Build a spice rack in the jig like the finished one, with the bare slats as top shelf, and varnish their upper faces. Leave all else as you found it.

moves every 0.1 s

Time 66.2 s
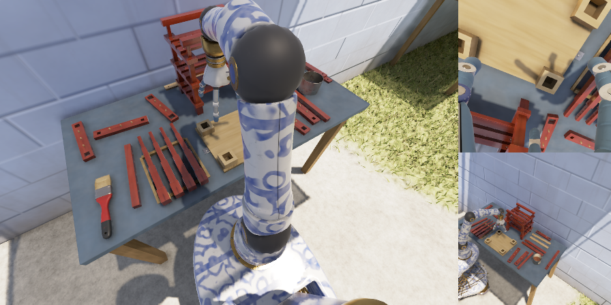C556 R492617386500600500410500456142t500418647i571541647m429541647e514538309

hold
R500498500
R500495500e500495500
R500490500e500490500
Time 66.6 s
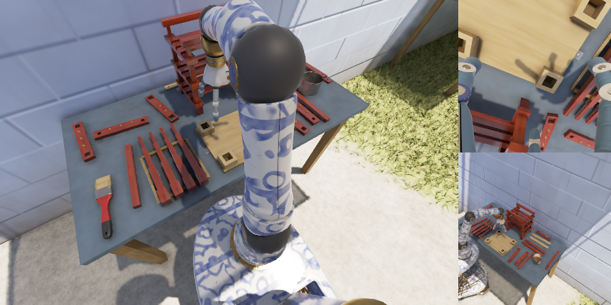C556 R492617386500600500410500456142t500418647i571541647m429541647e514538309

R500486500e500484500
R500482500e500481500
R500477500e500479500
R500473500e500478499
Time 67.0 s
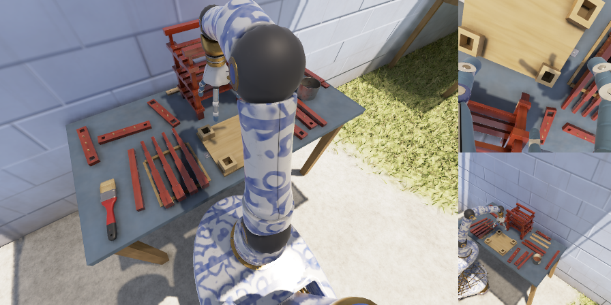C556 R492616386500600500410500456142t500418647i571541647m429541647e514539309

R500474500e500478499
R500477500e500478500
R500477500e500478500
R500477500e500478500
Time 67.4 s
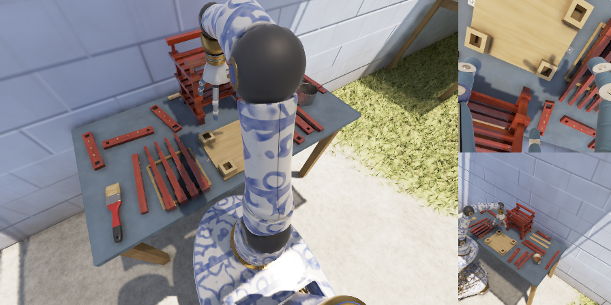C556 R492615386500600500410500456142t500418647i571541647m429541647e514539309

R500479500e500478500
R501479500e500478500
R501478500e500478500
R500478500e500478500
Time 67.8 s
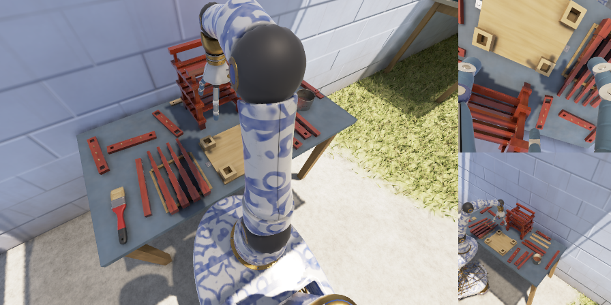C556 R492615386500600500410500456142t500418647i571541647m429541647e514539309

R500478500e500478500
R500478500e500478500
R500479500e500478500
R500479500e500478500
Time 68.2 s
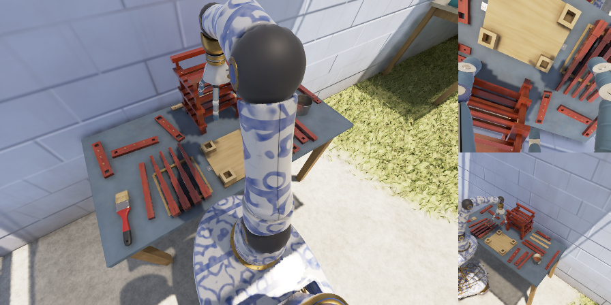C556 R492615386500600500410500456142t500418647i571541647m429541647e514539309

R500478500e500478500
R500476500e500478500
R500477500e500478500
R500478500e500478500
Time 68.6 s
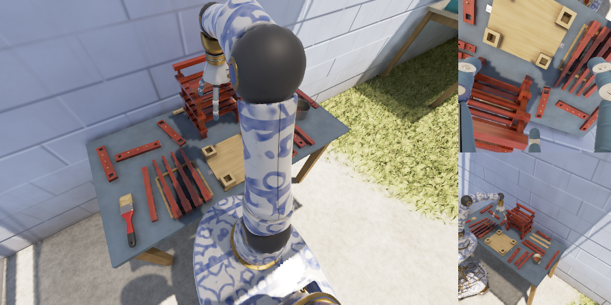C556 R492615386500600500410500456142t500418647i571541647m429541647e514538309

R500479500e500478500
R500479500e500478500
R500478500e500478500
R500479500e500478500
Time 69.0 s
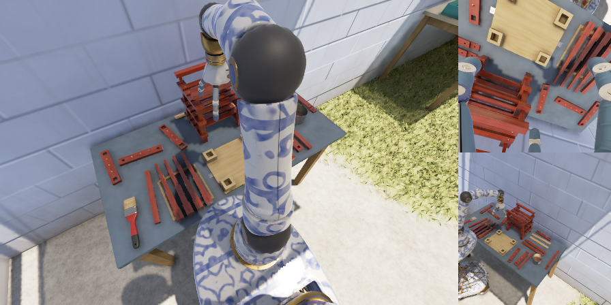C556 R492615386500600500410500456142t500418647i571541647m429541647e514539309

R500481500e500478501
R500486500e500481501
R500491500e500488501
Re500495500
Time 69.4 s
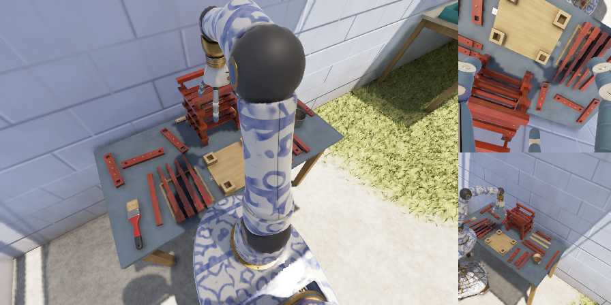C556 R492617386500600500410500456142t500418647i571541647m429541647e514538309

hold
hold
R507487500500501500500
R516476501500503499500
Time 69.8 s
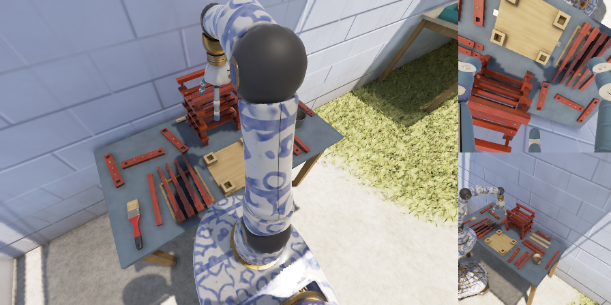C556 R494614386500600500410500457142t500418647i571541647m429541647e514538309

R532474502500504499500
R545480503500505498500
R552482503500506498500
R553483503500506497500
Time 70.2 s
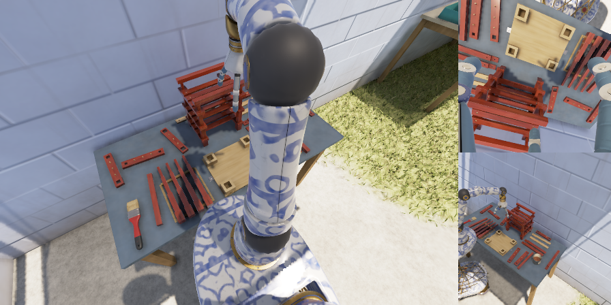C556 R513605387502600500407502464142t500418647i571541647m429541647e518536306

R552483503500506497500
R552483504499506497500
R552483504499506497500
R552483503500506497500
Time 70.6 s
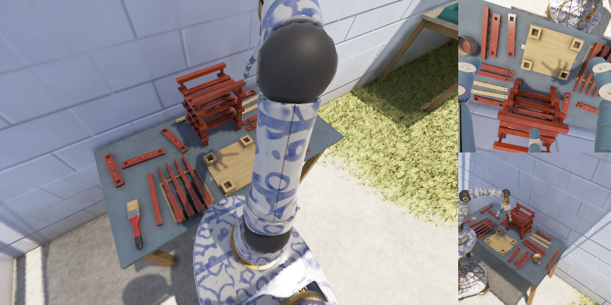C556 R535598388506600499404505473142t500418647i571541647m429541647e522537308

R552483503500506497500
R552483503500506497500
R552484504500506497500
R552484503499505497500
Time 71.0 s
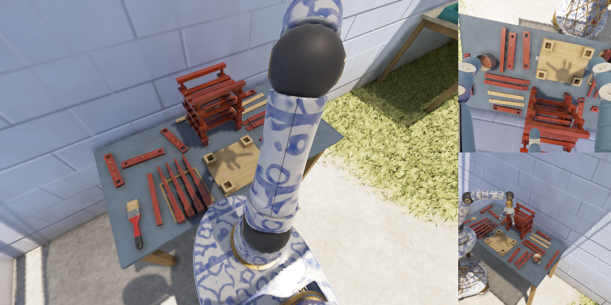C556 R557591390509600499402509481142t500418647i571541647m429541647e527539313

R552483503499505498500
R548486503500506498500
R537496502500505498500
R523505501
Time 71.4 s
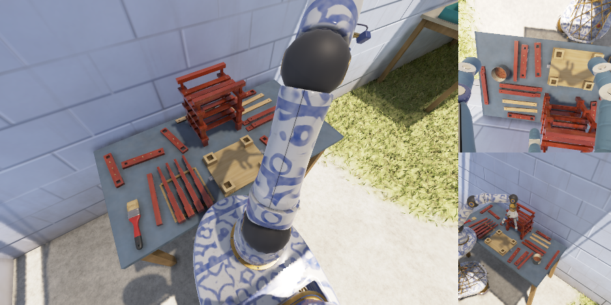C556 R574588390511599497401510488142t500418647i571541647m429541647e534543320

R510506501
R503503500500500499500
R500500500
hold
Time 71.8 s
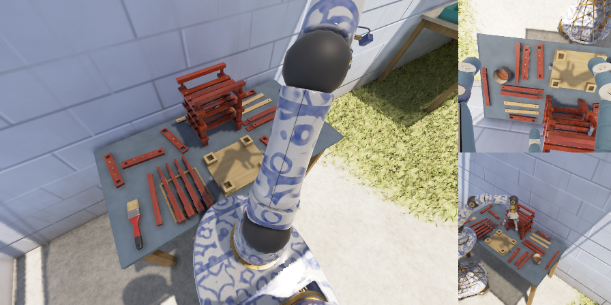C556 R576589391512599497401511488142t500418647i571541647m429541647e535544321

R499499500500501500500t500503500i498499500m502499500
R493495497500504500500t500508500i493496500m507496500
R485493493500508500500t500512500i490494500m510494500
R474504489500513500500t500511500i491495500m509495500
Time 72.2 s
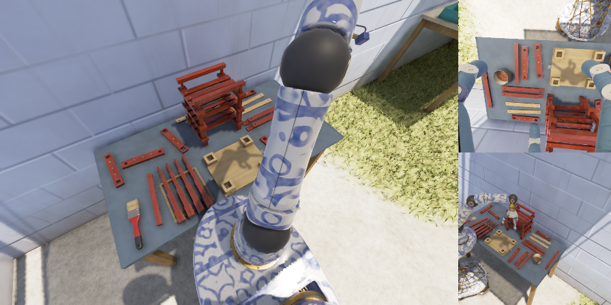C556 R572587389511599496401511496128t500428647i562536647m438536647e534543319

R467518485500517501500t500508500i491495500m509495500
R463525484501518501500t500506500i491495500m509495500
R463526483501519501500t500505500i491495500m509495500
R463527483500519501500t500505500i491495500m509495500
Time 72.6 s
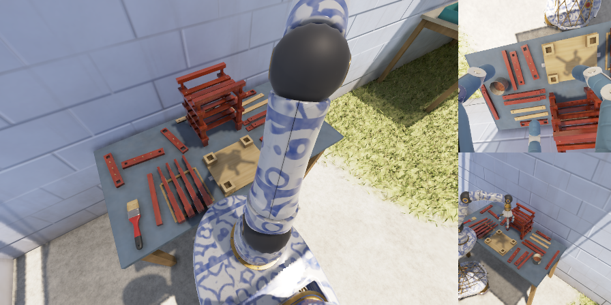C556 R559597383510599495402511519109t500436647i553531647m447531647e527537310

R463527484500519501500t500506500i491495500m509495500
R463526484501519501500t500507500i491495500m509495500
R463526484501519501500t500508500i490494500m510494500
R463526483500519501500t500508500i490494500m510494500
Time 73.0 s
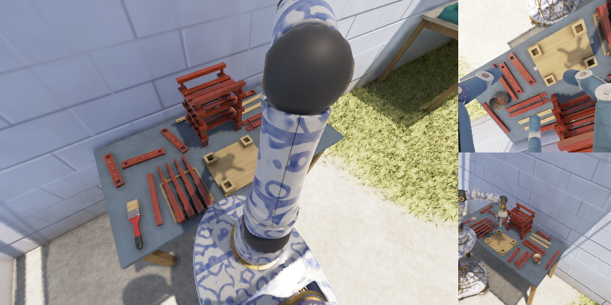C556 R541610375507600493413509548085t500445647i541524647m459524647e523535302

R464526484500519501500t500508500i490494500m510494500
R464526484501519501500t500508500i489494500m511494500
R463526483501519501500t500509500i489494500m511494500
R463526483501519501500t500512500i495497500m505497500
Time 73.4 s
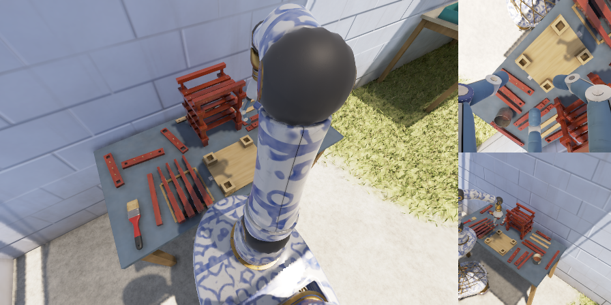C556 R527619369505600493427508568063t500454647i531518647m469518647e521533296

R464527484501519501500t500512500i495497500m505497500
R464527484501519501500t500513500
R463526483501519501500t500505498i490494497m510494497
R463526483501519501500t500502499i499499499m501499499
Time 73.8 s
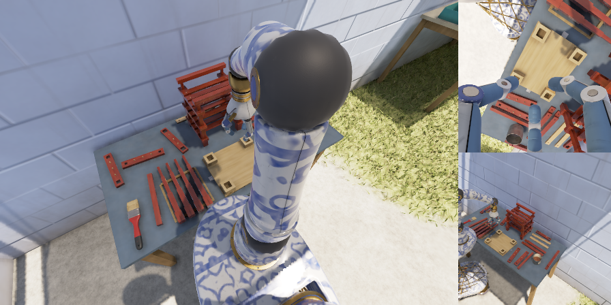C556 R510632361502600494451507587041t500468646i523513646m477513646e519533294

R463526483501519501500t500502500
R463526484501519501500i504502501m496502501
R464526484501519501500
R464527483501519501500
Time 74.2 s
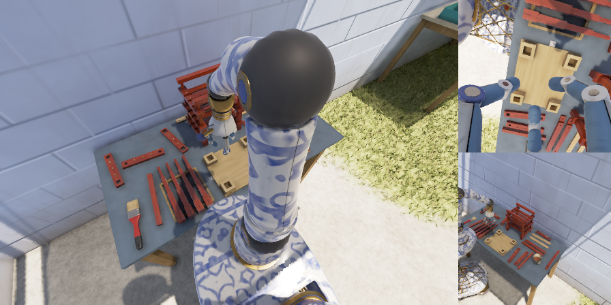C556 R495644355500600495477505597044t500470647i526515646m474515646e516533295

R464527483501519500500
R463526483501519500500
R463526483501519500500
R464526483501519501500
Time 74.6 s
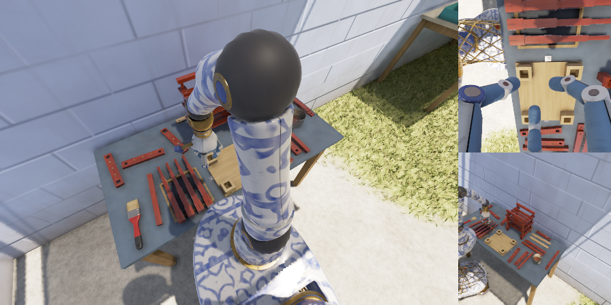C556 R479655347500600496504504600044t500470647i526515646m474515646e510535300

R464526484501519501500
R464526484501519500500
R463527484501519500500
R463527484501519500500
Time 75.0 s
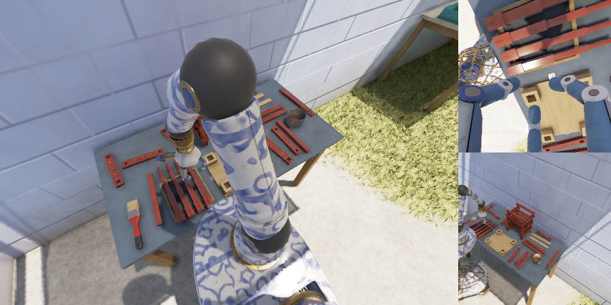C556 R464667341499600498532502595044t500470647i526515646m474515646e499539304

R463526484501519500500
R463526483501519500500
R464526483501519500500
R465527484501519500500
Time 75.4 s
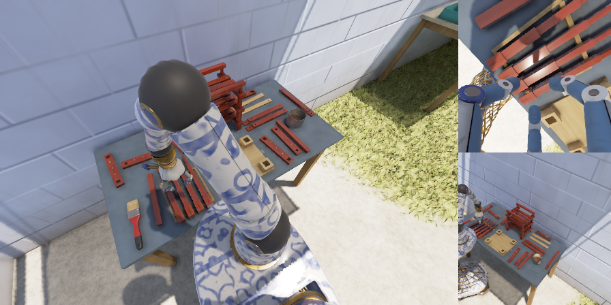C556 R448678334500600499556501583044t500470647i526515646m474515646e483546305

R467526485501519500500
R474525488501519500500
R483524492501519501500
R492524497500519501500
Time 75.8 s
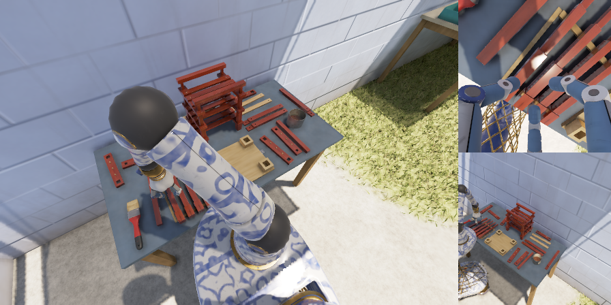C556 R439689329500600500577500564044t500470647i526515646m474515646e470555303

R498523499500517501500
R500522500500512501500
R500519500500506500500
R500512500500502500500
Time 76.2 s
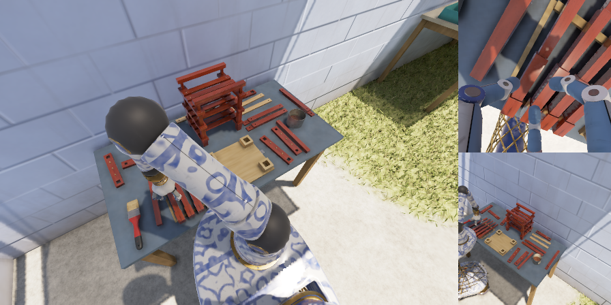C556 R438697329500600499586500551044t500470647i526515646m474515646e464561305

R500504500
hold
hold
R500512500
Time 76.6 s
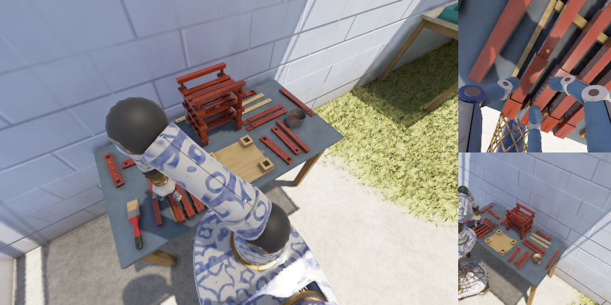C556 R438698329500600500586500551044t500470647i526515646m474515646e464562306

R499523500
R499527501501499500500
R500524501
R500519500
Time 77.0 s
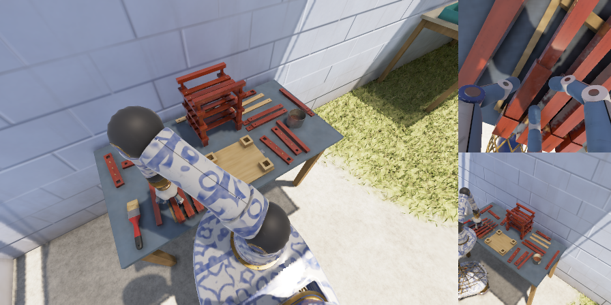C556 R438709330500600500585500552044t500470647i526515646m474515646e459570309

R500514500500500501500
R500507500
hold
Rm500501500
hold
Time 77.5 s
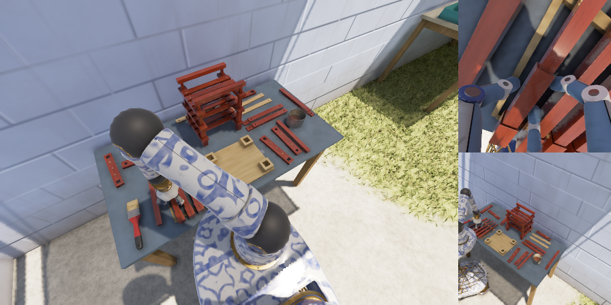C556 R438711329500600500585500552044t500470647i526515646m474514646e458572311

Rt500503500i498499500m502500500
Rt500505500i496498500m504498500
Rt500505500
Rt500505500i496498500m504498500
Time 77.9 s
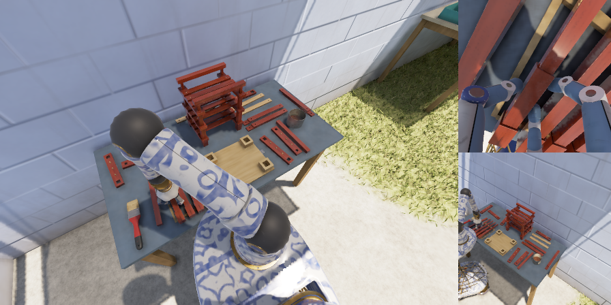C556 R438712330499600500585500552036t500474647i523513647m477513646e458572311

Rt500505500i496498500m504498500
Rt500500499i496497500m504498500
Rt500499500i496497500m499500500
Ri495496500m499500500
Rt500501500i499499500m501499500
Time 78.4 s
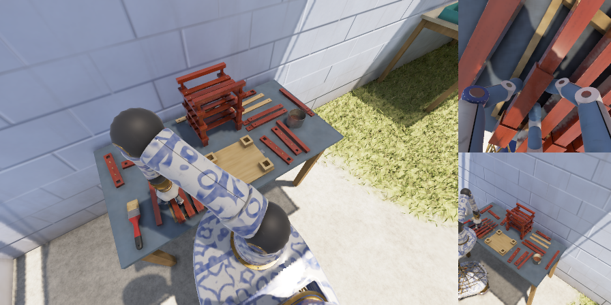C556 R438712330499600500585500552033t500474647i519512647m479513647e458572311

Rt500505498i496497498m506496498
Rt500509497i493495496m510494496
Rt500510496i492494495m510494495
Ri493494496m507495497
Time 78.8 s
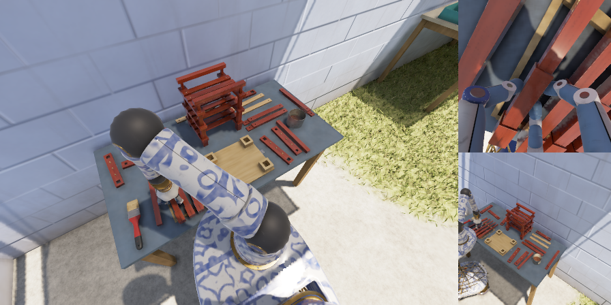C556 R438712329499600500585500552026t500475647i515511645m485511645e458572311

Rt500510496i495494497m503495498
Rt500509497i497493498m501494499
R500496500
R500491500
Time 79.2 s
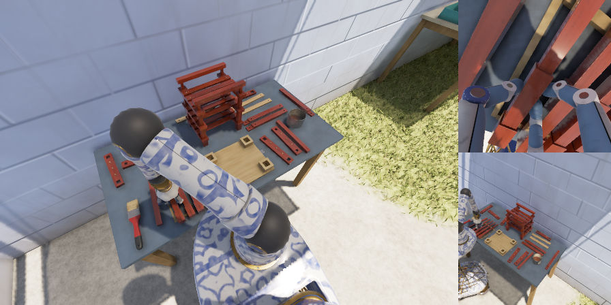C556 R438711329499600500585500552024t500475647i514510645m485510645e458572311

R500482500
R500473501i499493499m501494499
R501460504500500501500
R501451510499500503500
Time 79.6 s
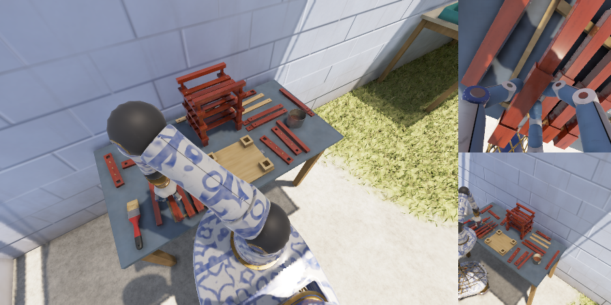C556 R438700330498600500585501552024t500475647i514510646m485510645e463563307

R503449520499500506500i499492498m500494499
R504453531499500509500i494495496m505496497
R506456537499499510500
R507458538500499511500
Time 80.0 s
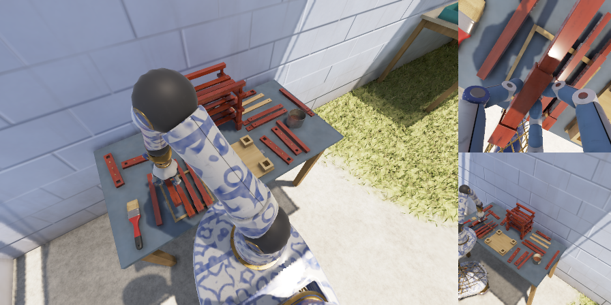C556 R439680341487599499584511552023t500475647i513510645m486510645e480551310

R509458538501499512500i497495498m504495498
R512458537502499512500
R515458537503498512500
R517459536504497512500
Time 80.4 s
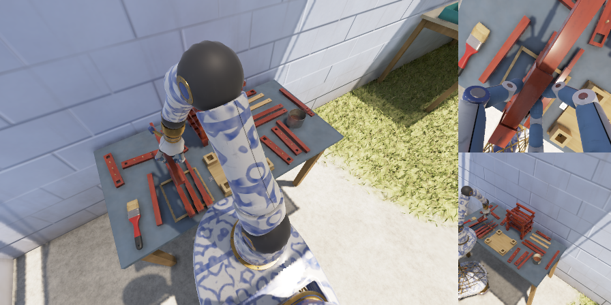C556 R443662357470595502580524555023t500475647i512510645m487510644e497543313

R520460535506497512500
R522460534507497512500
R525461533508496512500
R528462533510495512500
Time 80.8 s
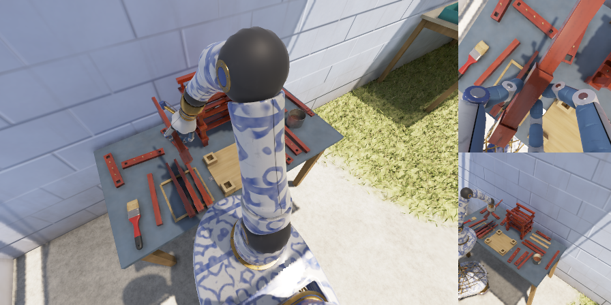C556 R451647370456589508574531560023t500475647i512510645m487510645e511539311

R531466532511495512500
R534469531512495512500
R535474531514494512500
R536479530515494512500
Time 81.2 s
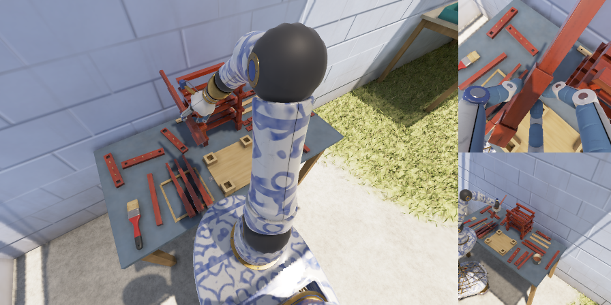C556 R465632385439576520562531572023t500475647i512510645m487510645e521537309

R536488528515495512500
R537495527516496512500
R537503525516497511500
R537509524516499511500
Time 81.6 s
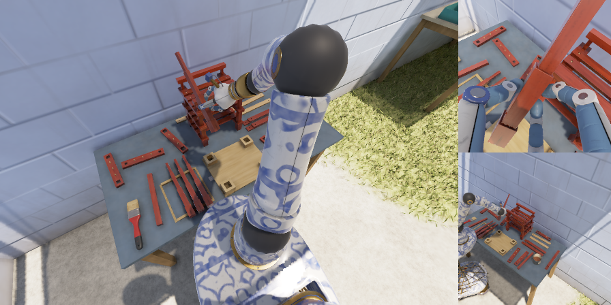C556 R480628397426559531552524582023t500475647i512510645m487510645e530540315

R536516523516501512500
R537521521516503512500
R537525518515505511500
R536529516515508510500
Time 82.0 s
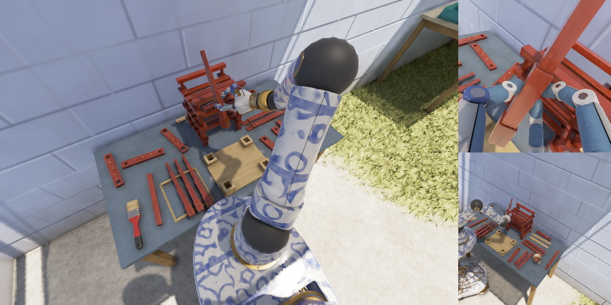C556 R496636406419538545553514584023t500475647i512510644m487510644e544550327

R535532514514510509500
R535535511513512509500
R534536508512513507500
R533537505512515506500
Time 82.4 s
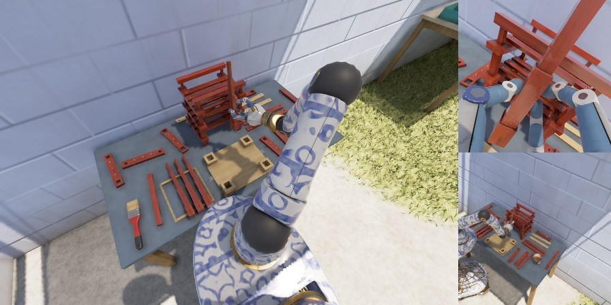C556 R511649412424517563564506576022t500475647i512510644m487510644e558566336

R532537503510517504500
R531538501509517503500
R529540499508517503500
R526540499507515502500
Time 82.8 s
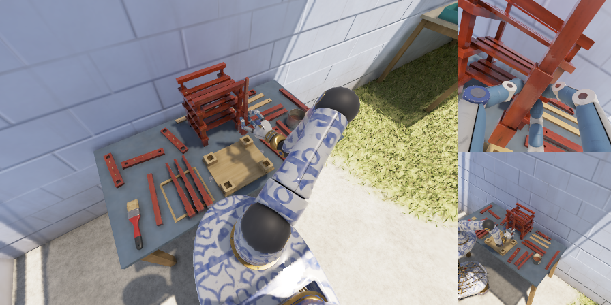C556 R524665413441503581581501559022t500475647i512510644m487510644e570586341

R516536500504510501500
R506529499
R500517499
hold
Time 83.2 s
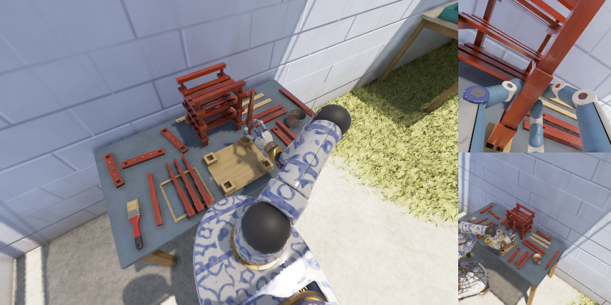C556 R529677413448499586586499552022t500475647i512510644m487510644e573599344

hold
hold
hold
R501501501500498500500
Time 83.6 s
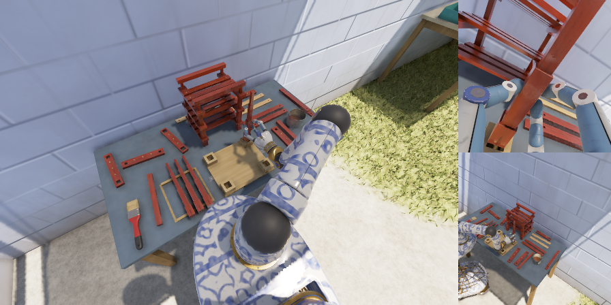C556 R529677413448499586586499552022t500475647i512510644m487510644e573599344

R501502502499495500500
R501503502
R500504501500498500500e503505499
R500505501
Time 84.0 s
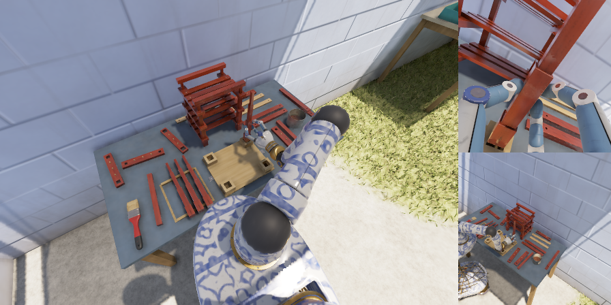C556 R529679414444500583583500556022t500475647i512510644m487510644e573600344

R501505501
R500506500
R499506499
hold
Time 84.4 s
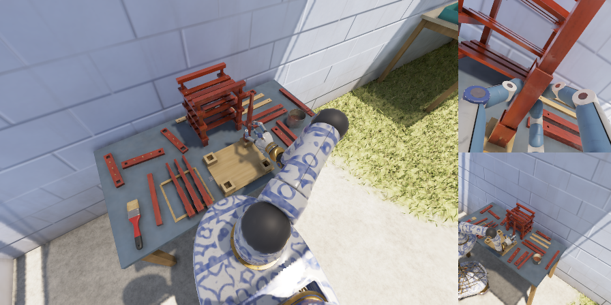C556 R529681414444500583583500556022t500475647i512510644m487510644e574603344

hold
hold
R500508500
R500515500500499500500
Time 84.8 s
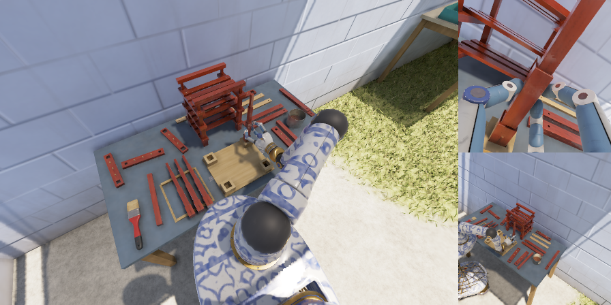C556 R529682414444500583583499556022t500475647i512510644m487510644e574604344

R500515500
R501510500
R500506500
hold
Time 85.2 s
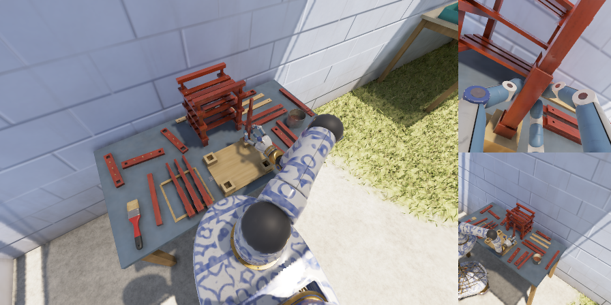C556 R529687414443500582582499557022t500475647i512510644m487510644e574609345

hold
hold
Rt500505499i498497499m501498499
Rt500499500i499500500m500499500
Ri501500500m499500500
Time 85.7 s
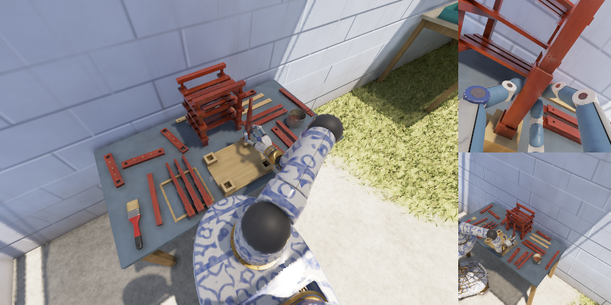C556 R529688414443500582582500557024t500473647i512511645m487511644e574609345

Rt500499500i502501500m498501500
Rt500499500i503501500m497501500
Rt500498499i503501500m497502500
Rt500491499i511505501m488505501
Rt500493500i512505502m488504502
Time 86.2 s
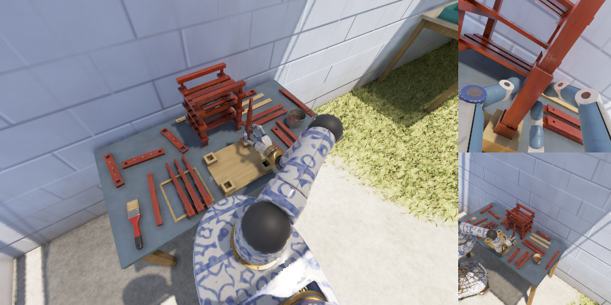C556 R529688414443500582582500557029t500471647i515512645m485512644e574609345

Rt500497500i511504502
Rm494502501
R505500493
R513500481t500501500i502500500
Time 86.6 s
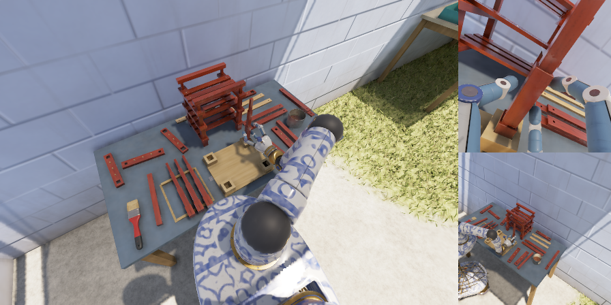C556 R530688413443500582582500557048t500467647i527517647m473516646e574609345

R519491474497501498500m499500500
R518476474491502494500
R512461482487502491500
R505449492485501490500
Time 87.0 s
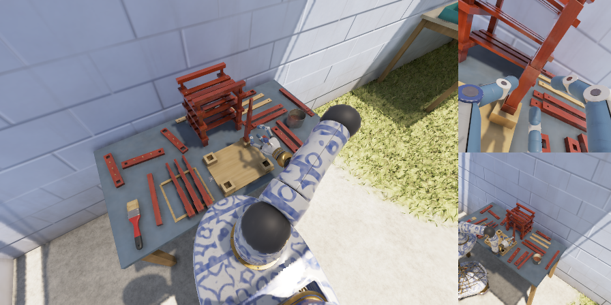C556 R536679404446513583584499554049t500467647i528516647m472516646e575591339

R501443498484501490500
R499440500483501489500
R499442500483501489500
R497447500483501490500
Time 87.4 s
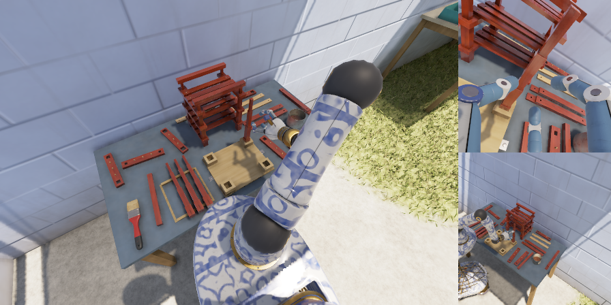C556 R537657403452540578585499553049t500467647i528516647m472516646e558556326

R494456499483501490500
R491466497483501490500
R487479494483501490500
R483492492483501490500
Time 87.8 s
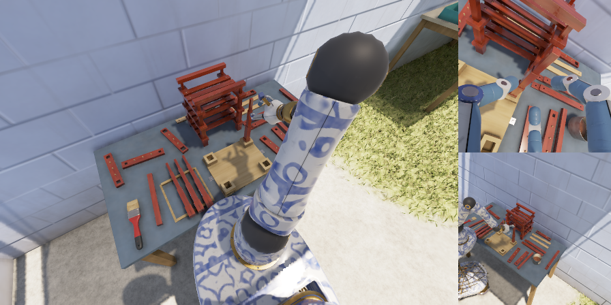C556 R533643401460565565585500552049t500467647i528516647m472516646e541540311

R479506489483501490500
R475520486483502490500
R472532484483502490500
R469540483484502491500
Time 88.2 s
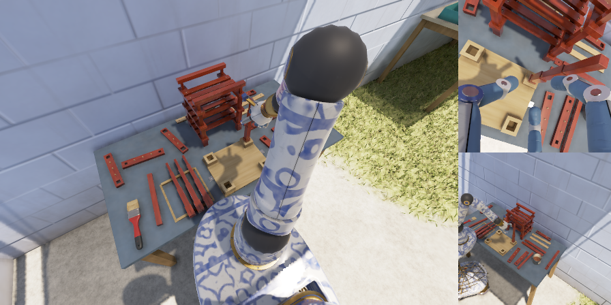C556 R524651395472583548587500550049t500467647i528516647m472516646e532538311

R469543482484502491500
R469544481484502491500
R469544482483502491500
R469544482483502491500
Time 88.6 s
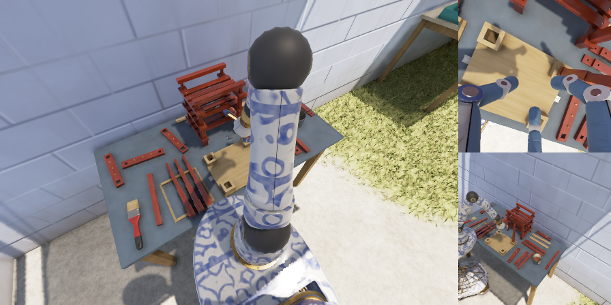C556 R511669387484595528588500548049t500467647i528516647m472516646e518544322

R468544482484502491500
R469543482484502492500
R474539485486502493500
R483533490490502494500
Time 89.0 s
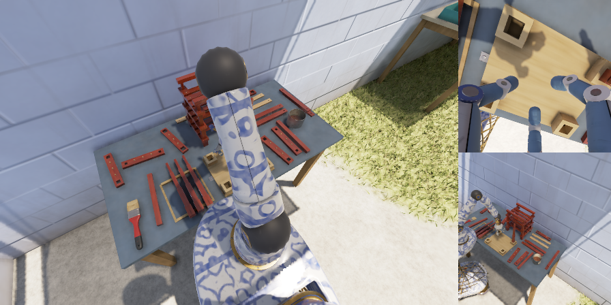C556 R499687379496600506589501545049t500467647i528516647m472516646e496557332

R492522495494501497500
R498510498497501499500
hold
hold
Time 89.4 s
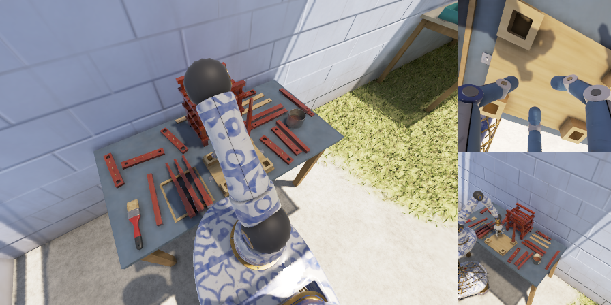C556 R497693378500600500590500544049t500467647i528516647m472516646e491562335

hold
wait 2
B499504501
B497511503
B494519504
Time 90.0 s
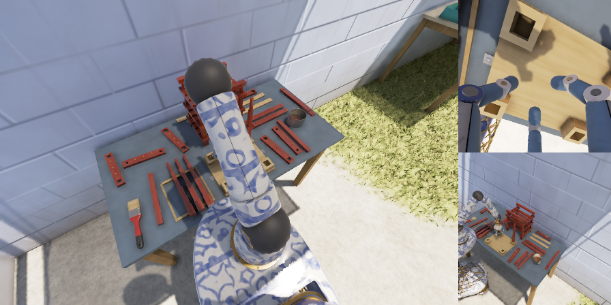C556 R497693377499600500590501544049t500467647i528516647m472516646e491562335

B492527506
B491533507
B489539509
R499500500 B488542510
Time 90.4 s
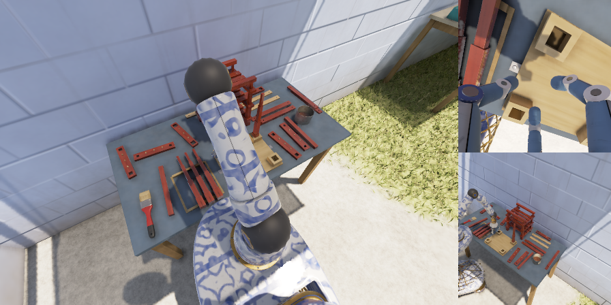C556 R497693377499600500590501544049t500467647i528516647m472516646e491562335

B487545511
B486546511
B486546510
B487544510
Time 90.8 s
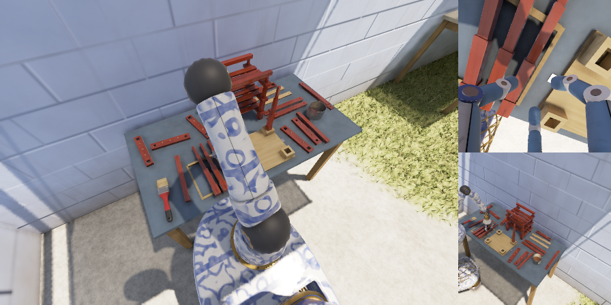C556 R497693378500600500590500544049t500467647i528516647m472516646e491562335

B489540509
B490535508
B491530507
B493523506
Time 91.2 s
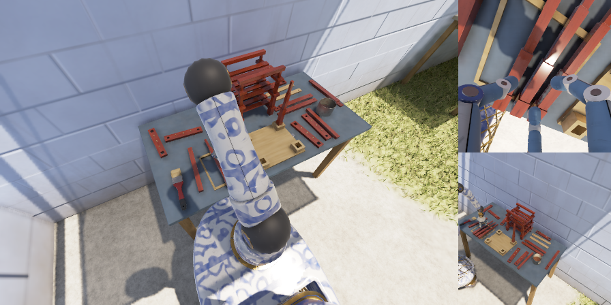C556 R497693378500600500590500544049t500467647i528516647m472516646e490562334

B496516504
hold
hold
hold
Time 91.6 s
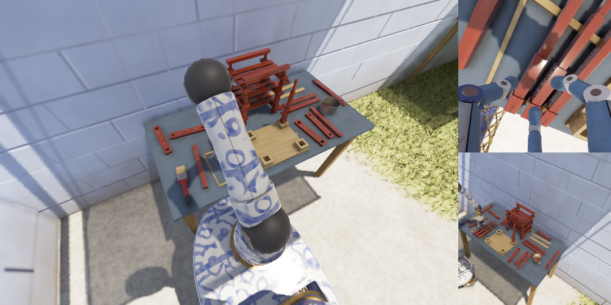C556 R497693378500600500590500544049t500467647i528516647m472516646e491562335

hold
hold
hold
hold
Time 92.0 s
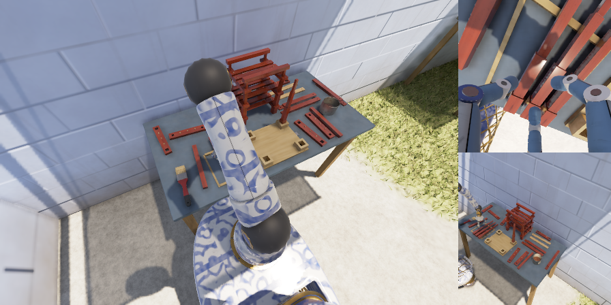C556 R497693378499600500590501544049t500467647i528516647m472516646e491562335

R500499500500499500500t500501500i499499500
R501500500t500505499i495497499m505497499
R501509499t500502500i498499500m501499500
R500518499t500503499i497498499m503498499
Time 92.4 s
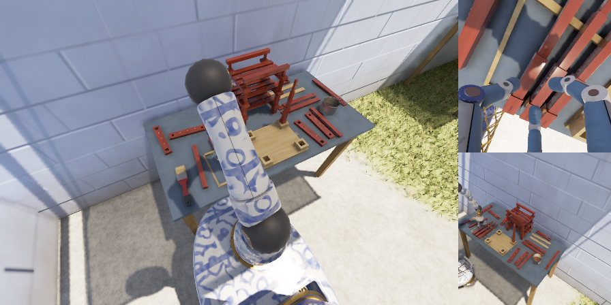C556 R497696377499600500589501545043t500470646i525515646m474515646e491563336

R500514500t500499500i501500500m500500501
hold
R500500500t500499501
hold
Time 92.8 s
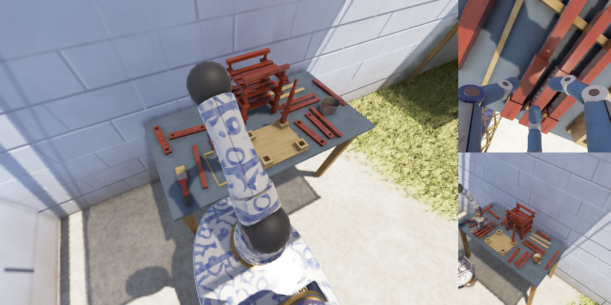C556 R497698377499600500589500545044t500470647i526515646m474515647e492565338

R500502501
R500511500
R500522500
R500526500500499500500
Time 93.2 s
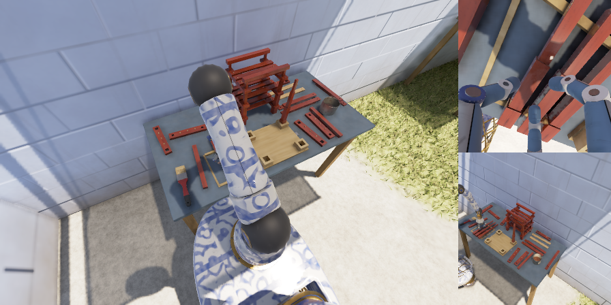C556 R497704378500600500589500545044t500470647i526515646m474515647e492568341

R500524500
R501519500
R500514500
R500507500
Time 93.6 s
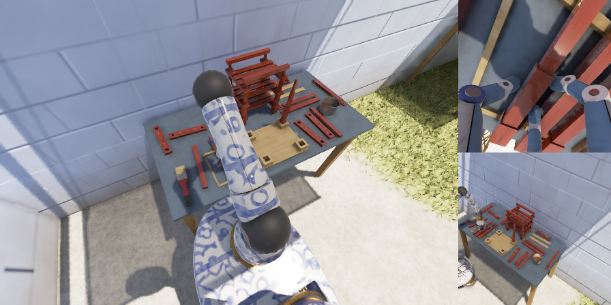C556 R497712378500600500589500545044t500470647i526515646m474514647e492575345

hold
hold
R500500500
Rt500504500i498499501m503498500
Rt500506500i496498501m505497500
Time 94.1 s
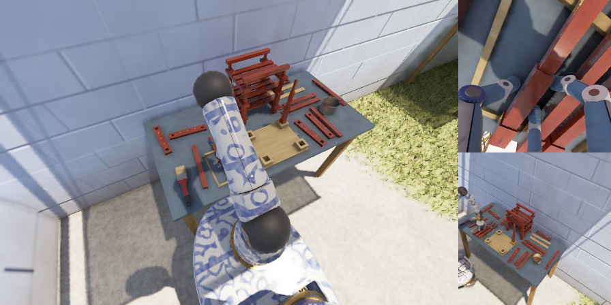C556 R497712378500600500589500545043t500470647i526515646m475515647e493575346

Rt500506500i496498500
Rt500506500i495497500m505497500
Rt500501500i495497500m501499500
Ri495497499
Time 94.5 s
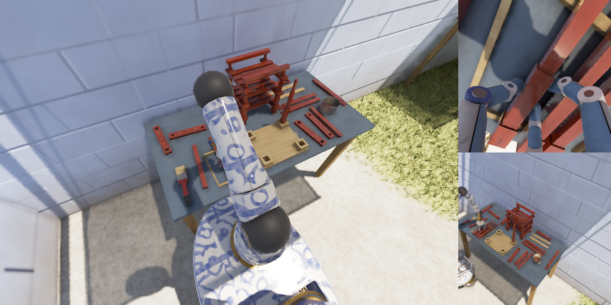C556 R497712378499600500589500545034t500475648i522513647m479513647e493575346

Rt500500499i494496499
Ri494496499
hold
Rt500505498i498498498m505497498
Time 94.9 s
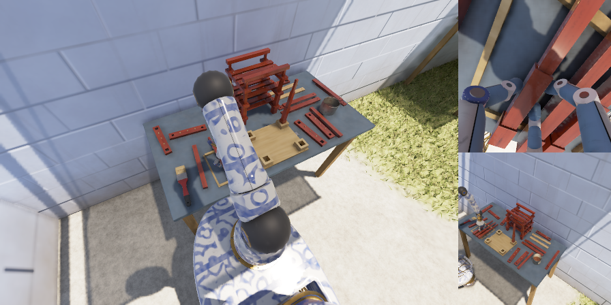C556 R497712378499600500589500545031t500474647i517511647m479512647e493575346

Rt500509497i495496496m509495496
Rt500511496i493494495m511494495
Rm507494496
Ri495493497m503494498
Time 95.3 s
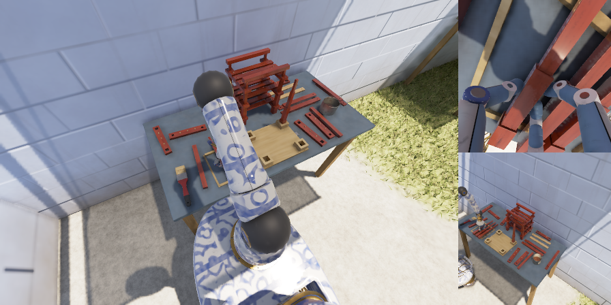C556 R497712378499600500589500545024t500475647i514511645m486511645e493575346

R500499500t500509497i495494497m504495498
R500496500
R500491500
R500483500
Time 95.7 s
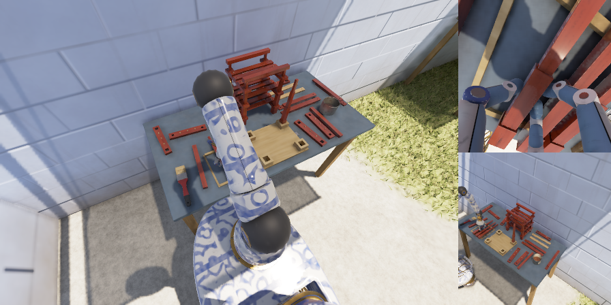C556 R497710378499600500589500546024t500475647i513511645m486511645e492574345

R501474501501500500500
R502460502502501502500
R503449504504501503500
R507445507507500505500
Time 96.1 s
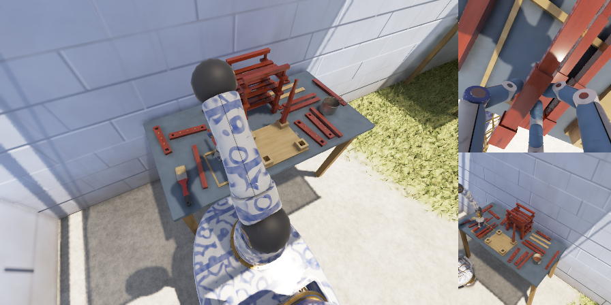C556 R498695379497600504589501545023t500475647i513511644m487511644e495562337

R509446511510500508500
R513447515512501510500
R515449518513501511500
R517451520514501511500
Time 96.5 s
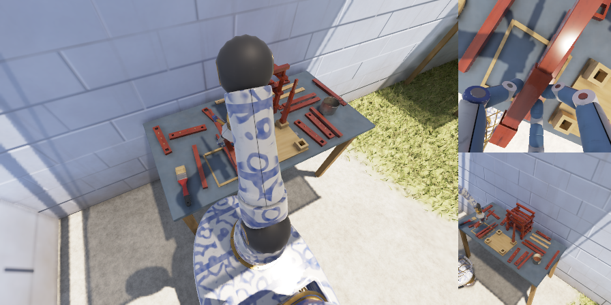C556 R502675384486597518589504545022t500475647i511510644m488511644e511546325

R519453521516501511500i499494499m501494499
R520456523516501511500
R521459525516501510500
R523463528517502510500
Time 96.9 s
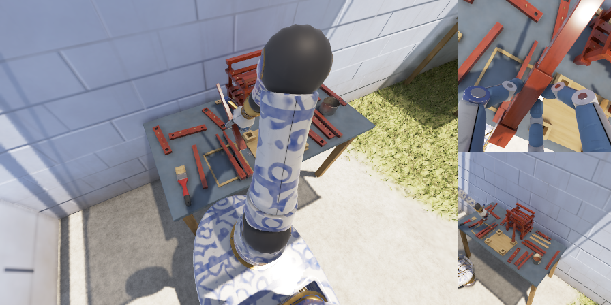C556 R510654395471586542589508545022t500475647i511510644m488510644e526540315

R525467529518502509500e521498492
R527472531518501508500
R528477534519501506500
R531484537520501505500
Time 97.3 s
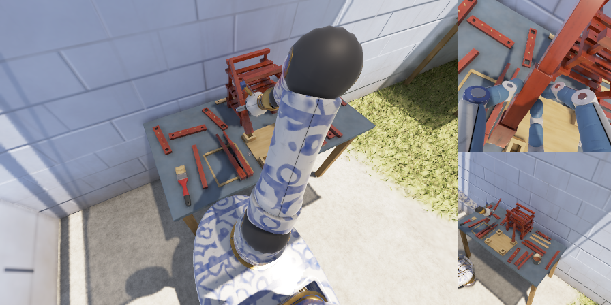C556 R521641409463569563589507545022t500475647i511510644m488510645e535540314

R532492537520501504500i497495498m503495498
R527506530519501504500
R519520521519501505500
R510534511519500507500
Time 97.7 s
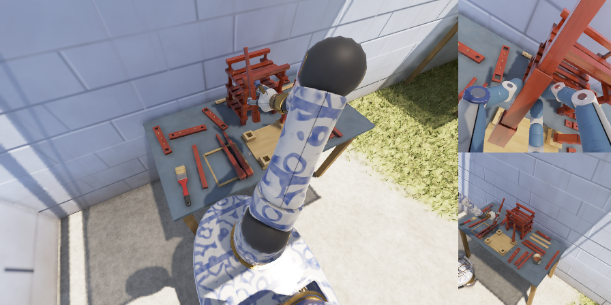C556 R532642422460547579589500545021t500475647i511510644m488510644e544548324

R505544504519500508500
R501549500519500508500
R500550499518501508500
R500549498517500508500
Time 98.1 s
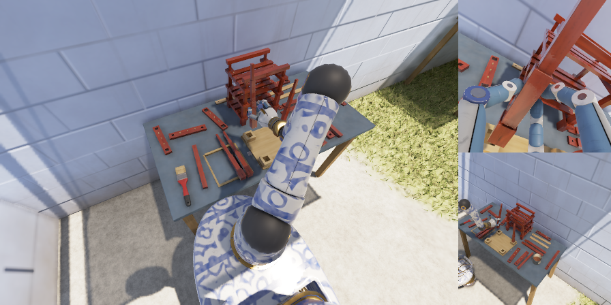C556 R533660423457519588590499544021t500475647i511510644m488510644e556571341

R499547498517500508500
R499539498512500506500e518562516
R499529499506500503500e511543508
R499515499
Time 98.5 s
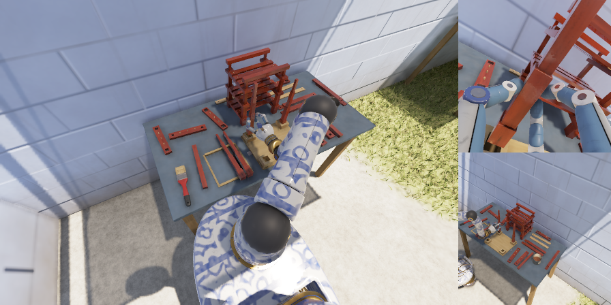C556 R533676423456500590590498544021t500475647i511510644m488510644e564597349

hold
R500500500500500500500
hold
R500500500500499500500
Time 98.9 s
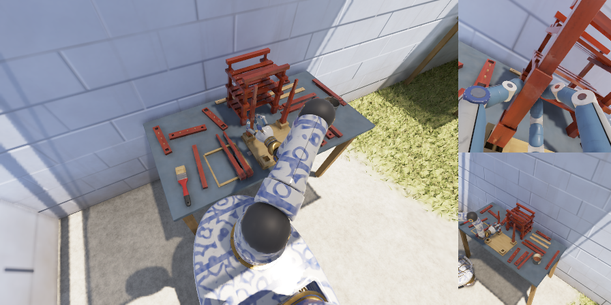C556 R533677423456500590590499544021t500475647i511510644m488510644e564598349

R501500500499497500500
R502501501499494500500
R502502501499495500500
R501504501500497500500
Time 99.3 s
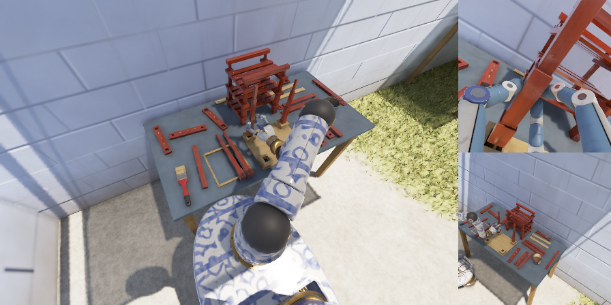C556 R534678423451501587587499549021t500475647i511510644m488510644e565599349

R500505500
R500506500
R500507499
R500506500
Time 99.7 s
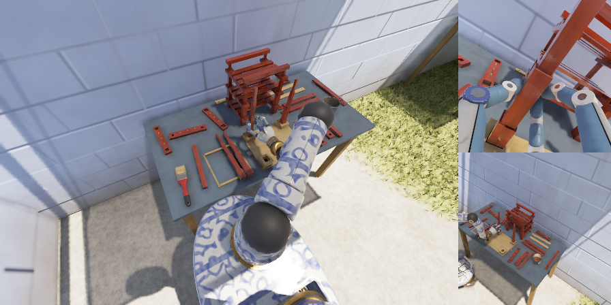C556 R534680423450500587587499550021t500475647i511510644m488510644e565601350

R500504500
hold
hold
hold
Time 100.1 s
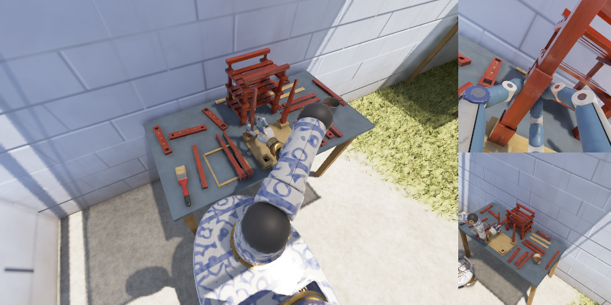C556 R534681423450500587587499550021t500475647i511510644m488510644e565603350

R500507500i499494499
R500515500500499500500
R500516500
R500511500
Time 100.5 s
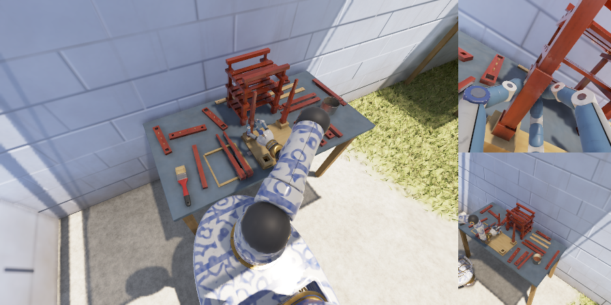C556 R534687423449500586586499551021t500475647i511510644m488510644e565607350

R500505500
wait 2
Rt500505498i499497499m501498499
Rt500501500i499500500m499500500
Rt500499500i501501500
Rt500499500i502501500m498501500
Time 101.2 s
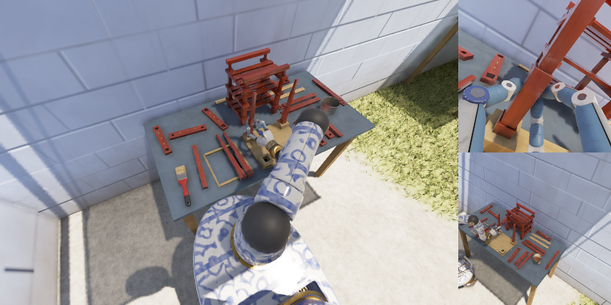C556 R534687423449500586586499551024t500473648i511511645m488511644e565608351

Rt500498499i503501500m497501500
Rt500498499i503501500m497501500
Rt500492499i512505501m489505501
Rt500493500i513505502m488505502
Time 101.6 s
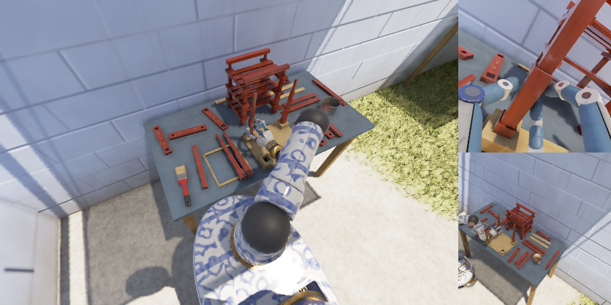C556 R534687423449500586586499551036t500468646i518514645m481513645e565608351

Rt500496500i512504502m489504502
Rt500501500m493502501
R504500492
R511500480i502500500
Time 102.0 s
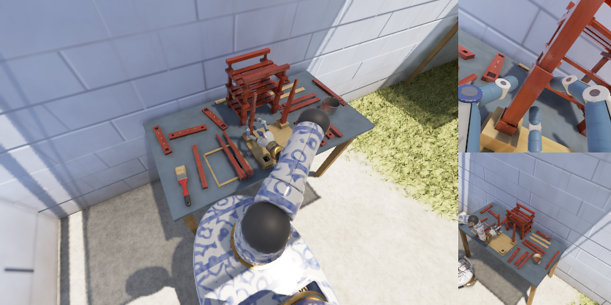C556 R534688422449500586586499551048t500467647i527517647m473516646e566608350

R516496471497500499500
R514492469490500496500
R508484474485500493500
R500476481482499493500
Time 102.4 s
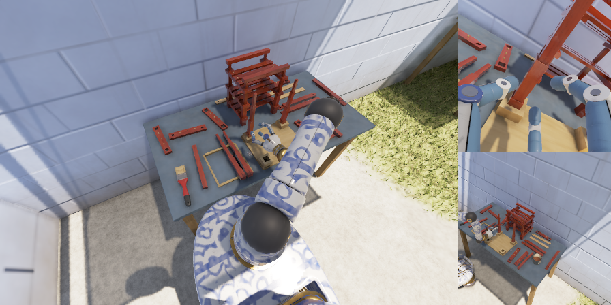C556 R539684410450517585586501550049t500467647i528516647m472517646e567596347

R494471486481499493500
R492470487481499493500
R491470487481499493500
R491471486481498494500
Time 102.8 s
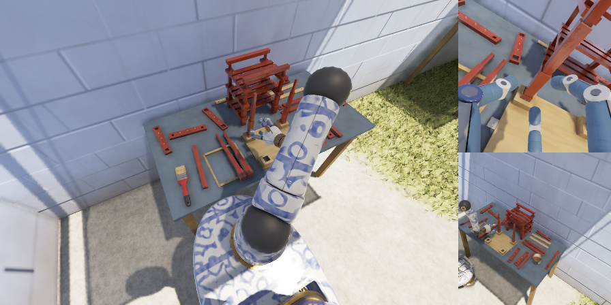C556 R536672404452543576586506551049t500467647i528516647m472517646e556570340

R490473487481498493500
R490477487481498493500
R489481488481498492500
R488486488481498491500
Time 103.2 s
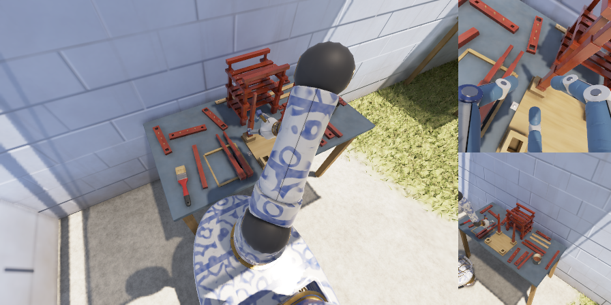C556 R532664397456567560586511550049t500467647i528516647m472517646e544552329

R486491488482499491500
R485496488482499490500
R483503488483498490500
R481509489483498489500
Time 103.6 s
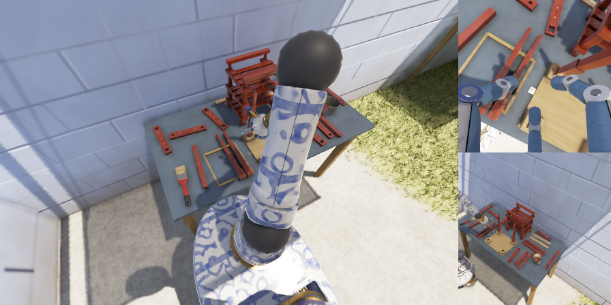C556 R526664392466585540586511549049t500467647i528516647m472517646e533545323

R480515490483499489500
R478522490484500488500
R477530489485500487500
R474537489485500486500
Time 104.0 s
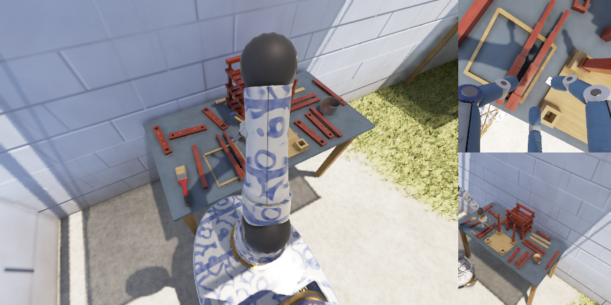C556 R517675387481596519587507548049t500467647i528516647m472517646e518548328

R474543490486501486500
R476547492487502487500
R482545494489502490500
R490537497493501494500
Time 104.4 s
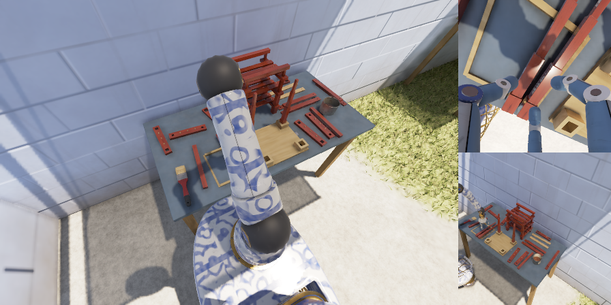C556 R508694383498600502589501546049t500467647i528516647m472517646e497562338

R497524499497500497500
R500510499
R500502499
hold
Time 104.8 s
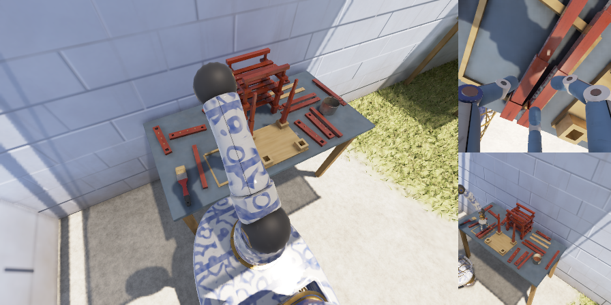C556 R508698383499600500589501546049t500467647i528516647m472517646e494568341

hold
R500510500t500501500i499499500m501499500
R500520500t500504499i494496498m505497499
R500523500t500502500i498499500m501499500
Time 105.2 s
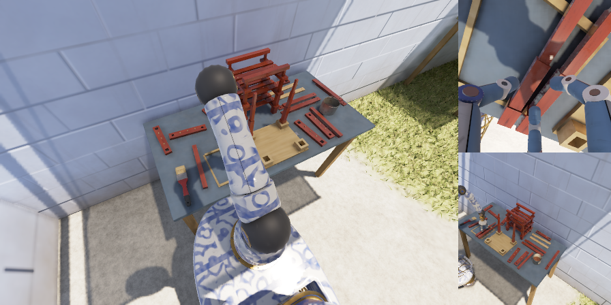C556 R508704383499600500589501546044t500469646i525515646m474515646e495570343

R500519500t500502500i497499500m502499500
R499515499t500505499i494497499m505497499
R500512500t500501500i501500500m500500501
R501507501t500499500
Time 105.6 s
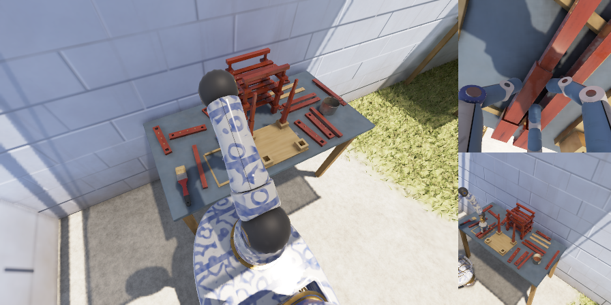C556 R508710383499600500589501546039t500472646i523513646m476514646e496575347

R502503501i504502501
Rm498501500
Rm498501500
R500500500
R499501500
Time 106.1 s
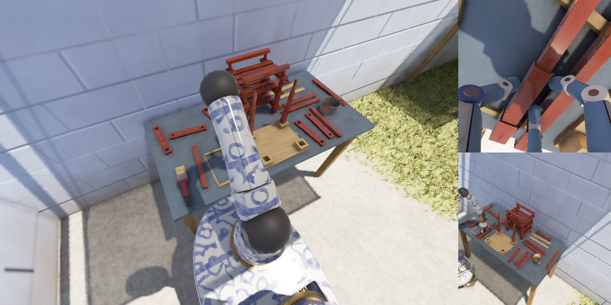C556 R508710383499600500589501546044t500470646i526515647m474515647e496576348

R499503500
R500505500
hold
Rm501501500
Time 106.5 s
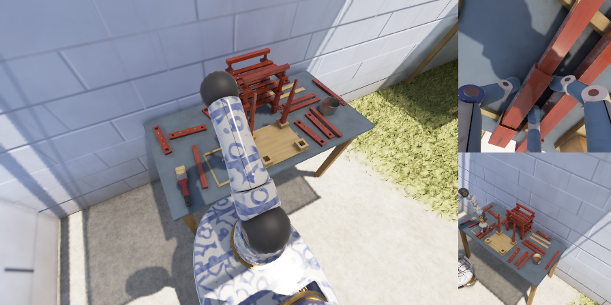C556 R508712383499600500589500546044t500470646i526515647m474514647e496577348

hold
hold
hold
Rt500504500i496497500m504498500
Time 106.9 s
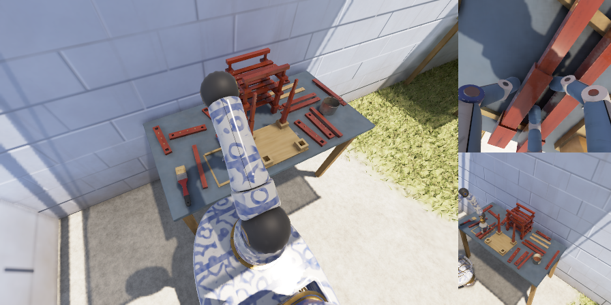C556 R508712383499600500589501546044t500470646i526515647m474515647e496577348

hold
Ri495497500m504497500
Rt500504500i495498500m504497500
R500500500t500504500i495498500m504497500
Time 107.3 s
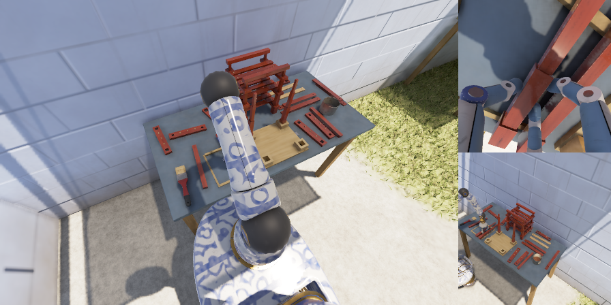C556 R508712383499600500589501546034t500474646i521512647m479512647e496577348

Rt500499500i495497500m504497500
Ri500499500m505497500
Rm505497500
Rm505497499
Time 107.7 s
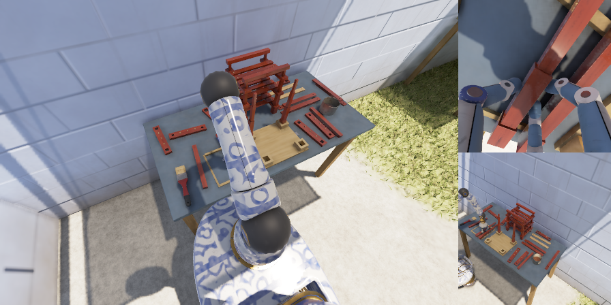C556 R508712383499600500589501546031t500472647i519511647m483510647e496577348

Rt500503499i495497498m503498498
Rt500507498i490494496m505496496
Rt500510497i488493495m507494496
Ri493495497m505494497
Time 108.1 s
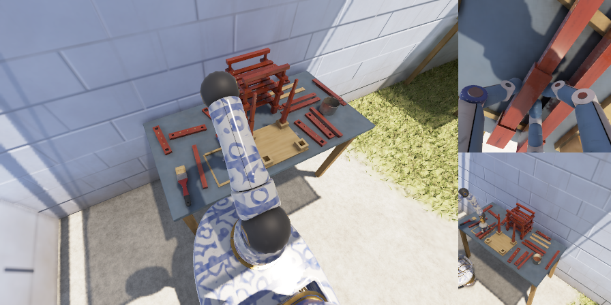C556 R508712383499600500589501546023t500474646i512509645m487509645e496577348

Ri497495498
R500498500t500508497i499495499
R500494500i500494499m503494498
R500487500501500501500m502493498
R500478500
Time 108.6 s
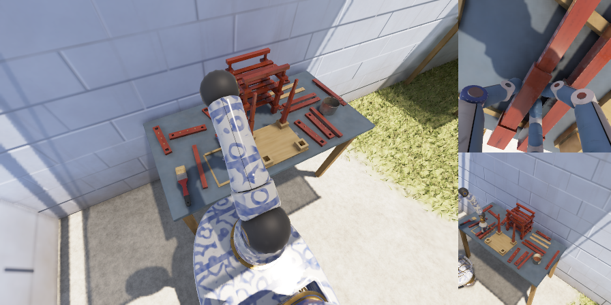C556 R508710383499600501589501546022t500473646i513509645m487509645e497575347

R506467500504500503500
R516457498508500508500
R526452498512501512500i500494498m501493498
R533452498513502514500
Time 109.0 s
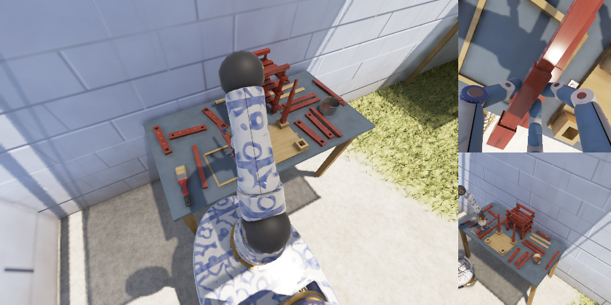C556 R514693383489599512589504546022t500473646i513508645m487508645e512559340

R534456498513502514500e574467466
R534458498514502513500i501494500m500493499
R532461498515502513500
R531464498516502513500
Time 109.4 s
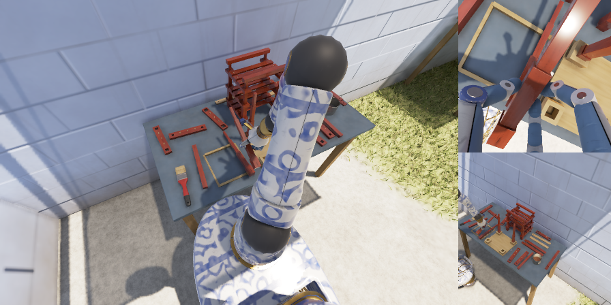C556 R527675383472591532589511545023t500473646i513508645m487508645e540547324

R530468498516502512500
R528471499516503511500
R526476499517503510500
R525480499518503508500
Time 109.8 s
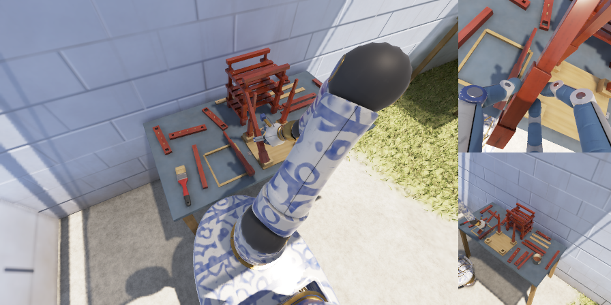C556 R539662383461575553589515544023t500472646i513508645m487508645e553544311

R524484498519502507500
R521488498519502506500
R519493498519502505500
R516498499520502504500
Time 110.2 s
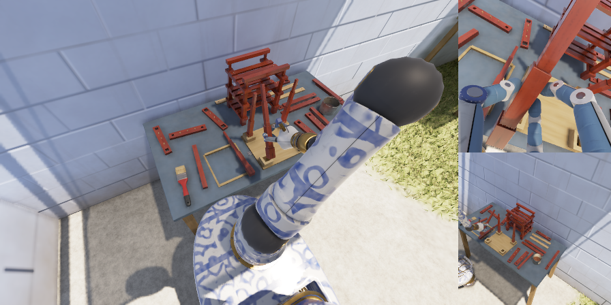C556 R547657383458557570589511544023t500472646i513508645m487508645e563548308

R514503499520502503500
R512509499520501502500
R508517499519500504500
R505525499519500506500
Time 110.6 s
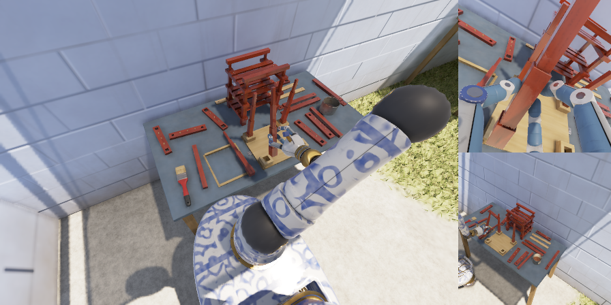C556 R553659383457530585589502545023t500472646i513508645m487508645e579562310

R502531499519500507500
R501535499518500508500
R500534499514500507500
R499530499508500504500
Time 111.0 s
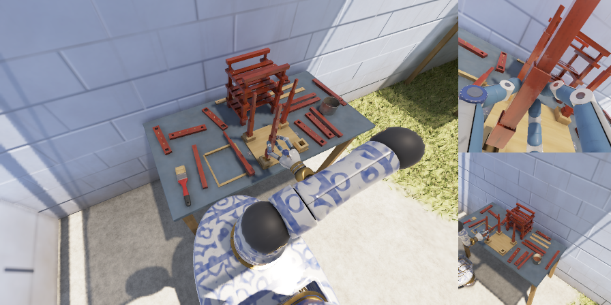C556 R554672382455503589589500545023t500472646i513508645m487508646e595591313

R498521499504500502500
R499510500
hold
hold
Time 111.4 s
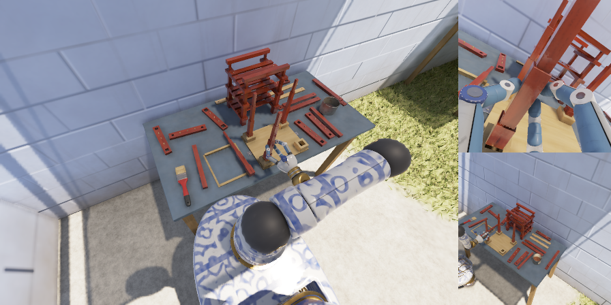C556 R553677382455499589589500545023t500472646i513508645m487508645e597600314

hold
R501502501
R502504503500499500500
R501506502
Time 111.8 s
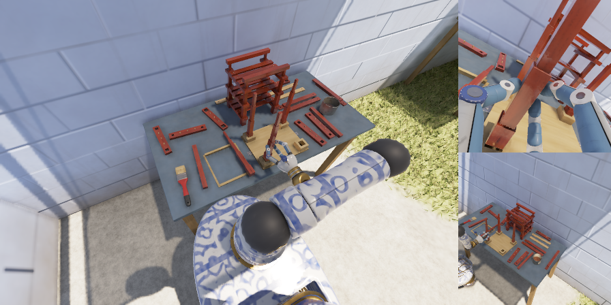C556 R554678383455499589589500545023t500472646i513508645m487508645e597600315

R500507501500499500500
R500507500
R500506500
R500504500
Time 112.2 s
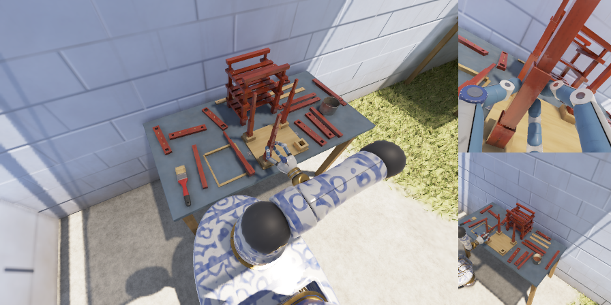C556 R554681383454499589589500546023t500472646i513508645m487508645e598603315

hold
hold
hold
R500507500
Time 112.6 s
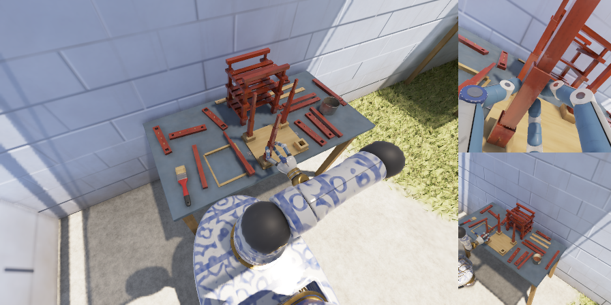C556 R554682383454499589589500546023t500472646i513508645m487508645e598604315

R500515500
R500516500
R500511500
R500505500
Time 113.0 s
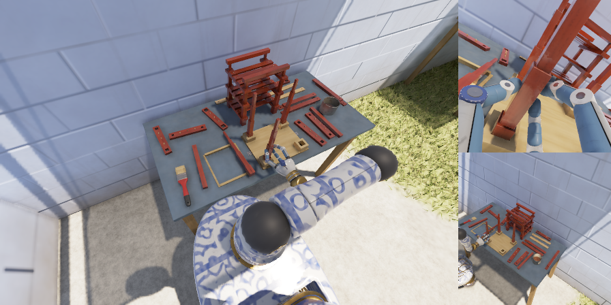C556 R554687383454499589589500546023t500472647i513508645m487508646e598609316

Ri494497496m506497496
hold
hold
Rt500504499i499497499m501497499
R500501500t500499500i502499501m498499501
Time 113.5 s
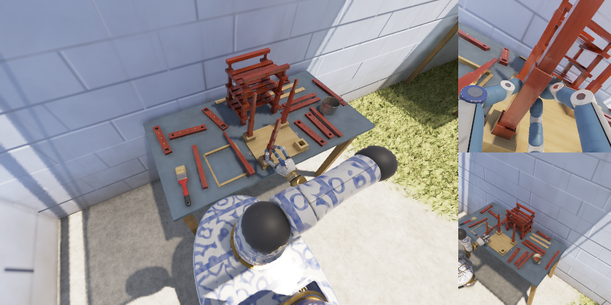C556 R554687383454499589589500546020t500473646i510509644m490509644e598610316

Rt500498500i503500501m497500501
Rt500498500i504500501m496500501
Rt500498500i504501501m496501501
Rt500498500i504501501m496501501
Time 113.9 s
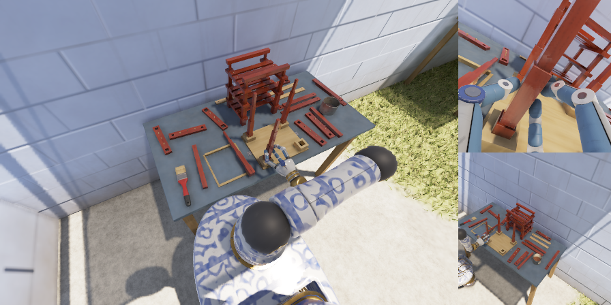C556 R554688383454499589589500546026t500470647i514509645m486509645e598610316

Rt500492500i512506501m488506501
Rt500494500i513507501m487507501
Rt500497500
Rt500502500
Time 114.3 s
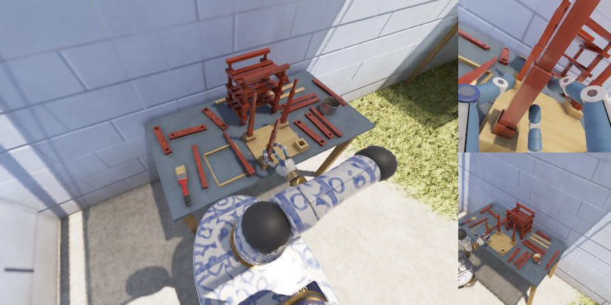C556 R554688383454499589589500546046t500463647i524514646m476514646e598610316

R504499493t500504500
R510500480
R516496469497500499500i501500500
R520490464491500495500
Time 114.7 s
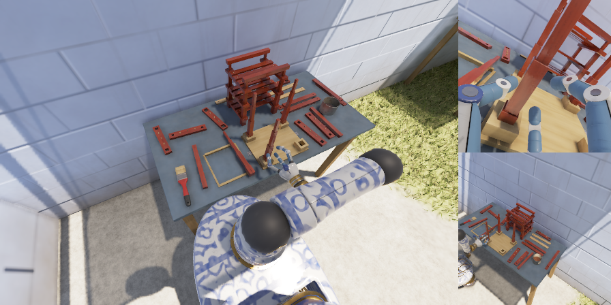C556 R557688378454499589589500546049t500467647i527516646m472516646e600608312

R516478469486499492500
R509463482483499491500
R503451494483500491500
R501445499483500491500
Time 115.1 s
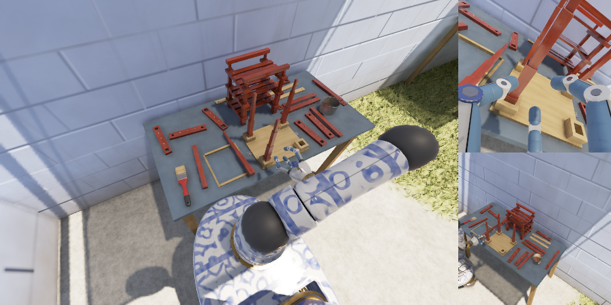C556 R562674367456526586589499546049t500467647i528516646m472516646e591577309

R499444500483499492500
R498444501482499492500
R496446501482499493500
R493449499482499495500
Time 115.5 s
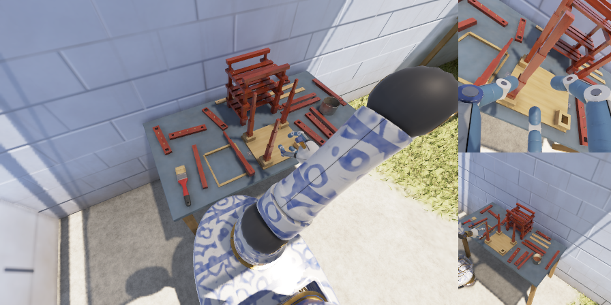C556 R562655367459549577589501546049t500467647i528516646m472516646e562545302

R488457497482499499500
R481470495483499504500
R470485499483499506500
R459496507483498504500
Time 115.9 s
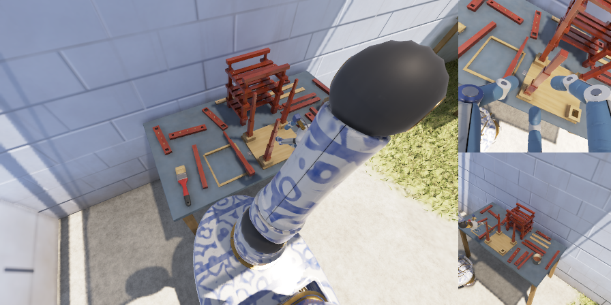C556 R553640365457568559588515546049t500467647i528516646m472516646e541535294

R453503517486498499500
R452509526489498493500
R455514531491498488500
R458517534493498486500
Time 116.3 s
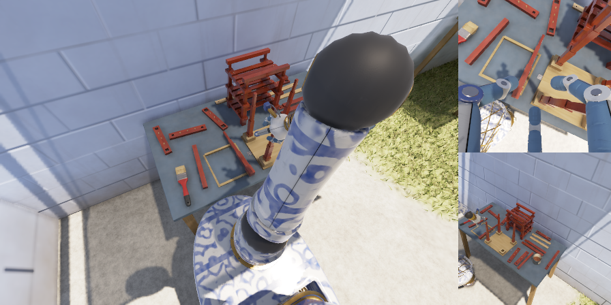C556 R534644374462581544588516546049t500467647i528516646m472516646e534534296

R463524533493499485500
R469534529491500485500
R476544523489500486500
R483551516487500487500
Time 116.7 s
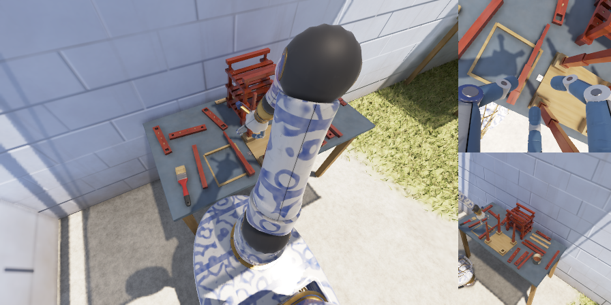C556 R521657386480592532589504546049t500467647i528516646m472516646e529539312

R490555509486500488500
R495557505486501490500
R498557503486501491500
R499556502485501492500
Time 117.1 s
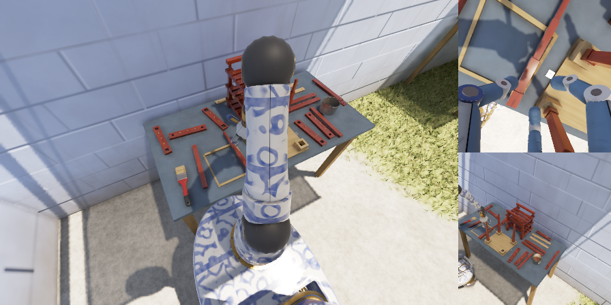C556 R518681388493599512589500545049t500467647i528516646m472516646e517553334

R500549500488501493500
R500539499493500495500
R500524499497500498500
R500510499
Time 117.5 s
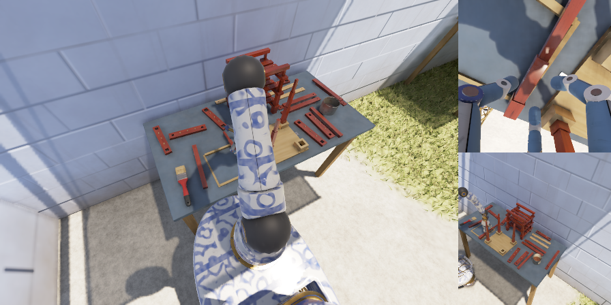C556 R518698388500600500590500544049t500467647i528516646m472516646e510567345

R501502500
hold
hold
hold
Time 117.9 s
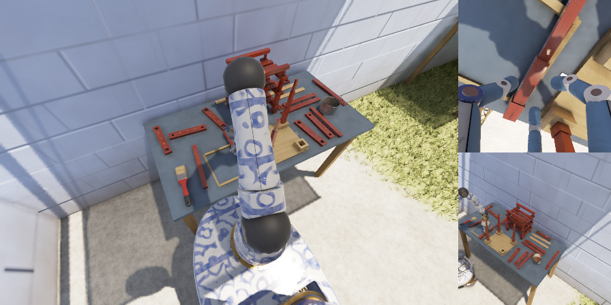C556 R518698388500600500590500544049t500467647i528516646m472516646e510567346

R502511500501498500500t500502500i499499500m501499500
R503522501501497501500t500504499i496498499m504498499
R503527501t500501500i499499500m501499500
R502524501500499500500
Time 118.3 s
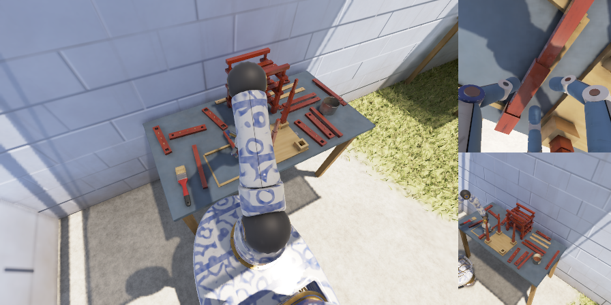C556 R519707388499600500588500547044t500470646i526515646m474515646e512572349

R500519500
R500514500
R501508499
hold
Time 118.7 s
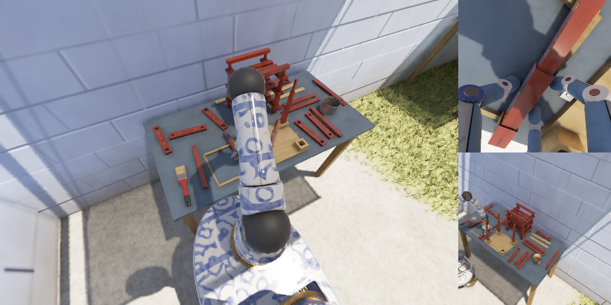C556 R520712389500600500588500547045t500469647i527515646m474515646e513577352

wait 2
Rt500505500i496498500m503498500
hold
Rt500505500m503498500
Rt500505500i496498500m503498500
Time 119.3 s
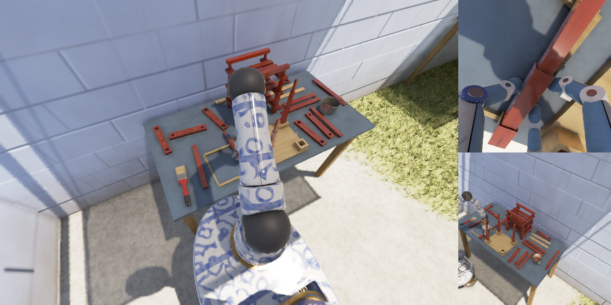C556 R520712388500600500588500547038t500473647i523513646m476514646e513577352

Rt500505500i496498500m503498500
Rt500501500m504498500
Ri501500500
Rt500499499m504497500
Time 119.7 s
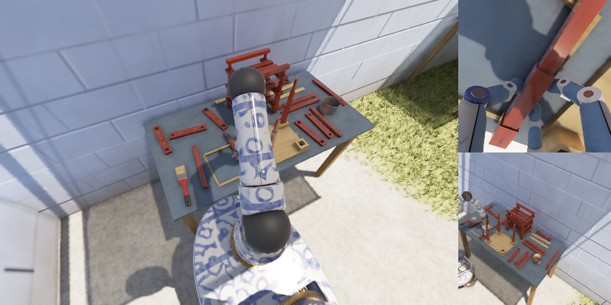C556 R520712389500600500588500547034t500474647i521513647m479513647e513577352

Rm504497500
Rm504497500
Rt500502499i499499499m501499499
Rt500506498i494497498m504497497
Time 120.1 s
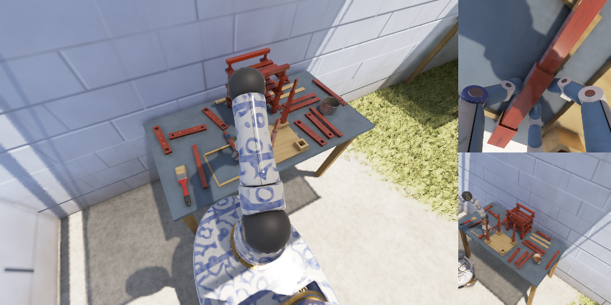C556 R520712388500600500588500547033t500474647i522513646m482511647e513577352

Rt500509497i490494496m508495496
Rm508494496
Rt500508497i495495497m506494497
Rt500509497i498496499m503494498
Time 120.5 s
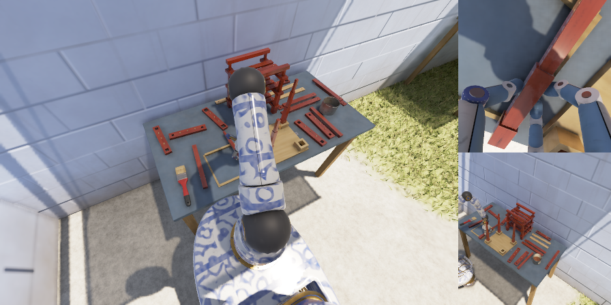C556 R520712388500600500588500547025t500475646i516511644m486511645e513577352

R500498500i499496499m502494498
R500494500t500508497m502493498
R500487500
R500480500501500501500i499495499
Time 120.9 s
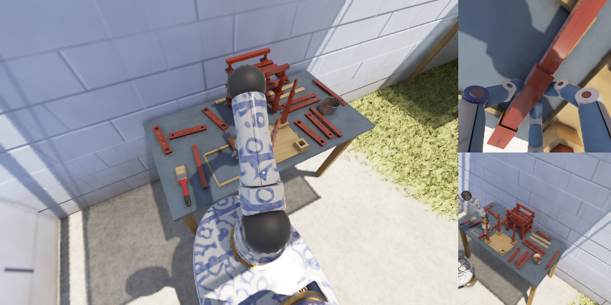C556 R520708388500600501588500547025t500475646i516511644m486510645e513575351

R500469500503500502500
R501456499506500504500i500494499m501493498
R502447498509500505500
R503445497510500506500i501494499m500493499
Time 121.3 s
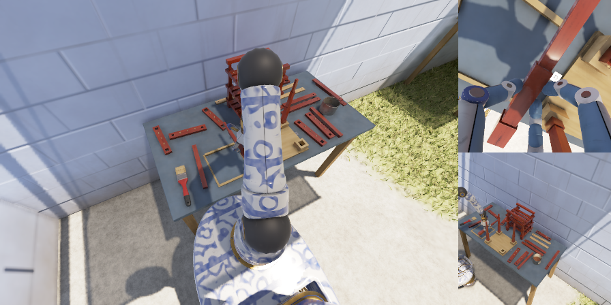C556 R520690388494599511588500547025t500475646i516510644m486510645e518561342

R505445496510500506500
R506446494509500506500
R508447493509500506500
R510448491509500506500m499493499
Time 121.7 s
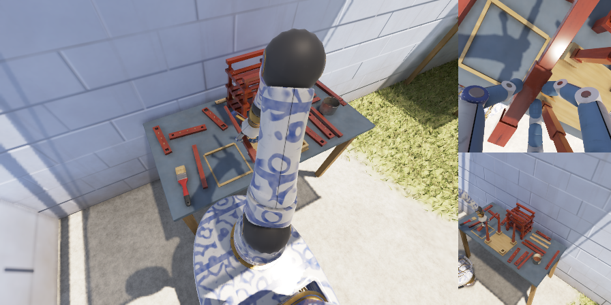C556 R522667386486596525588500547025t500474646i516510644m486509645e527545323

R513448489509500506500
R516449486509501507500
R520453483509501507500
R524456479508501507500
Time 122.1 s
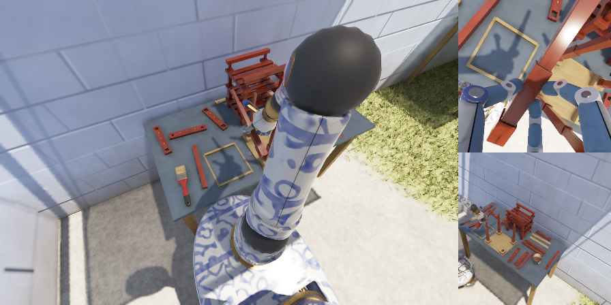C556 R530646380478590538589502546025t500474646i516510644m486509645e530535301

R529461476507500507500
R533467473506500507500
R539473476507501507500t500510497i502495500m499494499
R545480482509501507500
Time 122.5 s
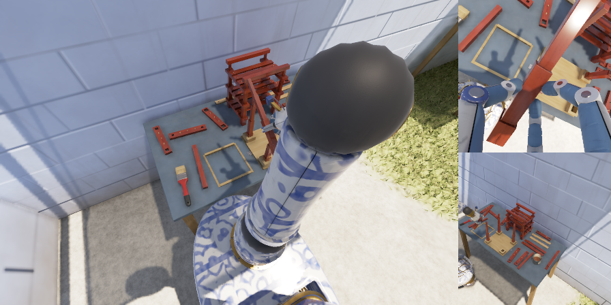C556 R544633370470583548589505546025t500474647i517510645m486509645e528532286

R551487493512501508500
R553494505514502508500
R552501516515502507500
R549506523515501506500e548516531
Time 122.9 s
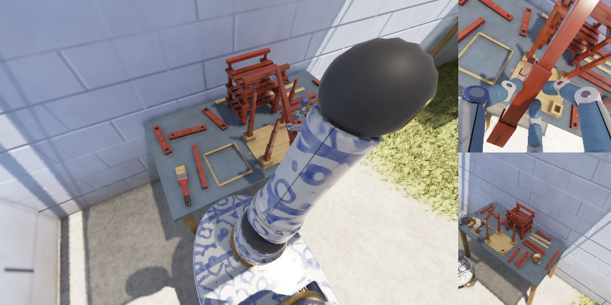C556 R565630373463567564589506546025t500474647i517510645m486509645e539534293

R546510528515501506500
R544512531515502506500
R541513533515502506500
R539515535516501505500
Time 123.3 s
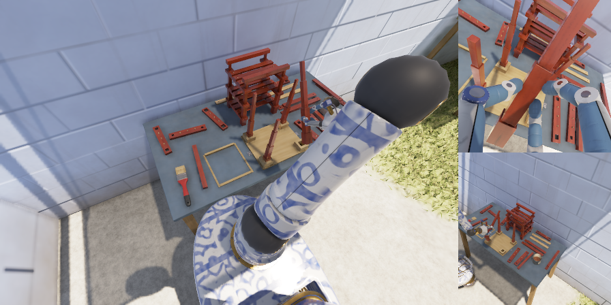C556 R581634385459552575589504546025t500474647i517510645m486509645e559545305

R537518536516501505500
R535521536515501506500
R532527533515501506500
R529535529516502506500
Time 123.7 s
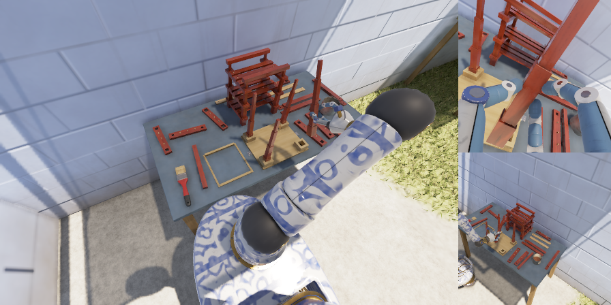C556 R598644401456528585589501546025t500474647i517510645m486509645e579564314

R523543524516502506500
R516549519514501506500
R510553512512501506500
R504554507511502506500
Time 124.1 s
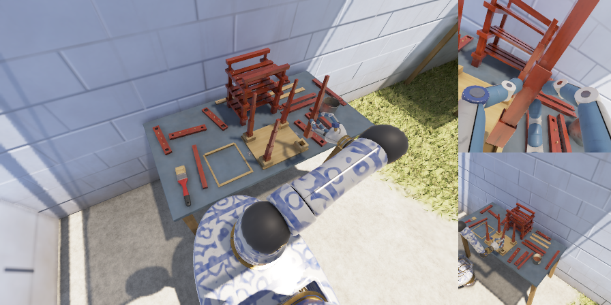C556 R605664407455507589589500545025t500474647i517510645m486509645e593593319

R500549503509502504500
R498538501505501502500
R498523501
R499510501
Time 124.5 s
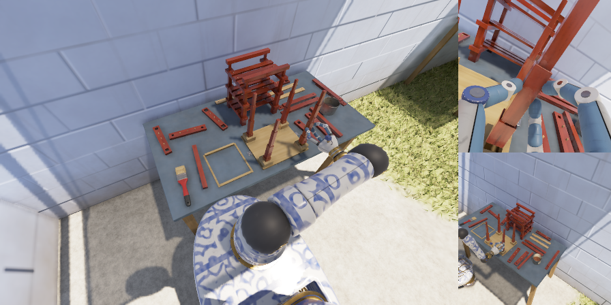C556 R605677408456499590590499544025t500474647i517510645m486509645e596612320

hold
R499500500
hold
R501500499502499501500
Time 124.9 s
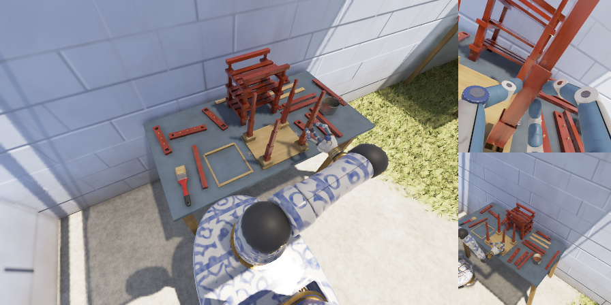C556 R605677408456499590590499544025t500474647i517510645m486509645e596613320

R503501497504496501500
R503503496505495501500
R502504496504496501500
R501505498
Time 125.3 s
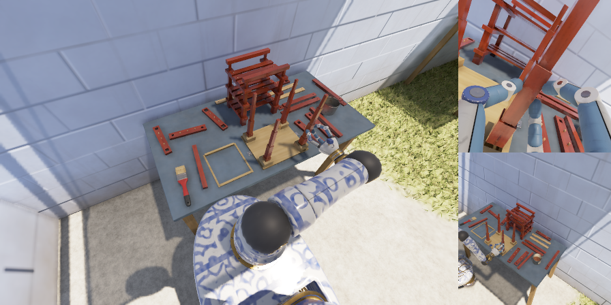C556 R606679407451493587587498549025t500474647i517510645m486509645e596620319

R500506499
R500506500
R500507500
R500505500
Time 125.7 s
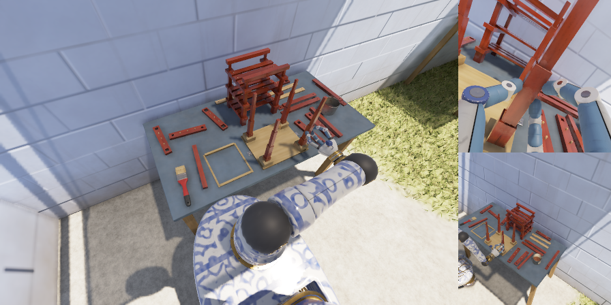C556 R606681406451493587587498549025t500474647i517510645m486509645e596623319

hold
hold
R500500500
hold
R500504500
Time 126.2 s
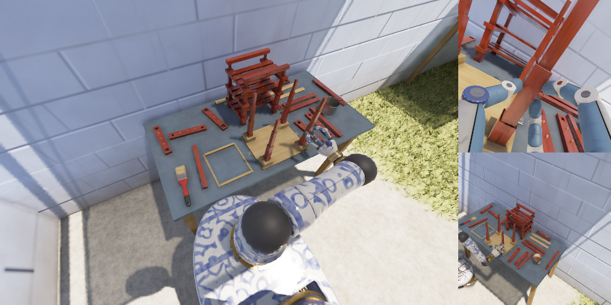C556 R606682407451493587587498549025t500474647i517510645m486509645e596624319

R499512500500500501500
R499515500
R500513500
R500508500t500509497i495497498m505496497
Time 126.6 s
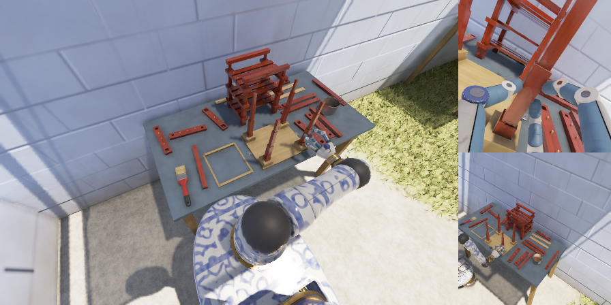C556 R606687406451493587587499549025t500474647i517510645m486509645e595630319

hold
hold
hold
Rt500506498i498497499m502496499
Rt500502500i500499500m501499500
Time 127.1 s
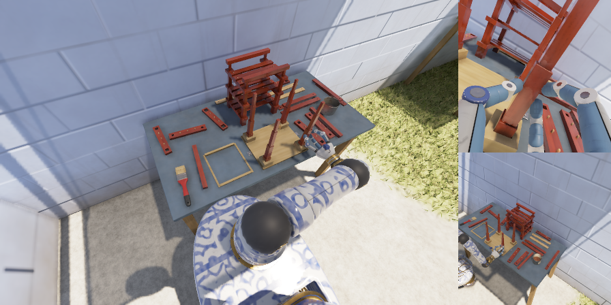C556 R606688407451493587587499549024t500474647i515511645m487510644e595631319

Rt500499500i501500500m499500500
Rt500499500i502501500m499501500
Rt500498500i502501500m498501500
Rt500498499i503501500m497501500
Rt500495499i507503500m492503500
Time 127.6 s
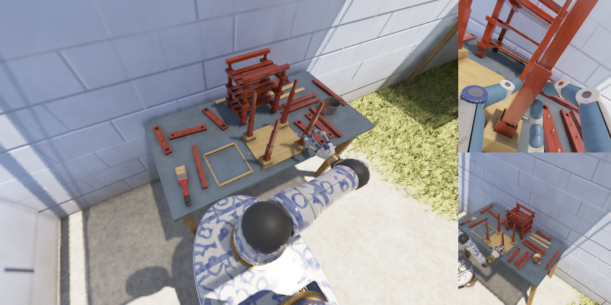C556 R606688407451493587587499549029t500472647i517512645m486511645e595631319

Rt500490499i512506501m485507501
Rt500486500i516508502m481509502
Rt500491500i514507501
Ri509504501m490504501
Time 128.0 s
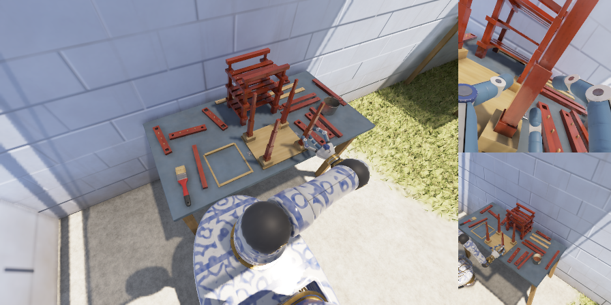C556 R606688407451493587587499549056t500460647i529518646m471518646e595631319

hold
R501500498i502501500
R508501487
R514499475
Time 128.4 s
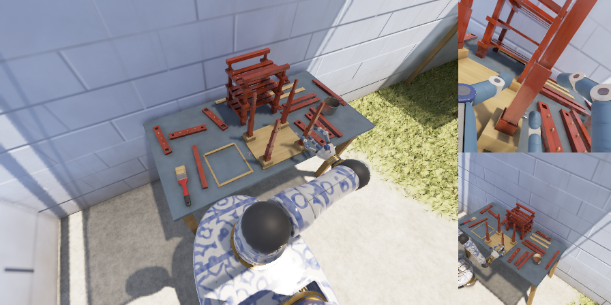C556 R607688404451493587587499549067t500458646i536521646m464521647e596631318

R517486471497497498500
R514469476494495496500
R509454486491495494500
R503445495490496494500
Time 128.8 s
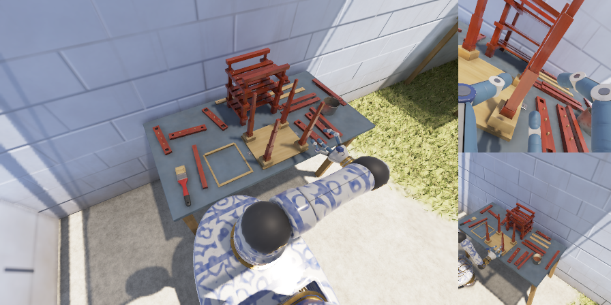C556 R613678395447502585585498553067t500458646i536521646m464521647e599616314

R500440500489497493500
R499440501489497493500
R494441501488497492500e475433505
R488443501487497490500e467434505
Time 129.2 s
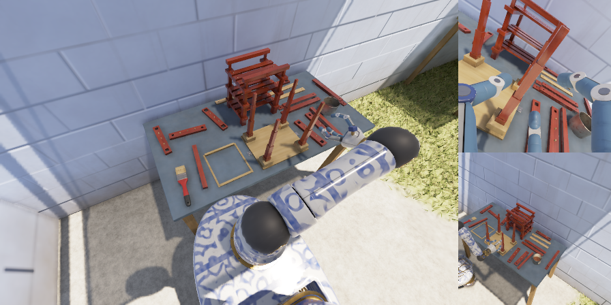C556 R612654395446521581583499556067t500458646i536521646m464521647e592586315

R476447501486497489500
R467454501486497488500
R457463501486498487500
R449473501486498487500
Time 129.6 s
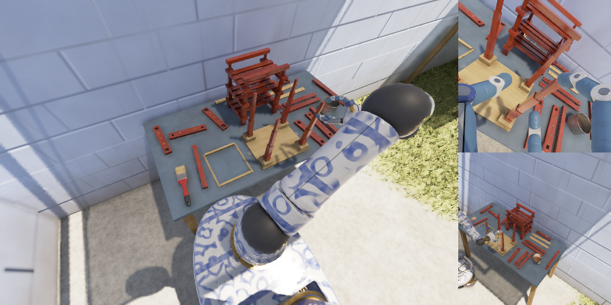C556 R599635395449546573581496559067t500458646i536521646m464521647e573559315

R444482501487499487500
R443487501487499488500
R443490501488500488500
R442491501488500488500
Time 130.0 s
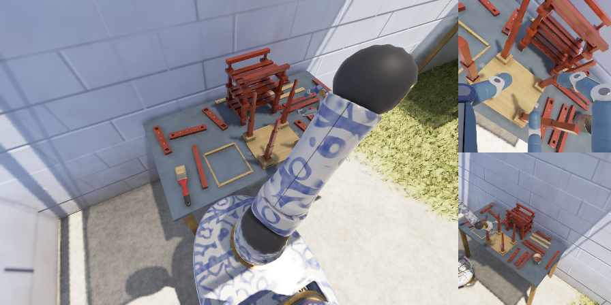C556 R575630395460567563580492560067t500458646i536521646m464521647e551543310

R441494502488500488500
R442497503488500489500
R442501504488501489500
R442504505489501490500
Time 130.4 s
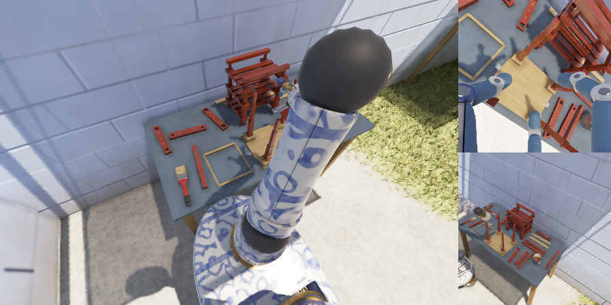C556 R551629395473582550579489561067t500458646i536521646m464521647e534536303

R443508506489501491500
R444512507489501491500
R445517509490501492500
R446520509490501493500
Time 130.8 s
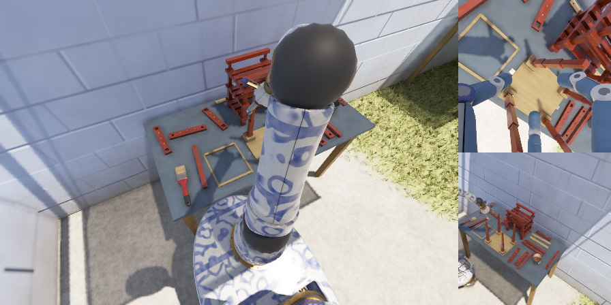C556 R528634398485591537578488561067t500458646i536521646m464521647e525536306

R449524510491501494500
R451528511492501494500
R453532512492501495500
R455534512492501497500
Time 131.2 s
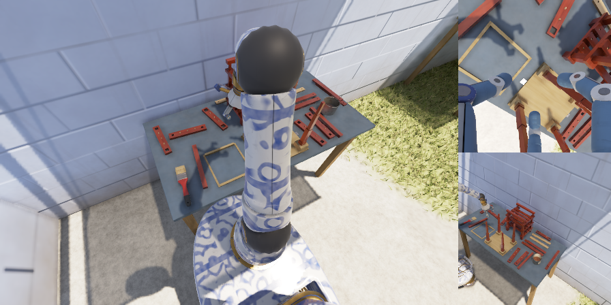C556 R508646402493597525578489562067t500458646i536521646m464521647e514542318

R458537512493501498500
R460539513494500498500
R461540514495500499500
R463541513495500499500
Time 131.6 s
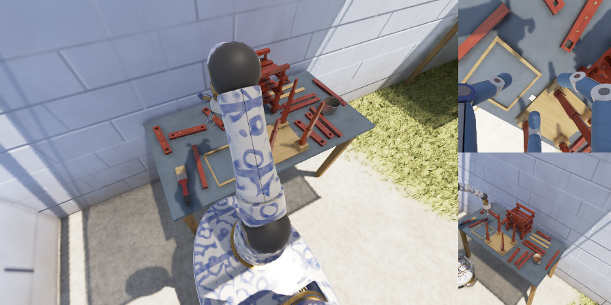C556 R490662407497599515578493562067t500458646i536521646m464521647e503554332

R464541513495501499500
R463541514495500499500
R463541514495500500500
R464542514495500500500
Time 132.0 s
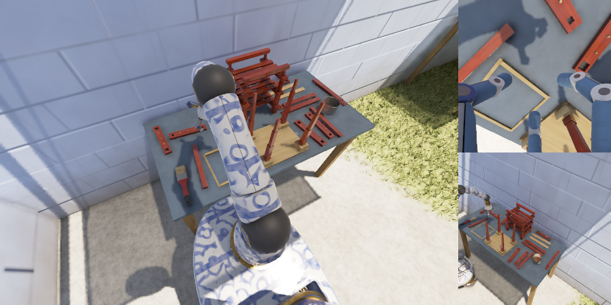C556 R475679413499600507578497562067t500458646i536521646m464521647e493572343

R466542513495500500500
R470542511496499500500
R480538507498499500500
R491530504500499500500
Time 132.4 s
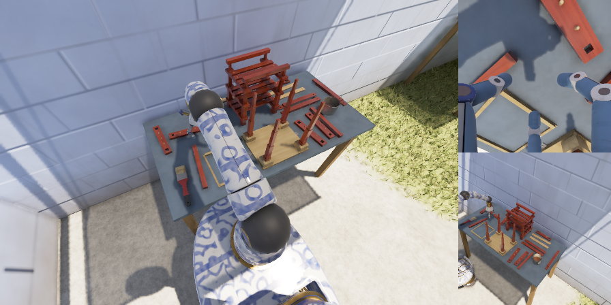C556 R463697417500600500578500563067t500458646i536521646m464521647e486593350

R498516502
hold
hold
hold
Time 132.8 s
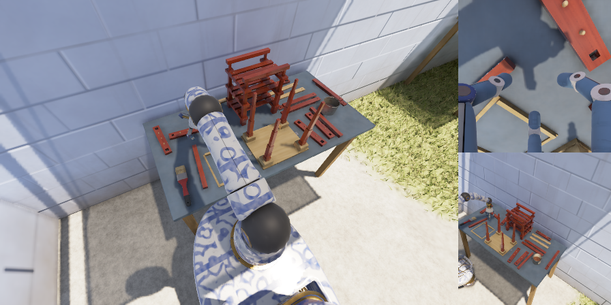C556 R462701417500600500577500563067t500458646i536521646m464521647e485597351

hold
hold
B505494500
B512483500
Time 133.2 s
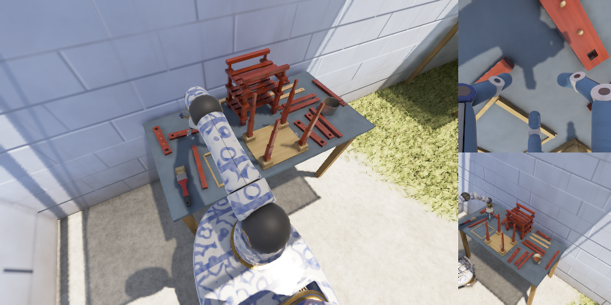C555 R462701418500600501577499563067t500458646i536521646m464521647e486597351

B521471501
B529462501
B534456501
B537452500
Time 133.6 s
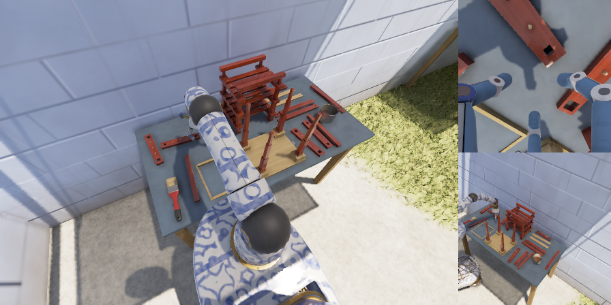C556 R462701418500600501577500563067t500458646i536521646m464521647e486597351

B537451500
B535453501
B531459501
B524467501
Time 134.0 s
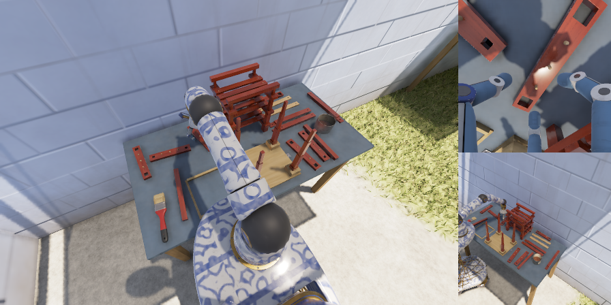C556 R462701417500600501577500563067t500458646i536521646m464521647e484597349

B516478500
B507490500
R499499499500500500500
hold
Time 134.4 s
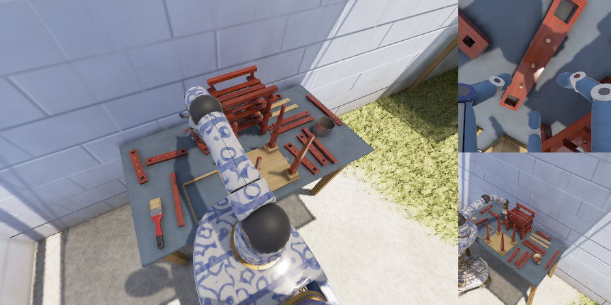C556 R462701418500600500577500563067t500458646i536521646m464521647e486597352

hold
R501500500
hold
hold
hold
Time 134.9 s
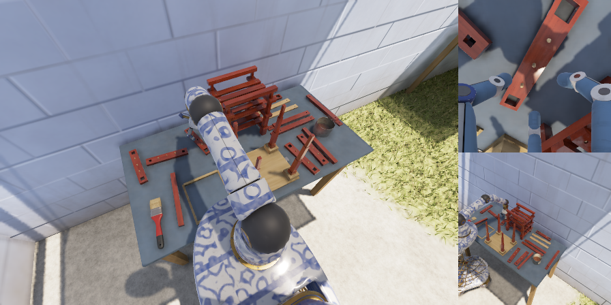C556 R462701417500600500577500563067t500458646i536521646m464521647e486597351

R499489500
R498482499
R498494499
R499514499
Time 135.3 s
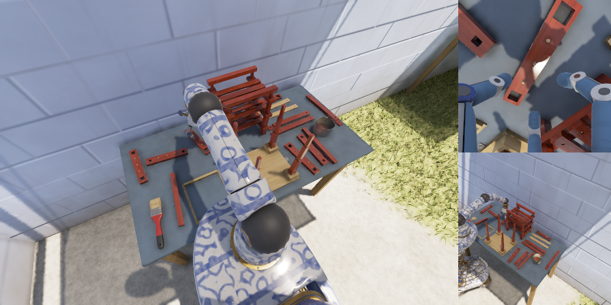C556 R461697417500600501577500563067t500458646i536521646m464521647e485594351

R500516500
hold
hold
hold
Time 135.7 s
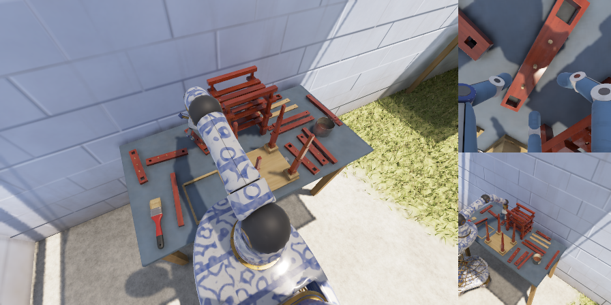C556 R461701417500600500577500563067t500458646i536521646m464521647e485597351

R499511500499499500500
R499522500
R500527501
R500525501
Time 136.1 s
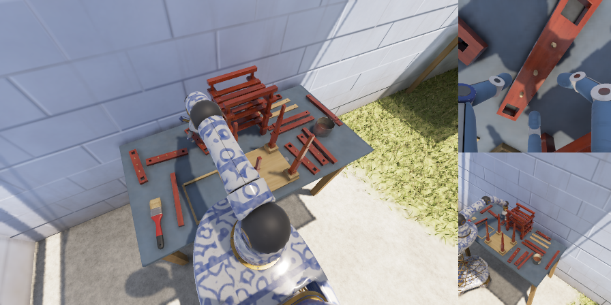C556 R461708417500600499577501564067t500458646i536521646m464521647e485604352

R500520500
R500514499
R500507499
hold
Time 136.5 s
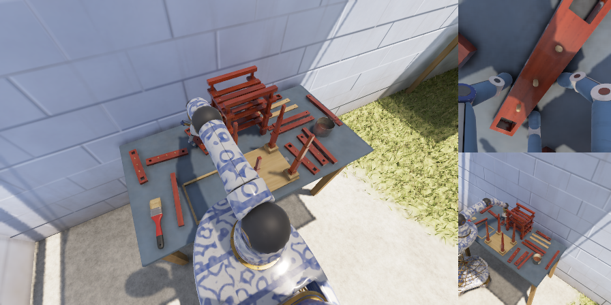C556 R461715417500600499577501564067t500458646i536521646m464521647e485609353

hold
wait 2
Rt500503500i498499500m502499500
Rt500505500i496498500m504498500
hold
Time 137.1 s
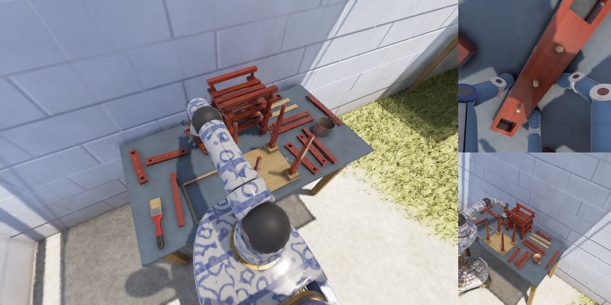C556 R461715417500600500577501564064t500461647i535520646m465520647e485609353

Rt500505500i496498500m504498500
Rt500505500i496498500m504497500
Rt500505500i496498500m504497500
Rt500499500i496497500m500499500
Ri496497500m499500500
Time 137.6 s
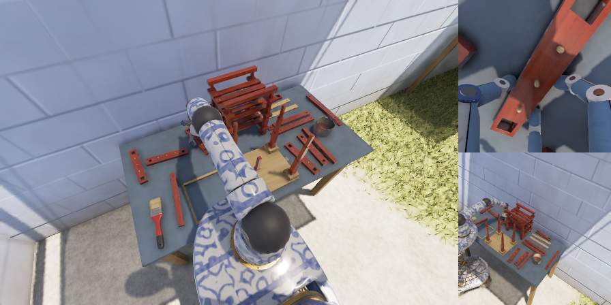C556 R461715417500600500577501564055t500465647i530518647m469518647e485609353

Ri496497500
Ri496497500
Ri496497500
Ri496496500
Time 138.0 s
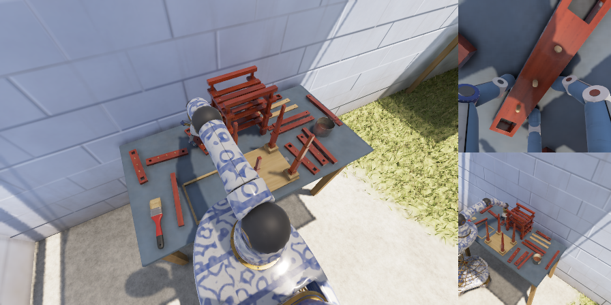C556 R461715417500600500577501564054t500463647i527516647m468518647e485609353

Rt500503499i497497499m504498499
Rt500508498i493495497m510495497
Rt500513496i488492494m515492495
Rt500514496i487491494m513492495
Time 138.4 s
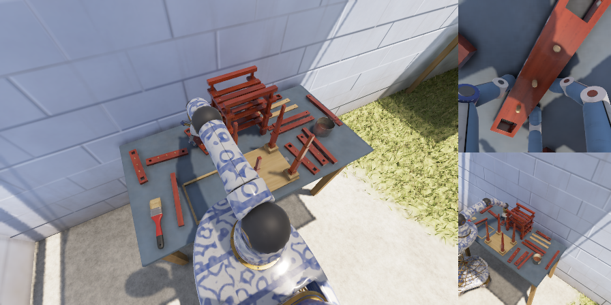C556 R461715417500600499577501564048t500464646i523515646m473517646e485609353

Rt500515496i489490495m508492497
Rt500515496i493489496m503492499
R500499500t500514497i492491496m507493498
R500496500m507493497
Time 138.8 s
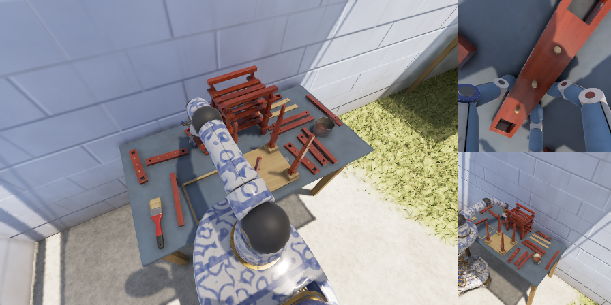C556 R461715417500600499577501564040t500464646i518515644m479515644e485609353

R500491500
R500483500
R500475500
R500462500
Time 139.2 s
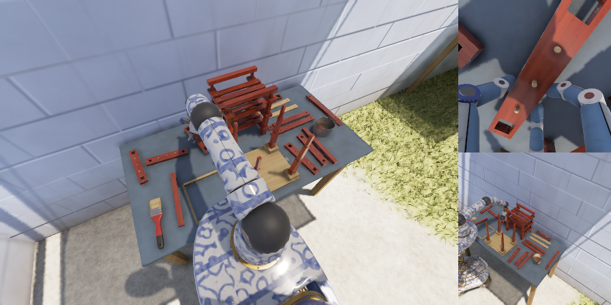C556 R461709417500600500577500564038t500464647i516515644m482515644e485603352

R500451500t500514496i495490497m503493498
R500445500
R501445500
R501445500
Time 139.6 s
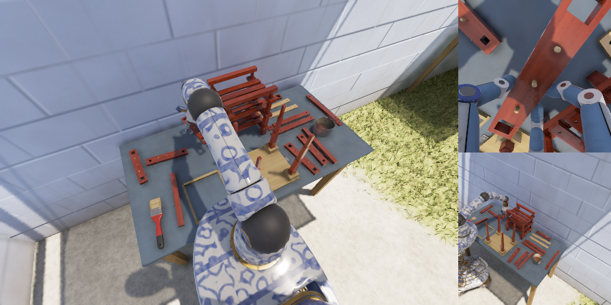C556 R461687417499600500577500564038t500464647i516515644m482515644e486588349

R502445500
R504445499499501500500i496489497m503492498
R507445498
R512447496
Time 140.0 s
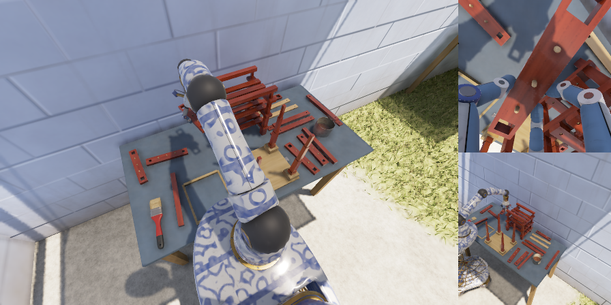C556 R463664417499600500577501563038t500464647i516515644m481515644e489576344

R516448495500501500500
R521450494
R525452492499502500500
R530456490499502500500i496488496
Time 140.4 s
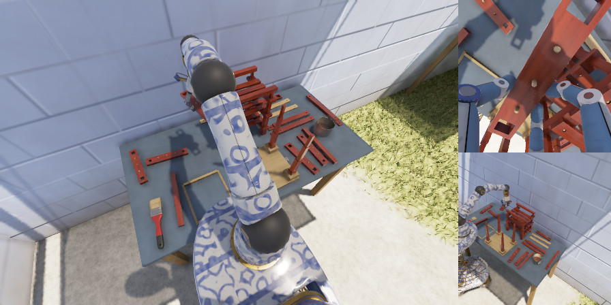C556 R471643414499600500578501562038t500464647i516515645m482515644e494564338

R534460489499502500500
R539465487499502501500
R543469486499503501500m502491498
R547475485499503500500
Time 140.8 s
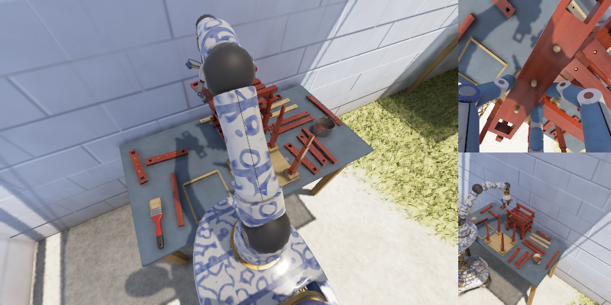C556 R487628409498600499580502560038t500464647i516514644m482514644e503553330

R549480485499503500500
R550486484499503500500
R551490483499503500500
R552493483499503500500i497488497m502492498
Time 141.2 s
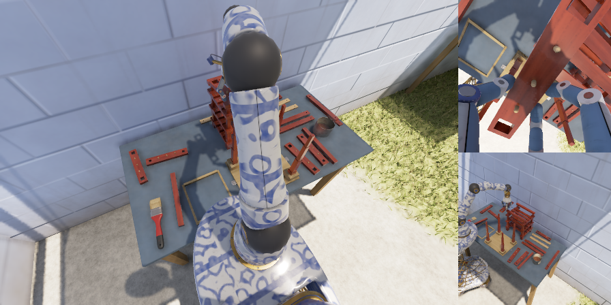C556 R508622402497600499583503556038t500463647i516514644m481514644e512545323

R552496483499503500500
R552499483499503500500
R552500483499503500500
R552500483500503500500
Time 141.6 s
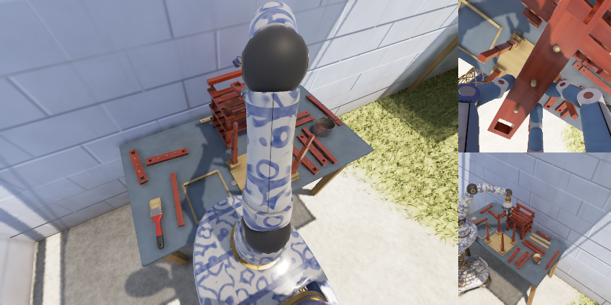C556 R530621395496600498585504553038t500463647i516514644m481514644e519541318

R552500483500503500500
R552500483499503500500
R552501483499503500500
R552501483499503500500
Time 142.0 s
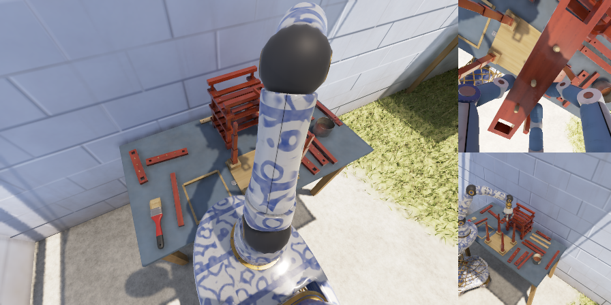C556 R551621387496600498587505549038t500463647i516514644m481514644e526540315

R552501483499503500500t500515495i498488496m501492498
R549505484500503500500
R542511486500502499500
R526518491500501499500
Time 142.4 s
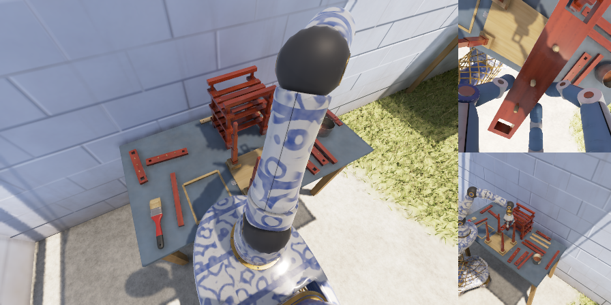C556 R572624381495600498589505545038t500463647i517513644m481513644e532541316

R509521497
R501515500i498489498m500492499
R499505500
Rt500515496i493492496m505495498
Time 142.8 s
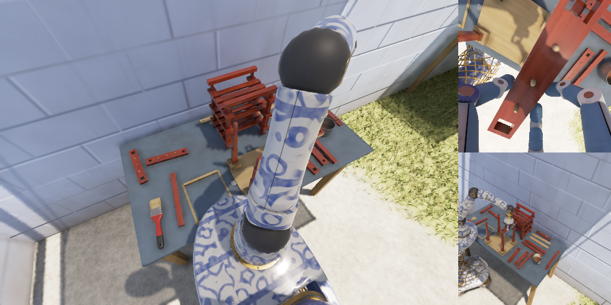C556 R574630380496600498589505545039t500463647i517513644m481513644e533542318

hold
hold
hold
R501506501501501501500
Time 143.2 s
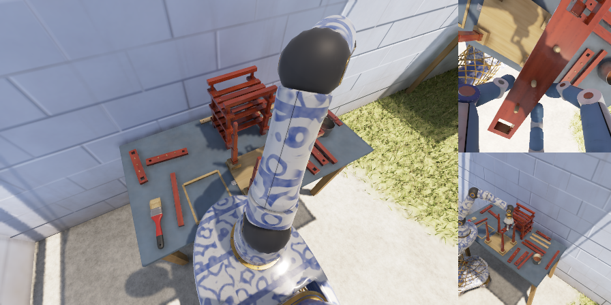C556 R574630380496600498589505545038t500463647i516514644m482514644e533542318

R501513502502501501500m503493497
R501520501502501500500
R500524500
R500527500i495490496m503493498
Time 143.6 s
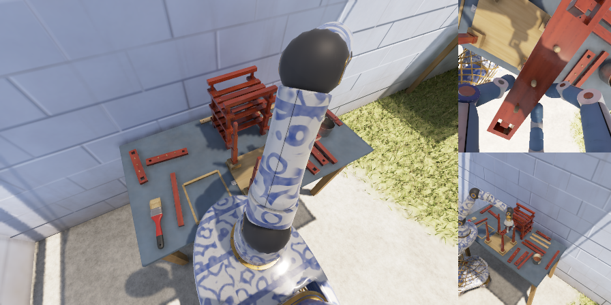C556 R574637381495600500590504544037t500463647i515514644m482514643e534543320

R500527500
R500525500
R500521500
R500521500
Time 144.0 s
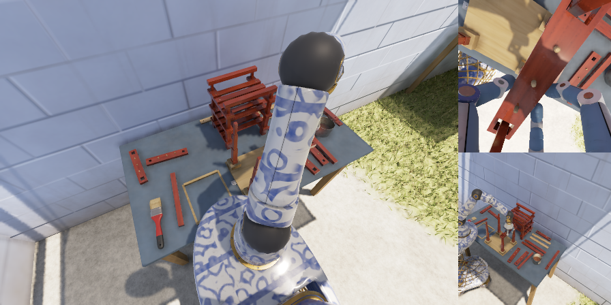C556 R574648381495600500590504544037t500463647i515514644m482514643e535546324

R500523500
R500528500
R500533500i496489497
R500535499
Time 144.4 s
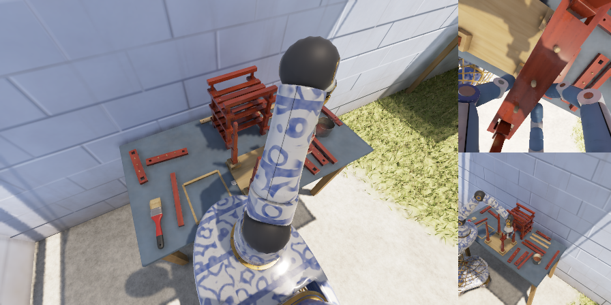C556 R574660381495600500590504544037t500463647i515514644m482514643e537550329

R500532499
R499526500
R499519500
R500511500
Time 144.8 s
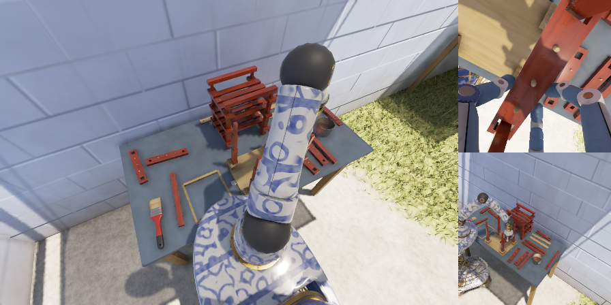C556 R574672381495600500590504544037t500463647i516514644m482514643e539555334

hold
hold
hold
hold
R500502499t500515496i496488496m502492498
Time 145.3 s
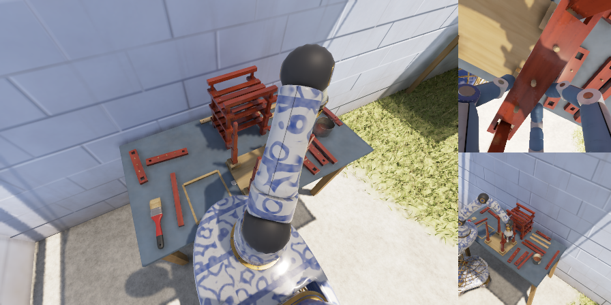C556 R574673381495600500590504544037t500463647i516514644m482514643e539555335

R500504499501500501500
R500506499
R500506499
R500506500
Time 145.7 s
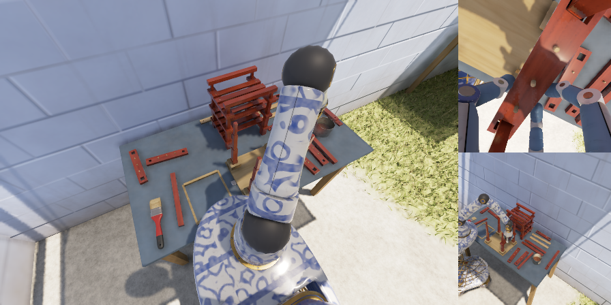C556 R574675380494600501590505544037t500463647i516514644m482514643e540556335

R500505500
R500503500
hold
hold
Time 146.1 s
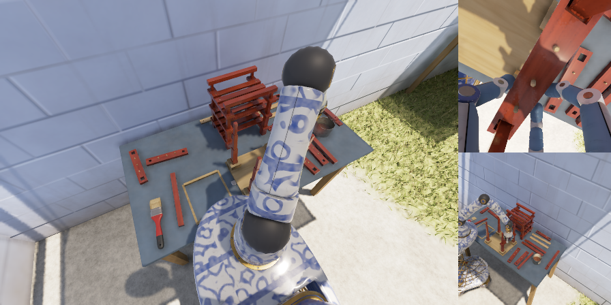C556 R574677380494600501590505544037t500463647i516514644m482514643e541557336

R500508500
R500517500
R500521500
R500521500
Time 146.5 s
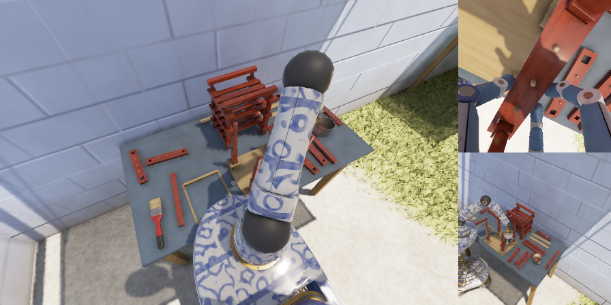C556 R574683380494600501590505544037t500463647i516514644m482514643e542560338

R500521500
R500521500
R500521500
R500521500i497488497m501493499
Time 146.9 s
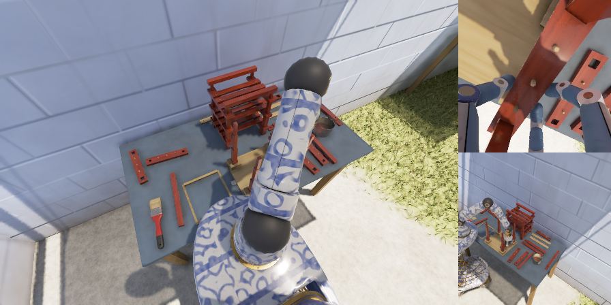C556 R574693381494600501590505544037t500463647i516514644m482514643e544565342

R500519500
R500517500
R500513500
R500509500
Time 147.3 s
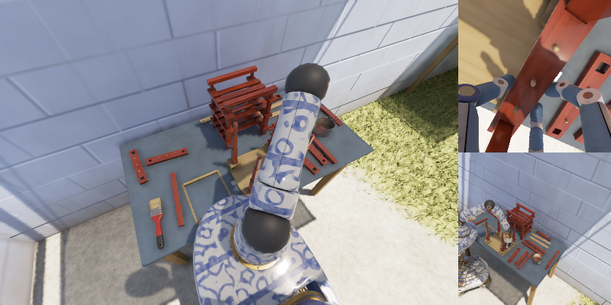C556 R574699381494600501590505544038t500463647i516513644m482514644e547570345

R500505500
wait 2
Rt500512497i497491497m501496499
Rt500504499i499497499m500498500
R500501500500500500500t500499500i501500500m499500500
Rt500499500i501501500m499501500
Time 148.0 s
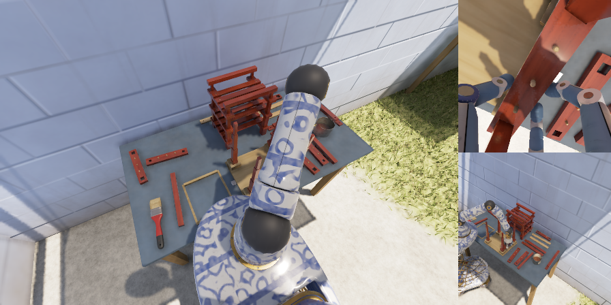C556 R574700381494600501590505544040t500461647i516514644m482514644e547571345

Rt500499500i502501500m498501500
Rt500498500i503501500m497501500
Rt500495500i509503501m491503501
Rt500492500i517506502m486506502
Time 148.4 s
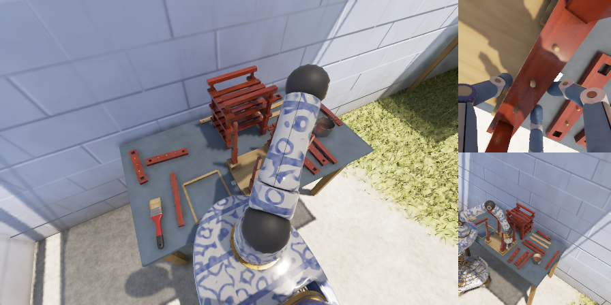C556 R574700381494600501590505544049t500458647i521516645m477516644e547571345

Rt500495500m487505502
Rt500499500i511504502m490504502
R500497500t500503500i506501501
R500485500500499500500t500504499
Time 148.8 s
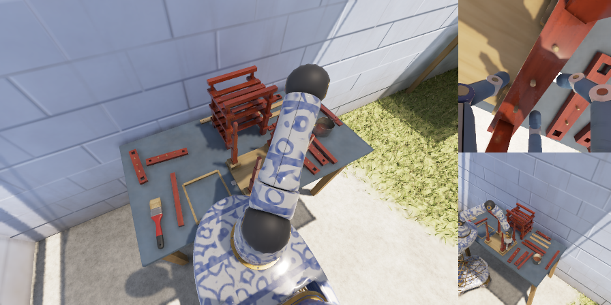C556 R574699381494600501590505544068t500456647i535521647m465521646e547571345

R500471500500497500500t500503500
R499458499500492499500t500502500m499500500
R497450499500487499500
R493447498500484499500
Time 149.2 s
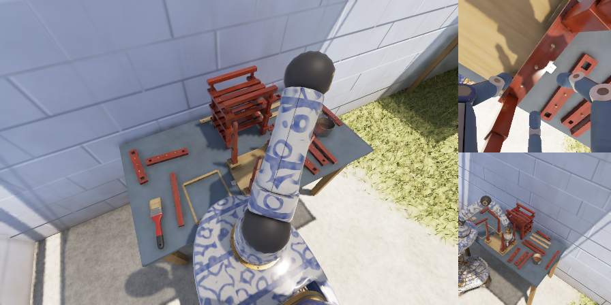C556 R574681380496600501583503556067t500458647i536520647m464521647e543561339

R488448497500482499500
R481450495500482499500
R474453493500483499500
R467458491500485499500
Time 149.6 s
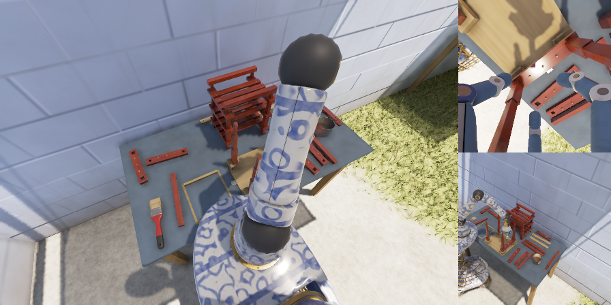C556 R565661378497600501566501575067t500458647i536520647m464521647e535547326

R462463490499486500500
R459466489499486500500
R457468488499487500500
R456469488500487501500
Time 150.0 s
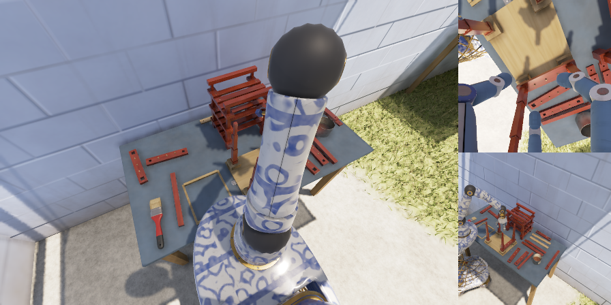C556 R548647373498600501551500586067t500458647i536520647m464521647e527538312

R456469489500487501500
R457469489499487500500
R456468489499487500500
R456469489499486500500
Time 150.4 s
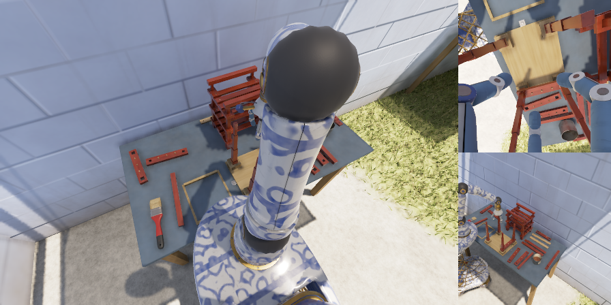C556 R530633368499600501533500594067t500458647i536520647m464521647e523534298

R455471490500486501500
R453473491500486501500
R452475492500485500500
R451478494500484500500
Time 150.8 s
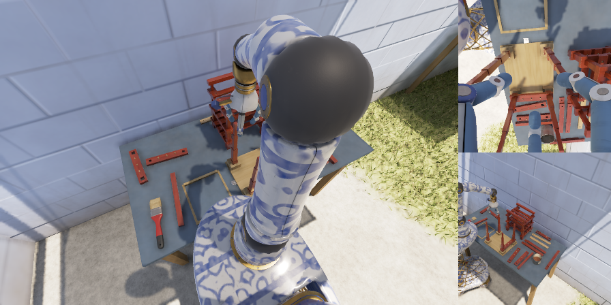C556 R513623365499600501515499599067t500458647i536520647m464521647e521532289

R450480496500484501500
R449483497500484501500
R448487498500483500500
R446491500501482500500
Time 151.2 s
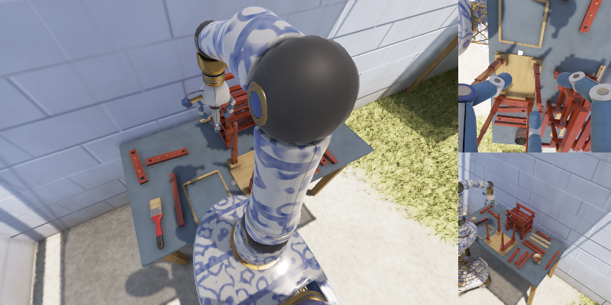C556 R489616363499600501488499599067t500458647i536520647m464521647e519532289

R446493502501482501500
R446496503501482501500
R446500505501482501500
R447504507502482501500
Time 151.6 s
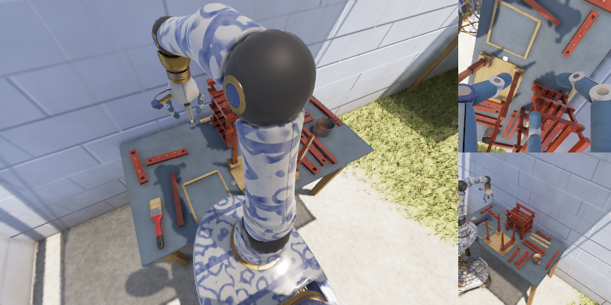C556 R466615365499600502463497593067t500458647i536520647m464521647e512534297

R448506508502482501500
R448508509502482501500
R448511510502482502500
R449514511502482502500
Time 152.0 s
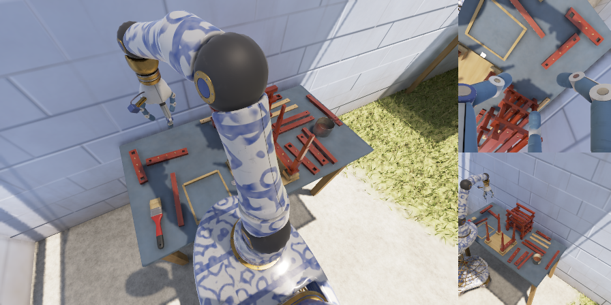C556 R444618369497600504440495580067t500458647i536520647m464521647e503539308

R454515511502483502500
R467517509501488501500
R481518505501493501500
R493512502
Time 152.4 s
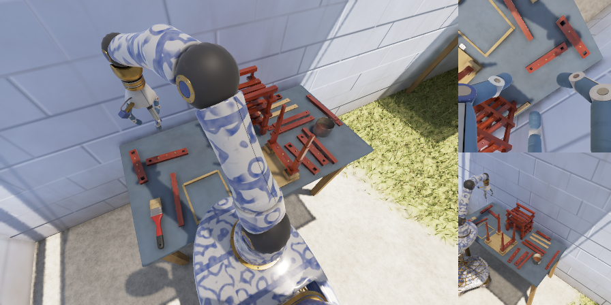C556 R432625372495600504428494569067t500458647i536520647m464521647e494546316

hold
hold
hold
hold
B499500500
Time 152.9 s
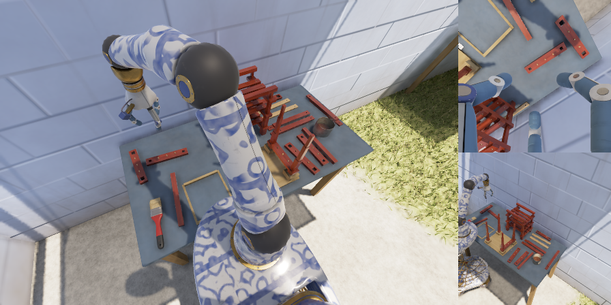C556 R431626372495600505428493569067t500458647i536520647m464521647e494546316

B491500500
R500500500 B479500500
B470500500
B475500500
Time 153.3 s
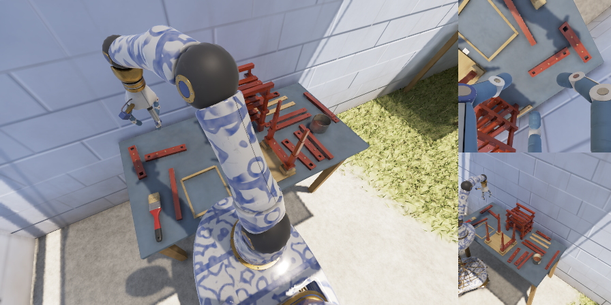C556 R431626372495600505428493569067t500458647i536520647m464521647e494546316

hold
B499495498
B503487495
B504479492
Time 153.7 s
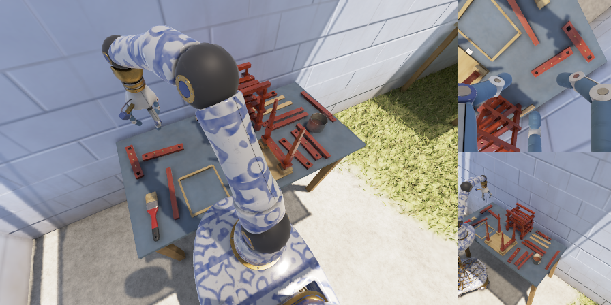C556 R431626372495600505428493569067t500458647i536520647m464521647e493546316

B505471489
B506464487
B507456485
B508450482
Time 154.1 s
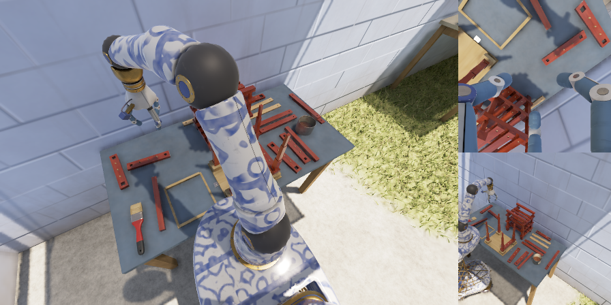C556 R431626372495600505428493569067t500458647i536520647m464521647e494546316

B509444480
B510440478
B510435477
B510432475
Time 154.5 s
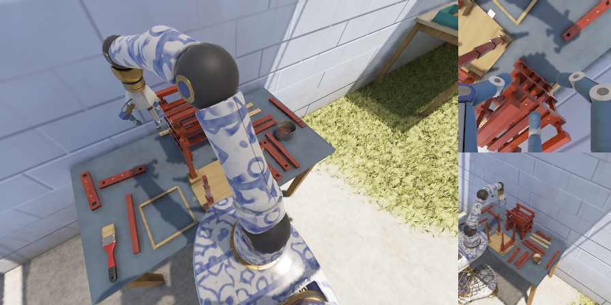C556 R432626372495600505428493569067t500458647i536520647m464521647e491546314

B511429474
B511427473
B511427474
B511427474
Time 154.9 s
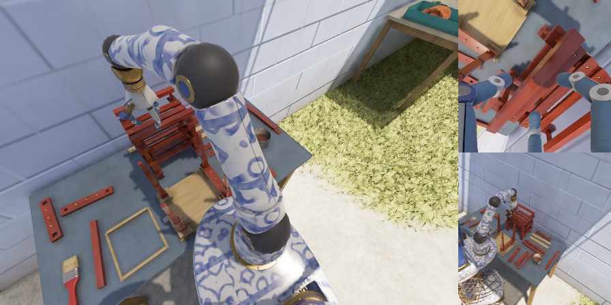C556 R431626372495600505428493569067t500458647i536520647m464521647e490546313

B511428474
B511430475
B510434476
B509438477
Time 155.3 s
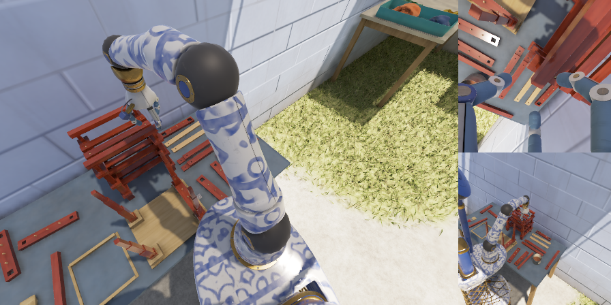C556 R431626372495600505428493569067t500458647i536520647m464521647e491546314

B509443479
B509448481
B508454483
B506460486
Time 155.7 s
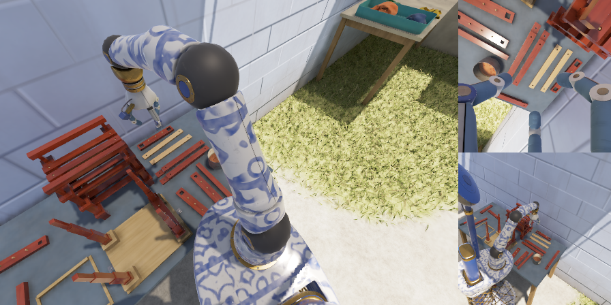C556 R431626372495600505428493569067t500458647i536520647m464521647e492546314

B505468489
B504476491
B503484494
hold
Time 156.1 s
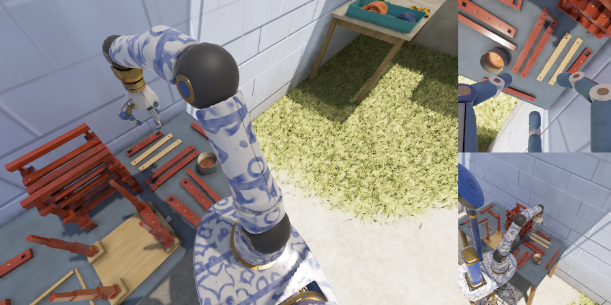C556 R431626372495600505428493569067t500458647i536520647m464521647e493546316

B503499500
B509504500
B519507500
B527510500
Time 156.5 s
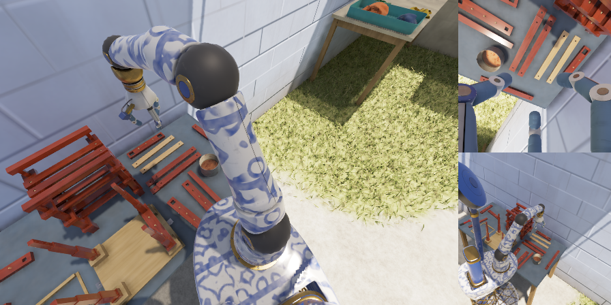C556 R431625372495600505428493569067t500458647i536520647m464521647e495546315

B534512501
B538514501
B540514501
B539514500
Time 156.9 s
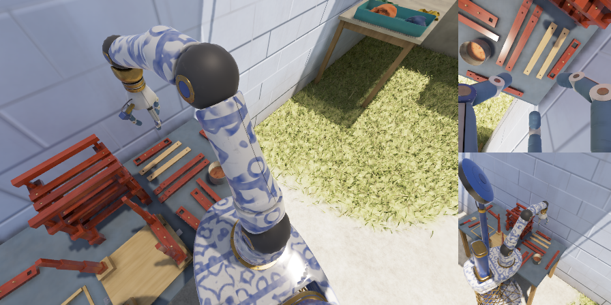C556 R431626372495600505428493569067t500458647i536520647m464521647e496546314

B537513500
B532512500
B526510501
B517507501
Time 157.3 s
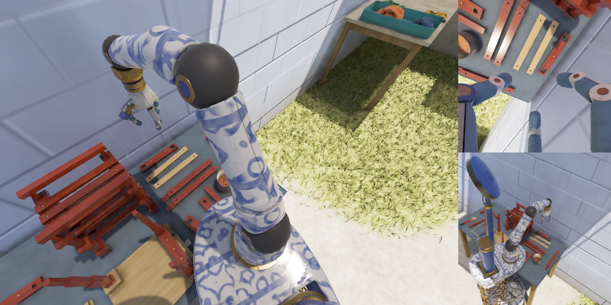C556 R432626372495600505428493569067t500458647i536520647m464521647e495546315

B508503500
hold
hold
hold
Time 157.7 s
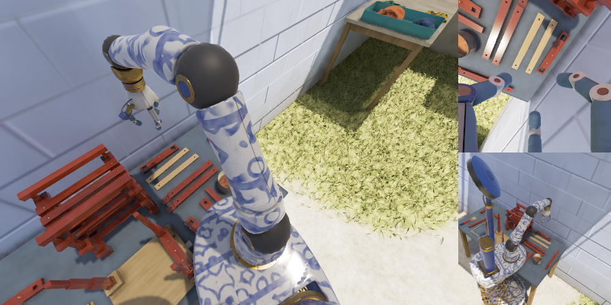C556 R431626372495600505428493569067t500458647i536520647m464521647e494546316

hold
R497501503
R493506507
R489522511
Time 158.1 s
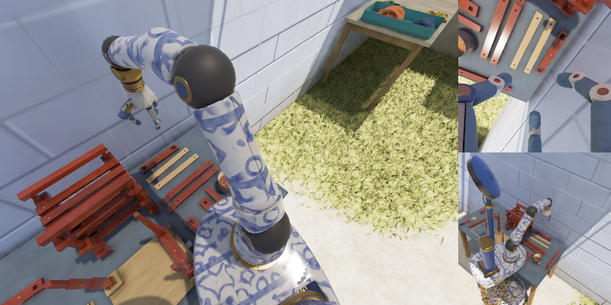C556 R430626373495600505428493569067t500458647i536520647m464521647e492548318

R488538514
R487546515
R486547515
R486547514
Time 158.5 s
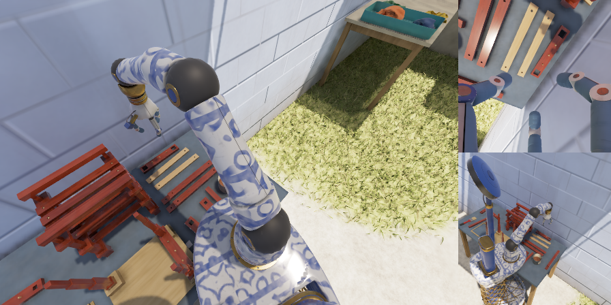C556 R424646380495600504428494569067t500458647i536520647m464521647e486557326

R486547514
R486547514501501501500
R486547515
R486547515
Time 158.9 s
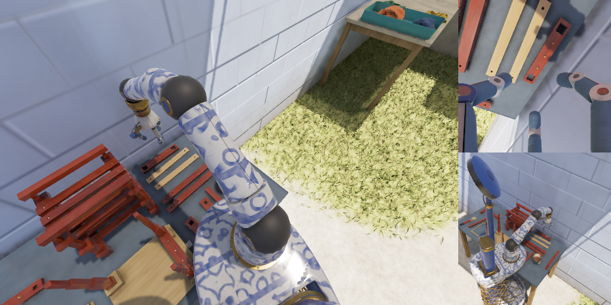C556 R418666386495600505429493570067t500458647i536520647m464521647e478570333

R486548515
R486548514
R487547514
R488546513
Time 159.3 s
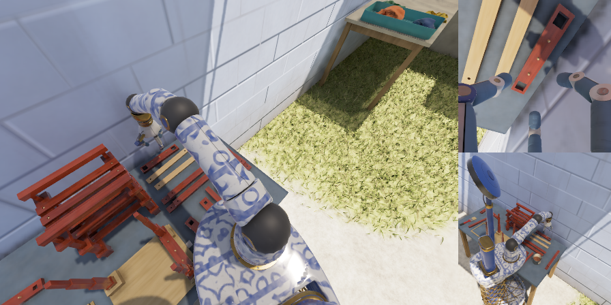C556 R413684391495600504429493570067t500458647i536520647m464521647e471588339

R490545511
R494537506
R497527502
R499514501
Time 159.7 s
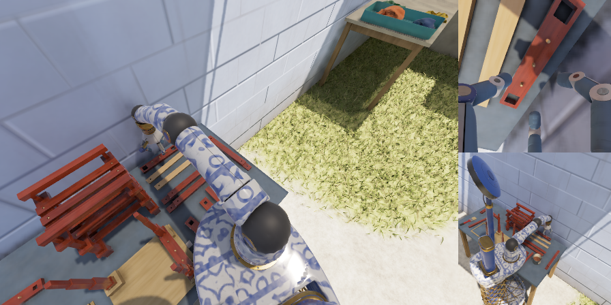C556 R410700394495600505429493570067t500458647i536520647m464521647e468604341

hold
R501500500500501500500
hold
R500500500500500500500
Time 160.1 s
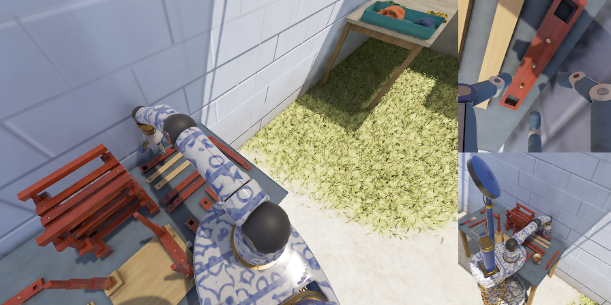C556 R410701394495600505430493571067t500458647i536520647m464521647e467605341

hold
R500501500
R500511499
R500521499
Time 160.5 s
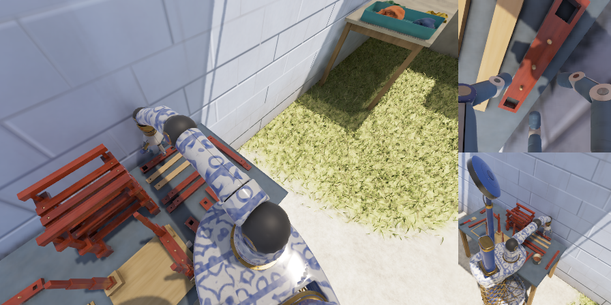C556 R410704394495600505429493570067t500458647i536520647m464521647e467606341

R499526500
R500524501
R500519500
R500514500
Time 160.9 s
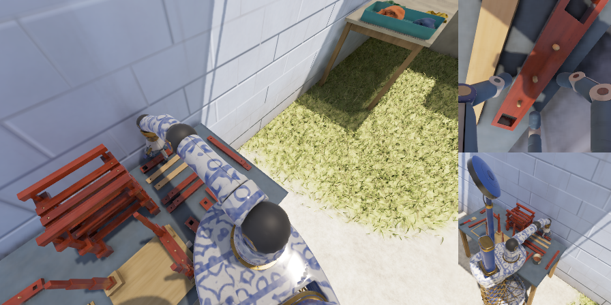C556 R410713394495600505429493570067t500458647i536520647m464521647e466615341

R500507500
hold
hold
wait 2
Rt500505500i495497500m504497500
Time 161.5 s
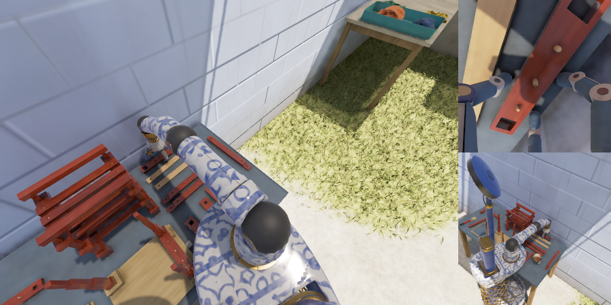C556 R410714394495600505429493570067t500458647i536520647m464521647e466617341

hold
Rt500505500m504497500
Rt500506500i495497500m504498500
Rt500506500i495497500m504498500
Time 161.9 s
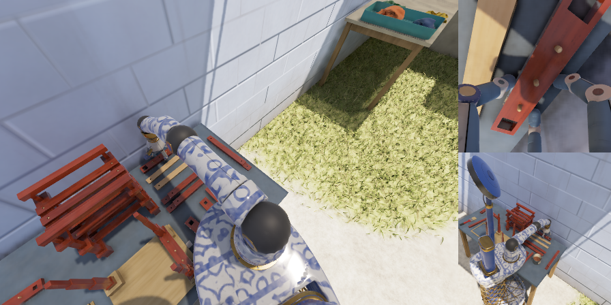C556 R410714394495600505429493570055t500464647i530518647m469518647e466616341

Rt500500499i499500500m504498500
Rt500499499m504497500
Rm504497499
Rm504497500
Rm504497500
Rt500505499i494496498m504497498
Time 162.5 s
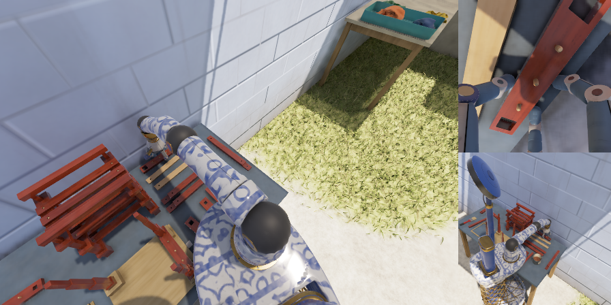C556 R410714394495600505429493570053t500463647i530518647m473516647e466617341

Rt500510498i488492496m509494496
Rt500514496i484490494m513491494
Ri488491495
Rt500515496i492491497m509490497
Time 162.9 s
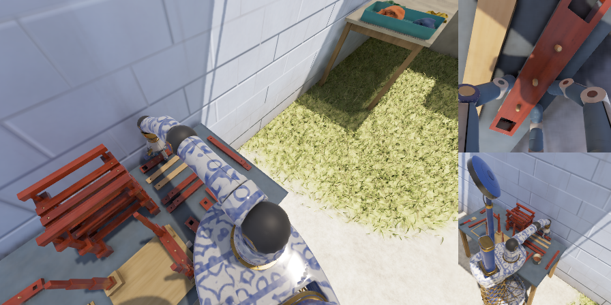C556 R410714394495600505429493570041t500464646i520515644m481515644e466617341

Ri497491498m505490497
R500498500t500514496m504490497
R500494500i498490498m503489497
R500487500
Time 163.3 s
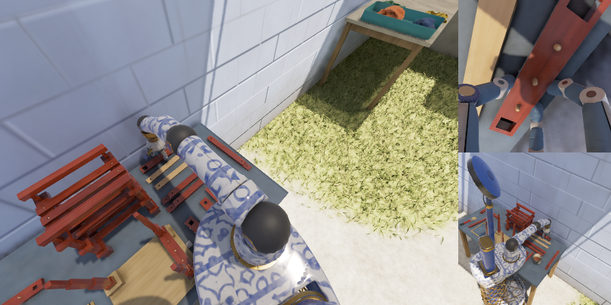C556 R410713394495600505429493570040t500464646i520514645m481514644e466616341

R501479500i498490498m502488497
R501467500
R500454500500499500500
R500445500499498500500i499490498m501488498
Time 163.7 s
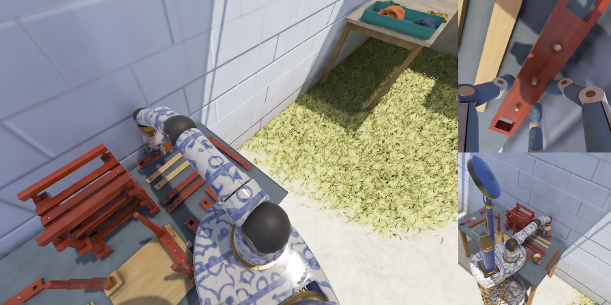C556 R410700394494600505429492570040t500463647i520514645m481513644e467604341

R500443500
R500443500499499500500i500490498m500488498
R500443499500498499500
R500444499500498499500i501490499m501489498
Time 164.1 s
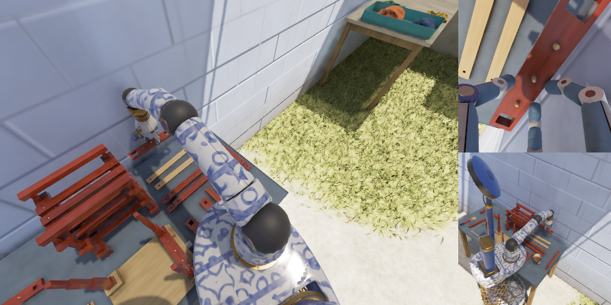C556 R410676394494600505427493568033t500470645i520509644m480507644e470589339

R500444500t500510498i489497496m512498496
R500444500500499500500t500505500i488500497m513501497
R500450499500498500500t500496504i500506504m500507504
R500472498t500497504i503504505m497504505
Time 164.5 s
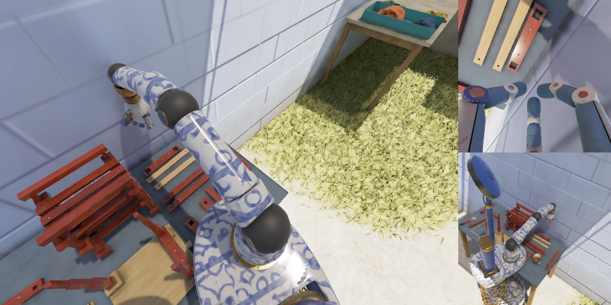C556 R410653394494600505426492567015t500479644i512506642m490505642e472580336

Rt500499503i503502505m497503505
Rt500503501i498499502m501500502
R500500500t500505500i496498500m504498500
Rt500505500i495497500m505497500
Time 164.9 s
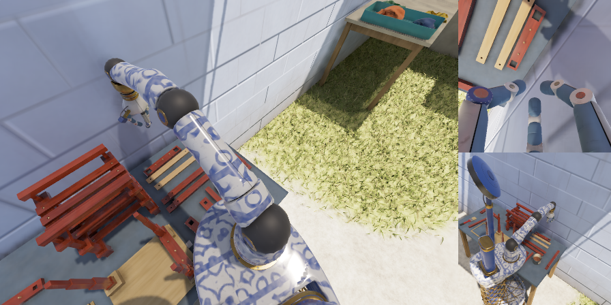C556 R410651394494600505426493566019t500479647i514508647m487508647e472580335

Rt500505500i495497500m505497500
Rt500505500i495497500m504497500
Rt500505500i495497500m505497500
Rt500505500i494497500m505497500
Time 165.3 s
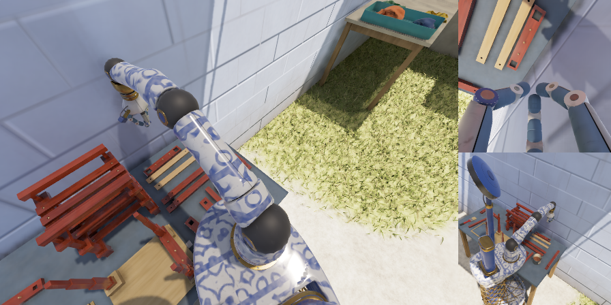C556 R410651394494600505426493566007t500485647i509505647m492505647e472580335

Rt500505500i495497500m505497500
Rt500505500i496498499
R501501499t500497500i506504499m493505499
R502504499t500490500i511507499m488508499
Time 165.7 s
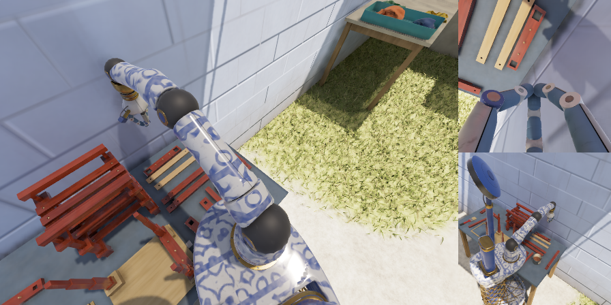C556 R410652394494600505426493566002t500489647i507503648m493503648e472580335

R504516498499500499500t500484500i516510499m484510499
R505534497t500482500i517510500m483510500
R505547497498499498500t500482500i517510500m483510500
R505551497t500486500i514508500m486508500
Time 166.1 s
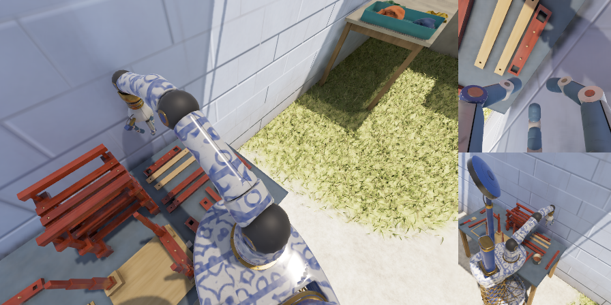C556 R412664393496600503425495566043t500469647i525514647m475514647e472583337

R505552497499499498500
R505551497499500498500
R504550497499500499500
R504550497499500499500
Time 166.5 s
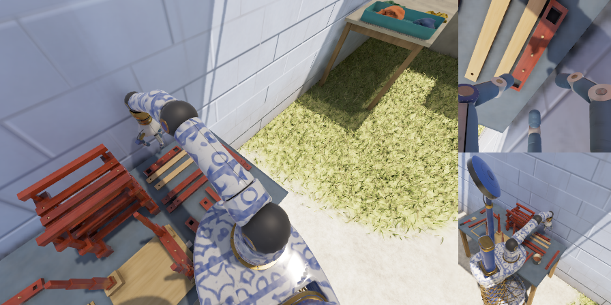C556 R414686391499600501425498566062t500461647i534519647m466520647e470593339

R503544497
R501533498
R500520500500500500500
hold
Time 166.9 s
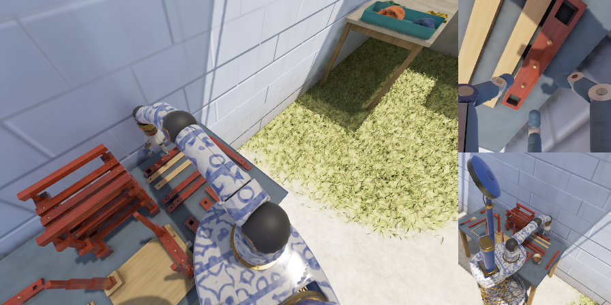C556 R414700391500600500425500566063t500461647i534519647m466520647e468602341

R501502500
hold
hold
R500510500
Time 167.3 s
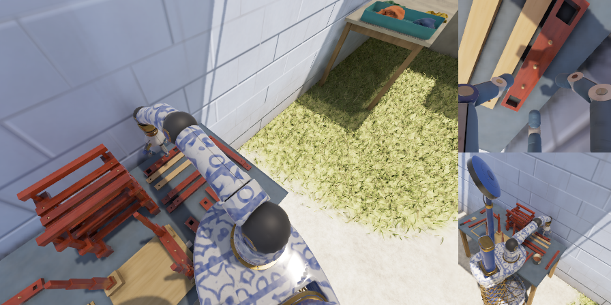C556 R414701391500600500425500566063t500461647i534519647m466520647e468603341

R499519501
R499521501
R500518500
R501515500500499500500
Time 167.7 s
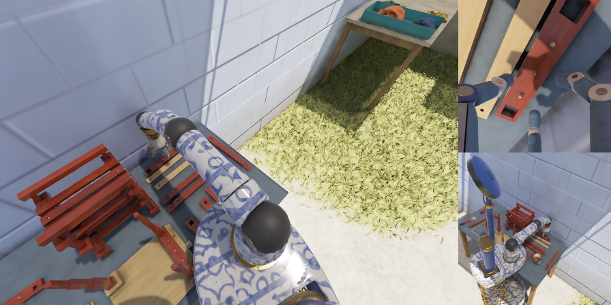C556 R414709391500600500425500566063t500461647i534519647m466520647e467609341

R499512501
R496508503
R494502505
R495500504
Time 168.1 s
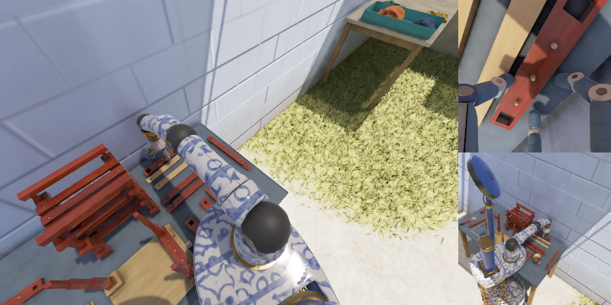C556 R413712392500600500424500565063t500461647i534519647m466520647e466616341

R498500502
R500500500
R502502499
R501505500
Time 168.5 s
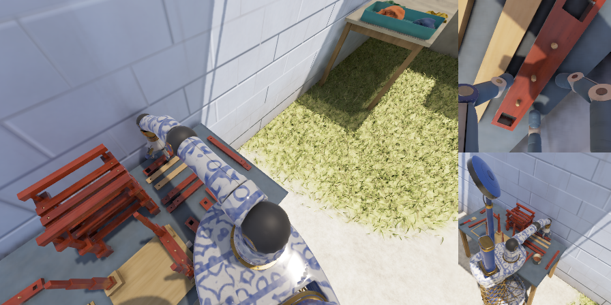C556 R413713392500600500424500565063t500461647i534519647m466520647e466617341

R501507500
R500506500
hold
R500500500
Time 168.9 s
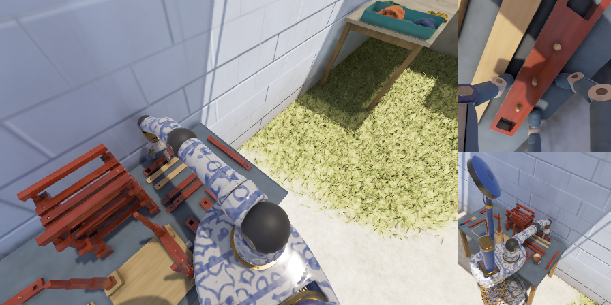C556 R413715393500600500424500565063t500461647i534519647m466520647e466620341

hold
Rt500504500i497499500m503498500
Rt500506500i495498500m505497500
Rt500506500i495497500
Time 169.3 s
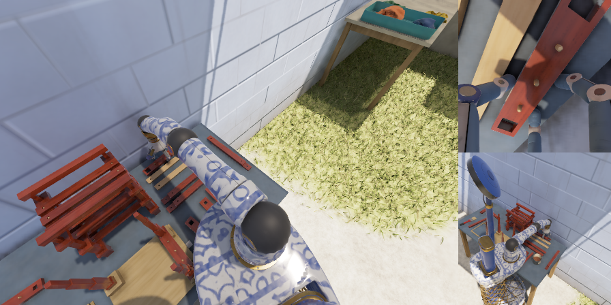C556 R413715392500600500424500565056t500464647i531518647m469518647e466619341

Rt500501500i495497500m505497500
Ri499499500m505497500
hold
Rt500501499m505496499
Rt500506498i495496498m504497498
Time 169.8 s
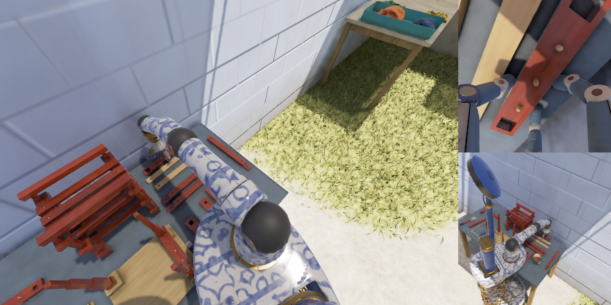C556 R413715393500600500424500565053t500463647i530518647m473517647e466619341

Rt500511497i489493496m509494496
Rt500516496i484490494m513491494
Rt500515496i487491495m512490495
Rt500516495i492491497m509490496
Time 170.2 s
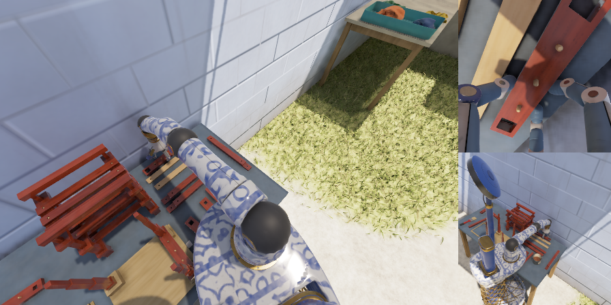C556 R413715392500600500424500565042t500465647i520516644m480516645e466619341

Rt500514496i496491498m505489497
R500496500i493492496m508491496
R500491500
R500482500
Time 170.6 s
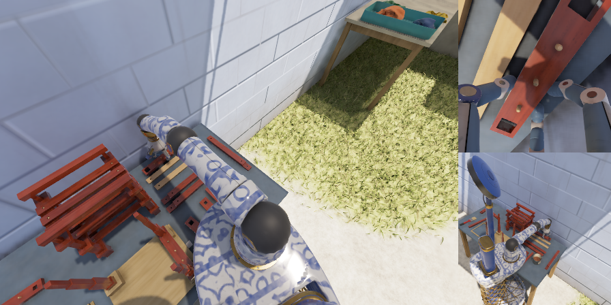C556 R413712392500600500424500565040t500465647i519516644m482516644e466618341

R501474500
R500460500
R500449500
R500443500i495491498m505491497
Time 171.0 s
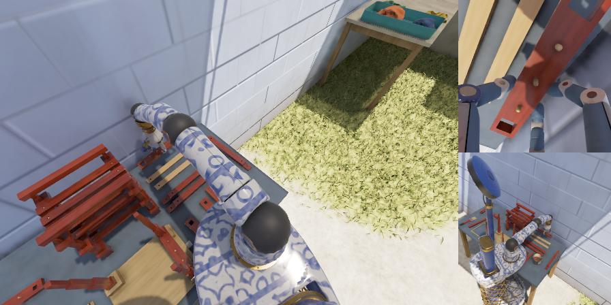C556 R413695392500600500424499565039t500465647i518515644m482516644e467604341

R500442500499500500500
R500442500
R500443500
R500443499
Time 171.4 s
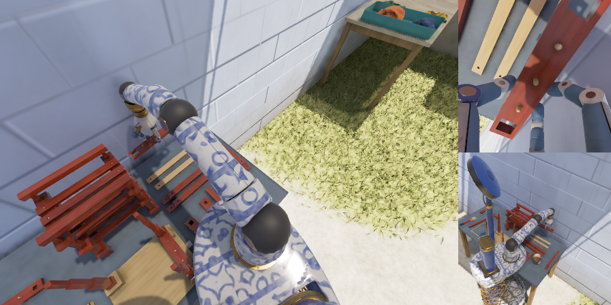C556 R413674393499600500424500565039t500465647i518515644m482516644e470590338

R500443499m504490497
R500443498
R499444496500499500500
R499445491500498500500
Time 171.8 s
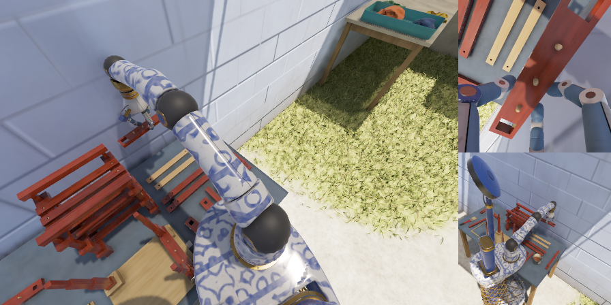C556 R413647391499600500423499564039t500465647i518515644m482515644e472581335

R499445487500496500500
R500447481499495499500i495492497m506492497
R499450475499493499500
R499456467499491499500
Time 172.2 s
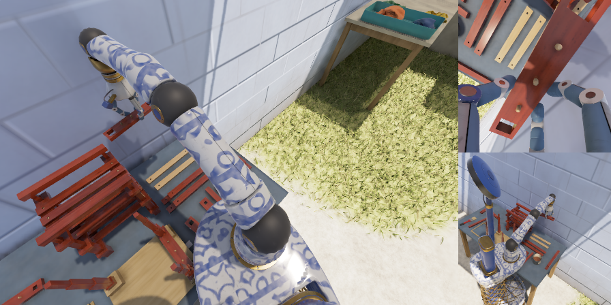C556 R412626382500600500418500558039t500465647i518515644m482516644e473572330

R499461460500489499500
R498468454500487500500
R497475450499486500500
R498482447499486499500
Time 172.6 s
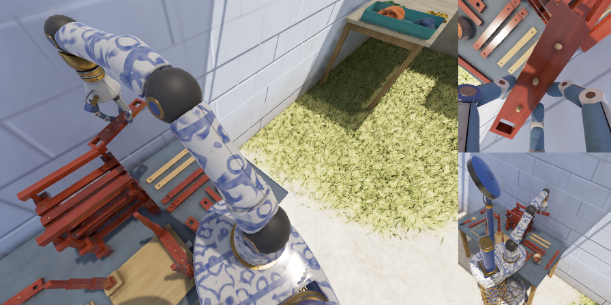C556 R411613363500600500409500541039t500465647i518515644m483516644e478557319

R498488445499485499500
R498493444499484499500
R498497443499484500500
R498501444499485499500
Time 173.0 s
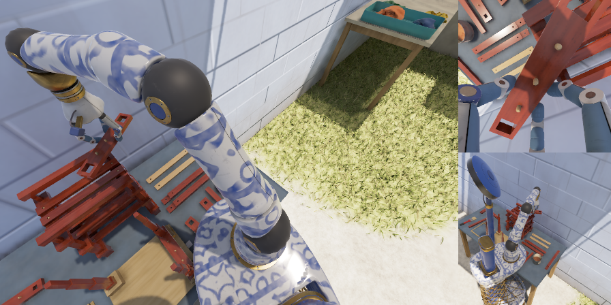C556 R410611339501600500402501519039t500465647i518515644m483516644e484547308

R497502443499485499500
R497503444499484499500m505491497
R498503444499484500500
R498503444499484500500
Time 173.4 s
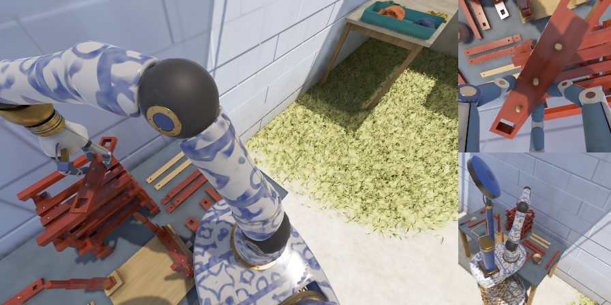C556 R409613315501600500400501497039t500465647i518515644m483515644e487542299

R498503443499485499500
R497503444500485499500
R497503444500484500500
R498503444499484500500
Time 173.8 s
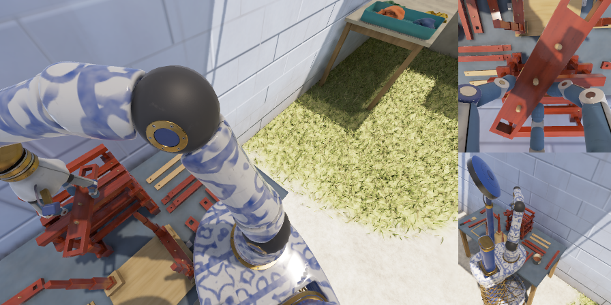C556 R408614295502600501403502477039t500465647i518515644m483515644e487540292

R498503444499484499500
R497503444500484499500
R497503443500485500500
R498503444499485500500m504490497
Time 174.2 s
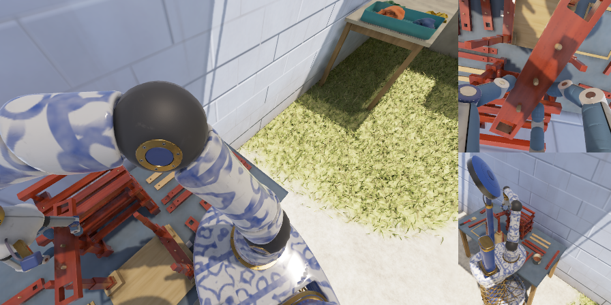C556 R407616268503600502412503453039t500465647i518515644m483515644e484541287

R498503444499484500500
R498503444500484500500
R498505444500485500500
R498514450500486499500
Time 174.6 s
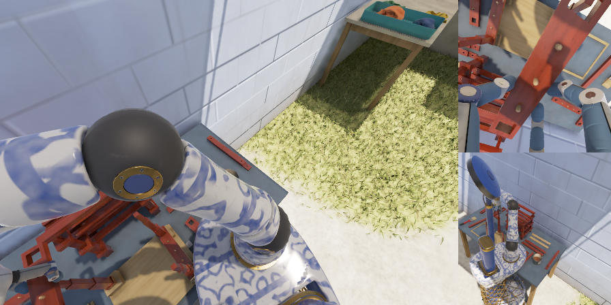C556 R406618245503600503425504434039t500465647i518515644m483515644e477544280

R498524459500488499500
R499528476e485511495
R500525491
R501515500
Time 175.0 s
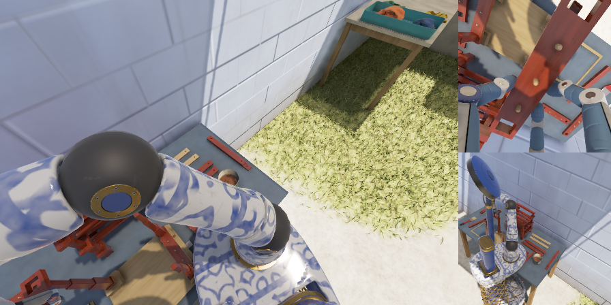C556 R406629236503600504430505429039t500465647i518515644m483515644e471549277

hold
R500500500500499500500
hold
hold
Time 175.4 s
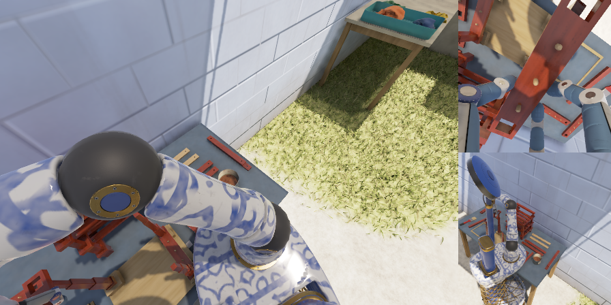C556 R406629236503600504431505428039t500465647i518515644m483515644e470549277

R500505500498501499500
R501511500497502498500
R500517501
R500522500499501499500
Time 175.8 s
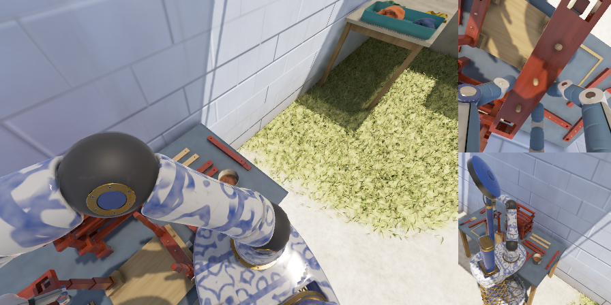C556 R406635236505600501430504429039t500465647i518515644m483515644e469551278

R500527500
R500529500
R500526500
R501522500
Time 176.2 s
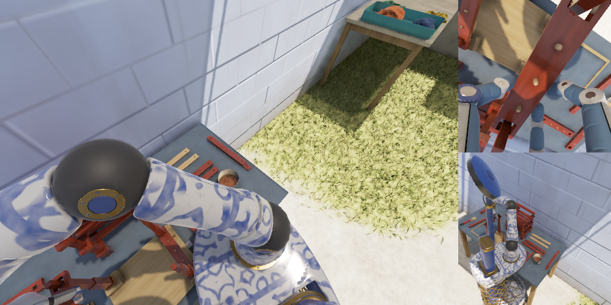C556 R406646236506600500429504429039t500465647i518515644m483515644e465554278

R501521500
R500522500
R500528500
R500533500
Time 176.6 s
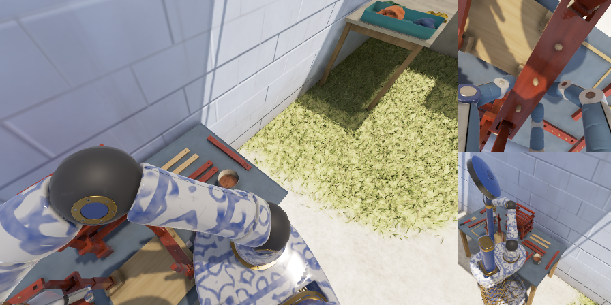C556 R406655236506600500429504429039t500465647i518515644m483515644e462557277

R501536501
R501534501
R500527500
R500520500
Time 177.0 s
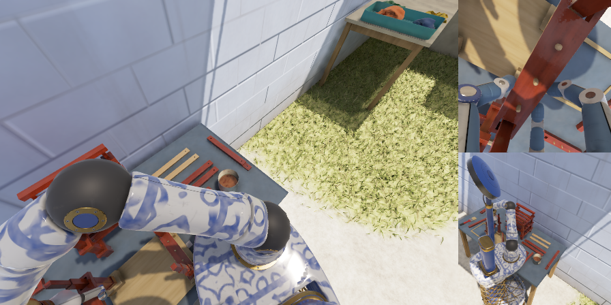C556 R406670236506600500429504429039t500465647i518515644m483515644e457563276

R500510500
R501503500
hold
hold
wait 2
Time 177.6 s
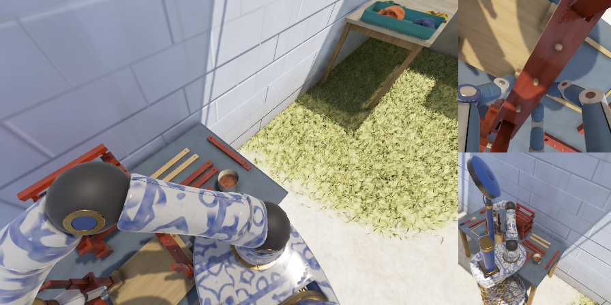C556 R406672236506600500429504429039t500465647i518515644m483515644e456564276

R500502500
R500504500
R500506500500499500500
R500506500i495491497m504489497
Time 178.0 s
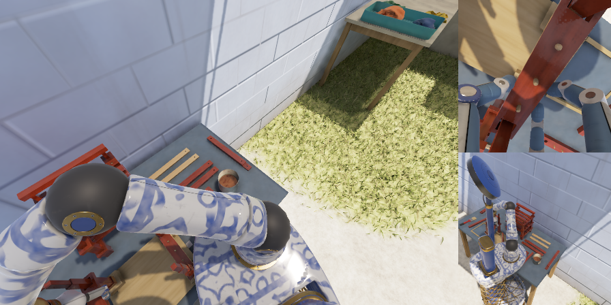C556 R406674236506600500430504429039t500465647i518515644m483515644e455565276

R500506500
R500505501i495492497m506492497
hold
hold
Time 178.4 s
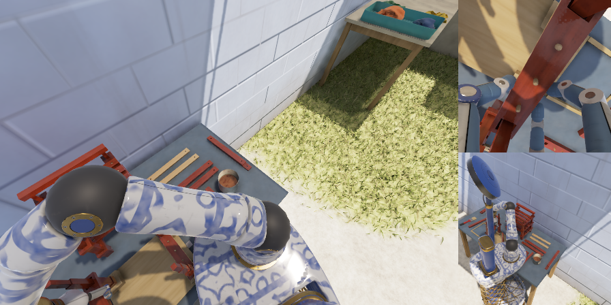C556 R406676236506600500430504429039t500464647i518515644m483515644e455566276

hold
R500508500
R500517500500500501500
R500521500
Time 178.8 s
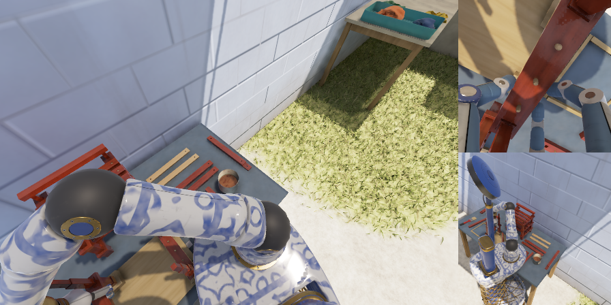C556 R406681236505600500430504429038t500465647i518515644m483515644e453568275

R501521500
R500521500
R500522500
R500521500
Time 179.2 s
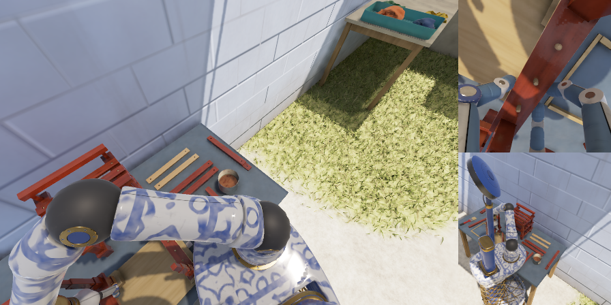C556 R406690236505600500430504429038t500465647i518515644m483515644e450573274

R501520500
R501519500
R500517500500500501500m504491497
R500514500
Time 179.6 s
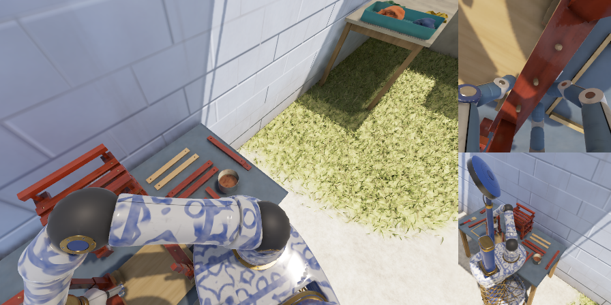C556 R406698236504600500430503429038t500465647i517515644m483515644e448578272

R500509500
R500504500
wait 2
Rt500511497i496494498m504494498
Rt500504499i499498499m501498499
Rt500499500i501500500m499500500
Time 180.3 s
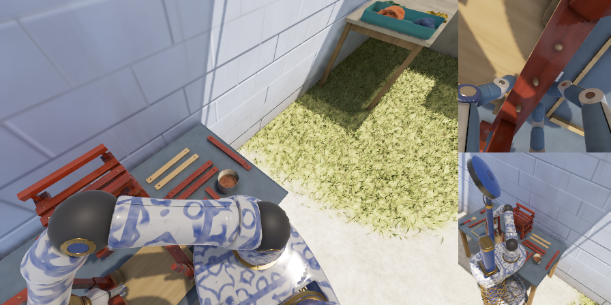C556 R405700236504600500430503429040t500463647i518516644m483516644e447579272

Rt500499500i501500500m499500500
Rt500498500i502501500m498501500
Rt500498500i503501500m497501500
Rt500495500i508503501m492503501
Rt500494500i513504502m487504502
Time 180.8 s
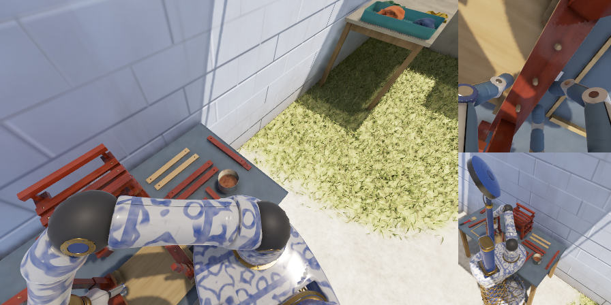C556 R406700236504600500430503429046t500460647i521517645m480517644e447579272

Rt500497500i512503502m487503502
Rt500501499i509502501
R500498500t500503500m495500501
R500485500i503500500m497500500
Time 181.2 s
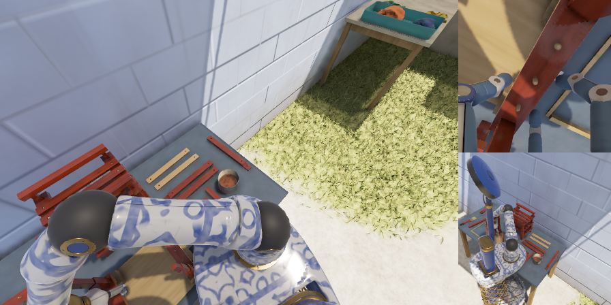C556 R406699236504600500430503429063t500459647i533520646m467520646e447579272

R500469500m498500500
R500455500t500501500
R500447500
R500443500
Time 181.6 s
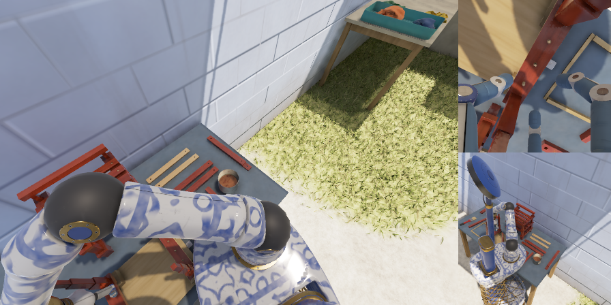C556 R406680236504600500430503429064t500460647i534520646m466520646e453569274

R500443500
R500443500
R499443500
R499443500
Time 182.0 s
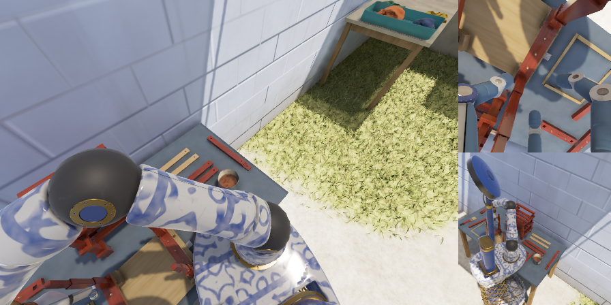C556 R406656236504600500430503429064t500460647i534520646m466520646e462557277

R500443500
R500443500
R500444502500501499500
R503450511500504499500
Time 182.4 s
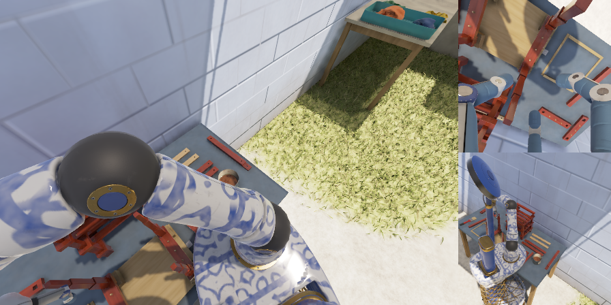C556 R406632237504600500429503430064t500460647i534520646m466520646e469550278

R508459522500508500500
R514477537500513500500
R518494547500517500500
R519503553500519500500
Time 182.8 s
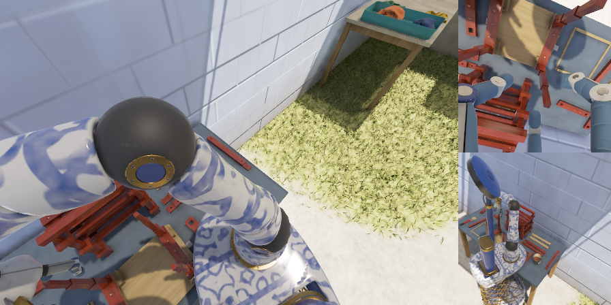C556 R412625253503600499416502445064t500460647i534520646m466520646e481542282

R520504554500520500500
R520504553500520500500
R520504553501519500500
R520504553501519500500
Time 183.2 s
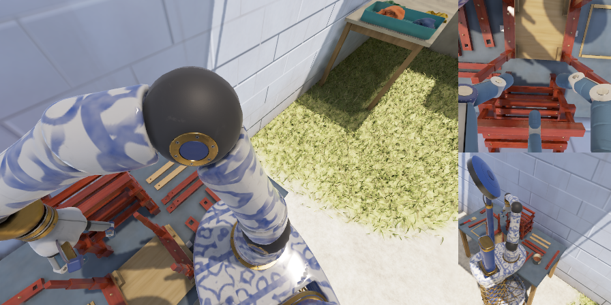C556 R420627275502600498404501471064t500460647i534520646m466520646e493537286

R520504553501519500500
R521504553501519500500
R520504553501519500500
R520504553501519500500
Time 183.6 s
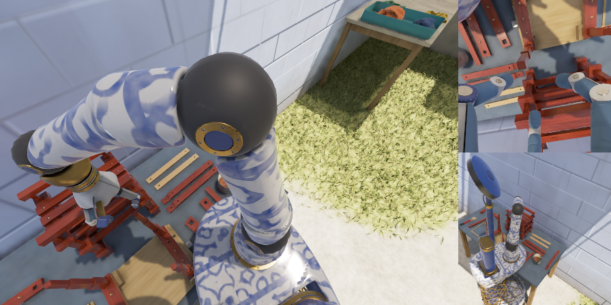C556 R429628297501600498400501499064t500460647i534520646m466520646e501534287

R520504553501519500500
R521504553501519499500
R521504553501519500500
R520505553501519500500
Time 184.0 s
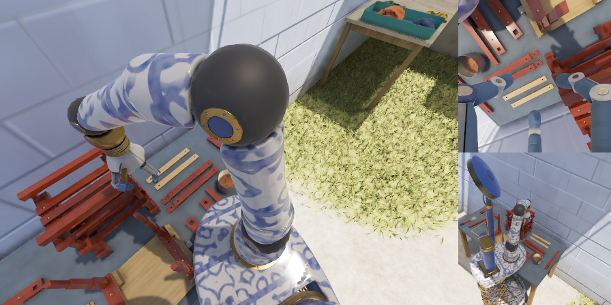C556 R437630320500600498404501526064t500460647i534520646m466520646e505534290

R520505553501519500500
R520505553501519500500
R520506553501519500500
R519511551501519500500
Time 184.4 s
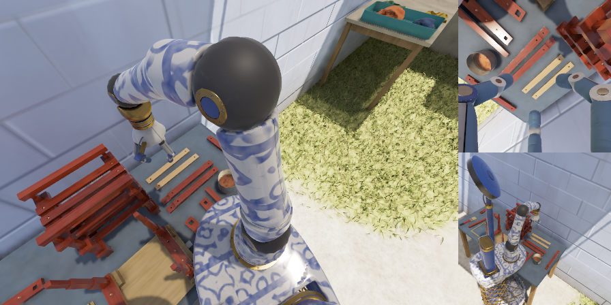C556 R444632339500600499413500549064t500460647i534520646m466520646e504535297

R518519548501518500500
R516530541502515500500
R513540533502512499500
R508549521501508500500
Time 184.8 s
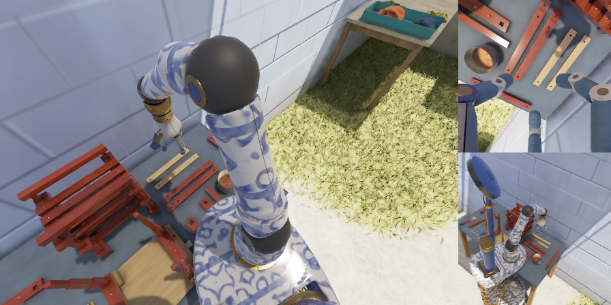C556 R451644357500600500426500567064t500460647i534520646m466520646e500540307

R504554512501504500500
R502556504
R500557500
R500557499
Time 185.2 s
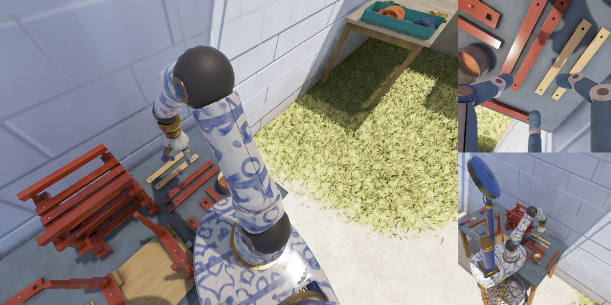C556 R452670360500600500429500570064t500460647i534520646m466520646e492548318

R500557498
R500556498
R499553499
R500543500
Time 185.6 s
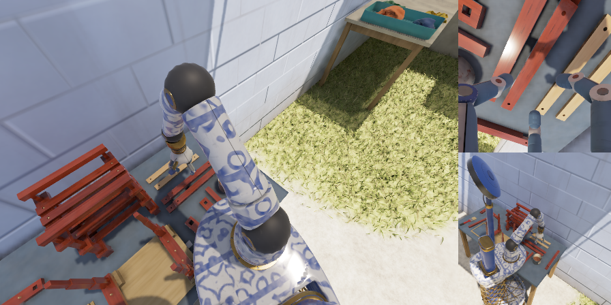C556 R452693360500600500429500570064t500460647i534520646m466520646e483560328

R500531499
R500517499
hold
hold
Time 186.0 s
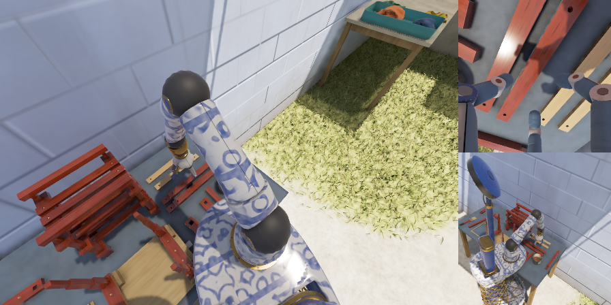C556 R452700360500600500429500570064t500460647i534520646m466520646e480566331

hold
hold
R501511500500501500500t500503500i498499500m502499500
R501523500t500505500i496498500m504498500
R500527500t500506500
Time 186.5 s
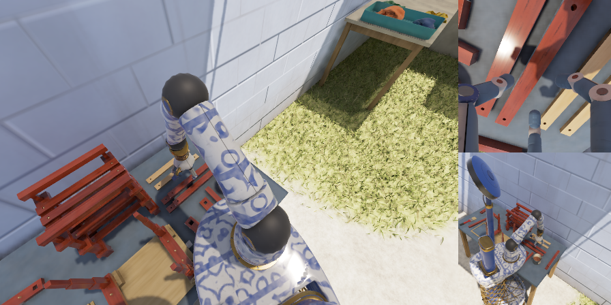C556 R453704360500600500429500571060t500462647i533519646m467519646e478570333

R500524500i496498500m504497500
R501519500i498499500m502499500
R501514500t500506499i494496499m506496499
R500507500t500501500i500499500m501500500
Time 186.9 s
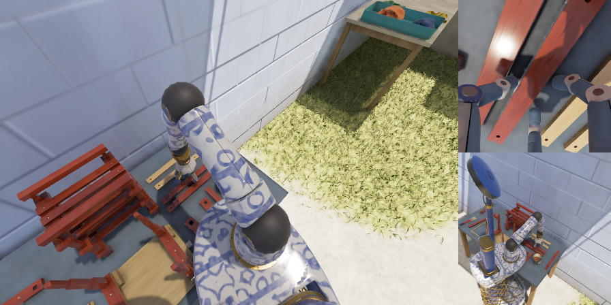C556 R453713360500600500429500571051t500467647i529517646m471517646e476576336

Ri499499500m501500500
Ri501501501m499501501
hold
Rt500503500i498499500m502499500
Rt500505500i496497500m504497500
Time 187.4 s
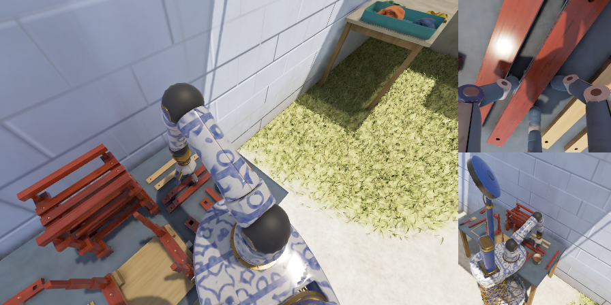C556 R453713360500600500429500571048t500469647i528516647m472516647e476576336

R500500500t500505500i496497500m504497500
Rt500505500i496498500m504497500
Rt500500499i500500499m504497500
Ri501500500m505497500
Ri501500500m505496500
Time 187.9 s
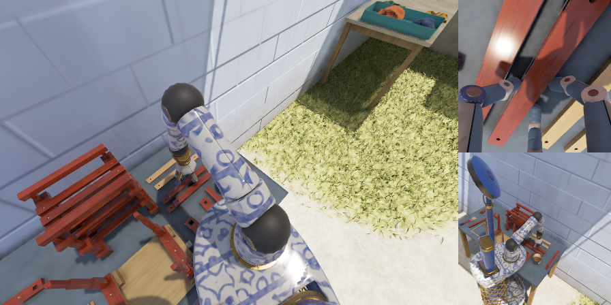C556 R452713360500600500429500571042t500470647i525515646m477514647e476577336

Rt500503500i499499500m502498499
Rt500507498i493496498m505496497
Rt500511497i489493496m509494495
Rt500511496i488493495m510492494
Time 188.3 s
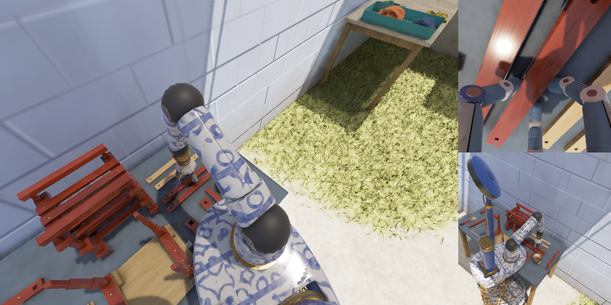C556 R453713360500600500429500571036t500471646i522514646m480513646e476577336

Rt500512496i492493496
Rt500511496i493494497m508492496
Ri496494498
Rm506493497
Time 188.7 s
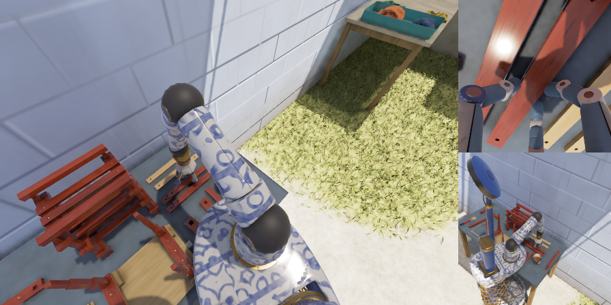C556 R453713360500600500429500571030t500472646i517513644m485513644e476577336

hold
hold
R500496500
R500491500
R500483500
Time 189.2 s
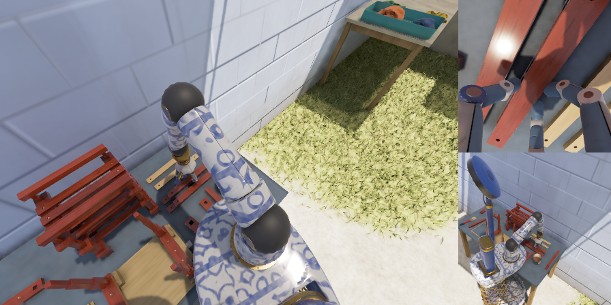C556 R453712360500600500429500571030t500472646i517513644m485513644e476575335

R500474500
R500461500
R500450500
R500444500
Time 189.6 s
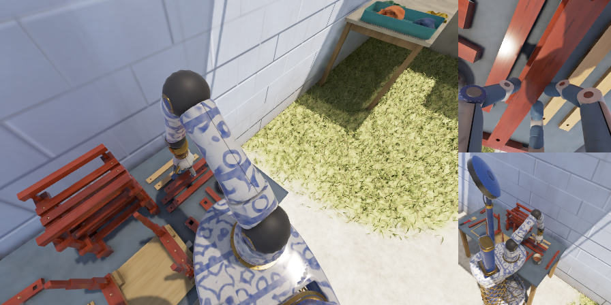C556 R452696360500600501429499571030t500472646i517513644m485513644e481564330

R500443500499500500500
R500443500
R500444500
R500444500
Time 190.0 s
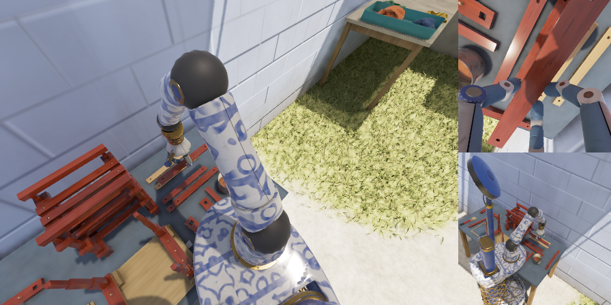C556 R453673360499600500429499570030t500472646i517513644m485513644e491550320

R499444500
R499444498
R498444495
R495446488i496494497m505492497
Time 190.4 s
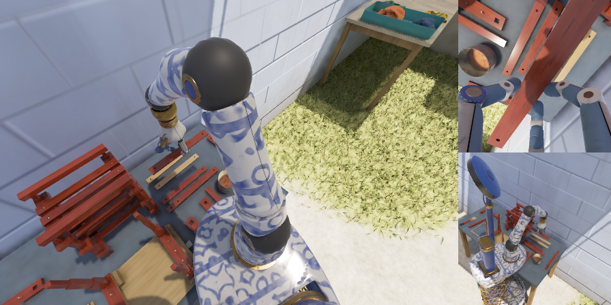C556 R452649359499600500429499570030t500472646i517513644m485513644e499541309

R492450480
R490456470
R487463462499500499500
R485473455
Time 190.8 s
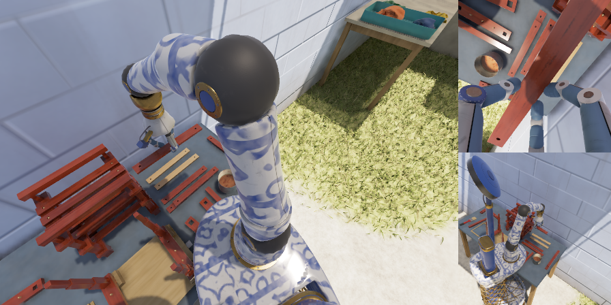C556 R448630347500600500429500570029t500471646i516512643m486513644e504536298

R483482451
R483489448499500499500
R483494446
R483496446
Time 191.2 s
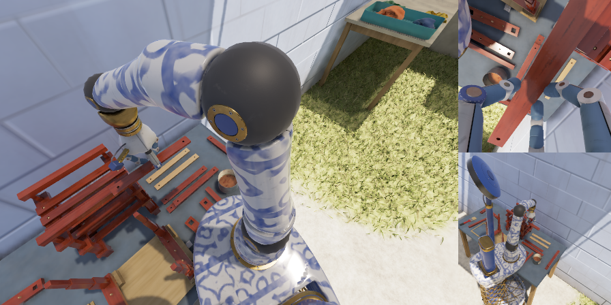C556 R442625326501600500429501570029t500471646i516512643m486513644e507533289

R483496447498500500500
R483496447i497495498m504492497
R482496447499500499500
R482496446499500499500
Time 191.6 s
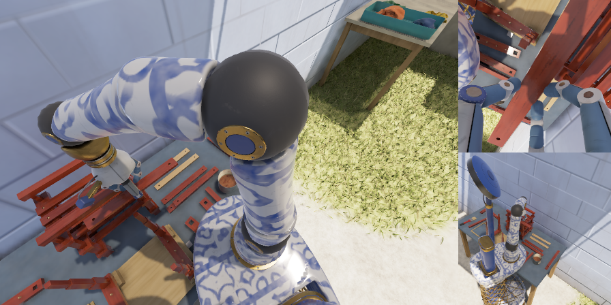C556 R434623303502600499429502570029t500471646i516513643m486512644e507533285

R482497446
R483498447
R483501448499500500500
R484510450
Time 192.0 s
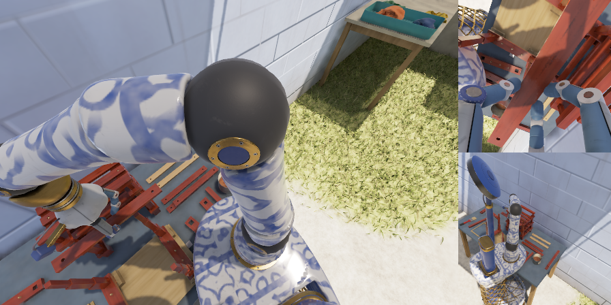C556 R428622283502600499429503571029t500471646i516513643m486512644e502534283

R485521454498500499500
R489534464
R492546475
R497553487
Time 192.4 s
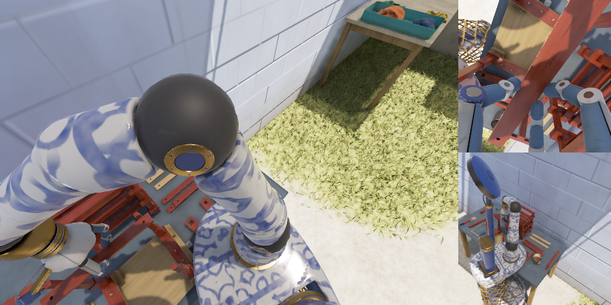C556 R423633266504600497429505571029t500471646i516513643m486512644e491538284

R499555496i498494499m504491497
R500556500
R501556501500500501500
R501556501
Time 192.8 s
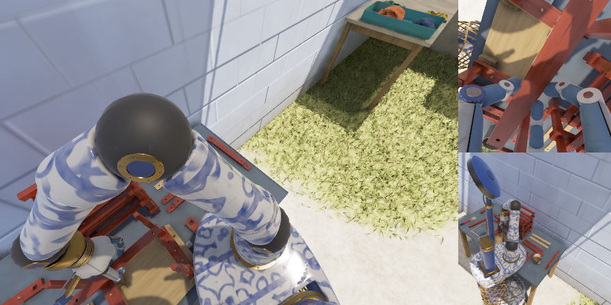C556 R422659263504600497429505571029t500471646i516512644m486512644e478544285

R501556501
R501556501
R501553502e469528500
R501543502
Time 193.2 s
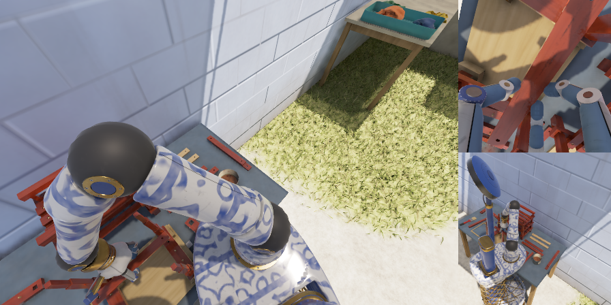C556 R422683264504600497429505571029t500471646i516512644m486512644e464555285

R500531502
R500516501
hold
hold
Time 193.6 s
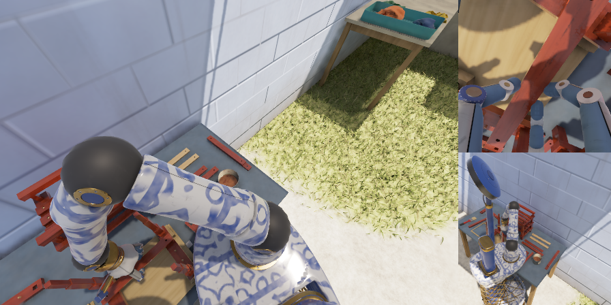C556 R422691264503600497429505571029t500471646i516512644m486512644e459560284

hold
hold
hold
R501502500499500500500
R501504501498500500500m503490497
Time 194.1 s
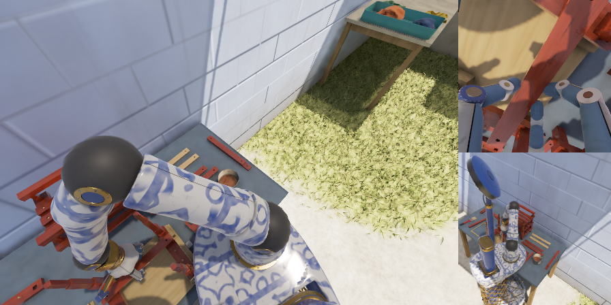C556 R422692264503600496429505571029t500471646i516512644m486512644e459560284

R501506501
R501506500
R500506499i496495498m505494497
R500506500
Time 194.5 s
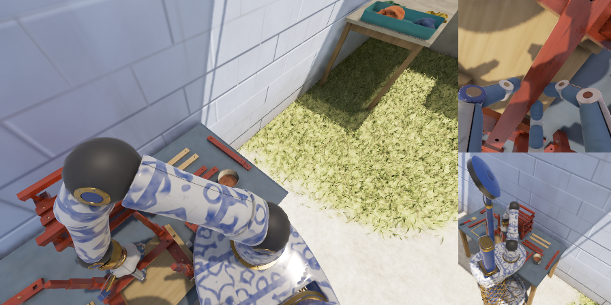C556 R422694264503600495429506571029t500471646i516512644m485512644e458562285

R500506500
R500506500
hold
hold
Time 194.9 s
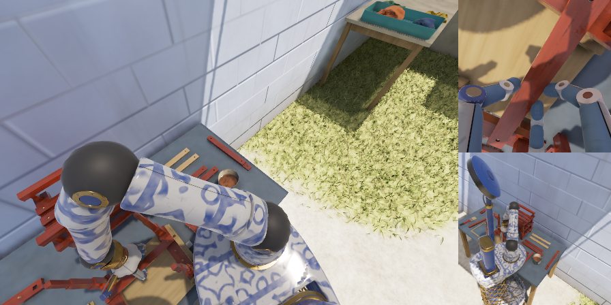C556 R422696264503600495429506571029t500471646i516513644m486513644e457564284

hold
Rt500506498i498497499m502496499
R500500500t500499500i499500500m501500500
Ri501500500m499500500
Rt500499500i502501500m498501500
Rt500498500i503501500m497501500
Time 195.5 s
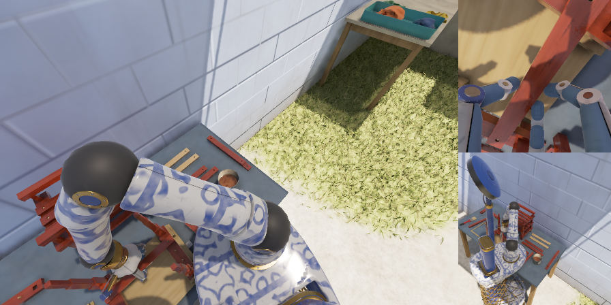C556 R422696264503600495429506571032t500469647i516514644m485514644e457564284

Rt500498500i503501500m497501500
Rt500494500i509503501m489504501
Rt500496500i510503502m488503502
Rt500498500i510503502m489503502
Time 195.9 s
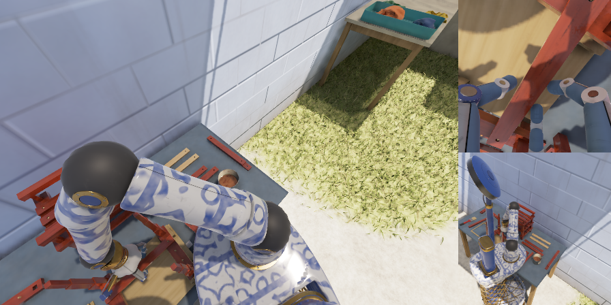C556 R422696264503600495429506571045t500464647i523516645m477516645e457564284

hold
R500492500i504501501
R500478500
R501463500m499500500
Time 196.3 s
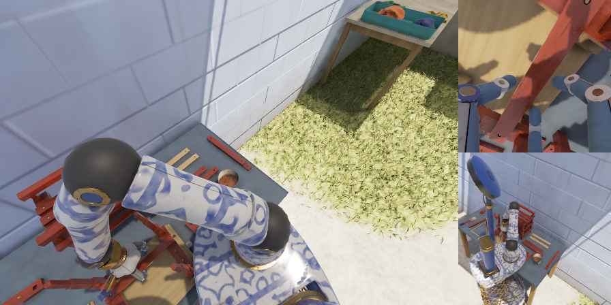C556 R422692264503600495429505570053t500465647i530518646m471518646e459561285

R500452500
R500446500m499500500
R500444500
R500444500
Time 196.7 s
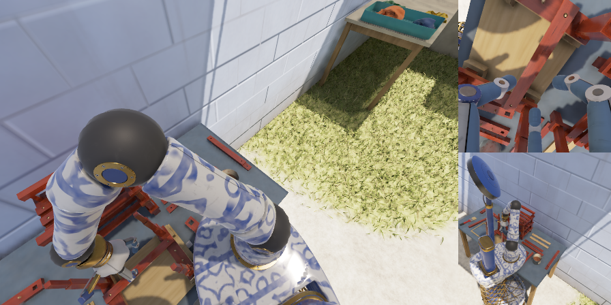C556 R422671264503600496429505570054t500465647i530518647m470518646e472549286

R500444500
R500444501
R501444502
R503444504500499499500
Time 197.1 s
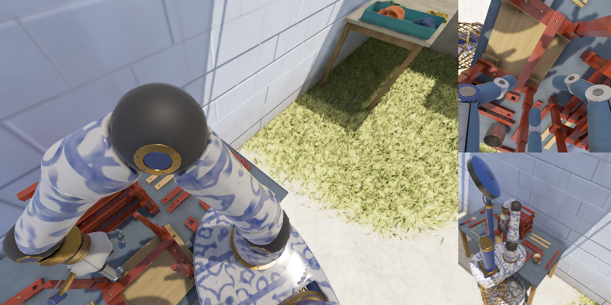C556 R422648264502600496429505570054t500465647i530518647m470518646e486540285

R505445506500498499500
R508446510500496499500
R512448515500494500500
R518453522500492500500
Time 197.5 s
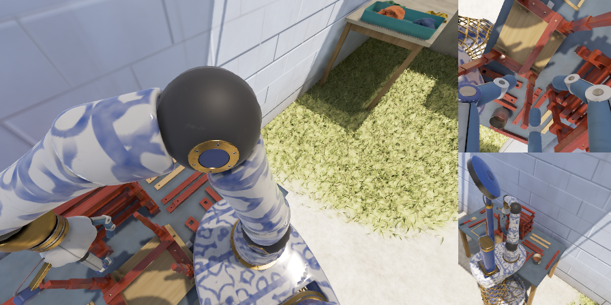C556 R426625268503600496425505567054t500465647i530518647m470518646e500535283

R525462529500490499500
R530475535500488499500
R534489540500486499500
R536501542500485499500
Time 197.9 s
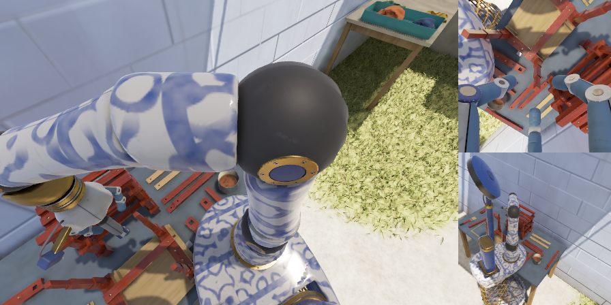C556 R438614282503600496415505553054t500465647i530518647m470518646e514532278

R535510542501485500500
R534517542501486500500
R534521542501486499500
R531523542501485499500
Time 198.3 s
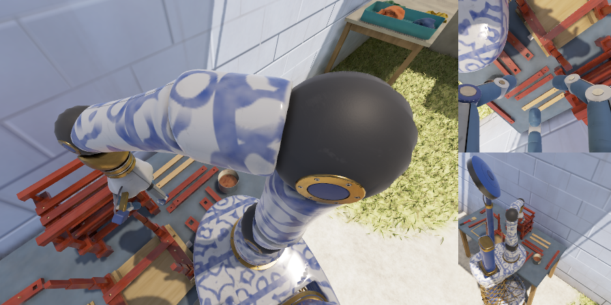C556 R452620299504600497406504535054t500465647i530518647m470518646e522531275

R529524542501485500500
R528525542501485500500
R527526543501486500500
R525527543501486500500
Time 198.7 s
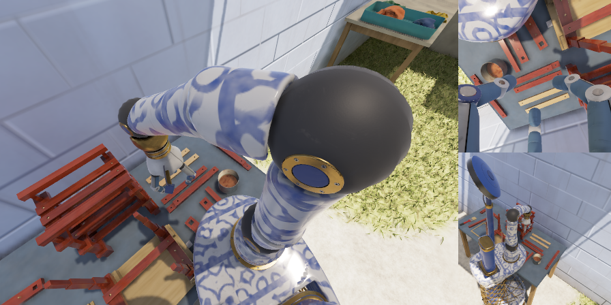C556 R464631316504600498401504514054t500465647i530518647m470518646e521531277

R523528544501485500500
R522529544501485500500
R521530544501485500500
R520530544501485500500
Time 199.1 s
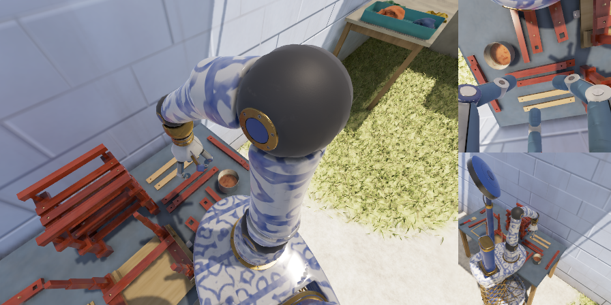C556 R473643334503600498400503493054t500465647i530518647m470518646e515532287

R518530545502486501500
R517532545502486501500
R517532544501485500500
R516533544501485500500
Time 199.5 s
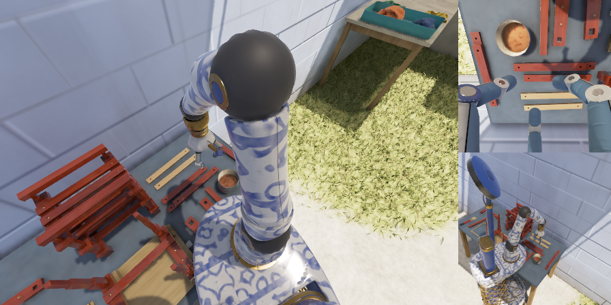C556 R480655352503600499404502472054t500465647i530518647m470518646e508536302

R515533545501486500500
R514533545501486501500
R514533545501485501500
R514533544501485501500
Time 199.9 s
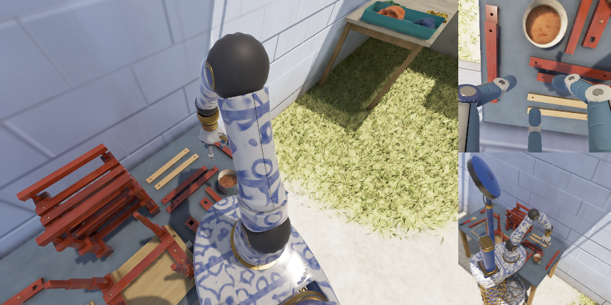C556 R486669371502600500412501453054t500465647i530518647m470518646e505545321

R515533544501486500500
R514533544501486500500
R514534544501485501500
R513535542501486501500
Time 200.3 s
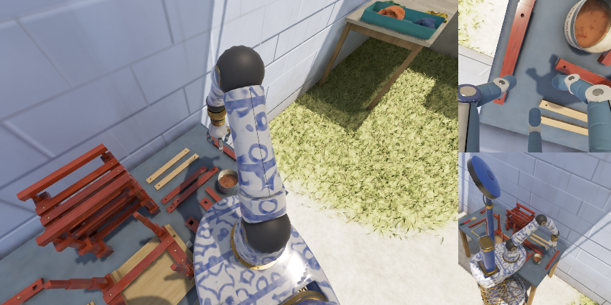C556 R492682389501600500424500435054t500465647i530518647m470518646e508559338

R513536539501487501500
R509536529501490501500
R505533515
R501523504
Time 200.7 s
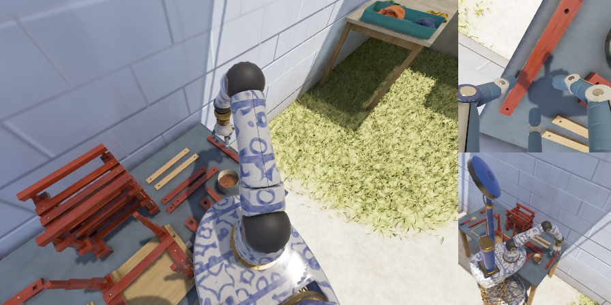C556 R495696401500600499433500426054t500465647i530518647m470518646e511573350

R500511500
hold
hold
hold
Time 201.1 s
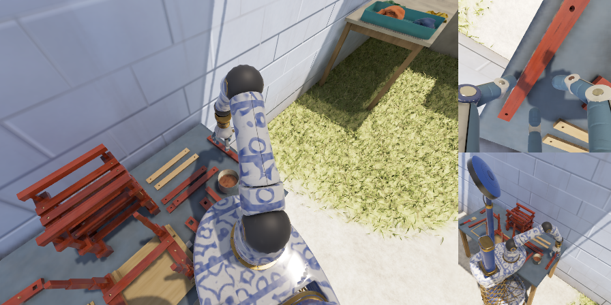C556 R495699401500600500433500426054t500465647i530518647m470518646e511575351

R501512499
R501523499
R501527500
R500524500
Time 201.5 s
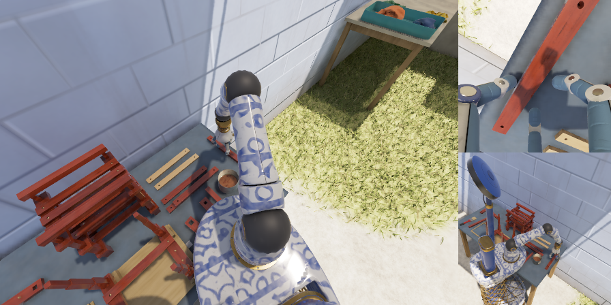C556 R496708401500600500433500426054t500465647i530518647m470518646e510580353

R500520500
R500514499
R500507500
R500502500
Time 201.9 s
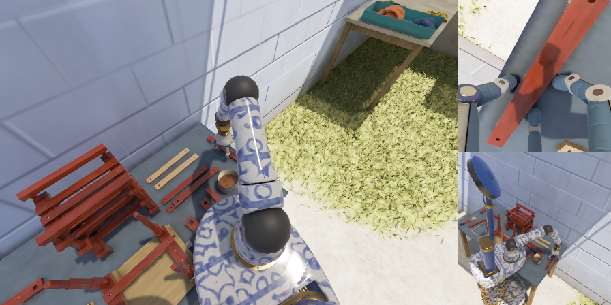C556 R496713401500600500433500426054t500465647i530518647m470518646e510584355

hold
hold
Rt500505500i496497500m504497500
R500500500
Rt500505500i496497500
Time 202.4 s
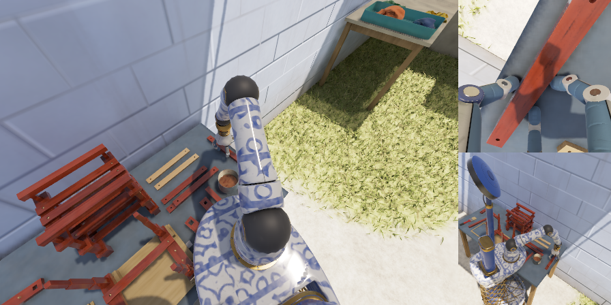C556 R496713401500600500433500426046t500469647i527515647m473516646e510585355

Rt500505500i496497500m504498500
Rt500505500i496498500m504498500
Rt500501500i495497500
Ri500500499m504497500
Rm504497500
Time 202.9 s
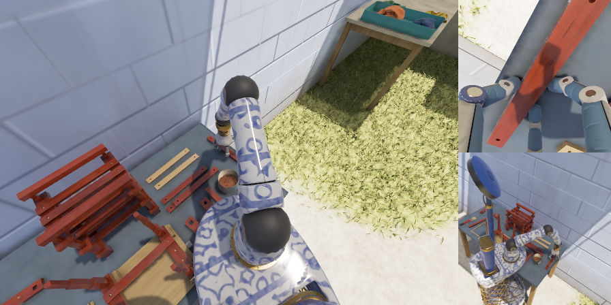C556 R496713401500600500433500426040t500470647i523514647m477514647e510585355

Ri502500500m504497500
Rm504497500
Rt500505498i496497499m504497498
Rt500510497i491495497m507495496
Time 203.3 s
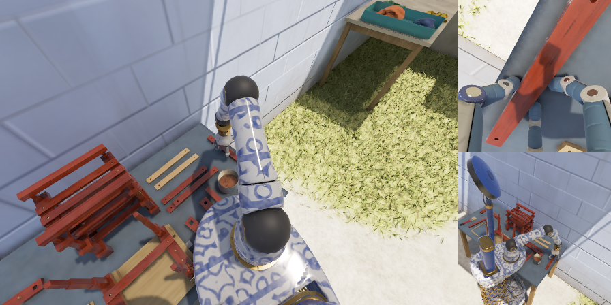C556 R496713401500600500433500426039t500470647i525514647m480513647e510585355

Rt500513496i487493495m511492494
Rt500512496i490493496m509492495
Rt500512496i494493497m507491496
Ri498493498m504491497
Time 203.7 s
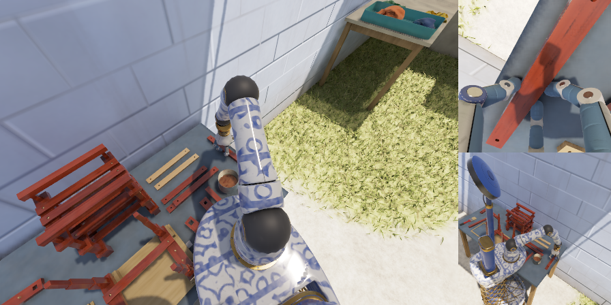C556 R496713401500600500433500426030t500472647i517513644m485513645e510585355

Ri499493498m504490497
hold
Ri494494497m507492496
hold
R500498500
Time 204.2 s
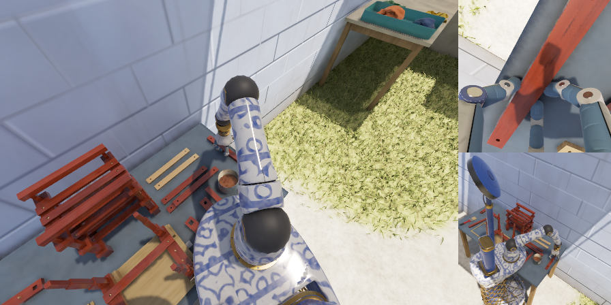C556 R496713401500600500433500426029t500472647i516513644m486513644e510585355

R500494500
R500487500
R500479500
R497470494500503500500
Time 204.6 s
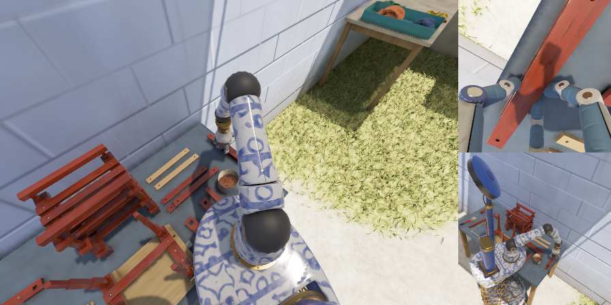C556 R496707400500600501433500426029t500472647i515513644m486513644e510581354

R491461484499508500500
R484457475500512500500
R480459470500515500500
R479461467500517500500e481463467
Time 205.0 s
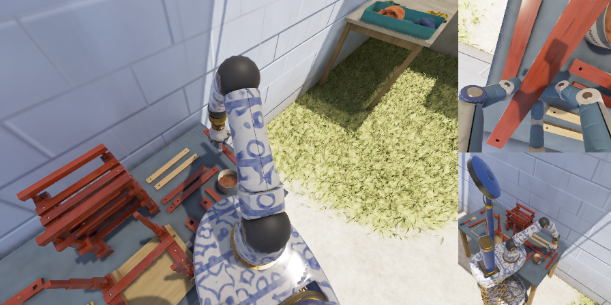C556 R489690390500600501420501439029t500472647i515513644m486513644e507565344

R478462465499517499500
R478463464499517499500
R478464463499516499500
R479464462500516499500
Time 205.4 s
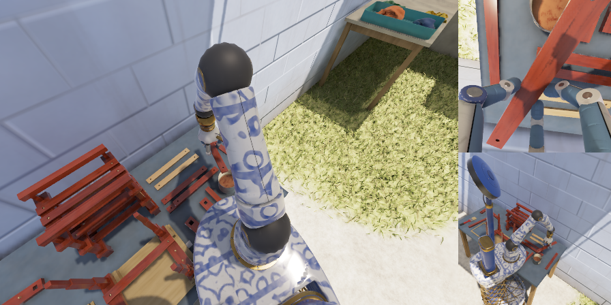C556 R480675375501600501408501460029t500472647i515513644m486513644e500552328

R478464461500516500500
R479465461499516500500
R479466461499515499500
R479467460499515499500
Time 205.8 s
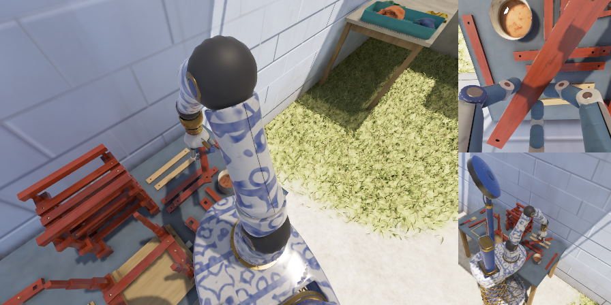C556 R471660359502600501402502482029t500472647i515513644m486513644e500541311

R479468459499514500500
R480469458499514500500
R480469457499513499500
R480470456499513499500
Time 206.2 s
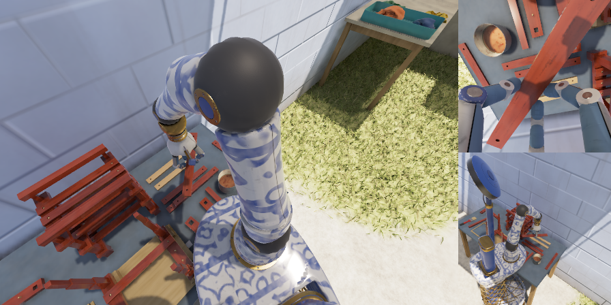C556 R463647341503600501400503501029t500472647i515513644m486513644e505535296

R481471456499513500500
R481472455499512500500i497493498m504492497
R481473455499512500500
R480474454499512500500
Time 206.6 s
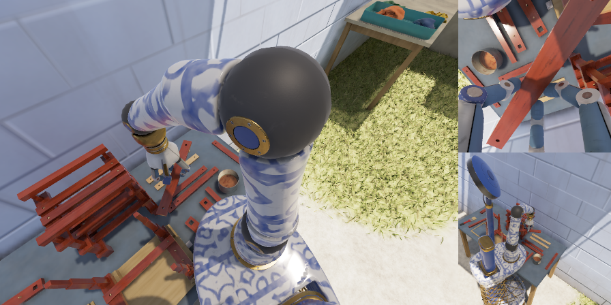C556 R456636322502600500402502519029t500472647i515513644m486513644e512532285

R480475453499511500500
R480476452499511499500
R481479451499511499500
R480483450499512500500
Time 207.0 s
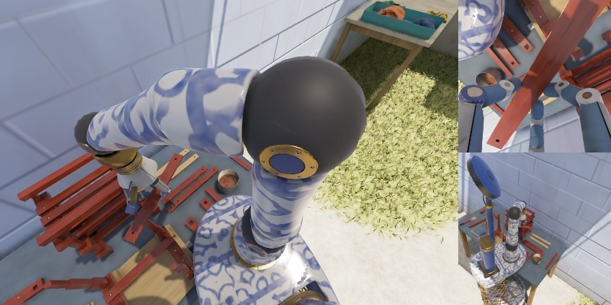C556 R448627302503600500406503535029t500472647i515512644m486513644e516531280

R480487449499512500500
R479493449499512500500
R479500448498512500500
R479509449498513500500
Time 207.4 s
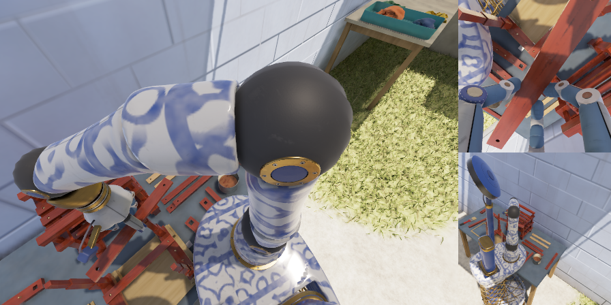C556 R439625281503600498414504551029t500472647i515512644m486513644e513532279

R481519452499512500500
R483530457499511500500
R485538463499509501500
R488545470499507501500
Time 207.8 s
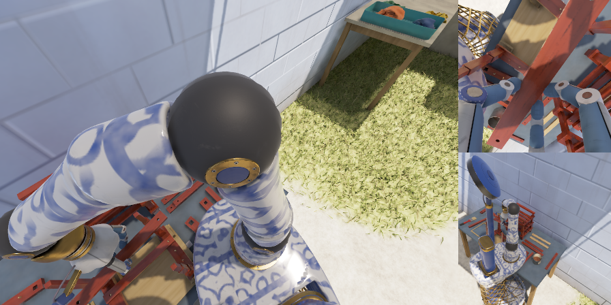C556 R433638264503600498423504563029t500472647i515512644m486513644e501534279

R491549476499506500500
R493552482499505500500
R494554487500504501500
R496556490500503501500
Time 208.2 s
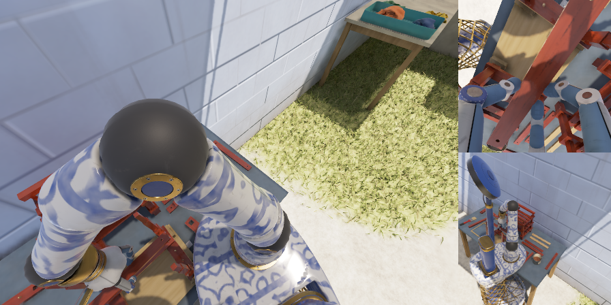C556 R430660257504600498427504568029t500472647i515512644m486513644e485540279

R498556493
R499555496499501501500m503491497
R499555498
R500549499500501501500
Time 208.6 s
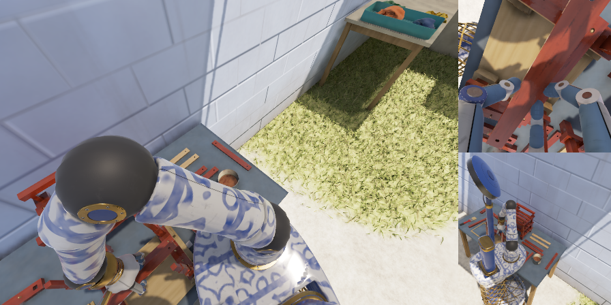C556 R429683255504600497428505570028t500471647i515512644m486512644e469551276

R500538500
R500524501t500512496i496494498m505493497
R500511501
hold
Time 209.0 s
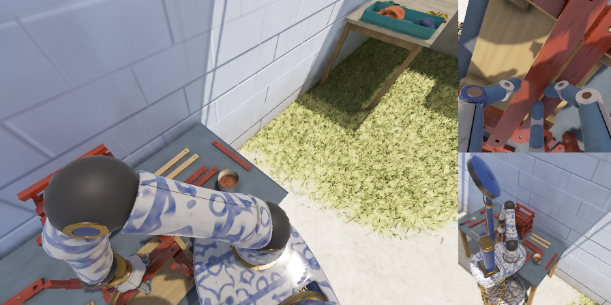C556 R429692256503600497429504570028t500471647i515512644m486513644e462557274

hold
hold
R501501500499500500500
R502503500498501501500
R502505500498501501500
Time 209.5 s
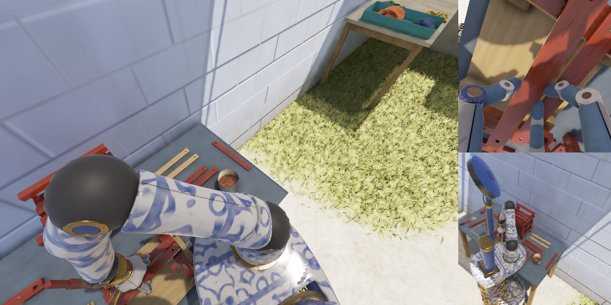C556 R430692255502600496429505570028t500471647i515512644m486513644e462558275

R501505500
R501506500
R500506501
R500506501
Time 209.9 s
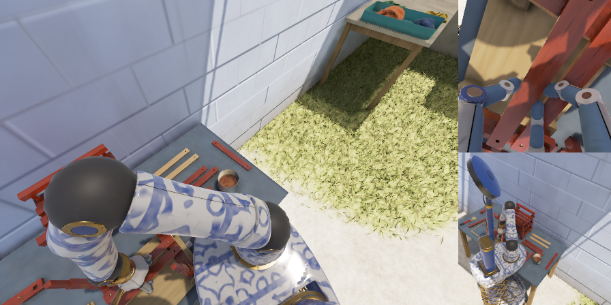C556 R430695255502600495429505571028t500471647i515512644m486513644e460559275

R500505500
R500505500
hold
Ri499494498m502492498
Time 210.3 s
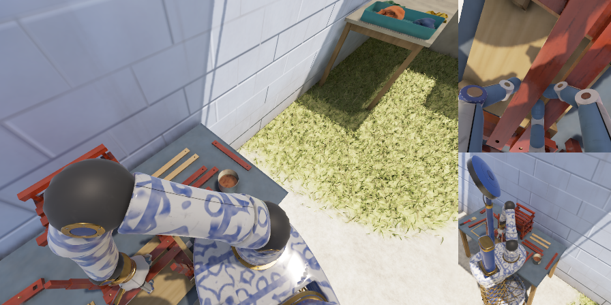C556 R430696256502600495429505571027t500471647i513512644m488512644e459560274

hold
hold
R500499499t500509497i499496499m502495499
R500497499t500503499i500498500m500498500
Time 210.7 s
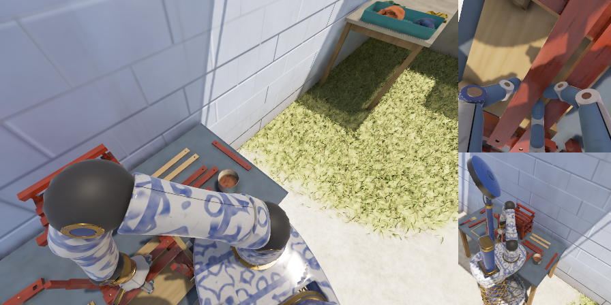C556 R430696255502600495429505570027t500471647i513513643m488513644e459560274

Rt500499500i501500500m499500500
R500496500t500499500i501500500m499500500
R500486500t500499500i502501500m498501500
R500472500500499499500t500498500i503501501m498501500
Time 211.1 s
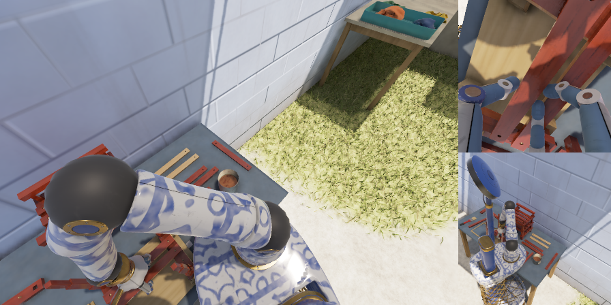C556 R430692255502600495429505570031t500469647i515513644m486514644e461558275

R500457501500497499500t500495499i508504501m492503500
R500448501500494500500t500496500i510503502m489503502
R501444501500493500500t500499500i510503502m488503502
R501443502500493499500t500501500i508501502
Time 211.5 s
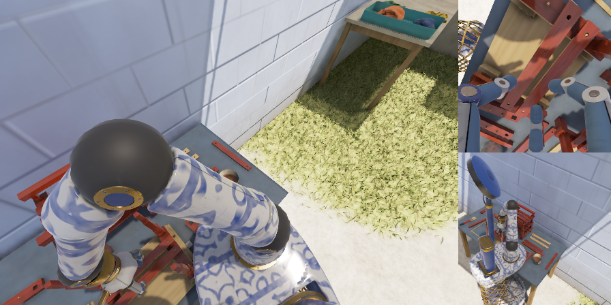C556 R430670256502600495424505564047t500465647i525516646m475517646e474547279

R502443504500492499500m495500501
R503443507500491500500
R505444511500490500500
R507446515500489499500i501500500m499500500
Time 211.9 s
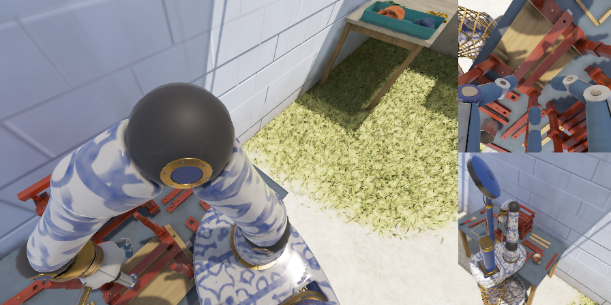C556 R432647259502600496416504553050t500466647i528517647m472516646e491537280

R510448520500488499500
R513451525500486499500
R517456532501485499500
R519464538501484499500
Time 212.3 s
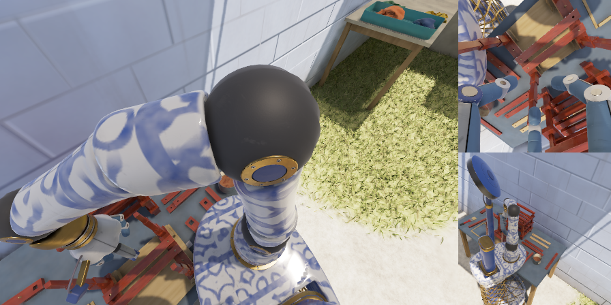C556 R438627271503600497407504536050t500466647i529517647m472516646e508532279

R522474544500483500500
R525482548500483500500
R527491551501484500500
R527500552501485499500
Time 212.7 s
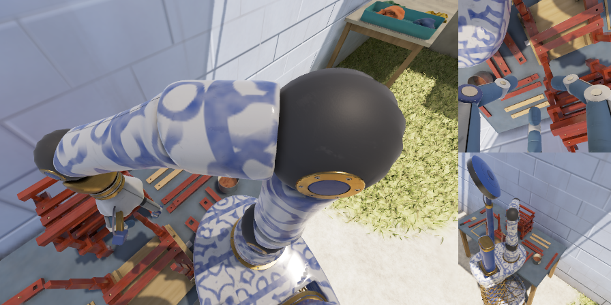C556 R448621290503600497401503513050t500466647i529517647m472516646e520531276

R526507552501485499500
R526511551501486500500
R526515550501486500500
R526518549501487500500
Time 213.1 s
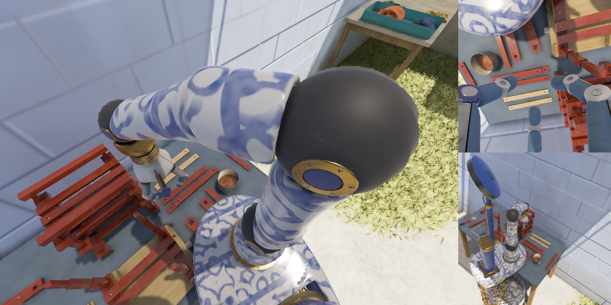C556 R459626311503600498400503492050t500466647i529517647m472516646e522531276

R525521549501488500500
R526523548502488500500
R525523548502488500500
R525524547501488500500
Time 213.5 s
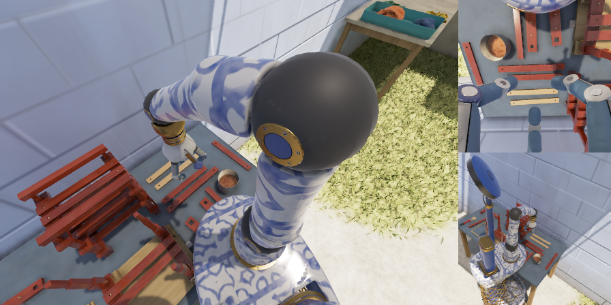C556 R469635330503600499403502475050t500466647i529517647m472516646e519531282

R525524548501488500500
R526524548501489500500
R526523548501489500500
R525523547501488500500
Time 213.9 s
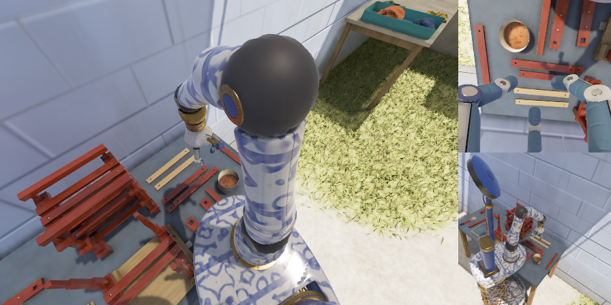C556 R479645350502600499409501460050t500466647i529517647m472516646e512533293

R525524547501488500500
R525524548501488500500
R526525548501489501500e489516538
R526525547501489501500
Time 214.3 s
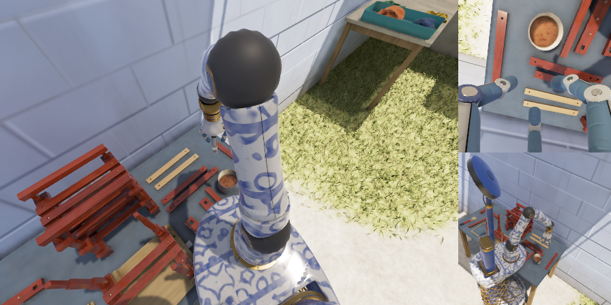C556 R489655369501600499417500445050t500466647i529517647m472516646e507538308

R524528544501489500500
R523533543501489500500
R521539539501490500500
R518543534501491500500
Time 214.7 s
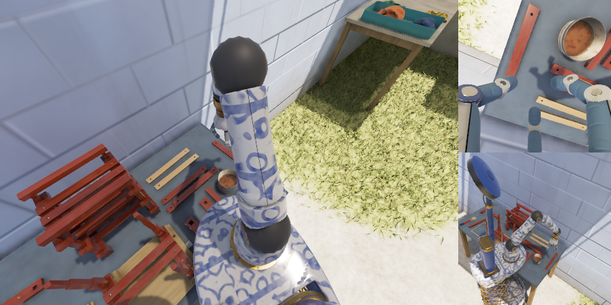C556 R498669386501600499426500433050t500466647i529517647m472516646e506548326

R515548527502492500500
R512552521502493501500
R509555514501495501500
R505554509501496500500
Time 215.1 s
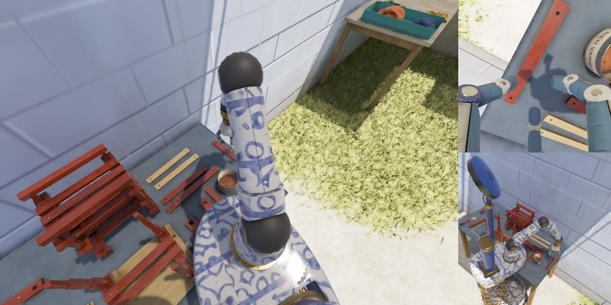C556 R502690394500600499432499427050t500466647i529517647m472516646e508562342

R502546504
R501534501e496523515
R501518500e496513508
hold
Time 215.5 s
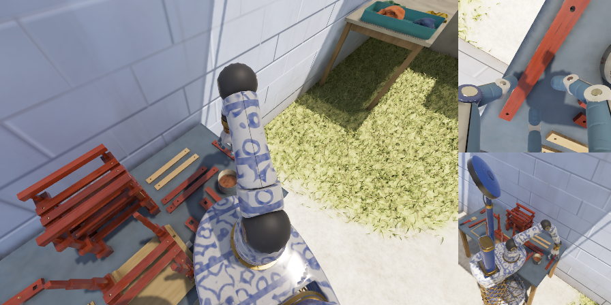C556 R503702395500600500433500426050t500466647i529517647m472516646e507572348

R500501499
hold
R500502500t500499500i502501500m498501500
R501512499
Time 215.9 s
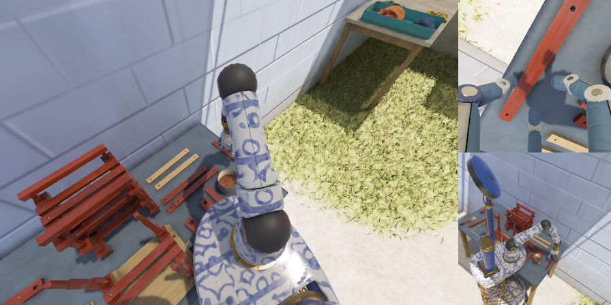C556 R503702395500600500433500426051t500466647i529517647m471517646e507573349

R501522497500500501500
R500527498
R500525499
R501520500
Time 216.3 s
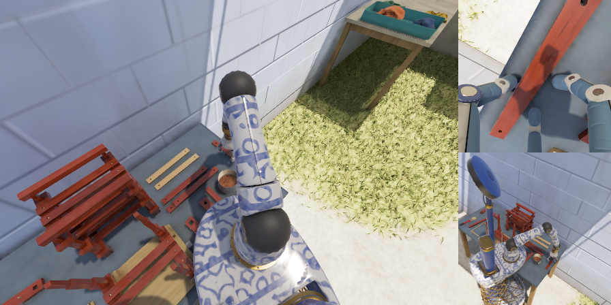C556 R503713394499600500433500426054t500465647i530518647m470517646e507580353

R501514500
R500507500
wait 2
Rt500505500i496498500m504498500
hold
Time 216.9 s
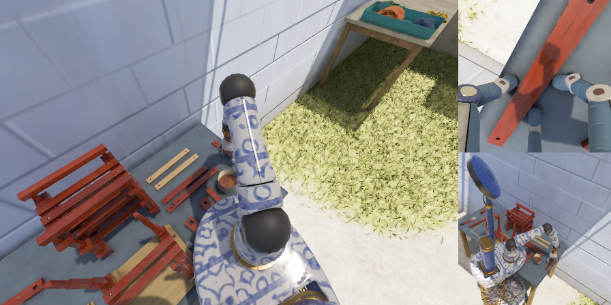C556 R503715394499600500433500426054t500465647i530517646m470517646e507582354

Rt500505500
Rt500505500i496498500m504498500
Rt500506499i496498500m504498500
Rm504498500
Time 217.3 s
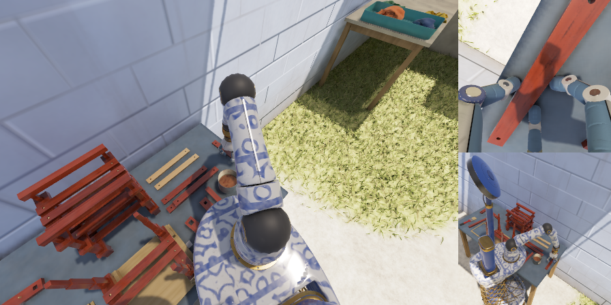C556 R503715394500600501433500426043t500471647i526515646m475515646e507582354

Rt500501499i496498500m504497500
Rm499500500
Ri496498500
Rt500500501i496498500
hold
Ri496497500
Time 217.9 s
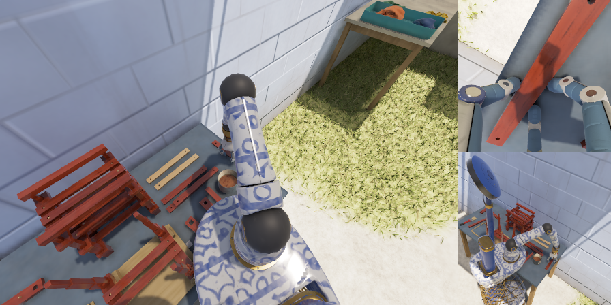C556 R503715394499600500433500426042t500470647i523514647m475515646e507582354

Ri496497500
Rt500500499i496497500
Ri495497500
Rt500506498i496497498m504498499
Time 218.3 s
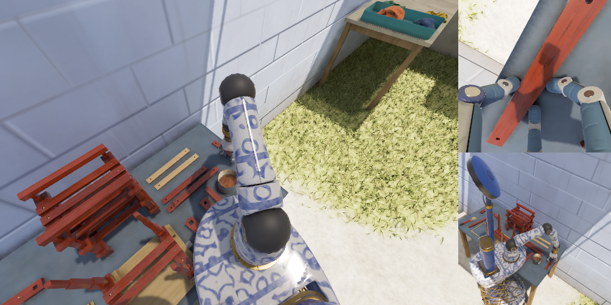C556 R503715394500600500433500426041t500469647i522513647m475515646e507582354

Rt500510497i491494496m509495497
Rt500513496i488492494m513493495
Rm510493496
Ri493492496m505493497
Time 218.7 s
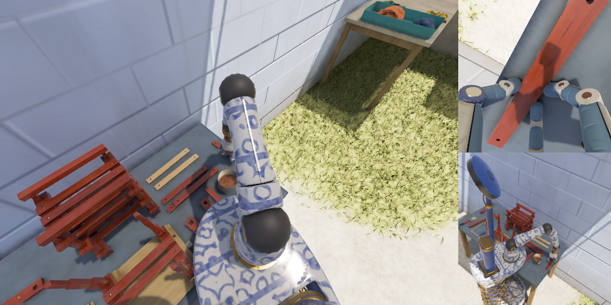C556 R503716394500600500433500426030t500472646i515513644m483513644e507582354

Ri497491498m501493499
hold
hold
Rt500511497i498490497m501493498
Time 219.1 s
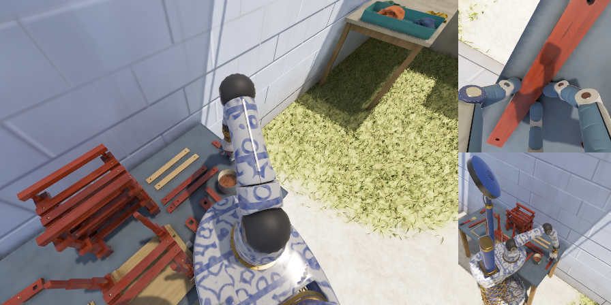C556 R503716394500600501433500426031t500472646i515513645m482513645e507582354

R500500500i494493496m505495497
R500498500
R500496500
R500493500
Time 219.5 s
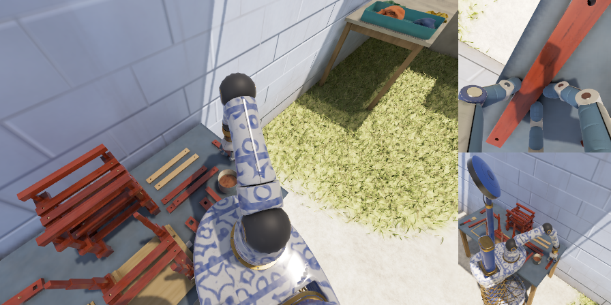C556 R503715394499600500433500426030t500472647i514513644m483513644e507582354

R500491500
R500490500
R500489500
R500488499500501500500
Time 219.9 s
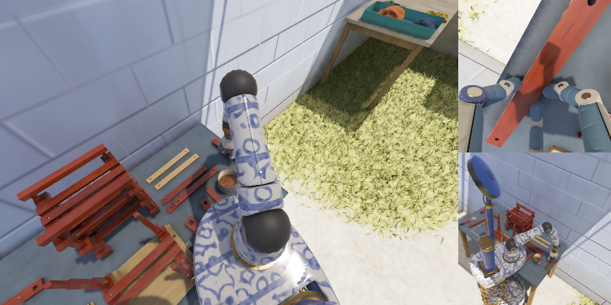C556 R503710394499600500433500426029t500472647i514513644m483513644e508579352

R500477500500504500500
R500460500500509500500i496492497m503494498e494472482
R500448500500513500500e493465476
R499444500500515499500
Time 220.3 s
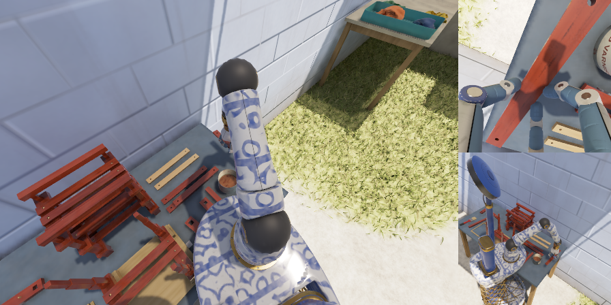C556 R503693394499600501423500436029t500472647i514513644m483513644e506568346

R499444499499515499500
R499444498499515500500
R498445494499516500500
R495446489500517499500
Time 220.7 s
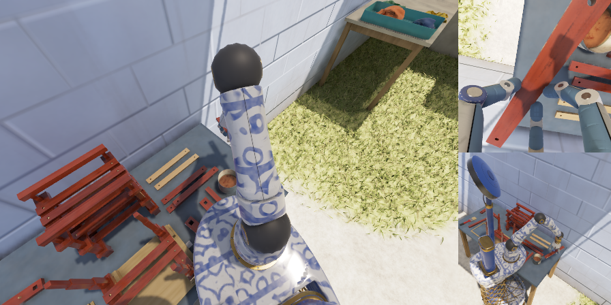C556 R502670392500600501411500455029t500472647i514513644m483513644e505554333

R492448483500517499500
R489451476499517500500
R486456470499517500500i497491497
R483463463499517499500
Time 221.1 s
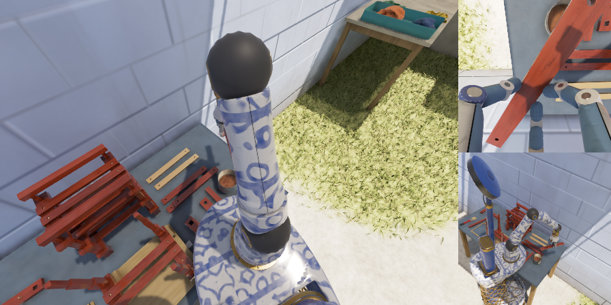C556 R498653383500600501403500475029t500472647i514513644m483513644e505543317

R481471458499516499500
R479478454499515499500
R478485451499513499500i495493497m503495498
R477491449499512500500
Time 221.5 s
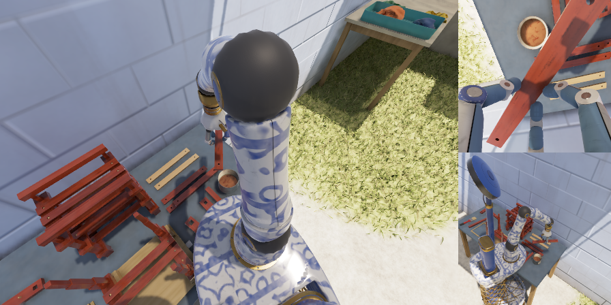C556 R489642362502600501400502499029t500471647i514513644m484513644e509535299

R477495449499511500500
R477498449499510499500
R476500449499510499500
R476500448499510500500
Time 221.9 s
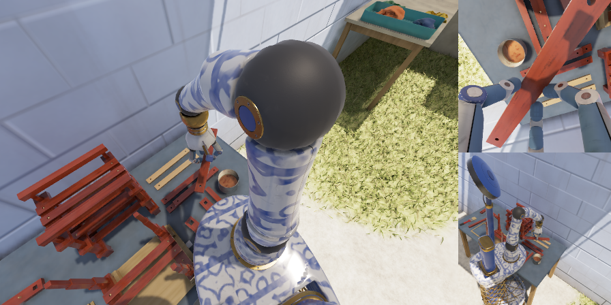C556 R479642340502600500401502514029t500471647i514513644m484513644e515532288

R476500448500510500500
R476500448499510500500
R476500448499510500500
R477500449499510500500
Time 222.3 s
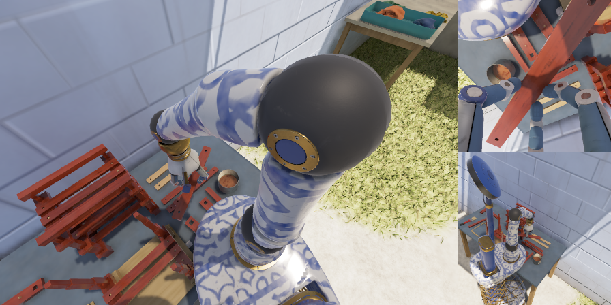C556 R469642319503600501404503529029t500471647i514513644m484513644e520531281

R477499448499510500500
R476500448499510500500
R476500448499510500500
R476500448499510500500
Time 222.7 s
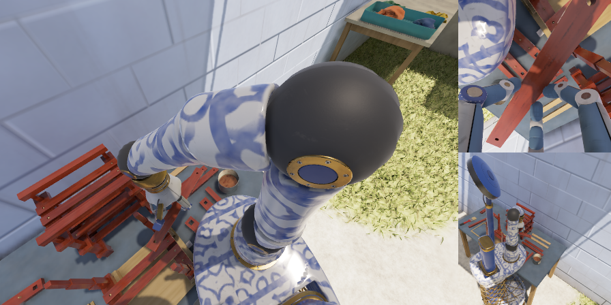C556 R460641298503600500410503543029t500471647i514513644m484513644e521531278

R476500448498510501500
R476500448498510501500
R476500448499510500500
R476500448499509500500
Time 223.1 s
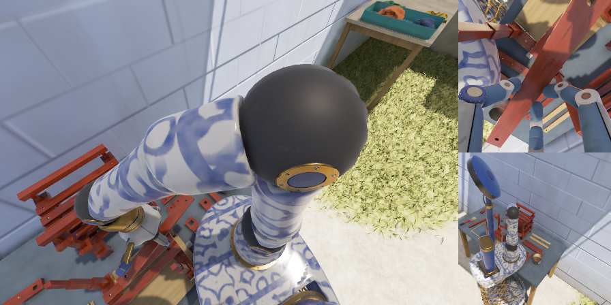C556 R450641276504600500417503555029t500471647i514513644m484513644e515532278

R476502448499509500500
R477506448498510500500
R478515451498510500500
R480527457499508501500
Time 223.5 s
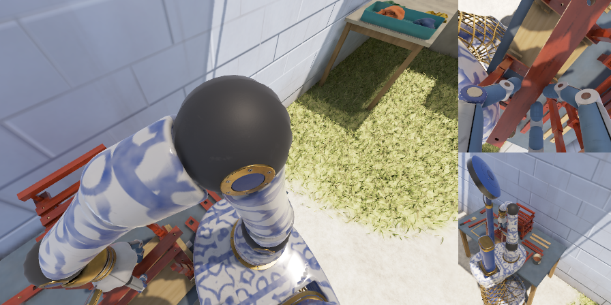C556 R442644258504600498424504565029t500471647i514513644m484513644e503534277

R484539466499506501500e457514492
R490548477499504501500
R495553487499502501500
R498556494
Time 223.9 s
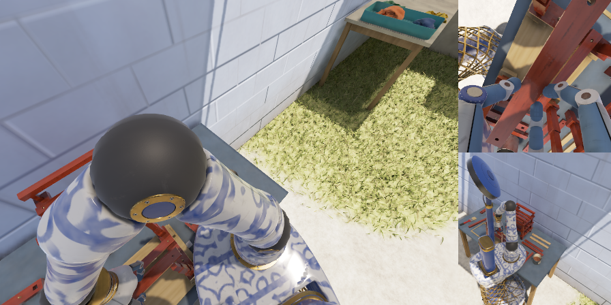C556 R437665248503600498429504570029t500471647i514513644m484513644e485540274

R500556498
R500556500
R501549500
R500539500
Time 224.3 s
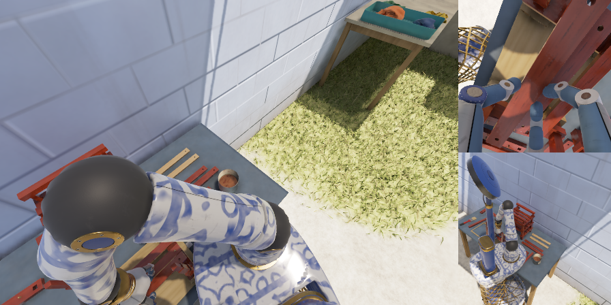C556 R437687247503600497429504570029t500471647i514513644m484513644e469551270

R501524500i496492497
R501511500
hold
R500500500500500500500
hold
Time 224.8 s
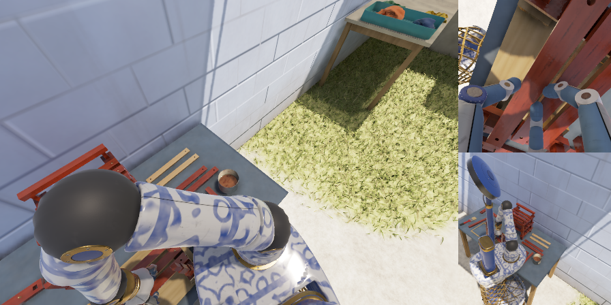C556 R437691247503600497429504570029t500471647i514513644m484513644e465555268

hold
R501501500499500499500
R501502501498499499500
R501504501
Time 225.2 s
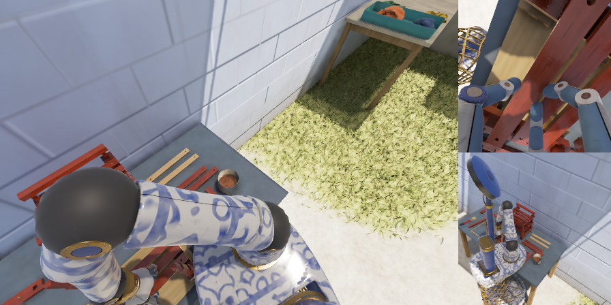C556 R437692247504600496428506570029t500471647i514513644m484513644e464556269

R501506501
R500506500
R500506500
R500506500
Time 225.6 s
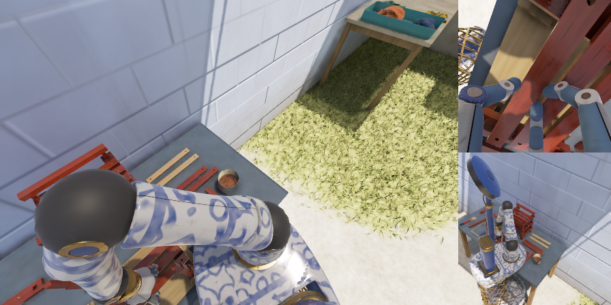C556 R437694248504600495428506569029t500471647i514513644m484513644e462557269

R500506500
hold
hold
hold
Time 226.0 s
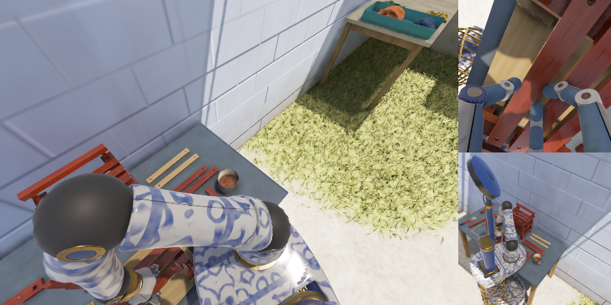C556 R437696248504600495428506569029t500471647i514513644m484513644e461559268

hold
R500498500t500508497i497494498m502496499
R500497500t500503499i499498499m501499499
Rt500499500i501500500m499500500
R501497500t500499500i501501500m499501500
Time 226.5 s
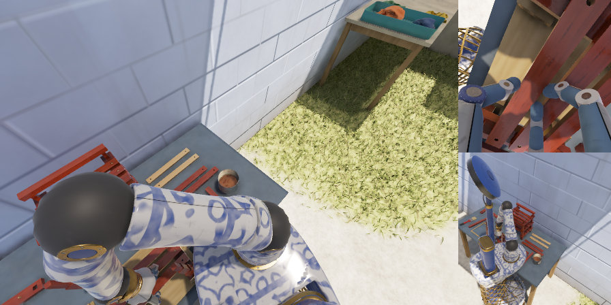C556 R437695248504600495428506569031t500470647i514513644m484513644e462558269

R501487500t500498500i502501500m498501500
R500473500t500498500i503501500m497501500
R500459500t500496500i509503501m493503501
R500450500t500498500i510503502m492503502
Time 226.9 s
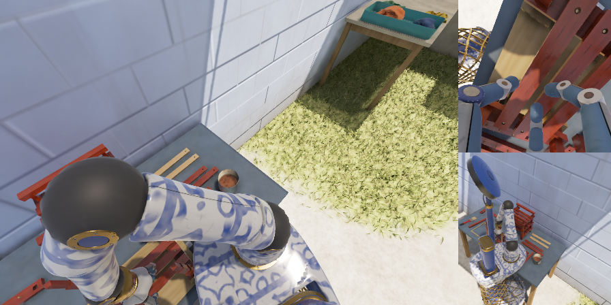C556 R438685247504600495428506569037t500467647i518515644m480514644e468551271

R500445500i510502502m492502503
R500445500m494501502
R500445500i504500501
R500449500
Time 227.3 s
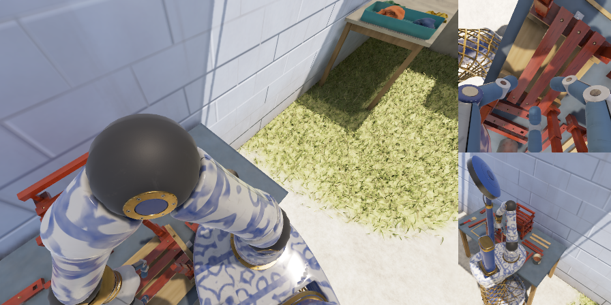C556 R438662248503600496428505569049t500466647i527516646m473516646e485540275

R500465500
R500482500m499500500
R499494500
R499498500
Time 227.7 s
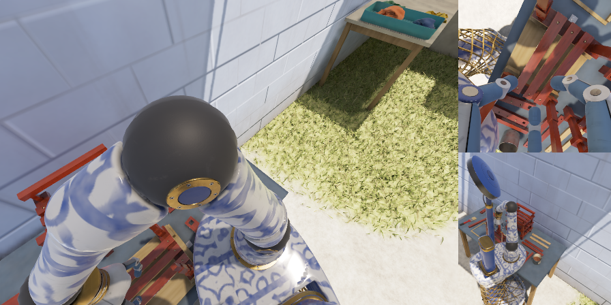C556 R438652248504600496428506569050t500466647i528516647m472516646e492537276

hold
R500500500i501500500
B499500500
B492497500
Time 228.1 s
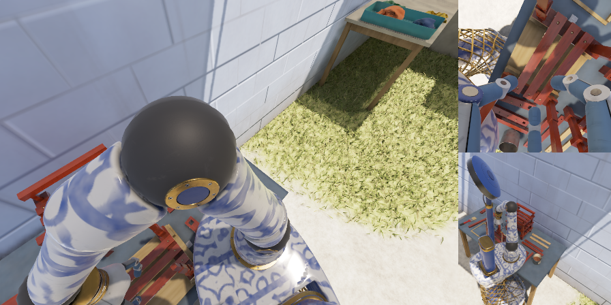C556 R438652248504600496428506569050t500466647i529516647m471517646e492537276

B478492500
B463487500
R503499498500500500500 B452483500
B447481501
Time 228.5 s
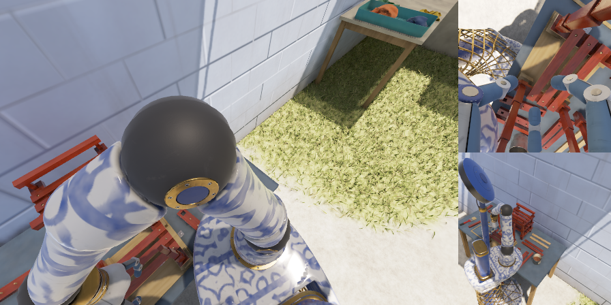C556 R438652248504600495428506569050t500466647i529516647m471517646e489537278

B448482501
B454484500
R499500500 B464487500
B479492500
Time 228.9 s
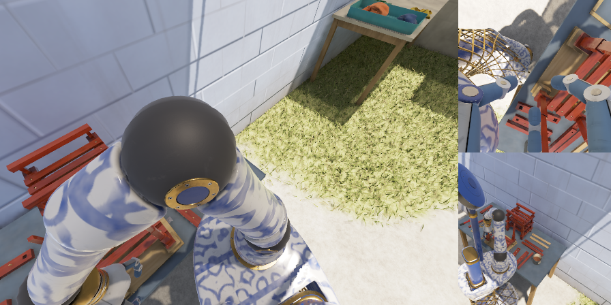C556 R438652248504600495428506569050t500466647i529516647m471516646e490537277

B493498500
B500503501
B500506502
B498509503
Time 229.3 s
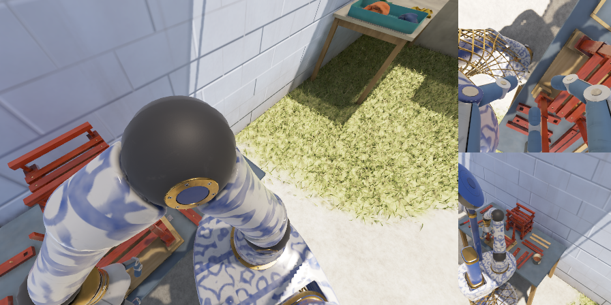C556 R438652248504600495428506569050t500466647i529516647m471516646e492537276

B497512504
B497515505
B497518506
B497521508
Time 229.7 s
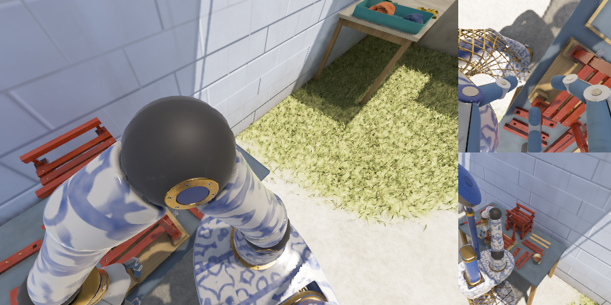C556 R438652248504600495428506569050t500466647i529516647m471516646e492537277

B496524509
B495527509
B494530510
B494532511
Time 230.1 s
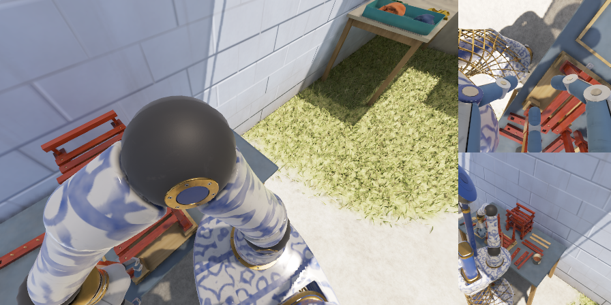C556 R438652248504600495428506569050t500466647i529516647m471516646e493537277

B494534512
B494536512
B493538513
B492540514
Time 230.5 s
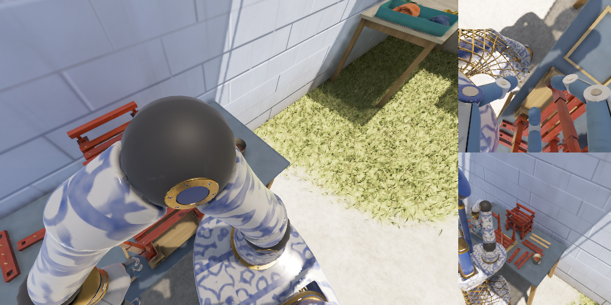C556 R438652247504600495428506569050t500466647i529516647m471516646e493537277

B492541515
B492543515
B492544515
B492545515
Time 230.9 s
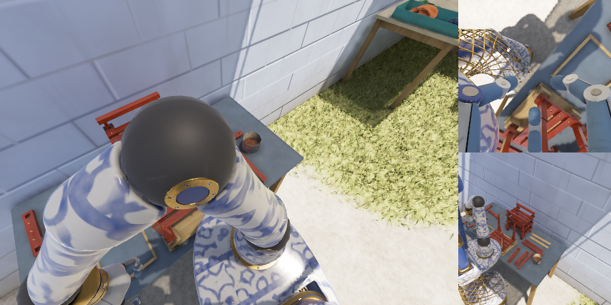C556 R438652248504600495428506569050t500466647i529516647m471516646e494537277

B491546516
B491546516
B491546516
B491546516
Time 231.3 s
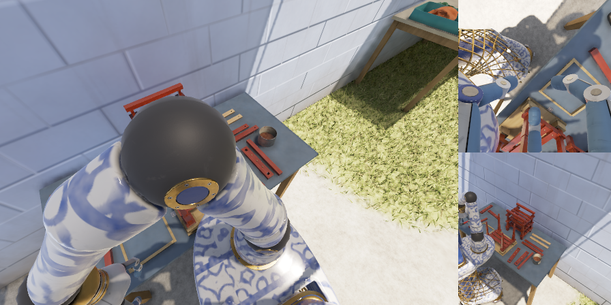C556 R438652248504600495428506569050t500466647i529516647m471516646e494537278

B491547516
B492547516
B492546516
B492544516
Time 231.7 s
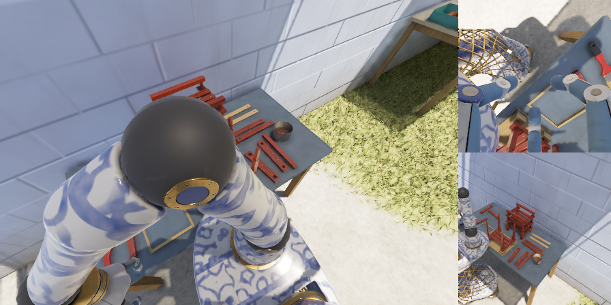C556 R438652247504600495428506569050t500466647i529516647m471516646e494537277

B491543515
B492542514
B492541514
B493539514
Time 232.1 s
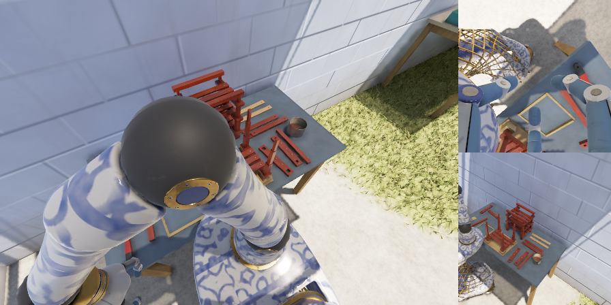C556 R438652247504600495428506569050t500466647i529516647m471516646e493537277

B493538513
B494536512
B494533511
B494531511
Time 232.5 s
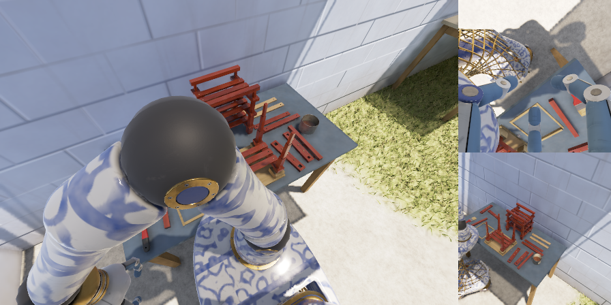C556 R438652248504600495428506569050t500466647i529516647m471516646e492537276

B495528510
B495526509
B496523508
B496521507
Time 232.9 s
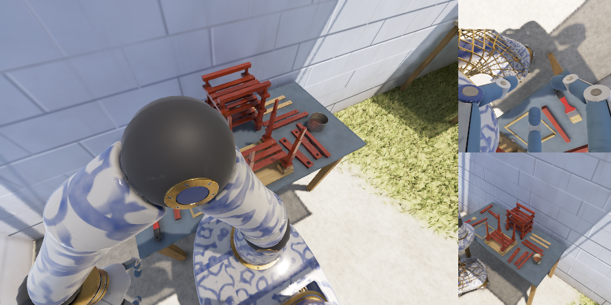C556 R438652248504600495428506569050t500466647i529516647m471516646e492537277

B497517506
B497514505
B498511504
B499508503
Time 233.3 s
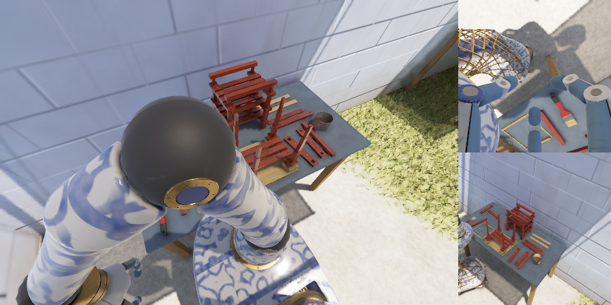C556 R438652248504600495428506569050t500466647i529516647m471516646e492537276

B500505502
B501502501
B508500500
B520500499
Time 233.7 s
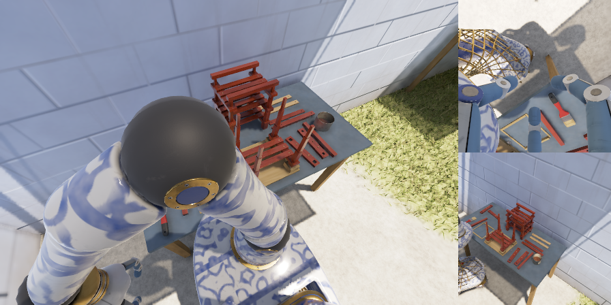C555 R438652248504600496428506569050t500466647i529516647m471516646e491537276

B531500499
B535500500
B533500500
B525500500
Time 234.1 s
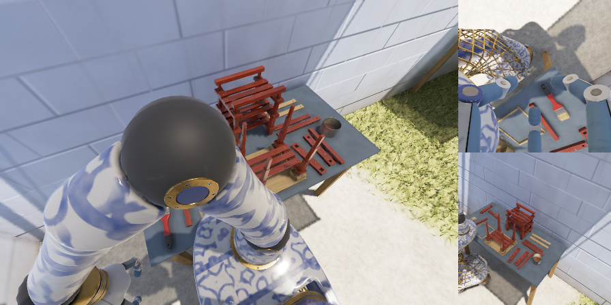C556 R438652247504600495428506569050t500466647i529516647m471516646e492537274

B513500500
hold
hold
hold
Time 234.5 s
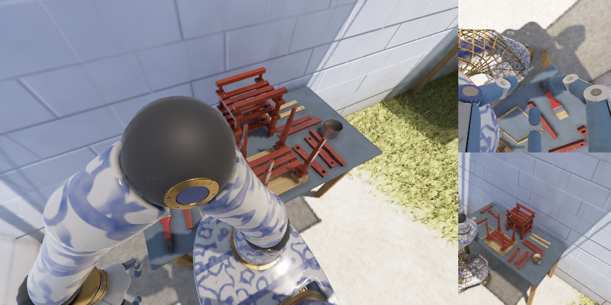C556 R438652248504600495428506569050t500466647i529516647m471516646e491537276

hold
hold
hold
R498493507500505500500t500496500i504502500m496502500
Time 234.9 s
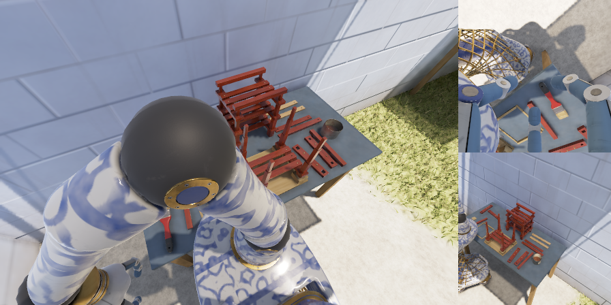C556 R438652248504600495428506569050t500466647i529516647m471516646e491537276

R495488517501511500500t500492500i507505500m493504500
R490497531501516501500i507504500m493504500
R485510543501518501500
R483518549500519500500
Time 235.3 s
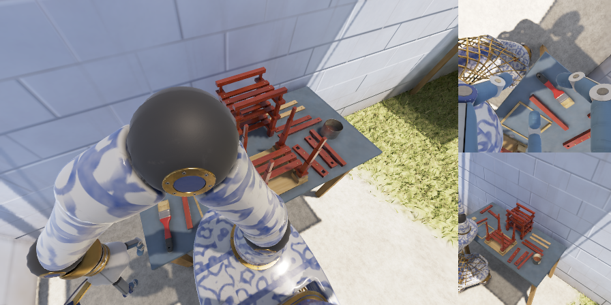C556 R433652262503600495447505585066t500459647i536520647m464520646e492537279

R484519550501520500500
R484518549501520501500
R484518549501519501500
R484519550501519500500
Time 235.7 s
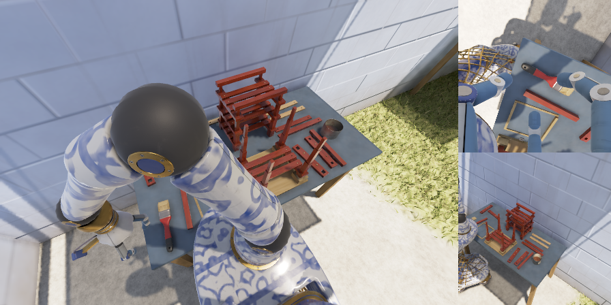C556 R427659280501600495469505595067t500458647i536521647m464521646e484541285

R483519550502520500500
R483518550502520501500
R484518549502520501500
R484518550501520500500
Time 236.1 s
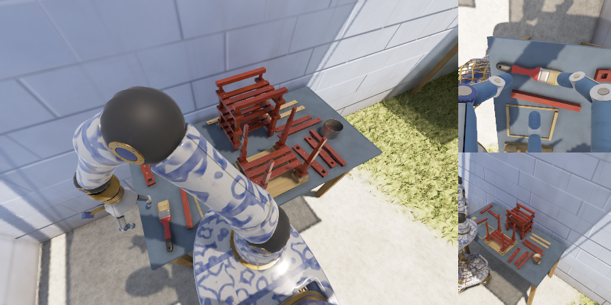C556 R420667301500600496498504600067t500458647i536521647m464521646e476547292

R483519550501519500500
R483519549501519501500
R484518549502520501500
R484518549502520500500
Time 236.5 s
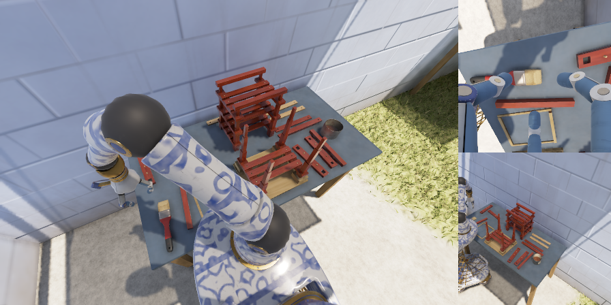C556 R413675322500600497527503596067t500458647i536521647m464521646e467556301

R483518549501519500500
R483518549501519501500
R484518549501520501500
R483518549501520500500
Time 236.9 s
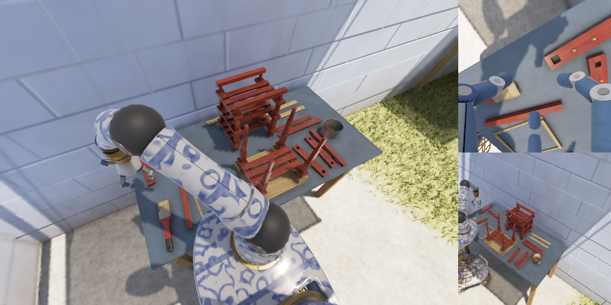C556 R405684345500600498556502583067t500458647i536521647m464521646e460569310

R483519549501519500500
R483519549502519500500
R484519547502520501500
R486520540501520501500
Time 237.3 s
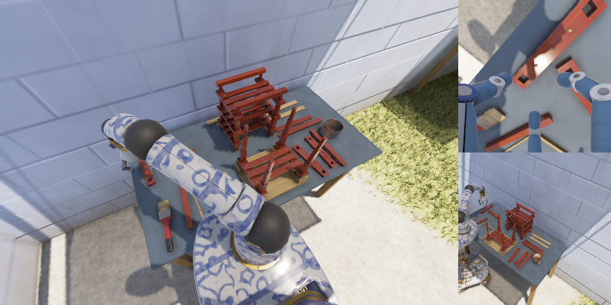C556 R399692366500600499577501564067t500458647i536521647m464521646e455588320

R488521530501518501500
R493522517501513500500
R497522505501507500500
R499514500
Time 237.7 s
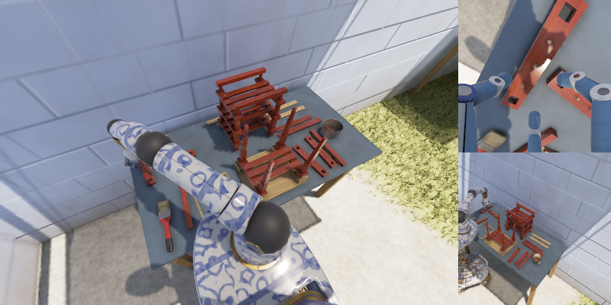C556 R396701372501600500586500550067t500458647i536521647m464521646e453605324

hold
R500500499500500501500
hold
R500499500
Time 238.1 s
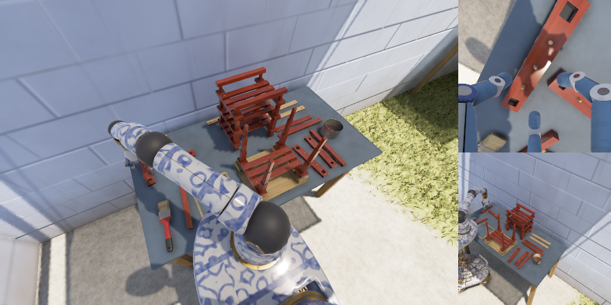C556 R396701372500600500587500550067t500458647i536521647m464521646e453605324

R500501500
R500511500
R500522500
R500526500
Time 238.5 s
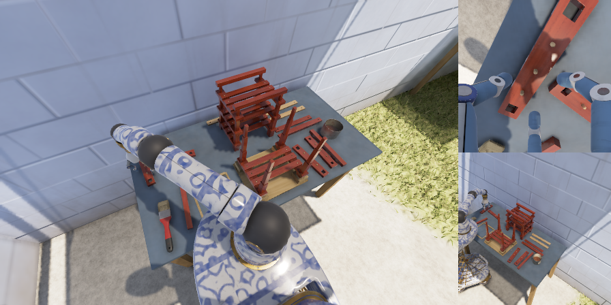C556 R396707372500600500587500550067t500458647i536521647m464521646e453609325

R500524500
R500519500
R500514500
R500507500
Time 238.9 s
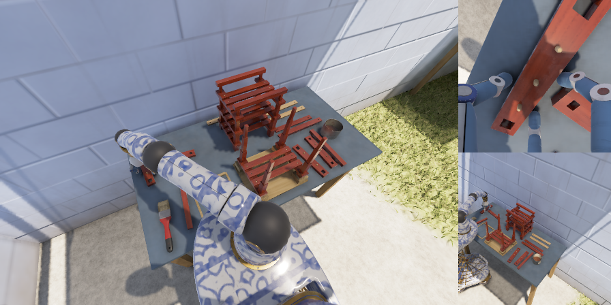C556 R396715372500600500587500550067t500458647i536521647m464521646e453616325

hold
hold
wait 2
Rt500506500i495498500m504498500
hold
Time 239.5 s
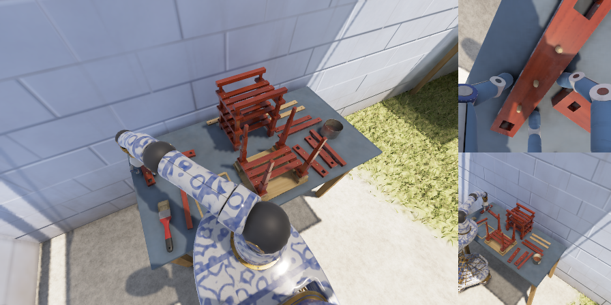C556 R396715372500600500587500550063t500461647i534520647m465520646e453617325

Rt500506500i495497500m504498500
Rt500506499i495497499m504498500
Rt500503500i495497500m504498500
Rt500501500i500499500m504497500
Ri501500500m504497500
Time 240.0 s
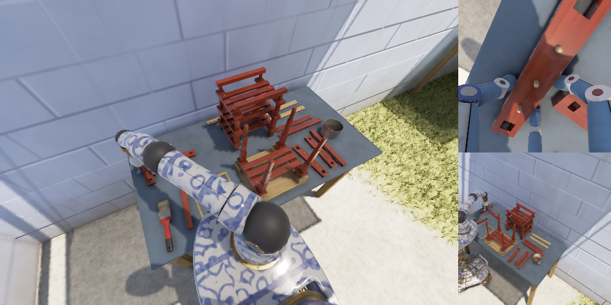C556 R396715372500600500587500550054t500464647i530518647m470518647e453617325

Rt500501499m504497500
Rm504497500
Rm505496500
Rt500504499i497498499m503497499
Rt500509498i491494497m507494497
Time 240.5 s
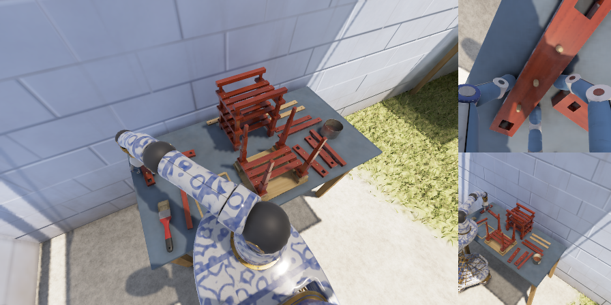C556 R396715372500600500587500550053t500464647i531518647m473517647e453617325

Rt500514496i485491495m512491494
Rt500515496i486491495m513490494
Rt500516495i491491497
Ri496491498m507490496
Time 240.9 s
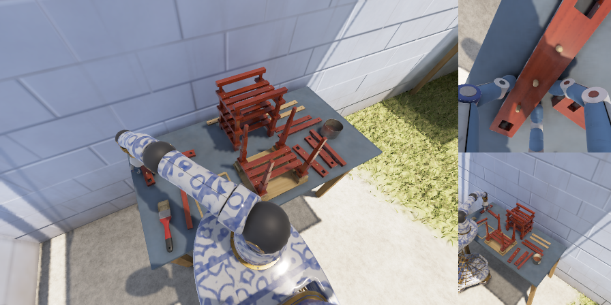C556 R396715372500600500587500550042t500465647i521516644m480516645e453617325

R501498500t500515496i498491499m505489497
R501494500
R500487500i498490498m504488497
R500480500499500501500i492492496m508491496
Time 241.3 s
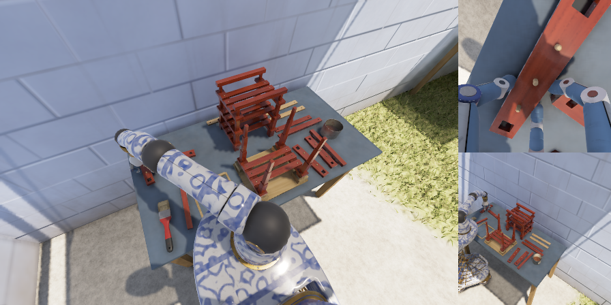C556 R396712372500600500587501550042t500465647i522515645m481515645e453614325

R508471499
R522465497
R535463495
R543467494500501500500i495492497
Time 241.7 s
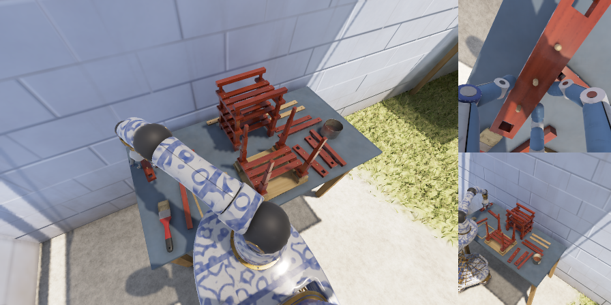C556 R404699371498600499587502550040t500465647i519515644m482516644e456594324

R547470493499501500500
R548471493
R548471493i496492498m505490497
R548471493500501499500
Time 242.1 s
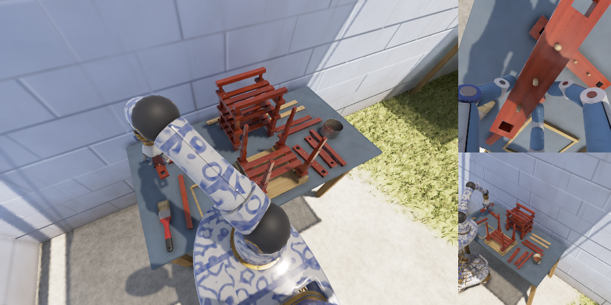C556 R423687368497600499587503549040t500465647i519515644m482516644e466572322

R548471493
R548471494499501500500
R548471494
R548471493499501499500i496491497m504489496
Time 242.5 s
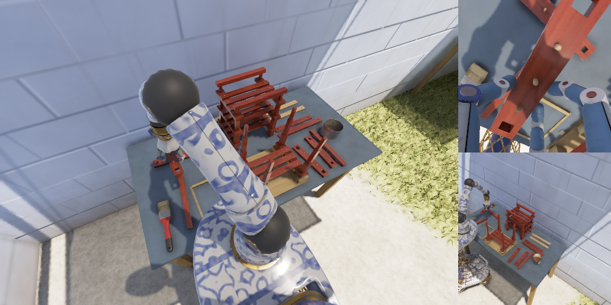C556 R443675365496600499587504548040t500465647i519516645m482516644e479556318

R548471493
R548471494499501499500
R548471494499501500500
R548472494
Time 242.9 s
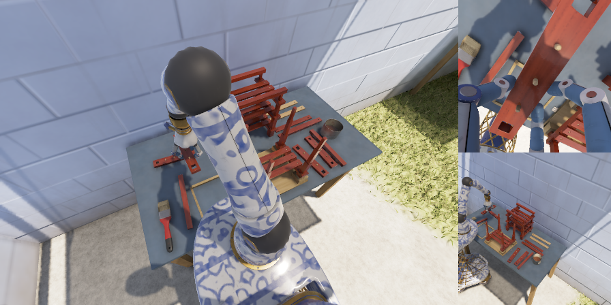C556 R461665362496600499588504547040t500465647i519515644m482515644e493544311

R548472493
R548471493499501499500i497491497m504489497
R548471494
R548471494
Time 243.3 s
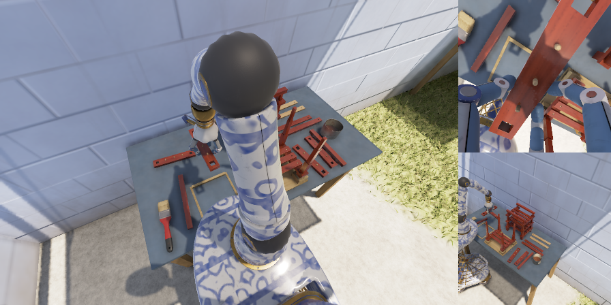C556 R483652359496600499588504546040t500464647i519515644m482515644e507536302

R548471494500501500500
R548471494
R548471494499501499500i498491498m503488497
R548471494499501499500
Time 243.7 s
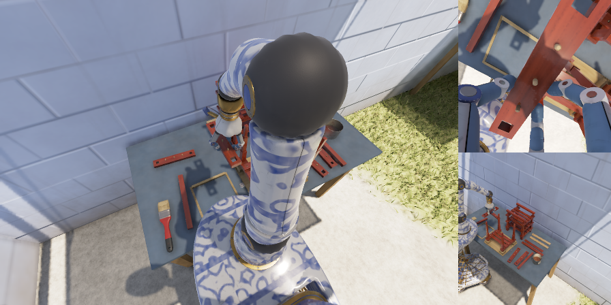C556 R503640356495600499589505546040t500464647i519515644m482515644e518532290

R548471494
R548471494499501499500i495493497m507492496
R548473494499501499500
R548476495
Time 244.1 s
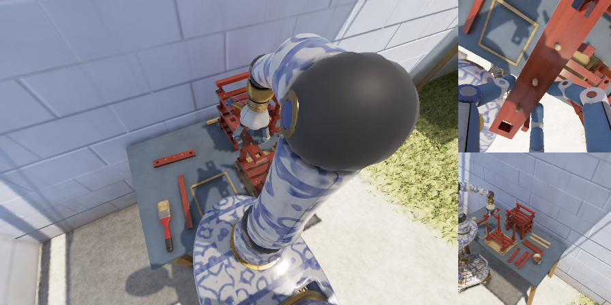C556 R522628353495600498589505544039t500464647i519515644m482515644e526531280

R538489495
R520508498500501499500
R507516500
hold
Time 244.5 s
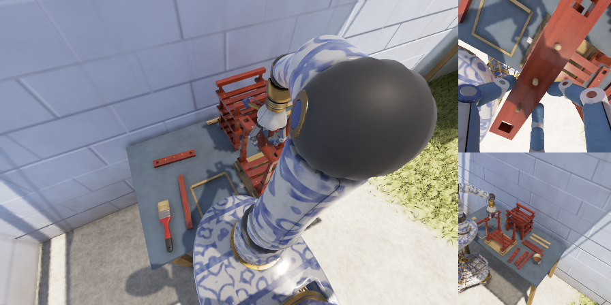C556 R533629351495600498590505544039t500465647i519515644m483515644e527531280

Rm505491497
R500499500
hold
R500501501501500501500
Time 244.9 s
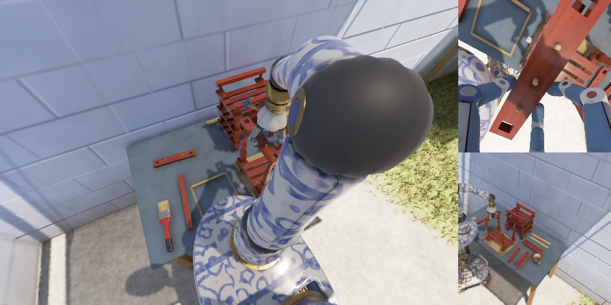C556 R533630351496600498590505544039t500465647i519515644m483515644e527531280

R501504501503501502500
R501507501503501502500
R500508500502501501500
R500510500
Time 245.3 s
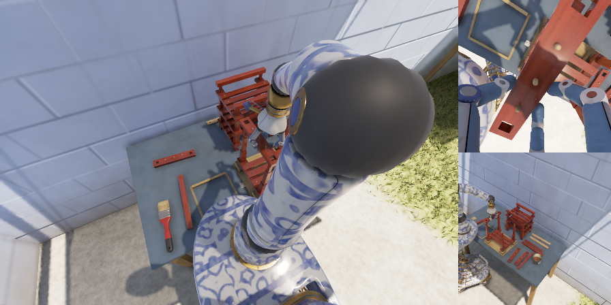C556 R533633352494600502590505543039t500465647i519515644m483515644e527531280

R500513500m504490497
R501519500
R500526500
R500528500
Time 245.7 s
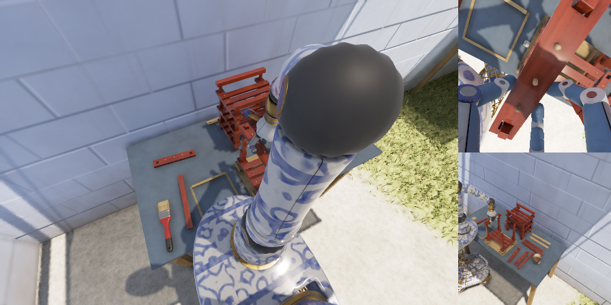C556 R533642352493600502590505543039t500465647i519515644m483515644e525532285

R500524500
R500515500
R500507499
R500501500
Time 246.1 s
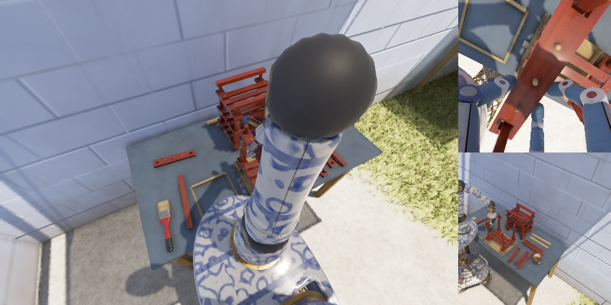C556 R533648352494600502590505543039t500465647i519515644m483515644e523532291

hold
R500499500
R500501499
R501504499500499501500
R501505500
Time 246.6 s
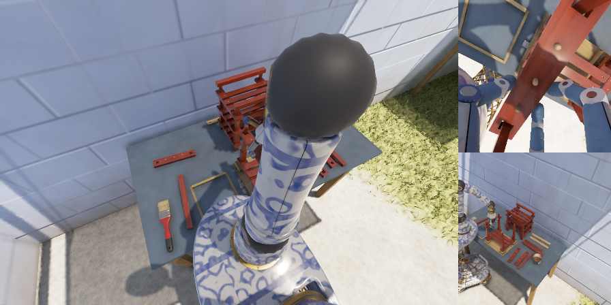C556 R533648352493600502590505543039t500465647i519515644m483515644e523532291

R500505500
R500505500
R500506500
R500505500
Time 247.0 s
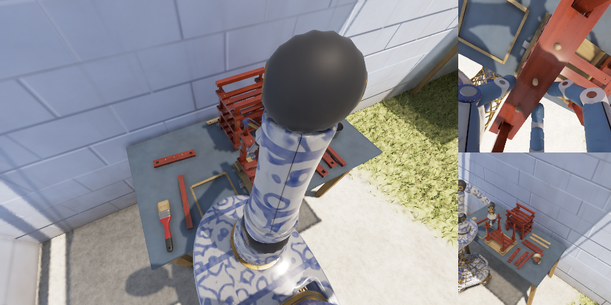C556 R533651352493600502590506543039t500465647i519515644m483515644e522533294

hold
Ri496491497m504489497
hold
hold
R500508500i495493497m506492497
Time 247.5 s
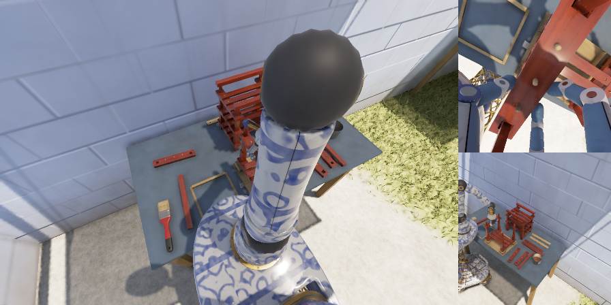C556 R533652352493600502590506543039t500465647i519515644m482515644e522533294

R500517500
R500521500
R500521500
R501521499
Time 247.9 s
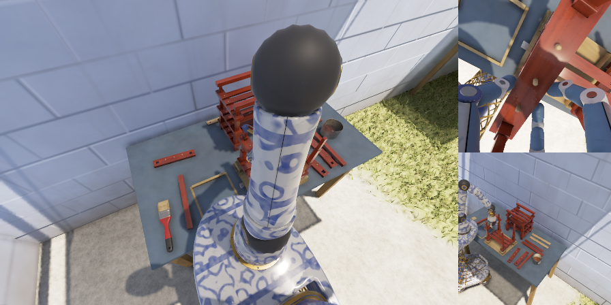C556 R533660352493600502590506543039t500465647i518515644m483516644e520535302

R500521500
R500521500
R500521500i499492499m502491498
R500519500
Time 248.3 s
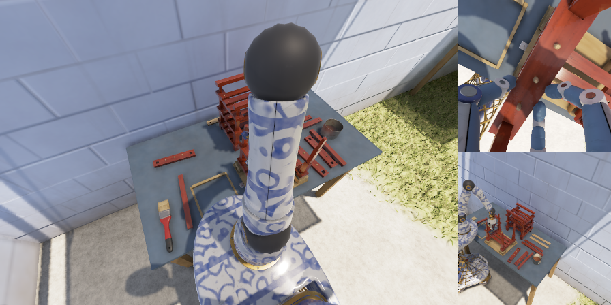C556 R533669352493600502590506543036t500465647i516515643m486515643e519538311

R500517499i499493499m502491498
R500514499
R500510500
R500505500
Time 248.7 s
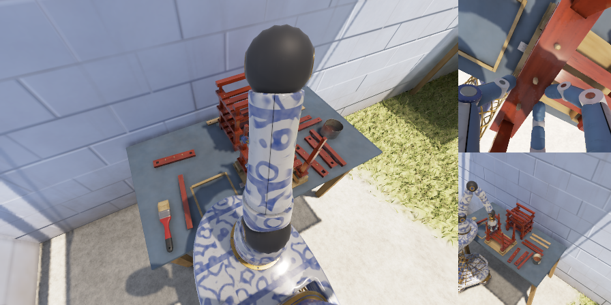C556 R533674352493600502590506543035t500465647i515515643m486515643e519541316

hold
hold
Rt500511497i499496499m502495499
Rt500504499i500498500m500498500
Rt500499500i501500500m499500500
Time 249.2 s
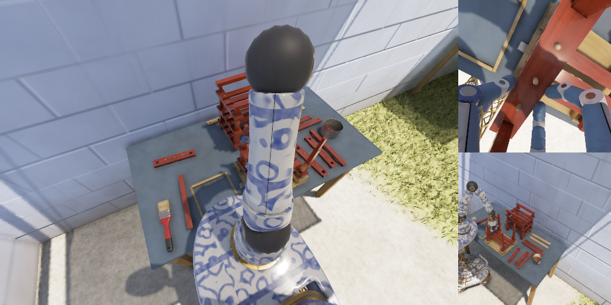C556 R533675352492600502590506543036t500464647i515516643m487516643e520541317

Rt500499500i502500500m498500500
Rt500499500i502501500m497501500
Rt500498499i503501500
Rt500495500i509503502m491503502
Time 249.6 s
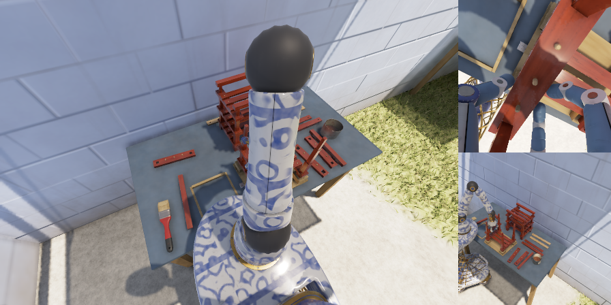C556 R533675352493600502590506543041t500461647i517517643m484517643e520541317

Rt500491500i516505503m483505503
Rt500495500i515504503m483504503
Rt500499500i511502502m487503502
R500498500t500503500i506501501m493501501
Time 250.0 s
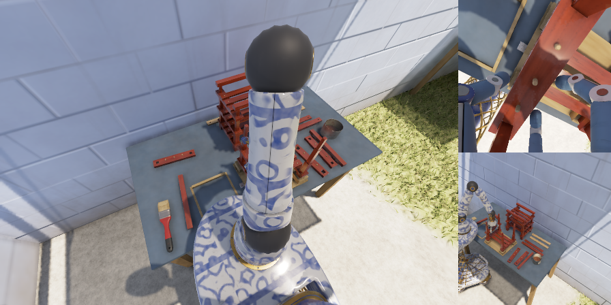C556 R533675352493600502590506543066t500456647i533521646m467521646e520541317

R500485500
R502471501i502500500m498500500
R511461505
R523459509499499499500
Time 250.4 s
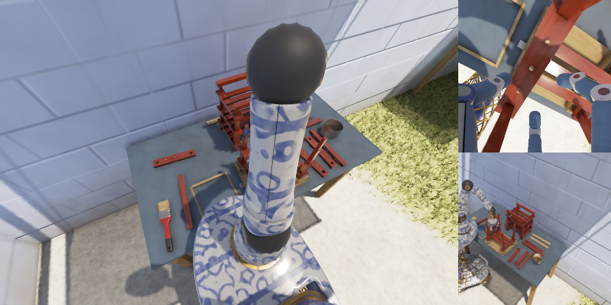C556 R536663353493600502590506544067t500458647i535521646m465521646e520537308

R533460513
R538462515499499499500
R541464516500498499500
R541464516
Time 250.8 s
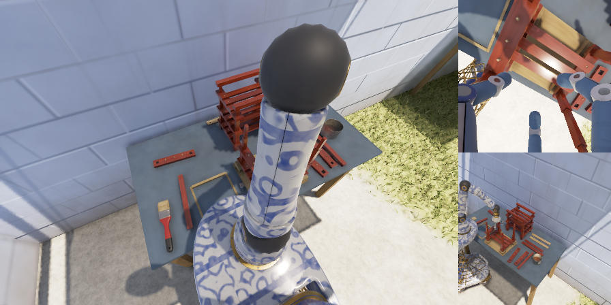C556 R551647359494600502589505546067t500458647i535521646m464521646e523535302

R541465516499499499500
R542466516499499499500
R543468517499498498500
R545470517500498498500
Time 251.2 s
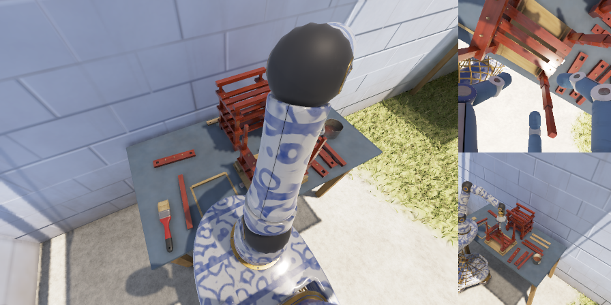C556 R569632366495600501588504548067t500458647i536521646m464521646e526536306

R546474518500498499500
R548478519500498499500
R550484520500498499500
R551492520500498498500
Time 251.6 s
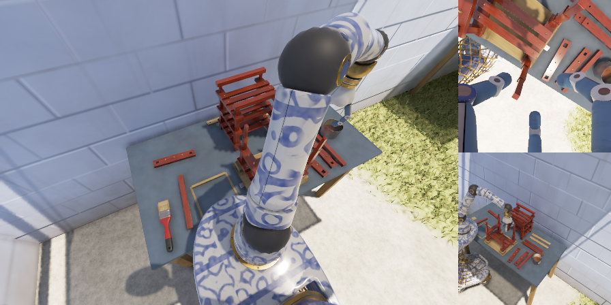C556 R589624373496600500587503550067t500458647i536521646m464521646e532542318

R550506520500498498500
R547519519500497499500
R540534516501497499500
R532544512
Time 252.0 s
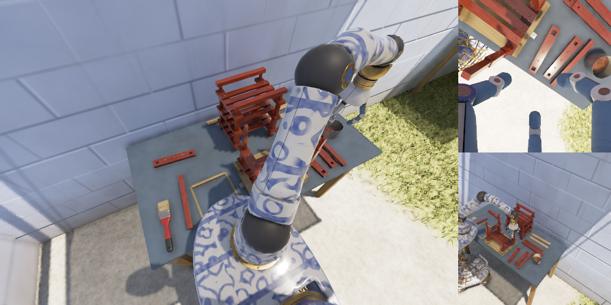C556 R607633380497600500585503553067t500458647i536521646m464521646e545553330

R523550509501499498500
R517554507
R512556505501498499500
R508557503
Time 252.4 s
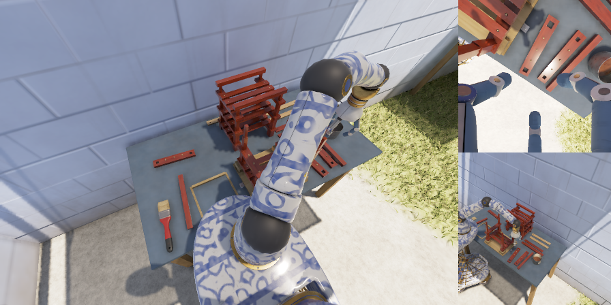C556 R614655383498600500584501554067t500458647i536521646m464521646e552564338

R505557502
R503557501
R502557500500499499500
R500556499
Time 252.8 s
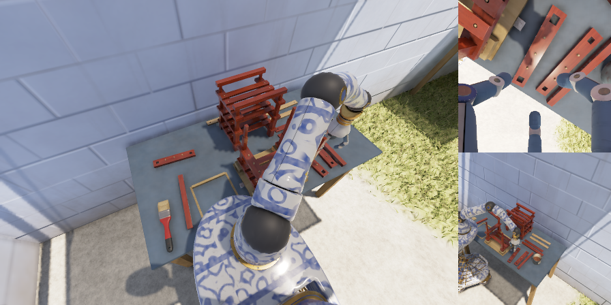C556 R615676384499600500584501555067t500458647i536521646m464521646e557575343

R499555500
R499552500e507530511
R500543500
R500531500
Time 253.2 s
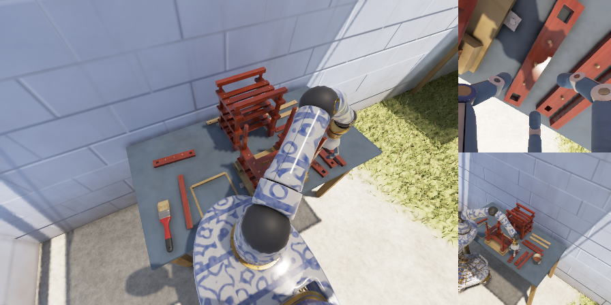C556 R615699383499600500583501555067t500458647i536521646m464521646e561587348

R500516499
hold
R500500500
hold
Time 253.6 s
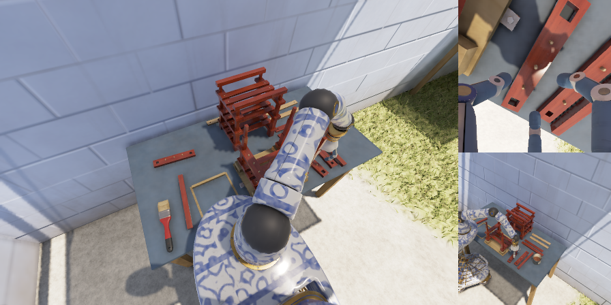C556 R615701383499600500583501555067t500458647i536521646m464521646e562590348

R500502500500499500500
R500511500
R500521501501500499500
R500526501501500499500
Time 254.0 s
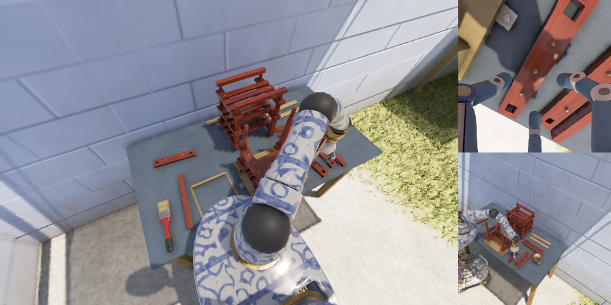C556 R615707384500600501583500556067t500458647i536521646m464521646e563593349

R500524500
R500519500
R500514500
R500507500
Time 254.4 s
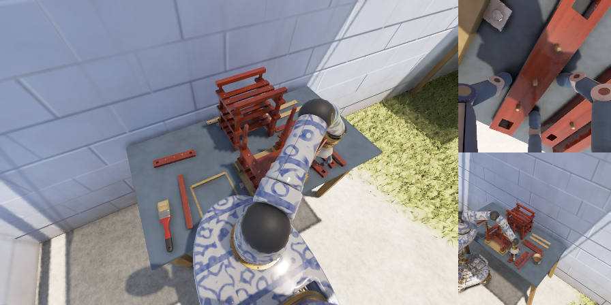C556 R615715384500600501583500556067t500458647i536521646m464521646e564599349

hold
hold
Rt500504499i498499500m502499500
Rt500506499i496498500m504497500
R500500500
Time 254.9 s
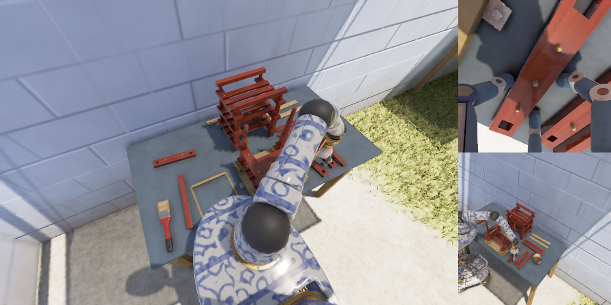C556 R615715384500600501583500556061t500462646i533519646m466520646e564599349

Rt500505500i496498500m504497500
Rt500504500i496498500m504498500
Rt500501500i497498500m504498500
Rt500499500i497498500m499500500
Ri497497500
Ri497497500
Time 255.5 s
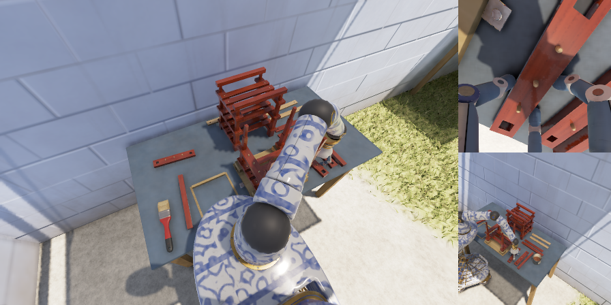C556 R615715384500600501583500556055t500463647i529517646m469518646e564599350

Ri496497500
Rt500502500i498498500m503498500
Rt500508499i493496498m509495498
Rt500513496i488493495m515492495
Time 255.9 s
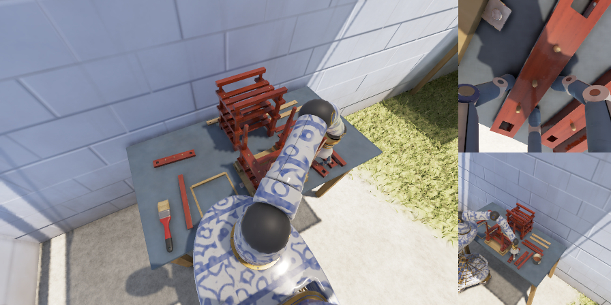C556 R615715384500600501583500556052t500463647i527516646m470517646e564599350

Rt500513496i487491494m514492495
Rt500515496i489490495m511491496
Rt500515496i493489497m505491498
Rt500514496i495489497m502491498
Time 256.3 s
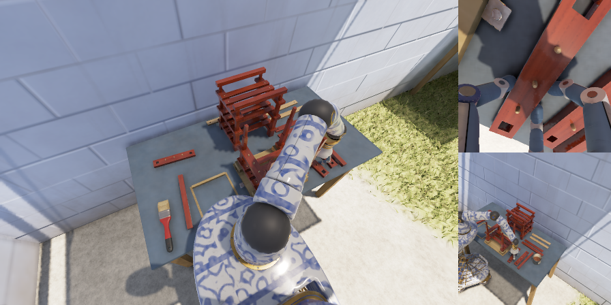C556 R615715384500600501583500556041t500465646i520515644m480516644e564599350

R500496500i492491496m507492497
R500492500
R500484500
R500475500
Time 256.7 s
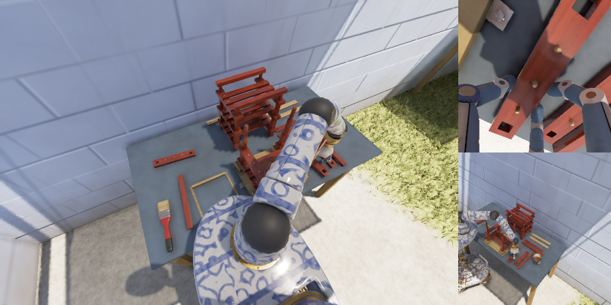C556 R615712384500600501583500556040t500465646i518515644m481515644e564596349

R499462500
R499452500
R498447500499501500500
R497447499
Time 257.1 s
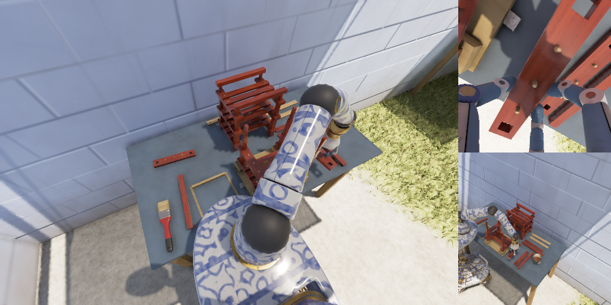C556 R615694384500600501583499555039t500465646i518515644m481515644e560584347

R496446499500501501500
R495446498500501501500
R493447499499501501500
R490448499499502501500e482475491
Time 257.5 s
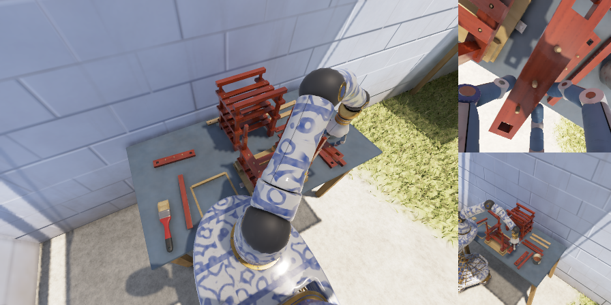C556 R613671383500600501584500554039t500465646i518515644m481515644e554570342

R488448498
R487448497499502501500
R484449496499502501500
R481450496499502501500
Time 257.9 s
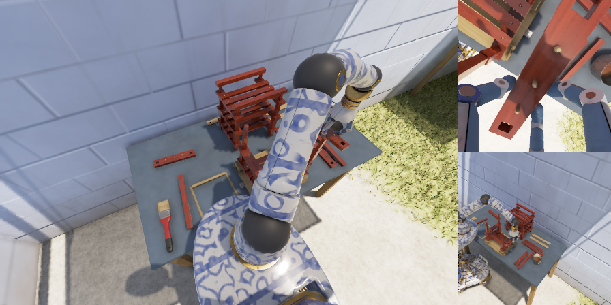C556 R607650382499600501586501552039t500465646i517515644m481515644e546559336

R477451496499502501500
R474454495499503501500
R470457494499504501500
R467462493499504502500
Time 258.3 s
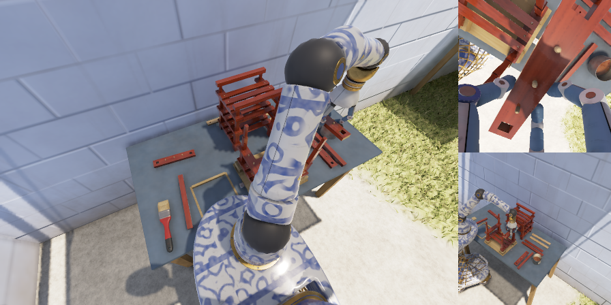C556 R596630379498600500588502548039t500465646i517515644m481515644e538549328

R467476493499503502500
R471493494499503501500
R482509497
R493518499
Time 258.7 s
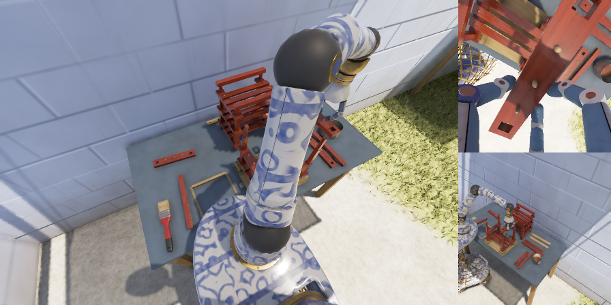C556 R585626377497600499589503545039t500465646i517515644m481515644e532544322

R499515500
hold
hold
hold
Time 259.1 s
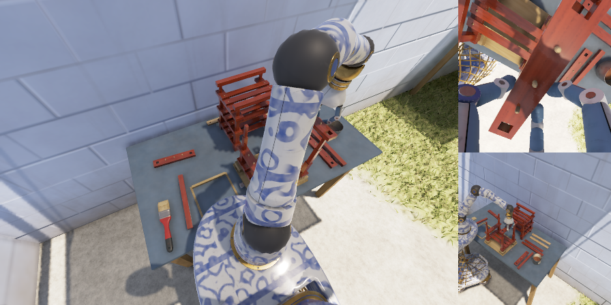C556 R584630377497600499589504545039t500465646i517515644m481515644e532544322

R500503500501501501500
R500507499
R500509499501501500500
R500510500
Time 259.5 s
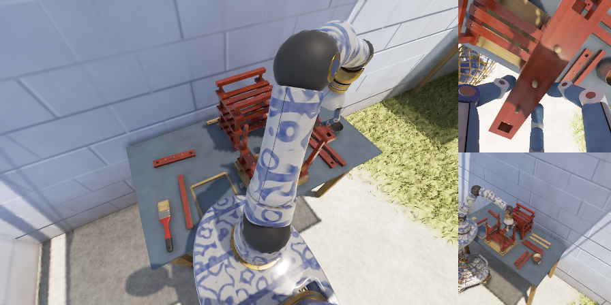C556 R584632377496600500590504544039t500465646i517515644m481515644e532545323

R500512500
R500516499
R500522500
R500526500
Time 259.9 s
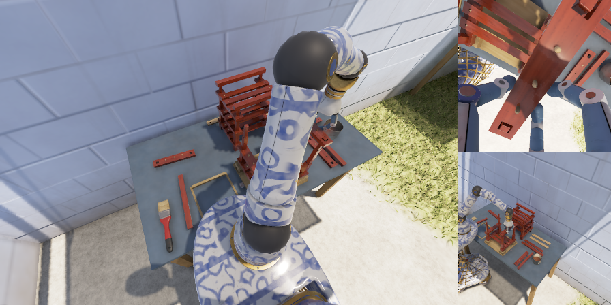C556 R584639377496600500590503543039t500465646i517515644m481515644e532546325

R500525500
R500518500
R499510500
hold
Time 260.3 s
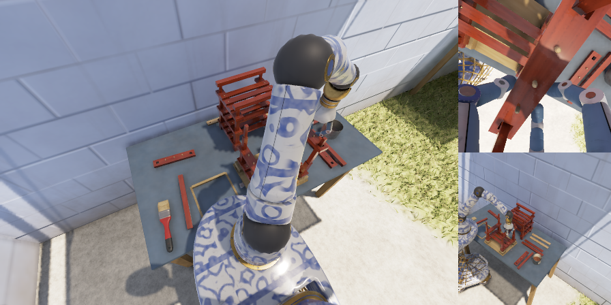C556 R584647377496600500590503543039t500465646i517515644m481515644e533548328

hold
Ri495490497
hold
hold
R500502500501500500500
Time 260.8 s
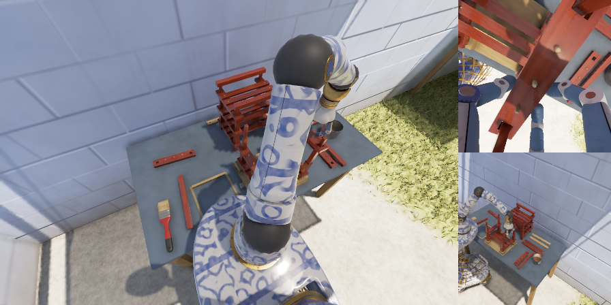C556 R584648377496600500590503543039t500465646i518515644m481515644e533548328

R500505500
R501506500
R500506499
R500506499
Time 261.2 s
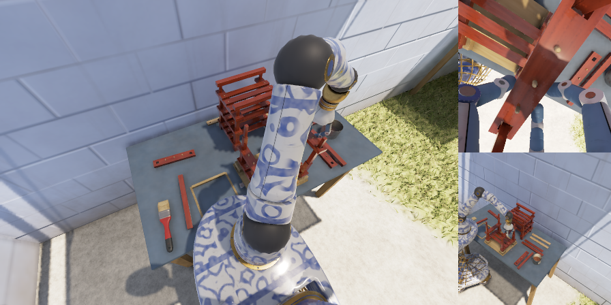C556 R584650377496600501590503544039t500465646i518515644m481515644e534549328

R500505500
R500503500
Ri494491496
hold
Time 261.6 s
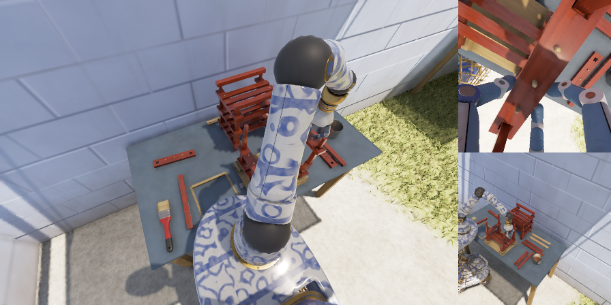C556 R584652377496600501590503543039t500465646i517515644m482515644e534549329

hold
R500508500
R500517500
R500522500
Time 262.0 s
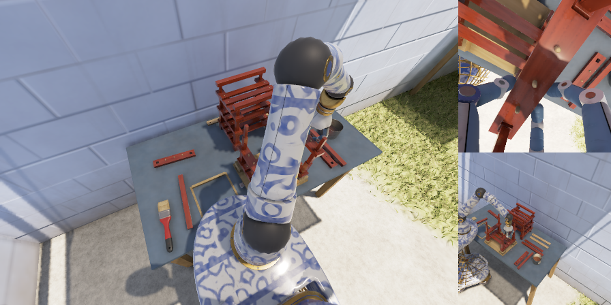C556 R584656377496600501590503543039t500465646i517515644m482515644e534551330

R500521500
R500521499
R500521500
R500521500
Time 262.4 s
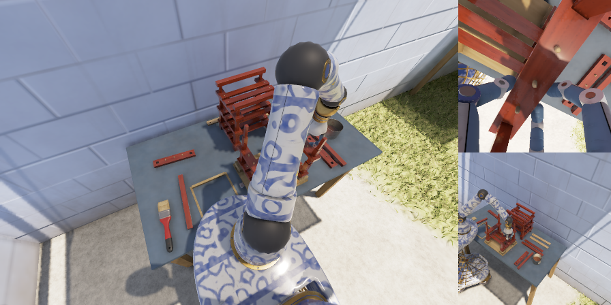C556 R584666377496600501590503543039t500465646i517515644m482515644e536554334

R500520500
R500519500
R500517500
R500514499
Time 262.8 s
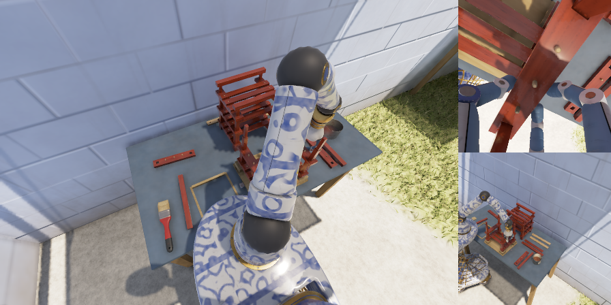C556 R584673377496600501590503543039t500465646i517515644m482515644e538558337

R500509500501500499500
R500504500
hold
hold
R500501500t500507499i497495499m502496499
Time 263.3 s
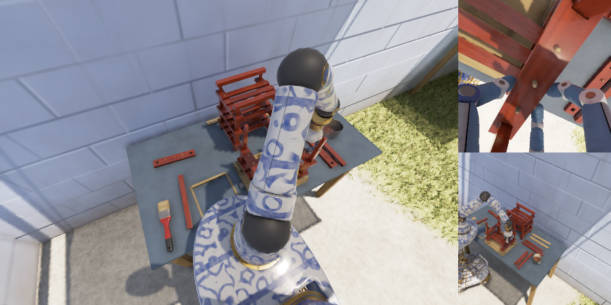C556 R584675377497600502590502543039t500465646i517515644m482515644e539559338

Rt500501500i499500500m500500501
Rt500499500i501500500m499500500
Rt500499500i502501500m498501500
Rt500498500i503501500m497501500
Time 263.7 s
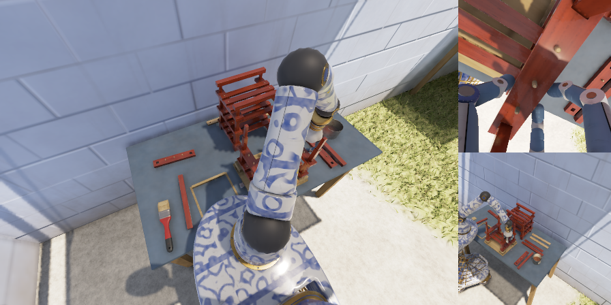C556 R584675377497600502590502543043t500462647i518517644m481517644e539559338

Rt500498500i503501500m497501500
Rt500494499i512504501m489504501
Rt500495500i513503502m488503502
Rt500498500i512502502m489502502
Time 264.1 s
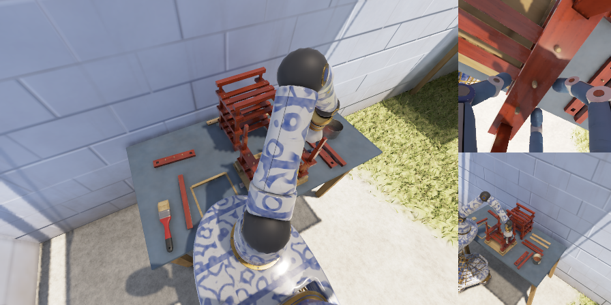C556 R584675377497600502590502543060t500457646i529520646m470520646e539559338

Rt500502500
R500493500t500503500i504500501
R500481500m498500500
R500467500
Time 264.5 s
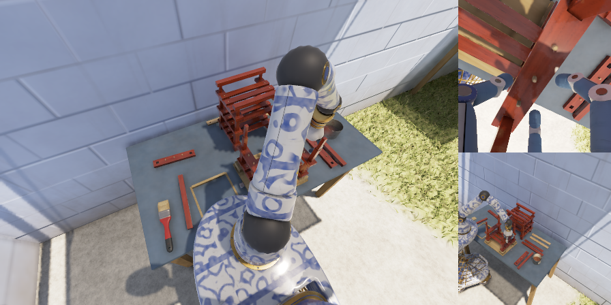C556 R584670377497600502590502543063t500460647i534520647m466520646e538557337

R500457500
R500452500
R500450500
R500450500
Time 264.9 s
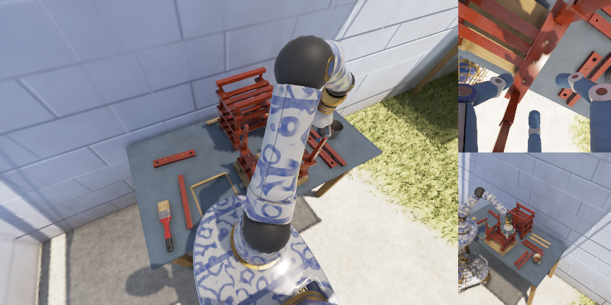C556 R584650377497600502590502543064t500460647i534520647m466520646e534549329

R500450500
R500451500
R500453500
R500463500
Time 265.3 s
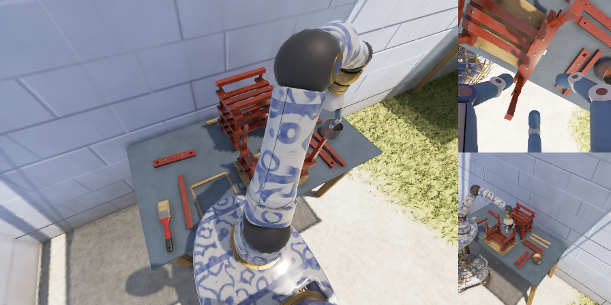C556 R584630377497600502590502543064t500460647i534520647m465520646e532544321

R501479500
R501492500
hold
hold
hold
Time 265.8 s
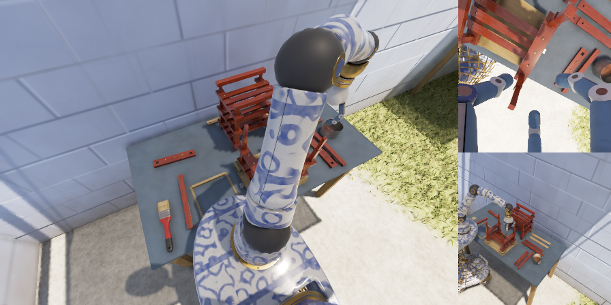C556 R585626376497600502590502544064t500460647i534520647m465520646e532543319

B499498500
B497491500
B495481500
B493472500
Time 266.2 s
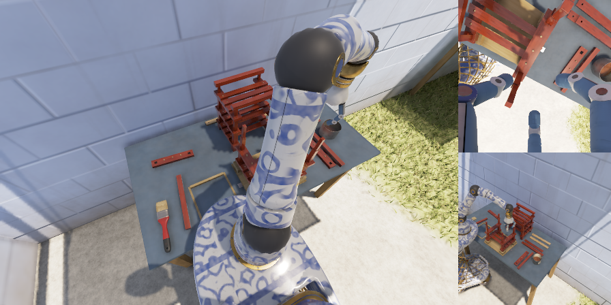C556 R585626377497600502590502544064t500460647i534520647m465520646e532543320

B491465500
B489461500
B488459500
B489460500
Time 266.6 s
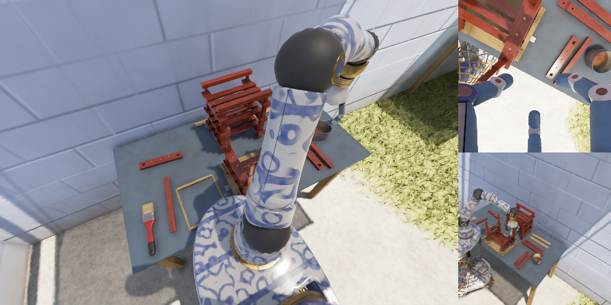C556 R585627376497600502590502543064t500460647i534520647m465520646e531543320

B490464500
B492470500
B494479500
B497489500
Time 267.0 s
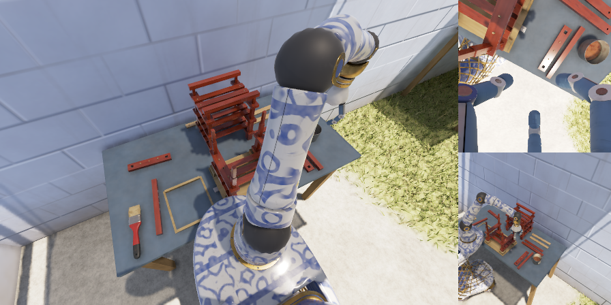C556 R584627376497600502590502543064t500460647i534520647m465520646e531543320

B499494500
B499489500
B497479500
B495469500
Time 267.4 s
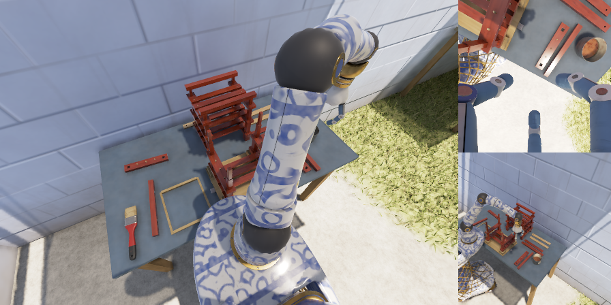C556 R585626377497600502590502544064t500460647i534520647m465520646e532543320

B494462500
B494458500
B494457500
B494460501
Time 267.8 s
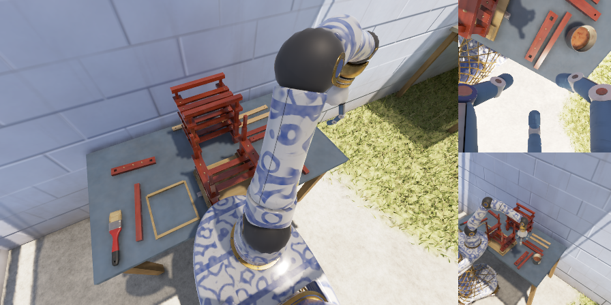C556 R584627376497600502590502543064t500460647i534520647m465520646e531543319

R499500500 B494465501
B495472500
B497482500
hold
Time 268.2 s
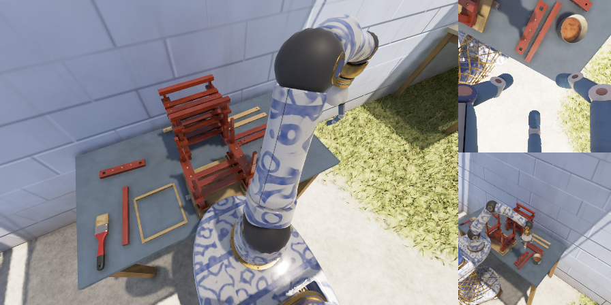C556 R584627376497600502590502544064t500460647i534520647m465520646e531543319

hold
hold
hold
hold
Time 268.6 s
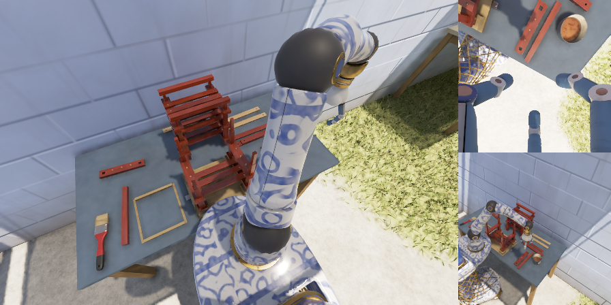C556 R584627377497600502590502544064t500460647i534520647m465520646e531543320

hold
hold
hold
R497496505500496500500t500503500i497498500m503499500
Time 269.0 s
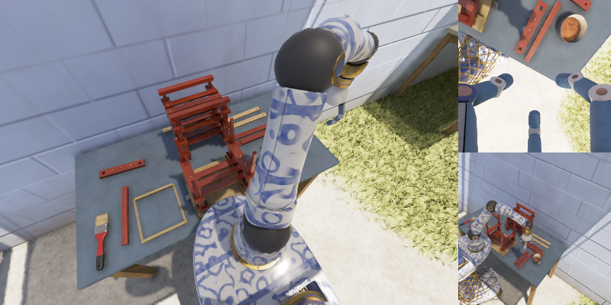C556 R584627377497600502590502544063t500460647i534520647m466520646e531543320

R493495510500492500500t500502500i497498499
R489507516500488499500t500506499i492495498m508496499
R487521521500484499500t500503500i498499500m503498500
R485530524500482500500t500505499i495497499m505497499
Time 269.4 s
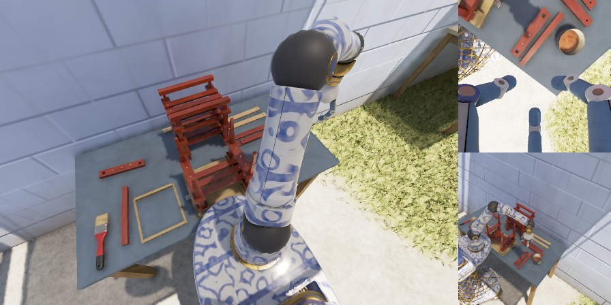C556 R580631384498600501580501561052t500465646i529517646m471517646e531545323

R484531525500481500500t500500501i502501501m499500501
R485530524500481500500
R485530523500481500500
R485530524501482500500
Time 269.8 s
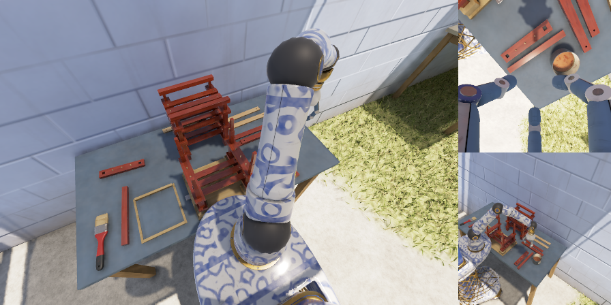C556 R573644394497600500560502580054t500465647i530517647m470517647e531551332

R484530524501482499500
R484530524501482499500
R484530524501481500500
R485530523500481500500
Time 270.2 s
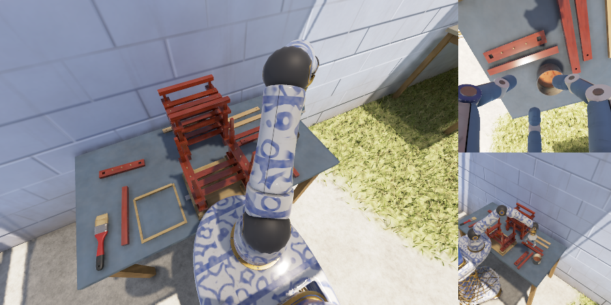C556 R567657404498600499537501593054t500465647i530517647m470517647e532559340

R485530524501482500500
R484530524501482500500
R484530524501482500500
R484530524501481499500
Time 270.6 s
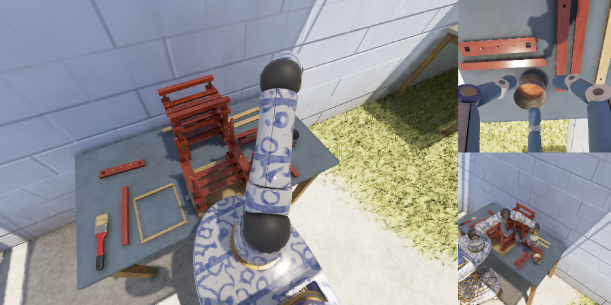C556 R560670414499600499511501599054t500465647i530517647m470517647e532569348

R484530524501481499500
R484530524501482500500
R485530524501482500500
R484531523501482500500
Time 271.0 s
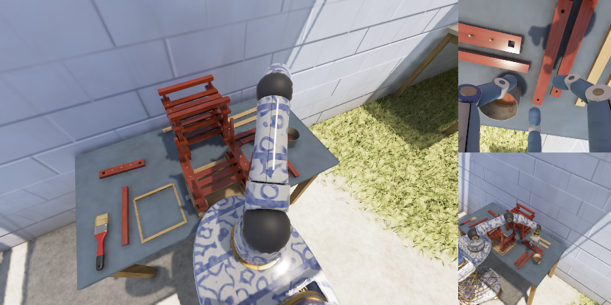C556 R554682425500600499484501599054t500465647i530517647m470517647e532582355

R484530523501482500500
R487530519501482500500
R491529514501483500500
R495526507501488500500
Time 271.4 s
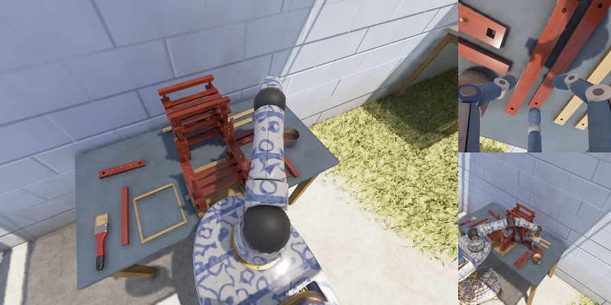C556 R549693431500600499462500593054t500465647i530517647m470517647e532597360

R499521503501494500500
R500512500
R500504500
R500500500
R500500500500500500500
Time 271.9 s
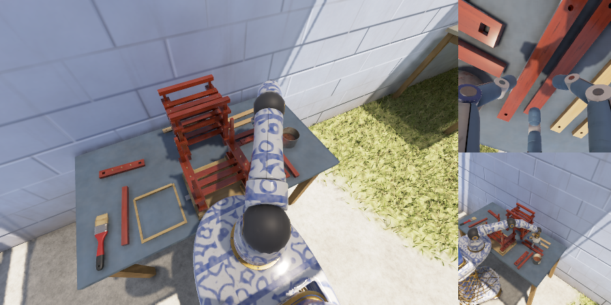C556 R549699432500600500457500590054t500465647i530517647m470517647e532602361

hold
R500502500
R500511499
R499521499500499500500
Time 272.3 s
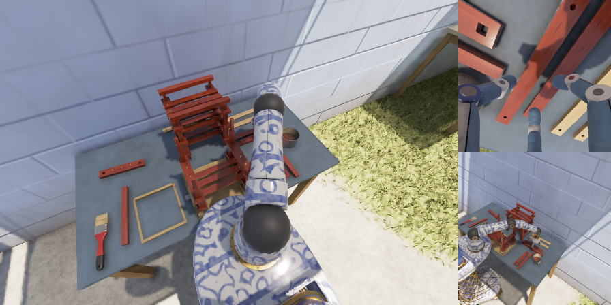C556 R549703432500600500457500590054t500465647i530517647m470517647e533603361

R499526499
R500524499
R501519500
R500514500
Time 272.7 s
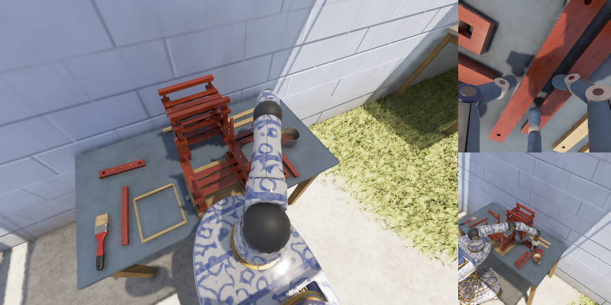C556 R548711432500600500456500590054t500465647i530517647m470517647e533611362

R500508500
R500502500
hold
hold
Rt500504500i498499500m503498500
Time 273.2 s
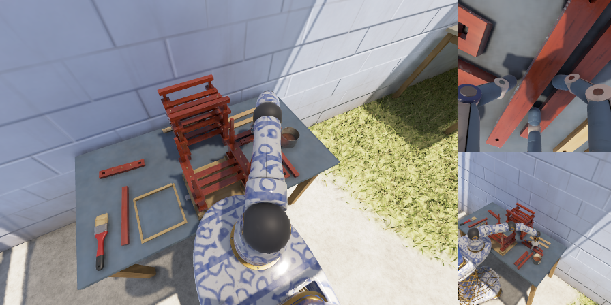C556 R548713432500600500456500590054t500465647i530517647m470517647e533612362

Rt500506500i496498500m505497500
R500500500t500506500i496498500
Rt500506500i496498500m505497500
Rt500506500i496498500m505497500
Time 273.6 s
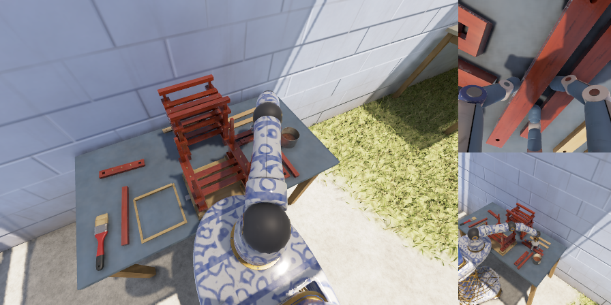C556 R548713432500600500456500590043t500471647i526515647m475515647e533612362

Rt500501499i496498500m501500499
Rt500500499i496497500m500500499
Ri495497500
Ri495497500
Ri499499499
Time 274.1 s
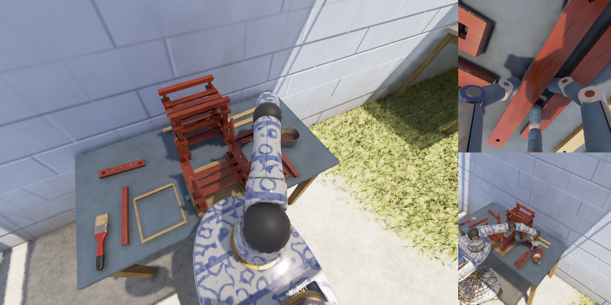C556 R548713432500600500456500590040t500470647i522514647m476515646e533612362

Rt500506499i496496498m505496499
Rt500510497i492494496m509494497
Rt500512496i489492495m512492495
Ri490492495m509493496
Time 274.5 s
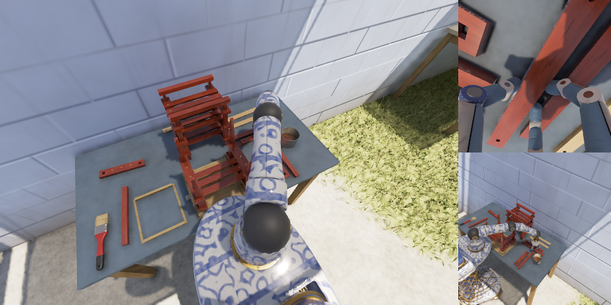C556 R548713432500600500456500590035t500472647i519513646m480514646e533612362

Rt500513496i493491496m506493497
Rt500512496i493492496m506493497
hold
hold
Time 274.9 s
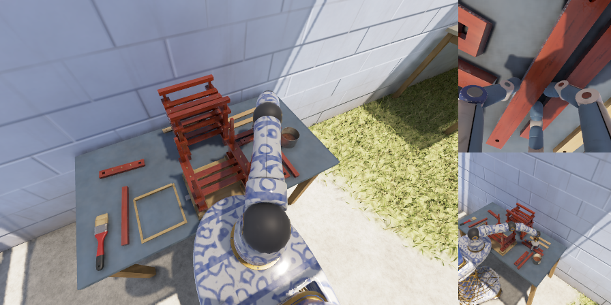C556 R548713432500600500456500590030t500472647i515513645m484513644e533612362

R500499500
R500496500
R500491500
R500482500
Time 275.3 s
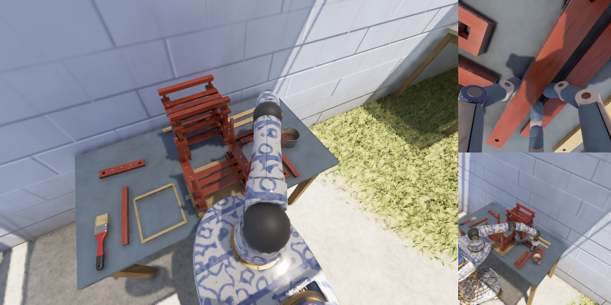C556 R548712432500600500456500590029t500472647i514513644m484513644e533611362

R500472500
R499460499
R499449498
R497443497
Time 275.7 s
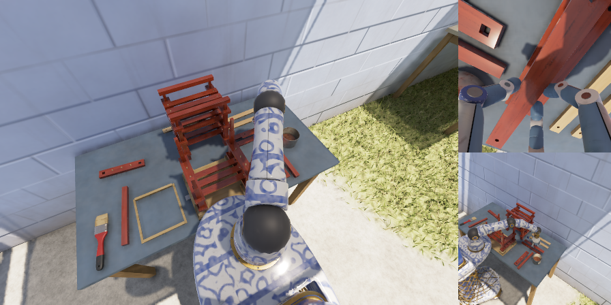C556 R548696432500600501456499590029t500472647i514513644m485513644e532598360

R496442495
R493442494
R492443491e489463486
R489444489
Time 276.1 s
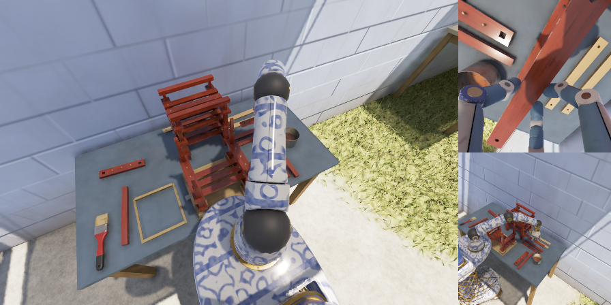C556 R546672429500600501456499590029t500472647i514513644m485513644e529580354

R486446487
R484447484
R481449480i496491497
R478452477499500500500
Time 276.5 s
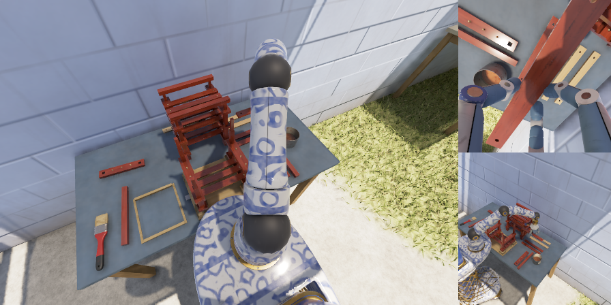C556 R539650422500600501456499590029t500472647i514513644m485513644e524565345

R475456474
R471460471498500499500i494493497
R468464468
R465469465
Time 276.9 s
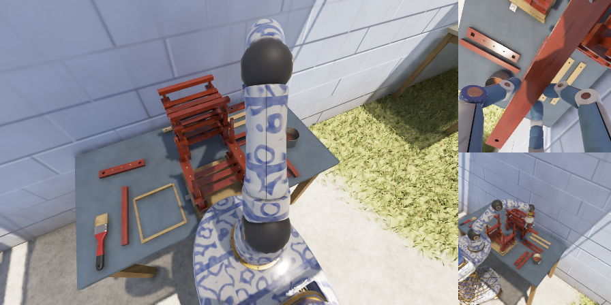C556 R528633410501600500456500590029t500472647i514513644m485513644e518551332

R464474463
R462479462
R461484461498500500500i496492497
R460489460
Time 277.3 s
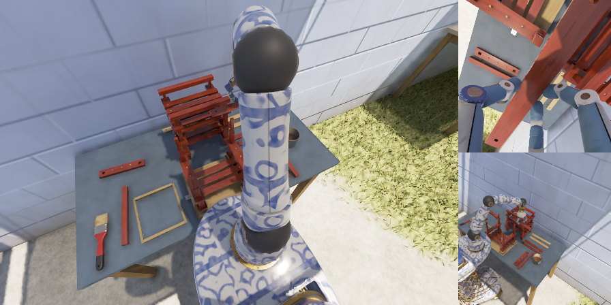C556 R514625396501600500456501590028t500472647i513513644m485513644e514541316

R459492459
R459496458
R459499458498500500500
R460506460
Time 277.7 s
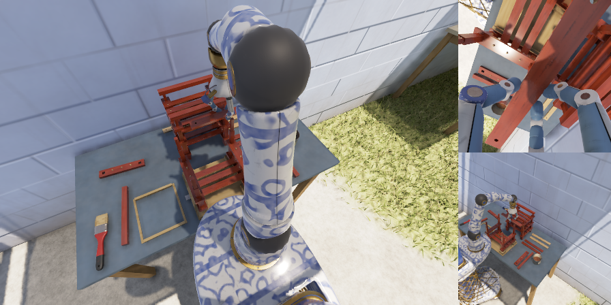C556 R496622377501600498456502590028t500472647i513513644m485512644e513535303

R463515463
R472530471
R481544480
R490553490498500500500i497491497
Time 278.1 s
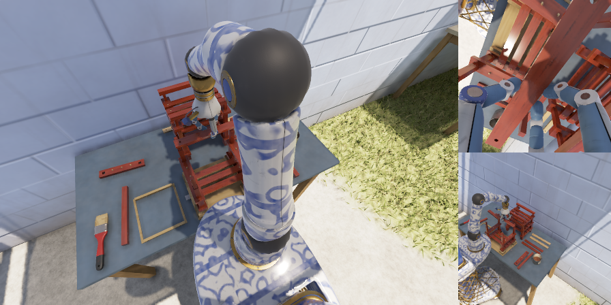C556 R483634364501600498456503590028t500472647i513513644m485512644e511535300

R497555497
R500556500
R501554500
R501544499
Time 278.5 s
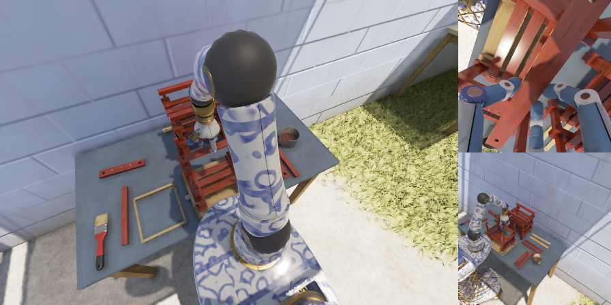C556 R483657363502600496456505590028t500472647i513512644m485512644e505540311

R500531500
R500516500
R500505500
hold
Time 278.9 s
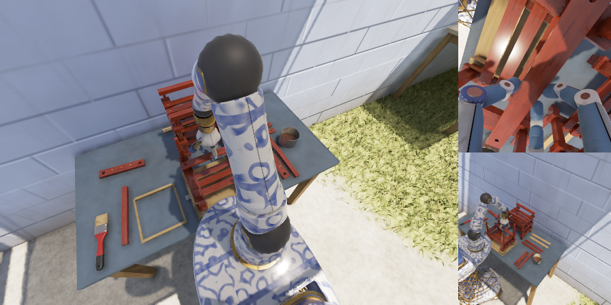C556 R483666363501600496456504590028t500471647i513512644m485512644e502543316

hold
hold
hold
R501502500499499500500
R501505500498499500500
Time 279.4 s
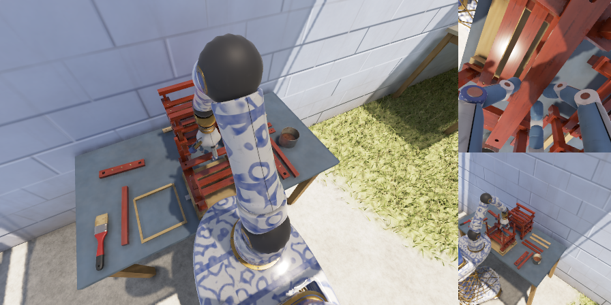C556 R483667363501600495456505590028t500471647i513512644m485512644e502543316

R500506500498500499500
R500506500
R500506499500500500500
R500507500
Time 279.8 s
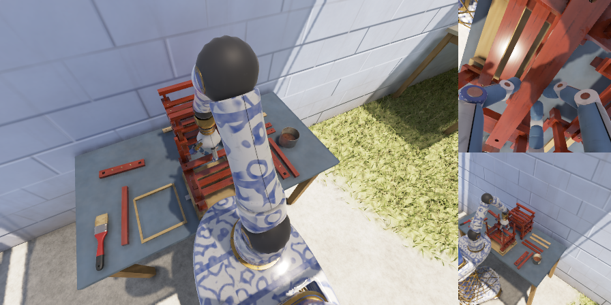C556 R483669363502600494456506590028t500471647i513512644m485512644e501545318

R500506500
R500506500
Ri497490497
hold
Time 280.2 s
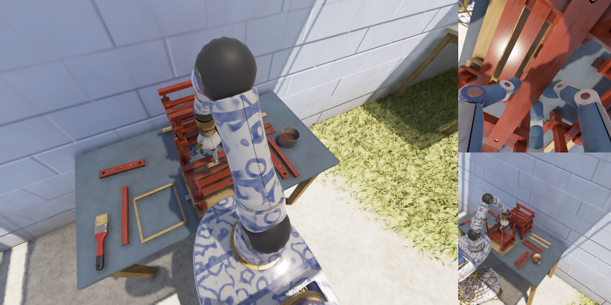C556 R483671363502600494456506590028t500471647i513512644m485512644e501546320

hold
R500500500t500506498i499495499m502496499
Rt500501500i499500500m500500501
Rt500499500i501501500m499501500
Rt500499500i502501500m498501500
Rt500498500
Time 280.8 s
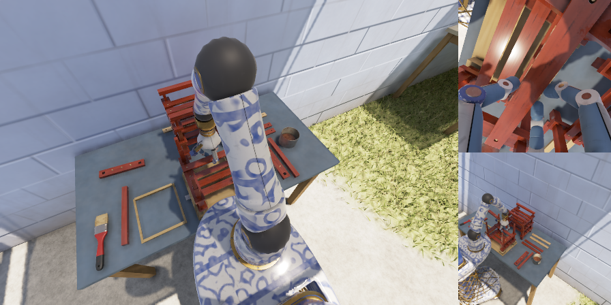C556 R483672363502600494456506590033t500469647i515514645m484514644e501546320

Rt500498500i503501500m497501500
Rt500495499i511504501m491503501
Rt500497499i512503501m490503501
Rt500499500i510502502m491502502
Rt500501500i506500501
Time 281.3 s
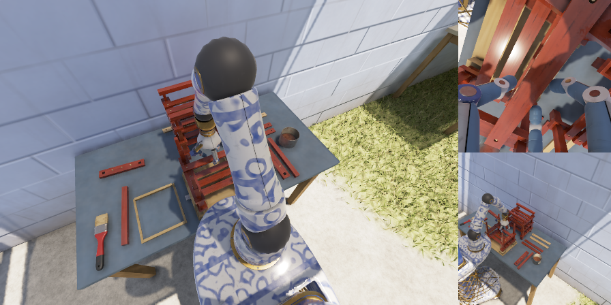C556 R483672363502600494456506590048t500465647i525517646m475516645e501546320

R500491500i503500501m497500501
R500477500
R500461500
R500450500i501500500
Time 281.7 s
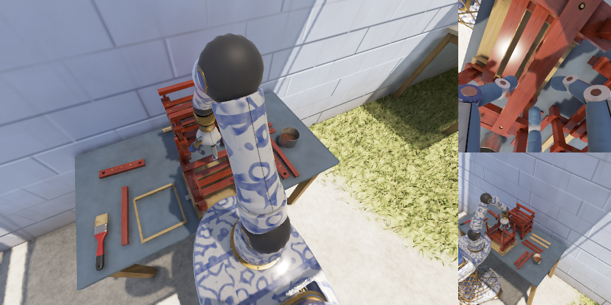C556 R483663363502600494456506590050t500466647i528517647m472516646e503542315

R500444500
R500442501
R500442500
R500442500
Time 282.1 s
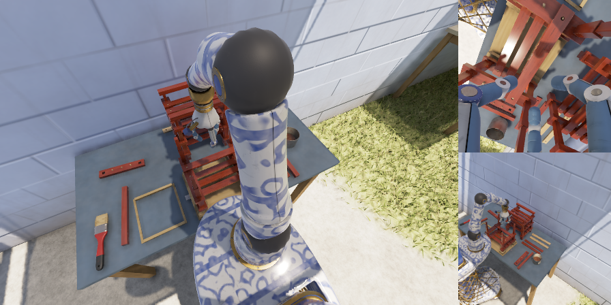C556 R483639363502600495456506589050t500466647i529517647m472516646e510536302

R505448508
R514459521
R522475534500500500500
R527489543
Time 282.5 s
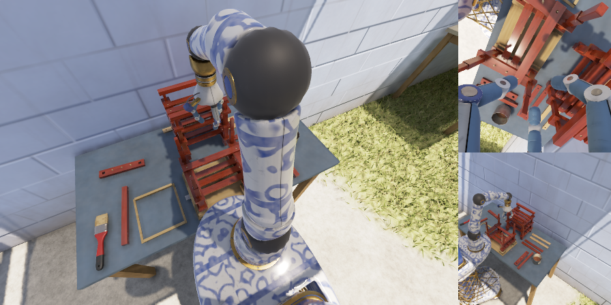C556 R488622371501600495456505589050t500466647i529517647m472516646e512535301

R531498548501500500500
R532501549
R533502549502500500500
R532503549
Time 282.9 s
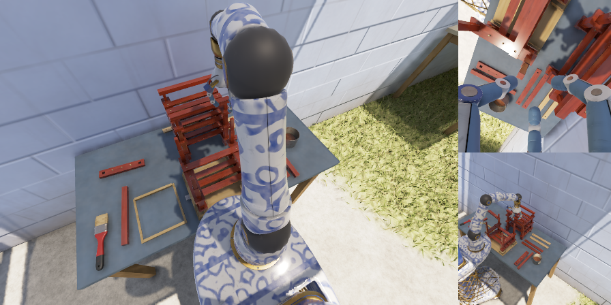C556 R501621391501600495456505590050t500466647i529517647m472516646e512541315

R531507548502500500500
R531511548502501500500
R531516547502501500500
R530522545502500500500
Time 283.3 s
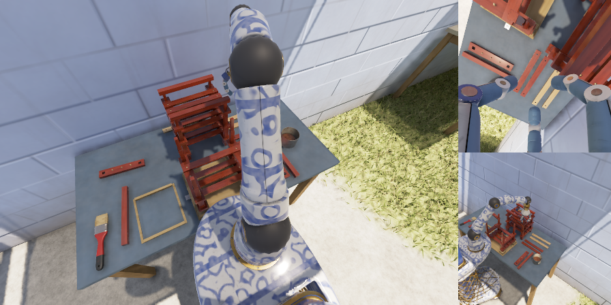C556 R512624408501600496456504590050t500466647i529517647m472516646e514552332

R528529542
R526535539502500500500
R522541535
R519546530503500501500
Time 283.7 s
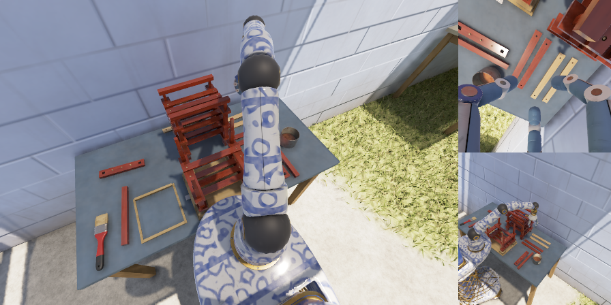C556 R524638427500600498456502590050t500466647i529517647m472516646e519568348

R516550525
R513553520
R509556515
R506557510
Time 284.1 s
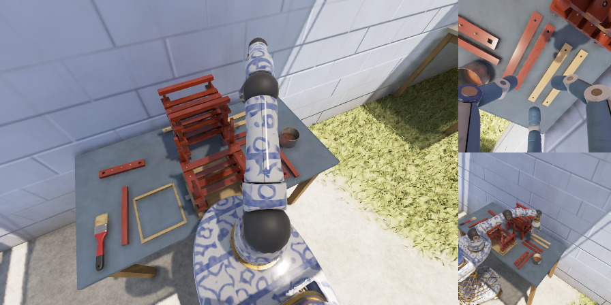C556 R530660435500600499456501590050t500466647i529517647m472516646e523584356

R504558506
R501558503
R500558502
R500556501
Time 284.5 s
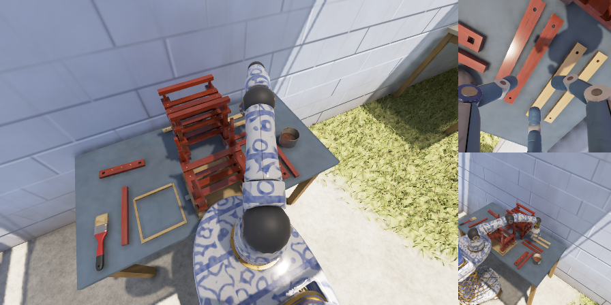C556 R531681437500600499456500590050t500466647i529517647m472516646e524598360

R500550500
R500539500
R500524500
R500511500
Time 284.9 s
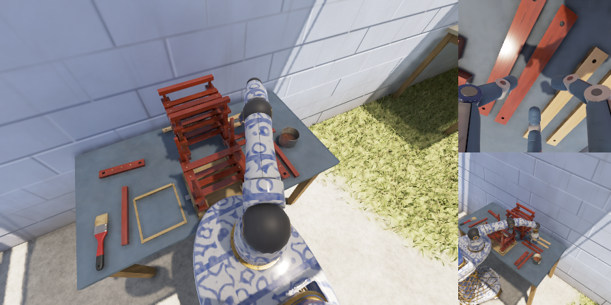C556 R531701437500600499456500590050t500466647i529517647m472516646e525609362

hold
hold
hold
R499511500
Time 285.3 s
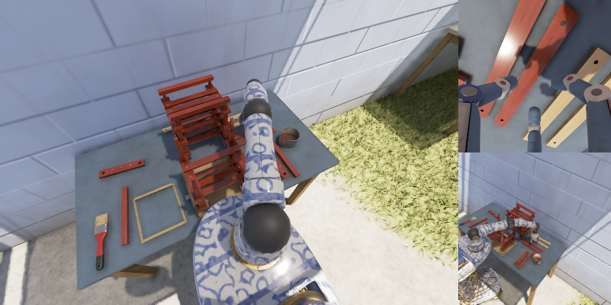C556 R531702437500600500456500590050t500466647i529517647m472516646e525610362

R499522501501501500500
R499527501
R499523501
R500519500
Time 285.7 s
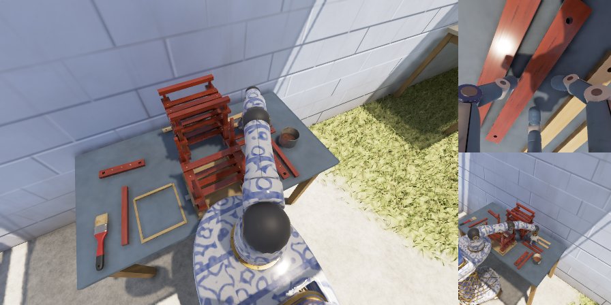C556 R530712438500600500457499590050t500466647i529517647m472516646e525618362

R500514500
R500507500
hold
R500501500t500501500
hold
Rt500503500i498499500m502499500
Rt500505500i496498500m504498500
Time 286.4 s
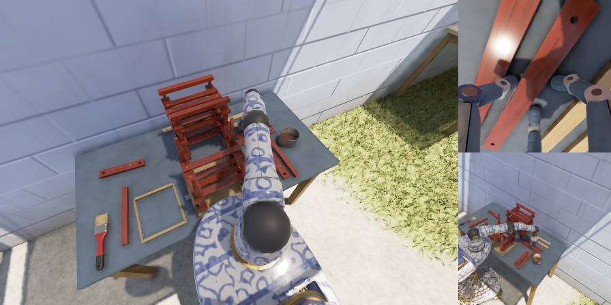C556 R530715438500600501457499590049t500467647i528516646m472516646e525622362

Rt500505500
Rt500506500i496498500m504498500
Rt500506500i496498500m504498500
Rt500501499i496498500m504498500
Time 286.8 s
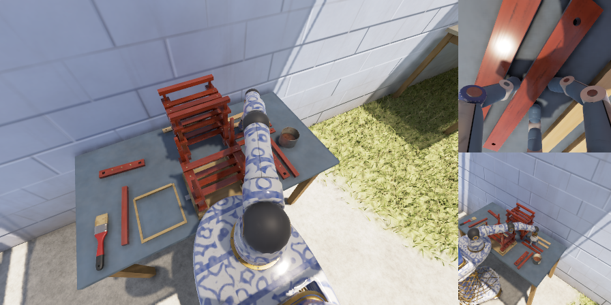C556 R530715438500600500457500590040t500471647i524515647m477514647e525622362

Rt500500499i496497500m499500500
Ri496497500
Ri496497500
Ri496497500
Ri495497500
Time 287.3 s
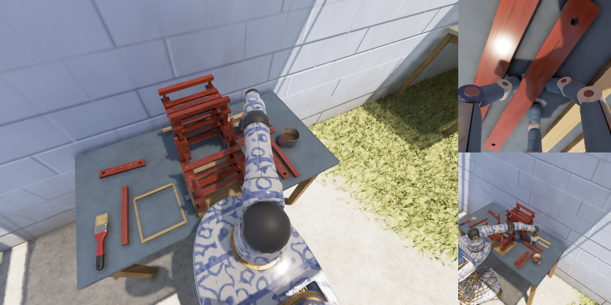C556 R530715438499600501457499590040t500469647i522513647m476514647e525622362

Rt500503499i497498499m503498499
Rt500507498i493496496m508495497
Rt500511496i489493494m512493495
Ri489492495
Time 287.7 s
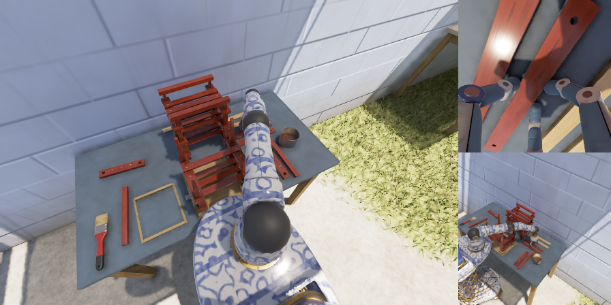C556 R530715438499600501457499590033t500470646i517512645m481513645e525622362

Rt500511496i493492496m507494497
Rt500510497i496492497m503494498
Ri497492498m501494499
Ri498491498
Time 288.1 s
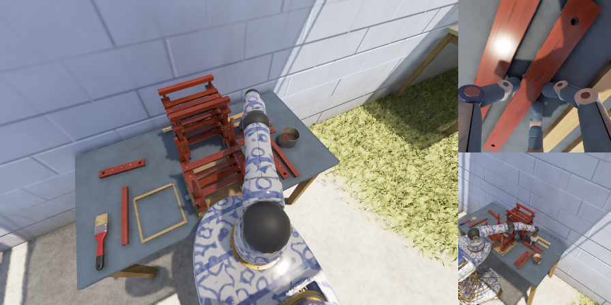C556 R530715438500600501457499590030t500470646i515512645m483512644e525622362

hold
hold
R500498500i498490498m501493499
R500496500
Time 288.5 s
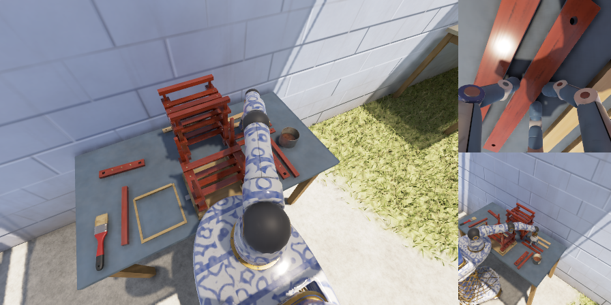C556 R530715438500600501457499590030t500470646i515511645m483511644e525622362

R500493500
R500492500i499491497m500493498
R500490500
R500489500i500490497m499493499
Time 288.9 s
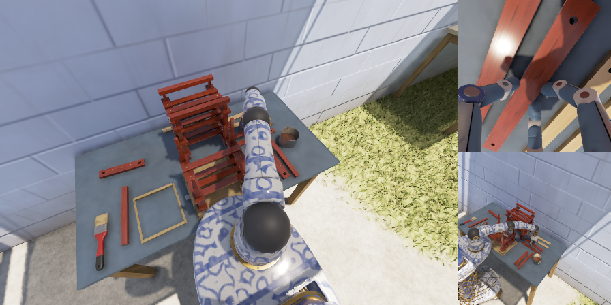C556 R530711438500600501457499590030t500469647i515510645m483510644e525618362

R500487500
R500484500
R500468500t500512496i500492499m498493499
R500452500
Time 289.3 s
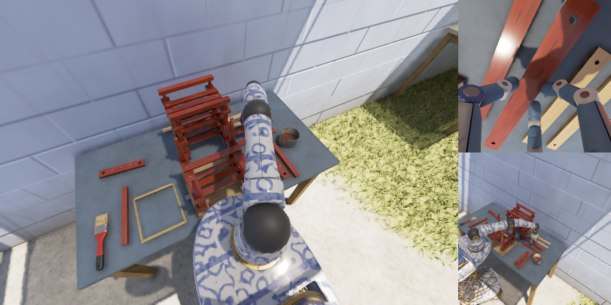C556 R530701438500600501457499590030t500469647i515510645m483510645e524611362

R500442500
R500442500499500499500
R501442499i493495496m506497497
R501442498499500500500
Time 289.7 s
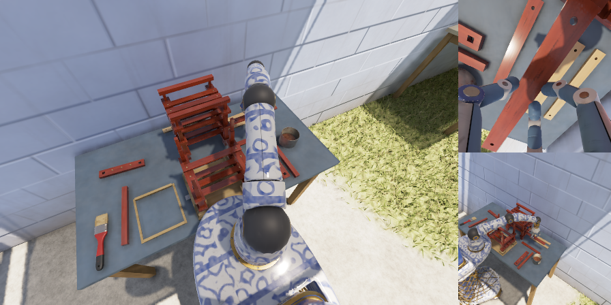C556 R531677438500600501457500590029t500469647i514510645m483511644e524594360

R501442497e497473492
R501443496
R501443495i496492497m502495499
R503443493
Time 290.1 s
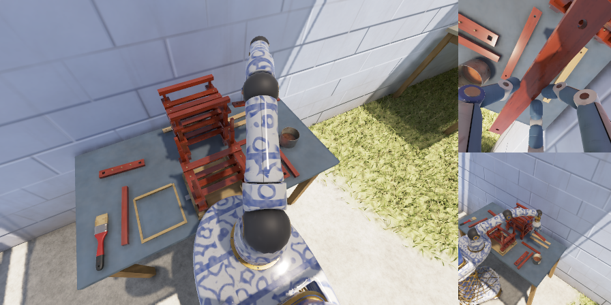C556 R531653436500600501457499590027t500470646i512512644m487510643e523583356

R505444490
R505445487
R506446483i496493497m502496498
R508448478
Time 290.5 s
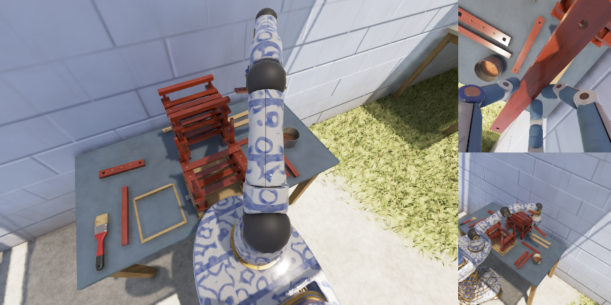C556 R533632431500600501457499590026t500470646i512512644m487510644e524571350

R511453471499500500500
R513460463
R513472455499500499500
R509483449
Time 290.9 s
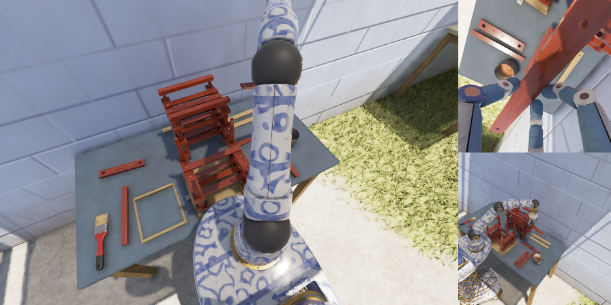C556 R539615413501600500457500590026t500470646i512512644m487510643e524554336

R496497447498500500500
R484507448
R474515451498500499500
R469519455
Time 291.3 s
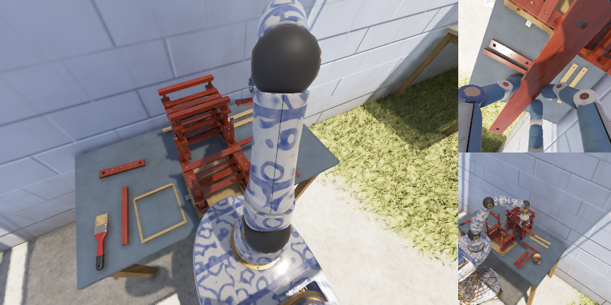C556 R531619392501600499457501590026t500470646i512512644m487510643e521540316

R465522460
R463524463
R461524464
R461525466499500500500
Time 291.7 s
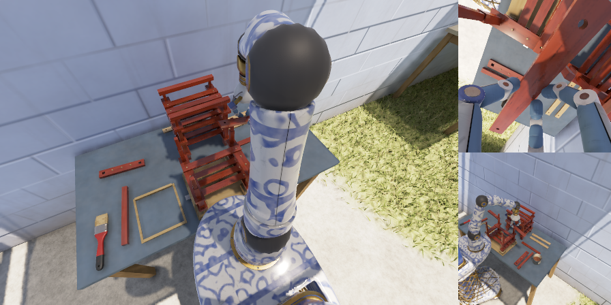C556 R516629377502600499457502590026t500470646i512512644m487510643e519535304

R461525468
R460526469498500500500
R459526469
R460526469
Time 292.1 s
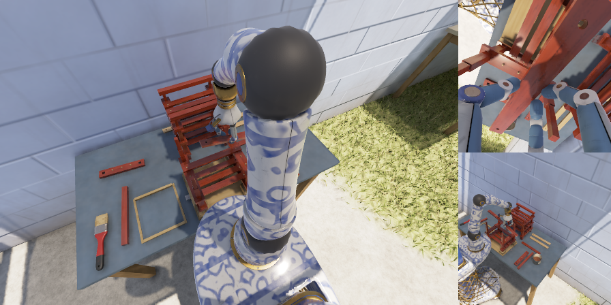C556 R499640364502600497457503590026t500470646i512512644m487510643e516534299

R461527469
R463530471t500510497i497492497m501495498
R470538476
R479544483
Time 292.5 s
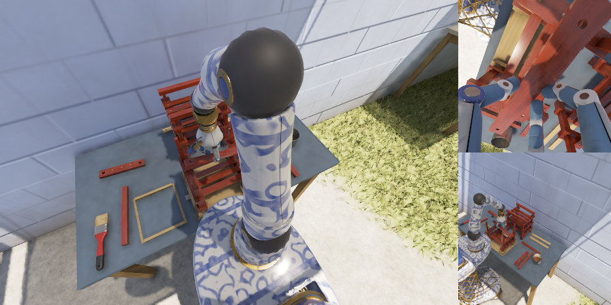C556 R485655352503600497457504590026t500470646i512511644m487510643e511535301

R489540491
R496531497
R500516500
R501505500
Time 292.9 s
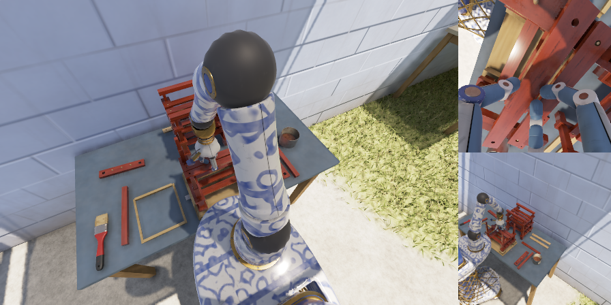C556 R483666351502600497457504590025t500470646i511510643m487510643e505539309

Ri499494499
hold
hold
R500500500504499501500
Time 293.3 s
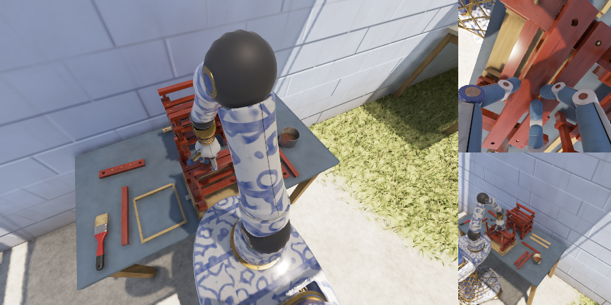C556 R483666351502600497457503590025t500470646i511511644m487510643e505539309

R500500499508499503500
R500499499509499504500
R501499499508499503500
R501502499506500502500
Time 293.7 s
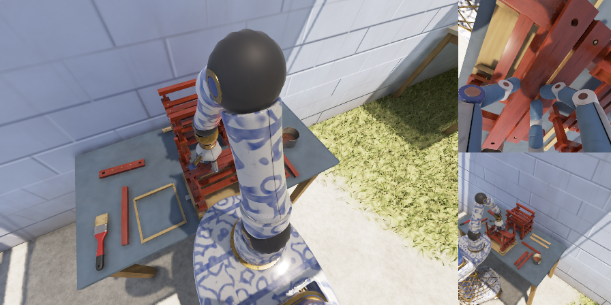C556 R483666351497600509456490589025t500470646i511511644m487511643e507537305

R500505499
R500507500m501494498
R500507500
R500507500
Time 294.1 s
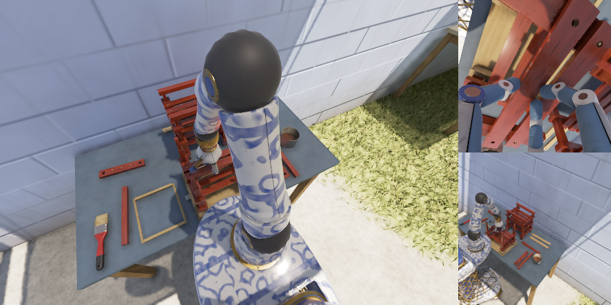C556 R483669351497599511456489589025t500470646i511510644m487510643e506538306

R500506500
R501504500
hold
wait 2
R500499500t500505498i500497499m500496499
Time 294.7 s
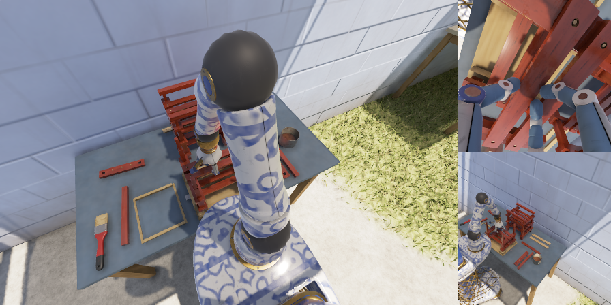C556 R483670351497599511456489589025t500470646i511511644m487510643e505538307

R500498500t500501500i499500500m500501500
Rt500499500i501501500m499501500
R500496501t500498500i502501500m498501500
R500486501t500497500i503501500m497501500
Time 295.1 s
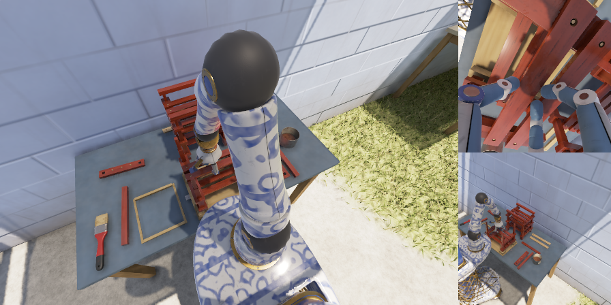C556 R483668351497599511456489589028t500469646i512511644m486512643e506538306

R501472500t500497500i503501500m497501500
R502458501t500496500i511505502m491504502
R503449504t500498500i513505502m490504503
R505446509499500499500t500501500i512504502m490504503
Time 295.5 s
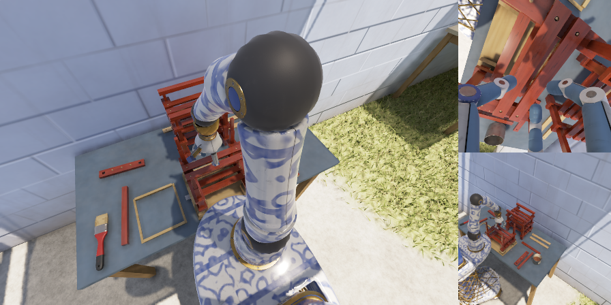C556 R484650352497599511456488589044t500465647i522516645m477515645e513533295

R508446513i508502501m493502502
R514450519498500499500
R519455526
R524465534498500500500
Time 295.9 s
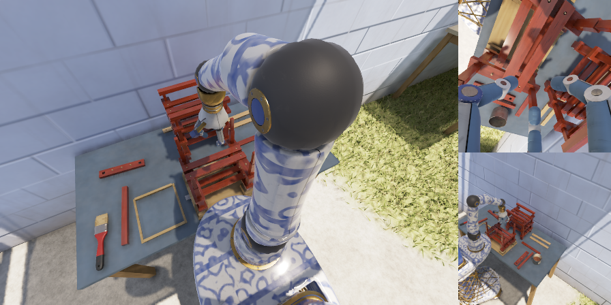C556 R490630361497600509456490589049t500467647i528517646m472516646e519532287

R528474540498500499500
R532485544498500499500
R534494545498500499500
R534501545
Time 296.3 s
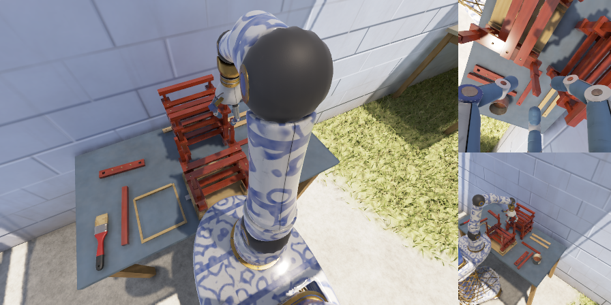C556 R504625379498600505456494590049t500467647i528517646m472516646e517534298

R533506545499500499500
R533511545499500499500
R533514545499500499500
R533514544
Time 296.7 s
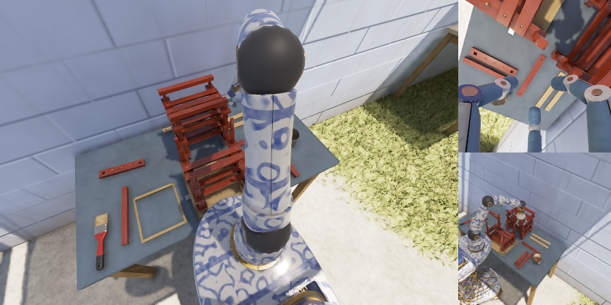C556 R517629397498600503456497590049t500467647i528517646m472516646e516541316

R532514544500500499500
R532514544499500499500
R532514545
R532516544500500499500
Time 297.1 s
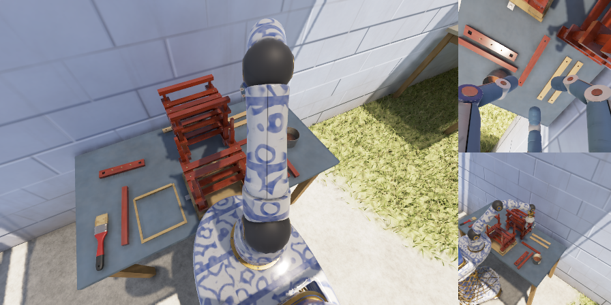C556 R531635416499600501455499590049t500467647i528517646m472516646e520553334

R530519541500500499500
R522532531
R513545520500500500500
R505552509
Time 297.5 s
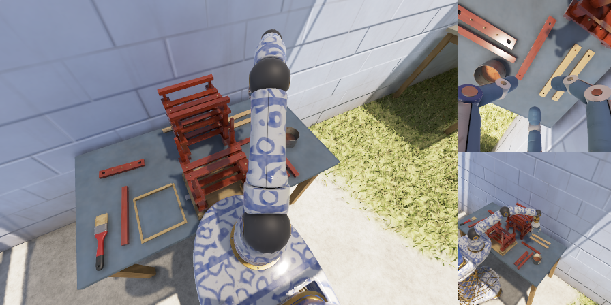C556 R539649427499600499455501589049t500467647i528517646m472516646e525569348

R501555503
R500556500
R500556499
R500556499
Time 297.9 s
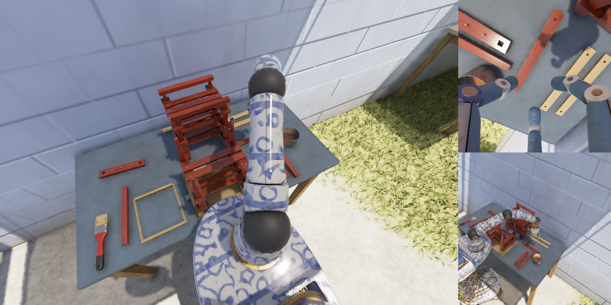C556 R540673427500600499455501589049t500467647i528517646m472516646e526578353

R499556500
R499555500
R499553500
R500543499
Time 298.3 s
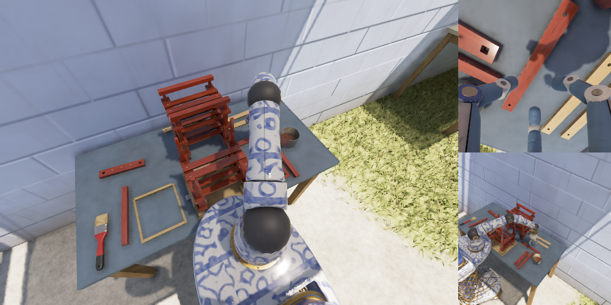C556 R539696427500600499455501589049t500467647i528517646m472516646e527591358

R500531500
R500516500
hold
hold
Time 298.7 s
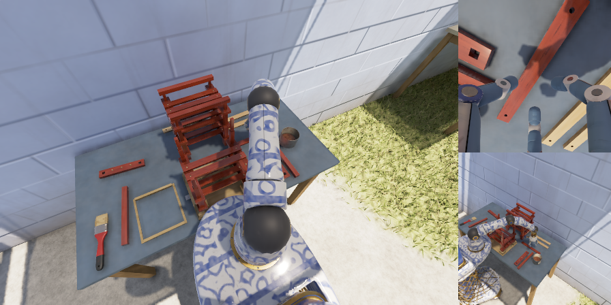C556 R539702427500600500455500590049t500467647i528517646m472516646e527596360

hold
hold
R500511500501501500500t500498500i502501500m498501500
R500522500e496516504
R500527501e497521504
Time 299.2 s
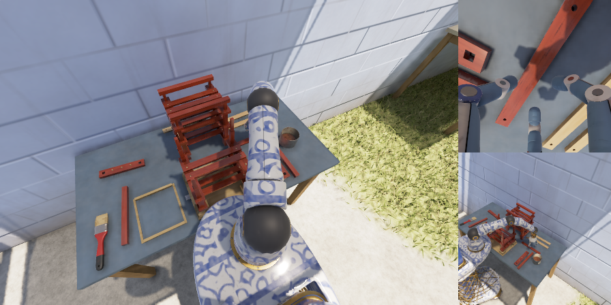C556 R539706427500600500456499590052t500466647i529517646m471517646e526599361

R500524501
R501519500
R500514499
R499508500
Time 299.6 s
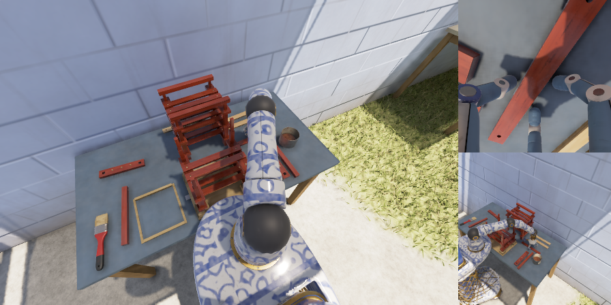C556 R539715428500600500456499590053t500465647i530518646m470517646e527606362

hold
R500501500
hold
Rt500503500i499499500m502499500
Rt500505500i497498500m504498500
hold
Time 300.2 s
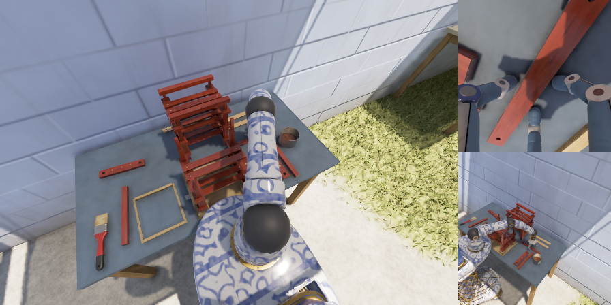C556 R539715428500600501456499590051t500466647i529517646m471516646e527606362

Rt500505500i497498500m504498500
Rt500505500i497498500m504498500
Rt500505500
Rt500505500i497498501m504498501
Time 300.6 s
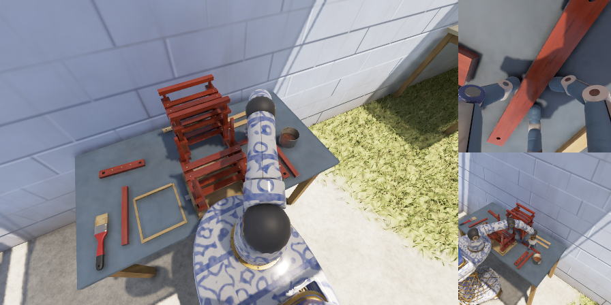C556 R540715428500600500456500590042t500470647i525515646m476514646e527606362

Rt500501500i497498501
Ri496498500m504497500
Rt500504499i498499499m503498499
Rt500508498i494497498m507496497
Rt500512496i491494496m511493495
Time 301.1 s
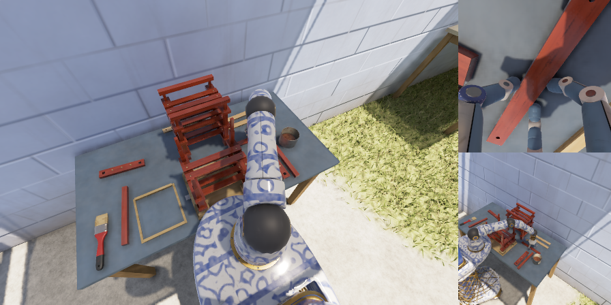C556 R540715428500600501456499590038t500471647i522514646m478513647e527606362

Rt500513496i490493496m511492495
Ri492492496
Ri496493497m505492497
Ri494494497m506493497
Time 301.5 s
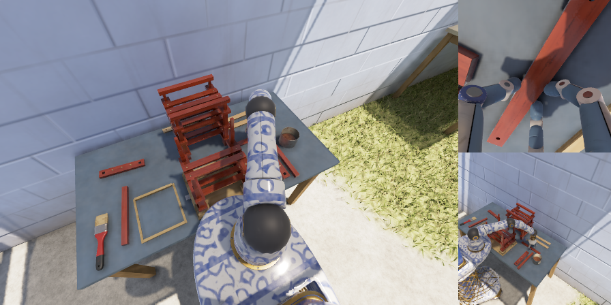C556 R540715428500600500456500590031t500471647i517512645m484512645e527606362

hold
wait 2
R499499500
R499497500
R500494501
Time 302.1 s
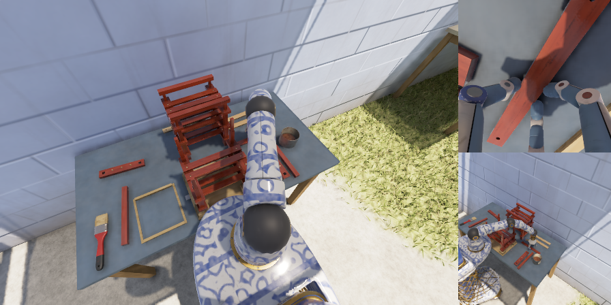C556 R539715427500600500456500590029t500472647i515513644m485513645e527606362

R500492500
R500491500
R500490500
R500488500
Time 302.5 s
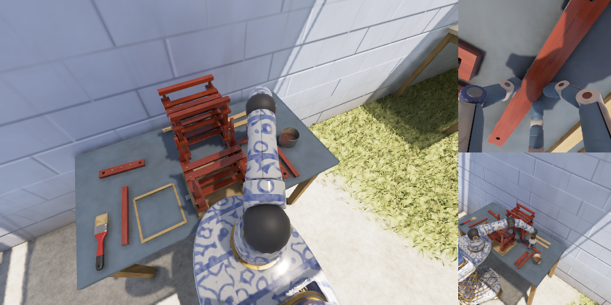C556 R539711428500600501456499590029t500472647i515513644m485513645e527603361

R500484500
R500470500
R500454500
R500445500
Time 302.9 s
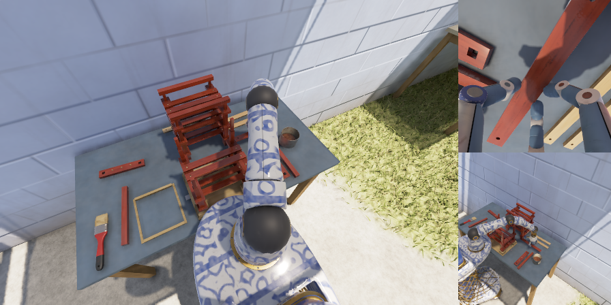C556 R539702428500600501456499590029t500472647i515513644m485513645e526594359

R500444500499500500500
R501445500
R501445500
R500445500
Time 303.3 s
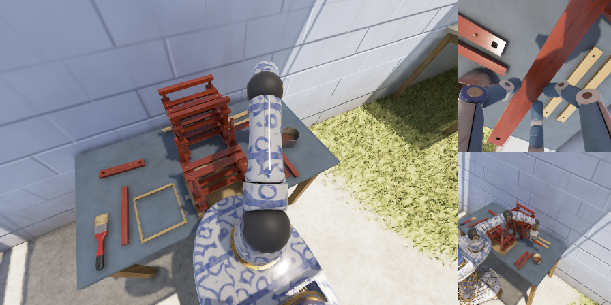C556 R539676428500600501456499590029t500472647i515513644m485513645e525580354

R500445500
R500445500
R500445500
R500445500
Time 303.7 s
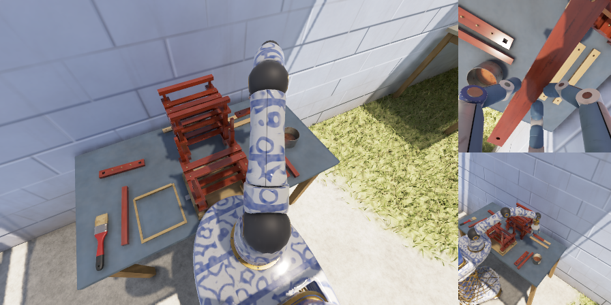C556 R539653427500600501456499590029t500472647i515513644m485513645e525571350

R500445500499500499500
R499446498
R496448493
R489459480
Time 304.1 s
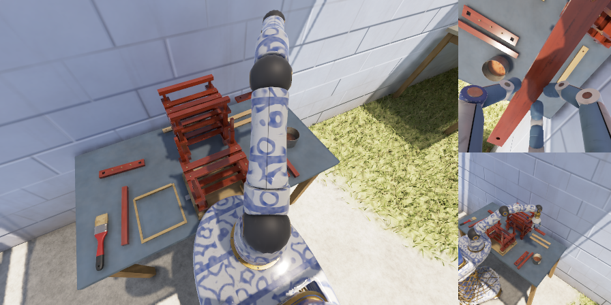C556 R539630426501600500456500590029t500472647i515513644m485513645e525566346

R481472466
R475488457499500500500
R474499453
R474506452
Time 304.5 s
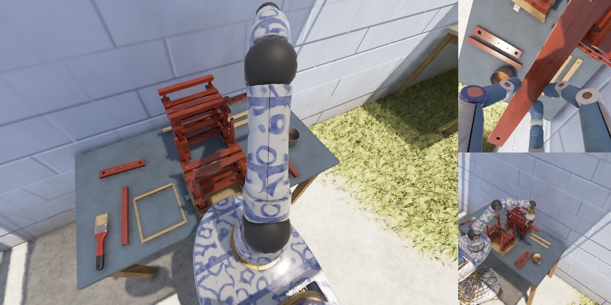C556 R530623410501600500456500590029t500472647i515513644m485513645e520550330

R474507452
R473506452
R473506452498501500500
R474507452
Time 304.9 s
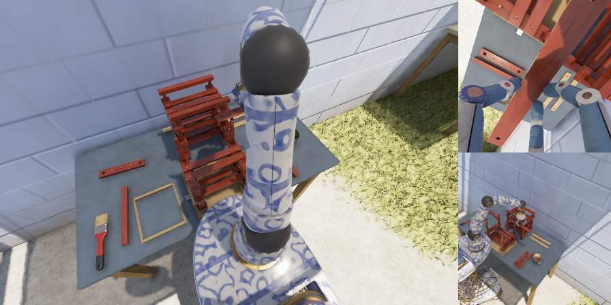C556 R518626390501600500457501590029t500472647i515513644m485513645e517539313

R474507452
R473506452
R473506452
R473509453
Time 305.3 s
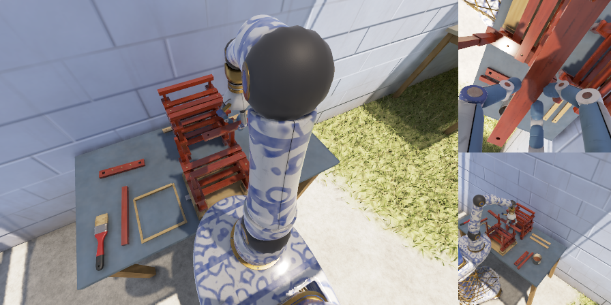C556 R507629370501600499457501590029t500472647i515513644m485513645e518534297

R474513454498500500500
R476520457
R478527461
R481536467499500500500
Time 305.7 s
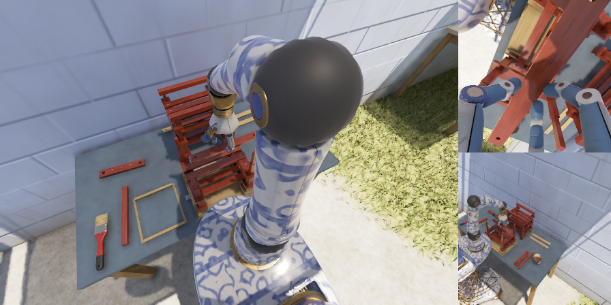C556 R497638351502600498457502590029t500472647i515513644m485513645e519532288

R485544474
R491549483
R495549491499500500500
R498541496
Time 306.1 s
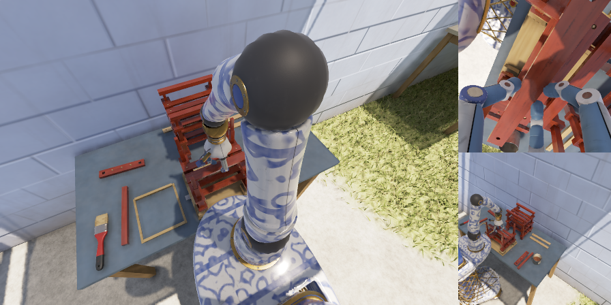C556 R493658343502600497457504590029t500472647i515513644m485513645e513534297

R500529499
R501515499
hold
R500500500
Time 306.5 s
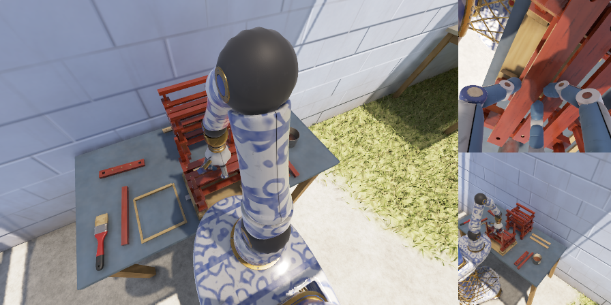C556 R493666343502600497457504590029t500472647i515513644m485513645e510536303

hold
hold
hold
R500503500
R500506500499500500500
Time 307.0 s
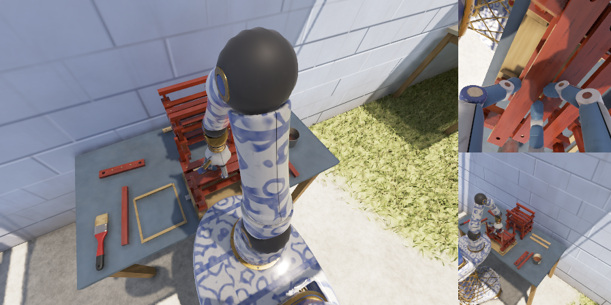C556 R493666343502600497457504590029t500472647i515513644m485513645e510536304

R500508500
R500508501
R500508500
R500507500
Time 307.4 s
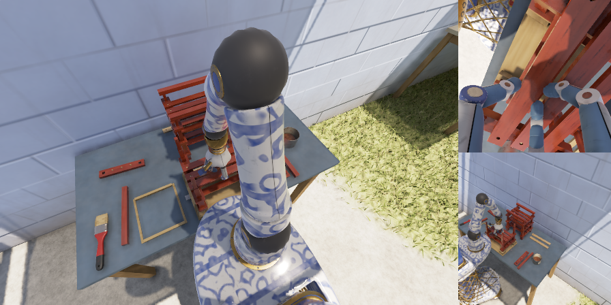C556 R493670343502600496457505590029t500472647i515513644m485513645e508538307

hold
hold
hold
R500499500t500506498i498497499m502496499
R500497500t500500499i499500500m501500500
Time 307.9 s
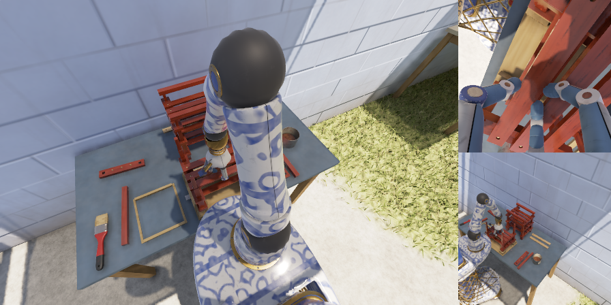C556 R493671343502600496457504590029t500471647i515513644m485513645e508538308

Rt500499500i501500500m499500500
R500497500t500499500i502501500m498501500
R500486500500501500500t500498500i503501500m497501500
R501473501500504500500t500498500i503501500m497501500
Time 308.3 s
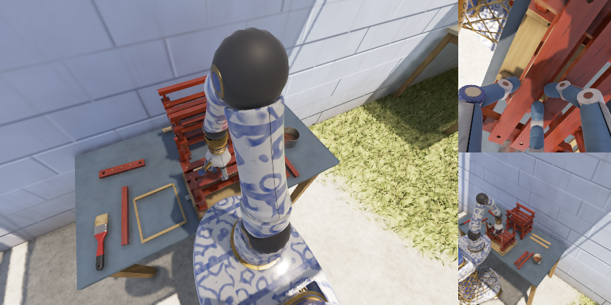C556 R493668343502600496457504590033t500469647i516514644m484514645e509537305

R508467506500510500500t500496500i509503501m491503501
R515467514500516500500t500498500i509502502m490503502
R521470520500519500500i509502502
R525473523500520500500m494501501
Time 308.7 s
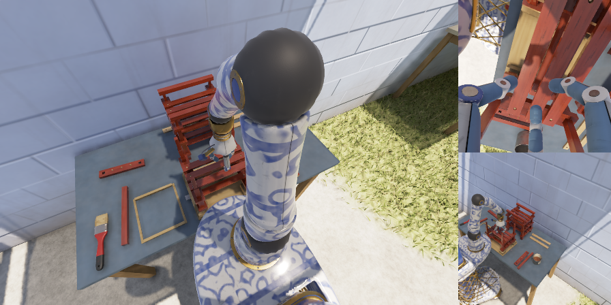C556 R498654348501600496476504597047t500466647i525516646m475517646e515534297

R527476524500520500500
R528479525501519500500i502500500
R529482523501519499500
R529486522501520499500
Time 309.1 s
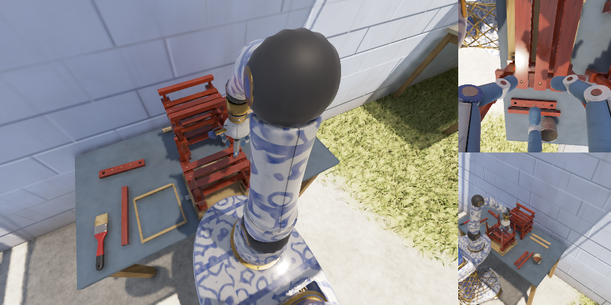C556 R510645358499600497504503600050t500466647i528517646m472517647e518533296

R529491522501520499500
R530496522501519499500
R531501520500519499500
R532506519501520500500
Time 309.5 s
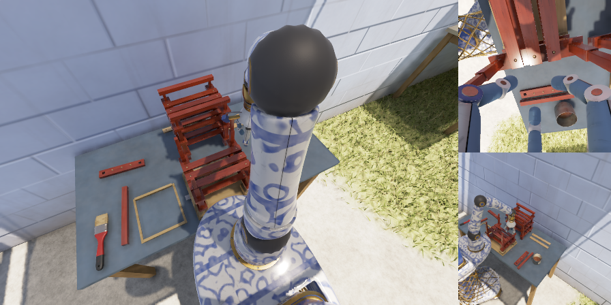C556 R522643367499600497533503594051t500466647i529517646m472517647e519535302

R534512518501520500500
R535518517501519499500
R536525516501519499500
R536531514501519499500e502515534
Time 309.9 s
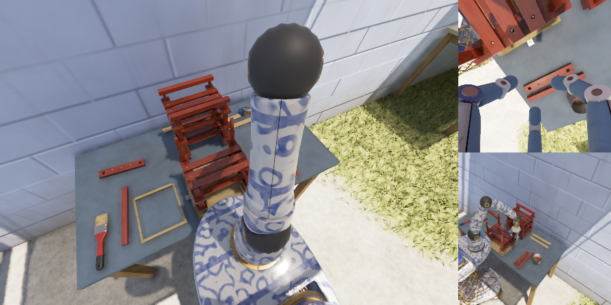C556 R537650374498600498558502581051t500466647i529517646m472517647e520539313

R536537513501518499500
R535542511501518499500
R534545509501517499500
R533546507501515499500
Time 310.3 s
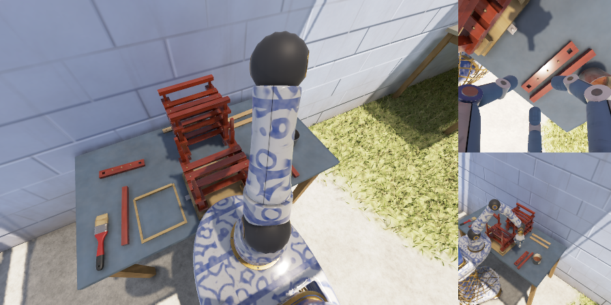C556 R551667379499600499577502563051t500466647i529517646m471517647e524548329

R531547506501514499500
R530548506502513499500
R525549505502511499500
R519549504501509500500
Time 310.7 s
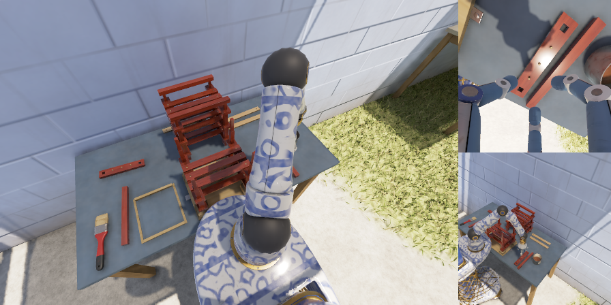C556 R564688382500600500588500547051t500466647i529517646m471517647e532562342

R509542502
R503532500
R499517500
hold
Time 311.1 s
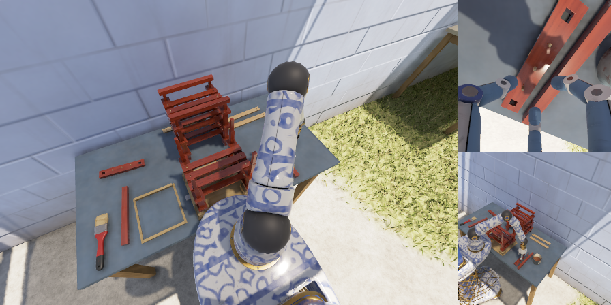C556 R567701382499600500590501544051t500466647i529517646m471517647e537571348

R499500500
hold
R500501500t500498500i502501500m498501500
R500511500t500493500i507504500m493503500
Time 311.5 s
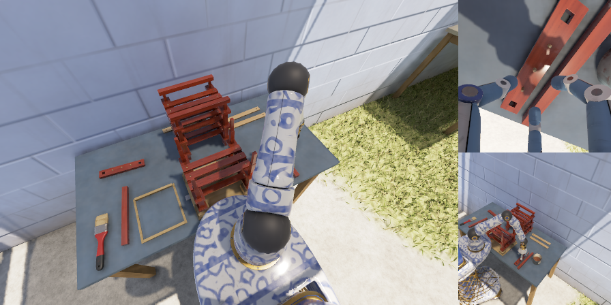C556 R566702382499600500590500544051t500466647i529517646m471517647e537572348

R500522500500501499500
R501526500
R500524500i502501500
R500519499
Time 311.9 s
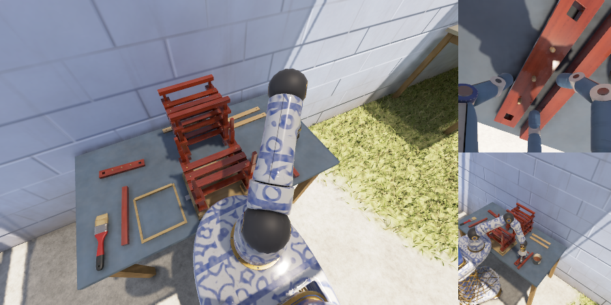C556 R567711382500600500590500543065t500459647i535520646m465520647e539579352

R500514500
R500508500
hold
hold
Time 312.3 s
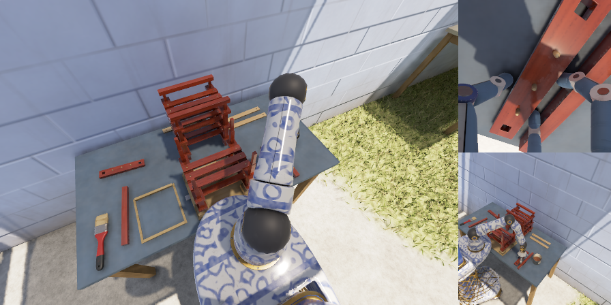C556 R566715383500600500590500543065t500459647i535520646m465520647e540582353

hold
Rt500506500i496498500m505498500
hold
Rt500506500i496498500m505498500
Rt500506500i496498500m505497500
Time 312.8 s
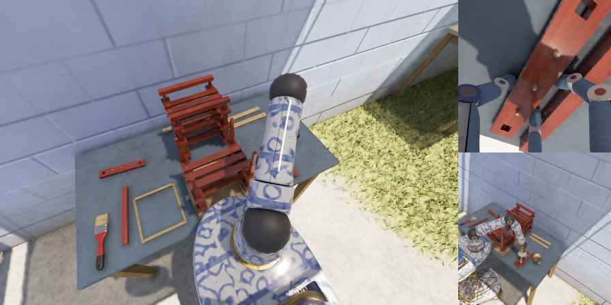C556 R566715382500600500590500543056t500464647i532519646m469519647e540582353

Rt500501499i496498500m505497500
Ri501500500
Ri501500500m505496499
Rt500506499i497497499m503497499
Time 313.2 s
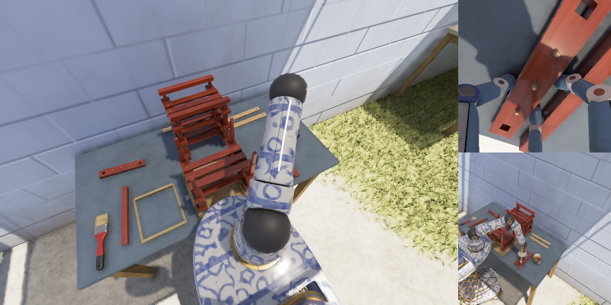C556 R566715382500600500590500543054t500464647i531518647m473517647e540582353

Rt500511498i490494497m508494497
Rt500516496i484491495m513491495
Ri486490495m513490494
Rt500516495i491490496m511489495
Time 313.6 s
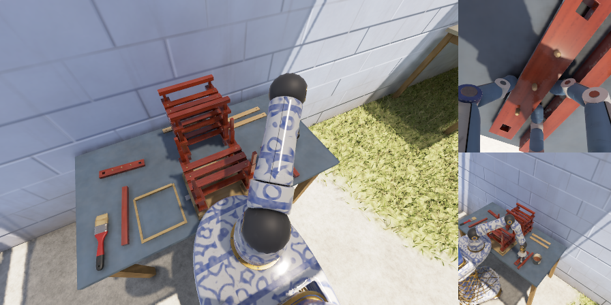C556 R566715382500600500590500543043t500466647i521517645m479517645e540582353

R500497500t500515496i496490498m506489496
R500494500i497490498m505488497
R500487500i498489498m504488497
R500479500
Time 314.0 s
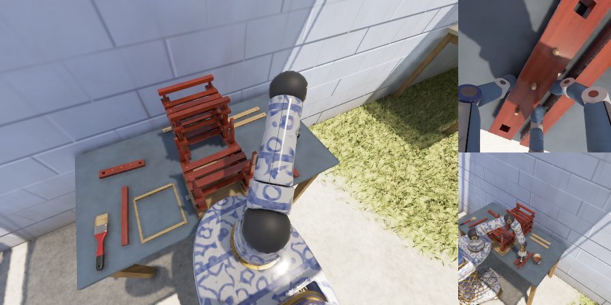C556 R566712382500600500590500543042t500465647i522516645m480516645e540580352

R500467500i492492496m508491496
R499455500
R497446499
R495444497
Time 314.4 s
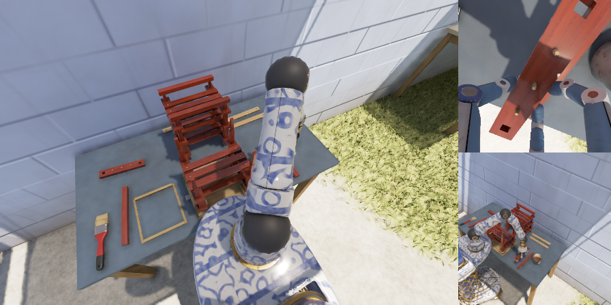C556 R566695382500600501590499543041t500465647i520516644m481516645e535567346

R493444497
R491445496499500501500
R488446494i495492497m506490496
R485446493
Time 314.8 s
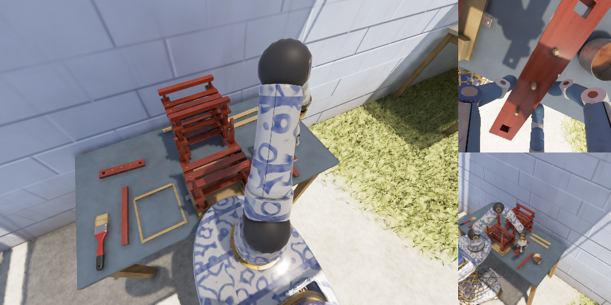C556 R561670380499600501590500543040t500465647i520516644m481516644e528553334

R481448492
R477449490i496491498m505490497
R474452489
R470455487
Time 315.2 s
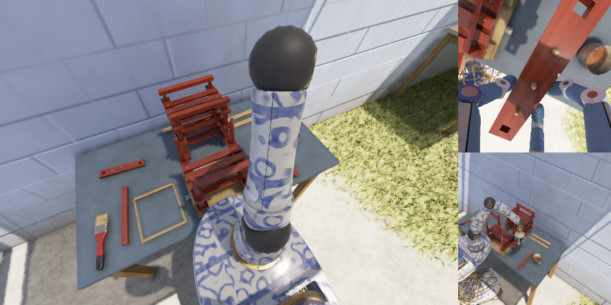C556 R552649375500600501590500543040t500465647i520516644m481516644e521541318

R466458485499500501500
R463461483m505489497
R460465482
R457470481
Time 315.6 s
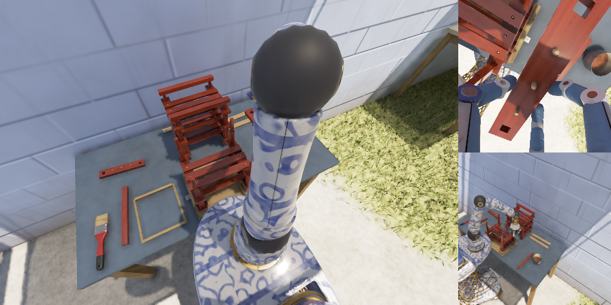C556 R536634368499600500590501543040t500465647i520516644m481516645e520534300

R454474480499500501500
R452478479t500516495i497490497m504488496
R451481479
R450485478499500501500
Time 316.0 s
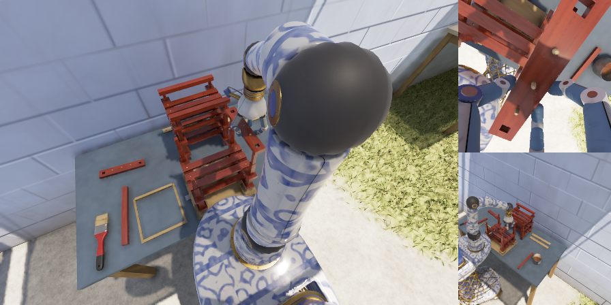C556 R516625359499600500590501543040t500465647i520515644m481516644e523532286

R449489478
R448492477
R448494477499500501500
R448497476
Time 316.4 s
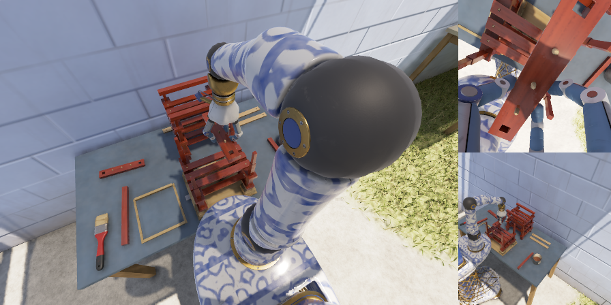C556 R498622351498600499590502543040t500465647i520515644m481515644e525531280

R448499477
R447500477
R448503477499500502500i498490498m503488497
R451507478
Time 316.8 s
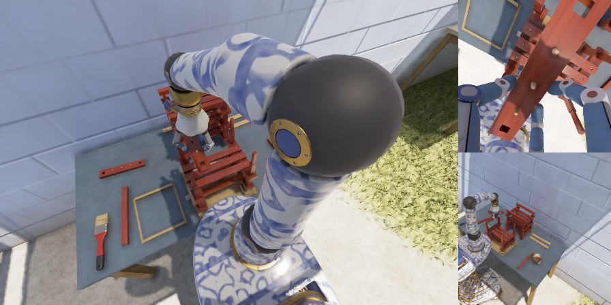C556 R477622341498600499590502543040t500465647i520515644m481515644e522531280

R463513483
R480521491
R494520497
R500510500
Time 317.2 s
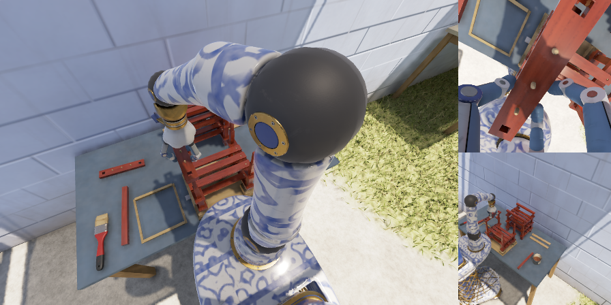C556 R467629336497600498590503543040t500465647i520515644m481515644e518532284

hold
hold
hold
R500501501501501502500m502488498
R501503501503501503500
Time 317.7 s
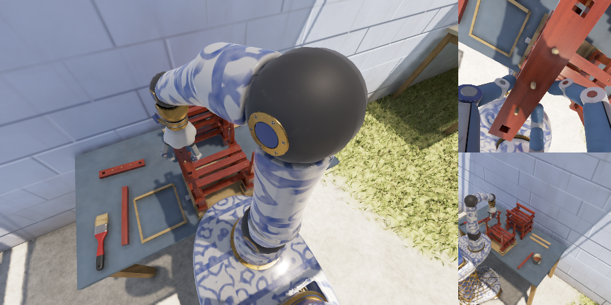C556 R467630337496600499590504543040t500465647i520515644m481515644e518532283

R501504500
R500505499501500501500
R500506500
R500506500
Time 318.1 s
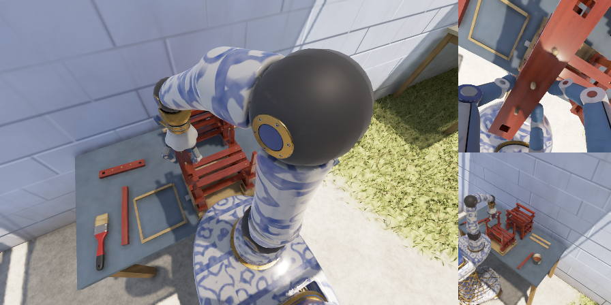C556 R467632337494600501590505542040t500465647i520515644m481515645e518531283

R500506500
R500506500
Ri499490498m502488497
hold
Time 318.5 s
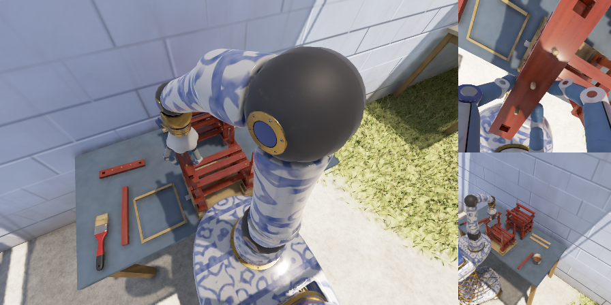C556 R467635337494600501590505542041t500465647i520515645m481515645e517532284

hold
R500509500
R500518500
R500522500499500499500
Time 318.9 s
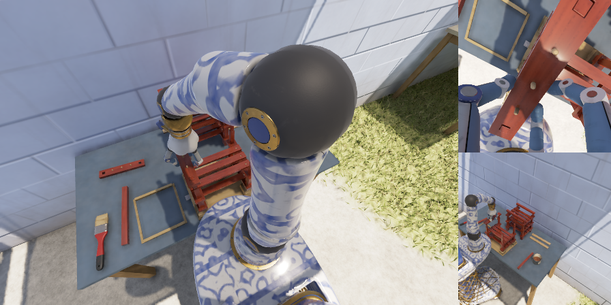C556 R467638337494600501590505542040t500465647i520515645m481515645e516532285

R500522500
R500521500
R500519500500500500500
R500515500
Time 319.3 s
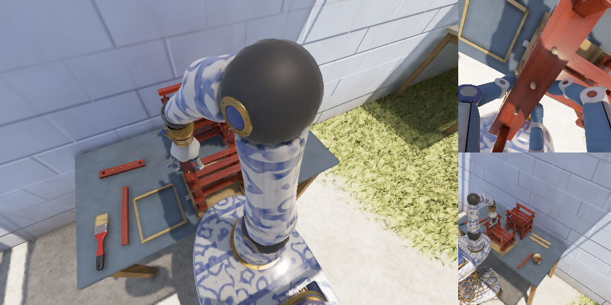C556 R467647337495600500590505542040t500465647i520515645m481515645e511533290

R500510500
R500505500
hold
Ri500490498m501488497
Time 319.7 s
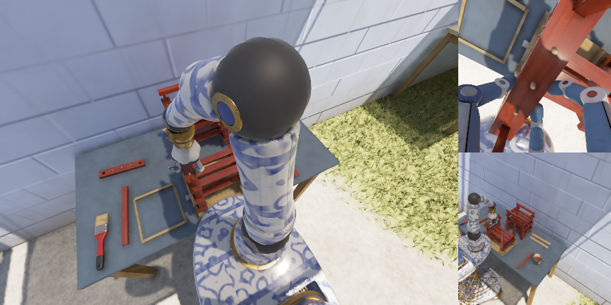C556 R467650337495600500590505542040t500465647i520515644m481515645e510533292

hold
Rt500513496i500493499m503495498
Rt500504499i500497500m500497500
Rt500499500i501500500m499500500
Rt500499500i501501500m498500500
Rt500499500i502501500m498501500
Rt500498500i503501500m497501500
Rt500495500i508503501m492503501
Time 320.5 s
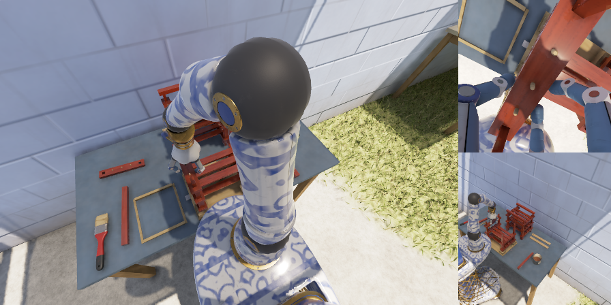C556 R467650337495600500590505542046t500462647i522517645m479517645e510533292

Rt500492499i513505501m484506501
Rt500496499m487504501
Rt500500499i508502501m491502501
R500498500t500503500
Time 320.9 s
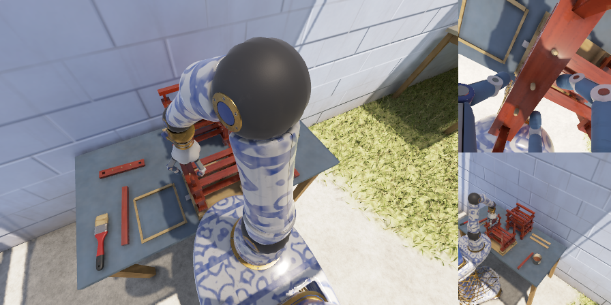C556 R467650337495600500591505542067t500457646i534521646m465521646e510533292

R500489500i502500501
R500478500
R501467500
R500460500
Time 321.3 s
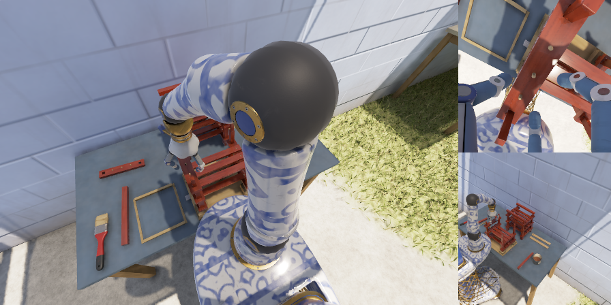C556 R467640337495600500591505542067t500458647i536521647m465521646e514532287

R500458500
R500461500
R500475500499500499500
R500490500
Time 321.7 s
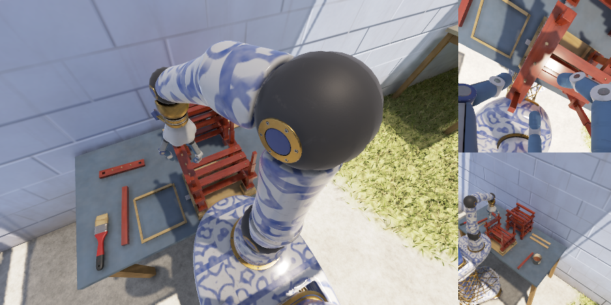C556 R467627337495600500591505542067t500458647i536521647m465521646e519531282

hold
hold
hold
B500501500
B501506499
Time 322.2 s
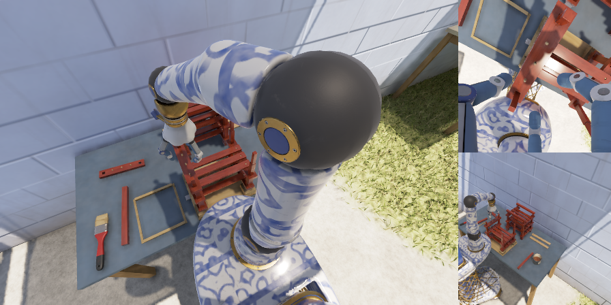C556 R467627337495600499591504542067t500458647i536521647m465521646e519531282

B502516496
B503528494
B503538492
B504544491
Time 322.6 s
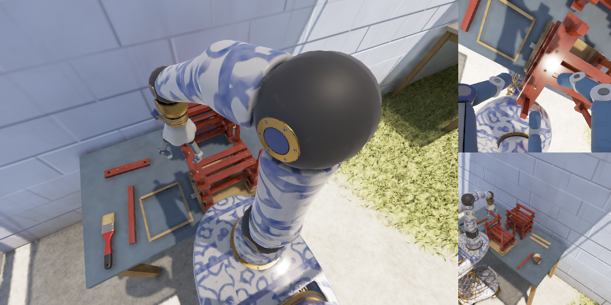C556 R467627337495600499591505542067t500458647i536521647m465521646e519531282

B504546490
B505545490
B504541491
B503533493
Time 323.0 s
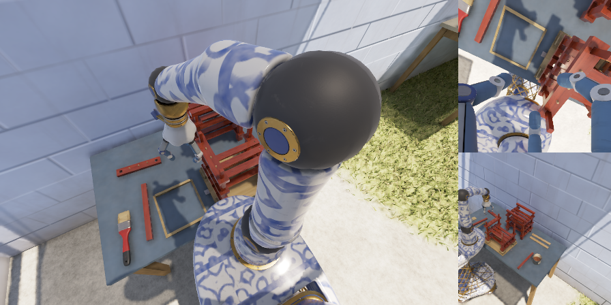C556 R467627337496600500591504542067t500458647i536521647m465521646e520531282

B502522495
B501511497
B502508498
B504515497
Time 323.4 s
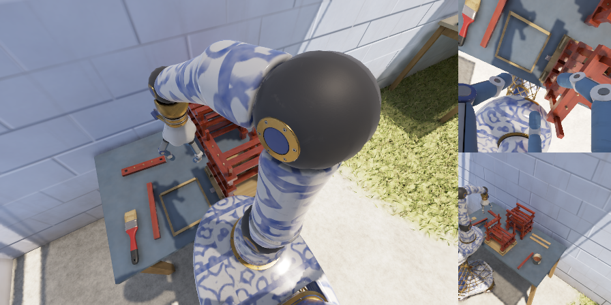C556 R467627337495600499591504542067t500458647i536521647m465521646e519531282

R499500500 B507529495
B510541493
B512548491
B512550490
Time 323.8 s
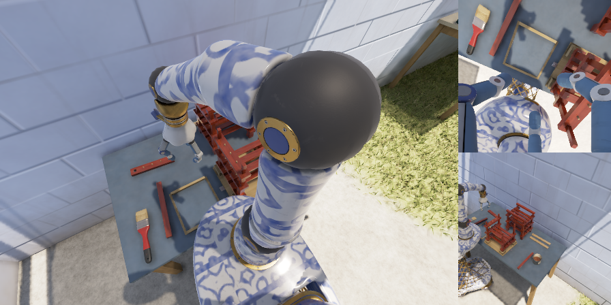C556 R467627337495600499591504542067t500458647i536521647m465521646e519531282

B512548490
B511543492
B508534494
B505523496
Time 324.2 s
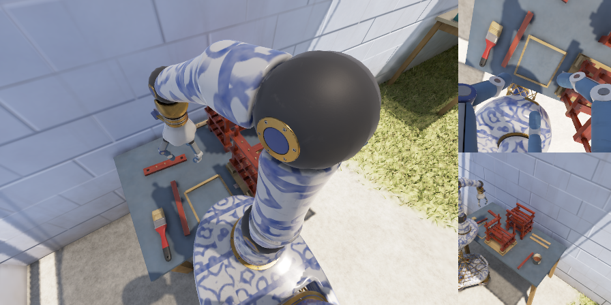C556 R467627337496600499591504542067t500458647i536521647m465521646e520531282

hold
hold
hold
hold
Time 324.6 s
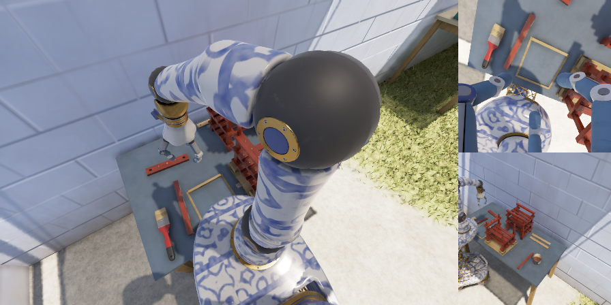C556 R467627337495600499591504542067t500458647i536521647m465521646e519531282

hold
hold
R500499501
R496496504500496500500
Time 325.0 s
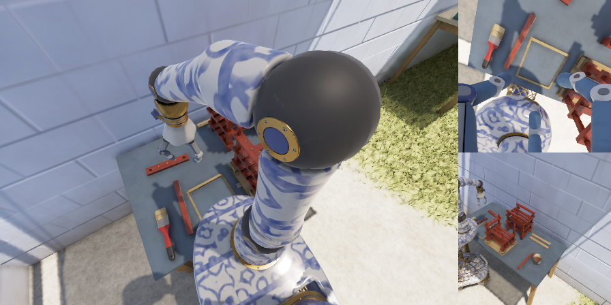C556 R467627337495600499591504542067t500458647i536521647m465521646e519531282

R492496508500492500500
R487508514500487500500
R484523518500484499500
R482530521500482499500
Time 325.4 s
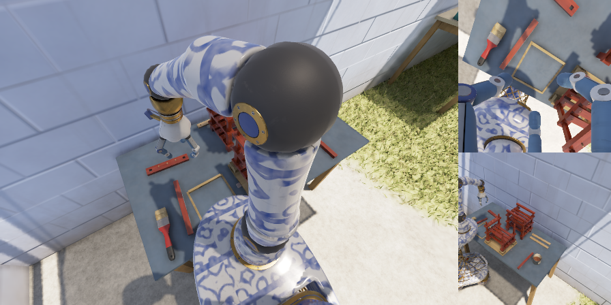C556 R462630342496600498582504557067t500458647i536521647m465521646e513532289

R481531521501481500500
R481531520501481500500
R481531521501481500500
R481532521501481500500
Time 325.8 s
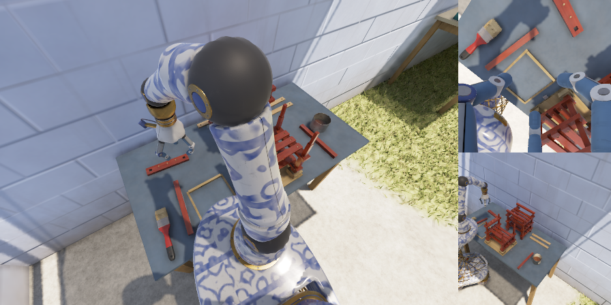C556 R454643351498600498564503577067t500458647i536521647m465521646e501537301

R482532521501482501500
R481531520501482501500
R481531520501481500500
R481531520501481500500
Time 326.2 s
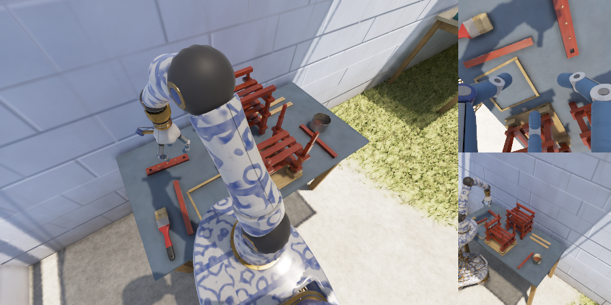C556 R446656359499600498541502591067t500458647i536521647m465521646e491546313

R481531521501481501500
R481531520501482501500
R481531520501482500500
R481531520501481500500
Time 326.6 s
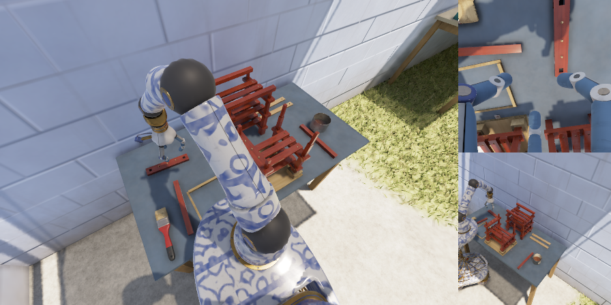C556 R438670368500600498515502599067t500458647i536521647m465521646e483557324

R481531520501481501500
R481531520501481501500
R481531520502482500500
R481531520502482500500
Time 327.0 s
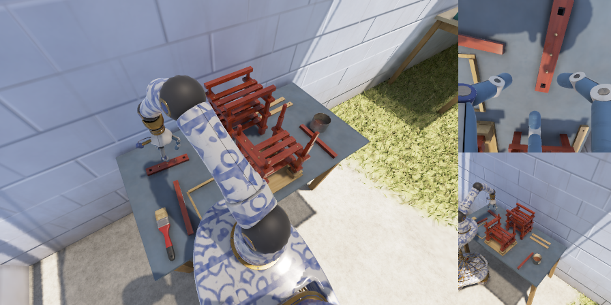C556 R430683376500600499487501599067t500458647i536521647m465521646e477571333

R481531519501481501500
R485529516501481501500
R490528511501483501500
R495525505501488501500
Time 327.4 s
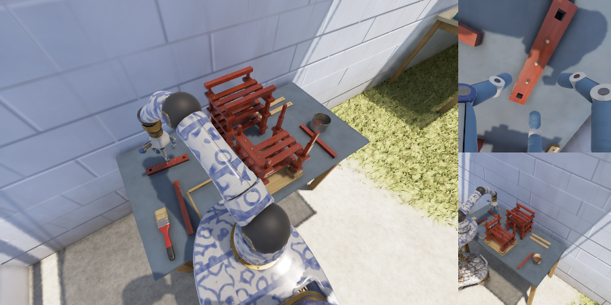C556 R424695383500600500462500592067t500458647i536521647m465521646e473586339

R498521502
R500512500500498500500
hold
hold
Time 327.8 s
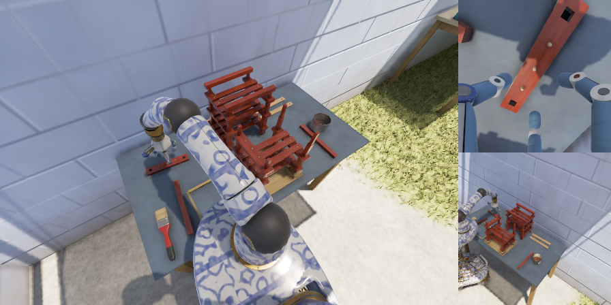C556 R423701384500600500457500590067t500458647i536521647m465521646e472591340

hold
hold
R499511500
R498523500501500501500
R499528500
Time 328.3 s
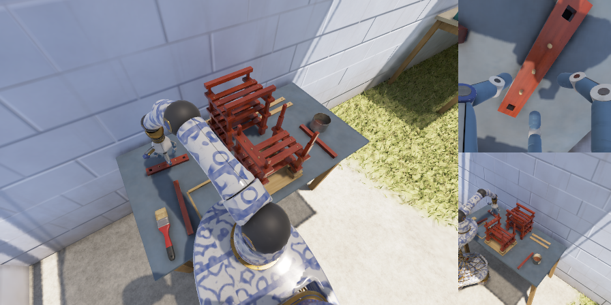C556 R423706384500600500457500590067t500458647i536521647m465521646e471594341

R500524500
R501519499
R500514499
R500507500
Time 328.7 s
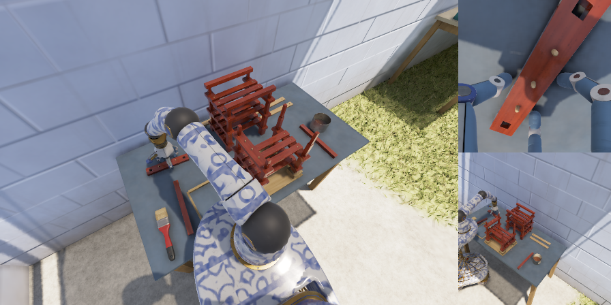C556 R423714383499600500457499590067t500458647i536521647m465521646e470600342

hold
hold
hold
Rt500503500i498498500m502499500
Rt500505500i496497500m504497500
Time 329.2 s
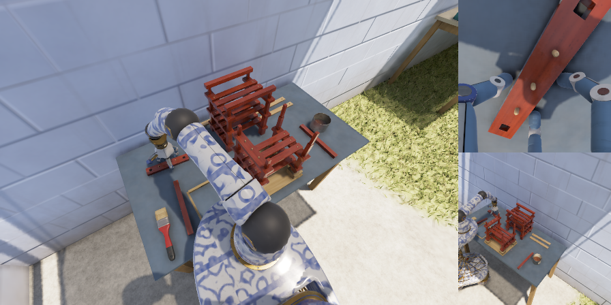C556 R423715383499600501457499590065t500460647i535520647m465520646e470600342

R500500500t500505500i496497500
Rt500505500i495498500m504497500
Rt500505500i495498500m504498500
Rt500501500i495498500m504498500
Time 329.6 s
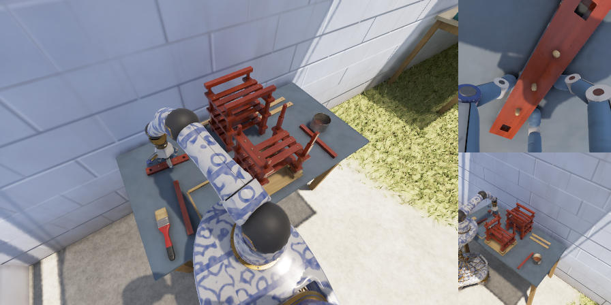C556 R423715383499600501457499590055t500464647i530518647m469518646e470600342

Ri500499500m504498500
Rm504497500
Rt500505499i497497499m502498499
Rt500510498i490494497m506495498
Rt500514496i484491494m512492495
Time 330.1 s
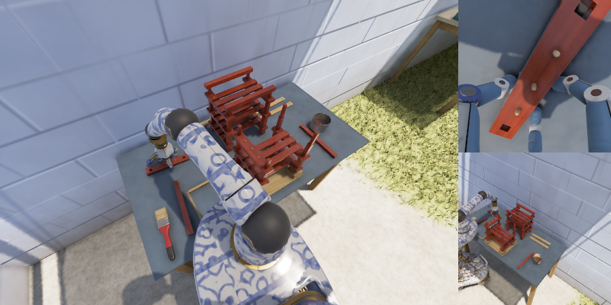C556 R423715383499600501457499590051t500465647i528517646m472517646e470600342

Rt500515496i485490495m513491495
Rt500516495i490490496m511490495
Ri495490497m506490497
R500499500t500515496i497489498m504490498
R500496500
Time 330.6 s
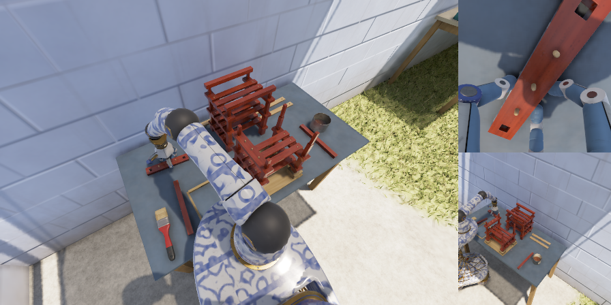C556 R423715383499600501457499590042t500465647i520516645m479516645e470600342

R500491500i498488497m503489497
R500483500
R502475500i492492495m508492496
R511464498499497500500
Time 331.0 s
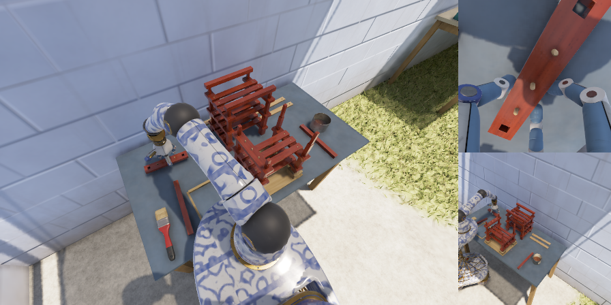C556 R423709383499600501457499590041t500464647i520515644m480515644e471595341

R520456495499493500500
R529454492499490499500
R533456490499488499500
R535457490499487499500
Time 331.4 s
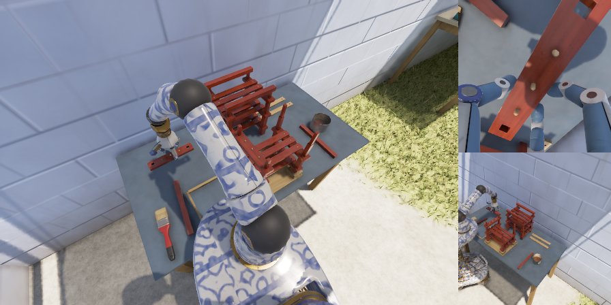C556 R435689380499600500443499583039t500465647i518516643m482516644e480576339

R536457490499487500500
R536457490499487500500
R536457490499487499500
R535457490499487499500
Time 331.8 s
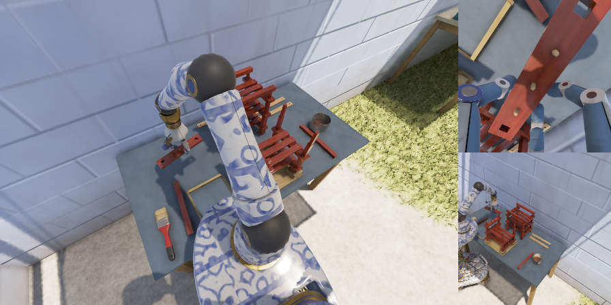C556 R448673376499600500431499572039t500465647i518516643m482516644e493559333

R535458490499487499500
R536458491499488499500
R536458491499487499500
R537459492499487499500
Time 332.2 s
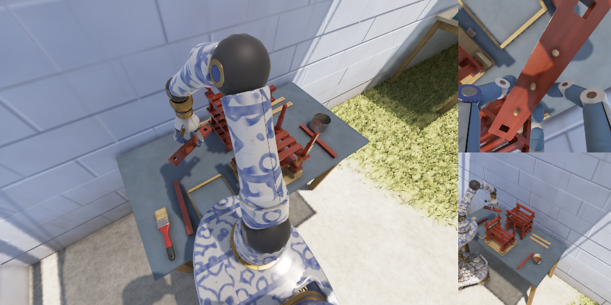C556 R463656372500600500419500558039t500465647i518516643m482516644e506546322

R539460493499486499500
R541462494499485499500
R543464496499485499500
R545467498499485499500
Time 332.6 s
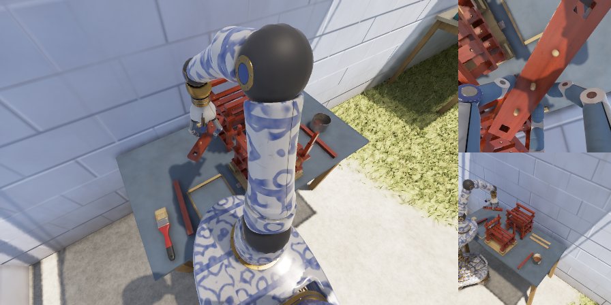C556 R482638370501600500408501538039t500465647i518516643m482516644e516538309

R548469500499485499500
R550472502499484499500
R551476503499483499500
R551480505499483499500
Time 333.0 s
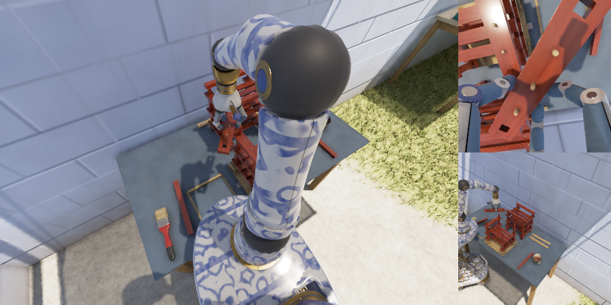C556 R503627370501600500401501516039t500465647i518516643m482516644e522534299

R552483508500483499500
R554486510500483499500
R554489511500483499500
R553493512500483499500
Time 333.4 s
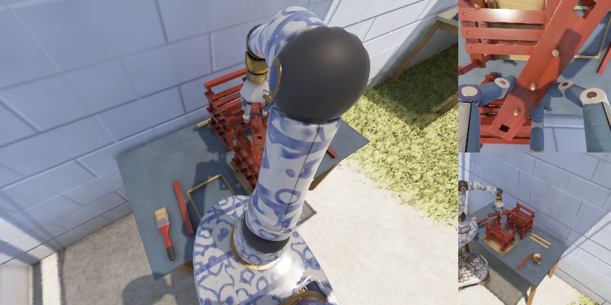C556 R525622375502600500400502491039t500465647i518516643m482516644e525534297

R554496513500484499500
R554498515500484499500
R553500516500484499500
R553502516501484499500e522508517
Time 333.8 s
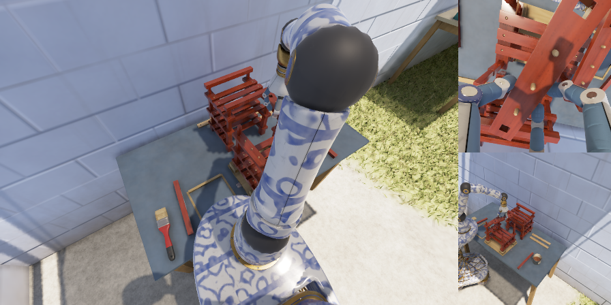C556 R548622381502600500405502468039t500465647i518516643m482516644e531536303

R553503516501484499500
R552505515501484499500
R546509514501486499500
R528517509500491499500
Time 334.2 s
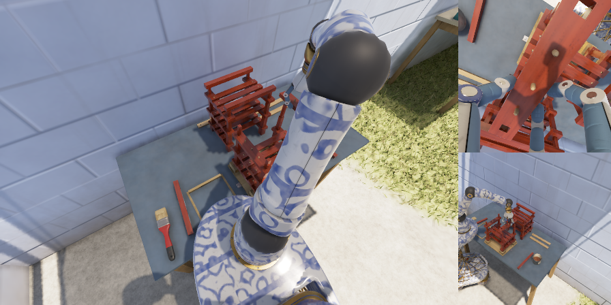C556 R568625387502600501414503449039t500465647i518516643m482516644e541540311

R510521503500496499500
R500515501
R499505500
hold
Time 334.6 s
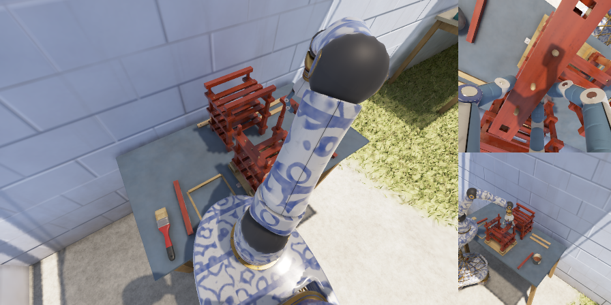C556 R569630387503600501415503447039t500465647i518516643m482516644e543542313

hold
R499502499501501499500
R498506499502501498500
R499507499
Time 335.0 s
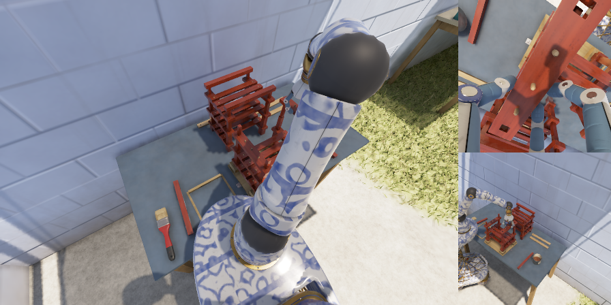C556 R569631387505600503415505448039t500465647i518516643m482516644e543541313

R500507499
R500507500
R500507500
R500505500
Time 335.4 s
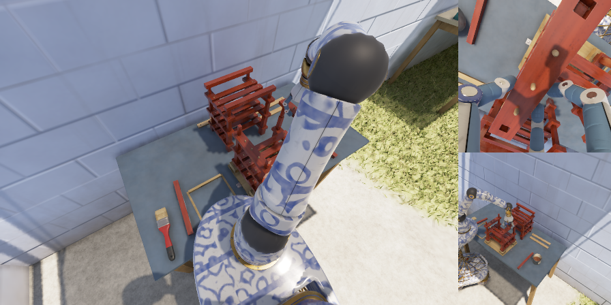C556 R569634387505600503415506448039t500465647i518516643m482516644e543542313

hold
hold
hold
R500508500
R500517500500500499500
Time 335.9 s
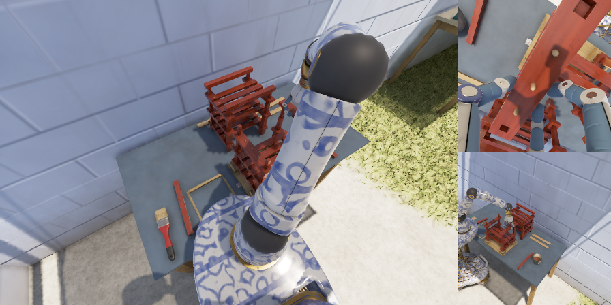C556 R569635387505600503415506448039t500465647i518516643m482516644e543542314

R500522500
R499523500
R499522500
R500519500
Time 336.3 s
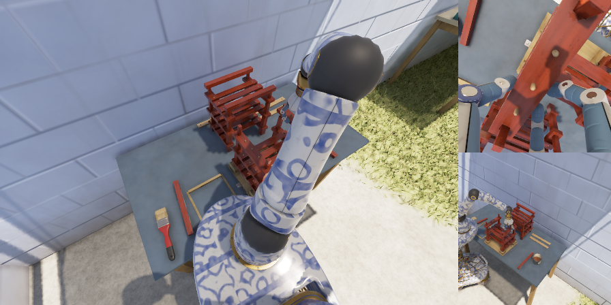C556 R569644387505600503415506448039t500465647i518516643m482516644e545544317

R500515499
R500510499
R500505500
hold
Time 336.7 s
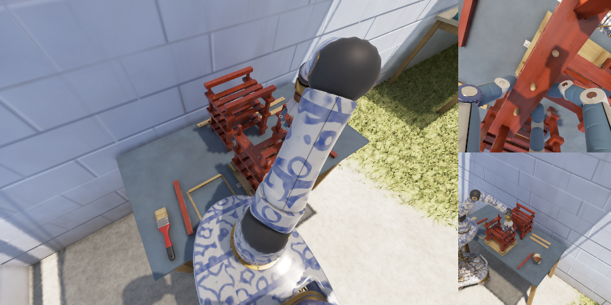C556 R569650387505600503415506448039t500465647i517516643m482516644e546545319

hold
Rt500515495i494493498m505493497
Rt500510497i499496500m500496500
Rt500502499i509502503m491501502
Rt500496500i516505503m485505503
Rt500495500i517506503m484505503
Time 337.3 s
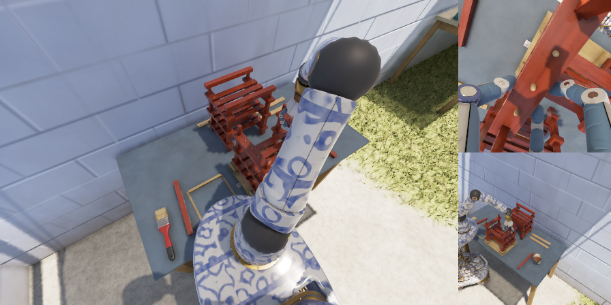C556 R569650387505600503415506448048t500464647i523518645m476518645e546546319

Rt500495499i515504501m486504501
Rt500497499i507500500m494501500
Rt500499500i502499500m498499500
R500497500t500501500m501499500
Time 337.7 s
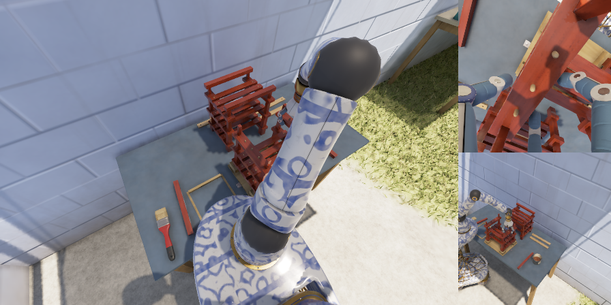C556 R569650387505600503415506448066t500459646i536521647m464521647e546546319

R500484500
R498470501500502501500
R489459505501505503500
R478458510501509504500
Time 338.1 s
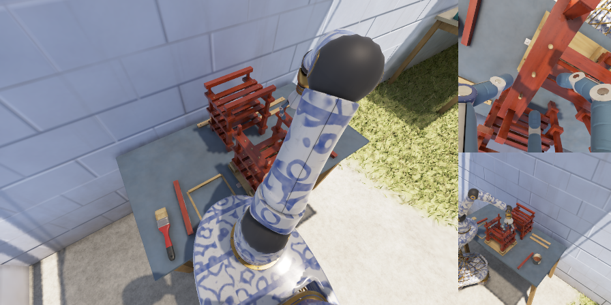C556 R567640388504600504413505451065t500460646i535520647m465520647e543543315

R464466517501513505500
R455478521502516507500
R451485523502517507500
R450486523503517507500
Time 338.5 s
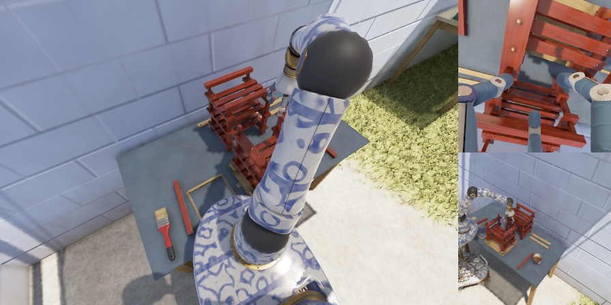C556 R550629396497600506404499471065t500460646i535520647m465520647e538542316

R449486523503517507500
R450486523504516507500
R450486523505516506500
R449486522505517506500
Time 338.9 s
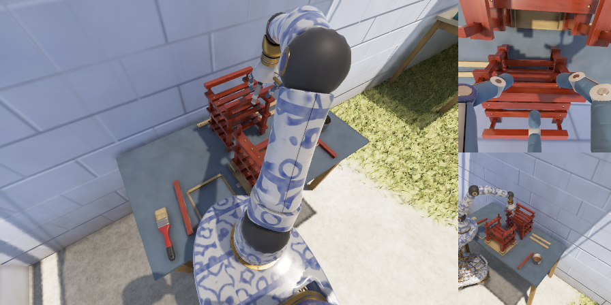C556 R528623406490599513401491494065t500460646i535520647m465520647e532542319

R448487522505517506500
R449489523505518506500
R449492523506518505500
R449494522507518505500
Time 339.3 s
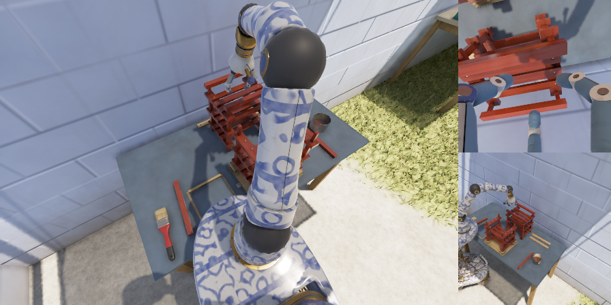C556 R507618415487596523403483519065t500460646i535520647m465520647e525544322

R449498522507518505500
R450503522507518505500
R450508522508518504500
R451513521509518503500
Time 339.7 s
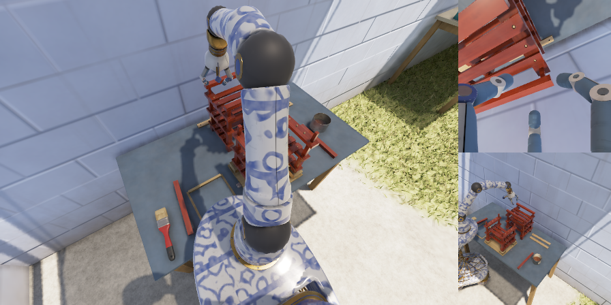C556 R485619425489593535413474541064t500460646i535520647m465520647e515547326

R452520520509518503500
R455527519509517503500
R459535518508516502500
R464541516508515502500
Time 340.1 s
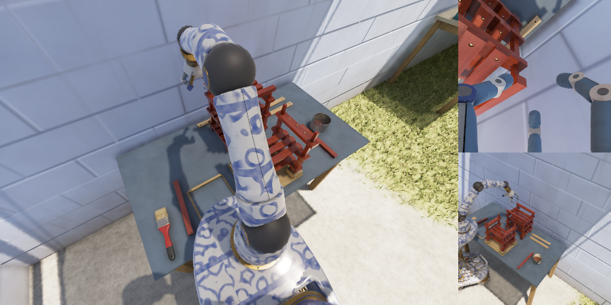C556 R467629434496588548426465558064t500460646i535520647m465520647e500555332

R470547513508513501500
R476551510507511501500
R482554508506509500500
R487556506506508500500
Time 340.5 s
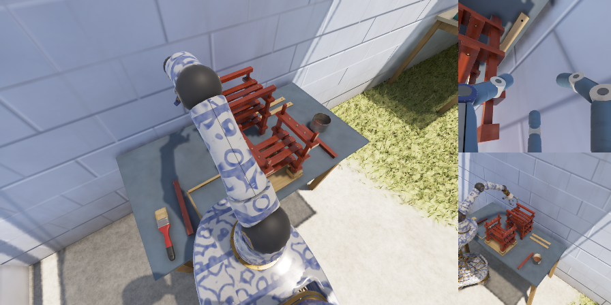C556 R456650439503583555437458566064t500460646i535520647m465520647e485567336

R490557504505507500500
R494558503505505500500
R497558502504504500500
R499558501503503500500
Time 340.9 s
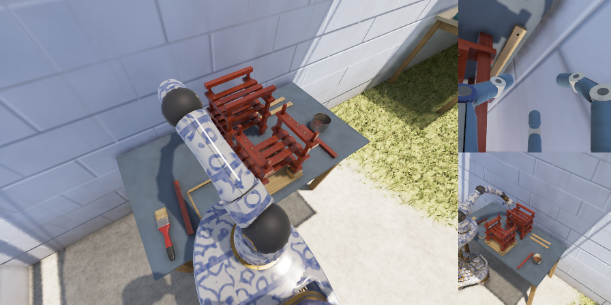C556 R452674440508580560443454568064t500460646i535520647m465520647e473583338

R501558500503503500500
R502556499503502500500
R501545499503501500500
R502533499
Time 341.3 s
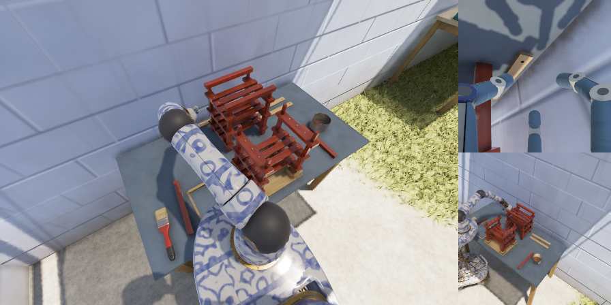C556 R452696440510577563446451568064t500460646i535520647m465520647e466600338

R501518500
R501506500
hold
hold
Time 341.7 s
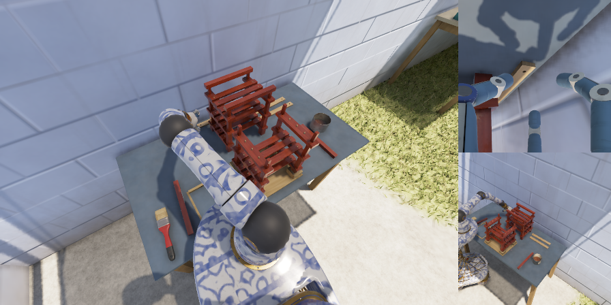C556 R452700440510577563446451568064t500460646i535520647m465520647e465604339

hold
hold
R502502503t500505500i495497500m505497500
R503503506t500511500i490494500m510494500
R504504508t500512500i490494500m511494500
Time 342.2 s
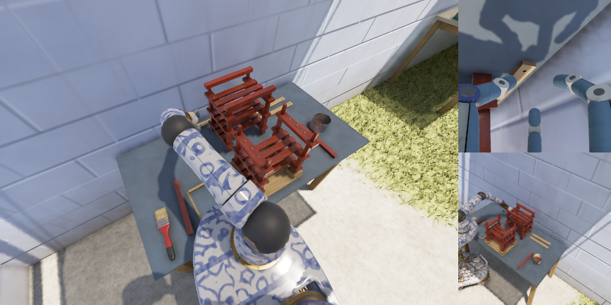C556 R453701442510577563446451568051t500467646i529517647m471517647e466605340

R503504508t500512500i489494500m511494500
R503504508t500512500i489494500m511494500
R504504508t500512500i489494500m511494500
R504504508t500511500i489494500m510494500
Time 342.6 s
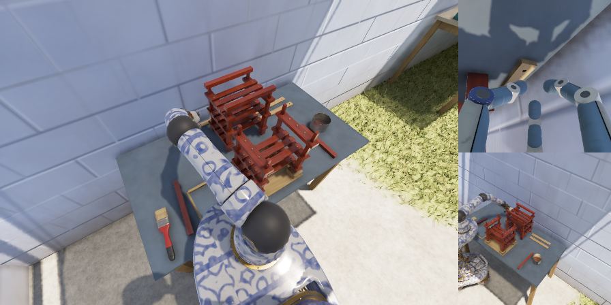C556 R454703445510577563446451568022t500482647i517510647m483510647e469608342

R503504508t500505498i493496497m507496497
R503504508t500501500i498499499m502499499
R504504508t500502500i497498499m503498499
R504504508t500509497i489493495m511493495
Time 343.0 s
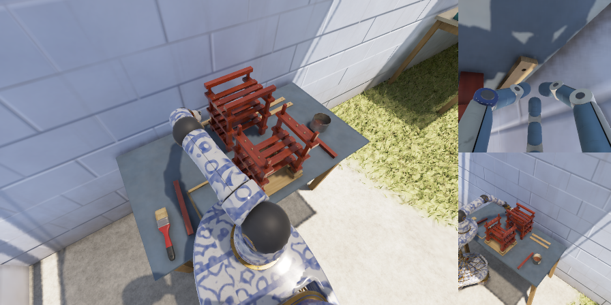C556 R456705449510577563446451568012t500486646i512507646m488507646e471612345

R503504507t500501500i500500501m500500501
R502506506t500502499i499499499m502499499
R502507505t500497502i504503503m496503503
R501508503i502501502
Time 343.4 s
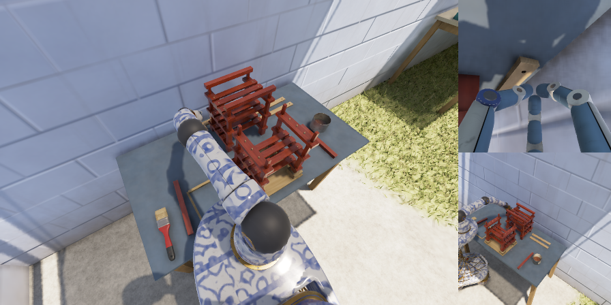C556 R457707451510577563446451568007t500488646i510506645m491506646e474616347

R501508501
R500508501
R500508500
R500507500
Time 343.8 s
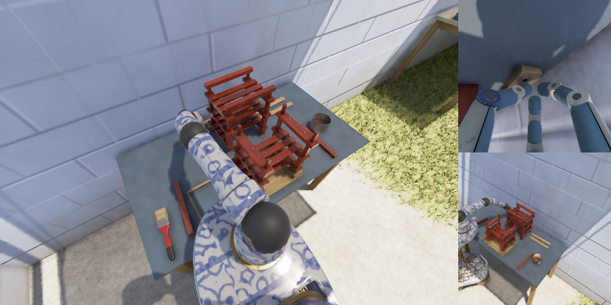C556 R457711452510577563446451568009t500487646i511506647m489507647e475620347

R500506499
R496504498
R492502495
R489501494t500497501
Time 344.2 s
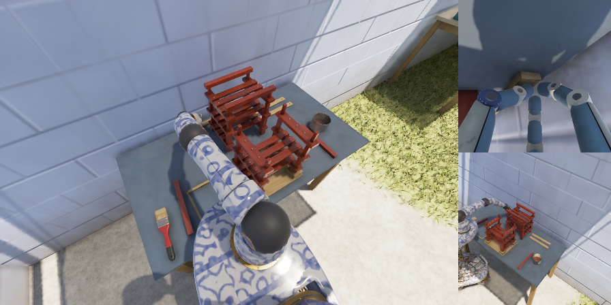C556 R455712450510577563446451568008t500490645i511506647m489507647e474621347

R489501493
R489501493t500496502
R489501493t500495502
R489501493
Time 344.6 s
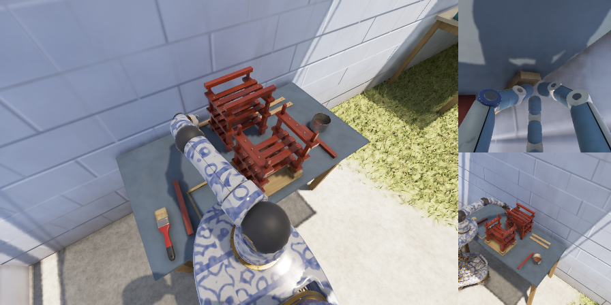C556 R450712448510577563446451568008t500489645i511506647m489507647e471621345

R489501493t500494503
R490501492
R490501492t500494503
R490501492500499500500t500494503
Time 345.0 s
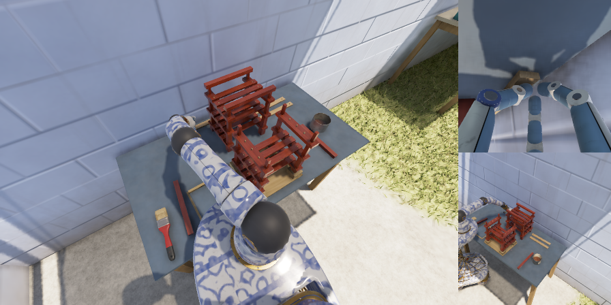C556 R446712445510577564446451568009t500488646i511506647m489507647e468621343

R491502492t500494503
hold
R497502497t500494502
Rt500493502
hold
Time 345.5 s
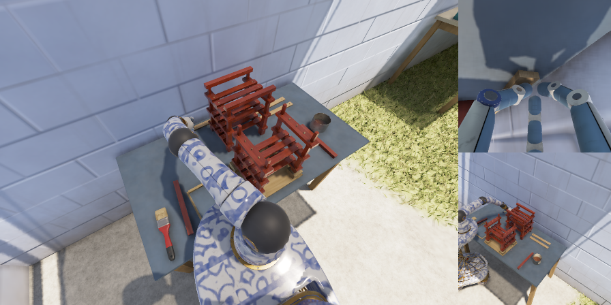C556 R444712444509576564445450567010t500487646i511506647m489507647e467620341

hold
R494502492497499500500
R487502485495497500500
R484502481494496499500
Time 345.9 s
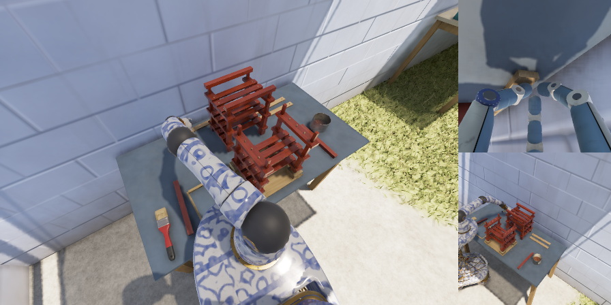C556 R441712440508579561443453568010t500487646i511506647m489507647e466618341

R485502480494496499500
R487502478495495499500t500494503
R488502477495494500500
R490502476494494499500
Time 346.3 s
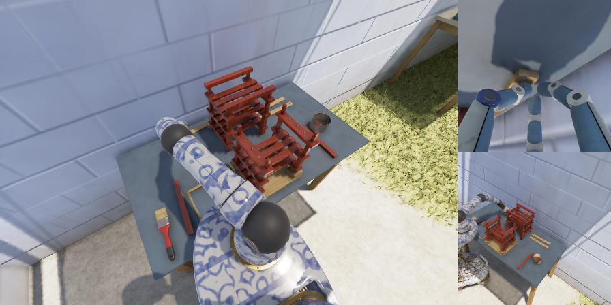C556 R436712431504583556438458566010t500487647i511506647m489507647e464612339

R492502475494494499500
R493502475495493499500t500493503
R495502474495493499500
R496502474495493498500
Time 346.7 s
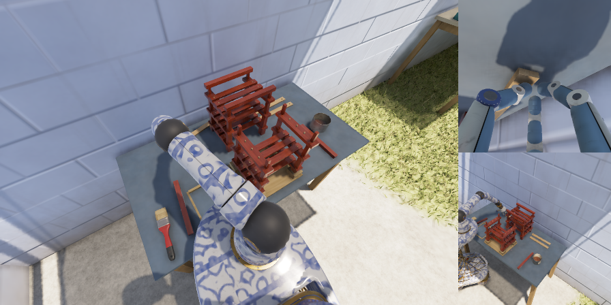C556 R433712421501586551431464562010t500487647i511506647m489507647e462605336

R497503474495493498500
R498503475495493498500
R498503474495493499500
R498502474495493499500
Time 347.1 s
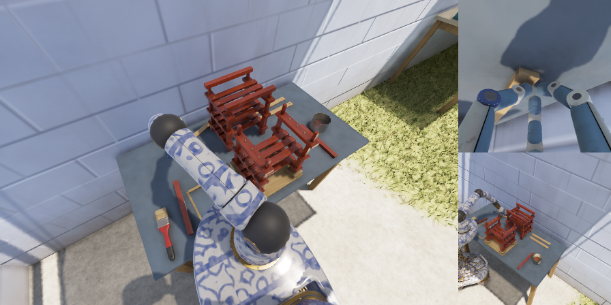C556 R432712411497589546424469557009t500488647i511506647m489507647e462598334

R499502473495493498500
R499503473495493498500
R500503474495494498500
R500503474495494499500t500492502
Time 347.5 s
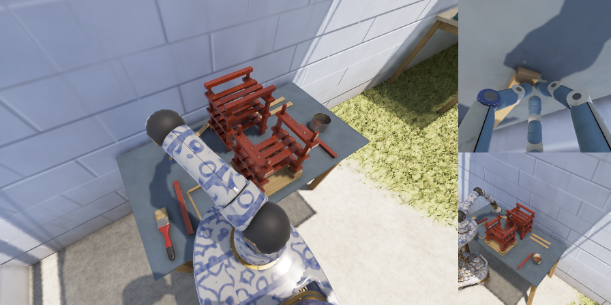C556 R432712402496591541419473552009t500487647i511506647m489507647e462593332

R500502474495494499500
R501502475495494498500
R501502476495494498500
R502503478496495499500
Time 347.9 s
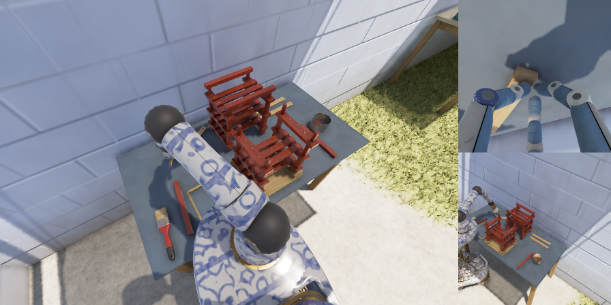C556 R432712391494594534414478545011t500486646i511506647m489507647e463588331

R502502480497496499500t500495503
R501501482497496499500
R501498484497497499500
R501492490498498499500
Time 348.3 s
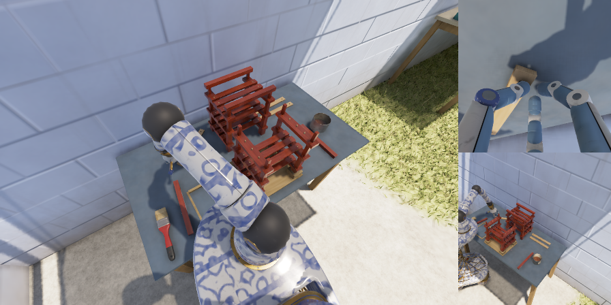C556 R432711384494595531411481542013t500483649i511506647m489507647e464584329

R501486496t500497501
R500488499t500503499
R500495500t500505498
Rt500505498
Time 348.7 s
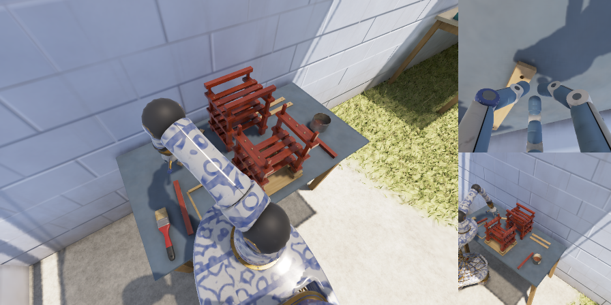C556 R433708383494595531411481541011t500485648i511506647m489507647e465581329

hold
R501498501499500500500t500499499i502501500m497501500
R502490505497500500500t500493500i507504500m493504500
R505481512494499499500t500487500i512507500m488507500
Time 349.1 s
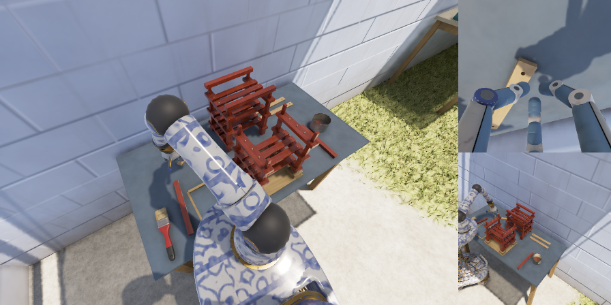C556 R433705385494596528411482542018t500482647i515508647m486508647e467580331

R512479524491498498500t500484500i515509500m485509500
R518483536488497497500t500485500i514508500m486508500
R521486543487497498500
R521488544487498498500
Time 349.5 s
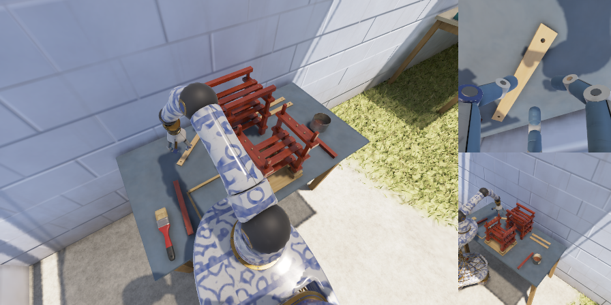C556 R441698399497599512409493540052t500466647i529517647m471517647e483582344

R520493541488498498500
R517501535490499498500
R511511521494499499500
R504517508
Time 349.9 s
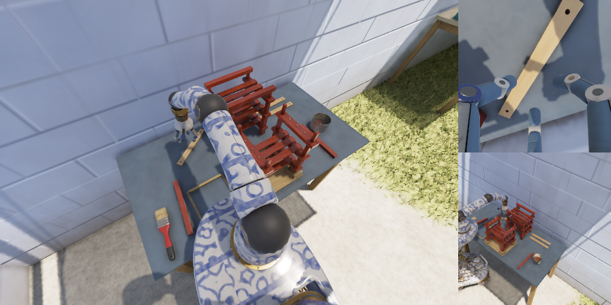C556 R447700411499600499408500539054t500465647i530517647m470518647e489597353

R500512501
R500505500
hold
hold
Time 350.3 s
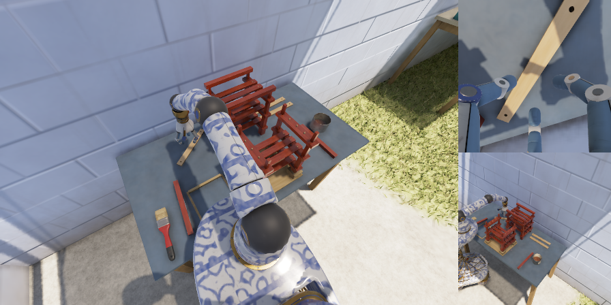C556 R447702411499600500408499539054t500465647i530517647m470518647e489600354

R500511499501500499500
R500522499
R500527499
R500524500
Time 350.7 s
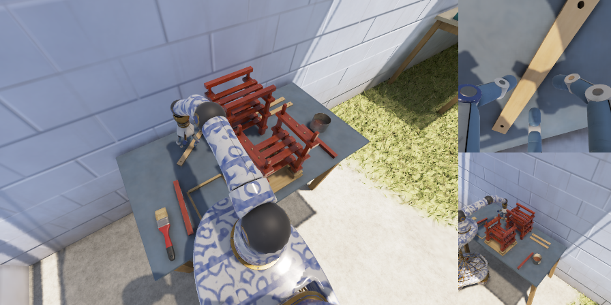C556 R447710410500600500408500539054t500465647i530517647m470518647e488605354

R500519500
R500514500
R500508500
hold
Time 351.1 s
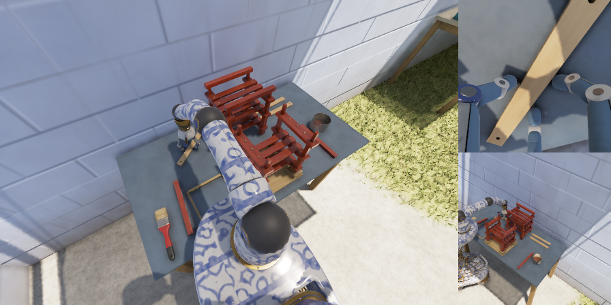C556 R446715411500600500408500539054t500465647i530517646m470517647e487610354

R500501499500501500500
hold
hold
Rt500504499i498499500m502499500
R500501500t500506500i496498500m504498500
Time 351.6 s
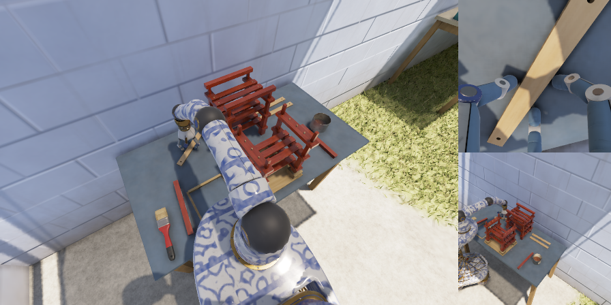C556 R446715411500600500408500540053t500465647i530517646m470517647e487610354

hold
Rt500505500i496498500m504498500
Rt500505500i496498500m504498500
Rt500506500i496498500m504497500
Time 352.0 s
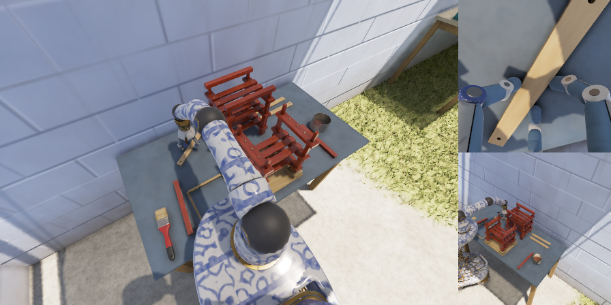C556 R447715411500600500408500540043t500471647i526515646m474515647e487610354

Rt500500499i500501500m504497500
Rt500500499i501500500m504497500
Rm505497500
Rm502498500
Rt500504499i495497499m505497498
Rt500508498i490494497m509494496
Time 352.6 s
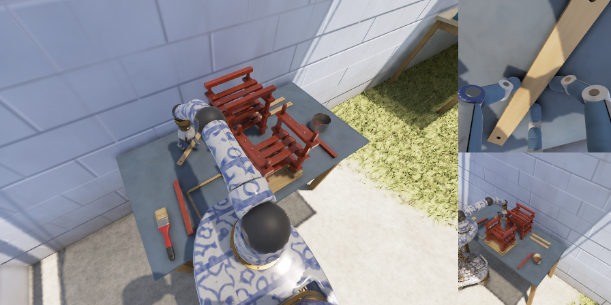C556 R446715411500600501408500540042t500470647i526515646m477514647e487610354

Rt500511496i487493495m512492494
Rt500511496i491494496m509492495
Rt500512497i495494498m506492497
Rt500511497i498493499m504492498
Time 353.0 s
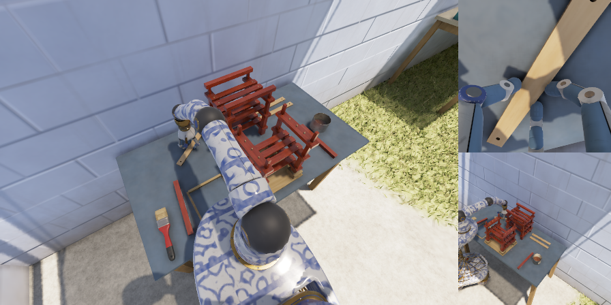C556 R447715411500600500408500540032t500472646i518513644m483513644e487610354

Rm503491498
hold
Rt500511496i499492498m503490497
R500499500
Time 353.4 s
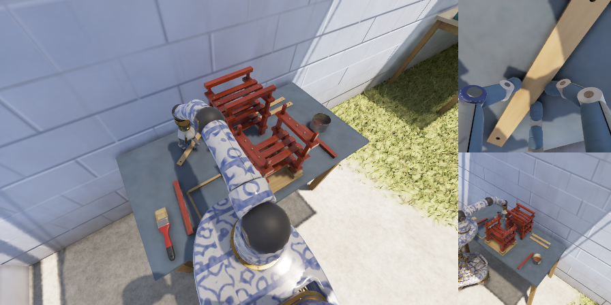C556 R447715411500600500408500540032t500472647i518513645m483512645e487610354

R500497500
R500494500t500512496m502490498
R500491500t500512496i494495497m507494496
R500490500
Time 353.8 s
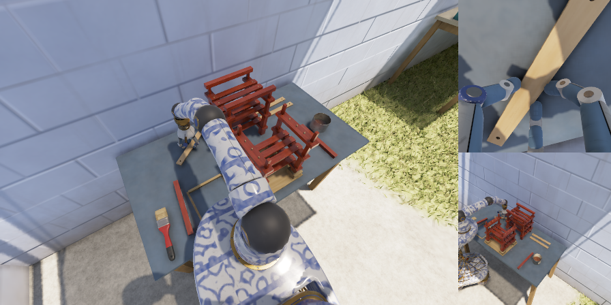C556 R446713411500600500408500540031t500471647i518512644m484512645e487608354

R500489500
R500489500
R500485500
R500469500
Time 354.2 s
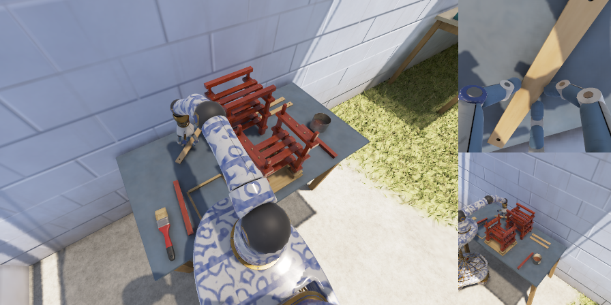C556 R446708411500600500408500540030t500472647i516513644m485513644e488604354

R500454500
R501445500
R501444500
R500444500
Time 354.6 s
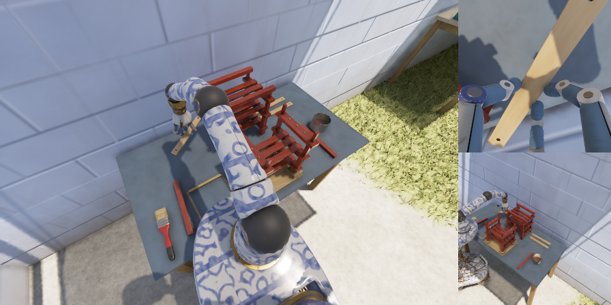C556 R447684411500600501408500540030t500472647i516513644m486513644e490589351

R499444500
R500445500m504492498e508476492
R500445500
R500445500
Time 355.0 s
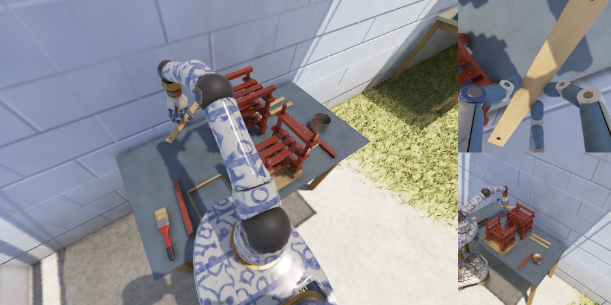C556 R446661410500600501408500540030t500472647i516513644m485513644e493578347

R500445500
R502445500
R506446499
R513448496500502500500
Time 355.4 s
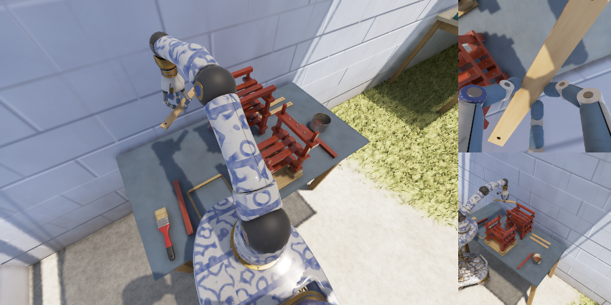C556 R448638410500600501408500540030t500472647i516513644m486513644e494571344

R520451494500504499500
R530457491499506499500
R539465488499508499500
R547476486499509499500
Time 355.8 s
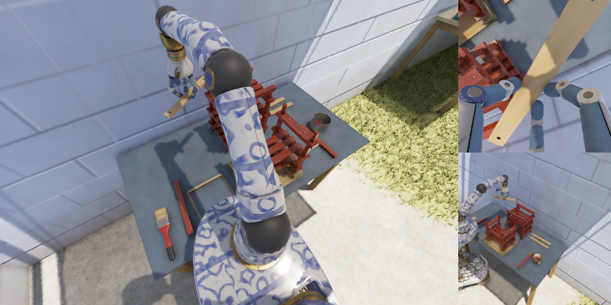C556 R462622406501600501413500548030t500472647i516513644m486513644e502560337

R551485485499510499500i497494498
R552494485499510499500
R553499484499510499500
R553500484499510499500
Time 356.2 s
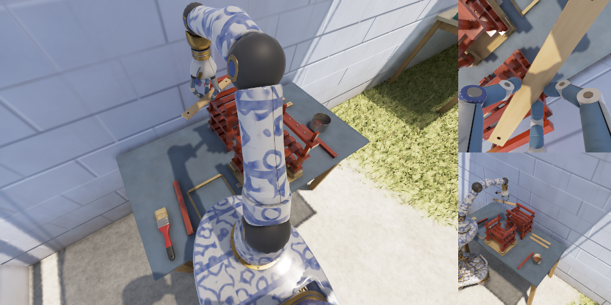C556 R483620399502600500420501561030t500472647i516513644m486513644e513548327

R553501484499510499500
R553501485499510499500i497493498m503491497
R553501484499510499500
R553501484499510499500
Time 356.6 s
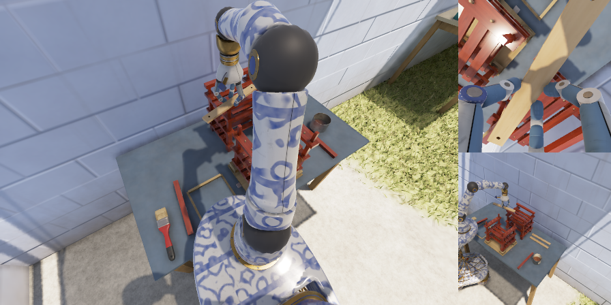C556 R506620392502600499430502572029t500471647i516512644m485512644e521541317

R552502484499510499500
R553502485499510499500
R552502485499510499500
R551507484499510499500
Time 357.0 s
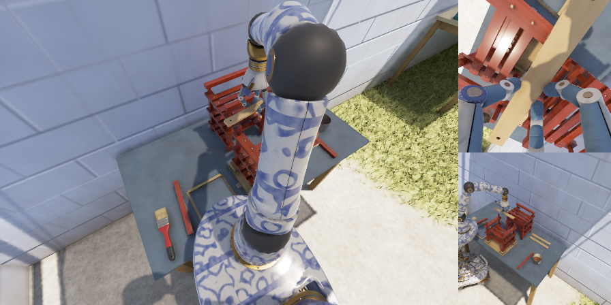C556 R528621386502600498441503581029t500471647i516512644m485512644e526538310

R547515485499509499500
R535529490499507499500
R522540494499504499500
R509539497i496495498m505493497
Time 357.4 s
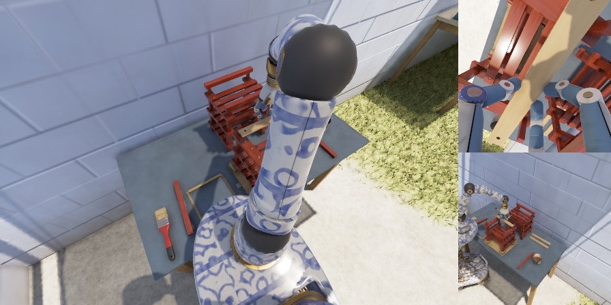C556 R540632382503600496448505586029t500471647i516512644m485512644e530538311

R502530498
R500515500
R500505500
hold
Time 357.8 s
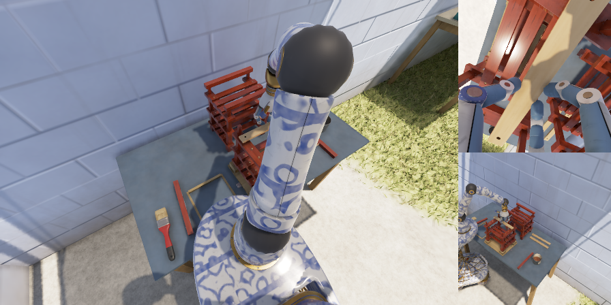C556 R541641382503600496449505586029t500472647i516513644m486513644e531539313

hold
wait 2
R500502501
R500505501499500500500
R500507501
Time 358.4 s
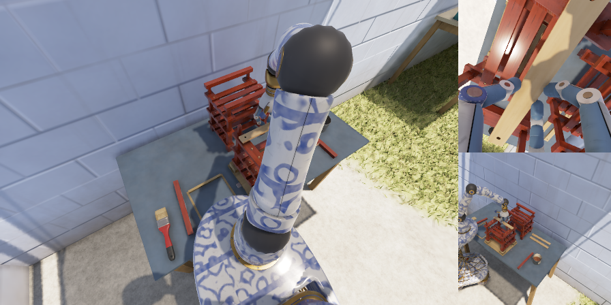C556 R541642382503600496449505586029t500472647i516513644m486513644e531540314

R500507500
R500506500
R500506500
R500506500
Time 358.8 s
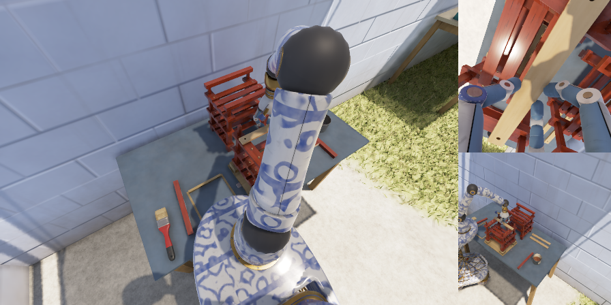C556 R541644382503600495449506586029t500472647i516513644m486513644e531541316

R500506500e504501502
R500504500
hold
hold
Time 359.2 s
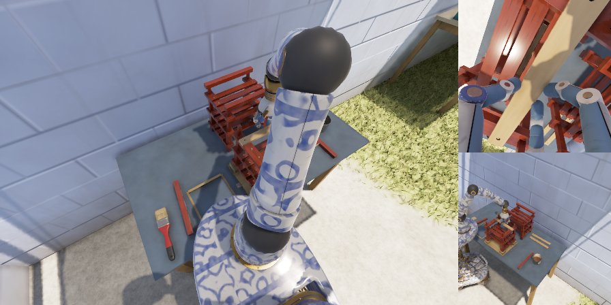C556 R541646382503600495448506586029t500472647i515513644m486513644e532541317

hold
Rt500506498i499497499m502496499
Rt500499500i499500500m501500500
Ri501500500m499500500
Rt500499500i502501500m498501500
Rt500498500i503501500m497501500
Rt500498500i503501500m497501500
Rt500493499i510504501m489504501
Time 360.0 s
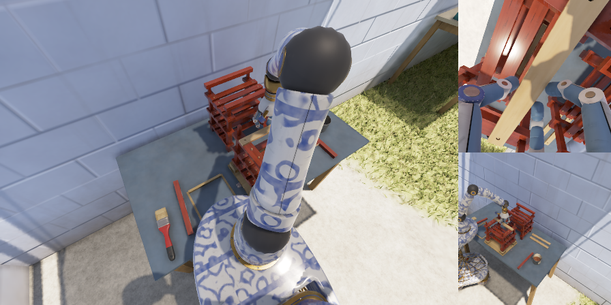C556 R541646382503600495448506586036t500468647i518515644m483515645e532541316

Rt500495500i510503502m488503502
Rt500498500i509503502m489503502
Ri506501501
R500493500
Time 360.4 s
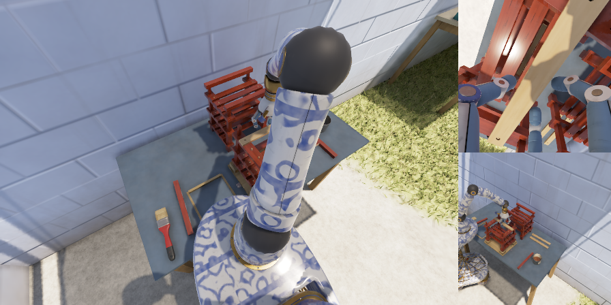C556 R541646382503600495449506586052t500464647i528517646m471518647e532541316

R500480500m498500500
R500466500
R500456500
R500461500
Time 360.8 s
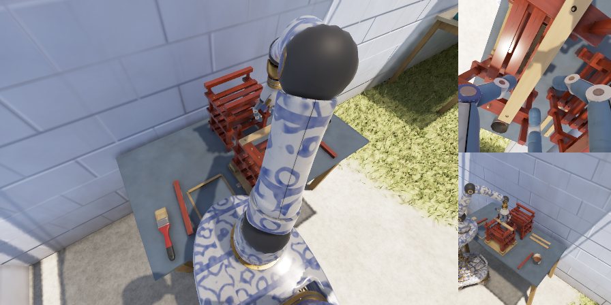C556 R541631382503600496448505586054t500465647i530518646m470518647e531538311

R500477500
R500491500
hold
hold
hold
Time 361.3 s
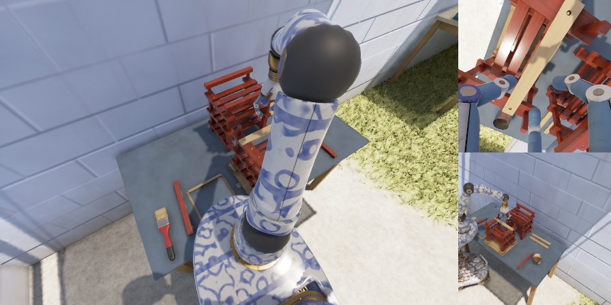C556 R541627382503600495448506586054t500465647i530518646m470518647e530538309

B499499500
B498495502
B496489504
B494482506
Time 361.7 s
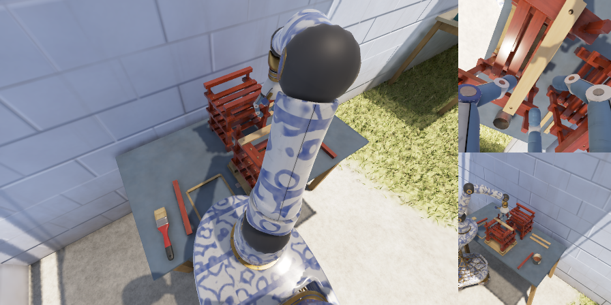C556 R541627382503600495448506586054t500465647i530518646m470518647e531538310

B491476508
B489472510
B487467511
B486463512
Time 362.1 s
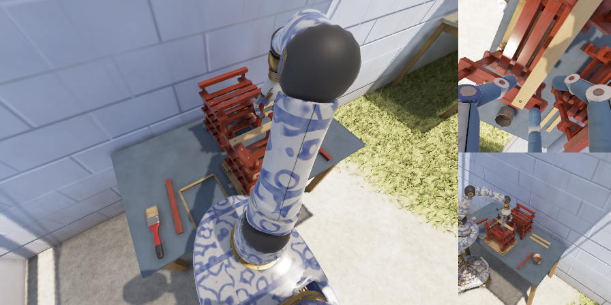C556 R541627382503600495449506586054t500465647i530518646m470518647e530538309

B485459514
B484456515
B483454515
B483453516
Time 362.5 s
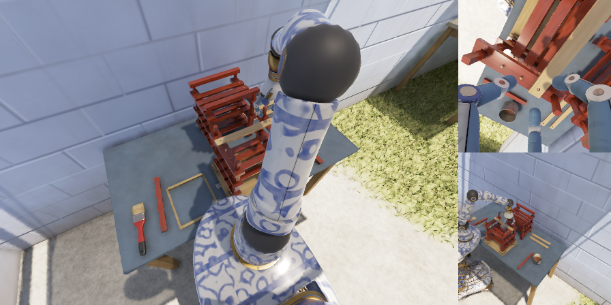C556 R541628382503600495448506586054t500465647i530518646m470518647e530538309

B483453516
B483453516
B483454515
B484456515
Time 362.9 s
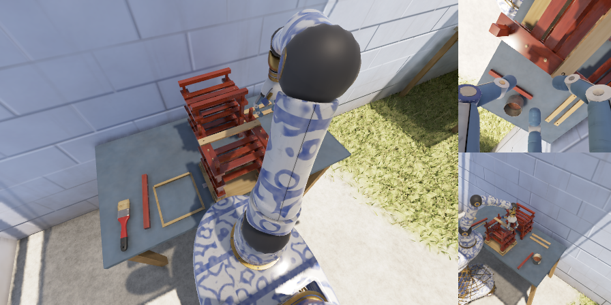C556 R541628382503600495448506586054t500465647i530518646m470518647e530538309

B485459514
B486463513
B487467511
B489471510
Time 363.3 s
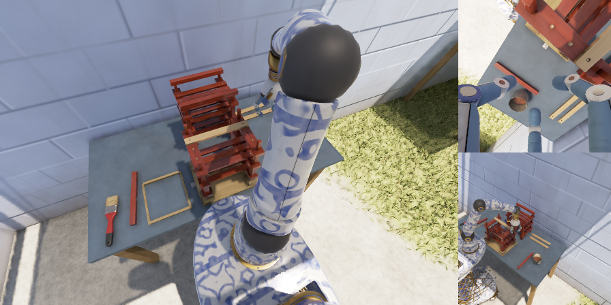C556 R541628382503600495449506586054t500465647i530518646m470518647e530538309

B491476508
B493482506
B495488504
hold
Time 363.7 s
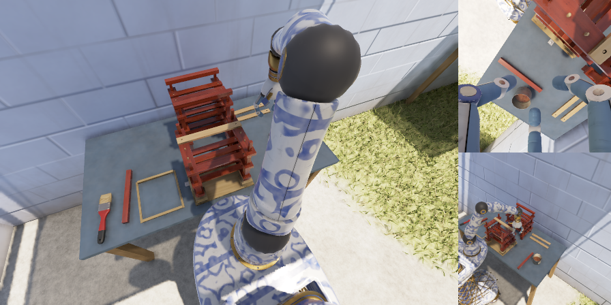C556 R541628382503600495449506586054t500465647i530518646m470518647e530538309

B501495502
B503489503
B506478507
B509467510
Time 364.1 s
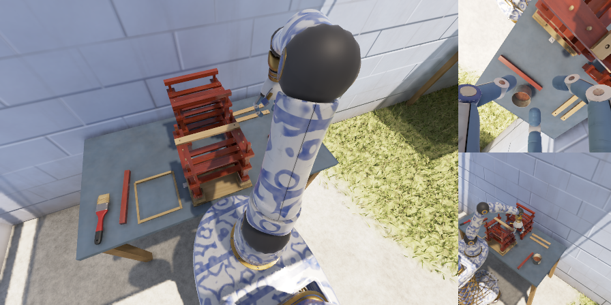C556 R541627382503600496448506586054t500465647i530518646m470518647e530538310

B512458514
B514450516
B516444518
B518439519
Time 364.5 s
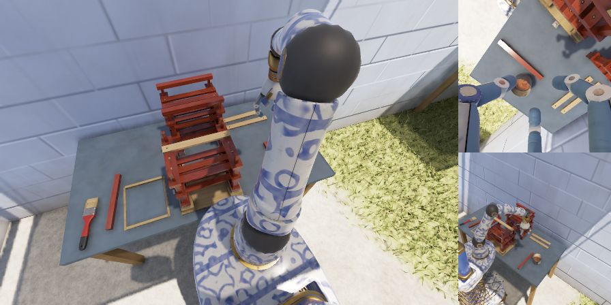C556 R541627382503600496448506586054t500465647i530518646m470518647e530538309

B519436520
B519435521
B518436521
B517439520
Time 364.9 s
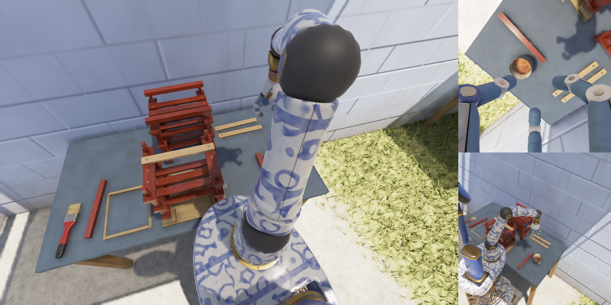C556 R541628382503600495449506586054t500465647i530518646m470518647e530538309

B516443518
B515449516
B512457514
B509467511
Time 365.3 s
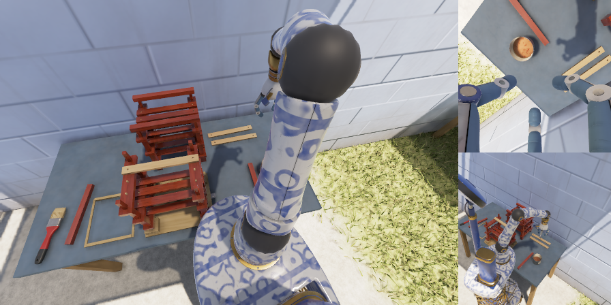C556 R541628382503600495448506586054t500465647i530518646m470518647e530538309

B506477507
B504487504
hold
hold
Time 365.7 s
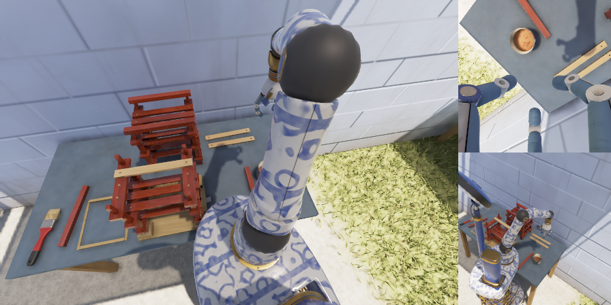C556 R541628382503600495449506586054t500465647i530518646m470518647e530538309

hold
hold
hold
hold
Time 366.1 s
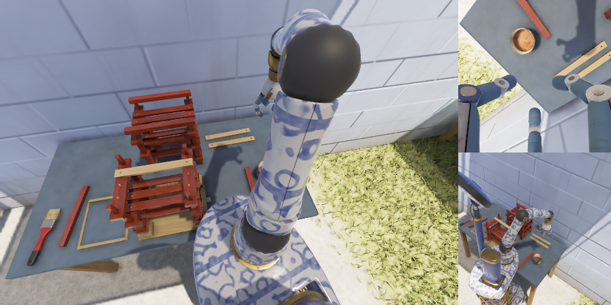C556 R541628382503600495448506586054t500465647i530518646m470518647e530538309

R494501505500501500500
R489505512500503500500
R483521518501504500500
R479537522501505501500
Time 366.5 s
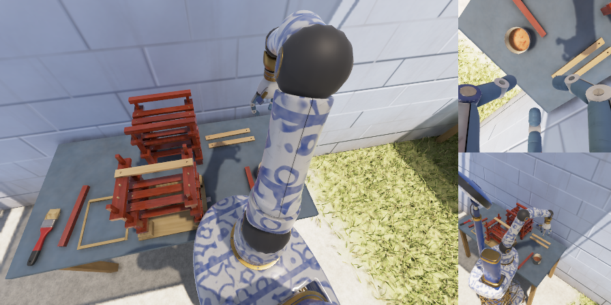C556 R538629385503600495451506587054t500465647i530518646m470518647e530540314

R477545524501505501500
R477546524502505501500
R477546523502506501500
R477546523502506501500
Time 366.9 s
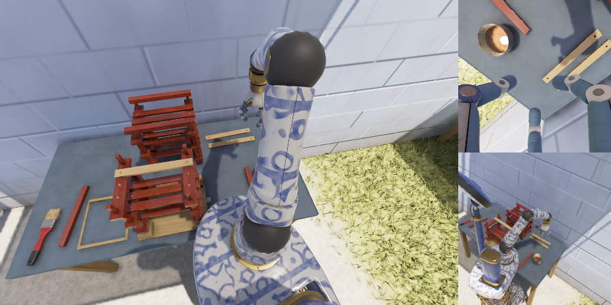C556 R527650396502600496459504591054t500465647i530518646m470518647e528548328

R477547524502505500500
R477546524502505500500
R477546524502505501500
R477547524502506501500
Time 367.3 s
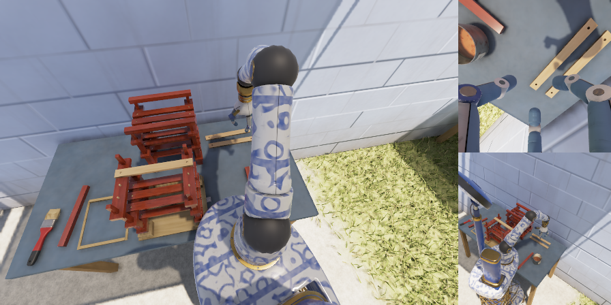C556 R518669406501600497466503594054t500465647i530518646m470518647e524560342

R477547524502506501500
R477546523502505500500
R479546522502506500500
R482546519502506500500
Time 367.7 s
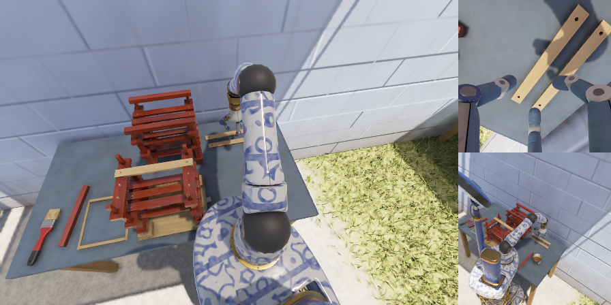C556 R508689416500600498474502596054t500465647i530518646m470518647e518577353

R489540512502505501500
R495530505502503501500
R500517501
hold
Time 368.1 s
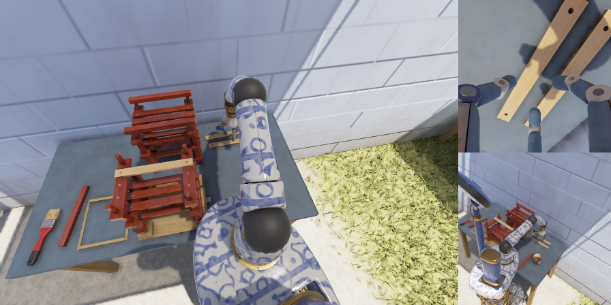C556 R505702419500600500479500598054t500465647i530518646m470518647e515588357

hold
hold
hold
R500511500500501500500
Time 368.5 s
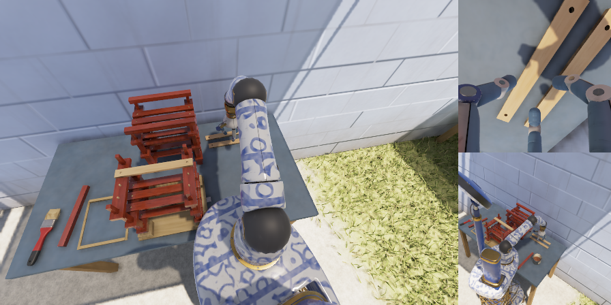C556 R505702419499600500479499598054t500465647i530518646m470518647e516588357

R500522500
R500527500
R500524500500500499500
R500519500
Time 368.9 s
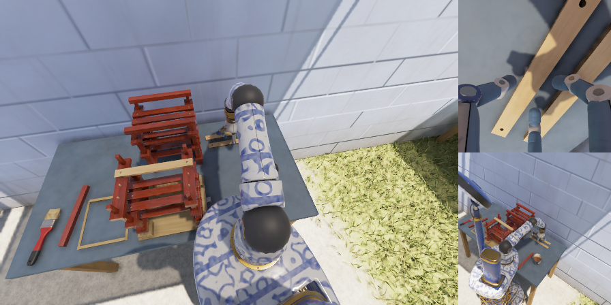C556 R505711419500600500479500598054t500465647i530518646m470518647e515595359

R500514500500500500500
R500507500
hold
hold
Rt500506500i497498501m504498501
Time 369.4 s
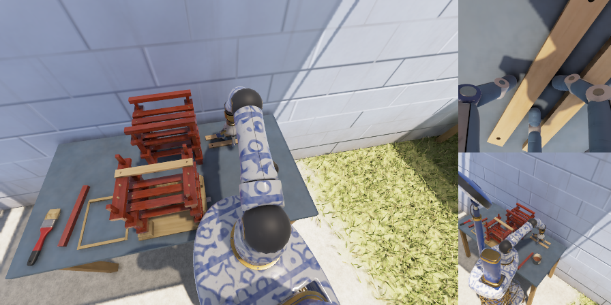C556 R505715419500600500479500598054t500465647i530517646m470517646e515598360

hold
Rt500506500i496498500m504497500
Rt500506500i495497500m505497500
Rt500506500i495497500m505497500
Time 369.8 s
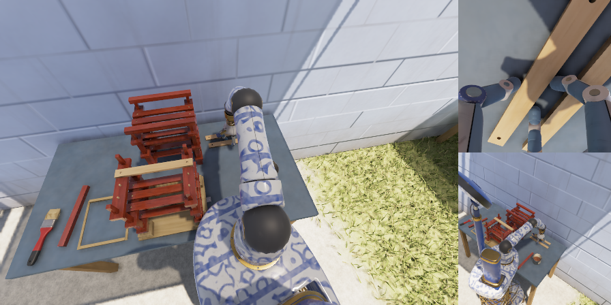C556 R505715420500600500479500598045t500471647i527516647m473516647e515598360

Rt500501500m505497500
Ri501500499m506497499
Ri501500499m506496499
Rm506496499
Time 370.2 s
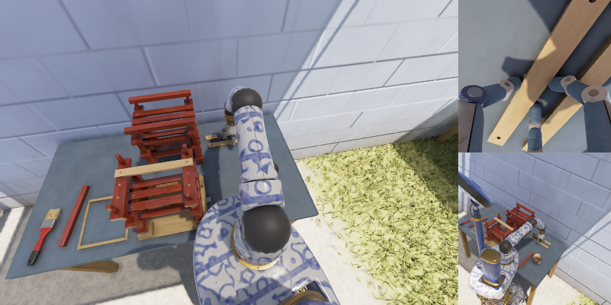C556 R505715420500600500479500598041t500471647i526515646m477514647e515598360

Rt500504499i497498500m502498499
Rt500508497i492495498m506495497
Rt500512496i488492496m510493495
Rt500513496m511492495
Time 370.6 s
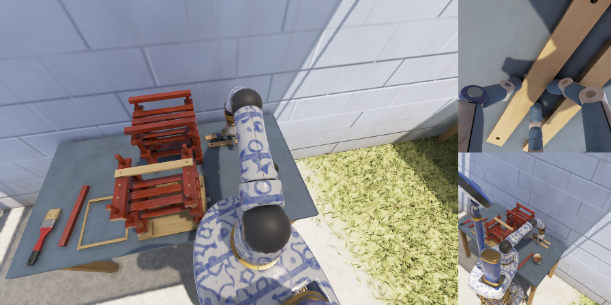C556 R505715419500600500479500598034t500472647i520514645m481513645e515598360

Rt500512496m509491496
Ri496493497m505492497
Ri497492498m503491498
hold
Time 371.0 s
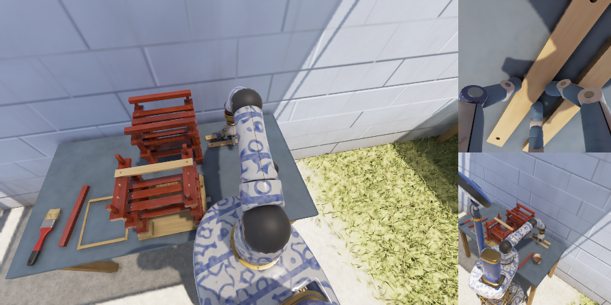C556 R505715419500600500479500598032t500472647i518513645m483513645e515598360

hold
Ri498491498m502490497
R500498500
R500495500
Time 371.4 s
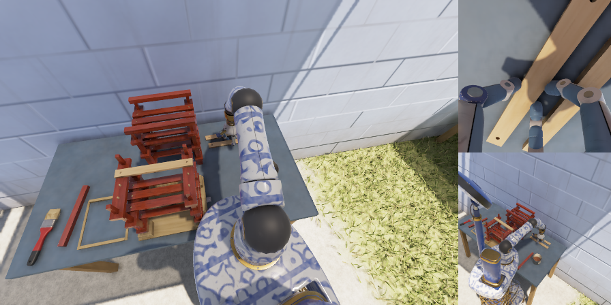C556 R506715419500600500479500598032t500472647i518513645m483512645e515598360

R500492500
R500490500i499492498m501490498
R500490500
R500488500
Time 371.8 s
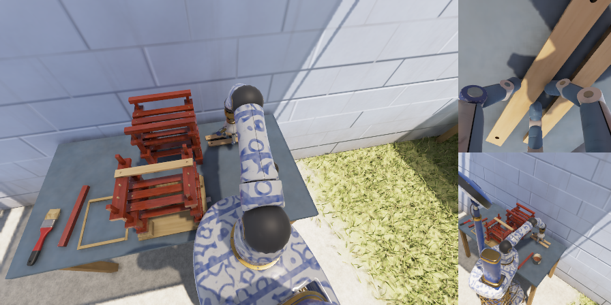C556 R505711419500600500479500598032t500471647i518513645m482512645e515595359

R500487500i500491498m501490498
R500477500
R500459501
R500446500
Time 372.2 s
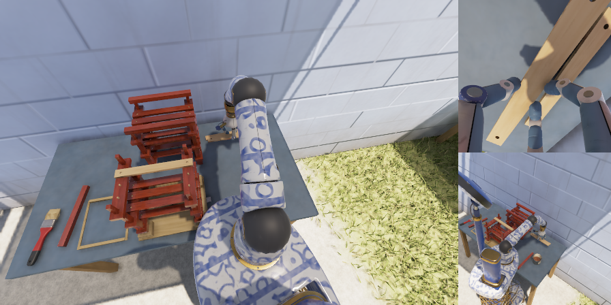C556 R505698419500600500479500598032t500471647i519512645m482511645e515587357

R500442500
R500442500
R500442500
R500442500
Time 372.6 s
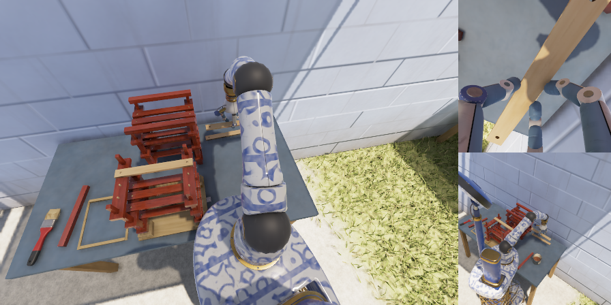C556 R505674419500600500479500598032t500471647i519512645m482511645e516573350

R500443500
R500443500
R500443500
R498442499
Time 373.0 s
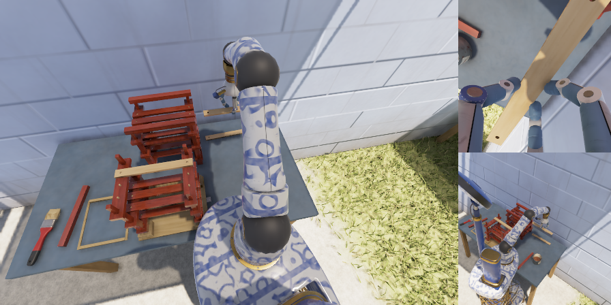C556 R505650419500600500479500598032t500471647i519512645m482511645e517563343

R496443495
R491448487
R483455476499500500500t500514495i501492499m501491498
R475468466
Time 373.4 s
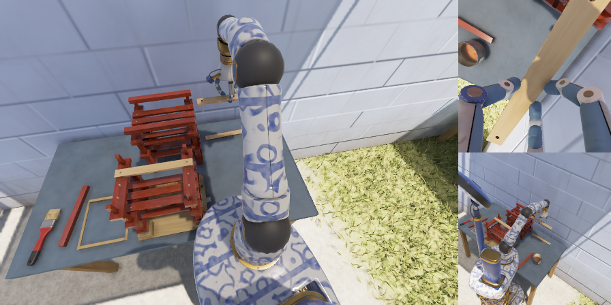C556 R500629412500600500479500598032t500471647i519512645m482511645e515554335

R469481459
R467492455498501499500
R466497454
R466500454
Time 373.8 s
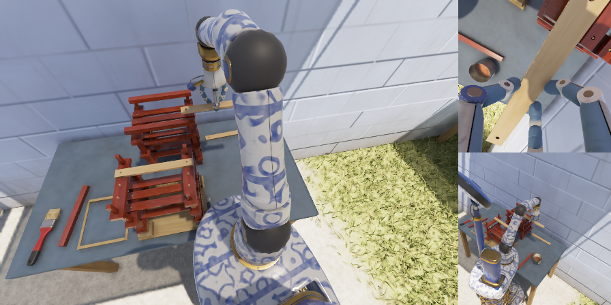C556 R486626393501600499480501598032t500471647i519512645m482511645e512544321

R466500453
R466500453
R466500453498500500500
R466501454
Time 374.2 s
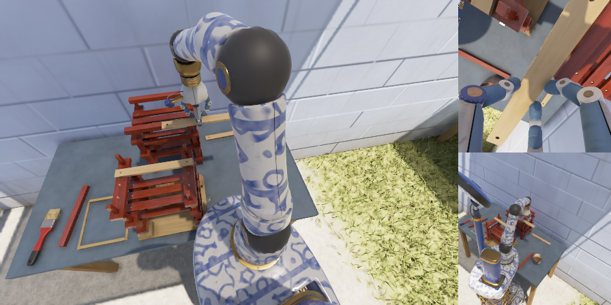C556 R472626374501600498480502598032t500471647i519512645m482511645e510538309

R466500454
R466500453
R466500453498501500500
R466500454
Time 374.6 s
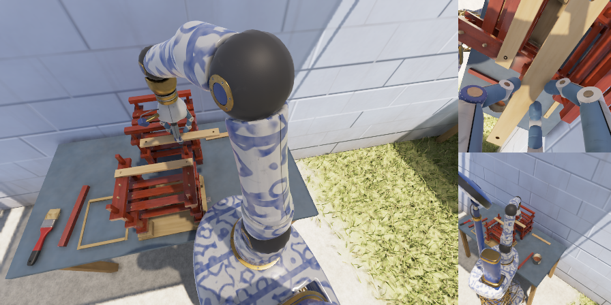C556 R458627354502600497481503598032t500471647i519512645m482511645e508536301

R466500454
R466500453
R466501453
R469509458498501500500
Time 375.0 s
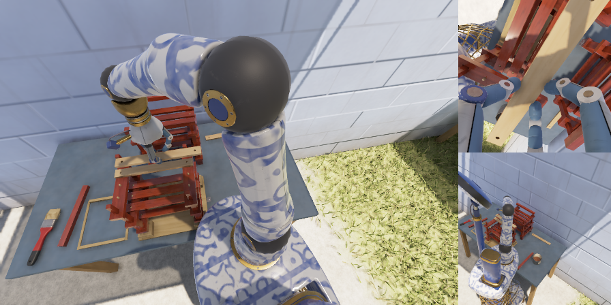C556 R444627334502600497481503598032t500471647i519512645m483511645e506535295

R474523465
R482531476
R492531488e490505511
R499523497
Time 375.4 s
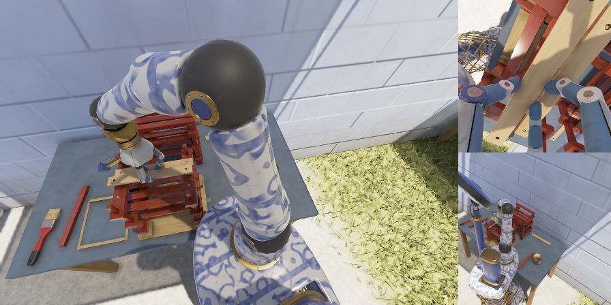C556 R438639326502600495482505598032t500471647i519512645m483511645e500537298

R501511501
hold
R500499500
hold
hold
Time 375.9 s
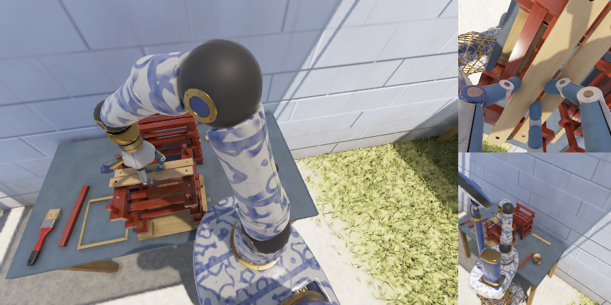C556 R438641326502600495482505598032t500471647i519512645m483511645e500537299

R500503501500499501500
R501506501
R501508501
R500508500
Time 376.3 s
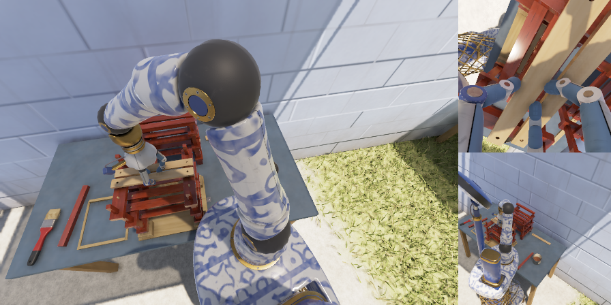C556 R438643326501600495481505598032t500471647i519512645m483511645e499538300

R500508500
R500507500
hold
R500501500
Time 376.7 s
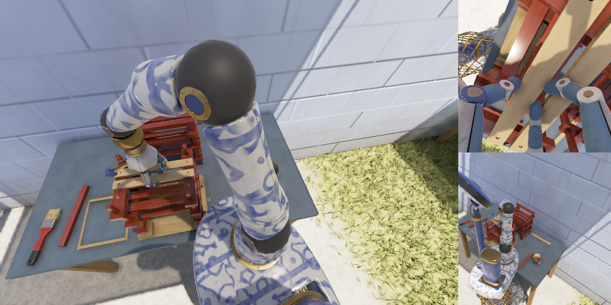C556 R438646326501600495481505598032t500471647i519512645m483511645e498538301

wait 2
R500498500t500508497i500496499m500496499
R500497500t500501500i499500500m501500500
Rt500499500i501500500m499500500
R500497500t500499500i502501500m498500500
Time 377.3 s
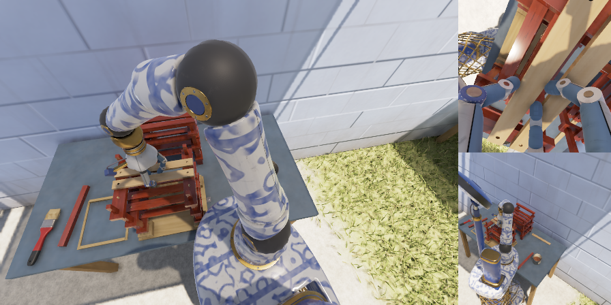C556 R438645326501600495481505598033t500470648i519512645m483512645e498538301

R500486500t500498500i503501500m497501500
R503474502t500498499i504501500m496501500
R515470510t500496500i507503501m492504501
R528472520500499500500t500499499m492503501
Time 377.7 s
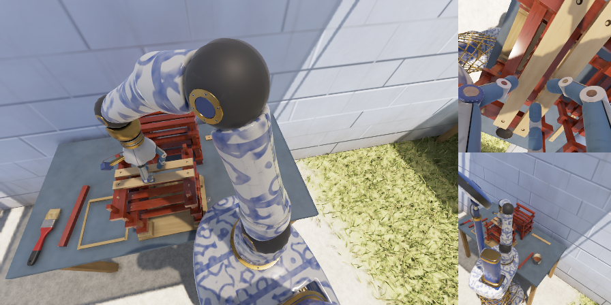C556 R440637328501600495481505598041t500466647i523514645m478514646e503536298

R538478526i505503501m493503501
R542483530
R544488532i502501500
R544491533501500500500
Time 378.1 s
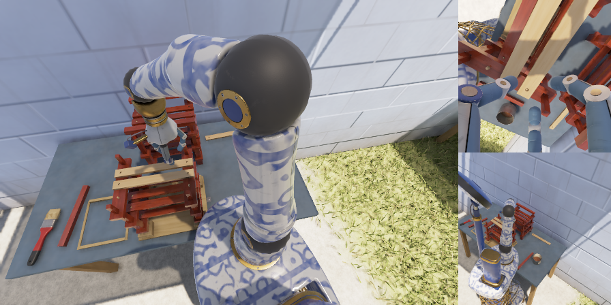C556 R457629340500600495480505598049t500467647i528516646m472517646e511533293

R543494534i501500500
R541496537501499499500
R539501539501499499500
R537506540
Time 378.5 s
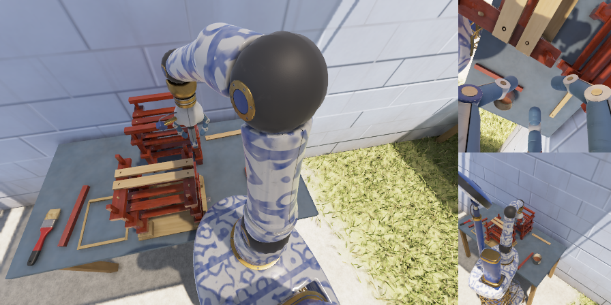C556 R474628355500600496479504598050t500467646i528516646m472517646e514533295

R535511541
R532516543501499500500
R528521544
R524525543
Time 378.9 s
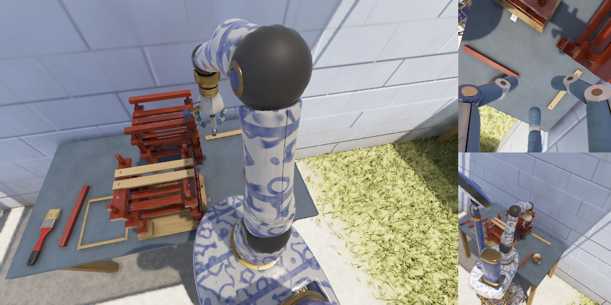C556 R488634373500600496478504597050t500467646i529516646m472517646e514537307

R519530542502500499500
R515533542
R511535541502499500500
R509538539
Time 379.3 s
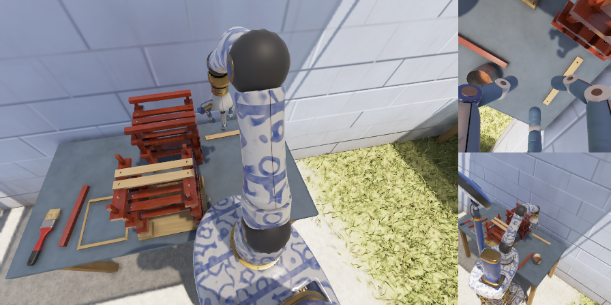C556 R495647390500600497478503597050t500467646i529516646m472517646e513545324

R506540538
R504541538
R503541538502500500500
R503541537
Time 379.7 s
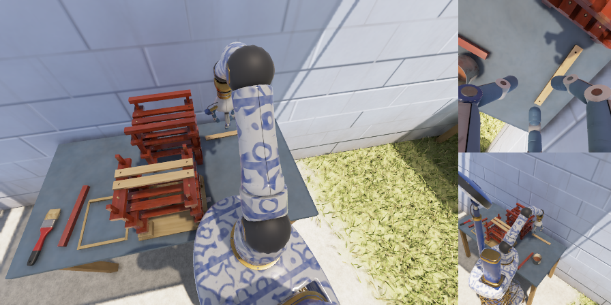C556 R497664406500600498477502597050t500467646i529516646m472517646e512559340

R502541537502499501500
R502542537
R502542537
R502541537502500500500
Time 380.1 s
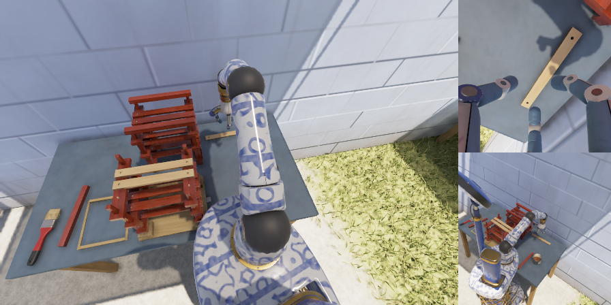C556 R499679420500600498476502597050t500467646i529516646m472517646e512579353

R501542535
R501542530
R500537518
R498529507
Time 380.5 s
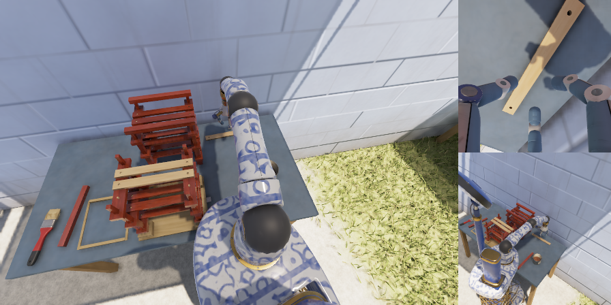C556 R501698434500600499476501597050t500467646i529516646m472517646e512603360

R497516501
R498506501
hold
hold
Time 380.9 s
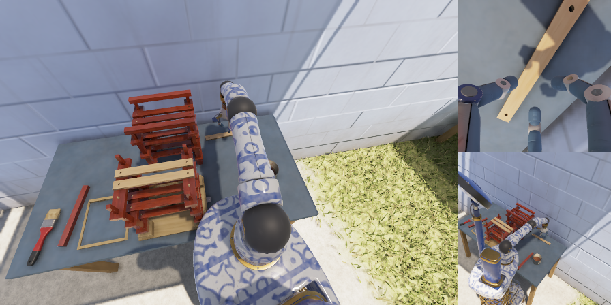C556 R500702434500600500476500597050t500467646i529516646m472517646e512607361

hold
hold
R500511499t500498500i502501500m498501500
R499522499
R499527499501499500500
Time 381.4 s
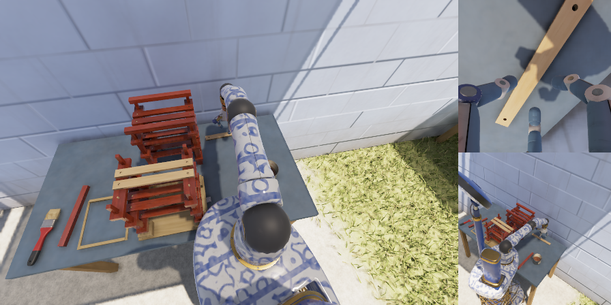C556 R500706434500600500476500597053t500465647i530517646m471517646e511610361

R500524500
R500519500
R500515500
R500508500
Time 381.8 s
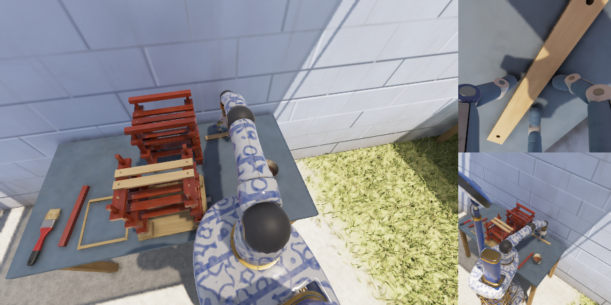C556 R500715434500600501476499597054t500465647i530517646m470518646e511617361

hold
hold
Rt500505500i496498500m504498500
hold
hold
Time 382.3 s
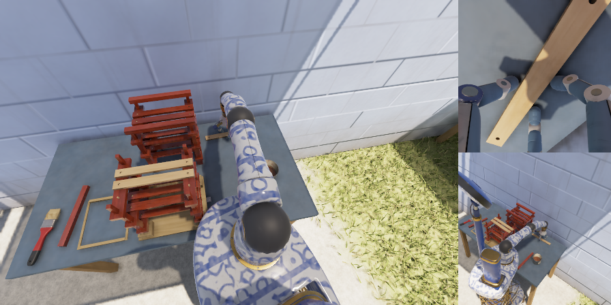C556 R500715434500600501476499597048t500468646i528516646m473516646e511617362

Rt500505500i496498500m504498500
Rt500505500i496498500m504498500
Rm504498500
Rt500501500i496498500m504497500
Ri496497500m501499500
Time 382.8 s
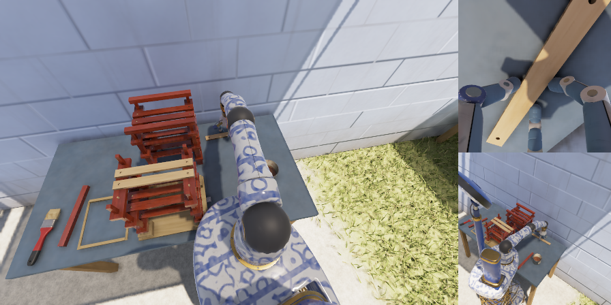C556 R500715434500600500476499597040t500470647i523514647m477514647e511617362

Rm499500500
Ri496497500
Ri496497500
Rt500501500i495497500
Ri495496500
Ri495496499
Ri494496499
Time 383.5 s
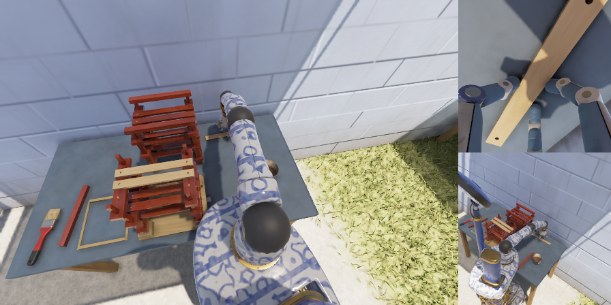C556 R500715435499600501476499597039t500469647i520512647m476514647e511617362

Ri494496499
Rt500503499i497497499m502499500
Rt500507498i493495497m507496498
Rt500511496i489492494m511493495
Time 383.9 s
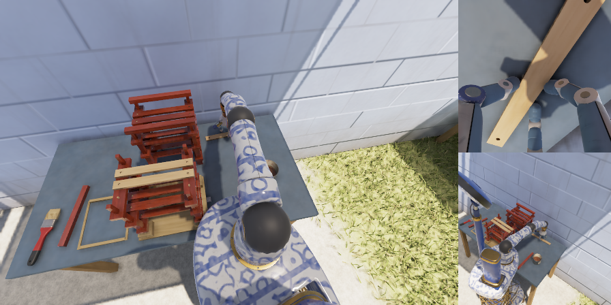C556 R500715434499600501476499597034t500470647i517512647m479513646e511617362

Rt500512496i488491493m511493495
Rt500512496m507494496
Ri491491495m506494497
Ri493491496m504495498
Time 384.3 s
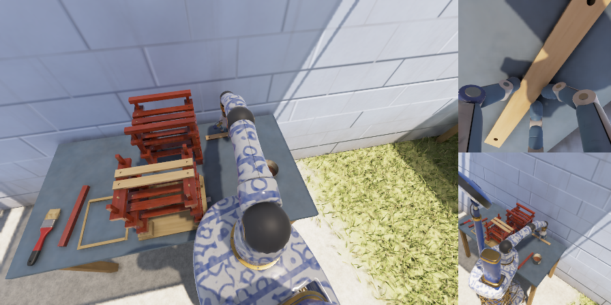C556 R500715434499600501476499597027t500471646i511512644m485511643e511617362

hold
Ri496491497
hold
R500500500
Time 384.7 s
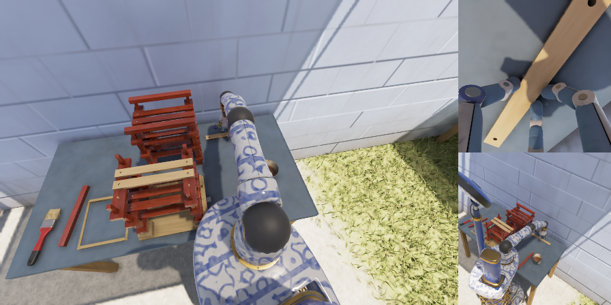C556 R500715434500600501476499597027t500471646i511512645m485511643e511617362

R500498500
R500495500
R500492500i496490496m502494498
R500491501
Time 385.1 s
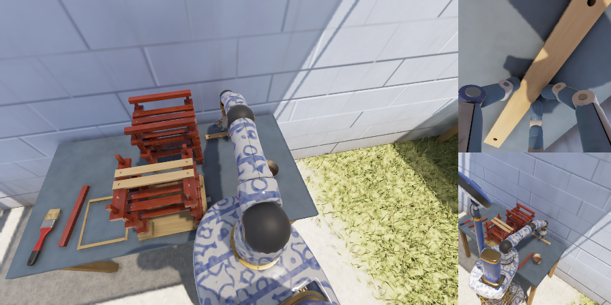C556 R500713434500600501476499597027t500470647i511512645m485511643e511615362

R501490500
R501488500i497489497
R500487500
R500478500
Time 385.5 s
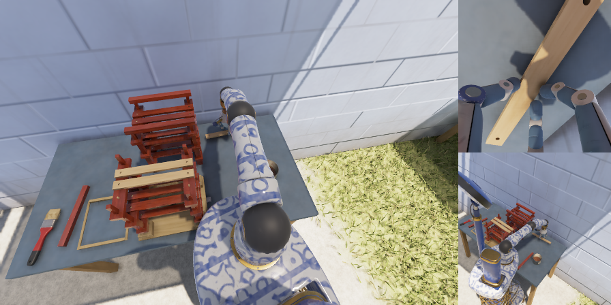C556 R500708434499600501476499597026t500471647i511510645m485511643e511611361

R500460500i494493496m504496498
R500446500
R500443500
R500443500
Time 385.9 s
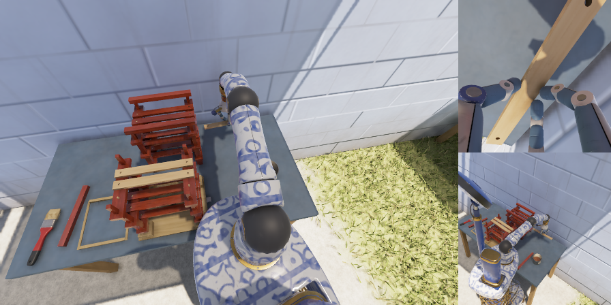C556 R500687434499600501476499597024t500472646i509511644m487512643e512596359

R500443500
R500443500
R500443500
R500443500
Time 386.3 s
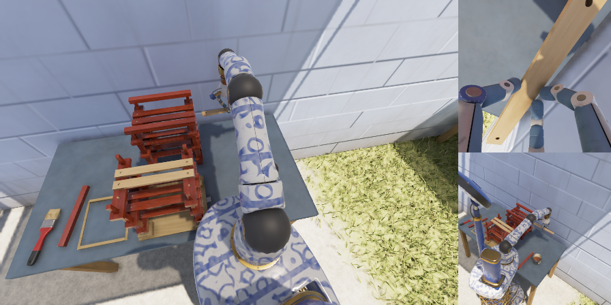C556 R500663434499600501475499597024t500472646i509511644m487512643e512584355

R500444500
R499444499
R498444498
R496446491499501500500
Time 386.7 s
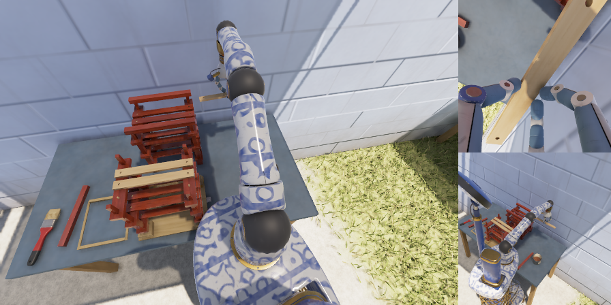C556 R499639433499600501476499597024t500472646i509511644m487512643e512578353

R491450482
R486459471
R480472460
R477485453499500500500
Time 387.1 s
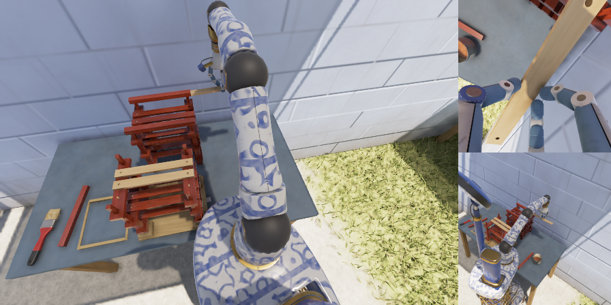C556 R492624420499600501476499597024t500472646i509511644m487512643e511563343

R475495450
R475500450499501500500
R475502450
R475502449498501500500
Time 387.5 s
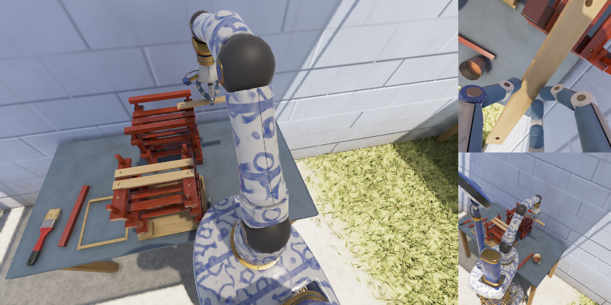C556 R482625399500600501477499597024t500472646i509511644m487512643e509547326

R474502449
R474502450
R475502450
R475502450
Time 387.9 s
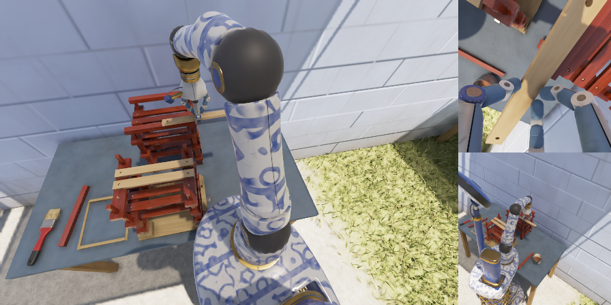C556 R471626378500600500478500597024t500472646i509511644m487512643e508540311

R474502450498501500500
R474502450
R474502450
R474501449
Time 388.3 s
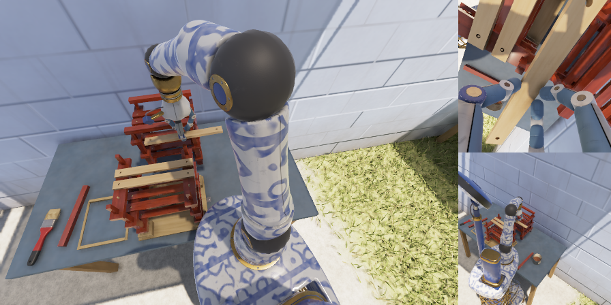C556 R460627357500600499478501598024t500472646i509511644m487512643e508535300

R475502449
R475502450
R474502450498501500500
R474502450
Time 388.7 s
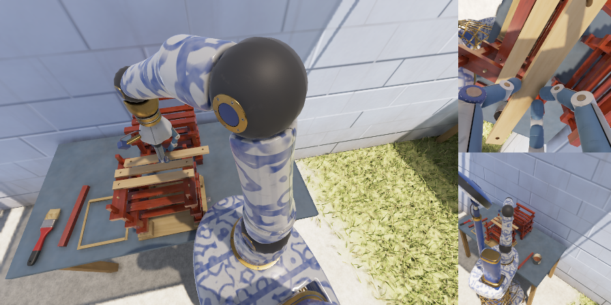C556 R450628335500600498479502598024t500472646i509511644m487512643e509534292

R475503450
R477508453499500500500
R480519459
R485527472
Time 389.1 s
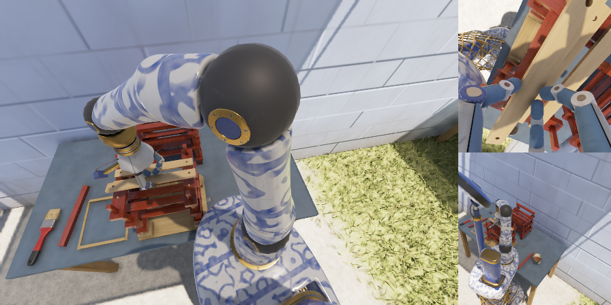C556 R440634317501600498479503598024t500472646i509511644m487512643e507534289

R493529487
R498522496
hold
hold
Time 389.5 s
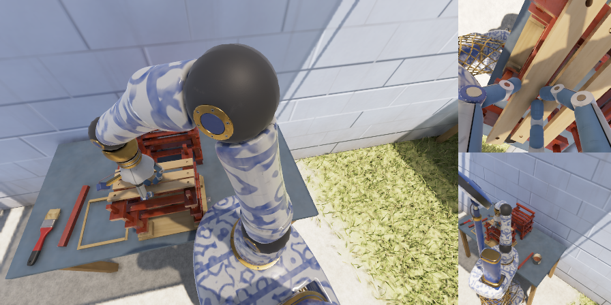C556 R439641315500600497480503598024t500472646i509511644m487512643e503535292

R501499501
hold
R500501501500501501500
R499503502501501502500
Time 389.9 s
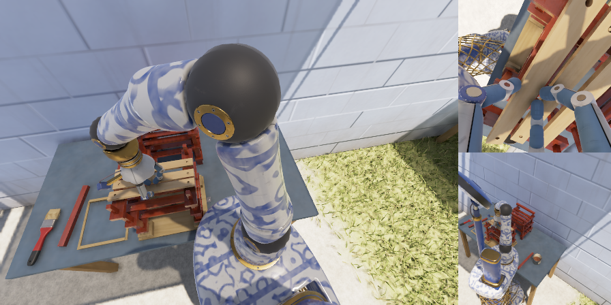C556 R439641315499600497480503598024t500472646i509511644m487512643e503535292

R499505502
R500506501501500501500
R500506500
R500505500
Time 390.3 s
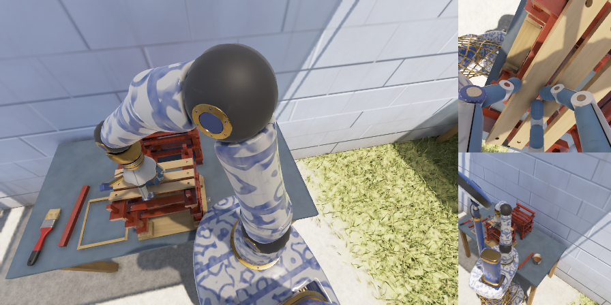C556 R439644315498600498480501598024t500472646i509511644m487512643e502535292

R500506500
R500507501
R500505501
hold
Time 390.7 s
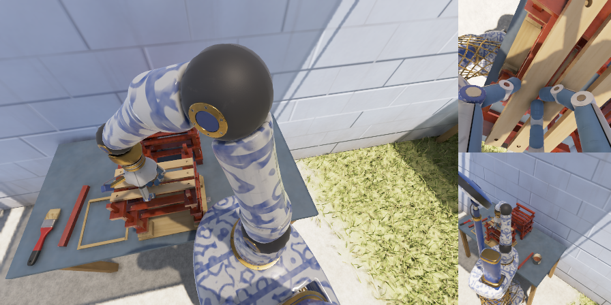C556 R439645316498600498480501598023t500471646i508511643m488511643e501535293

hold
R500504500500501499500i499492498m500496499
R500504500500501498500
hold
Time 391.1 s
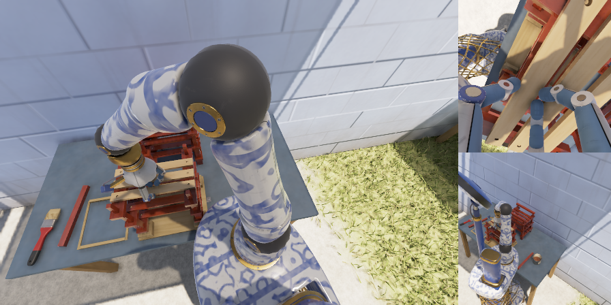C556 R439646316499600499481501598023t500471646i507511642m488511642e501536293

hold
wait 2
R500502501t500507498i500496500m500498500
R501501501t500501500i500499500m500499500
Rt500499500i501500500m499500500
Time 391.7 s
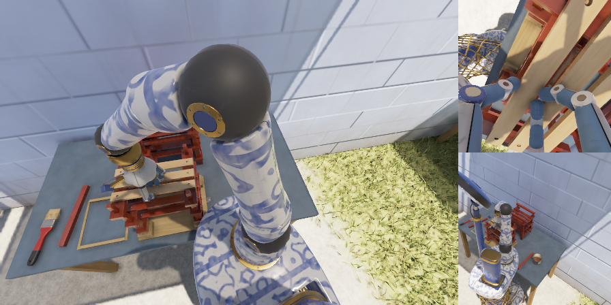C556 R439645316500600499481501598024t500470647i507511643m488511642e501536293

R500499500t500499500i502501500m498501500
R500491500t500498499i503502500m497502500
R500480500t500498499i503502500m497502500
R500468500t500495500i512505502m491504502
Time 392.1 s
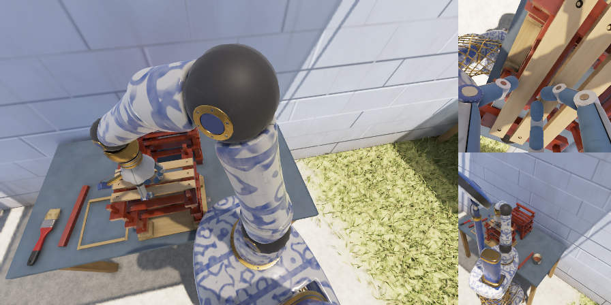C556 R439640315500600499481501598030t500467646i510512642m485512642e503535292

R500460500t500497500i516505503m489504503
R500458500t500500501i515504503m489503503
R500461500t500502500i510502502m492502502
R500475500i506501502m495501502
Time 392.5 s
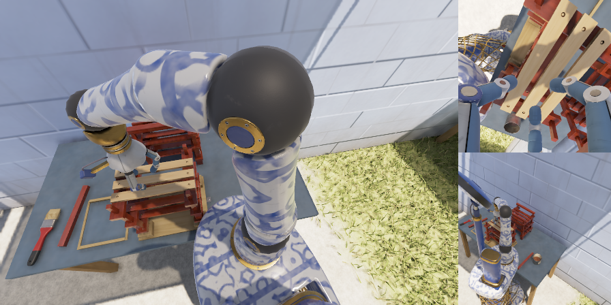C556 R439624315499600499481501598048t500466647i526517646m474516645e509533287

R500490501i503500501
hold
Ri501500500
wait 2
B499502500
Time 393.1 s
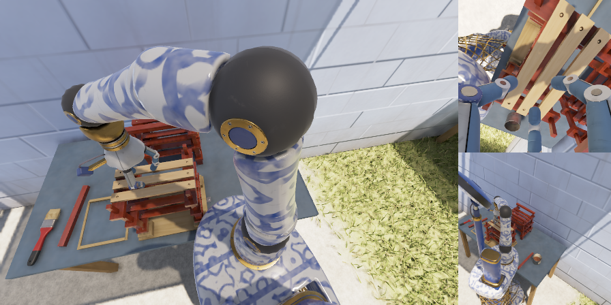C556 R439623316500600499481501598050t500466646i529517647m472516647e509533286

B497508500
B494517500
B491526500
B489532500
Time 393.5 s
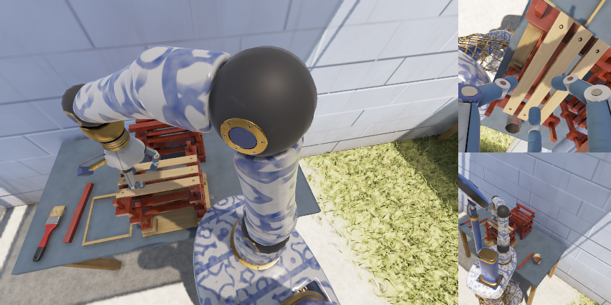C556 R439623316500600498481501598050t500466646i529517647m472516647e509533286

B488535500
B487535500
B488533500
B490529500
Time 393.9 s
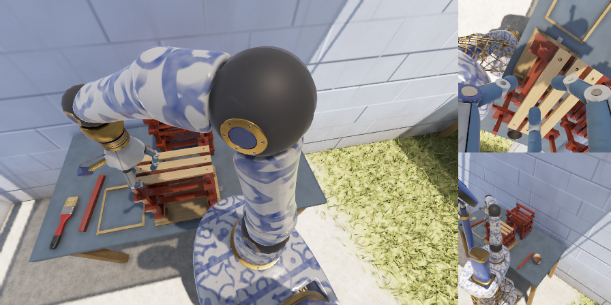C556 R439623316500600499481501598050t500466646i529517647m472516647e509533286

B492522500
B495513500
B499506500
B502507500
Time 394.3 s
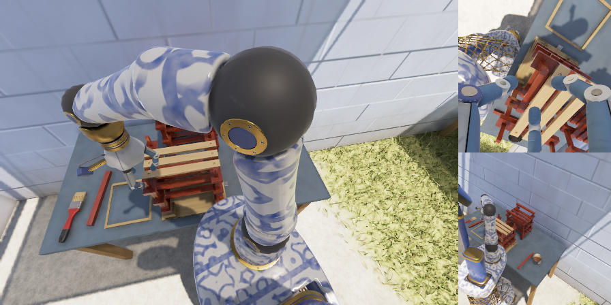C556 R439623316500600499481501598050t500466646i529517647m472516647e509533287

B503516500
B504527500
B506536500
B508543500
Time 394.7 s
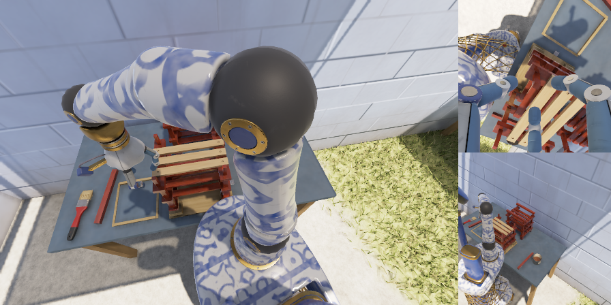C556 R439623316500600499481501598050t500466646i529517647m472516647e509533286

B508548500
B509551500
B509552500
B509551500
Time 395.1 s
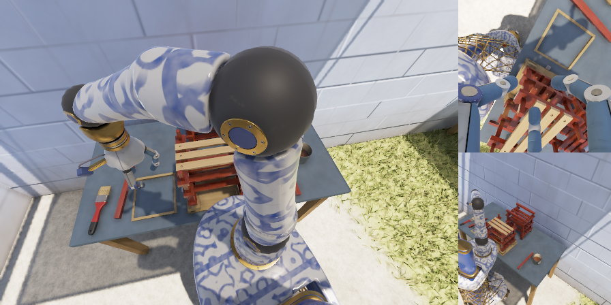C556 R439623316500600499481501598050t500466646i529517647m472516647e509533286

R500500500 B508548500
B507543500
B506537500
B505528500
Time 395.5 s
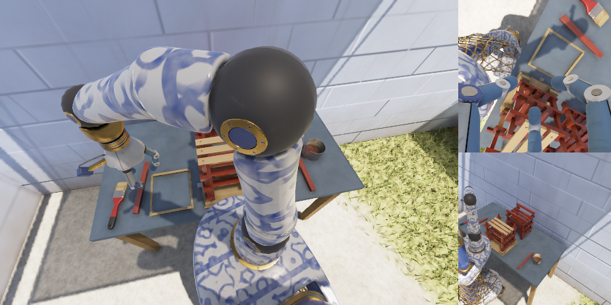C556 R439623316500600499481501598050t500466646i529517647m472516647e510533286

B504518500
B502508500
hold
hold
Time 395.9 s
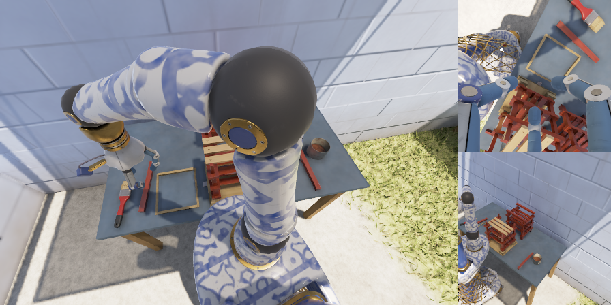C556 R439623316500600499481501598050t500466646i529517647m472516647e509533286

hold
hold
hold
hold
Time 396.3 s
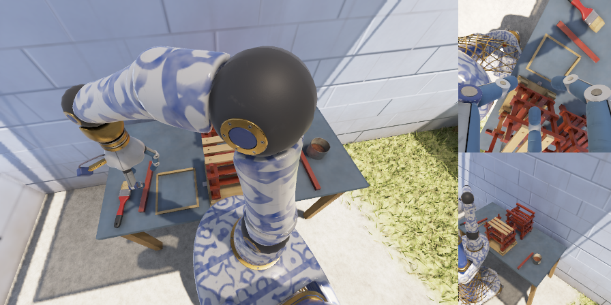C556 R439623316500600499481501598050t500466646i529517647m472516647e509533286

R496497503500496500500t500501500i499499500m501499500
R492497507500492500500t500504499i494497498m506497498
R487511512500488500500t500502500i498499500m501499500
R484527515500484500500t500503499i497498499m503498499
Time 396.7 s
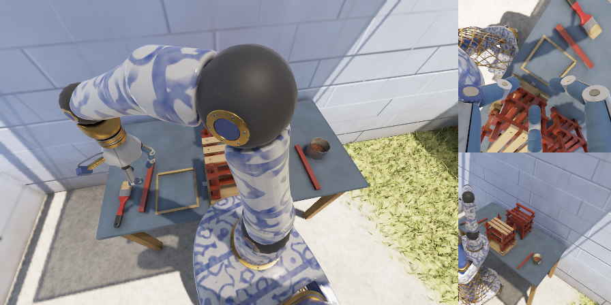C556 R435625319500600498468502595044t500469646i526515646m474515646e506534289

R481535516500482500500t500505499i494496499m506496499
R481537516501481500500t500500501i501500501m499501501
R481536516501481501500
R481536516501481501500t500497501
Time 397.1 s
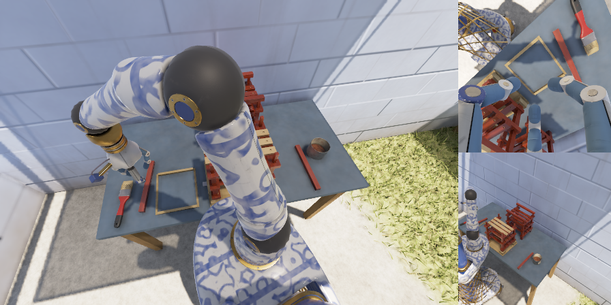C556 R427641326501600499444501583043t500470647i525515647m475515647e495539300

R481536517500482501500
R481536516500482501500i501501500
R481536516501481501500
R481536516501481501500
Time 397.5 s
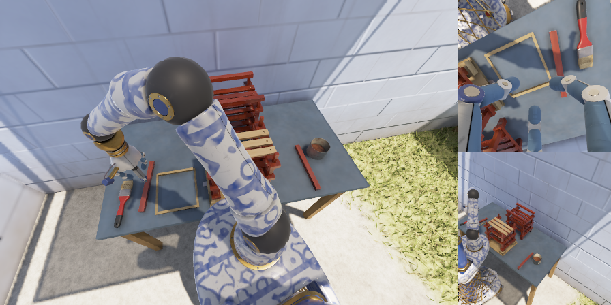C556 R419656333501600499424501565046t500469647i527515647m474515647e484548310

R481537516501482501500
R481537517501482501500
R481536516501481501500
R481535516501481501500
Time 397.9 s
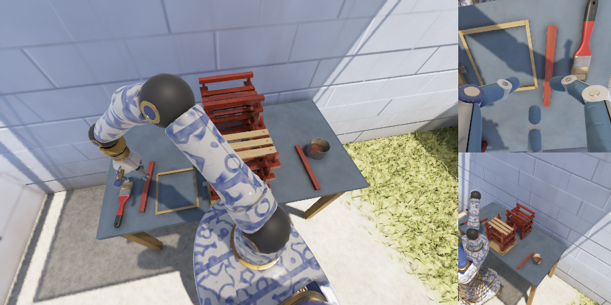C556 R411671340501600500409501542046t500469647i527516647m474515647e474560319

R481535516500482501500
R481536516500482501500
R481536516501481501500
R481536516501481501500
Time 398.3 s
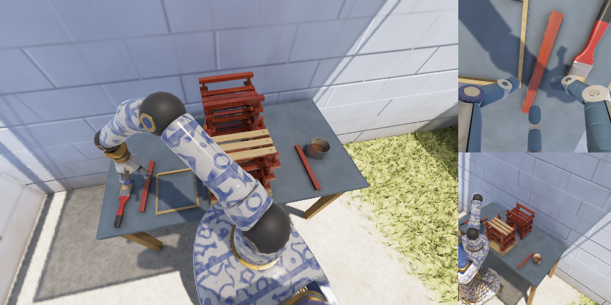C556 R403686346501600500401501516046t500469647i527516647m474515647e467575326

R484534513501482501500
R489532509501483501500
R494527504501488501500
R498522502
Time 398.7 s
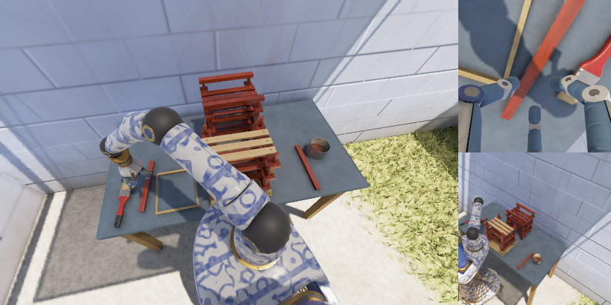C556 R399699350500600500400500496046t500469647i527516647m474515647e462588330

R500512501500498500500
R500504500
hold
hold
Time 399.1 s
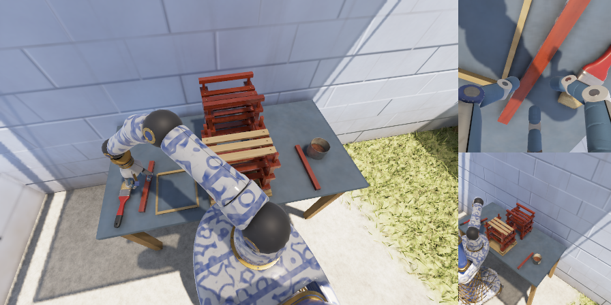C556 R399701350500600500400500495046t500469647i527516647m474515647e461591330

R500511499500501501500
R500522499
R500527499
R500524500
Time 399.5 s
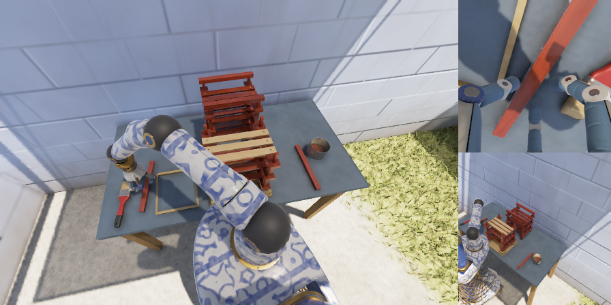C556 R399710350500600500400500496046t500469647i527516647m474515647e460596331

R500519500
R500514500
R500507500
hold
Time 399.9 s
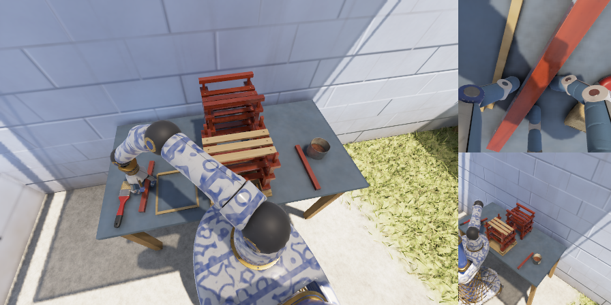C556 R399715350499600500400499496046t500469647i527516647m474515647e459601331

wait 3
Rt500505500i495497500m505497500
hold
Rt500505500
Rt500505500i495497500m505497500
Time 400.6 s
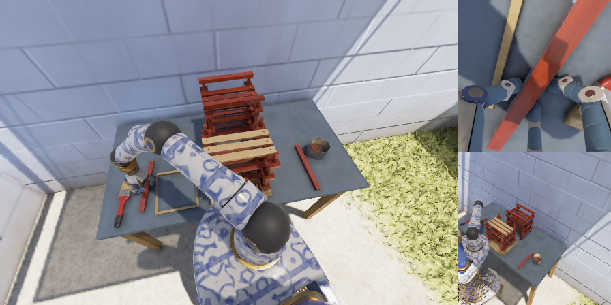C556 R399715350499600500400499496036t500473647i522513647m478513647e459601331

Rt500505500i495497500m505497500
Rt500500499m505497500
Rt500499499i500500499m505496499
Rm506496499
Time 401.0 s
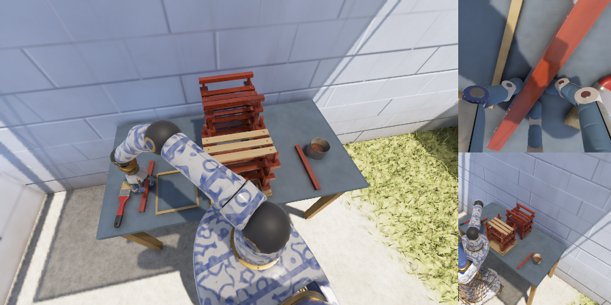C556 R399715350499600500400499496031t500473647i519512647m482511647e459601331

Rt500507498i495496497m505496497
Rt500515496i486491494m511493494
Rt500521492i479487489m517488489
Rt500520491m516487489
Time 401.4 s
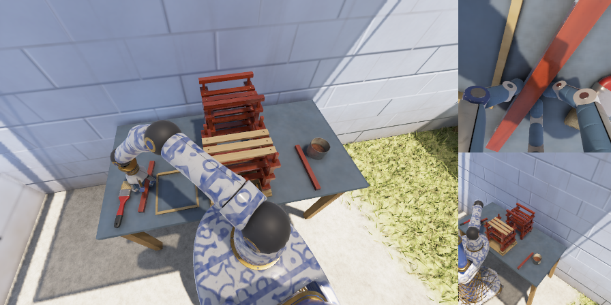C556 R399715350499600500400499496020t500476647i511510644m489510645e459601331

Rt500520491i489487492m511487491
Rt500518492i490488493m511488492
R500498500
R500494500
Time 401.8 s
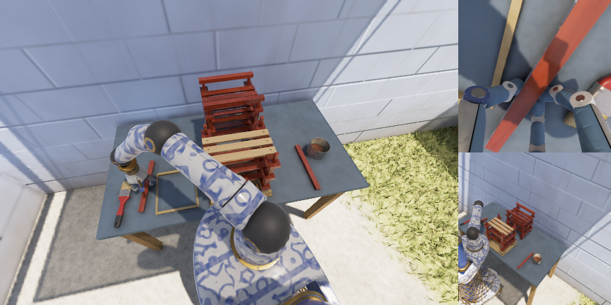C556 R399714350499600500400499496016t500476647i506510643m493510643e459600331

R501487500
R501478500
R505468502500502500500
R513457506500505500500
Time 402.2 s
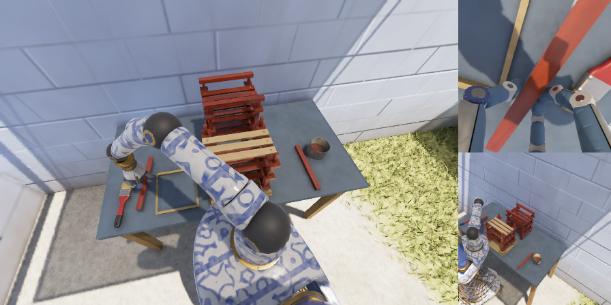C556 R400704350499600500400499498016t500476647i506510643m493510643e461593331

R521451509500508500500
R527451512500511499500
R530452513500512499500e529460502
R531453513500513499500
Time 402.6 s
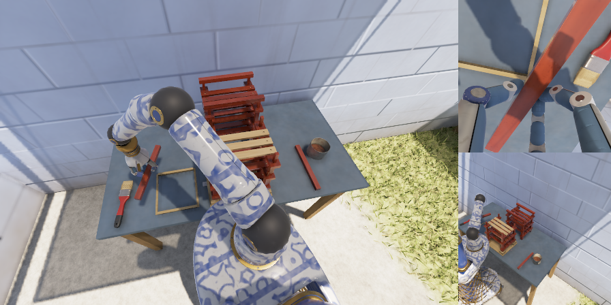C556 R411684355499600501401499513016t500476647i506510643m493510643e471575331

R532453513499513499500
R531453513499512499500i491488492m509488492
R531453514499512499500
R531453513499512499500
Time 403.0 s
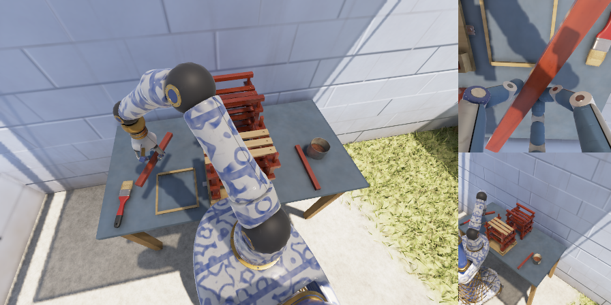C556 R423667360500600500404499528016t500476647i506510643m493510643e484560328

R532453513499513499500
R532453513500513498500
R533454513500513498500
R535456514499514499500
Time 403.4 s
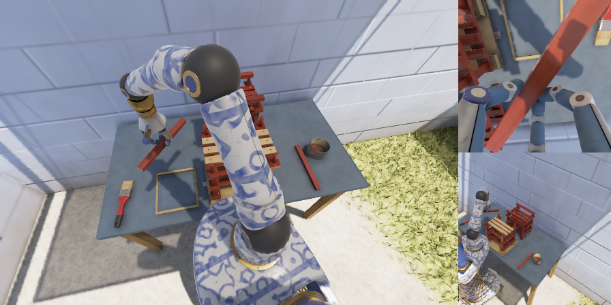C556 R438645366501600500412501547016t500475647i506510643m493510643e495549322

R538459514499515499500
R541461515499515499500i492487492m508487492
R543465514499516499500
R545468514500518499500
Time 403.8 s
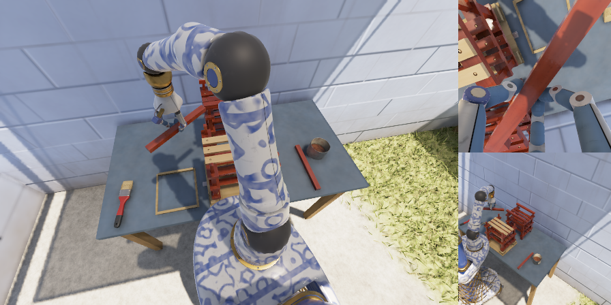C556 R453631371501600499423502564016t500475647i506510642m493510643e505542316

R548473514500519499500
R550478514499519499500
R552483513499519499500
R552488513499519499500
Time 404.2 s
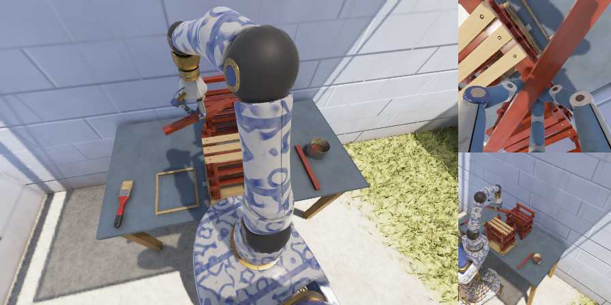C556 R476621377501600498446502584016t500475647i506510642m493509643e512538310

R552493512500519499500
R552498512500520499500
R551503511499520499500
R550509510499518500500
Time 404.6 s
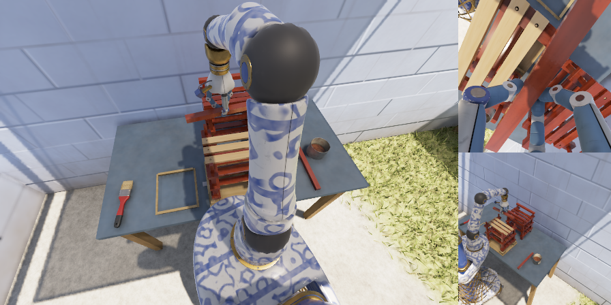C556 R498621382501600496472504596016t500475647i506510642m493509643e518537308

R538517507500514500500
R520523503500507499500
R505520501500502499500
R500510500
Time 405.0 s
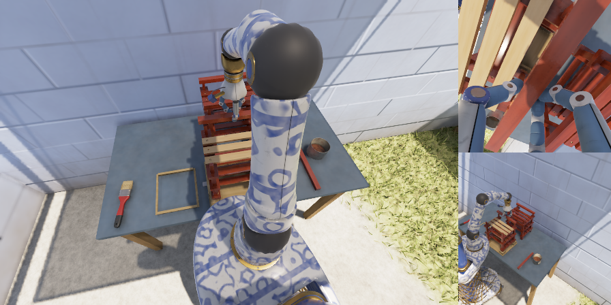C556 R506629383501600496482504598016t500475647i506510642m493509643e520538311

Ri493486492m507487493
hold
hold
R500503501499499500500
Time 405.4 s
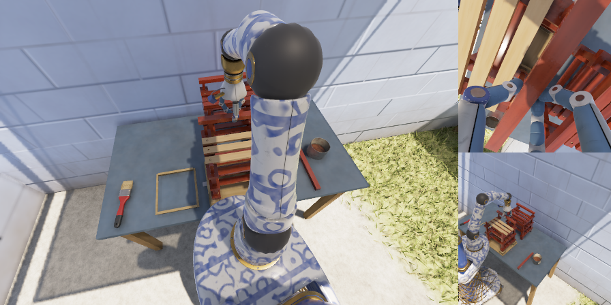C556 R506629383501600496482504598016t500475647i506509642m493509643e520538311

R501505501498498501500
R500507501498498501500
R500507500
R500507500
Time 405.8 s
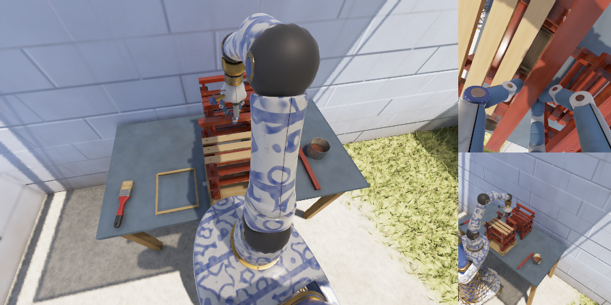C556 R506633383500600494479506598016t500475647i506509642m493509643e520539313

R500507500
R500508500
R500508500
hold
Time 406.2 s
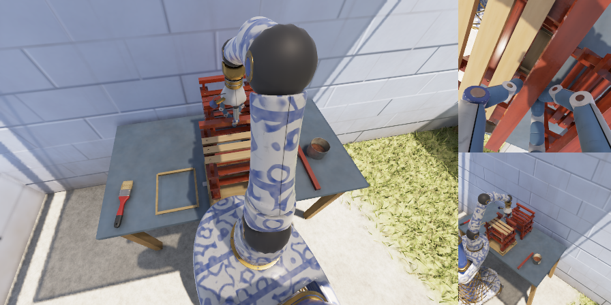C556 R506636383500600494479506598016t500475647i506509642m493509643e520540314

hold
hold
R500500500t500510496i496494497m504494497
Rt500499500i499500500m501500500
Ri501500500m499500500
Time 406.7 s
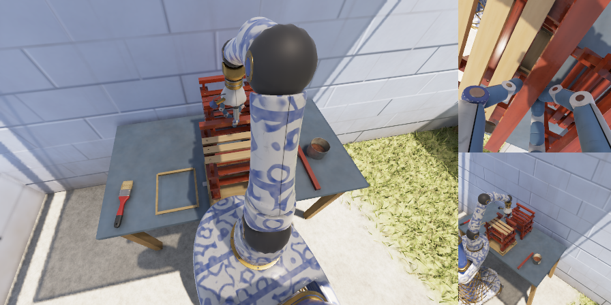C556 R506636383500600494479506598018t500473647i507510643m493510643e520540315

Rt500499500i502501500m498501500
Rt500499500i502501500m498501500
Rt500498500i503501500m497501500
Rt500492499i515505502m485506502
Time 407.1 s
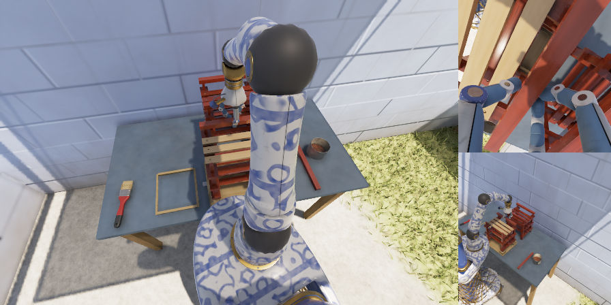C556 R506636383500600494479506598023t500471647i509511643m490511643e520540315

Rt500493499i516505503m485505502
Rt500497499i514504503m486504502
Rt500502500i508502502m492501502
R500492500t500504500
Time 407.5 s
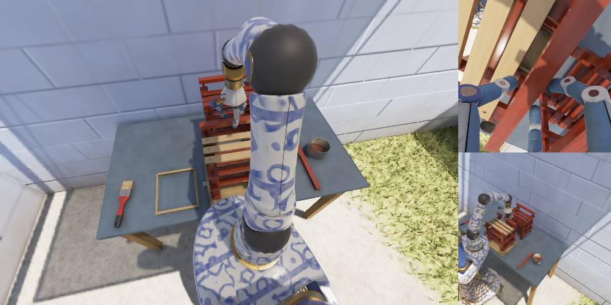C556 R506636383500600494479506598045t500467646i525515646m475515646e520540315

R500478500i503500501m498500501
R510470497500497500500
R528473493500491500500
R543483490501487500500
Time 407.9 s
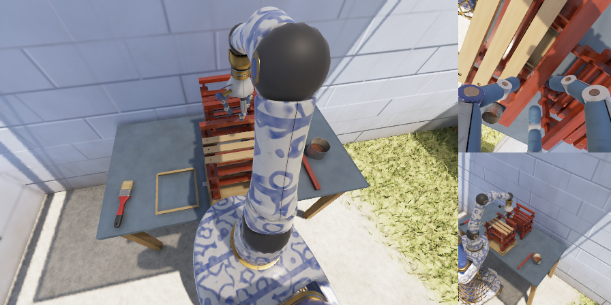C556 R513625382500600495471505596045t500469646i527515647m474515646e521537309

R551492489501484500500
R553500488501482500500
R554505489500482500500
R554508490500482499500
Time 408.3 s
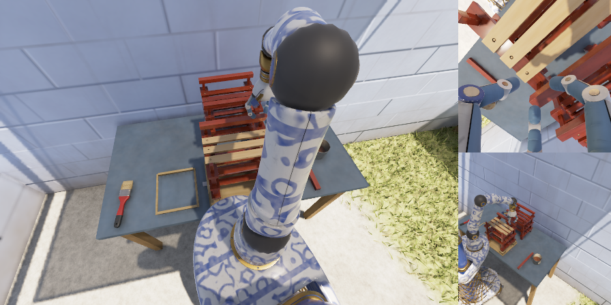C556 R535625377501600496449503586045t500469646i527515647m474515646e526535304

R552512491501481499500
R550516492501481500500
R549520493501481500500
R547524495500481500500
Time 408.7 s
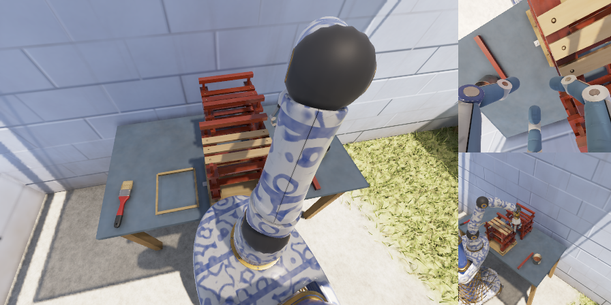C556 R556633374501600498427502569045t500469646i527515647m474515646e531536305

R545528496500481499500
R543532498501481499500
R541536499501481500500
R538539500501481500500e529515518
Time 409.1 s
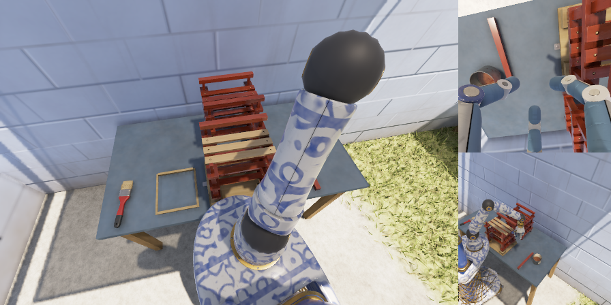C556 R574647373501600499411501546045t500469646i527515647m474515646e540540312

R535542501501482500500
R531544502501482500500
R529546504501483500500
R527547505501483500500
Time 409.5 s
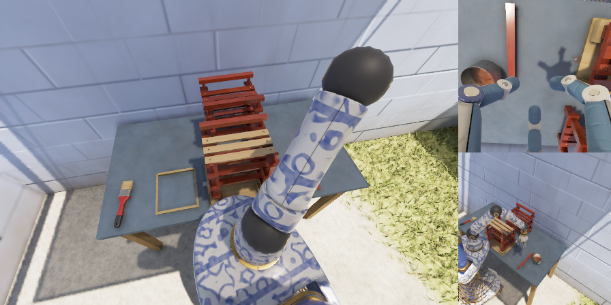C556 R587666374500600499402500522045t500469646i527515647m474515646e554549320

R526548505501484500500
R525549505501484499500
R525549505501484499500
R522546505501483500500
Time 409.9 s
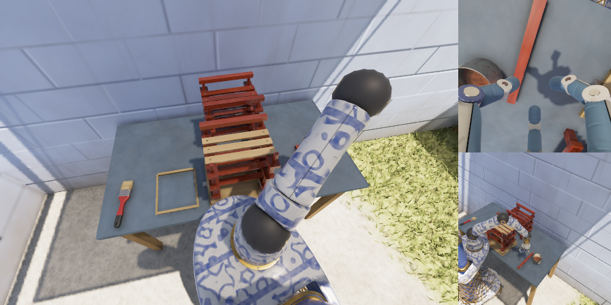C556 R598686376500600500400500499045t500469646i527515647m474515646e566563328

R518543504501483500500
R511537503501486500500
R504529502501491499500
R500519501
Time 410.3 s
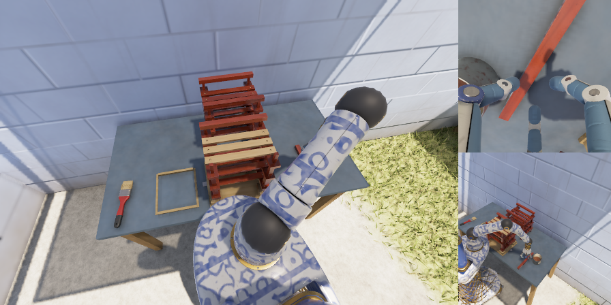C556 R602700377499600500402500481045t500469646i527515647m474515646e575576331

hold
R500502500500500500500
R500500500
hold
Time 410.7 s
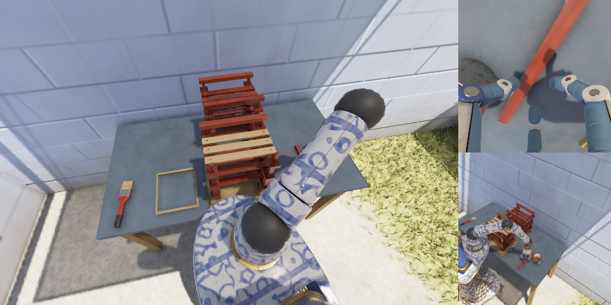C556 R602702377500600500402500481045t500469646i527515647m474515646e575577332

R500505500
R500517498
R500525498
R500525499
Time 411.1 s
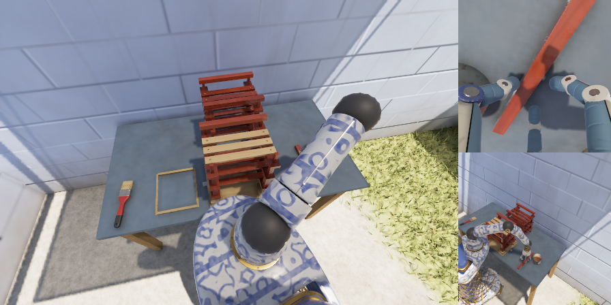C556 R602709376499600500402499481045t500469646i527515647m474515646e576581333

R500521500500500499500
R500517500
R500511500
hold
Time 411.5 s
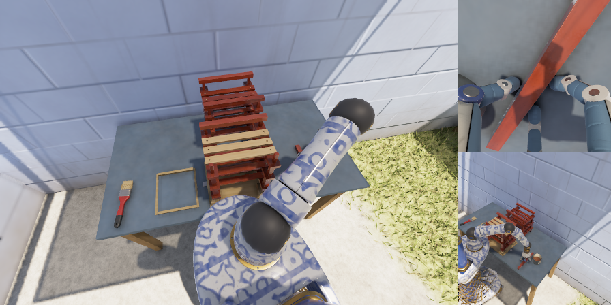C556 R603715376500600500402500481045t500469646i527515647m474515646e577587335

hold
hold
Rt500504500i496498500m504498500
hold
Rt500504500i496498500m504498500
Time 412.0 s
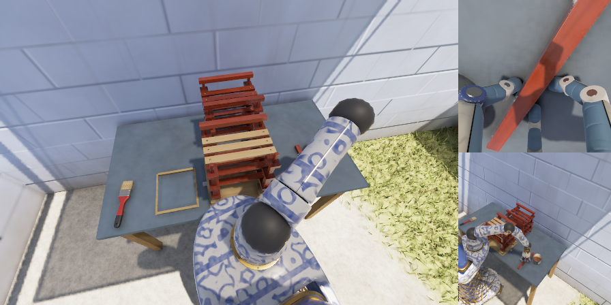C556 R603715376500600500402500481039t500473646i524514647m477514647e577587336

Rt500504500i496498500m504497500
Rt500504500i496498500m504497500
Rt500504500i496497500m504497500
Rt500499500i496497500m499500500
Ri495497500m499500500
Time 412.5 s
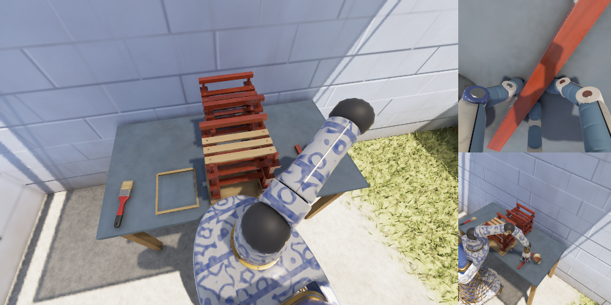C556 R603715376500600500402500481032t500474647i520512647m480512647e577587336

Ri495497500
Rt500505499i496497498m505497498
Rt500512496i490493494m513492494
Rt500518492i483489489m520488489
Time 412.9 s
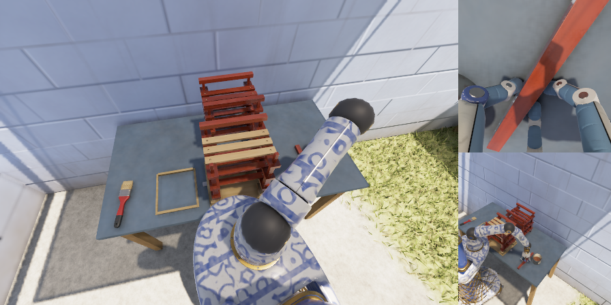C556 R603715376500600500402500481027t500475647i515511646m483511646e577587335

Rt500519492i483487489m518488490
Rt500520491i488487491m511489493
R500498500i494487495m505488496
R500494500t500519492i496486495m503488497
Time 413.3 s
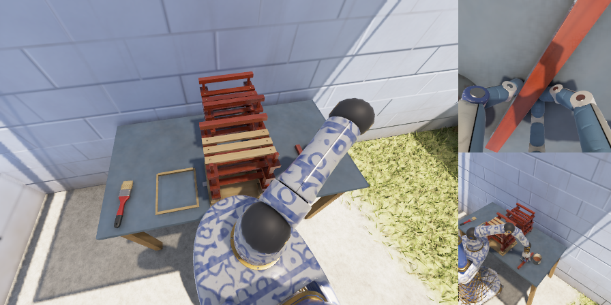C556 R603715376500600500402500481017t500475646i507510643m492510642e577587335

R500487500i496485495m502487496
R500479500500501500500
R500467500500504500500i497485495m501486496
R500454500500509500500t500520491i498484495
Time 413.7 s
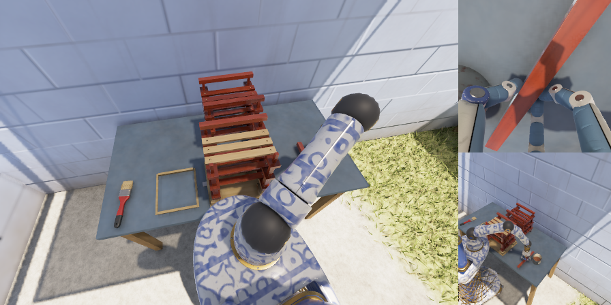C556 R603706376500600500401500484016t500475647i507509643m492509643e576580333

R499446500500513500500
R498444500500514500500i500484495m500486496
R496444499500514500500
R494444497499515500500i501484495m499486497
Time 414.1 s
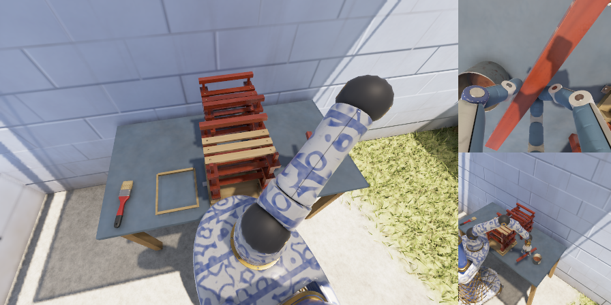C556 R602684376501600501400501503017t500474647i508508643m492508643e569565327

R490445495499515500500
R486446494499515500500t500522490i501485496m498486497
R482447493500515500500
R477449491500515500500
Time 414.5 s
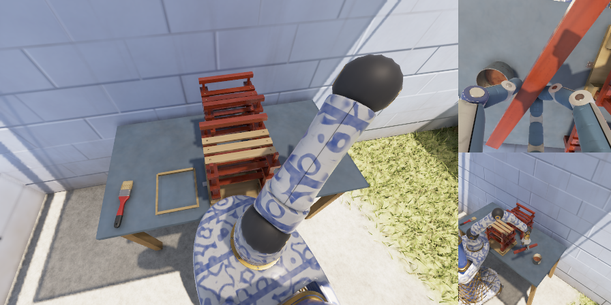C556 R597664374502600500402502522017t500474647i508508643m491508643e558551319

R473452488499515501500
R469455487499515501500
R465458485499515501500
R462461484499515500500
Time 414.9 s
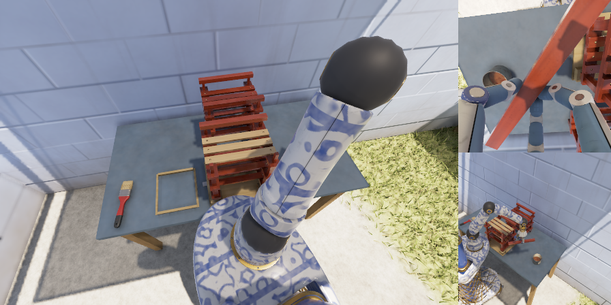C556 R585644369502600500409502542017t500474647i508508643m491508643e545540308

R459464483499516500500
R457467482499516500500
R456471481499517501500
R454475481499518501500
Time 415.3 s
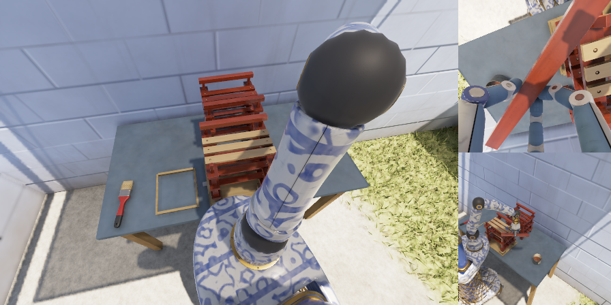C556 R566628361502600499423502564017t500474647i508508643m491508643e532533294

R451479481499518501500
R449483480499518500500
R449487479499519500500
R449492478499520501500t500523489m497486497
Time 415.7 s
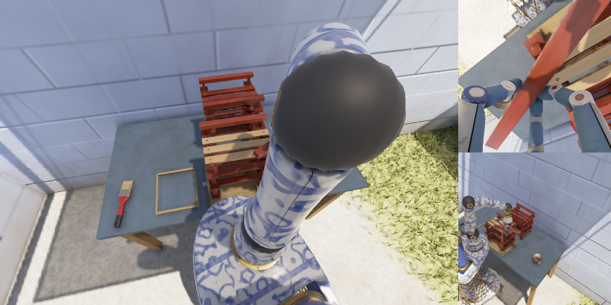C556 R545621352503600499443503582017t500474647i508508643m491508643e522531280

R449496478498520501500
R448500479498519501500
R449505480499519501500
R452512480499518501500
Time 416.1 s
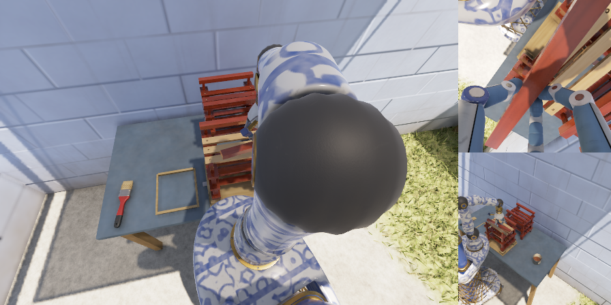C556 R524621343502600497468504595017t500474647i508508643m491508643e517532269

R463518484499514501500
R481523492499507501500
R494520498
R499511501
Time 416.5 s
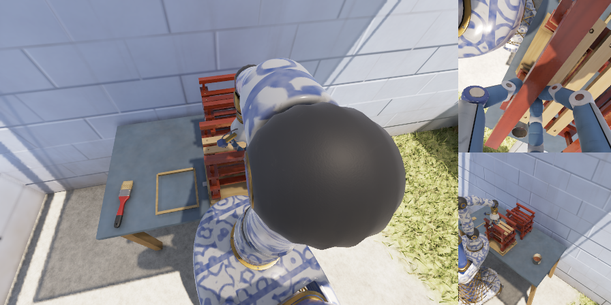C556 R514628339501600496480504598017t500474647i508508643m491508643e517532268

hold
R500499500
hold
R501501501
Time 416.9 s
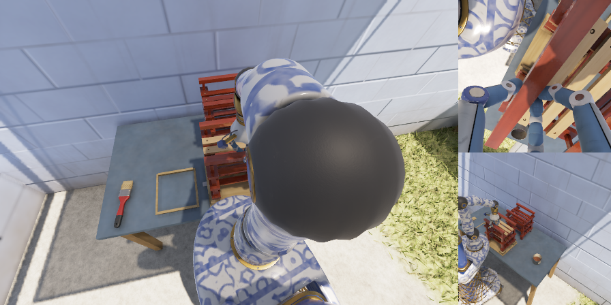C556 R514630339501600496480504598017t500474647i508508643m491508643e517532269

R501503502500499498500
R501505502
R501506501
R500507500
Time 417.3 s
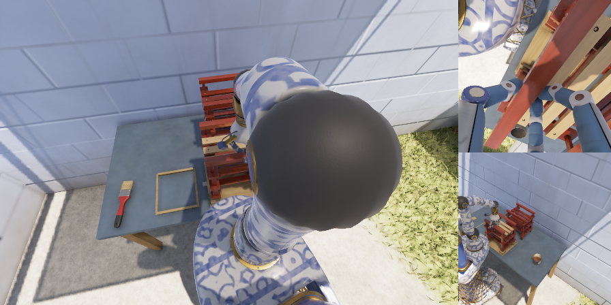C556 R515632340503600496479505598017t500474647i508508643m491508643e517532271

R500508500
R500508500
R500507500
R500505500
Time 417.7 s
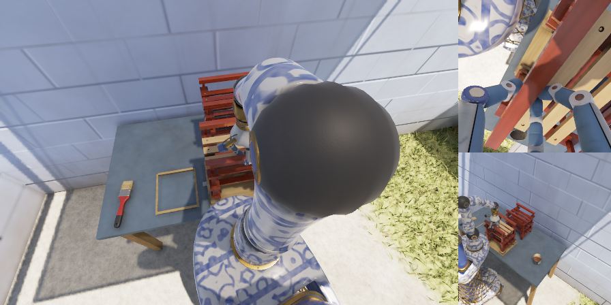C556 R515635340502600496479505598017t500474647i508508643m491508643e518531273

hold
hold
hold
R500500500t500512496i499495499m501496499
Rt500501500i499500500m501500500
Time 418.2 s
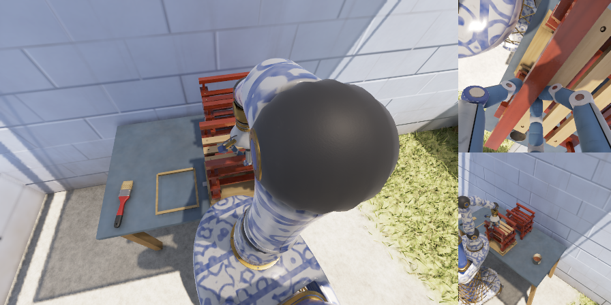C556 R515636340502600496479505598018t500474647i508509643m491508643e518531273

Rt500499500i501500500m499500500
Rt500498500i502500500m498500500
Rt500498499i503500500m497500500
Rt500498499i504501500m496501500
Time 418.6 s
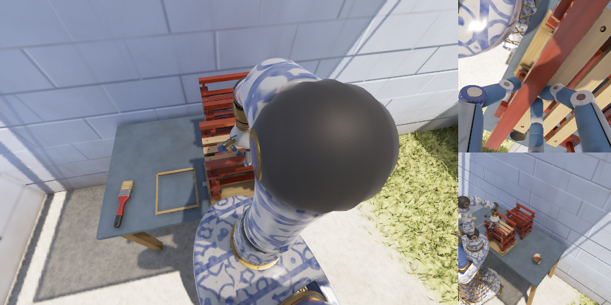C556 R515636340502600496479505598022t500471647i509510644m489509643e518531273

Rt500495500i513505502m487505502
Rt500496500i514505502
Rt500499500i512504502m489504502
Rt500502500m494502502
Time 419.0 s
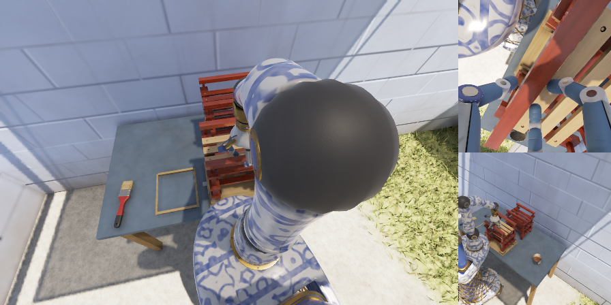C556 R515636340502600496479505598041t500467647i523514646m477514645e518531273

R500494500t500504500i503501501
R500485500
R500475500i501500501
R500469500e493502484
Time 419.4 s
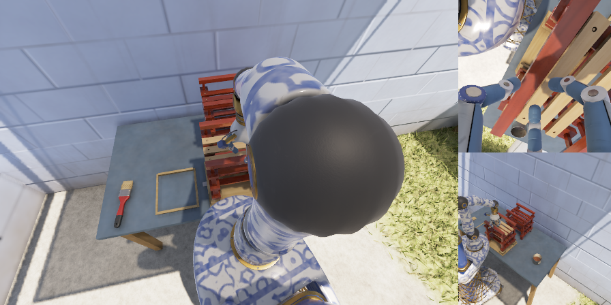C556 R515629340502600496479504598042t500471647i525515647m475515647e517532270

R500470500e493502487
R500476500
R501485500
R501493500
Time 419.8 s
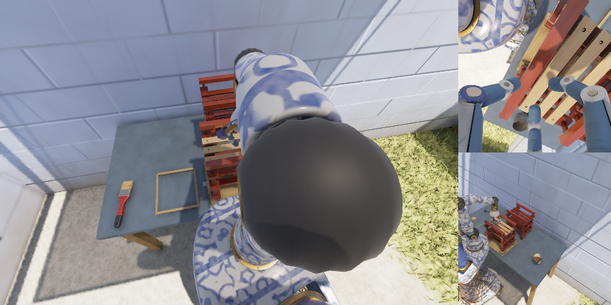C556 R515620339502600496479504598042t500471647i525515647m475515647e515533265

hold
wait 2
Rt500497501i503501501m497501501
Rt500485504i513508504m486508504
Rt500469504i530517504m470517504
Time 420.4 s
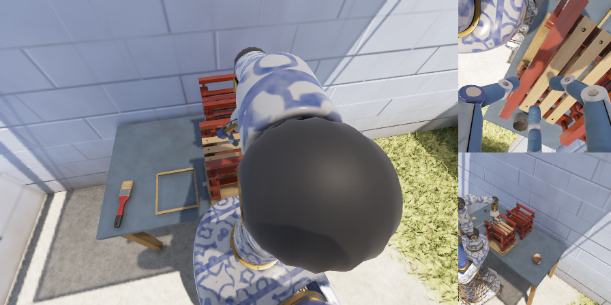C556 R515620339503600496479505598050t500467648i528516648m472516648e515533265

Rt500456500i538522500m461523500
Rt500463497i534519496m466519496
Rt500477496
Rt500490497m491505497
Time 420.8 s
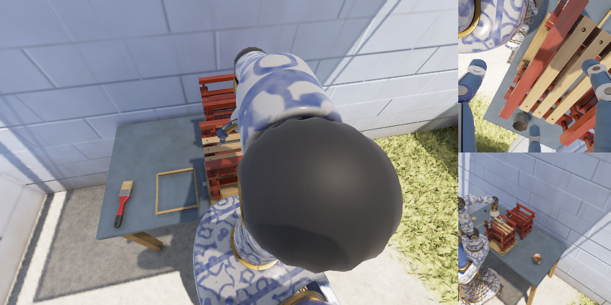C556 R515620339503600496479505598141t500421648i568539648m432539648e515533265

hold
hold
hold
R493489499500498500500t500509500i495498500m505498500
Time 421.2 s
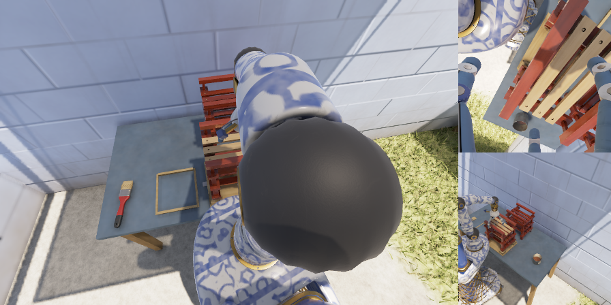C556 R515620339503600496479505598142t500418647i571540647m429541647e515533265

R484482498500495500500t500513500i491495500m510495500
R470495495501490500500i490495500
R459514494501487500500t500508499i491495499m508495499
R454525493500485501500t500506499i491495499m509495499
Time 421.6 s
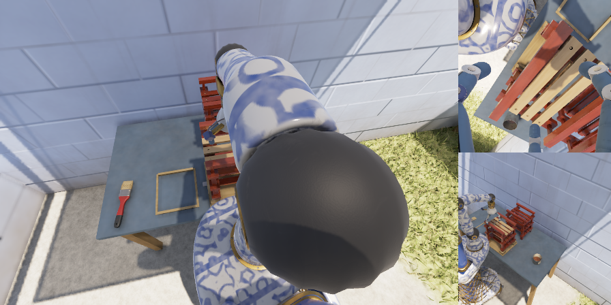C556 R503619338504600497467504594123t500431647i560535647m439535647e515533263

R453527492500484501500t500505500i491495500m509495500
R453528492501484502500t500505500i490494500m510494500
R453528492501485502500t500506500i489494500m510494500
R454528493500485502500t500507500i490494500m510494500
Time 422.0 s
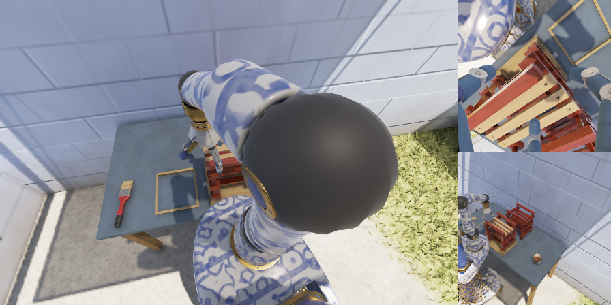C556 R484630335503600498447503585100t500438646i548528647m451528647e517532272

R453528493500485502500t500508500i490494500m510494500
R453528493501485502500t500508500i490494496m510494497
R452528493501485502500t500508500i490494492m510494493
R452528494500486502500t500508500i490494488m510494489
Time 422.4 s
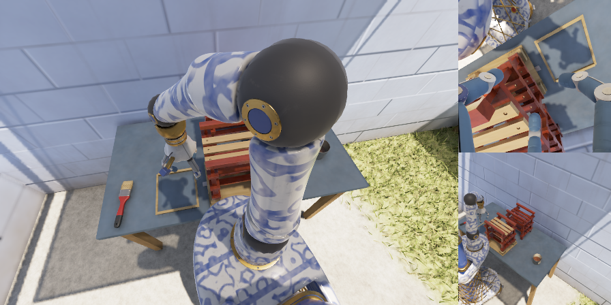C556 R465642332503600500430502571074t500448646i536521643m463521644e516533291

R452528494500486502500t500509499i496497494m509495489e483517557
R452529494500486501500t500512493i496498494m504498494
R453529493501486501500t500512490i497498496m503498496
R452529493501487502500t500511488
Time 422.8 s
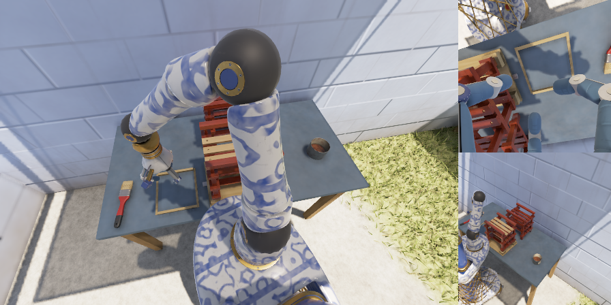C556 R445653329502600500417502556054t500462641i529516634m472517634e505541313

R453528494500487502500t500508496i496498498m505497497
R453528495500487501500t500498502i500500499m500500499
R453529495501487501500t500500499
R452529495501487501500t500502498i498499499m501499500
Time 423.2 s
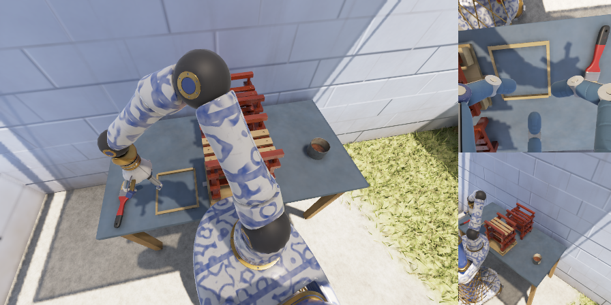C556 R425665326502600500408501539048t500465637i527515632m473515632e489553323

R453529495501487501500t500506497i493496497m507496497
R453529495500487501500t500501499i501500501m499500501e462539510
R453529495500487501500t500499498e464541506
R453529496501488501500e464542501
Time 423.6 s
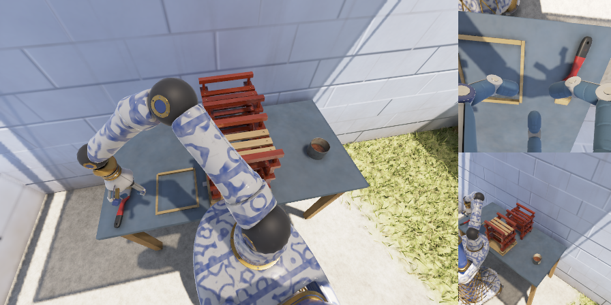C556 R405676324502600499402502521044t500469634i526514632m475514632e472569327

R453529496501488501500
R453529495501488501500
R453529495501488502500
R456531496501488502500
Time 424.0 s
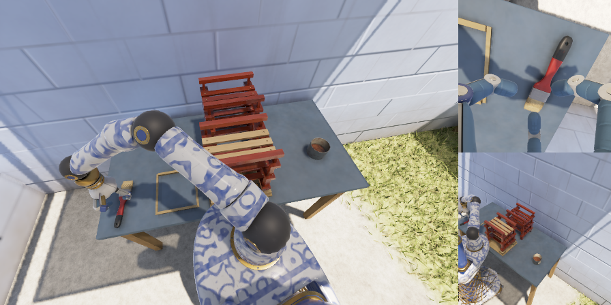C556 R388687322502600500400502507047t500468633i528515633m473515633e457589324

R462532497500490501500
R476532499501494501500
R490527500501497501500
R499516501
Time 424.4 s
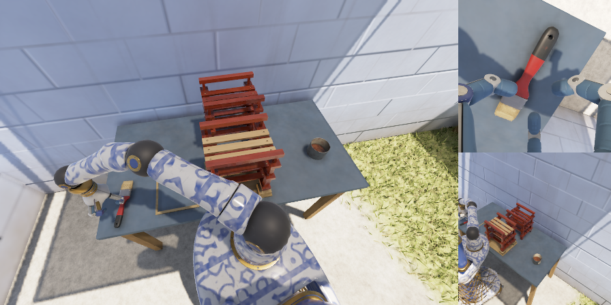C556 R375700321501600500400501495047t500468633i528515633m472515633e449606317

hold
R500501501
hold
R500502501
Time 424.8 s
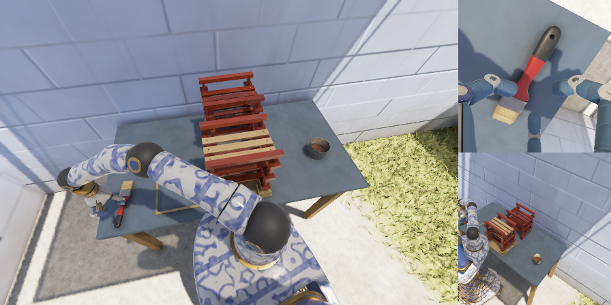C556 R375702321500600500400500494047t500468633i528515633m472515633e449607317

R501510501
R502520501500500501500
R502525501500499501500
R502526502
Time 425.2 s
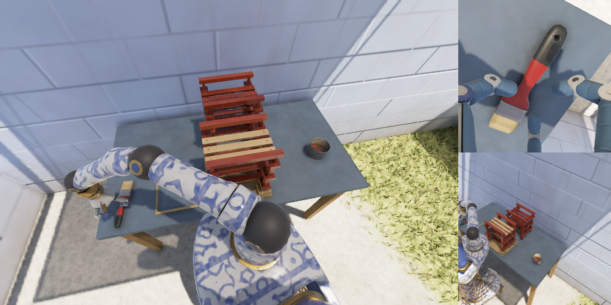C556 R375709321500600500400500494047t500468633i528515633m472515633e448611317

R501523501
R500520500
R500516500
R500512500
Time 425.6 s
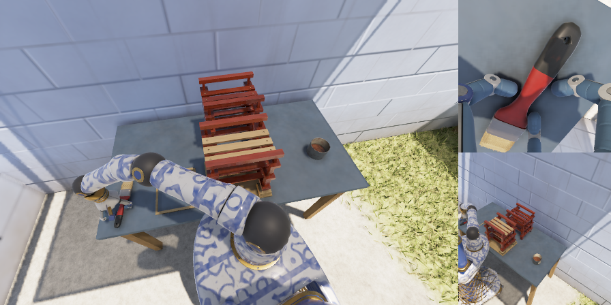C556 R375718322500600500400500494047t500468633i528515633m472515633e447618316

R500506500
Ri500501500m500501500
R501502500
hold
Rt500502500i498500500m503500500
Rt500504501i496498501m504498501
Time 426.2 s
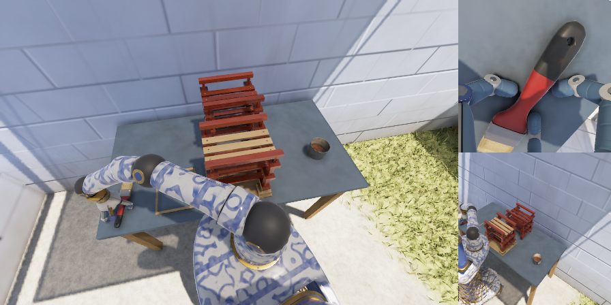C556 R375719322499600500400499494047t500468632i528515632m473515632e447619316

hold
Ri496498501m504498501
Rt500506500i496498500m504497500
Ri496498500m504497500
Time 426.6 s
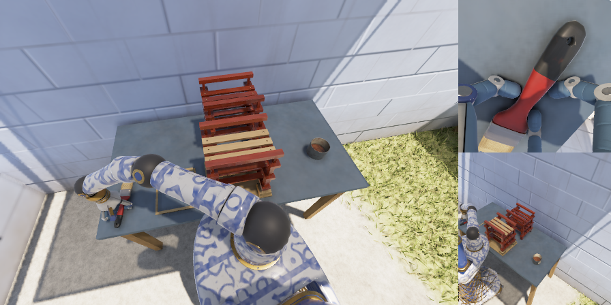C556 R375719322499600500400499494037t500473633i523513632m477513633e447619316

Ri496498500m504497500
Rt500498500i496498500m504498500
Ri496497500m504497500
Ri496497500m504497500
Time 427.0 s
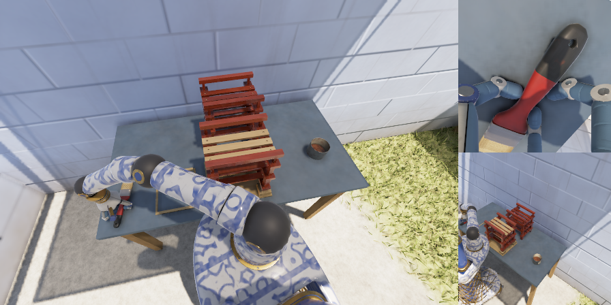C556 R375719322499600500400499494031t500475632i520512632m481511632e447619316

Ri496497500m504498500
Ri496497500m504498500
Ri496497500m504498500
Ri496497500m499500500
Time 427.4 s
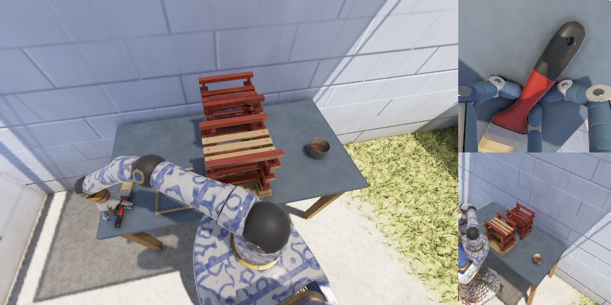C556 R375719322499600500400499494025t500473632i516510632m486508632e447619316

Ri496497500
Ri496497500m498501500
Ri496497500
Ri496497500
Rt500497501i496497500
Rt500495501i496497500
Ri496496500
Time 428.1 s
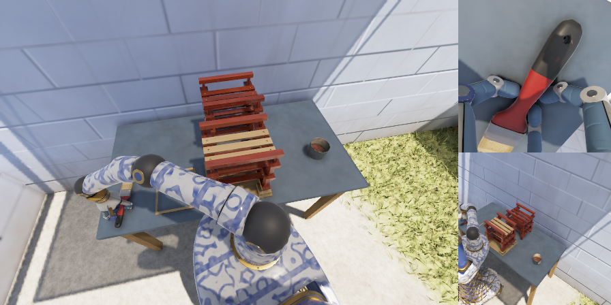C556 R375719322499600500400499494025t500471632i511507633m484509632e447619316

Ri496497500
Ri496497500
Ri496497500
Ri496497500
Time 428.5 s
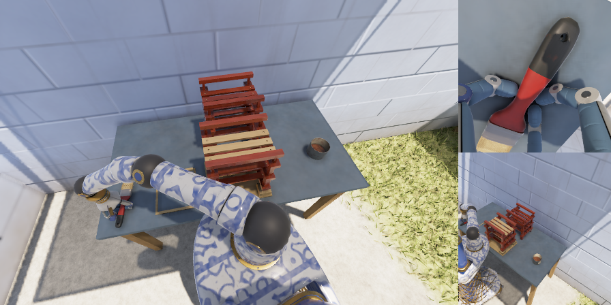C556 R375719322499600500400499494023t500469632i507505633m484509632e447619316

Rt500500501i498498498m502499499
Rt500505500i494496495m507496496
Rt500509497i490493490m512493492
Rt500510497i489492490m512493492
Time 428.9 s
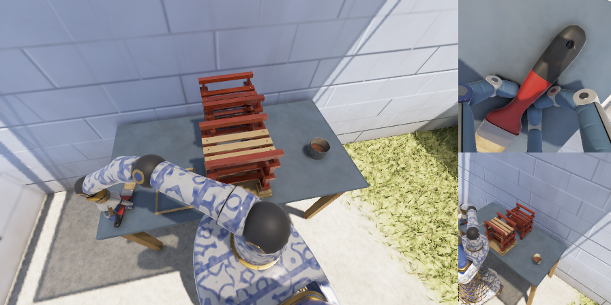C556 R375719322500600500400500494016t500470632i503505631m490506629e447619316

Rt500509496
hold
hold
R499500500
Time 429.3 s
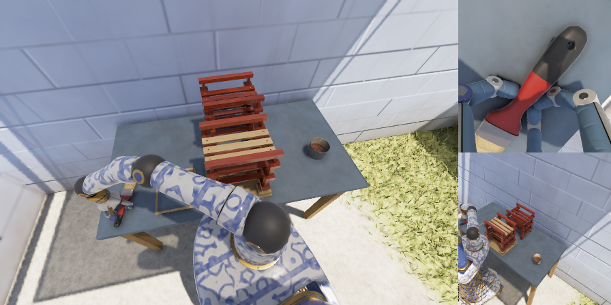C556 R375719322500600500400500494014t500471632i503505630m490505629e447619316

R499497500
R500492500
R500483500499500500500
R501474500498500500500
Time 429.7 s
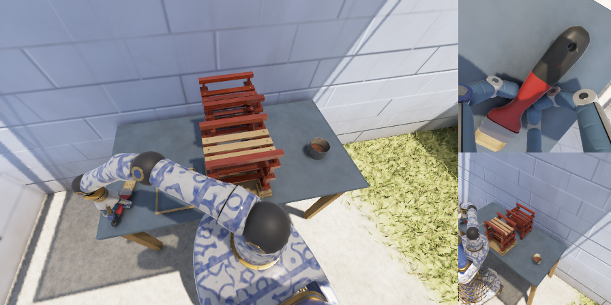C556 R375715321500600499400500493014t500471632i503505630m491505629e448616316

R502461501495499500500e508477515
R503450502493499500500
R507445503491498499500
R511445502491497498500
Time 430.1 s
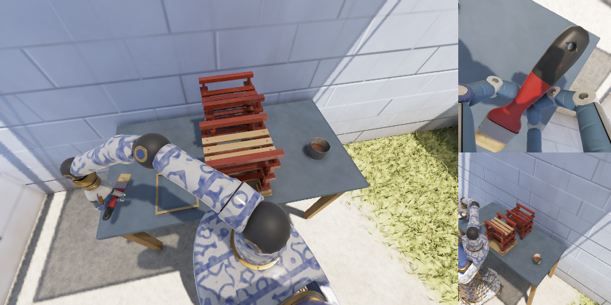C556 R377697322500600491400499492014t500471632i503505630m491505629e452604323

R516446503491495498500
R520447504491494498500
R525449505492494498500
R529452506493493498500
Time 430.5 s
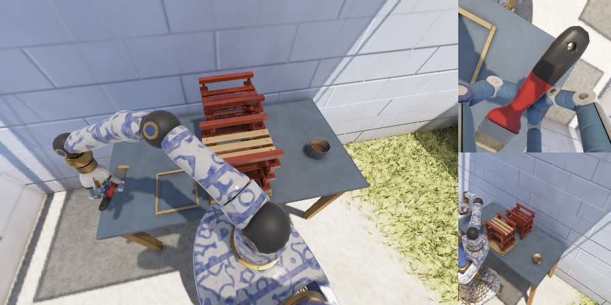C556 R386673323503598479401500483014t500471632i503505630m491505629e461591329

R535456507494492498500e529471517
R539459507495491498500e532473517
R542463507496490498500
R545467507497489497500
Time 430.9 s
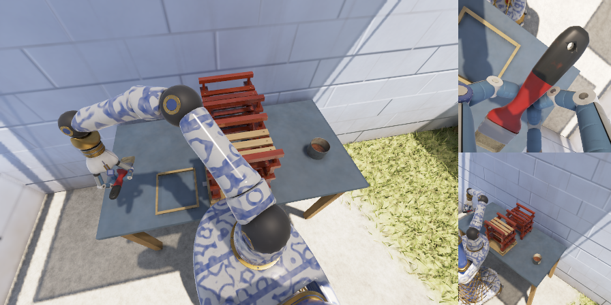C556 R403657326508596474404500470014t500471632i503505630m491505629e474578336

R548471508498489497500
R550475508498489498500
R552477509499488498500
R552479509499488498500e541477503
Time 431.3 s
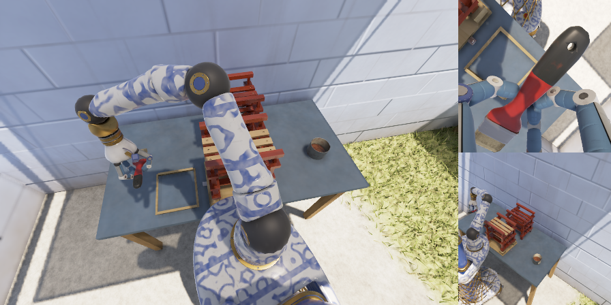C556 R424647329514596475411502455014t500471632i503505630m491505629e491566338

R552480508500488498500e542479500
R553481508500488499500
R553481508500488499500
R553480509500489498500
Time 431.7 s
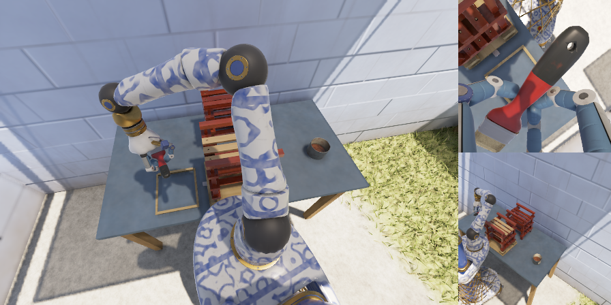C556 R445639333518596479419502441014t500471632i503505630m491505629e509556336

R553480509500489498500
R553481509500488499500e541482483
R553481508500488499500e541484481
R553480509500488498500e539485477
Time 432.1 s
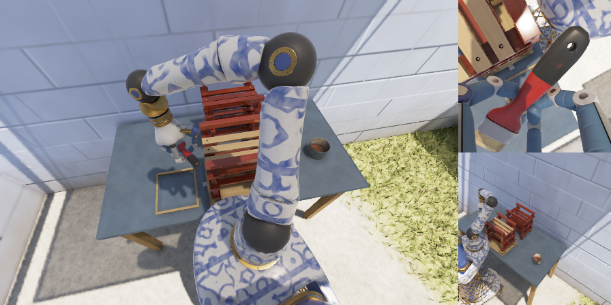C556 R468631336522596483430504429014t500471632i503505630m491505629e526548328

R553480508500488498500e538487474
R553481508500488499500e539490473
R553481509501488499500e541495475
R553481510501489498500
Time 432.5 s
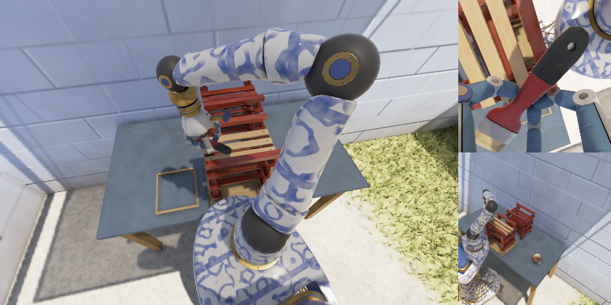C556 R489624340526596488443505418014t500471632i503505630m491505629e543544317

R554483510500489498500
R554485511499489497500
R554487512498490496500
R554489513498491496500
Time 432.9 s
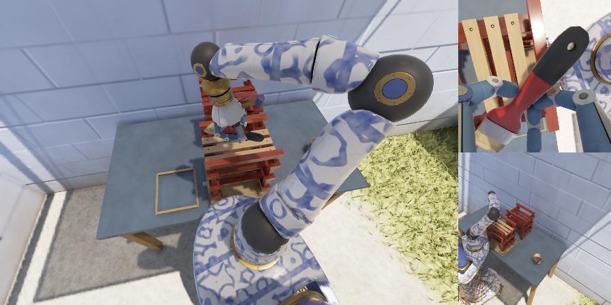C556 R512618345531595490455505411014t500471632i503505630m490505629e560547310

R554492514498491495500e529512487
R555494515498492494500e517503480
R553496517498493492500e506494476
R553498518498493492500e499491478
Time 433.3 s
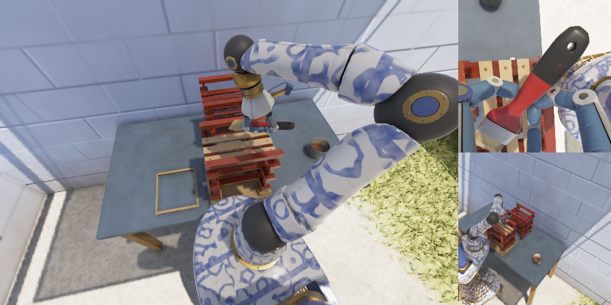C556 R534615351539592491466505406014t500471632i503505630m490505629e569549303

R553501519498494491500e493489482
R553503520497495490500e495494491
R552505521497495489500
R552508522497495488500
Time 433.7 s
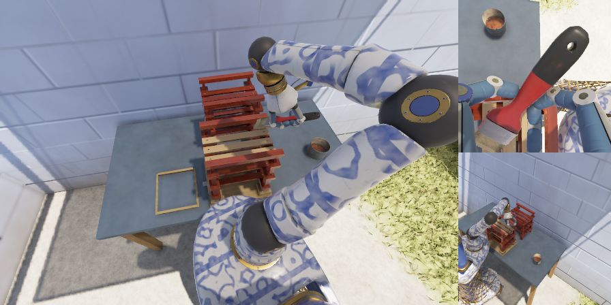C556 R556617359552585489473505404014t500471632i503505630m490505629e568548299

R551510522497496487500
R549512523497497486500
R549515524497498486500e496505520
R549516525497498486500
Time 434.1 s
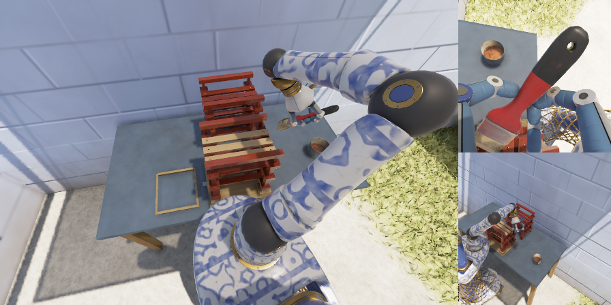C556 R577622368567573487476504403014t500471632i503505630m490505629e569551306

R548516525497498485500
R548517525496498485500
R548517525496498485500e510524527
R548517524497498484500e511527526
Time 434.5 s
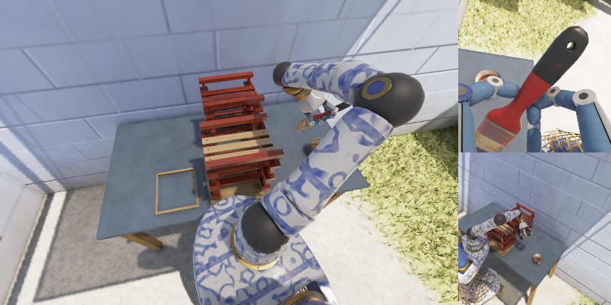C556 R598629379580557484479502402014t500471632i503505630m490505629e571559317

R548518524497497484500e509528526
R547518524497497485500e507530525
R546521524497497485500e506533525
R545525523497497485500e505536525
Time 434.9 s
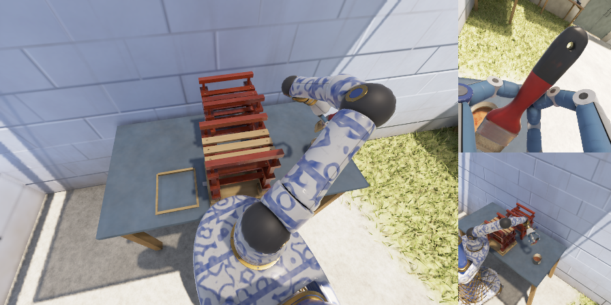C556 R618636388591538483481501402014t500471632i503505630m490505629e574571328

R540532521497498487500e505540525
R534539518498498489500e505543523
R526547513498498491500e503544521
R518549509499498494500e502544518
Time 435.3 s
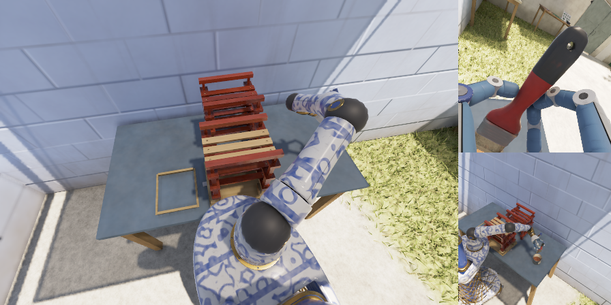C556 R631653395595525483482500402014t500471632i503505630m490505629e576589338

R509543505500498497500e501535512
R503532502500498498500e500525508
R501517500
R500507500
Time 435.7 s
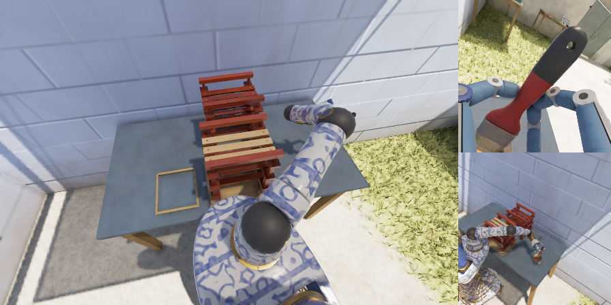C556 R633663396596522484484501401014t500471632i503505630m490505629e576600342

R500501500
hold
hold
R501501500496499500500
R501503499493499500500
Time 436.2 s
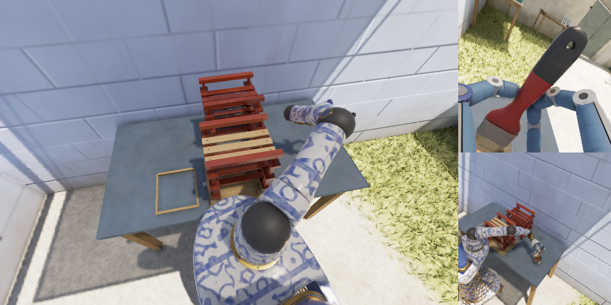C556 R633664396596522485484499401014t500471632i503505630m490505629e576600342

R499511500494499500500
R497520500496499500500
R496525501
R496526500e498520504
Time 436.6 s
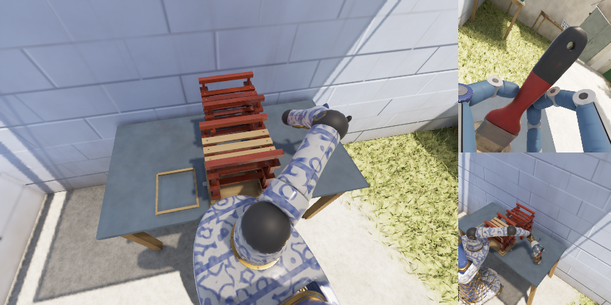C556 R632671396597521484486492401014t500471632i503505630m490505629e574605344

R495524501e498519503
R496522500e498518503
R496518501e497515503
R497514500
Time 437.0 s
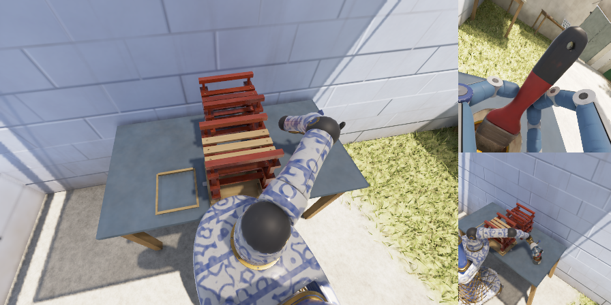C556 R630680396597521484486492401014t500471632i503505630m490505629e573613346

R499507500
hold
hold
R500498500
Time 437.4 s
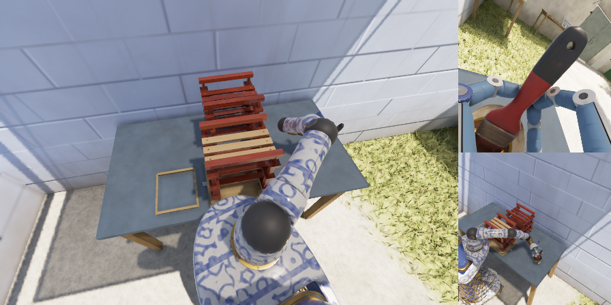C556 R630682396597521484486492401014t500471632i503505630m490505629e573614346

R501490500
R503482499
R504476499
R505474499e506480493
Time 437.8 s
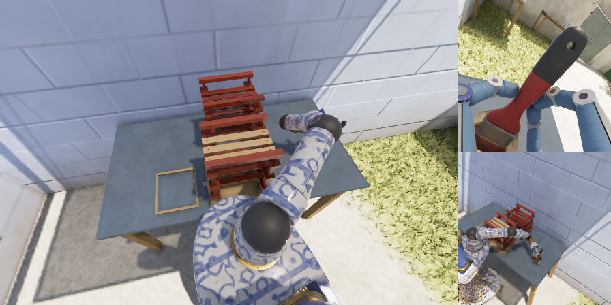C556 R631677396597521484486492401014t500471632i503505630m490505629e573609345

R505472499e507481492
R505473499
R504477499
R503481500
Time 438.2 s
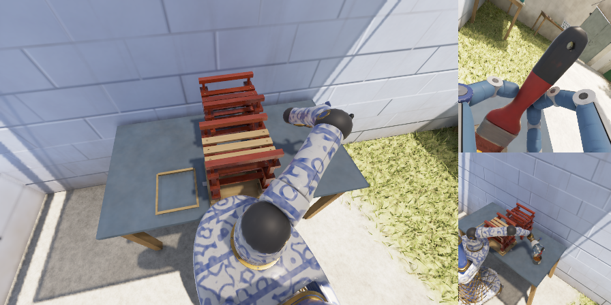C556 R633665396597521485486492401014t500471632i503505630m490505629e575601342

R502489500
hold
hold
hold
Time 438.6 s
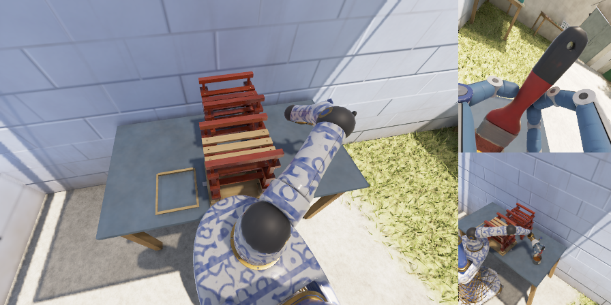C556 R634662396597521484486492401014t500471632i503505630m490505629e575599342

R498484499500499500500
R494469498500498500500e502473489
R484459493501498501500e501463485
R474458488501498502500e497458483
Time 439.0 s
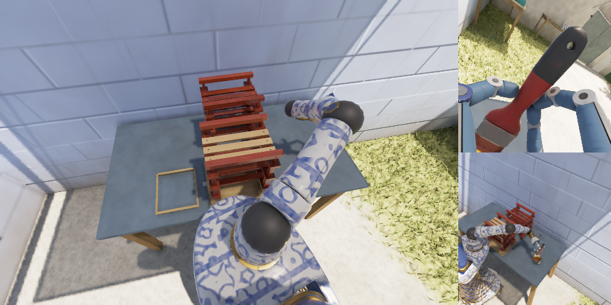C556 R630652394597521487488493401014t500471632i503505630m490505629e576590338

R463462484501498502500e493458484
R456468481501499503500e485459487
R453472481500499503500e478460490
R452474480500499503500e472460491
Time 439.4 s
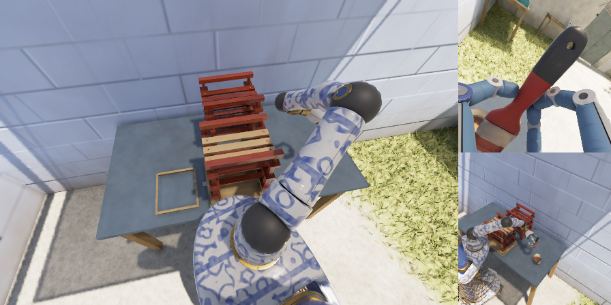C556 R613638387596525491492494400014t500471632i503505630m490505629e570572332

R453473480501500503500e470461489
R453473480501500503500e473466487
R452473480500500503500e470467485
R452473480500500503500e467467484
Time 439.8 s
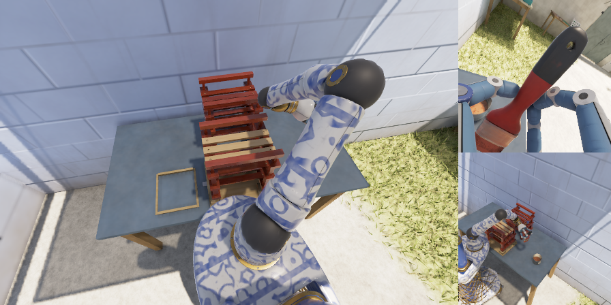C556 R594627379596529494495494400014t500471632i503505630m490505629e558556327

R452473480501500504500e469470482
R452474480501499504500e473475480
R452475481500499504500e474479480
R450476483500499504500e474481480
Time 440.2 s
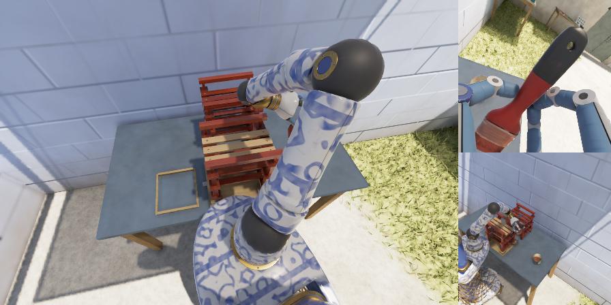C556 R574617371594534497498495400014t500471632i503505630m490505629e546545318

R448477484500498504500e475484481
R448479485501497504500e477486483
R447482487501496505500e478488485
R446485489500496506500e480491488
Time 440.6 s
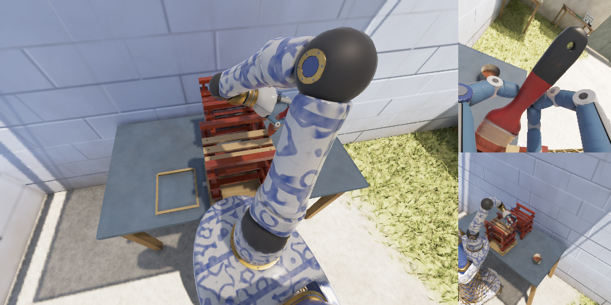C556 R552608365592539502504497400014t500471632i503505630m490505629e536539310

R444487491500495506500e478493490
R443490493500494507500e477495493
R442494496500493507500
R442497499500492508500e483501505
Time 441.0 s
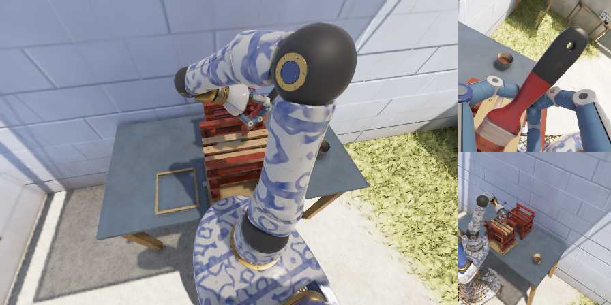C556 R529604362588547511513498401014t500471632i503505630m490505629e527537308

R443502502500491508500e483503508
R443505503500490508500e485506514
R447513506500490508500e484508518
R453521507499490508500e483509518
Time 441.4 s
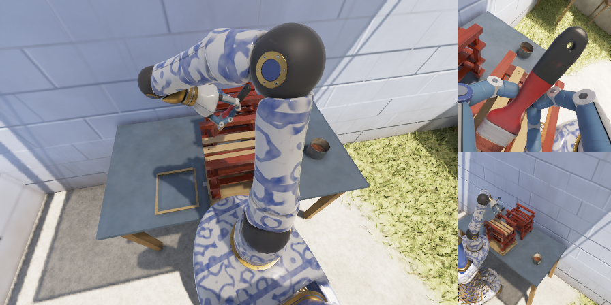C556 R505607363580556523527500404014t500471632i503505630m490505629e520539313

R469526505499493506500
R485526502
R496517501
hold
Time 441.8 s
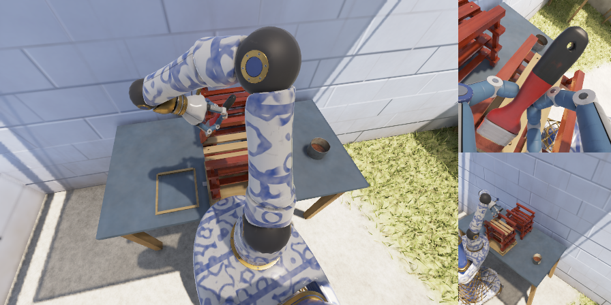C556 R497616365576560527533501406014t500471632i503505630m490505629e516542319

hold
hold
R502507501499500499500
R505514502
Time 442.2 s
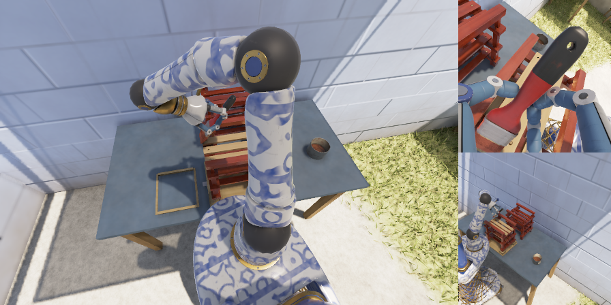C556 R497618365576560527533501406014t500471632i503505630m490505629e516543320

R507517503498500498500
R509516503498500498500
R517510504
R526504505
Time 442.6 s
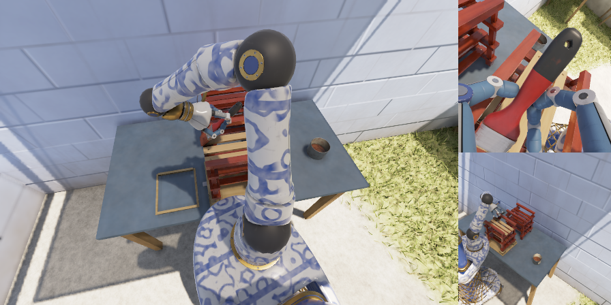C556 R502624366577558525533498406014t500471632i503505630m490505629e517545323

R531500506
R532499506
R532499506
R532499506e514493488
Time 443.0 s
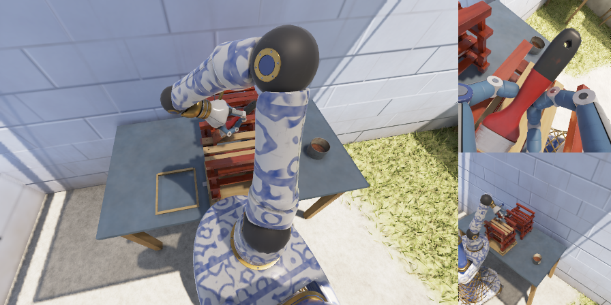C556 R515624369577558525533498406014t500471632i503505630m490505629e523541317

R532500506
R532500507
R531499506
R531499506
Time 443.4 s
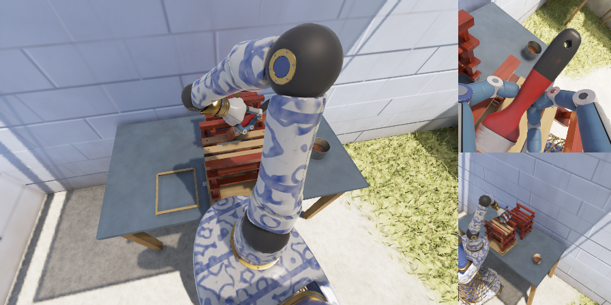C556 R528624372577558525533498406014t500471632i503505630m490505629e527539312

R532500506
R532500506
R531499506
R532499506
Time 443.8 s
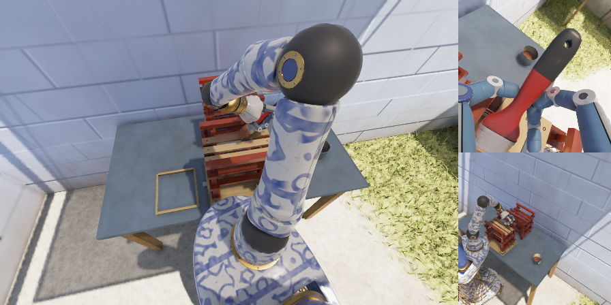C556 R542624374577558525533498405014t500471632i503505630m490505629e530537307

R532500506
R532500506
R531500506
R532499506e509500496
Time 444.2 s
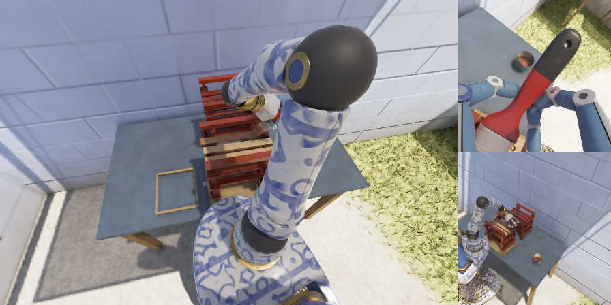C556 R555624377577558525533497405014t500471632i503505630m490505629e532536304

R532499506
R531499506
R526494505
R520488504
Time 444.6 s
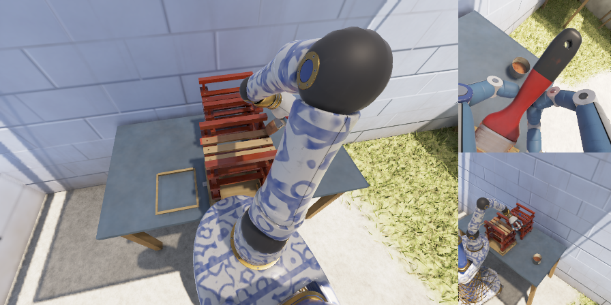C556 R568623379577559525533497405014t500471632i503505630m490505629e535536302

R505483501
R488482498
R468487493
R453495490
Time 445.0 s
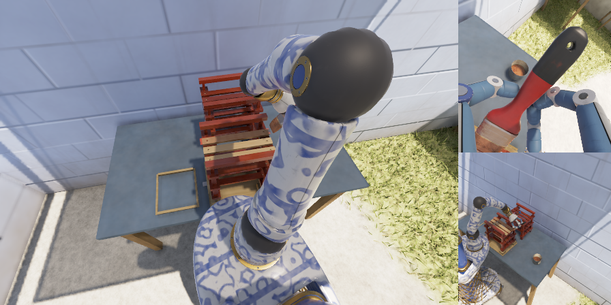C556 R564617379577558525533498406014t500471632i503505630m490505629e531534298

R445499489
R444501490
R444501490e498505516
R444501489
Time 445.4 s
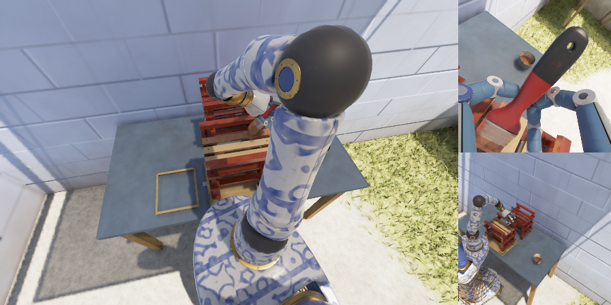C556 R541617374577558526533498406014t500471632i503505630m490505629e527535301

R445501489
R444501489
R444501489
R444501489
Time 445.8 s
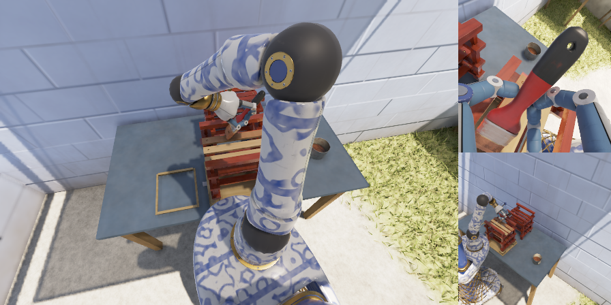C556 R518617370577558526533498406014t500471632i503505630m490505629e524538311

R446501490e482516533
R451502491
R467507494
R485512496
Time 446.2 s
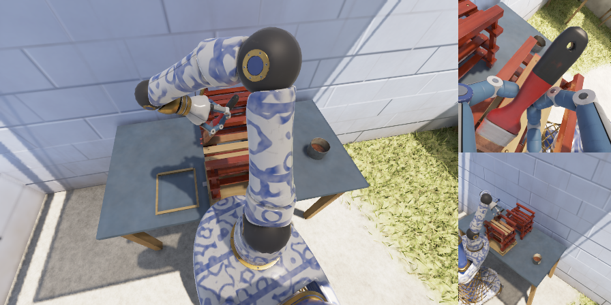C556 R499618366577558526533498406014t500471632i503505630m490505629e517544322

R500515499
R508515501
R517510504
R526504506
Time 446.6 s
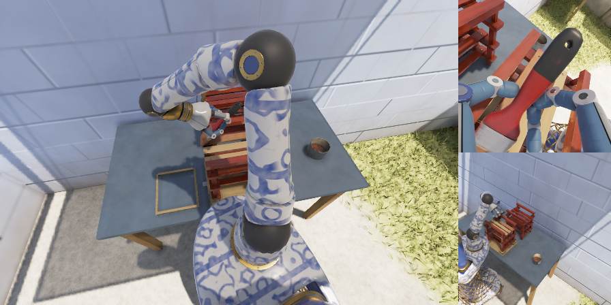C556 R501624366577558525533498406014t500471632i503505630m490505629e517545324

R531500506
R532500505
R532500506e515493488
R532499506t500509495i492492493
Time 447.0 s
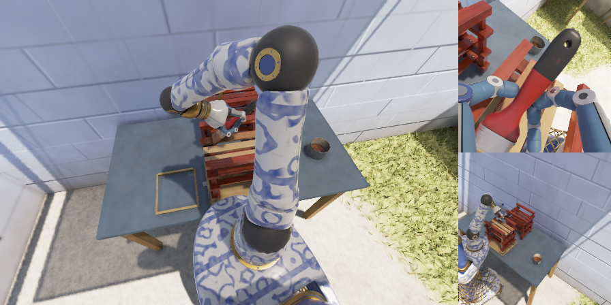C556 R515624369577558525533498406014t500471632i503505630m490505629e523542318

R532499506
R532500506
R531500506
R532499506
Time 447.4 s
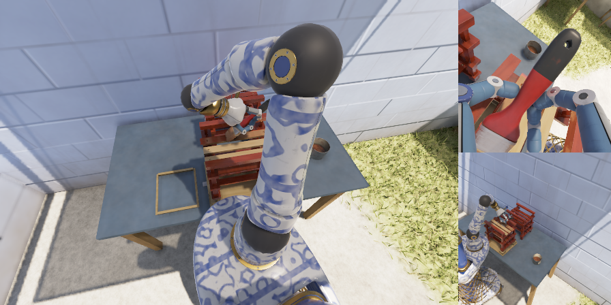C556 R528624372577558525533498405014t500471632i503505630m490505629e527539312

R531499506
R532500506
R532500506
R532500506
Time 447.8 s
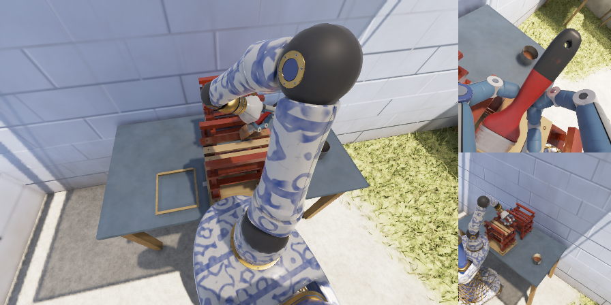C556 R541624374577558525533498405014t500471632i503505630m490505629e530537307

R531500506
R531499506e509499494
R532499506e509500495
R532500506
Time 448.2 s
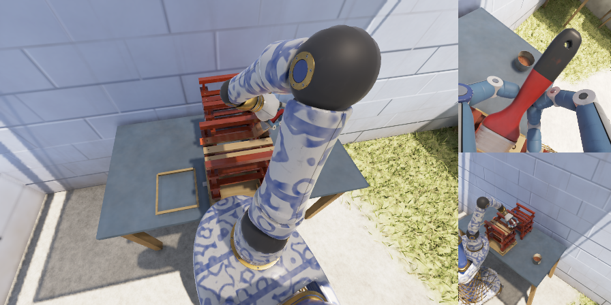C556 R553624376577558525532497405014t500471632i503505630m490505629e533536304

R531500506
R531499506
R528494505
R523489504
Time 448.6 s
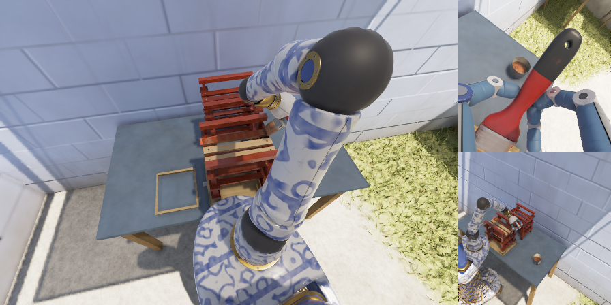C556 R567623379577559525533497405014t500471632i503505630m490505629e535536302

R514483503
R507481502
R502486501
hold
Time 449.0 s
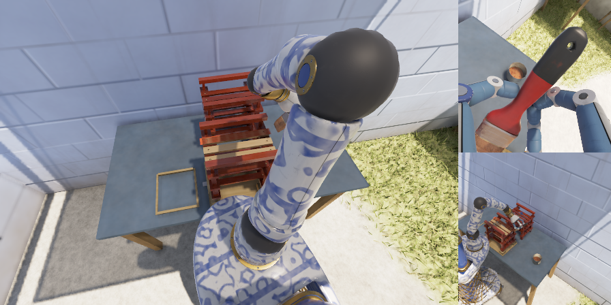C556 R572617380577558525533497406014t500471632i503505630m490505629e533534298

hold
R500500500
R502499500
R510497503500503498500
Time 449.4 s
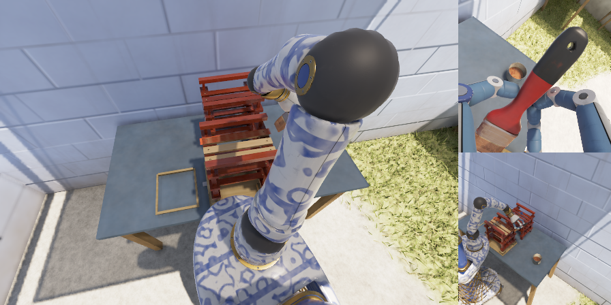C556 R572617380577558525533497406014t500471632i503505630m490505629e533534298

R519498506501505496500
R531511510501505494500
R539525513501503492500e533519533
R543534514501501491500
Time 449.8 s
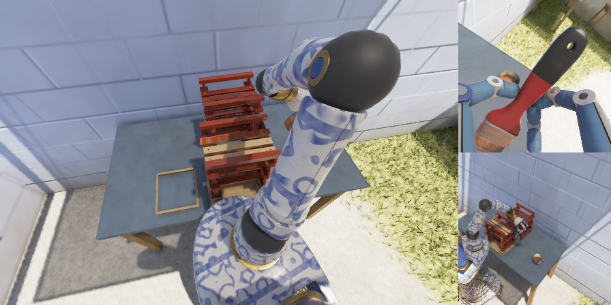C556 R584620384583552520526496404014t500471632i503505630m490505629e542539308

R544536514501500491500
R543534514501500490500
R543534514501501490500e530533533
R544535514501500491500e529536531
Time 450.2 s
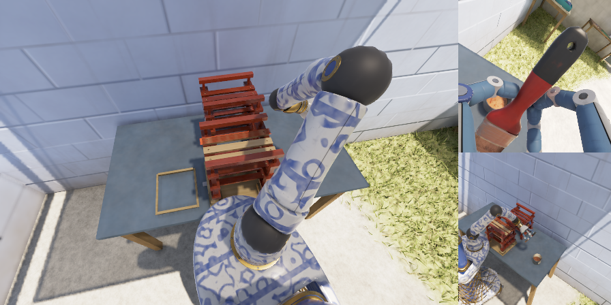C556 R602634390590540519524494403014t500471632i503505630m490505629e555551322

R544535513501500491500e526538528
R543535513500500491500e523540527
R543535514500500491500e522543525
R543534514501500491500e520545523
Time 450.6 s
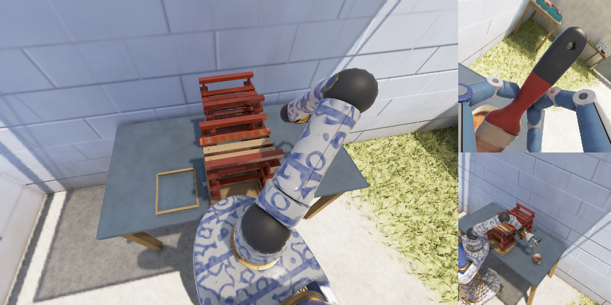C556 R621649396594529518522491403014t500471632i503505630m490505629e565568333

R541533512501500491500e517545520
R529530509500499493500t500508496i492491492e512538515
R517526505500499496500
R507515502
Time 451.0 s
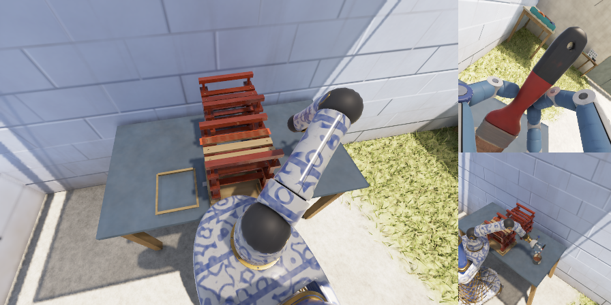C556 R634661399596519518520489403014t500471632i503505630m490505629e570584340

hold
hold
R499500500
R499502500
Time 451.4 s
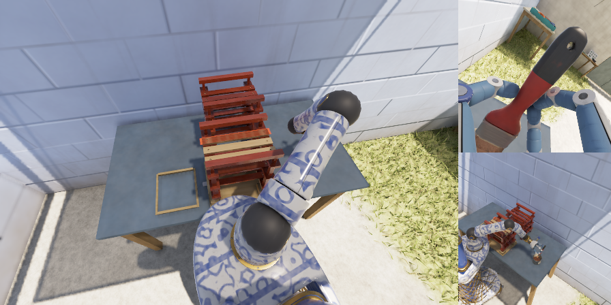C556 R634662400596519518521490403014t500471632i503505630m490505629e570585341

R498510499502500500500
R497519498503500500500
R496526499e503521507
R495528499e503523507
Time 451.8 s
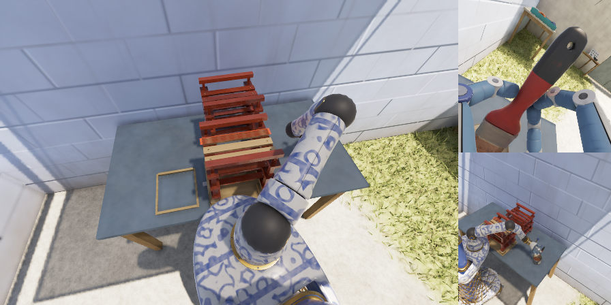C556 R633669399596518519521492402014t500471632i503505630m490505629e571590343

R495527498e501522507
R495524499e500520506
R496520499
R497516499
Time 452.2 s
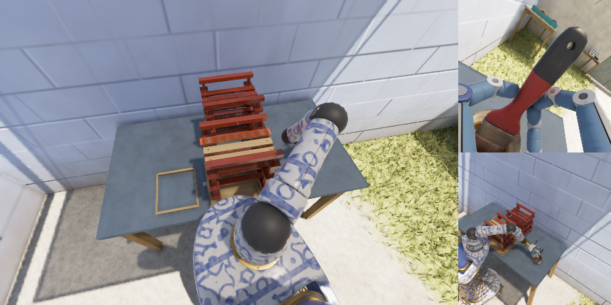C556 R631680399597518519520492402014t500471632i503505630m490505629e571599345

R498509500
hold
hold
R501498500
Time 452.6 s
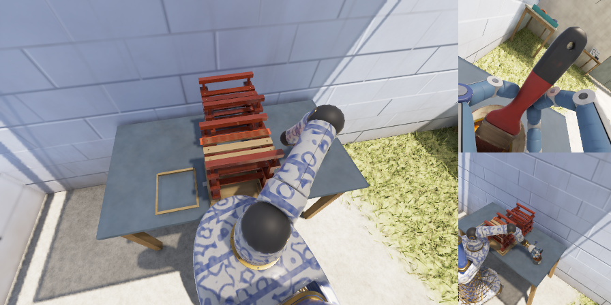C556 R631682399596518519521492402014t500471632i503505630m490505629e571601346

R502490500
R503481500
R504475500e502482494
R505473501e502480492
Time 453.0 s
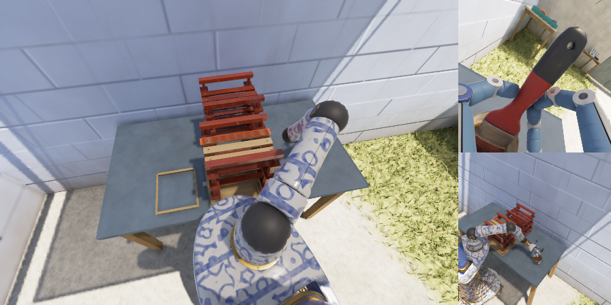C556 R632676399596518519521492402014t500471632i503505630m490505629e571595344

R505473501e501480492
R505473501e499480493
R504477501e499483494
R503481501e499487495
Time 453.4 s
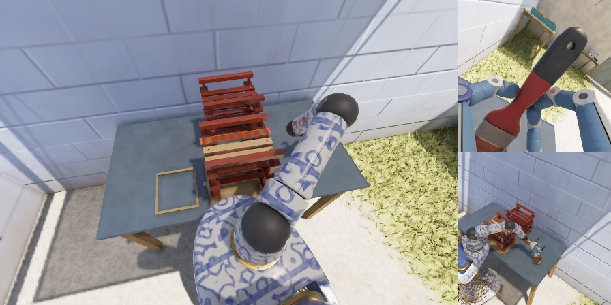C556 R634665399596519519521492403014t500471632i503505630m490505629e571587341

R502489500
hold
hold
hold
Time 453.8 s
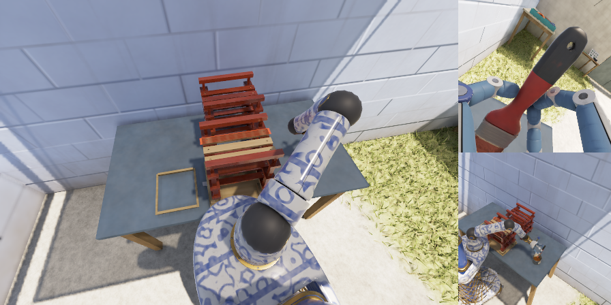C556 R634662399596519519521492402014t500471632i503505630m490505629e571585340

R497485499
R493470498500499501500
R482461494e490464486
R471460490500499500500e487463485
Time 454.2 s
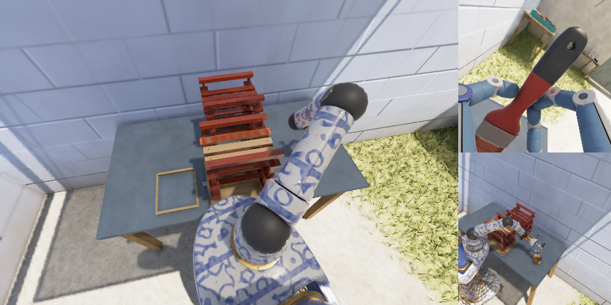C556 R631652398596519520522492403014t500471632i503505630m490505629e568576337

R463462487500499498500e482465487
R458464486e478468489
R456467485500501498500e477471489
R456467486500501497500e476473489
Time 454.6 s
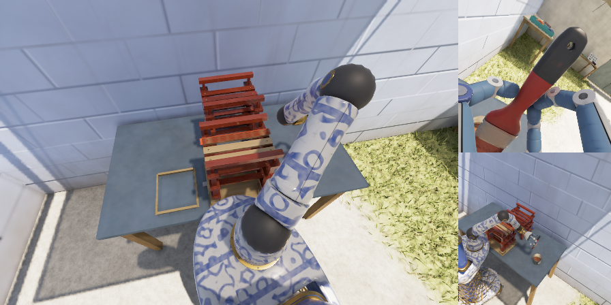C556 R614637393596517522523492403014t500471632i503505630m490505629e560562331

R456467486e475475488
R456468485501500498500e475475486
R455470484t500508497i492490491e475477485
R454470485e474479485
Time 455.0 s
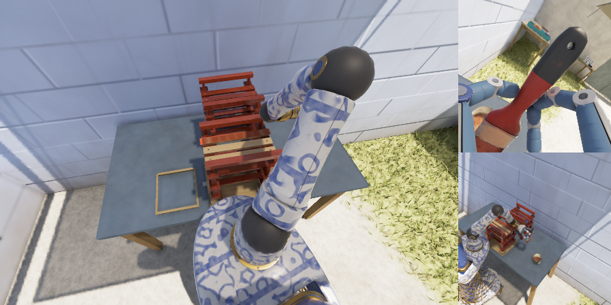C556 R595624386596514523524492403014t500471632i503505630m490504629e549551325

R453472485e474480484
R452475484e474482484
R450478484499500502500e475484483
R449480484499500503500
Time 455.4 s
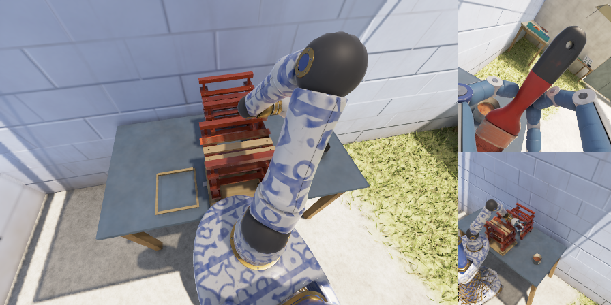C556 R575614380596515523525492403014t500470632i503504630m491504629e539543318

R449483483500500504500
R448486483500501505500
R447489483499501506500
R447491483499500508500e484494488
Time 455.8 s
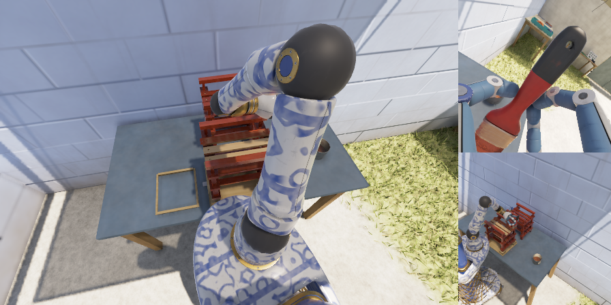C556 R554608372595522523526493404014t500470632i503504630m491504629e529538311

R447494482499500509500
R447497482499500509500
R446501483498500510500
R446503483498500511500
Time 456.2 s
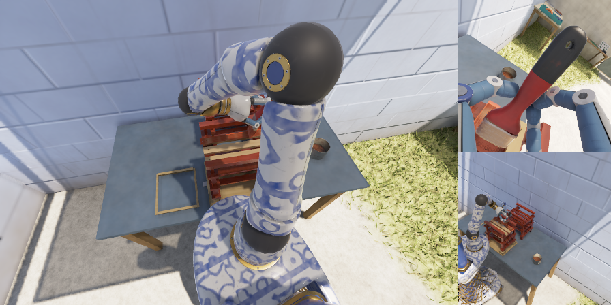C556 R532607365591534524528495404014t500470632i503504630m491504629e523536307

R447505482498499512500
R447507482498499513500e492503508
R447508483498500513500e492505512
R451510484498500512500e491506514
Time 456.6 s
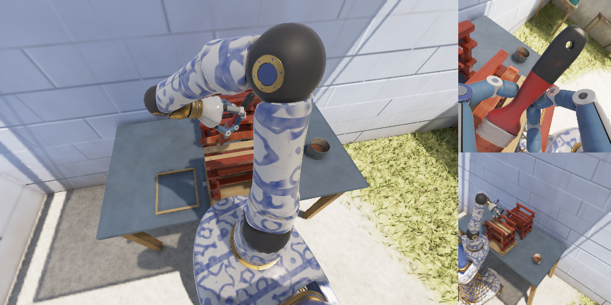C556 R512610359584548525530497405014t500470632i503504630m491504629e519537310

R464514488498500509500
R478517493499500506500
R490513497499500503500
hold
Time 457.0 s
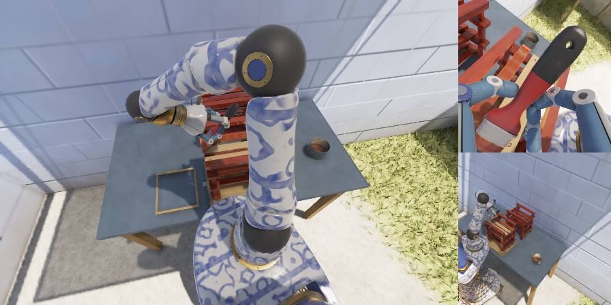C556 R499616354578557524531499405014t500470632i503504630m491504629e516540315

Rt500509495i492491492
hold
R501501501
R503507501499499500500
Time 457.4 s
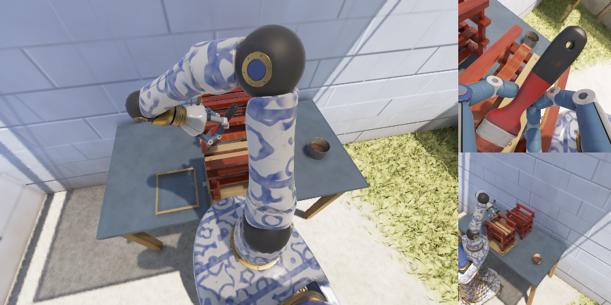C556 R499616354578557524531499405014t500470632i503504630m491504629e516540315

R506513502
R507516502499499500500
R509516502499499500500
R517510504499499500500
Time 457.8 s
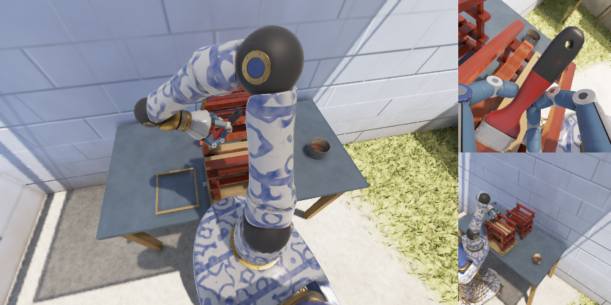C556 R502623355578557525532497405014t500470632i503504630m491504629e517541318

R526503506
R531500505
R532500505
R531500506
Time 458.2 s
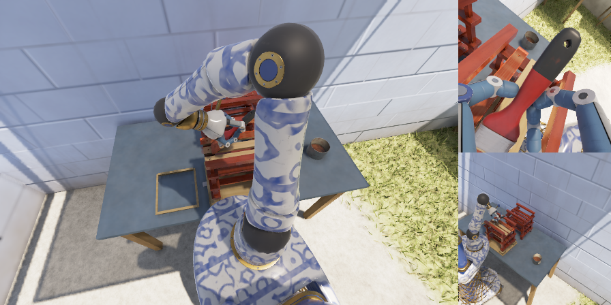C556 R514624357578558525532496405014t500470632i503504630m491504629e521538311

R531499506
R532499506
R532499506
R532499506
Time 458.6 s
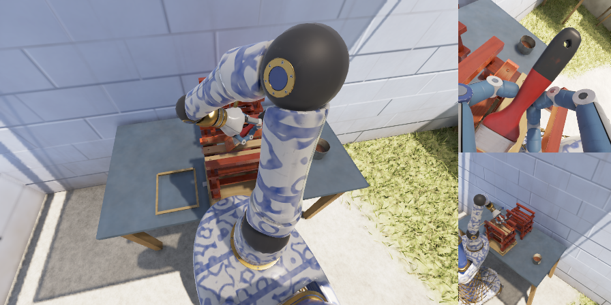C556 R527624360578558524532496405014t500470632i503504630m491504629e524535303

R532499507
R532500506
R532500506
R531500506
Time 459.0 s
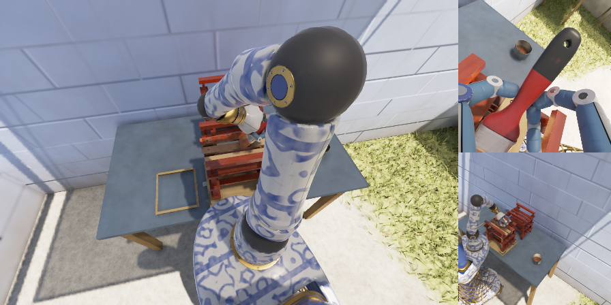C556 R541624362578558524532496405014t500470632i503504630m491504629e524533296

R531499506
R532499506
R532499506
R532500506
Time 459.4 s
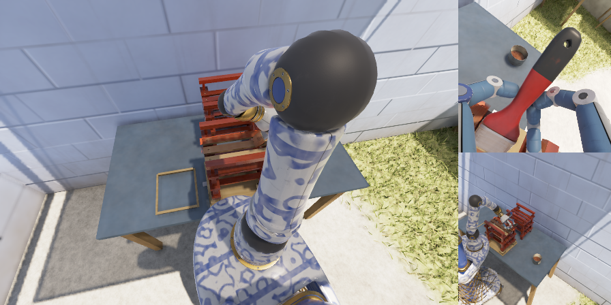C556 R554624365578558524532496405014t500470632i503504630m491504629e525533293

R532500506
R532500506
R531498506
R527494505
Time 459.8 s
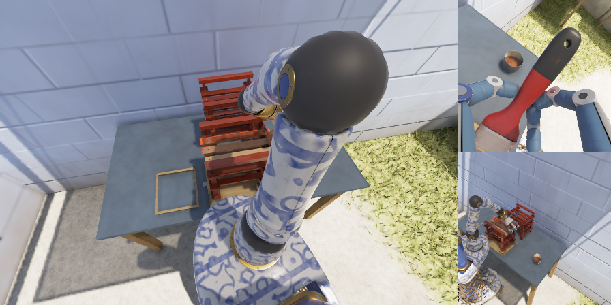C556 R567623368578558524532496405014t500470632i503504630m491504629e527533293

R520488503
R505483501
R489482498
R469487494
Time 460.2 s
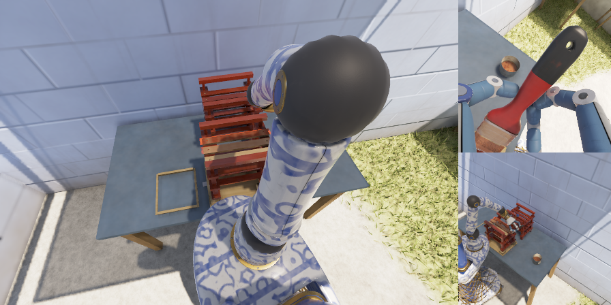C556 R570618368578558524532496405014t500470632i503504630m491504629e524532289

R453494491
R446499490
R444501489
R444501489
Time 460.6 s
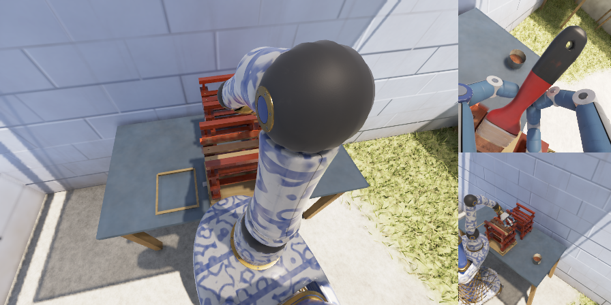C556 R549616364578557525533497406014t500470632i503504630m491504629e520532287

R444501489e505503517
R444501489
R445500489
R444500490
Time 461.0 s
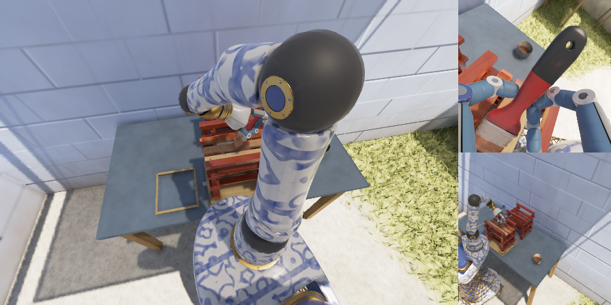C556 R526616360578557525533497406014t500470632i503504630m491504629e522533295

R445501490
R446501490
R450502490
R466507493
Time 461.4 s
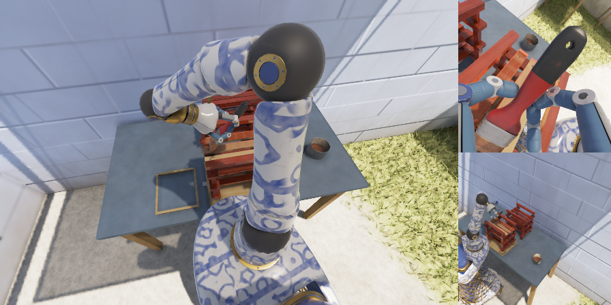C556 R504616355578557525533497406014t500470632i503504630m491504629e519538312

R484512497
R499515499
R507515501e503505511
R517510503
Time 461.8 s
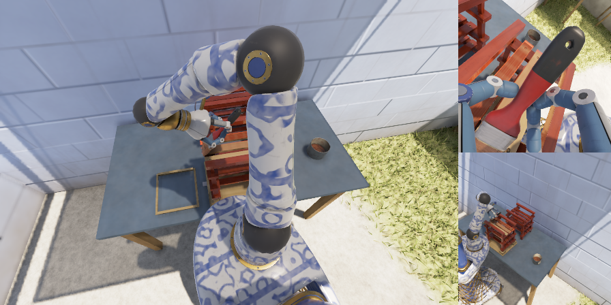C556 R501622355578557525533496406014t500470632i503504630m491504629e517542318

R526504506500500500500
R531501505
R532500506
R532500506
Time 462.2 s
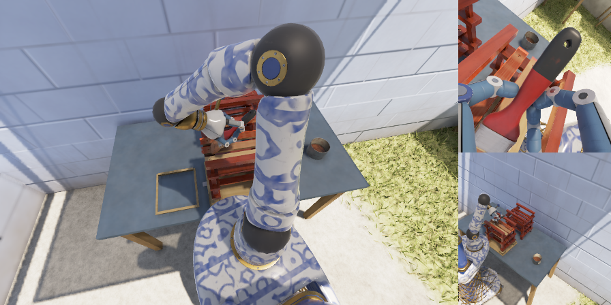C556 R513623357578557525532496405014t500470632i503504630m491504629e522539313

R532500506
R531499506
R532499506
R532499506
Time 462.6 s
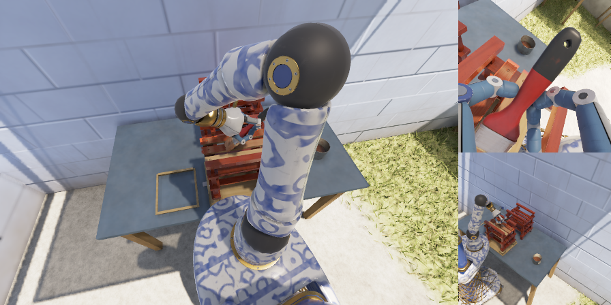C556 R527623360578557524532496405014t500470632i503504630m491504629e525535304

R532500506
R531500506
R531499506
R531499506
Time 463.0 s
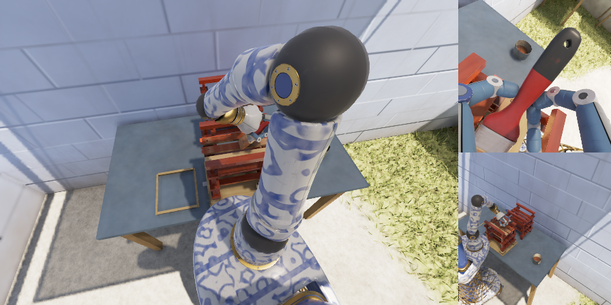C556 R540623362578557524532496405014t500470632i503504630m491504629e525533297

R532500506
R532500506
R531500506i492492493
R531499506
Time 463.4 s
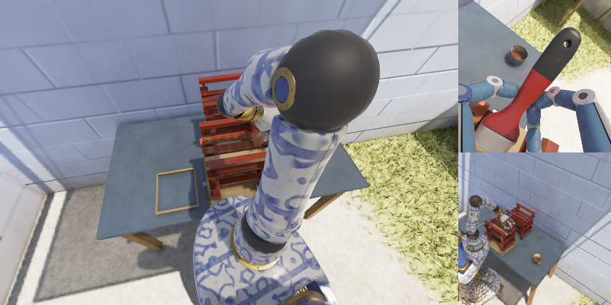C556 R553623365578557524532496405014t500470632i503504630m491504629e526533294

R532500506
R532500506
R531499506
R527495505
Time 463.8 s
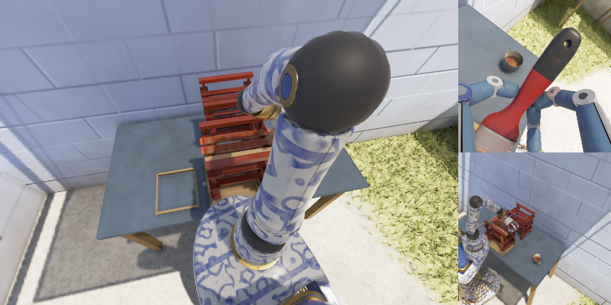C556 R567623368578557524532496405014t500470632i503504630m491504629e528533293

R522490504
R514483503
R508480502
R503486500
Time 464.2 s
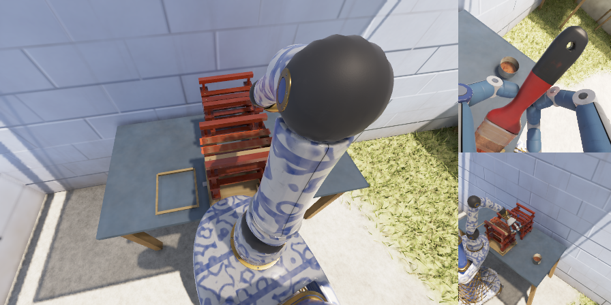C556 R574618369578557524532496405014t500470632i503504630m491504629e525532289

hold
R500499500
hold
R501499501
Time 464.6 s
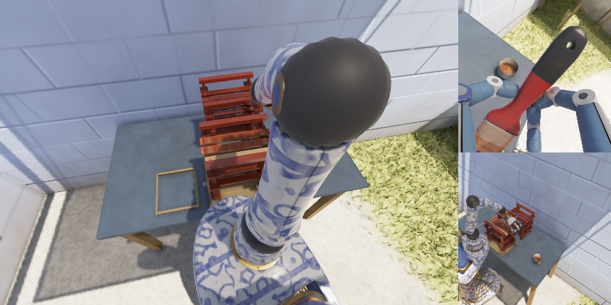C556 R574616369578557524532496405014t500470632i503504630m491504629e524532288

R507496504500503499500
R515496508501505497500
R525508513501504495500e532507526
R533522517501502494500e544513535
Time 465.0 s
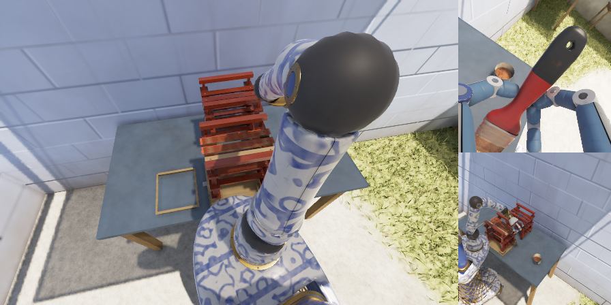C556 R578615371581555521528496404014t500470632i503504630m491504629e531533294

R538529520501501494500
R537531520501501493500
R536531519501500493500
R537531519501500493500
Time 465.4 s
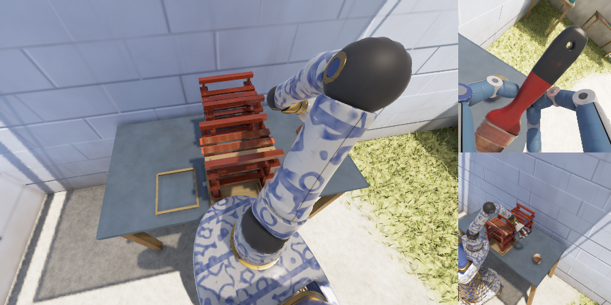C556 R596628380586546520525494403014t500470632i503504630m491504629e549542310

R537531519501500493500e533532533
R537531520501500492500e531535531
R537531519501500492500e527536529
R537530519500500493500e523536527
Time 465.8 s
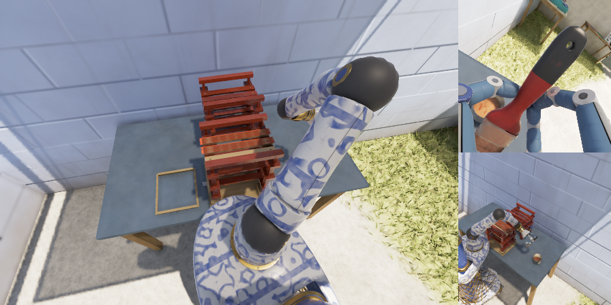C556 R611641388591537519523492403014t500470632i503504630m491504629e562556324

R537530519500500493500e520538525
R537531519501500493500e518540524
R536530519501500493500e516541522
R533529518501499493500e513540520
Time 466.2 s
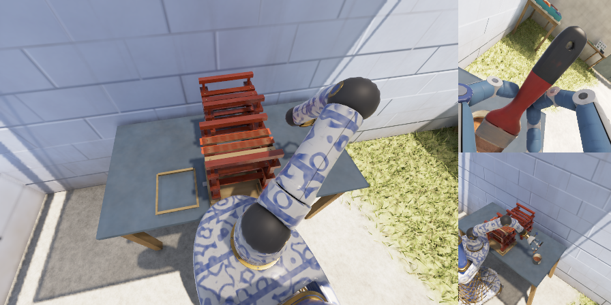C556 R627653396594528517521491403014t500470632i503504630m491504629e570573334

R523527513500499493500e508536517
R511522507500499493500
R503513502
R500504501501499498500
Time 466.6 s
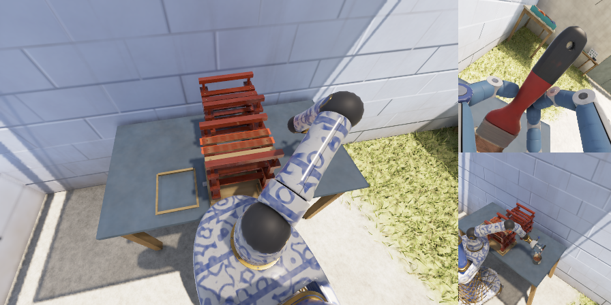C556 R634663399596520518520489403014t500470632i503504630m491504629e572585340

R500499500
R500499500500499500500
hold
R500501500
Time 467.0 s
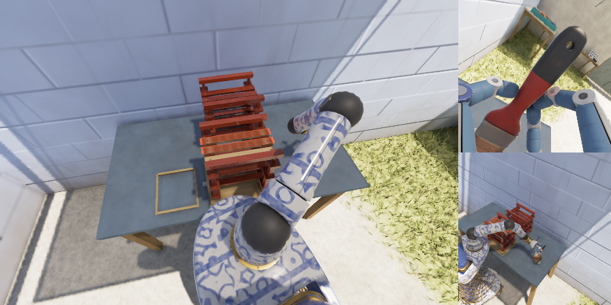C556 R634662400596519519521490403014t500470632i503504630m491504629e572585340

R501510498502501501500
R500519497503501501500
R498525497e504520505
R496527499501500500500e504523506
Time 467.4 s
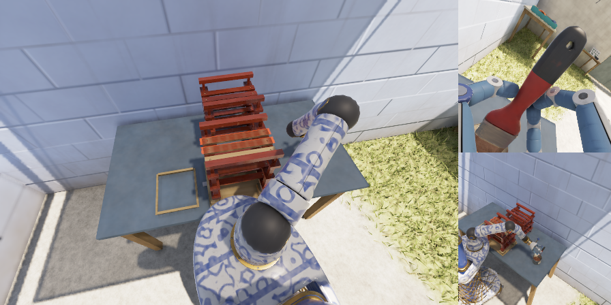C556 R634669399596520519520492402014t500470632i503504630m491504629e572590341

R495528499
R495525499
R496521499
R497516499
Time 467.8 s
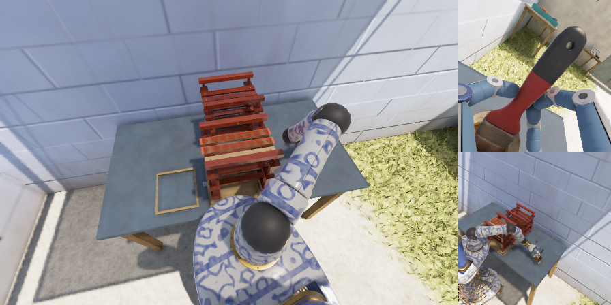C556 R632680399596520519520493402014t500470632i503504630m491504629e572599344

R498509500
hold
hold
R501498499
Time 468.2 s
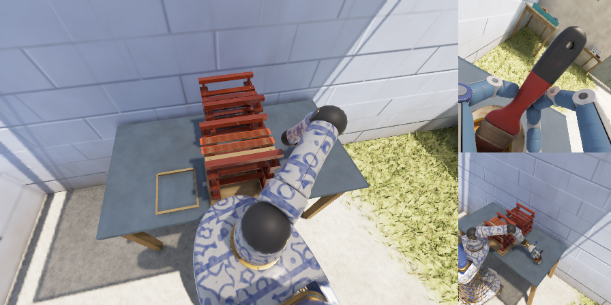C556 R631682399596520519520493402014t500470632i503504630m491504629e572601345

R502490500e503493496
R503481500e503486494
R504475501e502481493
R504473501
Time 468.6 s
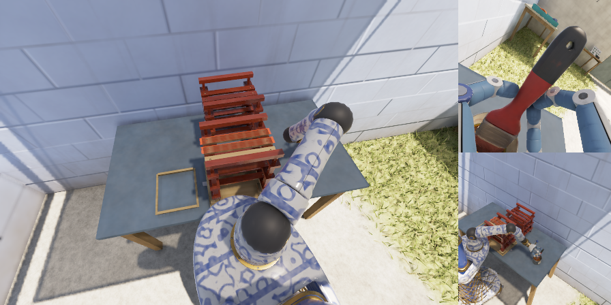C556 R633675399596520519521493402014t500470632i503504630m491504629e573595343

R505473501
R505474500
R504477501
R504481501e501487493
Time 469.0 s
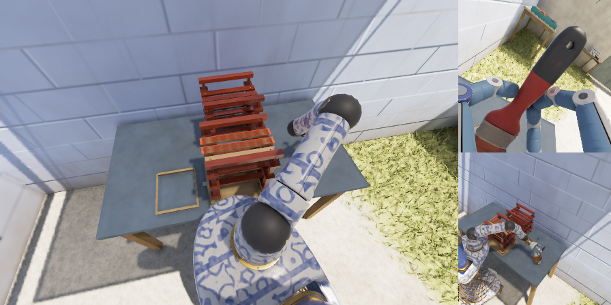C556 R634665399596520519521493402014t500470632i503504630m491504629e572587340

R502489500
R501496500
hold
hold
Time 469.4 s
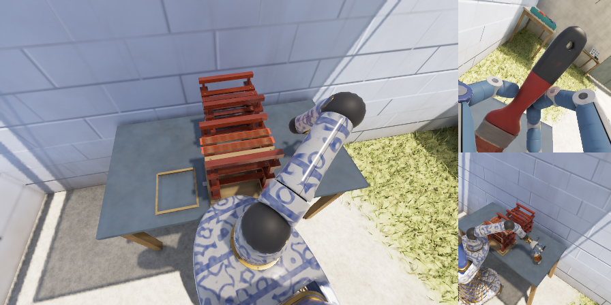C556 R635662399596520519520493402014t500470632i503504630m491504629e572585339

R499485499
R496469498
R488456495500499502500e492462483
R480453491500500503500e489457478
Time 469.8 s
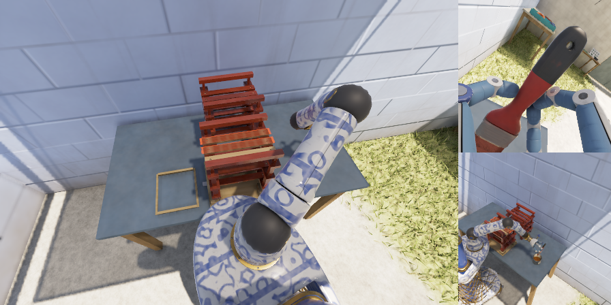C556 R633652398596521519521493403014t500470632i503504630m491504629e570576335

R471455486500500504500e484456477
R463461484499501505500e479458478
R458465482499501505500e476461477
R456468481499502506500e474465477
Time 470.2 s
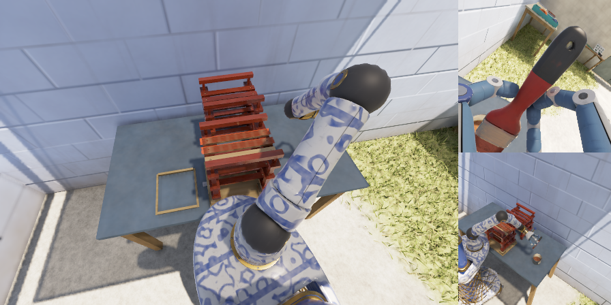C556 R618635392594527520522494403014t500470632i503504630m491504629e562558325

R455470480500502506500e473467476
R455472480500501506500e472469475
R454474479499501506500e470472474
R452475479499501506500e469475473
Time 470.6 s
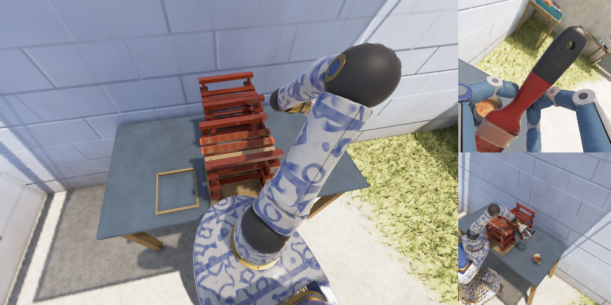C556 R599624383592535519522495403014t500470632i503504630m491504629e550545315

R451477479499501506500
R451479479499501506500
R450482479499501506500
R449484479500501505500
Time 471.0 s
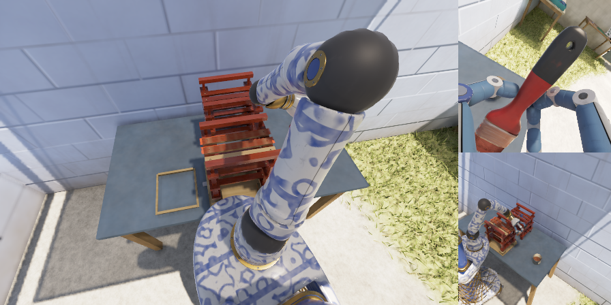C556 R579615374589542519522496403014t500470632i503504630m491504629e536536303

R448486479500500505500
R448488478499500505500
R448491478499500505500
R447493478499500505500
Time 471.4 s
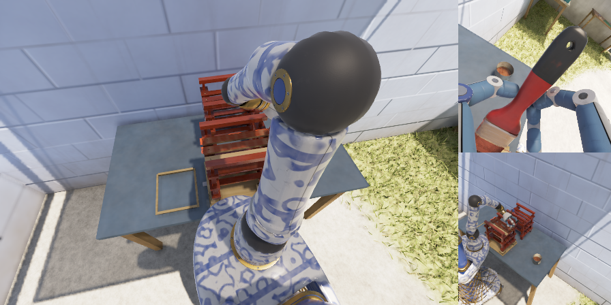C556 R557610365586547519523497403014t500470632i503504630m491504629e524532291

R447496478499499505500
R447498478499499505500
R447500479499499505500
R446502479499499505500
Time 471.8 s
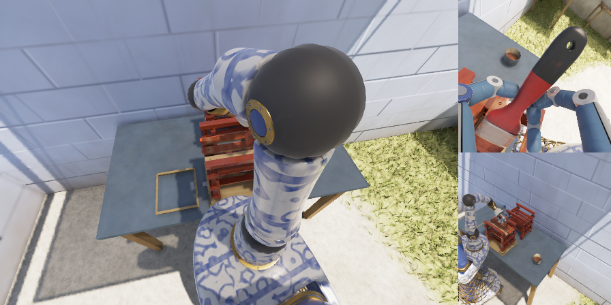C556 R535610356582553521526498403014t500470632i503504630m491504629e518532285

R446504478499499504500
R447504478499499504500e506503524
R448505479499499504500e508505535
R451506480499500504500e505508541
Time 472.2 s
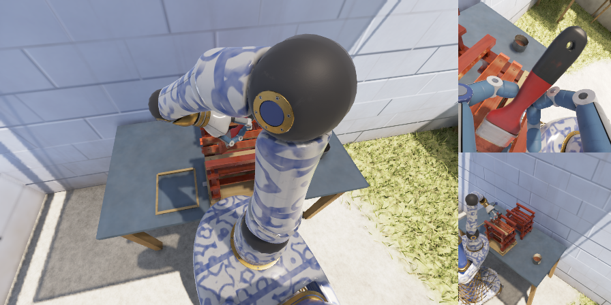C556 R513611347579557523528499404014t500470632i503504630m491504629e519532292

R462511485499499503500
R477515491
R490512496
hold
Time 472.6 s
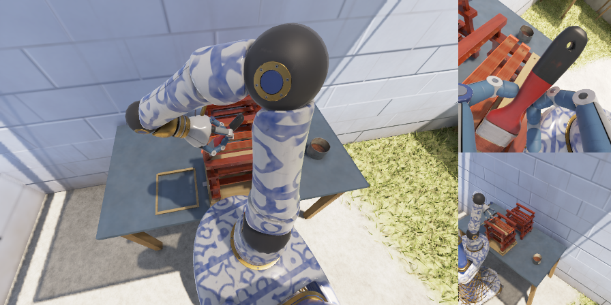C556 R502616343577559523529500404014t500470632i503504630m491504629e518536305

hold
hold
R502507501499500500500
R504514503t500509496i491492492
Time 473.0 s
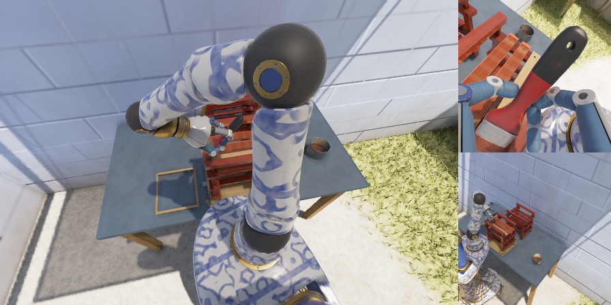C556 R502617343577559523529499404014t500470632i503504630m491504629e518536306

R505518503499499500500
R507516503
R515511504
R524504506
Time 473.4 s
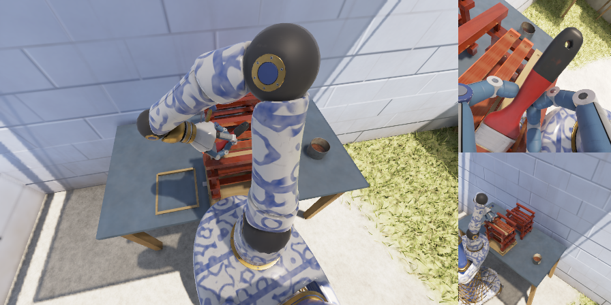C556 R505623344577559523530498405014t500471632i503504630m490504629e519538310

R530501506
R532500505
R532499506
R532499506
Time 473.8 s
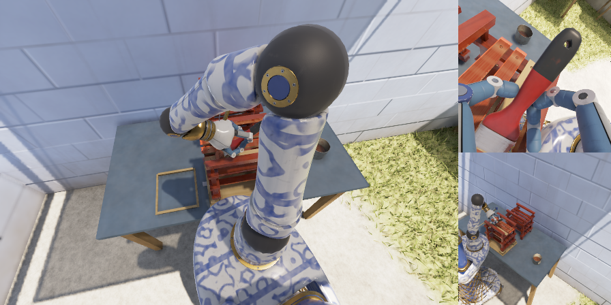C556 R519624347577559523530498405014t500471632i503504630m490504629e521534298

R532499506
R531499506
R531499506
R532500506
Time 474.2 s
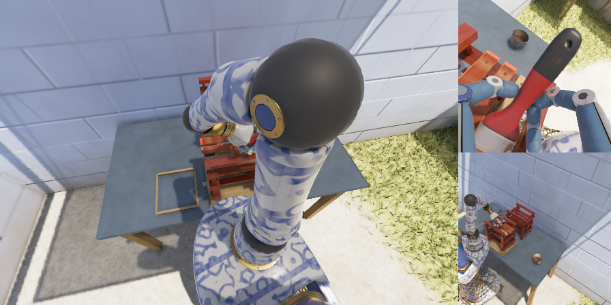C556 R532624349577559523530498404014t500471632i503504630m490504629e518532286

R532500507
R531500507
R531499506
R532499506
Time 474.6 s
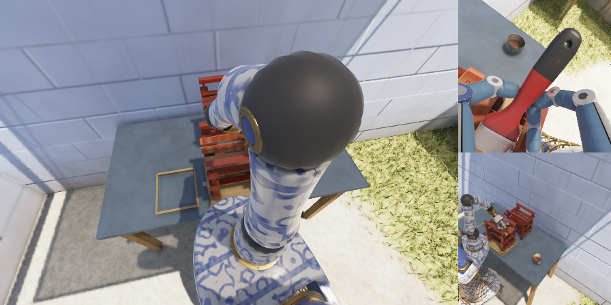C556 R546624352577560522530498404014t500471632i503504630m490504629e516532282

R532499506
R532500506
R531500506
R532500506
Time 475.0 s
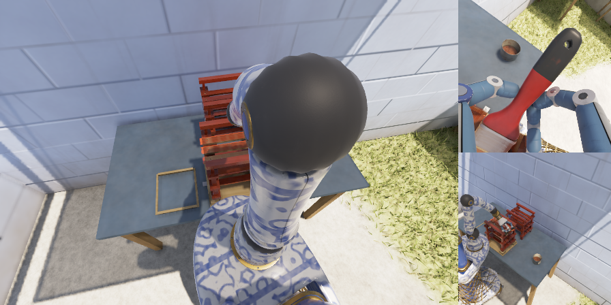C556 R559624355577560522530498404014t500471632i503504630m490504629e517531281

R532500506
R531500506
R527495506
R521489505
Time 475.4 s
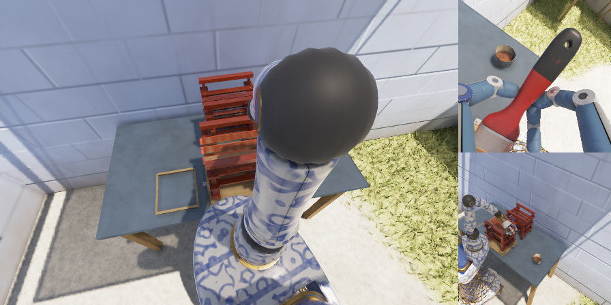C556 R572624357577560522530498405014t500471632i503504630m490504629e519531283

R507483501e486500489
R491481498
R470486494
R454494492
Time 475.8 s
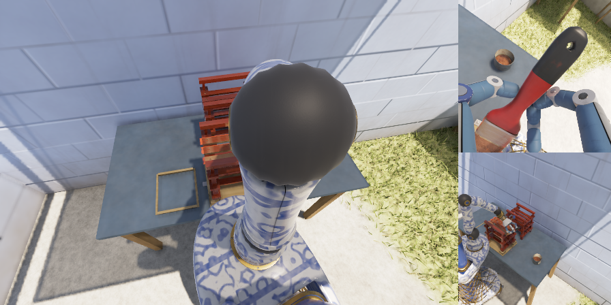C556 R569617357577559523530498405014t500470632i503504630m490504629e513532277

R446499490
R444501489e491502490
R444501489e495501494
R444500489e500500501
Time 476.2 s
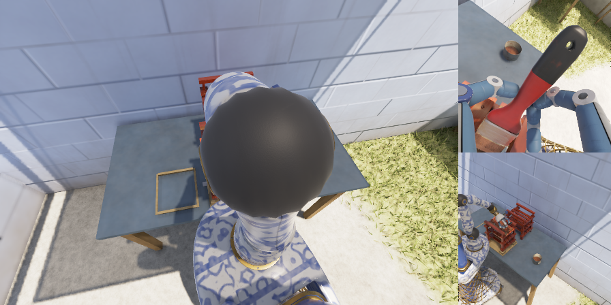C556 R546617352578559523530498405014t500471632i502504630m490504629e508533272

R444500489e507498510
R444501489e516497523
R443502490499501501500e533498549
R444501490e545504578
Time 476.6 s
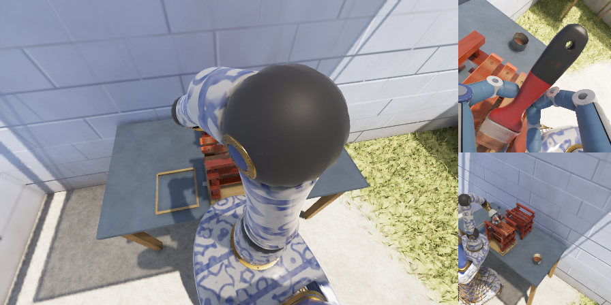C556 R523617348577559523530498405014t500471632i502504630m490504629e515532282

R447500490e531513584
R451501491
R465507493
R482512496
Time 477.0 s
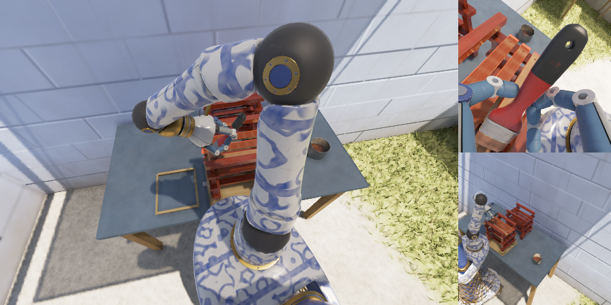C556 R504618344577559523530498405014t500471632i502504630m490504629e521537309

R498515500
R507515501
R517510503
R525505505
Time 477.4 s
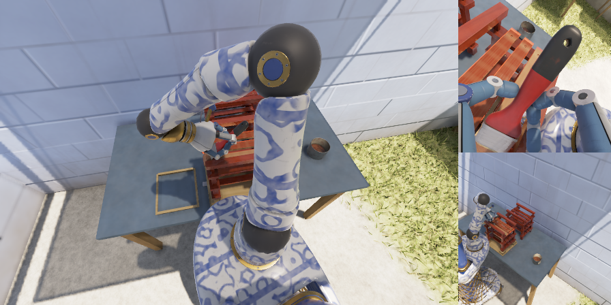C556 R506624344577559522529498404014t500471632i502504630m490504629e521539313

R530501506
R531500506e511490475
R532499506
R532500506
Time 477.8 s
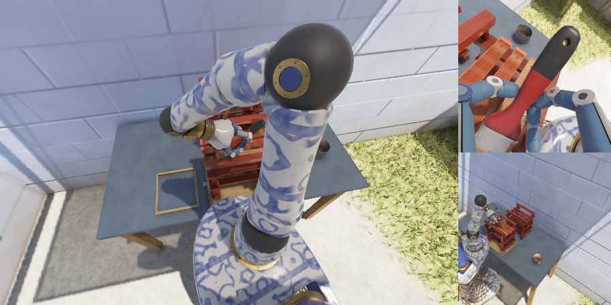C556 R519624347577560522529498404014t500471632i502504630m490504629e525535302

R532500506
R531499506
R532499506
R532499506
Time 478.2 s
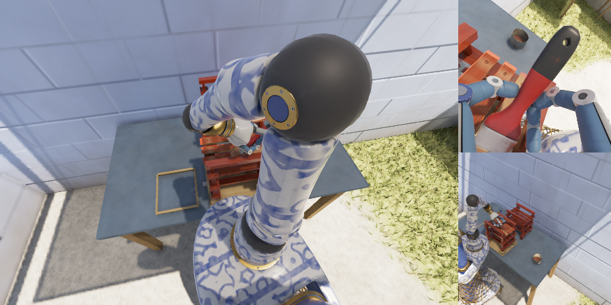C556 R532624349577560522529497404014t500471632i502504630m490504629e520532288

R531499506
R531500506
R531500507
R532500507
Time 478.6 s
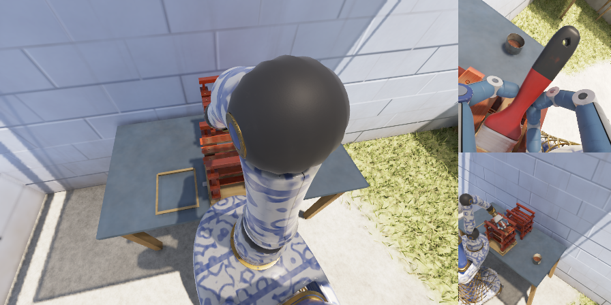C556 R546624352577560522529497404014t500471632i502504630m490504629e513532281

R532499506
R532499506501499500500
R532500506
R532500506
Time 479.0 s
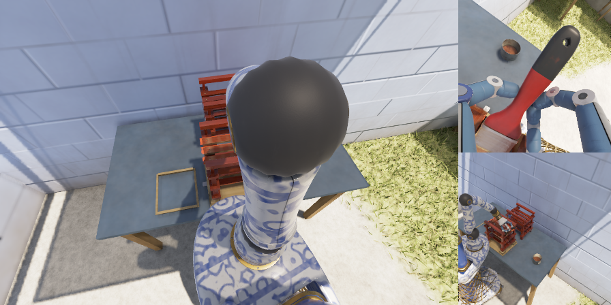C556 R559624355577560523530498405014t500471632i502504630m490504629e514532281

R532500506
R531499506
R527495506
R522490505i492491492
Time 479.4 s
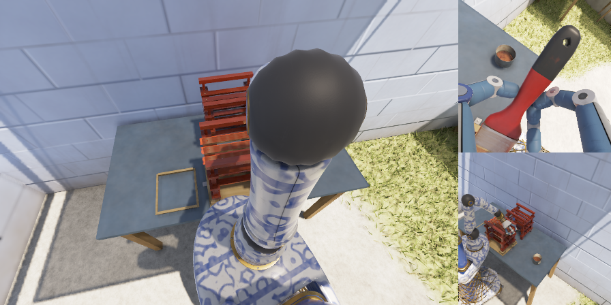C556 R572624357577560523530498405014t500471632i502504630m490504629e517532283

R515483503e487501493
R508480501e480502490
R502486500
R500495500
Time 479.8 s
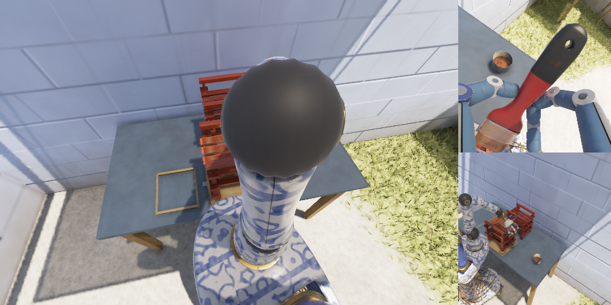C556 R576617358577560523530498405014t500470632i502504630m490504629e512532280

hold
hold
hold
Re507499499
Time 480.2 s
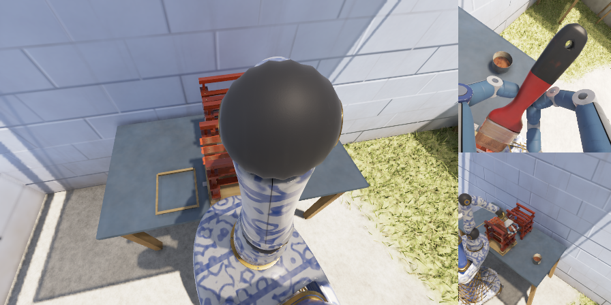C556 R576617358577560523530498405014t500470632i502504630m490504629e512532280

Re513499499
Re514499499
hold
Re510499500
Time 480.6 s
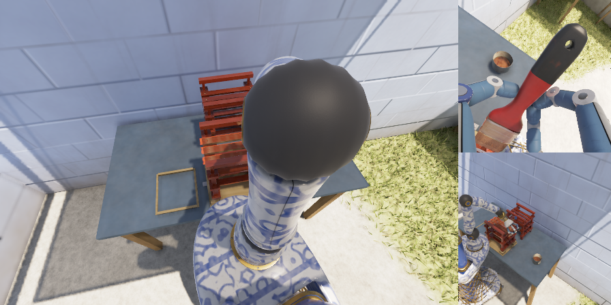C556 R576617358577560523530498405014t500470632i502504630m490504629e516531279

hold
Re510500500
hold
Re509500500
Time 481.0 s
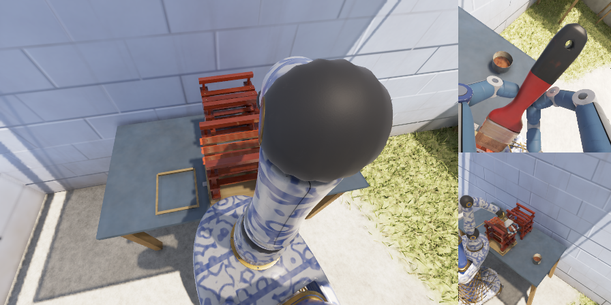C556 R576617358577560523530498405014t500470632i502504630m490504629e520531279

hold
R500500500500500499500e508501500
Re508501500
hold
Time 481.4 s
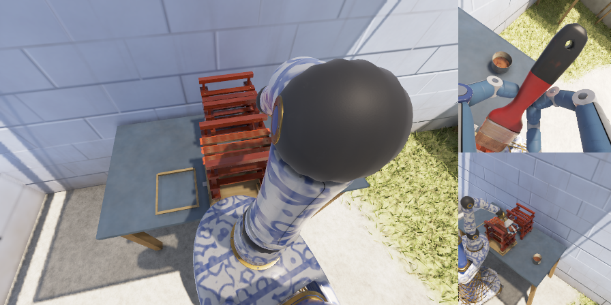C556 R576617358577559523530498405014t500470632i502504630m490504629e523531279

R500499500e506500500
R498496501e508500498
R494485503e508500491
R487475504502499499500
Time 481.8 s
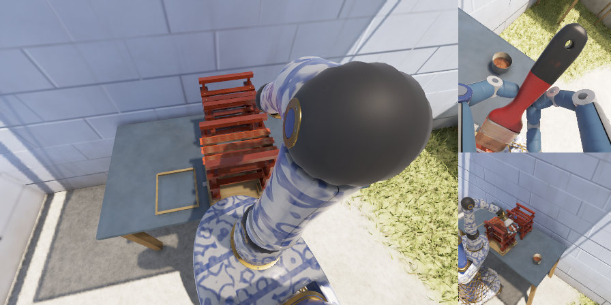C556 R575615358577559523530498405014t500471632i502504630m490504629e526531277

R473472508504497499500
R460473512506496499500
R453474513507495499500
R452476510507495500500
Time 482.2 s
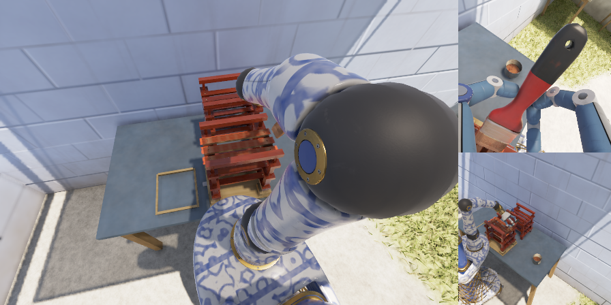C556 R561603363577556532535505406014t500471632i502504630m490504629e527532272

R451477506506495501500
R450479502506496503500
R449481498505496504500
R449483494504495505500
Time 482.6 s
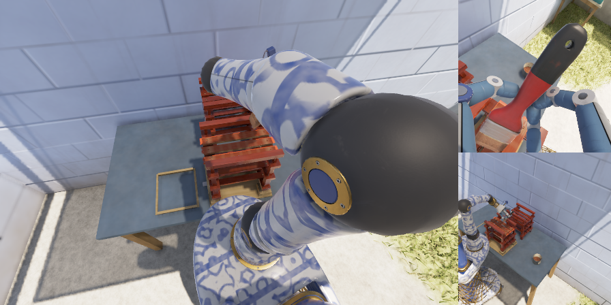C556 R540594364572555541541514410014t500471632i502504630m490504629e528532269

R448486489503495505500
R448489485501496506500
R449493481498496507500
R451497478496496507500
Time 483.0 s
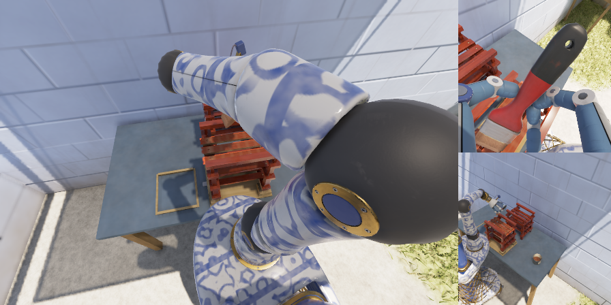C556 R518589358565560547545519413014t500471632i502504630m490504629e528532268

R453500474494496506500
R454503471491497505500
R457506468488498503500
R460508465486498501500
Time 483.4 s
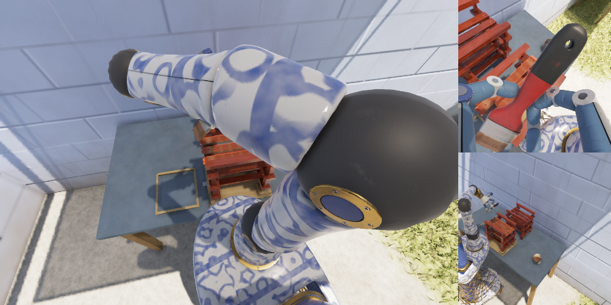C556 R499590346558569543549513414014t500471632i502504630m490504629e526532271

R463509463486498499500
R467510464486499498500
R477514474489499498500
R487516485493500499500
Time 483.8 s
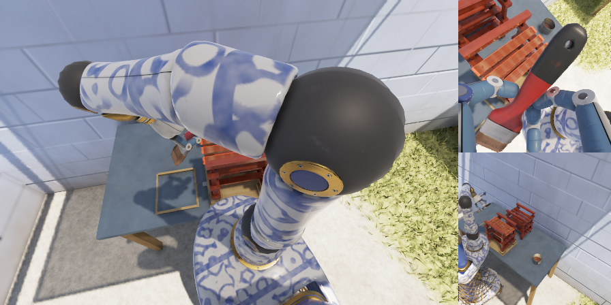C556 R486595332559574532551496414014t500471632i502504630m490504629e520531277

R496511494
hold
R500501500
hold
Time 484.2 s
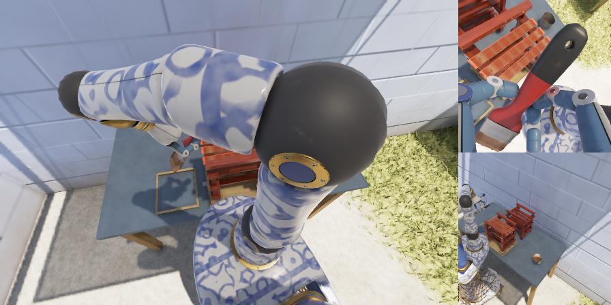C556 R484598330559575530551494414014t500471632i502504630m490504629e518531278

R499499500
R497493500499505502500
R491492500498511504500
R479508500498515506500
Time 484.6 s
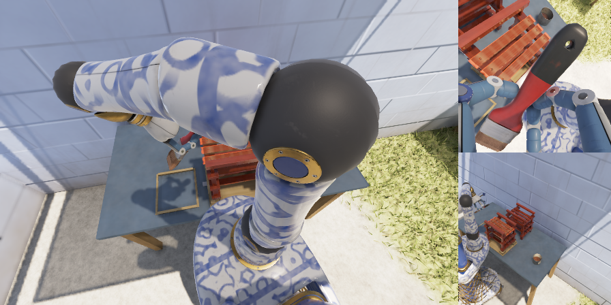C556 R483596330559577524544494411014t500471632i502504630m490504629e517531280

R468526499499517506500
R463536498499518507500
R462537497499519507500
R463537497500519508500
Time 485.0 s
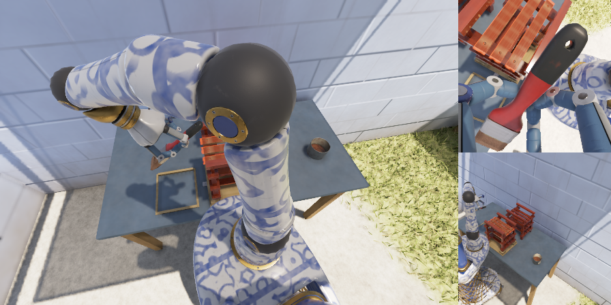C556 R468609328556582508521495402014t500471632i502504630m490504629e504534292

R462538498500519508500
R462538498501518508500
R462538498501518508500
R463538497502519508500
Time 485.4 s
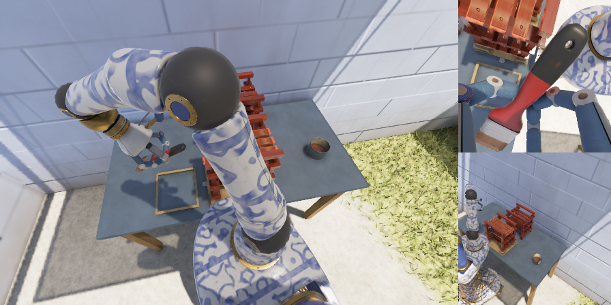C556 R454623327549587496498497400014t500471632i502504630m490504629e492541301

R463538497502519508500
R462538497503519508500
R462538497504518508500
R463538497504518508500
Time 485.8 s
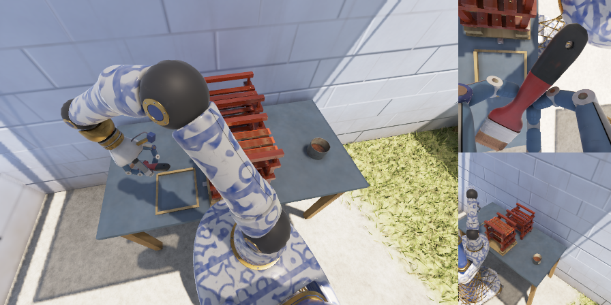C556 R436641326537592487468499405014t500471632i502504630m490504629e482548308

R462538497504519507500
R462538498505519507500
R462539497506518507500
R462538497506518507500
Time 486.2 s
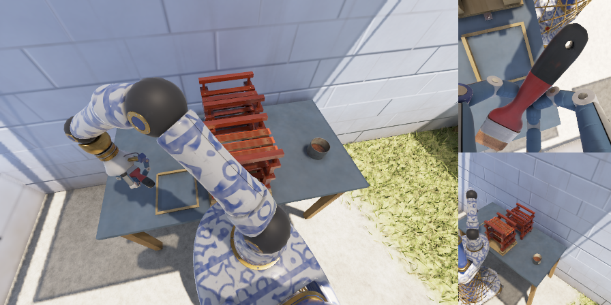C556 R420657324525596484444501417014t500471632i502504630m490504629e471558311

R462538497506519506500
R462538497506519506500
R462538497507518506500
R462538496507518505500
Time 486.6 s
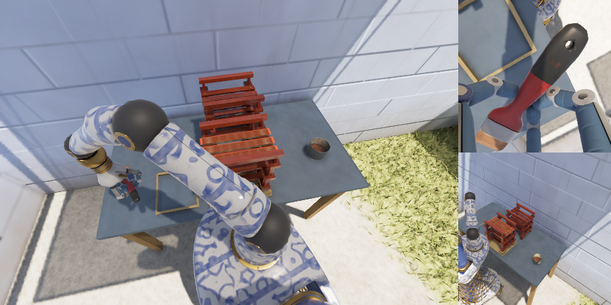C556 R404673323515598487424503435014t500471632i502504630m490504629e461569311

R461539496507518504500
R461539496508519504500
R461538497508519504500
R461538496508518504500
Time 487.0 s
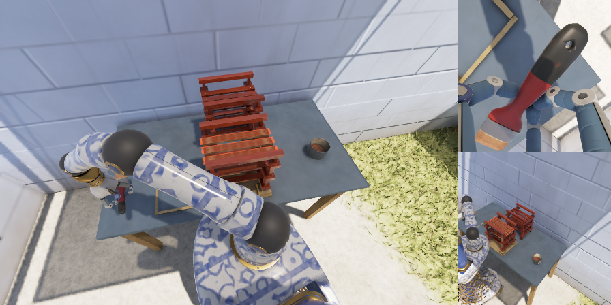C556 R388690322508599494409505458014t500471632i502504630m490504629e449585306

R463537497508518503500
R471534497509518502500
R480529498509516502500
R490523499507512502500
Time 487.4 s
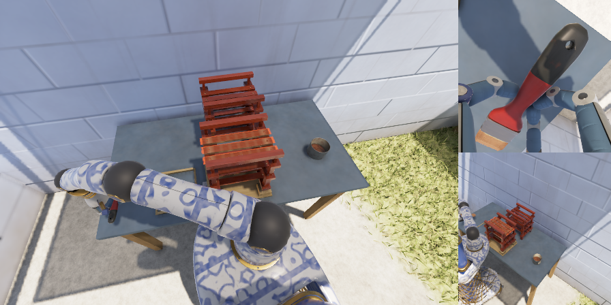C556 R376704321506600503402506483014t500470632i502504630m490504629e442605300

R496517500504507501500
R499509500
hold
hold
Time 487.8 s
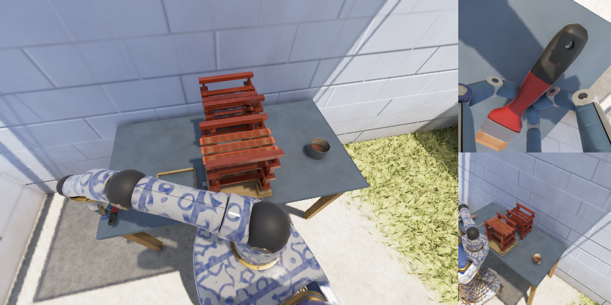C556 R374709321506600506401506489014t500470632i502504630m490504629e441610298

hold
R500508501501501501500
R500516501502501501500
R500519501502501500500
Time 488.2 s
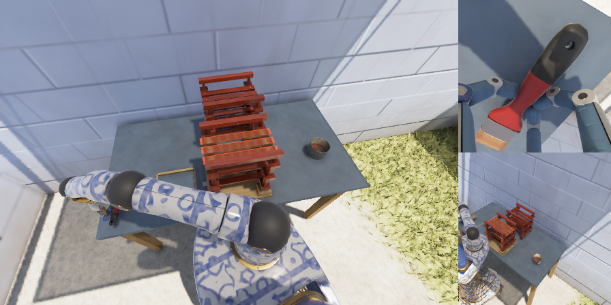C556 R374712321505600507401506490014t500470632i502504630m490504629e441612298

R500515501
R500512501501500500500
R500509501
R500505500
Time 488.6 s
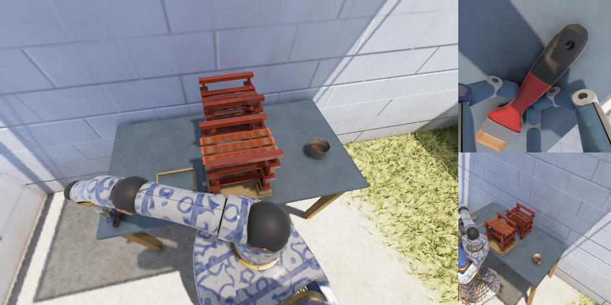C556 R374718321505599509401506491014t500470632i502504630m490504629e441618298

hold
hold
Rt500507497i494493494m506498496
Rt500502499i498497498m502499499
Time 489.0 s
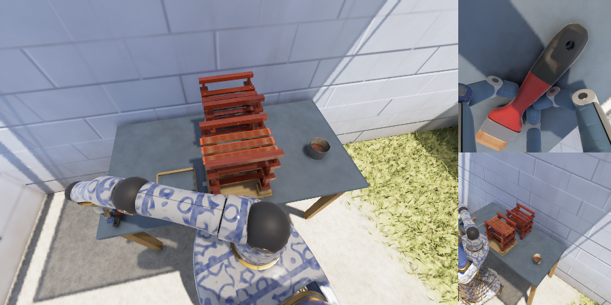C556 R374718321505599509401506491014t500470632i502504630m490504629e441618298

Rt500500501i501500500m499500500
Rt500500501i501501500m499501500
Rt500499503i502501500m498501500
Rt500498504m498501500
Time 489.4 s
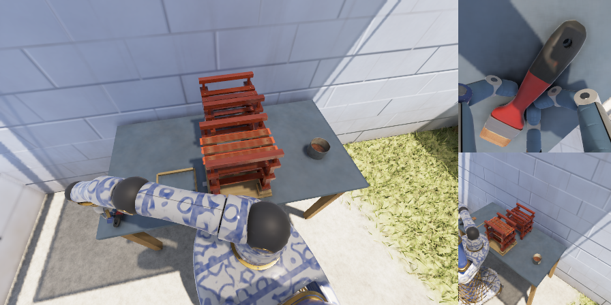C556 R374718321505599509401506491018t500469634i504506630m489505630e441618297

Rt500494507i507503500m493504500
Rt500491510i517508501m485510503
Rt500491509i521510502m485510504
Rt500490507i518509504
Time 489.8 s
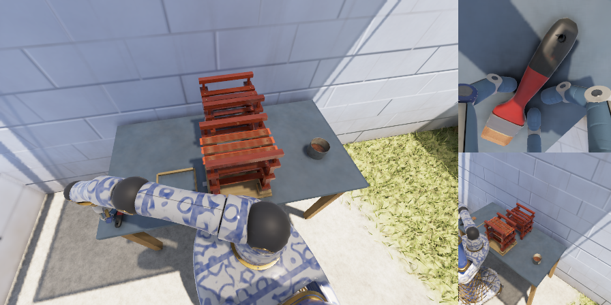C556 R374717321505599509401506491038t500466642i517512631m477512632e440618298

Rt500488505i511505503m494504502
Rt500487503
Rt500491501
Rt500491500
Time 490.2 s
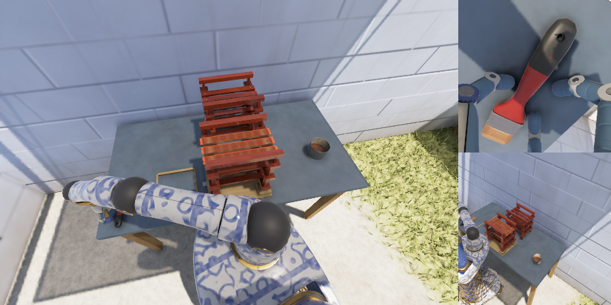C556 R374717321506599509401506491052t500462643i528516634m472516634e440618298

Rt500494499i501500500
Rt500491501
Rt500495500
hold
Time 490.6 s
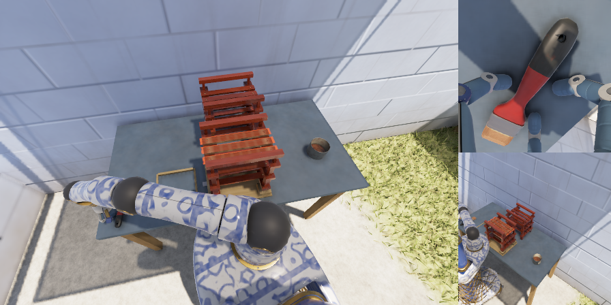C556 R374717321506599509401507491055t500459641i528516634m472516634e440618297

R501501500t500498500
R501491500t500499501
R500478500t500500501
R500463500t500501502
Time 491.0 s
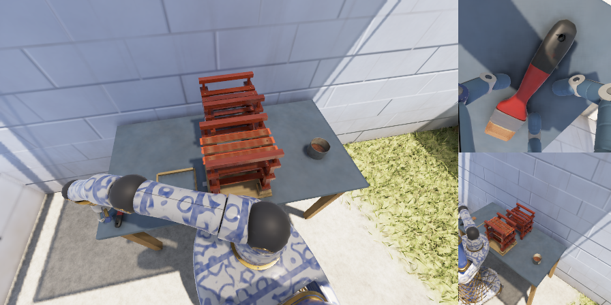C556 R374713321505599509401506491056t500457642i528516634m472516634e441613297

R500455500t500502501
R500450500t500502500
R500450500t500504497
R501459500t500504496
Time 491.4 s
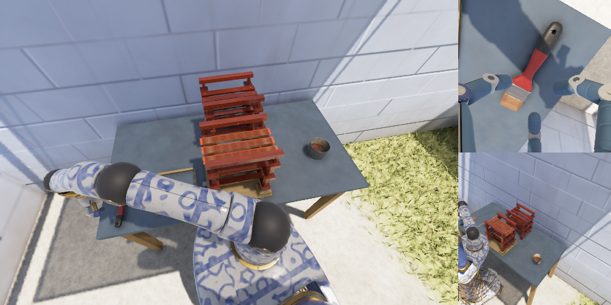C556 R374694321505600509401506491054t500460642i529516634m472516634e442597297

R501470500t500504495
R500484500t500503496
Rt500504495
Rt500503497
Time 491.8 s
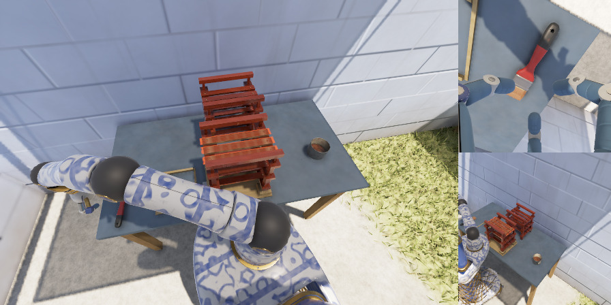C556 R374685321505599509401506491051t500465636i529516634m472516634e444592297

hold
hold
hold
hold
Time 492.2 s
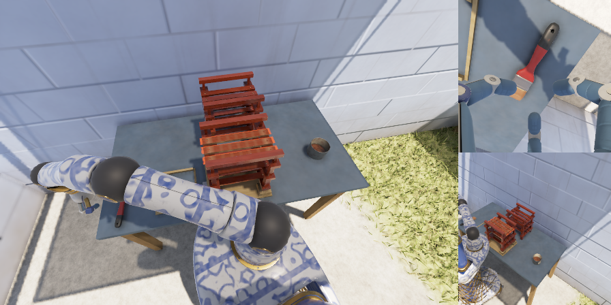C556 R374686321505599509401506491050t500467634i529516634m472516634e444592297

hold
hold
hold
hold
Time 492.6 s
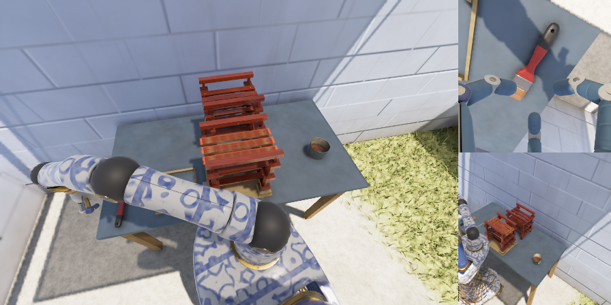C556 R374686321505599509401506491050t500467634i529516634m472516634e444592297

hold
hold
hold
hold
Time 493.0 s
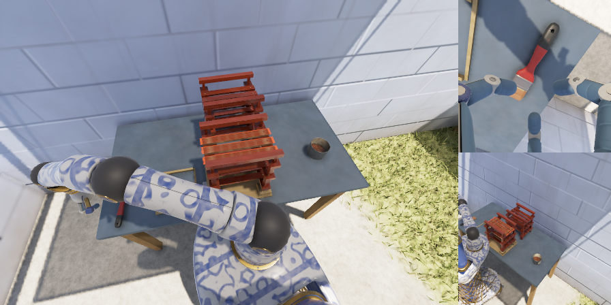C556 R374686321505599509401506491050t500467634i529516634m472516634e444592297

hold
hold
hold
hold
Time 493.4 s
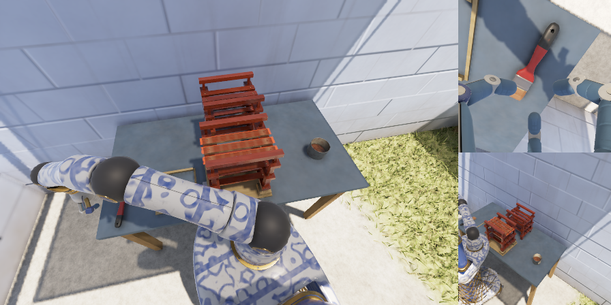C556 R374686321505599509401506491050t500467634i529516634m472516634e444592297

done
